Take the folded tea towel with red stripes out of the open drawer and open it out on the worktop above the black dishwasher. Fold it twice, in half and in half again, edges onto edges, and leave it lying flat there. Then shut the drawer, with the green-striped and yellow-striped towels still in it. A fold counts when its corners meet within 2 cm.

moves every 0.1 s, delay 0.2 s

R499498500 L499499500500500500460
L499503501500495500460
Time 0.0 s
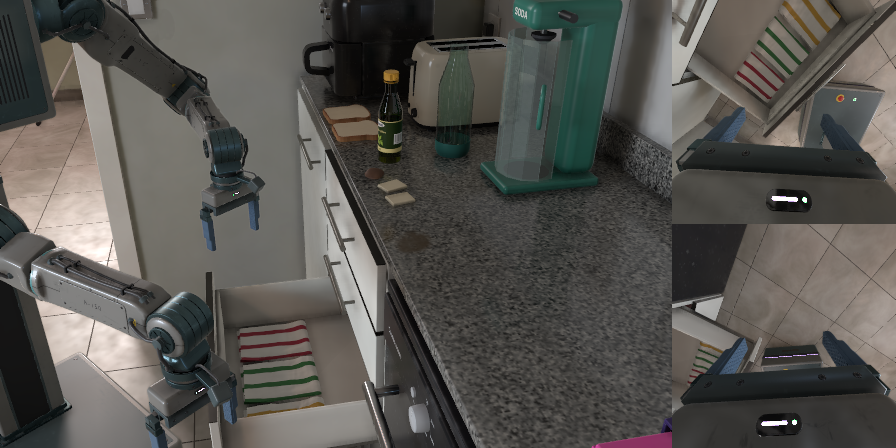C529 R446693428500600500432500426110e365627467 L441684564500600500432500426110e403626647

R499498500 L498509503500487500460
L498518507500476500500
L498526510500465500500
L498532512500458499460
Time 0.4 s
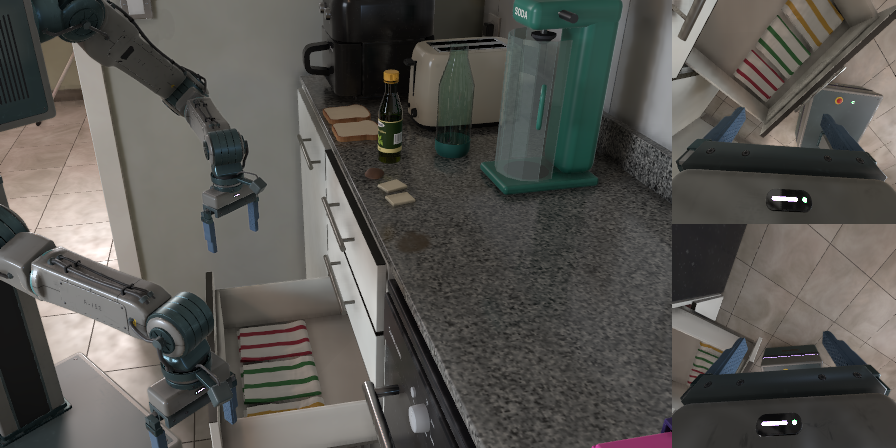C529 R446693428500600500432500427110e365627467 L440687565500600500445500417082e402627647

L497537513500453500473
L497538513500451500500
L497539513500450500500
L497539513500449499500
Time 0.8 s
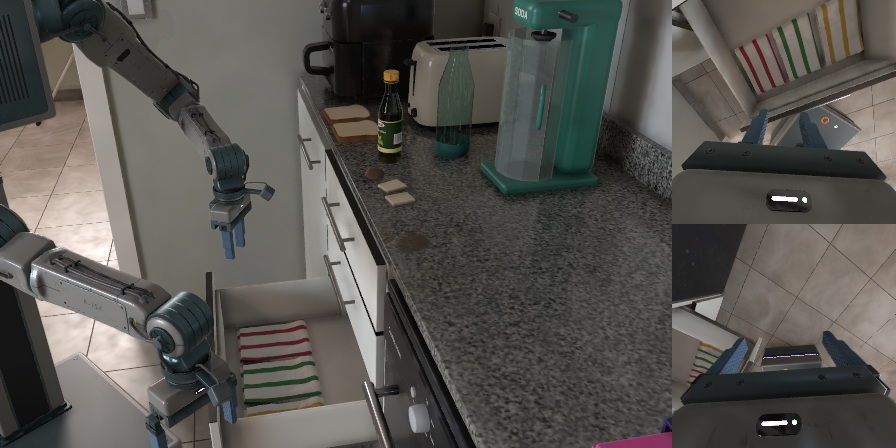C529 R446693428500600500432500427110e365627467 L440697569499600500485500401044e395630646

L497539514500449499500
L498539514501449499500
L499540514501449500500
L500541513501449500500
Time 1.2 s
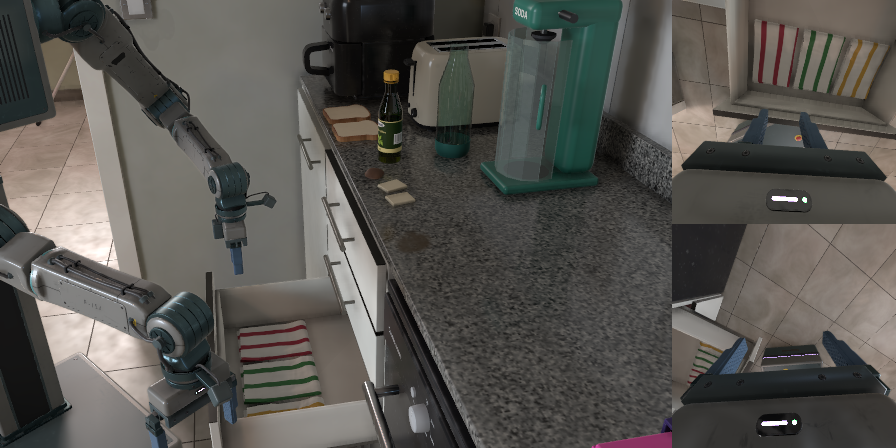C529 R446693428500600500432500427110e365627467 L439712573500600500545500411044e388633644

L500543513502449500500
L501544513503450500500
L502545513504450500500
L504546513504450500500
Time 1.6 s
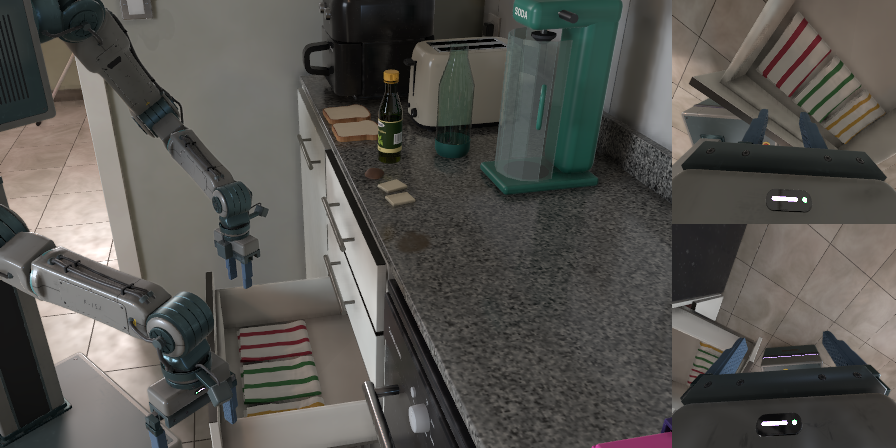C529 R446693428500600500432500427110e365627467 L439724577499600502581502442044e383638640

L504547512504449500500
L503549512504453500500
L500553509504460500500
L496555506503472500500
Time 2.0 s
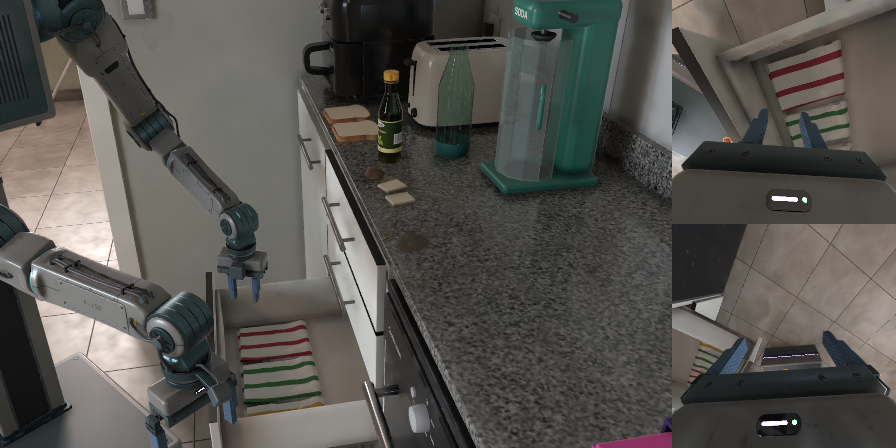C529 R446693428500600500432500427110e365627467 L441739581496600505600504493044e381645632

L492555503502483500500
L490550501
L491542499
L493529499
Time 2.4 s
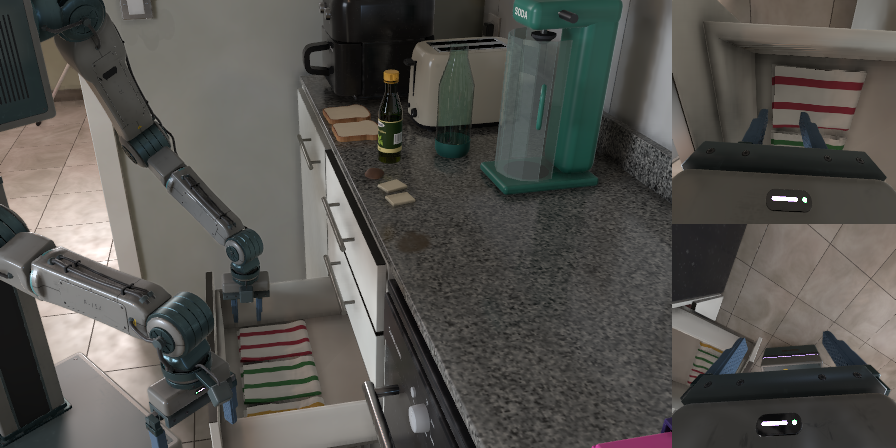C529 R446693428500600500432500427110e365627467 L439757583494600506598505518044e380651621

hold
hold
hold
hold
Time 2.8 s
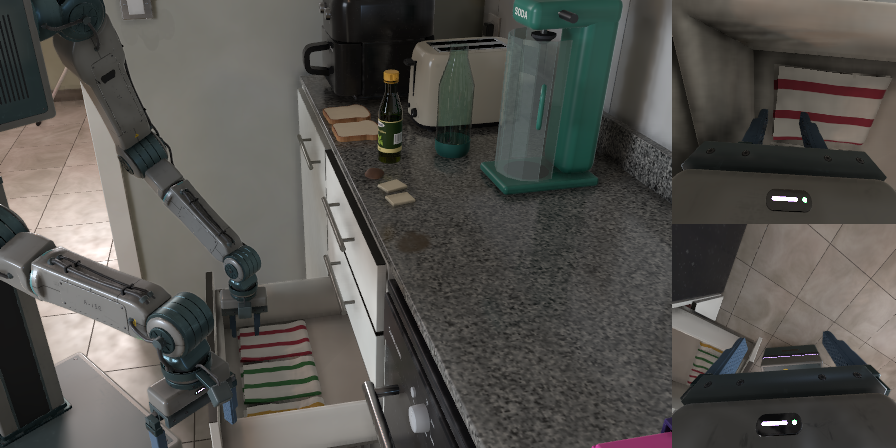C529 R446693428500600500432500427110e365627467 L438764582494600507598504518044e380654616

L499499500
hold
hold
L499498501
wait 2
L499498500
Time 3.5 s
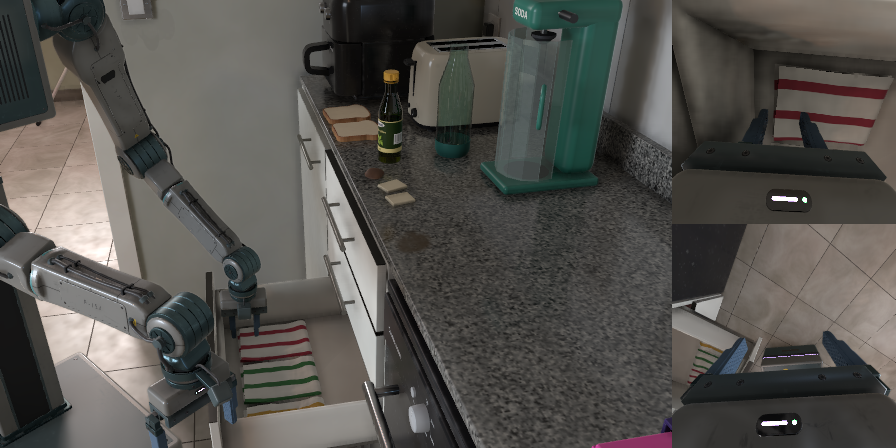C529 R446693428500600500432500427110e365627467 L438764582494600507598504518044e380654617

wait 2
L499506500
L498514501
L498519501
L498519501
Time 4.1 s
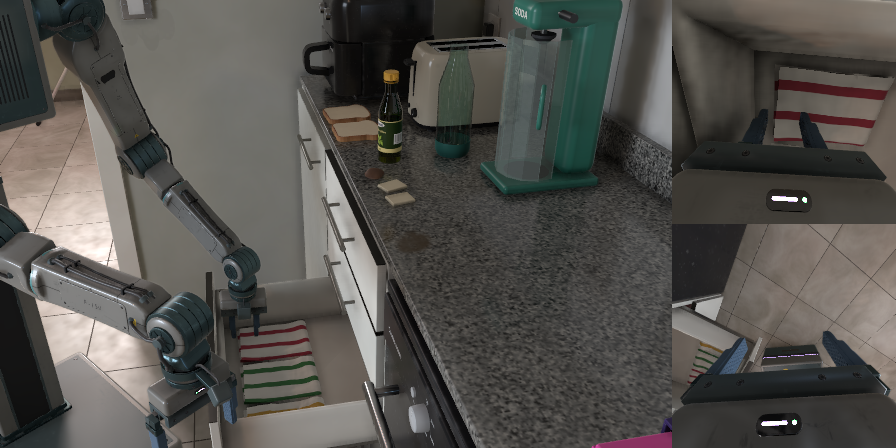C529 R446693428500600500432500427110e365627467 L437767582494600506598504518044e380654615

L499516500
L499513500
hold
hold
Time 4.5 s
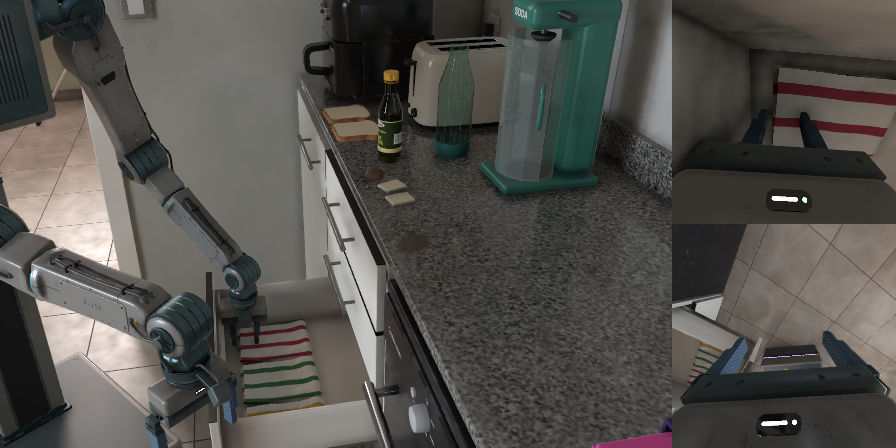C529 R446693428500600500432500427110e365627467 L437772583494600506598504518044e382656611

hold
hold
L502499500500500500489
L505498501500500500478
L508497501
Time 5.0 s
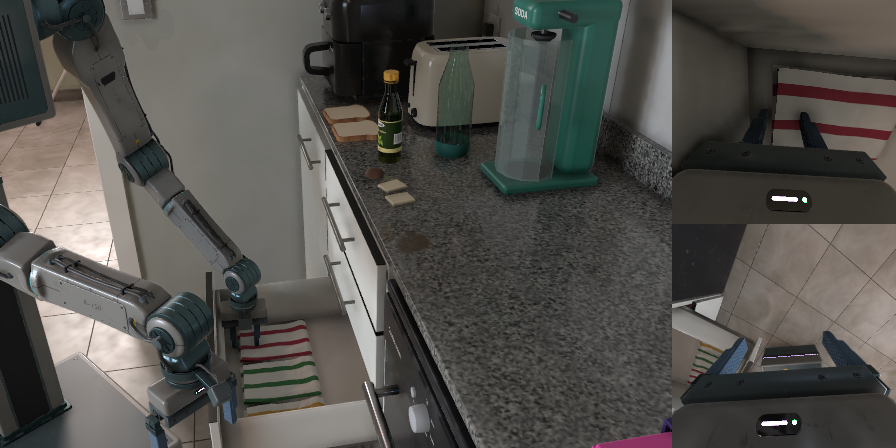C529 R446693428500600500432500427110e365627467 L437773583494600506598504518044e382656610

L509498501500500500466
L508498501
L508498501500500500491
L508498502500500500495
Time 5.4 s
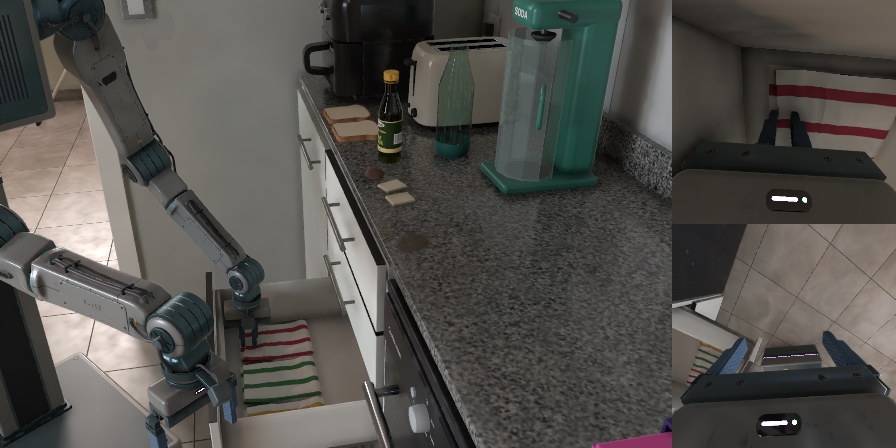C529 R446693428500600500432500427110e365627467 L440773583494600506598505518010e384656610

L508498502
L506499501
hold
hold
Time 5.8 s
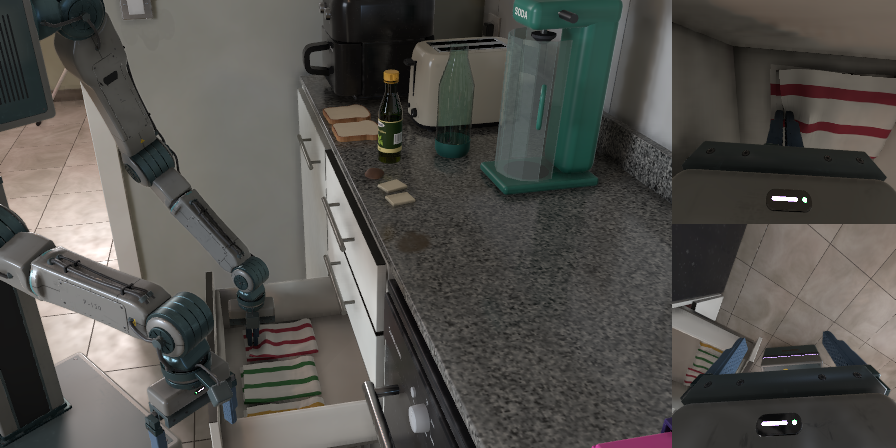C529 R446693428500600500432500427110e365627467 L442772584494600506598505518003e386656610

hold
hold
L501491501
L503482501
L508473501500500500495
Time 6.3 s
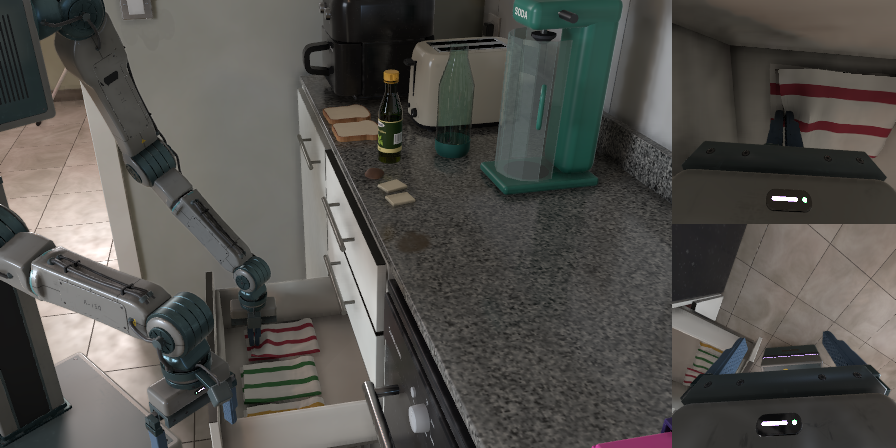C529 R446693428500600500432500427110e365627467 L443772583494600506598505518002e386656610

L514467500
L522465499
L528466499
L528471499
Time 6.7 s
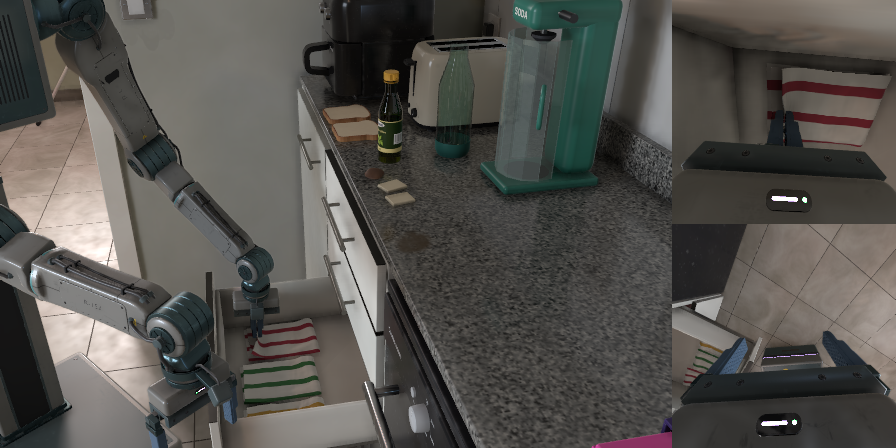C529 R446693428500600500432500427110e365627467 L447763584494600506598505518002e387653615

L524476499
L515485500
hold
hold
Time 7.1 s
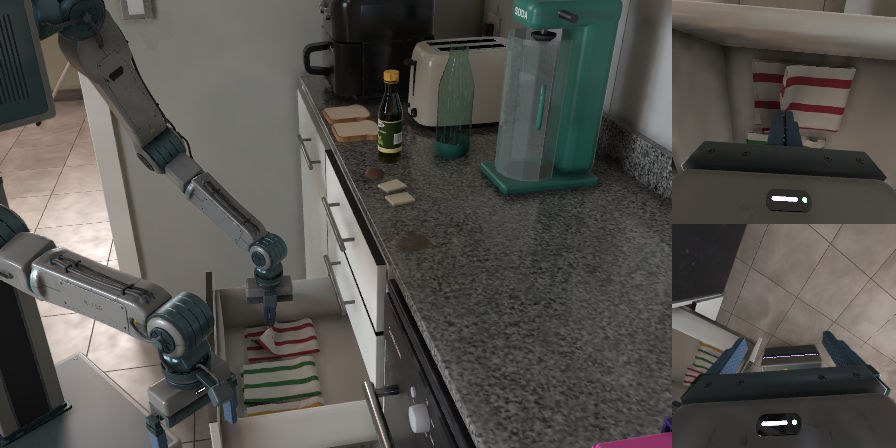C529 R446693428500600500432500427110e365627467 L455756584494600506598505518001e392651618

L500497499500500499500
hold
hold
L499499500
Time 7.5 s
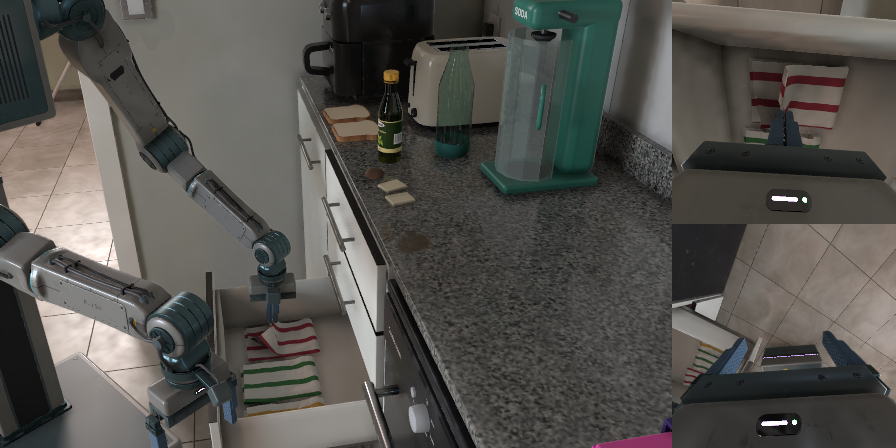C529 R446693428500600500432500427110e365627467 L456755584494600506598504518001e392651618

L495502501
L488508501
L480515501
L473521501
L471524501
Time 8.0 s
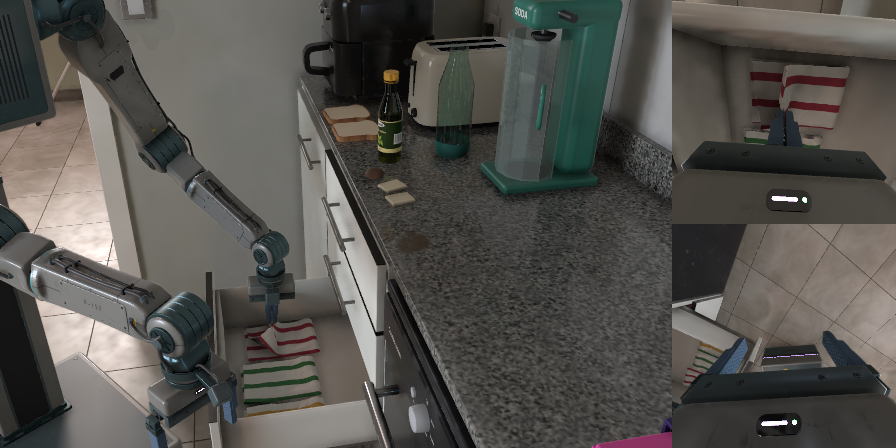C529 R446693428500600500432500427110e365627467 L454756584494600506598504518001e391651618

L473526500
L479526500
L485525499
L491520499
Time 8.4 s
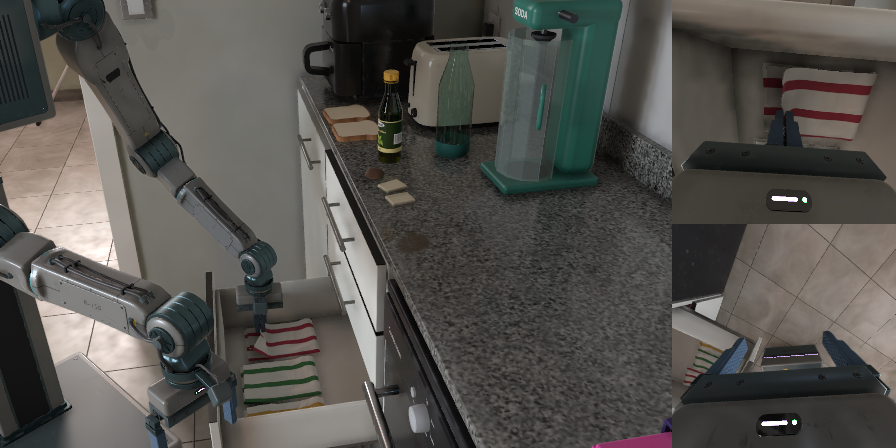C529 R446693428500600500432500427110e365627467 L445764584494600506598504518001e386654615

L495513499
L497506500
hold
hold
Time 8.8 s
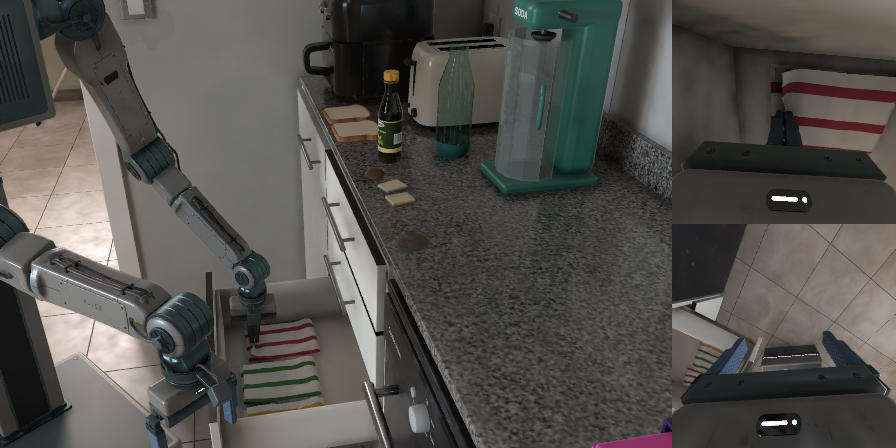C529 R446693428500600500432500427110e365627467 L442771584494600506598504518001e386655611

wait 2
L497498500500500500540
L494498499500500500540
L491498499500500500540
L490498499500500500540
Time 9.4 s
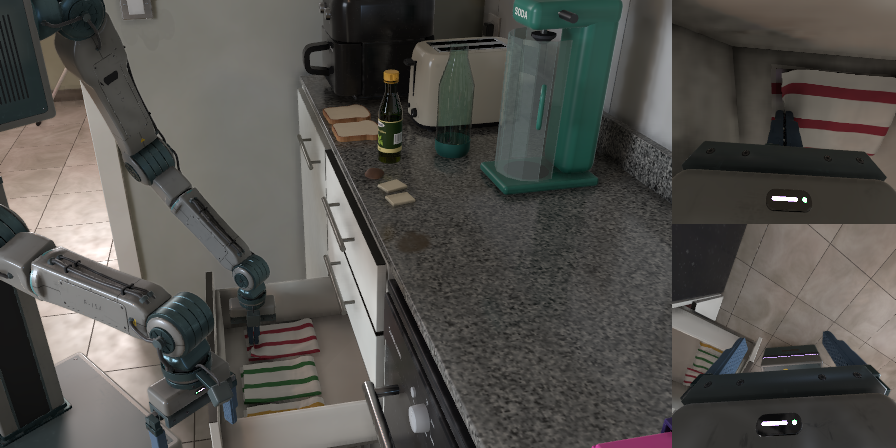C529 R446693428500600500432500427110e365627467 L442771584494600506598504518001e385655611

L489498499500500500528
L489498499
L490497499
L492496499
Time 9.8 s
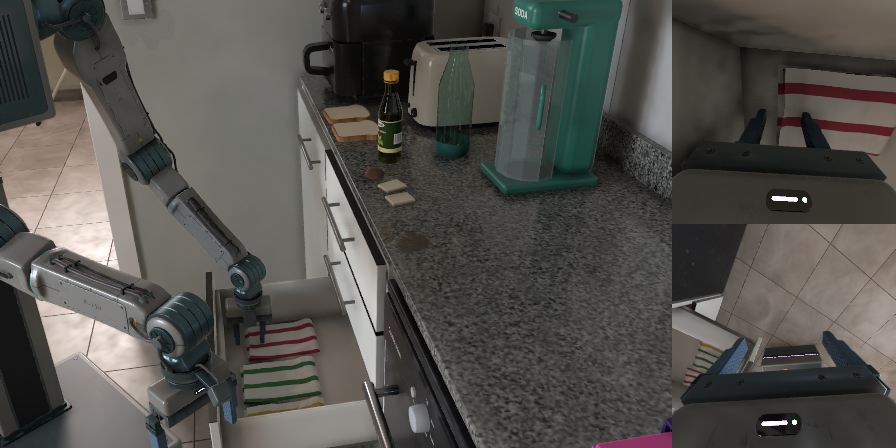C529 R446693428500600500432500427110e365627467 L439771583494600506598505518050e383655612

L494494499
L496493499
L498493499
L499495500
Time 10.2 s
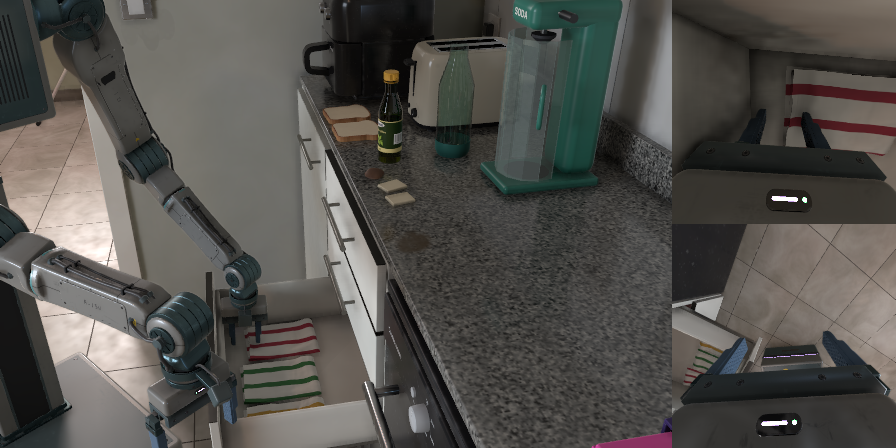C529 R446693428500600500432500427110e365627467 L437770583494600506598505518050e381655613

hold
hold
hold
L504500501500500499495
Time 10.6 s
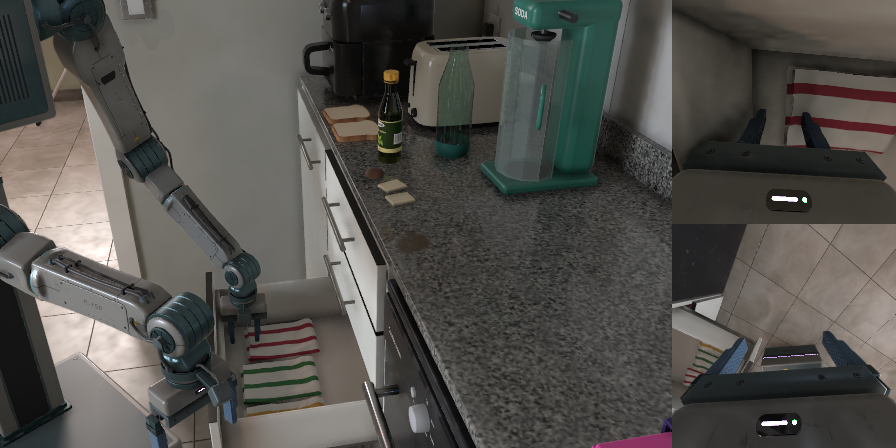C529 R446693428500600500432500427110e365627467 L437769583494600506598505518050e381655614

L510501502
L515502503
L516504504
L513506504
L510507503
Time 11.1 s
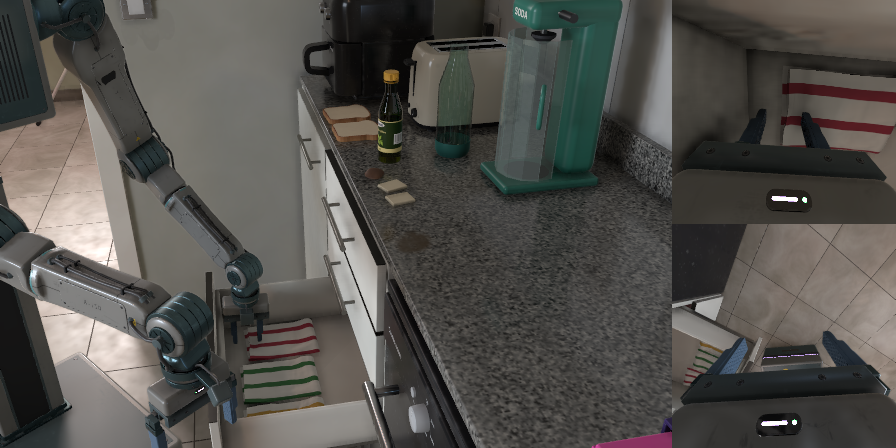C529 R446693428500600500432500427110e365627467 L441770584495600506598504519045e384655612

L505508502
L502507500
L500505500
hold
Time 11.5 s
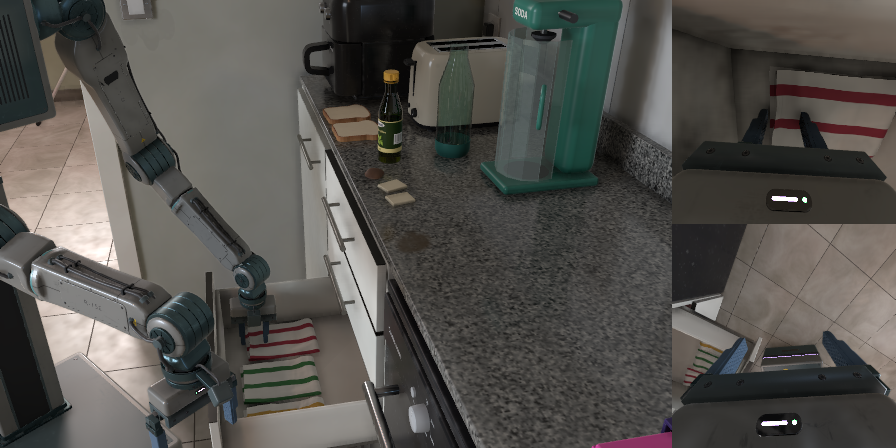C529 R446693428500600500432500427110e365627467 L443772584495600506598504519045e387655610

L499501500
hold
hold
L502499501500500501489
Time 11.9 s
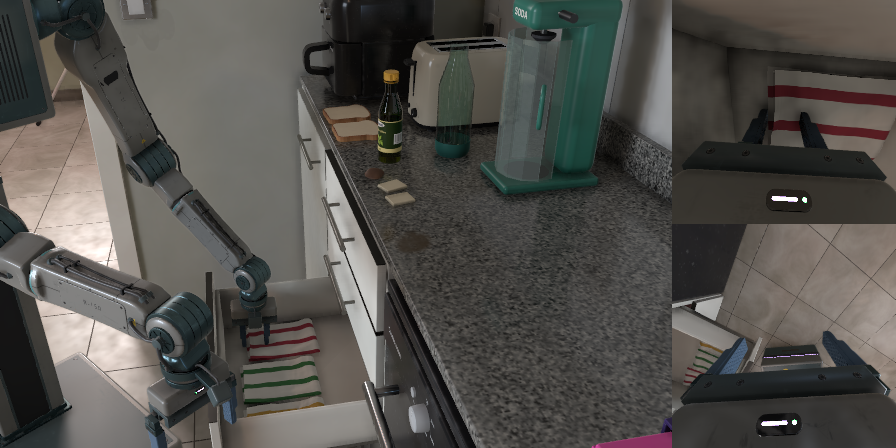C529 R446693428500600500432500427110e365627467 L443773584495600506598503519045e387656609

L504498501500500501477
L507498501
L508498501500500501474
L508498501
L508498501500500500494
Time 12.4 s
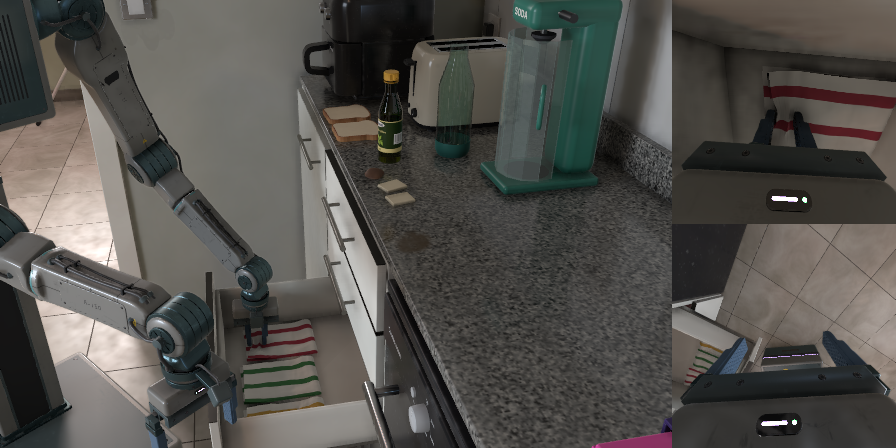C529 R446693428500600500432500427110e365627467 L445773585494600506598504519011e388656609

L508498502500500500494
L507499502
L506499501
hold
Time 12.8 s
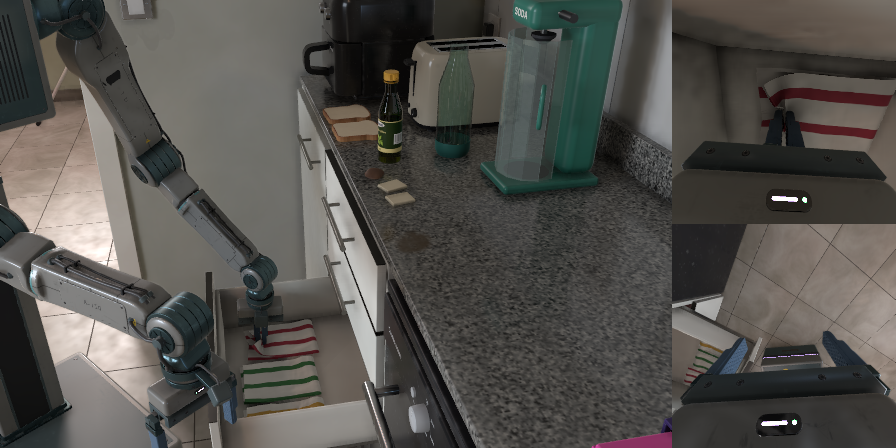C529 R446693428500600500432500427110e365627467 L447772585494600506598505519004e391655608

L501499500500500499490
hold
hold
hold
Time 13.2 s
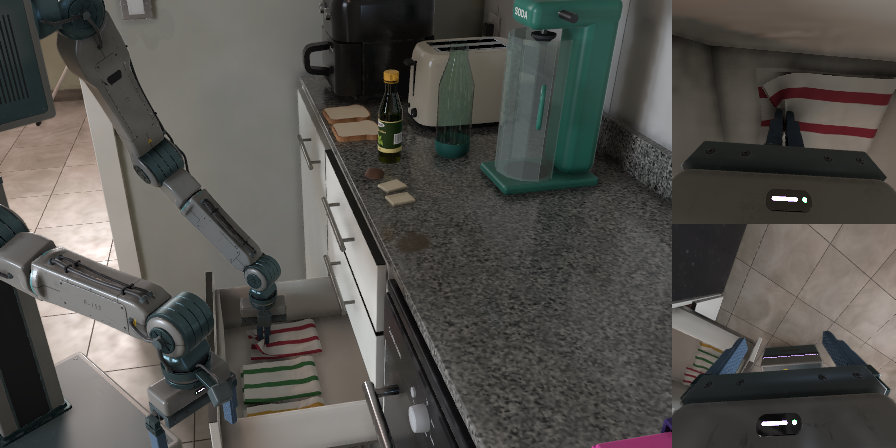C529 R446693428500600500432500427110e365627467 L449772585494600506598504518003e391655608

L501490500
L503479501
L509467501
L515459501
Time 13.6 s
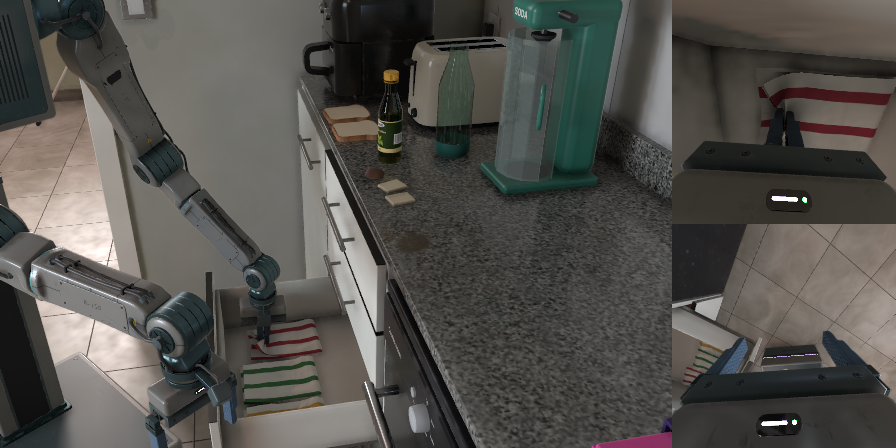C529 R446693428500600500432500427110e365627467 L449771585495600506598504518003e391655610

L522452500
L526447500500501500500
L525441499500503500500
L521437500500504499500
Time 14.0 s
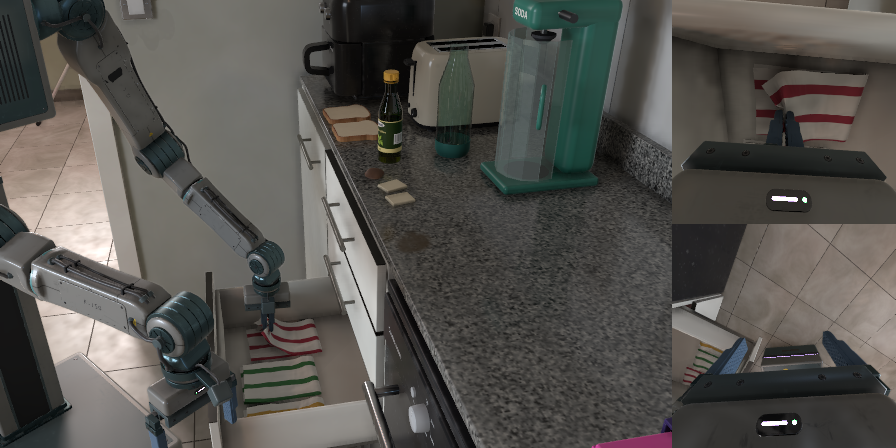C529 R446693428500600500432500427110e365627467 L454759586495600506598504518003e392651618

L515435499500506498500
L510433499500507498500
L507435498500507498500
L506438498500506498500
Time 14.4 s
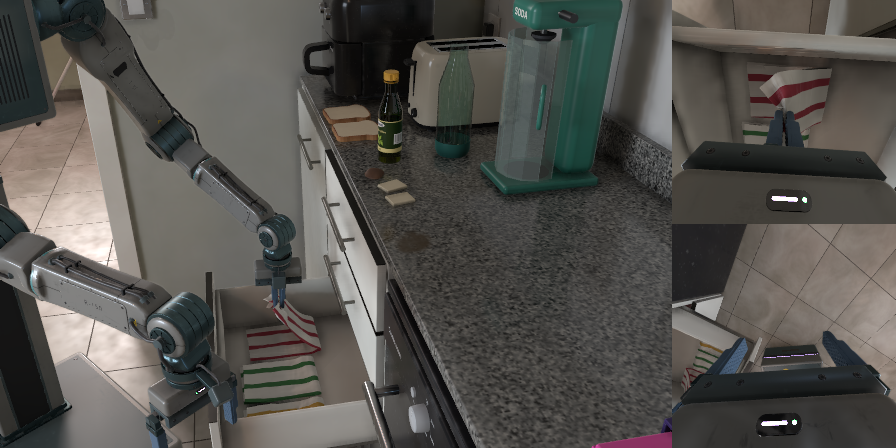C529 R446693428500600500432500427110e365627467 L461740586497600507599502514003e396643630

L504448498500505498500
L503459499500504499500
L501474499
L500486499500502500500
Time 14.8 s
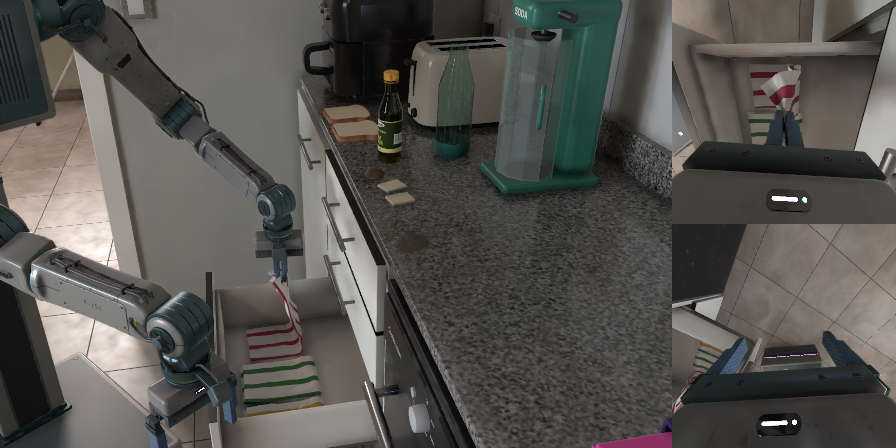C529 R446693428500600500432500427110e365627467 L463722585499600507600500507003e401634639

L500494500
hold
hold
L499498500
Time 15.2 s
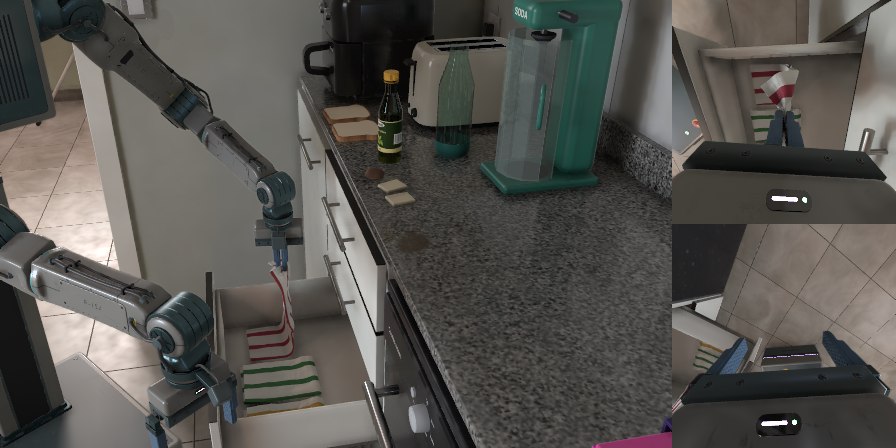C529 R446693428500600500432500427110e365627467 L463717585500600507600500505003e402632641

hold
R499498500 L499497500
R499493500e501493499 L499492500e500495499
R499484500e501484499 L499484500e500487498
R499474500e501476500 L499475500e500478499
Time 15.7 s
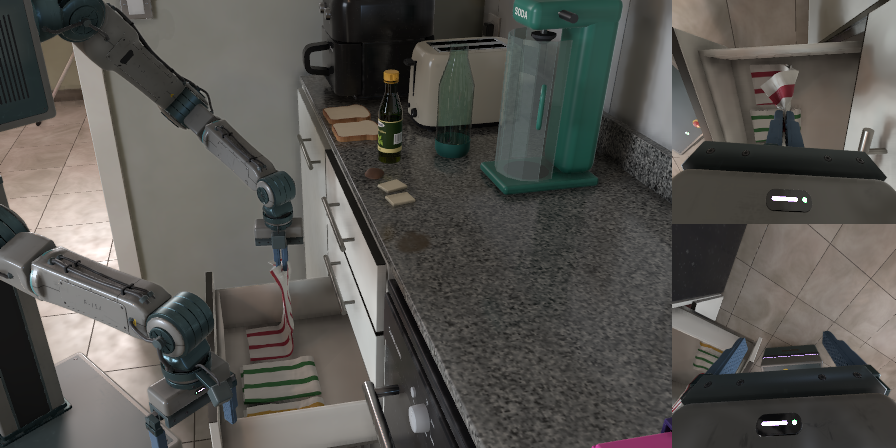C529 R446693428500600500432500427110e365627467 L463717585500600507600500505003e402631641

R498466500e501472500 L499467500e502471501
R498465501e501471501 L499465500e502469501
R498466501e501471500 L499465500e502469501
R499470502e501470500 L499469500e501472499
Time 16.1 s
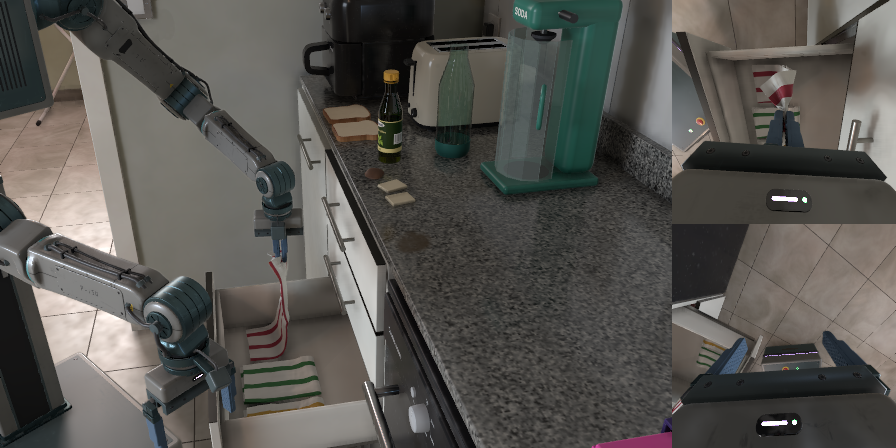C529 R446684427500600500432500427110e365620467 L463708585500600507600500505003e403623642

R499503500500500500500e501486495 L499503500e494501491
Re501505497 L499512500e498513495
Re501517499 Le501518500
hold
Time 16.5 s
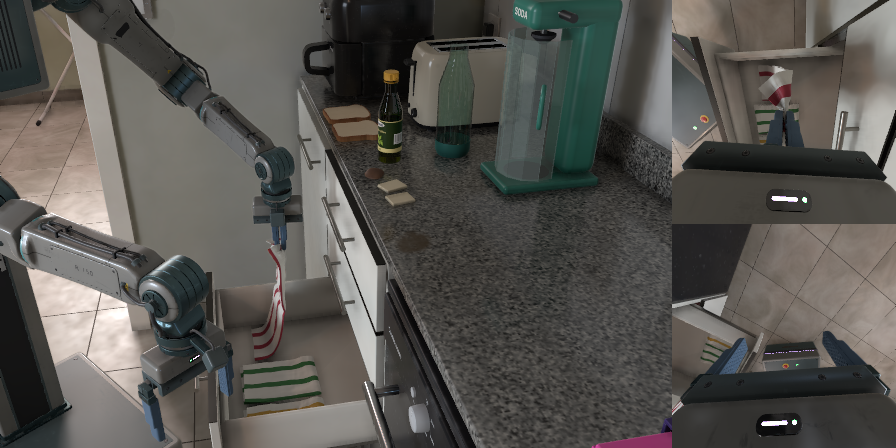C529 R446682428500600500432500426110e365614467 L463706585499600507600500505003e402620640

hold
hold
hold
hold
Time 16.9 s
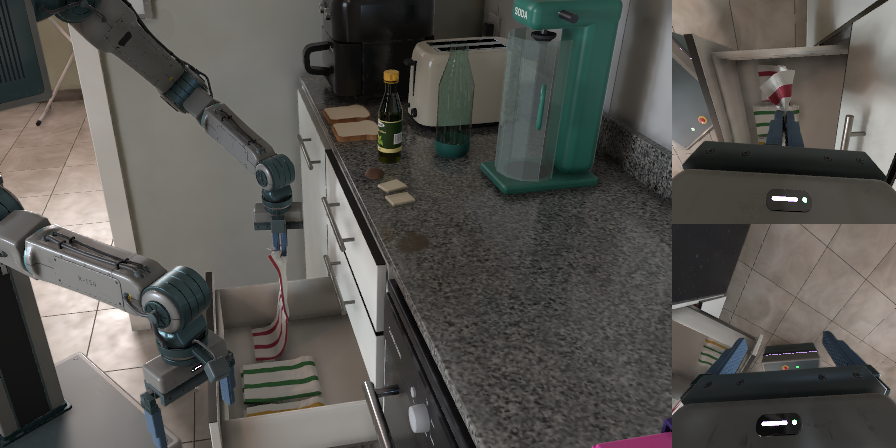C529 R446682427500600500432500427110e365618467 L464707585500600507600500505003e403622642

hold
hold
hold
hold
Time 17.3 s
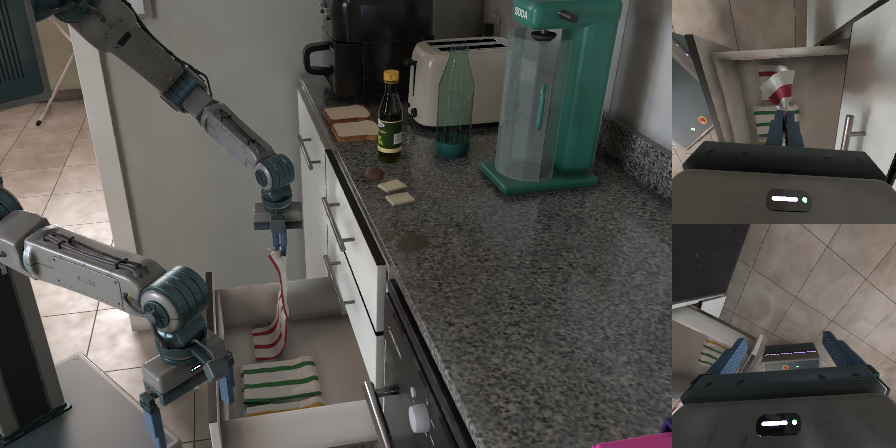C529 R446683427500600500432500427110e365618467 L464707585500600507600500505003e403622642

hold
L499487498500503499500
L500473496500507498500
L500455493500513497500
L501443490499517496500
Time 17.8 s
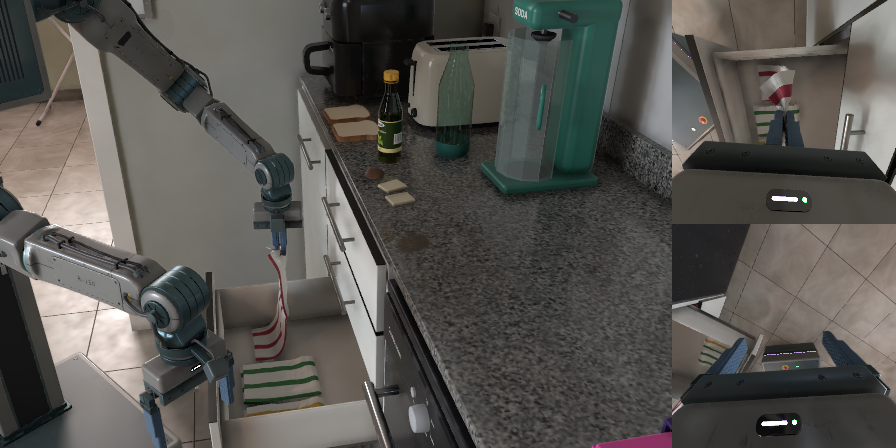C529 R446683427500600500432500427110e365618467 L464704585501600507600499503003e404620643

L502435484499520496500
L503432477498521495500
L505434468498522494500
L507437461498522493500
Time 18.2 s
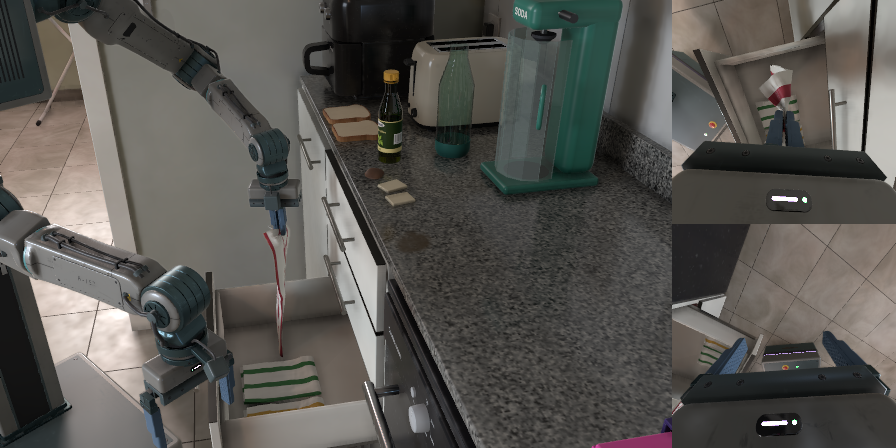C529 R446682427500600500432500427110e365618467 L465683579508600505598494480003e413606650

L509440456497522493500
L510441453497521492500
L510442452496520492500
L510443451495519491500
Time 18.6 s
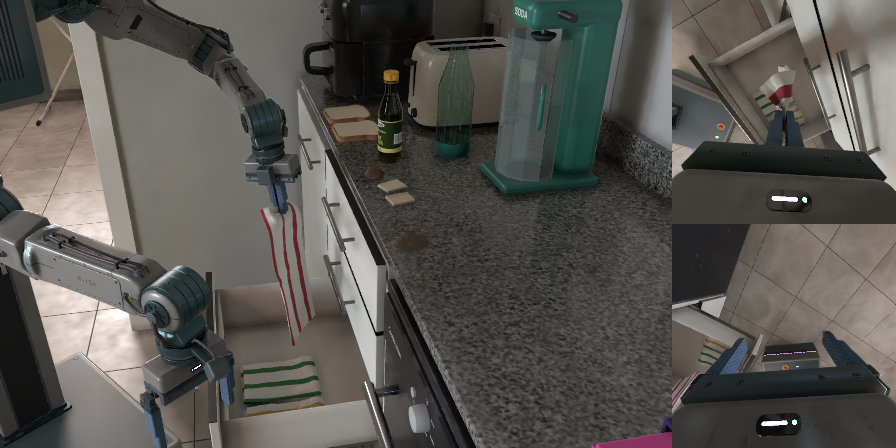C529 R446682427500600500432500427110e365618467 L469665566516599500590486459003e421601649

L510443451494517490500
L509442450493515490500
L509441450491513489500
L508441450490511488500
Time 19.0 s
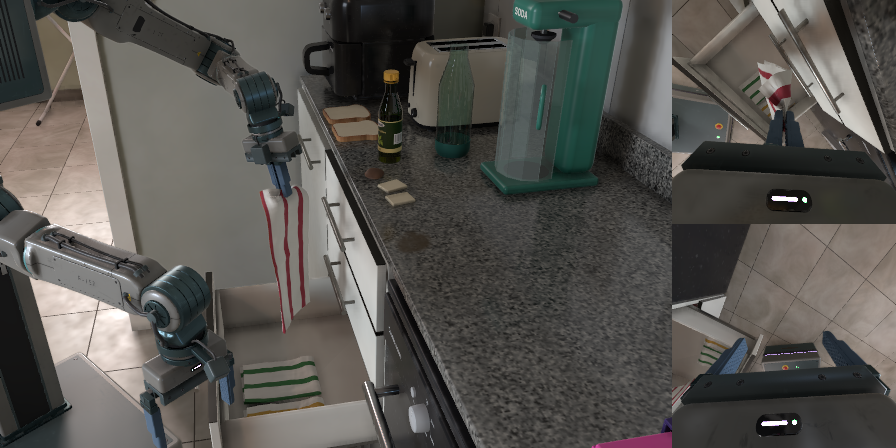C529 R446682427500600500432500427110e365618467 L472649552524597491580476446003e426608640

L508441450490510488500
L508441449489509488500
L508441449489509488500
L508441449489509487500
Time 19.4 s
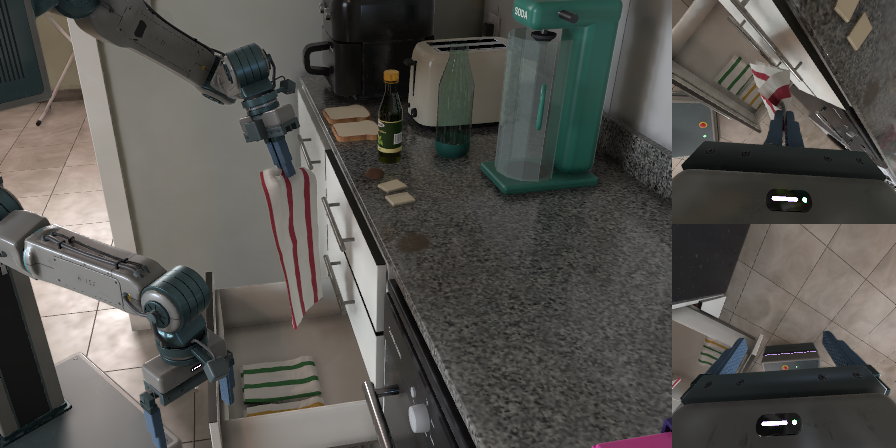C529 R446682427500600500432500427110e365618467 L476631537534592479570460440003e430616627

L508440450489508487500
L510440451489508488500
L512439452489507488500
L515438453489507489500
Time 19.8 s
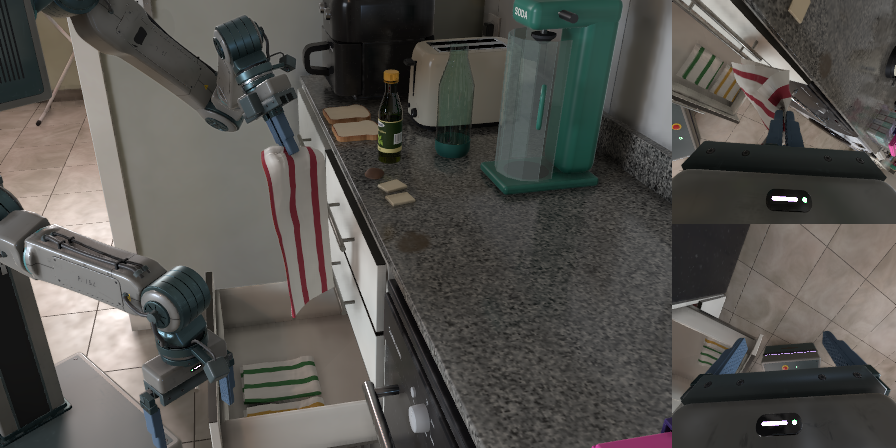C529 R446682427500600500432499427110e365618467 L480613521543583465558445440003e435625607

L517438455489507489500
L520437458489506490500
L495508507502499502500
hold
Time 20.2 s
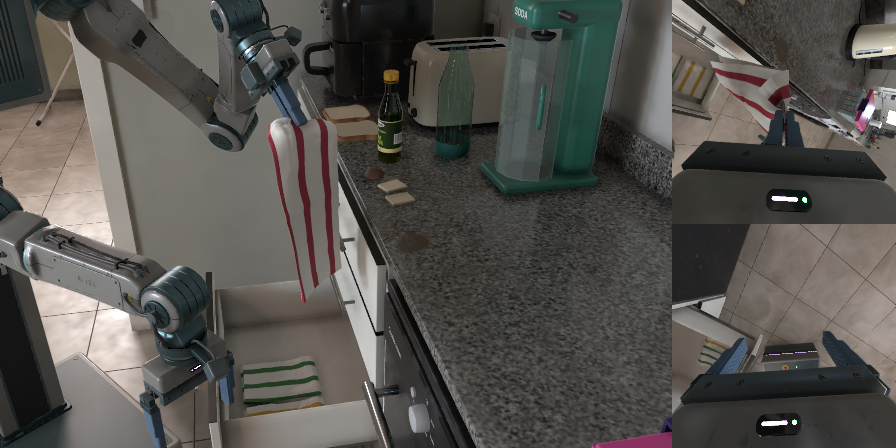C529 R446682427500600500432499427110e365618467 L486595507549573453546432443003e441625585

R498498501
L493510513
hold
R499500498 L498500499
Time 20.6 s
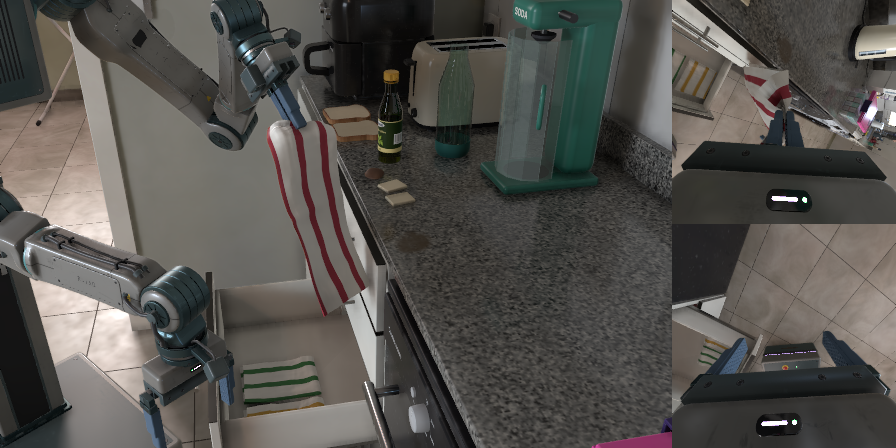C529 R446682428500600499432500427110e365618467 L483601512547577457550437441003e439626592

R499499498
L499498500500500499500
hold
hold
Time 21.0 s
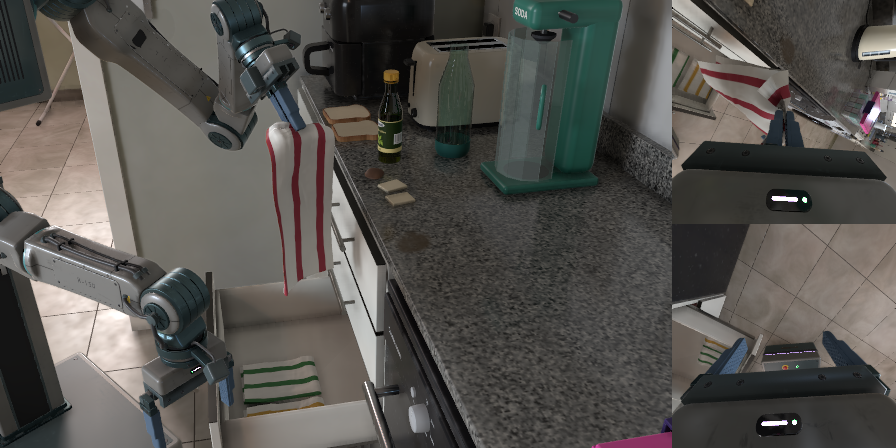C529 R446683427500600500432500427110e365618467 L483602512547578458551437441003e439626592

hold
hold
hold
hold
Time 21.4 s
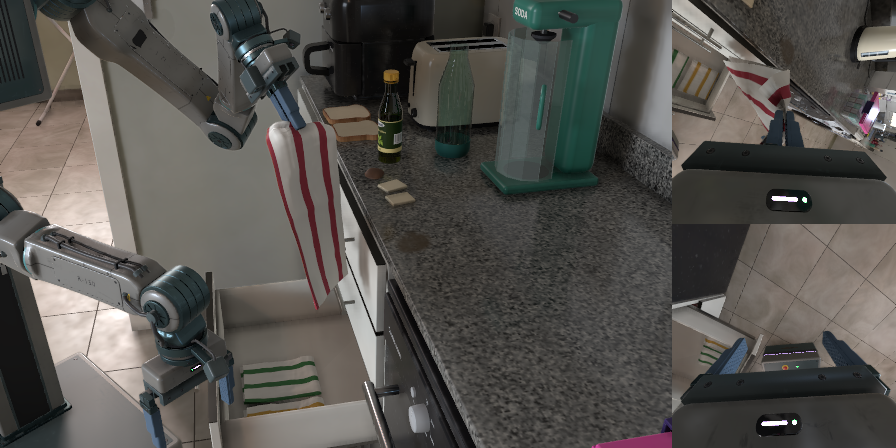C529 R446682427500600500432500427110e365618467 L483602512547577458550437441003e439626592

hold
hold
hold
hold
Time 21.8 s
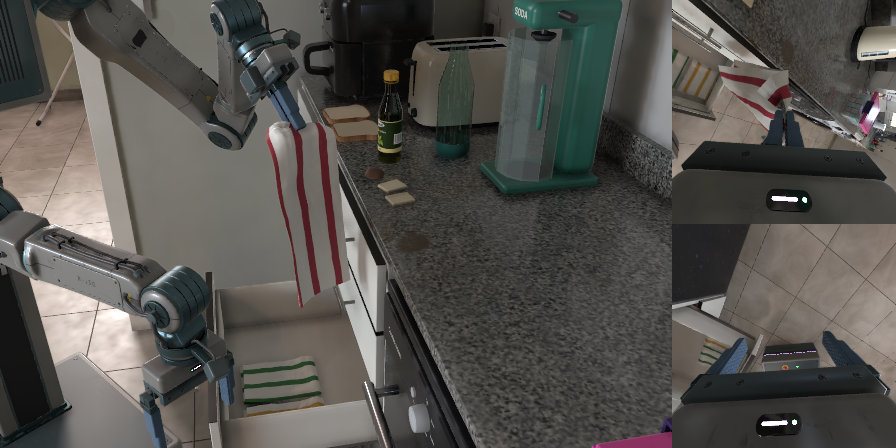C529 R446682427500600500432500427110e365618467 L483602512547577458550437441003e439626592

hold
hold
hold
hold
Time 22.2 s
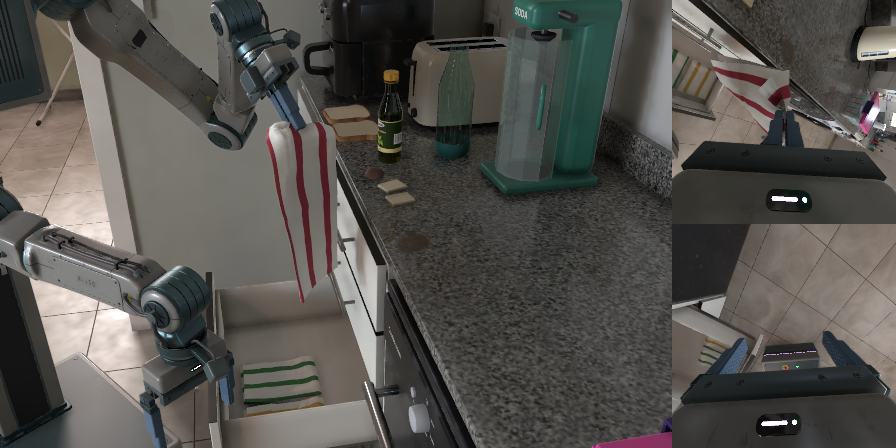C529 R446682427500600500432500427110e365618467 L483602512547577458550437441003e439626592

hold
hold
hold
hold
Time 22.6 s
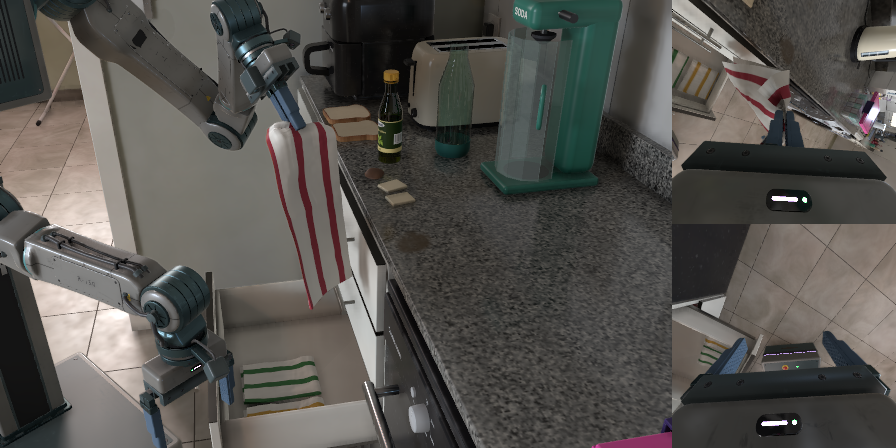C529 R446682427500600500432500427110e365618467 L483602512547577458550437441003e439626592

hold
hold
hold
hold
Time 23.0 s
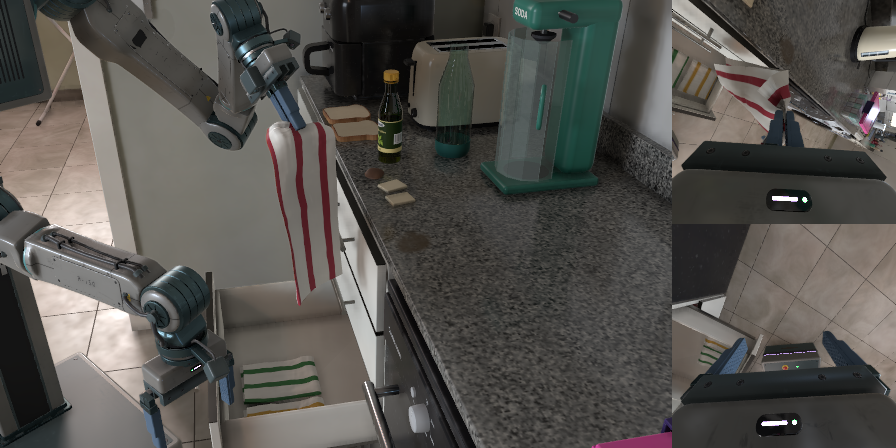C529 R446682427500600500432500427110e365618467 L483602512547577458550437441003e439626592

hold
hold
hold
hold
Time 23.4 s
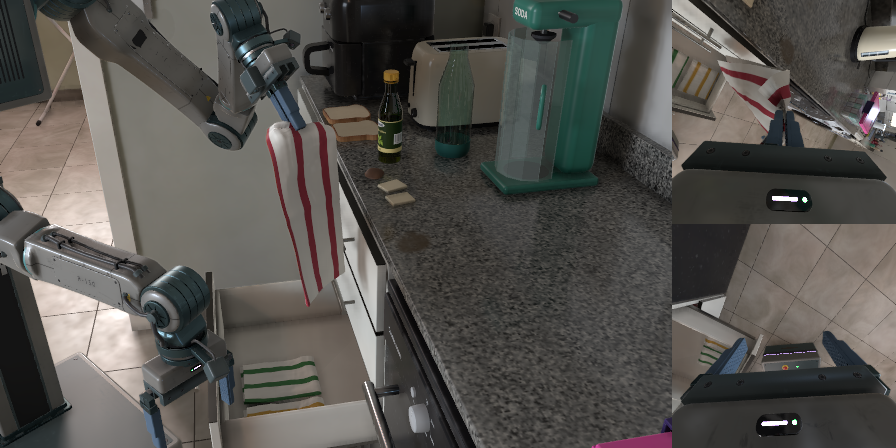C529 R446682427500600500432500427110e365618467 L483602512547577458550437441003e439626592

hold
hold
hold
hold
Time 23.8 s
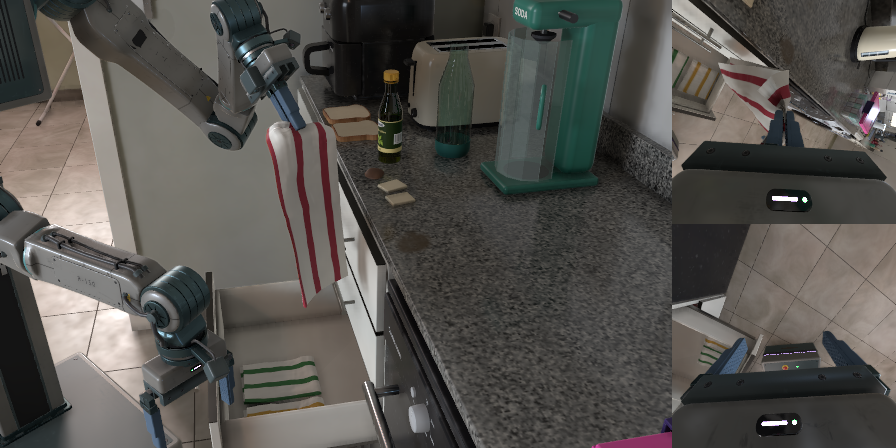C529 R446682427500600500432500427110e365618467 L483602512547577458550437441003e439626592

hold
hold
hold
hold
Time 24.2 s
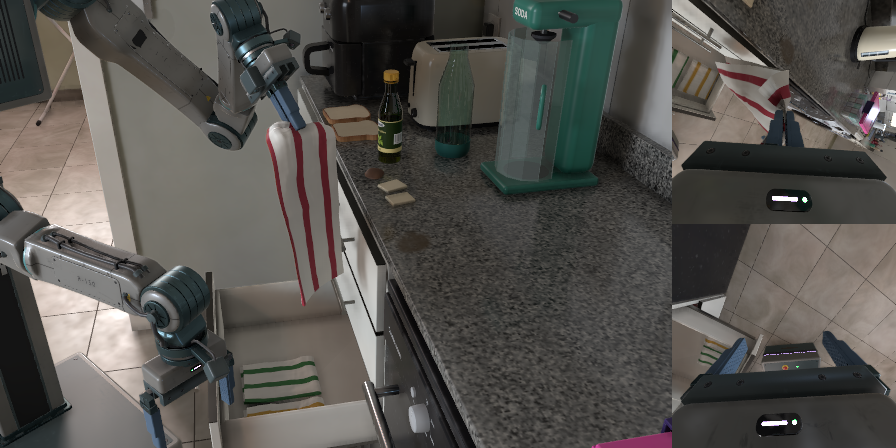C529 R446682427500600500432500427110e365618467 L483602512547577458550437441003e439626592

hold
hold
hold
hold
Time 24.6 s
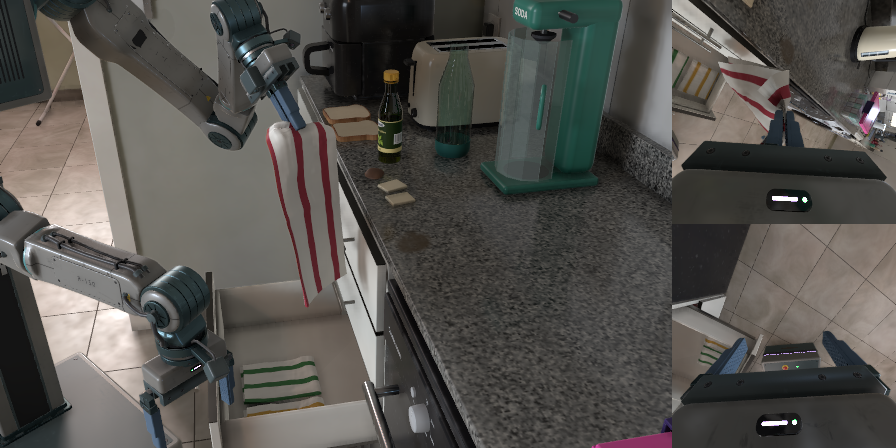C529 R446682427500600500432500427110e365618467 L483602512547577458550437441003e439626592

hold
hold
hold
hold
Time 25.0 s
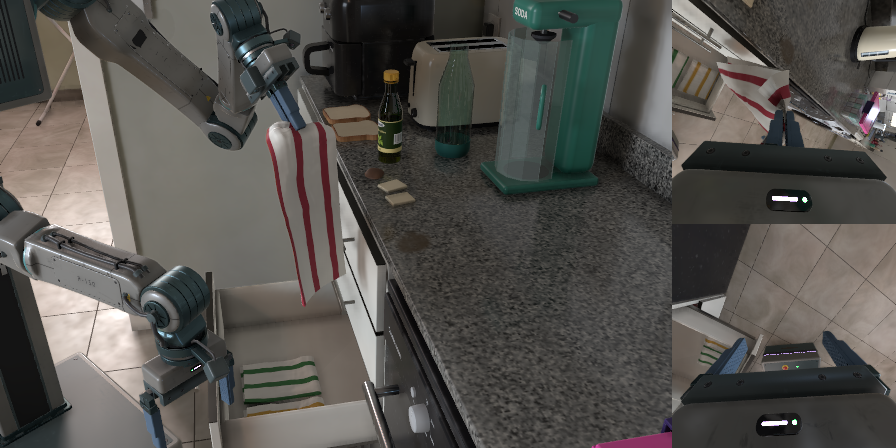C529 R446682427500600500432500427110e365618467 L483602512547577458550437441003e439626592

hold
hold
hold
hold
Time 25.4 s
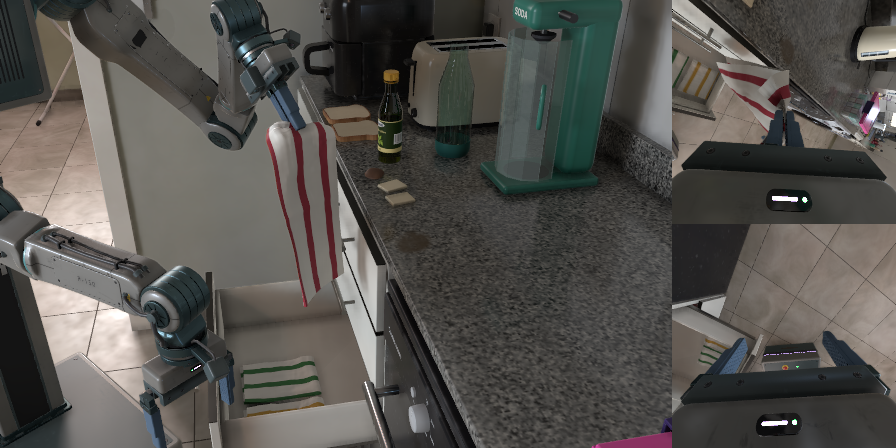C529 R446682427500600500432500427110e365618467 L483602512547577458550437441003e439626592

hold
hold
hold
hold
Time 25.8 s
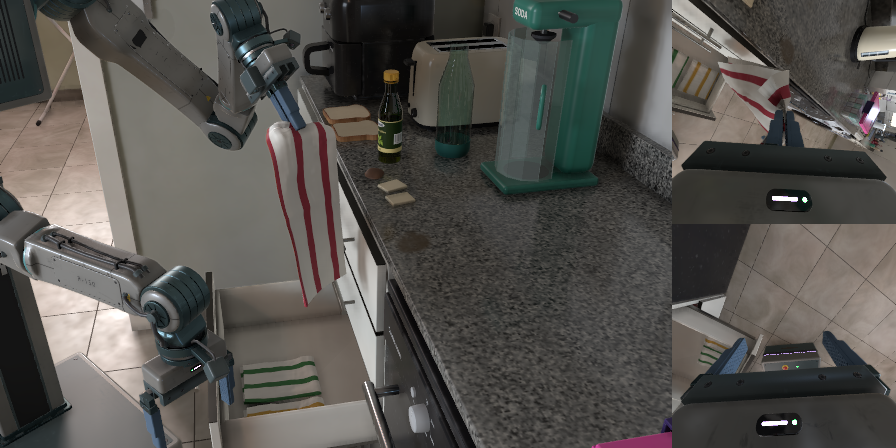C529 R446682427500600500432500427110e365618467 L483602512547577458550437441003e439626592

hold
hold
hold
hold
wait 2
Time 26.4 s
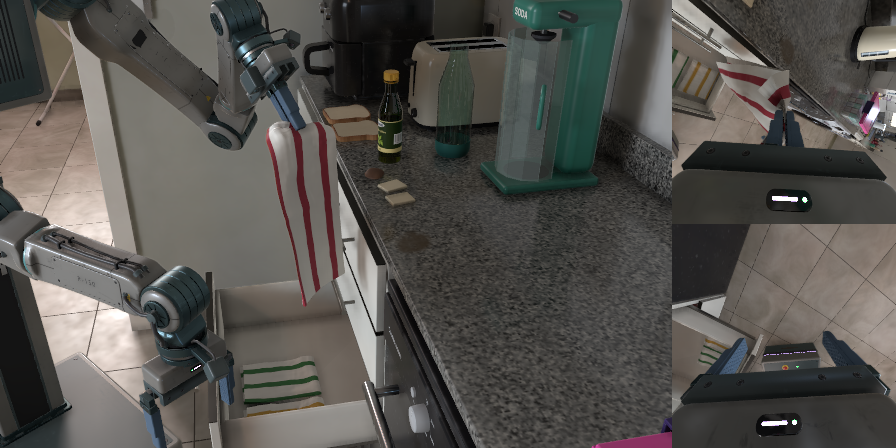C529 R446682427500600500432500427110e365618467 L483602512547577458550437441003e439626592

R489498497503500499500 L502489494498501498500
R477498492505500499500 L507477487496502497500
R462499486508500498500 L513462478493503495500
R450499480509500498500 L518451470492504493500
R443499478 L521444465490504491500
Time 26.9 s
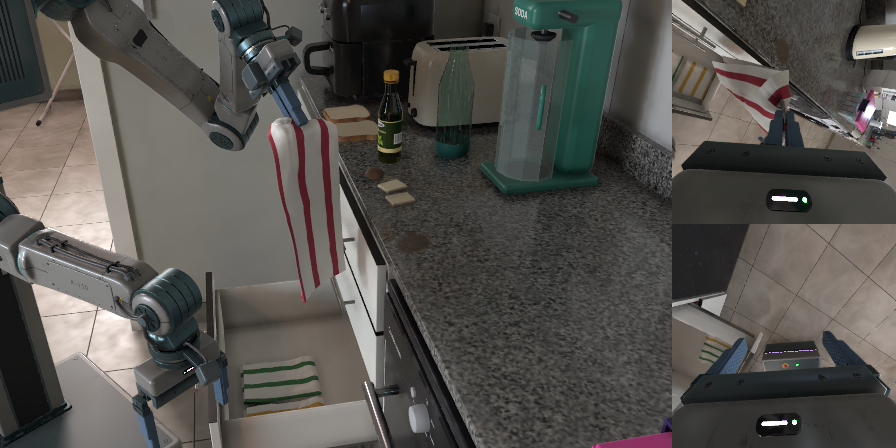C529 R441682425501600504432503427110e361622467 L486597509548575454548434442003e441625588

R442499478502500499500 L523439463490504491500
R449499482499500500500 L524438463489505490500
R459498487497500501500 L525437463489505490500
R473498492 L528440462489505490500
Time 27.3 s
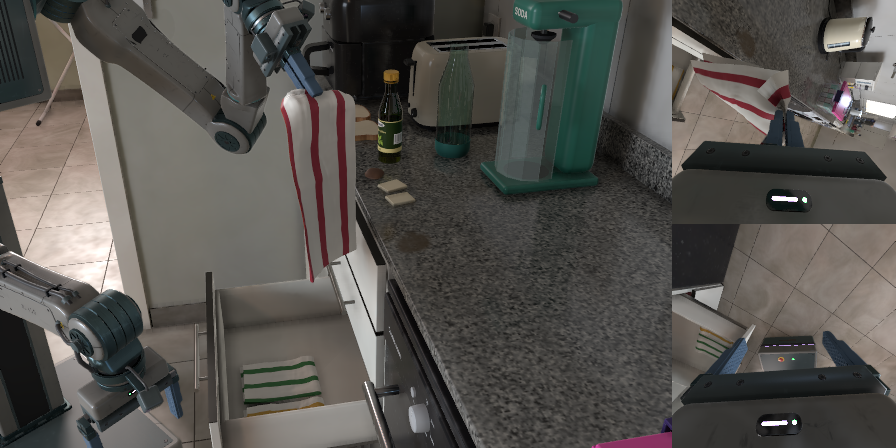C529 R423682417502600508432507427110e349632466 L495577497553564444538423448003e447620573

L531444460489505491500
L537452457489504491500
L542462454489504491500
L548475453490504492500
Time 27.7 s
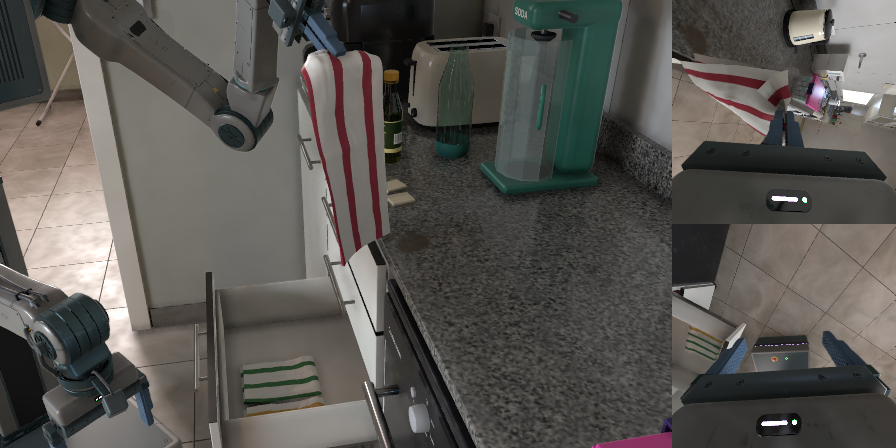C529 R418682415501600507432506427110e345635466 L506560484555552434527415455003e452612558

L552487454491503493500
L554497456492502494500
L555503457493502495500
L556507457493502495500
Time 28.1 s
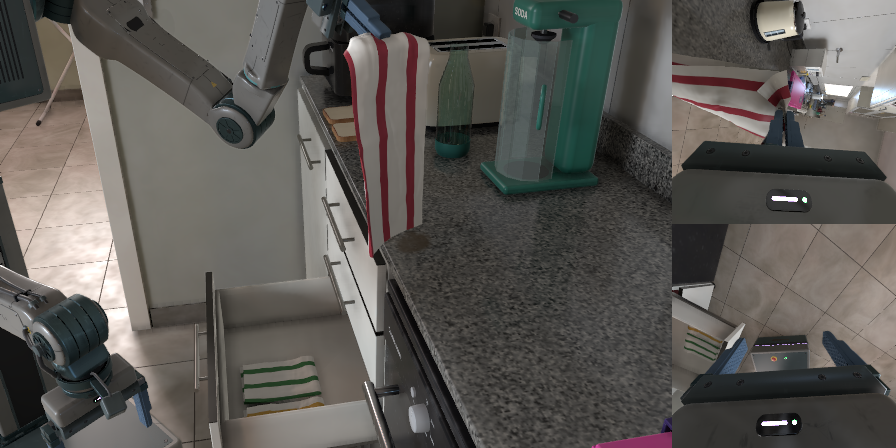C529 R418682415501600506432505427110e345635466 L523556471556542428519409463003e453607548

L556509457493502495500
L556509457493502495500
L556509458494501495500
L555509458494501495500
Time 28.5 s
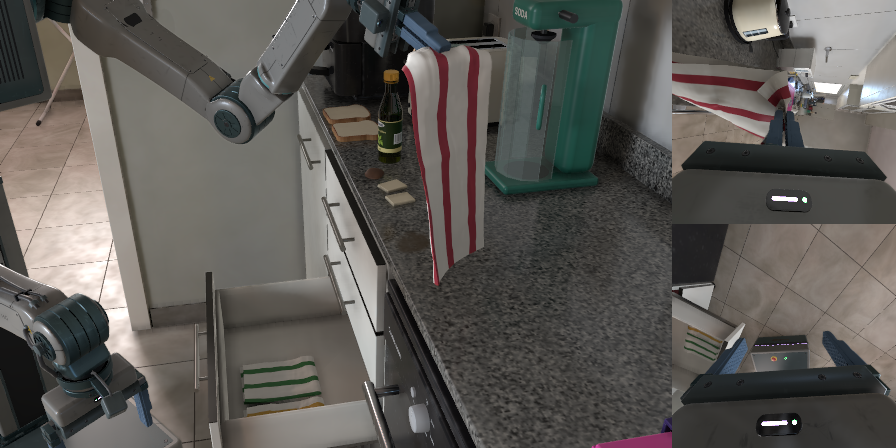C529 R418682415501600506432505427110e345635466 L541559458556534424514406468003e455600540

L551509460494501496500
L542508468495501496500
L532506476496501497500
L519503486
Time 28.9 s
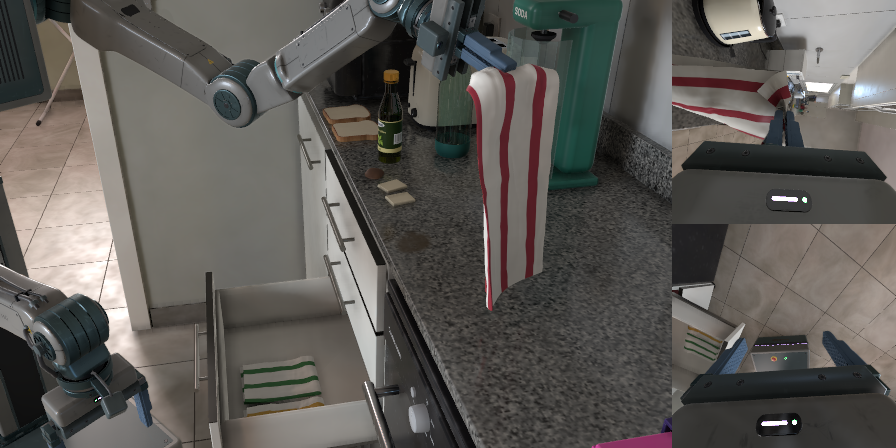C529 R418682415501600506432505427110e345635466 L556561447556528422510404473003e457588532

hold
hold
hold
hold
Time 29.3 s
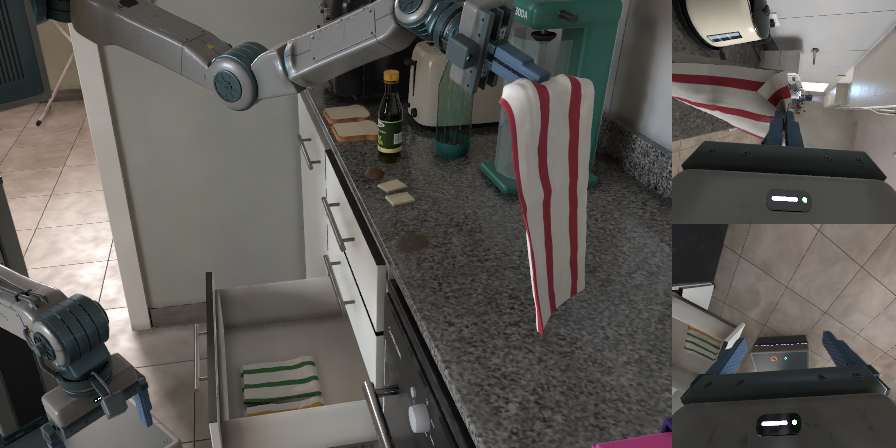C529 R418682415501600507432505427110e345635467 L562563443556525421508404475003e458582530

hold
hold
hold
R498498499 L497497501
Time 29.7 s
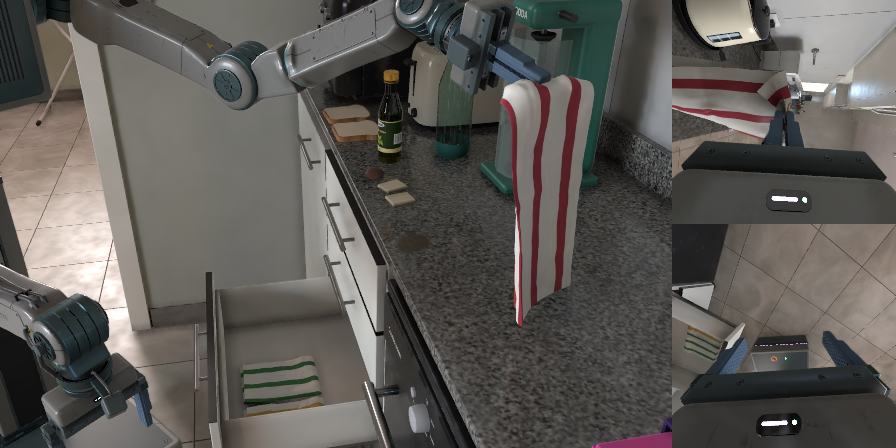C529 R418682415501600507432505427110e345635466 L562563443556525421508404475003e458582530

hold
hold
R498498500
hold
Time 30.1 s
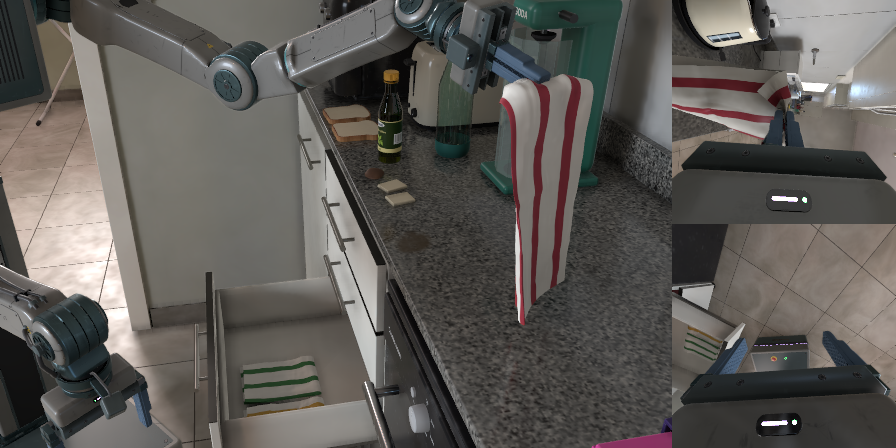C529 R418682415501600507432505427110e345635466 L562562444556525421508404475003e458582530

hold
hold
hold
hold
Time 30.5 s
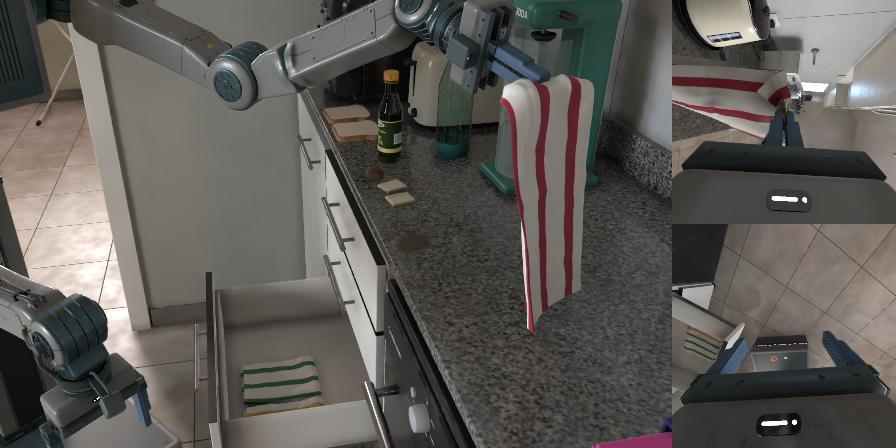C529 R418682415501600507432505427110e345635466 L562563444556525421508404475003e458582530

hold
hold
hold
hold
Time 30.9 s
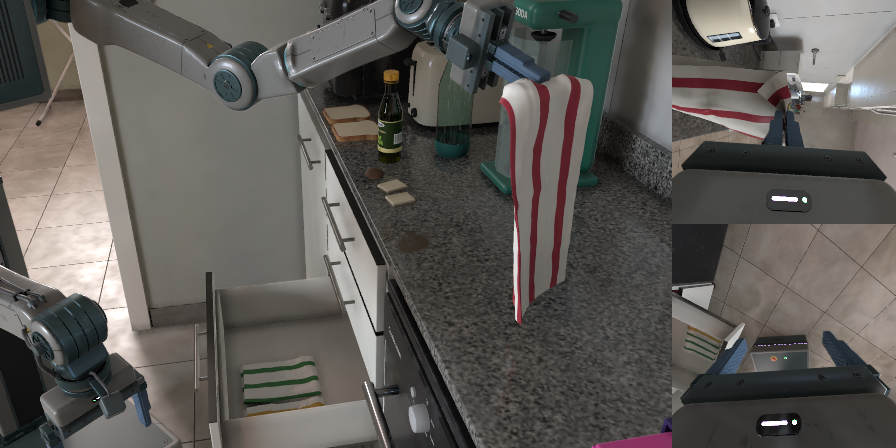C529 R418682415501600507432505427110e345635466 L562563444556525421508404475003e458582530

hold
hold
hold
hold
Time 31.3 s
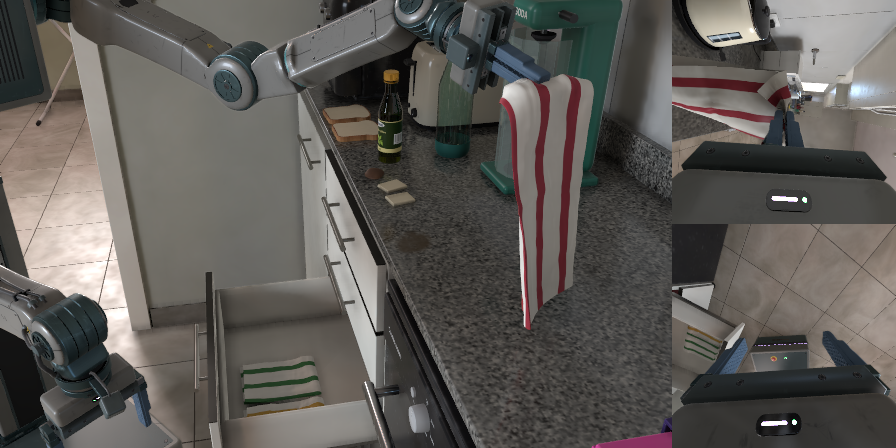C529 R418682415501600507432505427110e345635466 L562563444556525421508404475003e458582530

hold
hold
hold
hold
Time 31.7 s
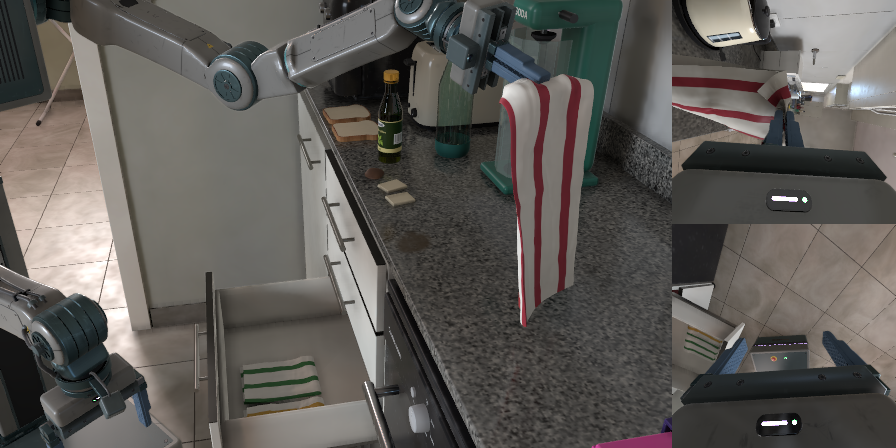C529 R418682415501600507432505427110e345635466 L562563444556525421508404475003e458582530

hold
hold
hold
hold
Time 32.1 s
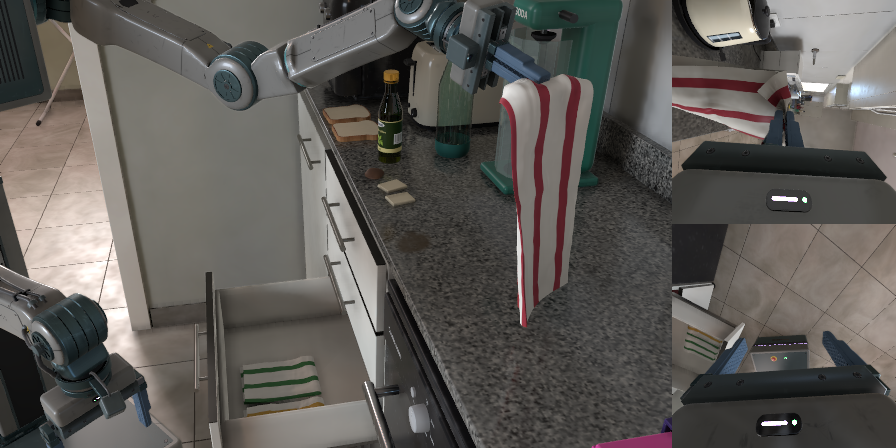C529 R418682415501600507432505427110e345635466 L562563444556525421508404475003e458582530

hold
hold
hold
hold
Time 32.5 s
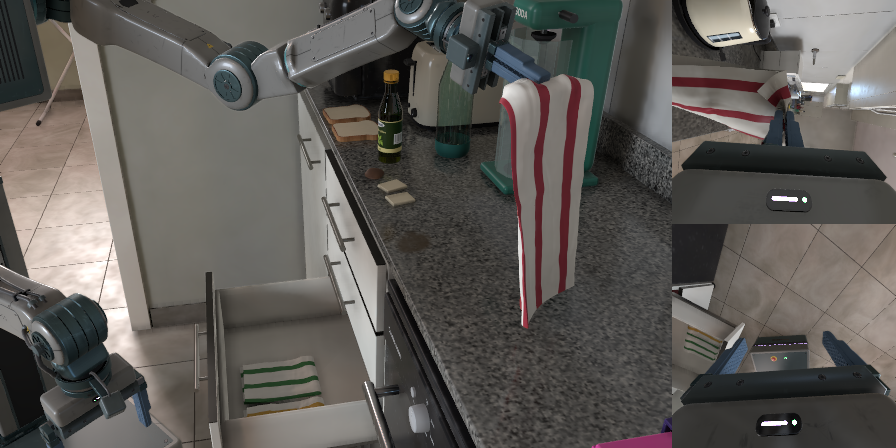C529 R418682415501600507432505427110e345635466 L562563444556525421508404475003e458582530

hold
hold
hold
L497504505501503500500
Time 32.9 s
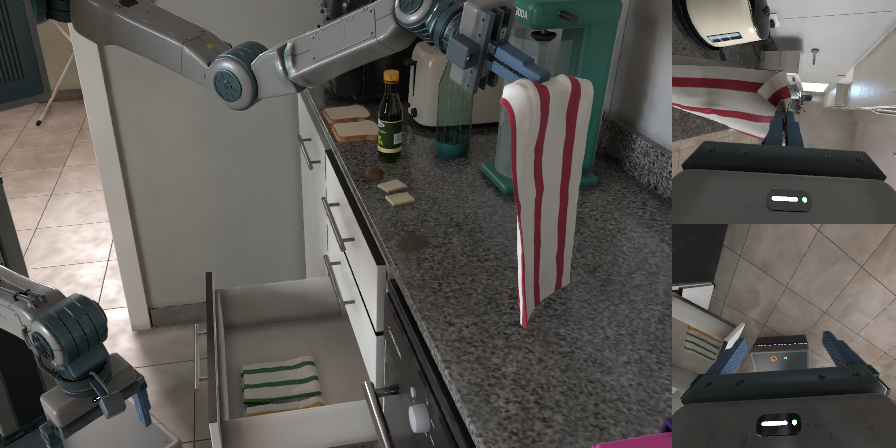C529 R418682415501600507432505427110e345635466 L562563444556525421508404475003e458582530

L497510510502507501500
L498518516503511502500
L498522520505514502500
L497524523507514503500
L497523526509513503500
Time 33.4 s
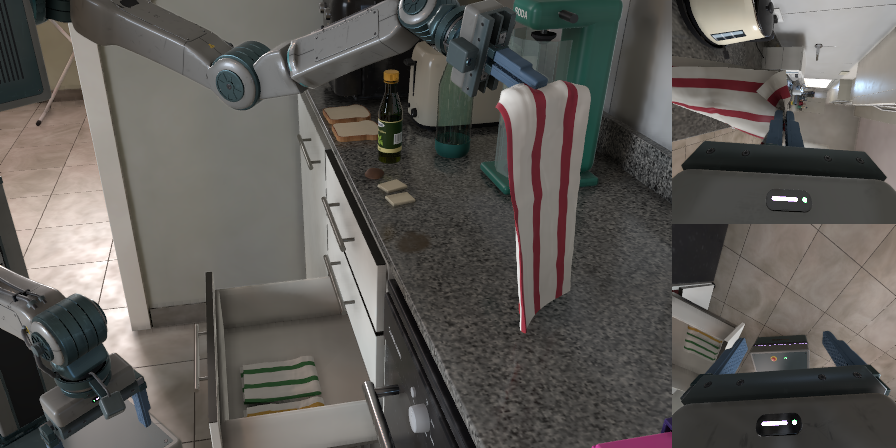C529 R418682415501600507432505427110e345635466 L561568447548529417507405471003e460582534

L496522528511511504500
L496522529513510504500
L495522530514508505500
L496523531515507505500
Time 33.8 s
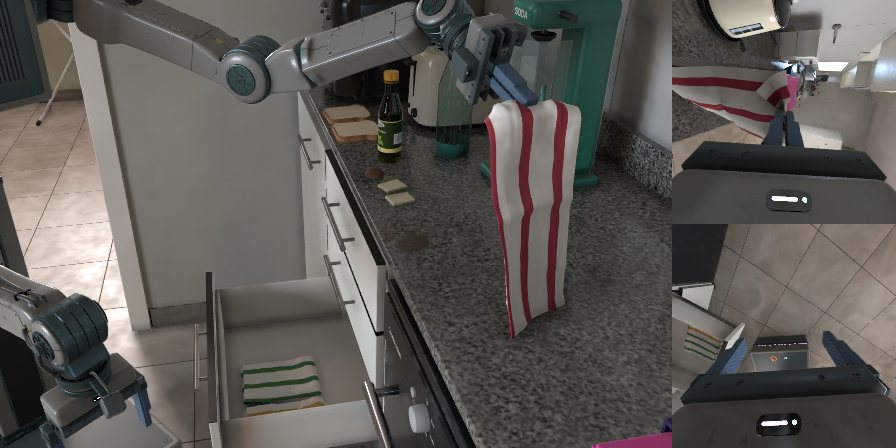C529 R418682415501600507432505427110e345635466 L561576455535540415507409460003e463581539

L496523531516505504500
L496523532517504504500
L495524532517504504500
L495524532517503504500
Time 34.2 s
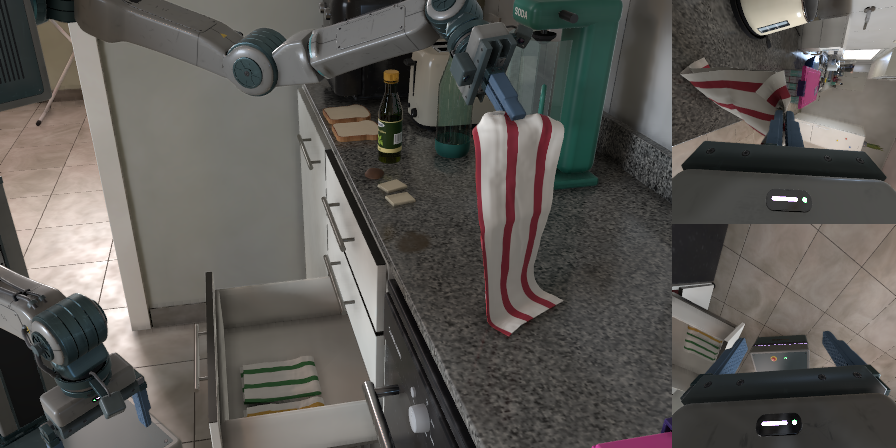C529 R418682415501600507432505427110e345635466 L560582464528553420509415447003e465579543

L494526532517503504500
L494528532517502503500
L494531532517501503500
L494533532517500503500
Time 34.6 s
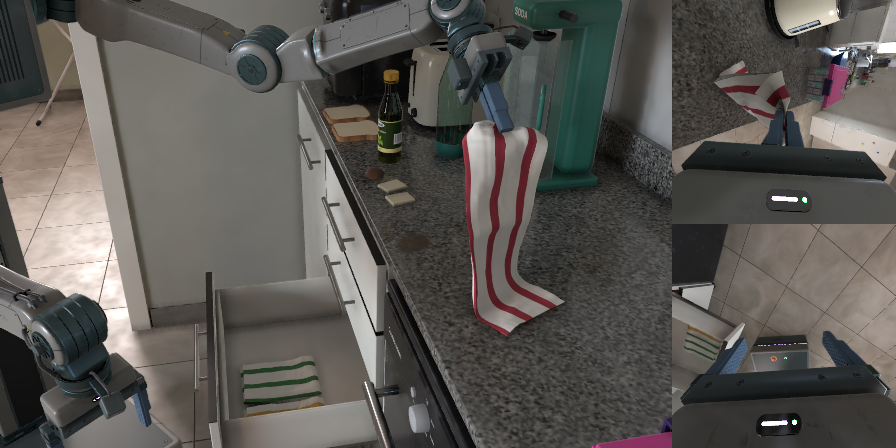C529 R418682415501600507432505427110e345635466 L559591474522568430511427433003e465579545

L494535532517500503500
L493536531517500503500
L493535531517500503500
L493535532518500503500
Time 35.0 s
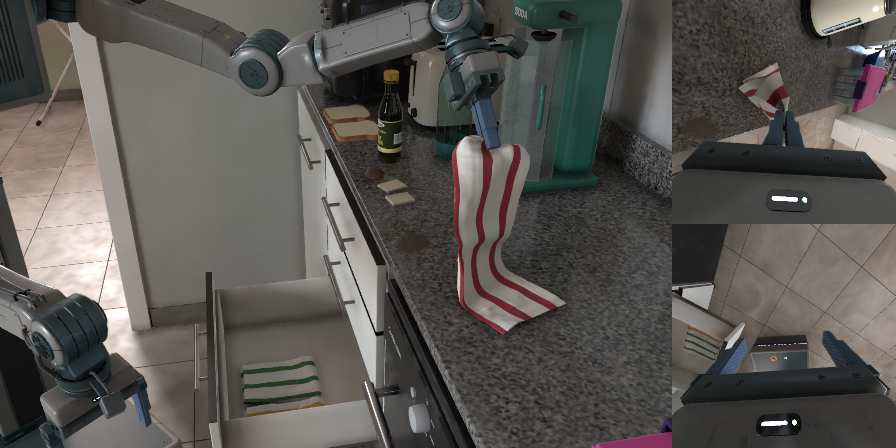C529 R418682415501600507432505427110e345635466 L557602484519580443513440421003e465582548

L494536532518500503500
L494536532518500503500
L494536532517500503500
L493536532518499503500
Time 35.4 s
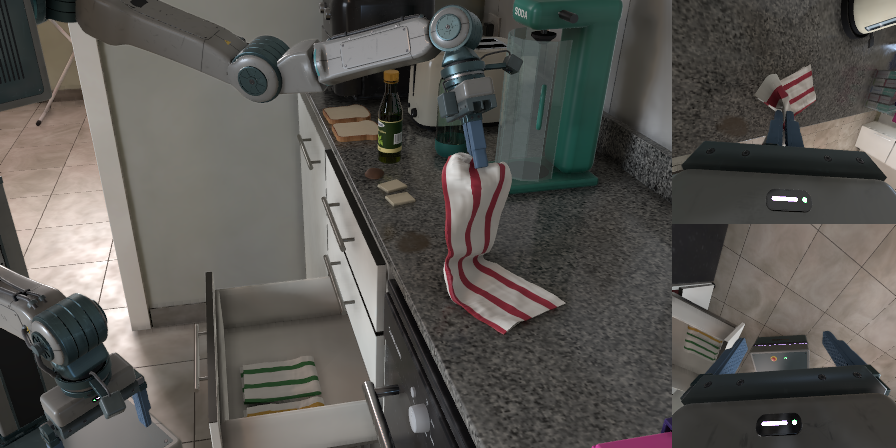C529 R418682415501600507432505427110e345635466 L555613493516590459515457411003e464585549

L493536533518499503500
L493534533518499503500
L493530530516499502500
L494525525513499502500
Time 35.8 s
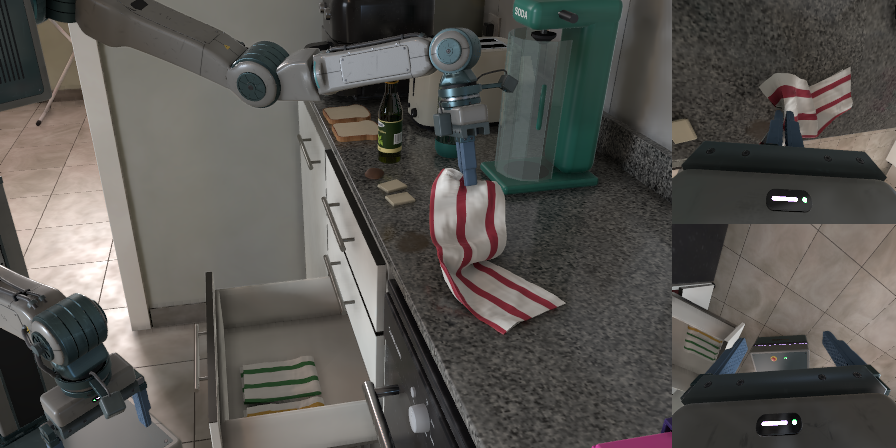C529 R418682415501600507432505427110e345635466 L554625503512596477517475405003e463588549

L495516516509499501500
hold
hold
L497499501
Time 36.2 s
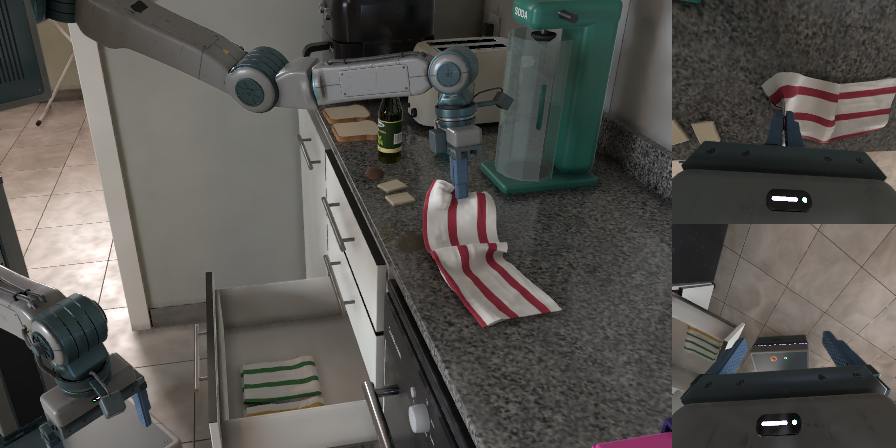C529 R418682415501600507432505427110e345635466 L552634510510599490518488402003e463590549

hold
hold
L497504508501500500500
L496511515503500500500
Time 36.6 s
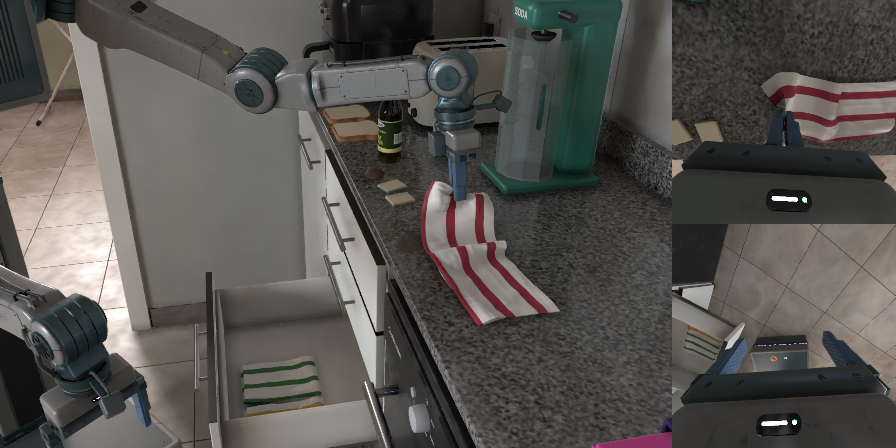C529 R418682415501600507432505427110e345635466 L552634511510599491518489402003e463590549

L495517523504500501500
L494520527505500501500
L494519527
L494517526503499500500
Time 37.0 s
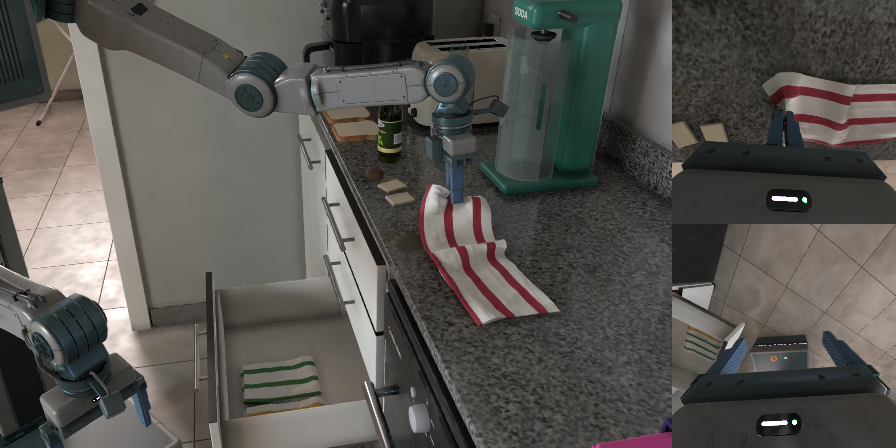C529 R418682415501600507432505427110e345635466 L551639516509599494519492402003e462594552

L495514523503499500500
L495512520
L496507514
L497503508
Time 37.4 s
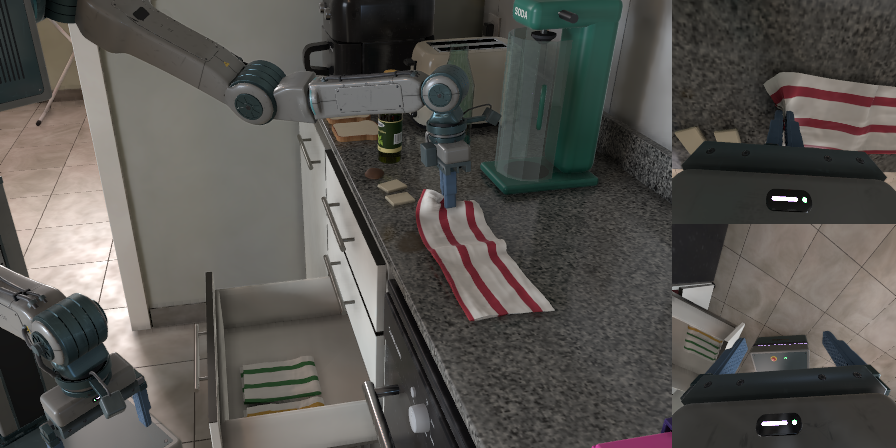C529 R418682415501600507432505427110e345635466 L550644524508600497519496402003e460599557

hold
hold
hold
hold
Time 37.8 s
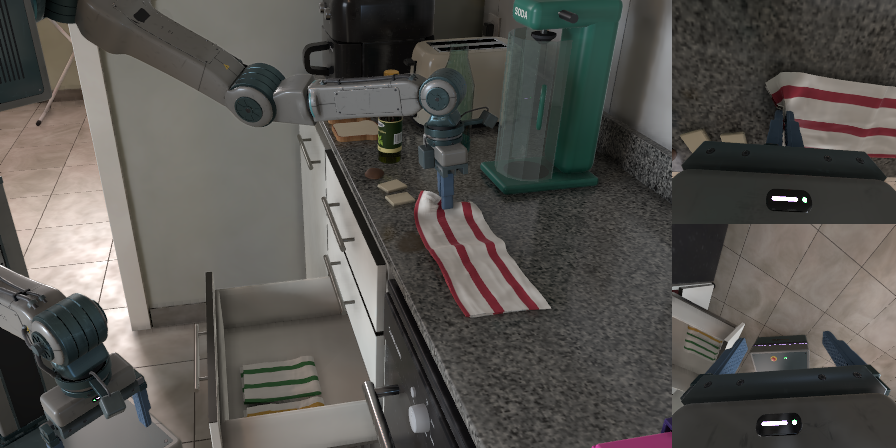C529 R418682415501600507432505427110e345635466 L549646526508600498519496402003e460600559

L498497503500500500537
L497496505
L497495507
L497495508
L497494508
L497493508
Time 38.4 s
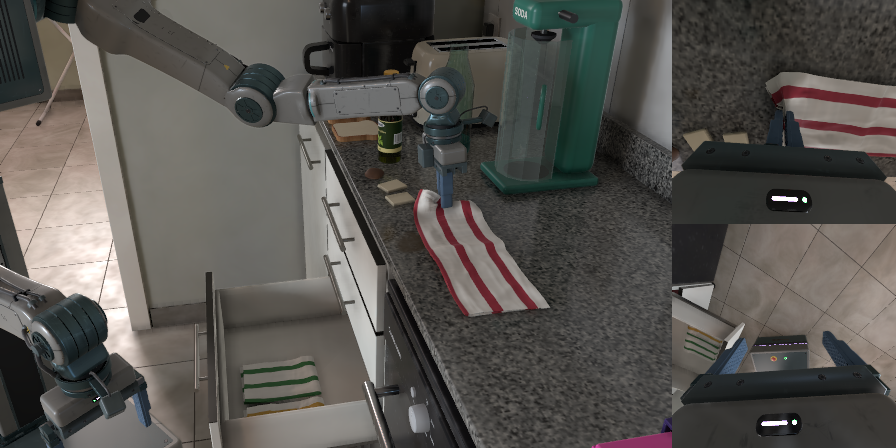C529 R418682415501600507432505427110e345635466 L549645527508600498519496402015e460601561

L497487507
L498479504
L499464499500500499500
L501453492500499498495
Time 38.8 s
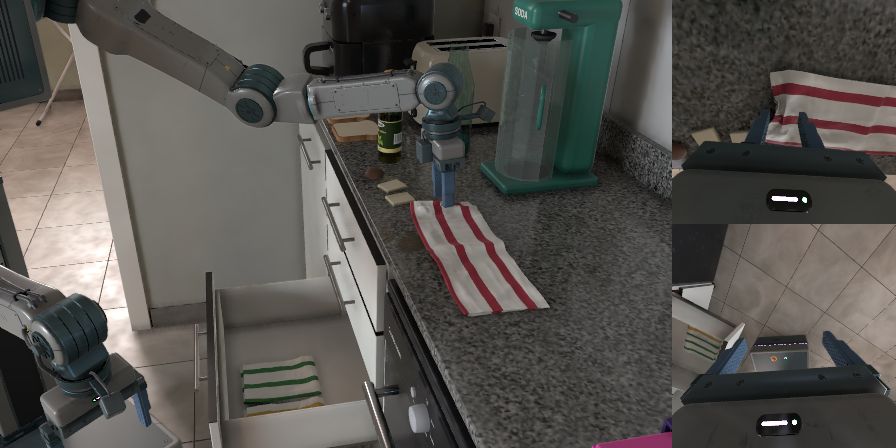C529 R418682415501600507432505427110e345635466 L549643529508600498519496402040e460601563

L507450479502495494500
L513454466504491490500
L517462456505488486500
L520469451506486484500
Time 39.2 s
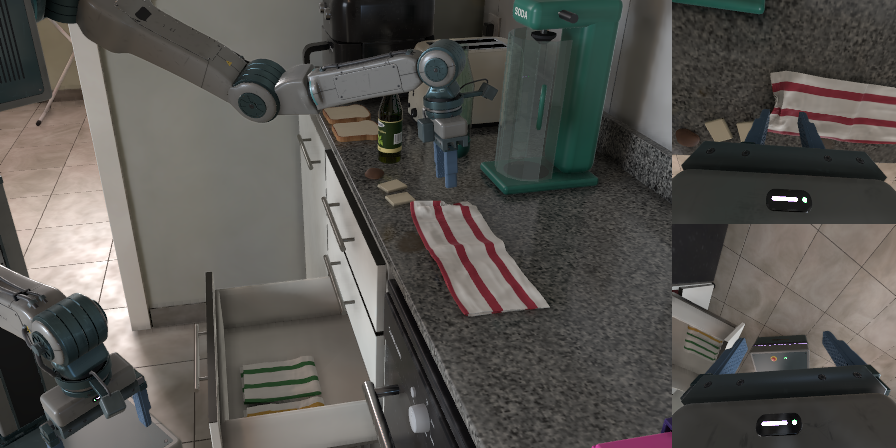C529 R418682415501600506432505427110e345635466 L550630526512599499522496402035e462596558

L520473451505486484500
L520476453505487484500
L516479461504489486500
L512483469503491489500
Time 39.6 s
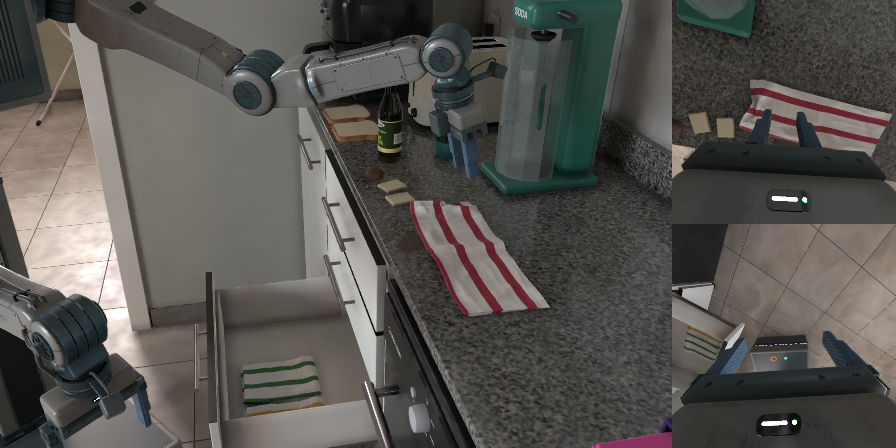C529 R418682415501600507432505427110e345635466 L557621512526596508535498406035e462586542

L506489481502495493500
hold
L499497497501499498500
hold
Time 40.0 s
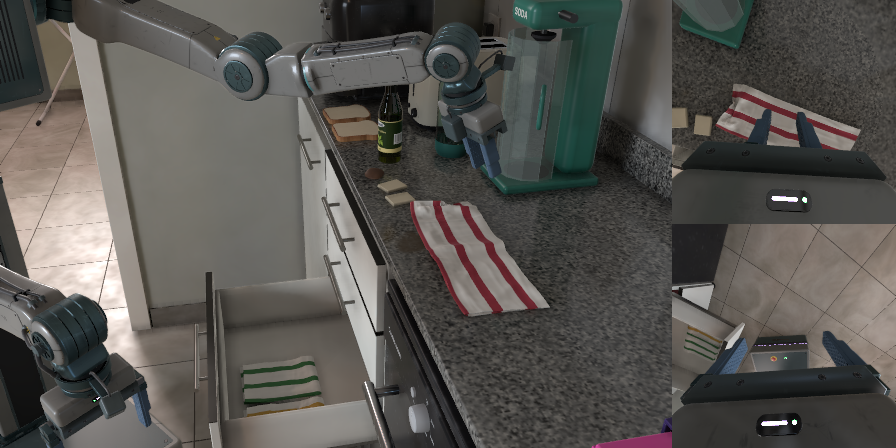C529 R418682415501600507432505427110e345635466 L562616502535592515544497410035e462578534

L498497500
hold
hold
L498498501500507499500
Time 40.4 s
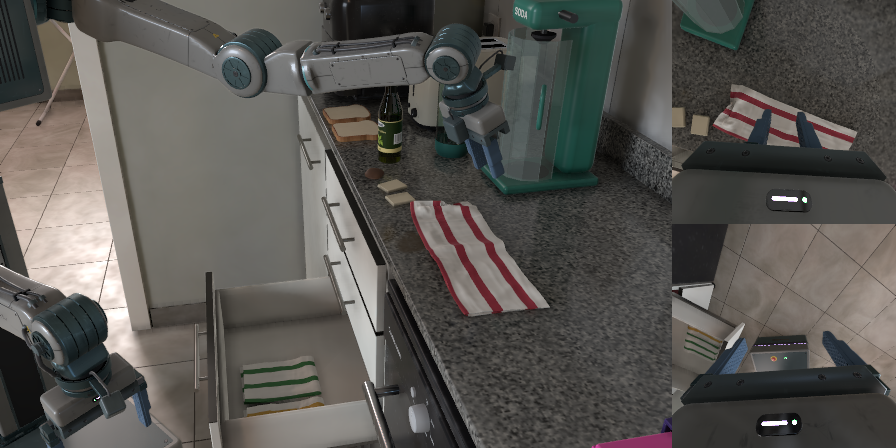C529 R418682415501600507432505427110e345635466 L562616502536592515544498410035e461578534

L499499502500514499500
L500500503500523498500
L501501503500531498500
L501500503501536498500
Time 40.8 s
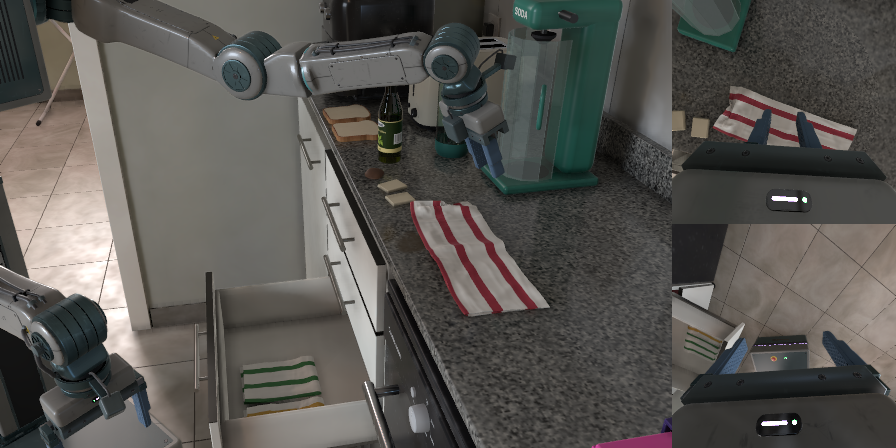C529 R418682415501600507432506427110e345635466 L563616502538592512536497407035e461582536

L502500503501539497500
L502500502501540497500
L502500502501540497500
L502500502501540497500
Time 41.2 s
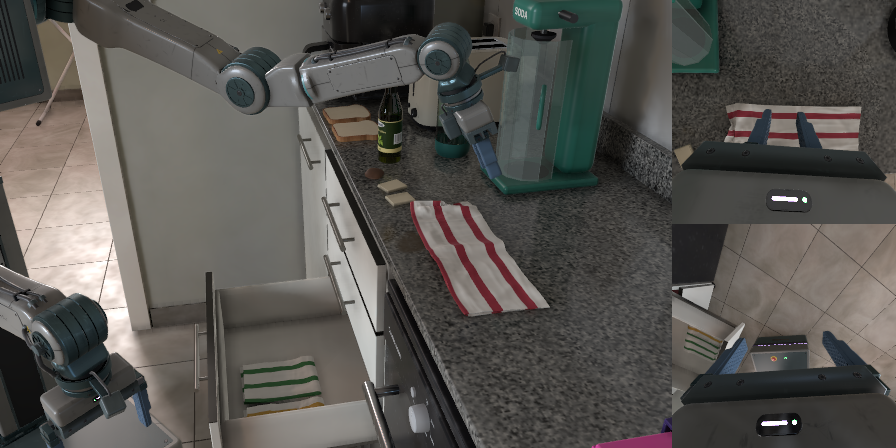C529 R418682415501600507432505427110e345635466 L564617503542591495494498400035e461590543

L502499502501540497500
L502500502500540497500
L501500502501540497500
L501500502501539497500
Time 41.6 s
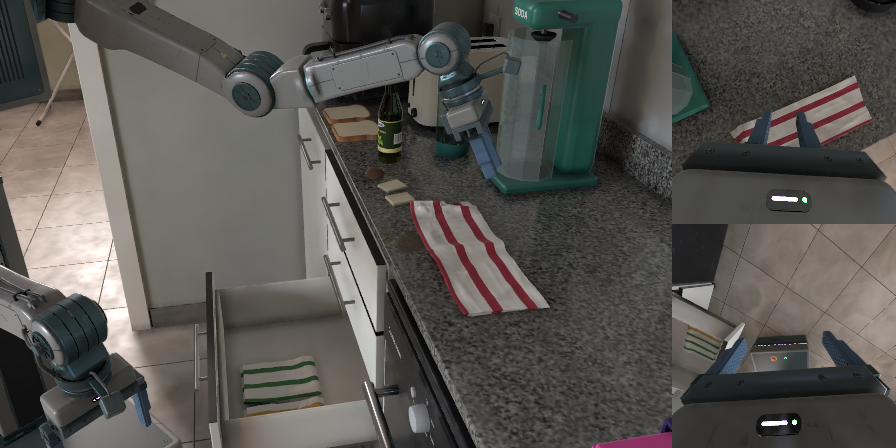C529 R418682415501600507432505427110e345635466 L565618503540590481457500410035e462591550

L501499502501537497500
L501499502500532498500
L500499502500526498500
L499498502500516499500
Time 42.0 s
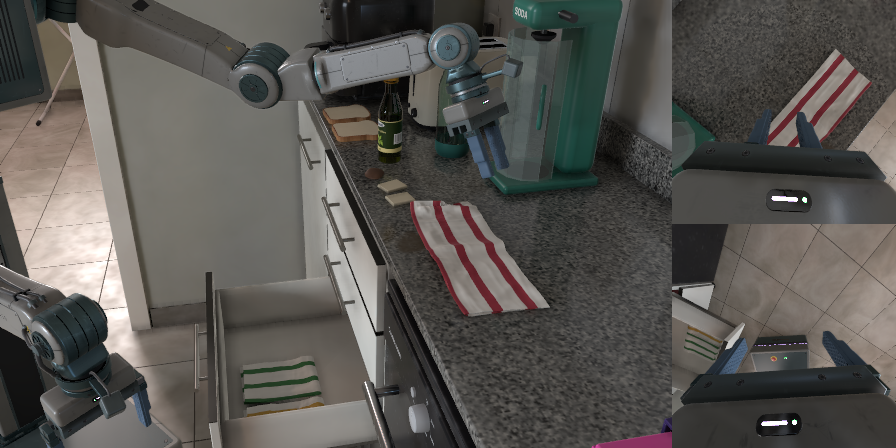C529 R418682415501600507432505427110e345635466 L566618504531589467424502435035e465586553

hold
L498497500
hold
hold
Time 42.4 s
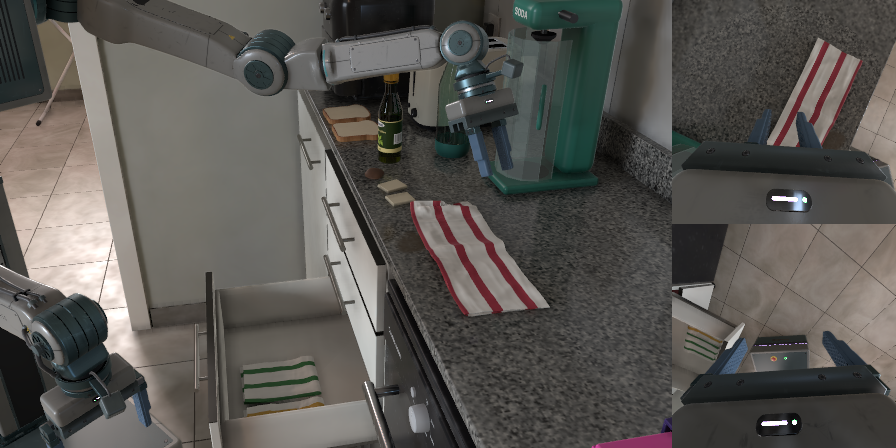C529 R418682415501600507432505427110e345635466 L566619504525589461414503450035e466582553

hold
L498499500
R499503500e502503498 L498503501e501500498
R499510500e502510498 L497510501e501508498
R499520500e501518498 L497519501e500517498
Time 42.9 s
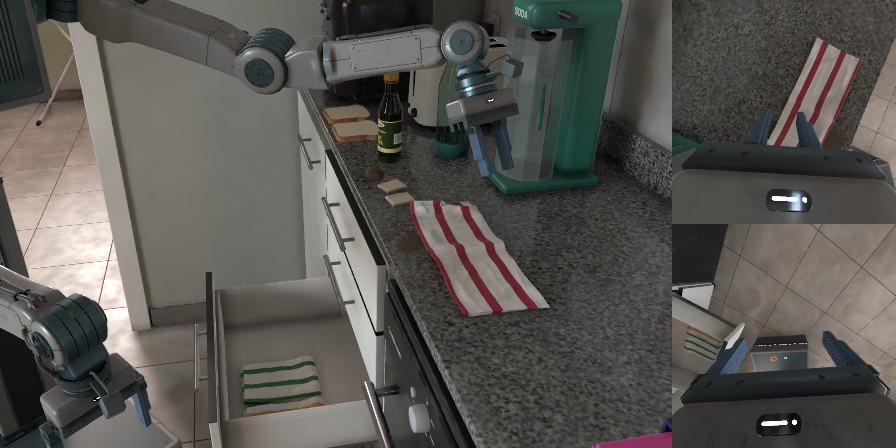C529 R418682415501600507432505427110e345636466 L566619504525589462414503450035e466582553

R499529500e501524498 L498528500e500522498
R499533500e501527498 L498532500e500525498
R499531500e501528498 L498530500e500525498
R499529500e501528498 L498528500e501525498
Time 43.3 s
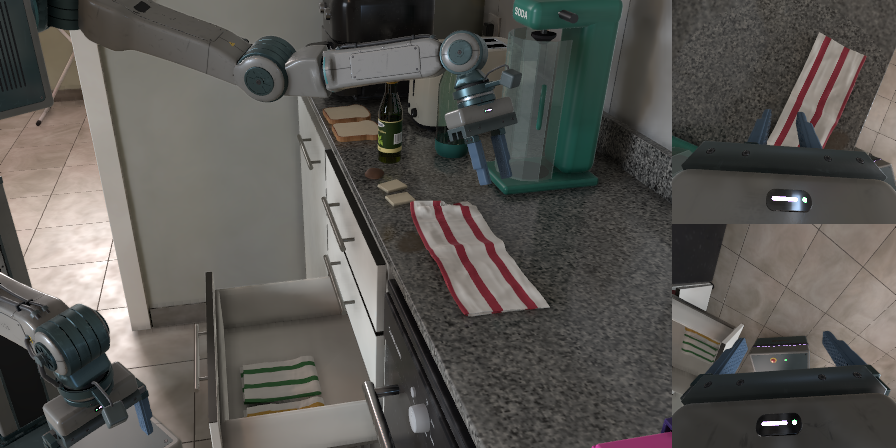C529 R418690415501600507432505427110e345642466 L566627504525589462414503450035e466589553

R499526500e501528498 L498525500e501525498
R499527500e501528498 L498526500e501525498
R499526500e501528498 L498526500e501525498
R499522500e502528499 L498522500e501524498
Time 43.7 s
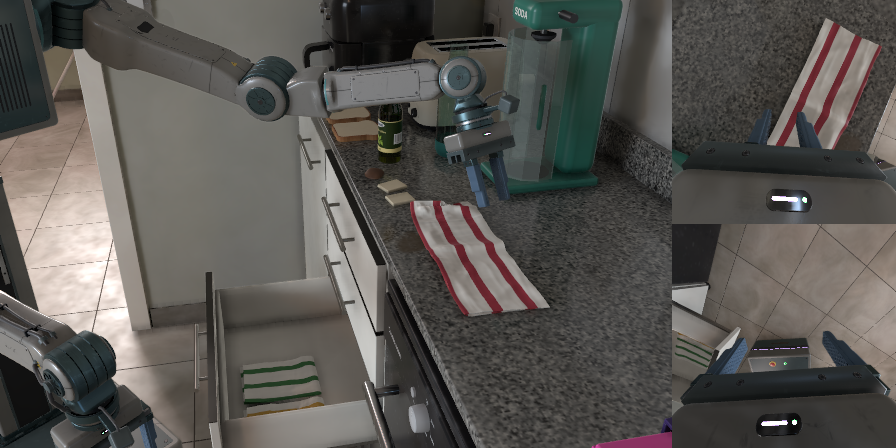C529 R418698415501600507432505427110e345652466 L566635504525589462414503450035e466598553

R499514501e502520499 Le501516498
L497505501
hold
hold
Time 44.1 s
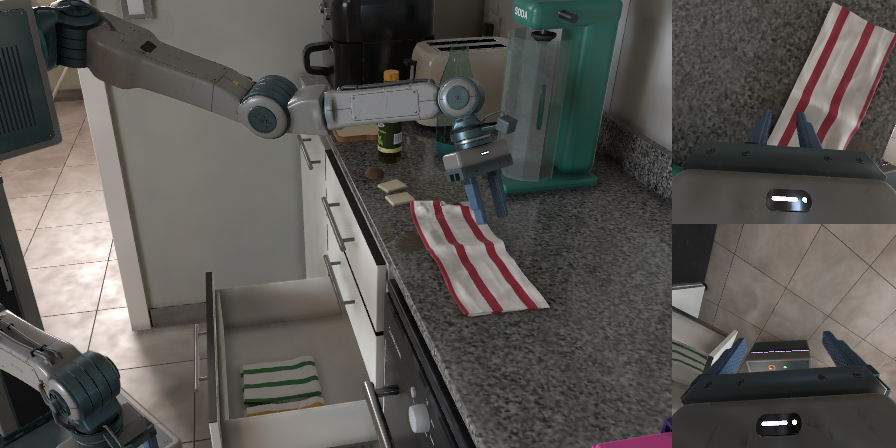C529 R418705415501600507432505427110e345659466 L567642504525589462414503450035e466605553

hold
L498499500
hold
hold
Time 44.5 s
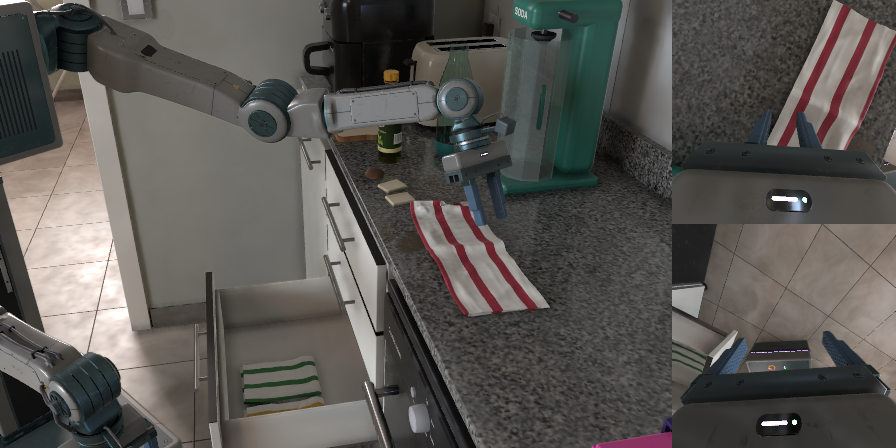C529 R418706415501600507432505427110e345659466 L566642504525589462414503450035e466606553

L498502500
L498507499
L498512499
L498514499
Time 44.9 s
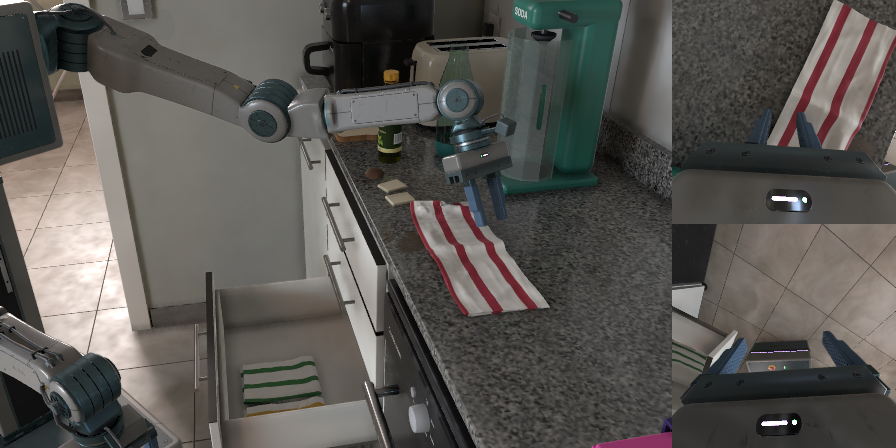C529 R418706415501600507432505427110e345659466 L566644504525589462414503450035e466606553

L497512500
L497510500
hold
L498502500
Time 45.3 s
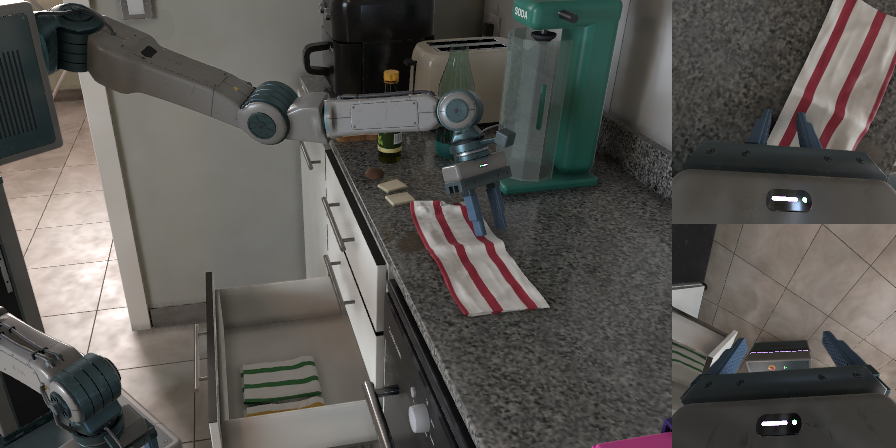C529 R418706415501600507432505427110e345659466 L566648504525589462414503450035e466607553

hold
hold
hold
L497499500500501500491
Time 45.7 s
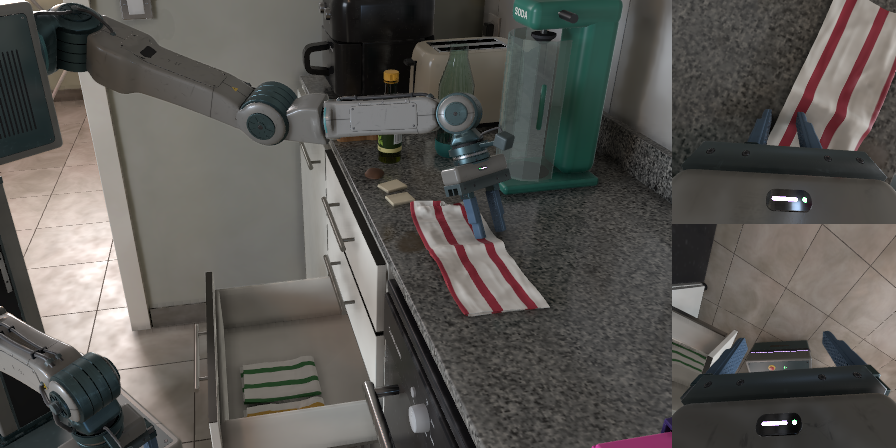C529 R418706415501600507432505427110e345659466 L566648504525589461414503450035e466607552

L496498500500501500482
L495498499
L493498498500500500474
L492498497
L492498497500500500465
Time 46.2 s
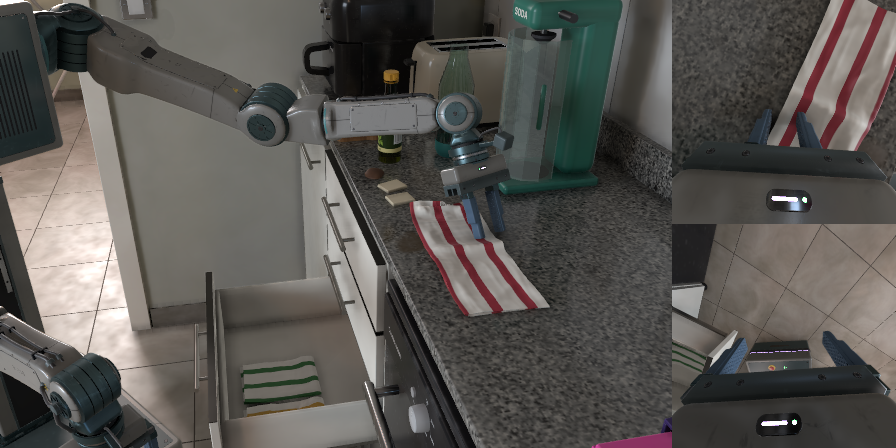C529 R418706415501600507432505427110e345659466 L566648503525589461413503450035e466608553

L492498497
L492498497
L492498497
R499499500
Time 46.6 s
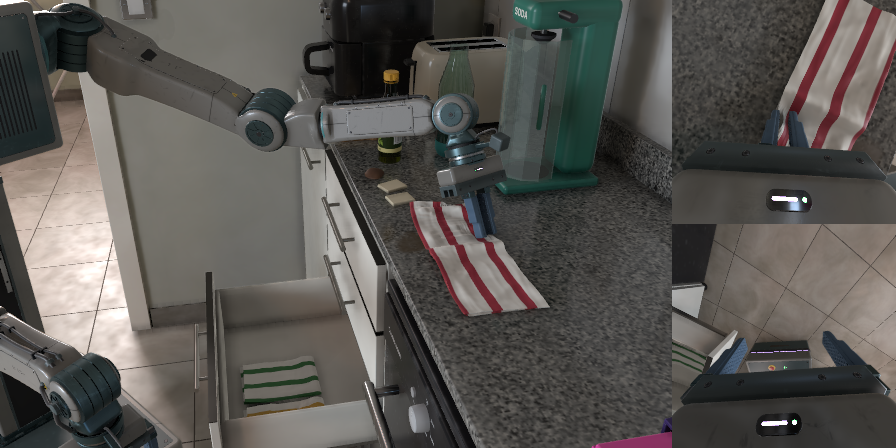C529 R418706415501600507432505427110e345659466 L564648502525589461413502450001e465611553

L495498499
hold
hold
hold
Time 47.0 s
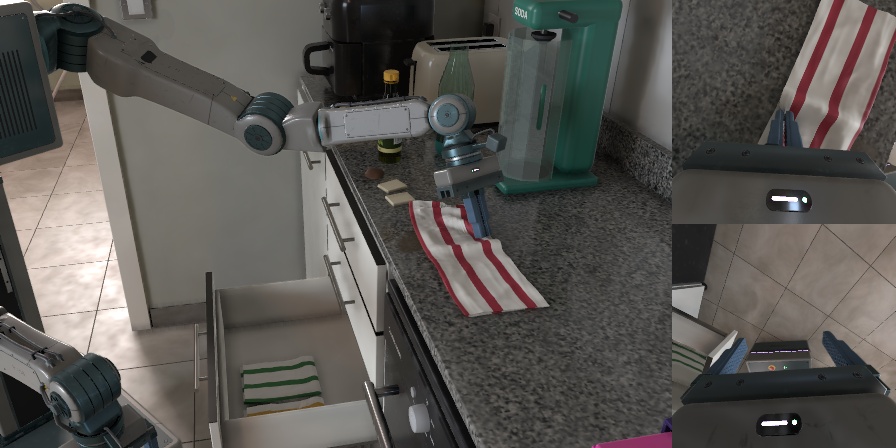C529 R418706415501600507432505427110e345659466 L562648502525589461413502450001e464613553

L493488500
L487478500501500499500
L479463499502501499500
L470454497503503498500
L461450495505505497500
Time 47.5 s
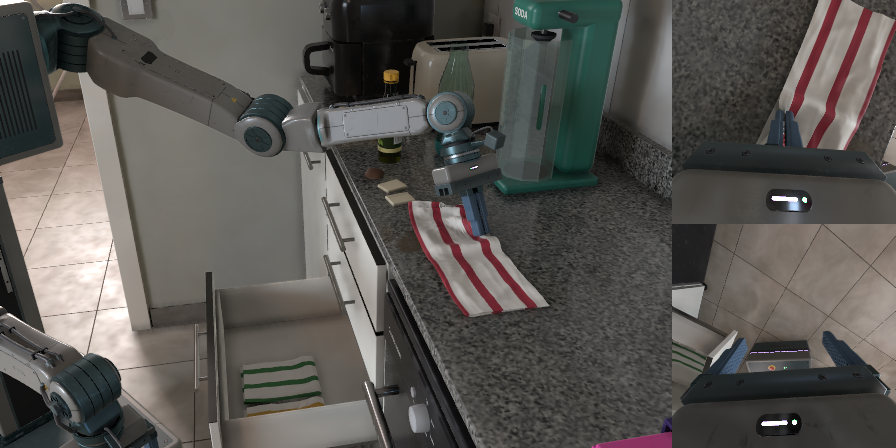C529 R418706415501600507432505427110e345659466 L560644501525589462413503450001e463615554

L452454493507507495500
L445464492509507494500
L439475491510507493500
L436491490511507494500
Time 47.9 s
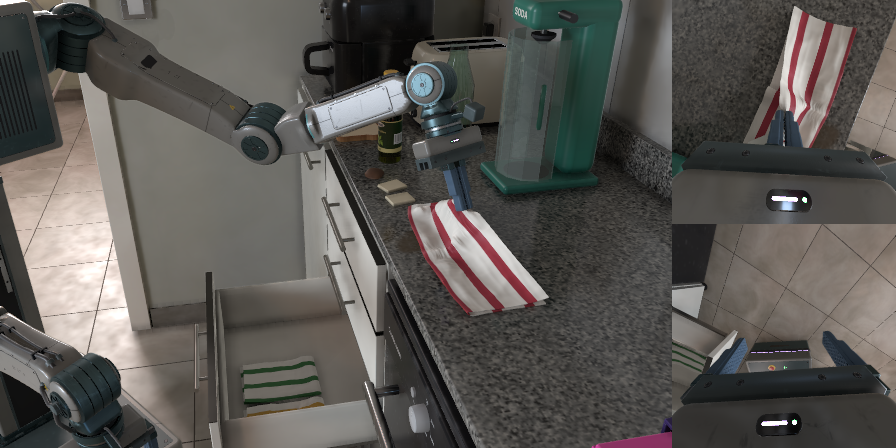C529 R418706415501600507432505427110e345659466 L549631499527590465411509455001e461621555

L435506490510506495500
L438519490509505496500
L444526491508504496500
L454528493507504497500
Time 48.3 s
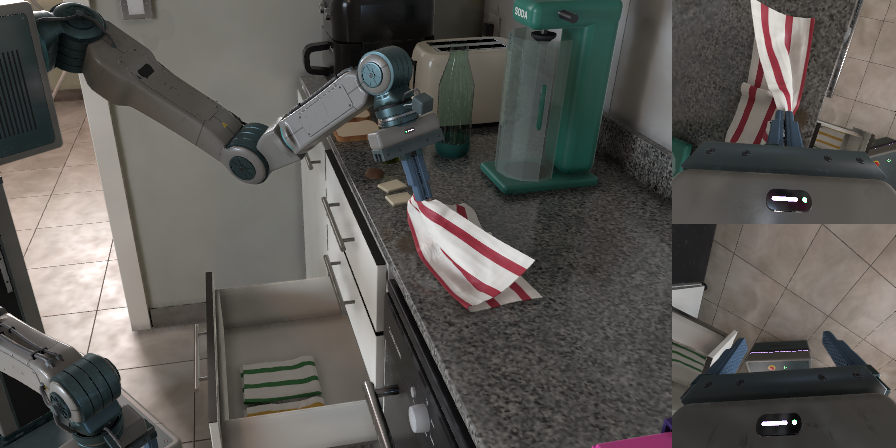C529 R418706415501600507432505427110e345659466 L530628496530591473409519463001e453633553

L464527494506503498500
L473527496
L478527497503501499500
L482527497502501499500
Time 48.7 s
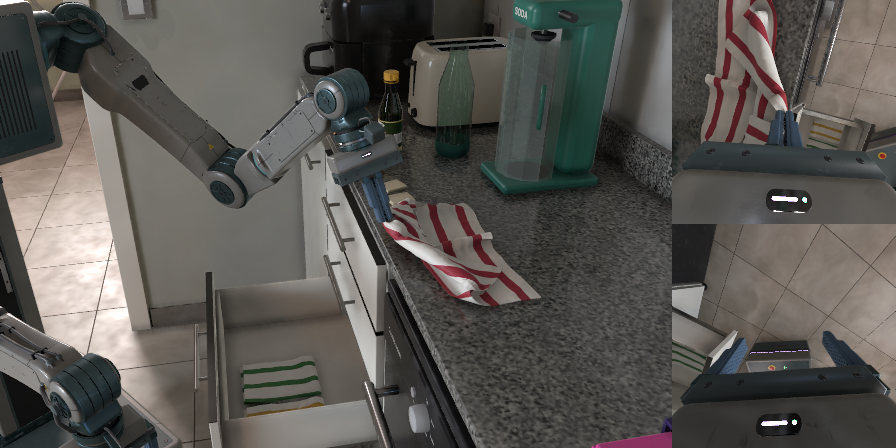C529 R418706415501600507432505427110e345659466 L517637493532592479409525468001e444643551

L484524498502501498500
L489516499
L493508499501500499500
hold
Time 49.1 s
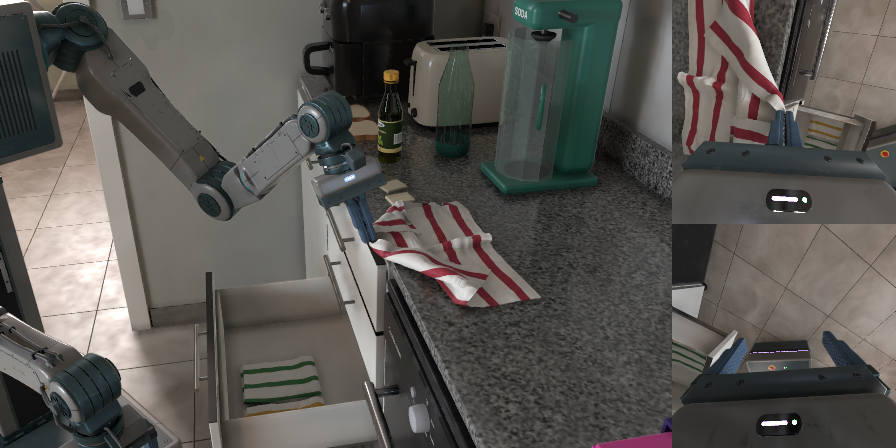C529 R418706415501600507432505427110e345659466 L511646492533592481409527469001e438649551

hold
hold
hold
hold
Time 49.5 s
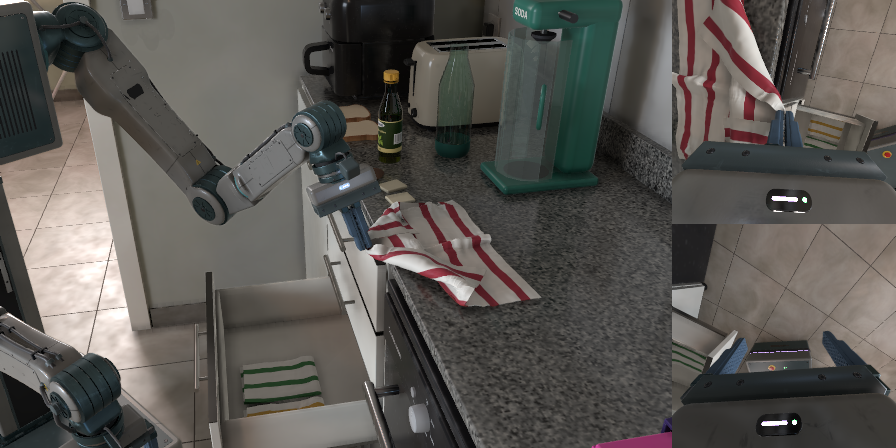C529 R418706415501600507432505427110e345659466 L510647492533592482409527469001e438650551

hold
L498497500500500500522
L497496500
L496495500
L496495500499500499500
L496494500
L496492500
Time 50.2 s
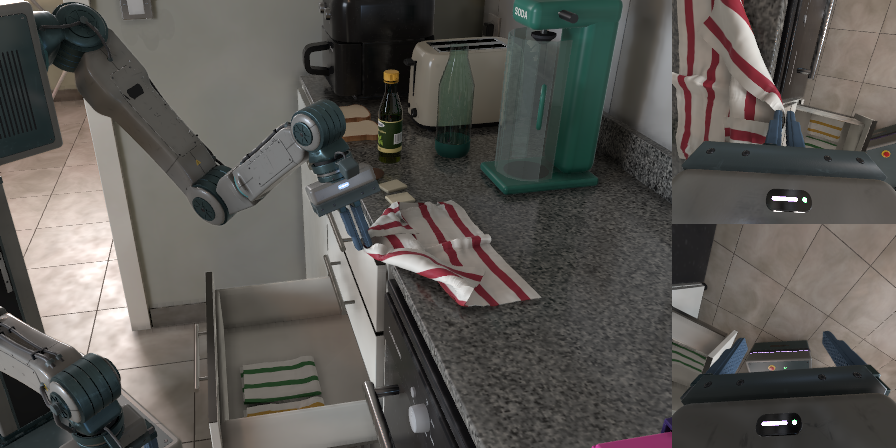C529 R418706415501600507432505427110e345659466 L510646491533592481409527469024e438650550

L497484500499500498500
L499475500498499498506
L504466498495493498500
L510460497493485499500
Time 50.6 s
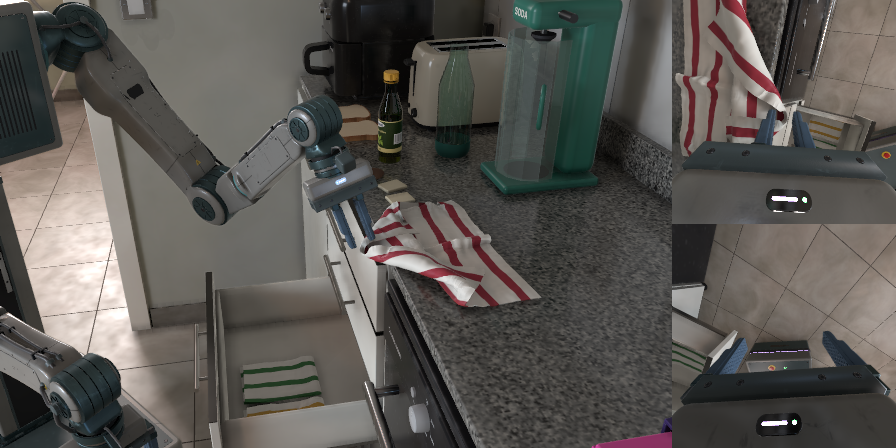C529 R418706415501600507432505427110e345659466 L509643491535592480409528469029e438649550

L516463494491477501500
L521470493491471504500
L523476492490467506500
L524479492490465508500
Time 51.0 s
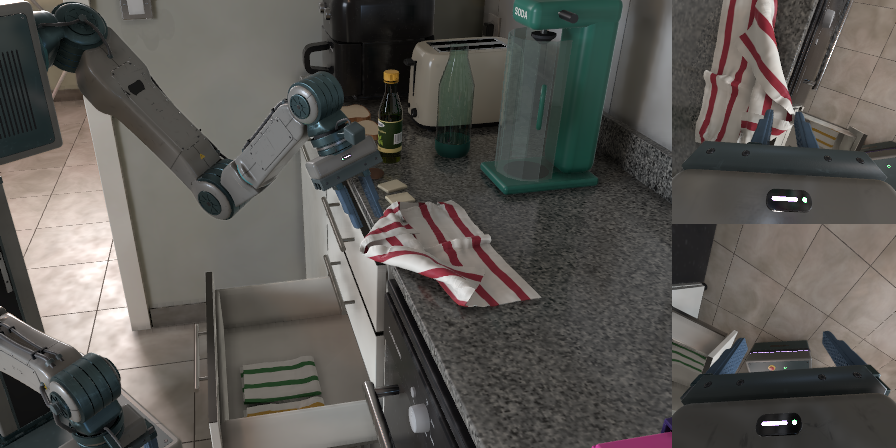C529 R418706415501600506432505427110e345659466 L515631490539590481420523445029e443643546

L524479492491465508500
L524479492491465509500
L525479491491465509500
L524480491492465510500
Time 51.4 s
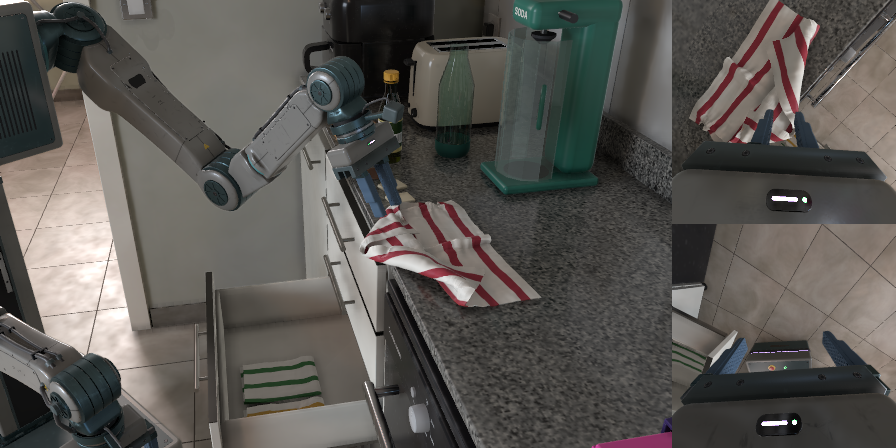C529 R418706415501600507432505427110e345659466 L523625488537592486445509417029e448634540

L524480491493466511500
L522481492494468511500
L518483494495473509500
L513487495496479507500
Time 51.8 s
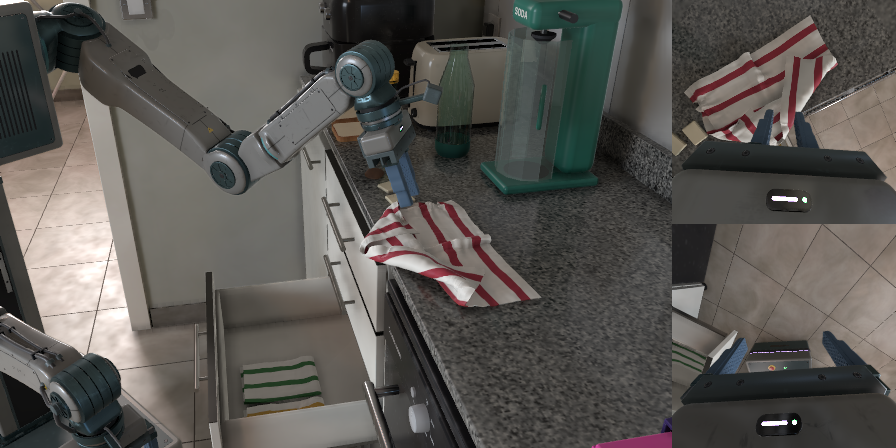C529 R418706415501600507432505427110e345659466 L530621485531595490474499403029e453621533

L508491497
L503494499499493502500
hold
L499497500
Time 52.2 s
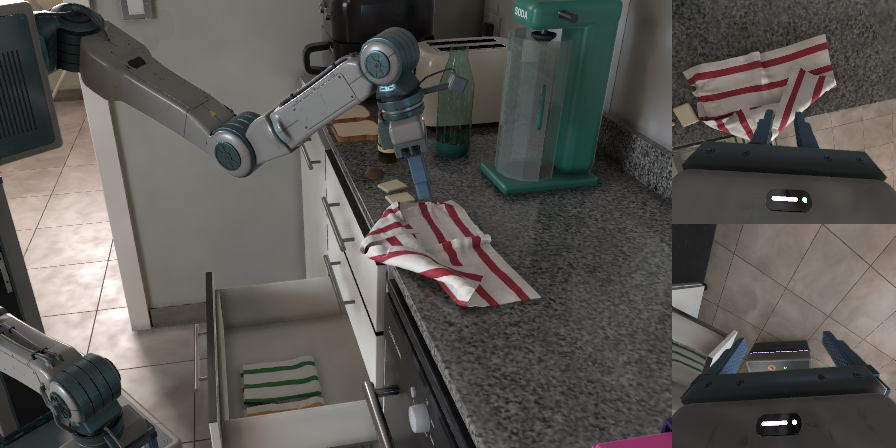C529 R418706415501600507432505427110e345659466 L534618484526596492493494400029e456614531

hold
hold
L505504495500504498494
L513510489500508496500
L524519481500513493500
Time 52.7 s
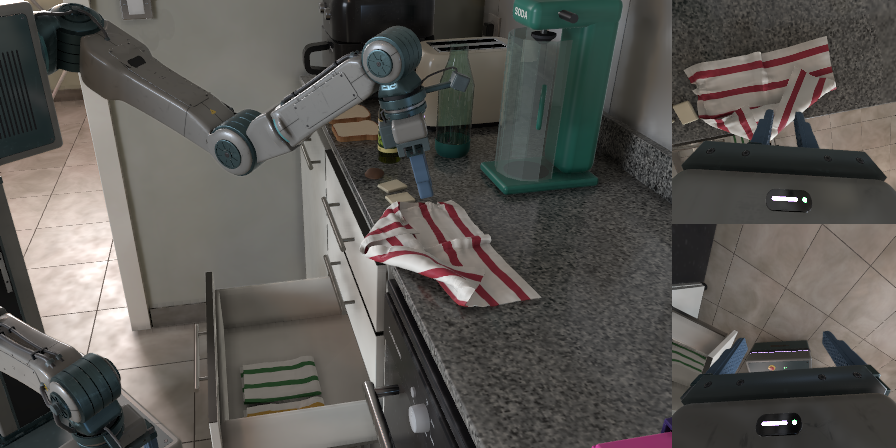C529 R418706415501600507432505427110e345659466 L535618484527596492493494400029e456613531

L533526475500516491500
L539531471500519489500
L541534470500520488500
L536534474500518489500
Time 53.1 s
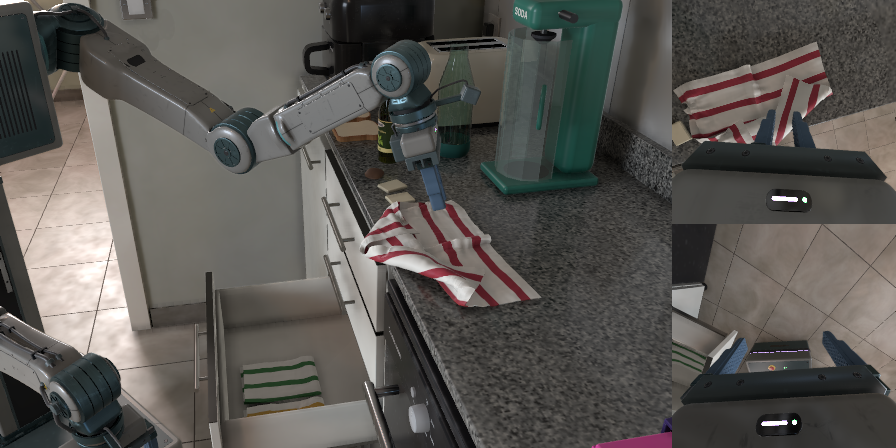C529 R418706415501600506432505427110e345659466 L542624479532594489480496402023e456610529

L528535480500515491500
L517532487500510494500
L508528494
L502518498
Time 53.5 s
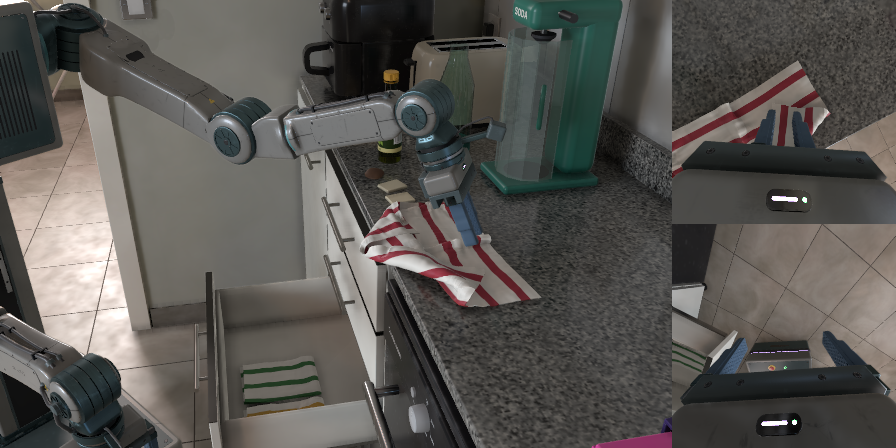C529 R418706415501600506432505427110e345659466 L554635471538591483461499408023e457605527

L499510500
hold
hold
hold
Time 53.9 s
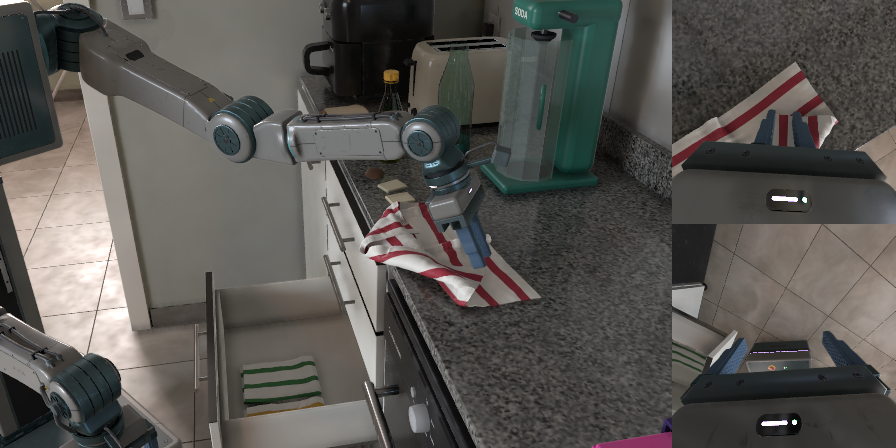C529 R418706415501600507432505427110e345659466 L556642470540590482459500409023e457605527

hold
L496504501
L493510502
L493514503
L494514503
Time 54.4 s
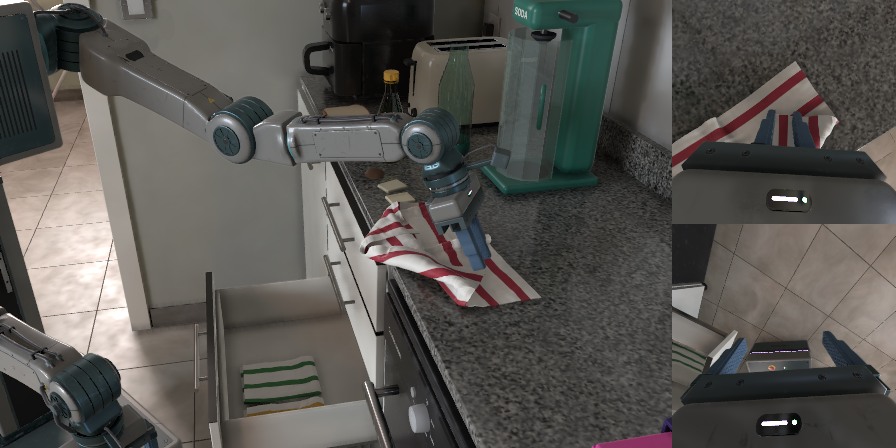C529 R418706415501600507432505427110e345659466 L555643470540590482459500409023e456607527

L496512502
L497510501
L497506501
hold
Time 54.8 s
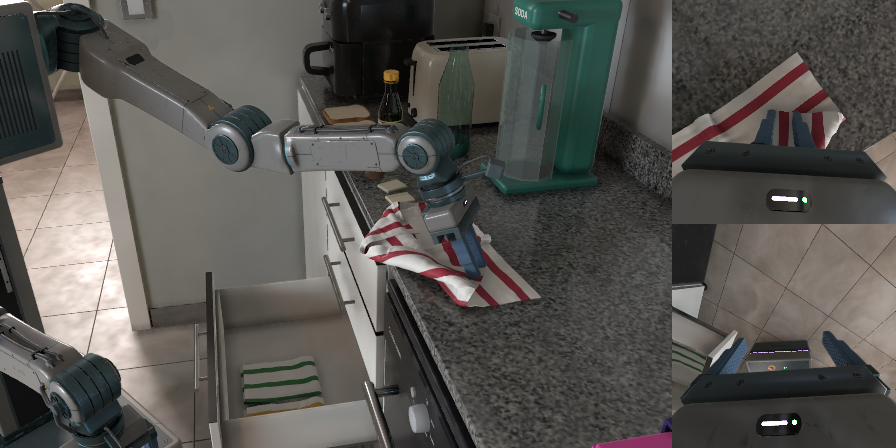C529 R418706415501600507432505427110e345659466 L554648471540590482459500409023e455611528

hold
hold
hold
L498499500500500500494
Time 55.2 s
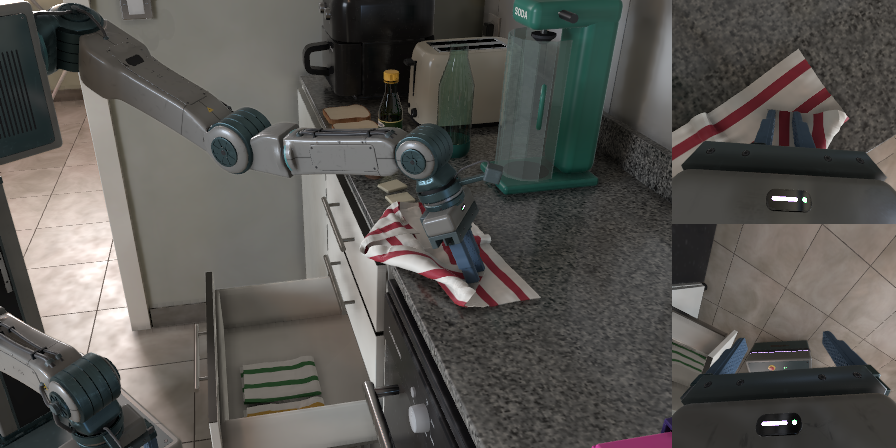C529 R418706415501600507432506427110e345659466 L554649471540590482459500409023e455611528

L498498499500500500490
L497498498500500500490
L497498497500500500490
L496498496500500500494
L496498496500500500493
L496498496500500500493
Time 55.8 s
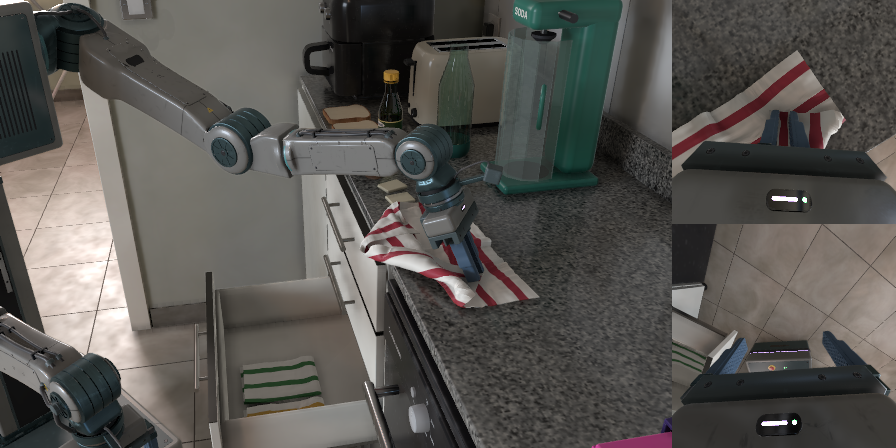C529 R418706415501600507432505427110e345659466 L554648470540590482459500409014e455611527

L496498496
L496498496500500500495
hold
hold
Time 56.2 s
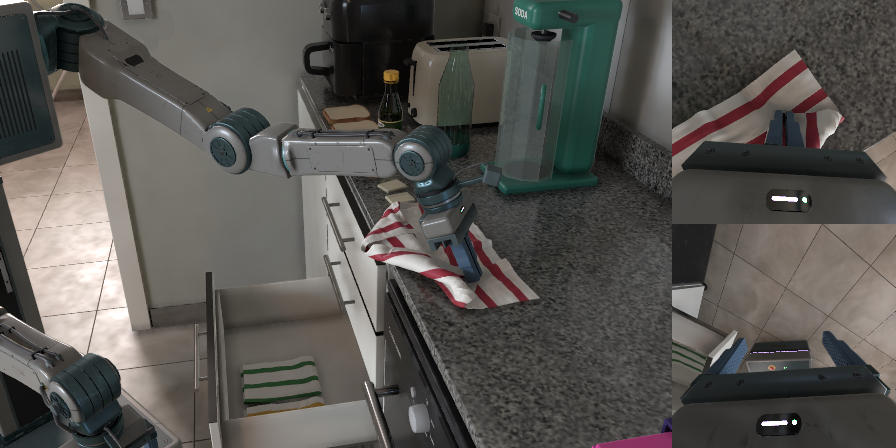C529 R418706415501600507432505427110e345659466 L553648469540590482459500409001e455611526

hold
hold
L494489498
L490481495
L487474493
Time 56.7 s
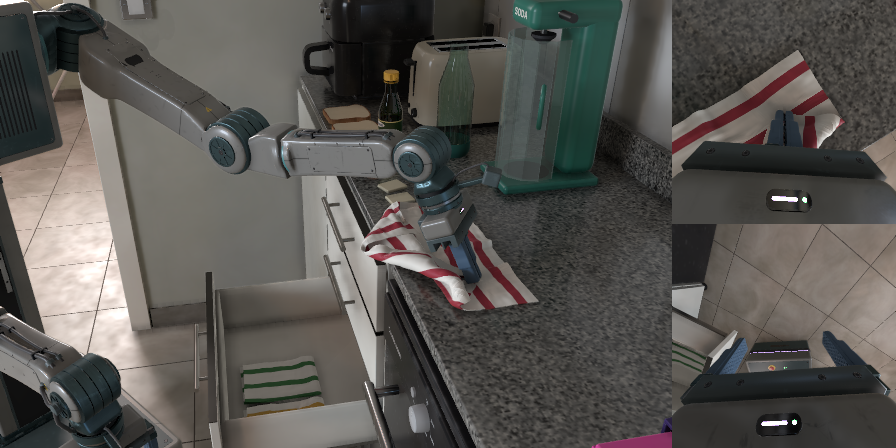C529 R418706415501600507432505427110e345659466 L553648468540590482459500409001e454610526

L487473493
L490479495
hold
hold
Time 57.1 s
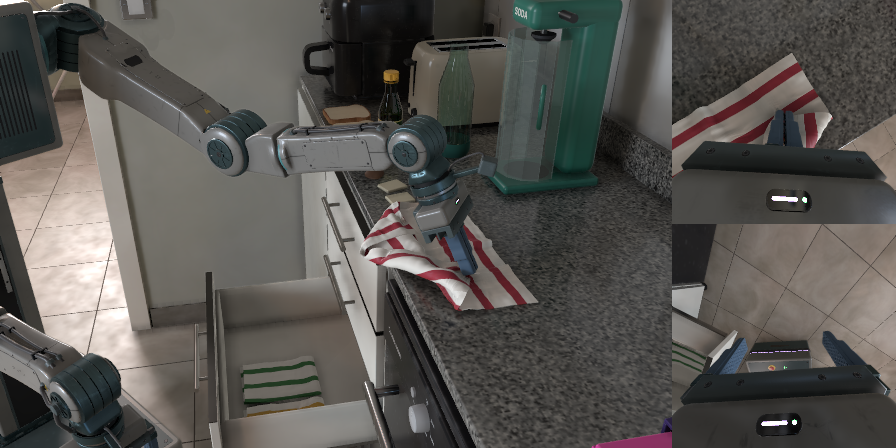C529 R418706415501600507432505427110e345659466 L550642466540590482459500409001e453611525

hold
hold
L494492496501505499500
L489485490503510499500
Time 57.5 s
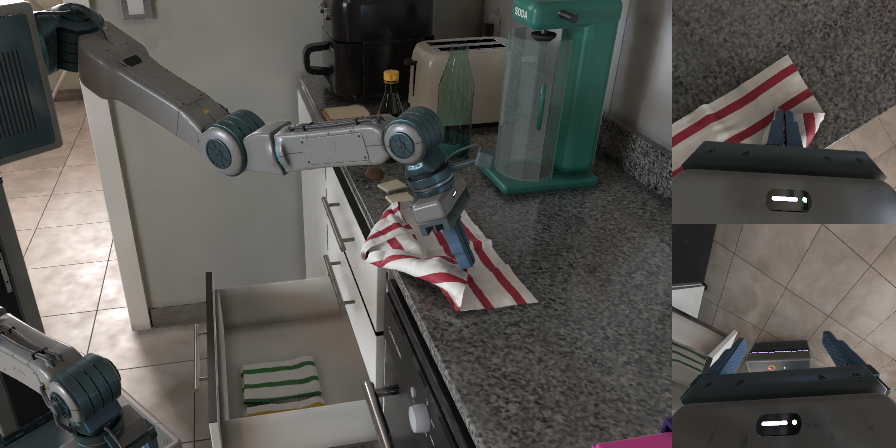C529 R418706415501600507432505427110e345659466 L549640465540590482459500409001e453611524

L482478483505517498500
L476475478507523497500
L469480474508526497500
L464487472509528496500
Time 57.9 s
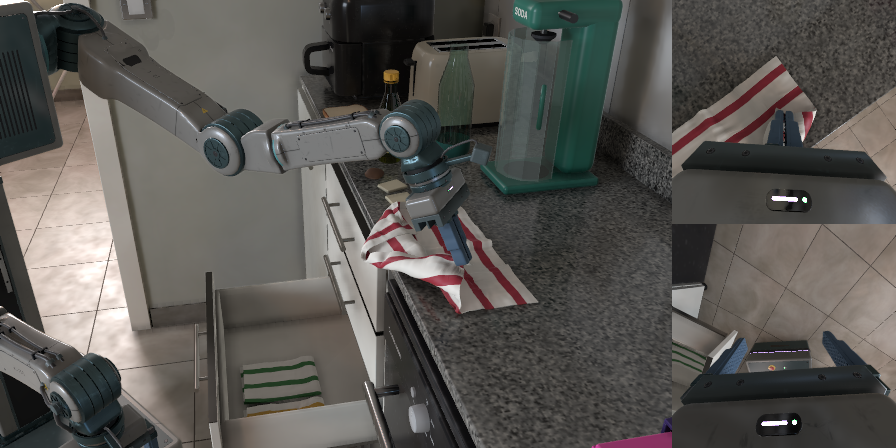C529 R418706415501600507432505427110e345659466 L545635461538590480446504416001e452610522

L462498470509529496500
L462507471509529495500
L463518472509528495500
L466525475509526494500
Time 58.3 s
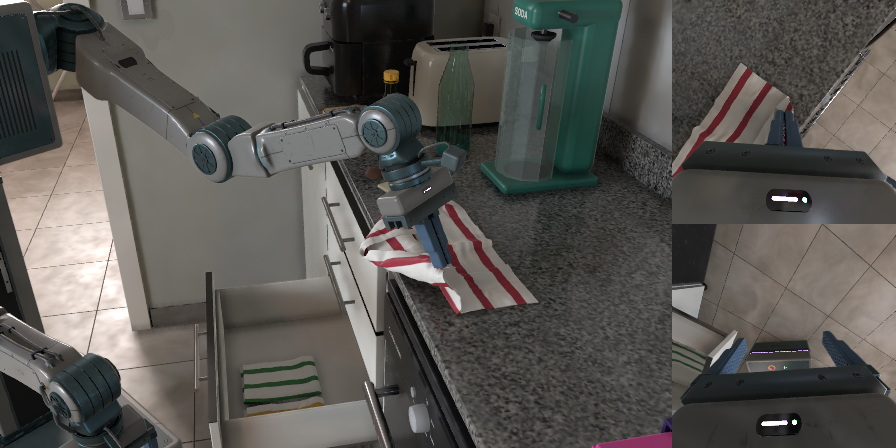C529 R418706415501600507432505427110e345659466 L533634450535591477421516441001e448612517

L472528480508522495500
L477527484506517495500
L482525489505513497500
L486522492503510497500
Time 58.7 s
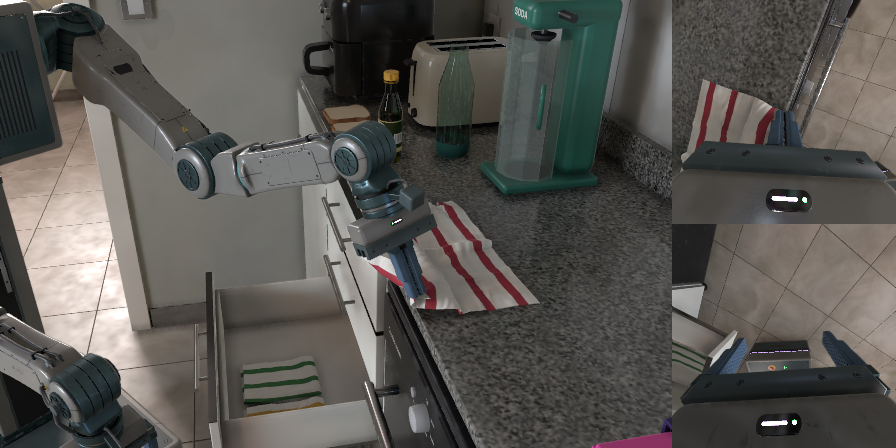C529 R418706415501600507432506427110e345659466 L526642444534591477411523460001e442618514

L490515496502506498500
hold
hold
hold
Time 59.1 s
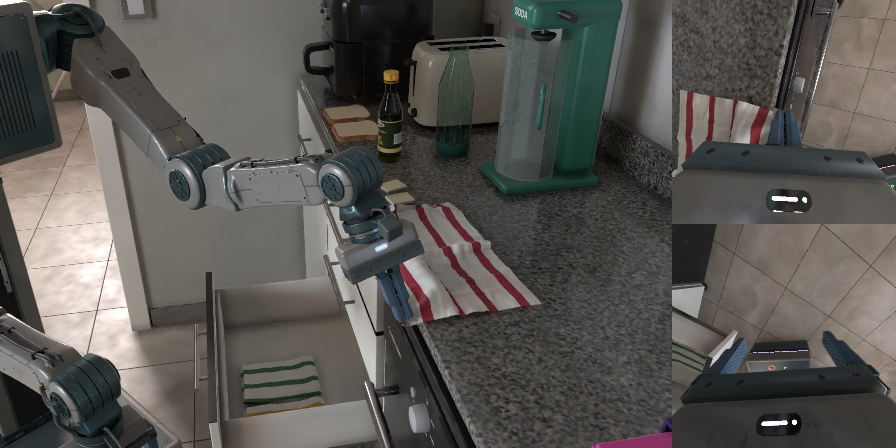C529 R418706415501600507432506427110e345659466 L523648442535591477409527469001e439622513

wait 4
L500499501
hold
hold
hold
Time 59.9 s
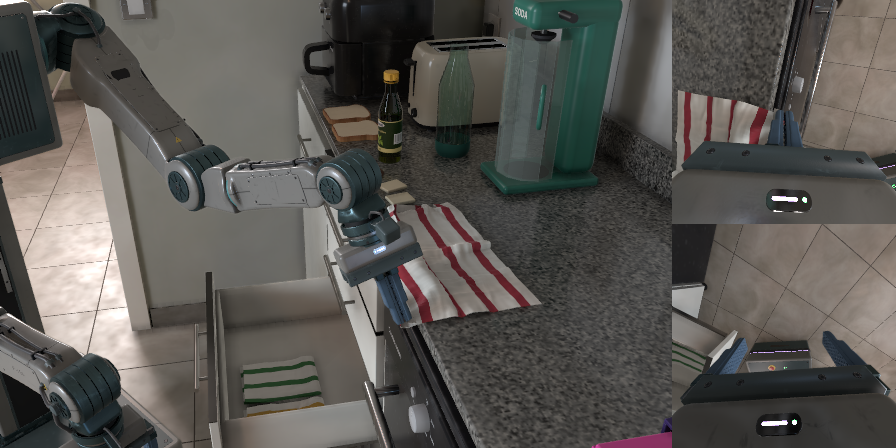C529 R418706415501600507432506427110e345659466 L523648442535591477409527469001e439622513

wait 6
L497497500500500500522
L496496500
L495496500
L495495500
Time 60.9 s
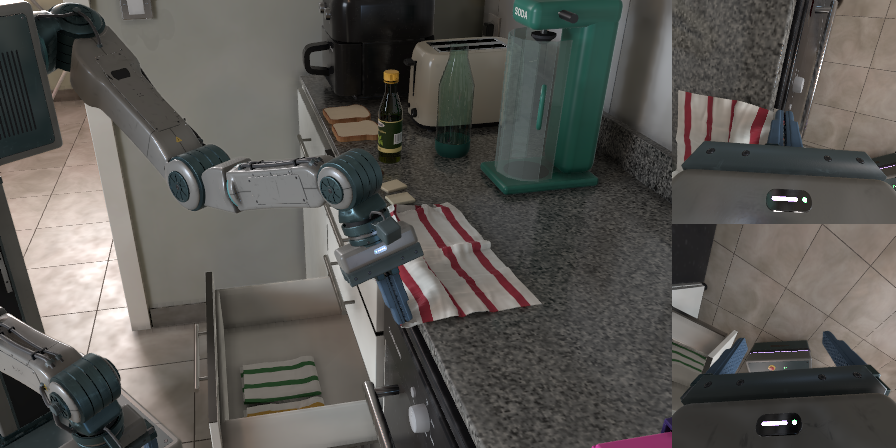C529 R418706415501600507432506427110e345659466 L523648442535591477409527469001e439622513

L495494500
L495490500
L496479501
L498468503499498500506
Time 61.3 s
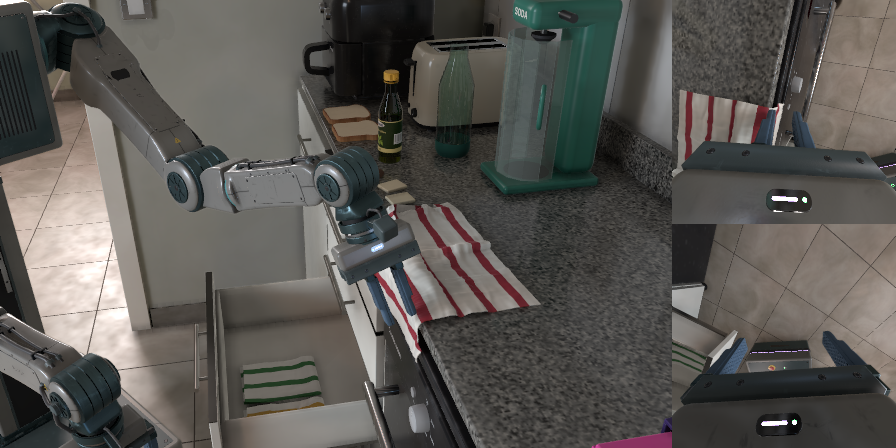C529 R418706415501600507432506427110e345659466 L521646441534591477409527469023e438623513

L500461514498489502500
L502460526497480504500
L504464537496471507500
L505470543495466509500
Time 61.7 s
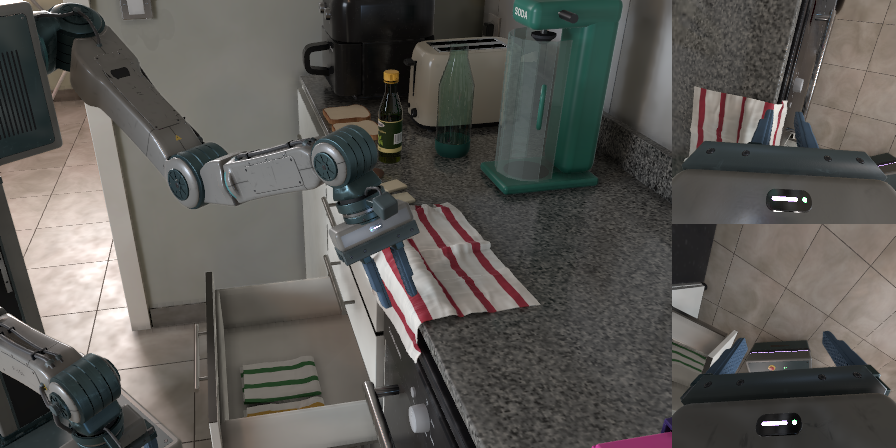C529 R418706415501600507432506427110e345659466 L521635446535591479413524457029e440621513

L505474546494463509500
L504477546493463509500
L504477547491463509500
L504478547489463508500
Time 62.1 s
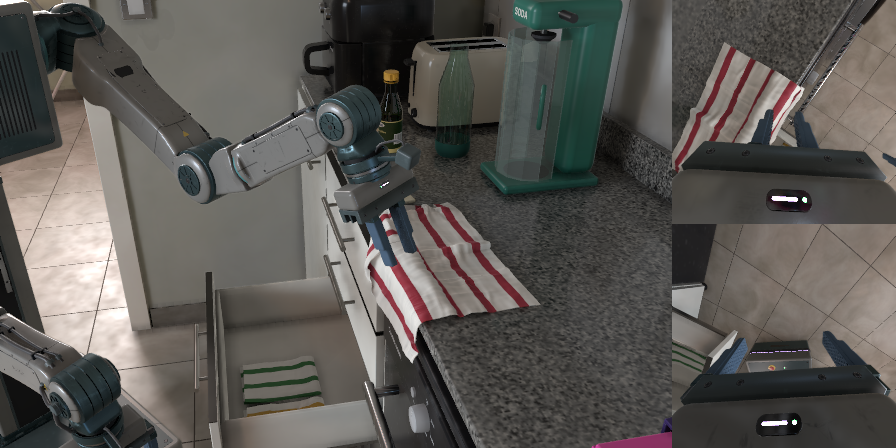C529 R418706415501600507432506427110e345659466 L523628458533593485431514429029e443620517

L504477547486464507500
L504478546484465506500
L504479544482467506500
L504480541481469506500
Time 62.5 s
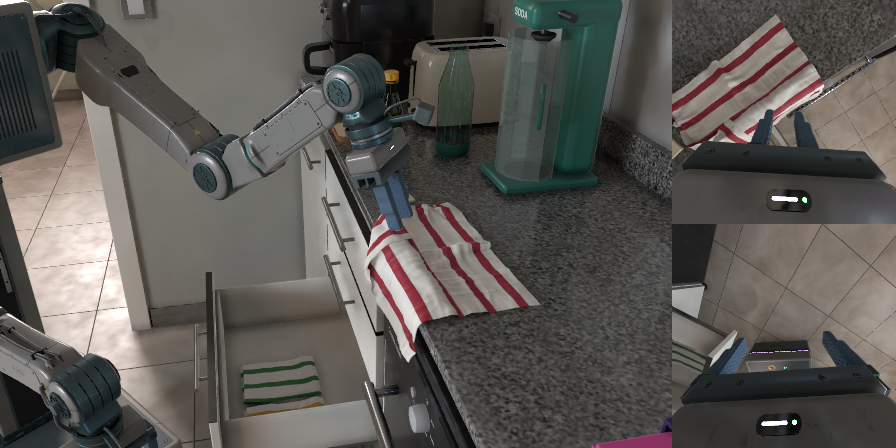C529 R418706415501600507432506427110e345659466 L524621473532593485463497407029e448623526

L503482535482474505500
L501486527485480504500
L500490517
L499495509495494501500
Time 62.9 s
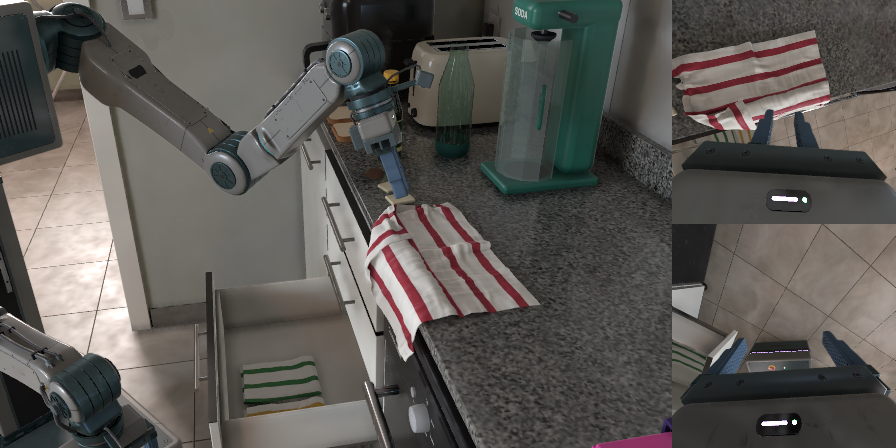C529 R418706415501600507432505427110e345659466 L525616484534591476493477403029e452626538

hold
hold
hold
hold
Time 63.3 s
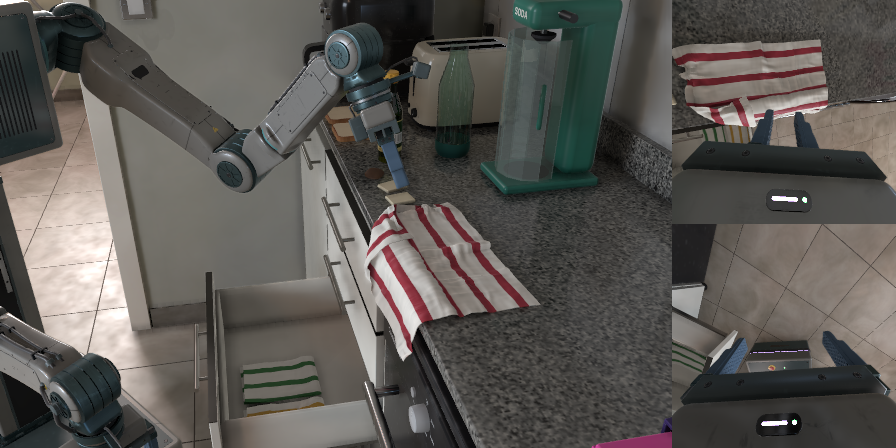C529 R418706415501600507432505427110e345659466 L525615486534590474498473404029e453627541

hold
L509498501503500496540
L521498503505500491540
L538497504509500485540
L550497506512500481540
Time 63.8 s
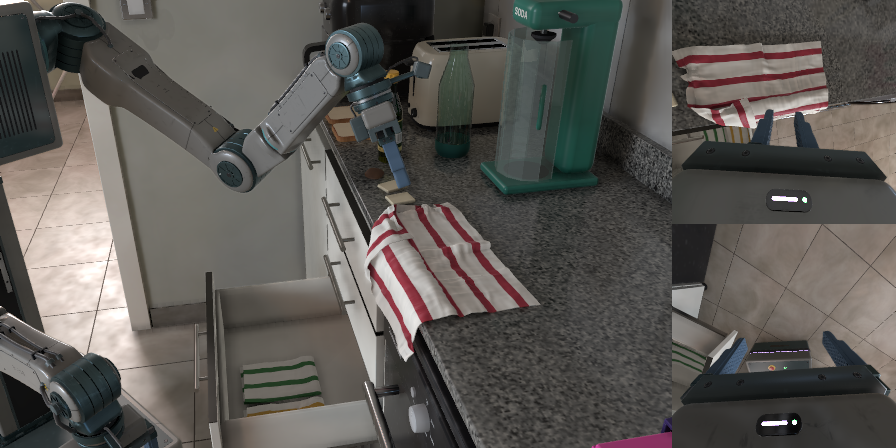C529 R418706415501600506432505427110e345659466 L527615487537590476498475403029e453626541

L557497507514500478540
L558497508514500477533
L550497507512500479500
L539497506509500484500
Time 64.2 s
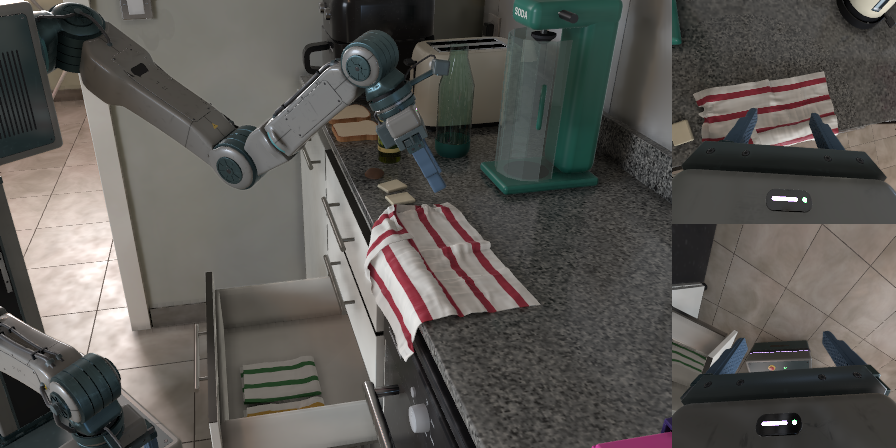C529 R418706415501600507432505427110e345659466 L544615489554583488494490401089e454623538

L524497504506500489500
hold
hold
hold
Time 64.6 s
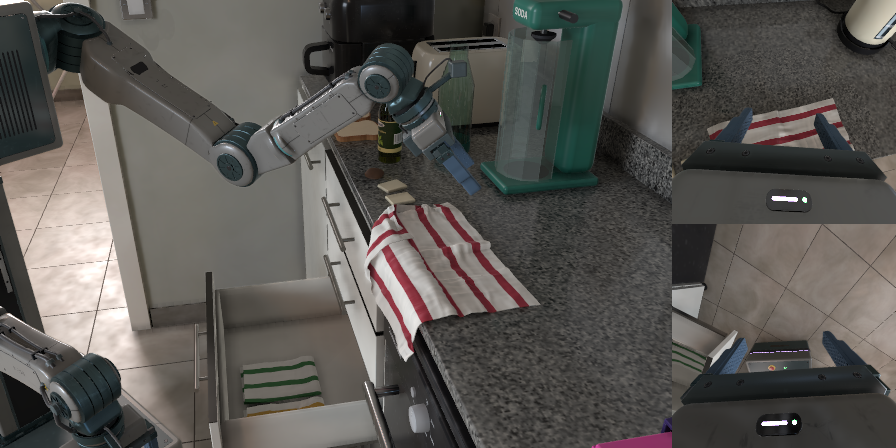C529 R418706415501600507432505427110e345659466 L554615491565576495493499400089e454621537

hold
R499499500 L499499500
R499503500e501503498 L499503500e500503498
R499510500e501510498 L498510500e500510498
R499519500e501518498 L498519500e500519499
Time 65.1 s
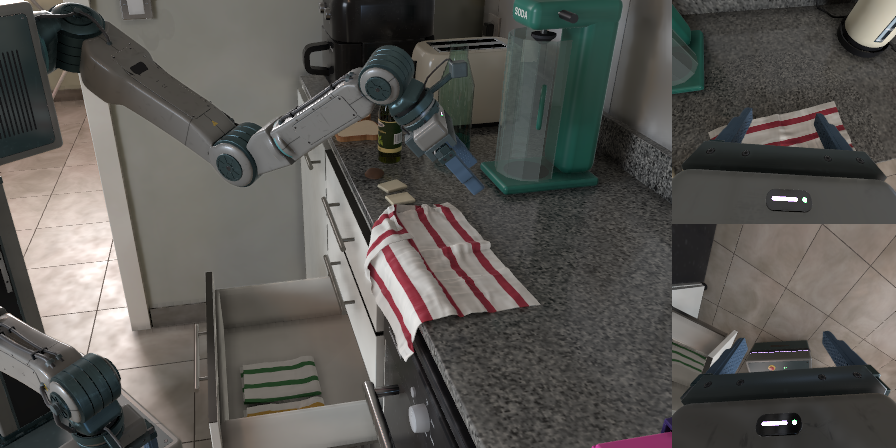C529 R418706415501600507432505427110e345659466 L555615491566575495493500400089e454622537

R499528500e500524498 L499527500e499525499
R499532500e500527497 L499531500e499529500
R499531500e500528498 L499530500e500529499
R499530500e501528498 L498529500e500529499
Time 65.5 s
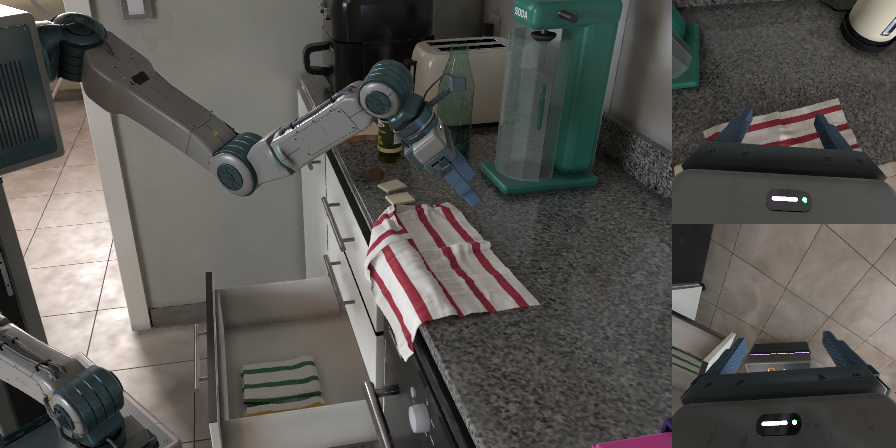C529 R418715415501600507432505427110e345666466 L555624491566575495493500400089e454629537

R499528500e501528498 L498527500e500528499
R499528500e501528498 L498527500e500528499
R499527500e501528498 L498527500e500527498
R499526500e501528498 L499526500e500527498
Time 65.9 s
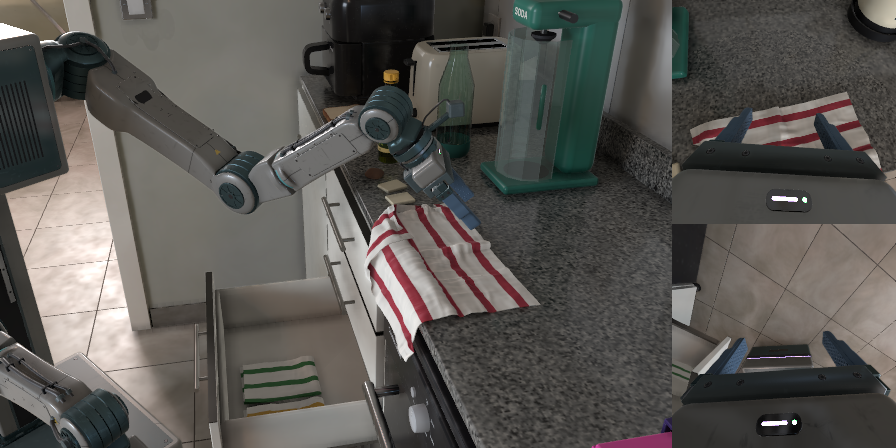C529 R418723415501600507432505427110e345675466 L554632491566575495493500400089e454638537

R499522500e502528498 L499522500e501525497
R499515500e502522498 L499514500e502518497
hold
hold
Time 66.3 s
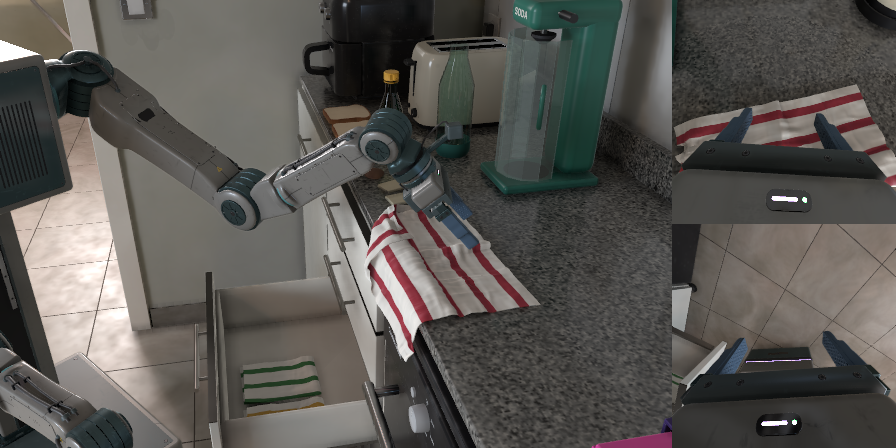C529 R418732415501600507432505427110e345684466 L555641491566575495493500400089e454647537

hold
L498499501
hold
hold
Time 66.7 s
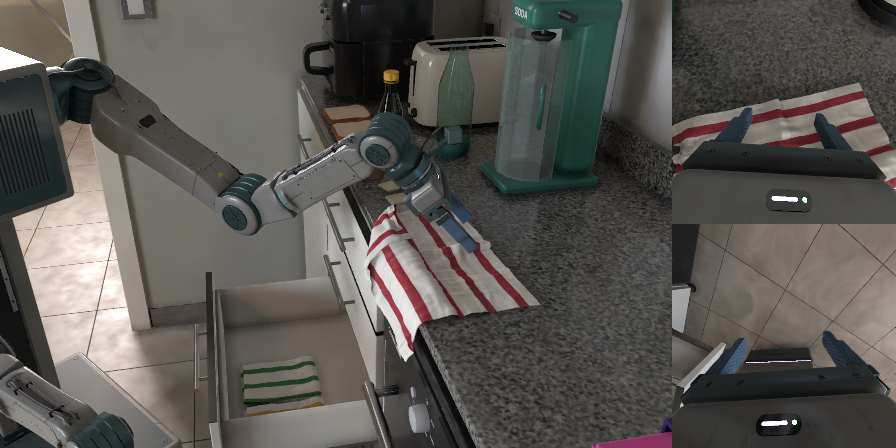C529 R418732415501600507432505427110e345685466 L555641491566575495493500400089e454648537

L498499500
L498504500
L499510499
L499515499
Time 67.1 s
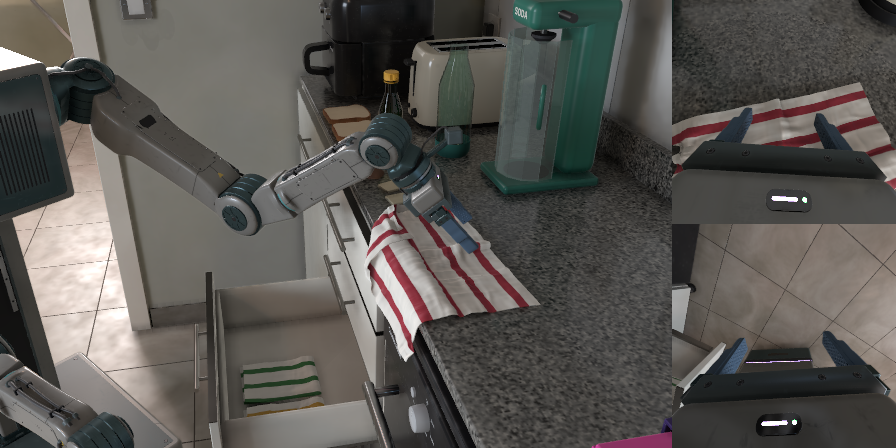C529 R418732415501600507432505427110e345685466 L554641491566575495493500400089e454648537

L499517499
L499515500
L499512500
hold
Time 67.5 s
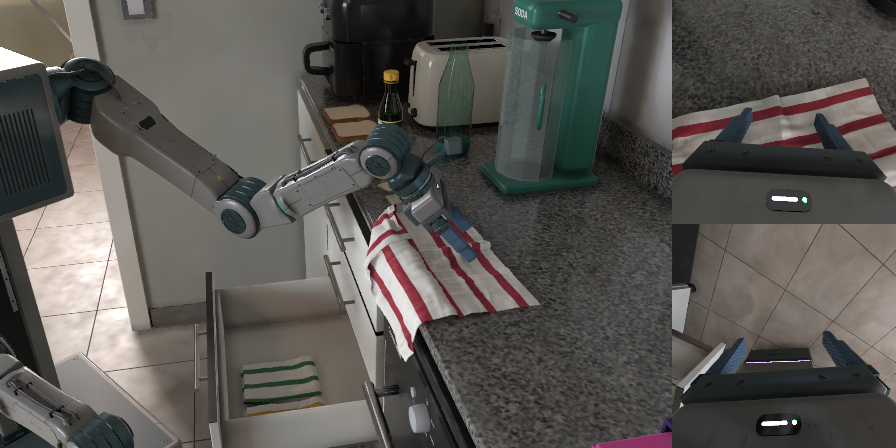C529 R418732415501600507432505427110e345685466 L555647491566575495493500400089e453651538

hold
L498501500
hold
hold
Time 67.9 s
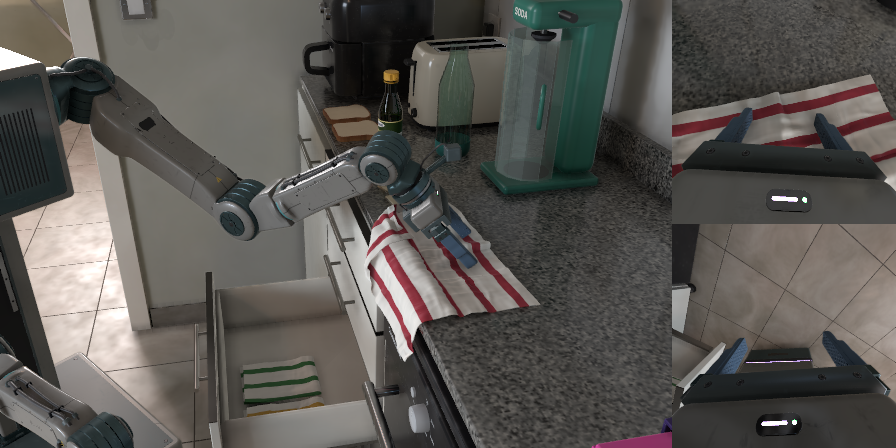C529 R418732415501600507432505427110e345685466 L555648491566575495493500400089e453651538

L503500499500500501504
L508500498500500501508
L513500496
L518499495500500500512
L520499495
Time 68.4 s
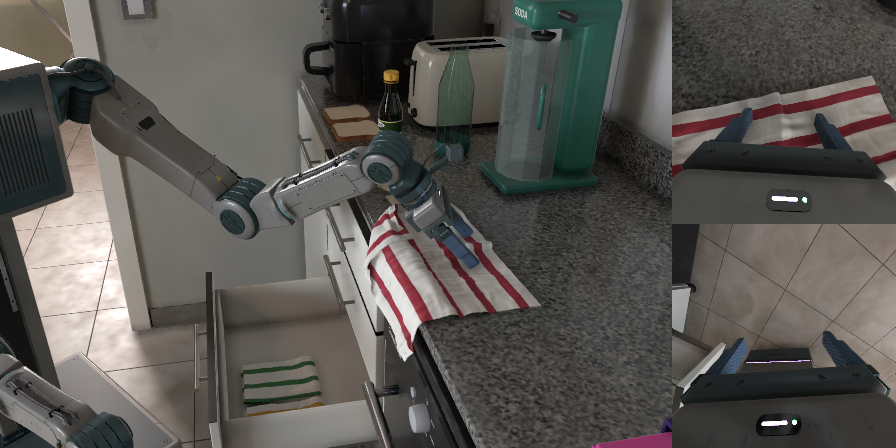C529 R418732415501600507432506427110e345685466 L557648491566575495493500400089e454649537

L521499495500500500506
L521499495
L520499494
L519499495
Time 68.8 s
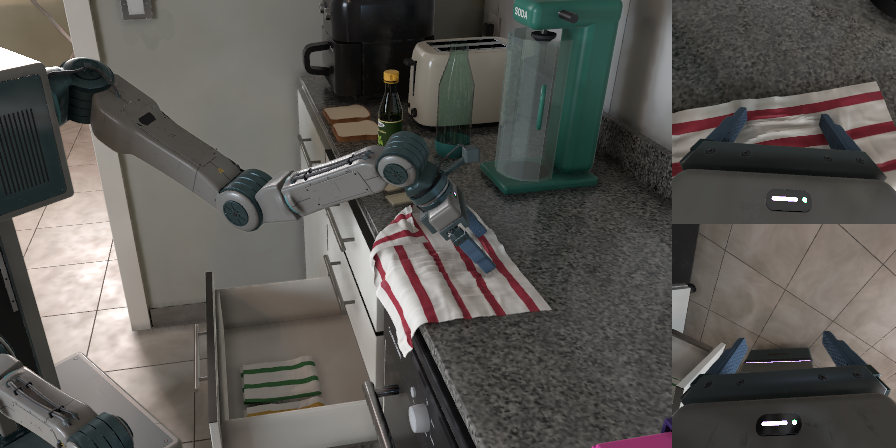C529 R418732415501600506432505427110e345685466 L563648489566575495493500400105e456643535

L518499495
L517499495
L516499495
L515499496
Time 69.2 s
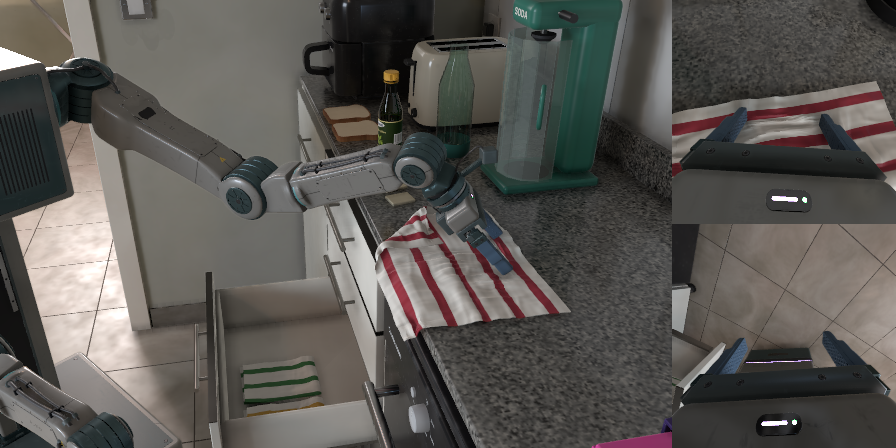C529 R418732415501600506432505427110e345685466 L570648488566575495493500400105e459635533

L514499496
L512499497
L511499497
L508499498
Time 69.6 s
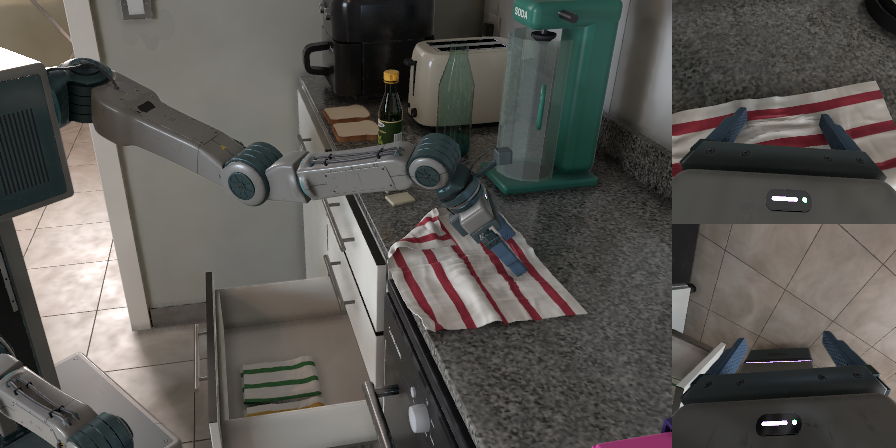C529 R418732415501600507432505427110e345685466 L575648486566575495493500400105e460627531

L506499498
hold
hold
hold
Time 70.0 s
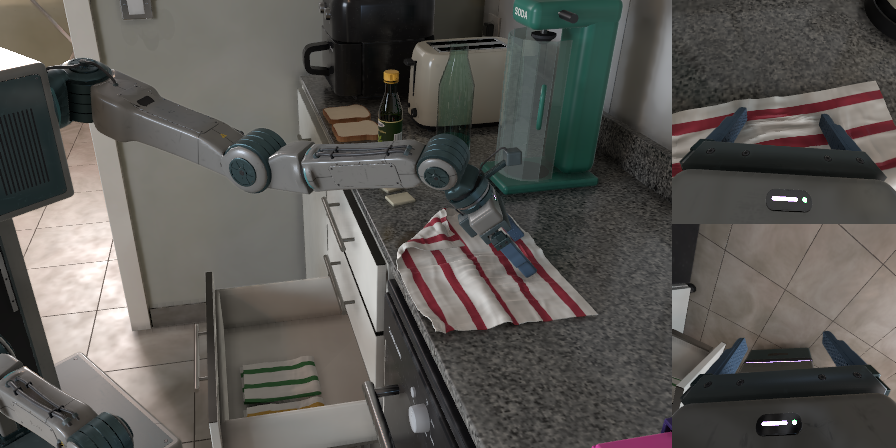C529 R418732415501600507432505427110e345685466 L577648486566575495493500400105e461621530

hold
hold
L497492501500500499490
L494484501499500499490
L487472504499500498490
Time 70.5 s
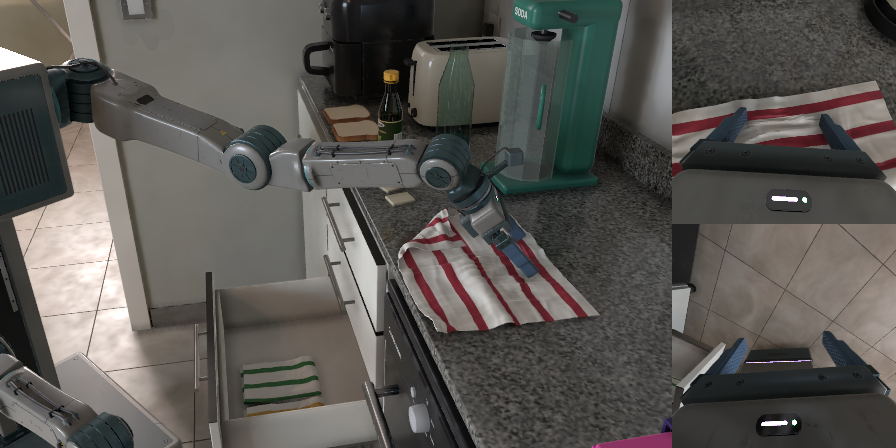C529 R418732415501600507432505427110e345685466 L577648486566575495493500400105e461620530

L477463507499499498500
L465458510498496502460
L454457512498493508460
L446457513497490514460
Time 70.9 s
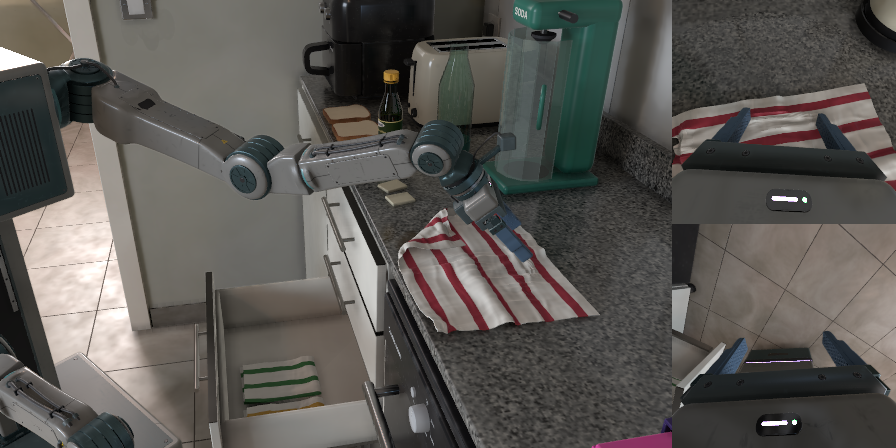C529 R418732415501600507432505427110e345685466 L572639487567574495494499400095e460628531

L441458514496488518460
L440460514495487518460
L442462514495487516500
L451468512495489513500
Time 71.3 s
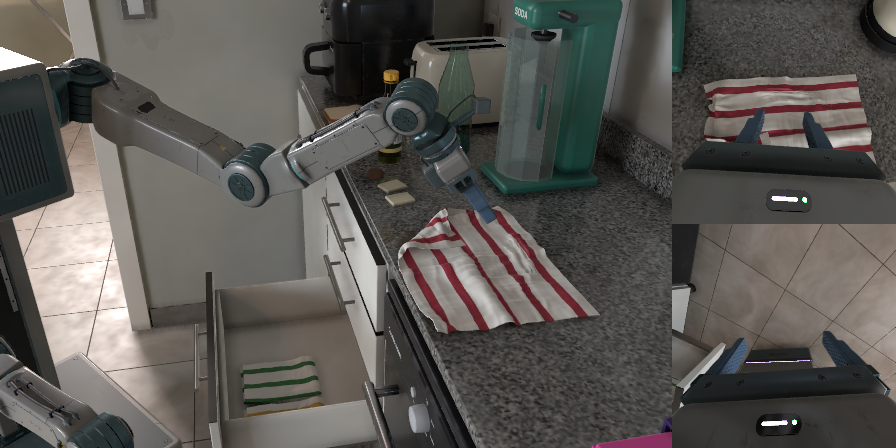C529 R418732415501600507432505427110e345685466 L556626491555583498506494400052e460629531

L461475509496491510500
L475484506
L486490503
hold
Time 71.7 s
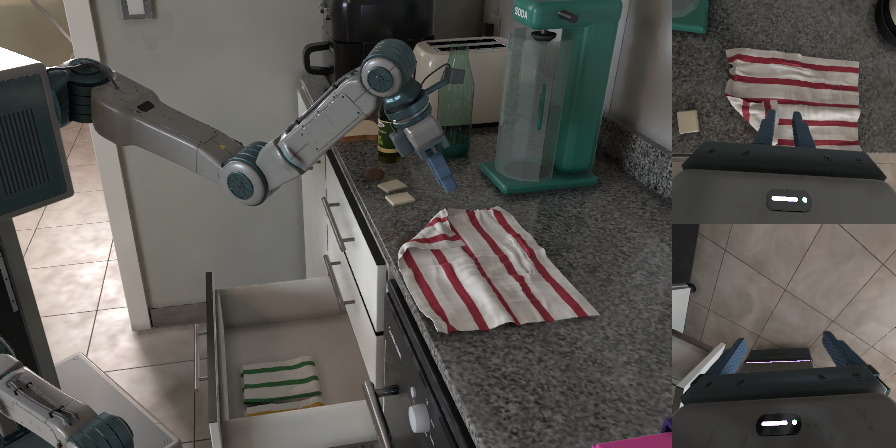C529 R418732415501600507432505427110e345685466 L542618493545589499517490402024e460628530

hold
hold
hold
L504507504500500504500
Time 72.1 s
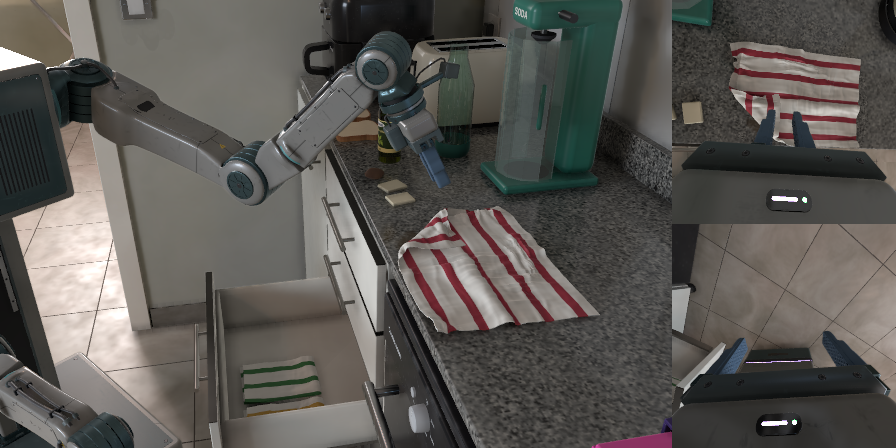C529 R418732415501600507432505427110e345685466 L541617493544590499518490402024e460628530

L509518509501500508500
L518531515502500514500
L522541519503501518500
L522545519503501519500
L517544516503500517500
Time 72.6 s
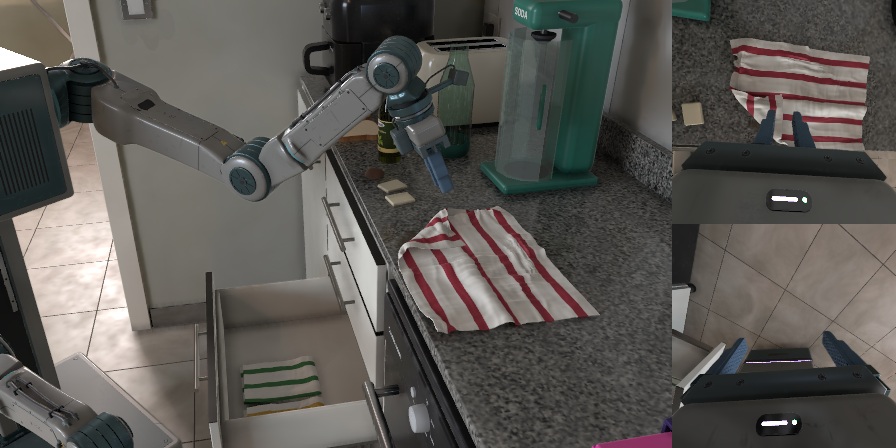C529 R418732415501600507432506427110e345685466 L545624496535594500519493402024e462624533

L510539511502500512500
L504532506501500507500
L500521502
hold
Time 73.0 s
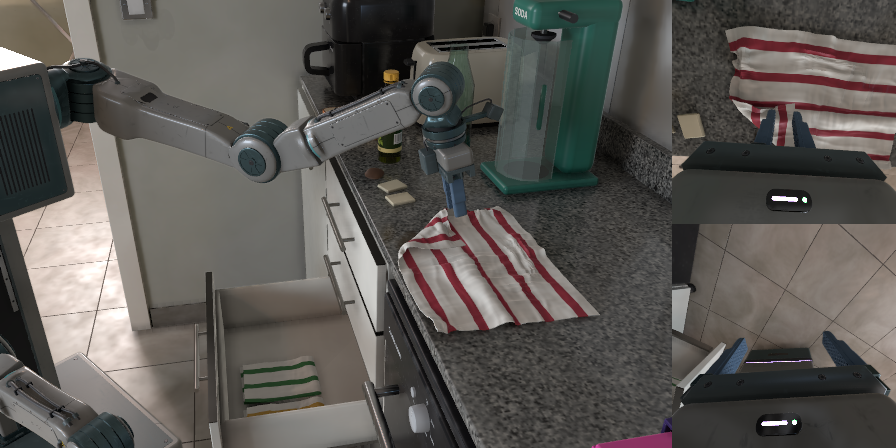C529 R418732415501600507432505427110e345685466 L551639501517598502519499402024e464618536

hold
L498500501500500500500
hold
hold
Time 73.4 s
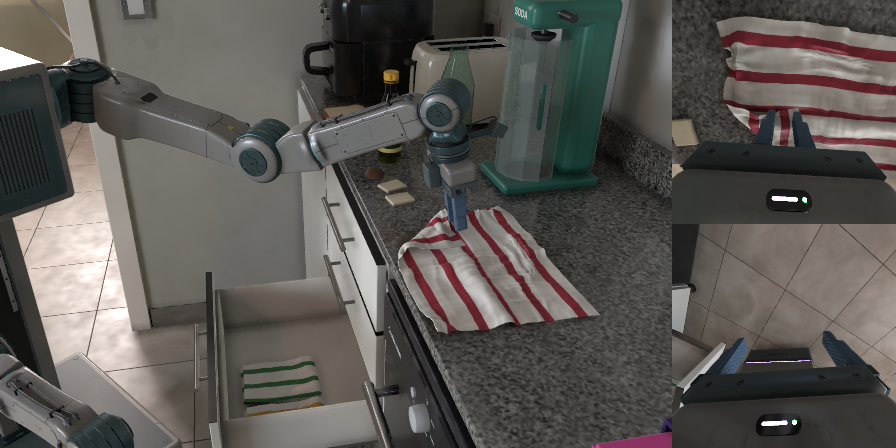C529 R418732415501600507432505427110e345685466 L551642502516599502519499402024e464619536

L496504500
L493510499
L492514498
L493515498
L495514499
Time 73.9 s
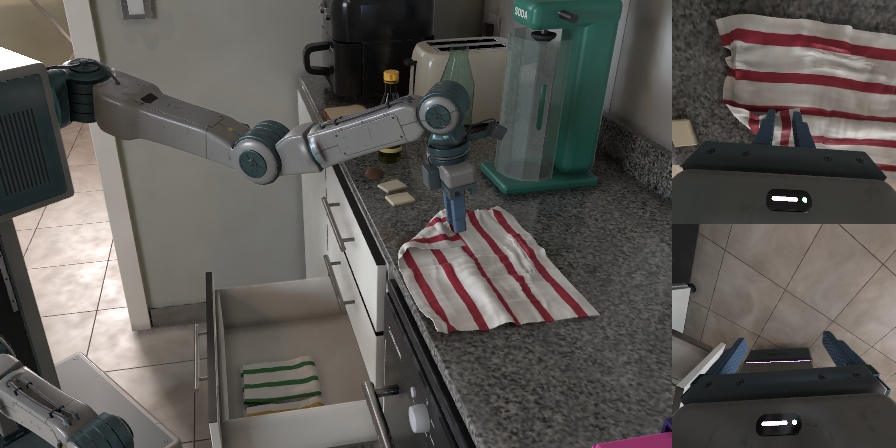C529 R418732415501600507432505427110e345685466 L550644501516599502519499402024e464623536

L496511500
L497507500
hold
hold
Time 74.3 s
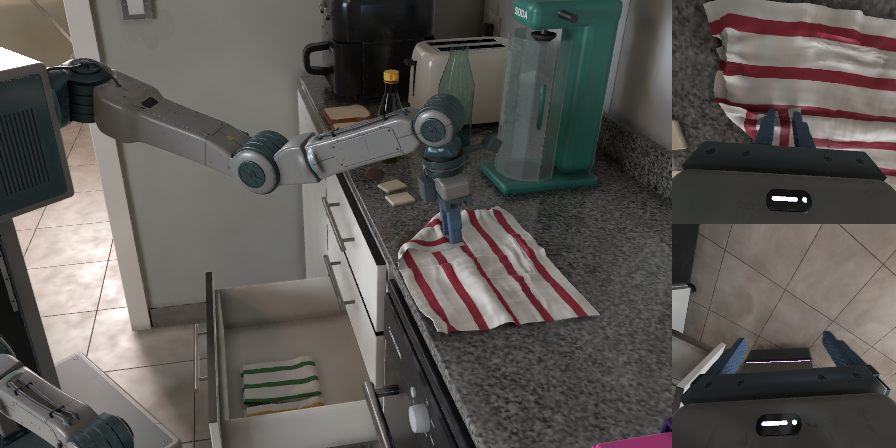C529 R418732415501600507432505427110e345685466 L549649501516599502519499402024e463626537

hold
L499499501500500500494
L499498502501500500490
L498498503500500500490
L498498504500500500490
L498498505
L498498505500500500493
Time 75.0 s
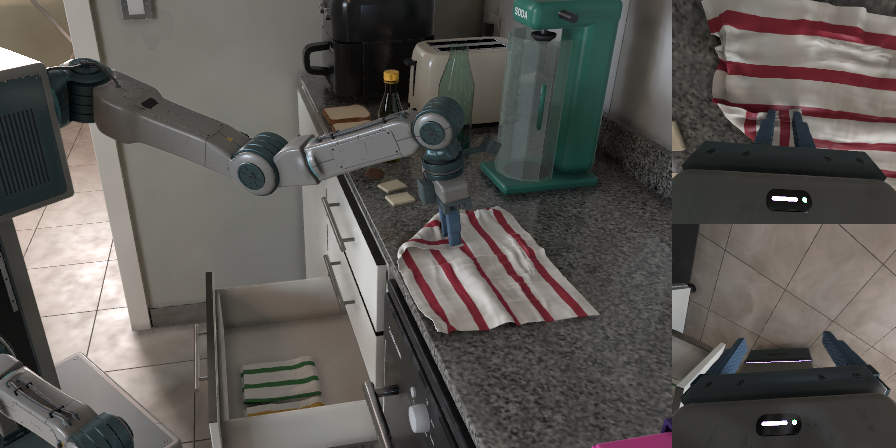C529 R418732415501600507432505427110e345685466 L549649502516599502519499402014e463627537

L498498505500500500493
L497499505500500500495
hold
L498499504
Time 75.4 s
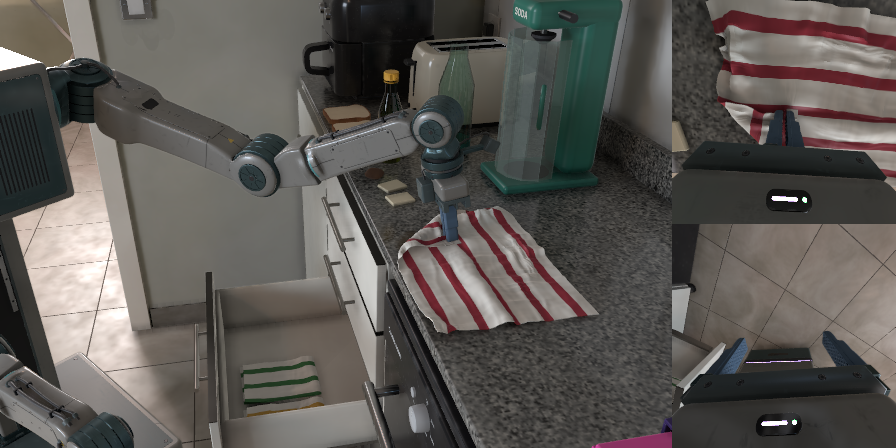C529 R418732415501600507432505427110e345685466 L549649503516599502519499402002e463628538

hold
hold
hold
hold
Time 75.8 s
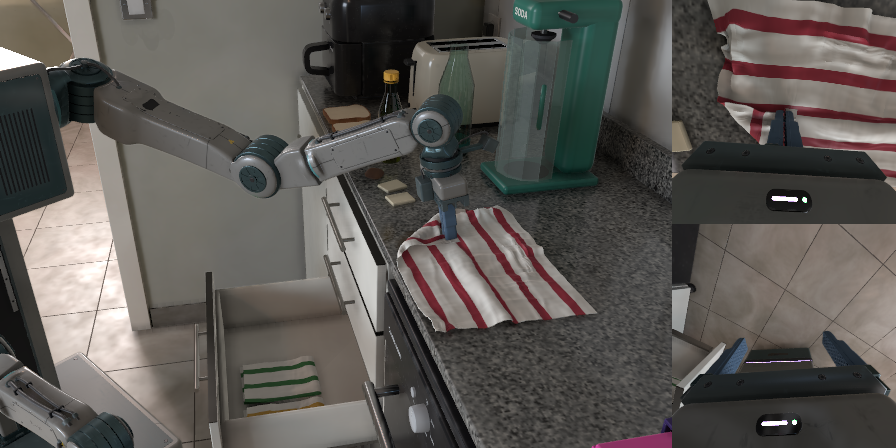C529 R418732415501600507432505427110e345685466 L548649504516599502519499402001e463629539

L495490502499500498500
L492482504497500495500
L489476506496500493500
L488474507495500493500
L490480505
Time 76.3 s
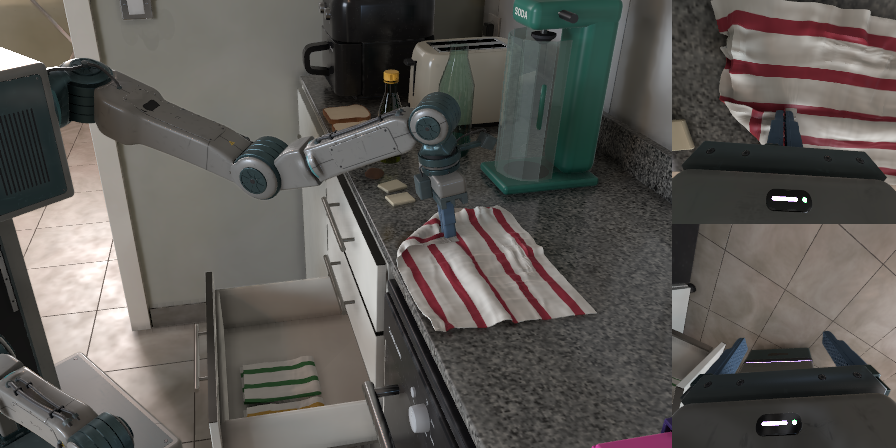C529 R418732415501600507432505427110e345685466 L547647504519598501519497402001e463632541

L493487502498500497500
L496494501
hold
hold
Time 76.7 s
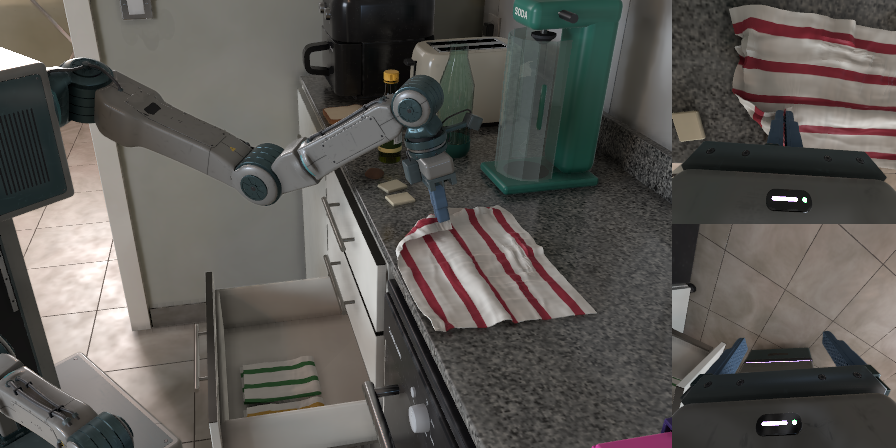C529 R418732415501600507432505427110e345685466 L545641506524597498519493402001e463635543

hold
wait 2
L497495501496496497500
L495492503493492495500
L492487507488486492500
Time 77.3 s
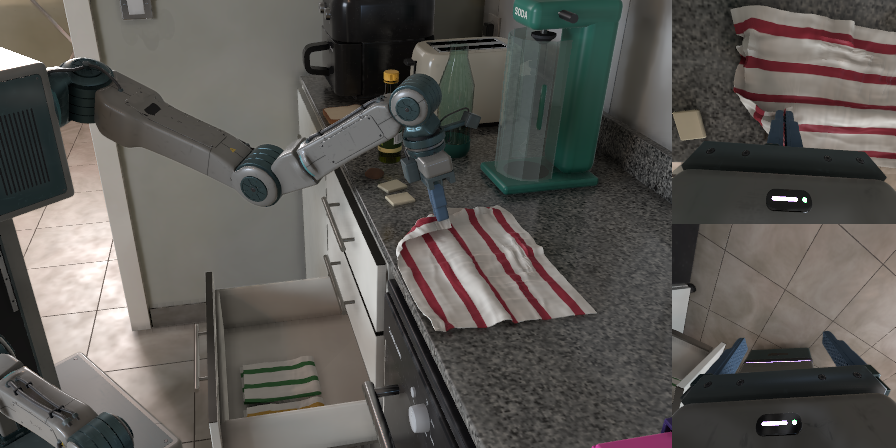C529 R418732415501600507432505427110e345685466 L545641506525597498519493402001e463636543

L489484509484481490500
L486482510481476491500
L484484511480473493500
L482489512480472497500
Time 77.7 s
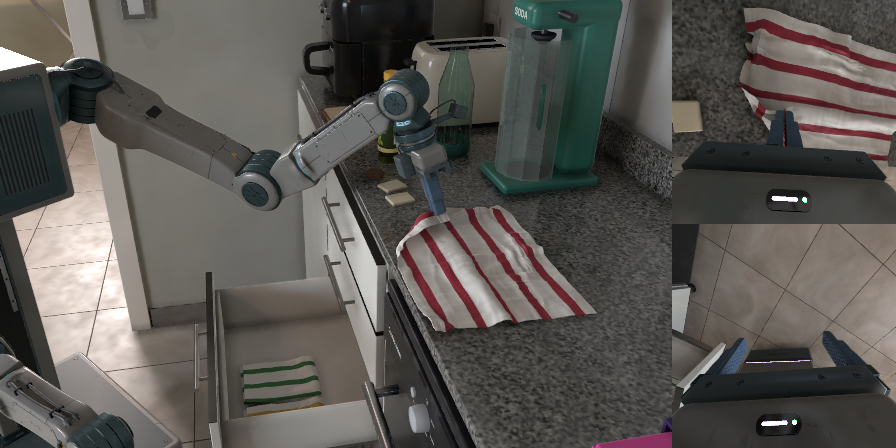C529 R418732415501600507432505427110e345685466 L542638508535593490532478408001e462643550

L481494512481471499500
L480497513481470501500
L480500513481470501500
L481505513482469502500
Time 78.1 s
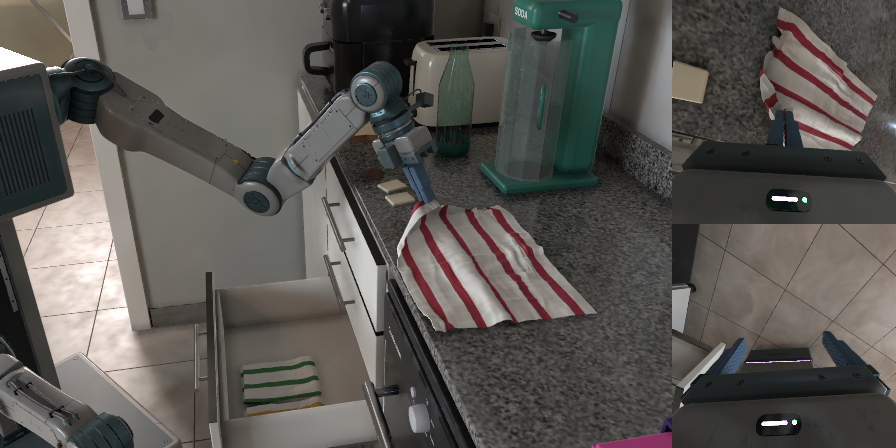C529 R418732415501600507432505427110e345685466 L537635511543588483556459428001e460650559

L482510513484469504500
L484515513485469505500
L485517512486471505500
L487518510488475504500
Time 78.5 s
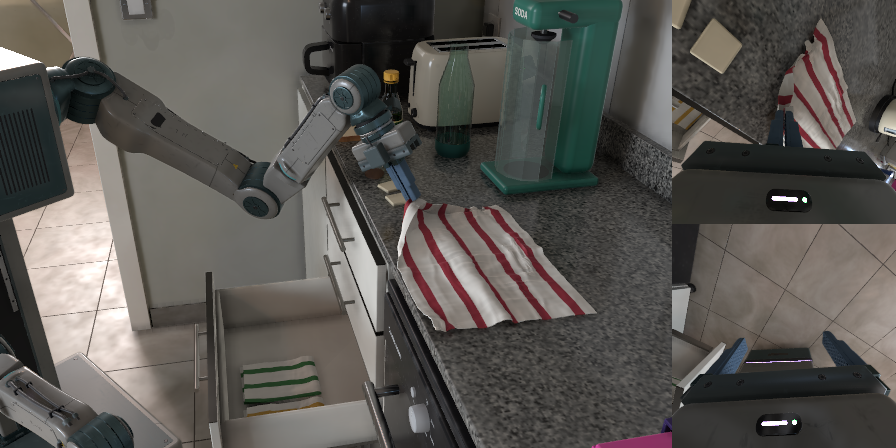C529 R418732415501600507432505427110e345685466 L532637515548586482576449460001e458655566

L489517509490480504500
L491517507492484503500
L492516505494487503500
L494512503
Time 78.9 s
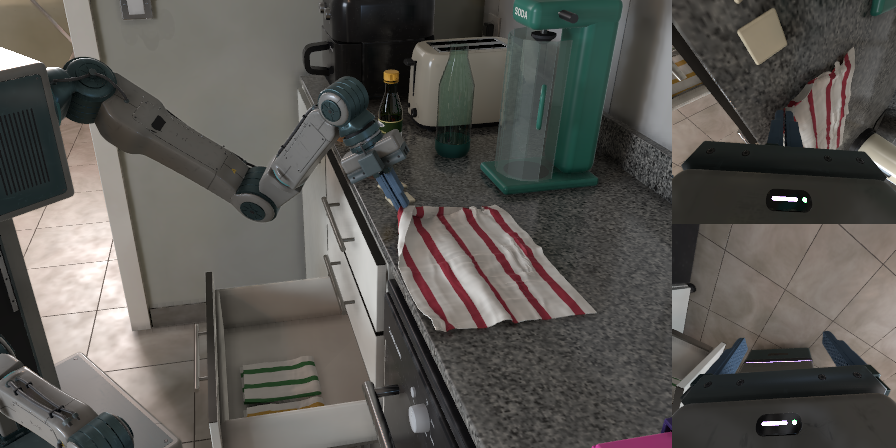C529 R418732415501600507432505427110e345685466 L528643518549586483585449488001e455660572

L496506502498495501500
hold
hold
hold
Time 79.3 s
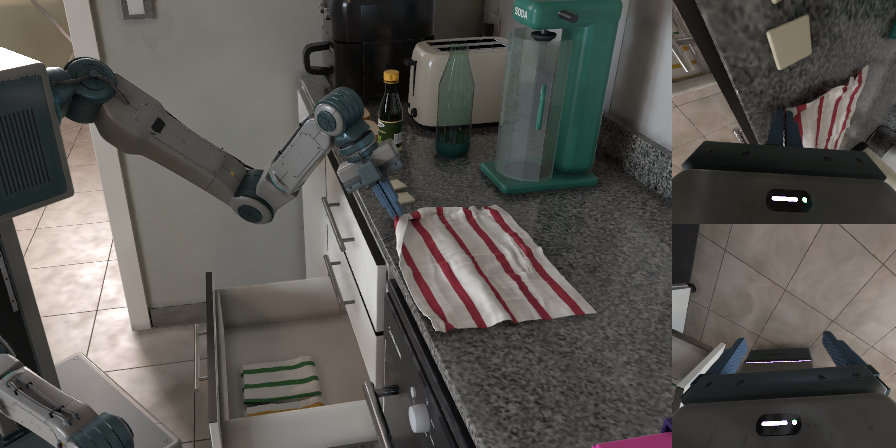C529 R418732415501600507432505427110e345685466 L527647519549586484587450498001e454662574

hold
L498498500500500500522
L496498500499500500500
L495497500
L495497501499500499500
L495497501
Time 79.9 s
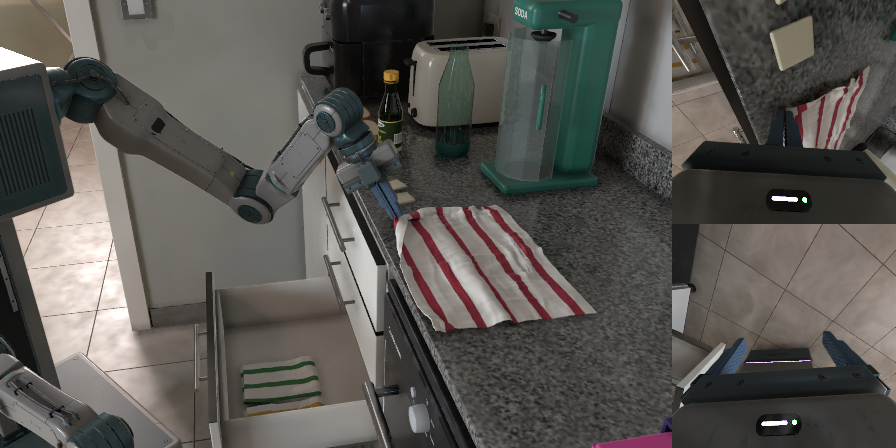C529 R418732415501600507432505427110e345685466 L526647519549586484587451499001e454662574

L494497500499500499500
L491496500498500499500
L487496501498500498500
L482496501497500498500
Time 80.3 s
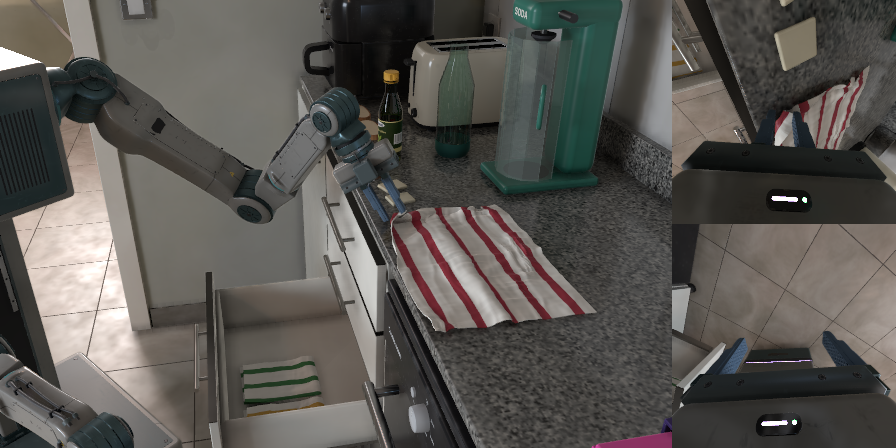C529 R418732415501600507432505427110e345685466 L524646519549585483586450499023e453663575

L479494501496500497500
L481486499495500497500
L485475496495501496511
L492463490497506494500
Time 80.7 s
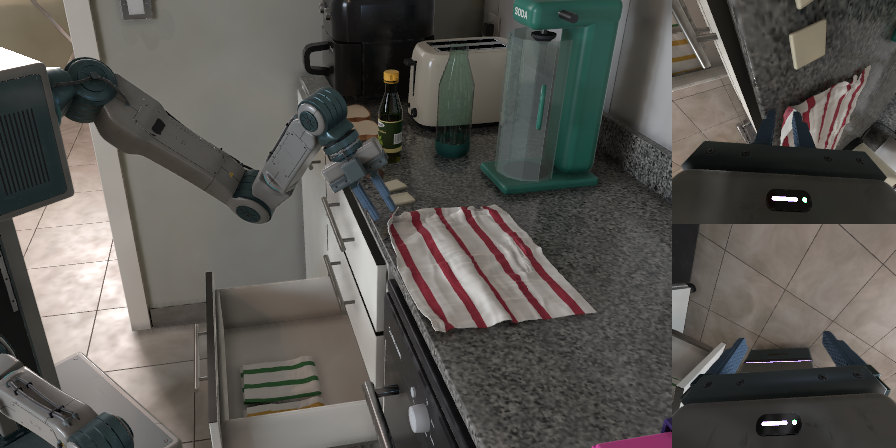C529 R418732415501600507432505427110e345685466 L519645519552583480585447501023e452664579

L499455483501512492500
L507459476507520490500
L512467472513525490500
L515476471518528490500
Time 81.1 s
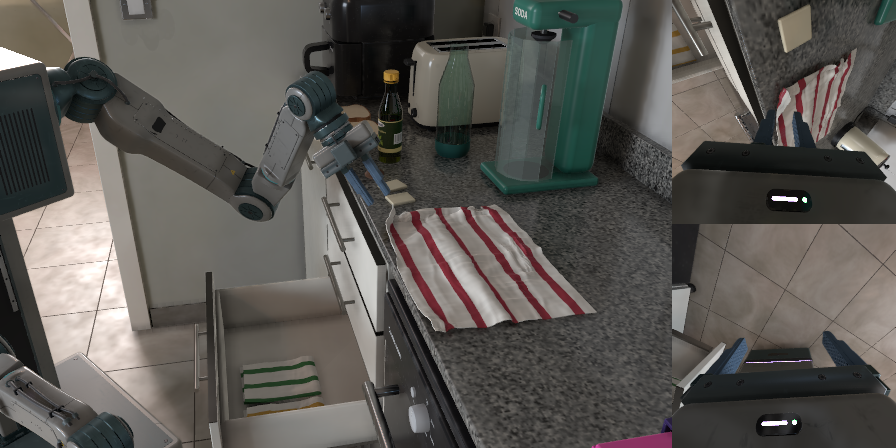C529 R418732415501600506432505427110e345685466 L519632514556579474579440489034e455661574

L517479471521529490500
L517481471522530490500
L516481471522530490500
L516481471523530491500
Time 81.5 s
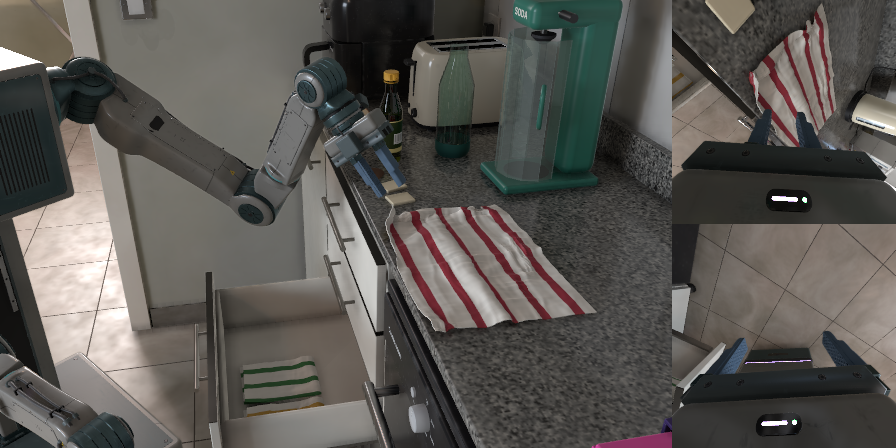C529 R418732415501600506432505427110e345685466 L525626505555579474564440453034e457656559

L516481471523529492500
L516481471524529494500
L516481471524529495500
L515481472524529496500
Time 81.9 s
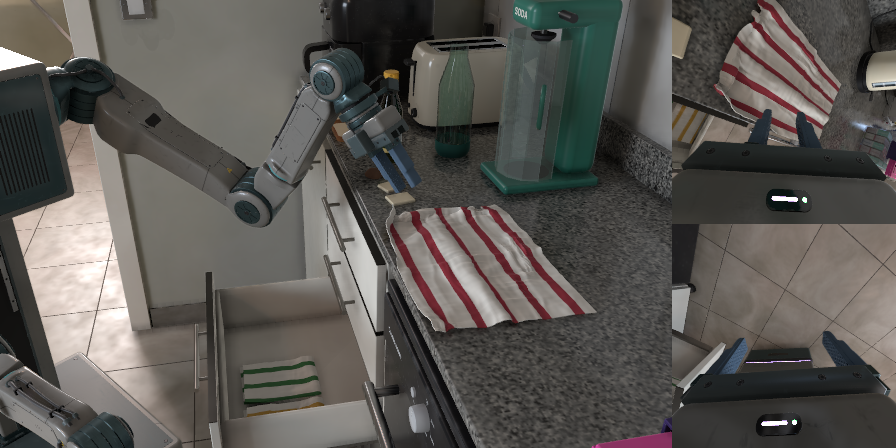C529 R418732415501600506432505427110e345685466 L530621497553582476544450425034e458647545

L514482474522528496500
L512485478519524497500
L509488483514519498500
L505492489509512499500
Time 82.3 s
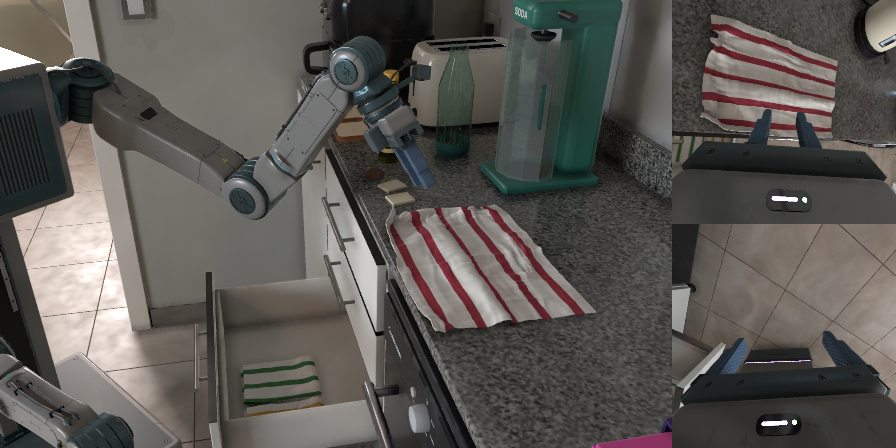C529 R418732415501600507432505427110e345685466 L536616488548586482514472405034e459636534

hold
hold
hold
hold
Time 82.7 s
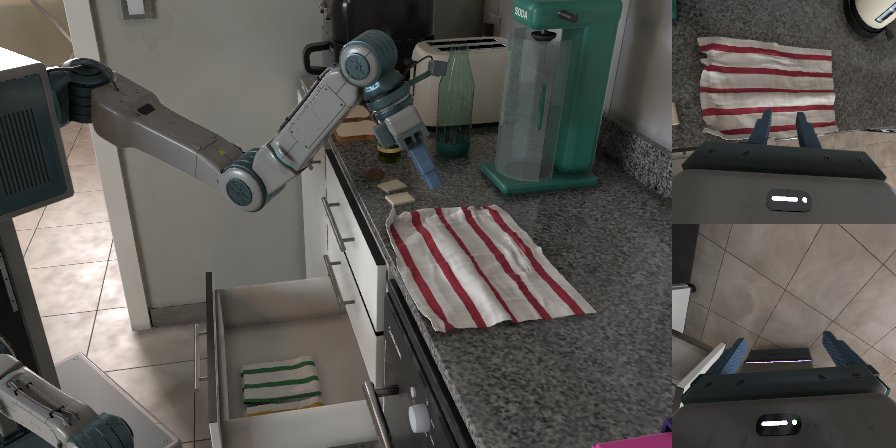C529 R418732415501600507432505427110e345685466 L538615486547587483506478403034e459632531

hold
L499500504501506499474
L499503509501513498500
L499508515502522497500
L499511519502529496500
L499513522503534495500
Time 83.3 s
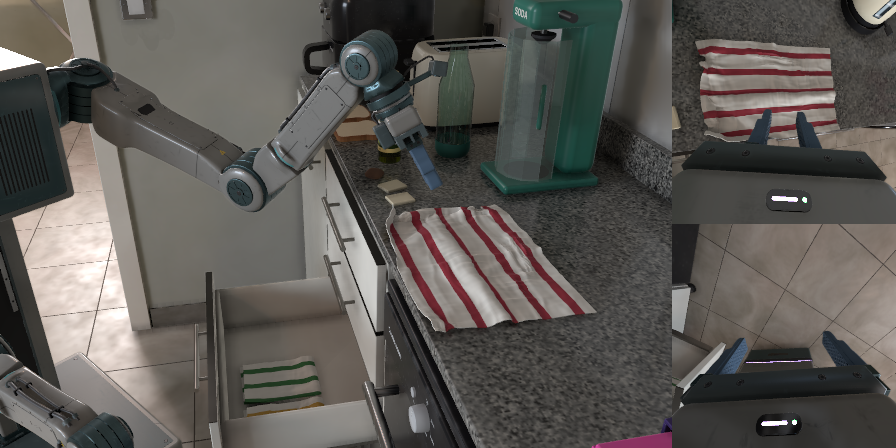C529 R418732415501600507432506427110e345685466 L538616488547586481499479402033e460634534

L498514524503537495500
L497514524503538495500
L498514524503538496500
L498515524503538496500
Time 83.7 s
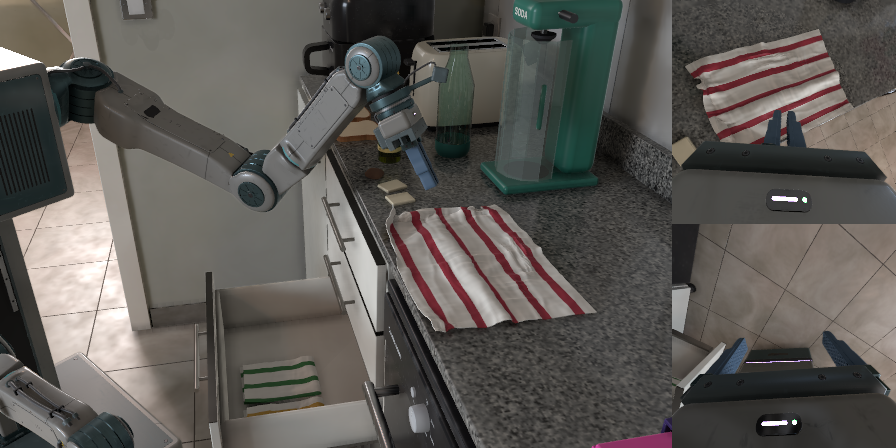C529 R418732415501600507432505427110e345685466 L537620494541585467463483409007e462640548

L498515524503538495500
L498515524503538495500
L498514524503538495500
L498514524503538495500
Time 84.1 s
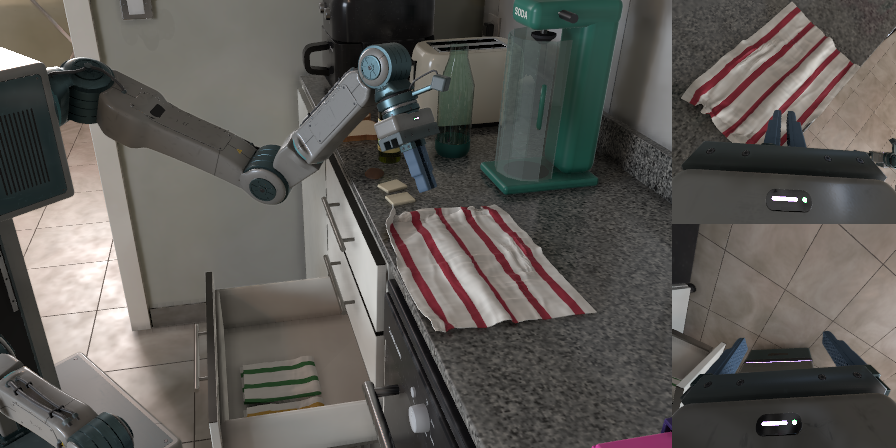C529 R418732415501600507432505427110e345685466 L537626502529585456429488431007e464641561

L498514524503538496500
L498514524503537496500
L498515523502535496500
L497518520502528496500
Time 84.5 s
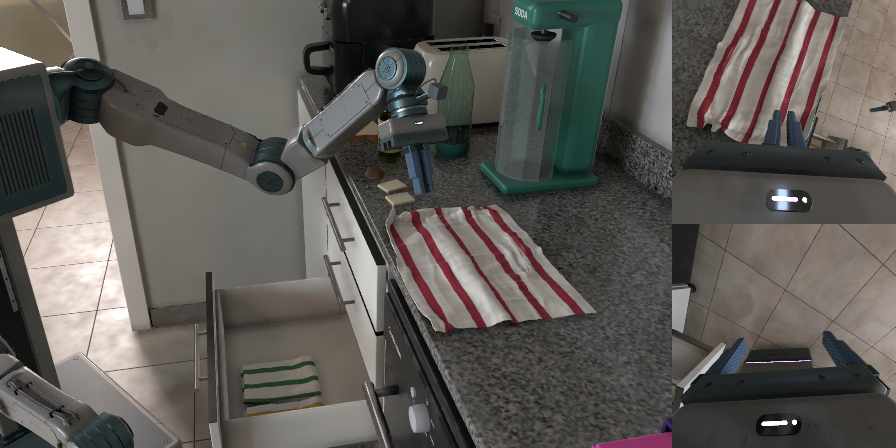C529 R418732415501600507432505427110e345685466 L537631509513585450406494465007e466640569

L495522516501520497500
L494525512501511498500
L493526509
L493525507
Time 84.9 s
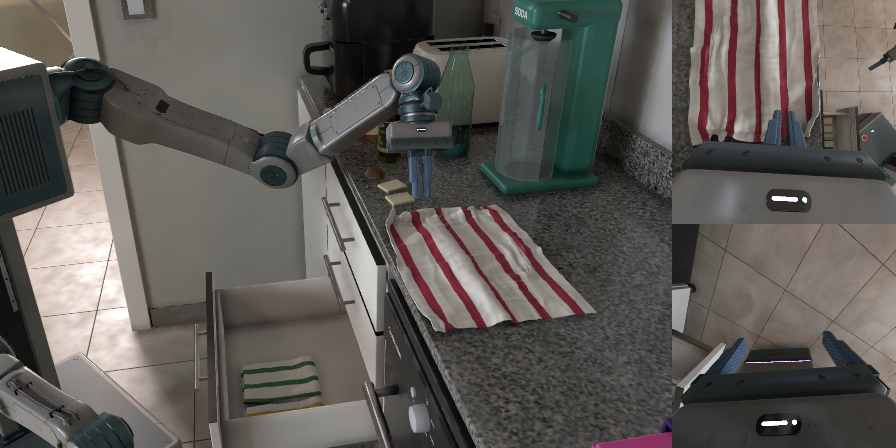C529 R418732415501600507432505427110e345685466 L536637515501586449400498494007e466641573

L494524506
L496520504
L497515502
hold
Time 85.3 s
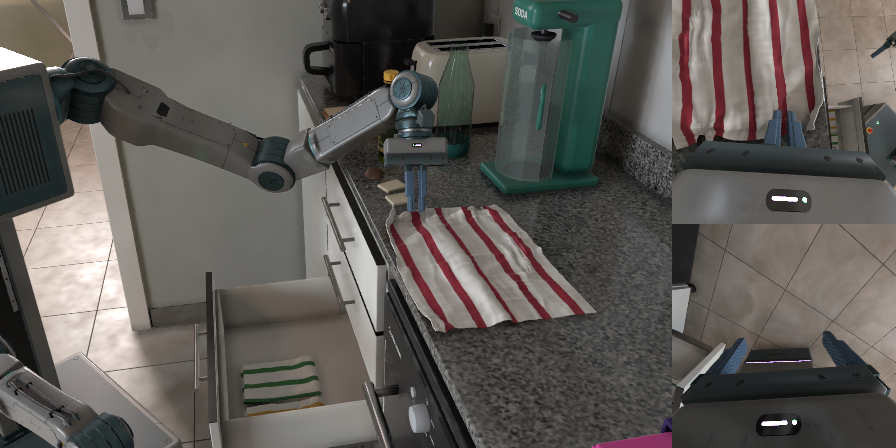C529 R418732415501600507432505427110e345685466 L534646518501586450400499497007e463646578

L498503500
hold
hold
hold
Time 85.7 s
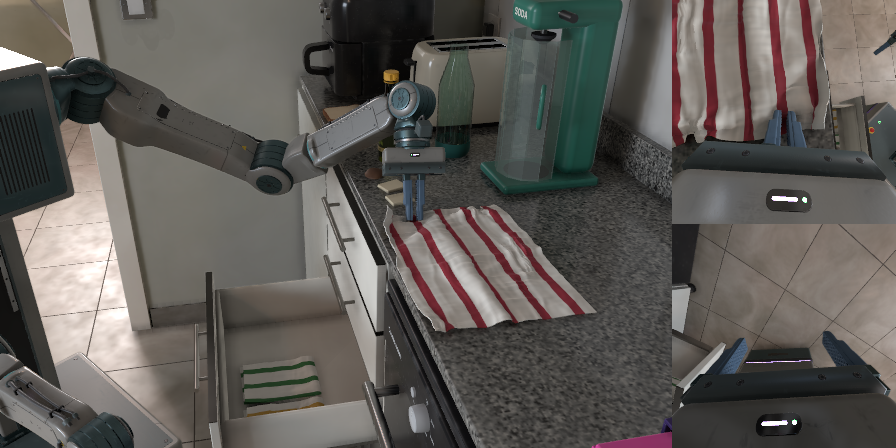C529 R418732415501600507432505427110e345685466 L534649518501586449400499497007e463647579

L497500500500500500510
L496499500500500500520
L494499500
L492499500500500500524
L491499500
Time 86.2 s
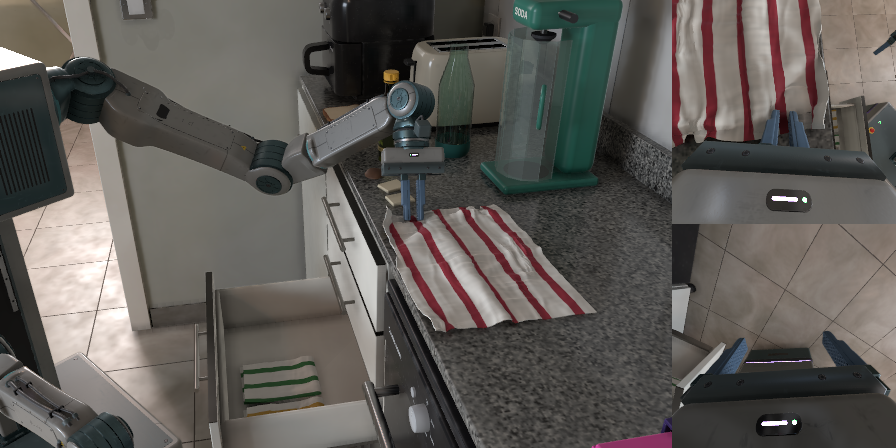C529 R418732415501600507432505427110e345685466 L533648518501586449400499497036e463647579

L491499500500500500510
L491499500
L491499500500500501509
L491499500
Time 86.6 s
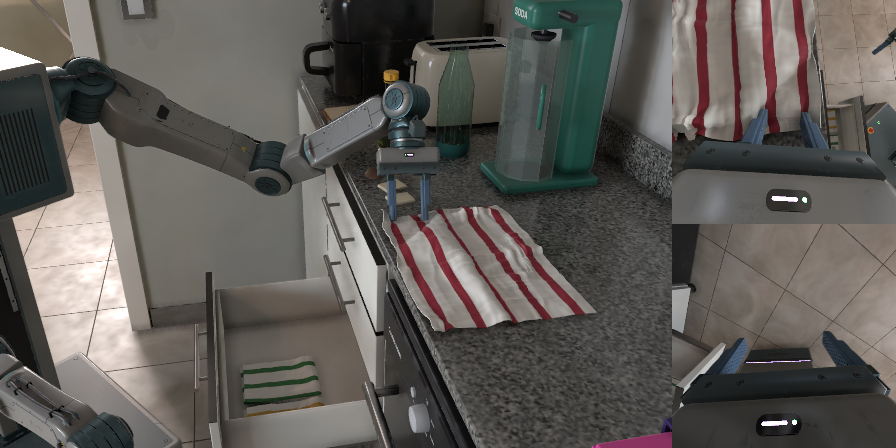C529 R418732415501600507432505427110e345685466 L531648518501586449400499496046e462649581

L491499500501501500510
L491499500
L491499500500500500500
L492499500
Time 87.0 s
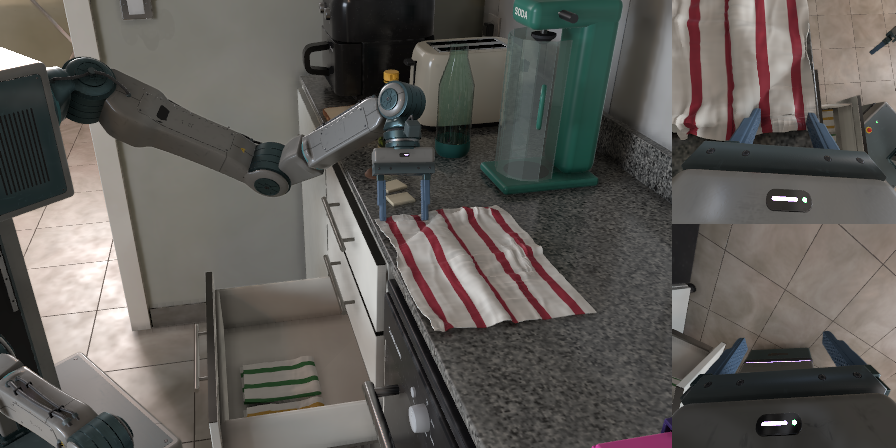C529 R418732415501600507432505427110e345685466 L528648518501586450400499497065e461650582

hold
L496499500
hold
hold
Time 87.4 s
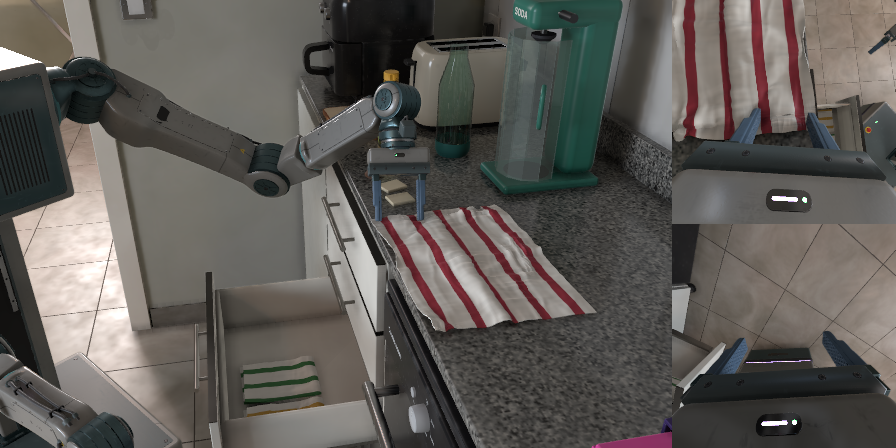C529 R418732415501600507432505427110e345685466 L527648518501586449400499497065e461650583

hold
L498492500
L499483499500500500490
L503470495499500499490
L506459490498498499490
L510455484498490500500
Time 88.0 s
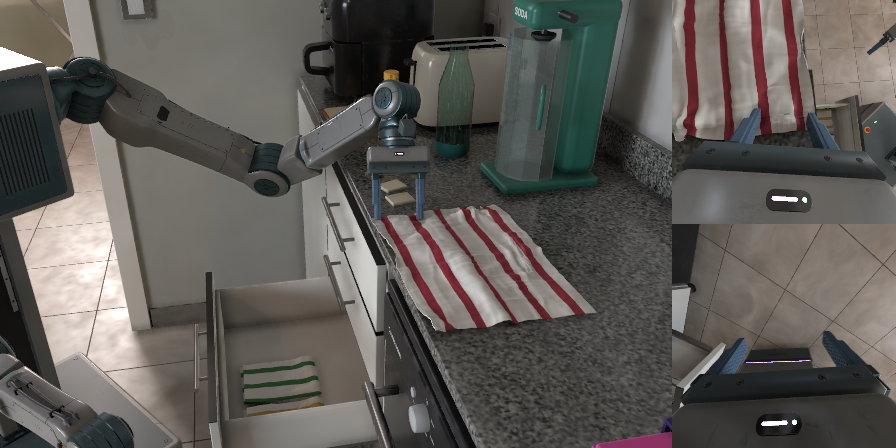C529 R418732415501600507432505427110e345685466 L527646517500586449400499497065e462649581

L512457479498480501479
L512464477499471503500
L511470476500465503500
L510475476500462504500
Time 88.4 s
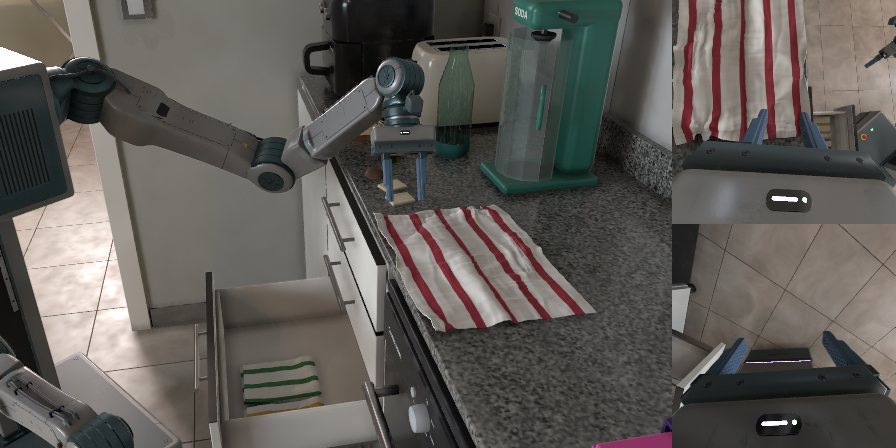C529 R418732415501600506432505427110e345685466 L531634513506585448401498485034e465643573

L510477477500461503500
L510478477500461503500
L510478477499462503500
L510478477499462503500
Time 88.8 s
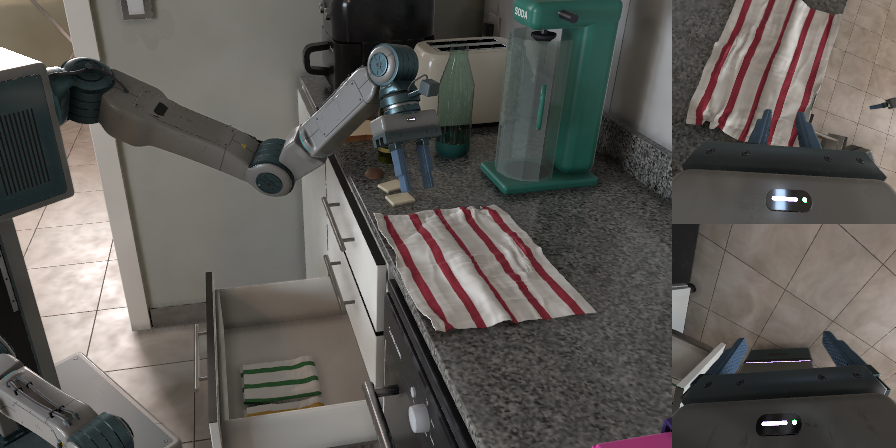C529 R418732415501600506432505427110e345685466 L535626505523586454415494447034e465641561

L510478477499461503500
L509479478499462503500
L508480479500464503500
L507482482500469502500
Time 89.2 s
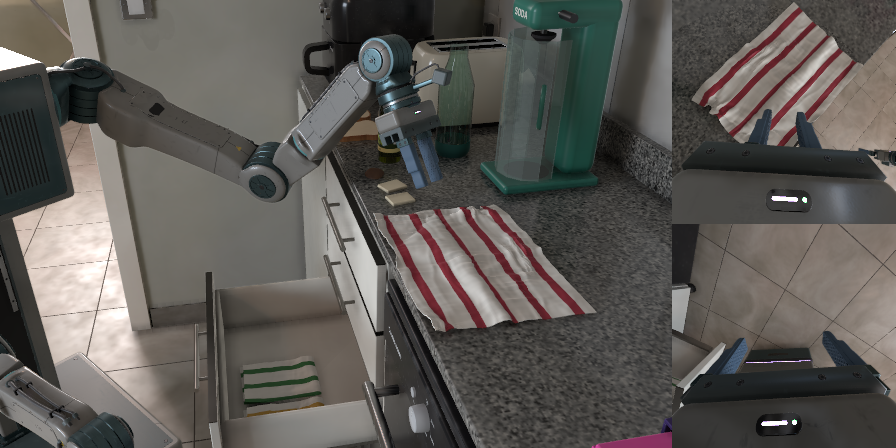C529 R418732415501600506432505427110e345685466 L539620498536587466444491417034e464636547

L505485486500476501500
L502490491500485500500
L500494496500492500500
hold
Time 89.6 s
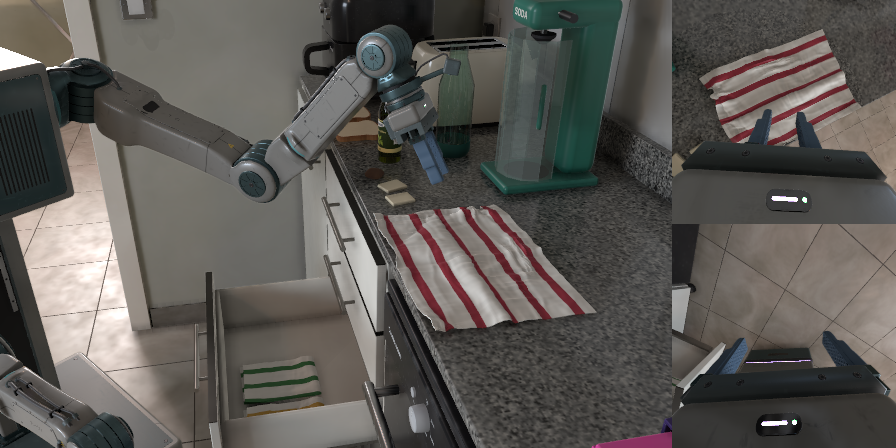C529 R418732415501600507432505427110e345685466 L541615493543588479474489404034e462630537

hold
hold
hold
L500507493500504497530
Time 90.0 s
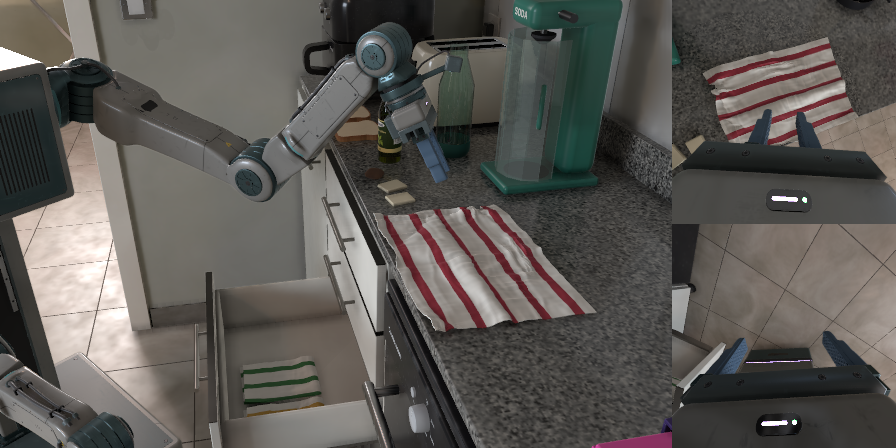C529 R418732415501600507432505427110e345685466 L542615492544588481479489403034e462629536

L502516486499509493500
L504530476499515489500
L505538468499519485500
L505545464500521483500
L505546463500522483500
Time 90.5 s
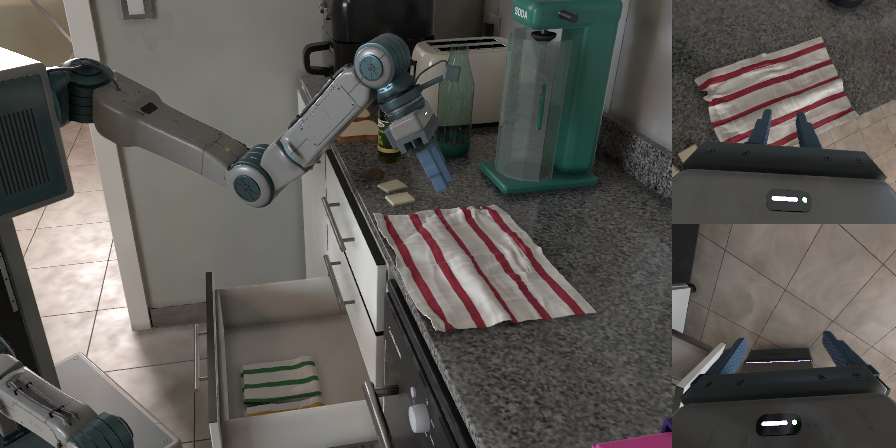C529 R418732415501600507432505427110e345685466 L543620488548584476468491406055e460637537

L504543470499518486500
L503538478499512490500
L501533486499507494500
L500530491
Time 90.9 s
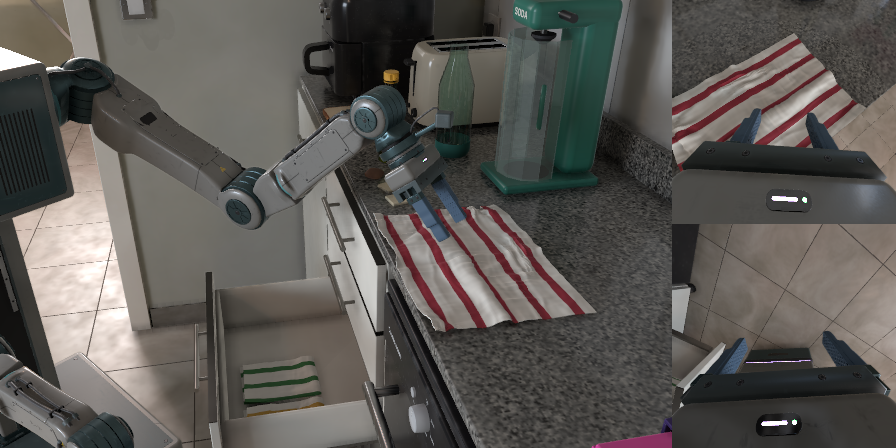C529 R418732415501600507432505427110e345685466 L546636476555575464447499415064e455648538

L499525495
L499519497
L499514499
L499511500
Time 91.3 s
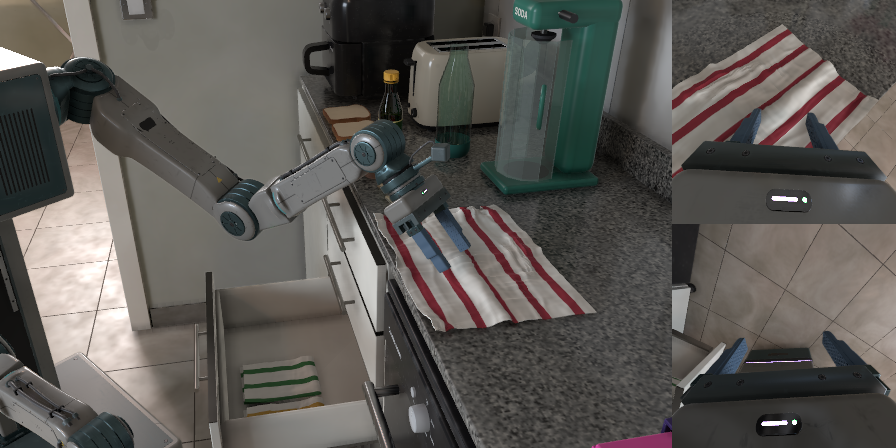C529 R418732415501600507432505427110e345685466 L546645474556574462444500417064e452653539

hold
L498503500
hold
hold
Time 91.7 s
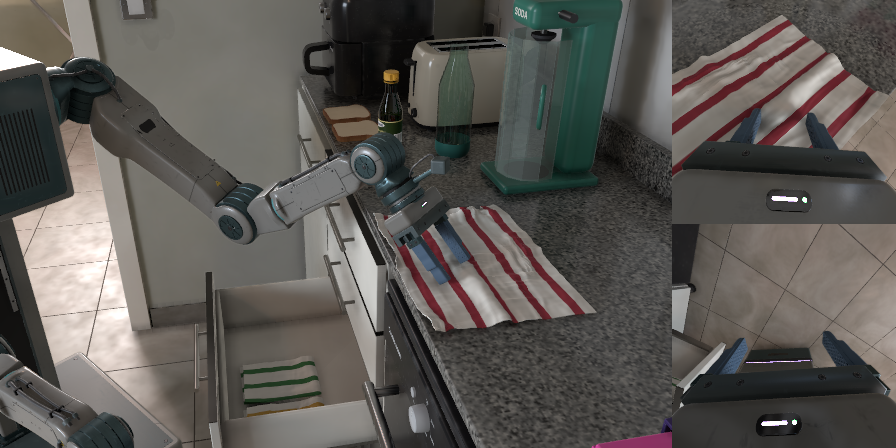C529 R418732415501600507432505427110e345685466 L546648474556574462444500417064e452654539

hold
L501500494
L503499488
L506499481
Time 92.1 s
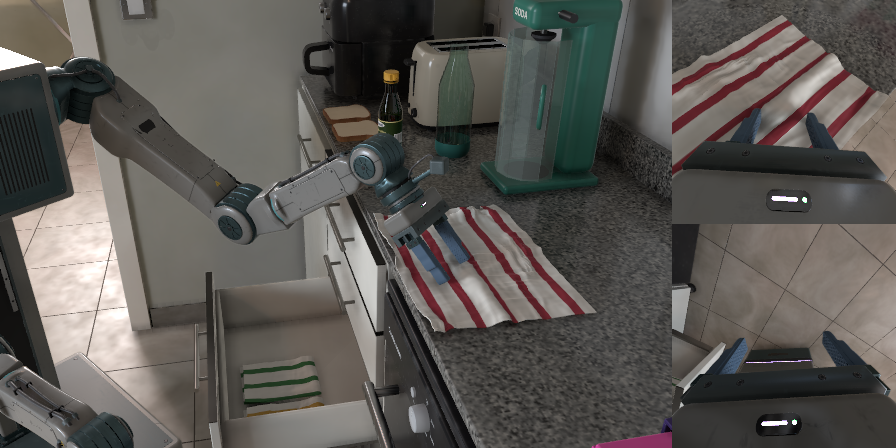C529 R418732415501600506432505427110e345685466 L546648474556573462444500417064e452654539

L508499475
L509499472
L509499471
L510499470
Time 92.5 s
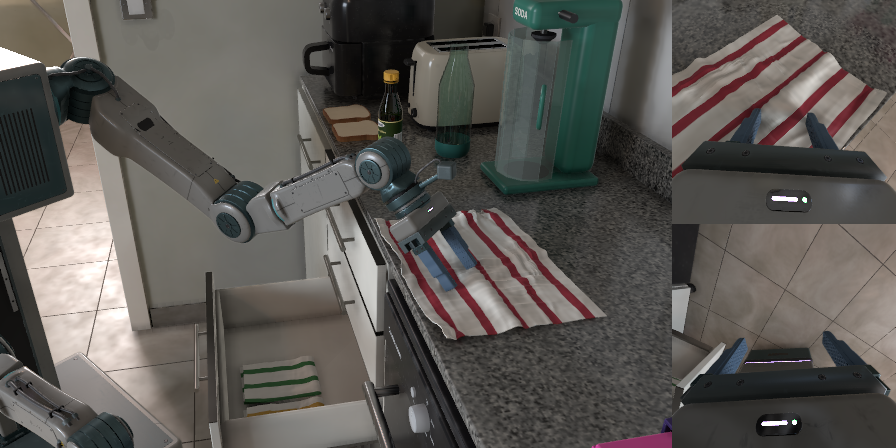C529 R418732415501600506432505427110e345685466 L549648467556574462444500417064e452649533

L510499470
L510499470
L509499470
L509499472
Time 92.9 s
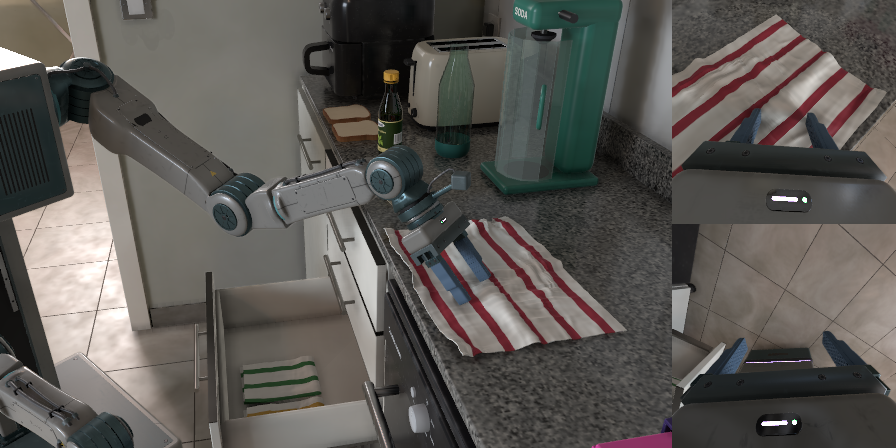C529 R418732415501600506432505427110e345685466 L553648458556574462444500417064e453641526

L508499474
L507499477
L506499482
L503499488
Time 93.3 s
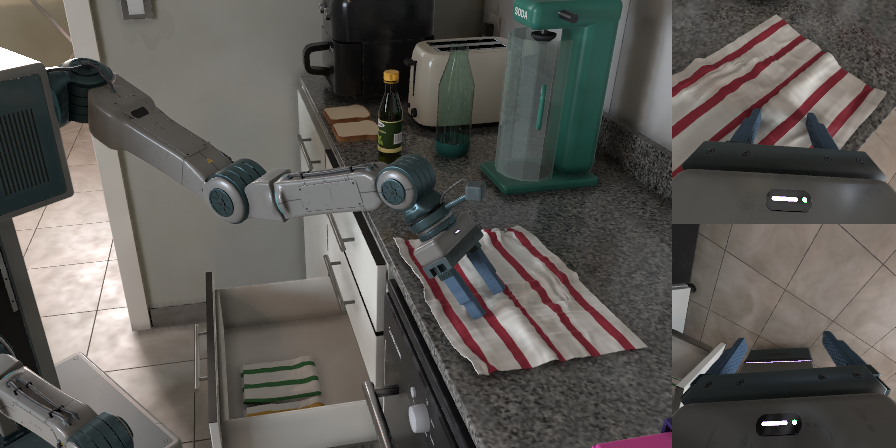C529 R418732415501600506432505427110e345685466 L557648449556574462444500417064e453631521

L501498493
L499492498
L499486501
L496476507
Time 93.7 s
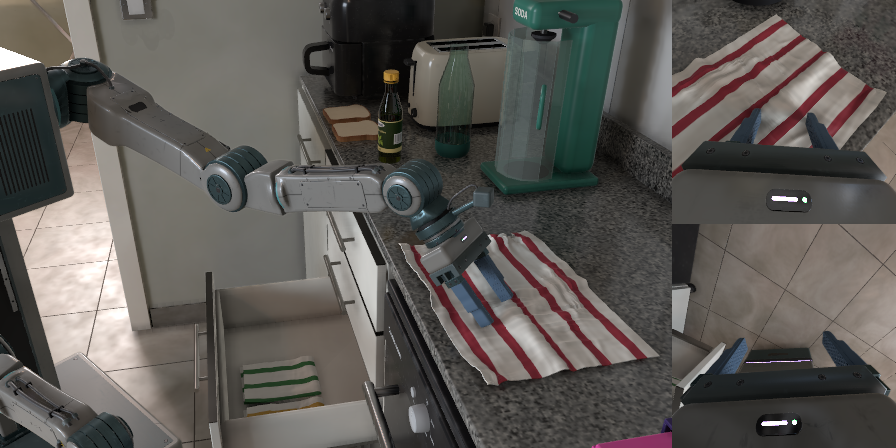C529 R418732415501600507432505427110e345685466 L558648446556574462444500417064e454625518

L494469513
L492462523501498501500
L491458531502495503500
L493457539503491505500
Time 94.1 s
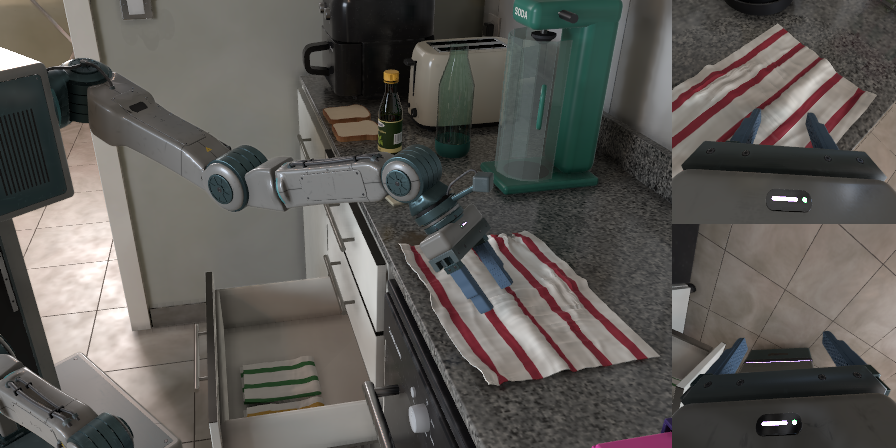C529 R418732415501600507432506427110e345685466 L556640449556574463444500417064e454626520

L495461542504487506500
L498468539504487506500
L498475531503489505500
L499484520502493504500
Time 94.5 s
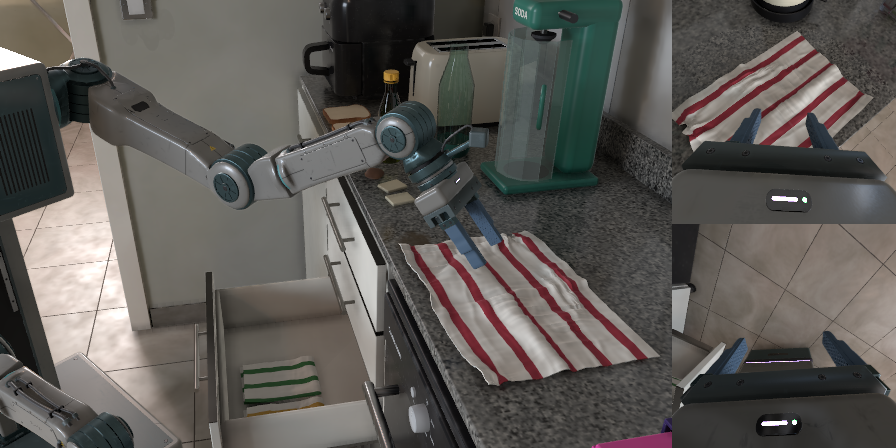C529 R418732415501600507432505427110e345685466 L555628461555578471454500411064e456625522

hold
hold
hold
hold
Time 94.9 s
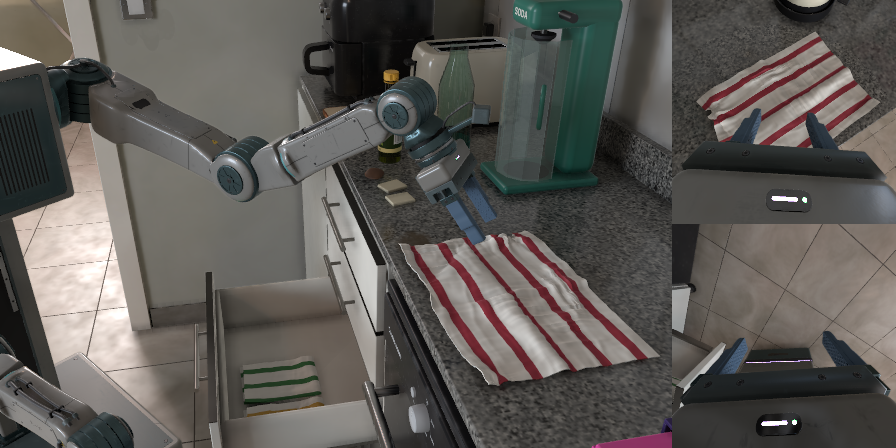C529 R418732415501600507432505427110e345685466 L555625466554581476459500409064e457623523

L503505506500501500505
L509513513501501501500
L517525521501502501500
L522532526501503502500
L522535526
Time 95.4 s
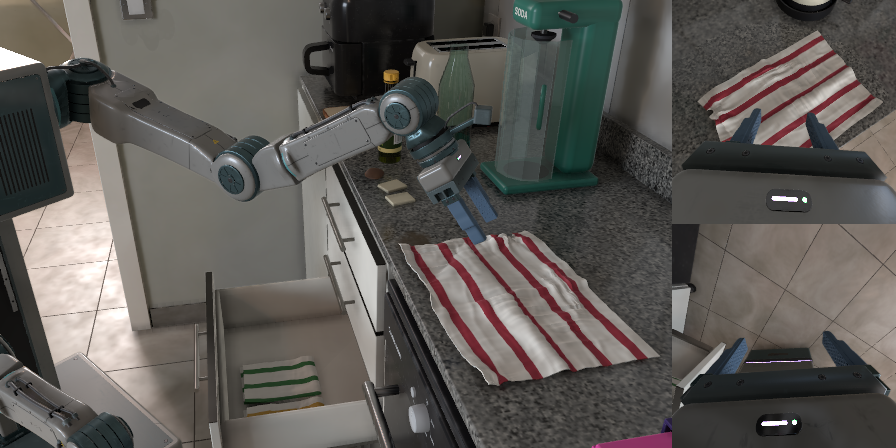C529 R418732415501600507432506427110e345685466 L557628469553581476459500409069e458623525

L518533522501502502500
L513531516
L509528512
L505524508
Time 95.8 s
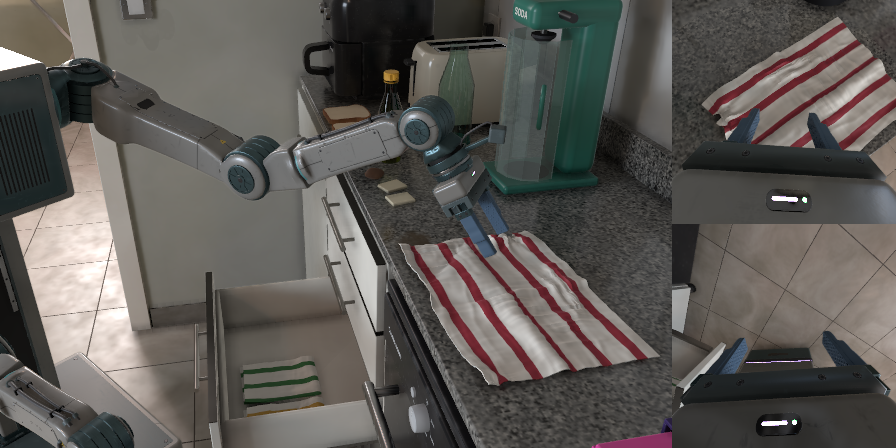C529 R418732415501600506432505427110e345685466 L563638476551582475457500410069e461626531

L502518505
L500513503
L499510501
hold
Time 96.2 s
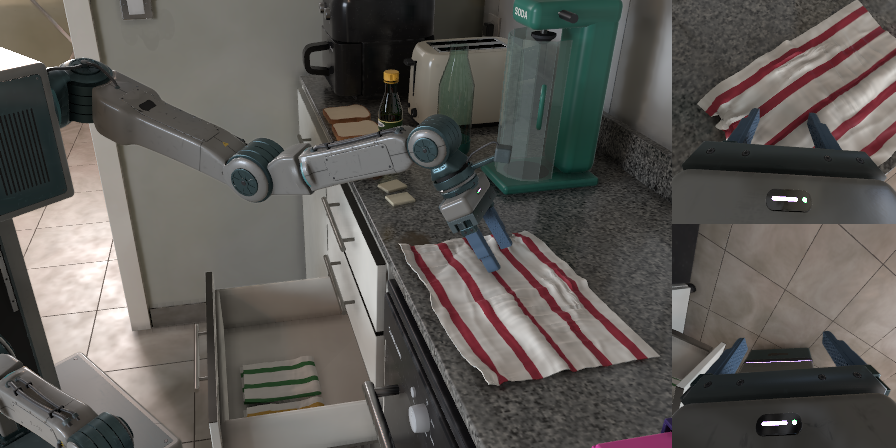C529 R418732415501600507432505427110e345685466 L565647479551583475456500410069e461629533

hold
hold
L498500501
hold
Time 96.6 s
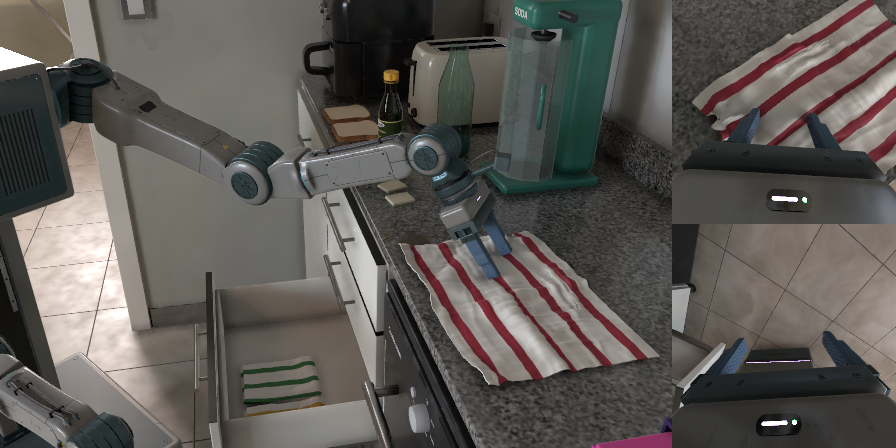C529 R418732415501600507432505427110e345685466 L565648479551582475456500410069e461630533

hold
L497499506
L496499512
L493499521500499500500
L492499527
L490499530500499500500
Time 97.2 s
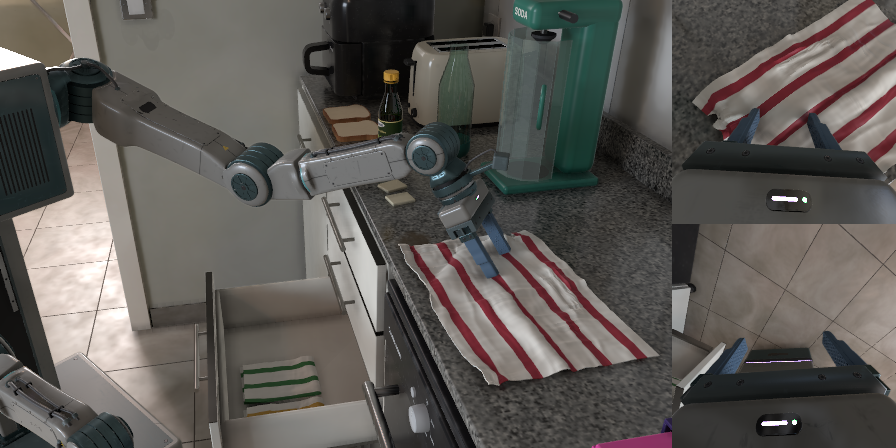C529 R418732415501600507432506427110e345685466 L565648481551583475456500410069e461633535

L490499532500499500500
L490499532500498500500
L490499533
L490499533500498500500
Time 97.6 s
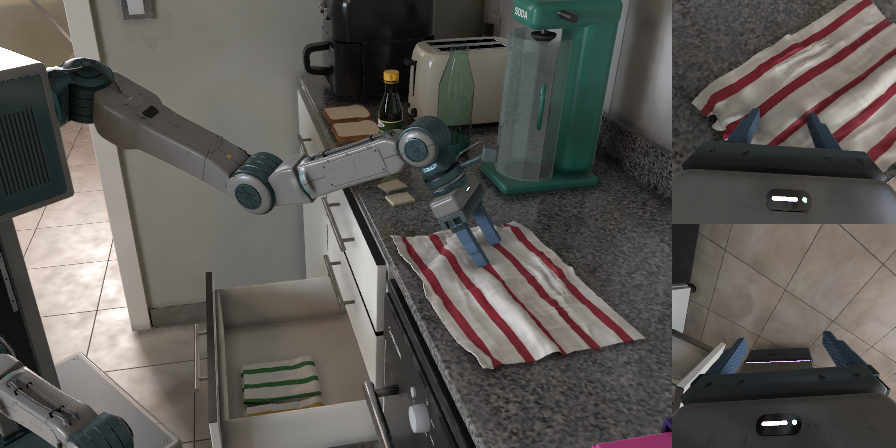C529 R418732415501600507432505427110e345685466 L562648490551582476457500410069e460641543

L491499533
L491499532500498500500
L491499532
L491499530
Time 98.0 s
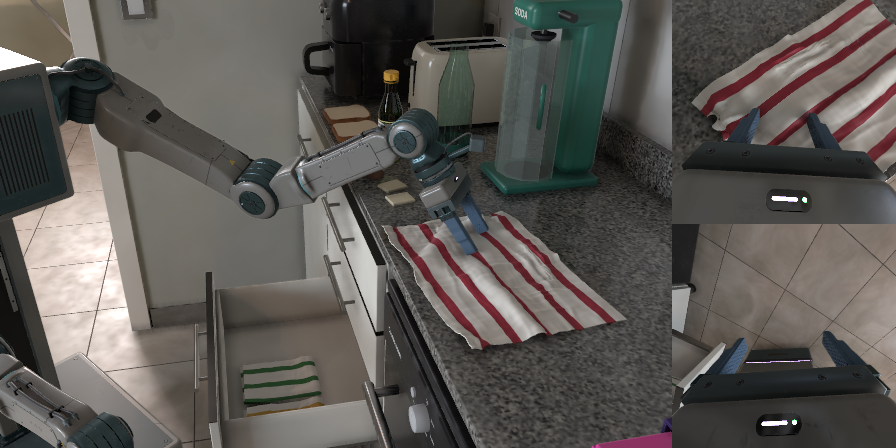C529 R418732415501600507432506427110e345685466 L559648501552582477459500409069e460647552

L491500528
L493499520500499501500
hold
L499493504
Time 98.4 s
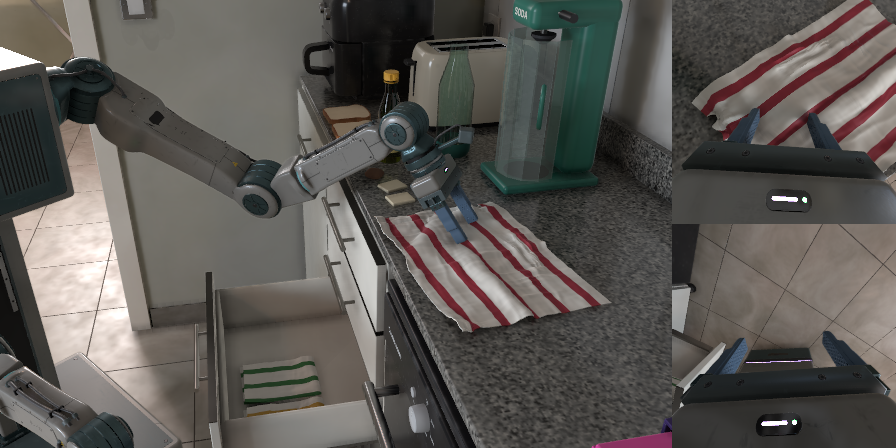C529 R418732415501600507432506427110e345685466 L556648509552582477460500408069e460651560

L502486500500501499490
L510477497498505496490
L519472493497510493469
L529473489495513491500
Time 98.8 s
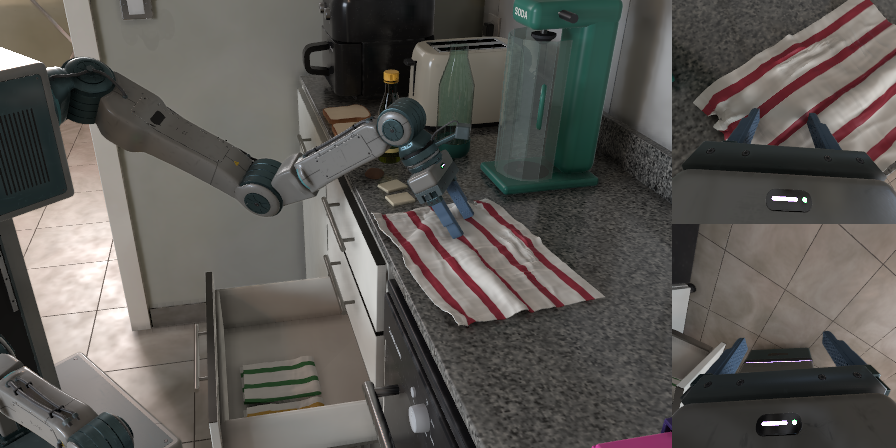C529 R418732415501600507432505427110e345685466 L557646511553582477460500409069e461649561

L535477484494514490500
L537485480494513491500
L536493478495511492500
L534498476495510493500
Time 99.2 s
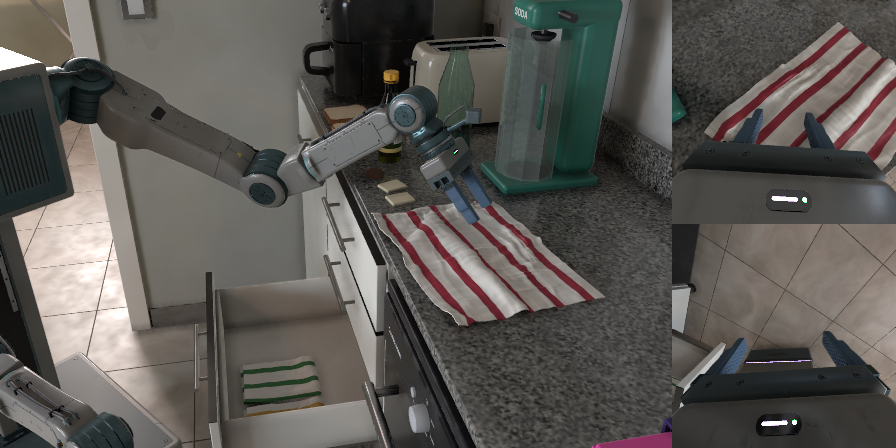C529 R418732415501600506432505427110e345685466 L565639508556576466449500414043e464642559

L532501477496509494500
L529502478496508495500
L526502480497506495500
L520502483497505496500
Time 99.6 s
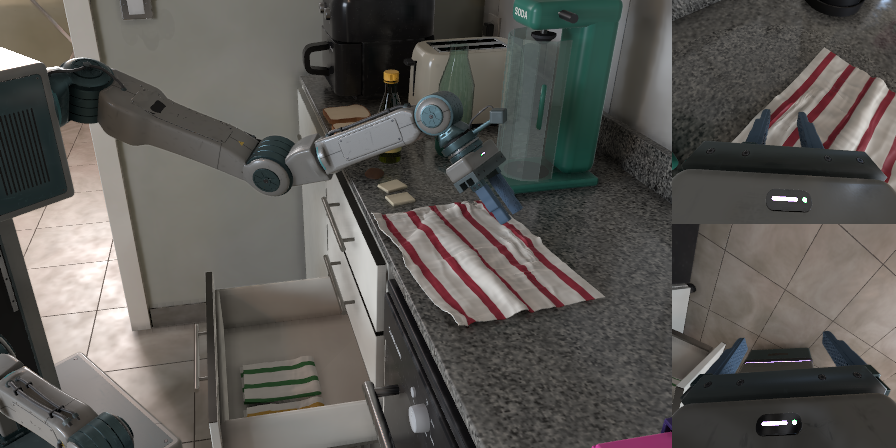C529 R418732415501600507432505427110e345685466 L577639501556570457439500420038e467631553

L515501487498504497500
hold
hold
hold
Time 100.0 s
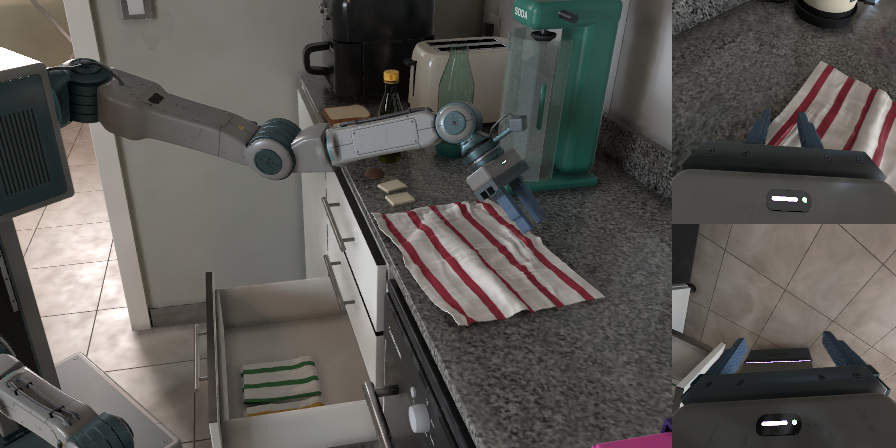C529 R418732415501600507432505427110e345685466 L585641496556567451435500424038e468621549

L498498500500500499500
hold
L498498500
L498499500
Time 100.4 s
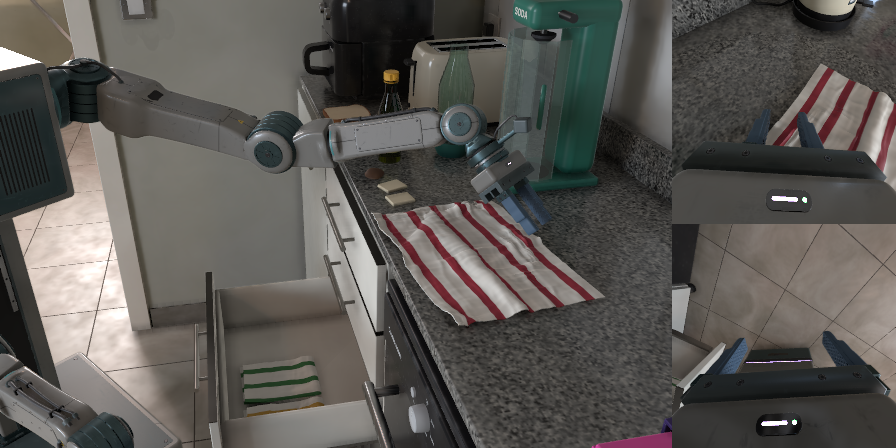C529 R418732415501600507432505427110e345685466 L585641496557567451435500424038e468621549

L498505502
L498510505
L498515506
L499516506
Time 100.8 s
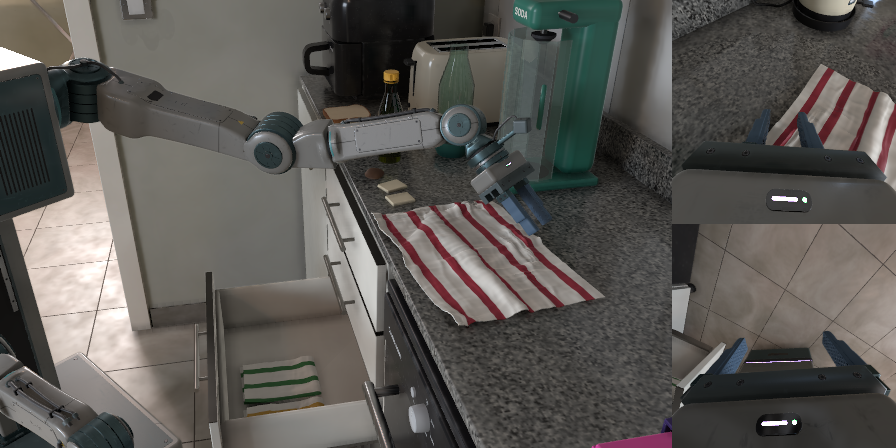C529 R418732415501600507432505427110e345685466 L585641496557566451435500424038e468622549

L499515504
L498512502
L497508501
hold
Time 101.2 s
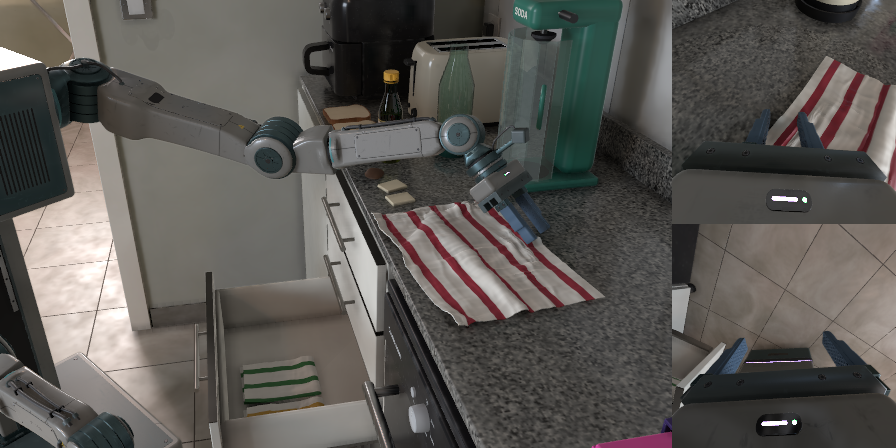C529 R418732415501600507432505427110e345685466 L585647497557566451435501424038e468625551

hold
hold
hold
L498500500500500500491
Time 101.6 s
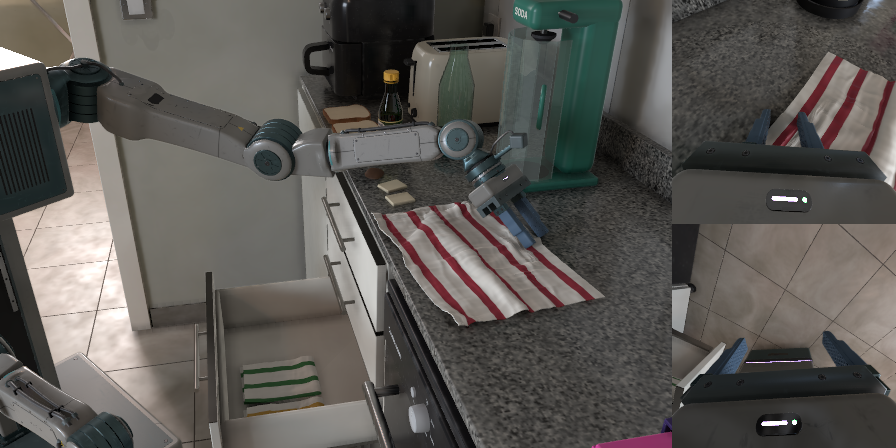C529 R418732415501600507432506427110e345685466 L585648498557566451435500424038e468625551

L497499499500500500481
L496499497
L494499496501500500471
L493499495
L493499495501500500495
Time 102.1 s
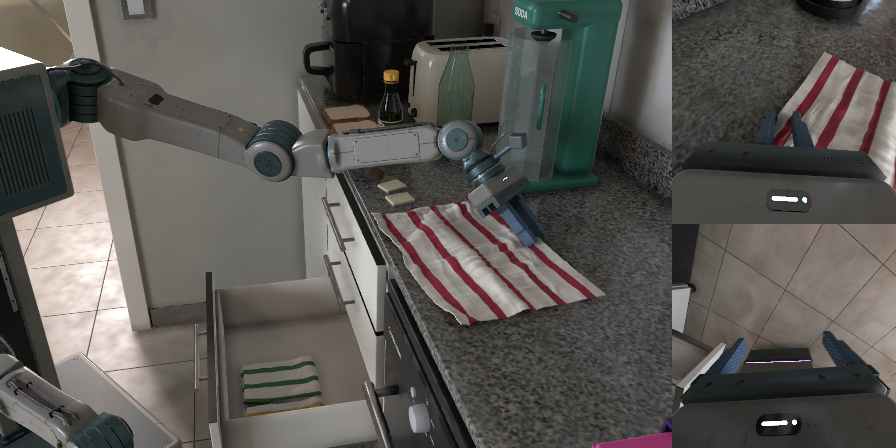C529 R418732415501600507432505427110e345685466 L585648497557566451435500424008e468626551

L492499494
L492499494
L493499495
L494499495
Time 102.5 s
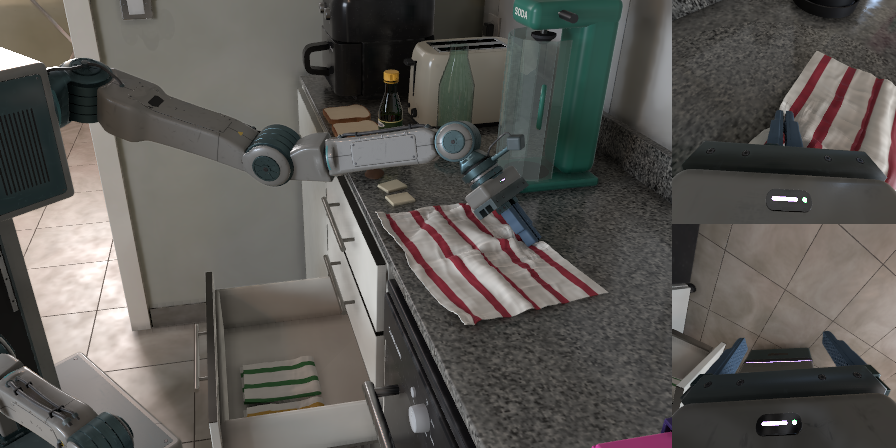C529 R418732415501600506432505427110e345685466 L583648495557566451435501424002e467629550

hold
hold
hold
hold
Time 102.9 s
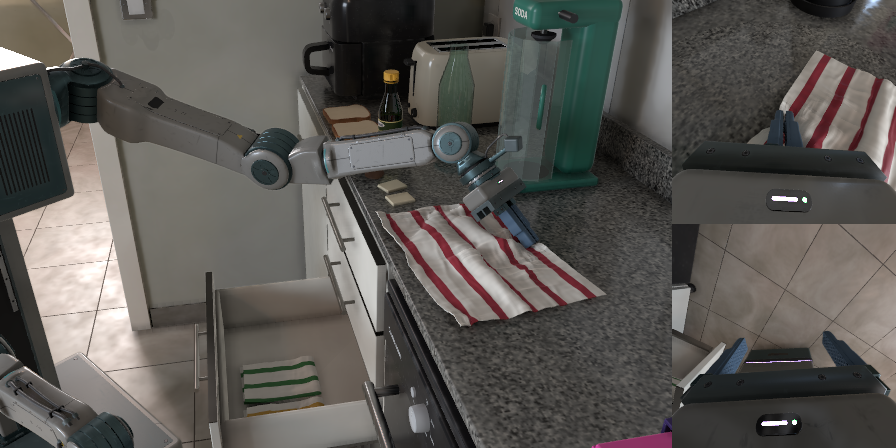C529 R418732415501600507432505427110e345685466 L582648494557566451435501424002e467630550

L494489499501501500500
L488478498503503500500
L478463496507506500500
L468454494511509499500
L457452491515513498500
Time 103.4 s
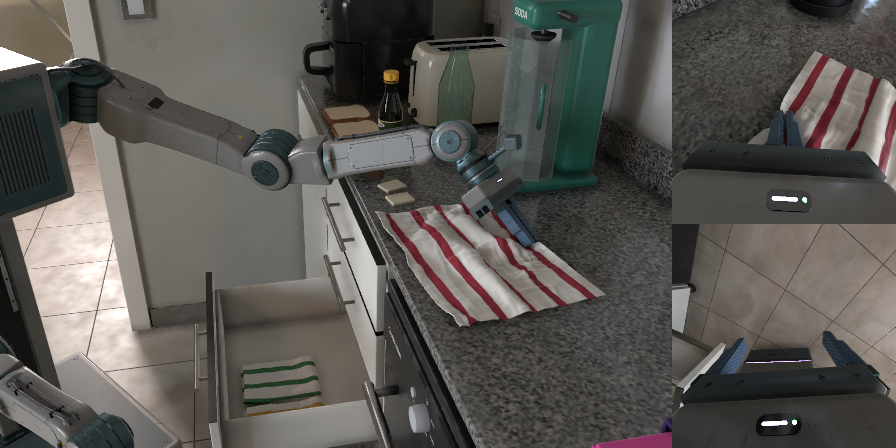C529 R418732415501600507432505427110e345685466 L580645493556567452433502425002e466630550

L448458488518517498500
L442470486520520498500
L437483485520522498500
L435499484519523498500
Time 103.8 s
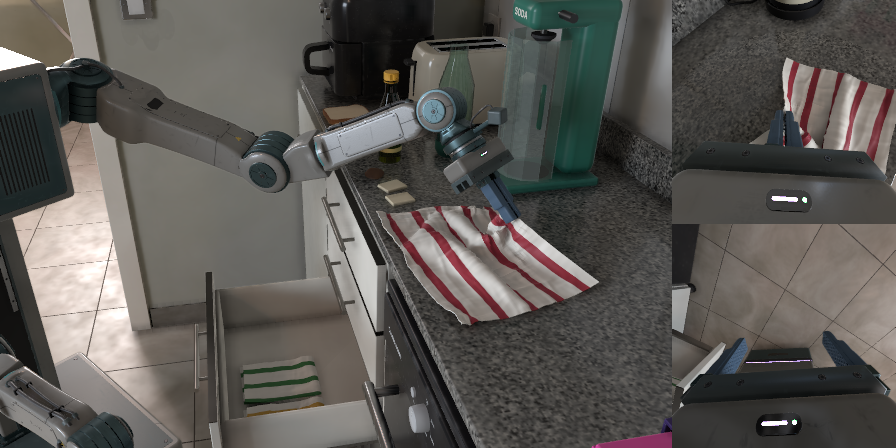C529 R418732415501600507432505427110e345685466 L568631490550574455424514437002e465631546

L435511484517522498500
L443521486514519498500
L452525488512516499500
L463527491509513500500
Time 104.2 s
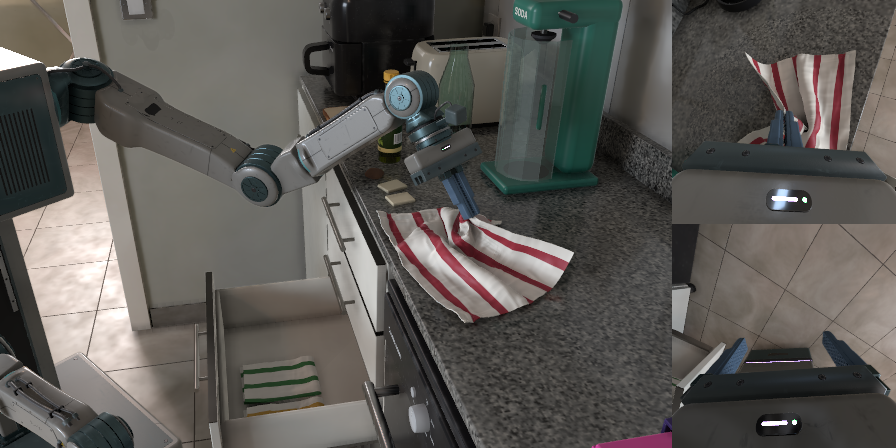C529 R418732415501600507432505427110e345685466 L549631484542582460412526460002e461640542

L471528493506510500500
L477527494504508500500
L481524495503506500500
L487516497
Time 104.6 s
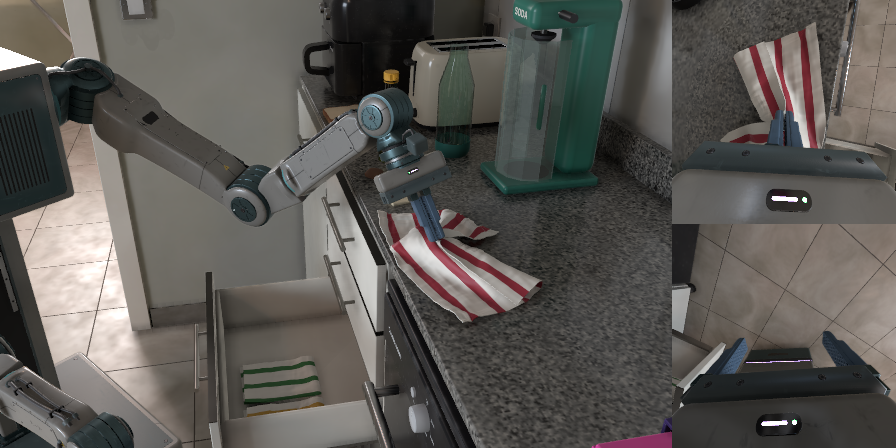C529 R418732415501600507432505427110e345685466 L537640481537585463408529475002e456648542

hold
L496502500501501500500
L498500500
hold
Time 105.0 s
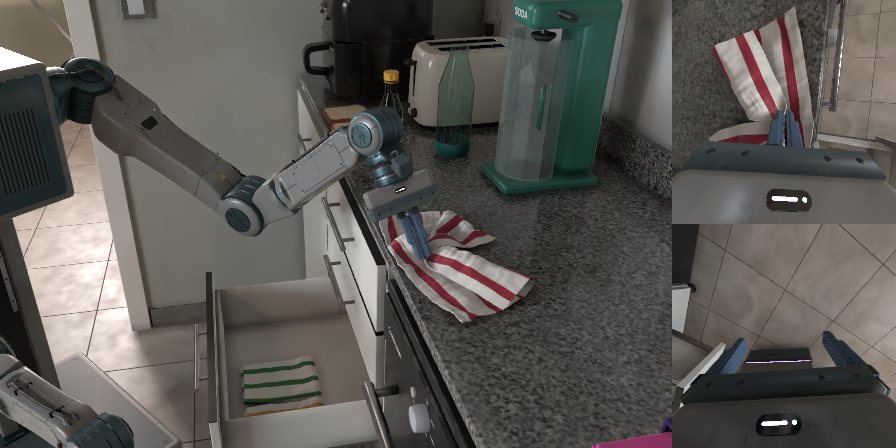C529 R418732415501600507432505427110e345685466 L534645480535586463407530480002e454652542

hold
L496501499
L493503498500500500522
L492502498
L493499498
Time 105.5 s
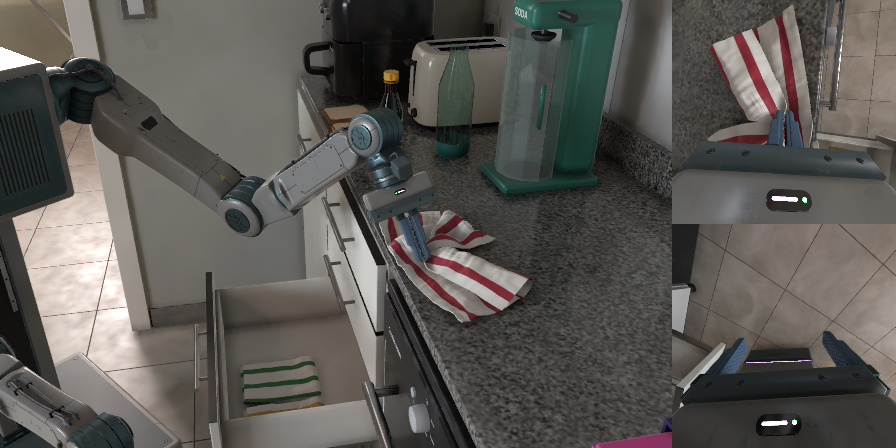C529 R418732415501600507432505427110e345685466 L533646480535586463407530480002e454652542

L494496499
L495495499
L495495499
L494493499
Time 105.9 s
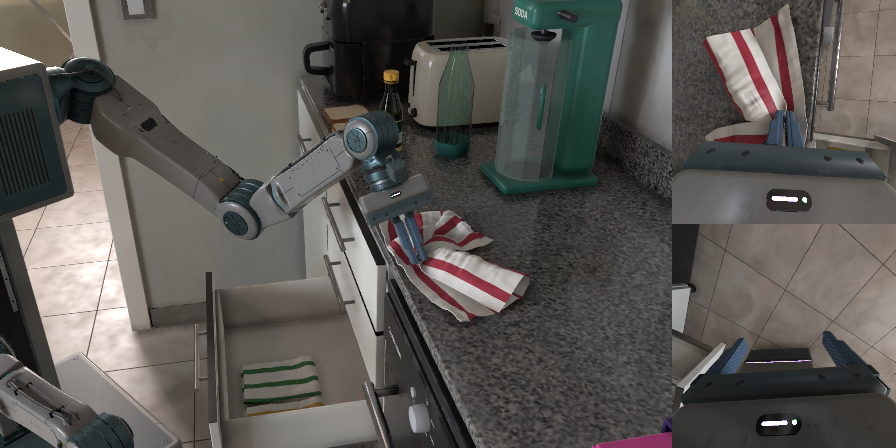C529 R418732415501600507432505427110e345685466 L532646479535586463407529480023e453653541

L493485498
L491475498499499500506
L491466498498492502500
L492462498496484504500
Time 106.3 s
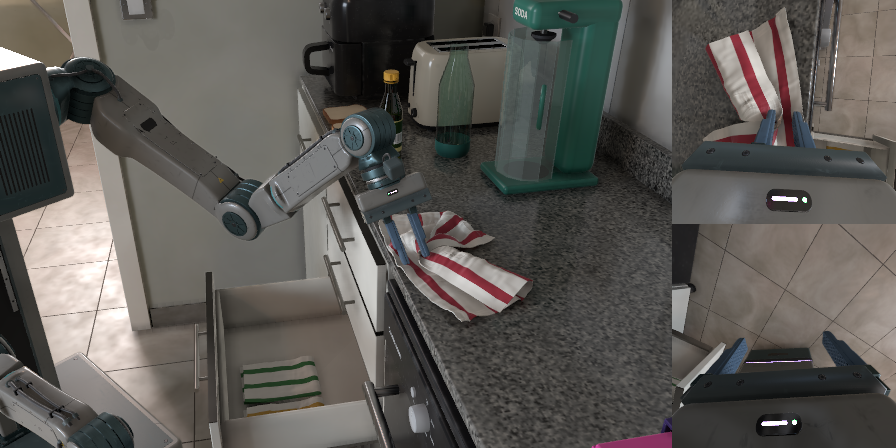C529 R418732415501600507432505427110e345685466 L530644479535586463407529480030e454652540

L495466498494476506500
L498472498492470507500
L499479498492467508500
L500481498491466509500
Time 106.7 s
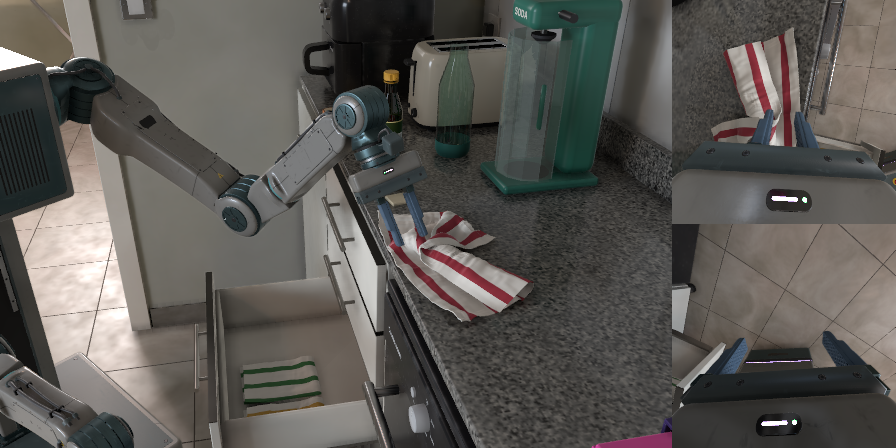C529 R418732415501600507432505427110e345685466 L529633478538586466412523459030e454647536

L500482498491465509500
L501482498490465509500
L501482498490465508500
L501482498490465508500
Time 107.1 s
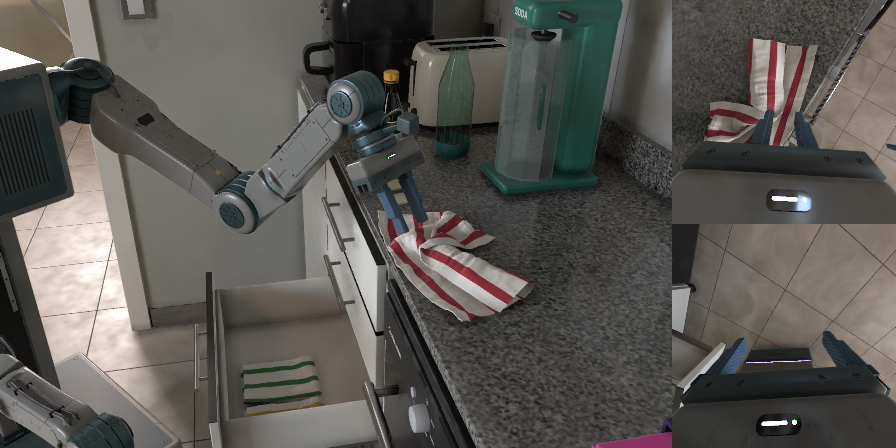C529 R418732415501600507432505427110e345685466 L529628477541587472429511431030e454643531

L501483498490465508500
L500483498490465508500
L500483498490466508500
L500483499490467507500
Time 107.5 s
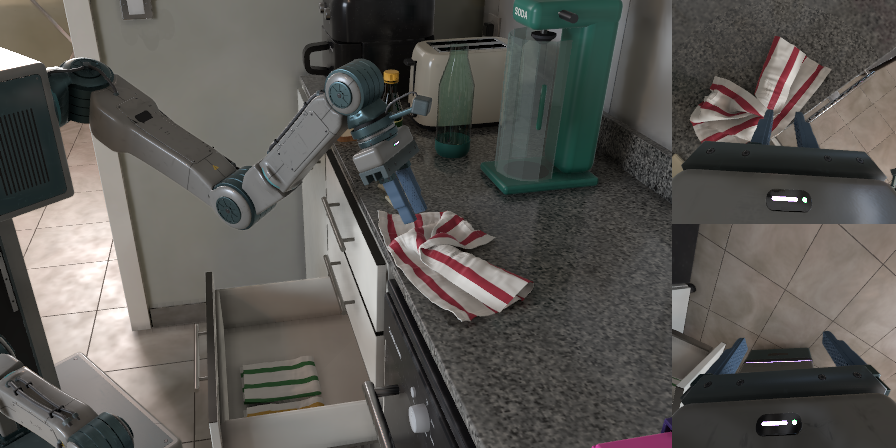C529 R418732415501600507432505427110e345685466 L530623477543587478459497409030e454638526

L500485499491472506500
L500488499492478504500
hold
L499495500497493501500
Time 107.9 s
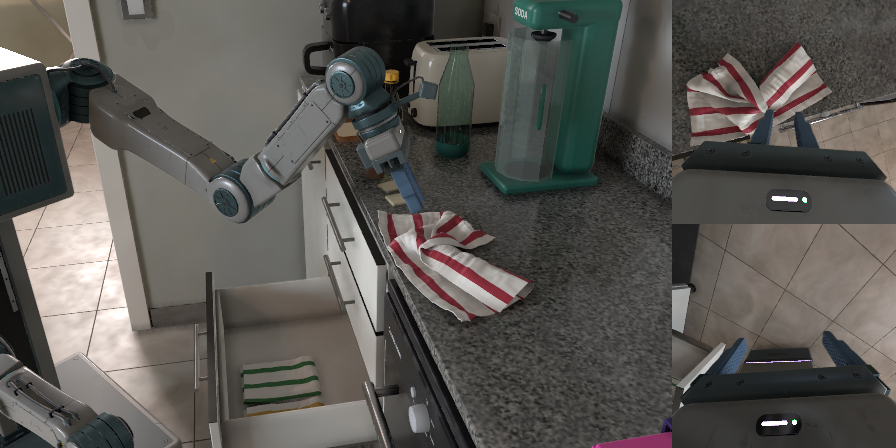C529 R418732415501600507432505427110e345685466 L530618476543589484495484401030e454633523

hold
hold
hold
hold
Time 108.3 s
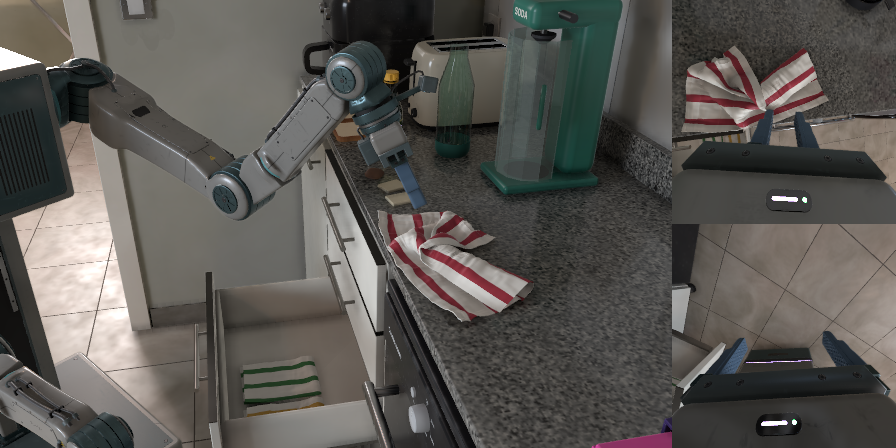C529 R418732415501600507432505427110e345685466 L530618476543589484502482402030e454632523

L506501505502506500505
L515504510504513500500
L526509518506522500500
L534512523508528501500
L540514527509533501500
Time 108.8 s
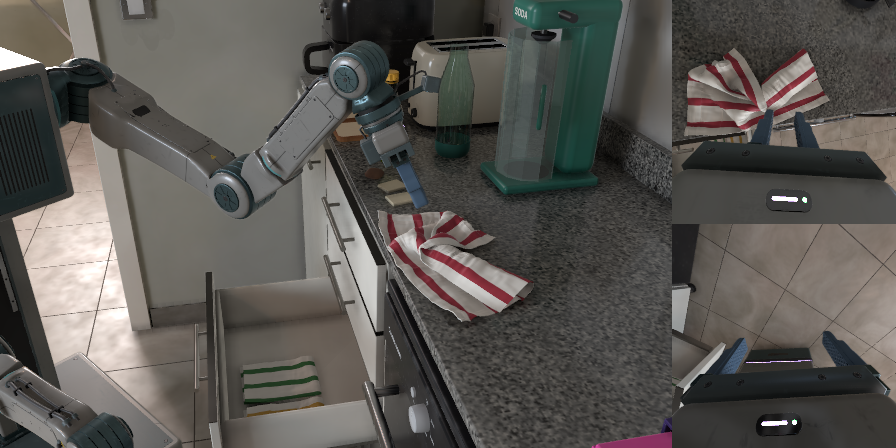C529 R418732415501600507432506427110e345685466 L534619478541589483491485402035e457631526

L542515529510535501500
L543516530510535500500
L542518530509533500500
L538521528508527500500
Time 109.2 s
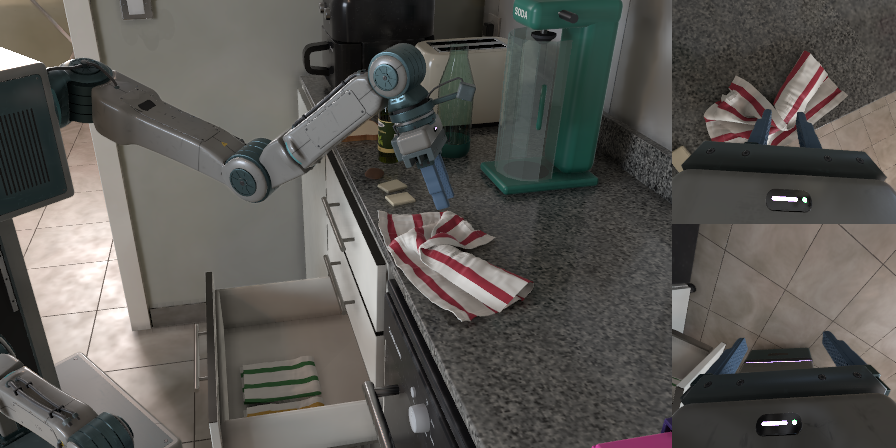C529 R418732415501600507432505427110e345685466 L547624487532592478457494410035e463624535

L532524525506519500500
L527528523503511500500
L522530520502506500500
L518529519
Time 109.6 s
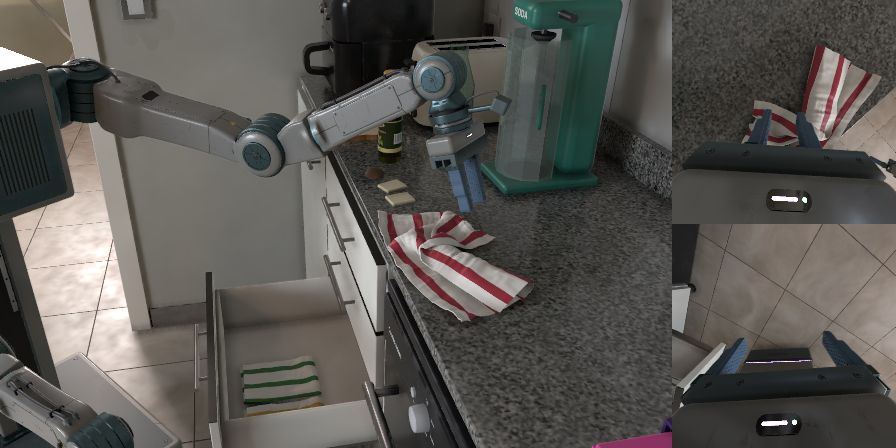C529 R418732415501600506432505427110e345685466 L557631495527594478437500422035e467615540

L514525516
L509517511
hold
hold
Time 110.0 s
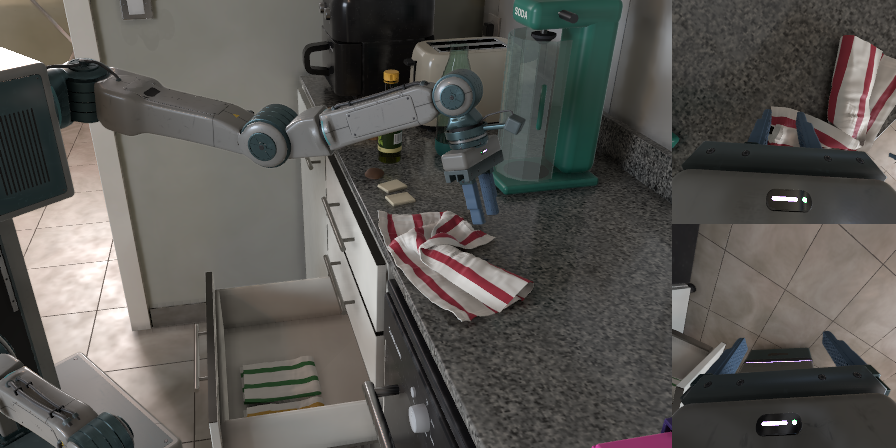C529 R418732415501600507432505427110e345685466 L564640501525594478434500425035e468614543

hold
hold
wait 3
L497497500
hold
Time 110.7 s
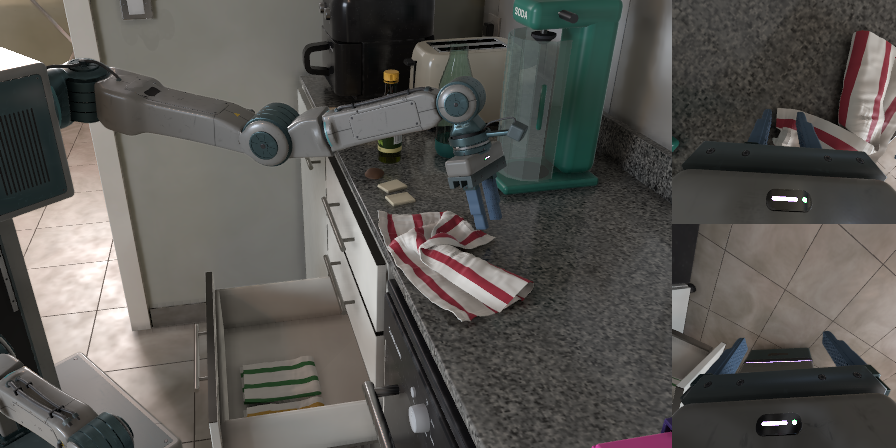C529 R418732415501600507432505427110e345685466 L565642502526594478434500425035e468614543

hold
L497498500
hold
hold
hold
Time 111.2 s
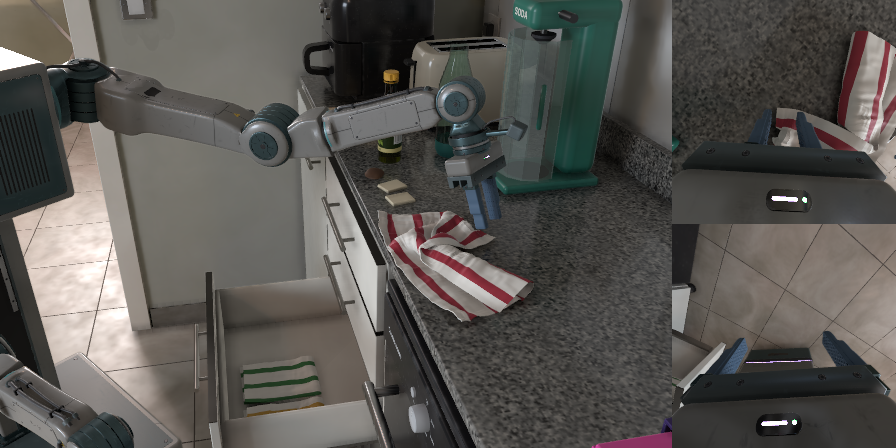C529 R418732415501600507432505427110e345685466 L564642502526594478434500425035e468614543

L499504500
L501510500499500499497
L502515500
L502516501
L501514501499500499500
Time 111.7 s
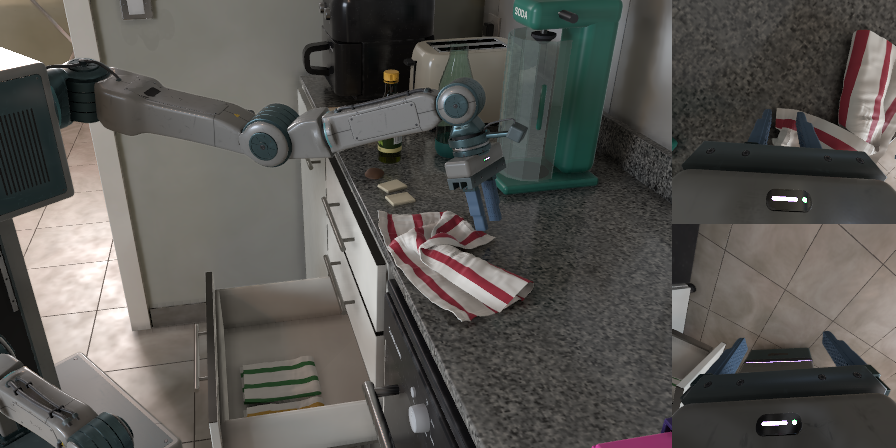C529 R418732415501600507432505427110e345685466 L565644502526594478434500425031e468616544

L499511500498500498500
L498507500
hold
hold
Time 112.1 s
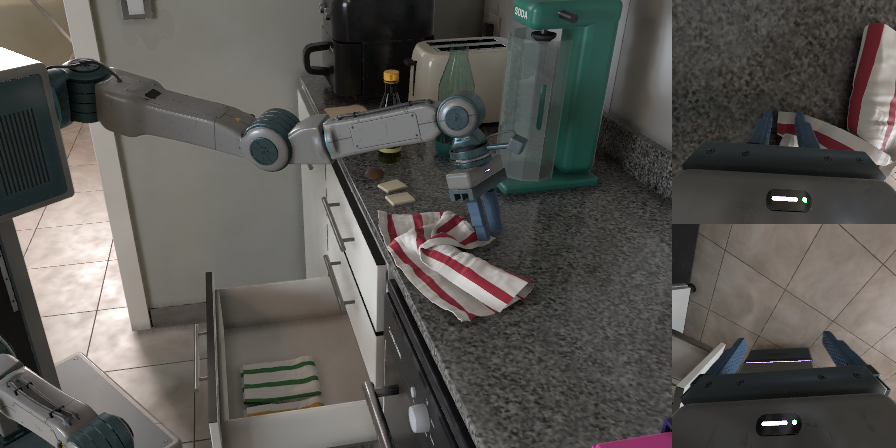C529 R418732415501600507432505427110e345685466 L566649502527593476434500425032e467619545

hold
hold
L498500500501500500492
L497499499501500500484
L496499497
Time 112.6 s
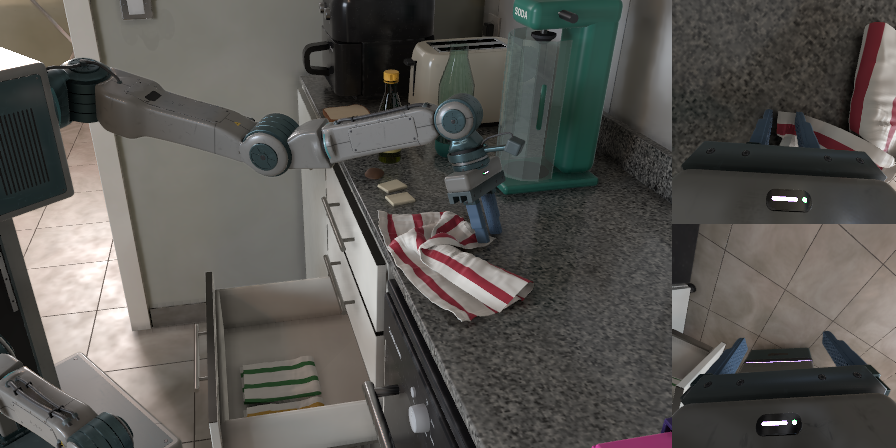C529 R418732415501600507432505427110e345685466 L566649502528593476434500425032e467620545

L495499496500500500477
L494499496
L494499496500500500495
L494499496
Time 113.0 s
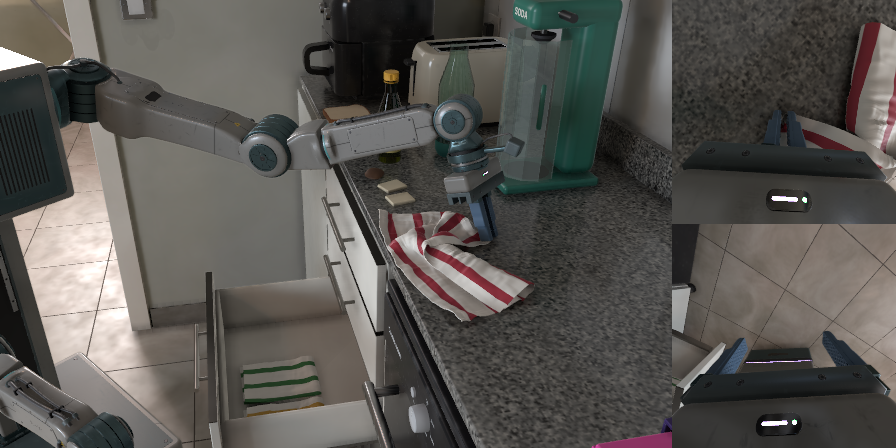C529 R418732415501600507432505427110e345685466 L565649501528593476434500425008e467621544

L494499495
L494499496
L494499497
hold
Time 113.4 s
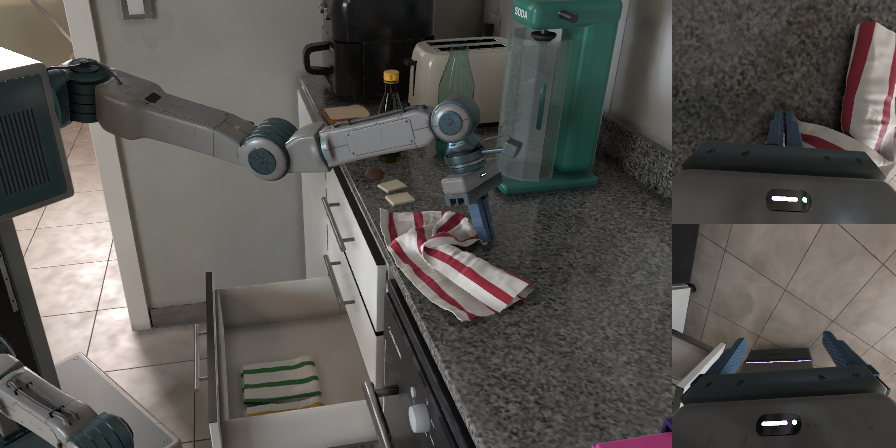C529 R418732415501600507432505427110e345685466 L563649499528593476434500425002e467622544

L497499499
hold
hold
L498490503502505498500
L497480508505512495500
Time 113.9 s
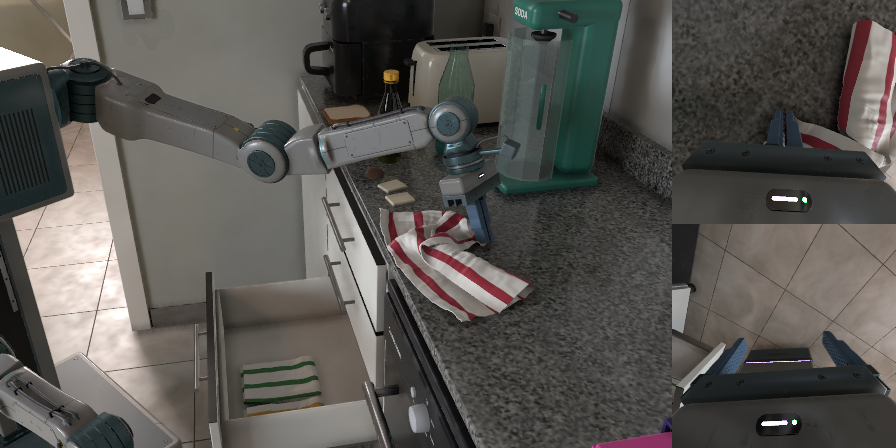C529 R418732415501600507432505427110e345685466 L563649499528593476434500425002e466623544

L495467513508520491500
L492459517511526488500
L488459519513531487500
L485464519515534487500
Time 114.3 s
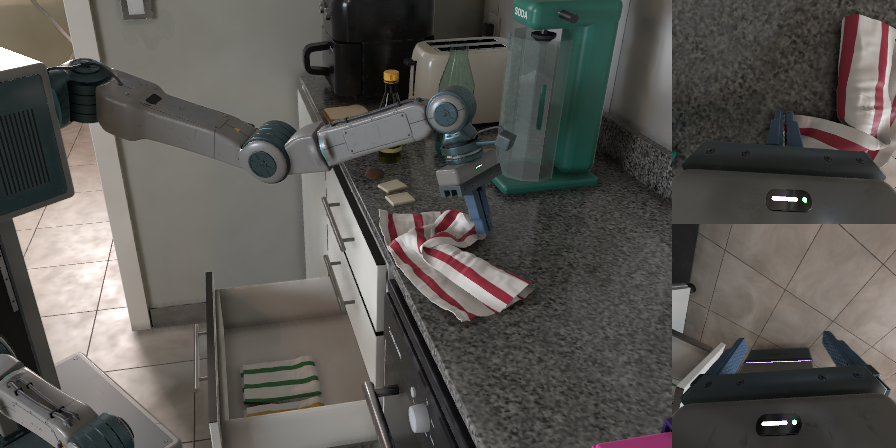C529 R418732415501600507432505427110e345685466 L562642502531593478423511437002e467624545

L483470518516535487500
L482473517516535487500
L479476516516535487500
L477480515516535487500
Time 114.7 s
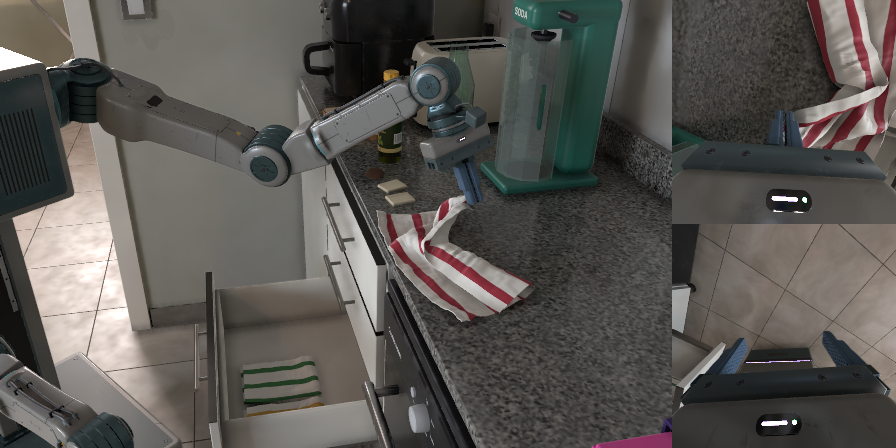C529 R418732415501600507432505427110e345685466 L557631507536591481409530473002e467628548

L474485513516535487500
L472489512516535487500
L470492511517535487500
L469494511517535487500
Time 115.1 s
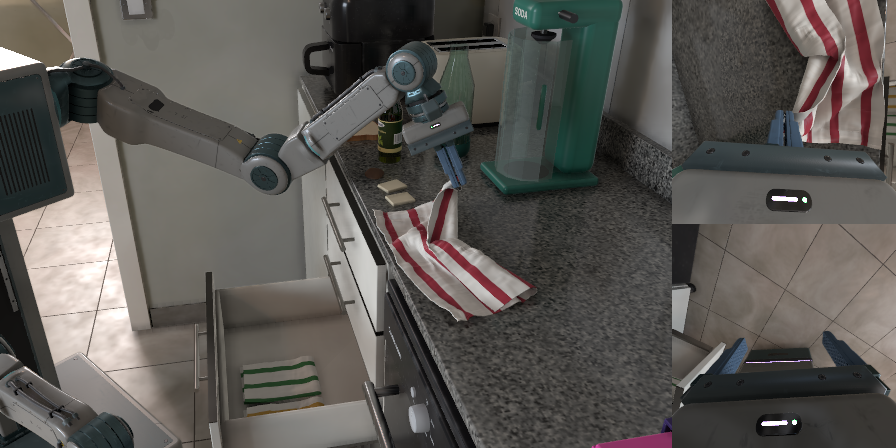C529 R418732415501600507432505427110e345685466 L550626511541589483411544514002e465635552

L468498510516535487500
L467504509516535487500
L467510508516534487500
L467515507516533487500
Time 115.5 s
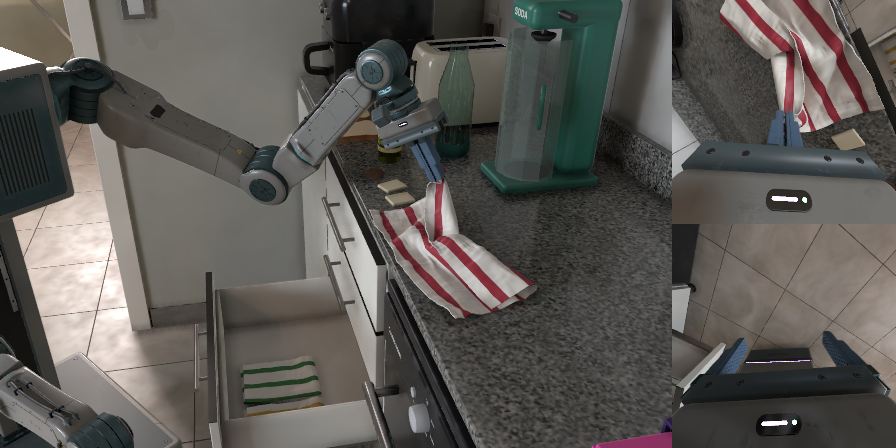C529 R418732415501600507432505427110e345685466 L539626514548586482434549557002e463644558

L470517505515530489500
L474518504514526491500
L479519503513521493500
L482520502512519495500
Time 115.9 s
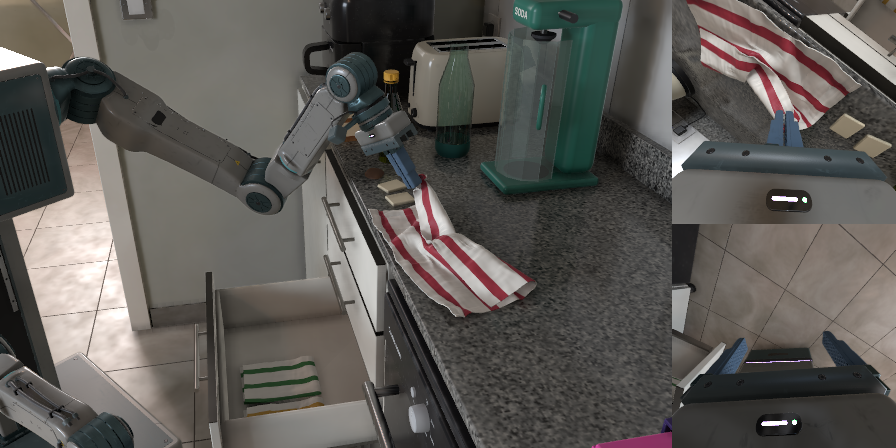C529 R418732415501600507432505427110e345685466 L531632516551583480462543582002e459653566

L485519501511516496500
L487517500509514497500
L490512500506510498500
L494506500
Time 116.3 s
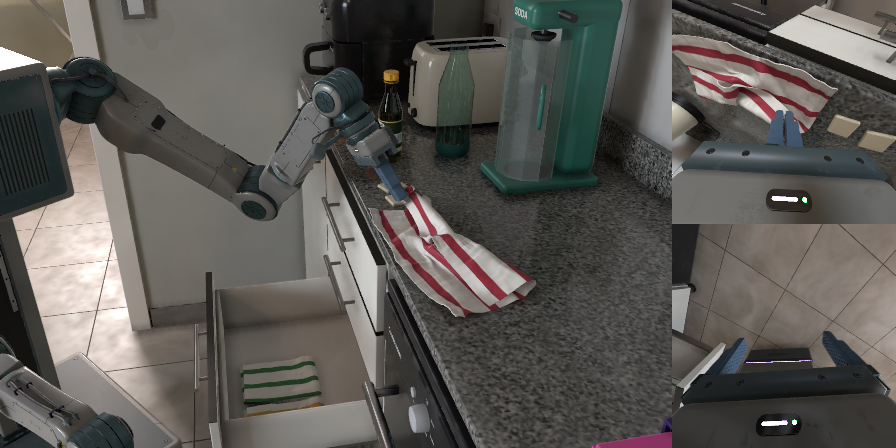C529 R418732415501600507432505427110e345685466 L526638516551584481479534592002e456659569

hold
hold
hold
hold
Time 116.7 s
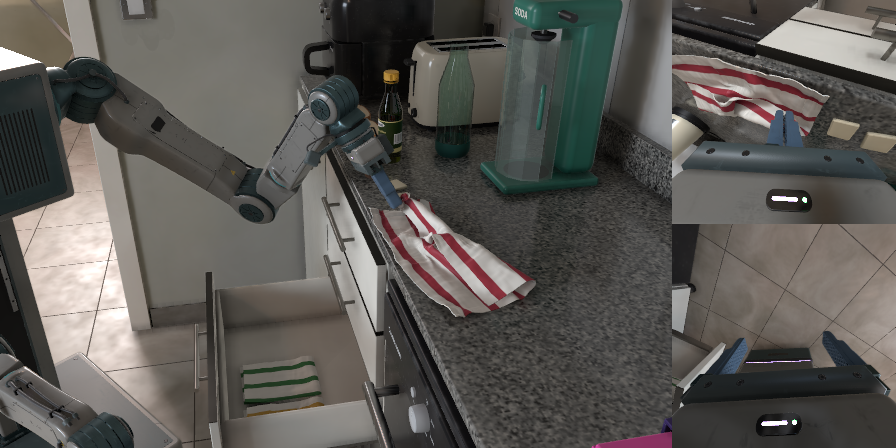C529 R418732415501600507432505427110e345685466 L526640516551584481482533593002e455660570

hold
L499498500
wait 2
L492501503
L486504506
L480507508499500499500
L478509509
L479511507
L482511506
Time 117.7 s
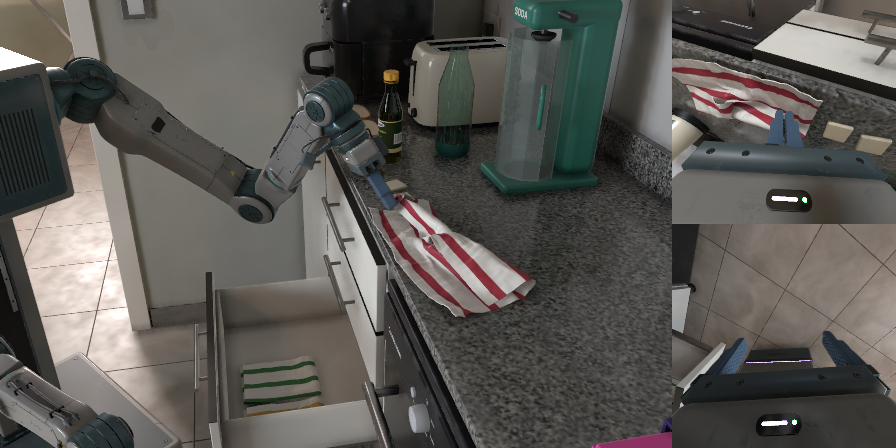C529 R418732415501600507432505427110e345685466 L521642518552583480482533593002e453663575

L488508504
hold
L496501501
hold
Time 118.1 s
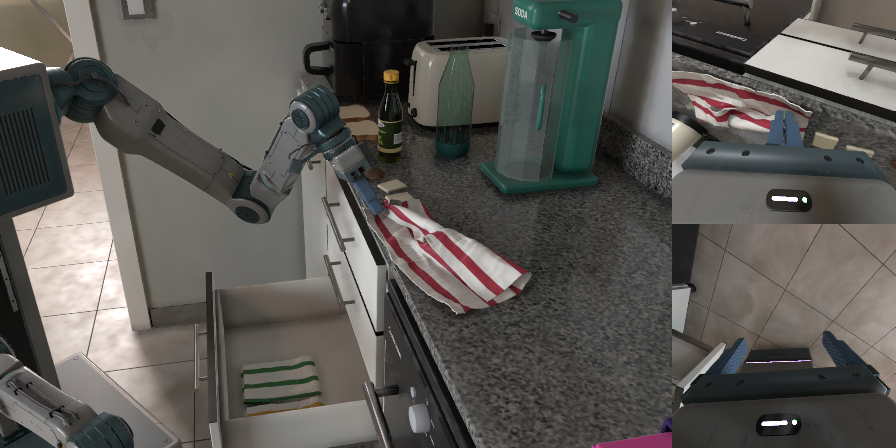C529 R418732415501600507432505427110e345685466 L517645519552583480482534592002e451665579

hold
hold
L498498502500500500520
L498499503
L498500505
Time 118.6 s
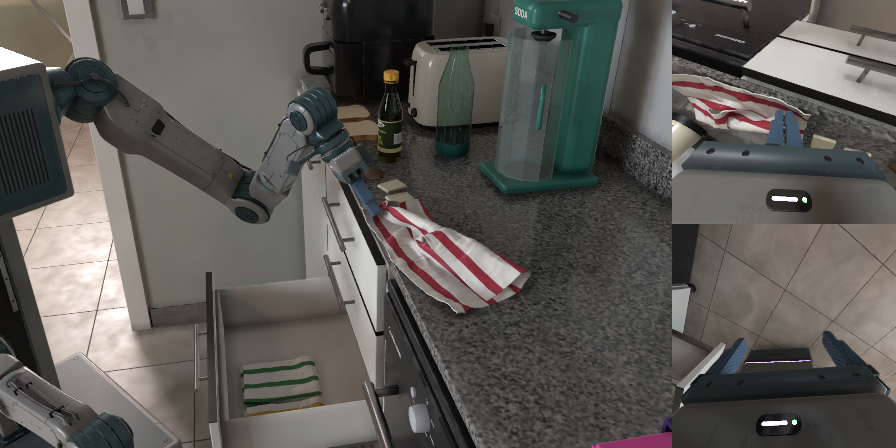C529 R418732415501600507432505427110e345685466 L516645519552583480482533593002e451665580

L497500506
L497500509
L496500513499500499500
L495500516
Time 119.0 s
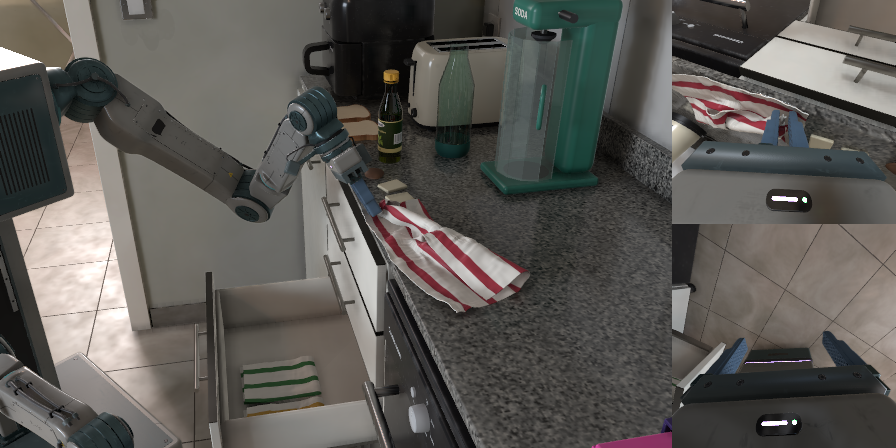C529 R418732415501600507432505427110e345685466 L516646521551583480482533592022e451665582

L495499519
L495494518
L495487516499500499508
L495474511497498499500
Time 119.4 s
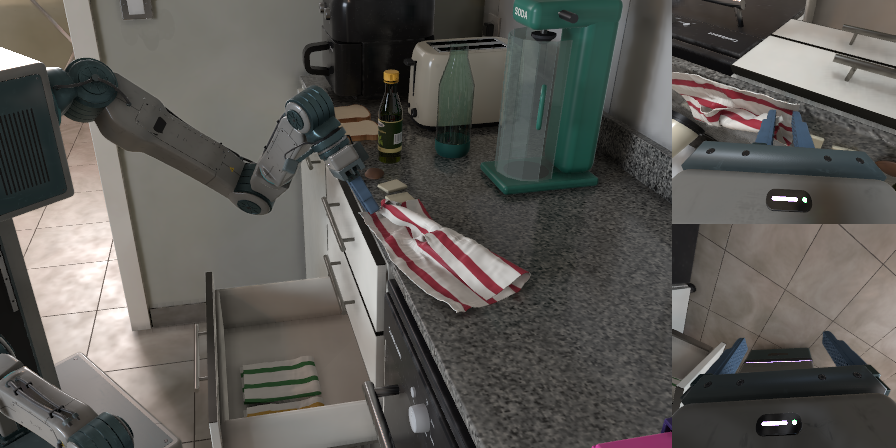C529 R418732415501600507432505427110e345685466 L515646526552583479482534592022e451663592

L496463505494495500500
L499465499490488502500
L502473493485481504500
L504484490482475505500
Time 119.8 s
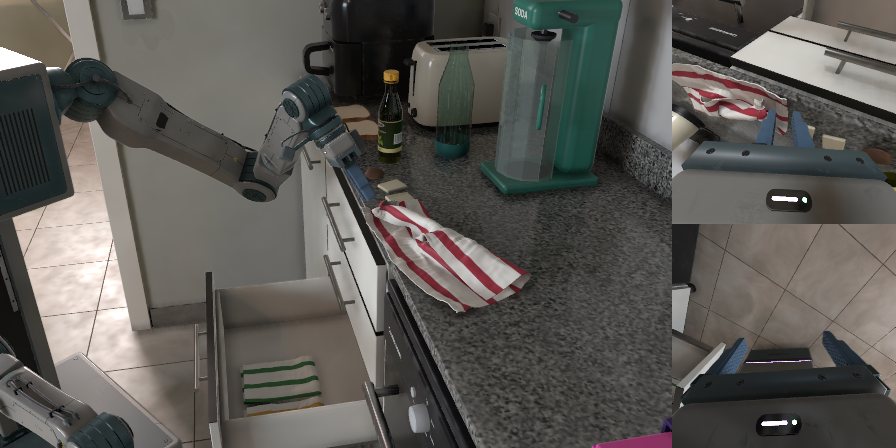C529 R418732415501600506432505427110e345685466 L514639529553582478480538590030e454658595

L504489489480472505500
L504491488480471506500
L504492488480471506500
L505492488480472506500
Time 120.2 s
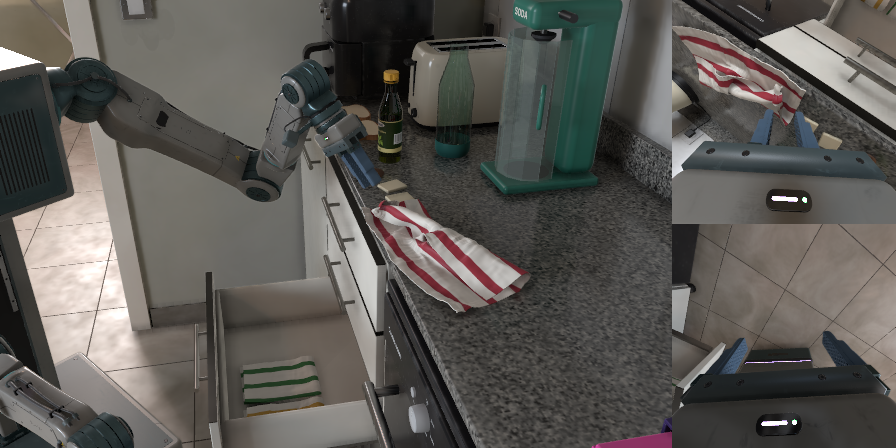C529 R418732415501600507432505427110e345685466 L515634526556580476456552573030e455658589

L505492488479472506500
L505492488479472507500
L505492488479471507500
L504492488479472507500
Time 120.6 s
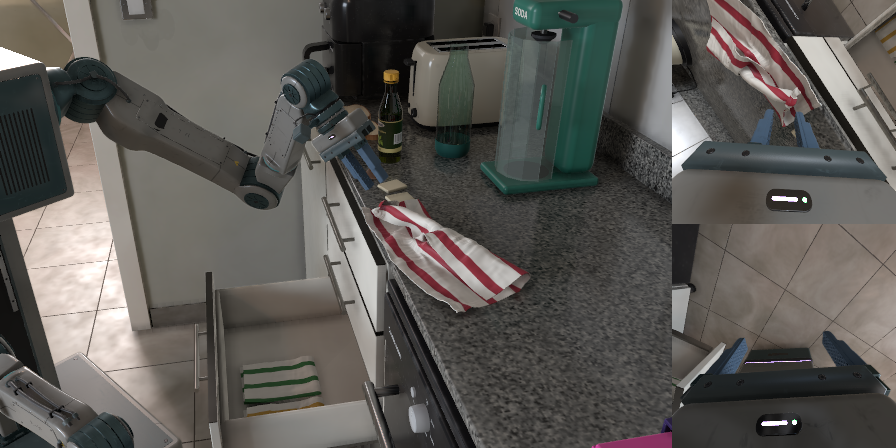C529 R418732415501600507432505427110e345685466 L518631522558578476432563539030e455659582

L504492488479472507500
L505492488479472507500
L505492488479472507500
L505492488479472507500
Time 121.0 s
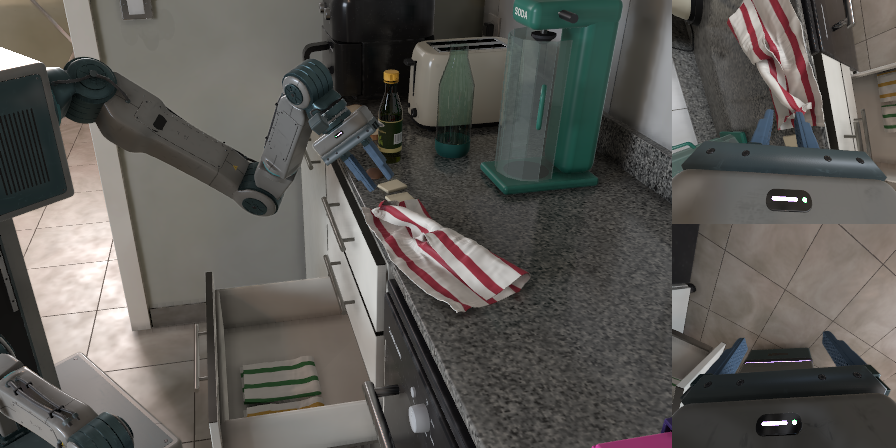C529 R418732415501600507432505427110e345685466 L519630518560577477422563506030e456659575

L504492488479472508500
L505491488479472508500
L505492488479472508500
L505492488479472508500
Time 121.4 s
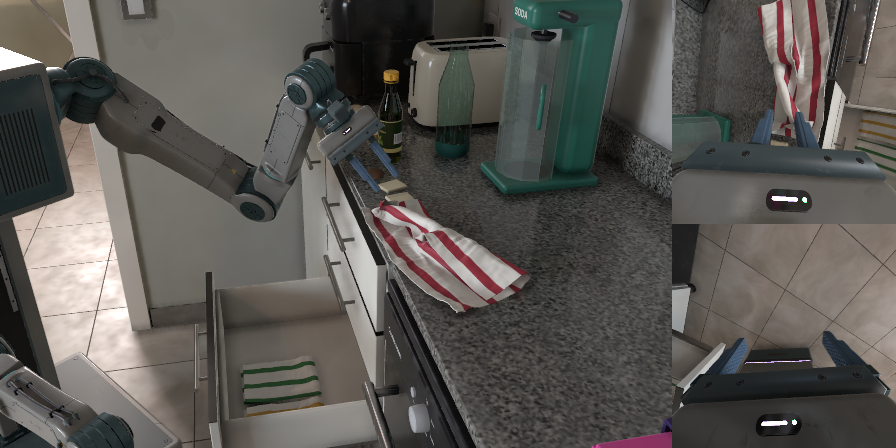C529 R418732415501600507432505427110e345685466 L522628515561576477422554468030e456659568

L504492487479472508500
L504492488479472508500
L504492487479472508500
L505491488479472508500
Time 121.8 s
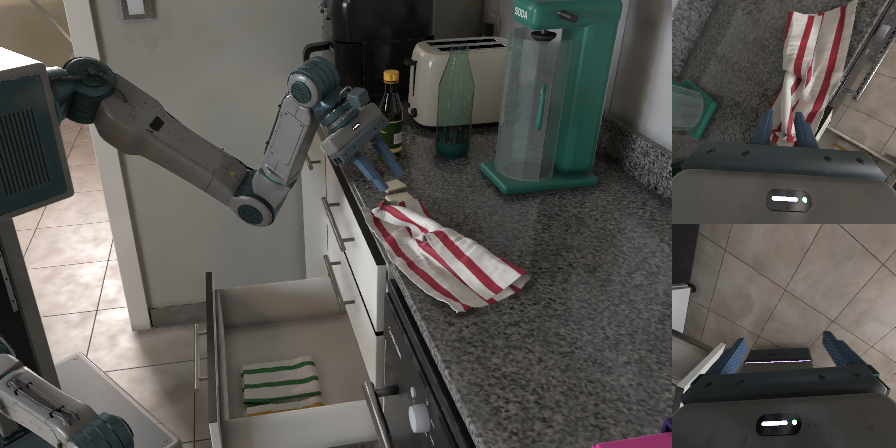C529 R418732415501600506432505427110e345685466 L524626511562576479433536435030e456658561

L505492488479473508500
L505491488479473508500
L505492488479472509500
L505492487479472509500
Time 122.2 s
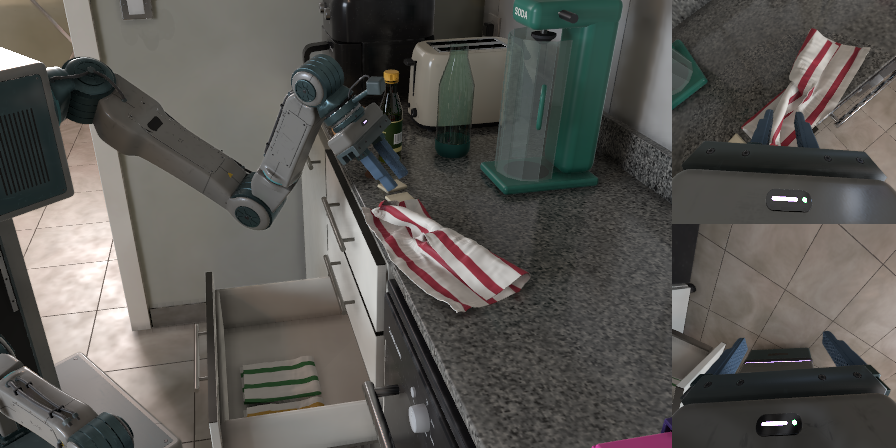C529 R418732415501600507432505427110e345685466 L526624507562576480454514412030e456655555

L505492487479472509500
L504492488480473509500
L504492488481474509500
L503493491483478508500
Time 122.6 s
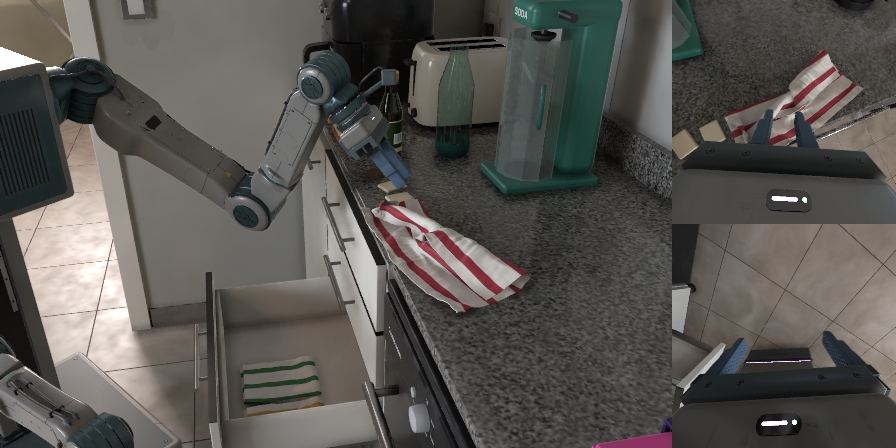C529 R418732415501600507432505427110e345685466 L528622503561577481483489402030e456652549

L502494492487483506500
L501495495492489504500
hold
hold
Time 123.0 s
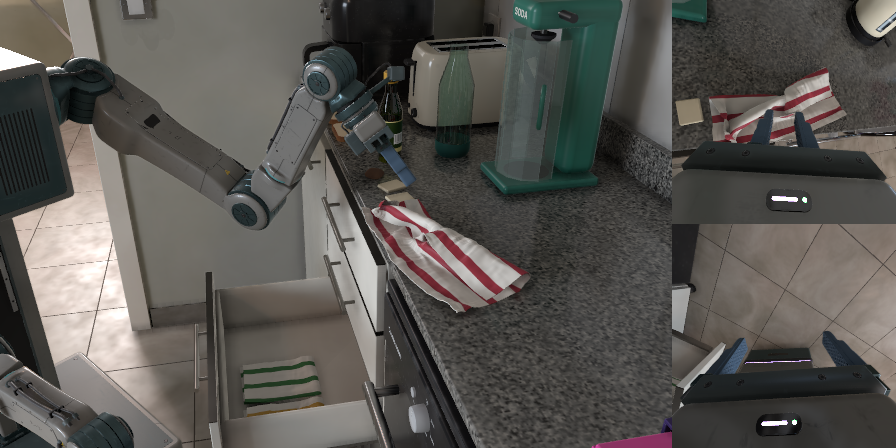C529 R418732415501600507432505427110e345685466 L530620500559578481507471404030e457650546

hold
hold
L501501490502505499495
L504505478505511499500
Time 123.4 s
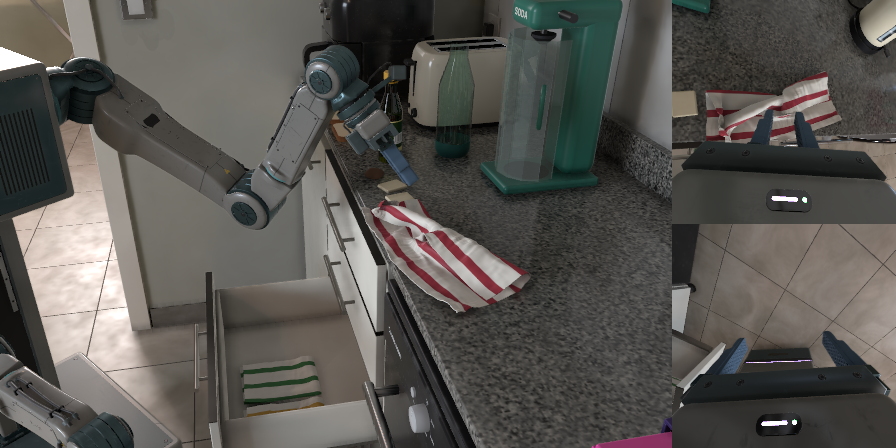C529 R418732415501600507432505427110e345685466 L530620500559579481511469405030e457649545

L508510461508518499500
L512513448511523499500
L513516440514527499500
L514517436515529499500
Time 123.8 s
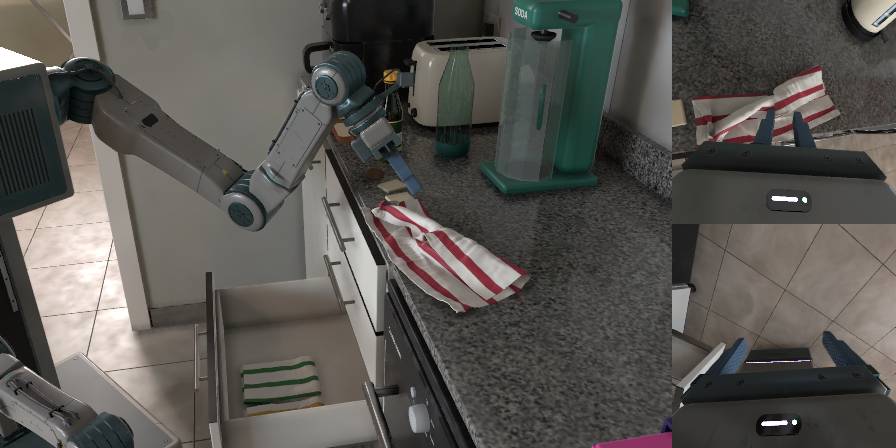C529 R418732415501600506432505427110e345685466 L533623491556580478496476403025e456647539

L514517435515530499500
L514518436514529499500
L513519444512525499500
L511522454509520499500
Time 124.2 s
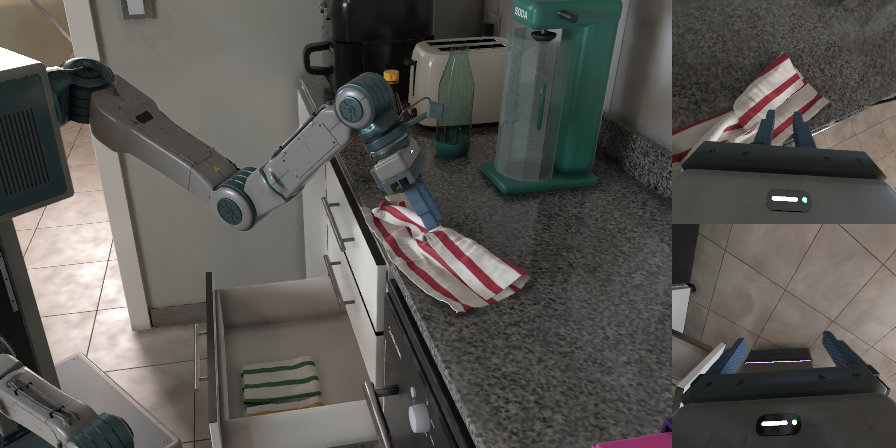C529 R418732415501600506432505427110e345685466 L539629471548584475466492406025e454638526

L509525468506513499500
L508527479504508499500
L508529486
L507529490
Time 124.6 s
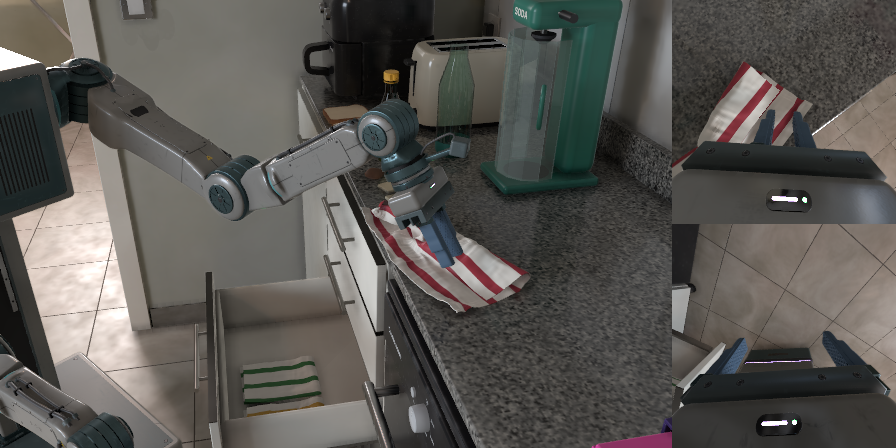C529 R418732415501600507432505427110e345685466 L543637459544586474450500413025e453630520

L505525493
L502520496
L500515499
L499511500
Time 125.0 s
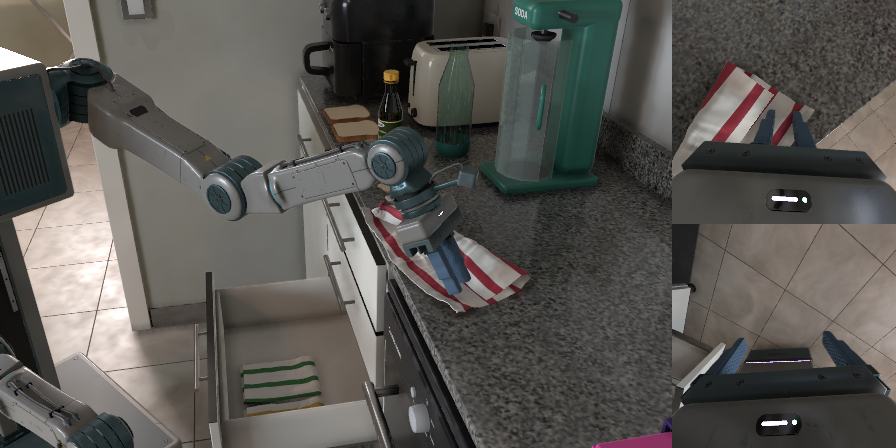C529 R418732415501600507432505427110e345685466 L545645456544586474449501414025e453631519

L499507501
hold
hold
hold
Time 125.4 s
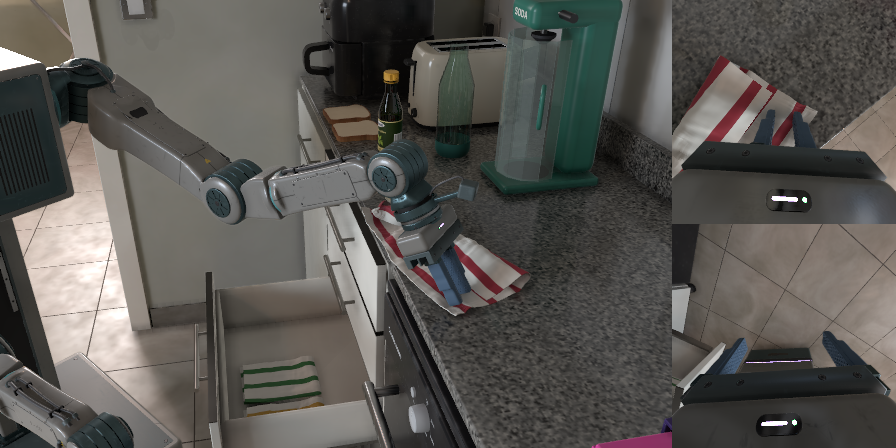C529 R418732415501600507432505427110e345685466 L545648456544586474449501414025e452633520

L496499499500502500500
L493499498500504500500
L492499497500505500500
L491499497500506500500
L492499497500507500500
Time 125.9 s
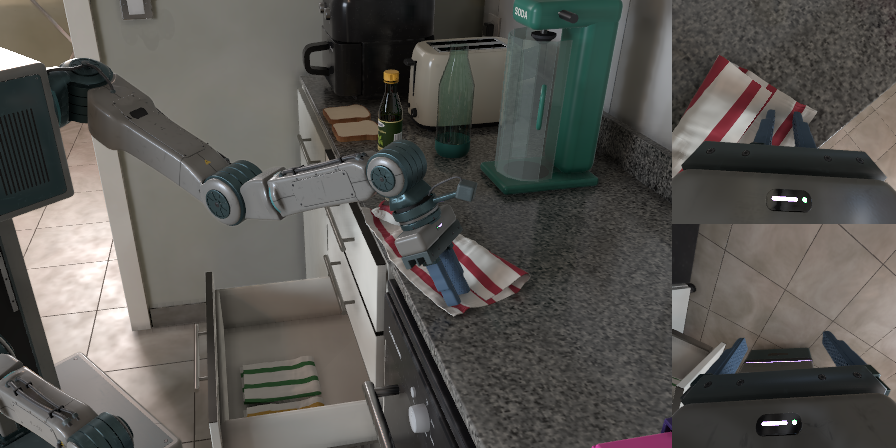C529 R418732415501600507432505427110e345685466 L544648455543586473445500416025e452634520

L492499497500507500500
L492499497500507500500
L492499497500507500500
L492499497500507500500
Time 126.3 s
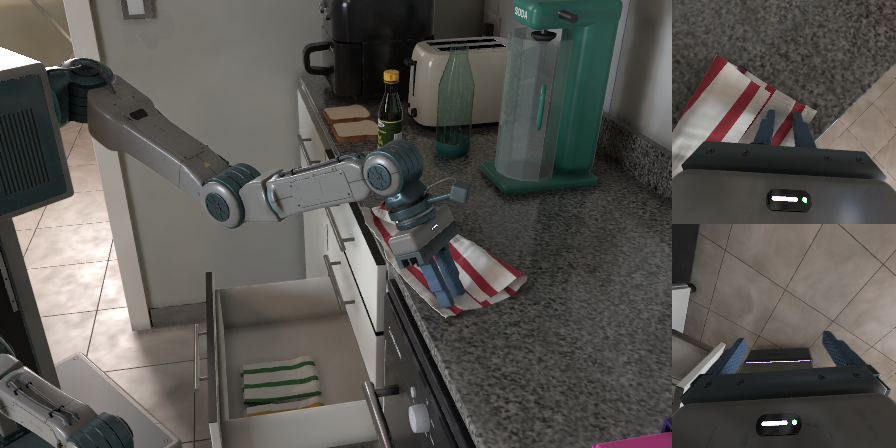C529 R418732415501600507432506427110e345685466 L542648454541586470440500420025e452635520

L492499497500507500500
L493499497500507500500
L492499497500507500500
L493499497500507500500
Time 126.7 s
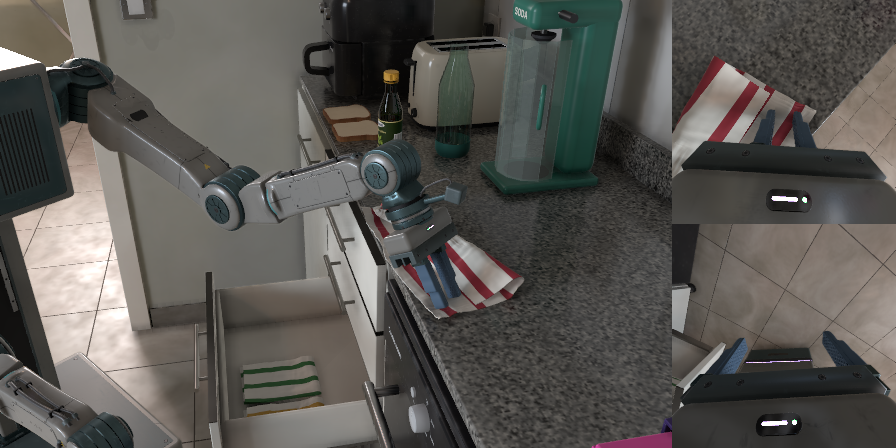C529 R418732415501600507432505427110e345685466 L540648453538586466434500425025e451636521

L493499498500507500500
hold
L496498499
L498492500
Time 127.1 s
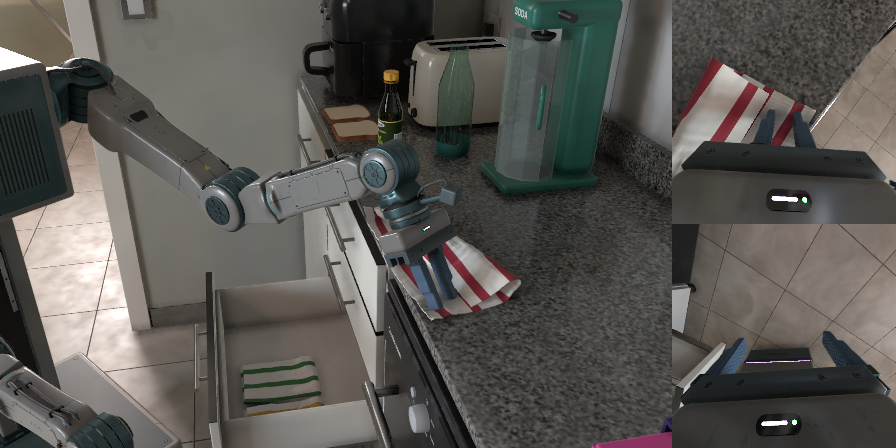C529 R418732415501600507432505427110e345685466 L538648452536586464429500430025e451637521

L499484500500499500497
L503473500499493498500
L507466501497487497500
L509464501496484496500
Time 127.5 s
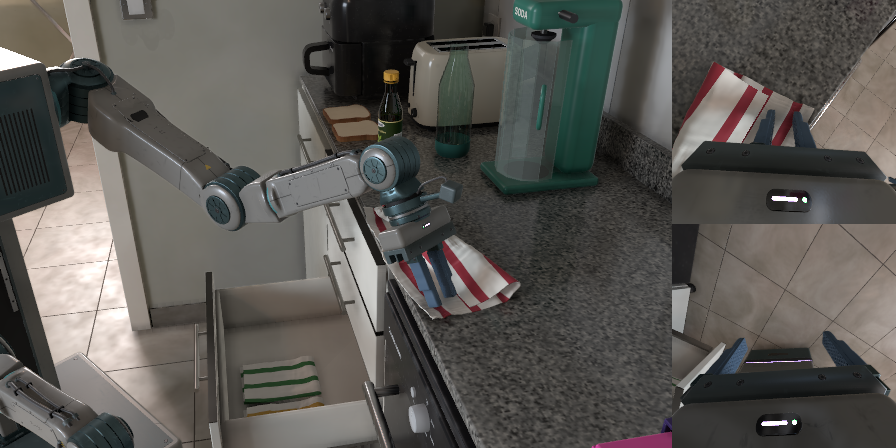C529 R418732415501600507432505427110e345685466 L539645452537586464430500429025e452635521

L509467502496484496500
L506477501497488497500
hold
hold
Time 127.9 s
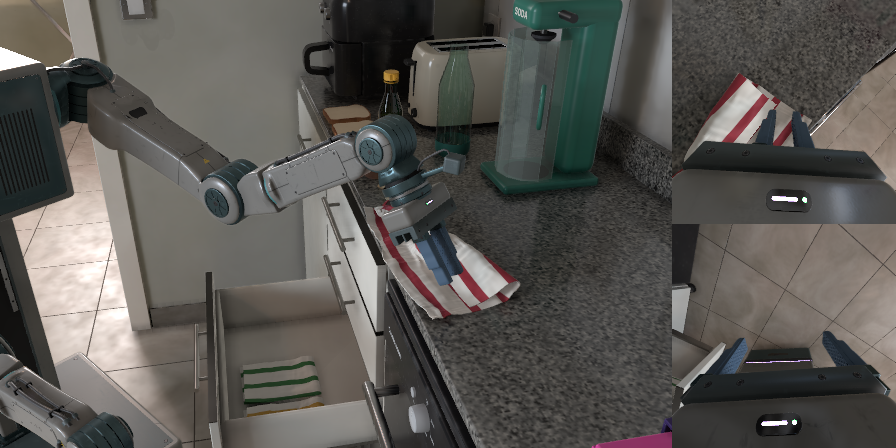C529 R418732415501600507432505427110e345685466 L541636453545583468442500418022e452631519

hold
hold
hold
L507503504
L516508507501500500500
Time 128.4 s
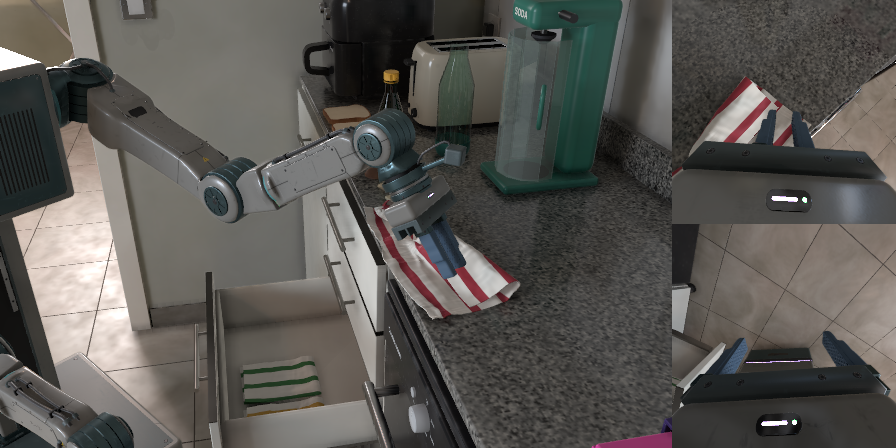C529 R418732415501600507432505427110e345685466 L542634453547582468444500417022e452631518

L524512510
L527515511501500501500
L525516510
L521518508
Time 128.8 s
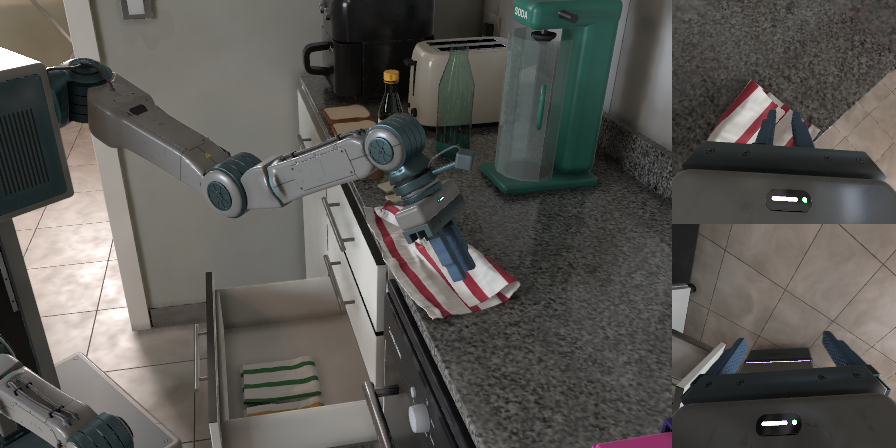C529 R418732415501600507432505427110e345685466 L548638455547583469444500417022e454628520

L515519506
L509519504
L504517502
L500514501
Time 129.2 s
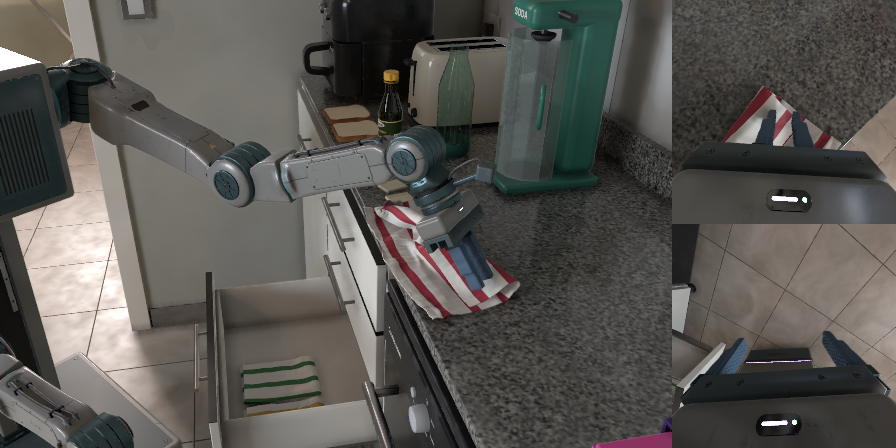C529 R418732415501600507432505427110e345685466 L554644457546583469444500417022e456625522

L499508500
hold
L498500500
hold
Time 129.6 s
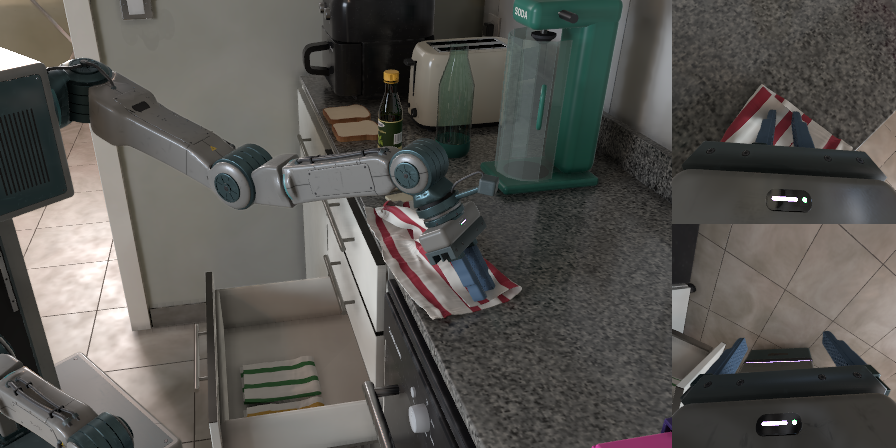C529 R418732415501600507432505427110e345685466 L555648457546583469444500417022e456626522

hold
L496499499
L493499497
L490499496
L489499495
L489499495
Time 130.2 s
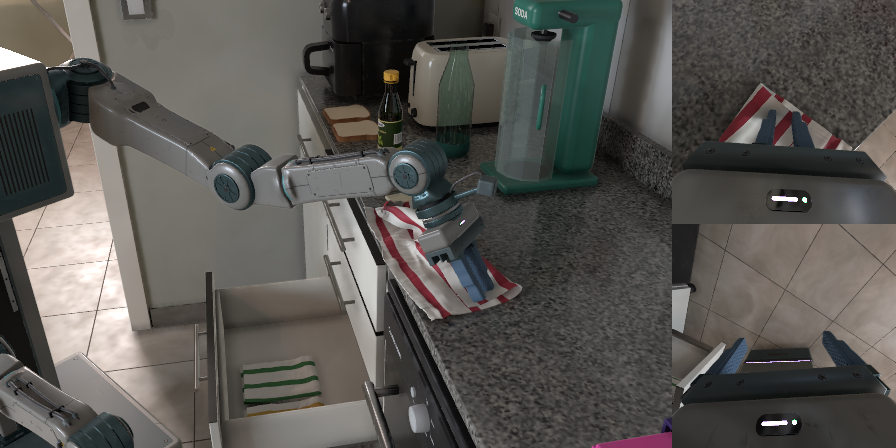C529 R418732415501600507432505427110e345685466 L554648457546583469444500417022e455627522

L490499495
L492499497
hold
hold
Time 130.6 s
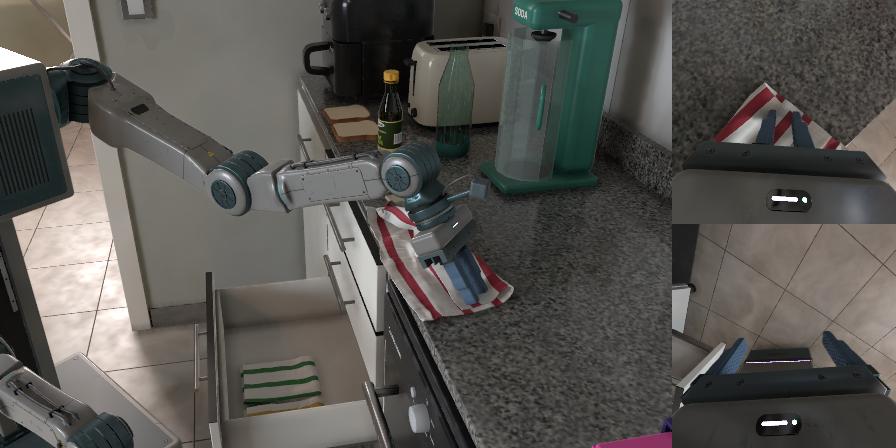C529 R418732415501600507432505427110e345685466 L551648455546583469444500417022e454630521

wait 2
L498498500500500500496
L498498499500500500490
L497498498
L497498497500500500490
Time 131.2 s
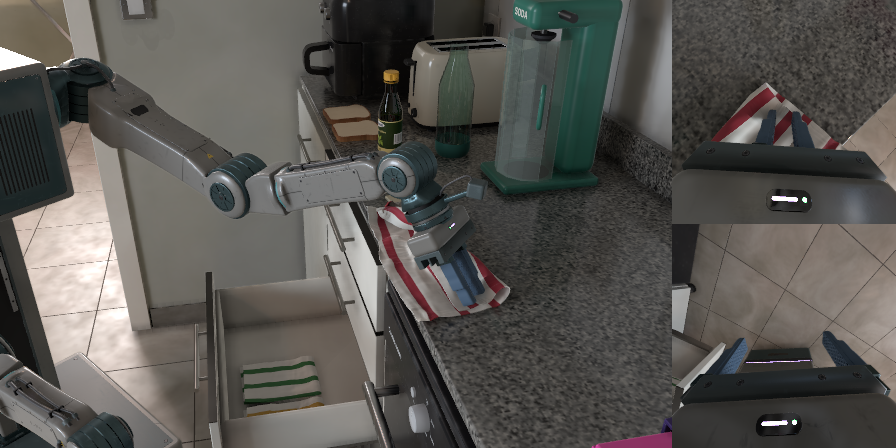C529 R418732415501600507432505427110e345685466 L550648455546583469444500417022e454630521

L496498497
L496498496500500500494
L496498496500500500494
L496498496
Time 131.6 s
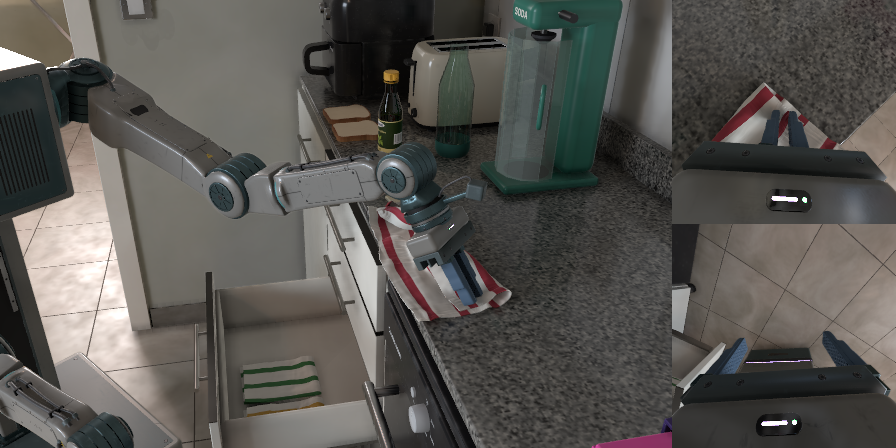C529 R418732415501600507432505427110e345685466 L550648454546583469444500417003e453630520

L496498497500500500495
L496498498
L497498499
hold
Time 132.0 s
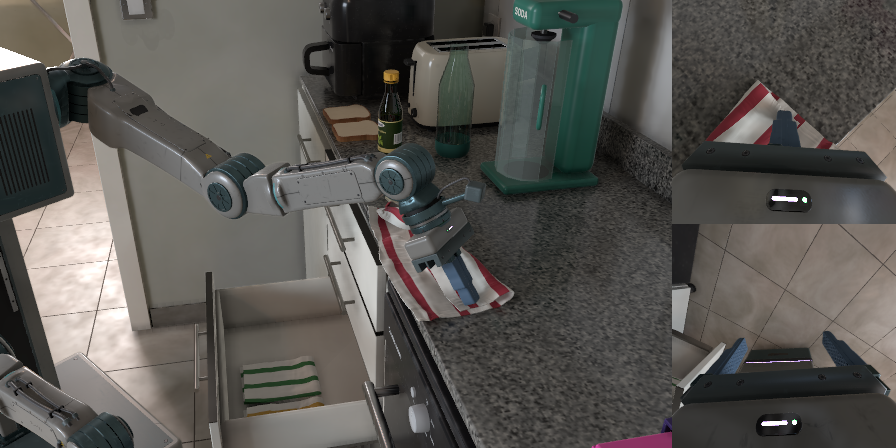C529 R418732415501600507432505427110e345685466 L549648453546583469444500417000e453630520

hold
L497490500500500500530
L495481500
L493473501502501499500
L490471502505503497500
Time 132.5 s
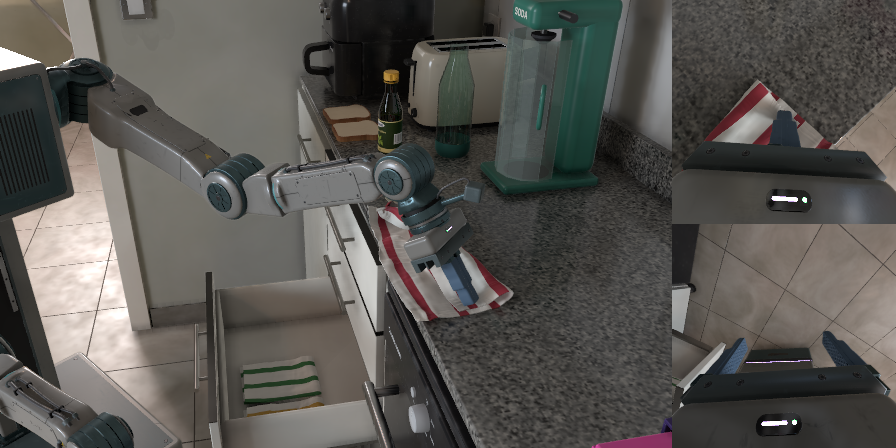C529 R418732415501600507432505427110e345685466 L549647452546583469444500417000e453629519

L487475505510507494500
L483482508515510490500
L480487510520512488500
L478490511522514487500
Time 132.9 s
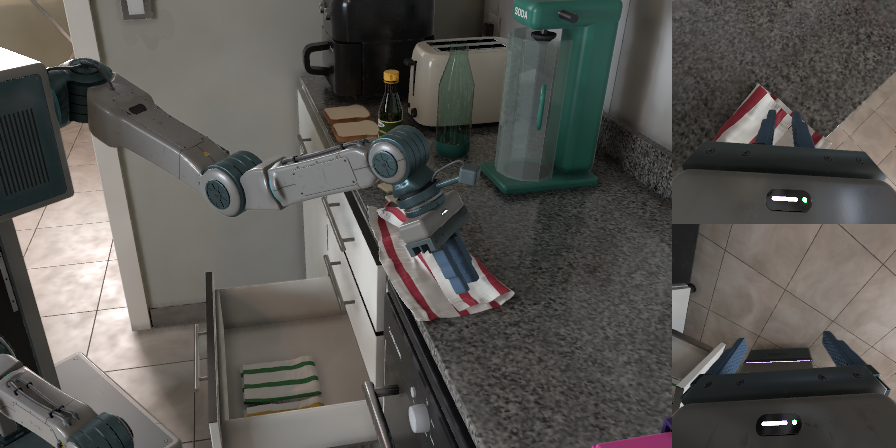C529 R418732415501600507432505427110e345685466 L546639453547584473441507420030e452629517

L478490511523514487500
L479491511522513487500
L483492509518511489500
L487493507514508491500
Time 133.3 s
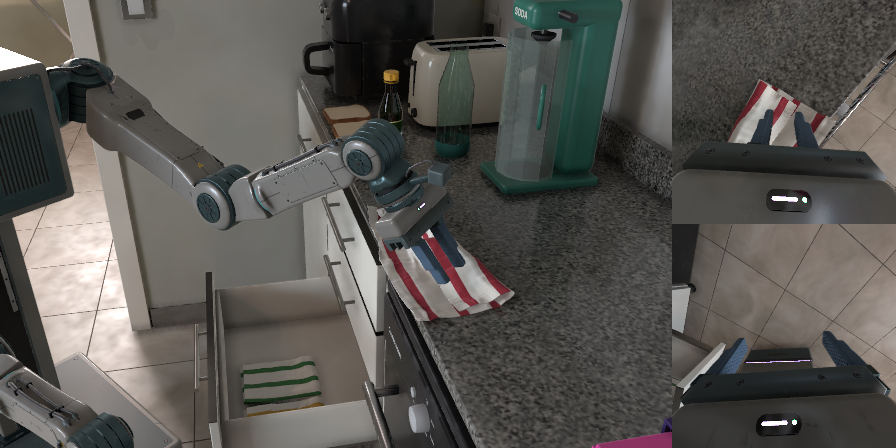C529 R418732415501600507432505427110e345685466 L540636456555582485433533434030e447636514

L491496505509505495500
hold
hold
hold
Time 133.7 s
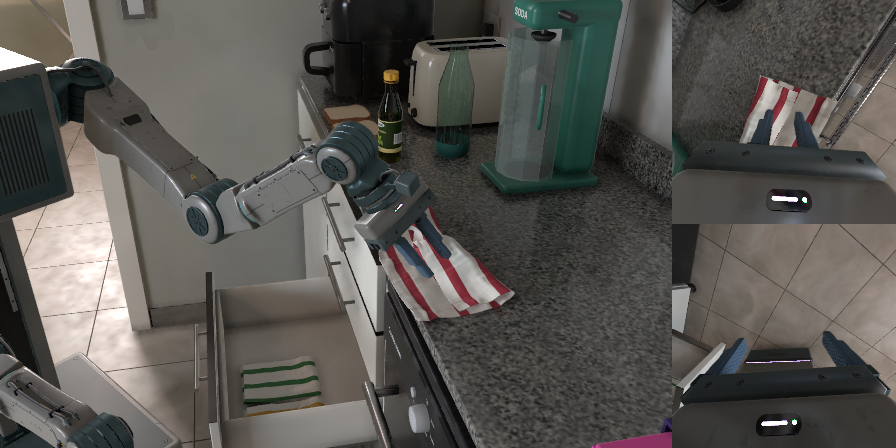C529 R418732415501600507432506427110e345685466 L536635458561579492431548446030e444639513

hold
L497499501503502498500
L494501503507505495500
L491503505512508492500
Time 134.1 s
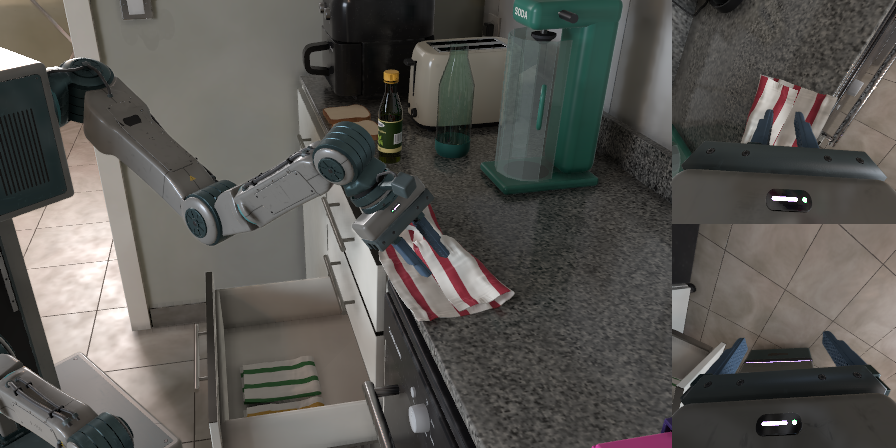C529 R418732415501600507432505427110e345685466 L535635458562578493431550448030e444640513

L489505507516511490500
L487505508519512488500
L486506509521513487500
L486505508521513487500
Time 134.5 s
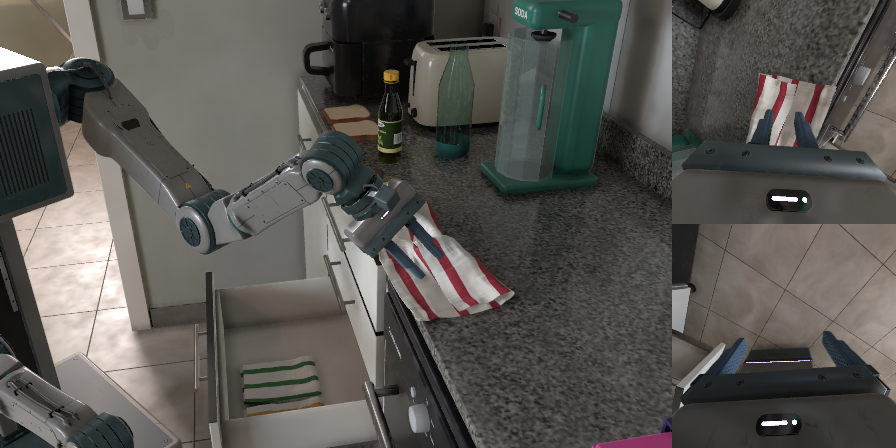C529 R418732415501600507432506427110e345685466 L533637460568574497431562463030e440646512

L486505508520513488500
L489504507517510490500
L491503506514508492500
L494501504
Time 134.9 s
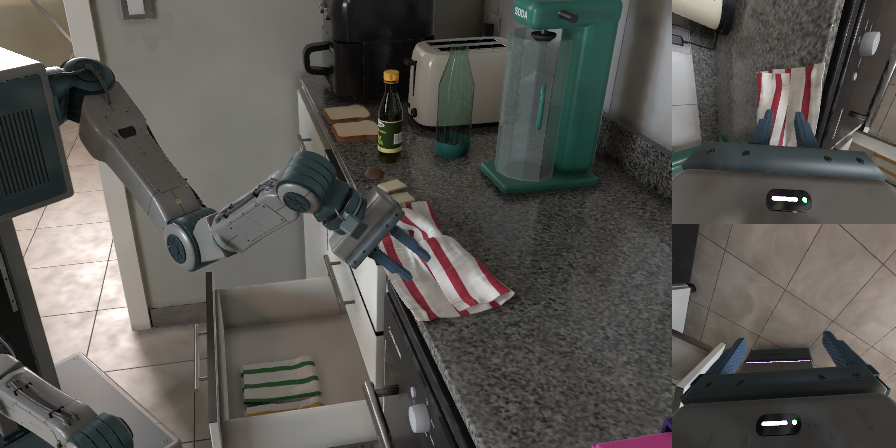C529 R418732415501600507432506427110e345685466 L529639462576565503436576488030e433654512

hold
hold
hold
hold
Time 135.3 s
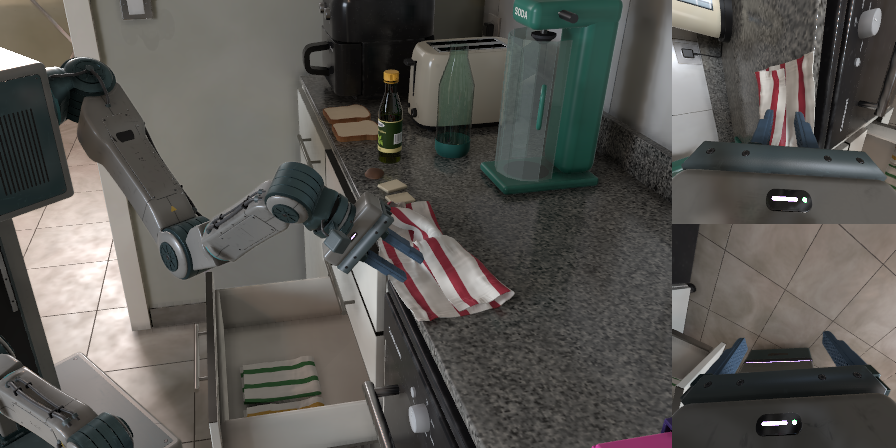C529 R418732415501600507432506427110e345685466 L528639463579561504439579496030e430657512

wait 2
L501500506503499499500
L503501511506497498500
L505503516508495498500
L505503518510494498500
L506503519510494498500
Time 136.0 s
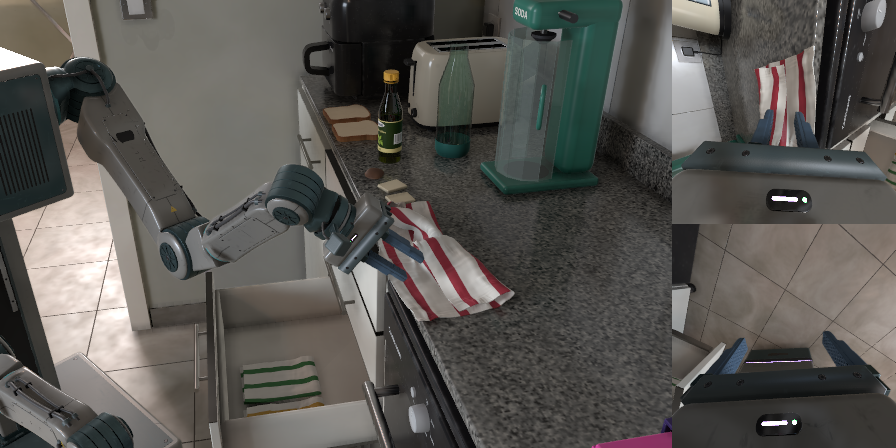C529 R418732415501600507432506427110e345685466 L529640466580560510440580499030e430657512

L506503520511494498500
L506503520511494497500
L506504519510494497500
L509504515508496498500
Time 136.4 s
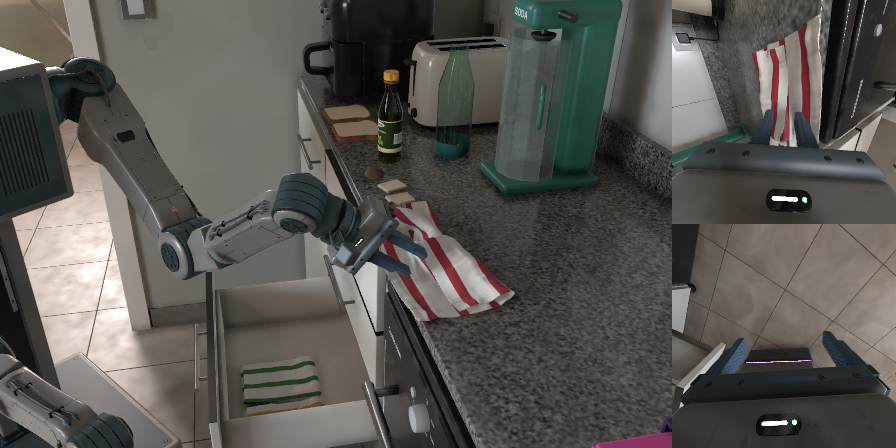C529 R418732415501600507432506427110e345685466 L530642471580557521441581504030e431658513

L511503511505497499500
L513502506502499499500
L512501503501500498500
L510500501500500497500
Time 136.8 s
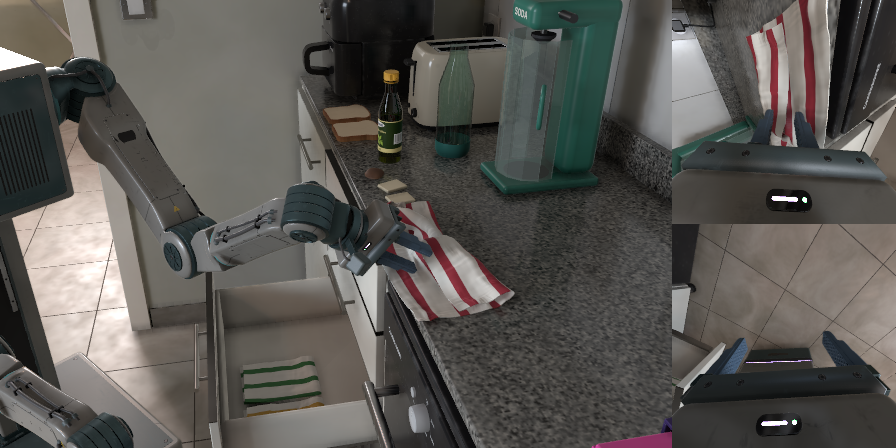C529 R418732415501600507432506427110e345685466 L534643475579554528442581507030e432658514

L508499501500500497500
L507498500500501496500
L506498500500501496500
L505498500500501496500
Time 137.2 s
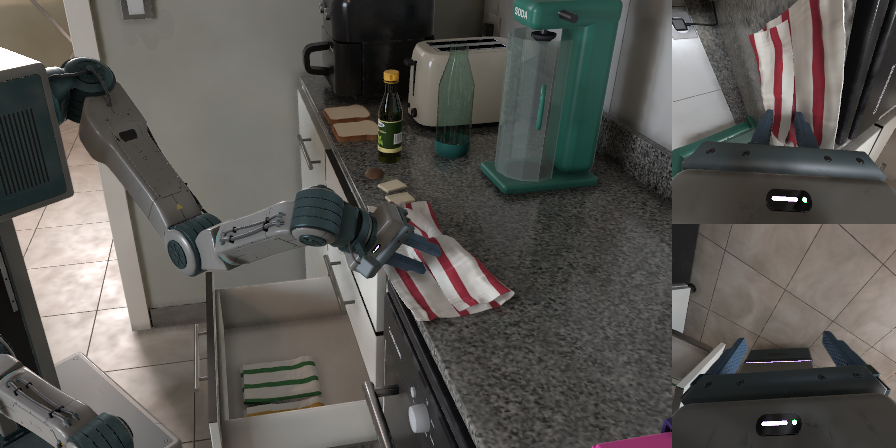C529 R418732415501600507432506427110e345685466 L537644475581551528445583508030e433657515

L505498500500501496500
L505498500500501496500
L506498500500501496500
L506497498499501495500
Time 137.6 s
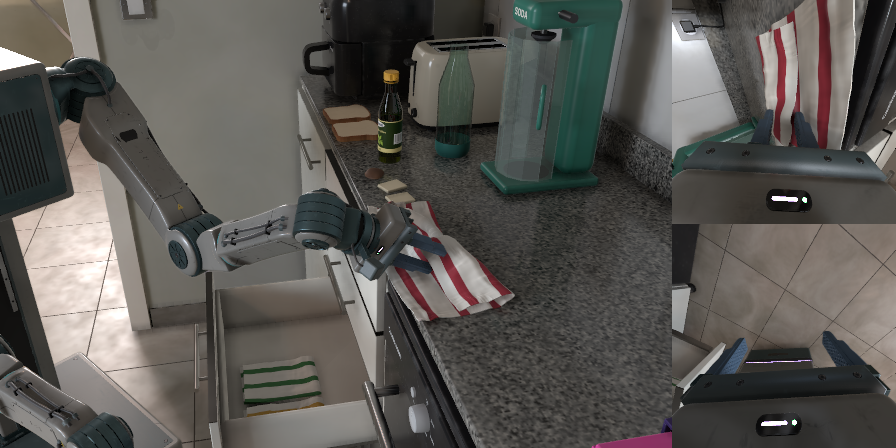C529 R418732415501600507432506427110e345685466 L539643475583548527448585508030e433658515

L507497495
L507497491498501496500
L507497487497501497500
L506497484496500498500
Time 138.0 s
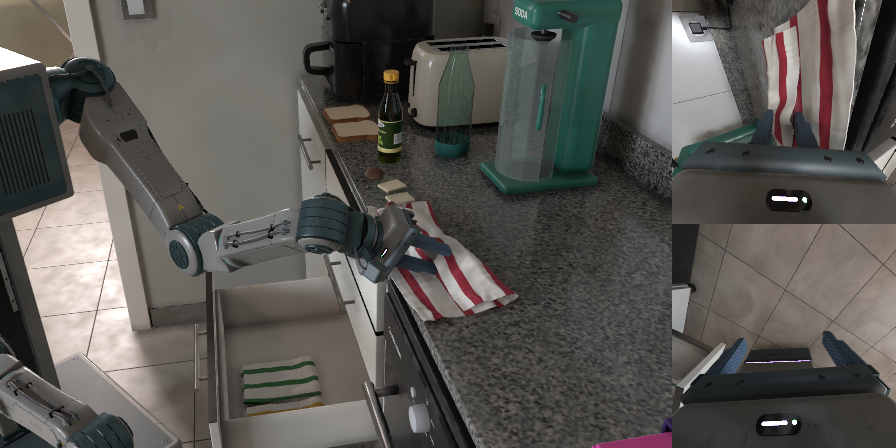C529 R418732415501600507432506427110e345685466 L542643474586544526453588508030e434657515

L506497483496500498500
L506497483496500498500
L506497483496500498500
L506497483496500499500
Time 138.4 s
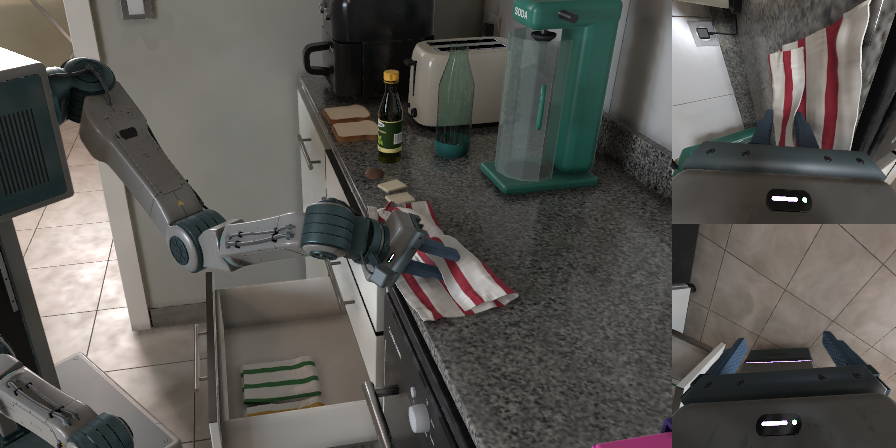C529 R418732415501600507432506427110e345685466 L544643468587543524455589504030e435653513

L505496484496501499500
L503498489
L501498494
L500498498499500500500
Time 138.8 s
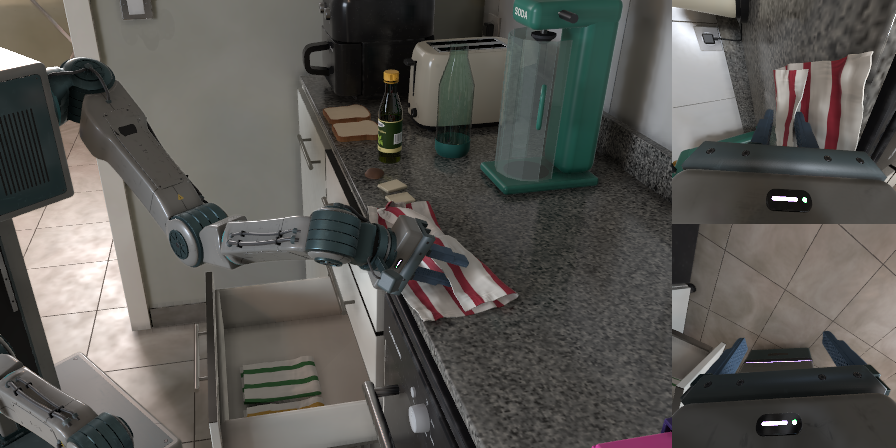C529 R418732415501600507432506427110e345685466 L546642464587543522456590501030e436649511

hold
hold
hold
L499499501500500499490
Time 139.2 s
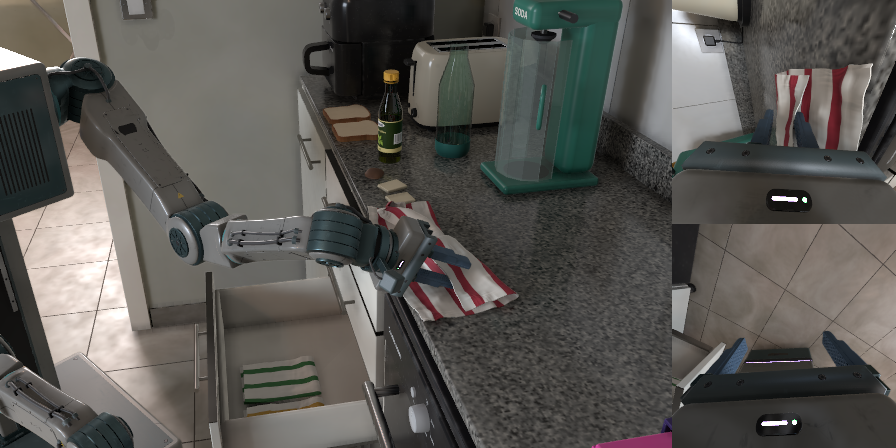C529 R418732415501600507432506427110e345685466 L546642463587543522455590501030e436648510

L498500501500500499480
L497501501
L496502500500500500478
L496503500
L495503500
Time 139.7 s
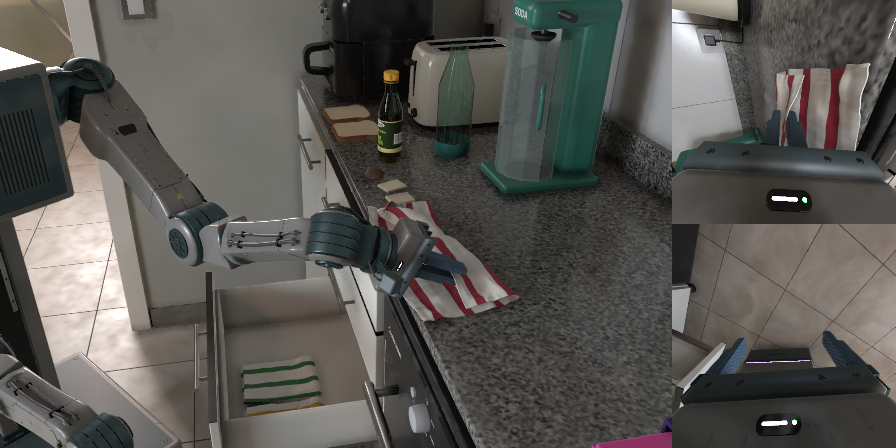C529 R418732415501600507432506427110e345685466 L546643463588543522456590501001e436649511

L496502501
L496502501
hold
hold
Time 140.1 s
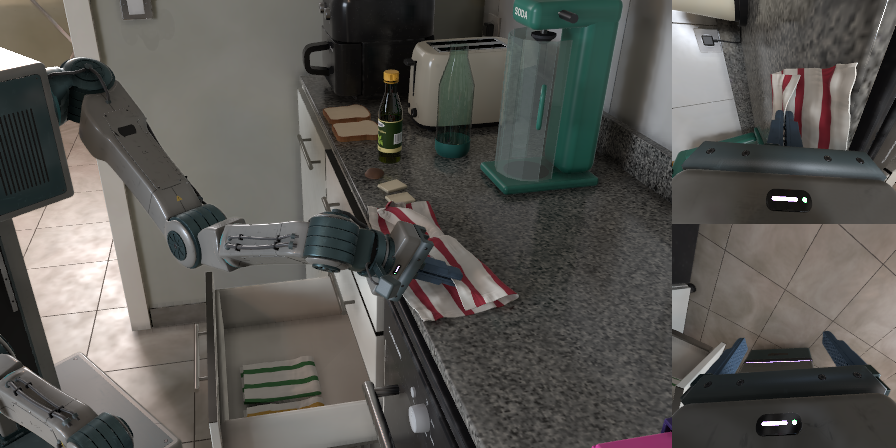C529 R418732415501600507432506427110e345685466 L545644463588543522456590501001e435651511

hold
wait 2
L500492501498500503500
L501486501497500506500
L502479501496499509500
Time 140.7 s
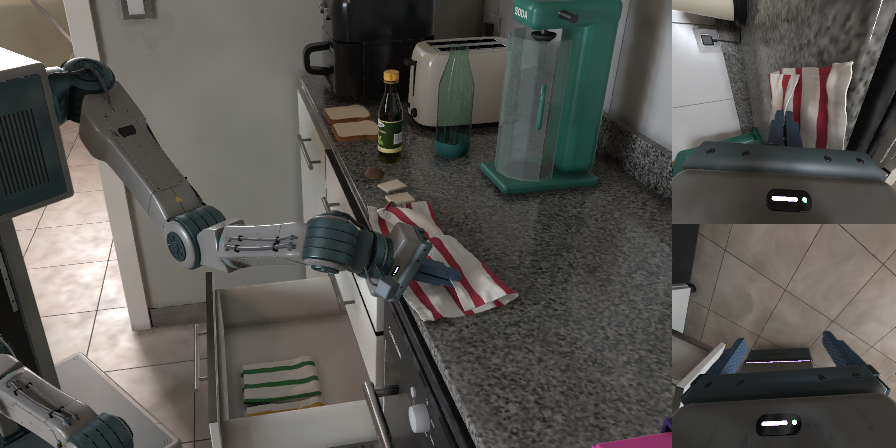C529 R418732415501600507432506427110e345685466 L545645463587543522455589501001e435651511

L502477501495499511500
L502476501495499512500
L502475501495499512500
L501476501495499511500
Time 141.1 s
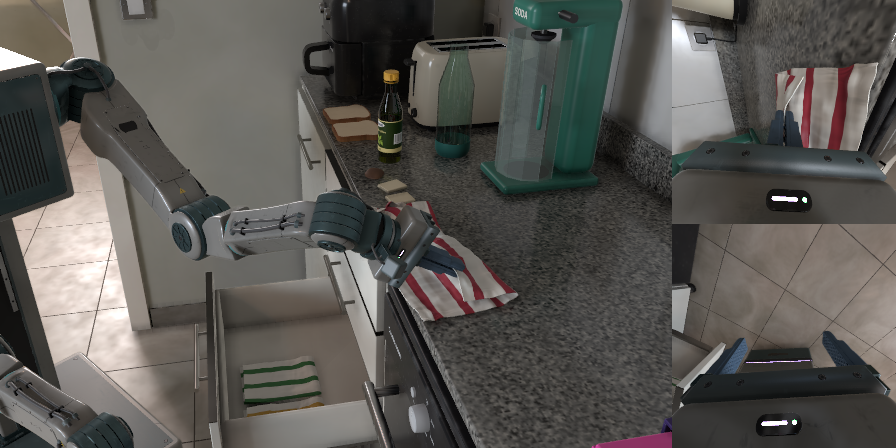C529 R418732415501600507432506427110e345685466 L546638464581555520445583495001e439643510

L499477501495500511500
L496479501495500511500
L495479500495500511500
L495480500496500511500
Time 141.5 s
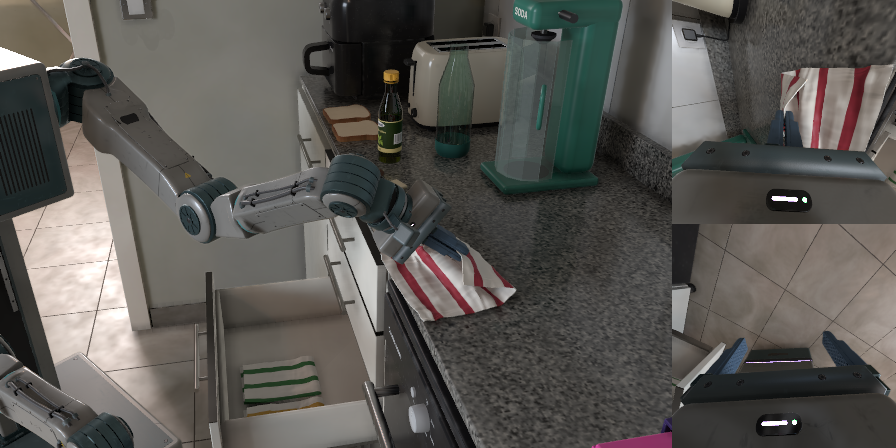C529 R418732415501600507432506427110e345685466 L546632464575564517437577491001e443634509

L494481500496500510500
L494482500496500510500
L494484500496500509500
L496488500
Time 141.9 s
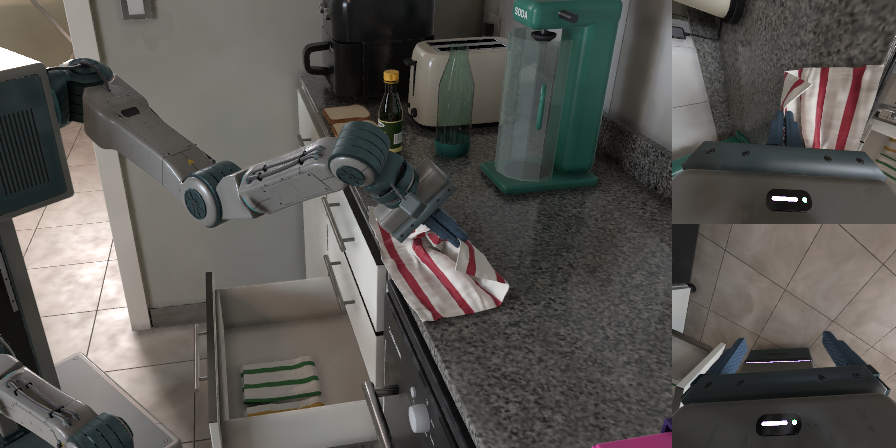C529 R418732415501600507432506427110e345685466 L545626463568572514429569487001e446627509

L497492501
hold
hold
hold
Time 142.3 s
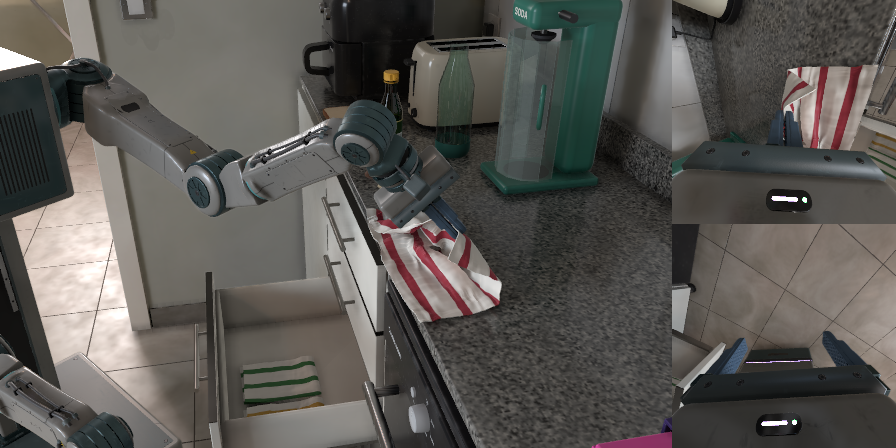C529 R418732415501600507432506427110e345685466 L544624463564576512425565485001e448623509

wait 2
L495500499500500497500
L490503498501500494500
L486506496501500492500
L485506496502499490500
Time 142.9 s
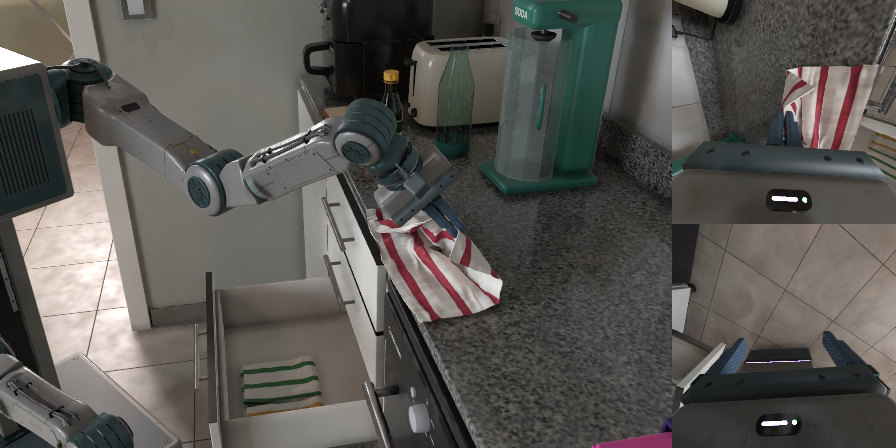C529 R418732415501600507432505427110e345685466 L544624463565575512426566485001e447625509

L485506496502499490500
L485506497502499489500
L484507497502500490500
L485509497501500489500
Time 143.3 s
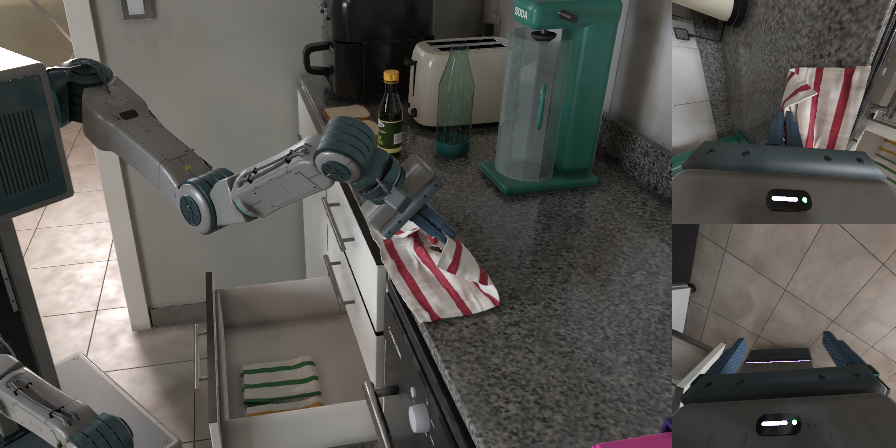C529 R418732415501600507432506427110e345685466 L539627462573567514434574487001e442635508

L486511496501500489500
L487513496501500489500
L487514496502500489500
L488516496502500490500
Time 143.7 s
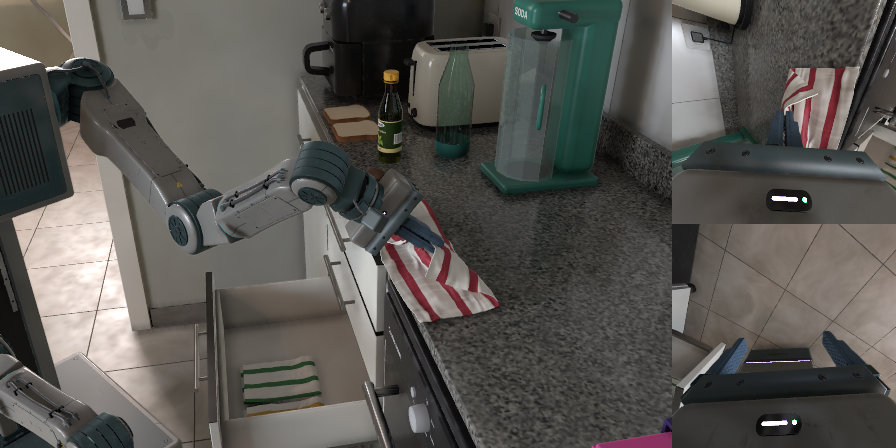C529 R418732415501600507432506427110e345685466 L535630460579559515442581488001e435644507

L488517496502500490500
L489517496502500489500
L490518496502500489500
L491518497502500490500
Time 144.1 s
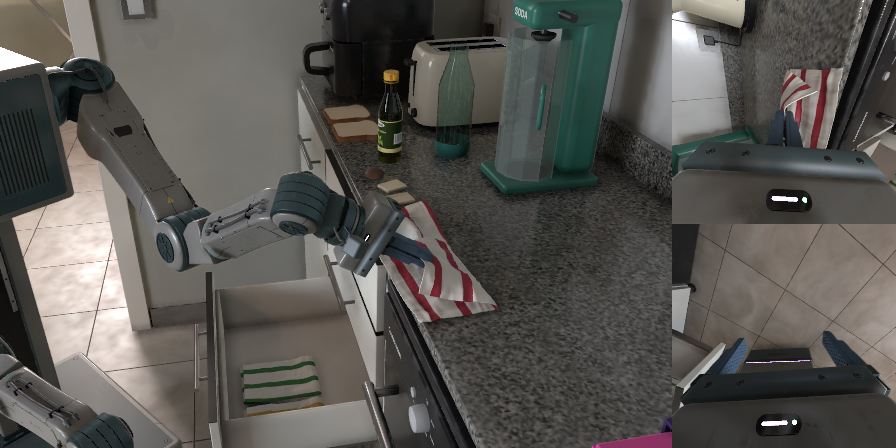C529 R418732415501600507432506427110e345685466 L532636459586549516452587490001e429652507

L493518498501500491500
L494517498501500492500
L496513498
hold
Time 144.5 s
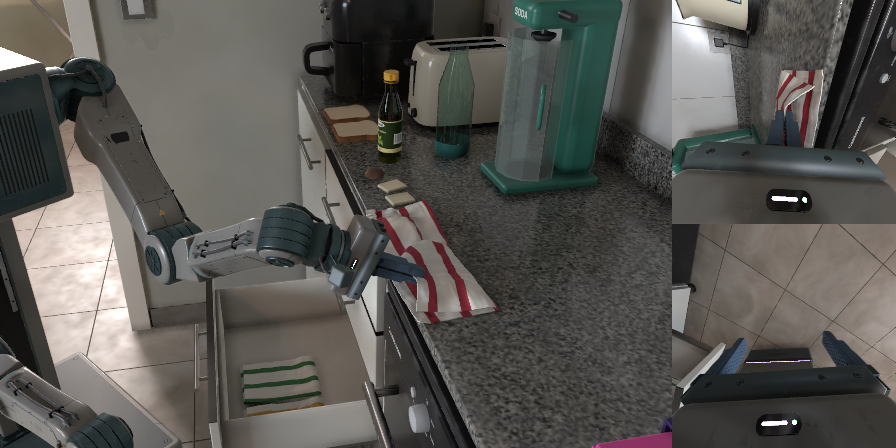C529 R418732415501600507432506427110e345685466 L530641458590540517460592492001e423659507

hold
hold
hold
hold
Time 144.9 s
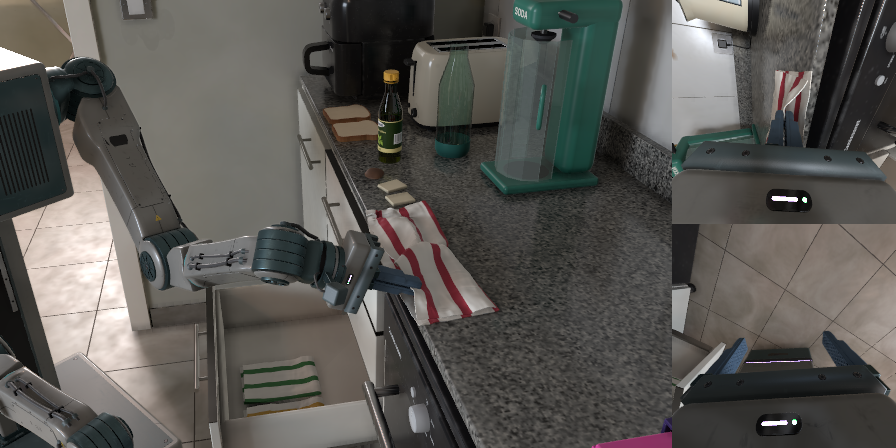C529 R418732415501600507432506427110e345685466 L529644457591537518464593493001e422660507

hold
hold
L500498502
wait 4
L499501499
L498504498500500501500
L498506497500500502500
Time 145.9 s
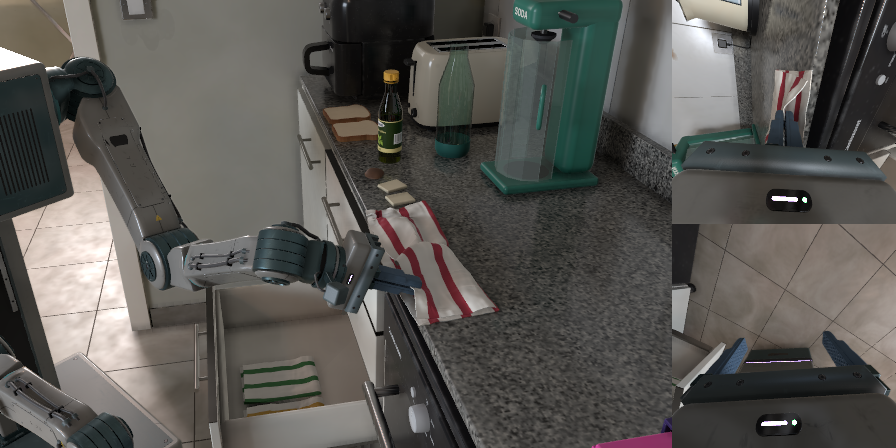C529 R418732415501600507432506427110e345685466 L529644457591537518464593493001e422660508

L498506498499500503514
L498502499
L498499500
L498495500
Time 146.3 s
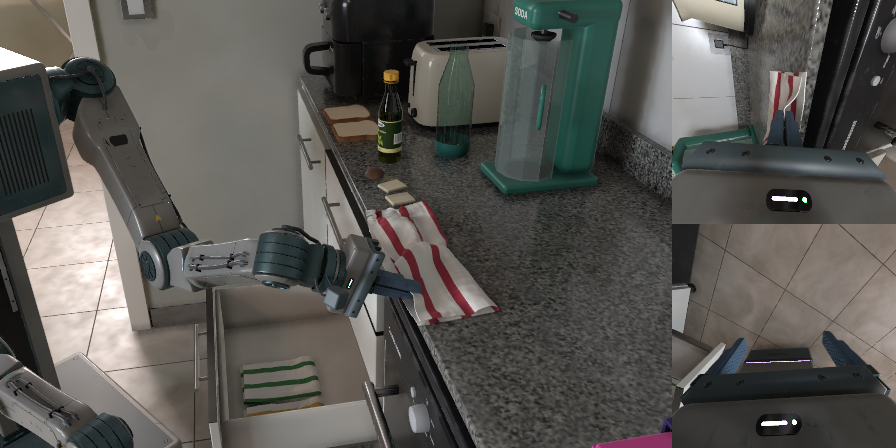C529 R418732415501600507432506427110e345685466 L529646456590539517462592492001e422660507

L496496499
L491496499
L484496498
L479497498500500499500
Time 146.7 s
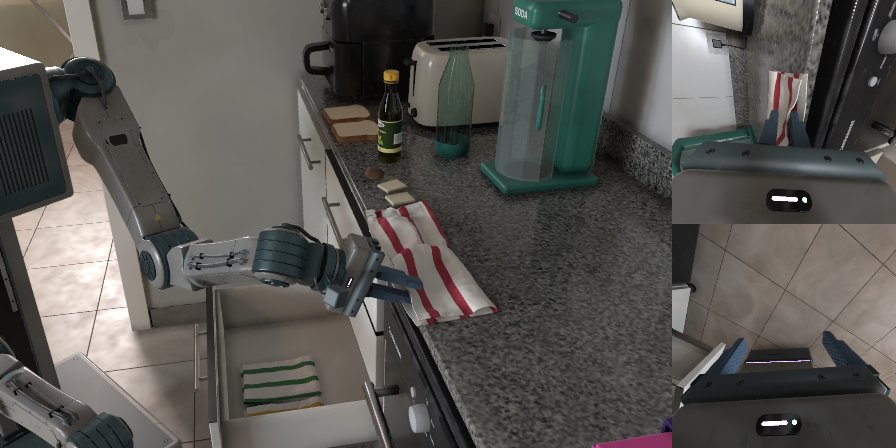C529 R418732415501600507432506427110e345685466 L528645456590540517461592492015e422660507

L477496498500500499509
L476493501500500501500
L476488506499500503500
L476477516498500507500
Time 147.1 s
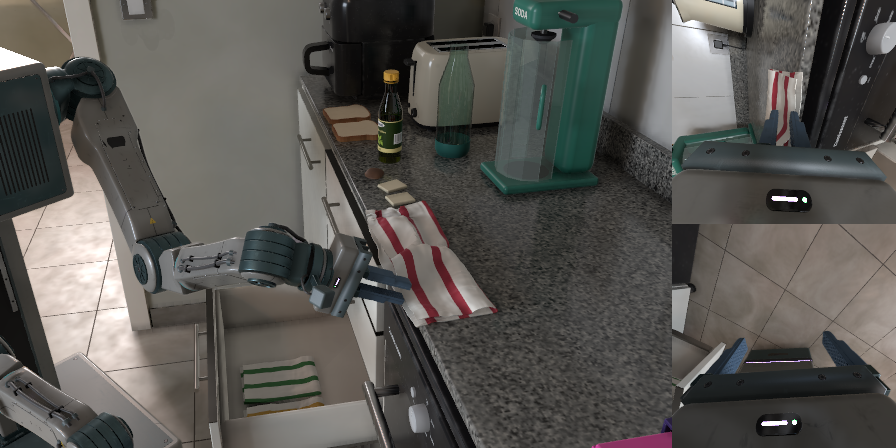C529 R418732415501600507432506427110e345685466 L523645455590539517461592492015e417662506

L478467526498500511514
L488462537497500515500
L500461544497500518500
L512462549496500519500
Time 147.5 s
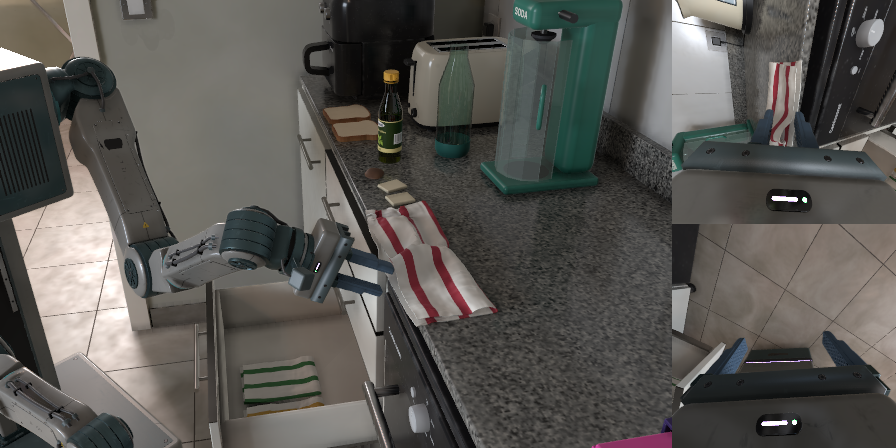C529 R418732415501600507432506427110e345685466 L515638460587547516454588490029e417662505

L518464551496500519500
L521465551496500517500
L521467549496501515500
L518471542497501511500
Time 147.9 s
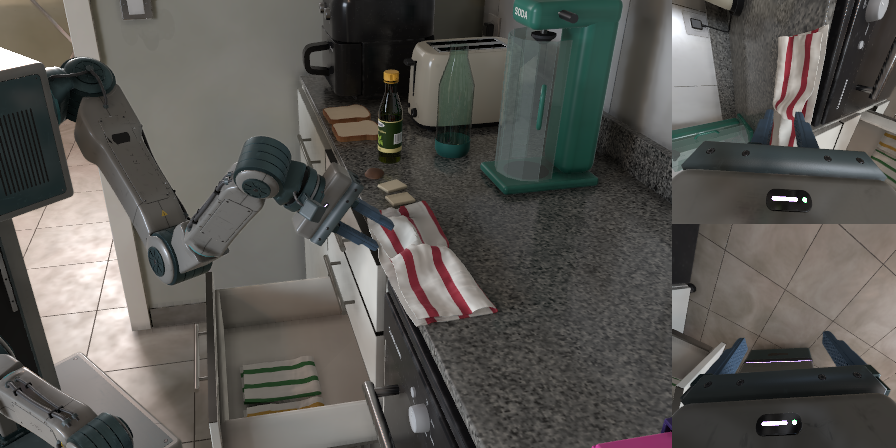C529 R418732415501600507432506427110e345685466 L518627475576564514438577486029e433655512

L514477533498501508500
L508485521499500505500
hold
L500496504
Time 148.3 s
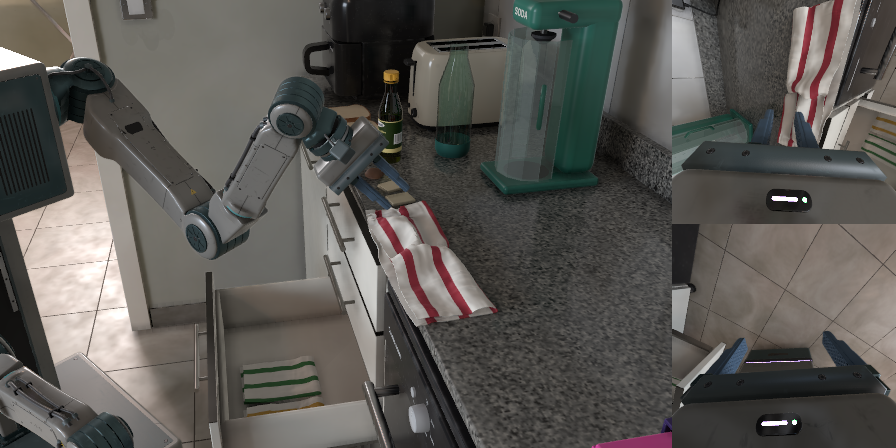C529 R418732415501600507432505427110e345685466 L524619487568573510429568484029e444648520

hold
hold
L496502508500500498500
L492507517501500496500
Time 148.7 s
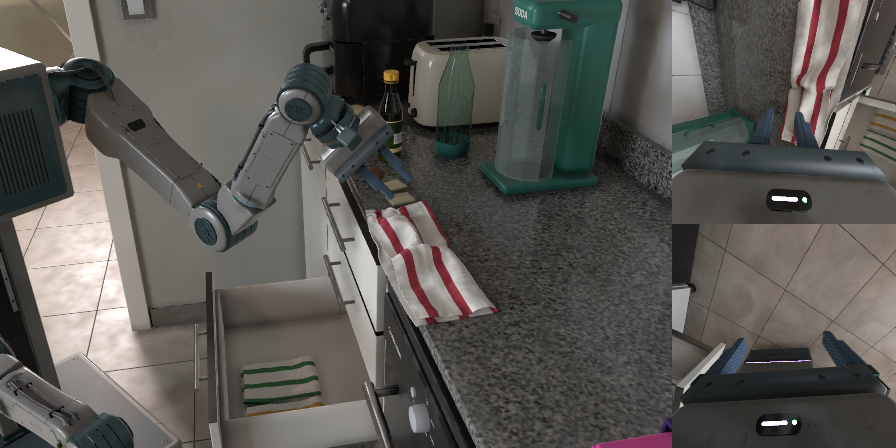C529 R418732415501600507432505427110e345685466 L524618489567574510428567484029e445647520

L488514530501500493500
L484518540502500491500
L482521545502499491500
L481521546503499492500
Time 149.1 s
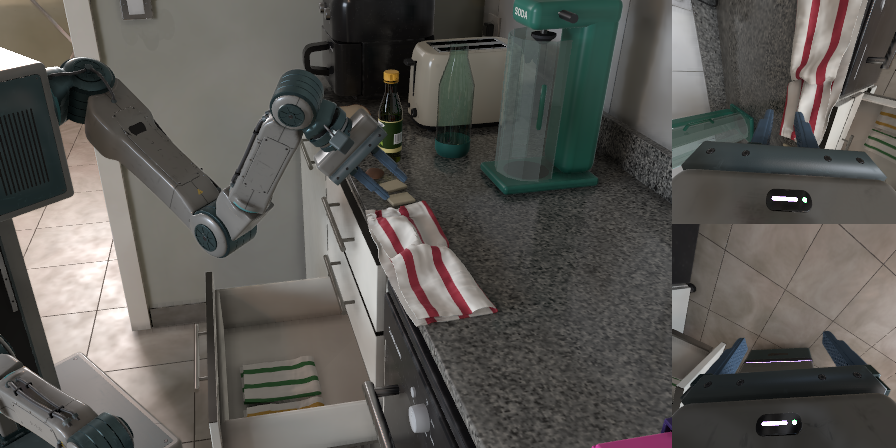C529 R418732415501600507432506427110e345685466 L521621496571570511432572484029e443656526

L484518540503499494500
L487514531502500496500
L491508520
L495504510501500499500
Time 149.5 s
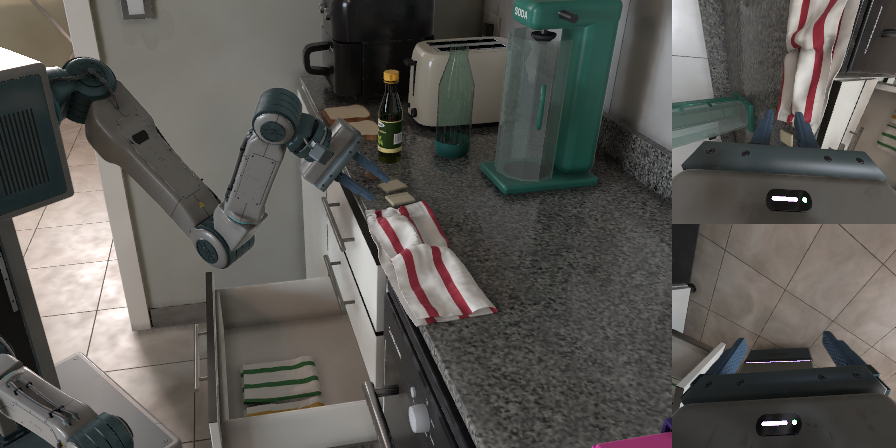C529 R418732415501600507432505427110e345685466 L516628509576564513438577486029e440668538

hold
hold
hold
L500499496496495500540
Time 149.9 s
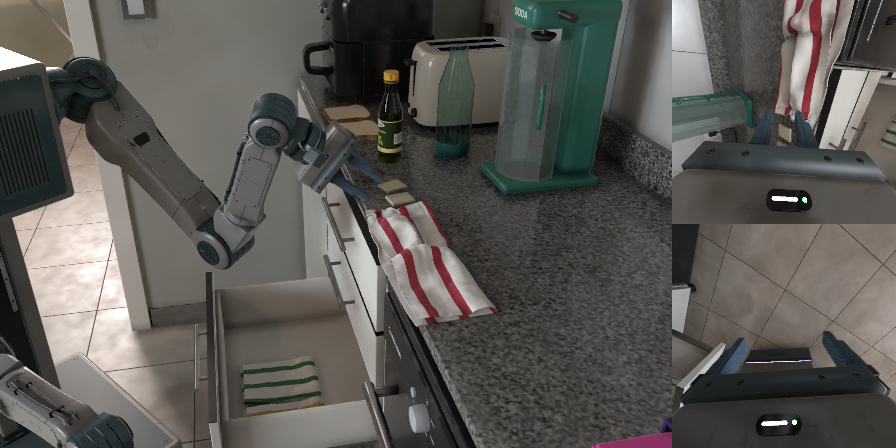C529 R418732415501600507432505427110e345685466 L515629511576563514438578487029e440670540

L501499490491489500540
L504499483485482500540
L505499478480477500540
L506500474477474500523
L507499473475472500500
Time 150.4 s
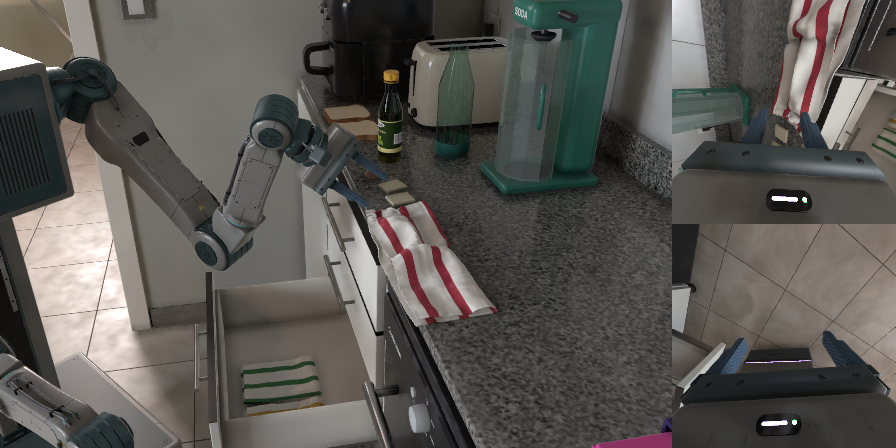C529 R418732415501600506432505427110e345685466 L516629508574565517441576472067e439667535

L507500472474472500500
L507499472473472500500
L507500472472472500500
L507500472472472500500
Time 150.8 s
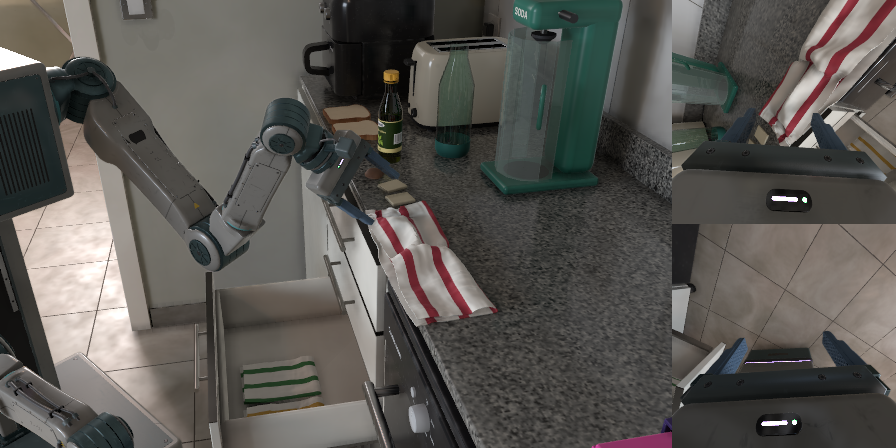C529 R418732415501600507432505427110e345685466 L519630500569569520455564437080e439661526

L507500472472472501500
L507499472472473502500
L507499473472473503500
L507500473472473504500
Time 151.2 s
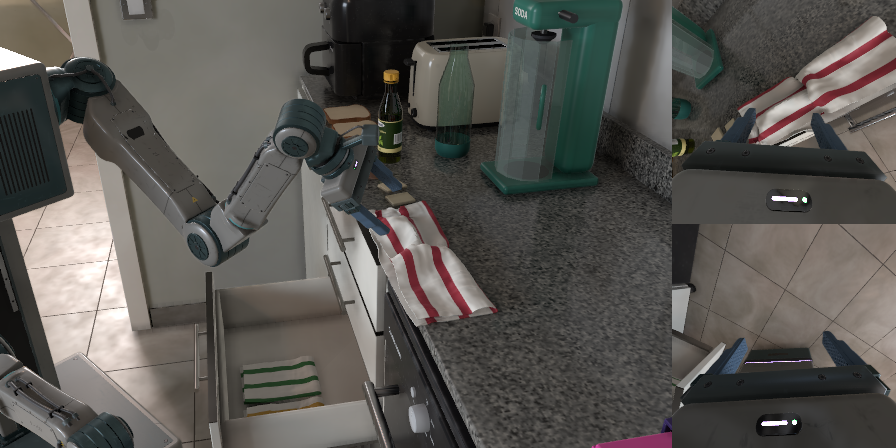C529 R418732415501600507432505427110e345685466 L522630491564575519479541411080e441654521

L508502473473473505500
L509507473476476506500
L511516475482482507500
L512525478488488506500
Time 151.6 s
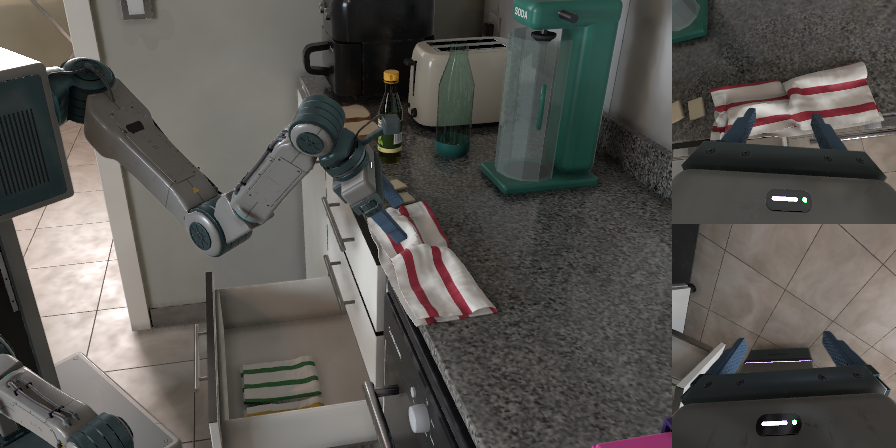C529 R418732415501600507432505427110e345685466 L525631483556582513506512401080e444646518

L510530484494494505500
L508530488497498504500
L504528493
L502524497500500502500
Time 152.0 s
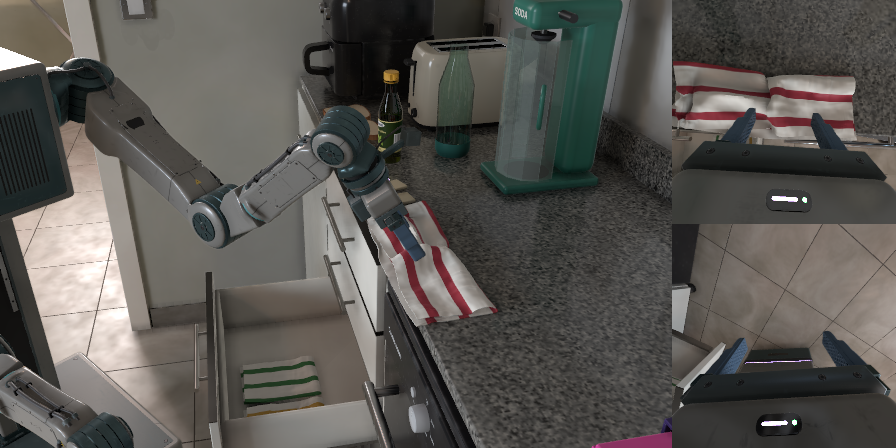C529 R418732415501600507432505427110e345685466 L530640476549587509519500402080e445644518

L500519499
L499515500500500501500
L498509500500500501500
hold
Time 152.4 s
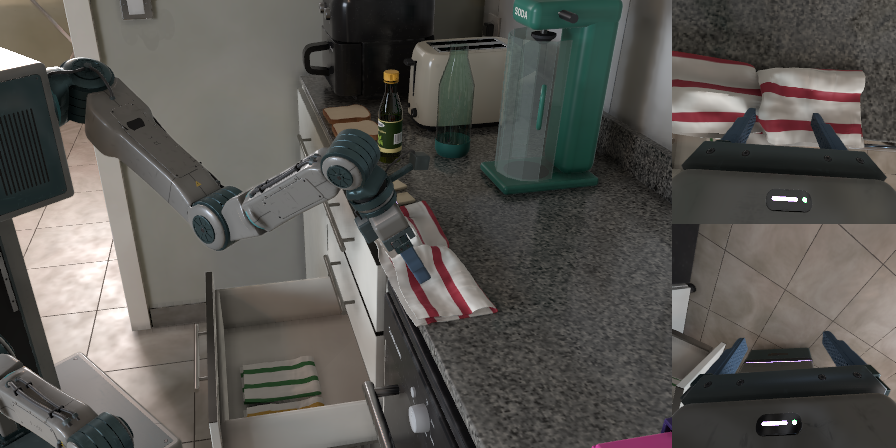C529 R418732415501600507432505427110e345685466 L530647475547588509519500402080e445646519

L499500500
hold
hold
L499499501500500500505
L499499502500500500510
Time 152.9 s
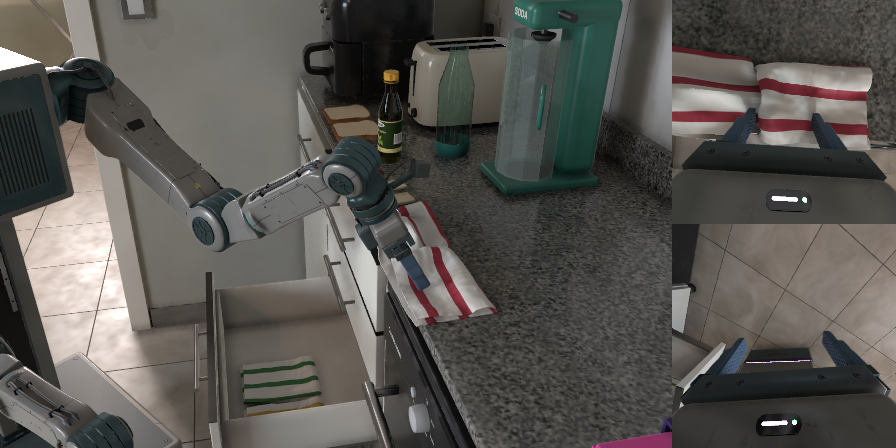C529 R418732415501600507432506427110e345685466 L530648475547588509519500402080e445647519

L499499503
L498499504500500500515
L498499504
L498499504500500500505
L498499504
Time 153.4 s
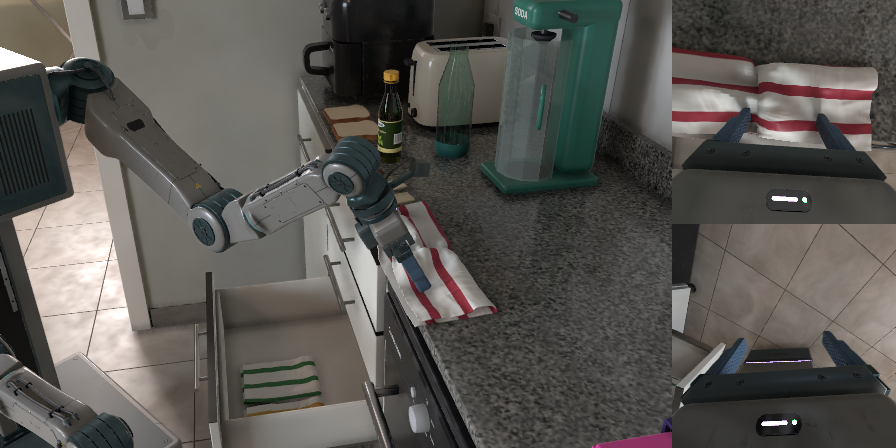C529 R418732415501600507432506427110e345685466 L530648476547588509519500402095e445647520

L499499505
L499499504
L499499503
L499499502
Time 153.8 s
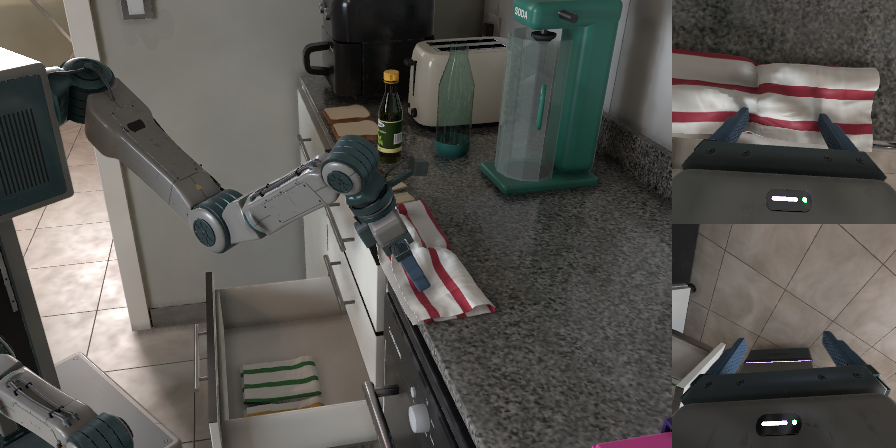C529 R418732415501600507432506427110e345685466 L530648477547588509519500402099e445648520

hold
hold
L499491501
L498482502500500500490
L497475507500500498490
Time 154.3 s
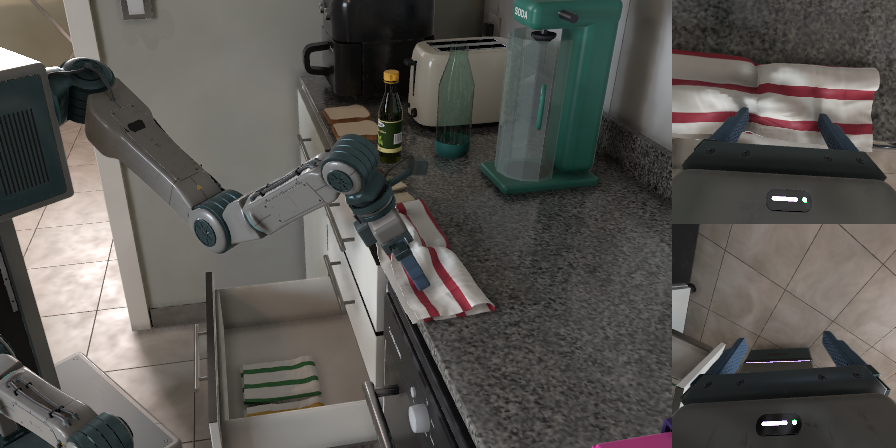C529 R418732415501600507432505427110e345685466 L530648477547588509519500402100e445648521

L494473514501500495460
L490476529502500491460
L486480544503500486460
L484484556503500483460
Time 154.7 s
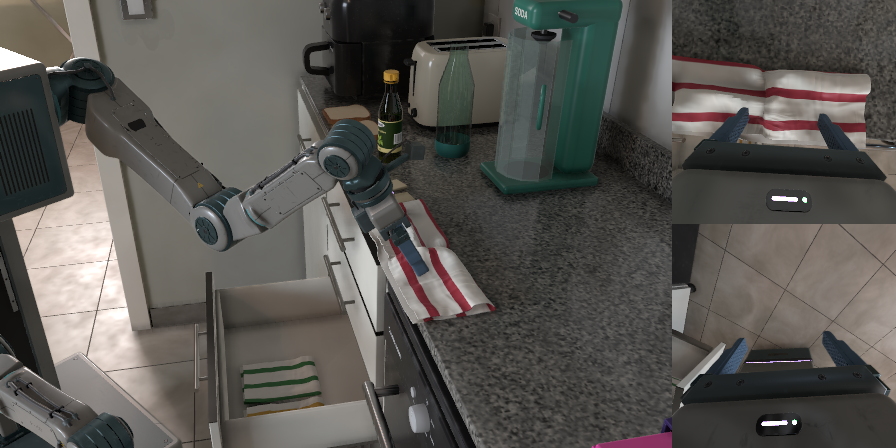C529 R418732415501600507432506427110e345685466 L528640482552585510519500402090e445648521

L483488563503500482460
L484495565503500483460
L487502564503500485460
L491506555503500488460
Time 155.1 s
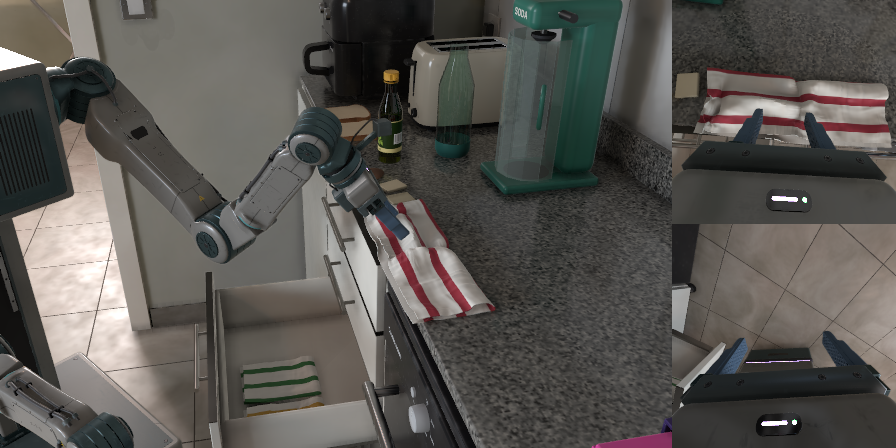C529 R418732415501600507432506427110e345685466 L523637499565575512519500402054e442662533

L494506543502500491460
L496504527
hold
L498499505
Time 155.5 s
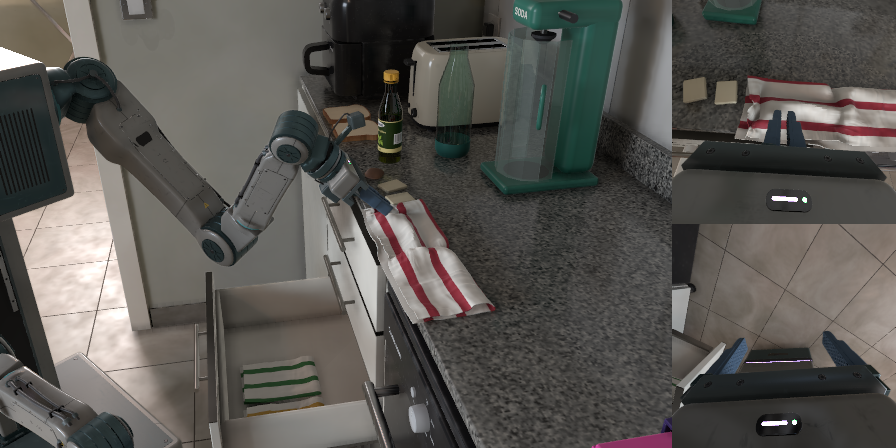C529 R418732415501600507432505427110e345685466 L521639513573567514519500402008e441672547

hold
L498498500
hold
hold
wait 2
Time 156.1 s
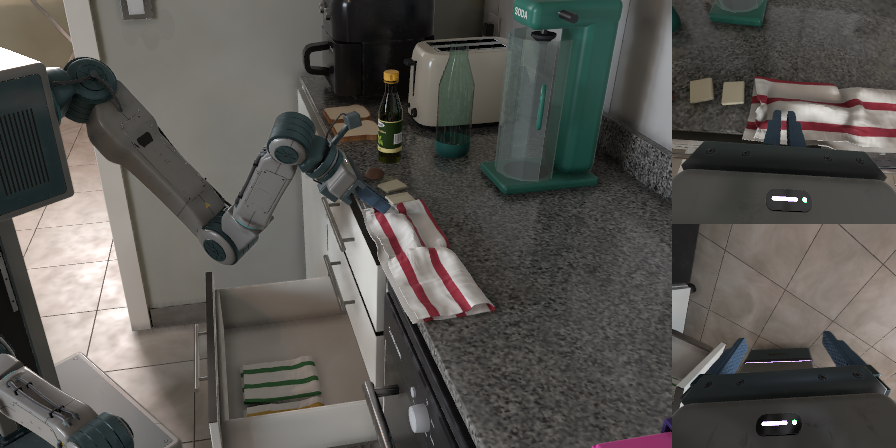C529 R418732415501600507432505427110e345685466 L520640515573567515519501402008e441672549

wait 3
L498506499
L498514498
L498519498
L499519498
L499516499
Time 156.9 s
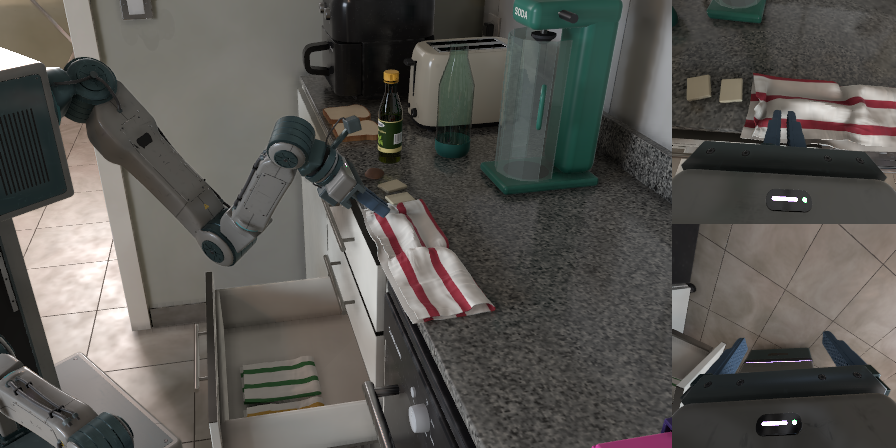C529 R418732415501600507432505427110e345685466 L520643514573567515519501402008e439674549

L499512500
hold
hold
L498501500
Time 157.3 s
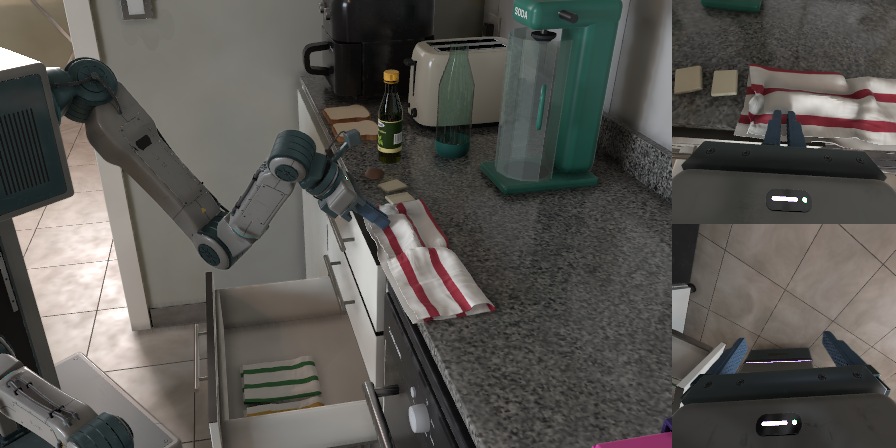C529 R418732415501600507432505427110e345685466 L520648514573566514519501402008e437676551

L499501500
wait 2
L499500502500500500510
L499500503500500500521
L498500505
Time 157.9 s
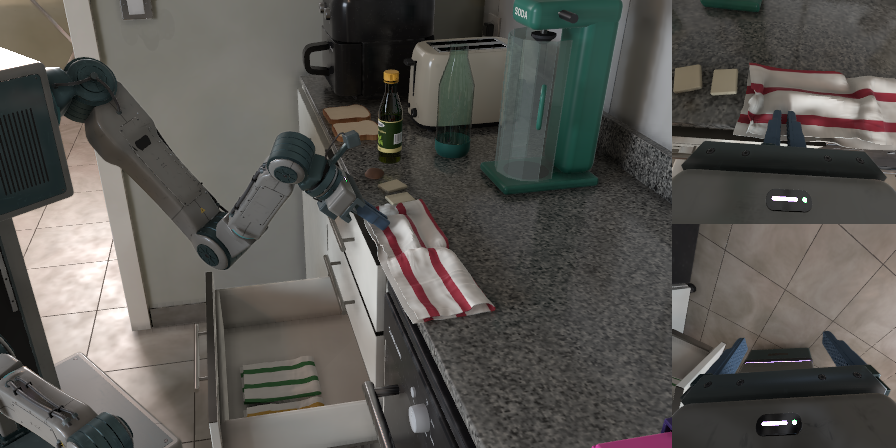C529 R418732415501600507432506427110e345685466 L520648514574566514519500402008e437677551

L498500507501500501531
L498500508
L498500508500500501510
L498500509
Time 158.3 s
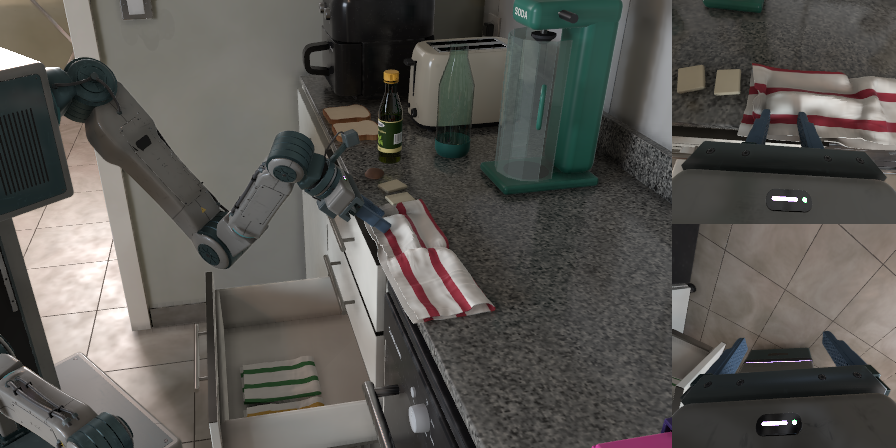C529 R418732415501600507432505427110e345685466 L520648516574566515519501402039e437677553

L498500509500500500511
L498500509
L498500509501500500510
L498500508
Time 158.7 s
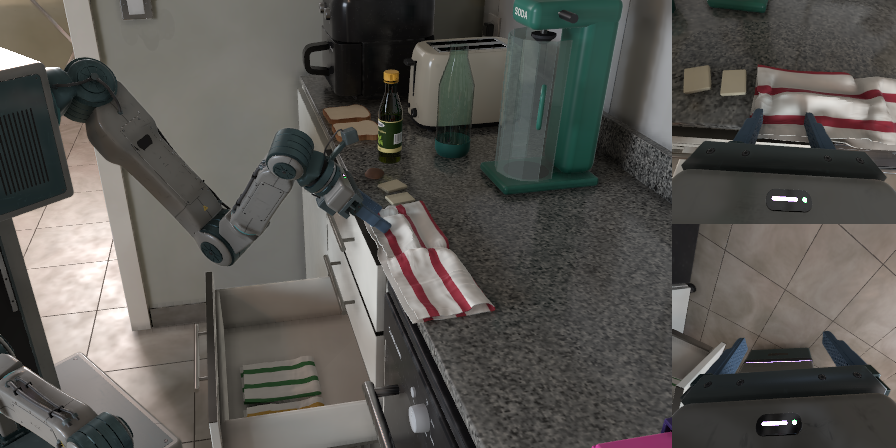C529 R418732415501600507432506427110e345685466 L519648519574566515519501402068e438677556

L498500508
L498500507
L498500506
hold
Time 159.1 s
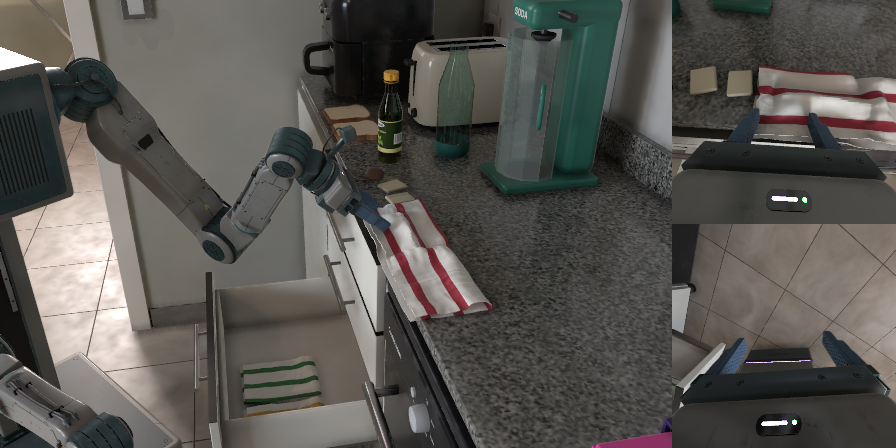C529 R418732415501600507432506427110e345685466 L519648520574566515519501402069e438678559

hold
hold
L499500501
hold
hold
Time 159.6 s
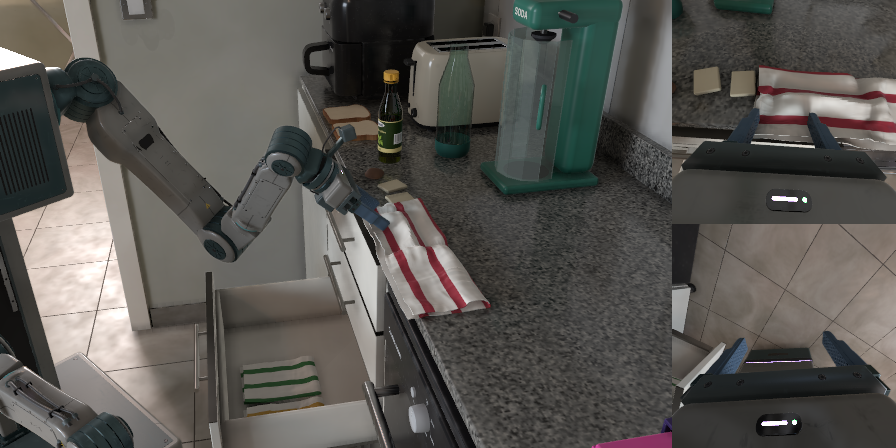C529 R418732415501600507432506427110e345685466 L519648521574566515519501402069e438678560

L498492501
L496485500500501500490
L492478498500505499490
L487474496499511498460
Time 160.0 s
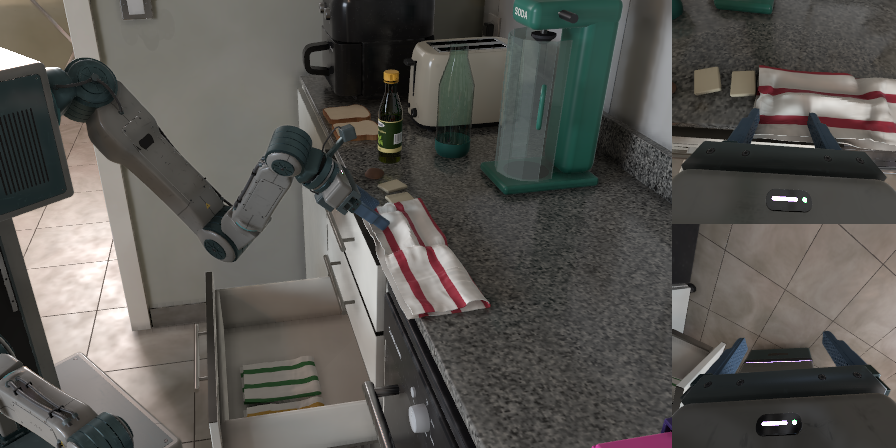C529 R418732415501600507432505427110e345685466 L519647521574566515519501402069e439677559

L483474493499519496500
L481475492499524495500
L482479493499524495500
L485482494499520496500
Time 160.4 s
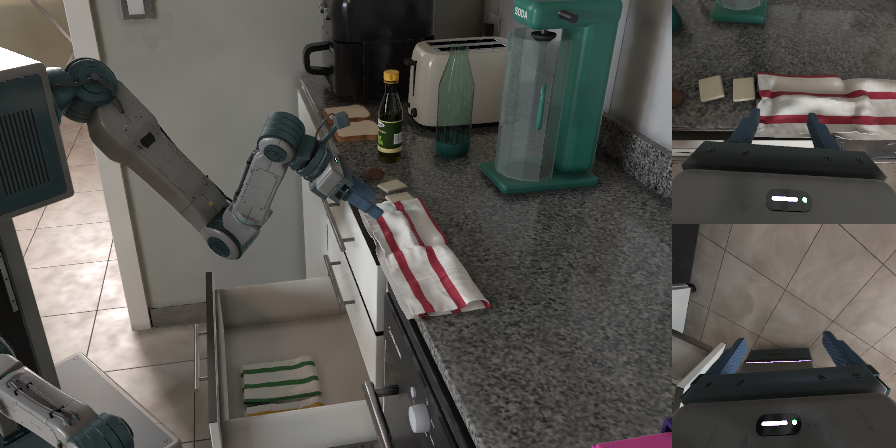C529 R418732415501600507432506427110e345685466 L515640520576564505506500400049e441676563

L490488496500513498500
L494493497
hold
hold
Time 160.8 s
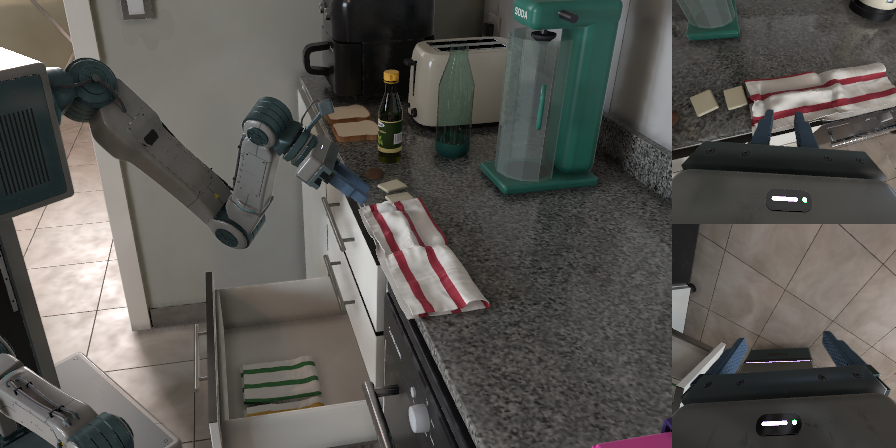C529 R418732415501600507432505427110e345685466 L511635518578561489486500401029e443675570

hold
hold
hold
L497500501494497498500
L494501503487493496500
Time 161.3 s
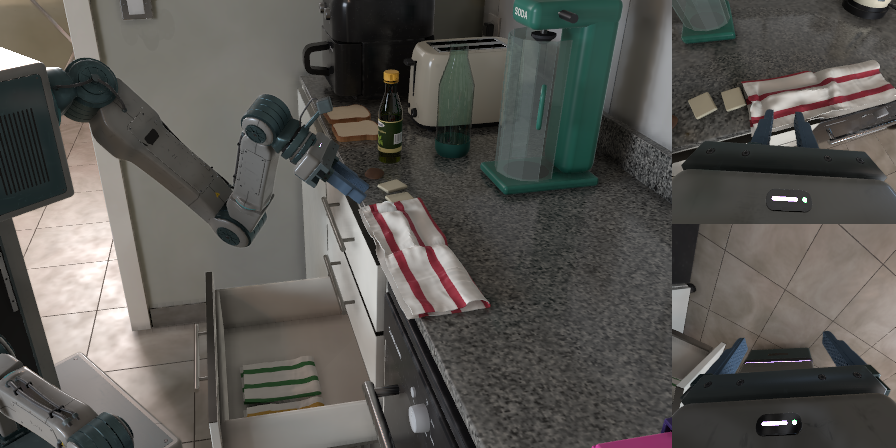C529 R418732415501600507432505427110e345685466 L511635518578561488485500401029e443674570

L491503505479488494500
L489504506473484492500
L487505506468482491500
L486505506466481490500
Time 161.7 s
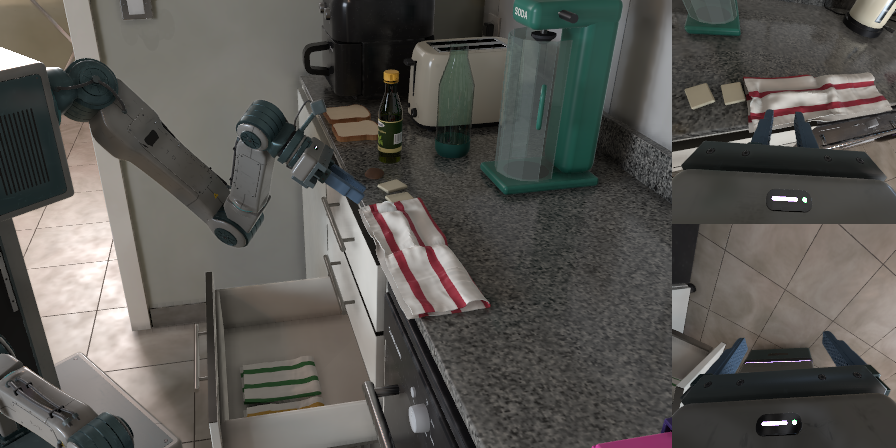C529 R418732415501600507432505427110e345685466 L509636519583554486495483402029e439678575

L486505506465481490500
L486505507465481490500
L486506507465480490500
L486506507464480490500
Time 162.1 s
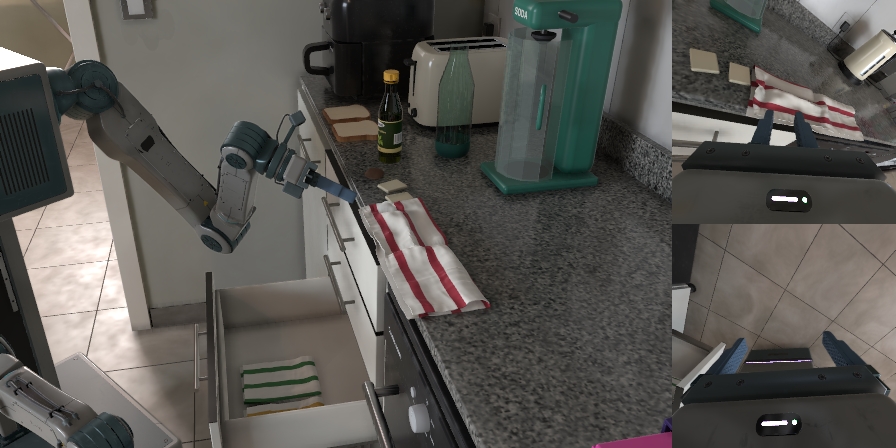C529 R418732415501600507432505427110e345685466 L505638520591539487510448415029e429686579

L486506507464480490500
L488506507465480490500
L492509507465480490500
L497512506465480490500
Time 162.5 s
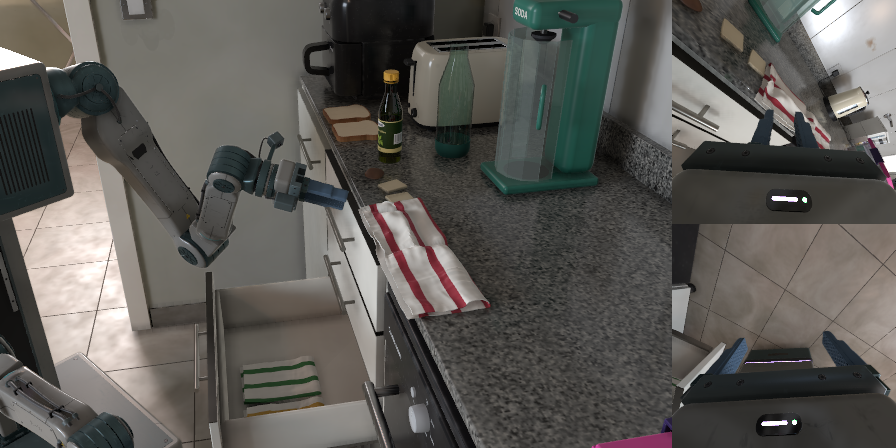C529 R418732415501600507432505427110e345685466 L501641523597523497518416448029e416694576

L501514506465480490500
L503515505467481490500
L504513505472484492500
L503510504478488493500
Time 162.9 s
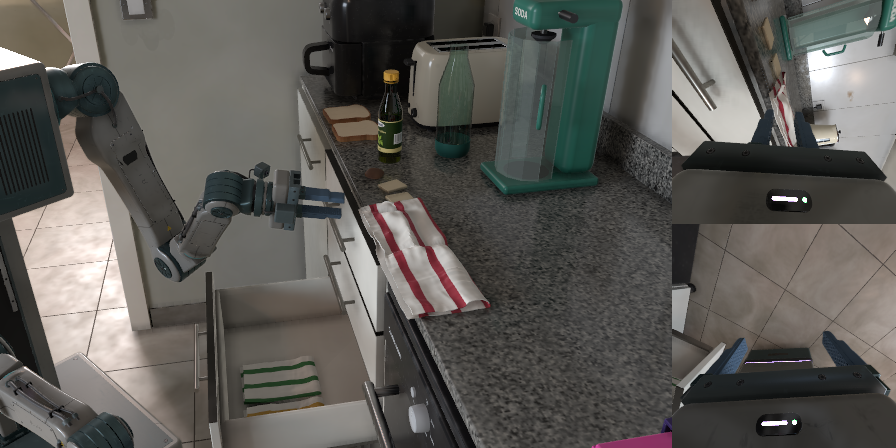C529 R418732415501600507432505427110e345685466 L501645524599514510515403481029e405698570

L501505503486492495500
L500502501
hold
hold
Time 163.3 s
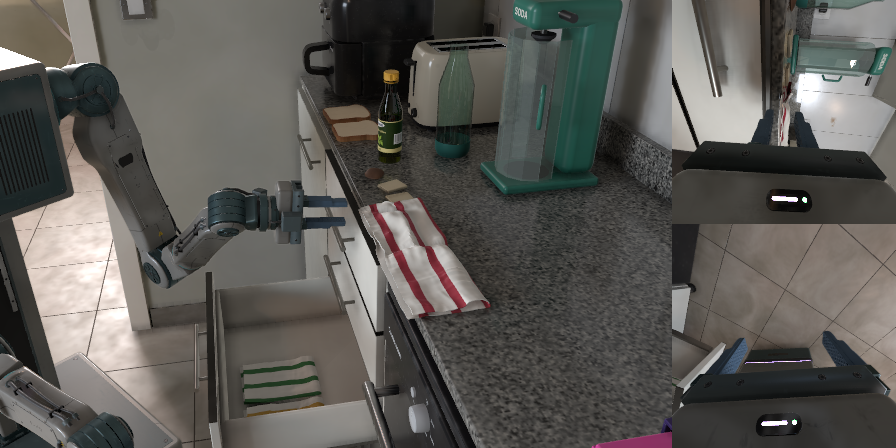C529 R418732415501600507432505427110e345685466 L502648525598510519510400501029e401699567

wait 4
L499499501
hold
hold
L508498503500500499500
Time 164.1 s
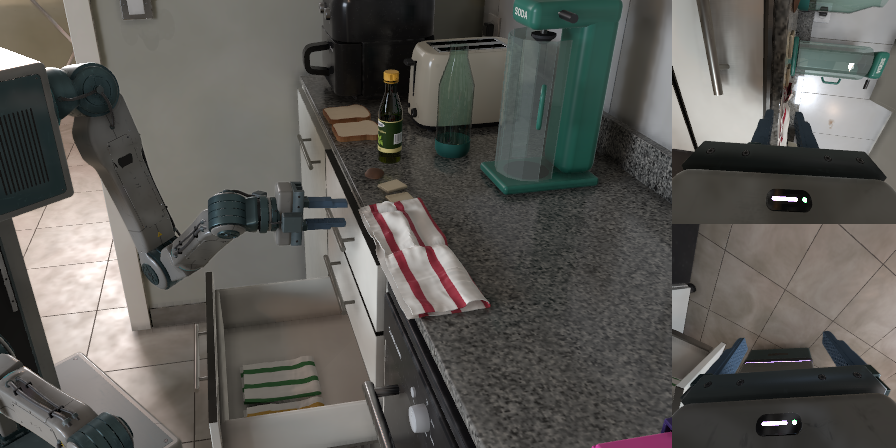C529 R418732415501600507432505427110e345685466 L502648525598509519509400502029e401699567

L516497504500500498500
L522496505500500497500
L522496505500500497496
L519495504
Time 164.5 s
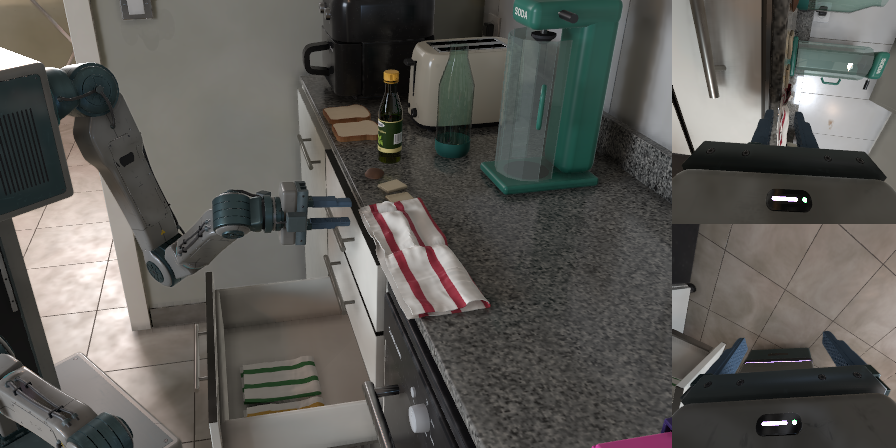C529 R418732415501600507432506427110e345685466 L506648526598508519508400502029e405698570

L515493503
L510490502
L506488501
L505488501
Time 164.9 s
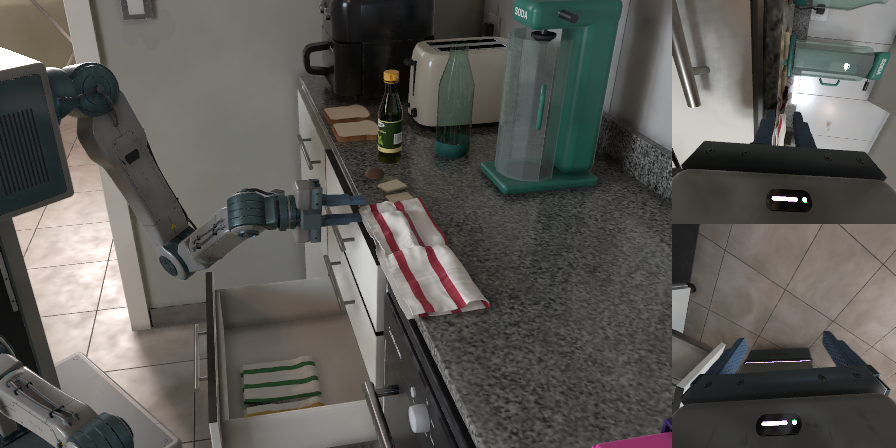C529 R418732415501600507432505427110e345685466 L512646528598506519506400502025e411696572

L506490501
L509492502
L511495502
L508497502
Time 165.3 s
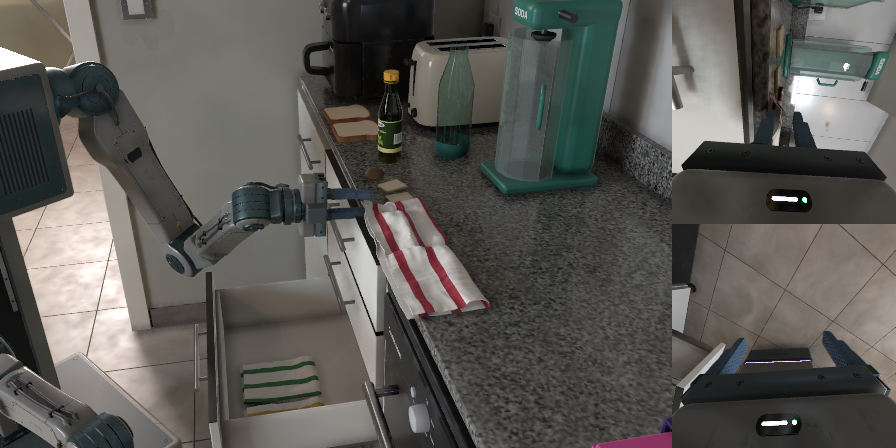C529 R418732415501600507432505427110e345685466 L514643528598506519506400502025e414695573

hold
hold
hold
L499498500
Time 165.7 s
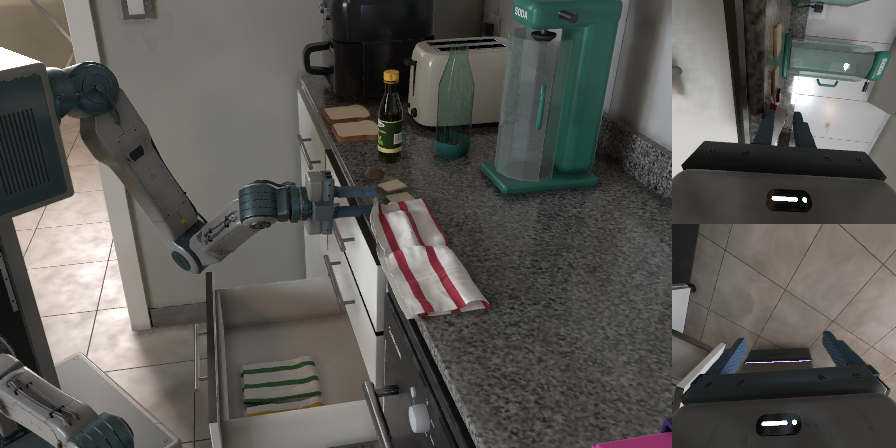C529 R418732415501600507432505427110e345685466 L517643529598506519506400502025e416694574

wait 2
L499499500500500502500
L499499500499500505500
L499499500499500507500
L498499500499500508500
L498498500499500508500
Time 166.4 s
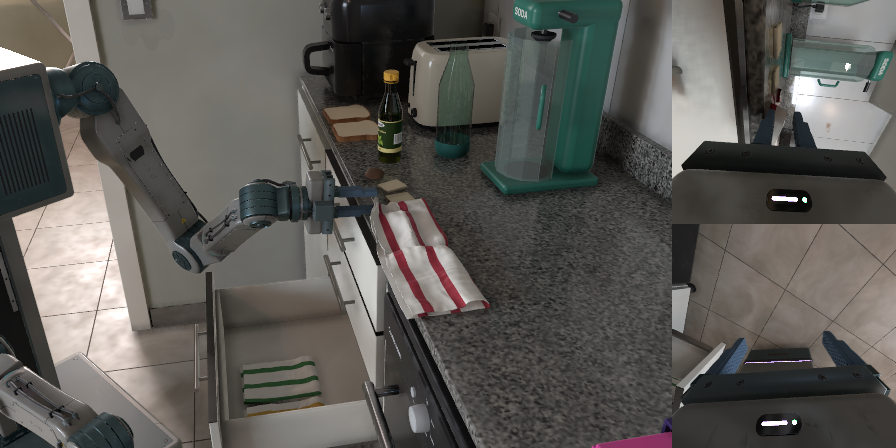C529 R418732415501600507432505427110e345685466 L517643529598509519509400502025e418693573

L498499500499500508500
L499499500499500508500
L499499500499500508500
L499498500498500508500
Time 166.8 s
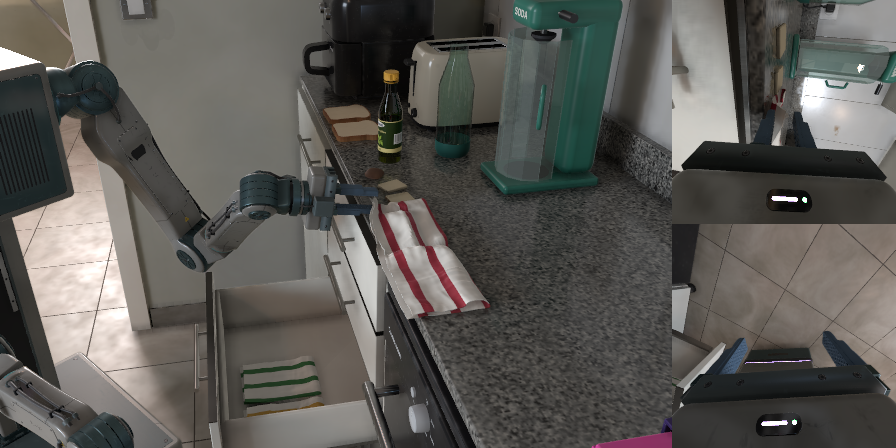C529 R418732415501600507432505427110e345685466 L517644529597518519517402504025e420691572

L498499500498500508500
L498498500498500508500
L498499501499500508500
L498499500499500508500
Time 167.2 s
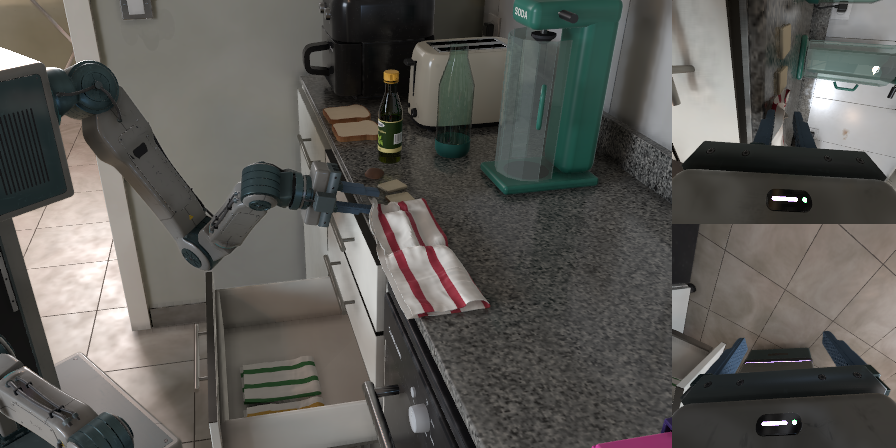C529 R418732415501600507432505427110e345685466 L517644529595526519526404506025e424689571

L499499500499500508500
L499498500499500508500
L499499500499500508500
L498499501499500508500
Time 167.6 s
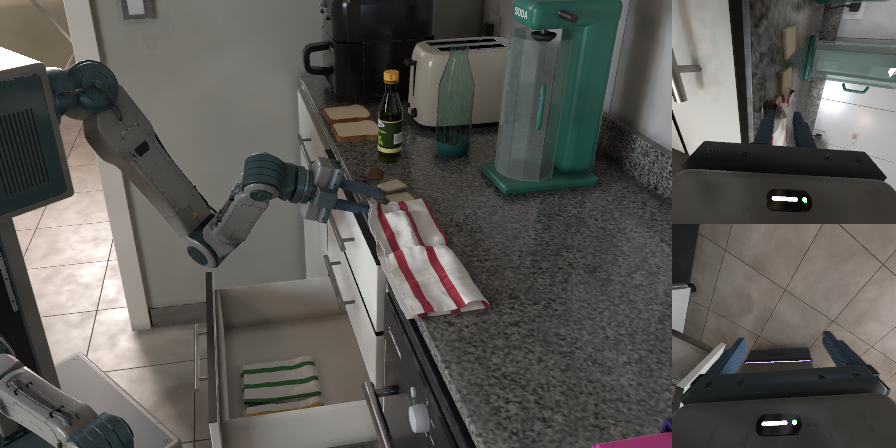C529 R418732415501600507432505427110e345685466 L517644529592536518535407507025e427687570

L498498500498500508500
L498498501498500508500
L499499500499500508500
L499499500499500508500
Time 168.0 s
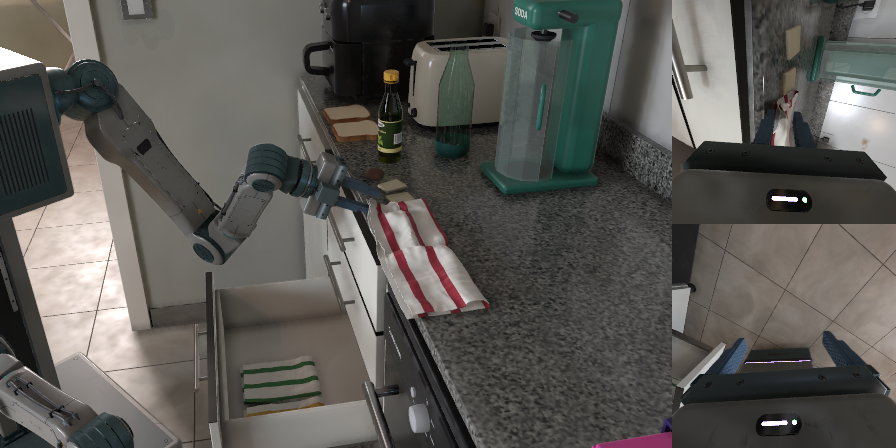C529 R418732415501600507432505427110e345685466 L516644529588544517543410509025e431685570

L499499500499500508500
hold
hold
hold
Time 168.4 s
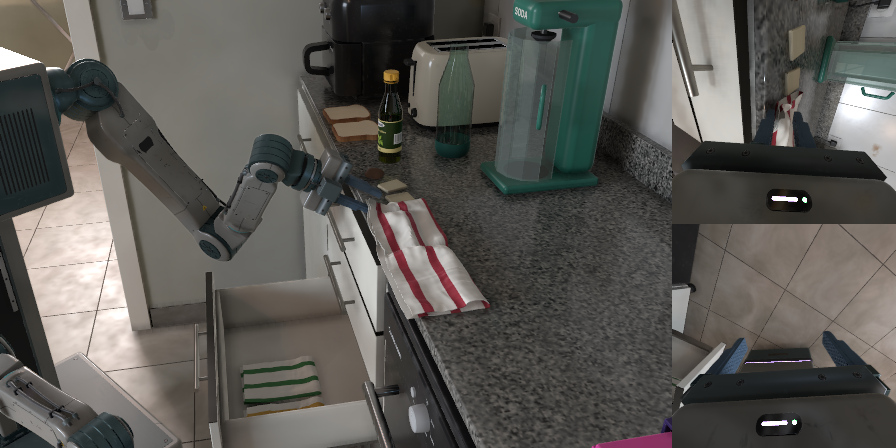C529 R418732415501600507432505427110e345685466 L516644529584551517550414510025e434682569

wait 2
L498499500500500500492
L498500500500500500484
L497501500
L496503500500500500474
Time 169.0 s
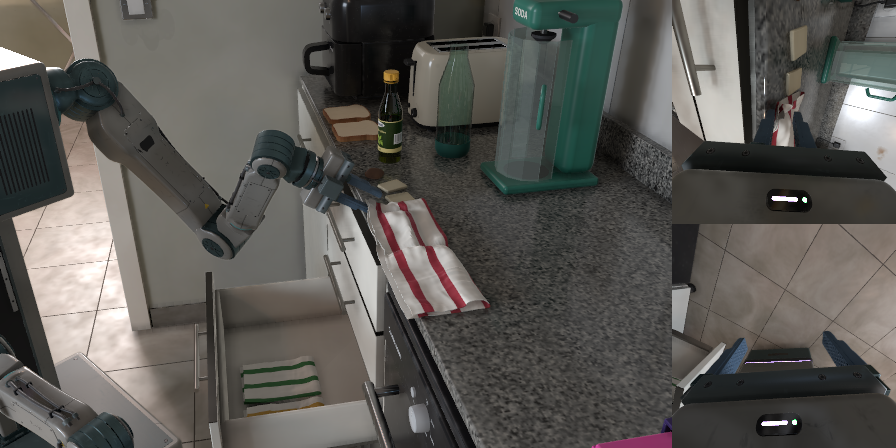C529 R418732415501600507432505427110e345685466 L516644529584552517551415510025e435682569

L495503499
L495504499
L495503499
L496503500
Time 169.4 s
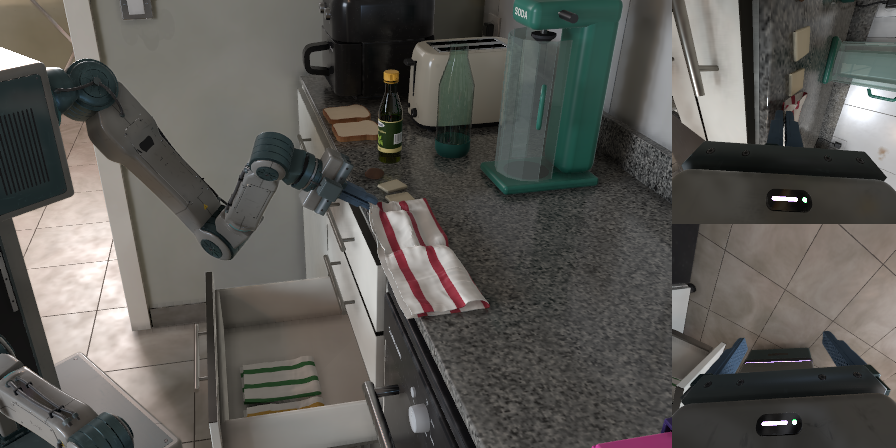C529 R418732415501600507432505427110e345685466 L516646529583553517551415510002e433683569

L497501500
hold
hold
hold
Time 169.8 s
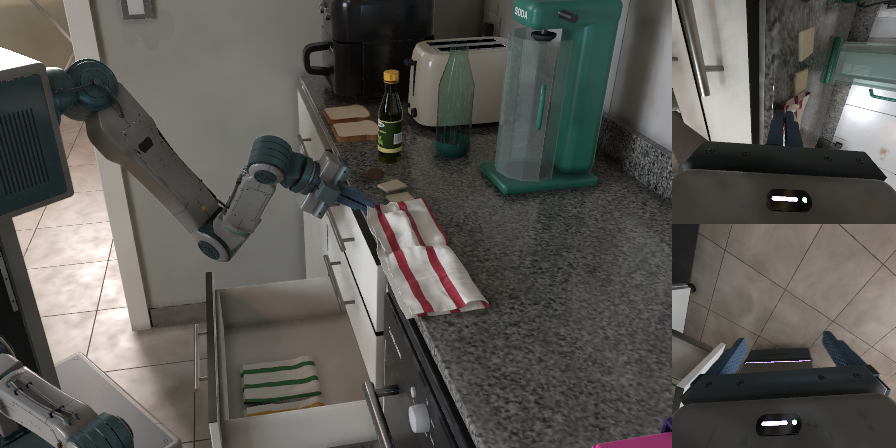C529 R418732415501600507432505427110e345685466 L515647529584552517551415511002e432684570

L498494499504501496500
L498488498509501493500
L497483496513502489500
L497480495516502487500
L497479495517502486500
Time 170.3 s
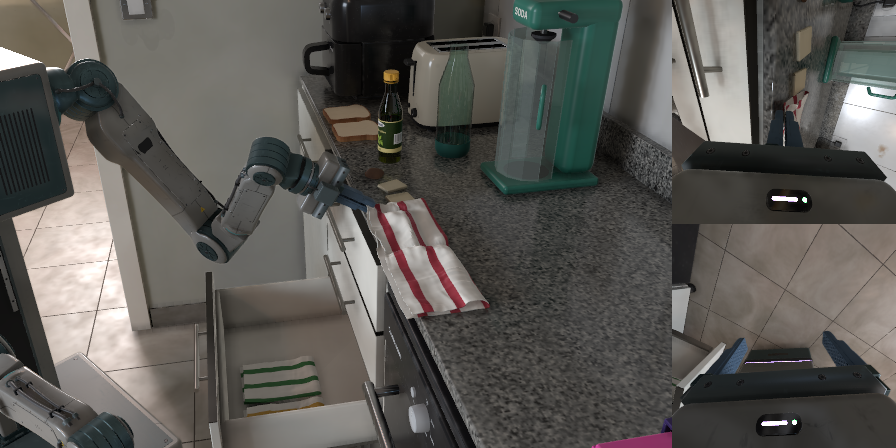C529 R418732415501600506432505427110e345685466 L515645528586548518548413506002e430685567

L497478495518502485500
L498477494519503485500
L498475492520504486500
L499472489524506486500
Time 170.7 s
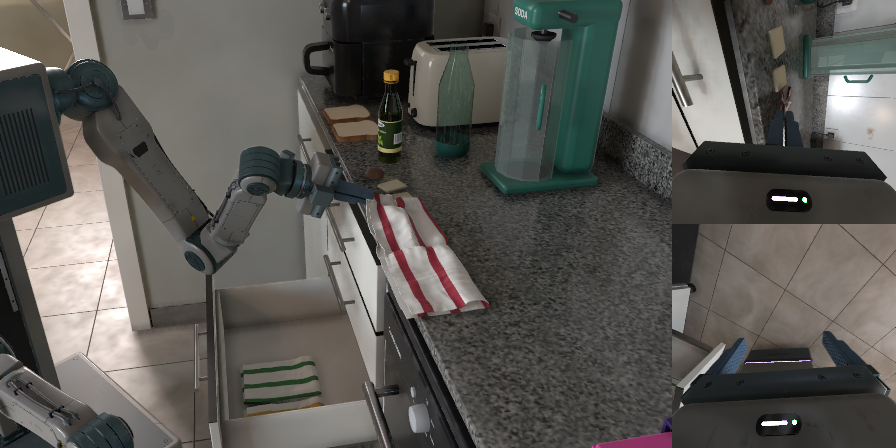C529 R418732415501600507432505427110e345685466 L514639527592532524535407488002e424688561

L499469486527508486500
L500467483530509485500
L500466481532509486500
L501467477533510489500
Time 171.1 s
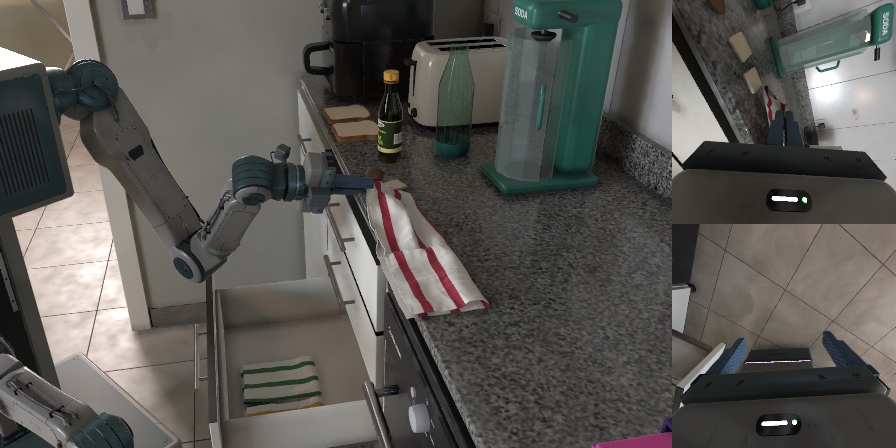C529 R418732415501600507432505427110e345685466 L514631523596512523521410462002e420690557

L502467473534510492500
L503468470534509495500
L503470470534508497500
L502474473529507498500
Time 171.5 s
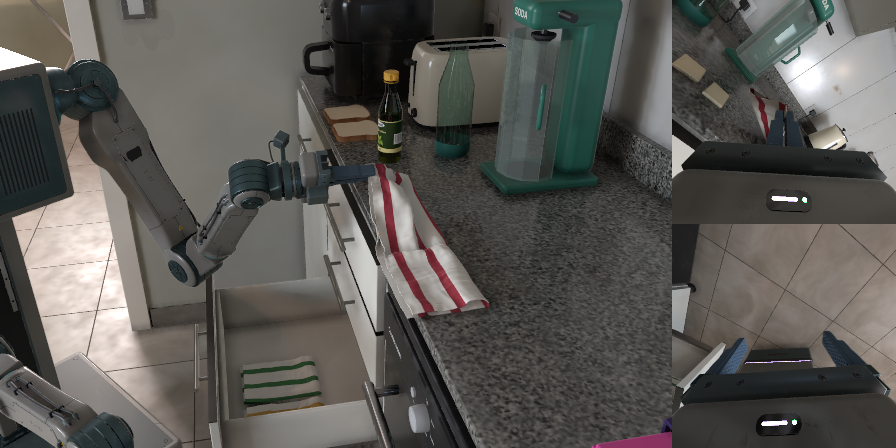C529 R418732415501600507432505427110e345685466 L516621516599496514507428430002e420689553

L501480479523505499500
L500486486514504499500
L500492493
hold
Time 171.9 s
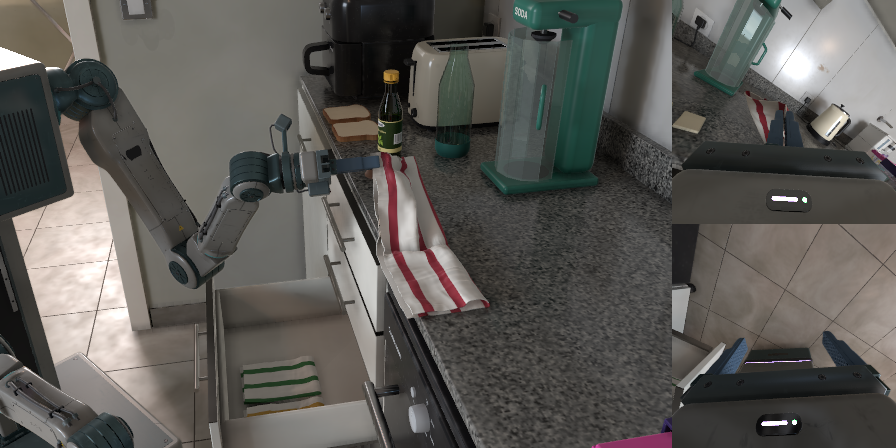C529 R418732415501600507432505427110e345685466 L517614508600492505501453412002e422686547

hold
L499498500501500500500
hold
hold
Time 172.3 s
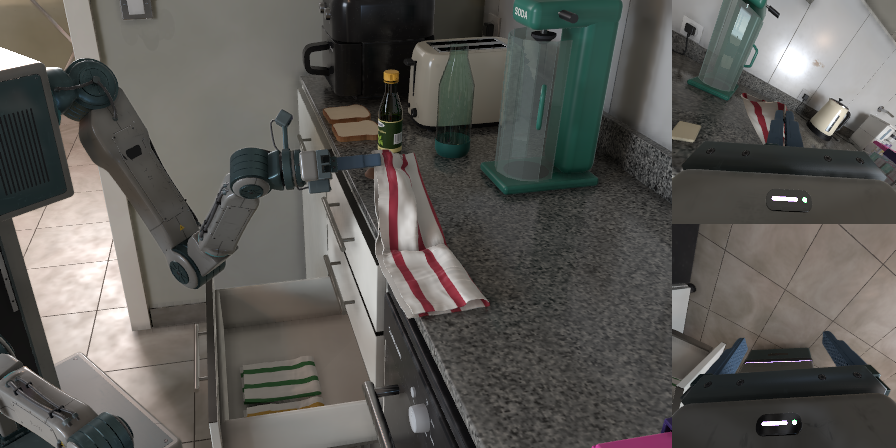C529 R418732415501600507432505427110e345685466 L517613506600492504500457410002e423686547

hold
L499497495505501500500
L500495489510503500500
L502492481516505501500
L503489475521506502500
L503487471525507502500
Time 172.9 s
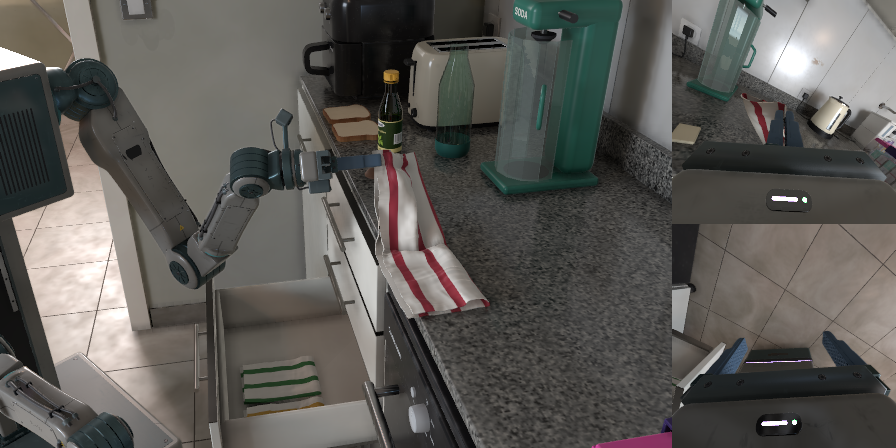C529 R418732415501600507432505427110e345685466 L518612504600492502498462408002e423685546

L503487468527508502500
L503489466529508503500
L504492465529507504500
L504495464529505504500
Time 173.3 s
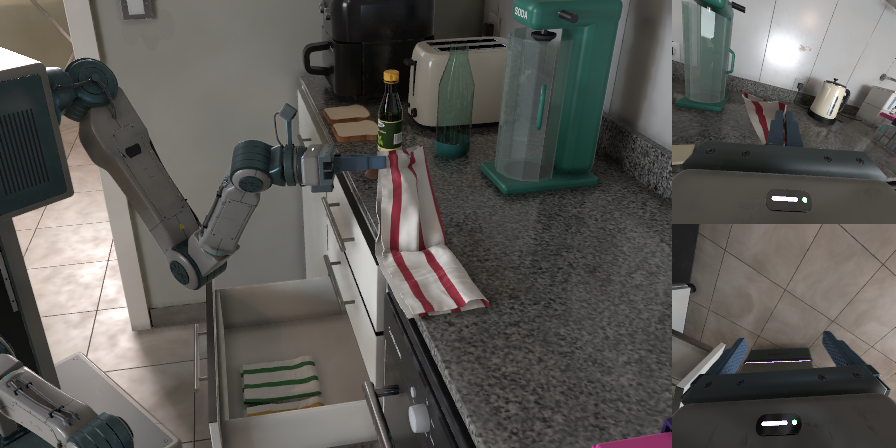C529 R418732415501600507432505427110e345685466 L520609494600497492491491401002e425681539

L504499464529504505500
L504501463530503505500
L504502463530502505500
L504505463530502505500
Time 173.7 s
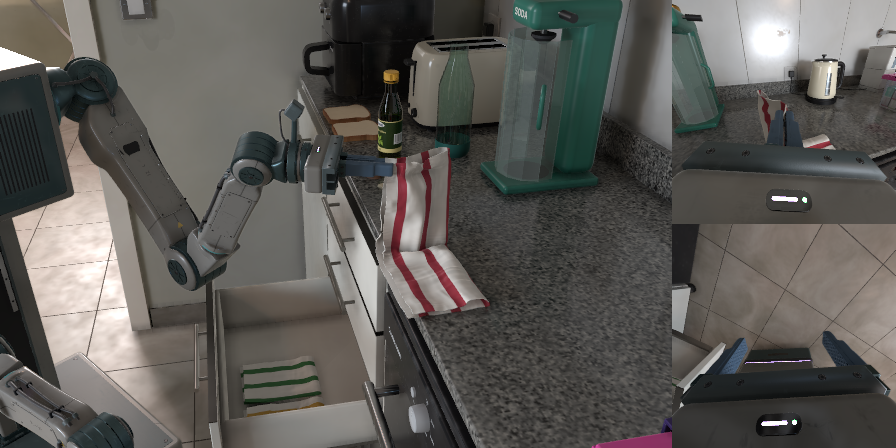C529 R418732415501600507432505427110e345685466 L522608484599506488487517402002e426675529

L504508464529501504500
L504512465529500504500
L504515466529499503500
L504517467529499503500
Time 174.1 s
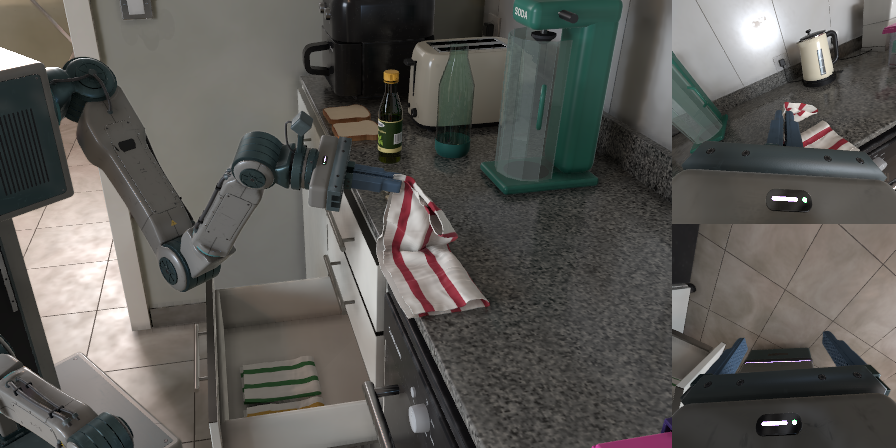C529 R418732415501600507432505427110e345685466 L524611473598516490483546413002e425668518

L503517469528499503500
L502514475523499503500
L501511481518499502500
L501506489511499501500
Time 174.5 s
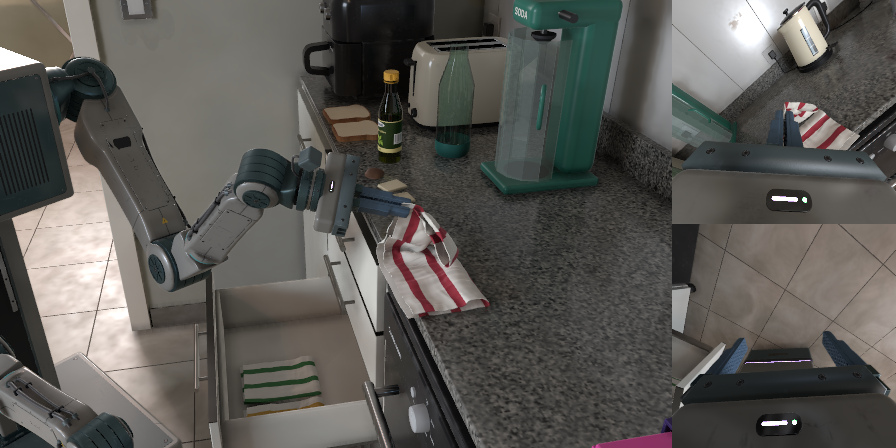C529 R418732415501600507432506427110e345685466 L526616463597522497482570431002e423663511

L500502494
hold
L499499500501500500500
hold
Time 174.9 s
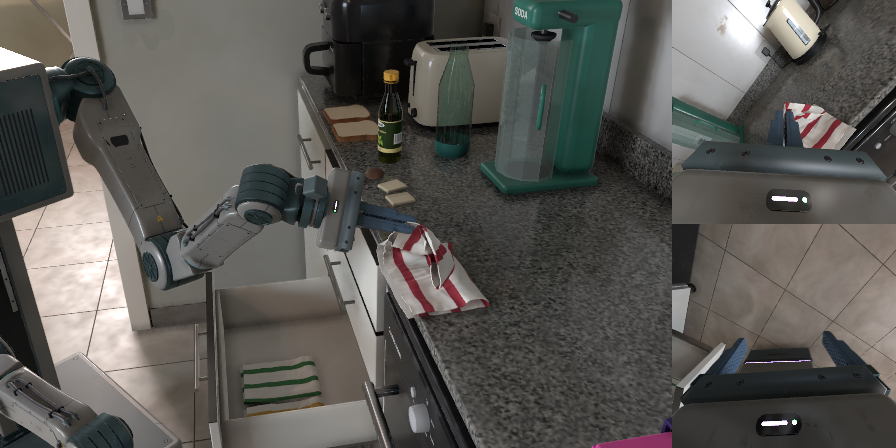C529 R418732415501600507432506427110e345685466 L527619459597525501481578440002e423661508

hold
hold
hold
hold
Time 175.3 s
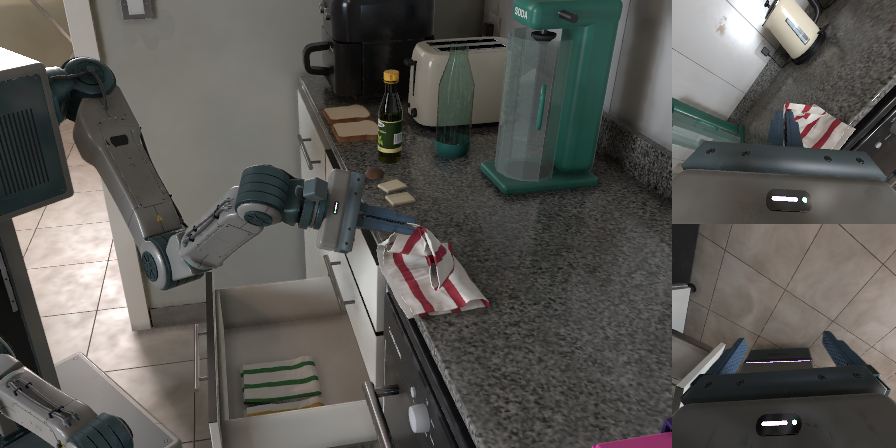C529 R418732415501600507432506427110e345685466 L527619459597525501481578440002e423661508

L507496500501498498500
L516494499501497495500
L524492498501496494500
L527493498501496493500
L528494498
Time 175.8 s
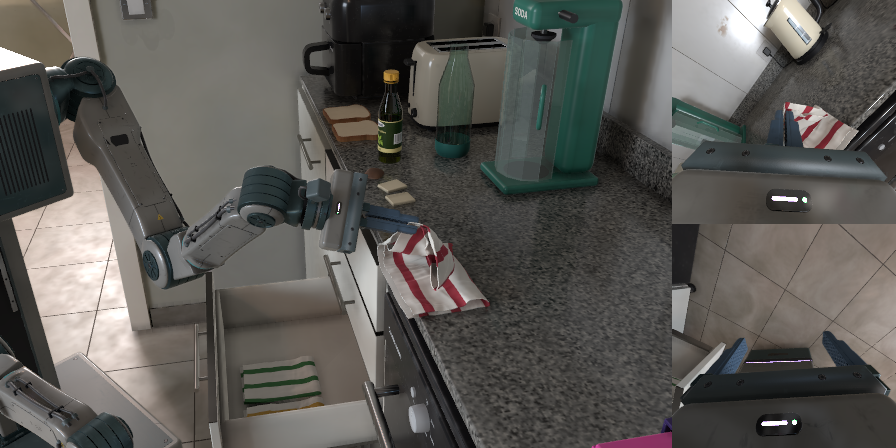C529 R418732415501600507432506427110e345685466 L531618458598521504485579441002e425659508

L528495498500498496500
L527497498
L525498498500499499500
L518499499
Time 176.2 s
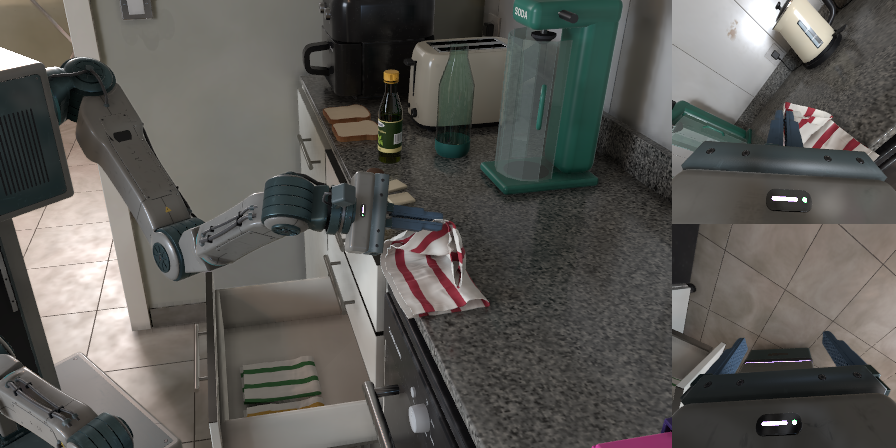C529 R418732415501600507432506427110e345685466 L539617458598517506490580441002e430654509

hold
hold
hold
hold
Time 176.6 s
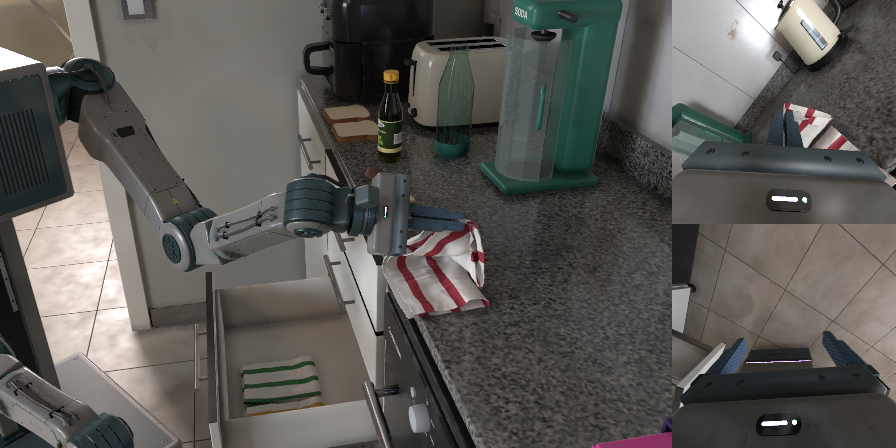C529 R418732415501600507432506427110e345685466 L544617458598517507491580441002e433651509

hold
hold
hold
hold
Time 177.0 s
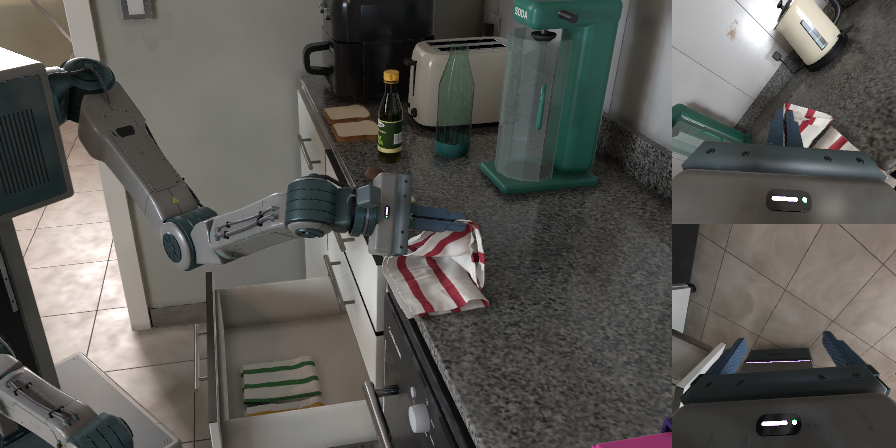C529 R418732415501600507432506427110e345685466 L545617458598517507491580441002e433651509

hold
L500498501
L506500501502499499500
L514502502503499498500
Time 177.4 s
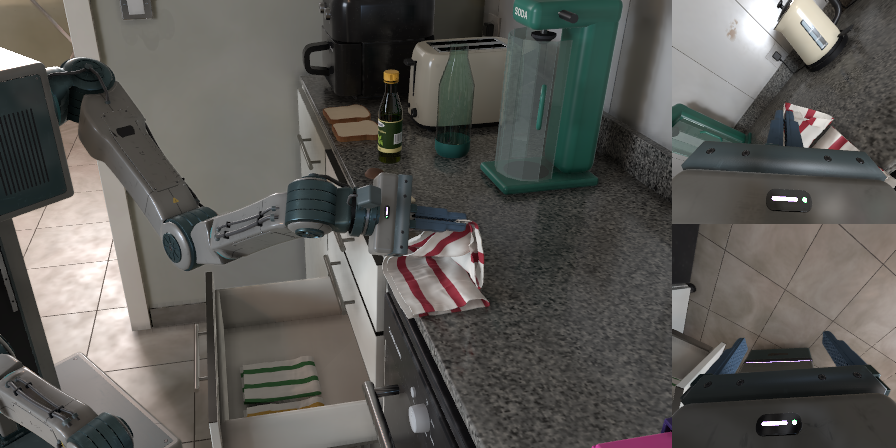C529 R418732415501600507432506427110e345685466 L545617458598517507491580441002e433651509

L519505502505498498500
L520508502506498498500
L515512501507498498500
L508515499507499498500
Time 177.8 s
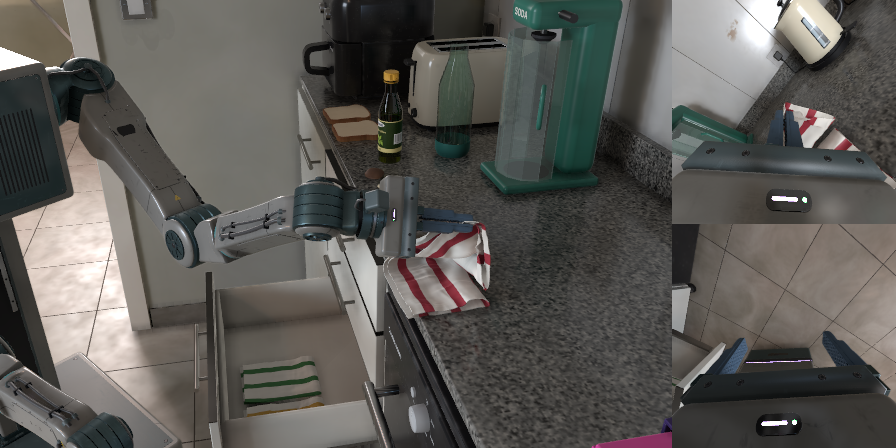C529 R418732415501600507432506427110e345685466 L550619458598515510493583444002e436648510

L501515498507499498500
L496515497508499498500
L490512496509499499500
L485510494509499499500
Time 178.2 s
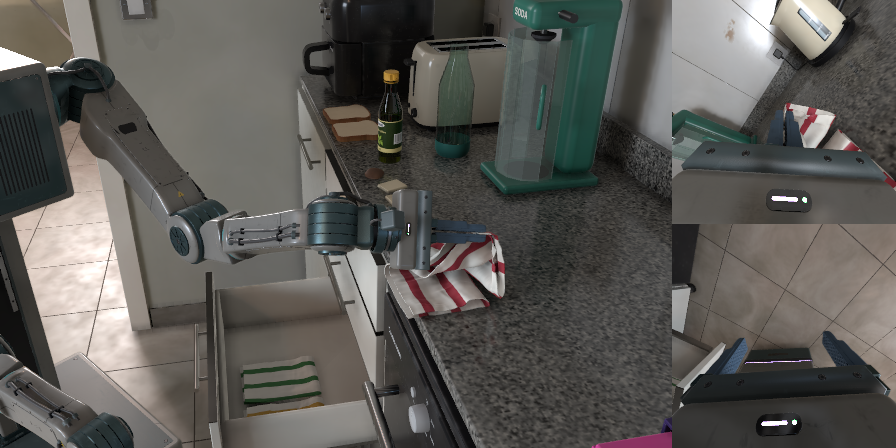C529 R418732415501600507432505427110e345685466 L552623458599512512495586450002e436648510

L482507493510499499500
L481506493510499499500
L481505494510499500500
L481504494509499500500
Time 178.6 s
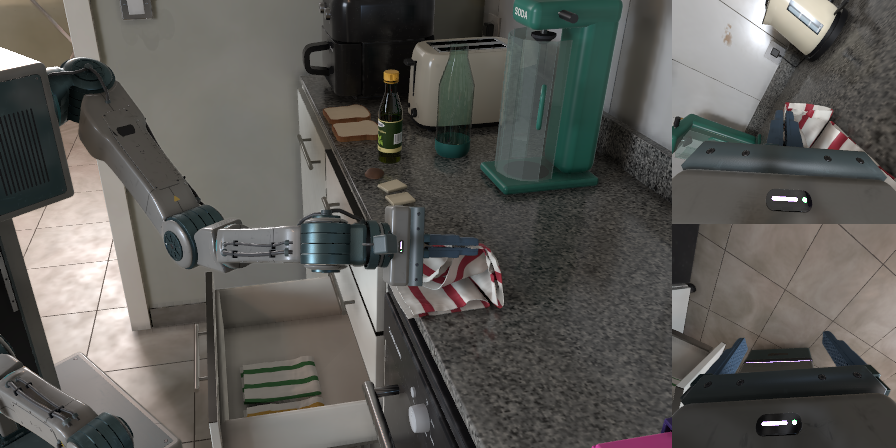C529 R418732415501600507432506427110e345685466 L547627455598510514496592460002e432651508

L486502496
hold
hold
hold
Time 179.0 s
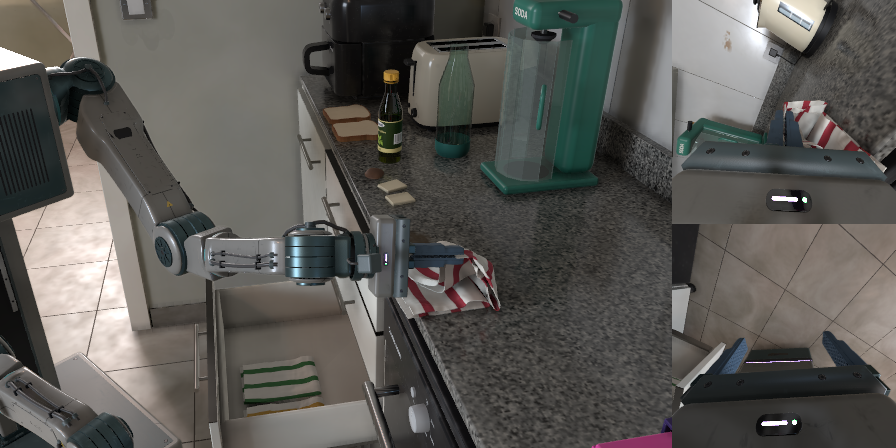C529 R418732415501600507432506427110e345685466 L543628454598509516496594467002e429652507

L499499501
hold
L498499500501500500500
L493502498504500500500
L486505495507500501500
L481508493509500501500
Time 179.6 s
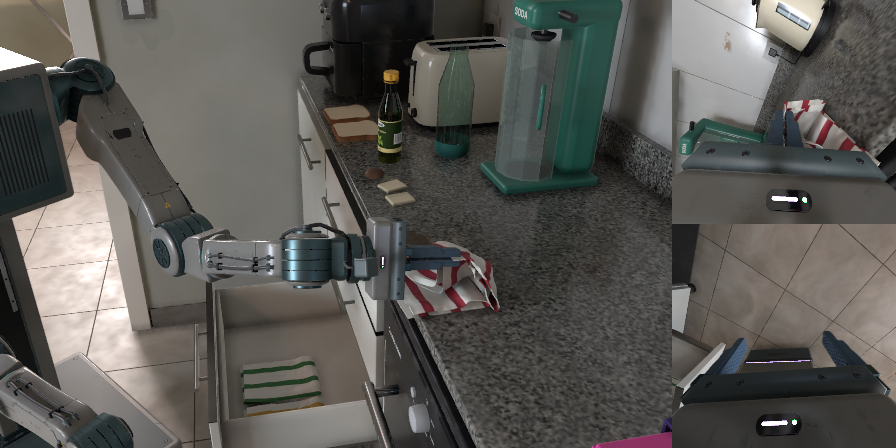C529 R418732415501600507432506427110e345685466 L543629453598509516496595468002e429653507

L478510492510500501500
L478512492511500502500
L479514493510500502500
L483515494509500502500
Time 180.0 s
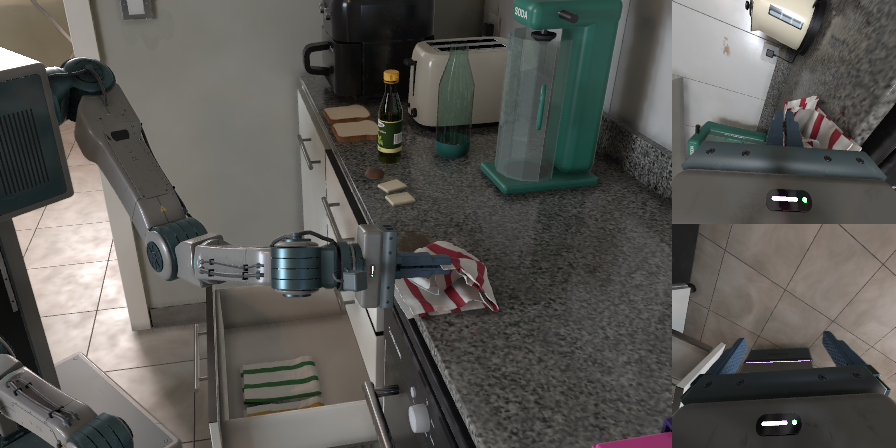C529 R418732415501600507432506427110e345685466 L537632451598509517495597477002e425655505

L485516495508500503500
L488517495507500503500
L489518496507500503500
L491517497506500503500
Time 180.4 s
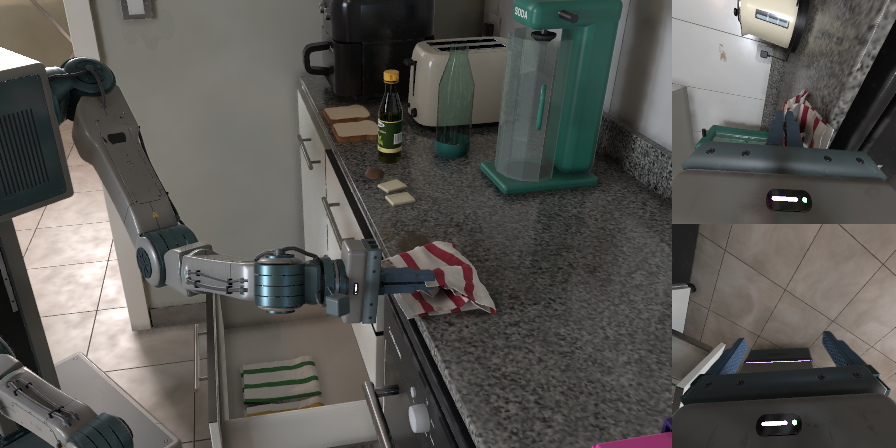C529 R418732415501600507432506427110e345685466 L532637449598511518492599486002e421657504

L491516497505500502500
L493511498
L496507499502500501500
L498502500
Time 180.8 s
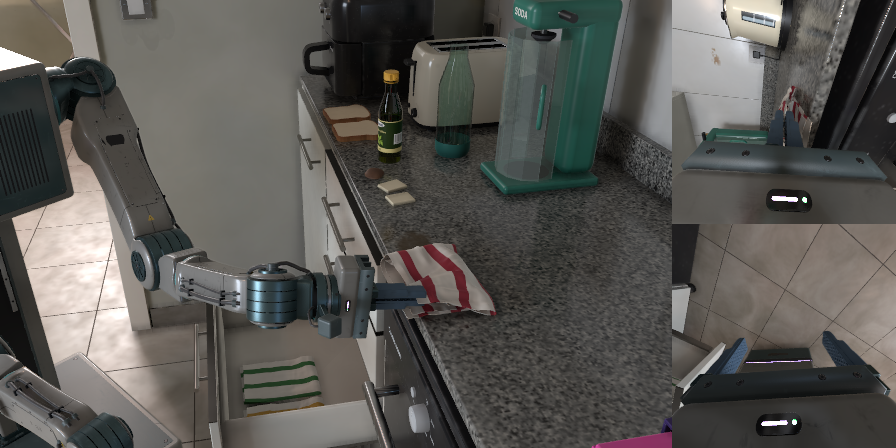C529 R418732415501600507432506427110e345685466 L530643447597513518489599492002e419659504

hold
hold
L498500501501500500500
L497501501502500500500
L496502502503500500500
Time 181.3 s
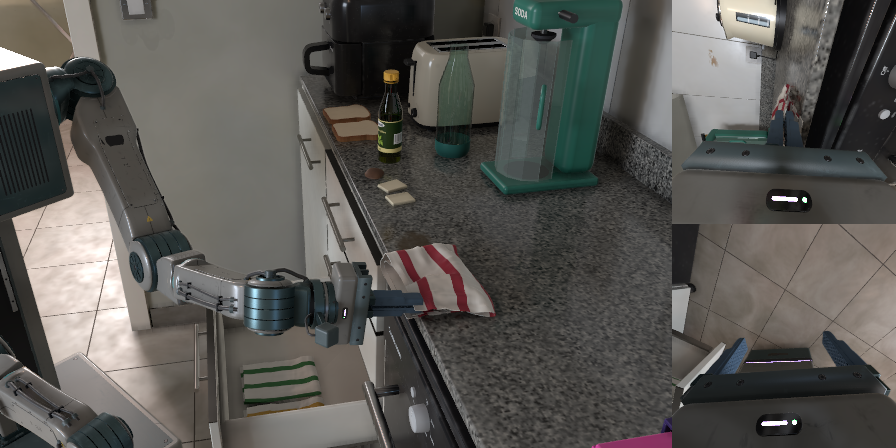C529 R418732415501600507432506427110e345685466 L529644447597513519488599494002e418659504

L496502502503500501513
L497500502
L498498501
L498495501
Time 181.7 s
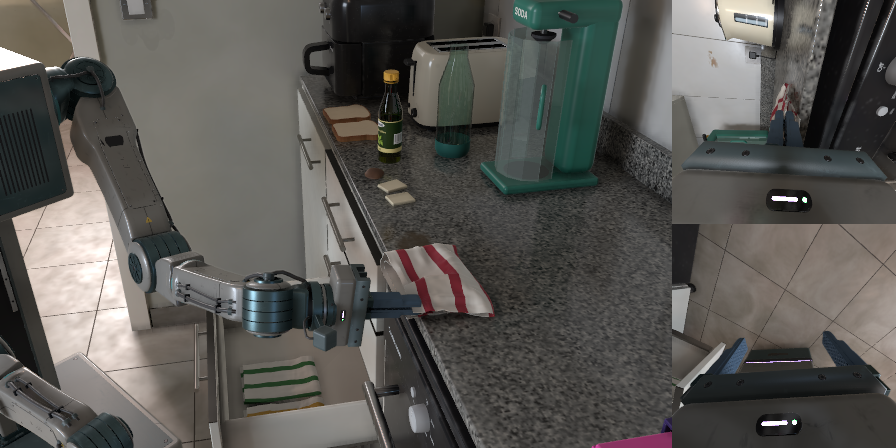C529 R418732415501600507432506427110e345685466 L528645447597513519487599496002e418660504

L497494501
L493494500
L488494499
L482496498
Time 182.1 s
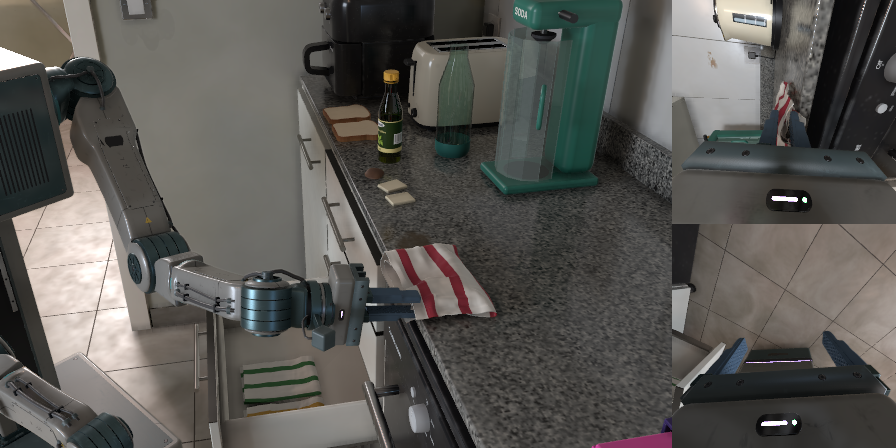C529 R418732415501600507432506427110e345685466 L527644447597514519487599497015e417660504

L479496498
L478496498498498501500
L479493499494496502500
L484486501488492505500
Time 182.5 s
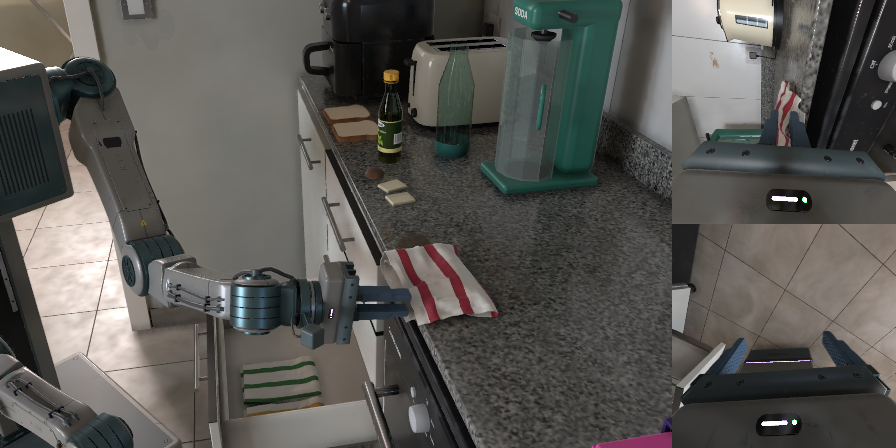C529 R418732415501600507432506427110e345685466 L523643446597514519487599497015e413662502

L489479503482489508500
L494472505477486511500
L497470507473484513493
L503471509471482514500
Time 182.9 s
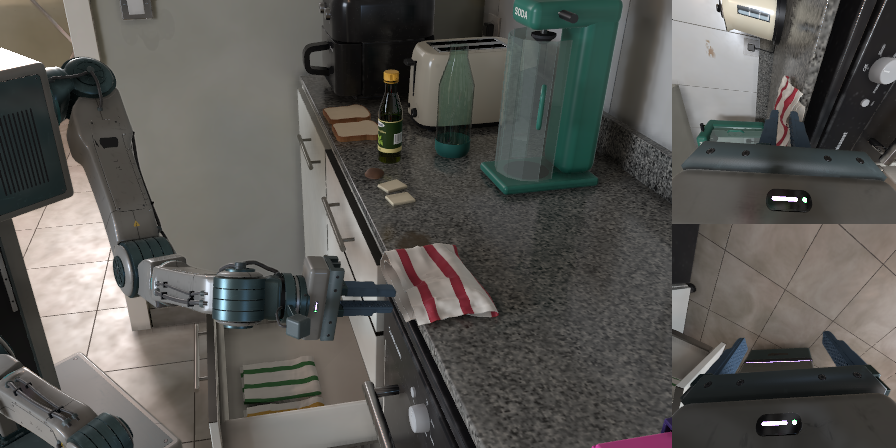C529 R418732415501600507432506427110e345685466 L518640446594522525482597483015e413657499

L510474511470482514500
L520479514470482514500
L528483517470482514500
L533485519470482514500
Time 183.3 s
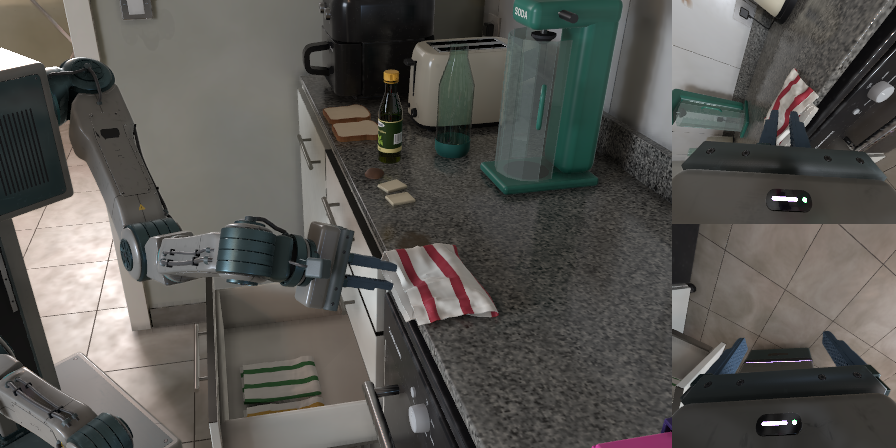C529 R418732415501600507432506427110e345685466 L520631449583545532477581446007e423643496

L535486520470482514500
L535487520469482514500
L535487519469482514500
L535487519469483514500
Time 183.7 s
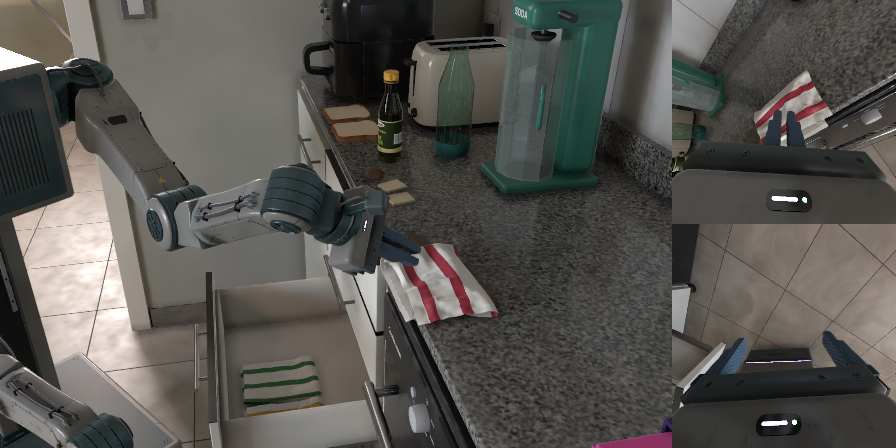C529 R418732415501600507432506427110e345685466 L531627455570566528481555419007e437628500

L534487519469483513500
L534487519469484512500
L532487518470484511500
L527489515474487509500
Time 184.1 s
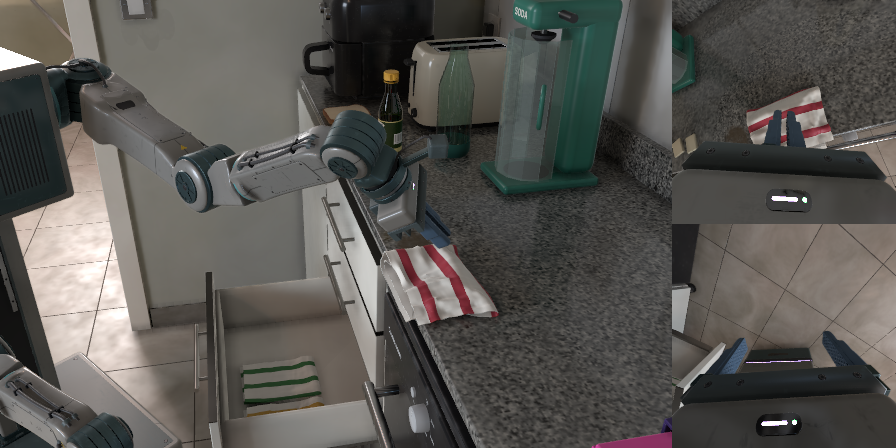C529 R418732415501600507432506427110e345685466 L542623461556582515493523403007e448614508

L520491512480490507500
L511494508487494504500
L505495504
hold
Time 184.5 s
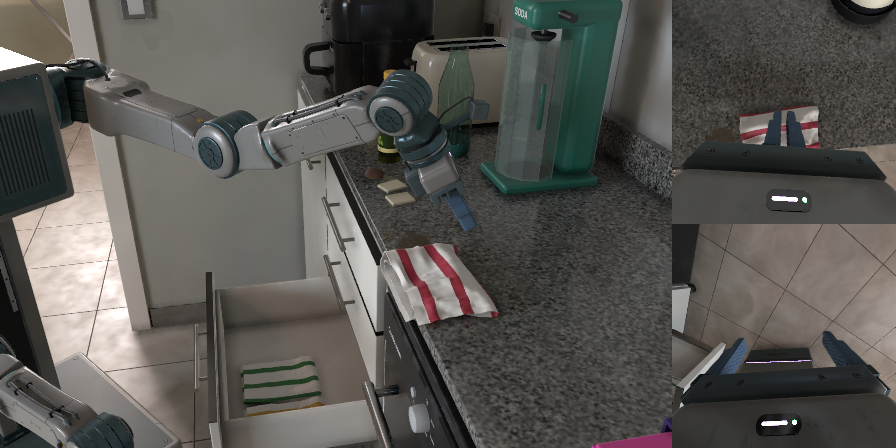C529 R418732415501600507432505427110e345685466 L550621465548588500504498400007e454605515

hold
L498498501500500500500
hold
hold
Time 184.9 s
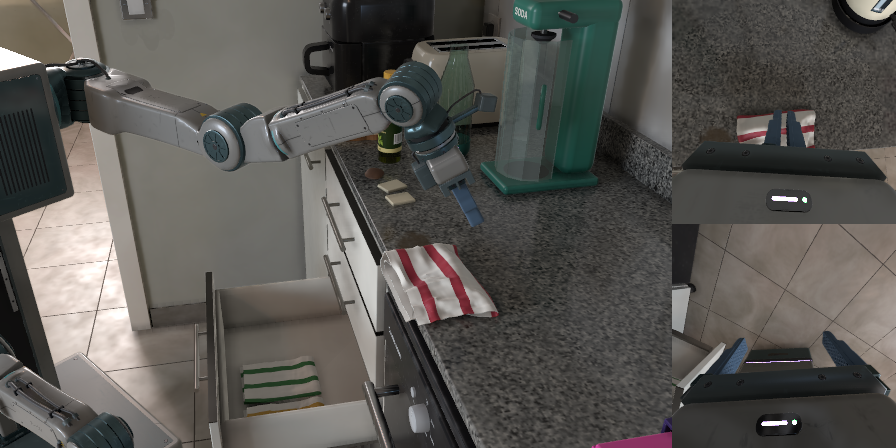C529 R418732415501600507432505427110e345685466 L551621466548588499505496400007e455604515

L493503495501499499540
L488509488501497498540
L479517479502495497540
L474523472502493497540
L470526469502492496540
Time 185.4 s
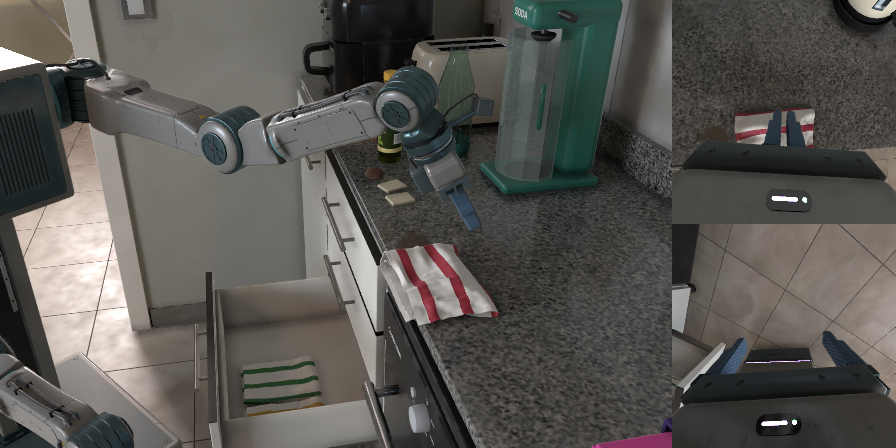C529 R418732415501600506432505427110e345685466 L548623463549587501508497400025e453607513

L470526468502492496540
L474522473502493496540
L479516479502494497540
L486510487
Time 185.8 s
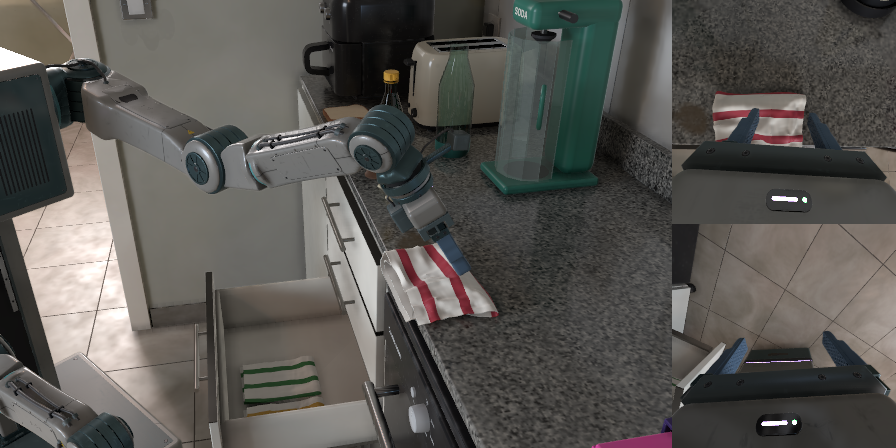C529 R418732415501600507432505427110e345685466 L540631453552585507516499401088e447612506

hold
hold
hold
hold
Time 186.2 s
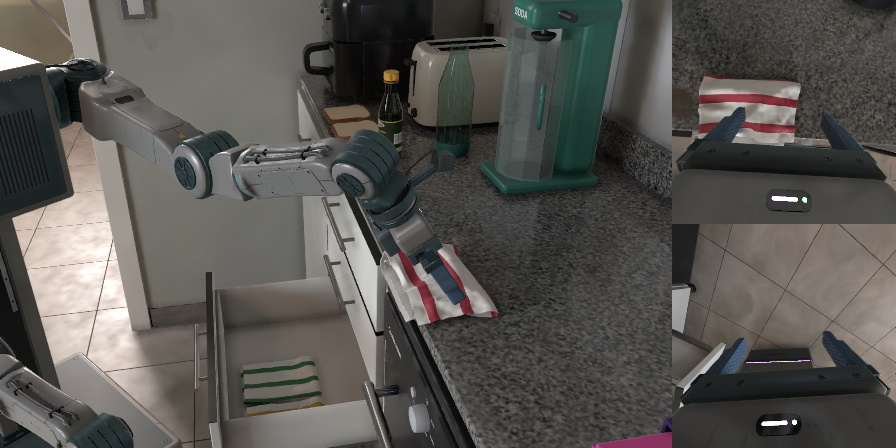C529 R418732415501600507432506427110e345685466 L537634449553584510519500402109e445612504

hold
hold
L498499502
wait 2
L498498502
hold
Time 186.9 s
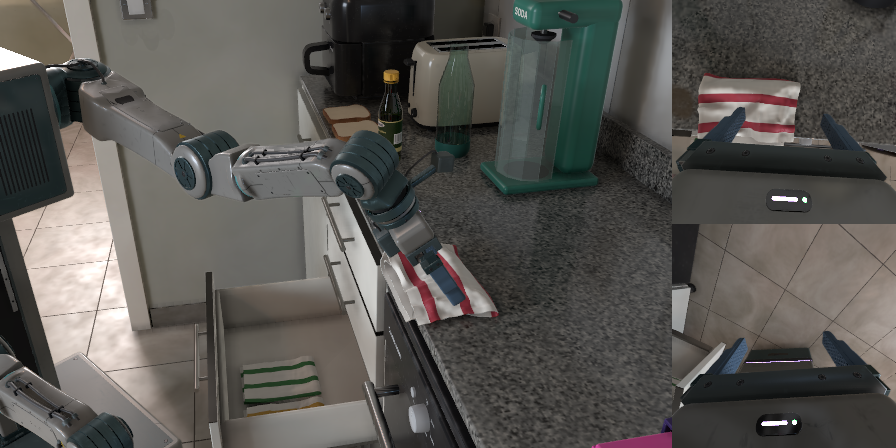C529 R418732415501600507432506427110e345685466 L537634449553584510519500402109e445612504

hold
hold
L506501506501499495500
L515503510502499490500
L525505515503498484500
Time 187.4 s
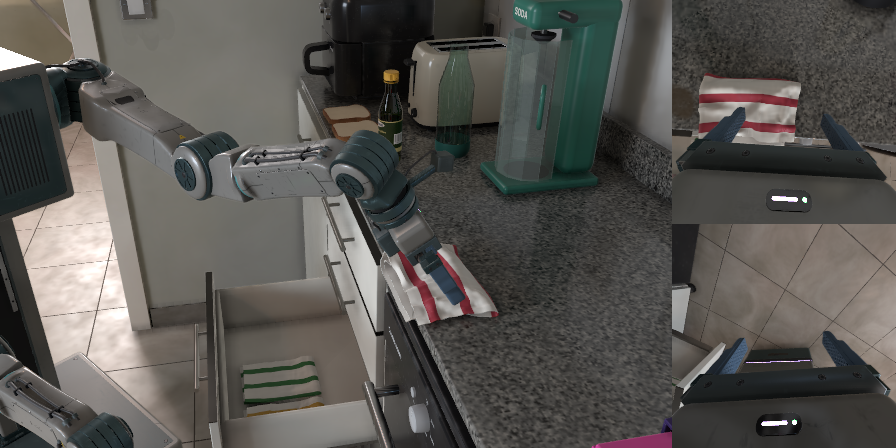C529 R418732415501600507432506427110e345685466 L538635450554583511520500402109e445613504

L531506517504498481500
L531508517504498481500
L529509515504498482500
L521511511503499487500
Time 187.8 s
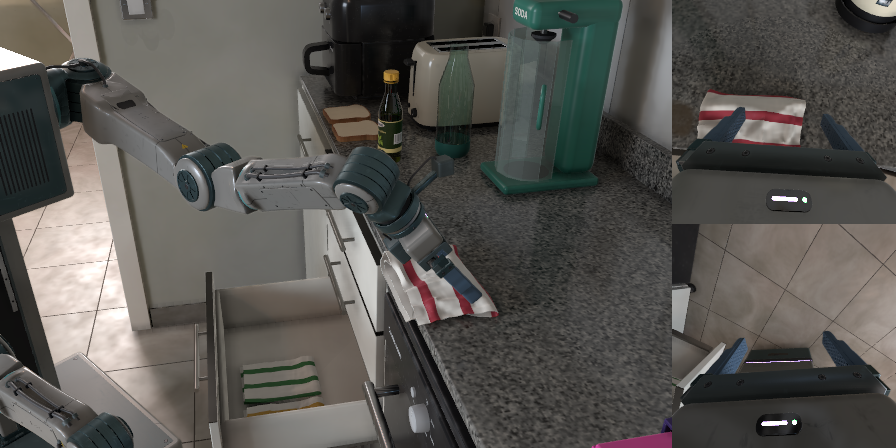C529 R418732415501600507432506427110e345685466 L546637454567573515522500402109e445620506

L513513508
L507514505501500496500
L504513503
L502513502
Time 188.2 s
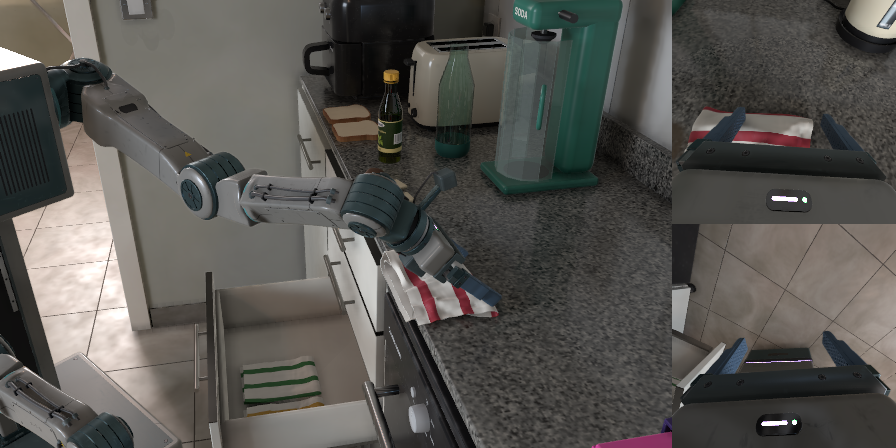C529 R418732415501600507432506427110e345685466 L552641457574565518523501403109e445624507

L500513501
L499513501
L499511501
hold
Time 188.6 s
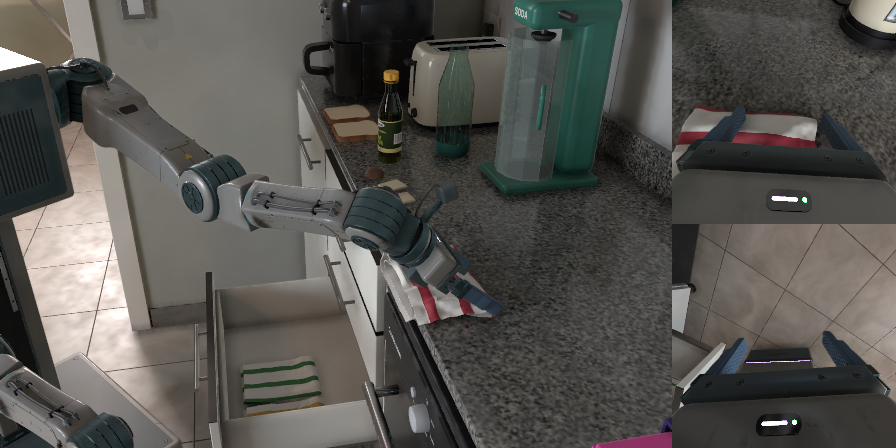C529 R418732415501600507432506427110e345685466 L553646457575564518523501403109e445625508

hold
hold
hold
hold
L499500501
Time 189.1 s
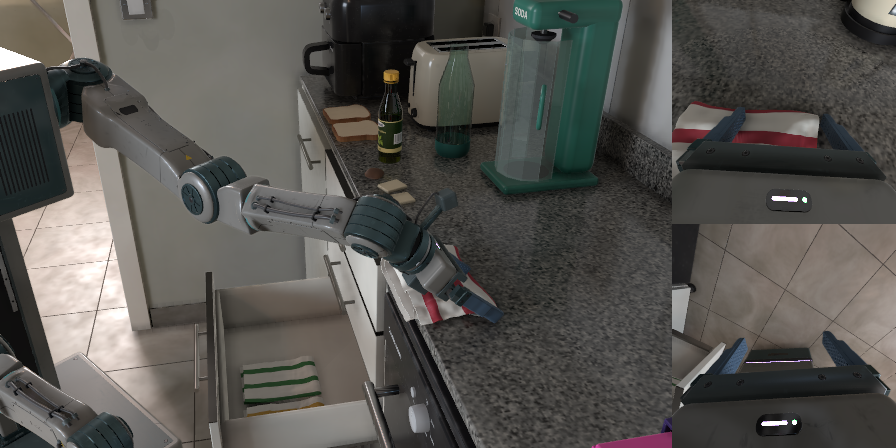C529 R418732415501600507432506427110e345685466 L553648457575564518523501403109e445626508

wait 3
L499501501
L499502501
hold
L499502501499500500500
hold
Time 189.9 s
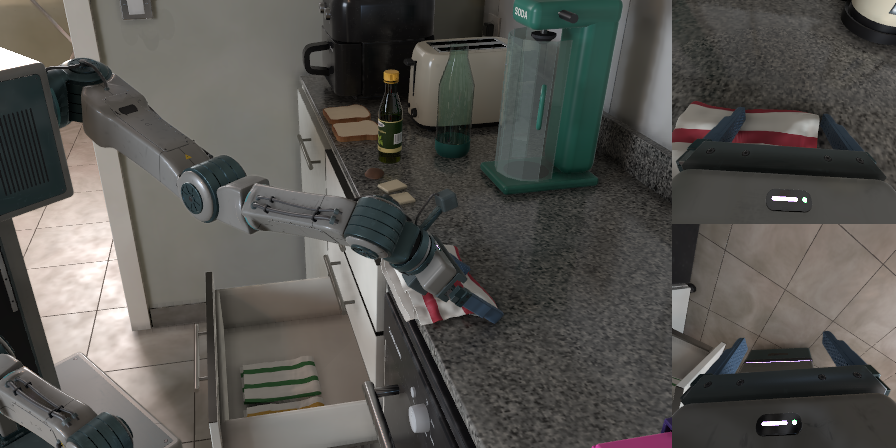C529 R418732415501600507432506427110e345685466 L553648457575564518523502403109e445625508

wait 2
L499502502499500500494
L498501503499500500487
L498501505
L498501506499500500480
L498501507
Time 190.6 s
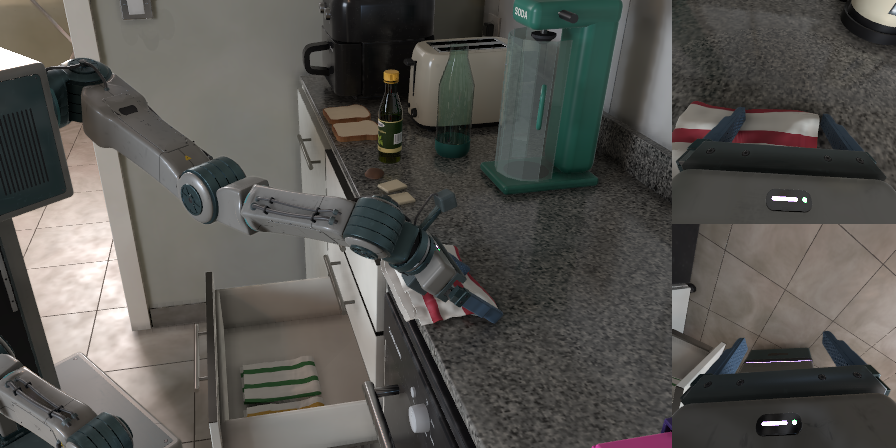C529 R418732415501600507432506427110e345685466 L553648458575563518522501403109e445627508

L498501506499500500490
L498501506
L498501506499500500491
L499501507
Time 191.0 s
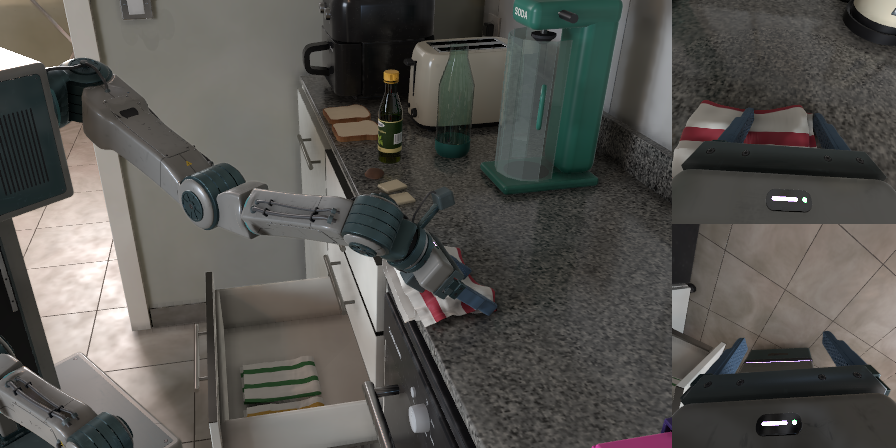C529 R418732415501600507432506427110e345685466 L553648460575563518522501403077e445630509

L499501506
L499501506
hold
hold
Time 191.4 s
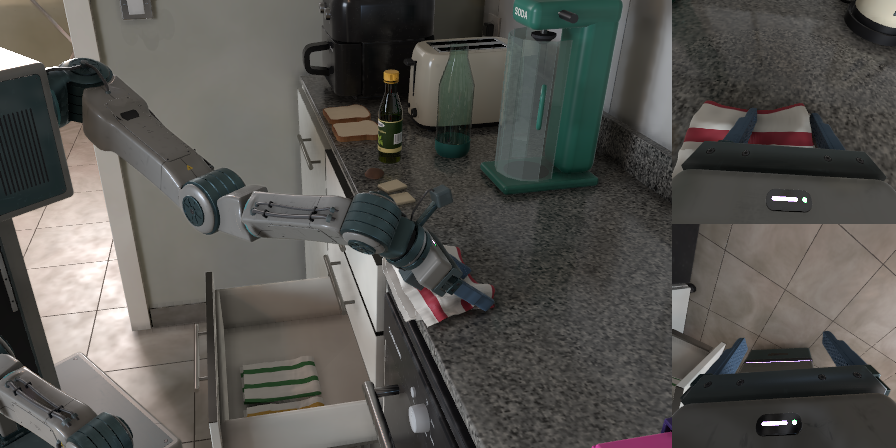C529 R418732415501600507432506427110e345685466 L552648461575563518522501403076e444633510

hold
L499501502
hold
hold
hold
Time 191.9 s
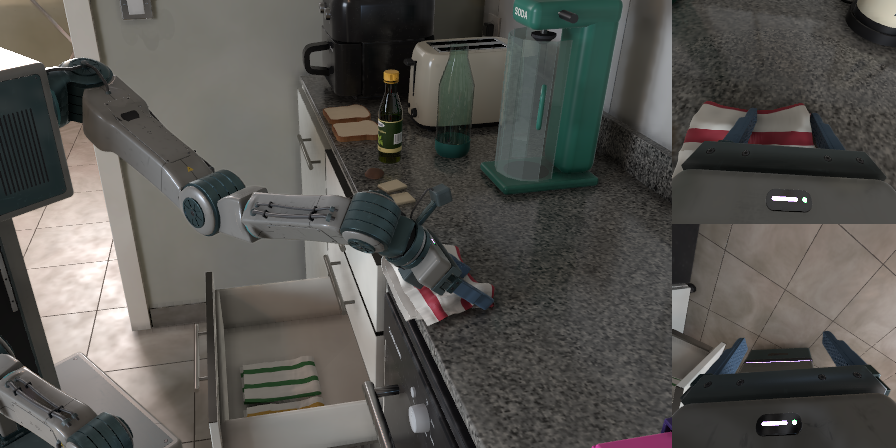C529 R418732415501600507432506427110e345685466 L552648461575563518522501403076e444633510

L499500500497500500505
L499499499494500500500
L499498499490500499500
L499497500488500498500
L499496501488500498500
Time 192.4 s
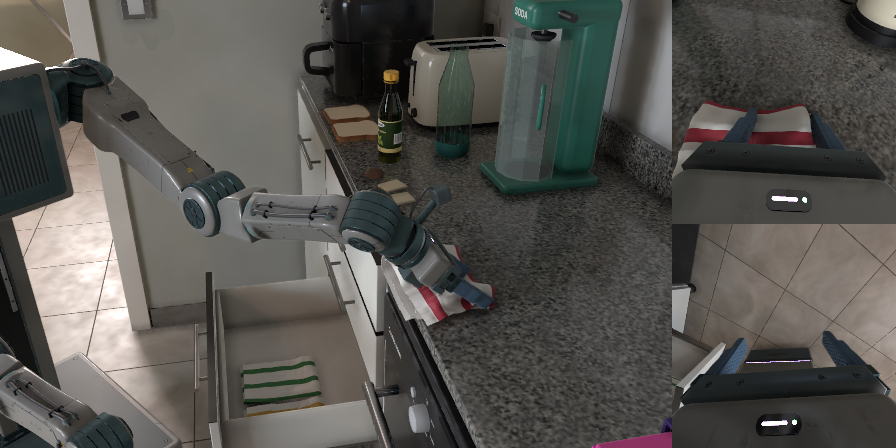C529 R418732415501600507432506427110e345685466 L552647461576563516522498403079e444635511

L499496501488500498494
L499497502491500499500
L499499503494500499490
L499501504498500500490
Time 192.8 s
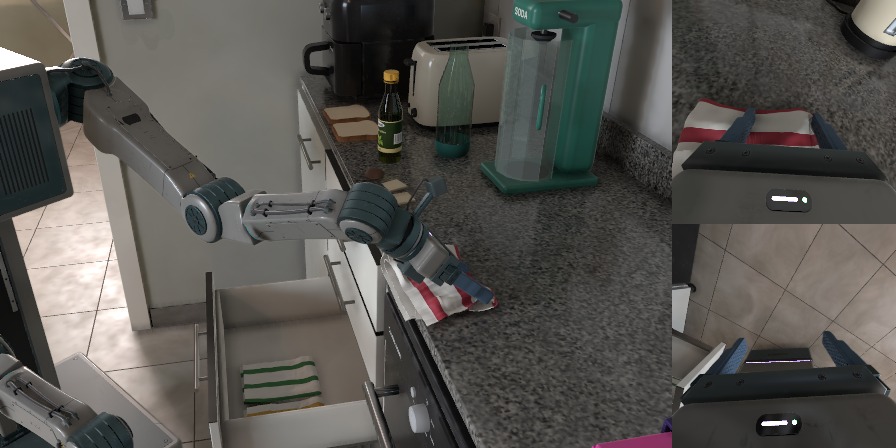C529 R418732415501600507432506427110e345685466 L552646462577563509522486404081e444640513

L498503504502500501490
L499503505505500501493
L498504504508500502500
L499504503510500502497
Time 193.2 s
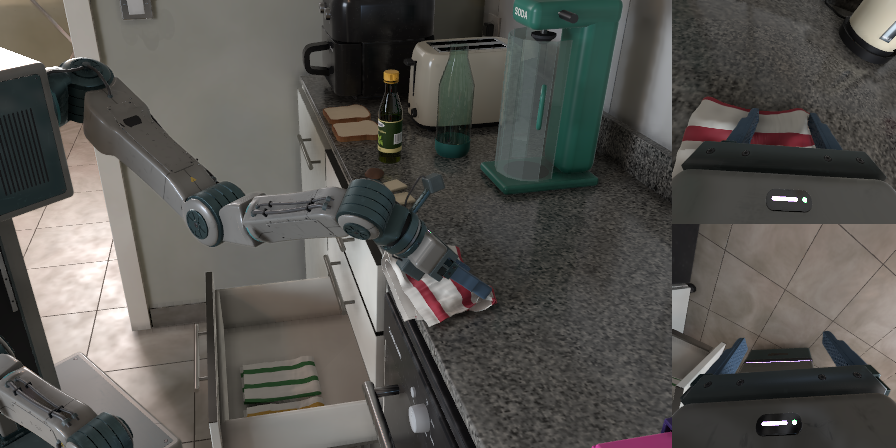C529 R418732415501600507432506427110e345685466 L552646462577563508522484404064e444641514

L499504502510500502500
L499504502509500502500
L499503502508500502500
hold
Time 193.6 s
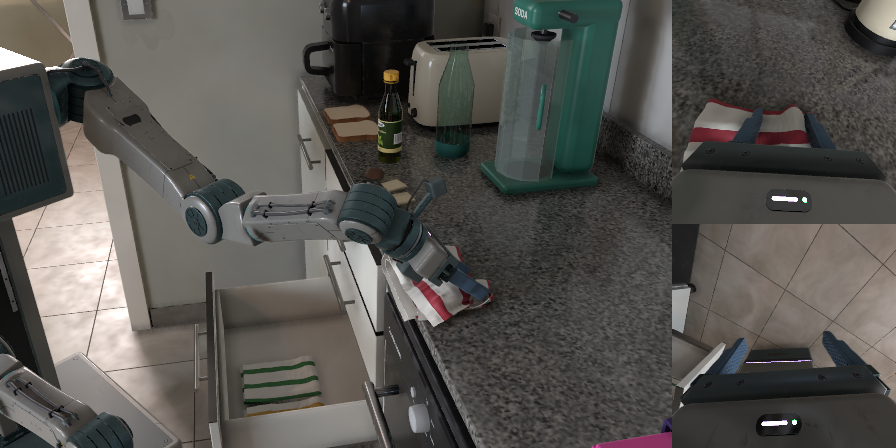C529 R418732415501600507432506427110e345685466 L552647463576563515522496403060e444638512

hold
L499502501501499501503
hold
hold
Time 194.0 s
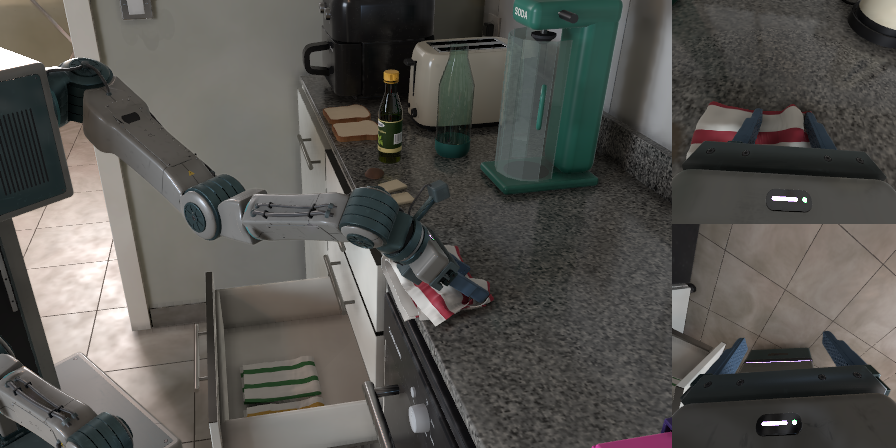C529 R418732415501600507432506427110e345685466 L552647463575563517522500403061e444636511

hold
L499502501501500500497
hold
hold
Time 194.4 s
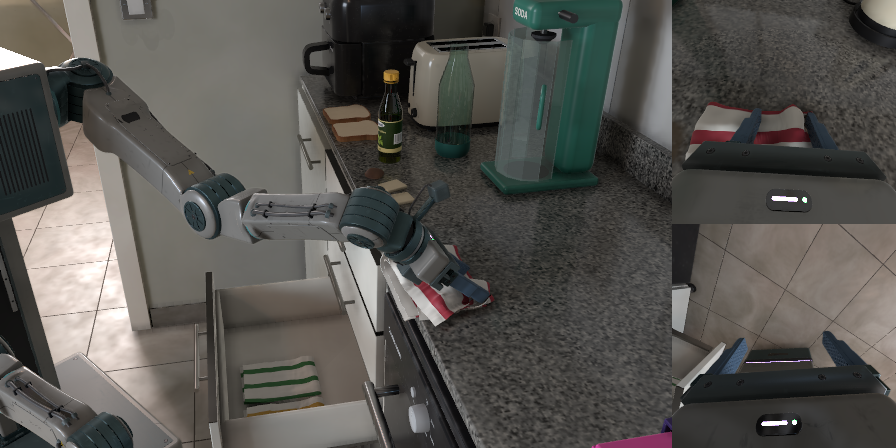C529 R418732415501600507432506427110e345685466 L552647463575563518523500403064e444636511

L499502500501500501509
hold
hold
hold
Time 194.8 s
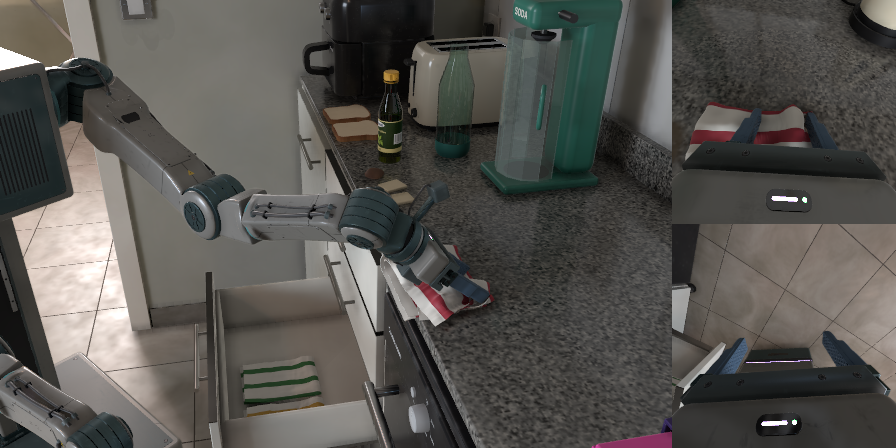C529 R418732415501600507432506427110e345685466 L552647463575563518523500403064e444636511

hold
hold
L499502501
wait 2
L499502502500500500506
L499502503500500500513
L499502504
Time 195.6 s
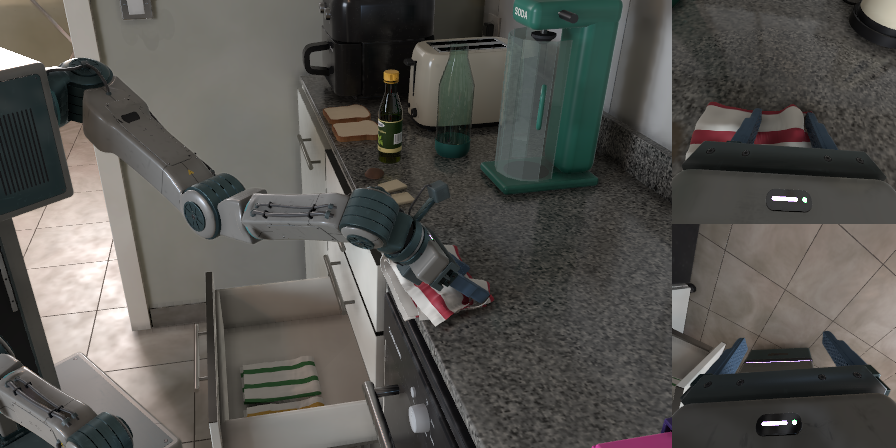C529 R418732415501600507432506427110e345685466 L552647463575563518523500403063e444636511

L499502505500500501518
L498502505
L498502505500500501506
L498502506
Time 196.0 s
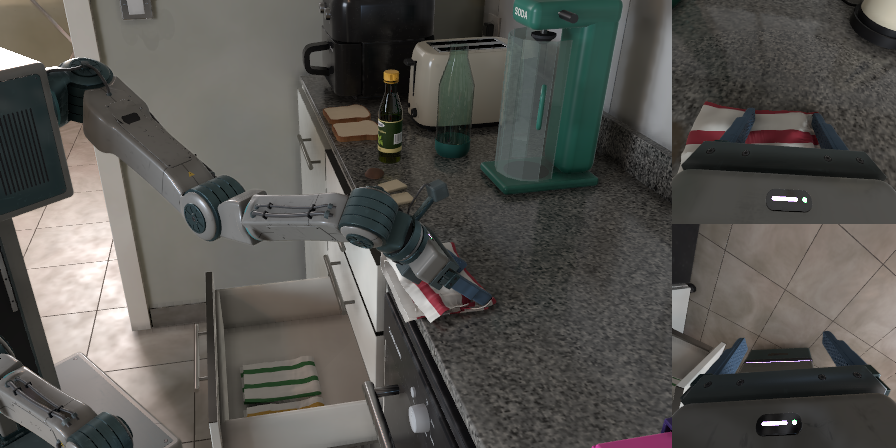C529 R418732415501600507432506427110e345685466 L552647464575563517523499403082e444637512

L498502506501500501507
L498501507
L499502506501500500506
L499502507
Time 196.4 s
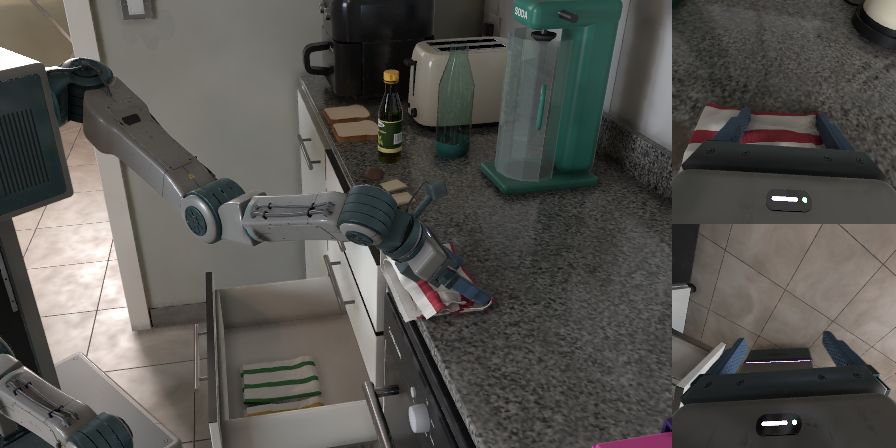C529 R418732415501600507432506427110e345685466 L551647466575564517523499403095e444639513

L498502506500500500507
L498502507
L498502506
L499502506501500501500
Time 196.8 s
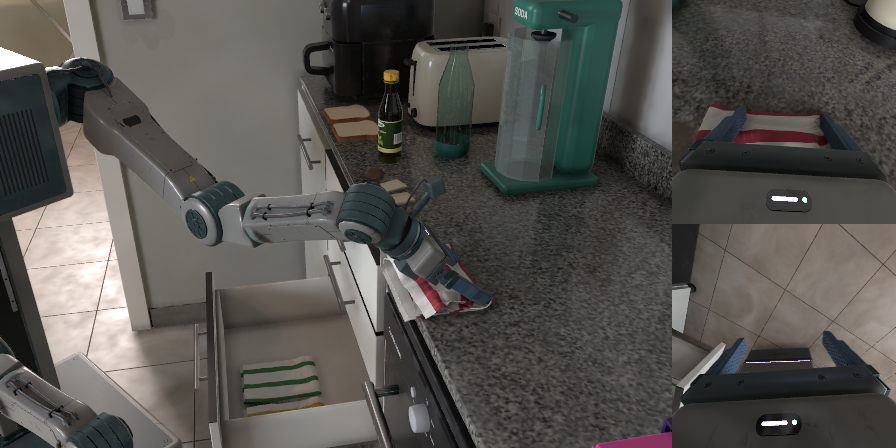C529 R418732415501600507432506427110e345685466 L551647467576563517523499403107e444641514

hold
hold
hold
hold
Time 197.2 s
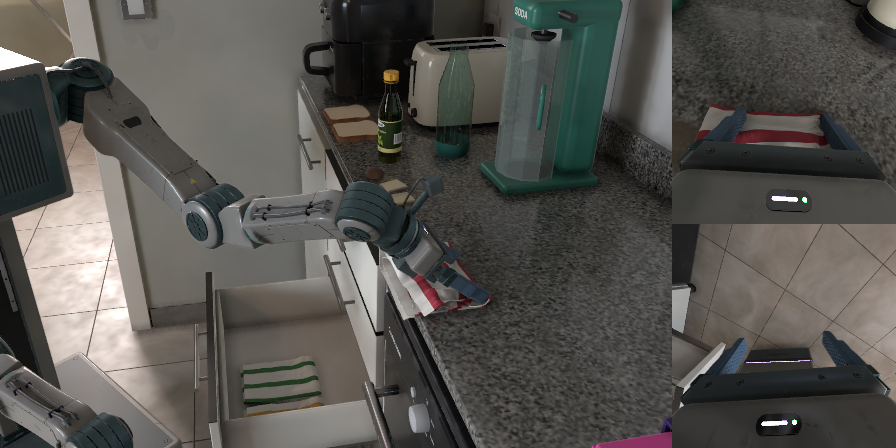C529 R418732415501600507432506427110e345685466 L551647468576563517523499403107e444642515

L499499502496500500500
L499497503491500499493
L499495505487500499500
L498494507486500500490
L498496508488501502490
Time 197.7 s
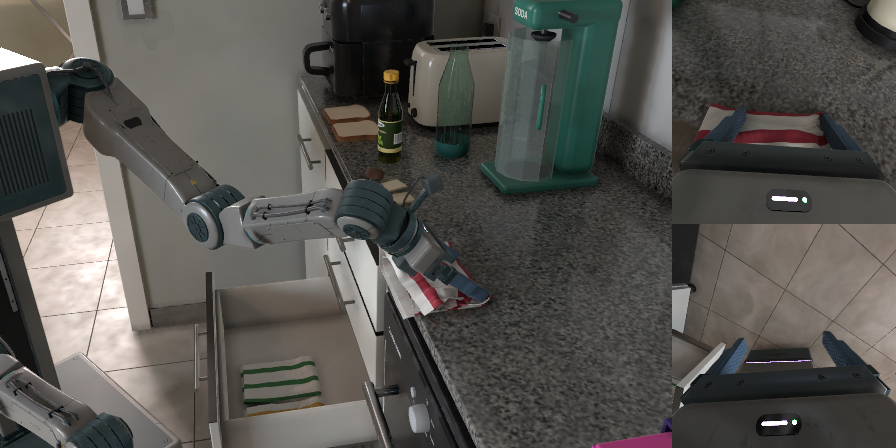C529 R418732415501600507432506427110e345685466 L550647469576563514523494403107e444645516

L498499510492501505463
L498501511495501507500
L497501512497501508476
L497501513498502508500
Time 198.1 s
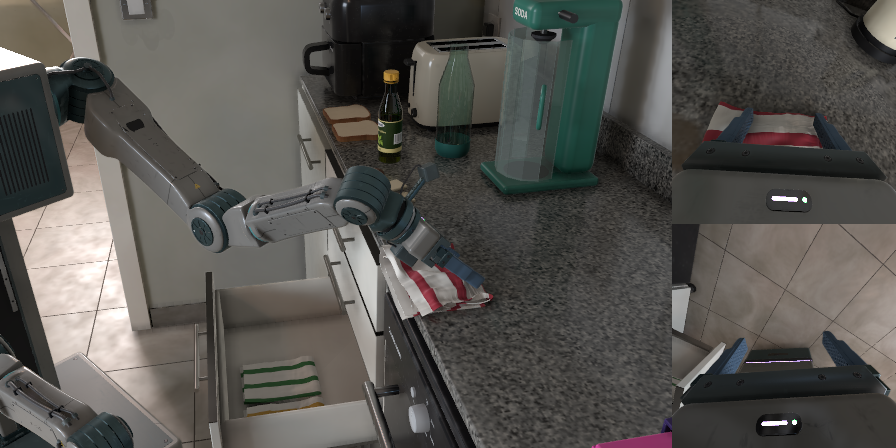C529 R418732415501600507432506427110e345685466 L550646471575566506522484404069e445647520

L497501514498502508484
L497502514498502508500
L497501513498501508484
L497502513498501508500
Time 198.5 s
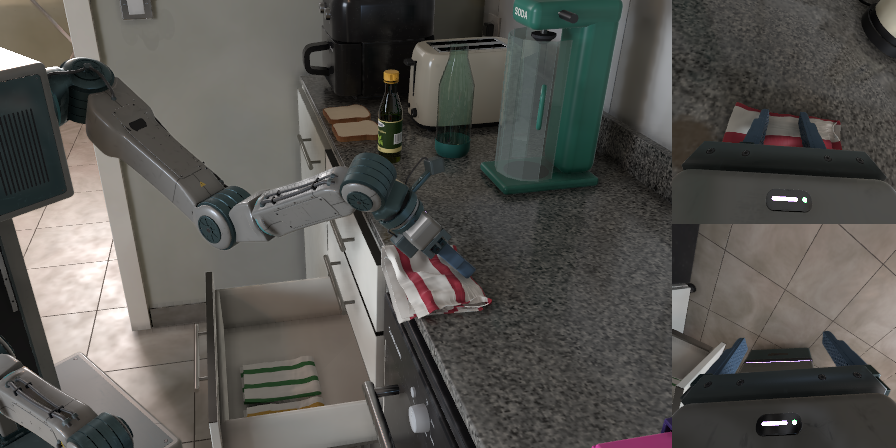C529 R418732415501600507432506427110e345685466 L549647475569572503522483404036e448647524

L497501512499501508500
L498502509504501507500
L499502505509500505500
L499502502513500504500
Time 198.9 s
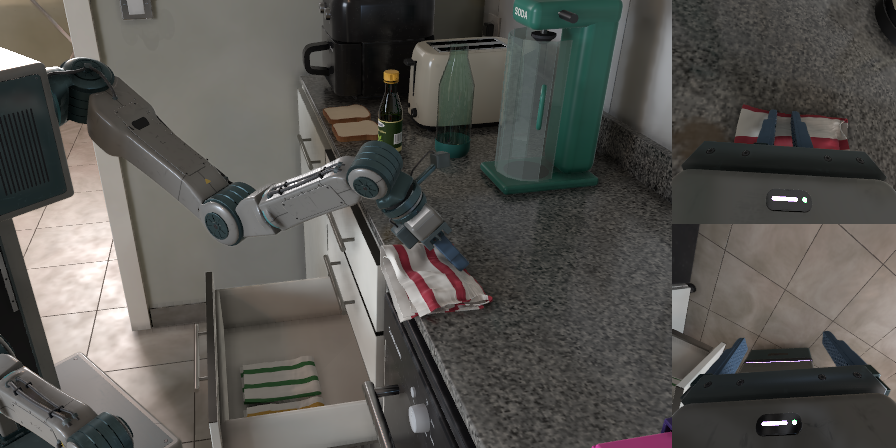C529 R418732415501600507432506427110e345685466 L548647479563578501522483404020e450646526

L499503500514500503509
L499502501511500503500
L499501503506500502519
L498501505503500501500
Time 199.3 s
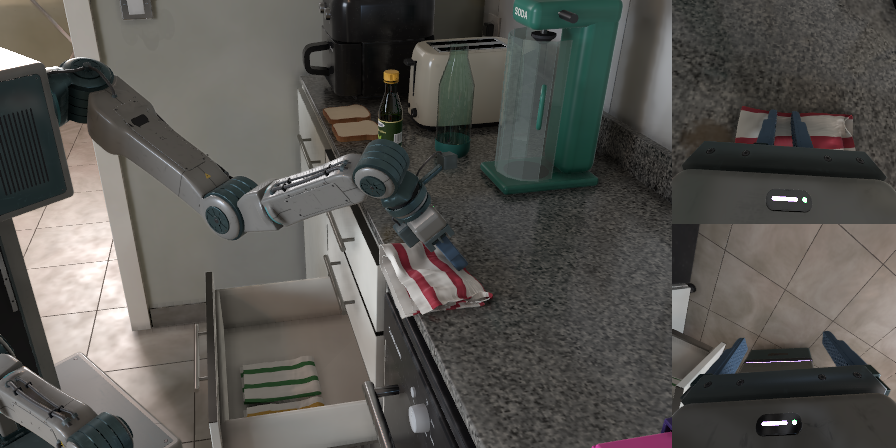C529 R418732415501600507432506427110e345685466 L548648480559580510523496403020e450641523

L498501507501500500528
L498501507
L498501508500500500509
L498501508
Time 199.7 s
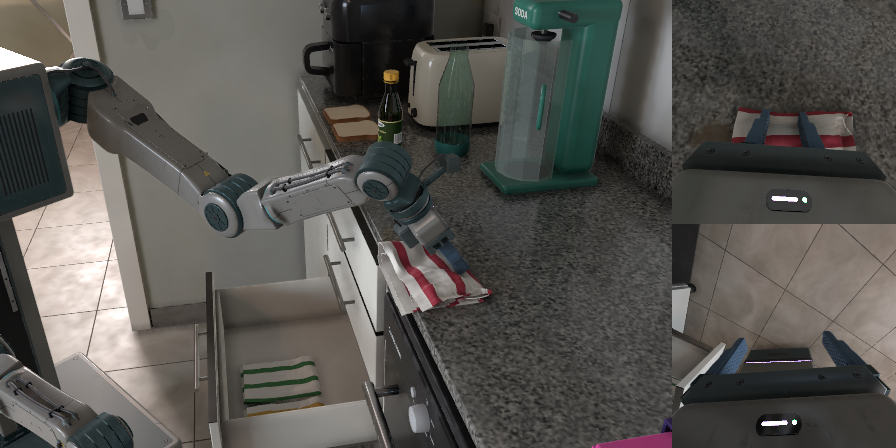C529 R418732415501600507432506427110e345685466 L548648481558581513523500403047e450642523

L498501508501500500510
L498501508
L498501508500500500510
L498501508
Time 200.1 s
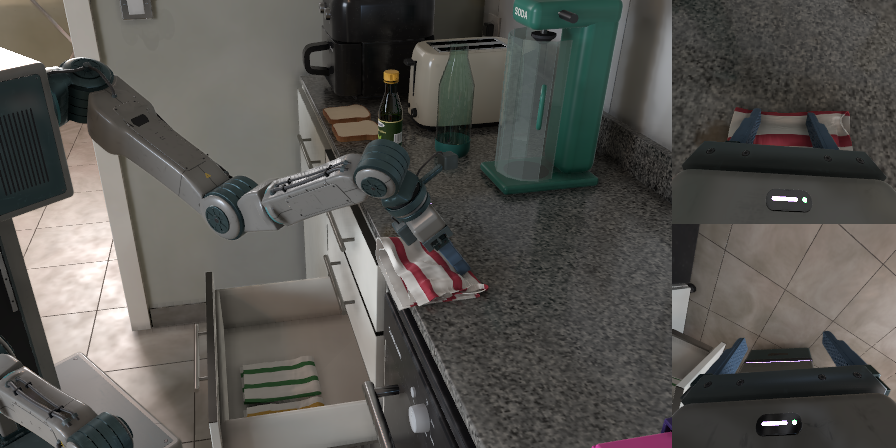C529 R418732415501600507432506427110e345685466 L548648483558580513522500403066e450643524

L498501508500500500509
L498501508
L498501508
L498501507
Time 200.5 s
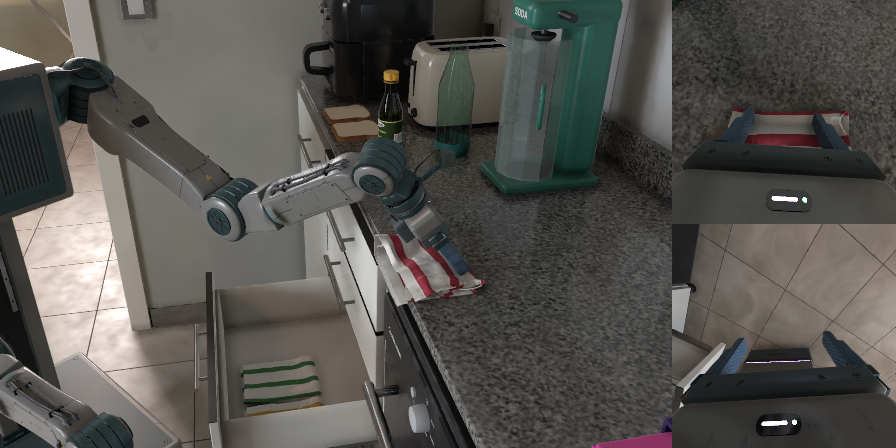C529 R418732415501600507432506427110e345685466 L547648486558580513522500403084e450645526

L498501505
hold
L499501502
hold
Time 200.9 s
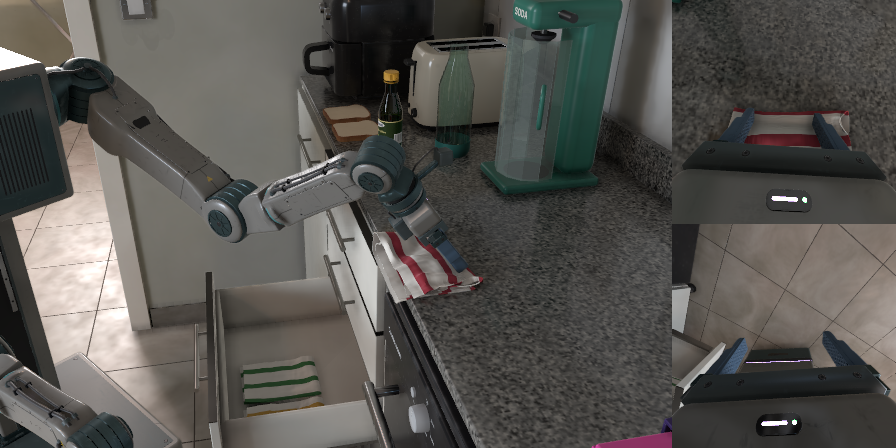C529 R418732415501600507432506427110e345685466 L547648487558580513522500403084e450646527

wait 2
L499492500
L499484500500500500496
L498475497
L495470492500500501500
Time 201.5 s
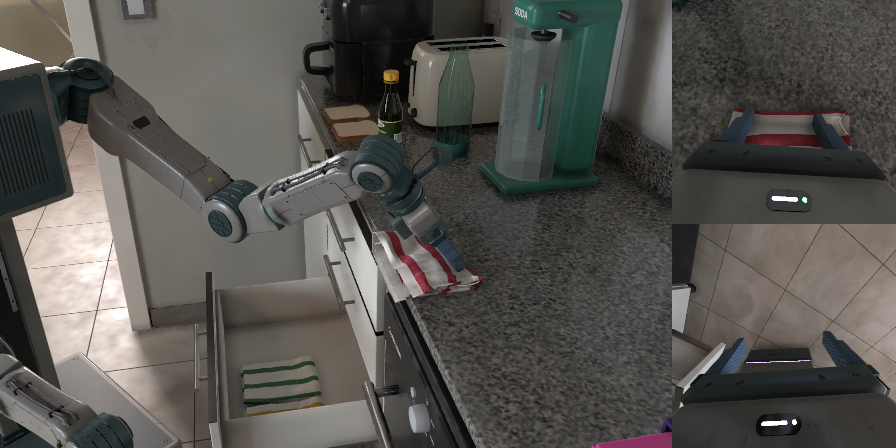C529 R418732415501600507432506427110e345685466 L547647488558581513522500403084e451646527

L488471478500501503500
L482473464499501504500
L477476452499502506500
L475477446498502506500
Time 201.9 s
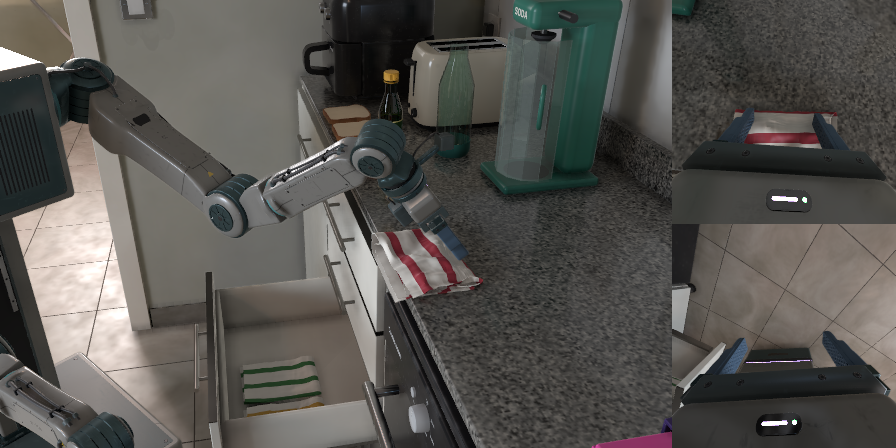C529 R418732415501600506432505427110e345685466 L545639482556582513522500402081e451639522

L477479452499502506500
L480483462499502505500
L487489476
hold
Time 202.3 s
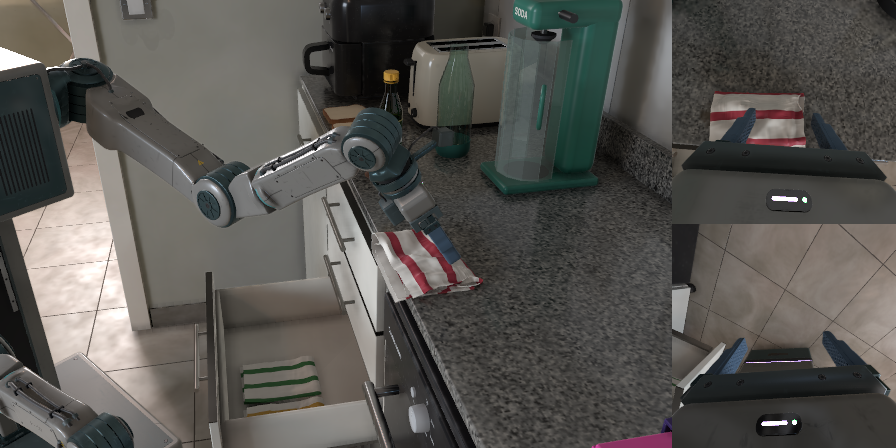C529 R418732415501600507432506427110e345685466 L539633468551585511520500402080e448627512

hold
hold
hold
hold
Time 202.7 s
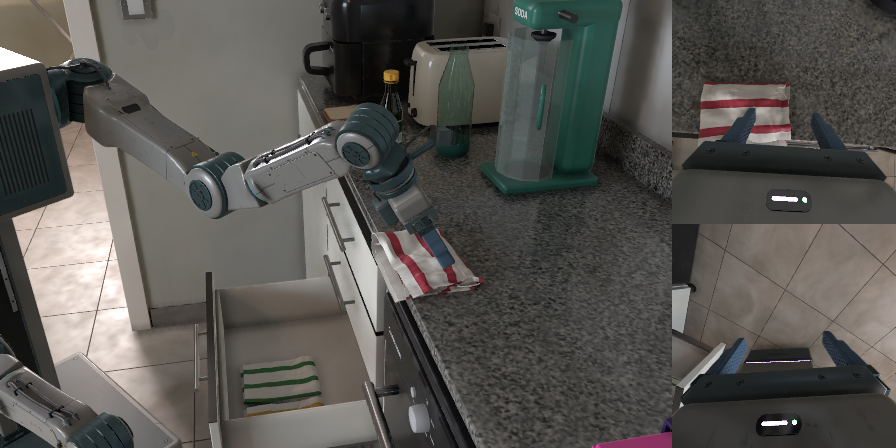C529 R418732415501600507432505427110e345685466 L537631463550586510519500402080e448625510

hold
hold
L499498500
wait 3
L495500501504504499460
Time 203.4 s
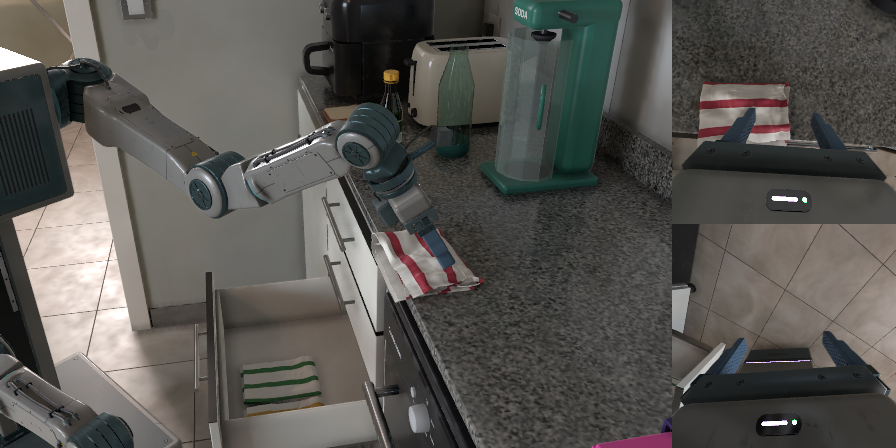C529 R418732415501600507432505427110e345685466 L537631463550586510519500402080e448624510

L492501502509508498460
L487504502516514496460
L484505503521519495500
L481506503525523494462
L480507503527525494500
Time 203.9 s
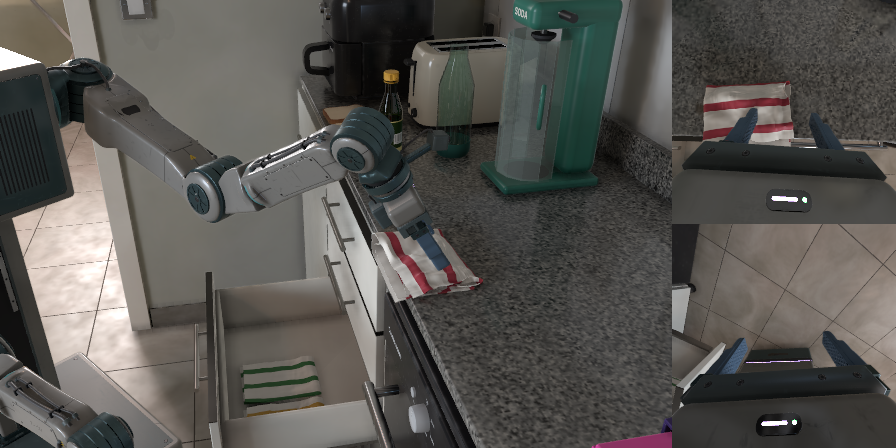C529 R418732415501600507432505427110e345685466 L535632464552584514510510401053e445629509

L479507504528525494500
L479507504529525494500
L479507504529525494500
L479507504529525494500
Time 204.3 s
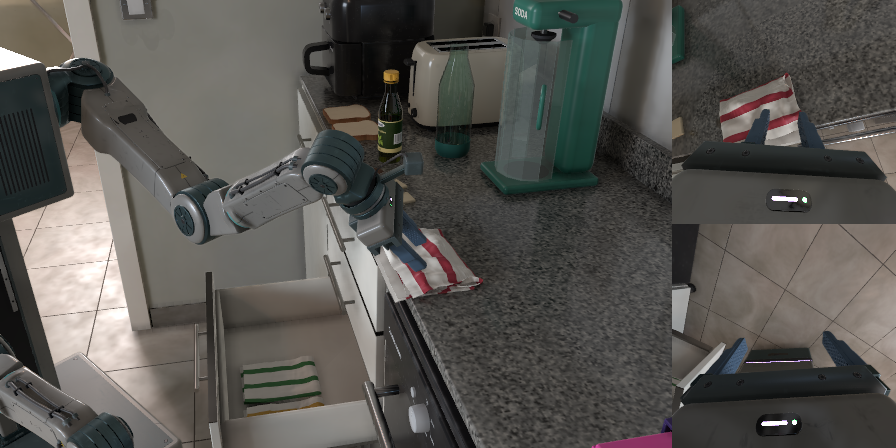C529 R418732415501600507432506427110e345685466 L528635464563575522482542411025e438640507

L479508504529525494500
L480508504528525494500
L480508504528525494500
L480507504528525494500
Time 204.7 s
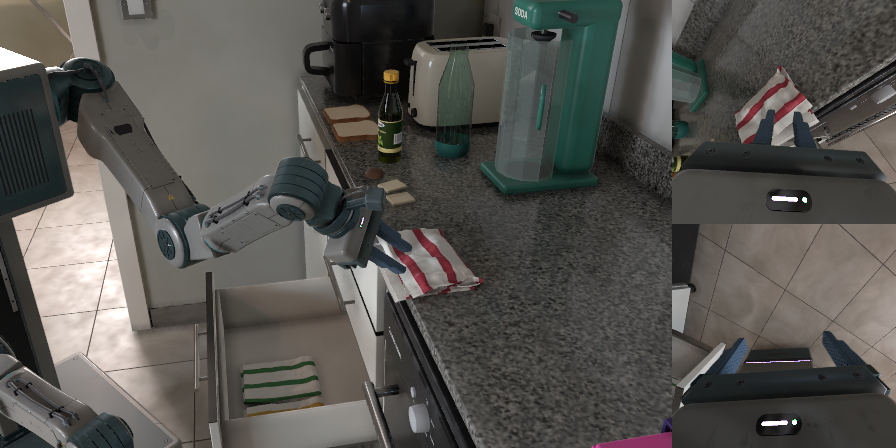C529 R418732415501600507432506427110e345685466 L523638465572565525466565432025e429652506

L480507504528525494500
L481507504527524494500
L484506503523520495500
L487504503518515496500
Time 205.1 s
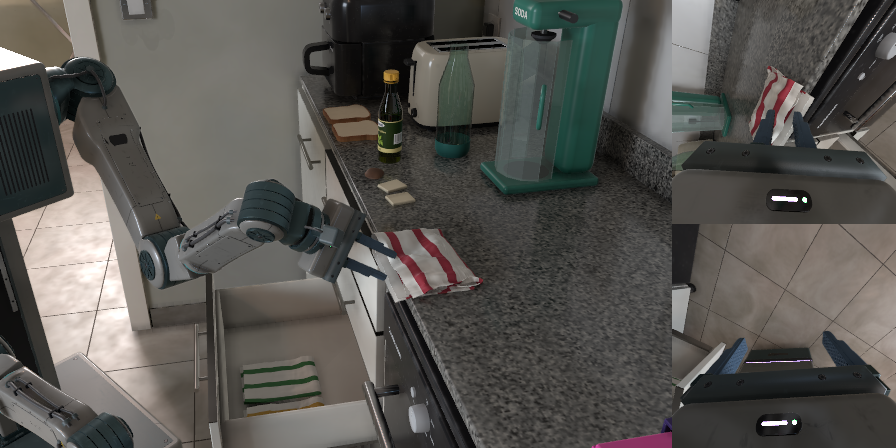C529 R418732415501600507432506427110e345685466 L517640466582554522455582466025e419663507

L492502502511510497500
hold
hold
hold
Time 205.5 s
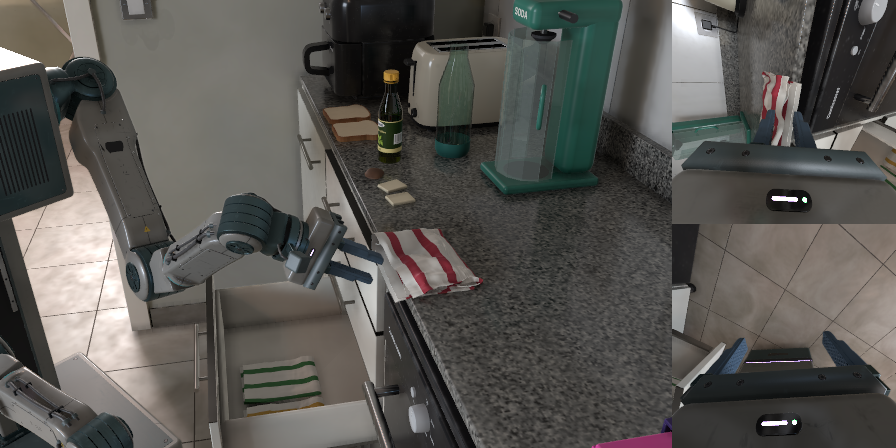C529 R418732415501600507432506427110e345685466 L513642466587547517454588490025e413669509

hold
hold
L507501504500500502496
L515504507499500504500
L522505509499500505500
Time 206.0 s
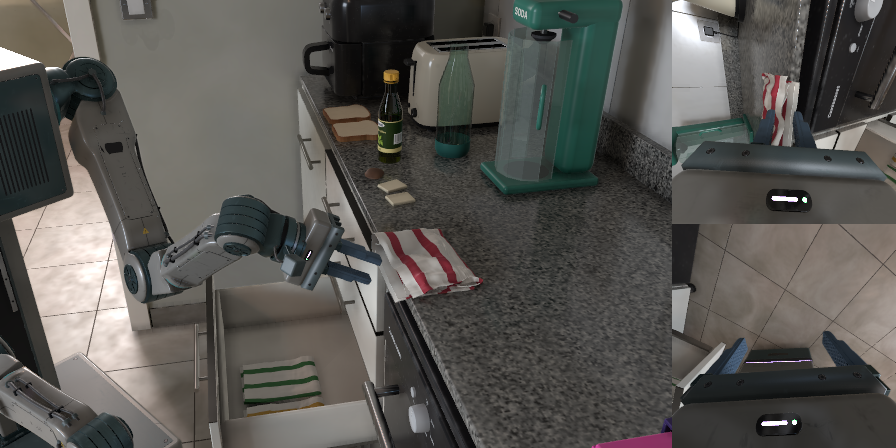C529 R418732415501600507432506427110e345685466 L513642466587547517454588491025e413669509

L524506510499500506500
L521505508
L517503506
L512502503500500500500
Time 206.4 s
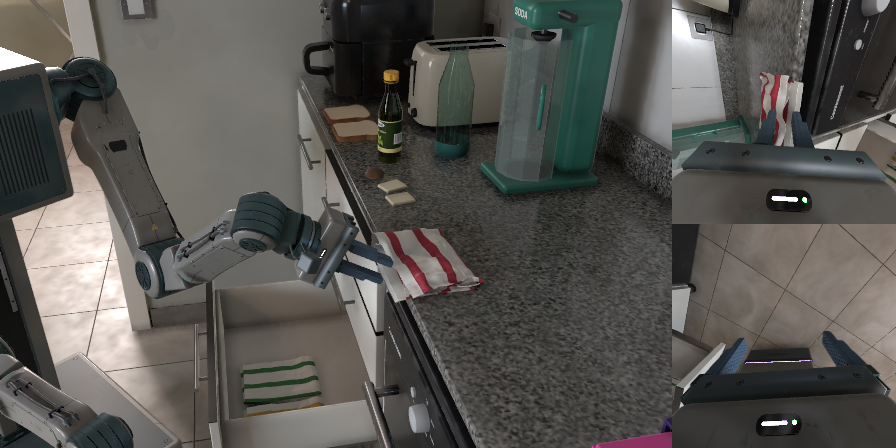C529 R418732415501600507432506427110e345685466 L521644469584551516450586490021e421667513

L509500502500500498500
L506499501500500497500
L505499501500500497500
L504498501500500496500
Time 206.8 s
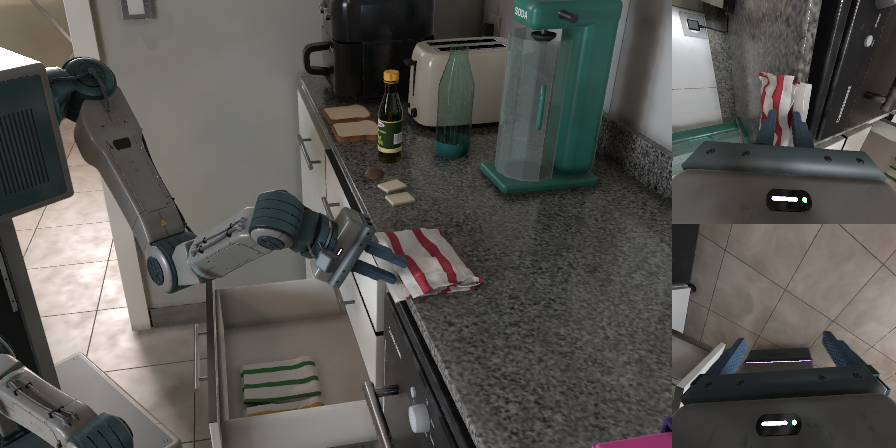C529 R418732415501600507432506427110e345685466 L524645470584551516450586490021e423666514

L503498502501500496500
L503498502501500496500
L503498501501500496500
L503499501501500496500
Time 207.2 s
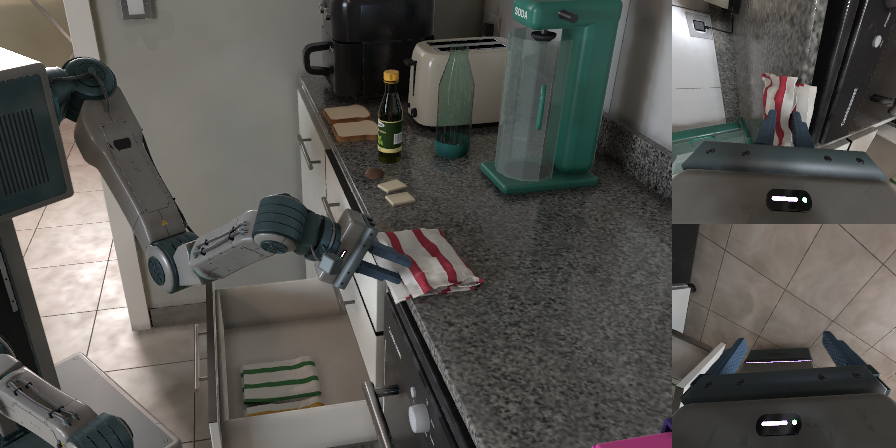C529 R418732415501600507432506427110e345685466 L525645470586548517453588490021e423667515

L503499501500500496500
L504499501500500496500
L505500502500500496500
L504500501
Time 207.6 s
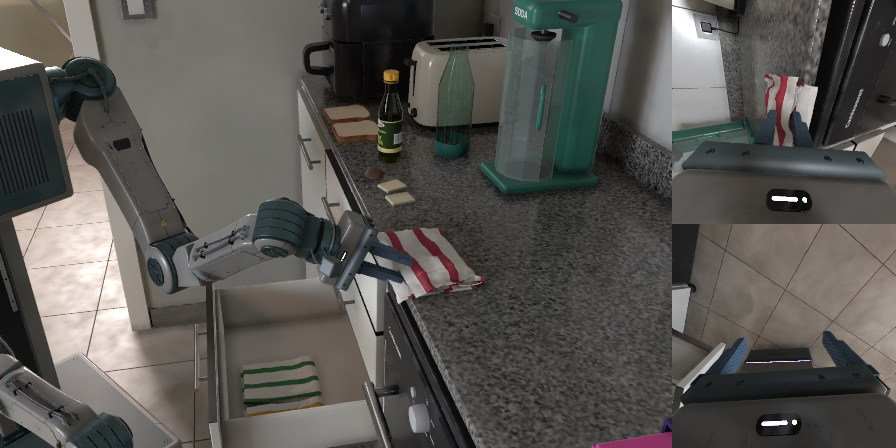C529 R418732415501600507432506427110e345685466 L526645470588544517457590491021e422668515

L502500501
hold
hold
L500499501501500499500
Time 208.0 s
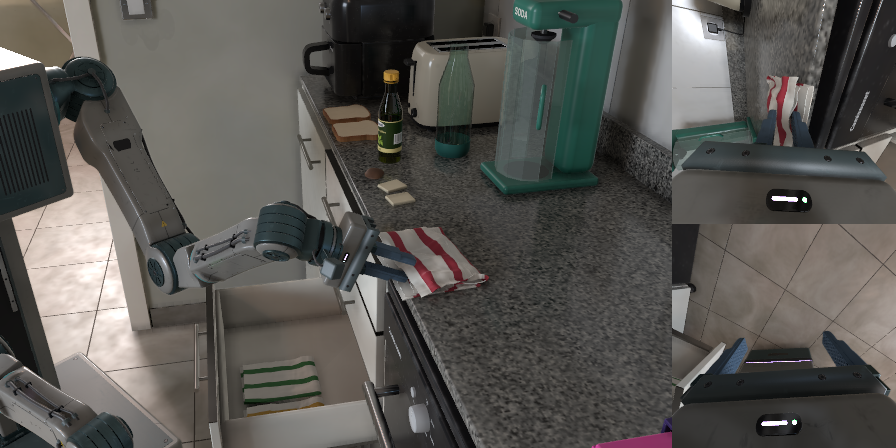C529 R418732415501600507432506427110e345685466 L527645471589541517460591491021e422668515

L500498501501500498500
L502498501501500496500
L505497501501500495500
L508497502501500494500
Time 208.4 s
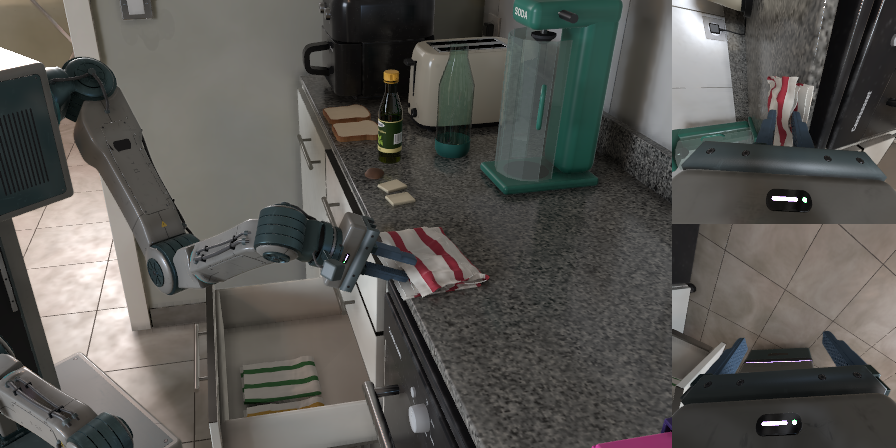C529 R418732415501600507432506427110e345685466 L528645471590540518461592492021e422668516

L509497502501500495500
L507498502500500496500
hold
hold
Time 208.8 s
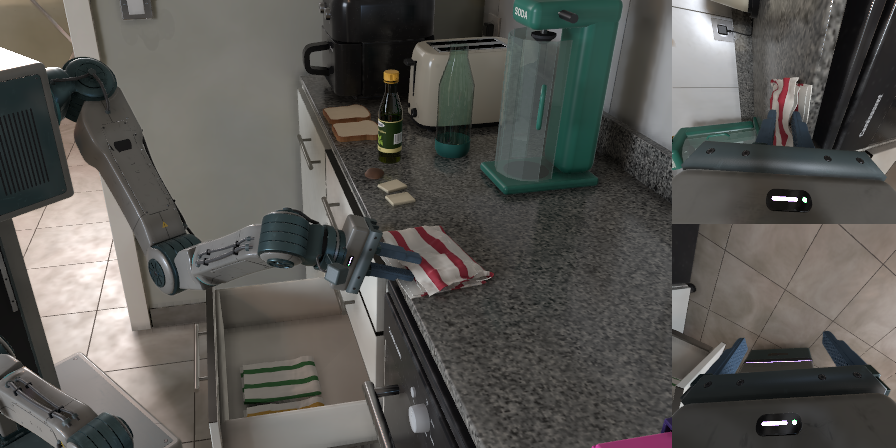C529 R418732415501600507432506427110e345685466 L530644471592535518466594493021e423669517

hold
hold
L492498500
L486497499
L479496497500500501500
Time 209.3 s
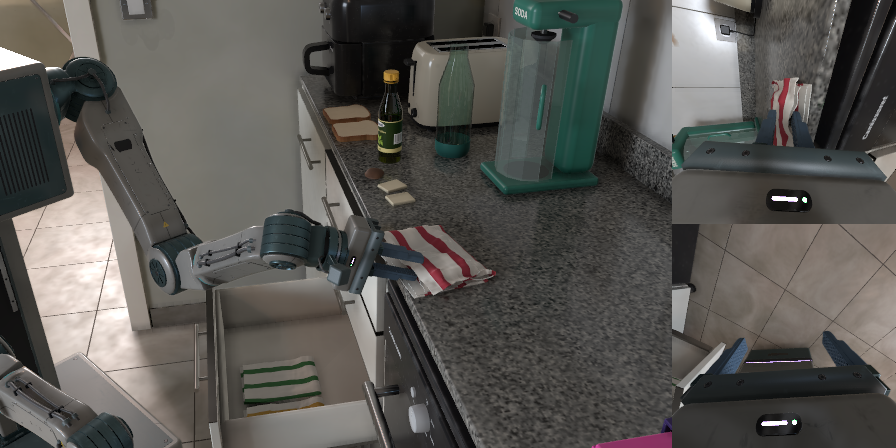C529 R418732415501600507432505427110e345685466 L530644471592534518467594493021e422669517

L478495497499500502540
L480490497496502507540
L485485498493503513540
L489478498490505520540
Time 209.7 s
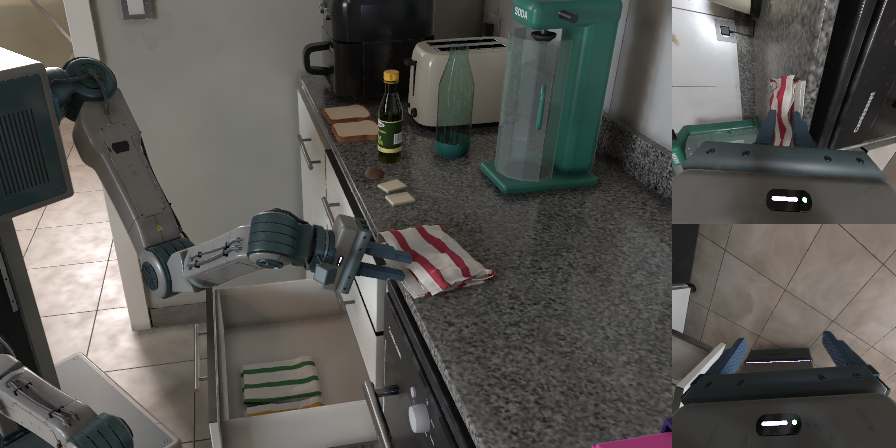C529 R418732415501600507432506427110e345685466 L524643470592536517465593492021e419670515

L492474498488506525529
L497474497486507528500
L503477496486508529500
L512483496486508529500
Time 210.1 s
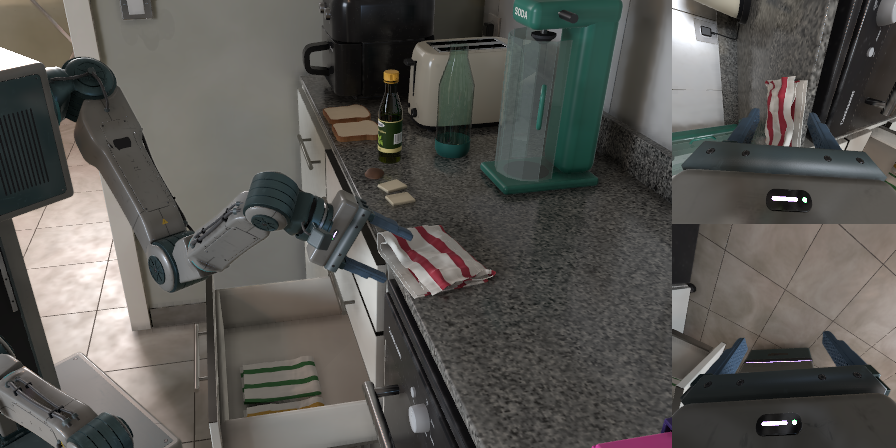C529 R418732415501600507432506427110e345685466 L522637469581558506444581483069e427663514

L518487497486508530500
L522489497485507530500
L523490497485507530500
L523490497485507530500
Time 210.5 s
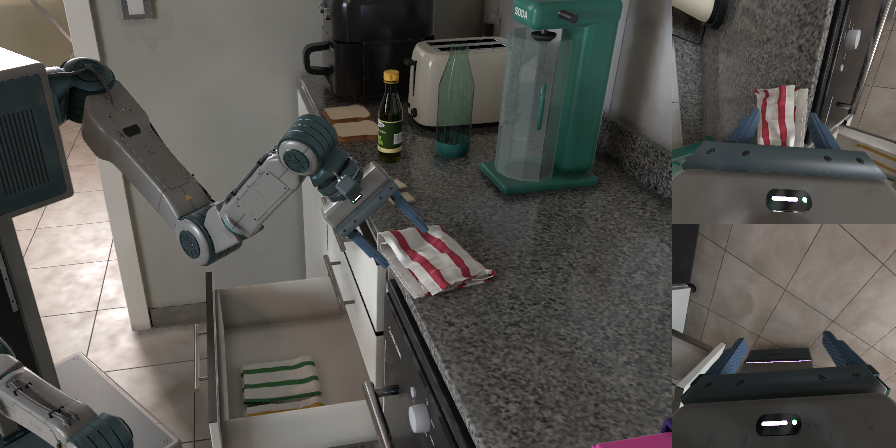C529 R418732415501600507432506427110e345685466 L527633468560580489421556478069e443649518

L523491497485507529500
L523491497485507529500
L521491497485506527500
L517492498488505522500
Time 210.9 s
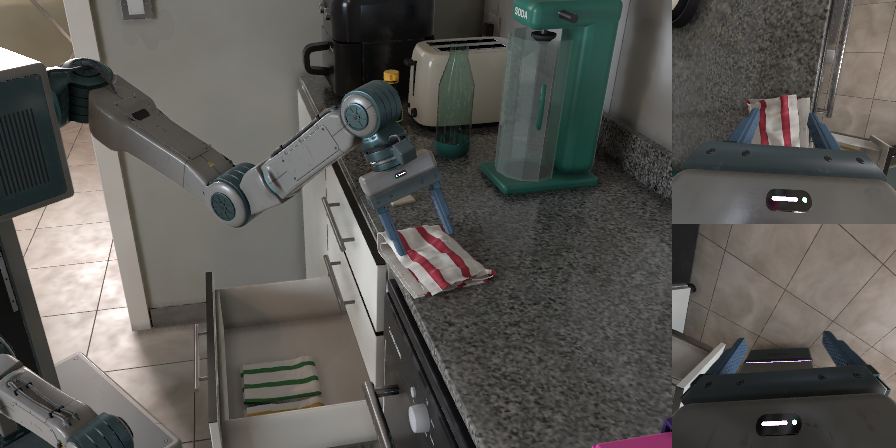C529 R418732415501600507432505427110e345685466 L536630467527591469405521478069e456631525

L512494498490504516500
L506496499494502510500
hold
hold
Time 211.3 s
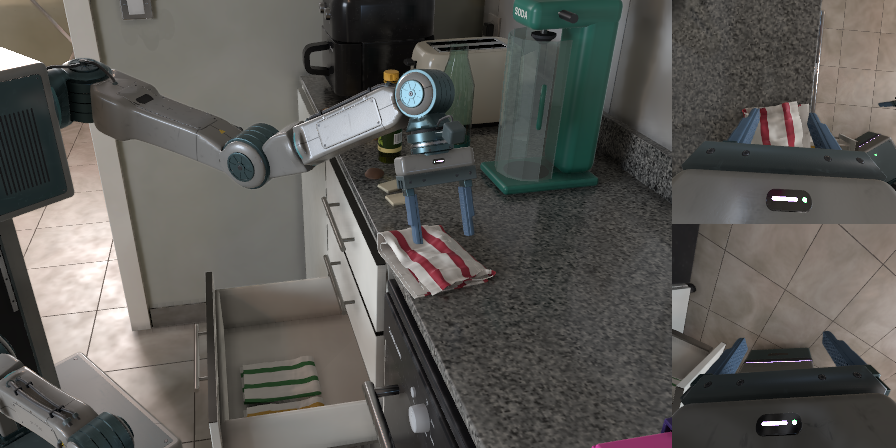C529 R418732415501600506432505427110e345685466 L540629467510591459402502480069e462616529

hold
hold
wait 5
L499501499500496499540
L500504499501492498500
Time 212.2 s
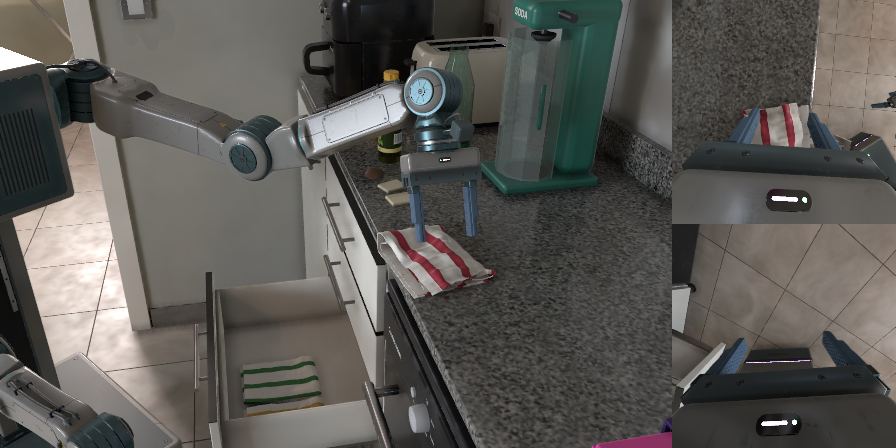C529 R418732415501600507432505427110e345685466 L540629467509590458402501480069e462615529

L501509499502486497500
L503512499502482497500
L504514499502480497500
L504515499502480496500
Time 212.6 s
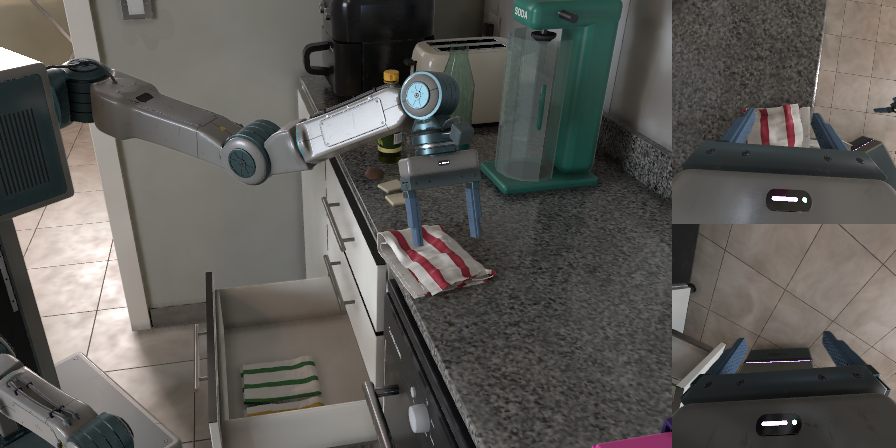C529 R418732415501600507432505427110e345685466 L541631466514591461404503471103e461620528

L503518499502483497500
L502521499501487497500
L500522500
L500521500
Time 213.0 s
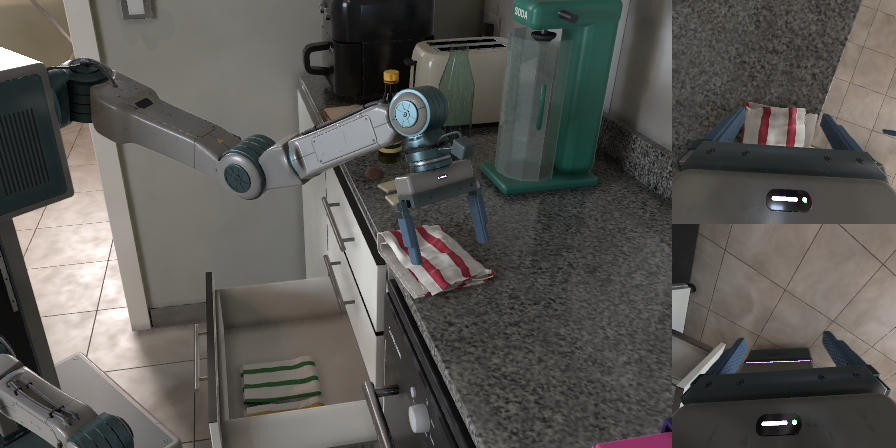C529 R418732415501600507432505427110e345685466 L543636466525591467412506452109e459626527

L499515501
hold
hold
hold
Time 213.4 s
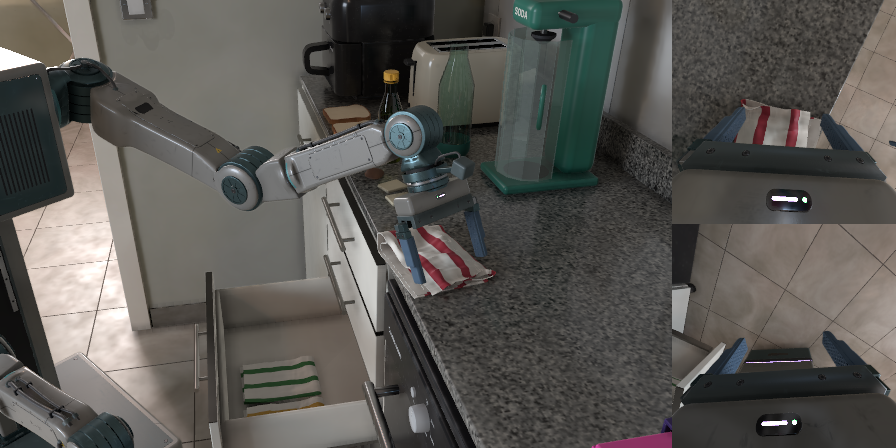C529 R418732415501600507432505427110e345685466 L543643466527591468415508448109e458630527

hold
L498503500
L498508500
L498511500
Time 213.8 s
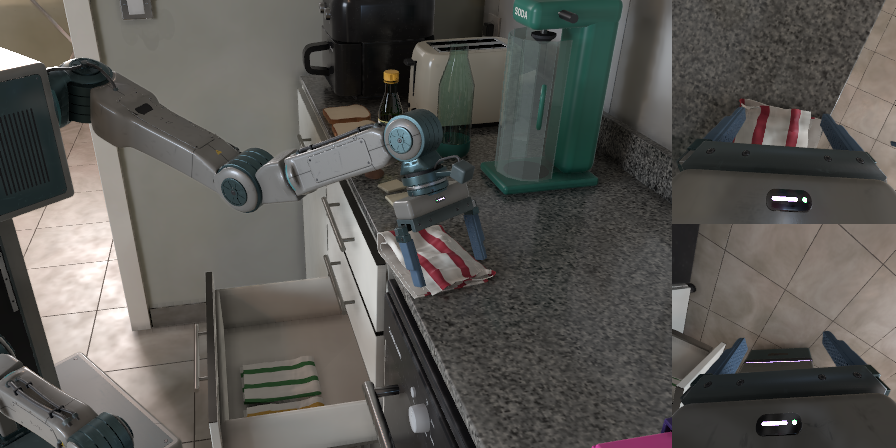C529 R418732415501600507432505427110e345685466 L543644466527591468415508448109e457630527

L498510499
hold
L498502500
hold
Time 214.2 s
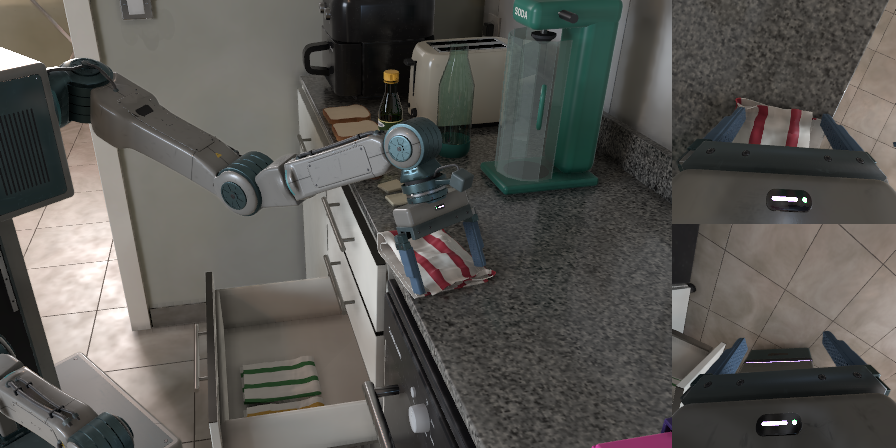C529 R418732415501600507432505427110e345685466 L543647466527591468415508448109e457633528

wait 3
L499500501
hold
hold
L499501500
L499502500
hold
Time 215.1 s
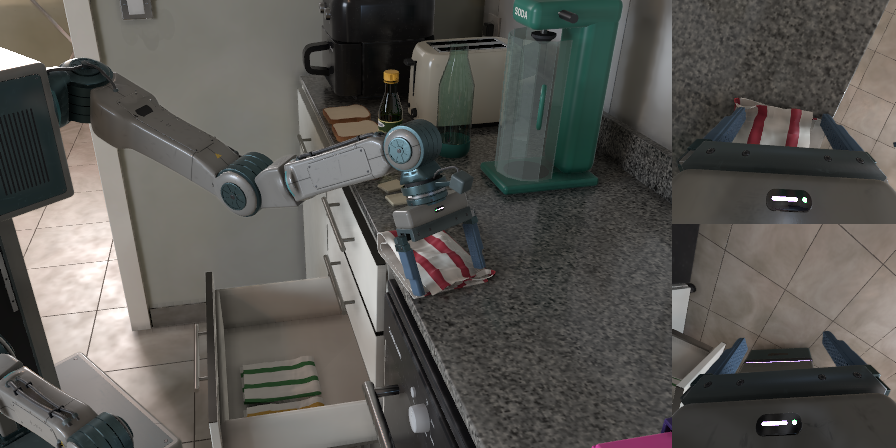C529 R418732415501600507432506427110e345685466 L543648466527591468415507448109e457633528

hold
L498501500501500500496
L498501500501500500490
L497501499
L496501498501500499490
L495501498
L495501498501500499490
L495501498
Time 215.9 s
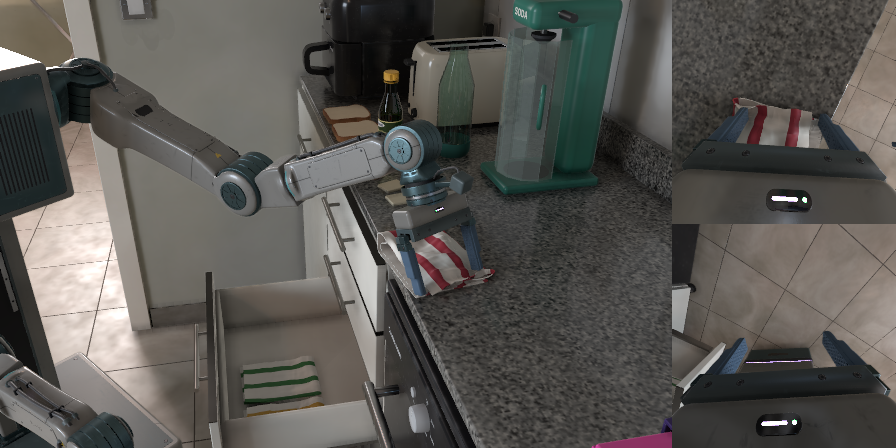C529 R418732415501600507432505427110e345685466 L542648465527591468415507448099e457633528

L495501498
hold
hold
L497501499
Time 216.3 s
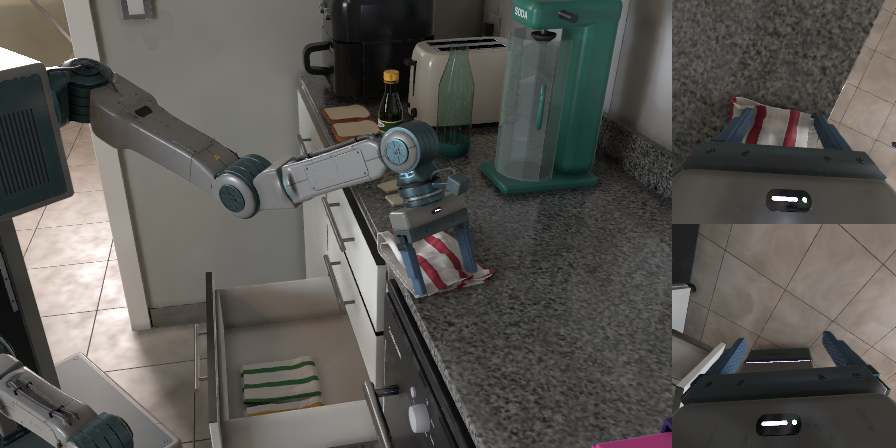C529 R418732415501600506432505427110e345685466 L541648465527591468415507448088e456634527

hold
L498501499
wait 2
L498501499500500500496
L497501498500500500490
L496501498
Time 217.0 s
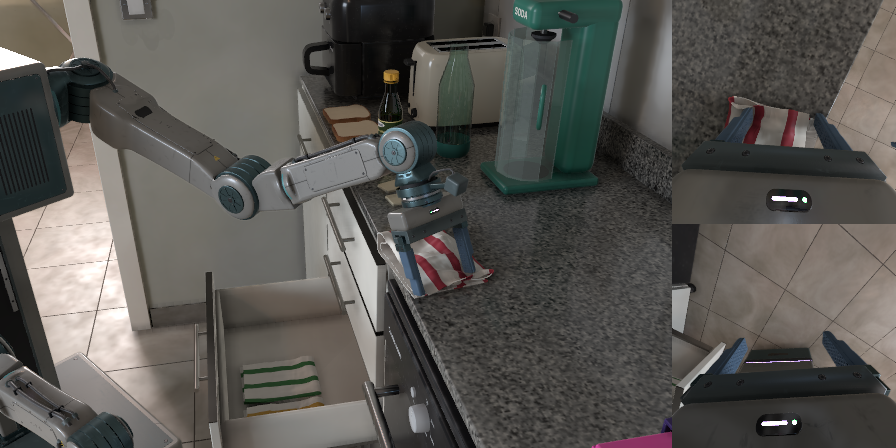C529 R418732415501600506432505427110e345685466 L541648465527591468415507448088e456634527

L496501498500500499490
L496501498
L495501497
hold
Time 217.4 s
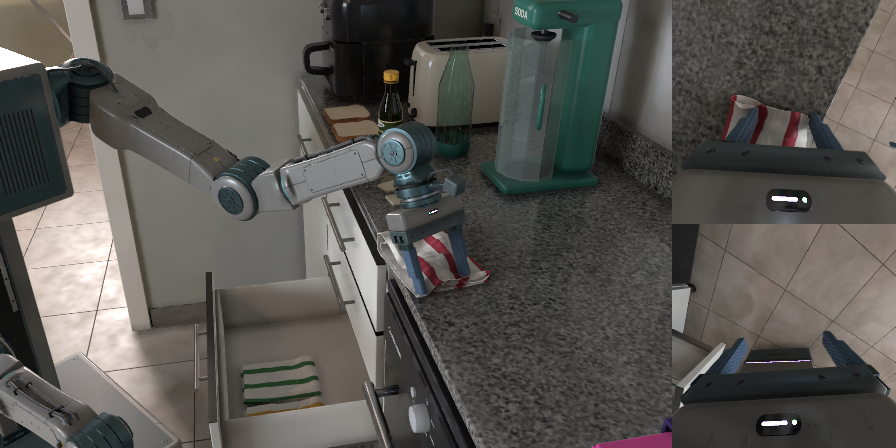C529 R418732415501600507432505427110e345685466 L540648464527591468415507448073e456635527

hold
L497501498
hold
L498501499
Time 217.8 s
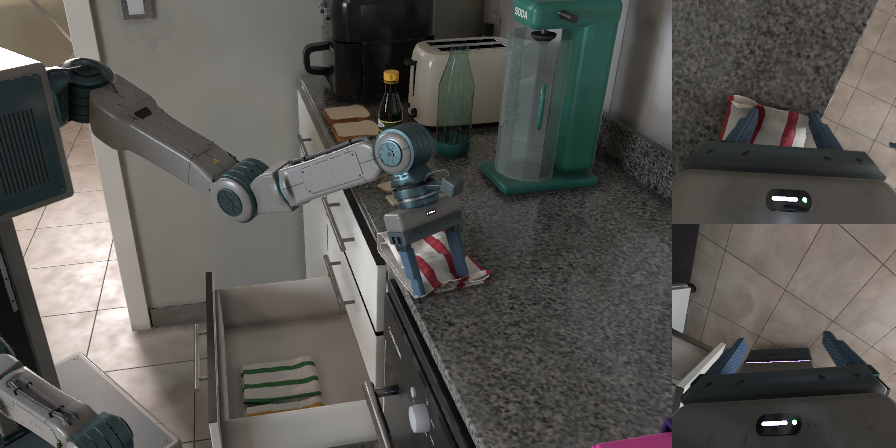C529 R418732415501600506432505427110e345685466 L539648464527591468415507448073e455635527

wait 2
L498501500499500503500
L499501500497500506500
L499499500495500509500
L499496500494501511500
L499493500493501512500
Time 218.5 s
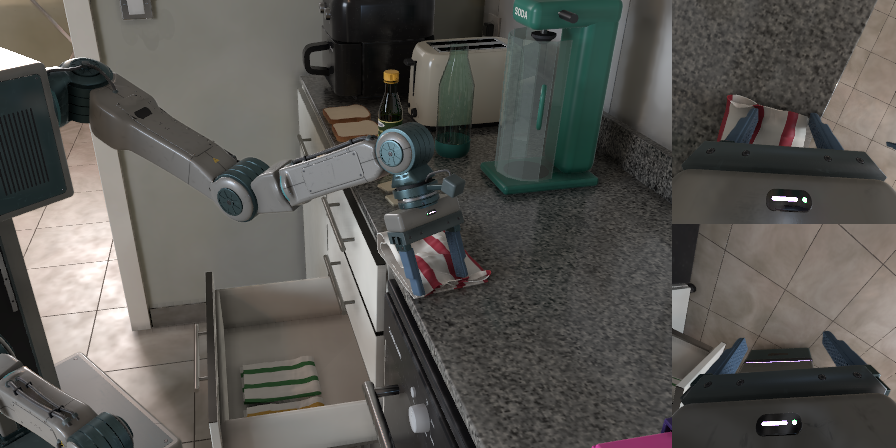C529 R418732415501600507432506427110e345685466 L539648464523591465415501448073e456634528

L499491501493500512500
L499485501495500509500
L499479501497500505460
L498472503499501502460
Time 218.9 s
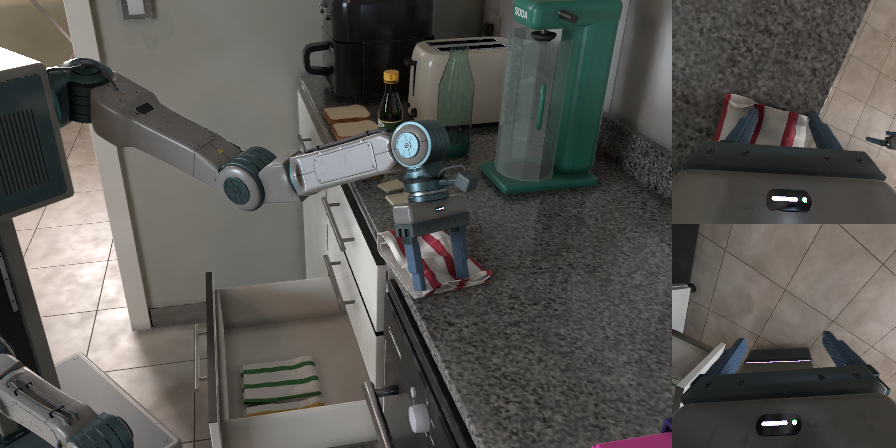C529 R418732415501600507432505427110e345685466 L539647464512590459415488449073e459628529

L497470507499501499460
L495471518499503497500
L494473531498506494500
L492477544497508492465
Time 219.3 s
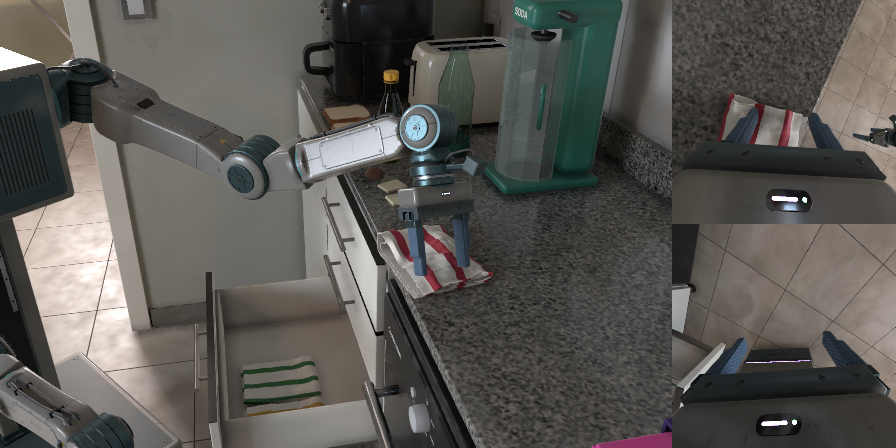C529 R418732415501600507432506427110e345685466 L539639465510590457415485450065e461625530

L491479552497510490500
L490481555497511489500
L490482553497511490500
L491484545497509491500
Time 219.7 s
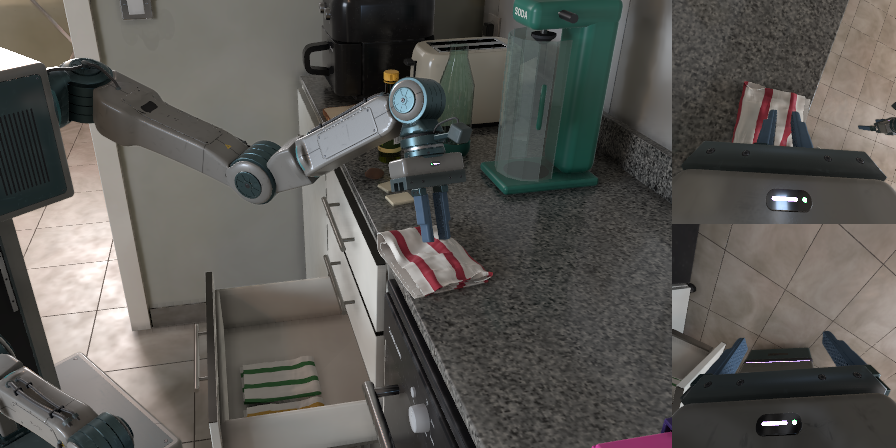C529 R418732415501600507432505427110e345685466 L537632478514588454410492457019e462634541

L492488535498507494500
L495492521499505496500
hold
hold
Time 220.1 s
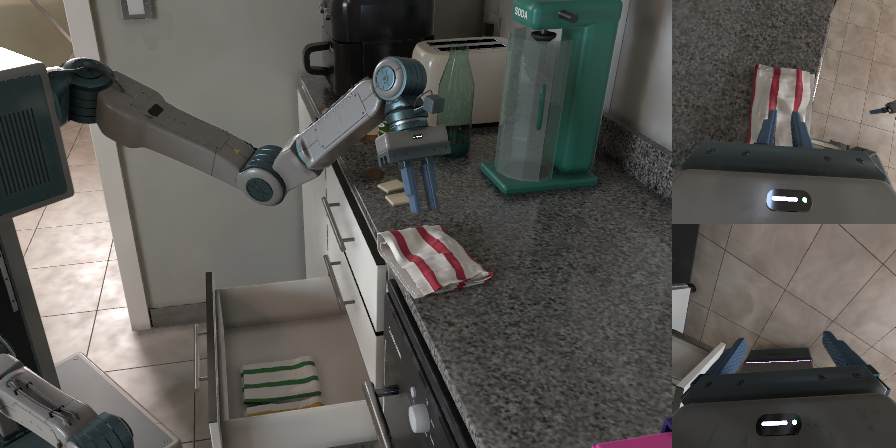C529 R418732415501600507432505427110e345685466 L534628492518585450406500466019e464640553

hold
L498498501
hold
L498499502500499500530
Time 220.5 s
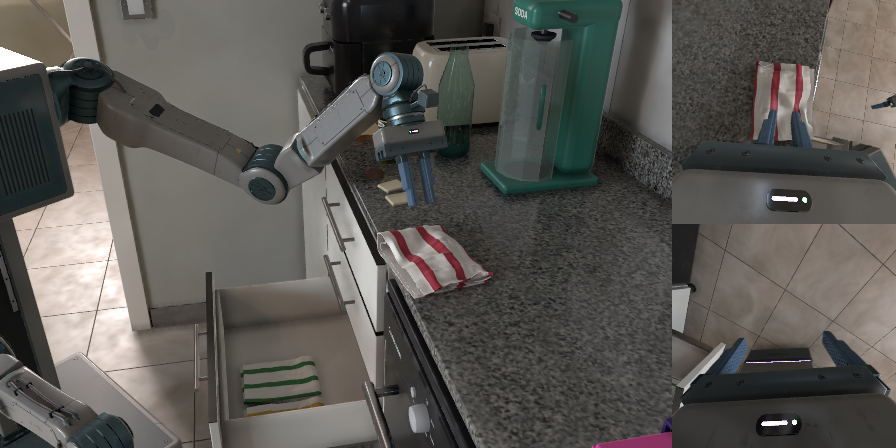C529 R418732415501600507432505427110e345685466 L534628493518585450405501468019e464640554

L495507504501497500500
L492516508501494500500
L490524512502492501500
L489527513502492501500
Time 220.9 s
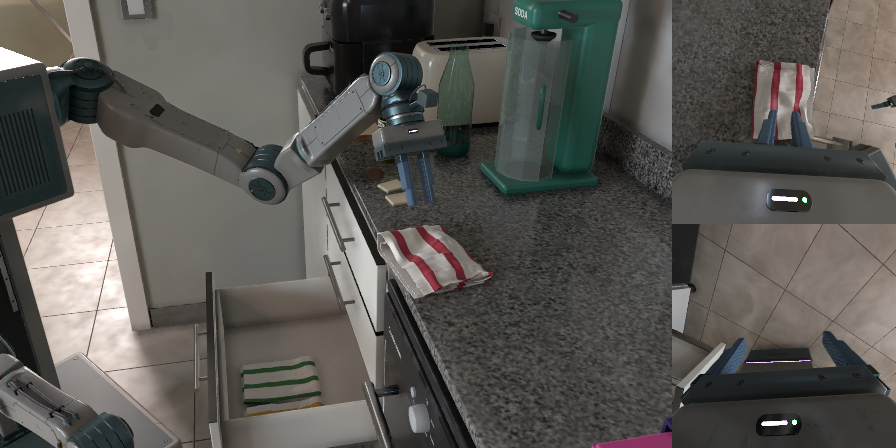C529 R418732415501600507432506427110e345685466 L533630494519585451406501465038e463642555

L491528511502494501500
L493527507502498500500
L496525505501502500500
L497522504500506500500
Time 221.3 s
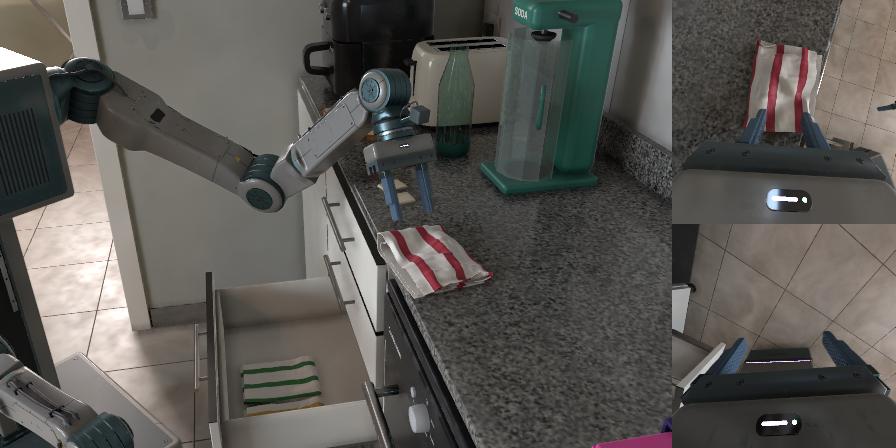C529 R418732415501600507432505427110e345685466 L530638497521586454409500459049e461649560

L498520504500508500500
L498518503500507500500
L498512502500505500500
hold
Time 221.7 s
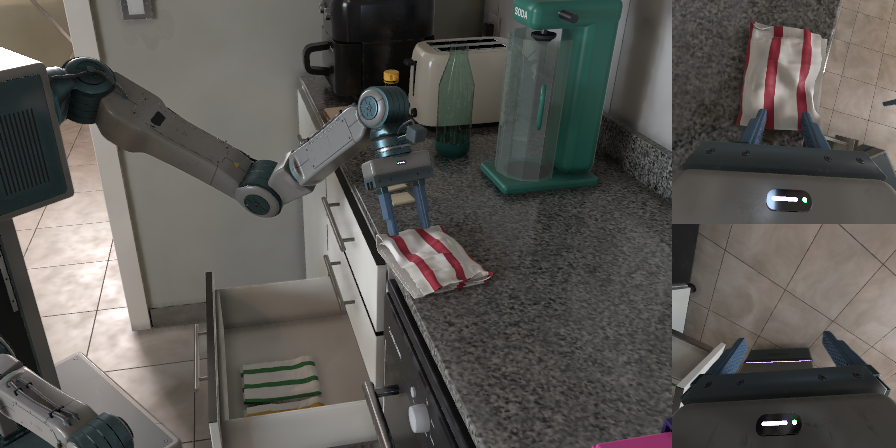C529 R418732415501600507432505427110e345685466 L530645499519586453407501464049e459653564

L498502500
hold
hold
hold
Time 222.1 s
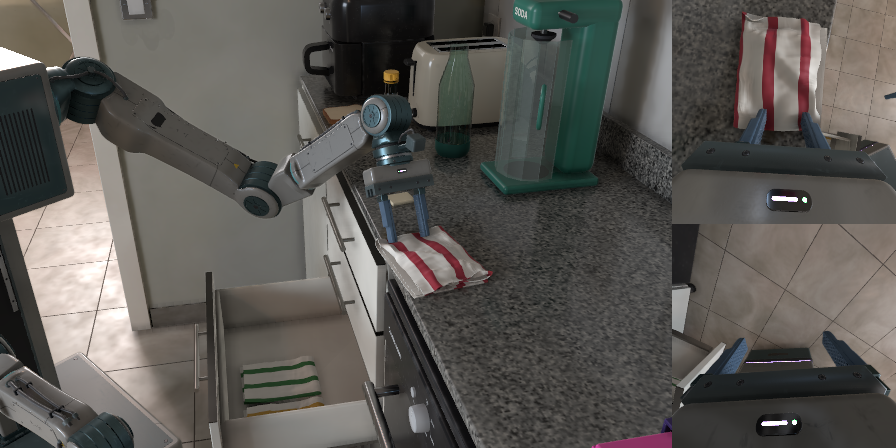C529 R418732415501600507432505427110e345685466 L530648499517586452406500467049e459653565

L499500500
hold
L499501500
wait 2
L505500498500501500500
L511500495500503500500
L516500492
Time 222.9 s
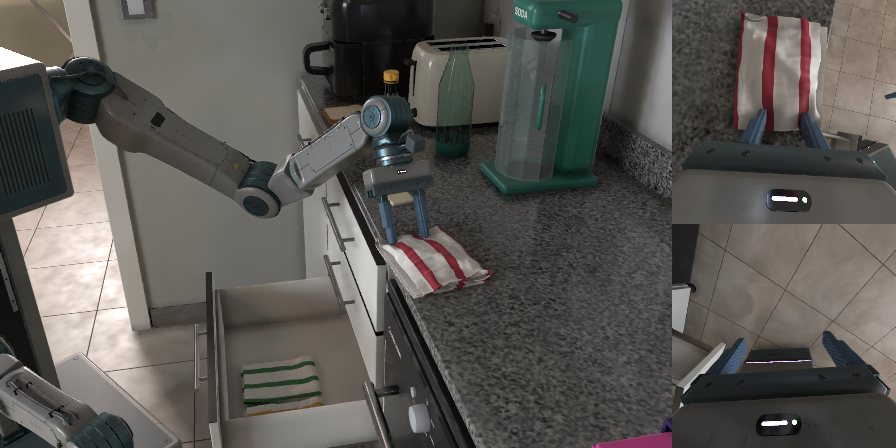C529 R418732415501600507432506427110e345685466 L530648499517586452406500467049e459653565

L518499490500504500500
L518499487501504499500
L518499484501505499500
L518499481500504499500
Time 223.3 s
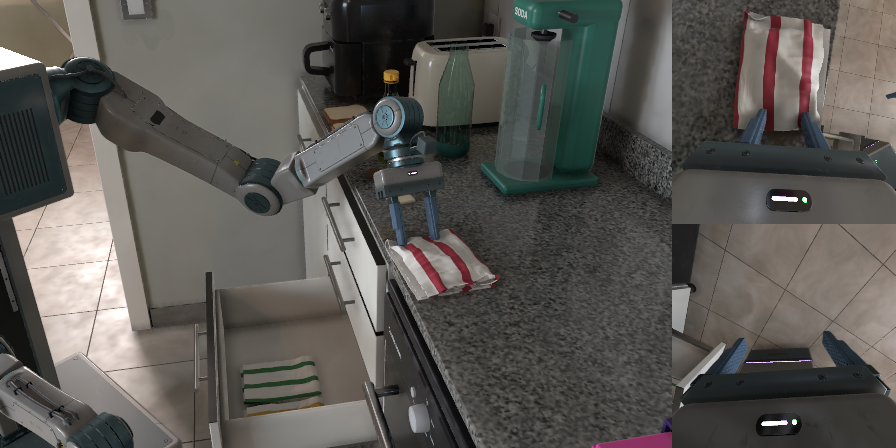C529 R418732415501600506432505427110e345685466 L535648496515586452404500471049e461649560

L518499479500504500500
L517499479500504500500
L515498481500504500500
L510490486500503499500
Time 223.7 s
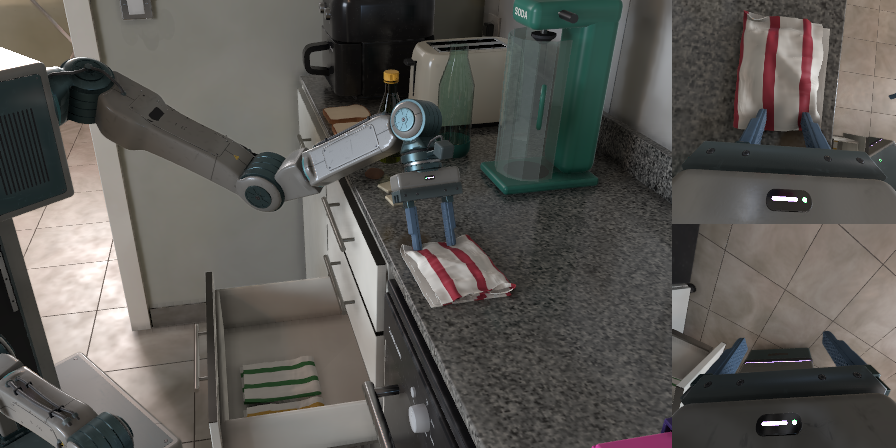C529 R418732415501600506432505427110e345685466 L542648491512586451403500476049e463642553

L506481492500501499540
L502471494500500499540
L500465492501500500540
L499461483502500500540
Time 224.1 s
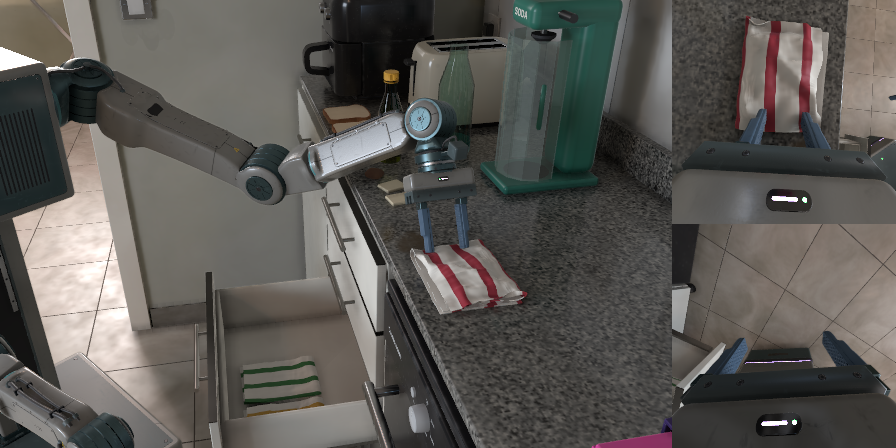C529 R418732415501600507432505427110e345685466 L545643487511586451402500478049e464636548

L500460474502500500540
L500464472503499500536
L500470475
L499480484
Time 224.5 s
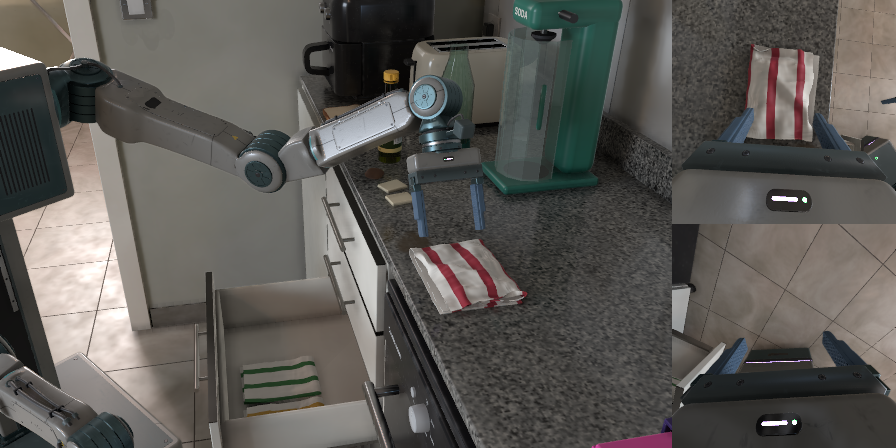C529 R418732415501600507432505427110e345685466 L546633481511587453402500478089e465624540

L499488492
hold
hold
hold
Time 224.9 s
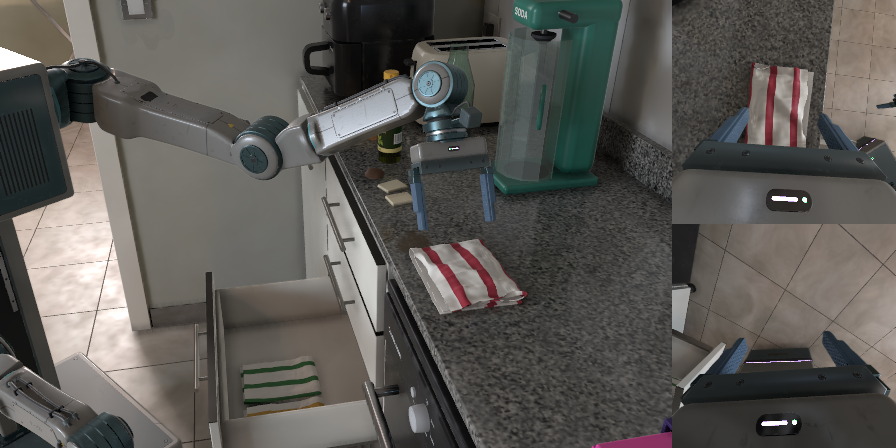C529 R418732415501600507432505427110e345685466 L546628477511588454403501477100e465618537

hold
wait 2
L505502496497496499460
L513506491494491499460
L522511485491486498460
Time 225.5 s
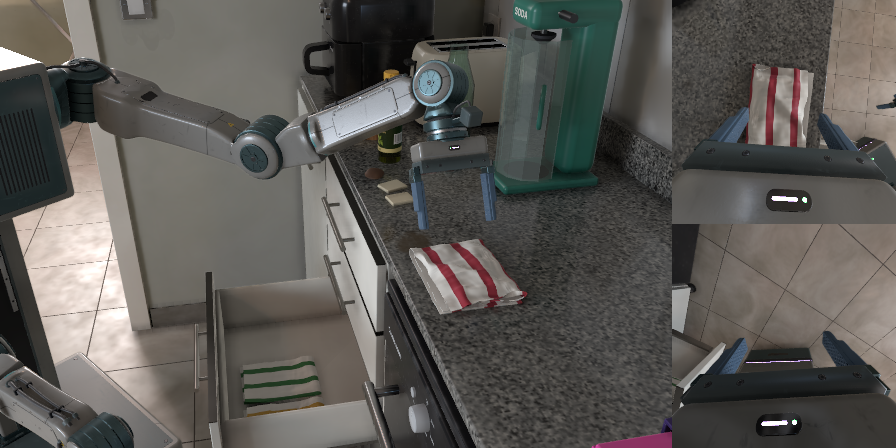C529 R418732415501600507432505427110e345685466 L547628476512588454403501476100e465618536

L527513482489483497500
L529515480488482497460
L529516481488482497460
L523517484490485497460
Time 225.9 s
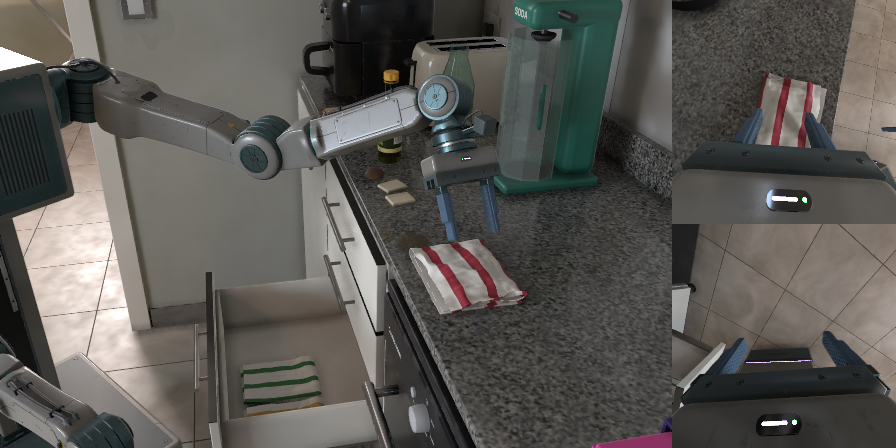C529 R418732415501600507432505427110e345685466 L555633472522582448408500461060e465618536

L516519489493489497460
L507520493496494498500
L501520497498497499466
L497519498
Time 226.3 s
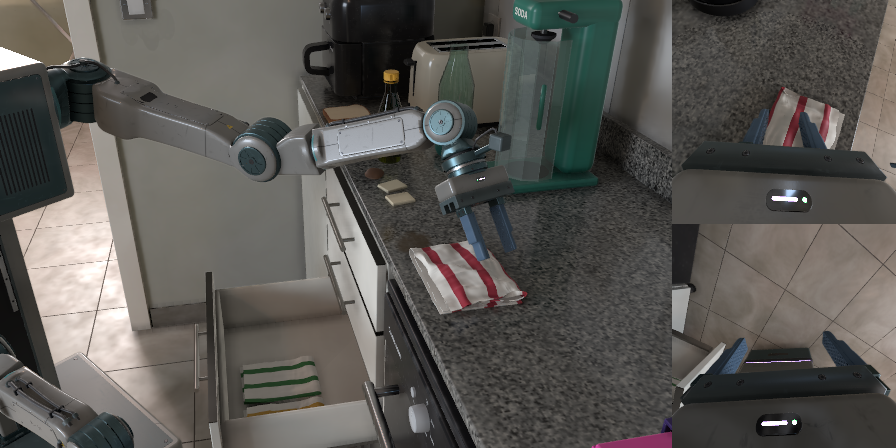C529 R418732415501600507432505427110e345685466 L562640467532577444414498449011e464620535

L494518499
L494515499
L495512499
L496507500
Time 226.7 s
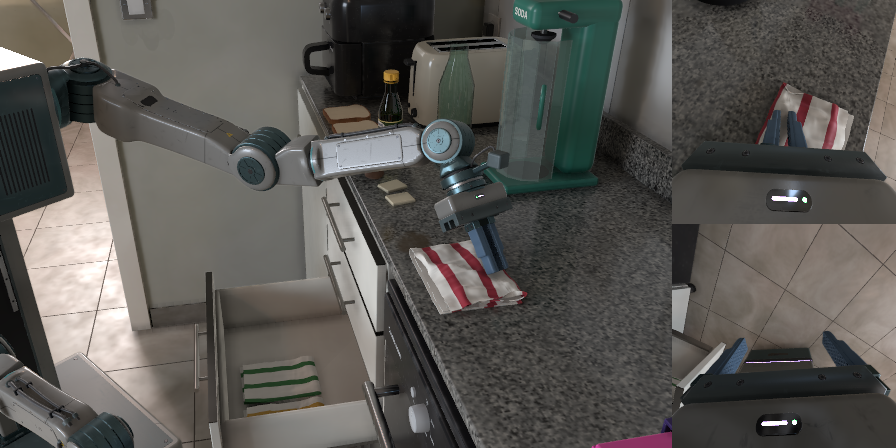C529 R418732415501600507432505427110e345685466 L561646467532576444414498448009e463625536

hold
hold
hold
hold
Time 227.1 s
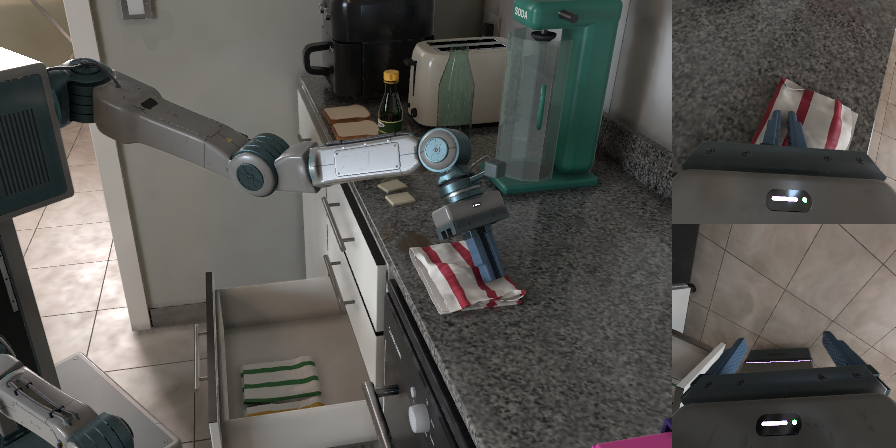C529 R418732415501600507432505427110e345685466 L560648467532576444414498448009e463627536

hold
L498500500
L498501500
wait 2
L499500500499500502500
L498499500499500503513
L497499500
L495499498499500502526
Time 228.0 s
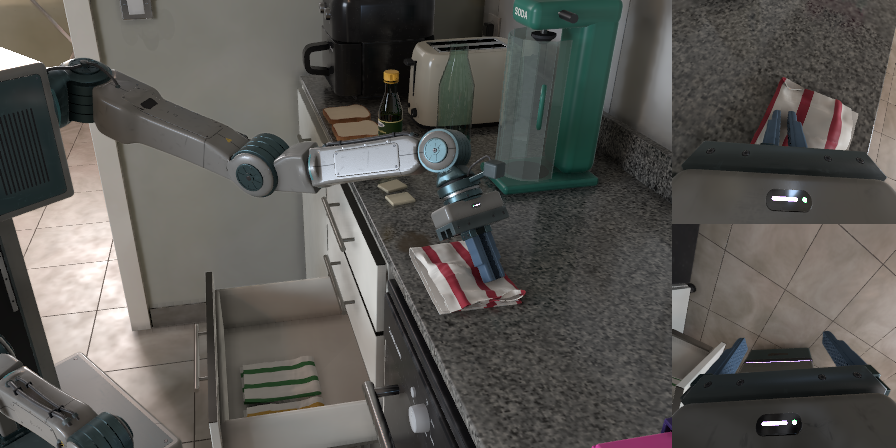C529 R418732415501600506432505427110e345685466 L560648467532576443414498448009e463626536

L493499497
L491500496500500500518
L490500496
L489500495501500499513
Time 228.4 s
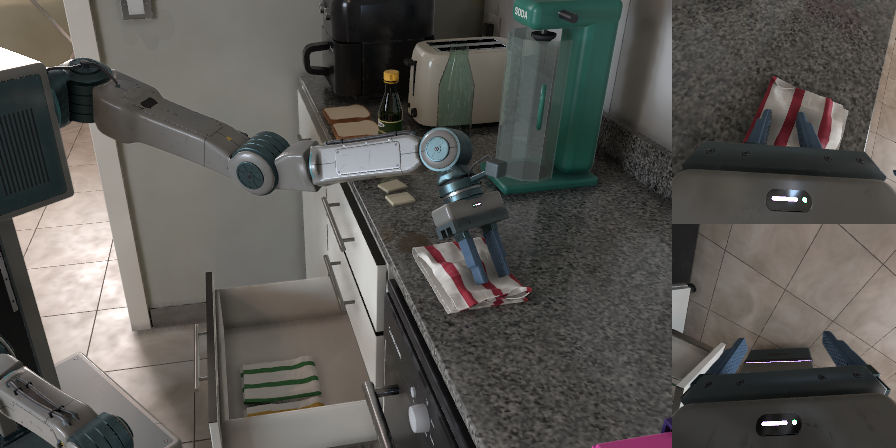C529 R418732415501600507432505427110e345685466 L559647466531576443415495448045e463627536

L489500495
L489500495501500499512
L489500495
L489500495500500500513
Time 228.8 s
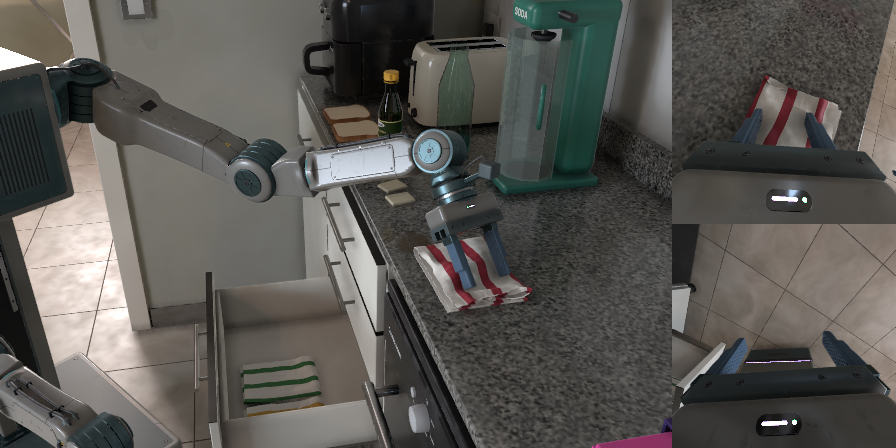C529 R418732415501600507432505427110e345685466 L557647465532576443415497448070e461631535

L489500495500500500500
L490500495
L491500495
L492500496
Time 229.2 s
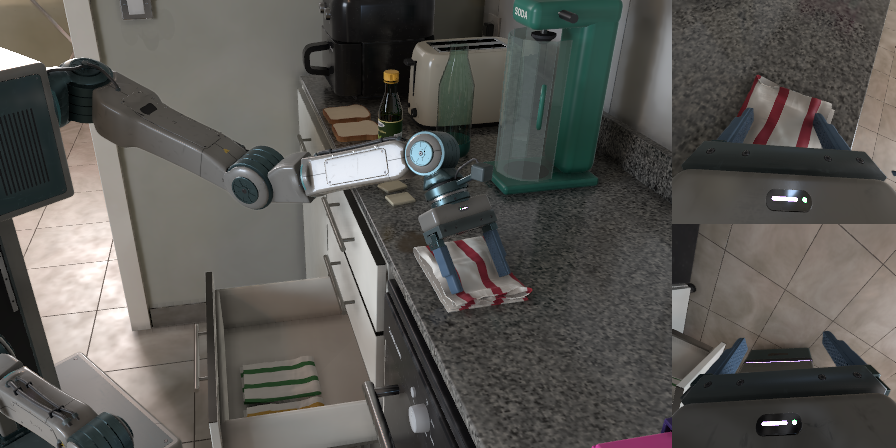C529 R418732415501600507432505427110e345685466 L554647463532576444415498448086e460634535

hold
hold
hold
hold
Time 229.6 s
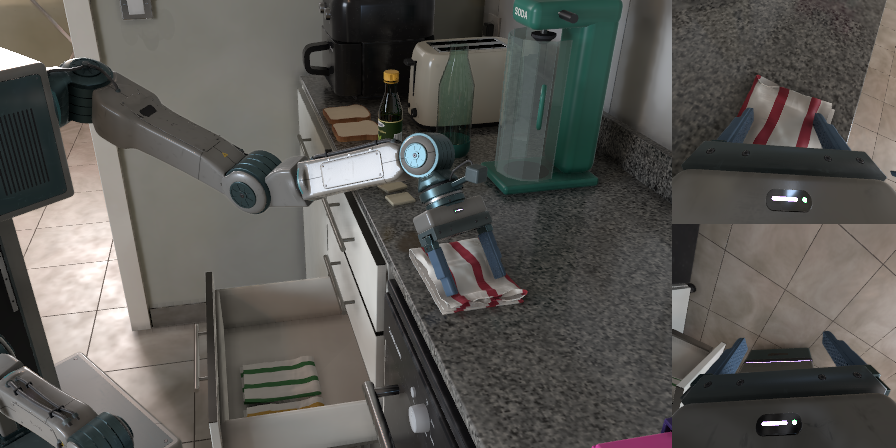C529 R418732415501600507432505427110e345685466 L552648462532576444415498448086e459635535

L498499499502500497500
L497499499503500494500
L497497499505500491500
L497495499506500490500
L498494499507500489500
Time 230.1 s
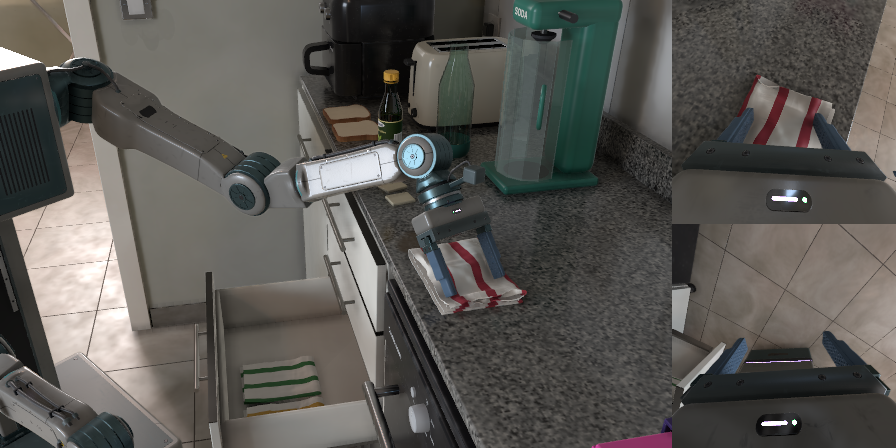C529 R418732415501600507432505427110e345685466 L552647462536576446415503448086e458637534

L498493499506500489500
L498487499505500492500
L498481500
L498474501502501498500
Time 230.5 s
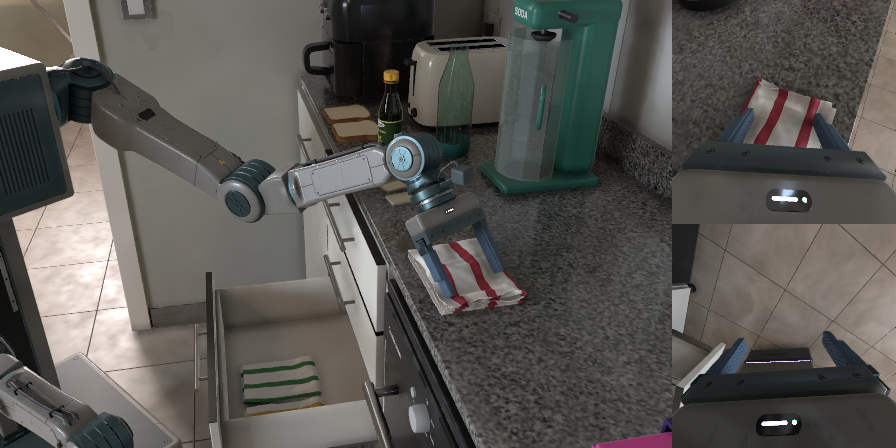C529 R418732415501600507432505427110e345685466 L552646462543575450415514449086e457640533

L496469504502502501514
L493469510503506505500
L491470517505511510500
L488474523508515514500
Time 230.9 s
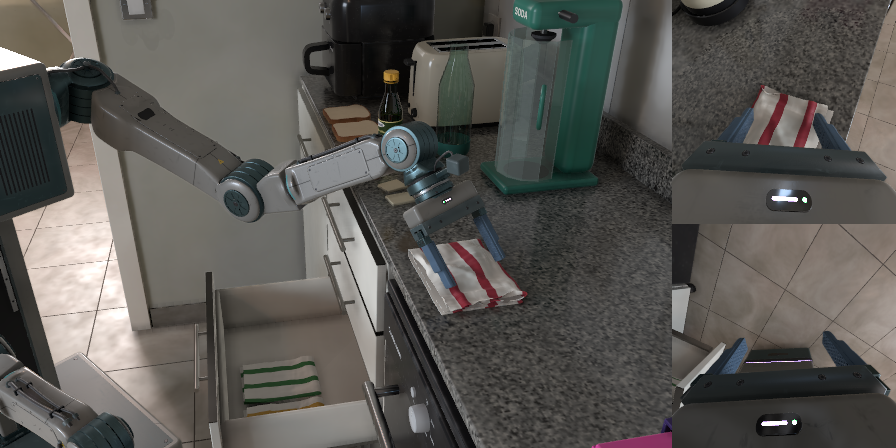C529 R418732415501600507432505427110e345685466 L551638463543577452414517451086e458635531

L487477526509517515500
L487481524508516514500
L488484519506513511500
L491489512504508508500
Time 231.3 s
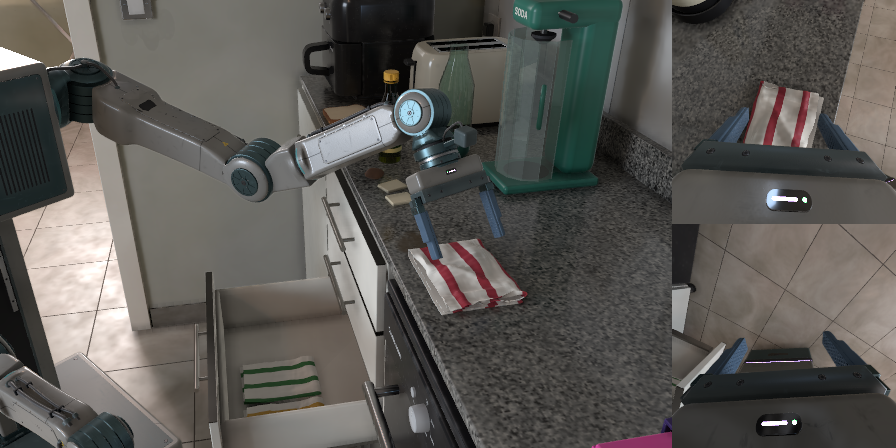C529 R418732415501600507432505427110e345685466 L548631469525584453407508465100e463623533

hold
L497497503501502502500
L498498501
hold
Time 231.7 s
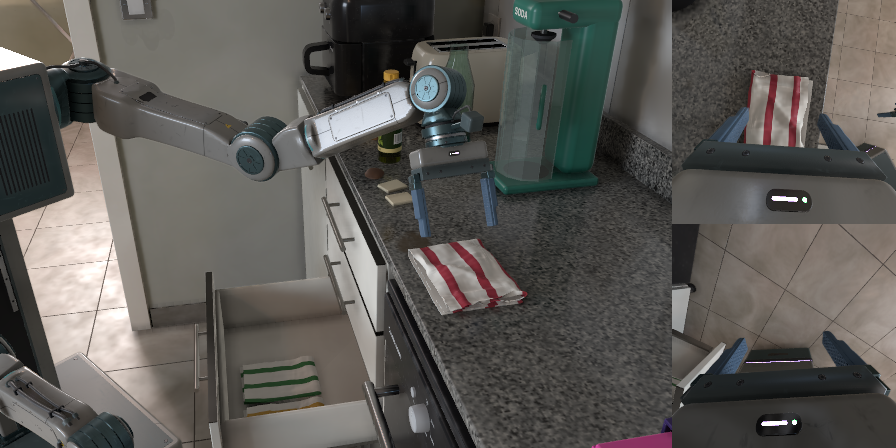C529 R418732415501600507432505427110e345685466 L546628472513588454404501473100e464617534

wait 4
L498498500
hold
hold
L503506502499496499460
L508515504498493499460
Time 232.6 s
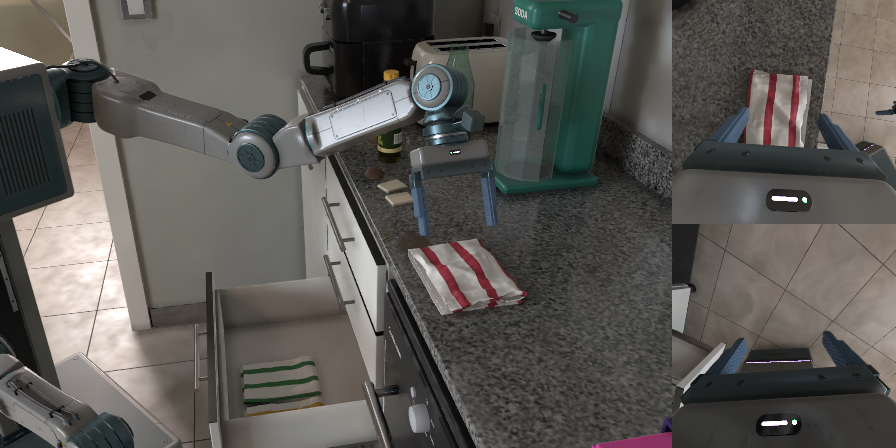C529 R418732415501600507432505427110e345685466 L546628473513588454403500474100e464616534

L513524506496490499460
L514528507496489499460
L510528505497491499475
L505526503498494499500
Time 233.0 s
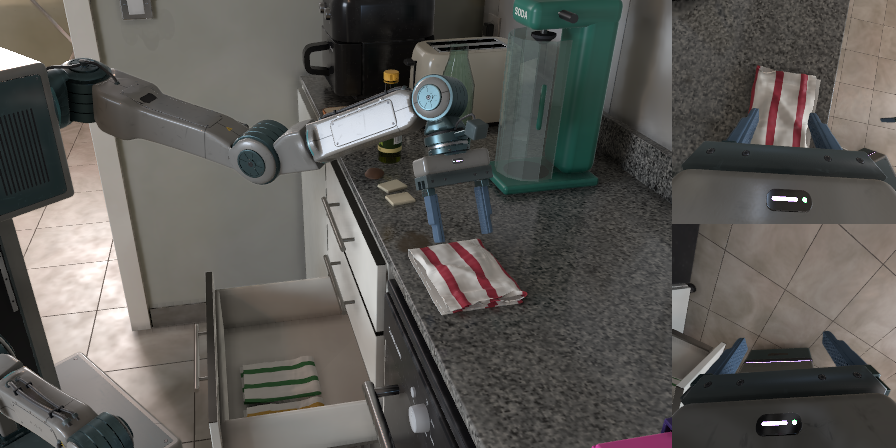C529 R418732415501600507432505427110e345685466 L550635474518586453406500466060e464622536

L501525502
L499523501
L498521501
L498516500
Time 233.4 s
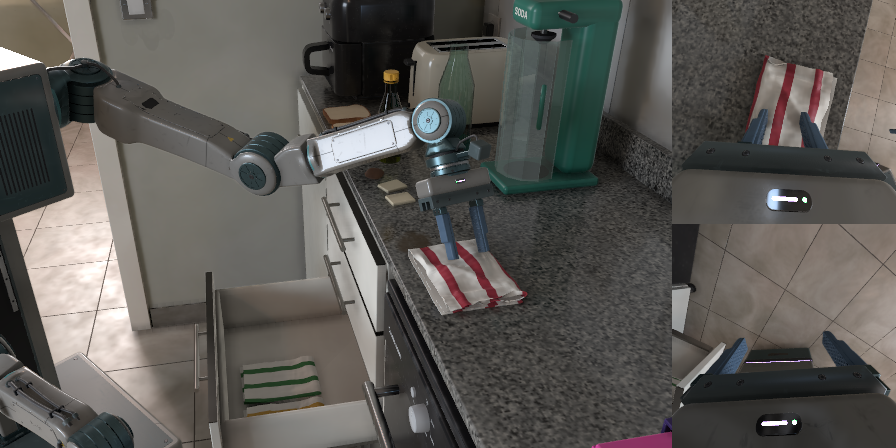C529 R418732415501600507432505427110e345685466 L551644475521586452408500461045e463628538

L498510500
L498502500
L498491500
L497480501
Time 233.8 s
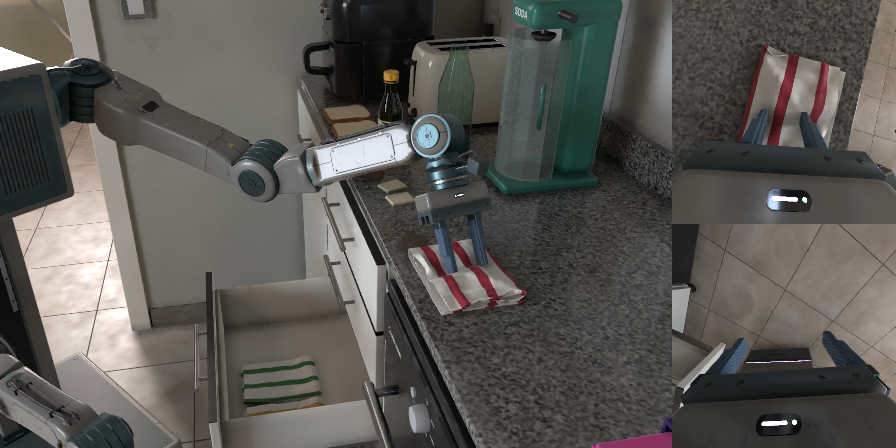C529 R418732415501600507432505427110e345685466 L551648475521585452408500461045e463631539

L496470502500501500500
L493463505500502500500
L487458512500506500500
L481455518500509500500
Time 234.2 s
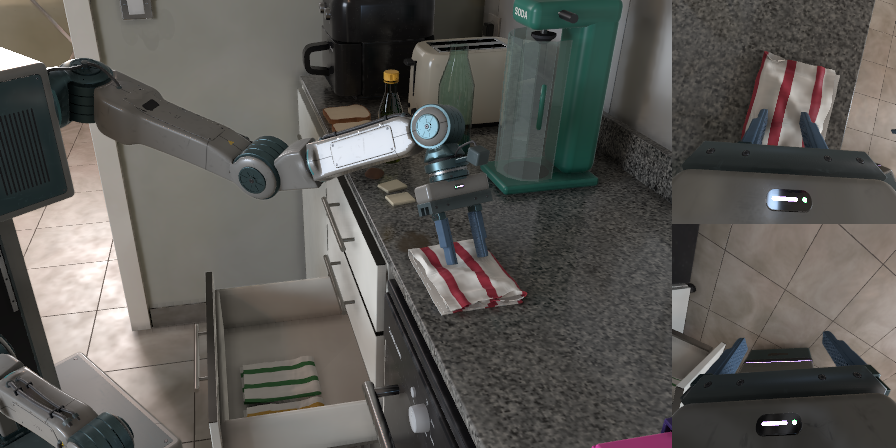C529 R418732415501600507432505427110e345685466 L550641475520586452408500462045e463628538

L480459521500511500500
L481466519500510500500
L487478512
L492487506500504500500
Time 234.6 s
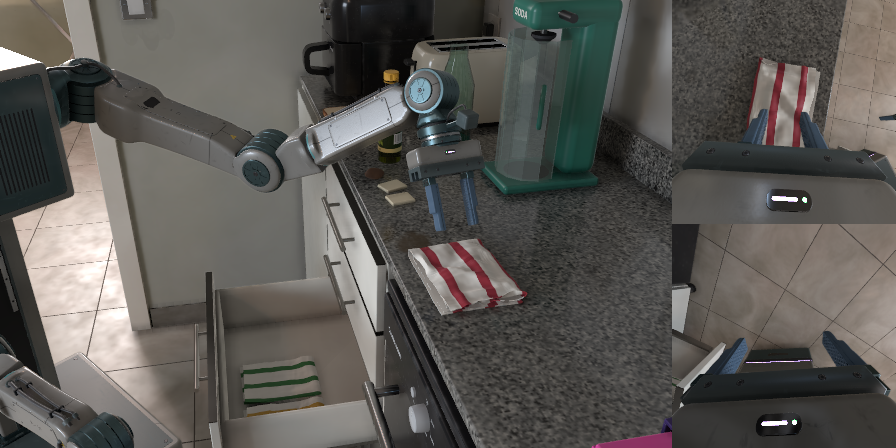C529 R418732415501600507432505427110e345685466 L545629481516585450404501471045e465626541

L496494502
hold
hold
hold
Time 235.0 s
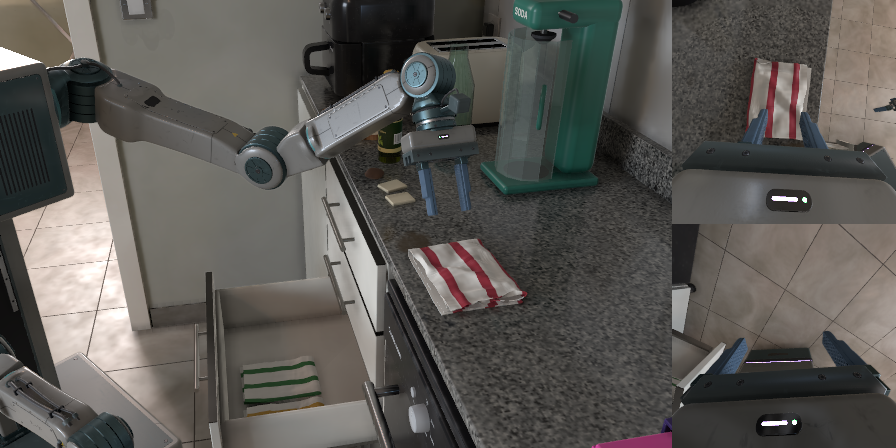C529 R418732415501600507432505427110e345685466 L543626482514585450403500474045e465626542

R499495500e501495498 L498495500e500496499
R499489500e501489498 L498489500e500490499
R499481500e501481498 L498481500e500482499
R499473500e501475498 L498473500e500474498
R499466500e502471498 L498465501e500468498
R499465500e502470498 L498464500e500466497
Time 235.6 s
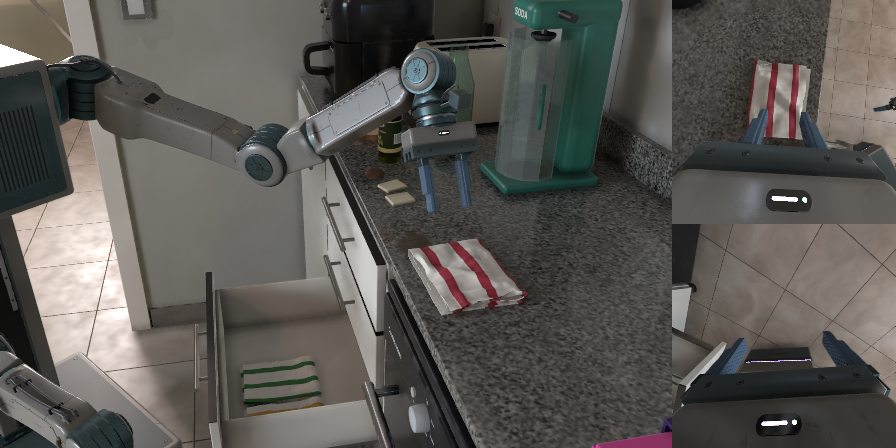C529 R418727415501600507432505427110e345681466 L543622482514585450403500474045e465621542

R499467500e502470498 L498466500e500467498
R499469500e501470498 L498469500e500469498
R499470500e501470498 L499469500e500470498
R499472501e501471498 L499471500e500471499
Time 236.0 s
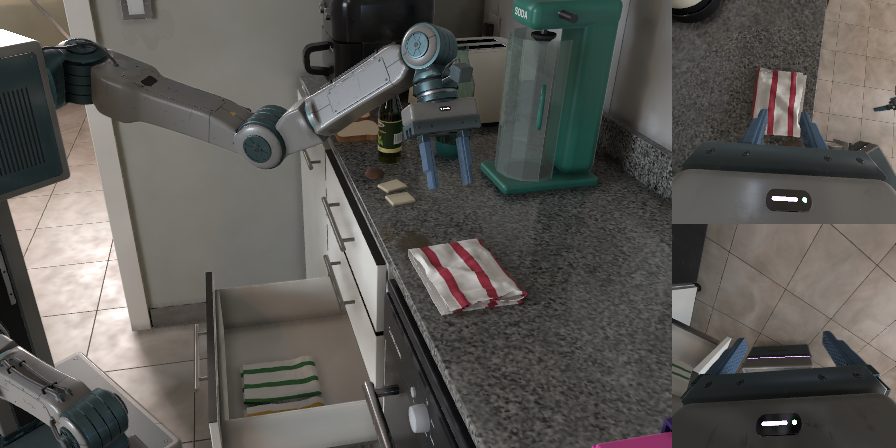C529 R418718415501600506432505427110e345672466 L543612482514585450403500474045e466612542

R499472501e501471498 L498471500e500471499
R499471501e501471498 L498470500e500470499
R499471500e501470498 L498470500e500470499
R499470500e501470498 L498470500e500470499
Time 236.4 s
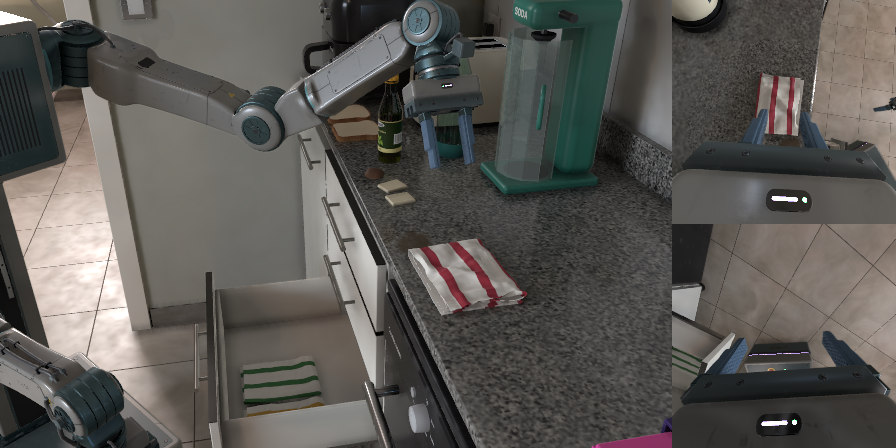C529 R418708415501600507432505427110e345664466 L543603482514585450403500474045e466603542

R499471500e501470498 L498470500e500470499
R499471500e501470498 L498470500e500470499
R499473500e500470498 L498473501e500472499
R499479500e500473498 L498478501e499477500
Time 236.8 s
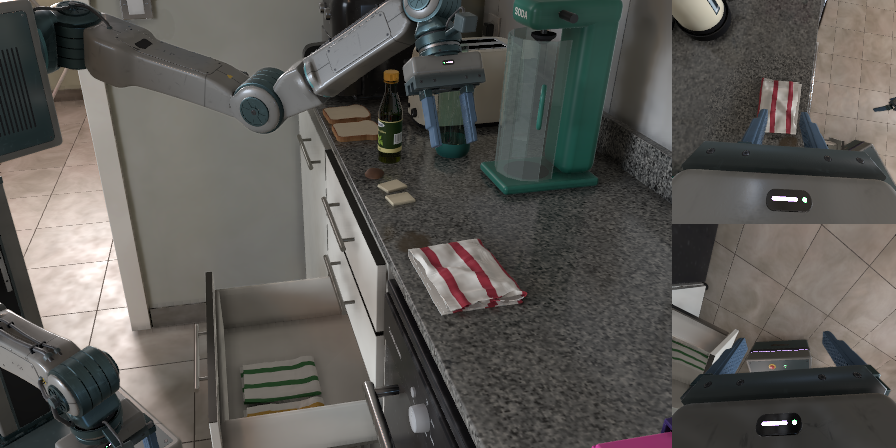C529 R418700415501600507432505427110e345655466 L543594482514585450403500474045e466594542

R499486500e500481498
R499493500
hold
hold
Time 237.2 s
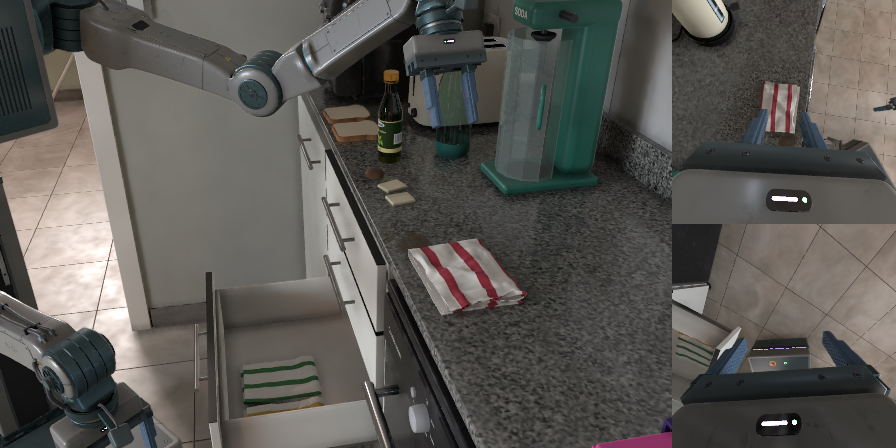C529 R418695415501600506432505427110e345648466 L543589482514585450403500474045e465589543

hold
hold
L490499505500497500460
L481501510499494500460
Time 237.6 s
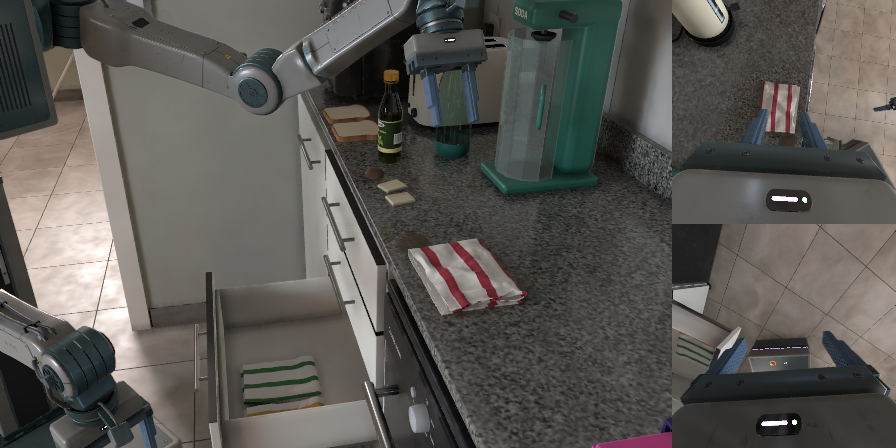C529 R418695415501600507432505427110e345648466 L543589482514585450403500474045e465589543

L467506518498489500460
L454509526498485500500
L444512532497482500468
L439513534497481500500
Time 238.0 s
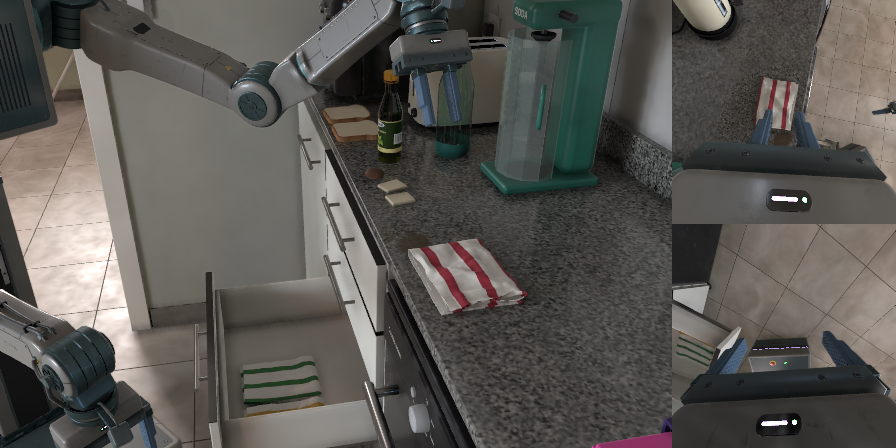C529 R418695415501600507432506427110e345648466 L536590486519585450406500465010e463600548

L437514535497480500500
L437515535497480501500
L438518536497480501500
L439523536497480501500
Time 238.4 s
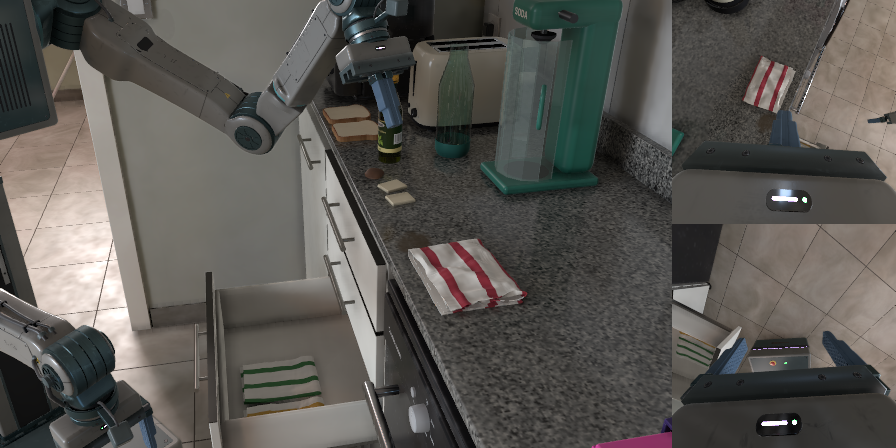C529 R418694415501600507432506427110e345648466 L517595496530583453416499445000e457618562

L443528537498481501500
L445534537499481502500
L450539537500482502500
L453544536501482502500
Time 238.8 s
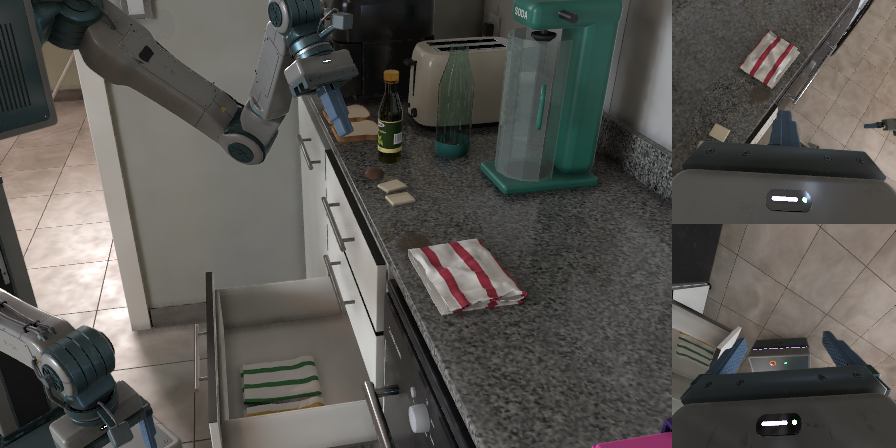C529 R418694415501600507432506427110e345648466 L499603507539582458430497429000e450629578

L457549535501483502500
L459551535502483502500
L460552535502484502500
L461553535502484503500
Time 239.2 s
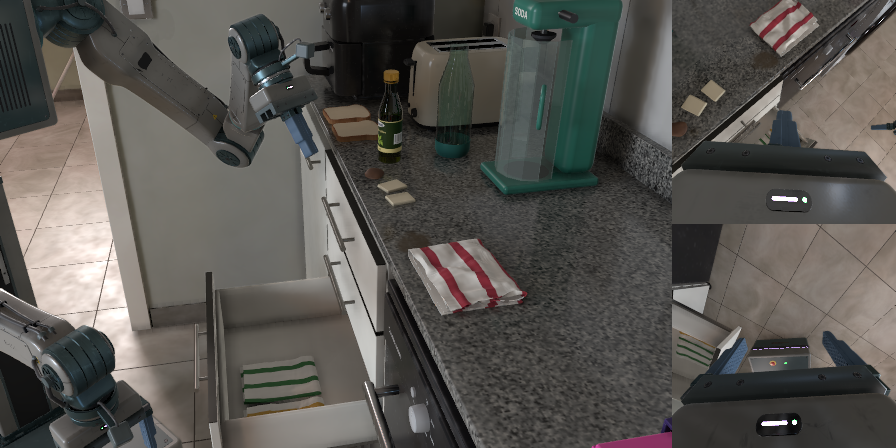C529 R418694415501600507432506427110e345648466 L485618517545583467445497417000e439638595

L461553535501484502500
L462553535501484502500
L461553535501484502500
L461552534501484502500
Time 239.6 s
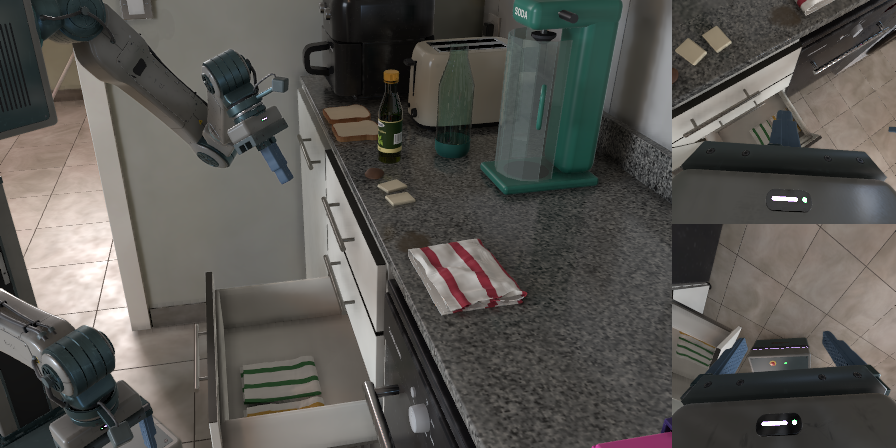C529 R418694415501600507432506427110e345648466 L473636528548584476460497408000e425644609

L461553534501484502500
L460553533501485502500
L460553531502485502500
L459554530502486502500
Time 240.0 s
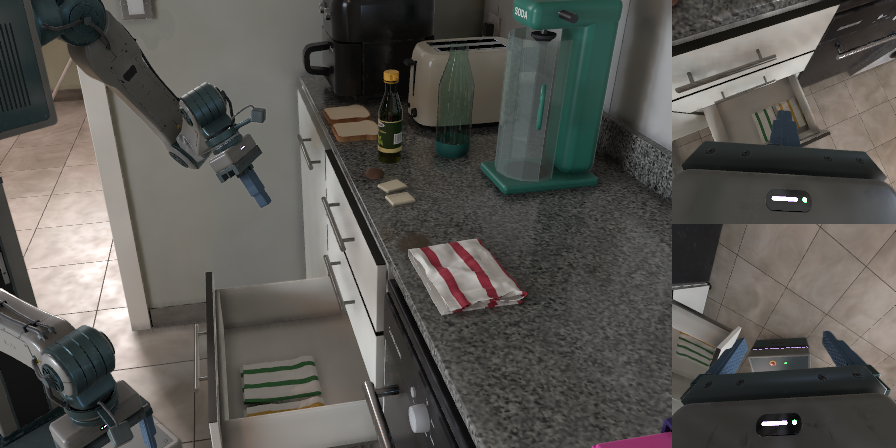C529 R418694415501600507432506427110e345648466 L459655539550586486478497402000e405650620

L458554528502487501500
L457555526501488501500
L456555524501489501500
L456555523501490501500
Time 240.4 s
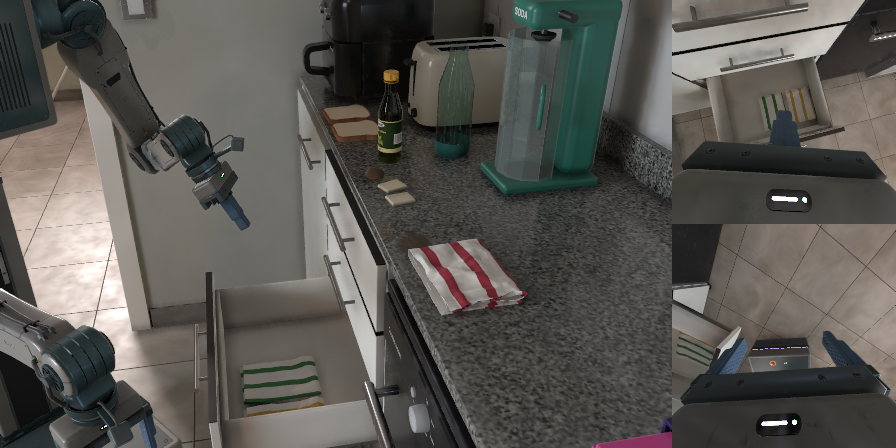C529 R418694415501600507432505427110e345648466 L448670546550587494491498400000e378654623

L455554522501491501500
L455555521501491501500
L455555520501492501500
L455555519501492501500
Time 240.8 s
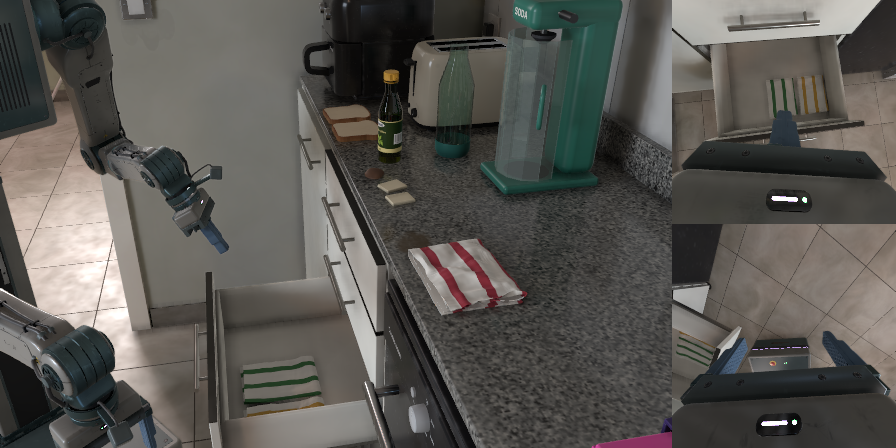C529 R418694415501600507432505427110e345648466 L434688553549587499502499400000e350653622

L454555519500492501500
R499499500 L455555519500492501500
L456556517500492501500
L458558514501492501500
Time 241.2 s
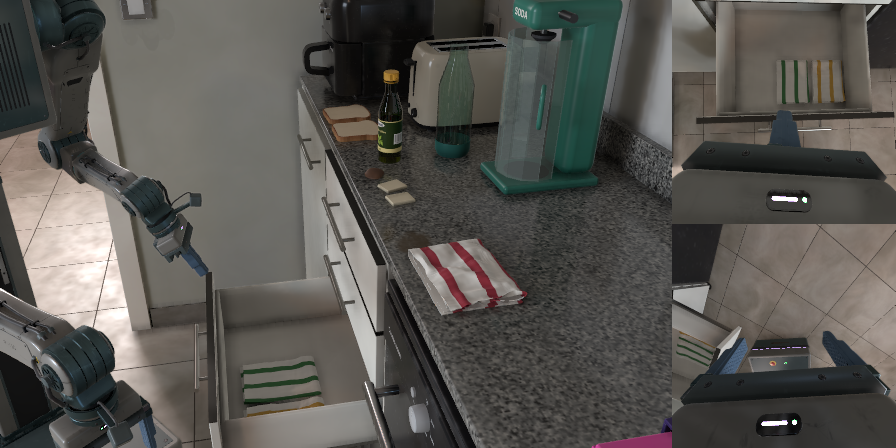C529 R418694415501600507432506427110e345648466 L420705558548588504511499401000e329647618

L463561505501493500500
L470563495500495500500
L479564484
L486564477
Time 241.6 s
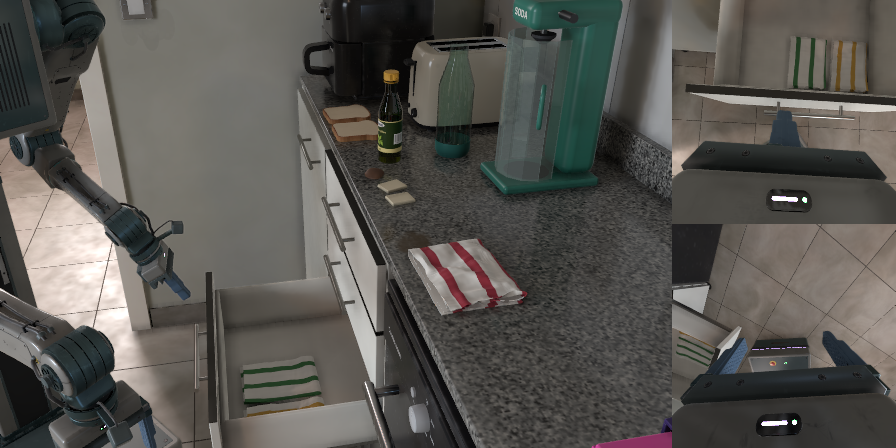C529 R418694415501600507432506427110e345648466 L409725560547588509518500402000e319644611

L493560474
L497553476
L502544481
L504535487
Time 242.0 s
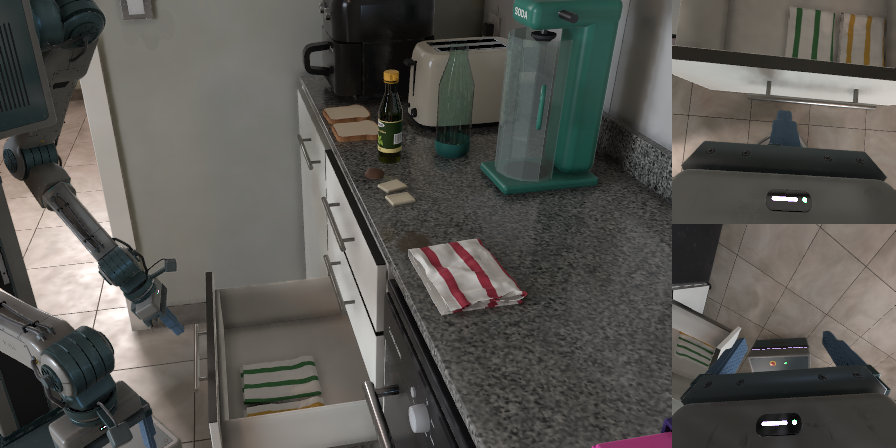C529 R418694415501600507432506427110e345648466 L406744553547588509519500402000e322650600

L504523493
hold
hold
L500500500
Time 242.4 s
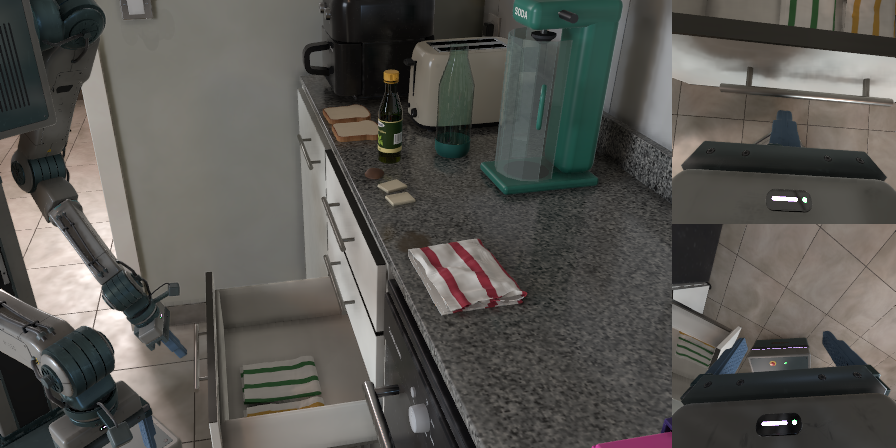C529 R418695415501600507432506427110e345648466 L407753549547588509519500402000e327654596

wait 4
L501500500
hold
hold
hold
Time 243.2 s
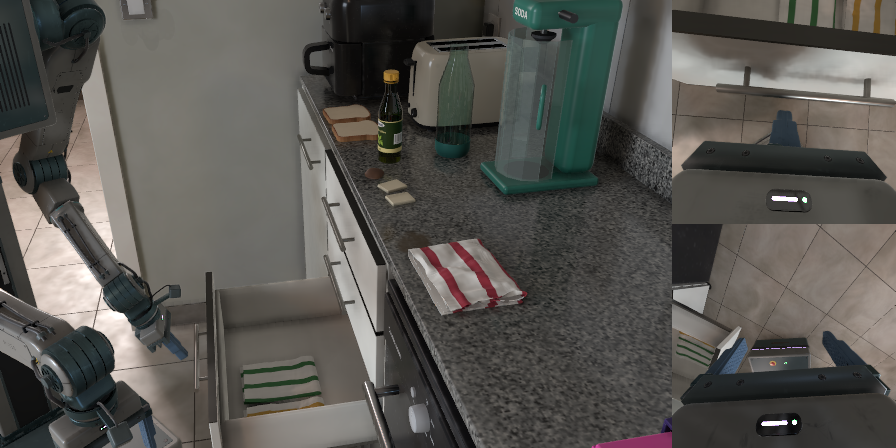C529 R418694415501600507432506427110e345648466 L408754549547588509519500402000e328654596

hold
L507499502
L513499503
L519499504
L521499503
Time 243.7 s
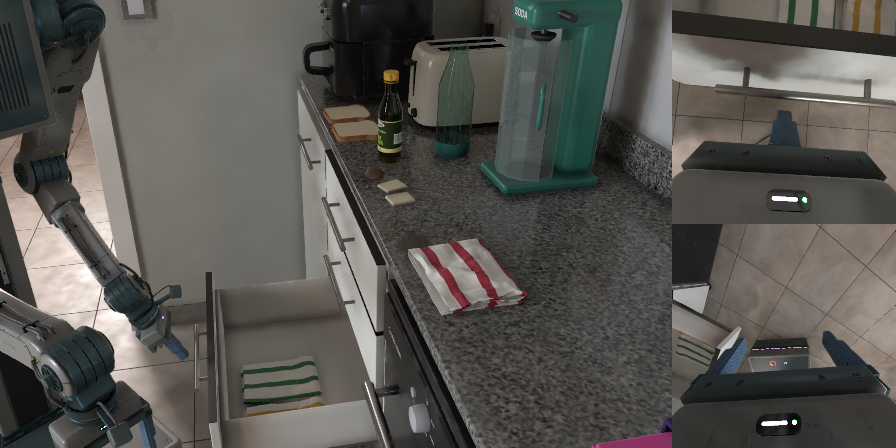C529 R418694415501600507432506427110e345648466 L409754550547588509519500402000e329655596

L521498503
L522498503
L528498505
L536498506
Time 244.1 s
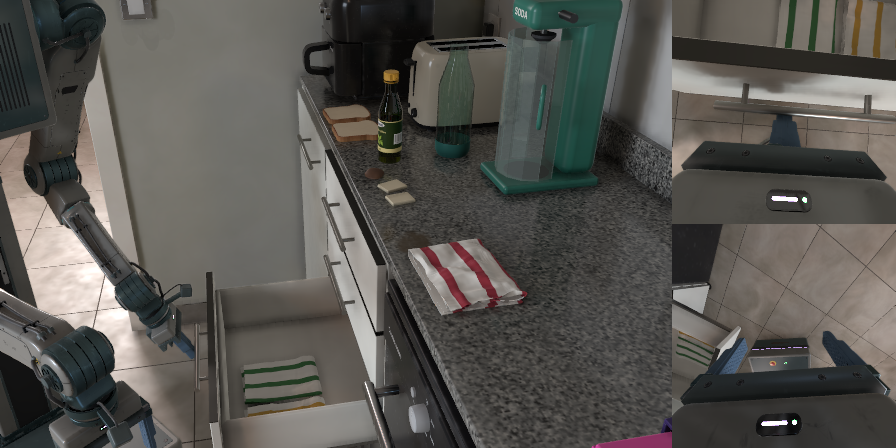C529 R418694415501600507432506427110e345648466 L415754551546588509519500402000e334657598

L545498507
L553498509
L558497509
L560497510
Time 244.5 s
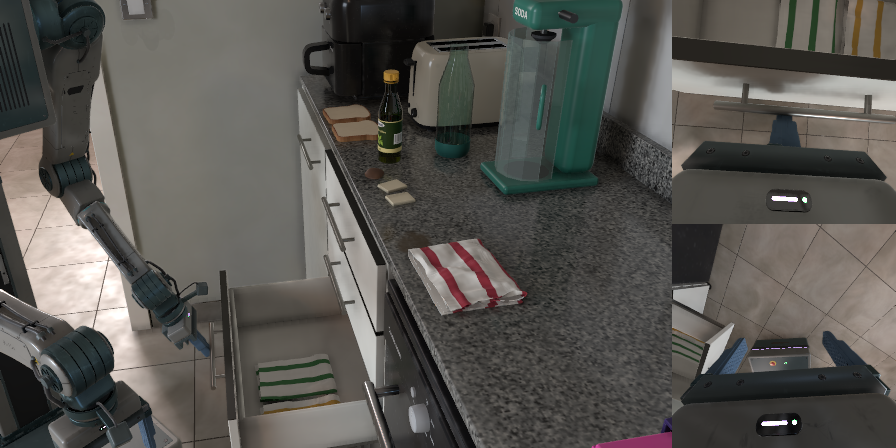C529 R418694415501600507432506427110e345648466 L425754553546588509519500402000e345659601

L561497510
L561496510
L561496510
L561496510
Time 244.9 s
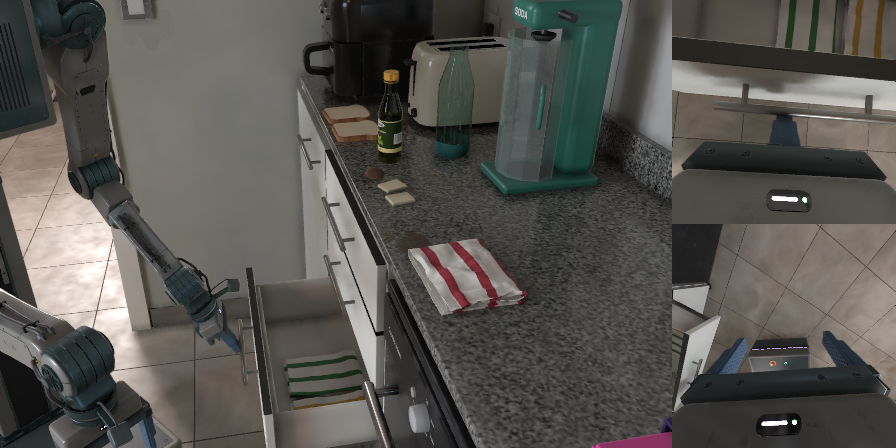C529 R418694415501600507432506427110e345648466 L443754556546588509519500402000e360662604

L561496510
L561496510
L561496510
L561495510
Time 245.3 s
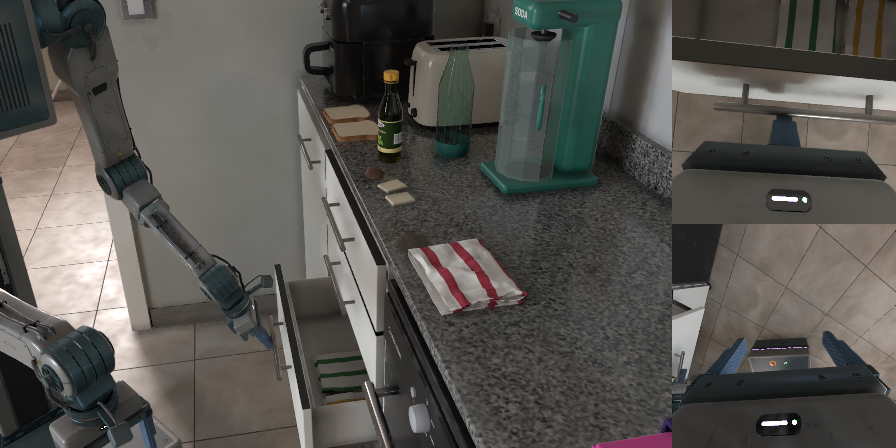C529 R418694415501600507432505427110e345648466 L461754560546588509519500402000e376662605

L558495509
L552495509
L542495507
L531495505
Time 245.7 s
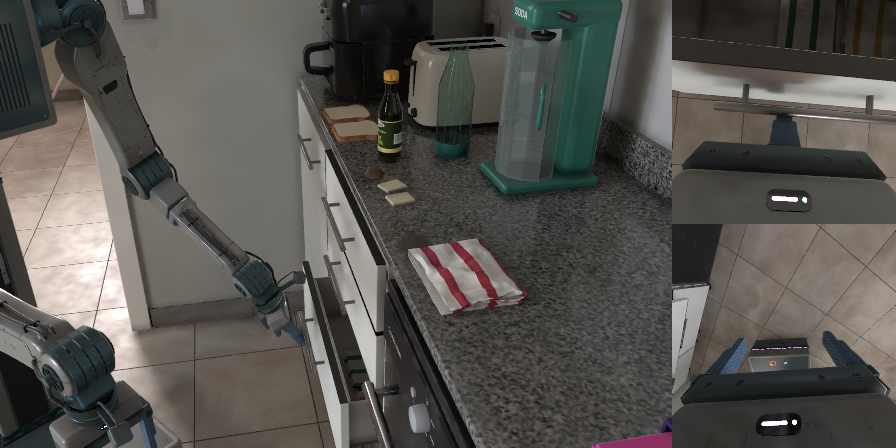C529 R418694415501600506432505427110e345648466 L479754564546588509519500402000e390661603

L523496504
L518496503
L516496503
L514496502
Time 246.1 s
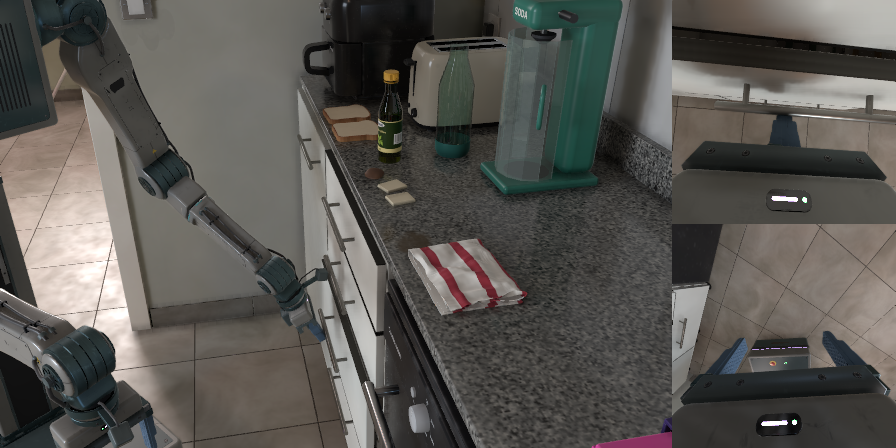C529 R418694415501600507432505427110e345648466 L489754566546588509519500402000e397660601

L510497502
hold
hold
hold
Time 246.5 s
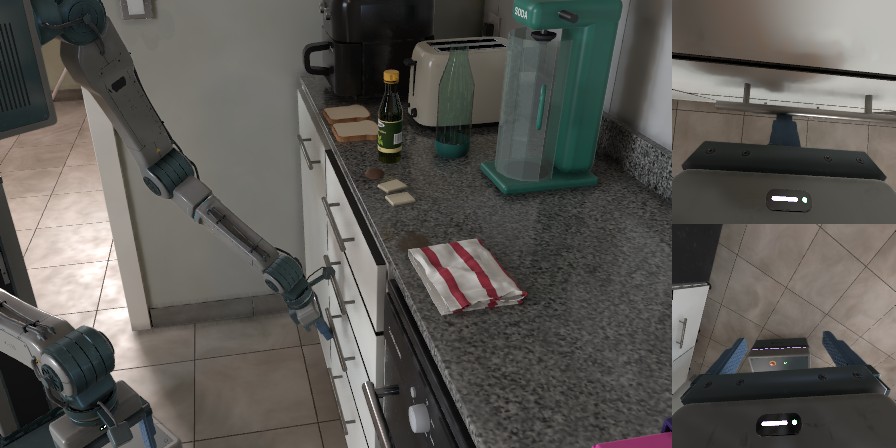C529 R418694415501600507432506427110e345648466 L492754566546588509519500402000e399659600

hold
L496496499
L485495498501500499540
L469490495500500499540
L452485493500500500540
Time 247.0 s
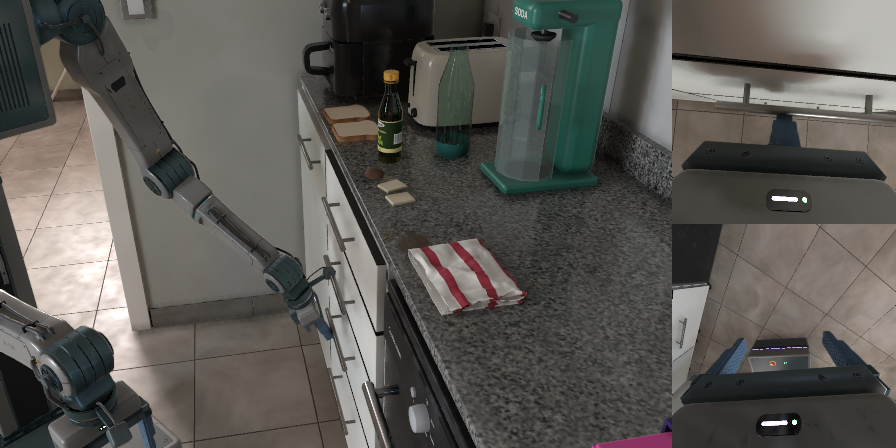C529 R418695415501600507432505427110e345648466 L492754566546588509519500402000e398659601

L445478491500500500540
L443473491500500500540
R499499500 L444471491500500500540
L448471493500500500534
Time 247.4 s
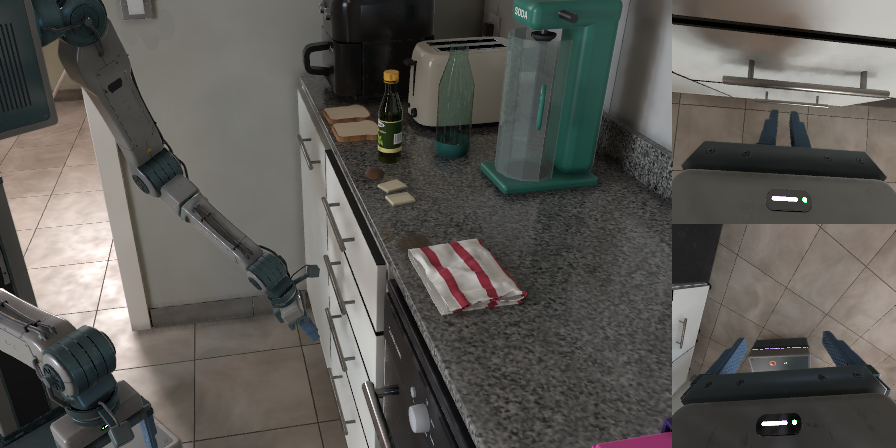C529 R418694415501600507432506427110e345648466 L477748563546588509519500402045e386660607

L456474494
L466479495
L478487497
R499499500 L488493498
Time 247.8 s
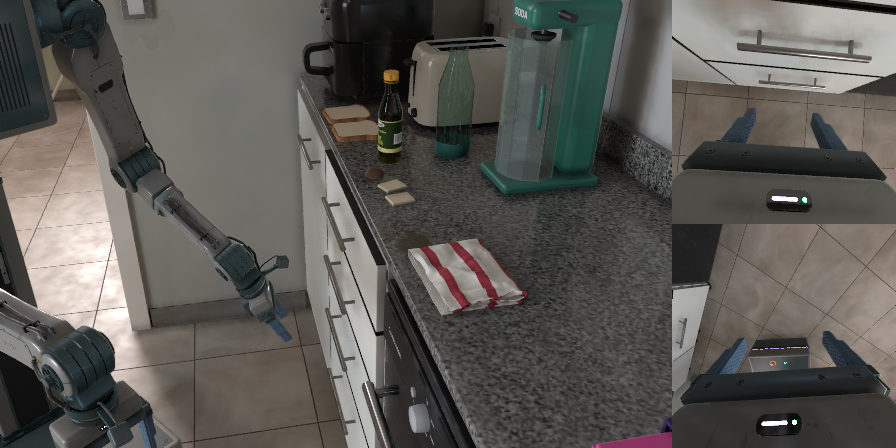C529 R418694415501600507432505427110e345648466 L463741560546588509519500402079e373659612

hold
hold
hold
hold
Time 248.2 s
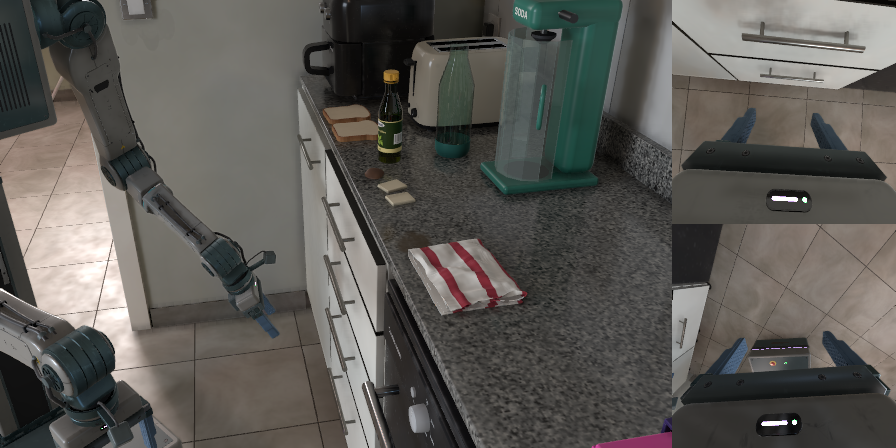C529 R418695415501600507432505427110e345648466 L459739560546588509519500402079e371659612

hold
hold
hold
hold
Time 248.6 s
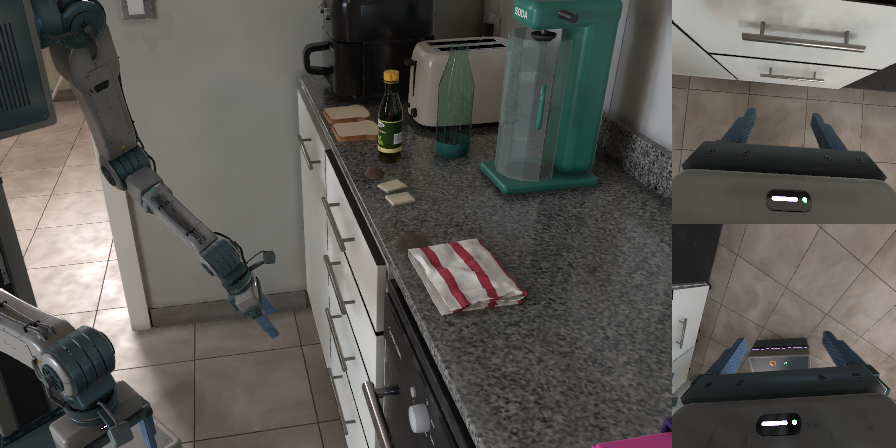C529 R418695415501600507432505427110e345648466 L459739560546588509519500402079e371659612

hold
hold
hold
hold
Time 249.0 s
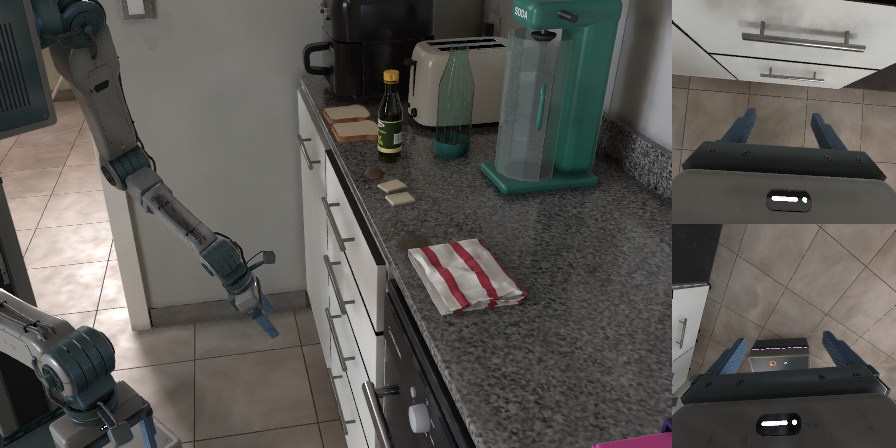C529 R418695415501600507432505427110e345648466 L459739560546588509519500402079e371659612

done
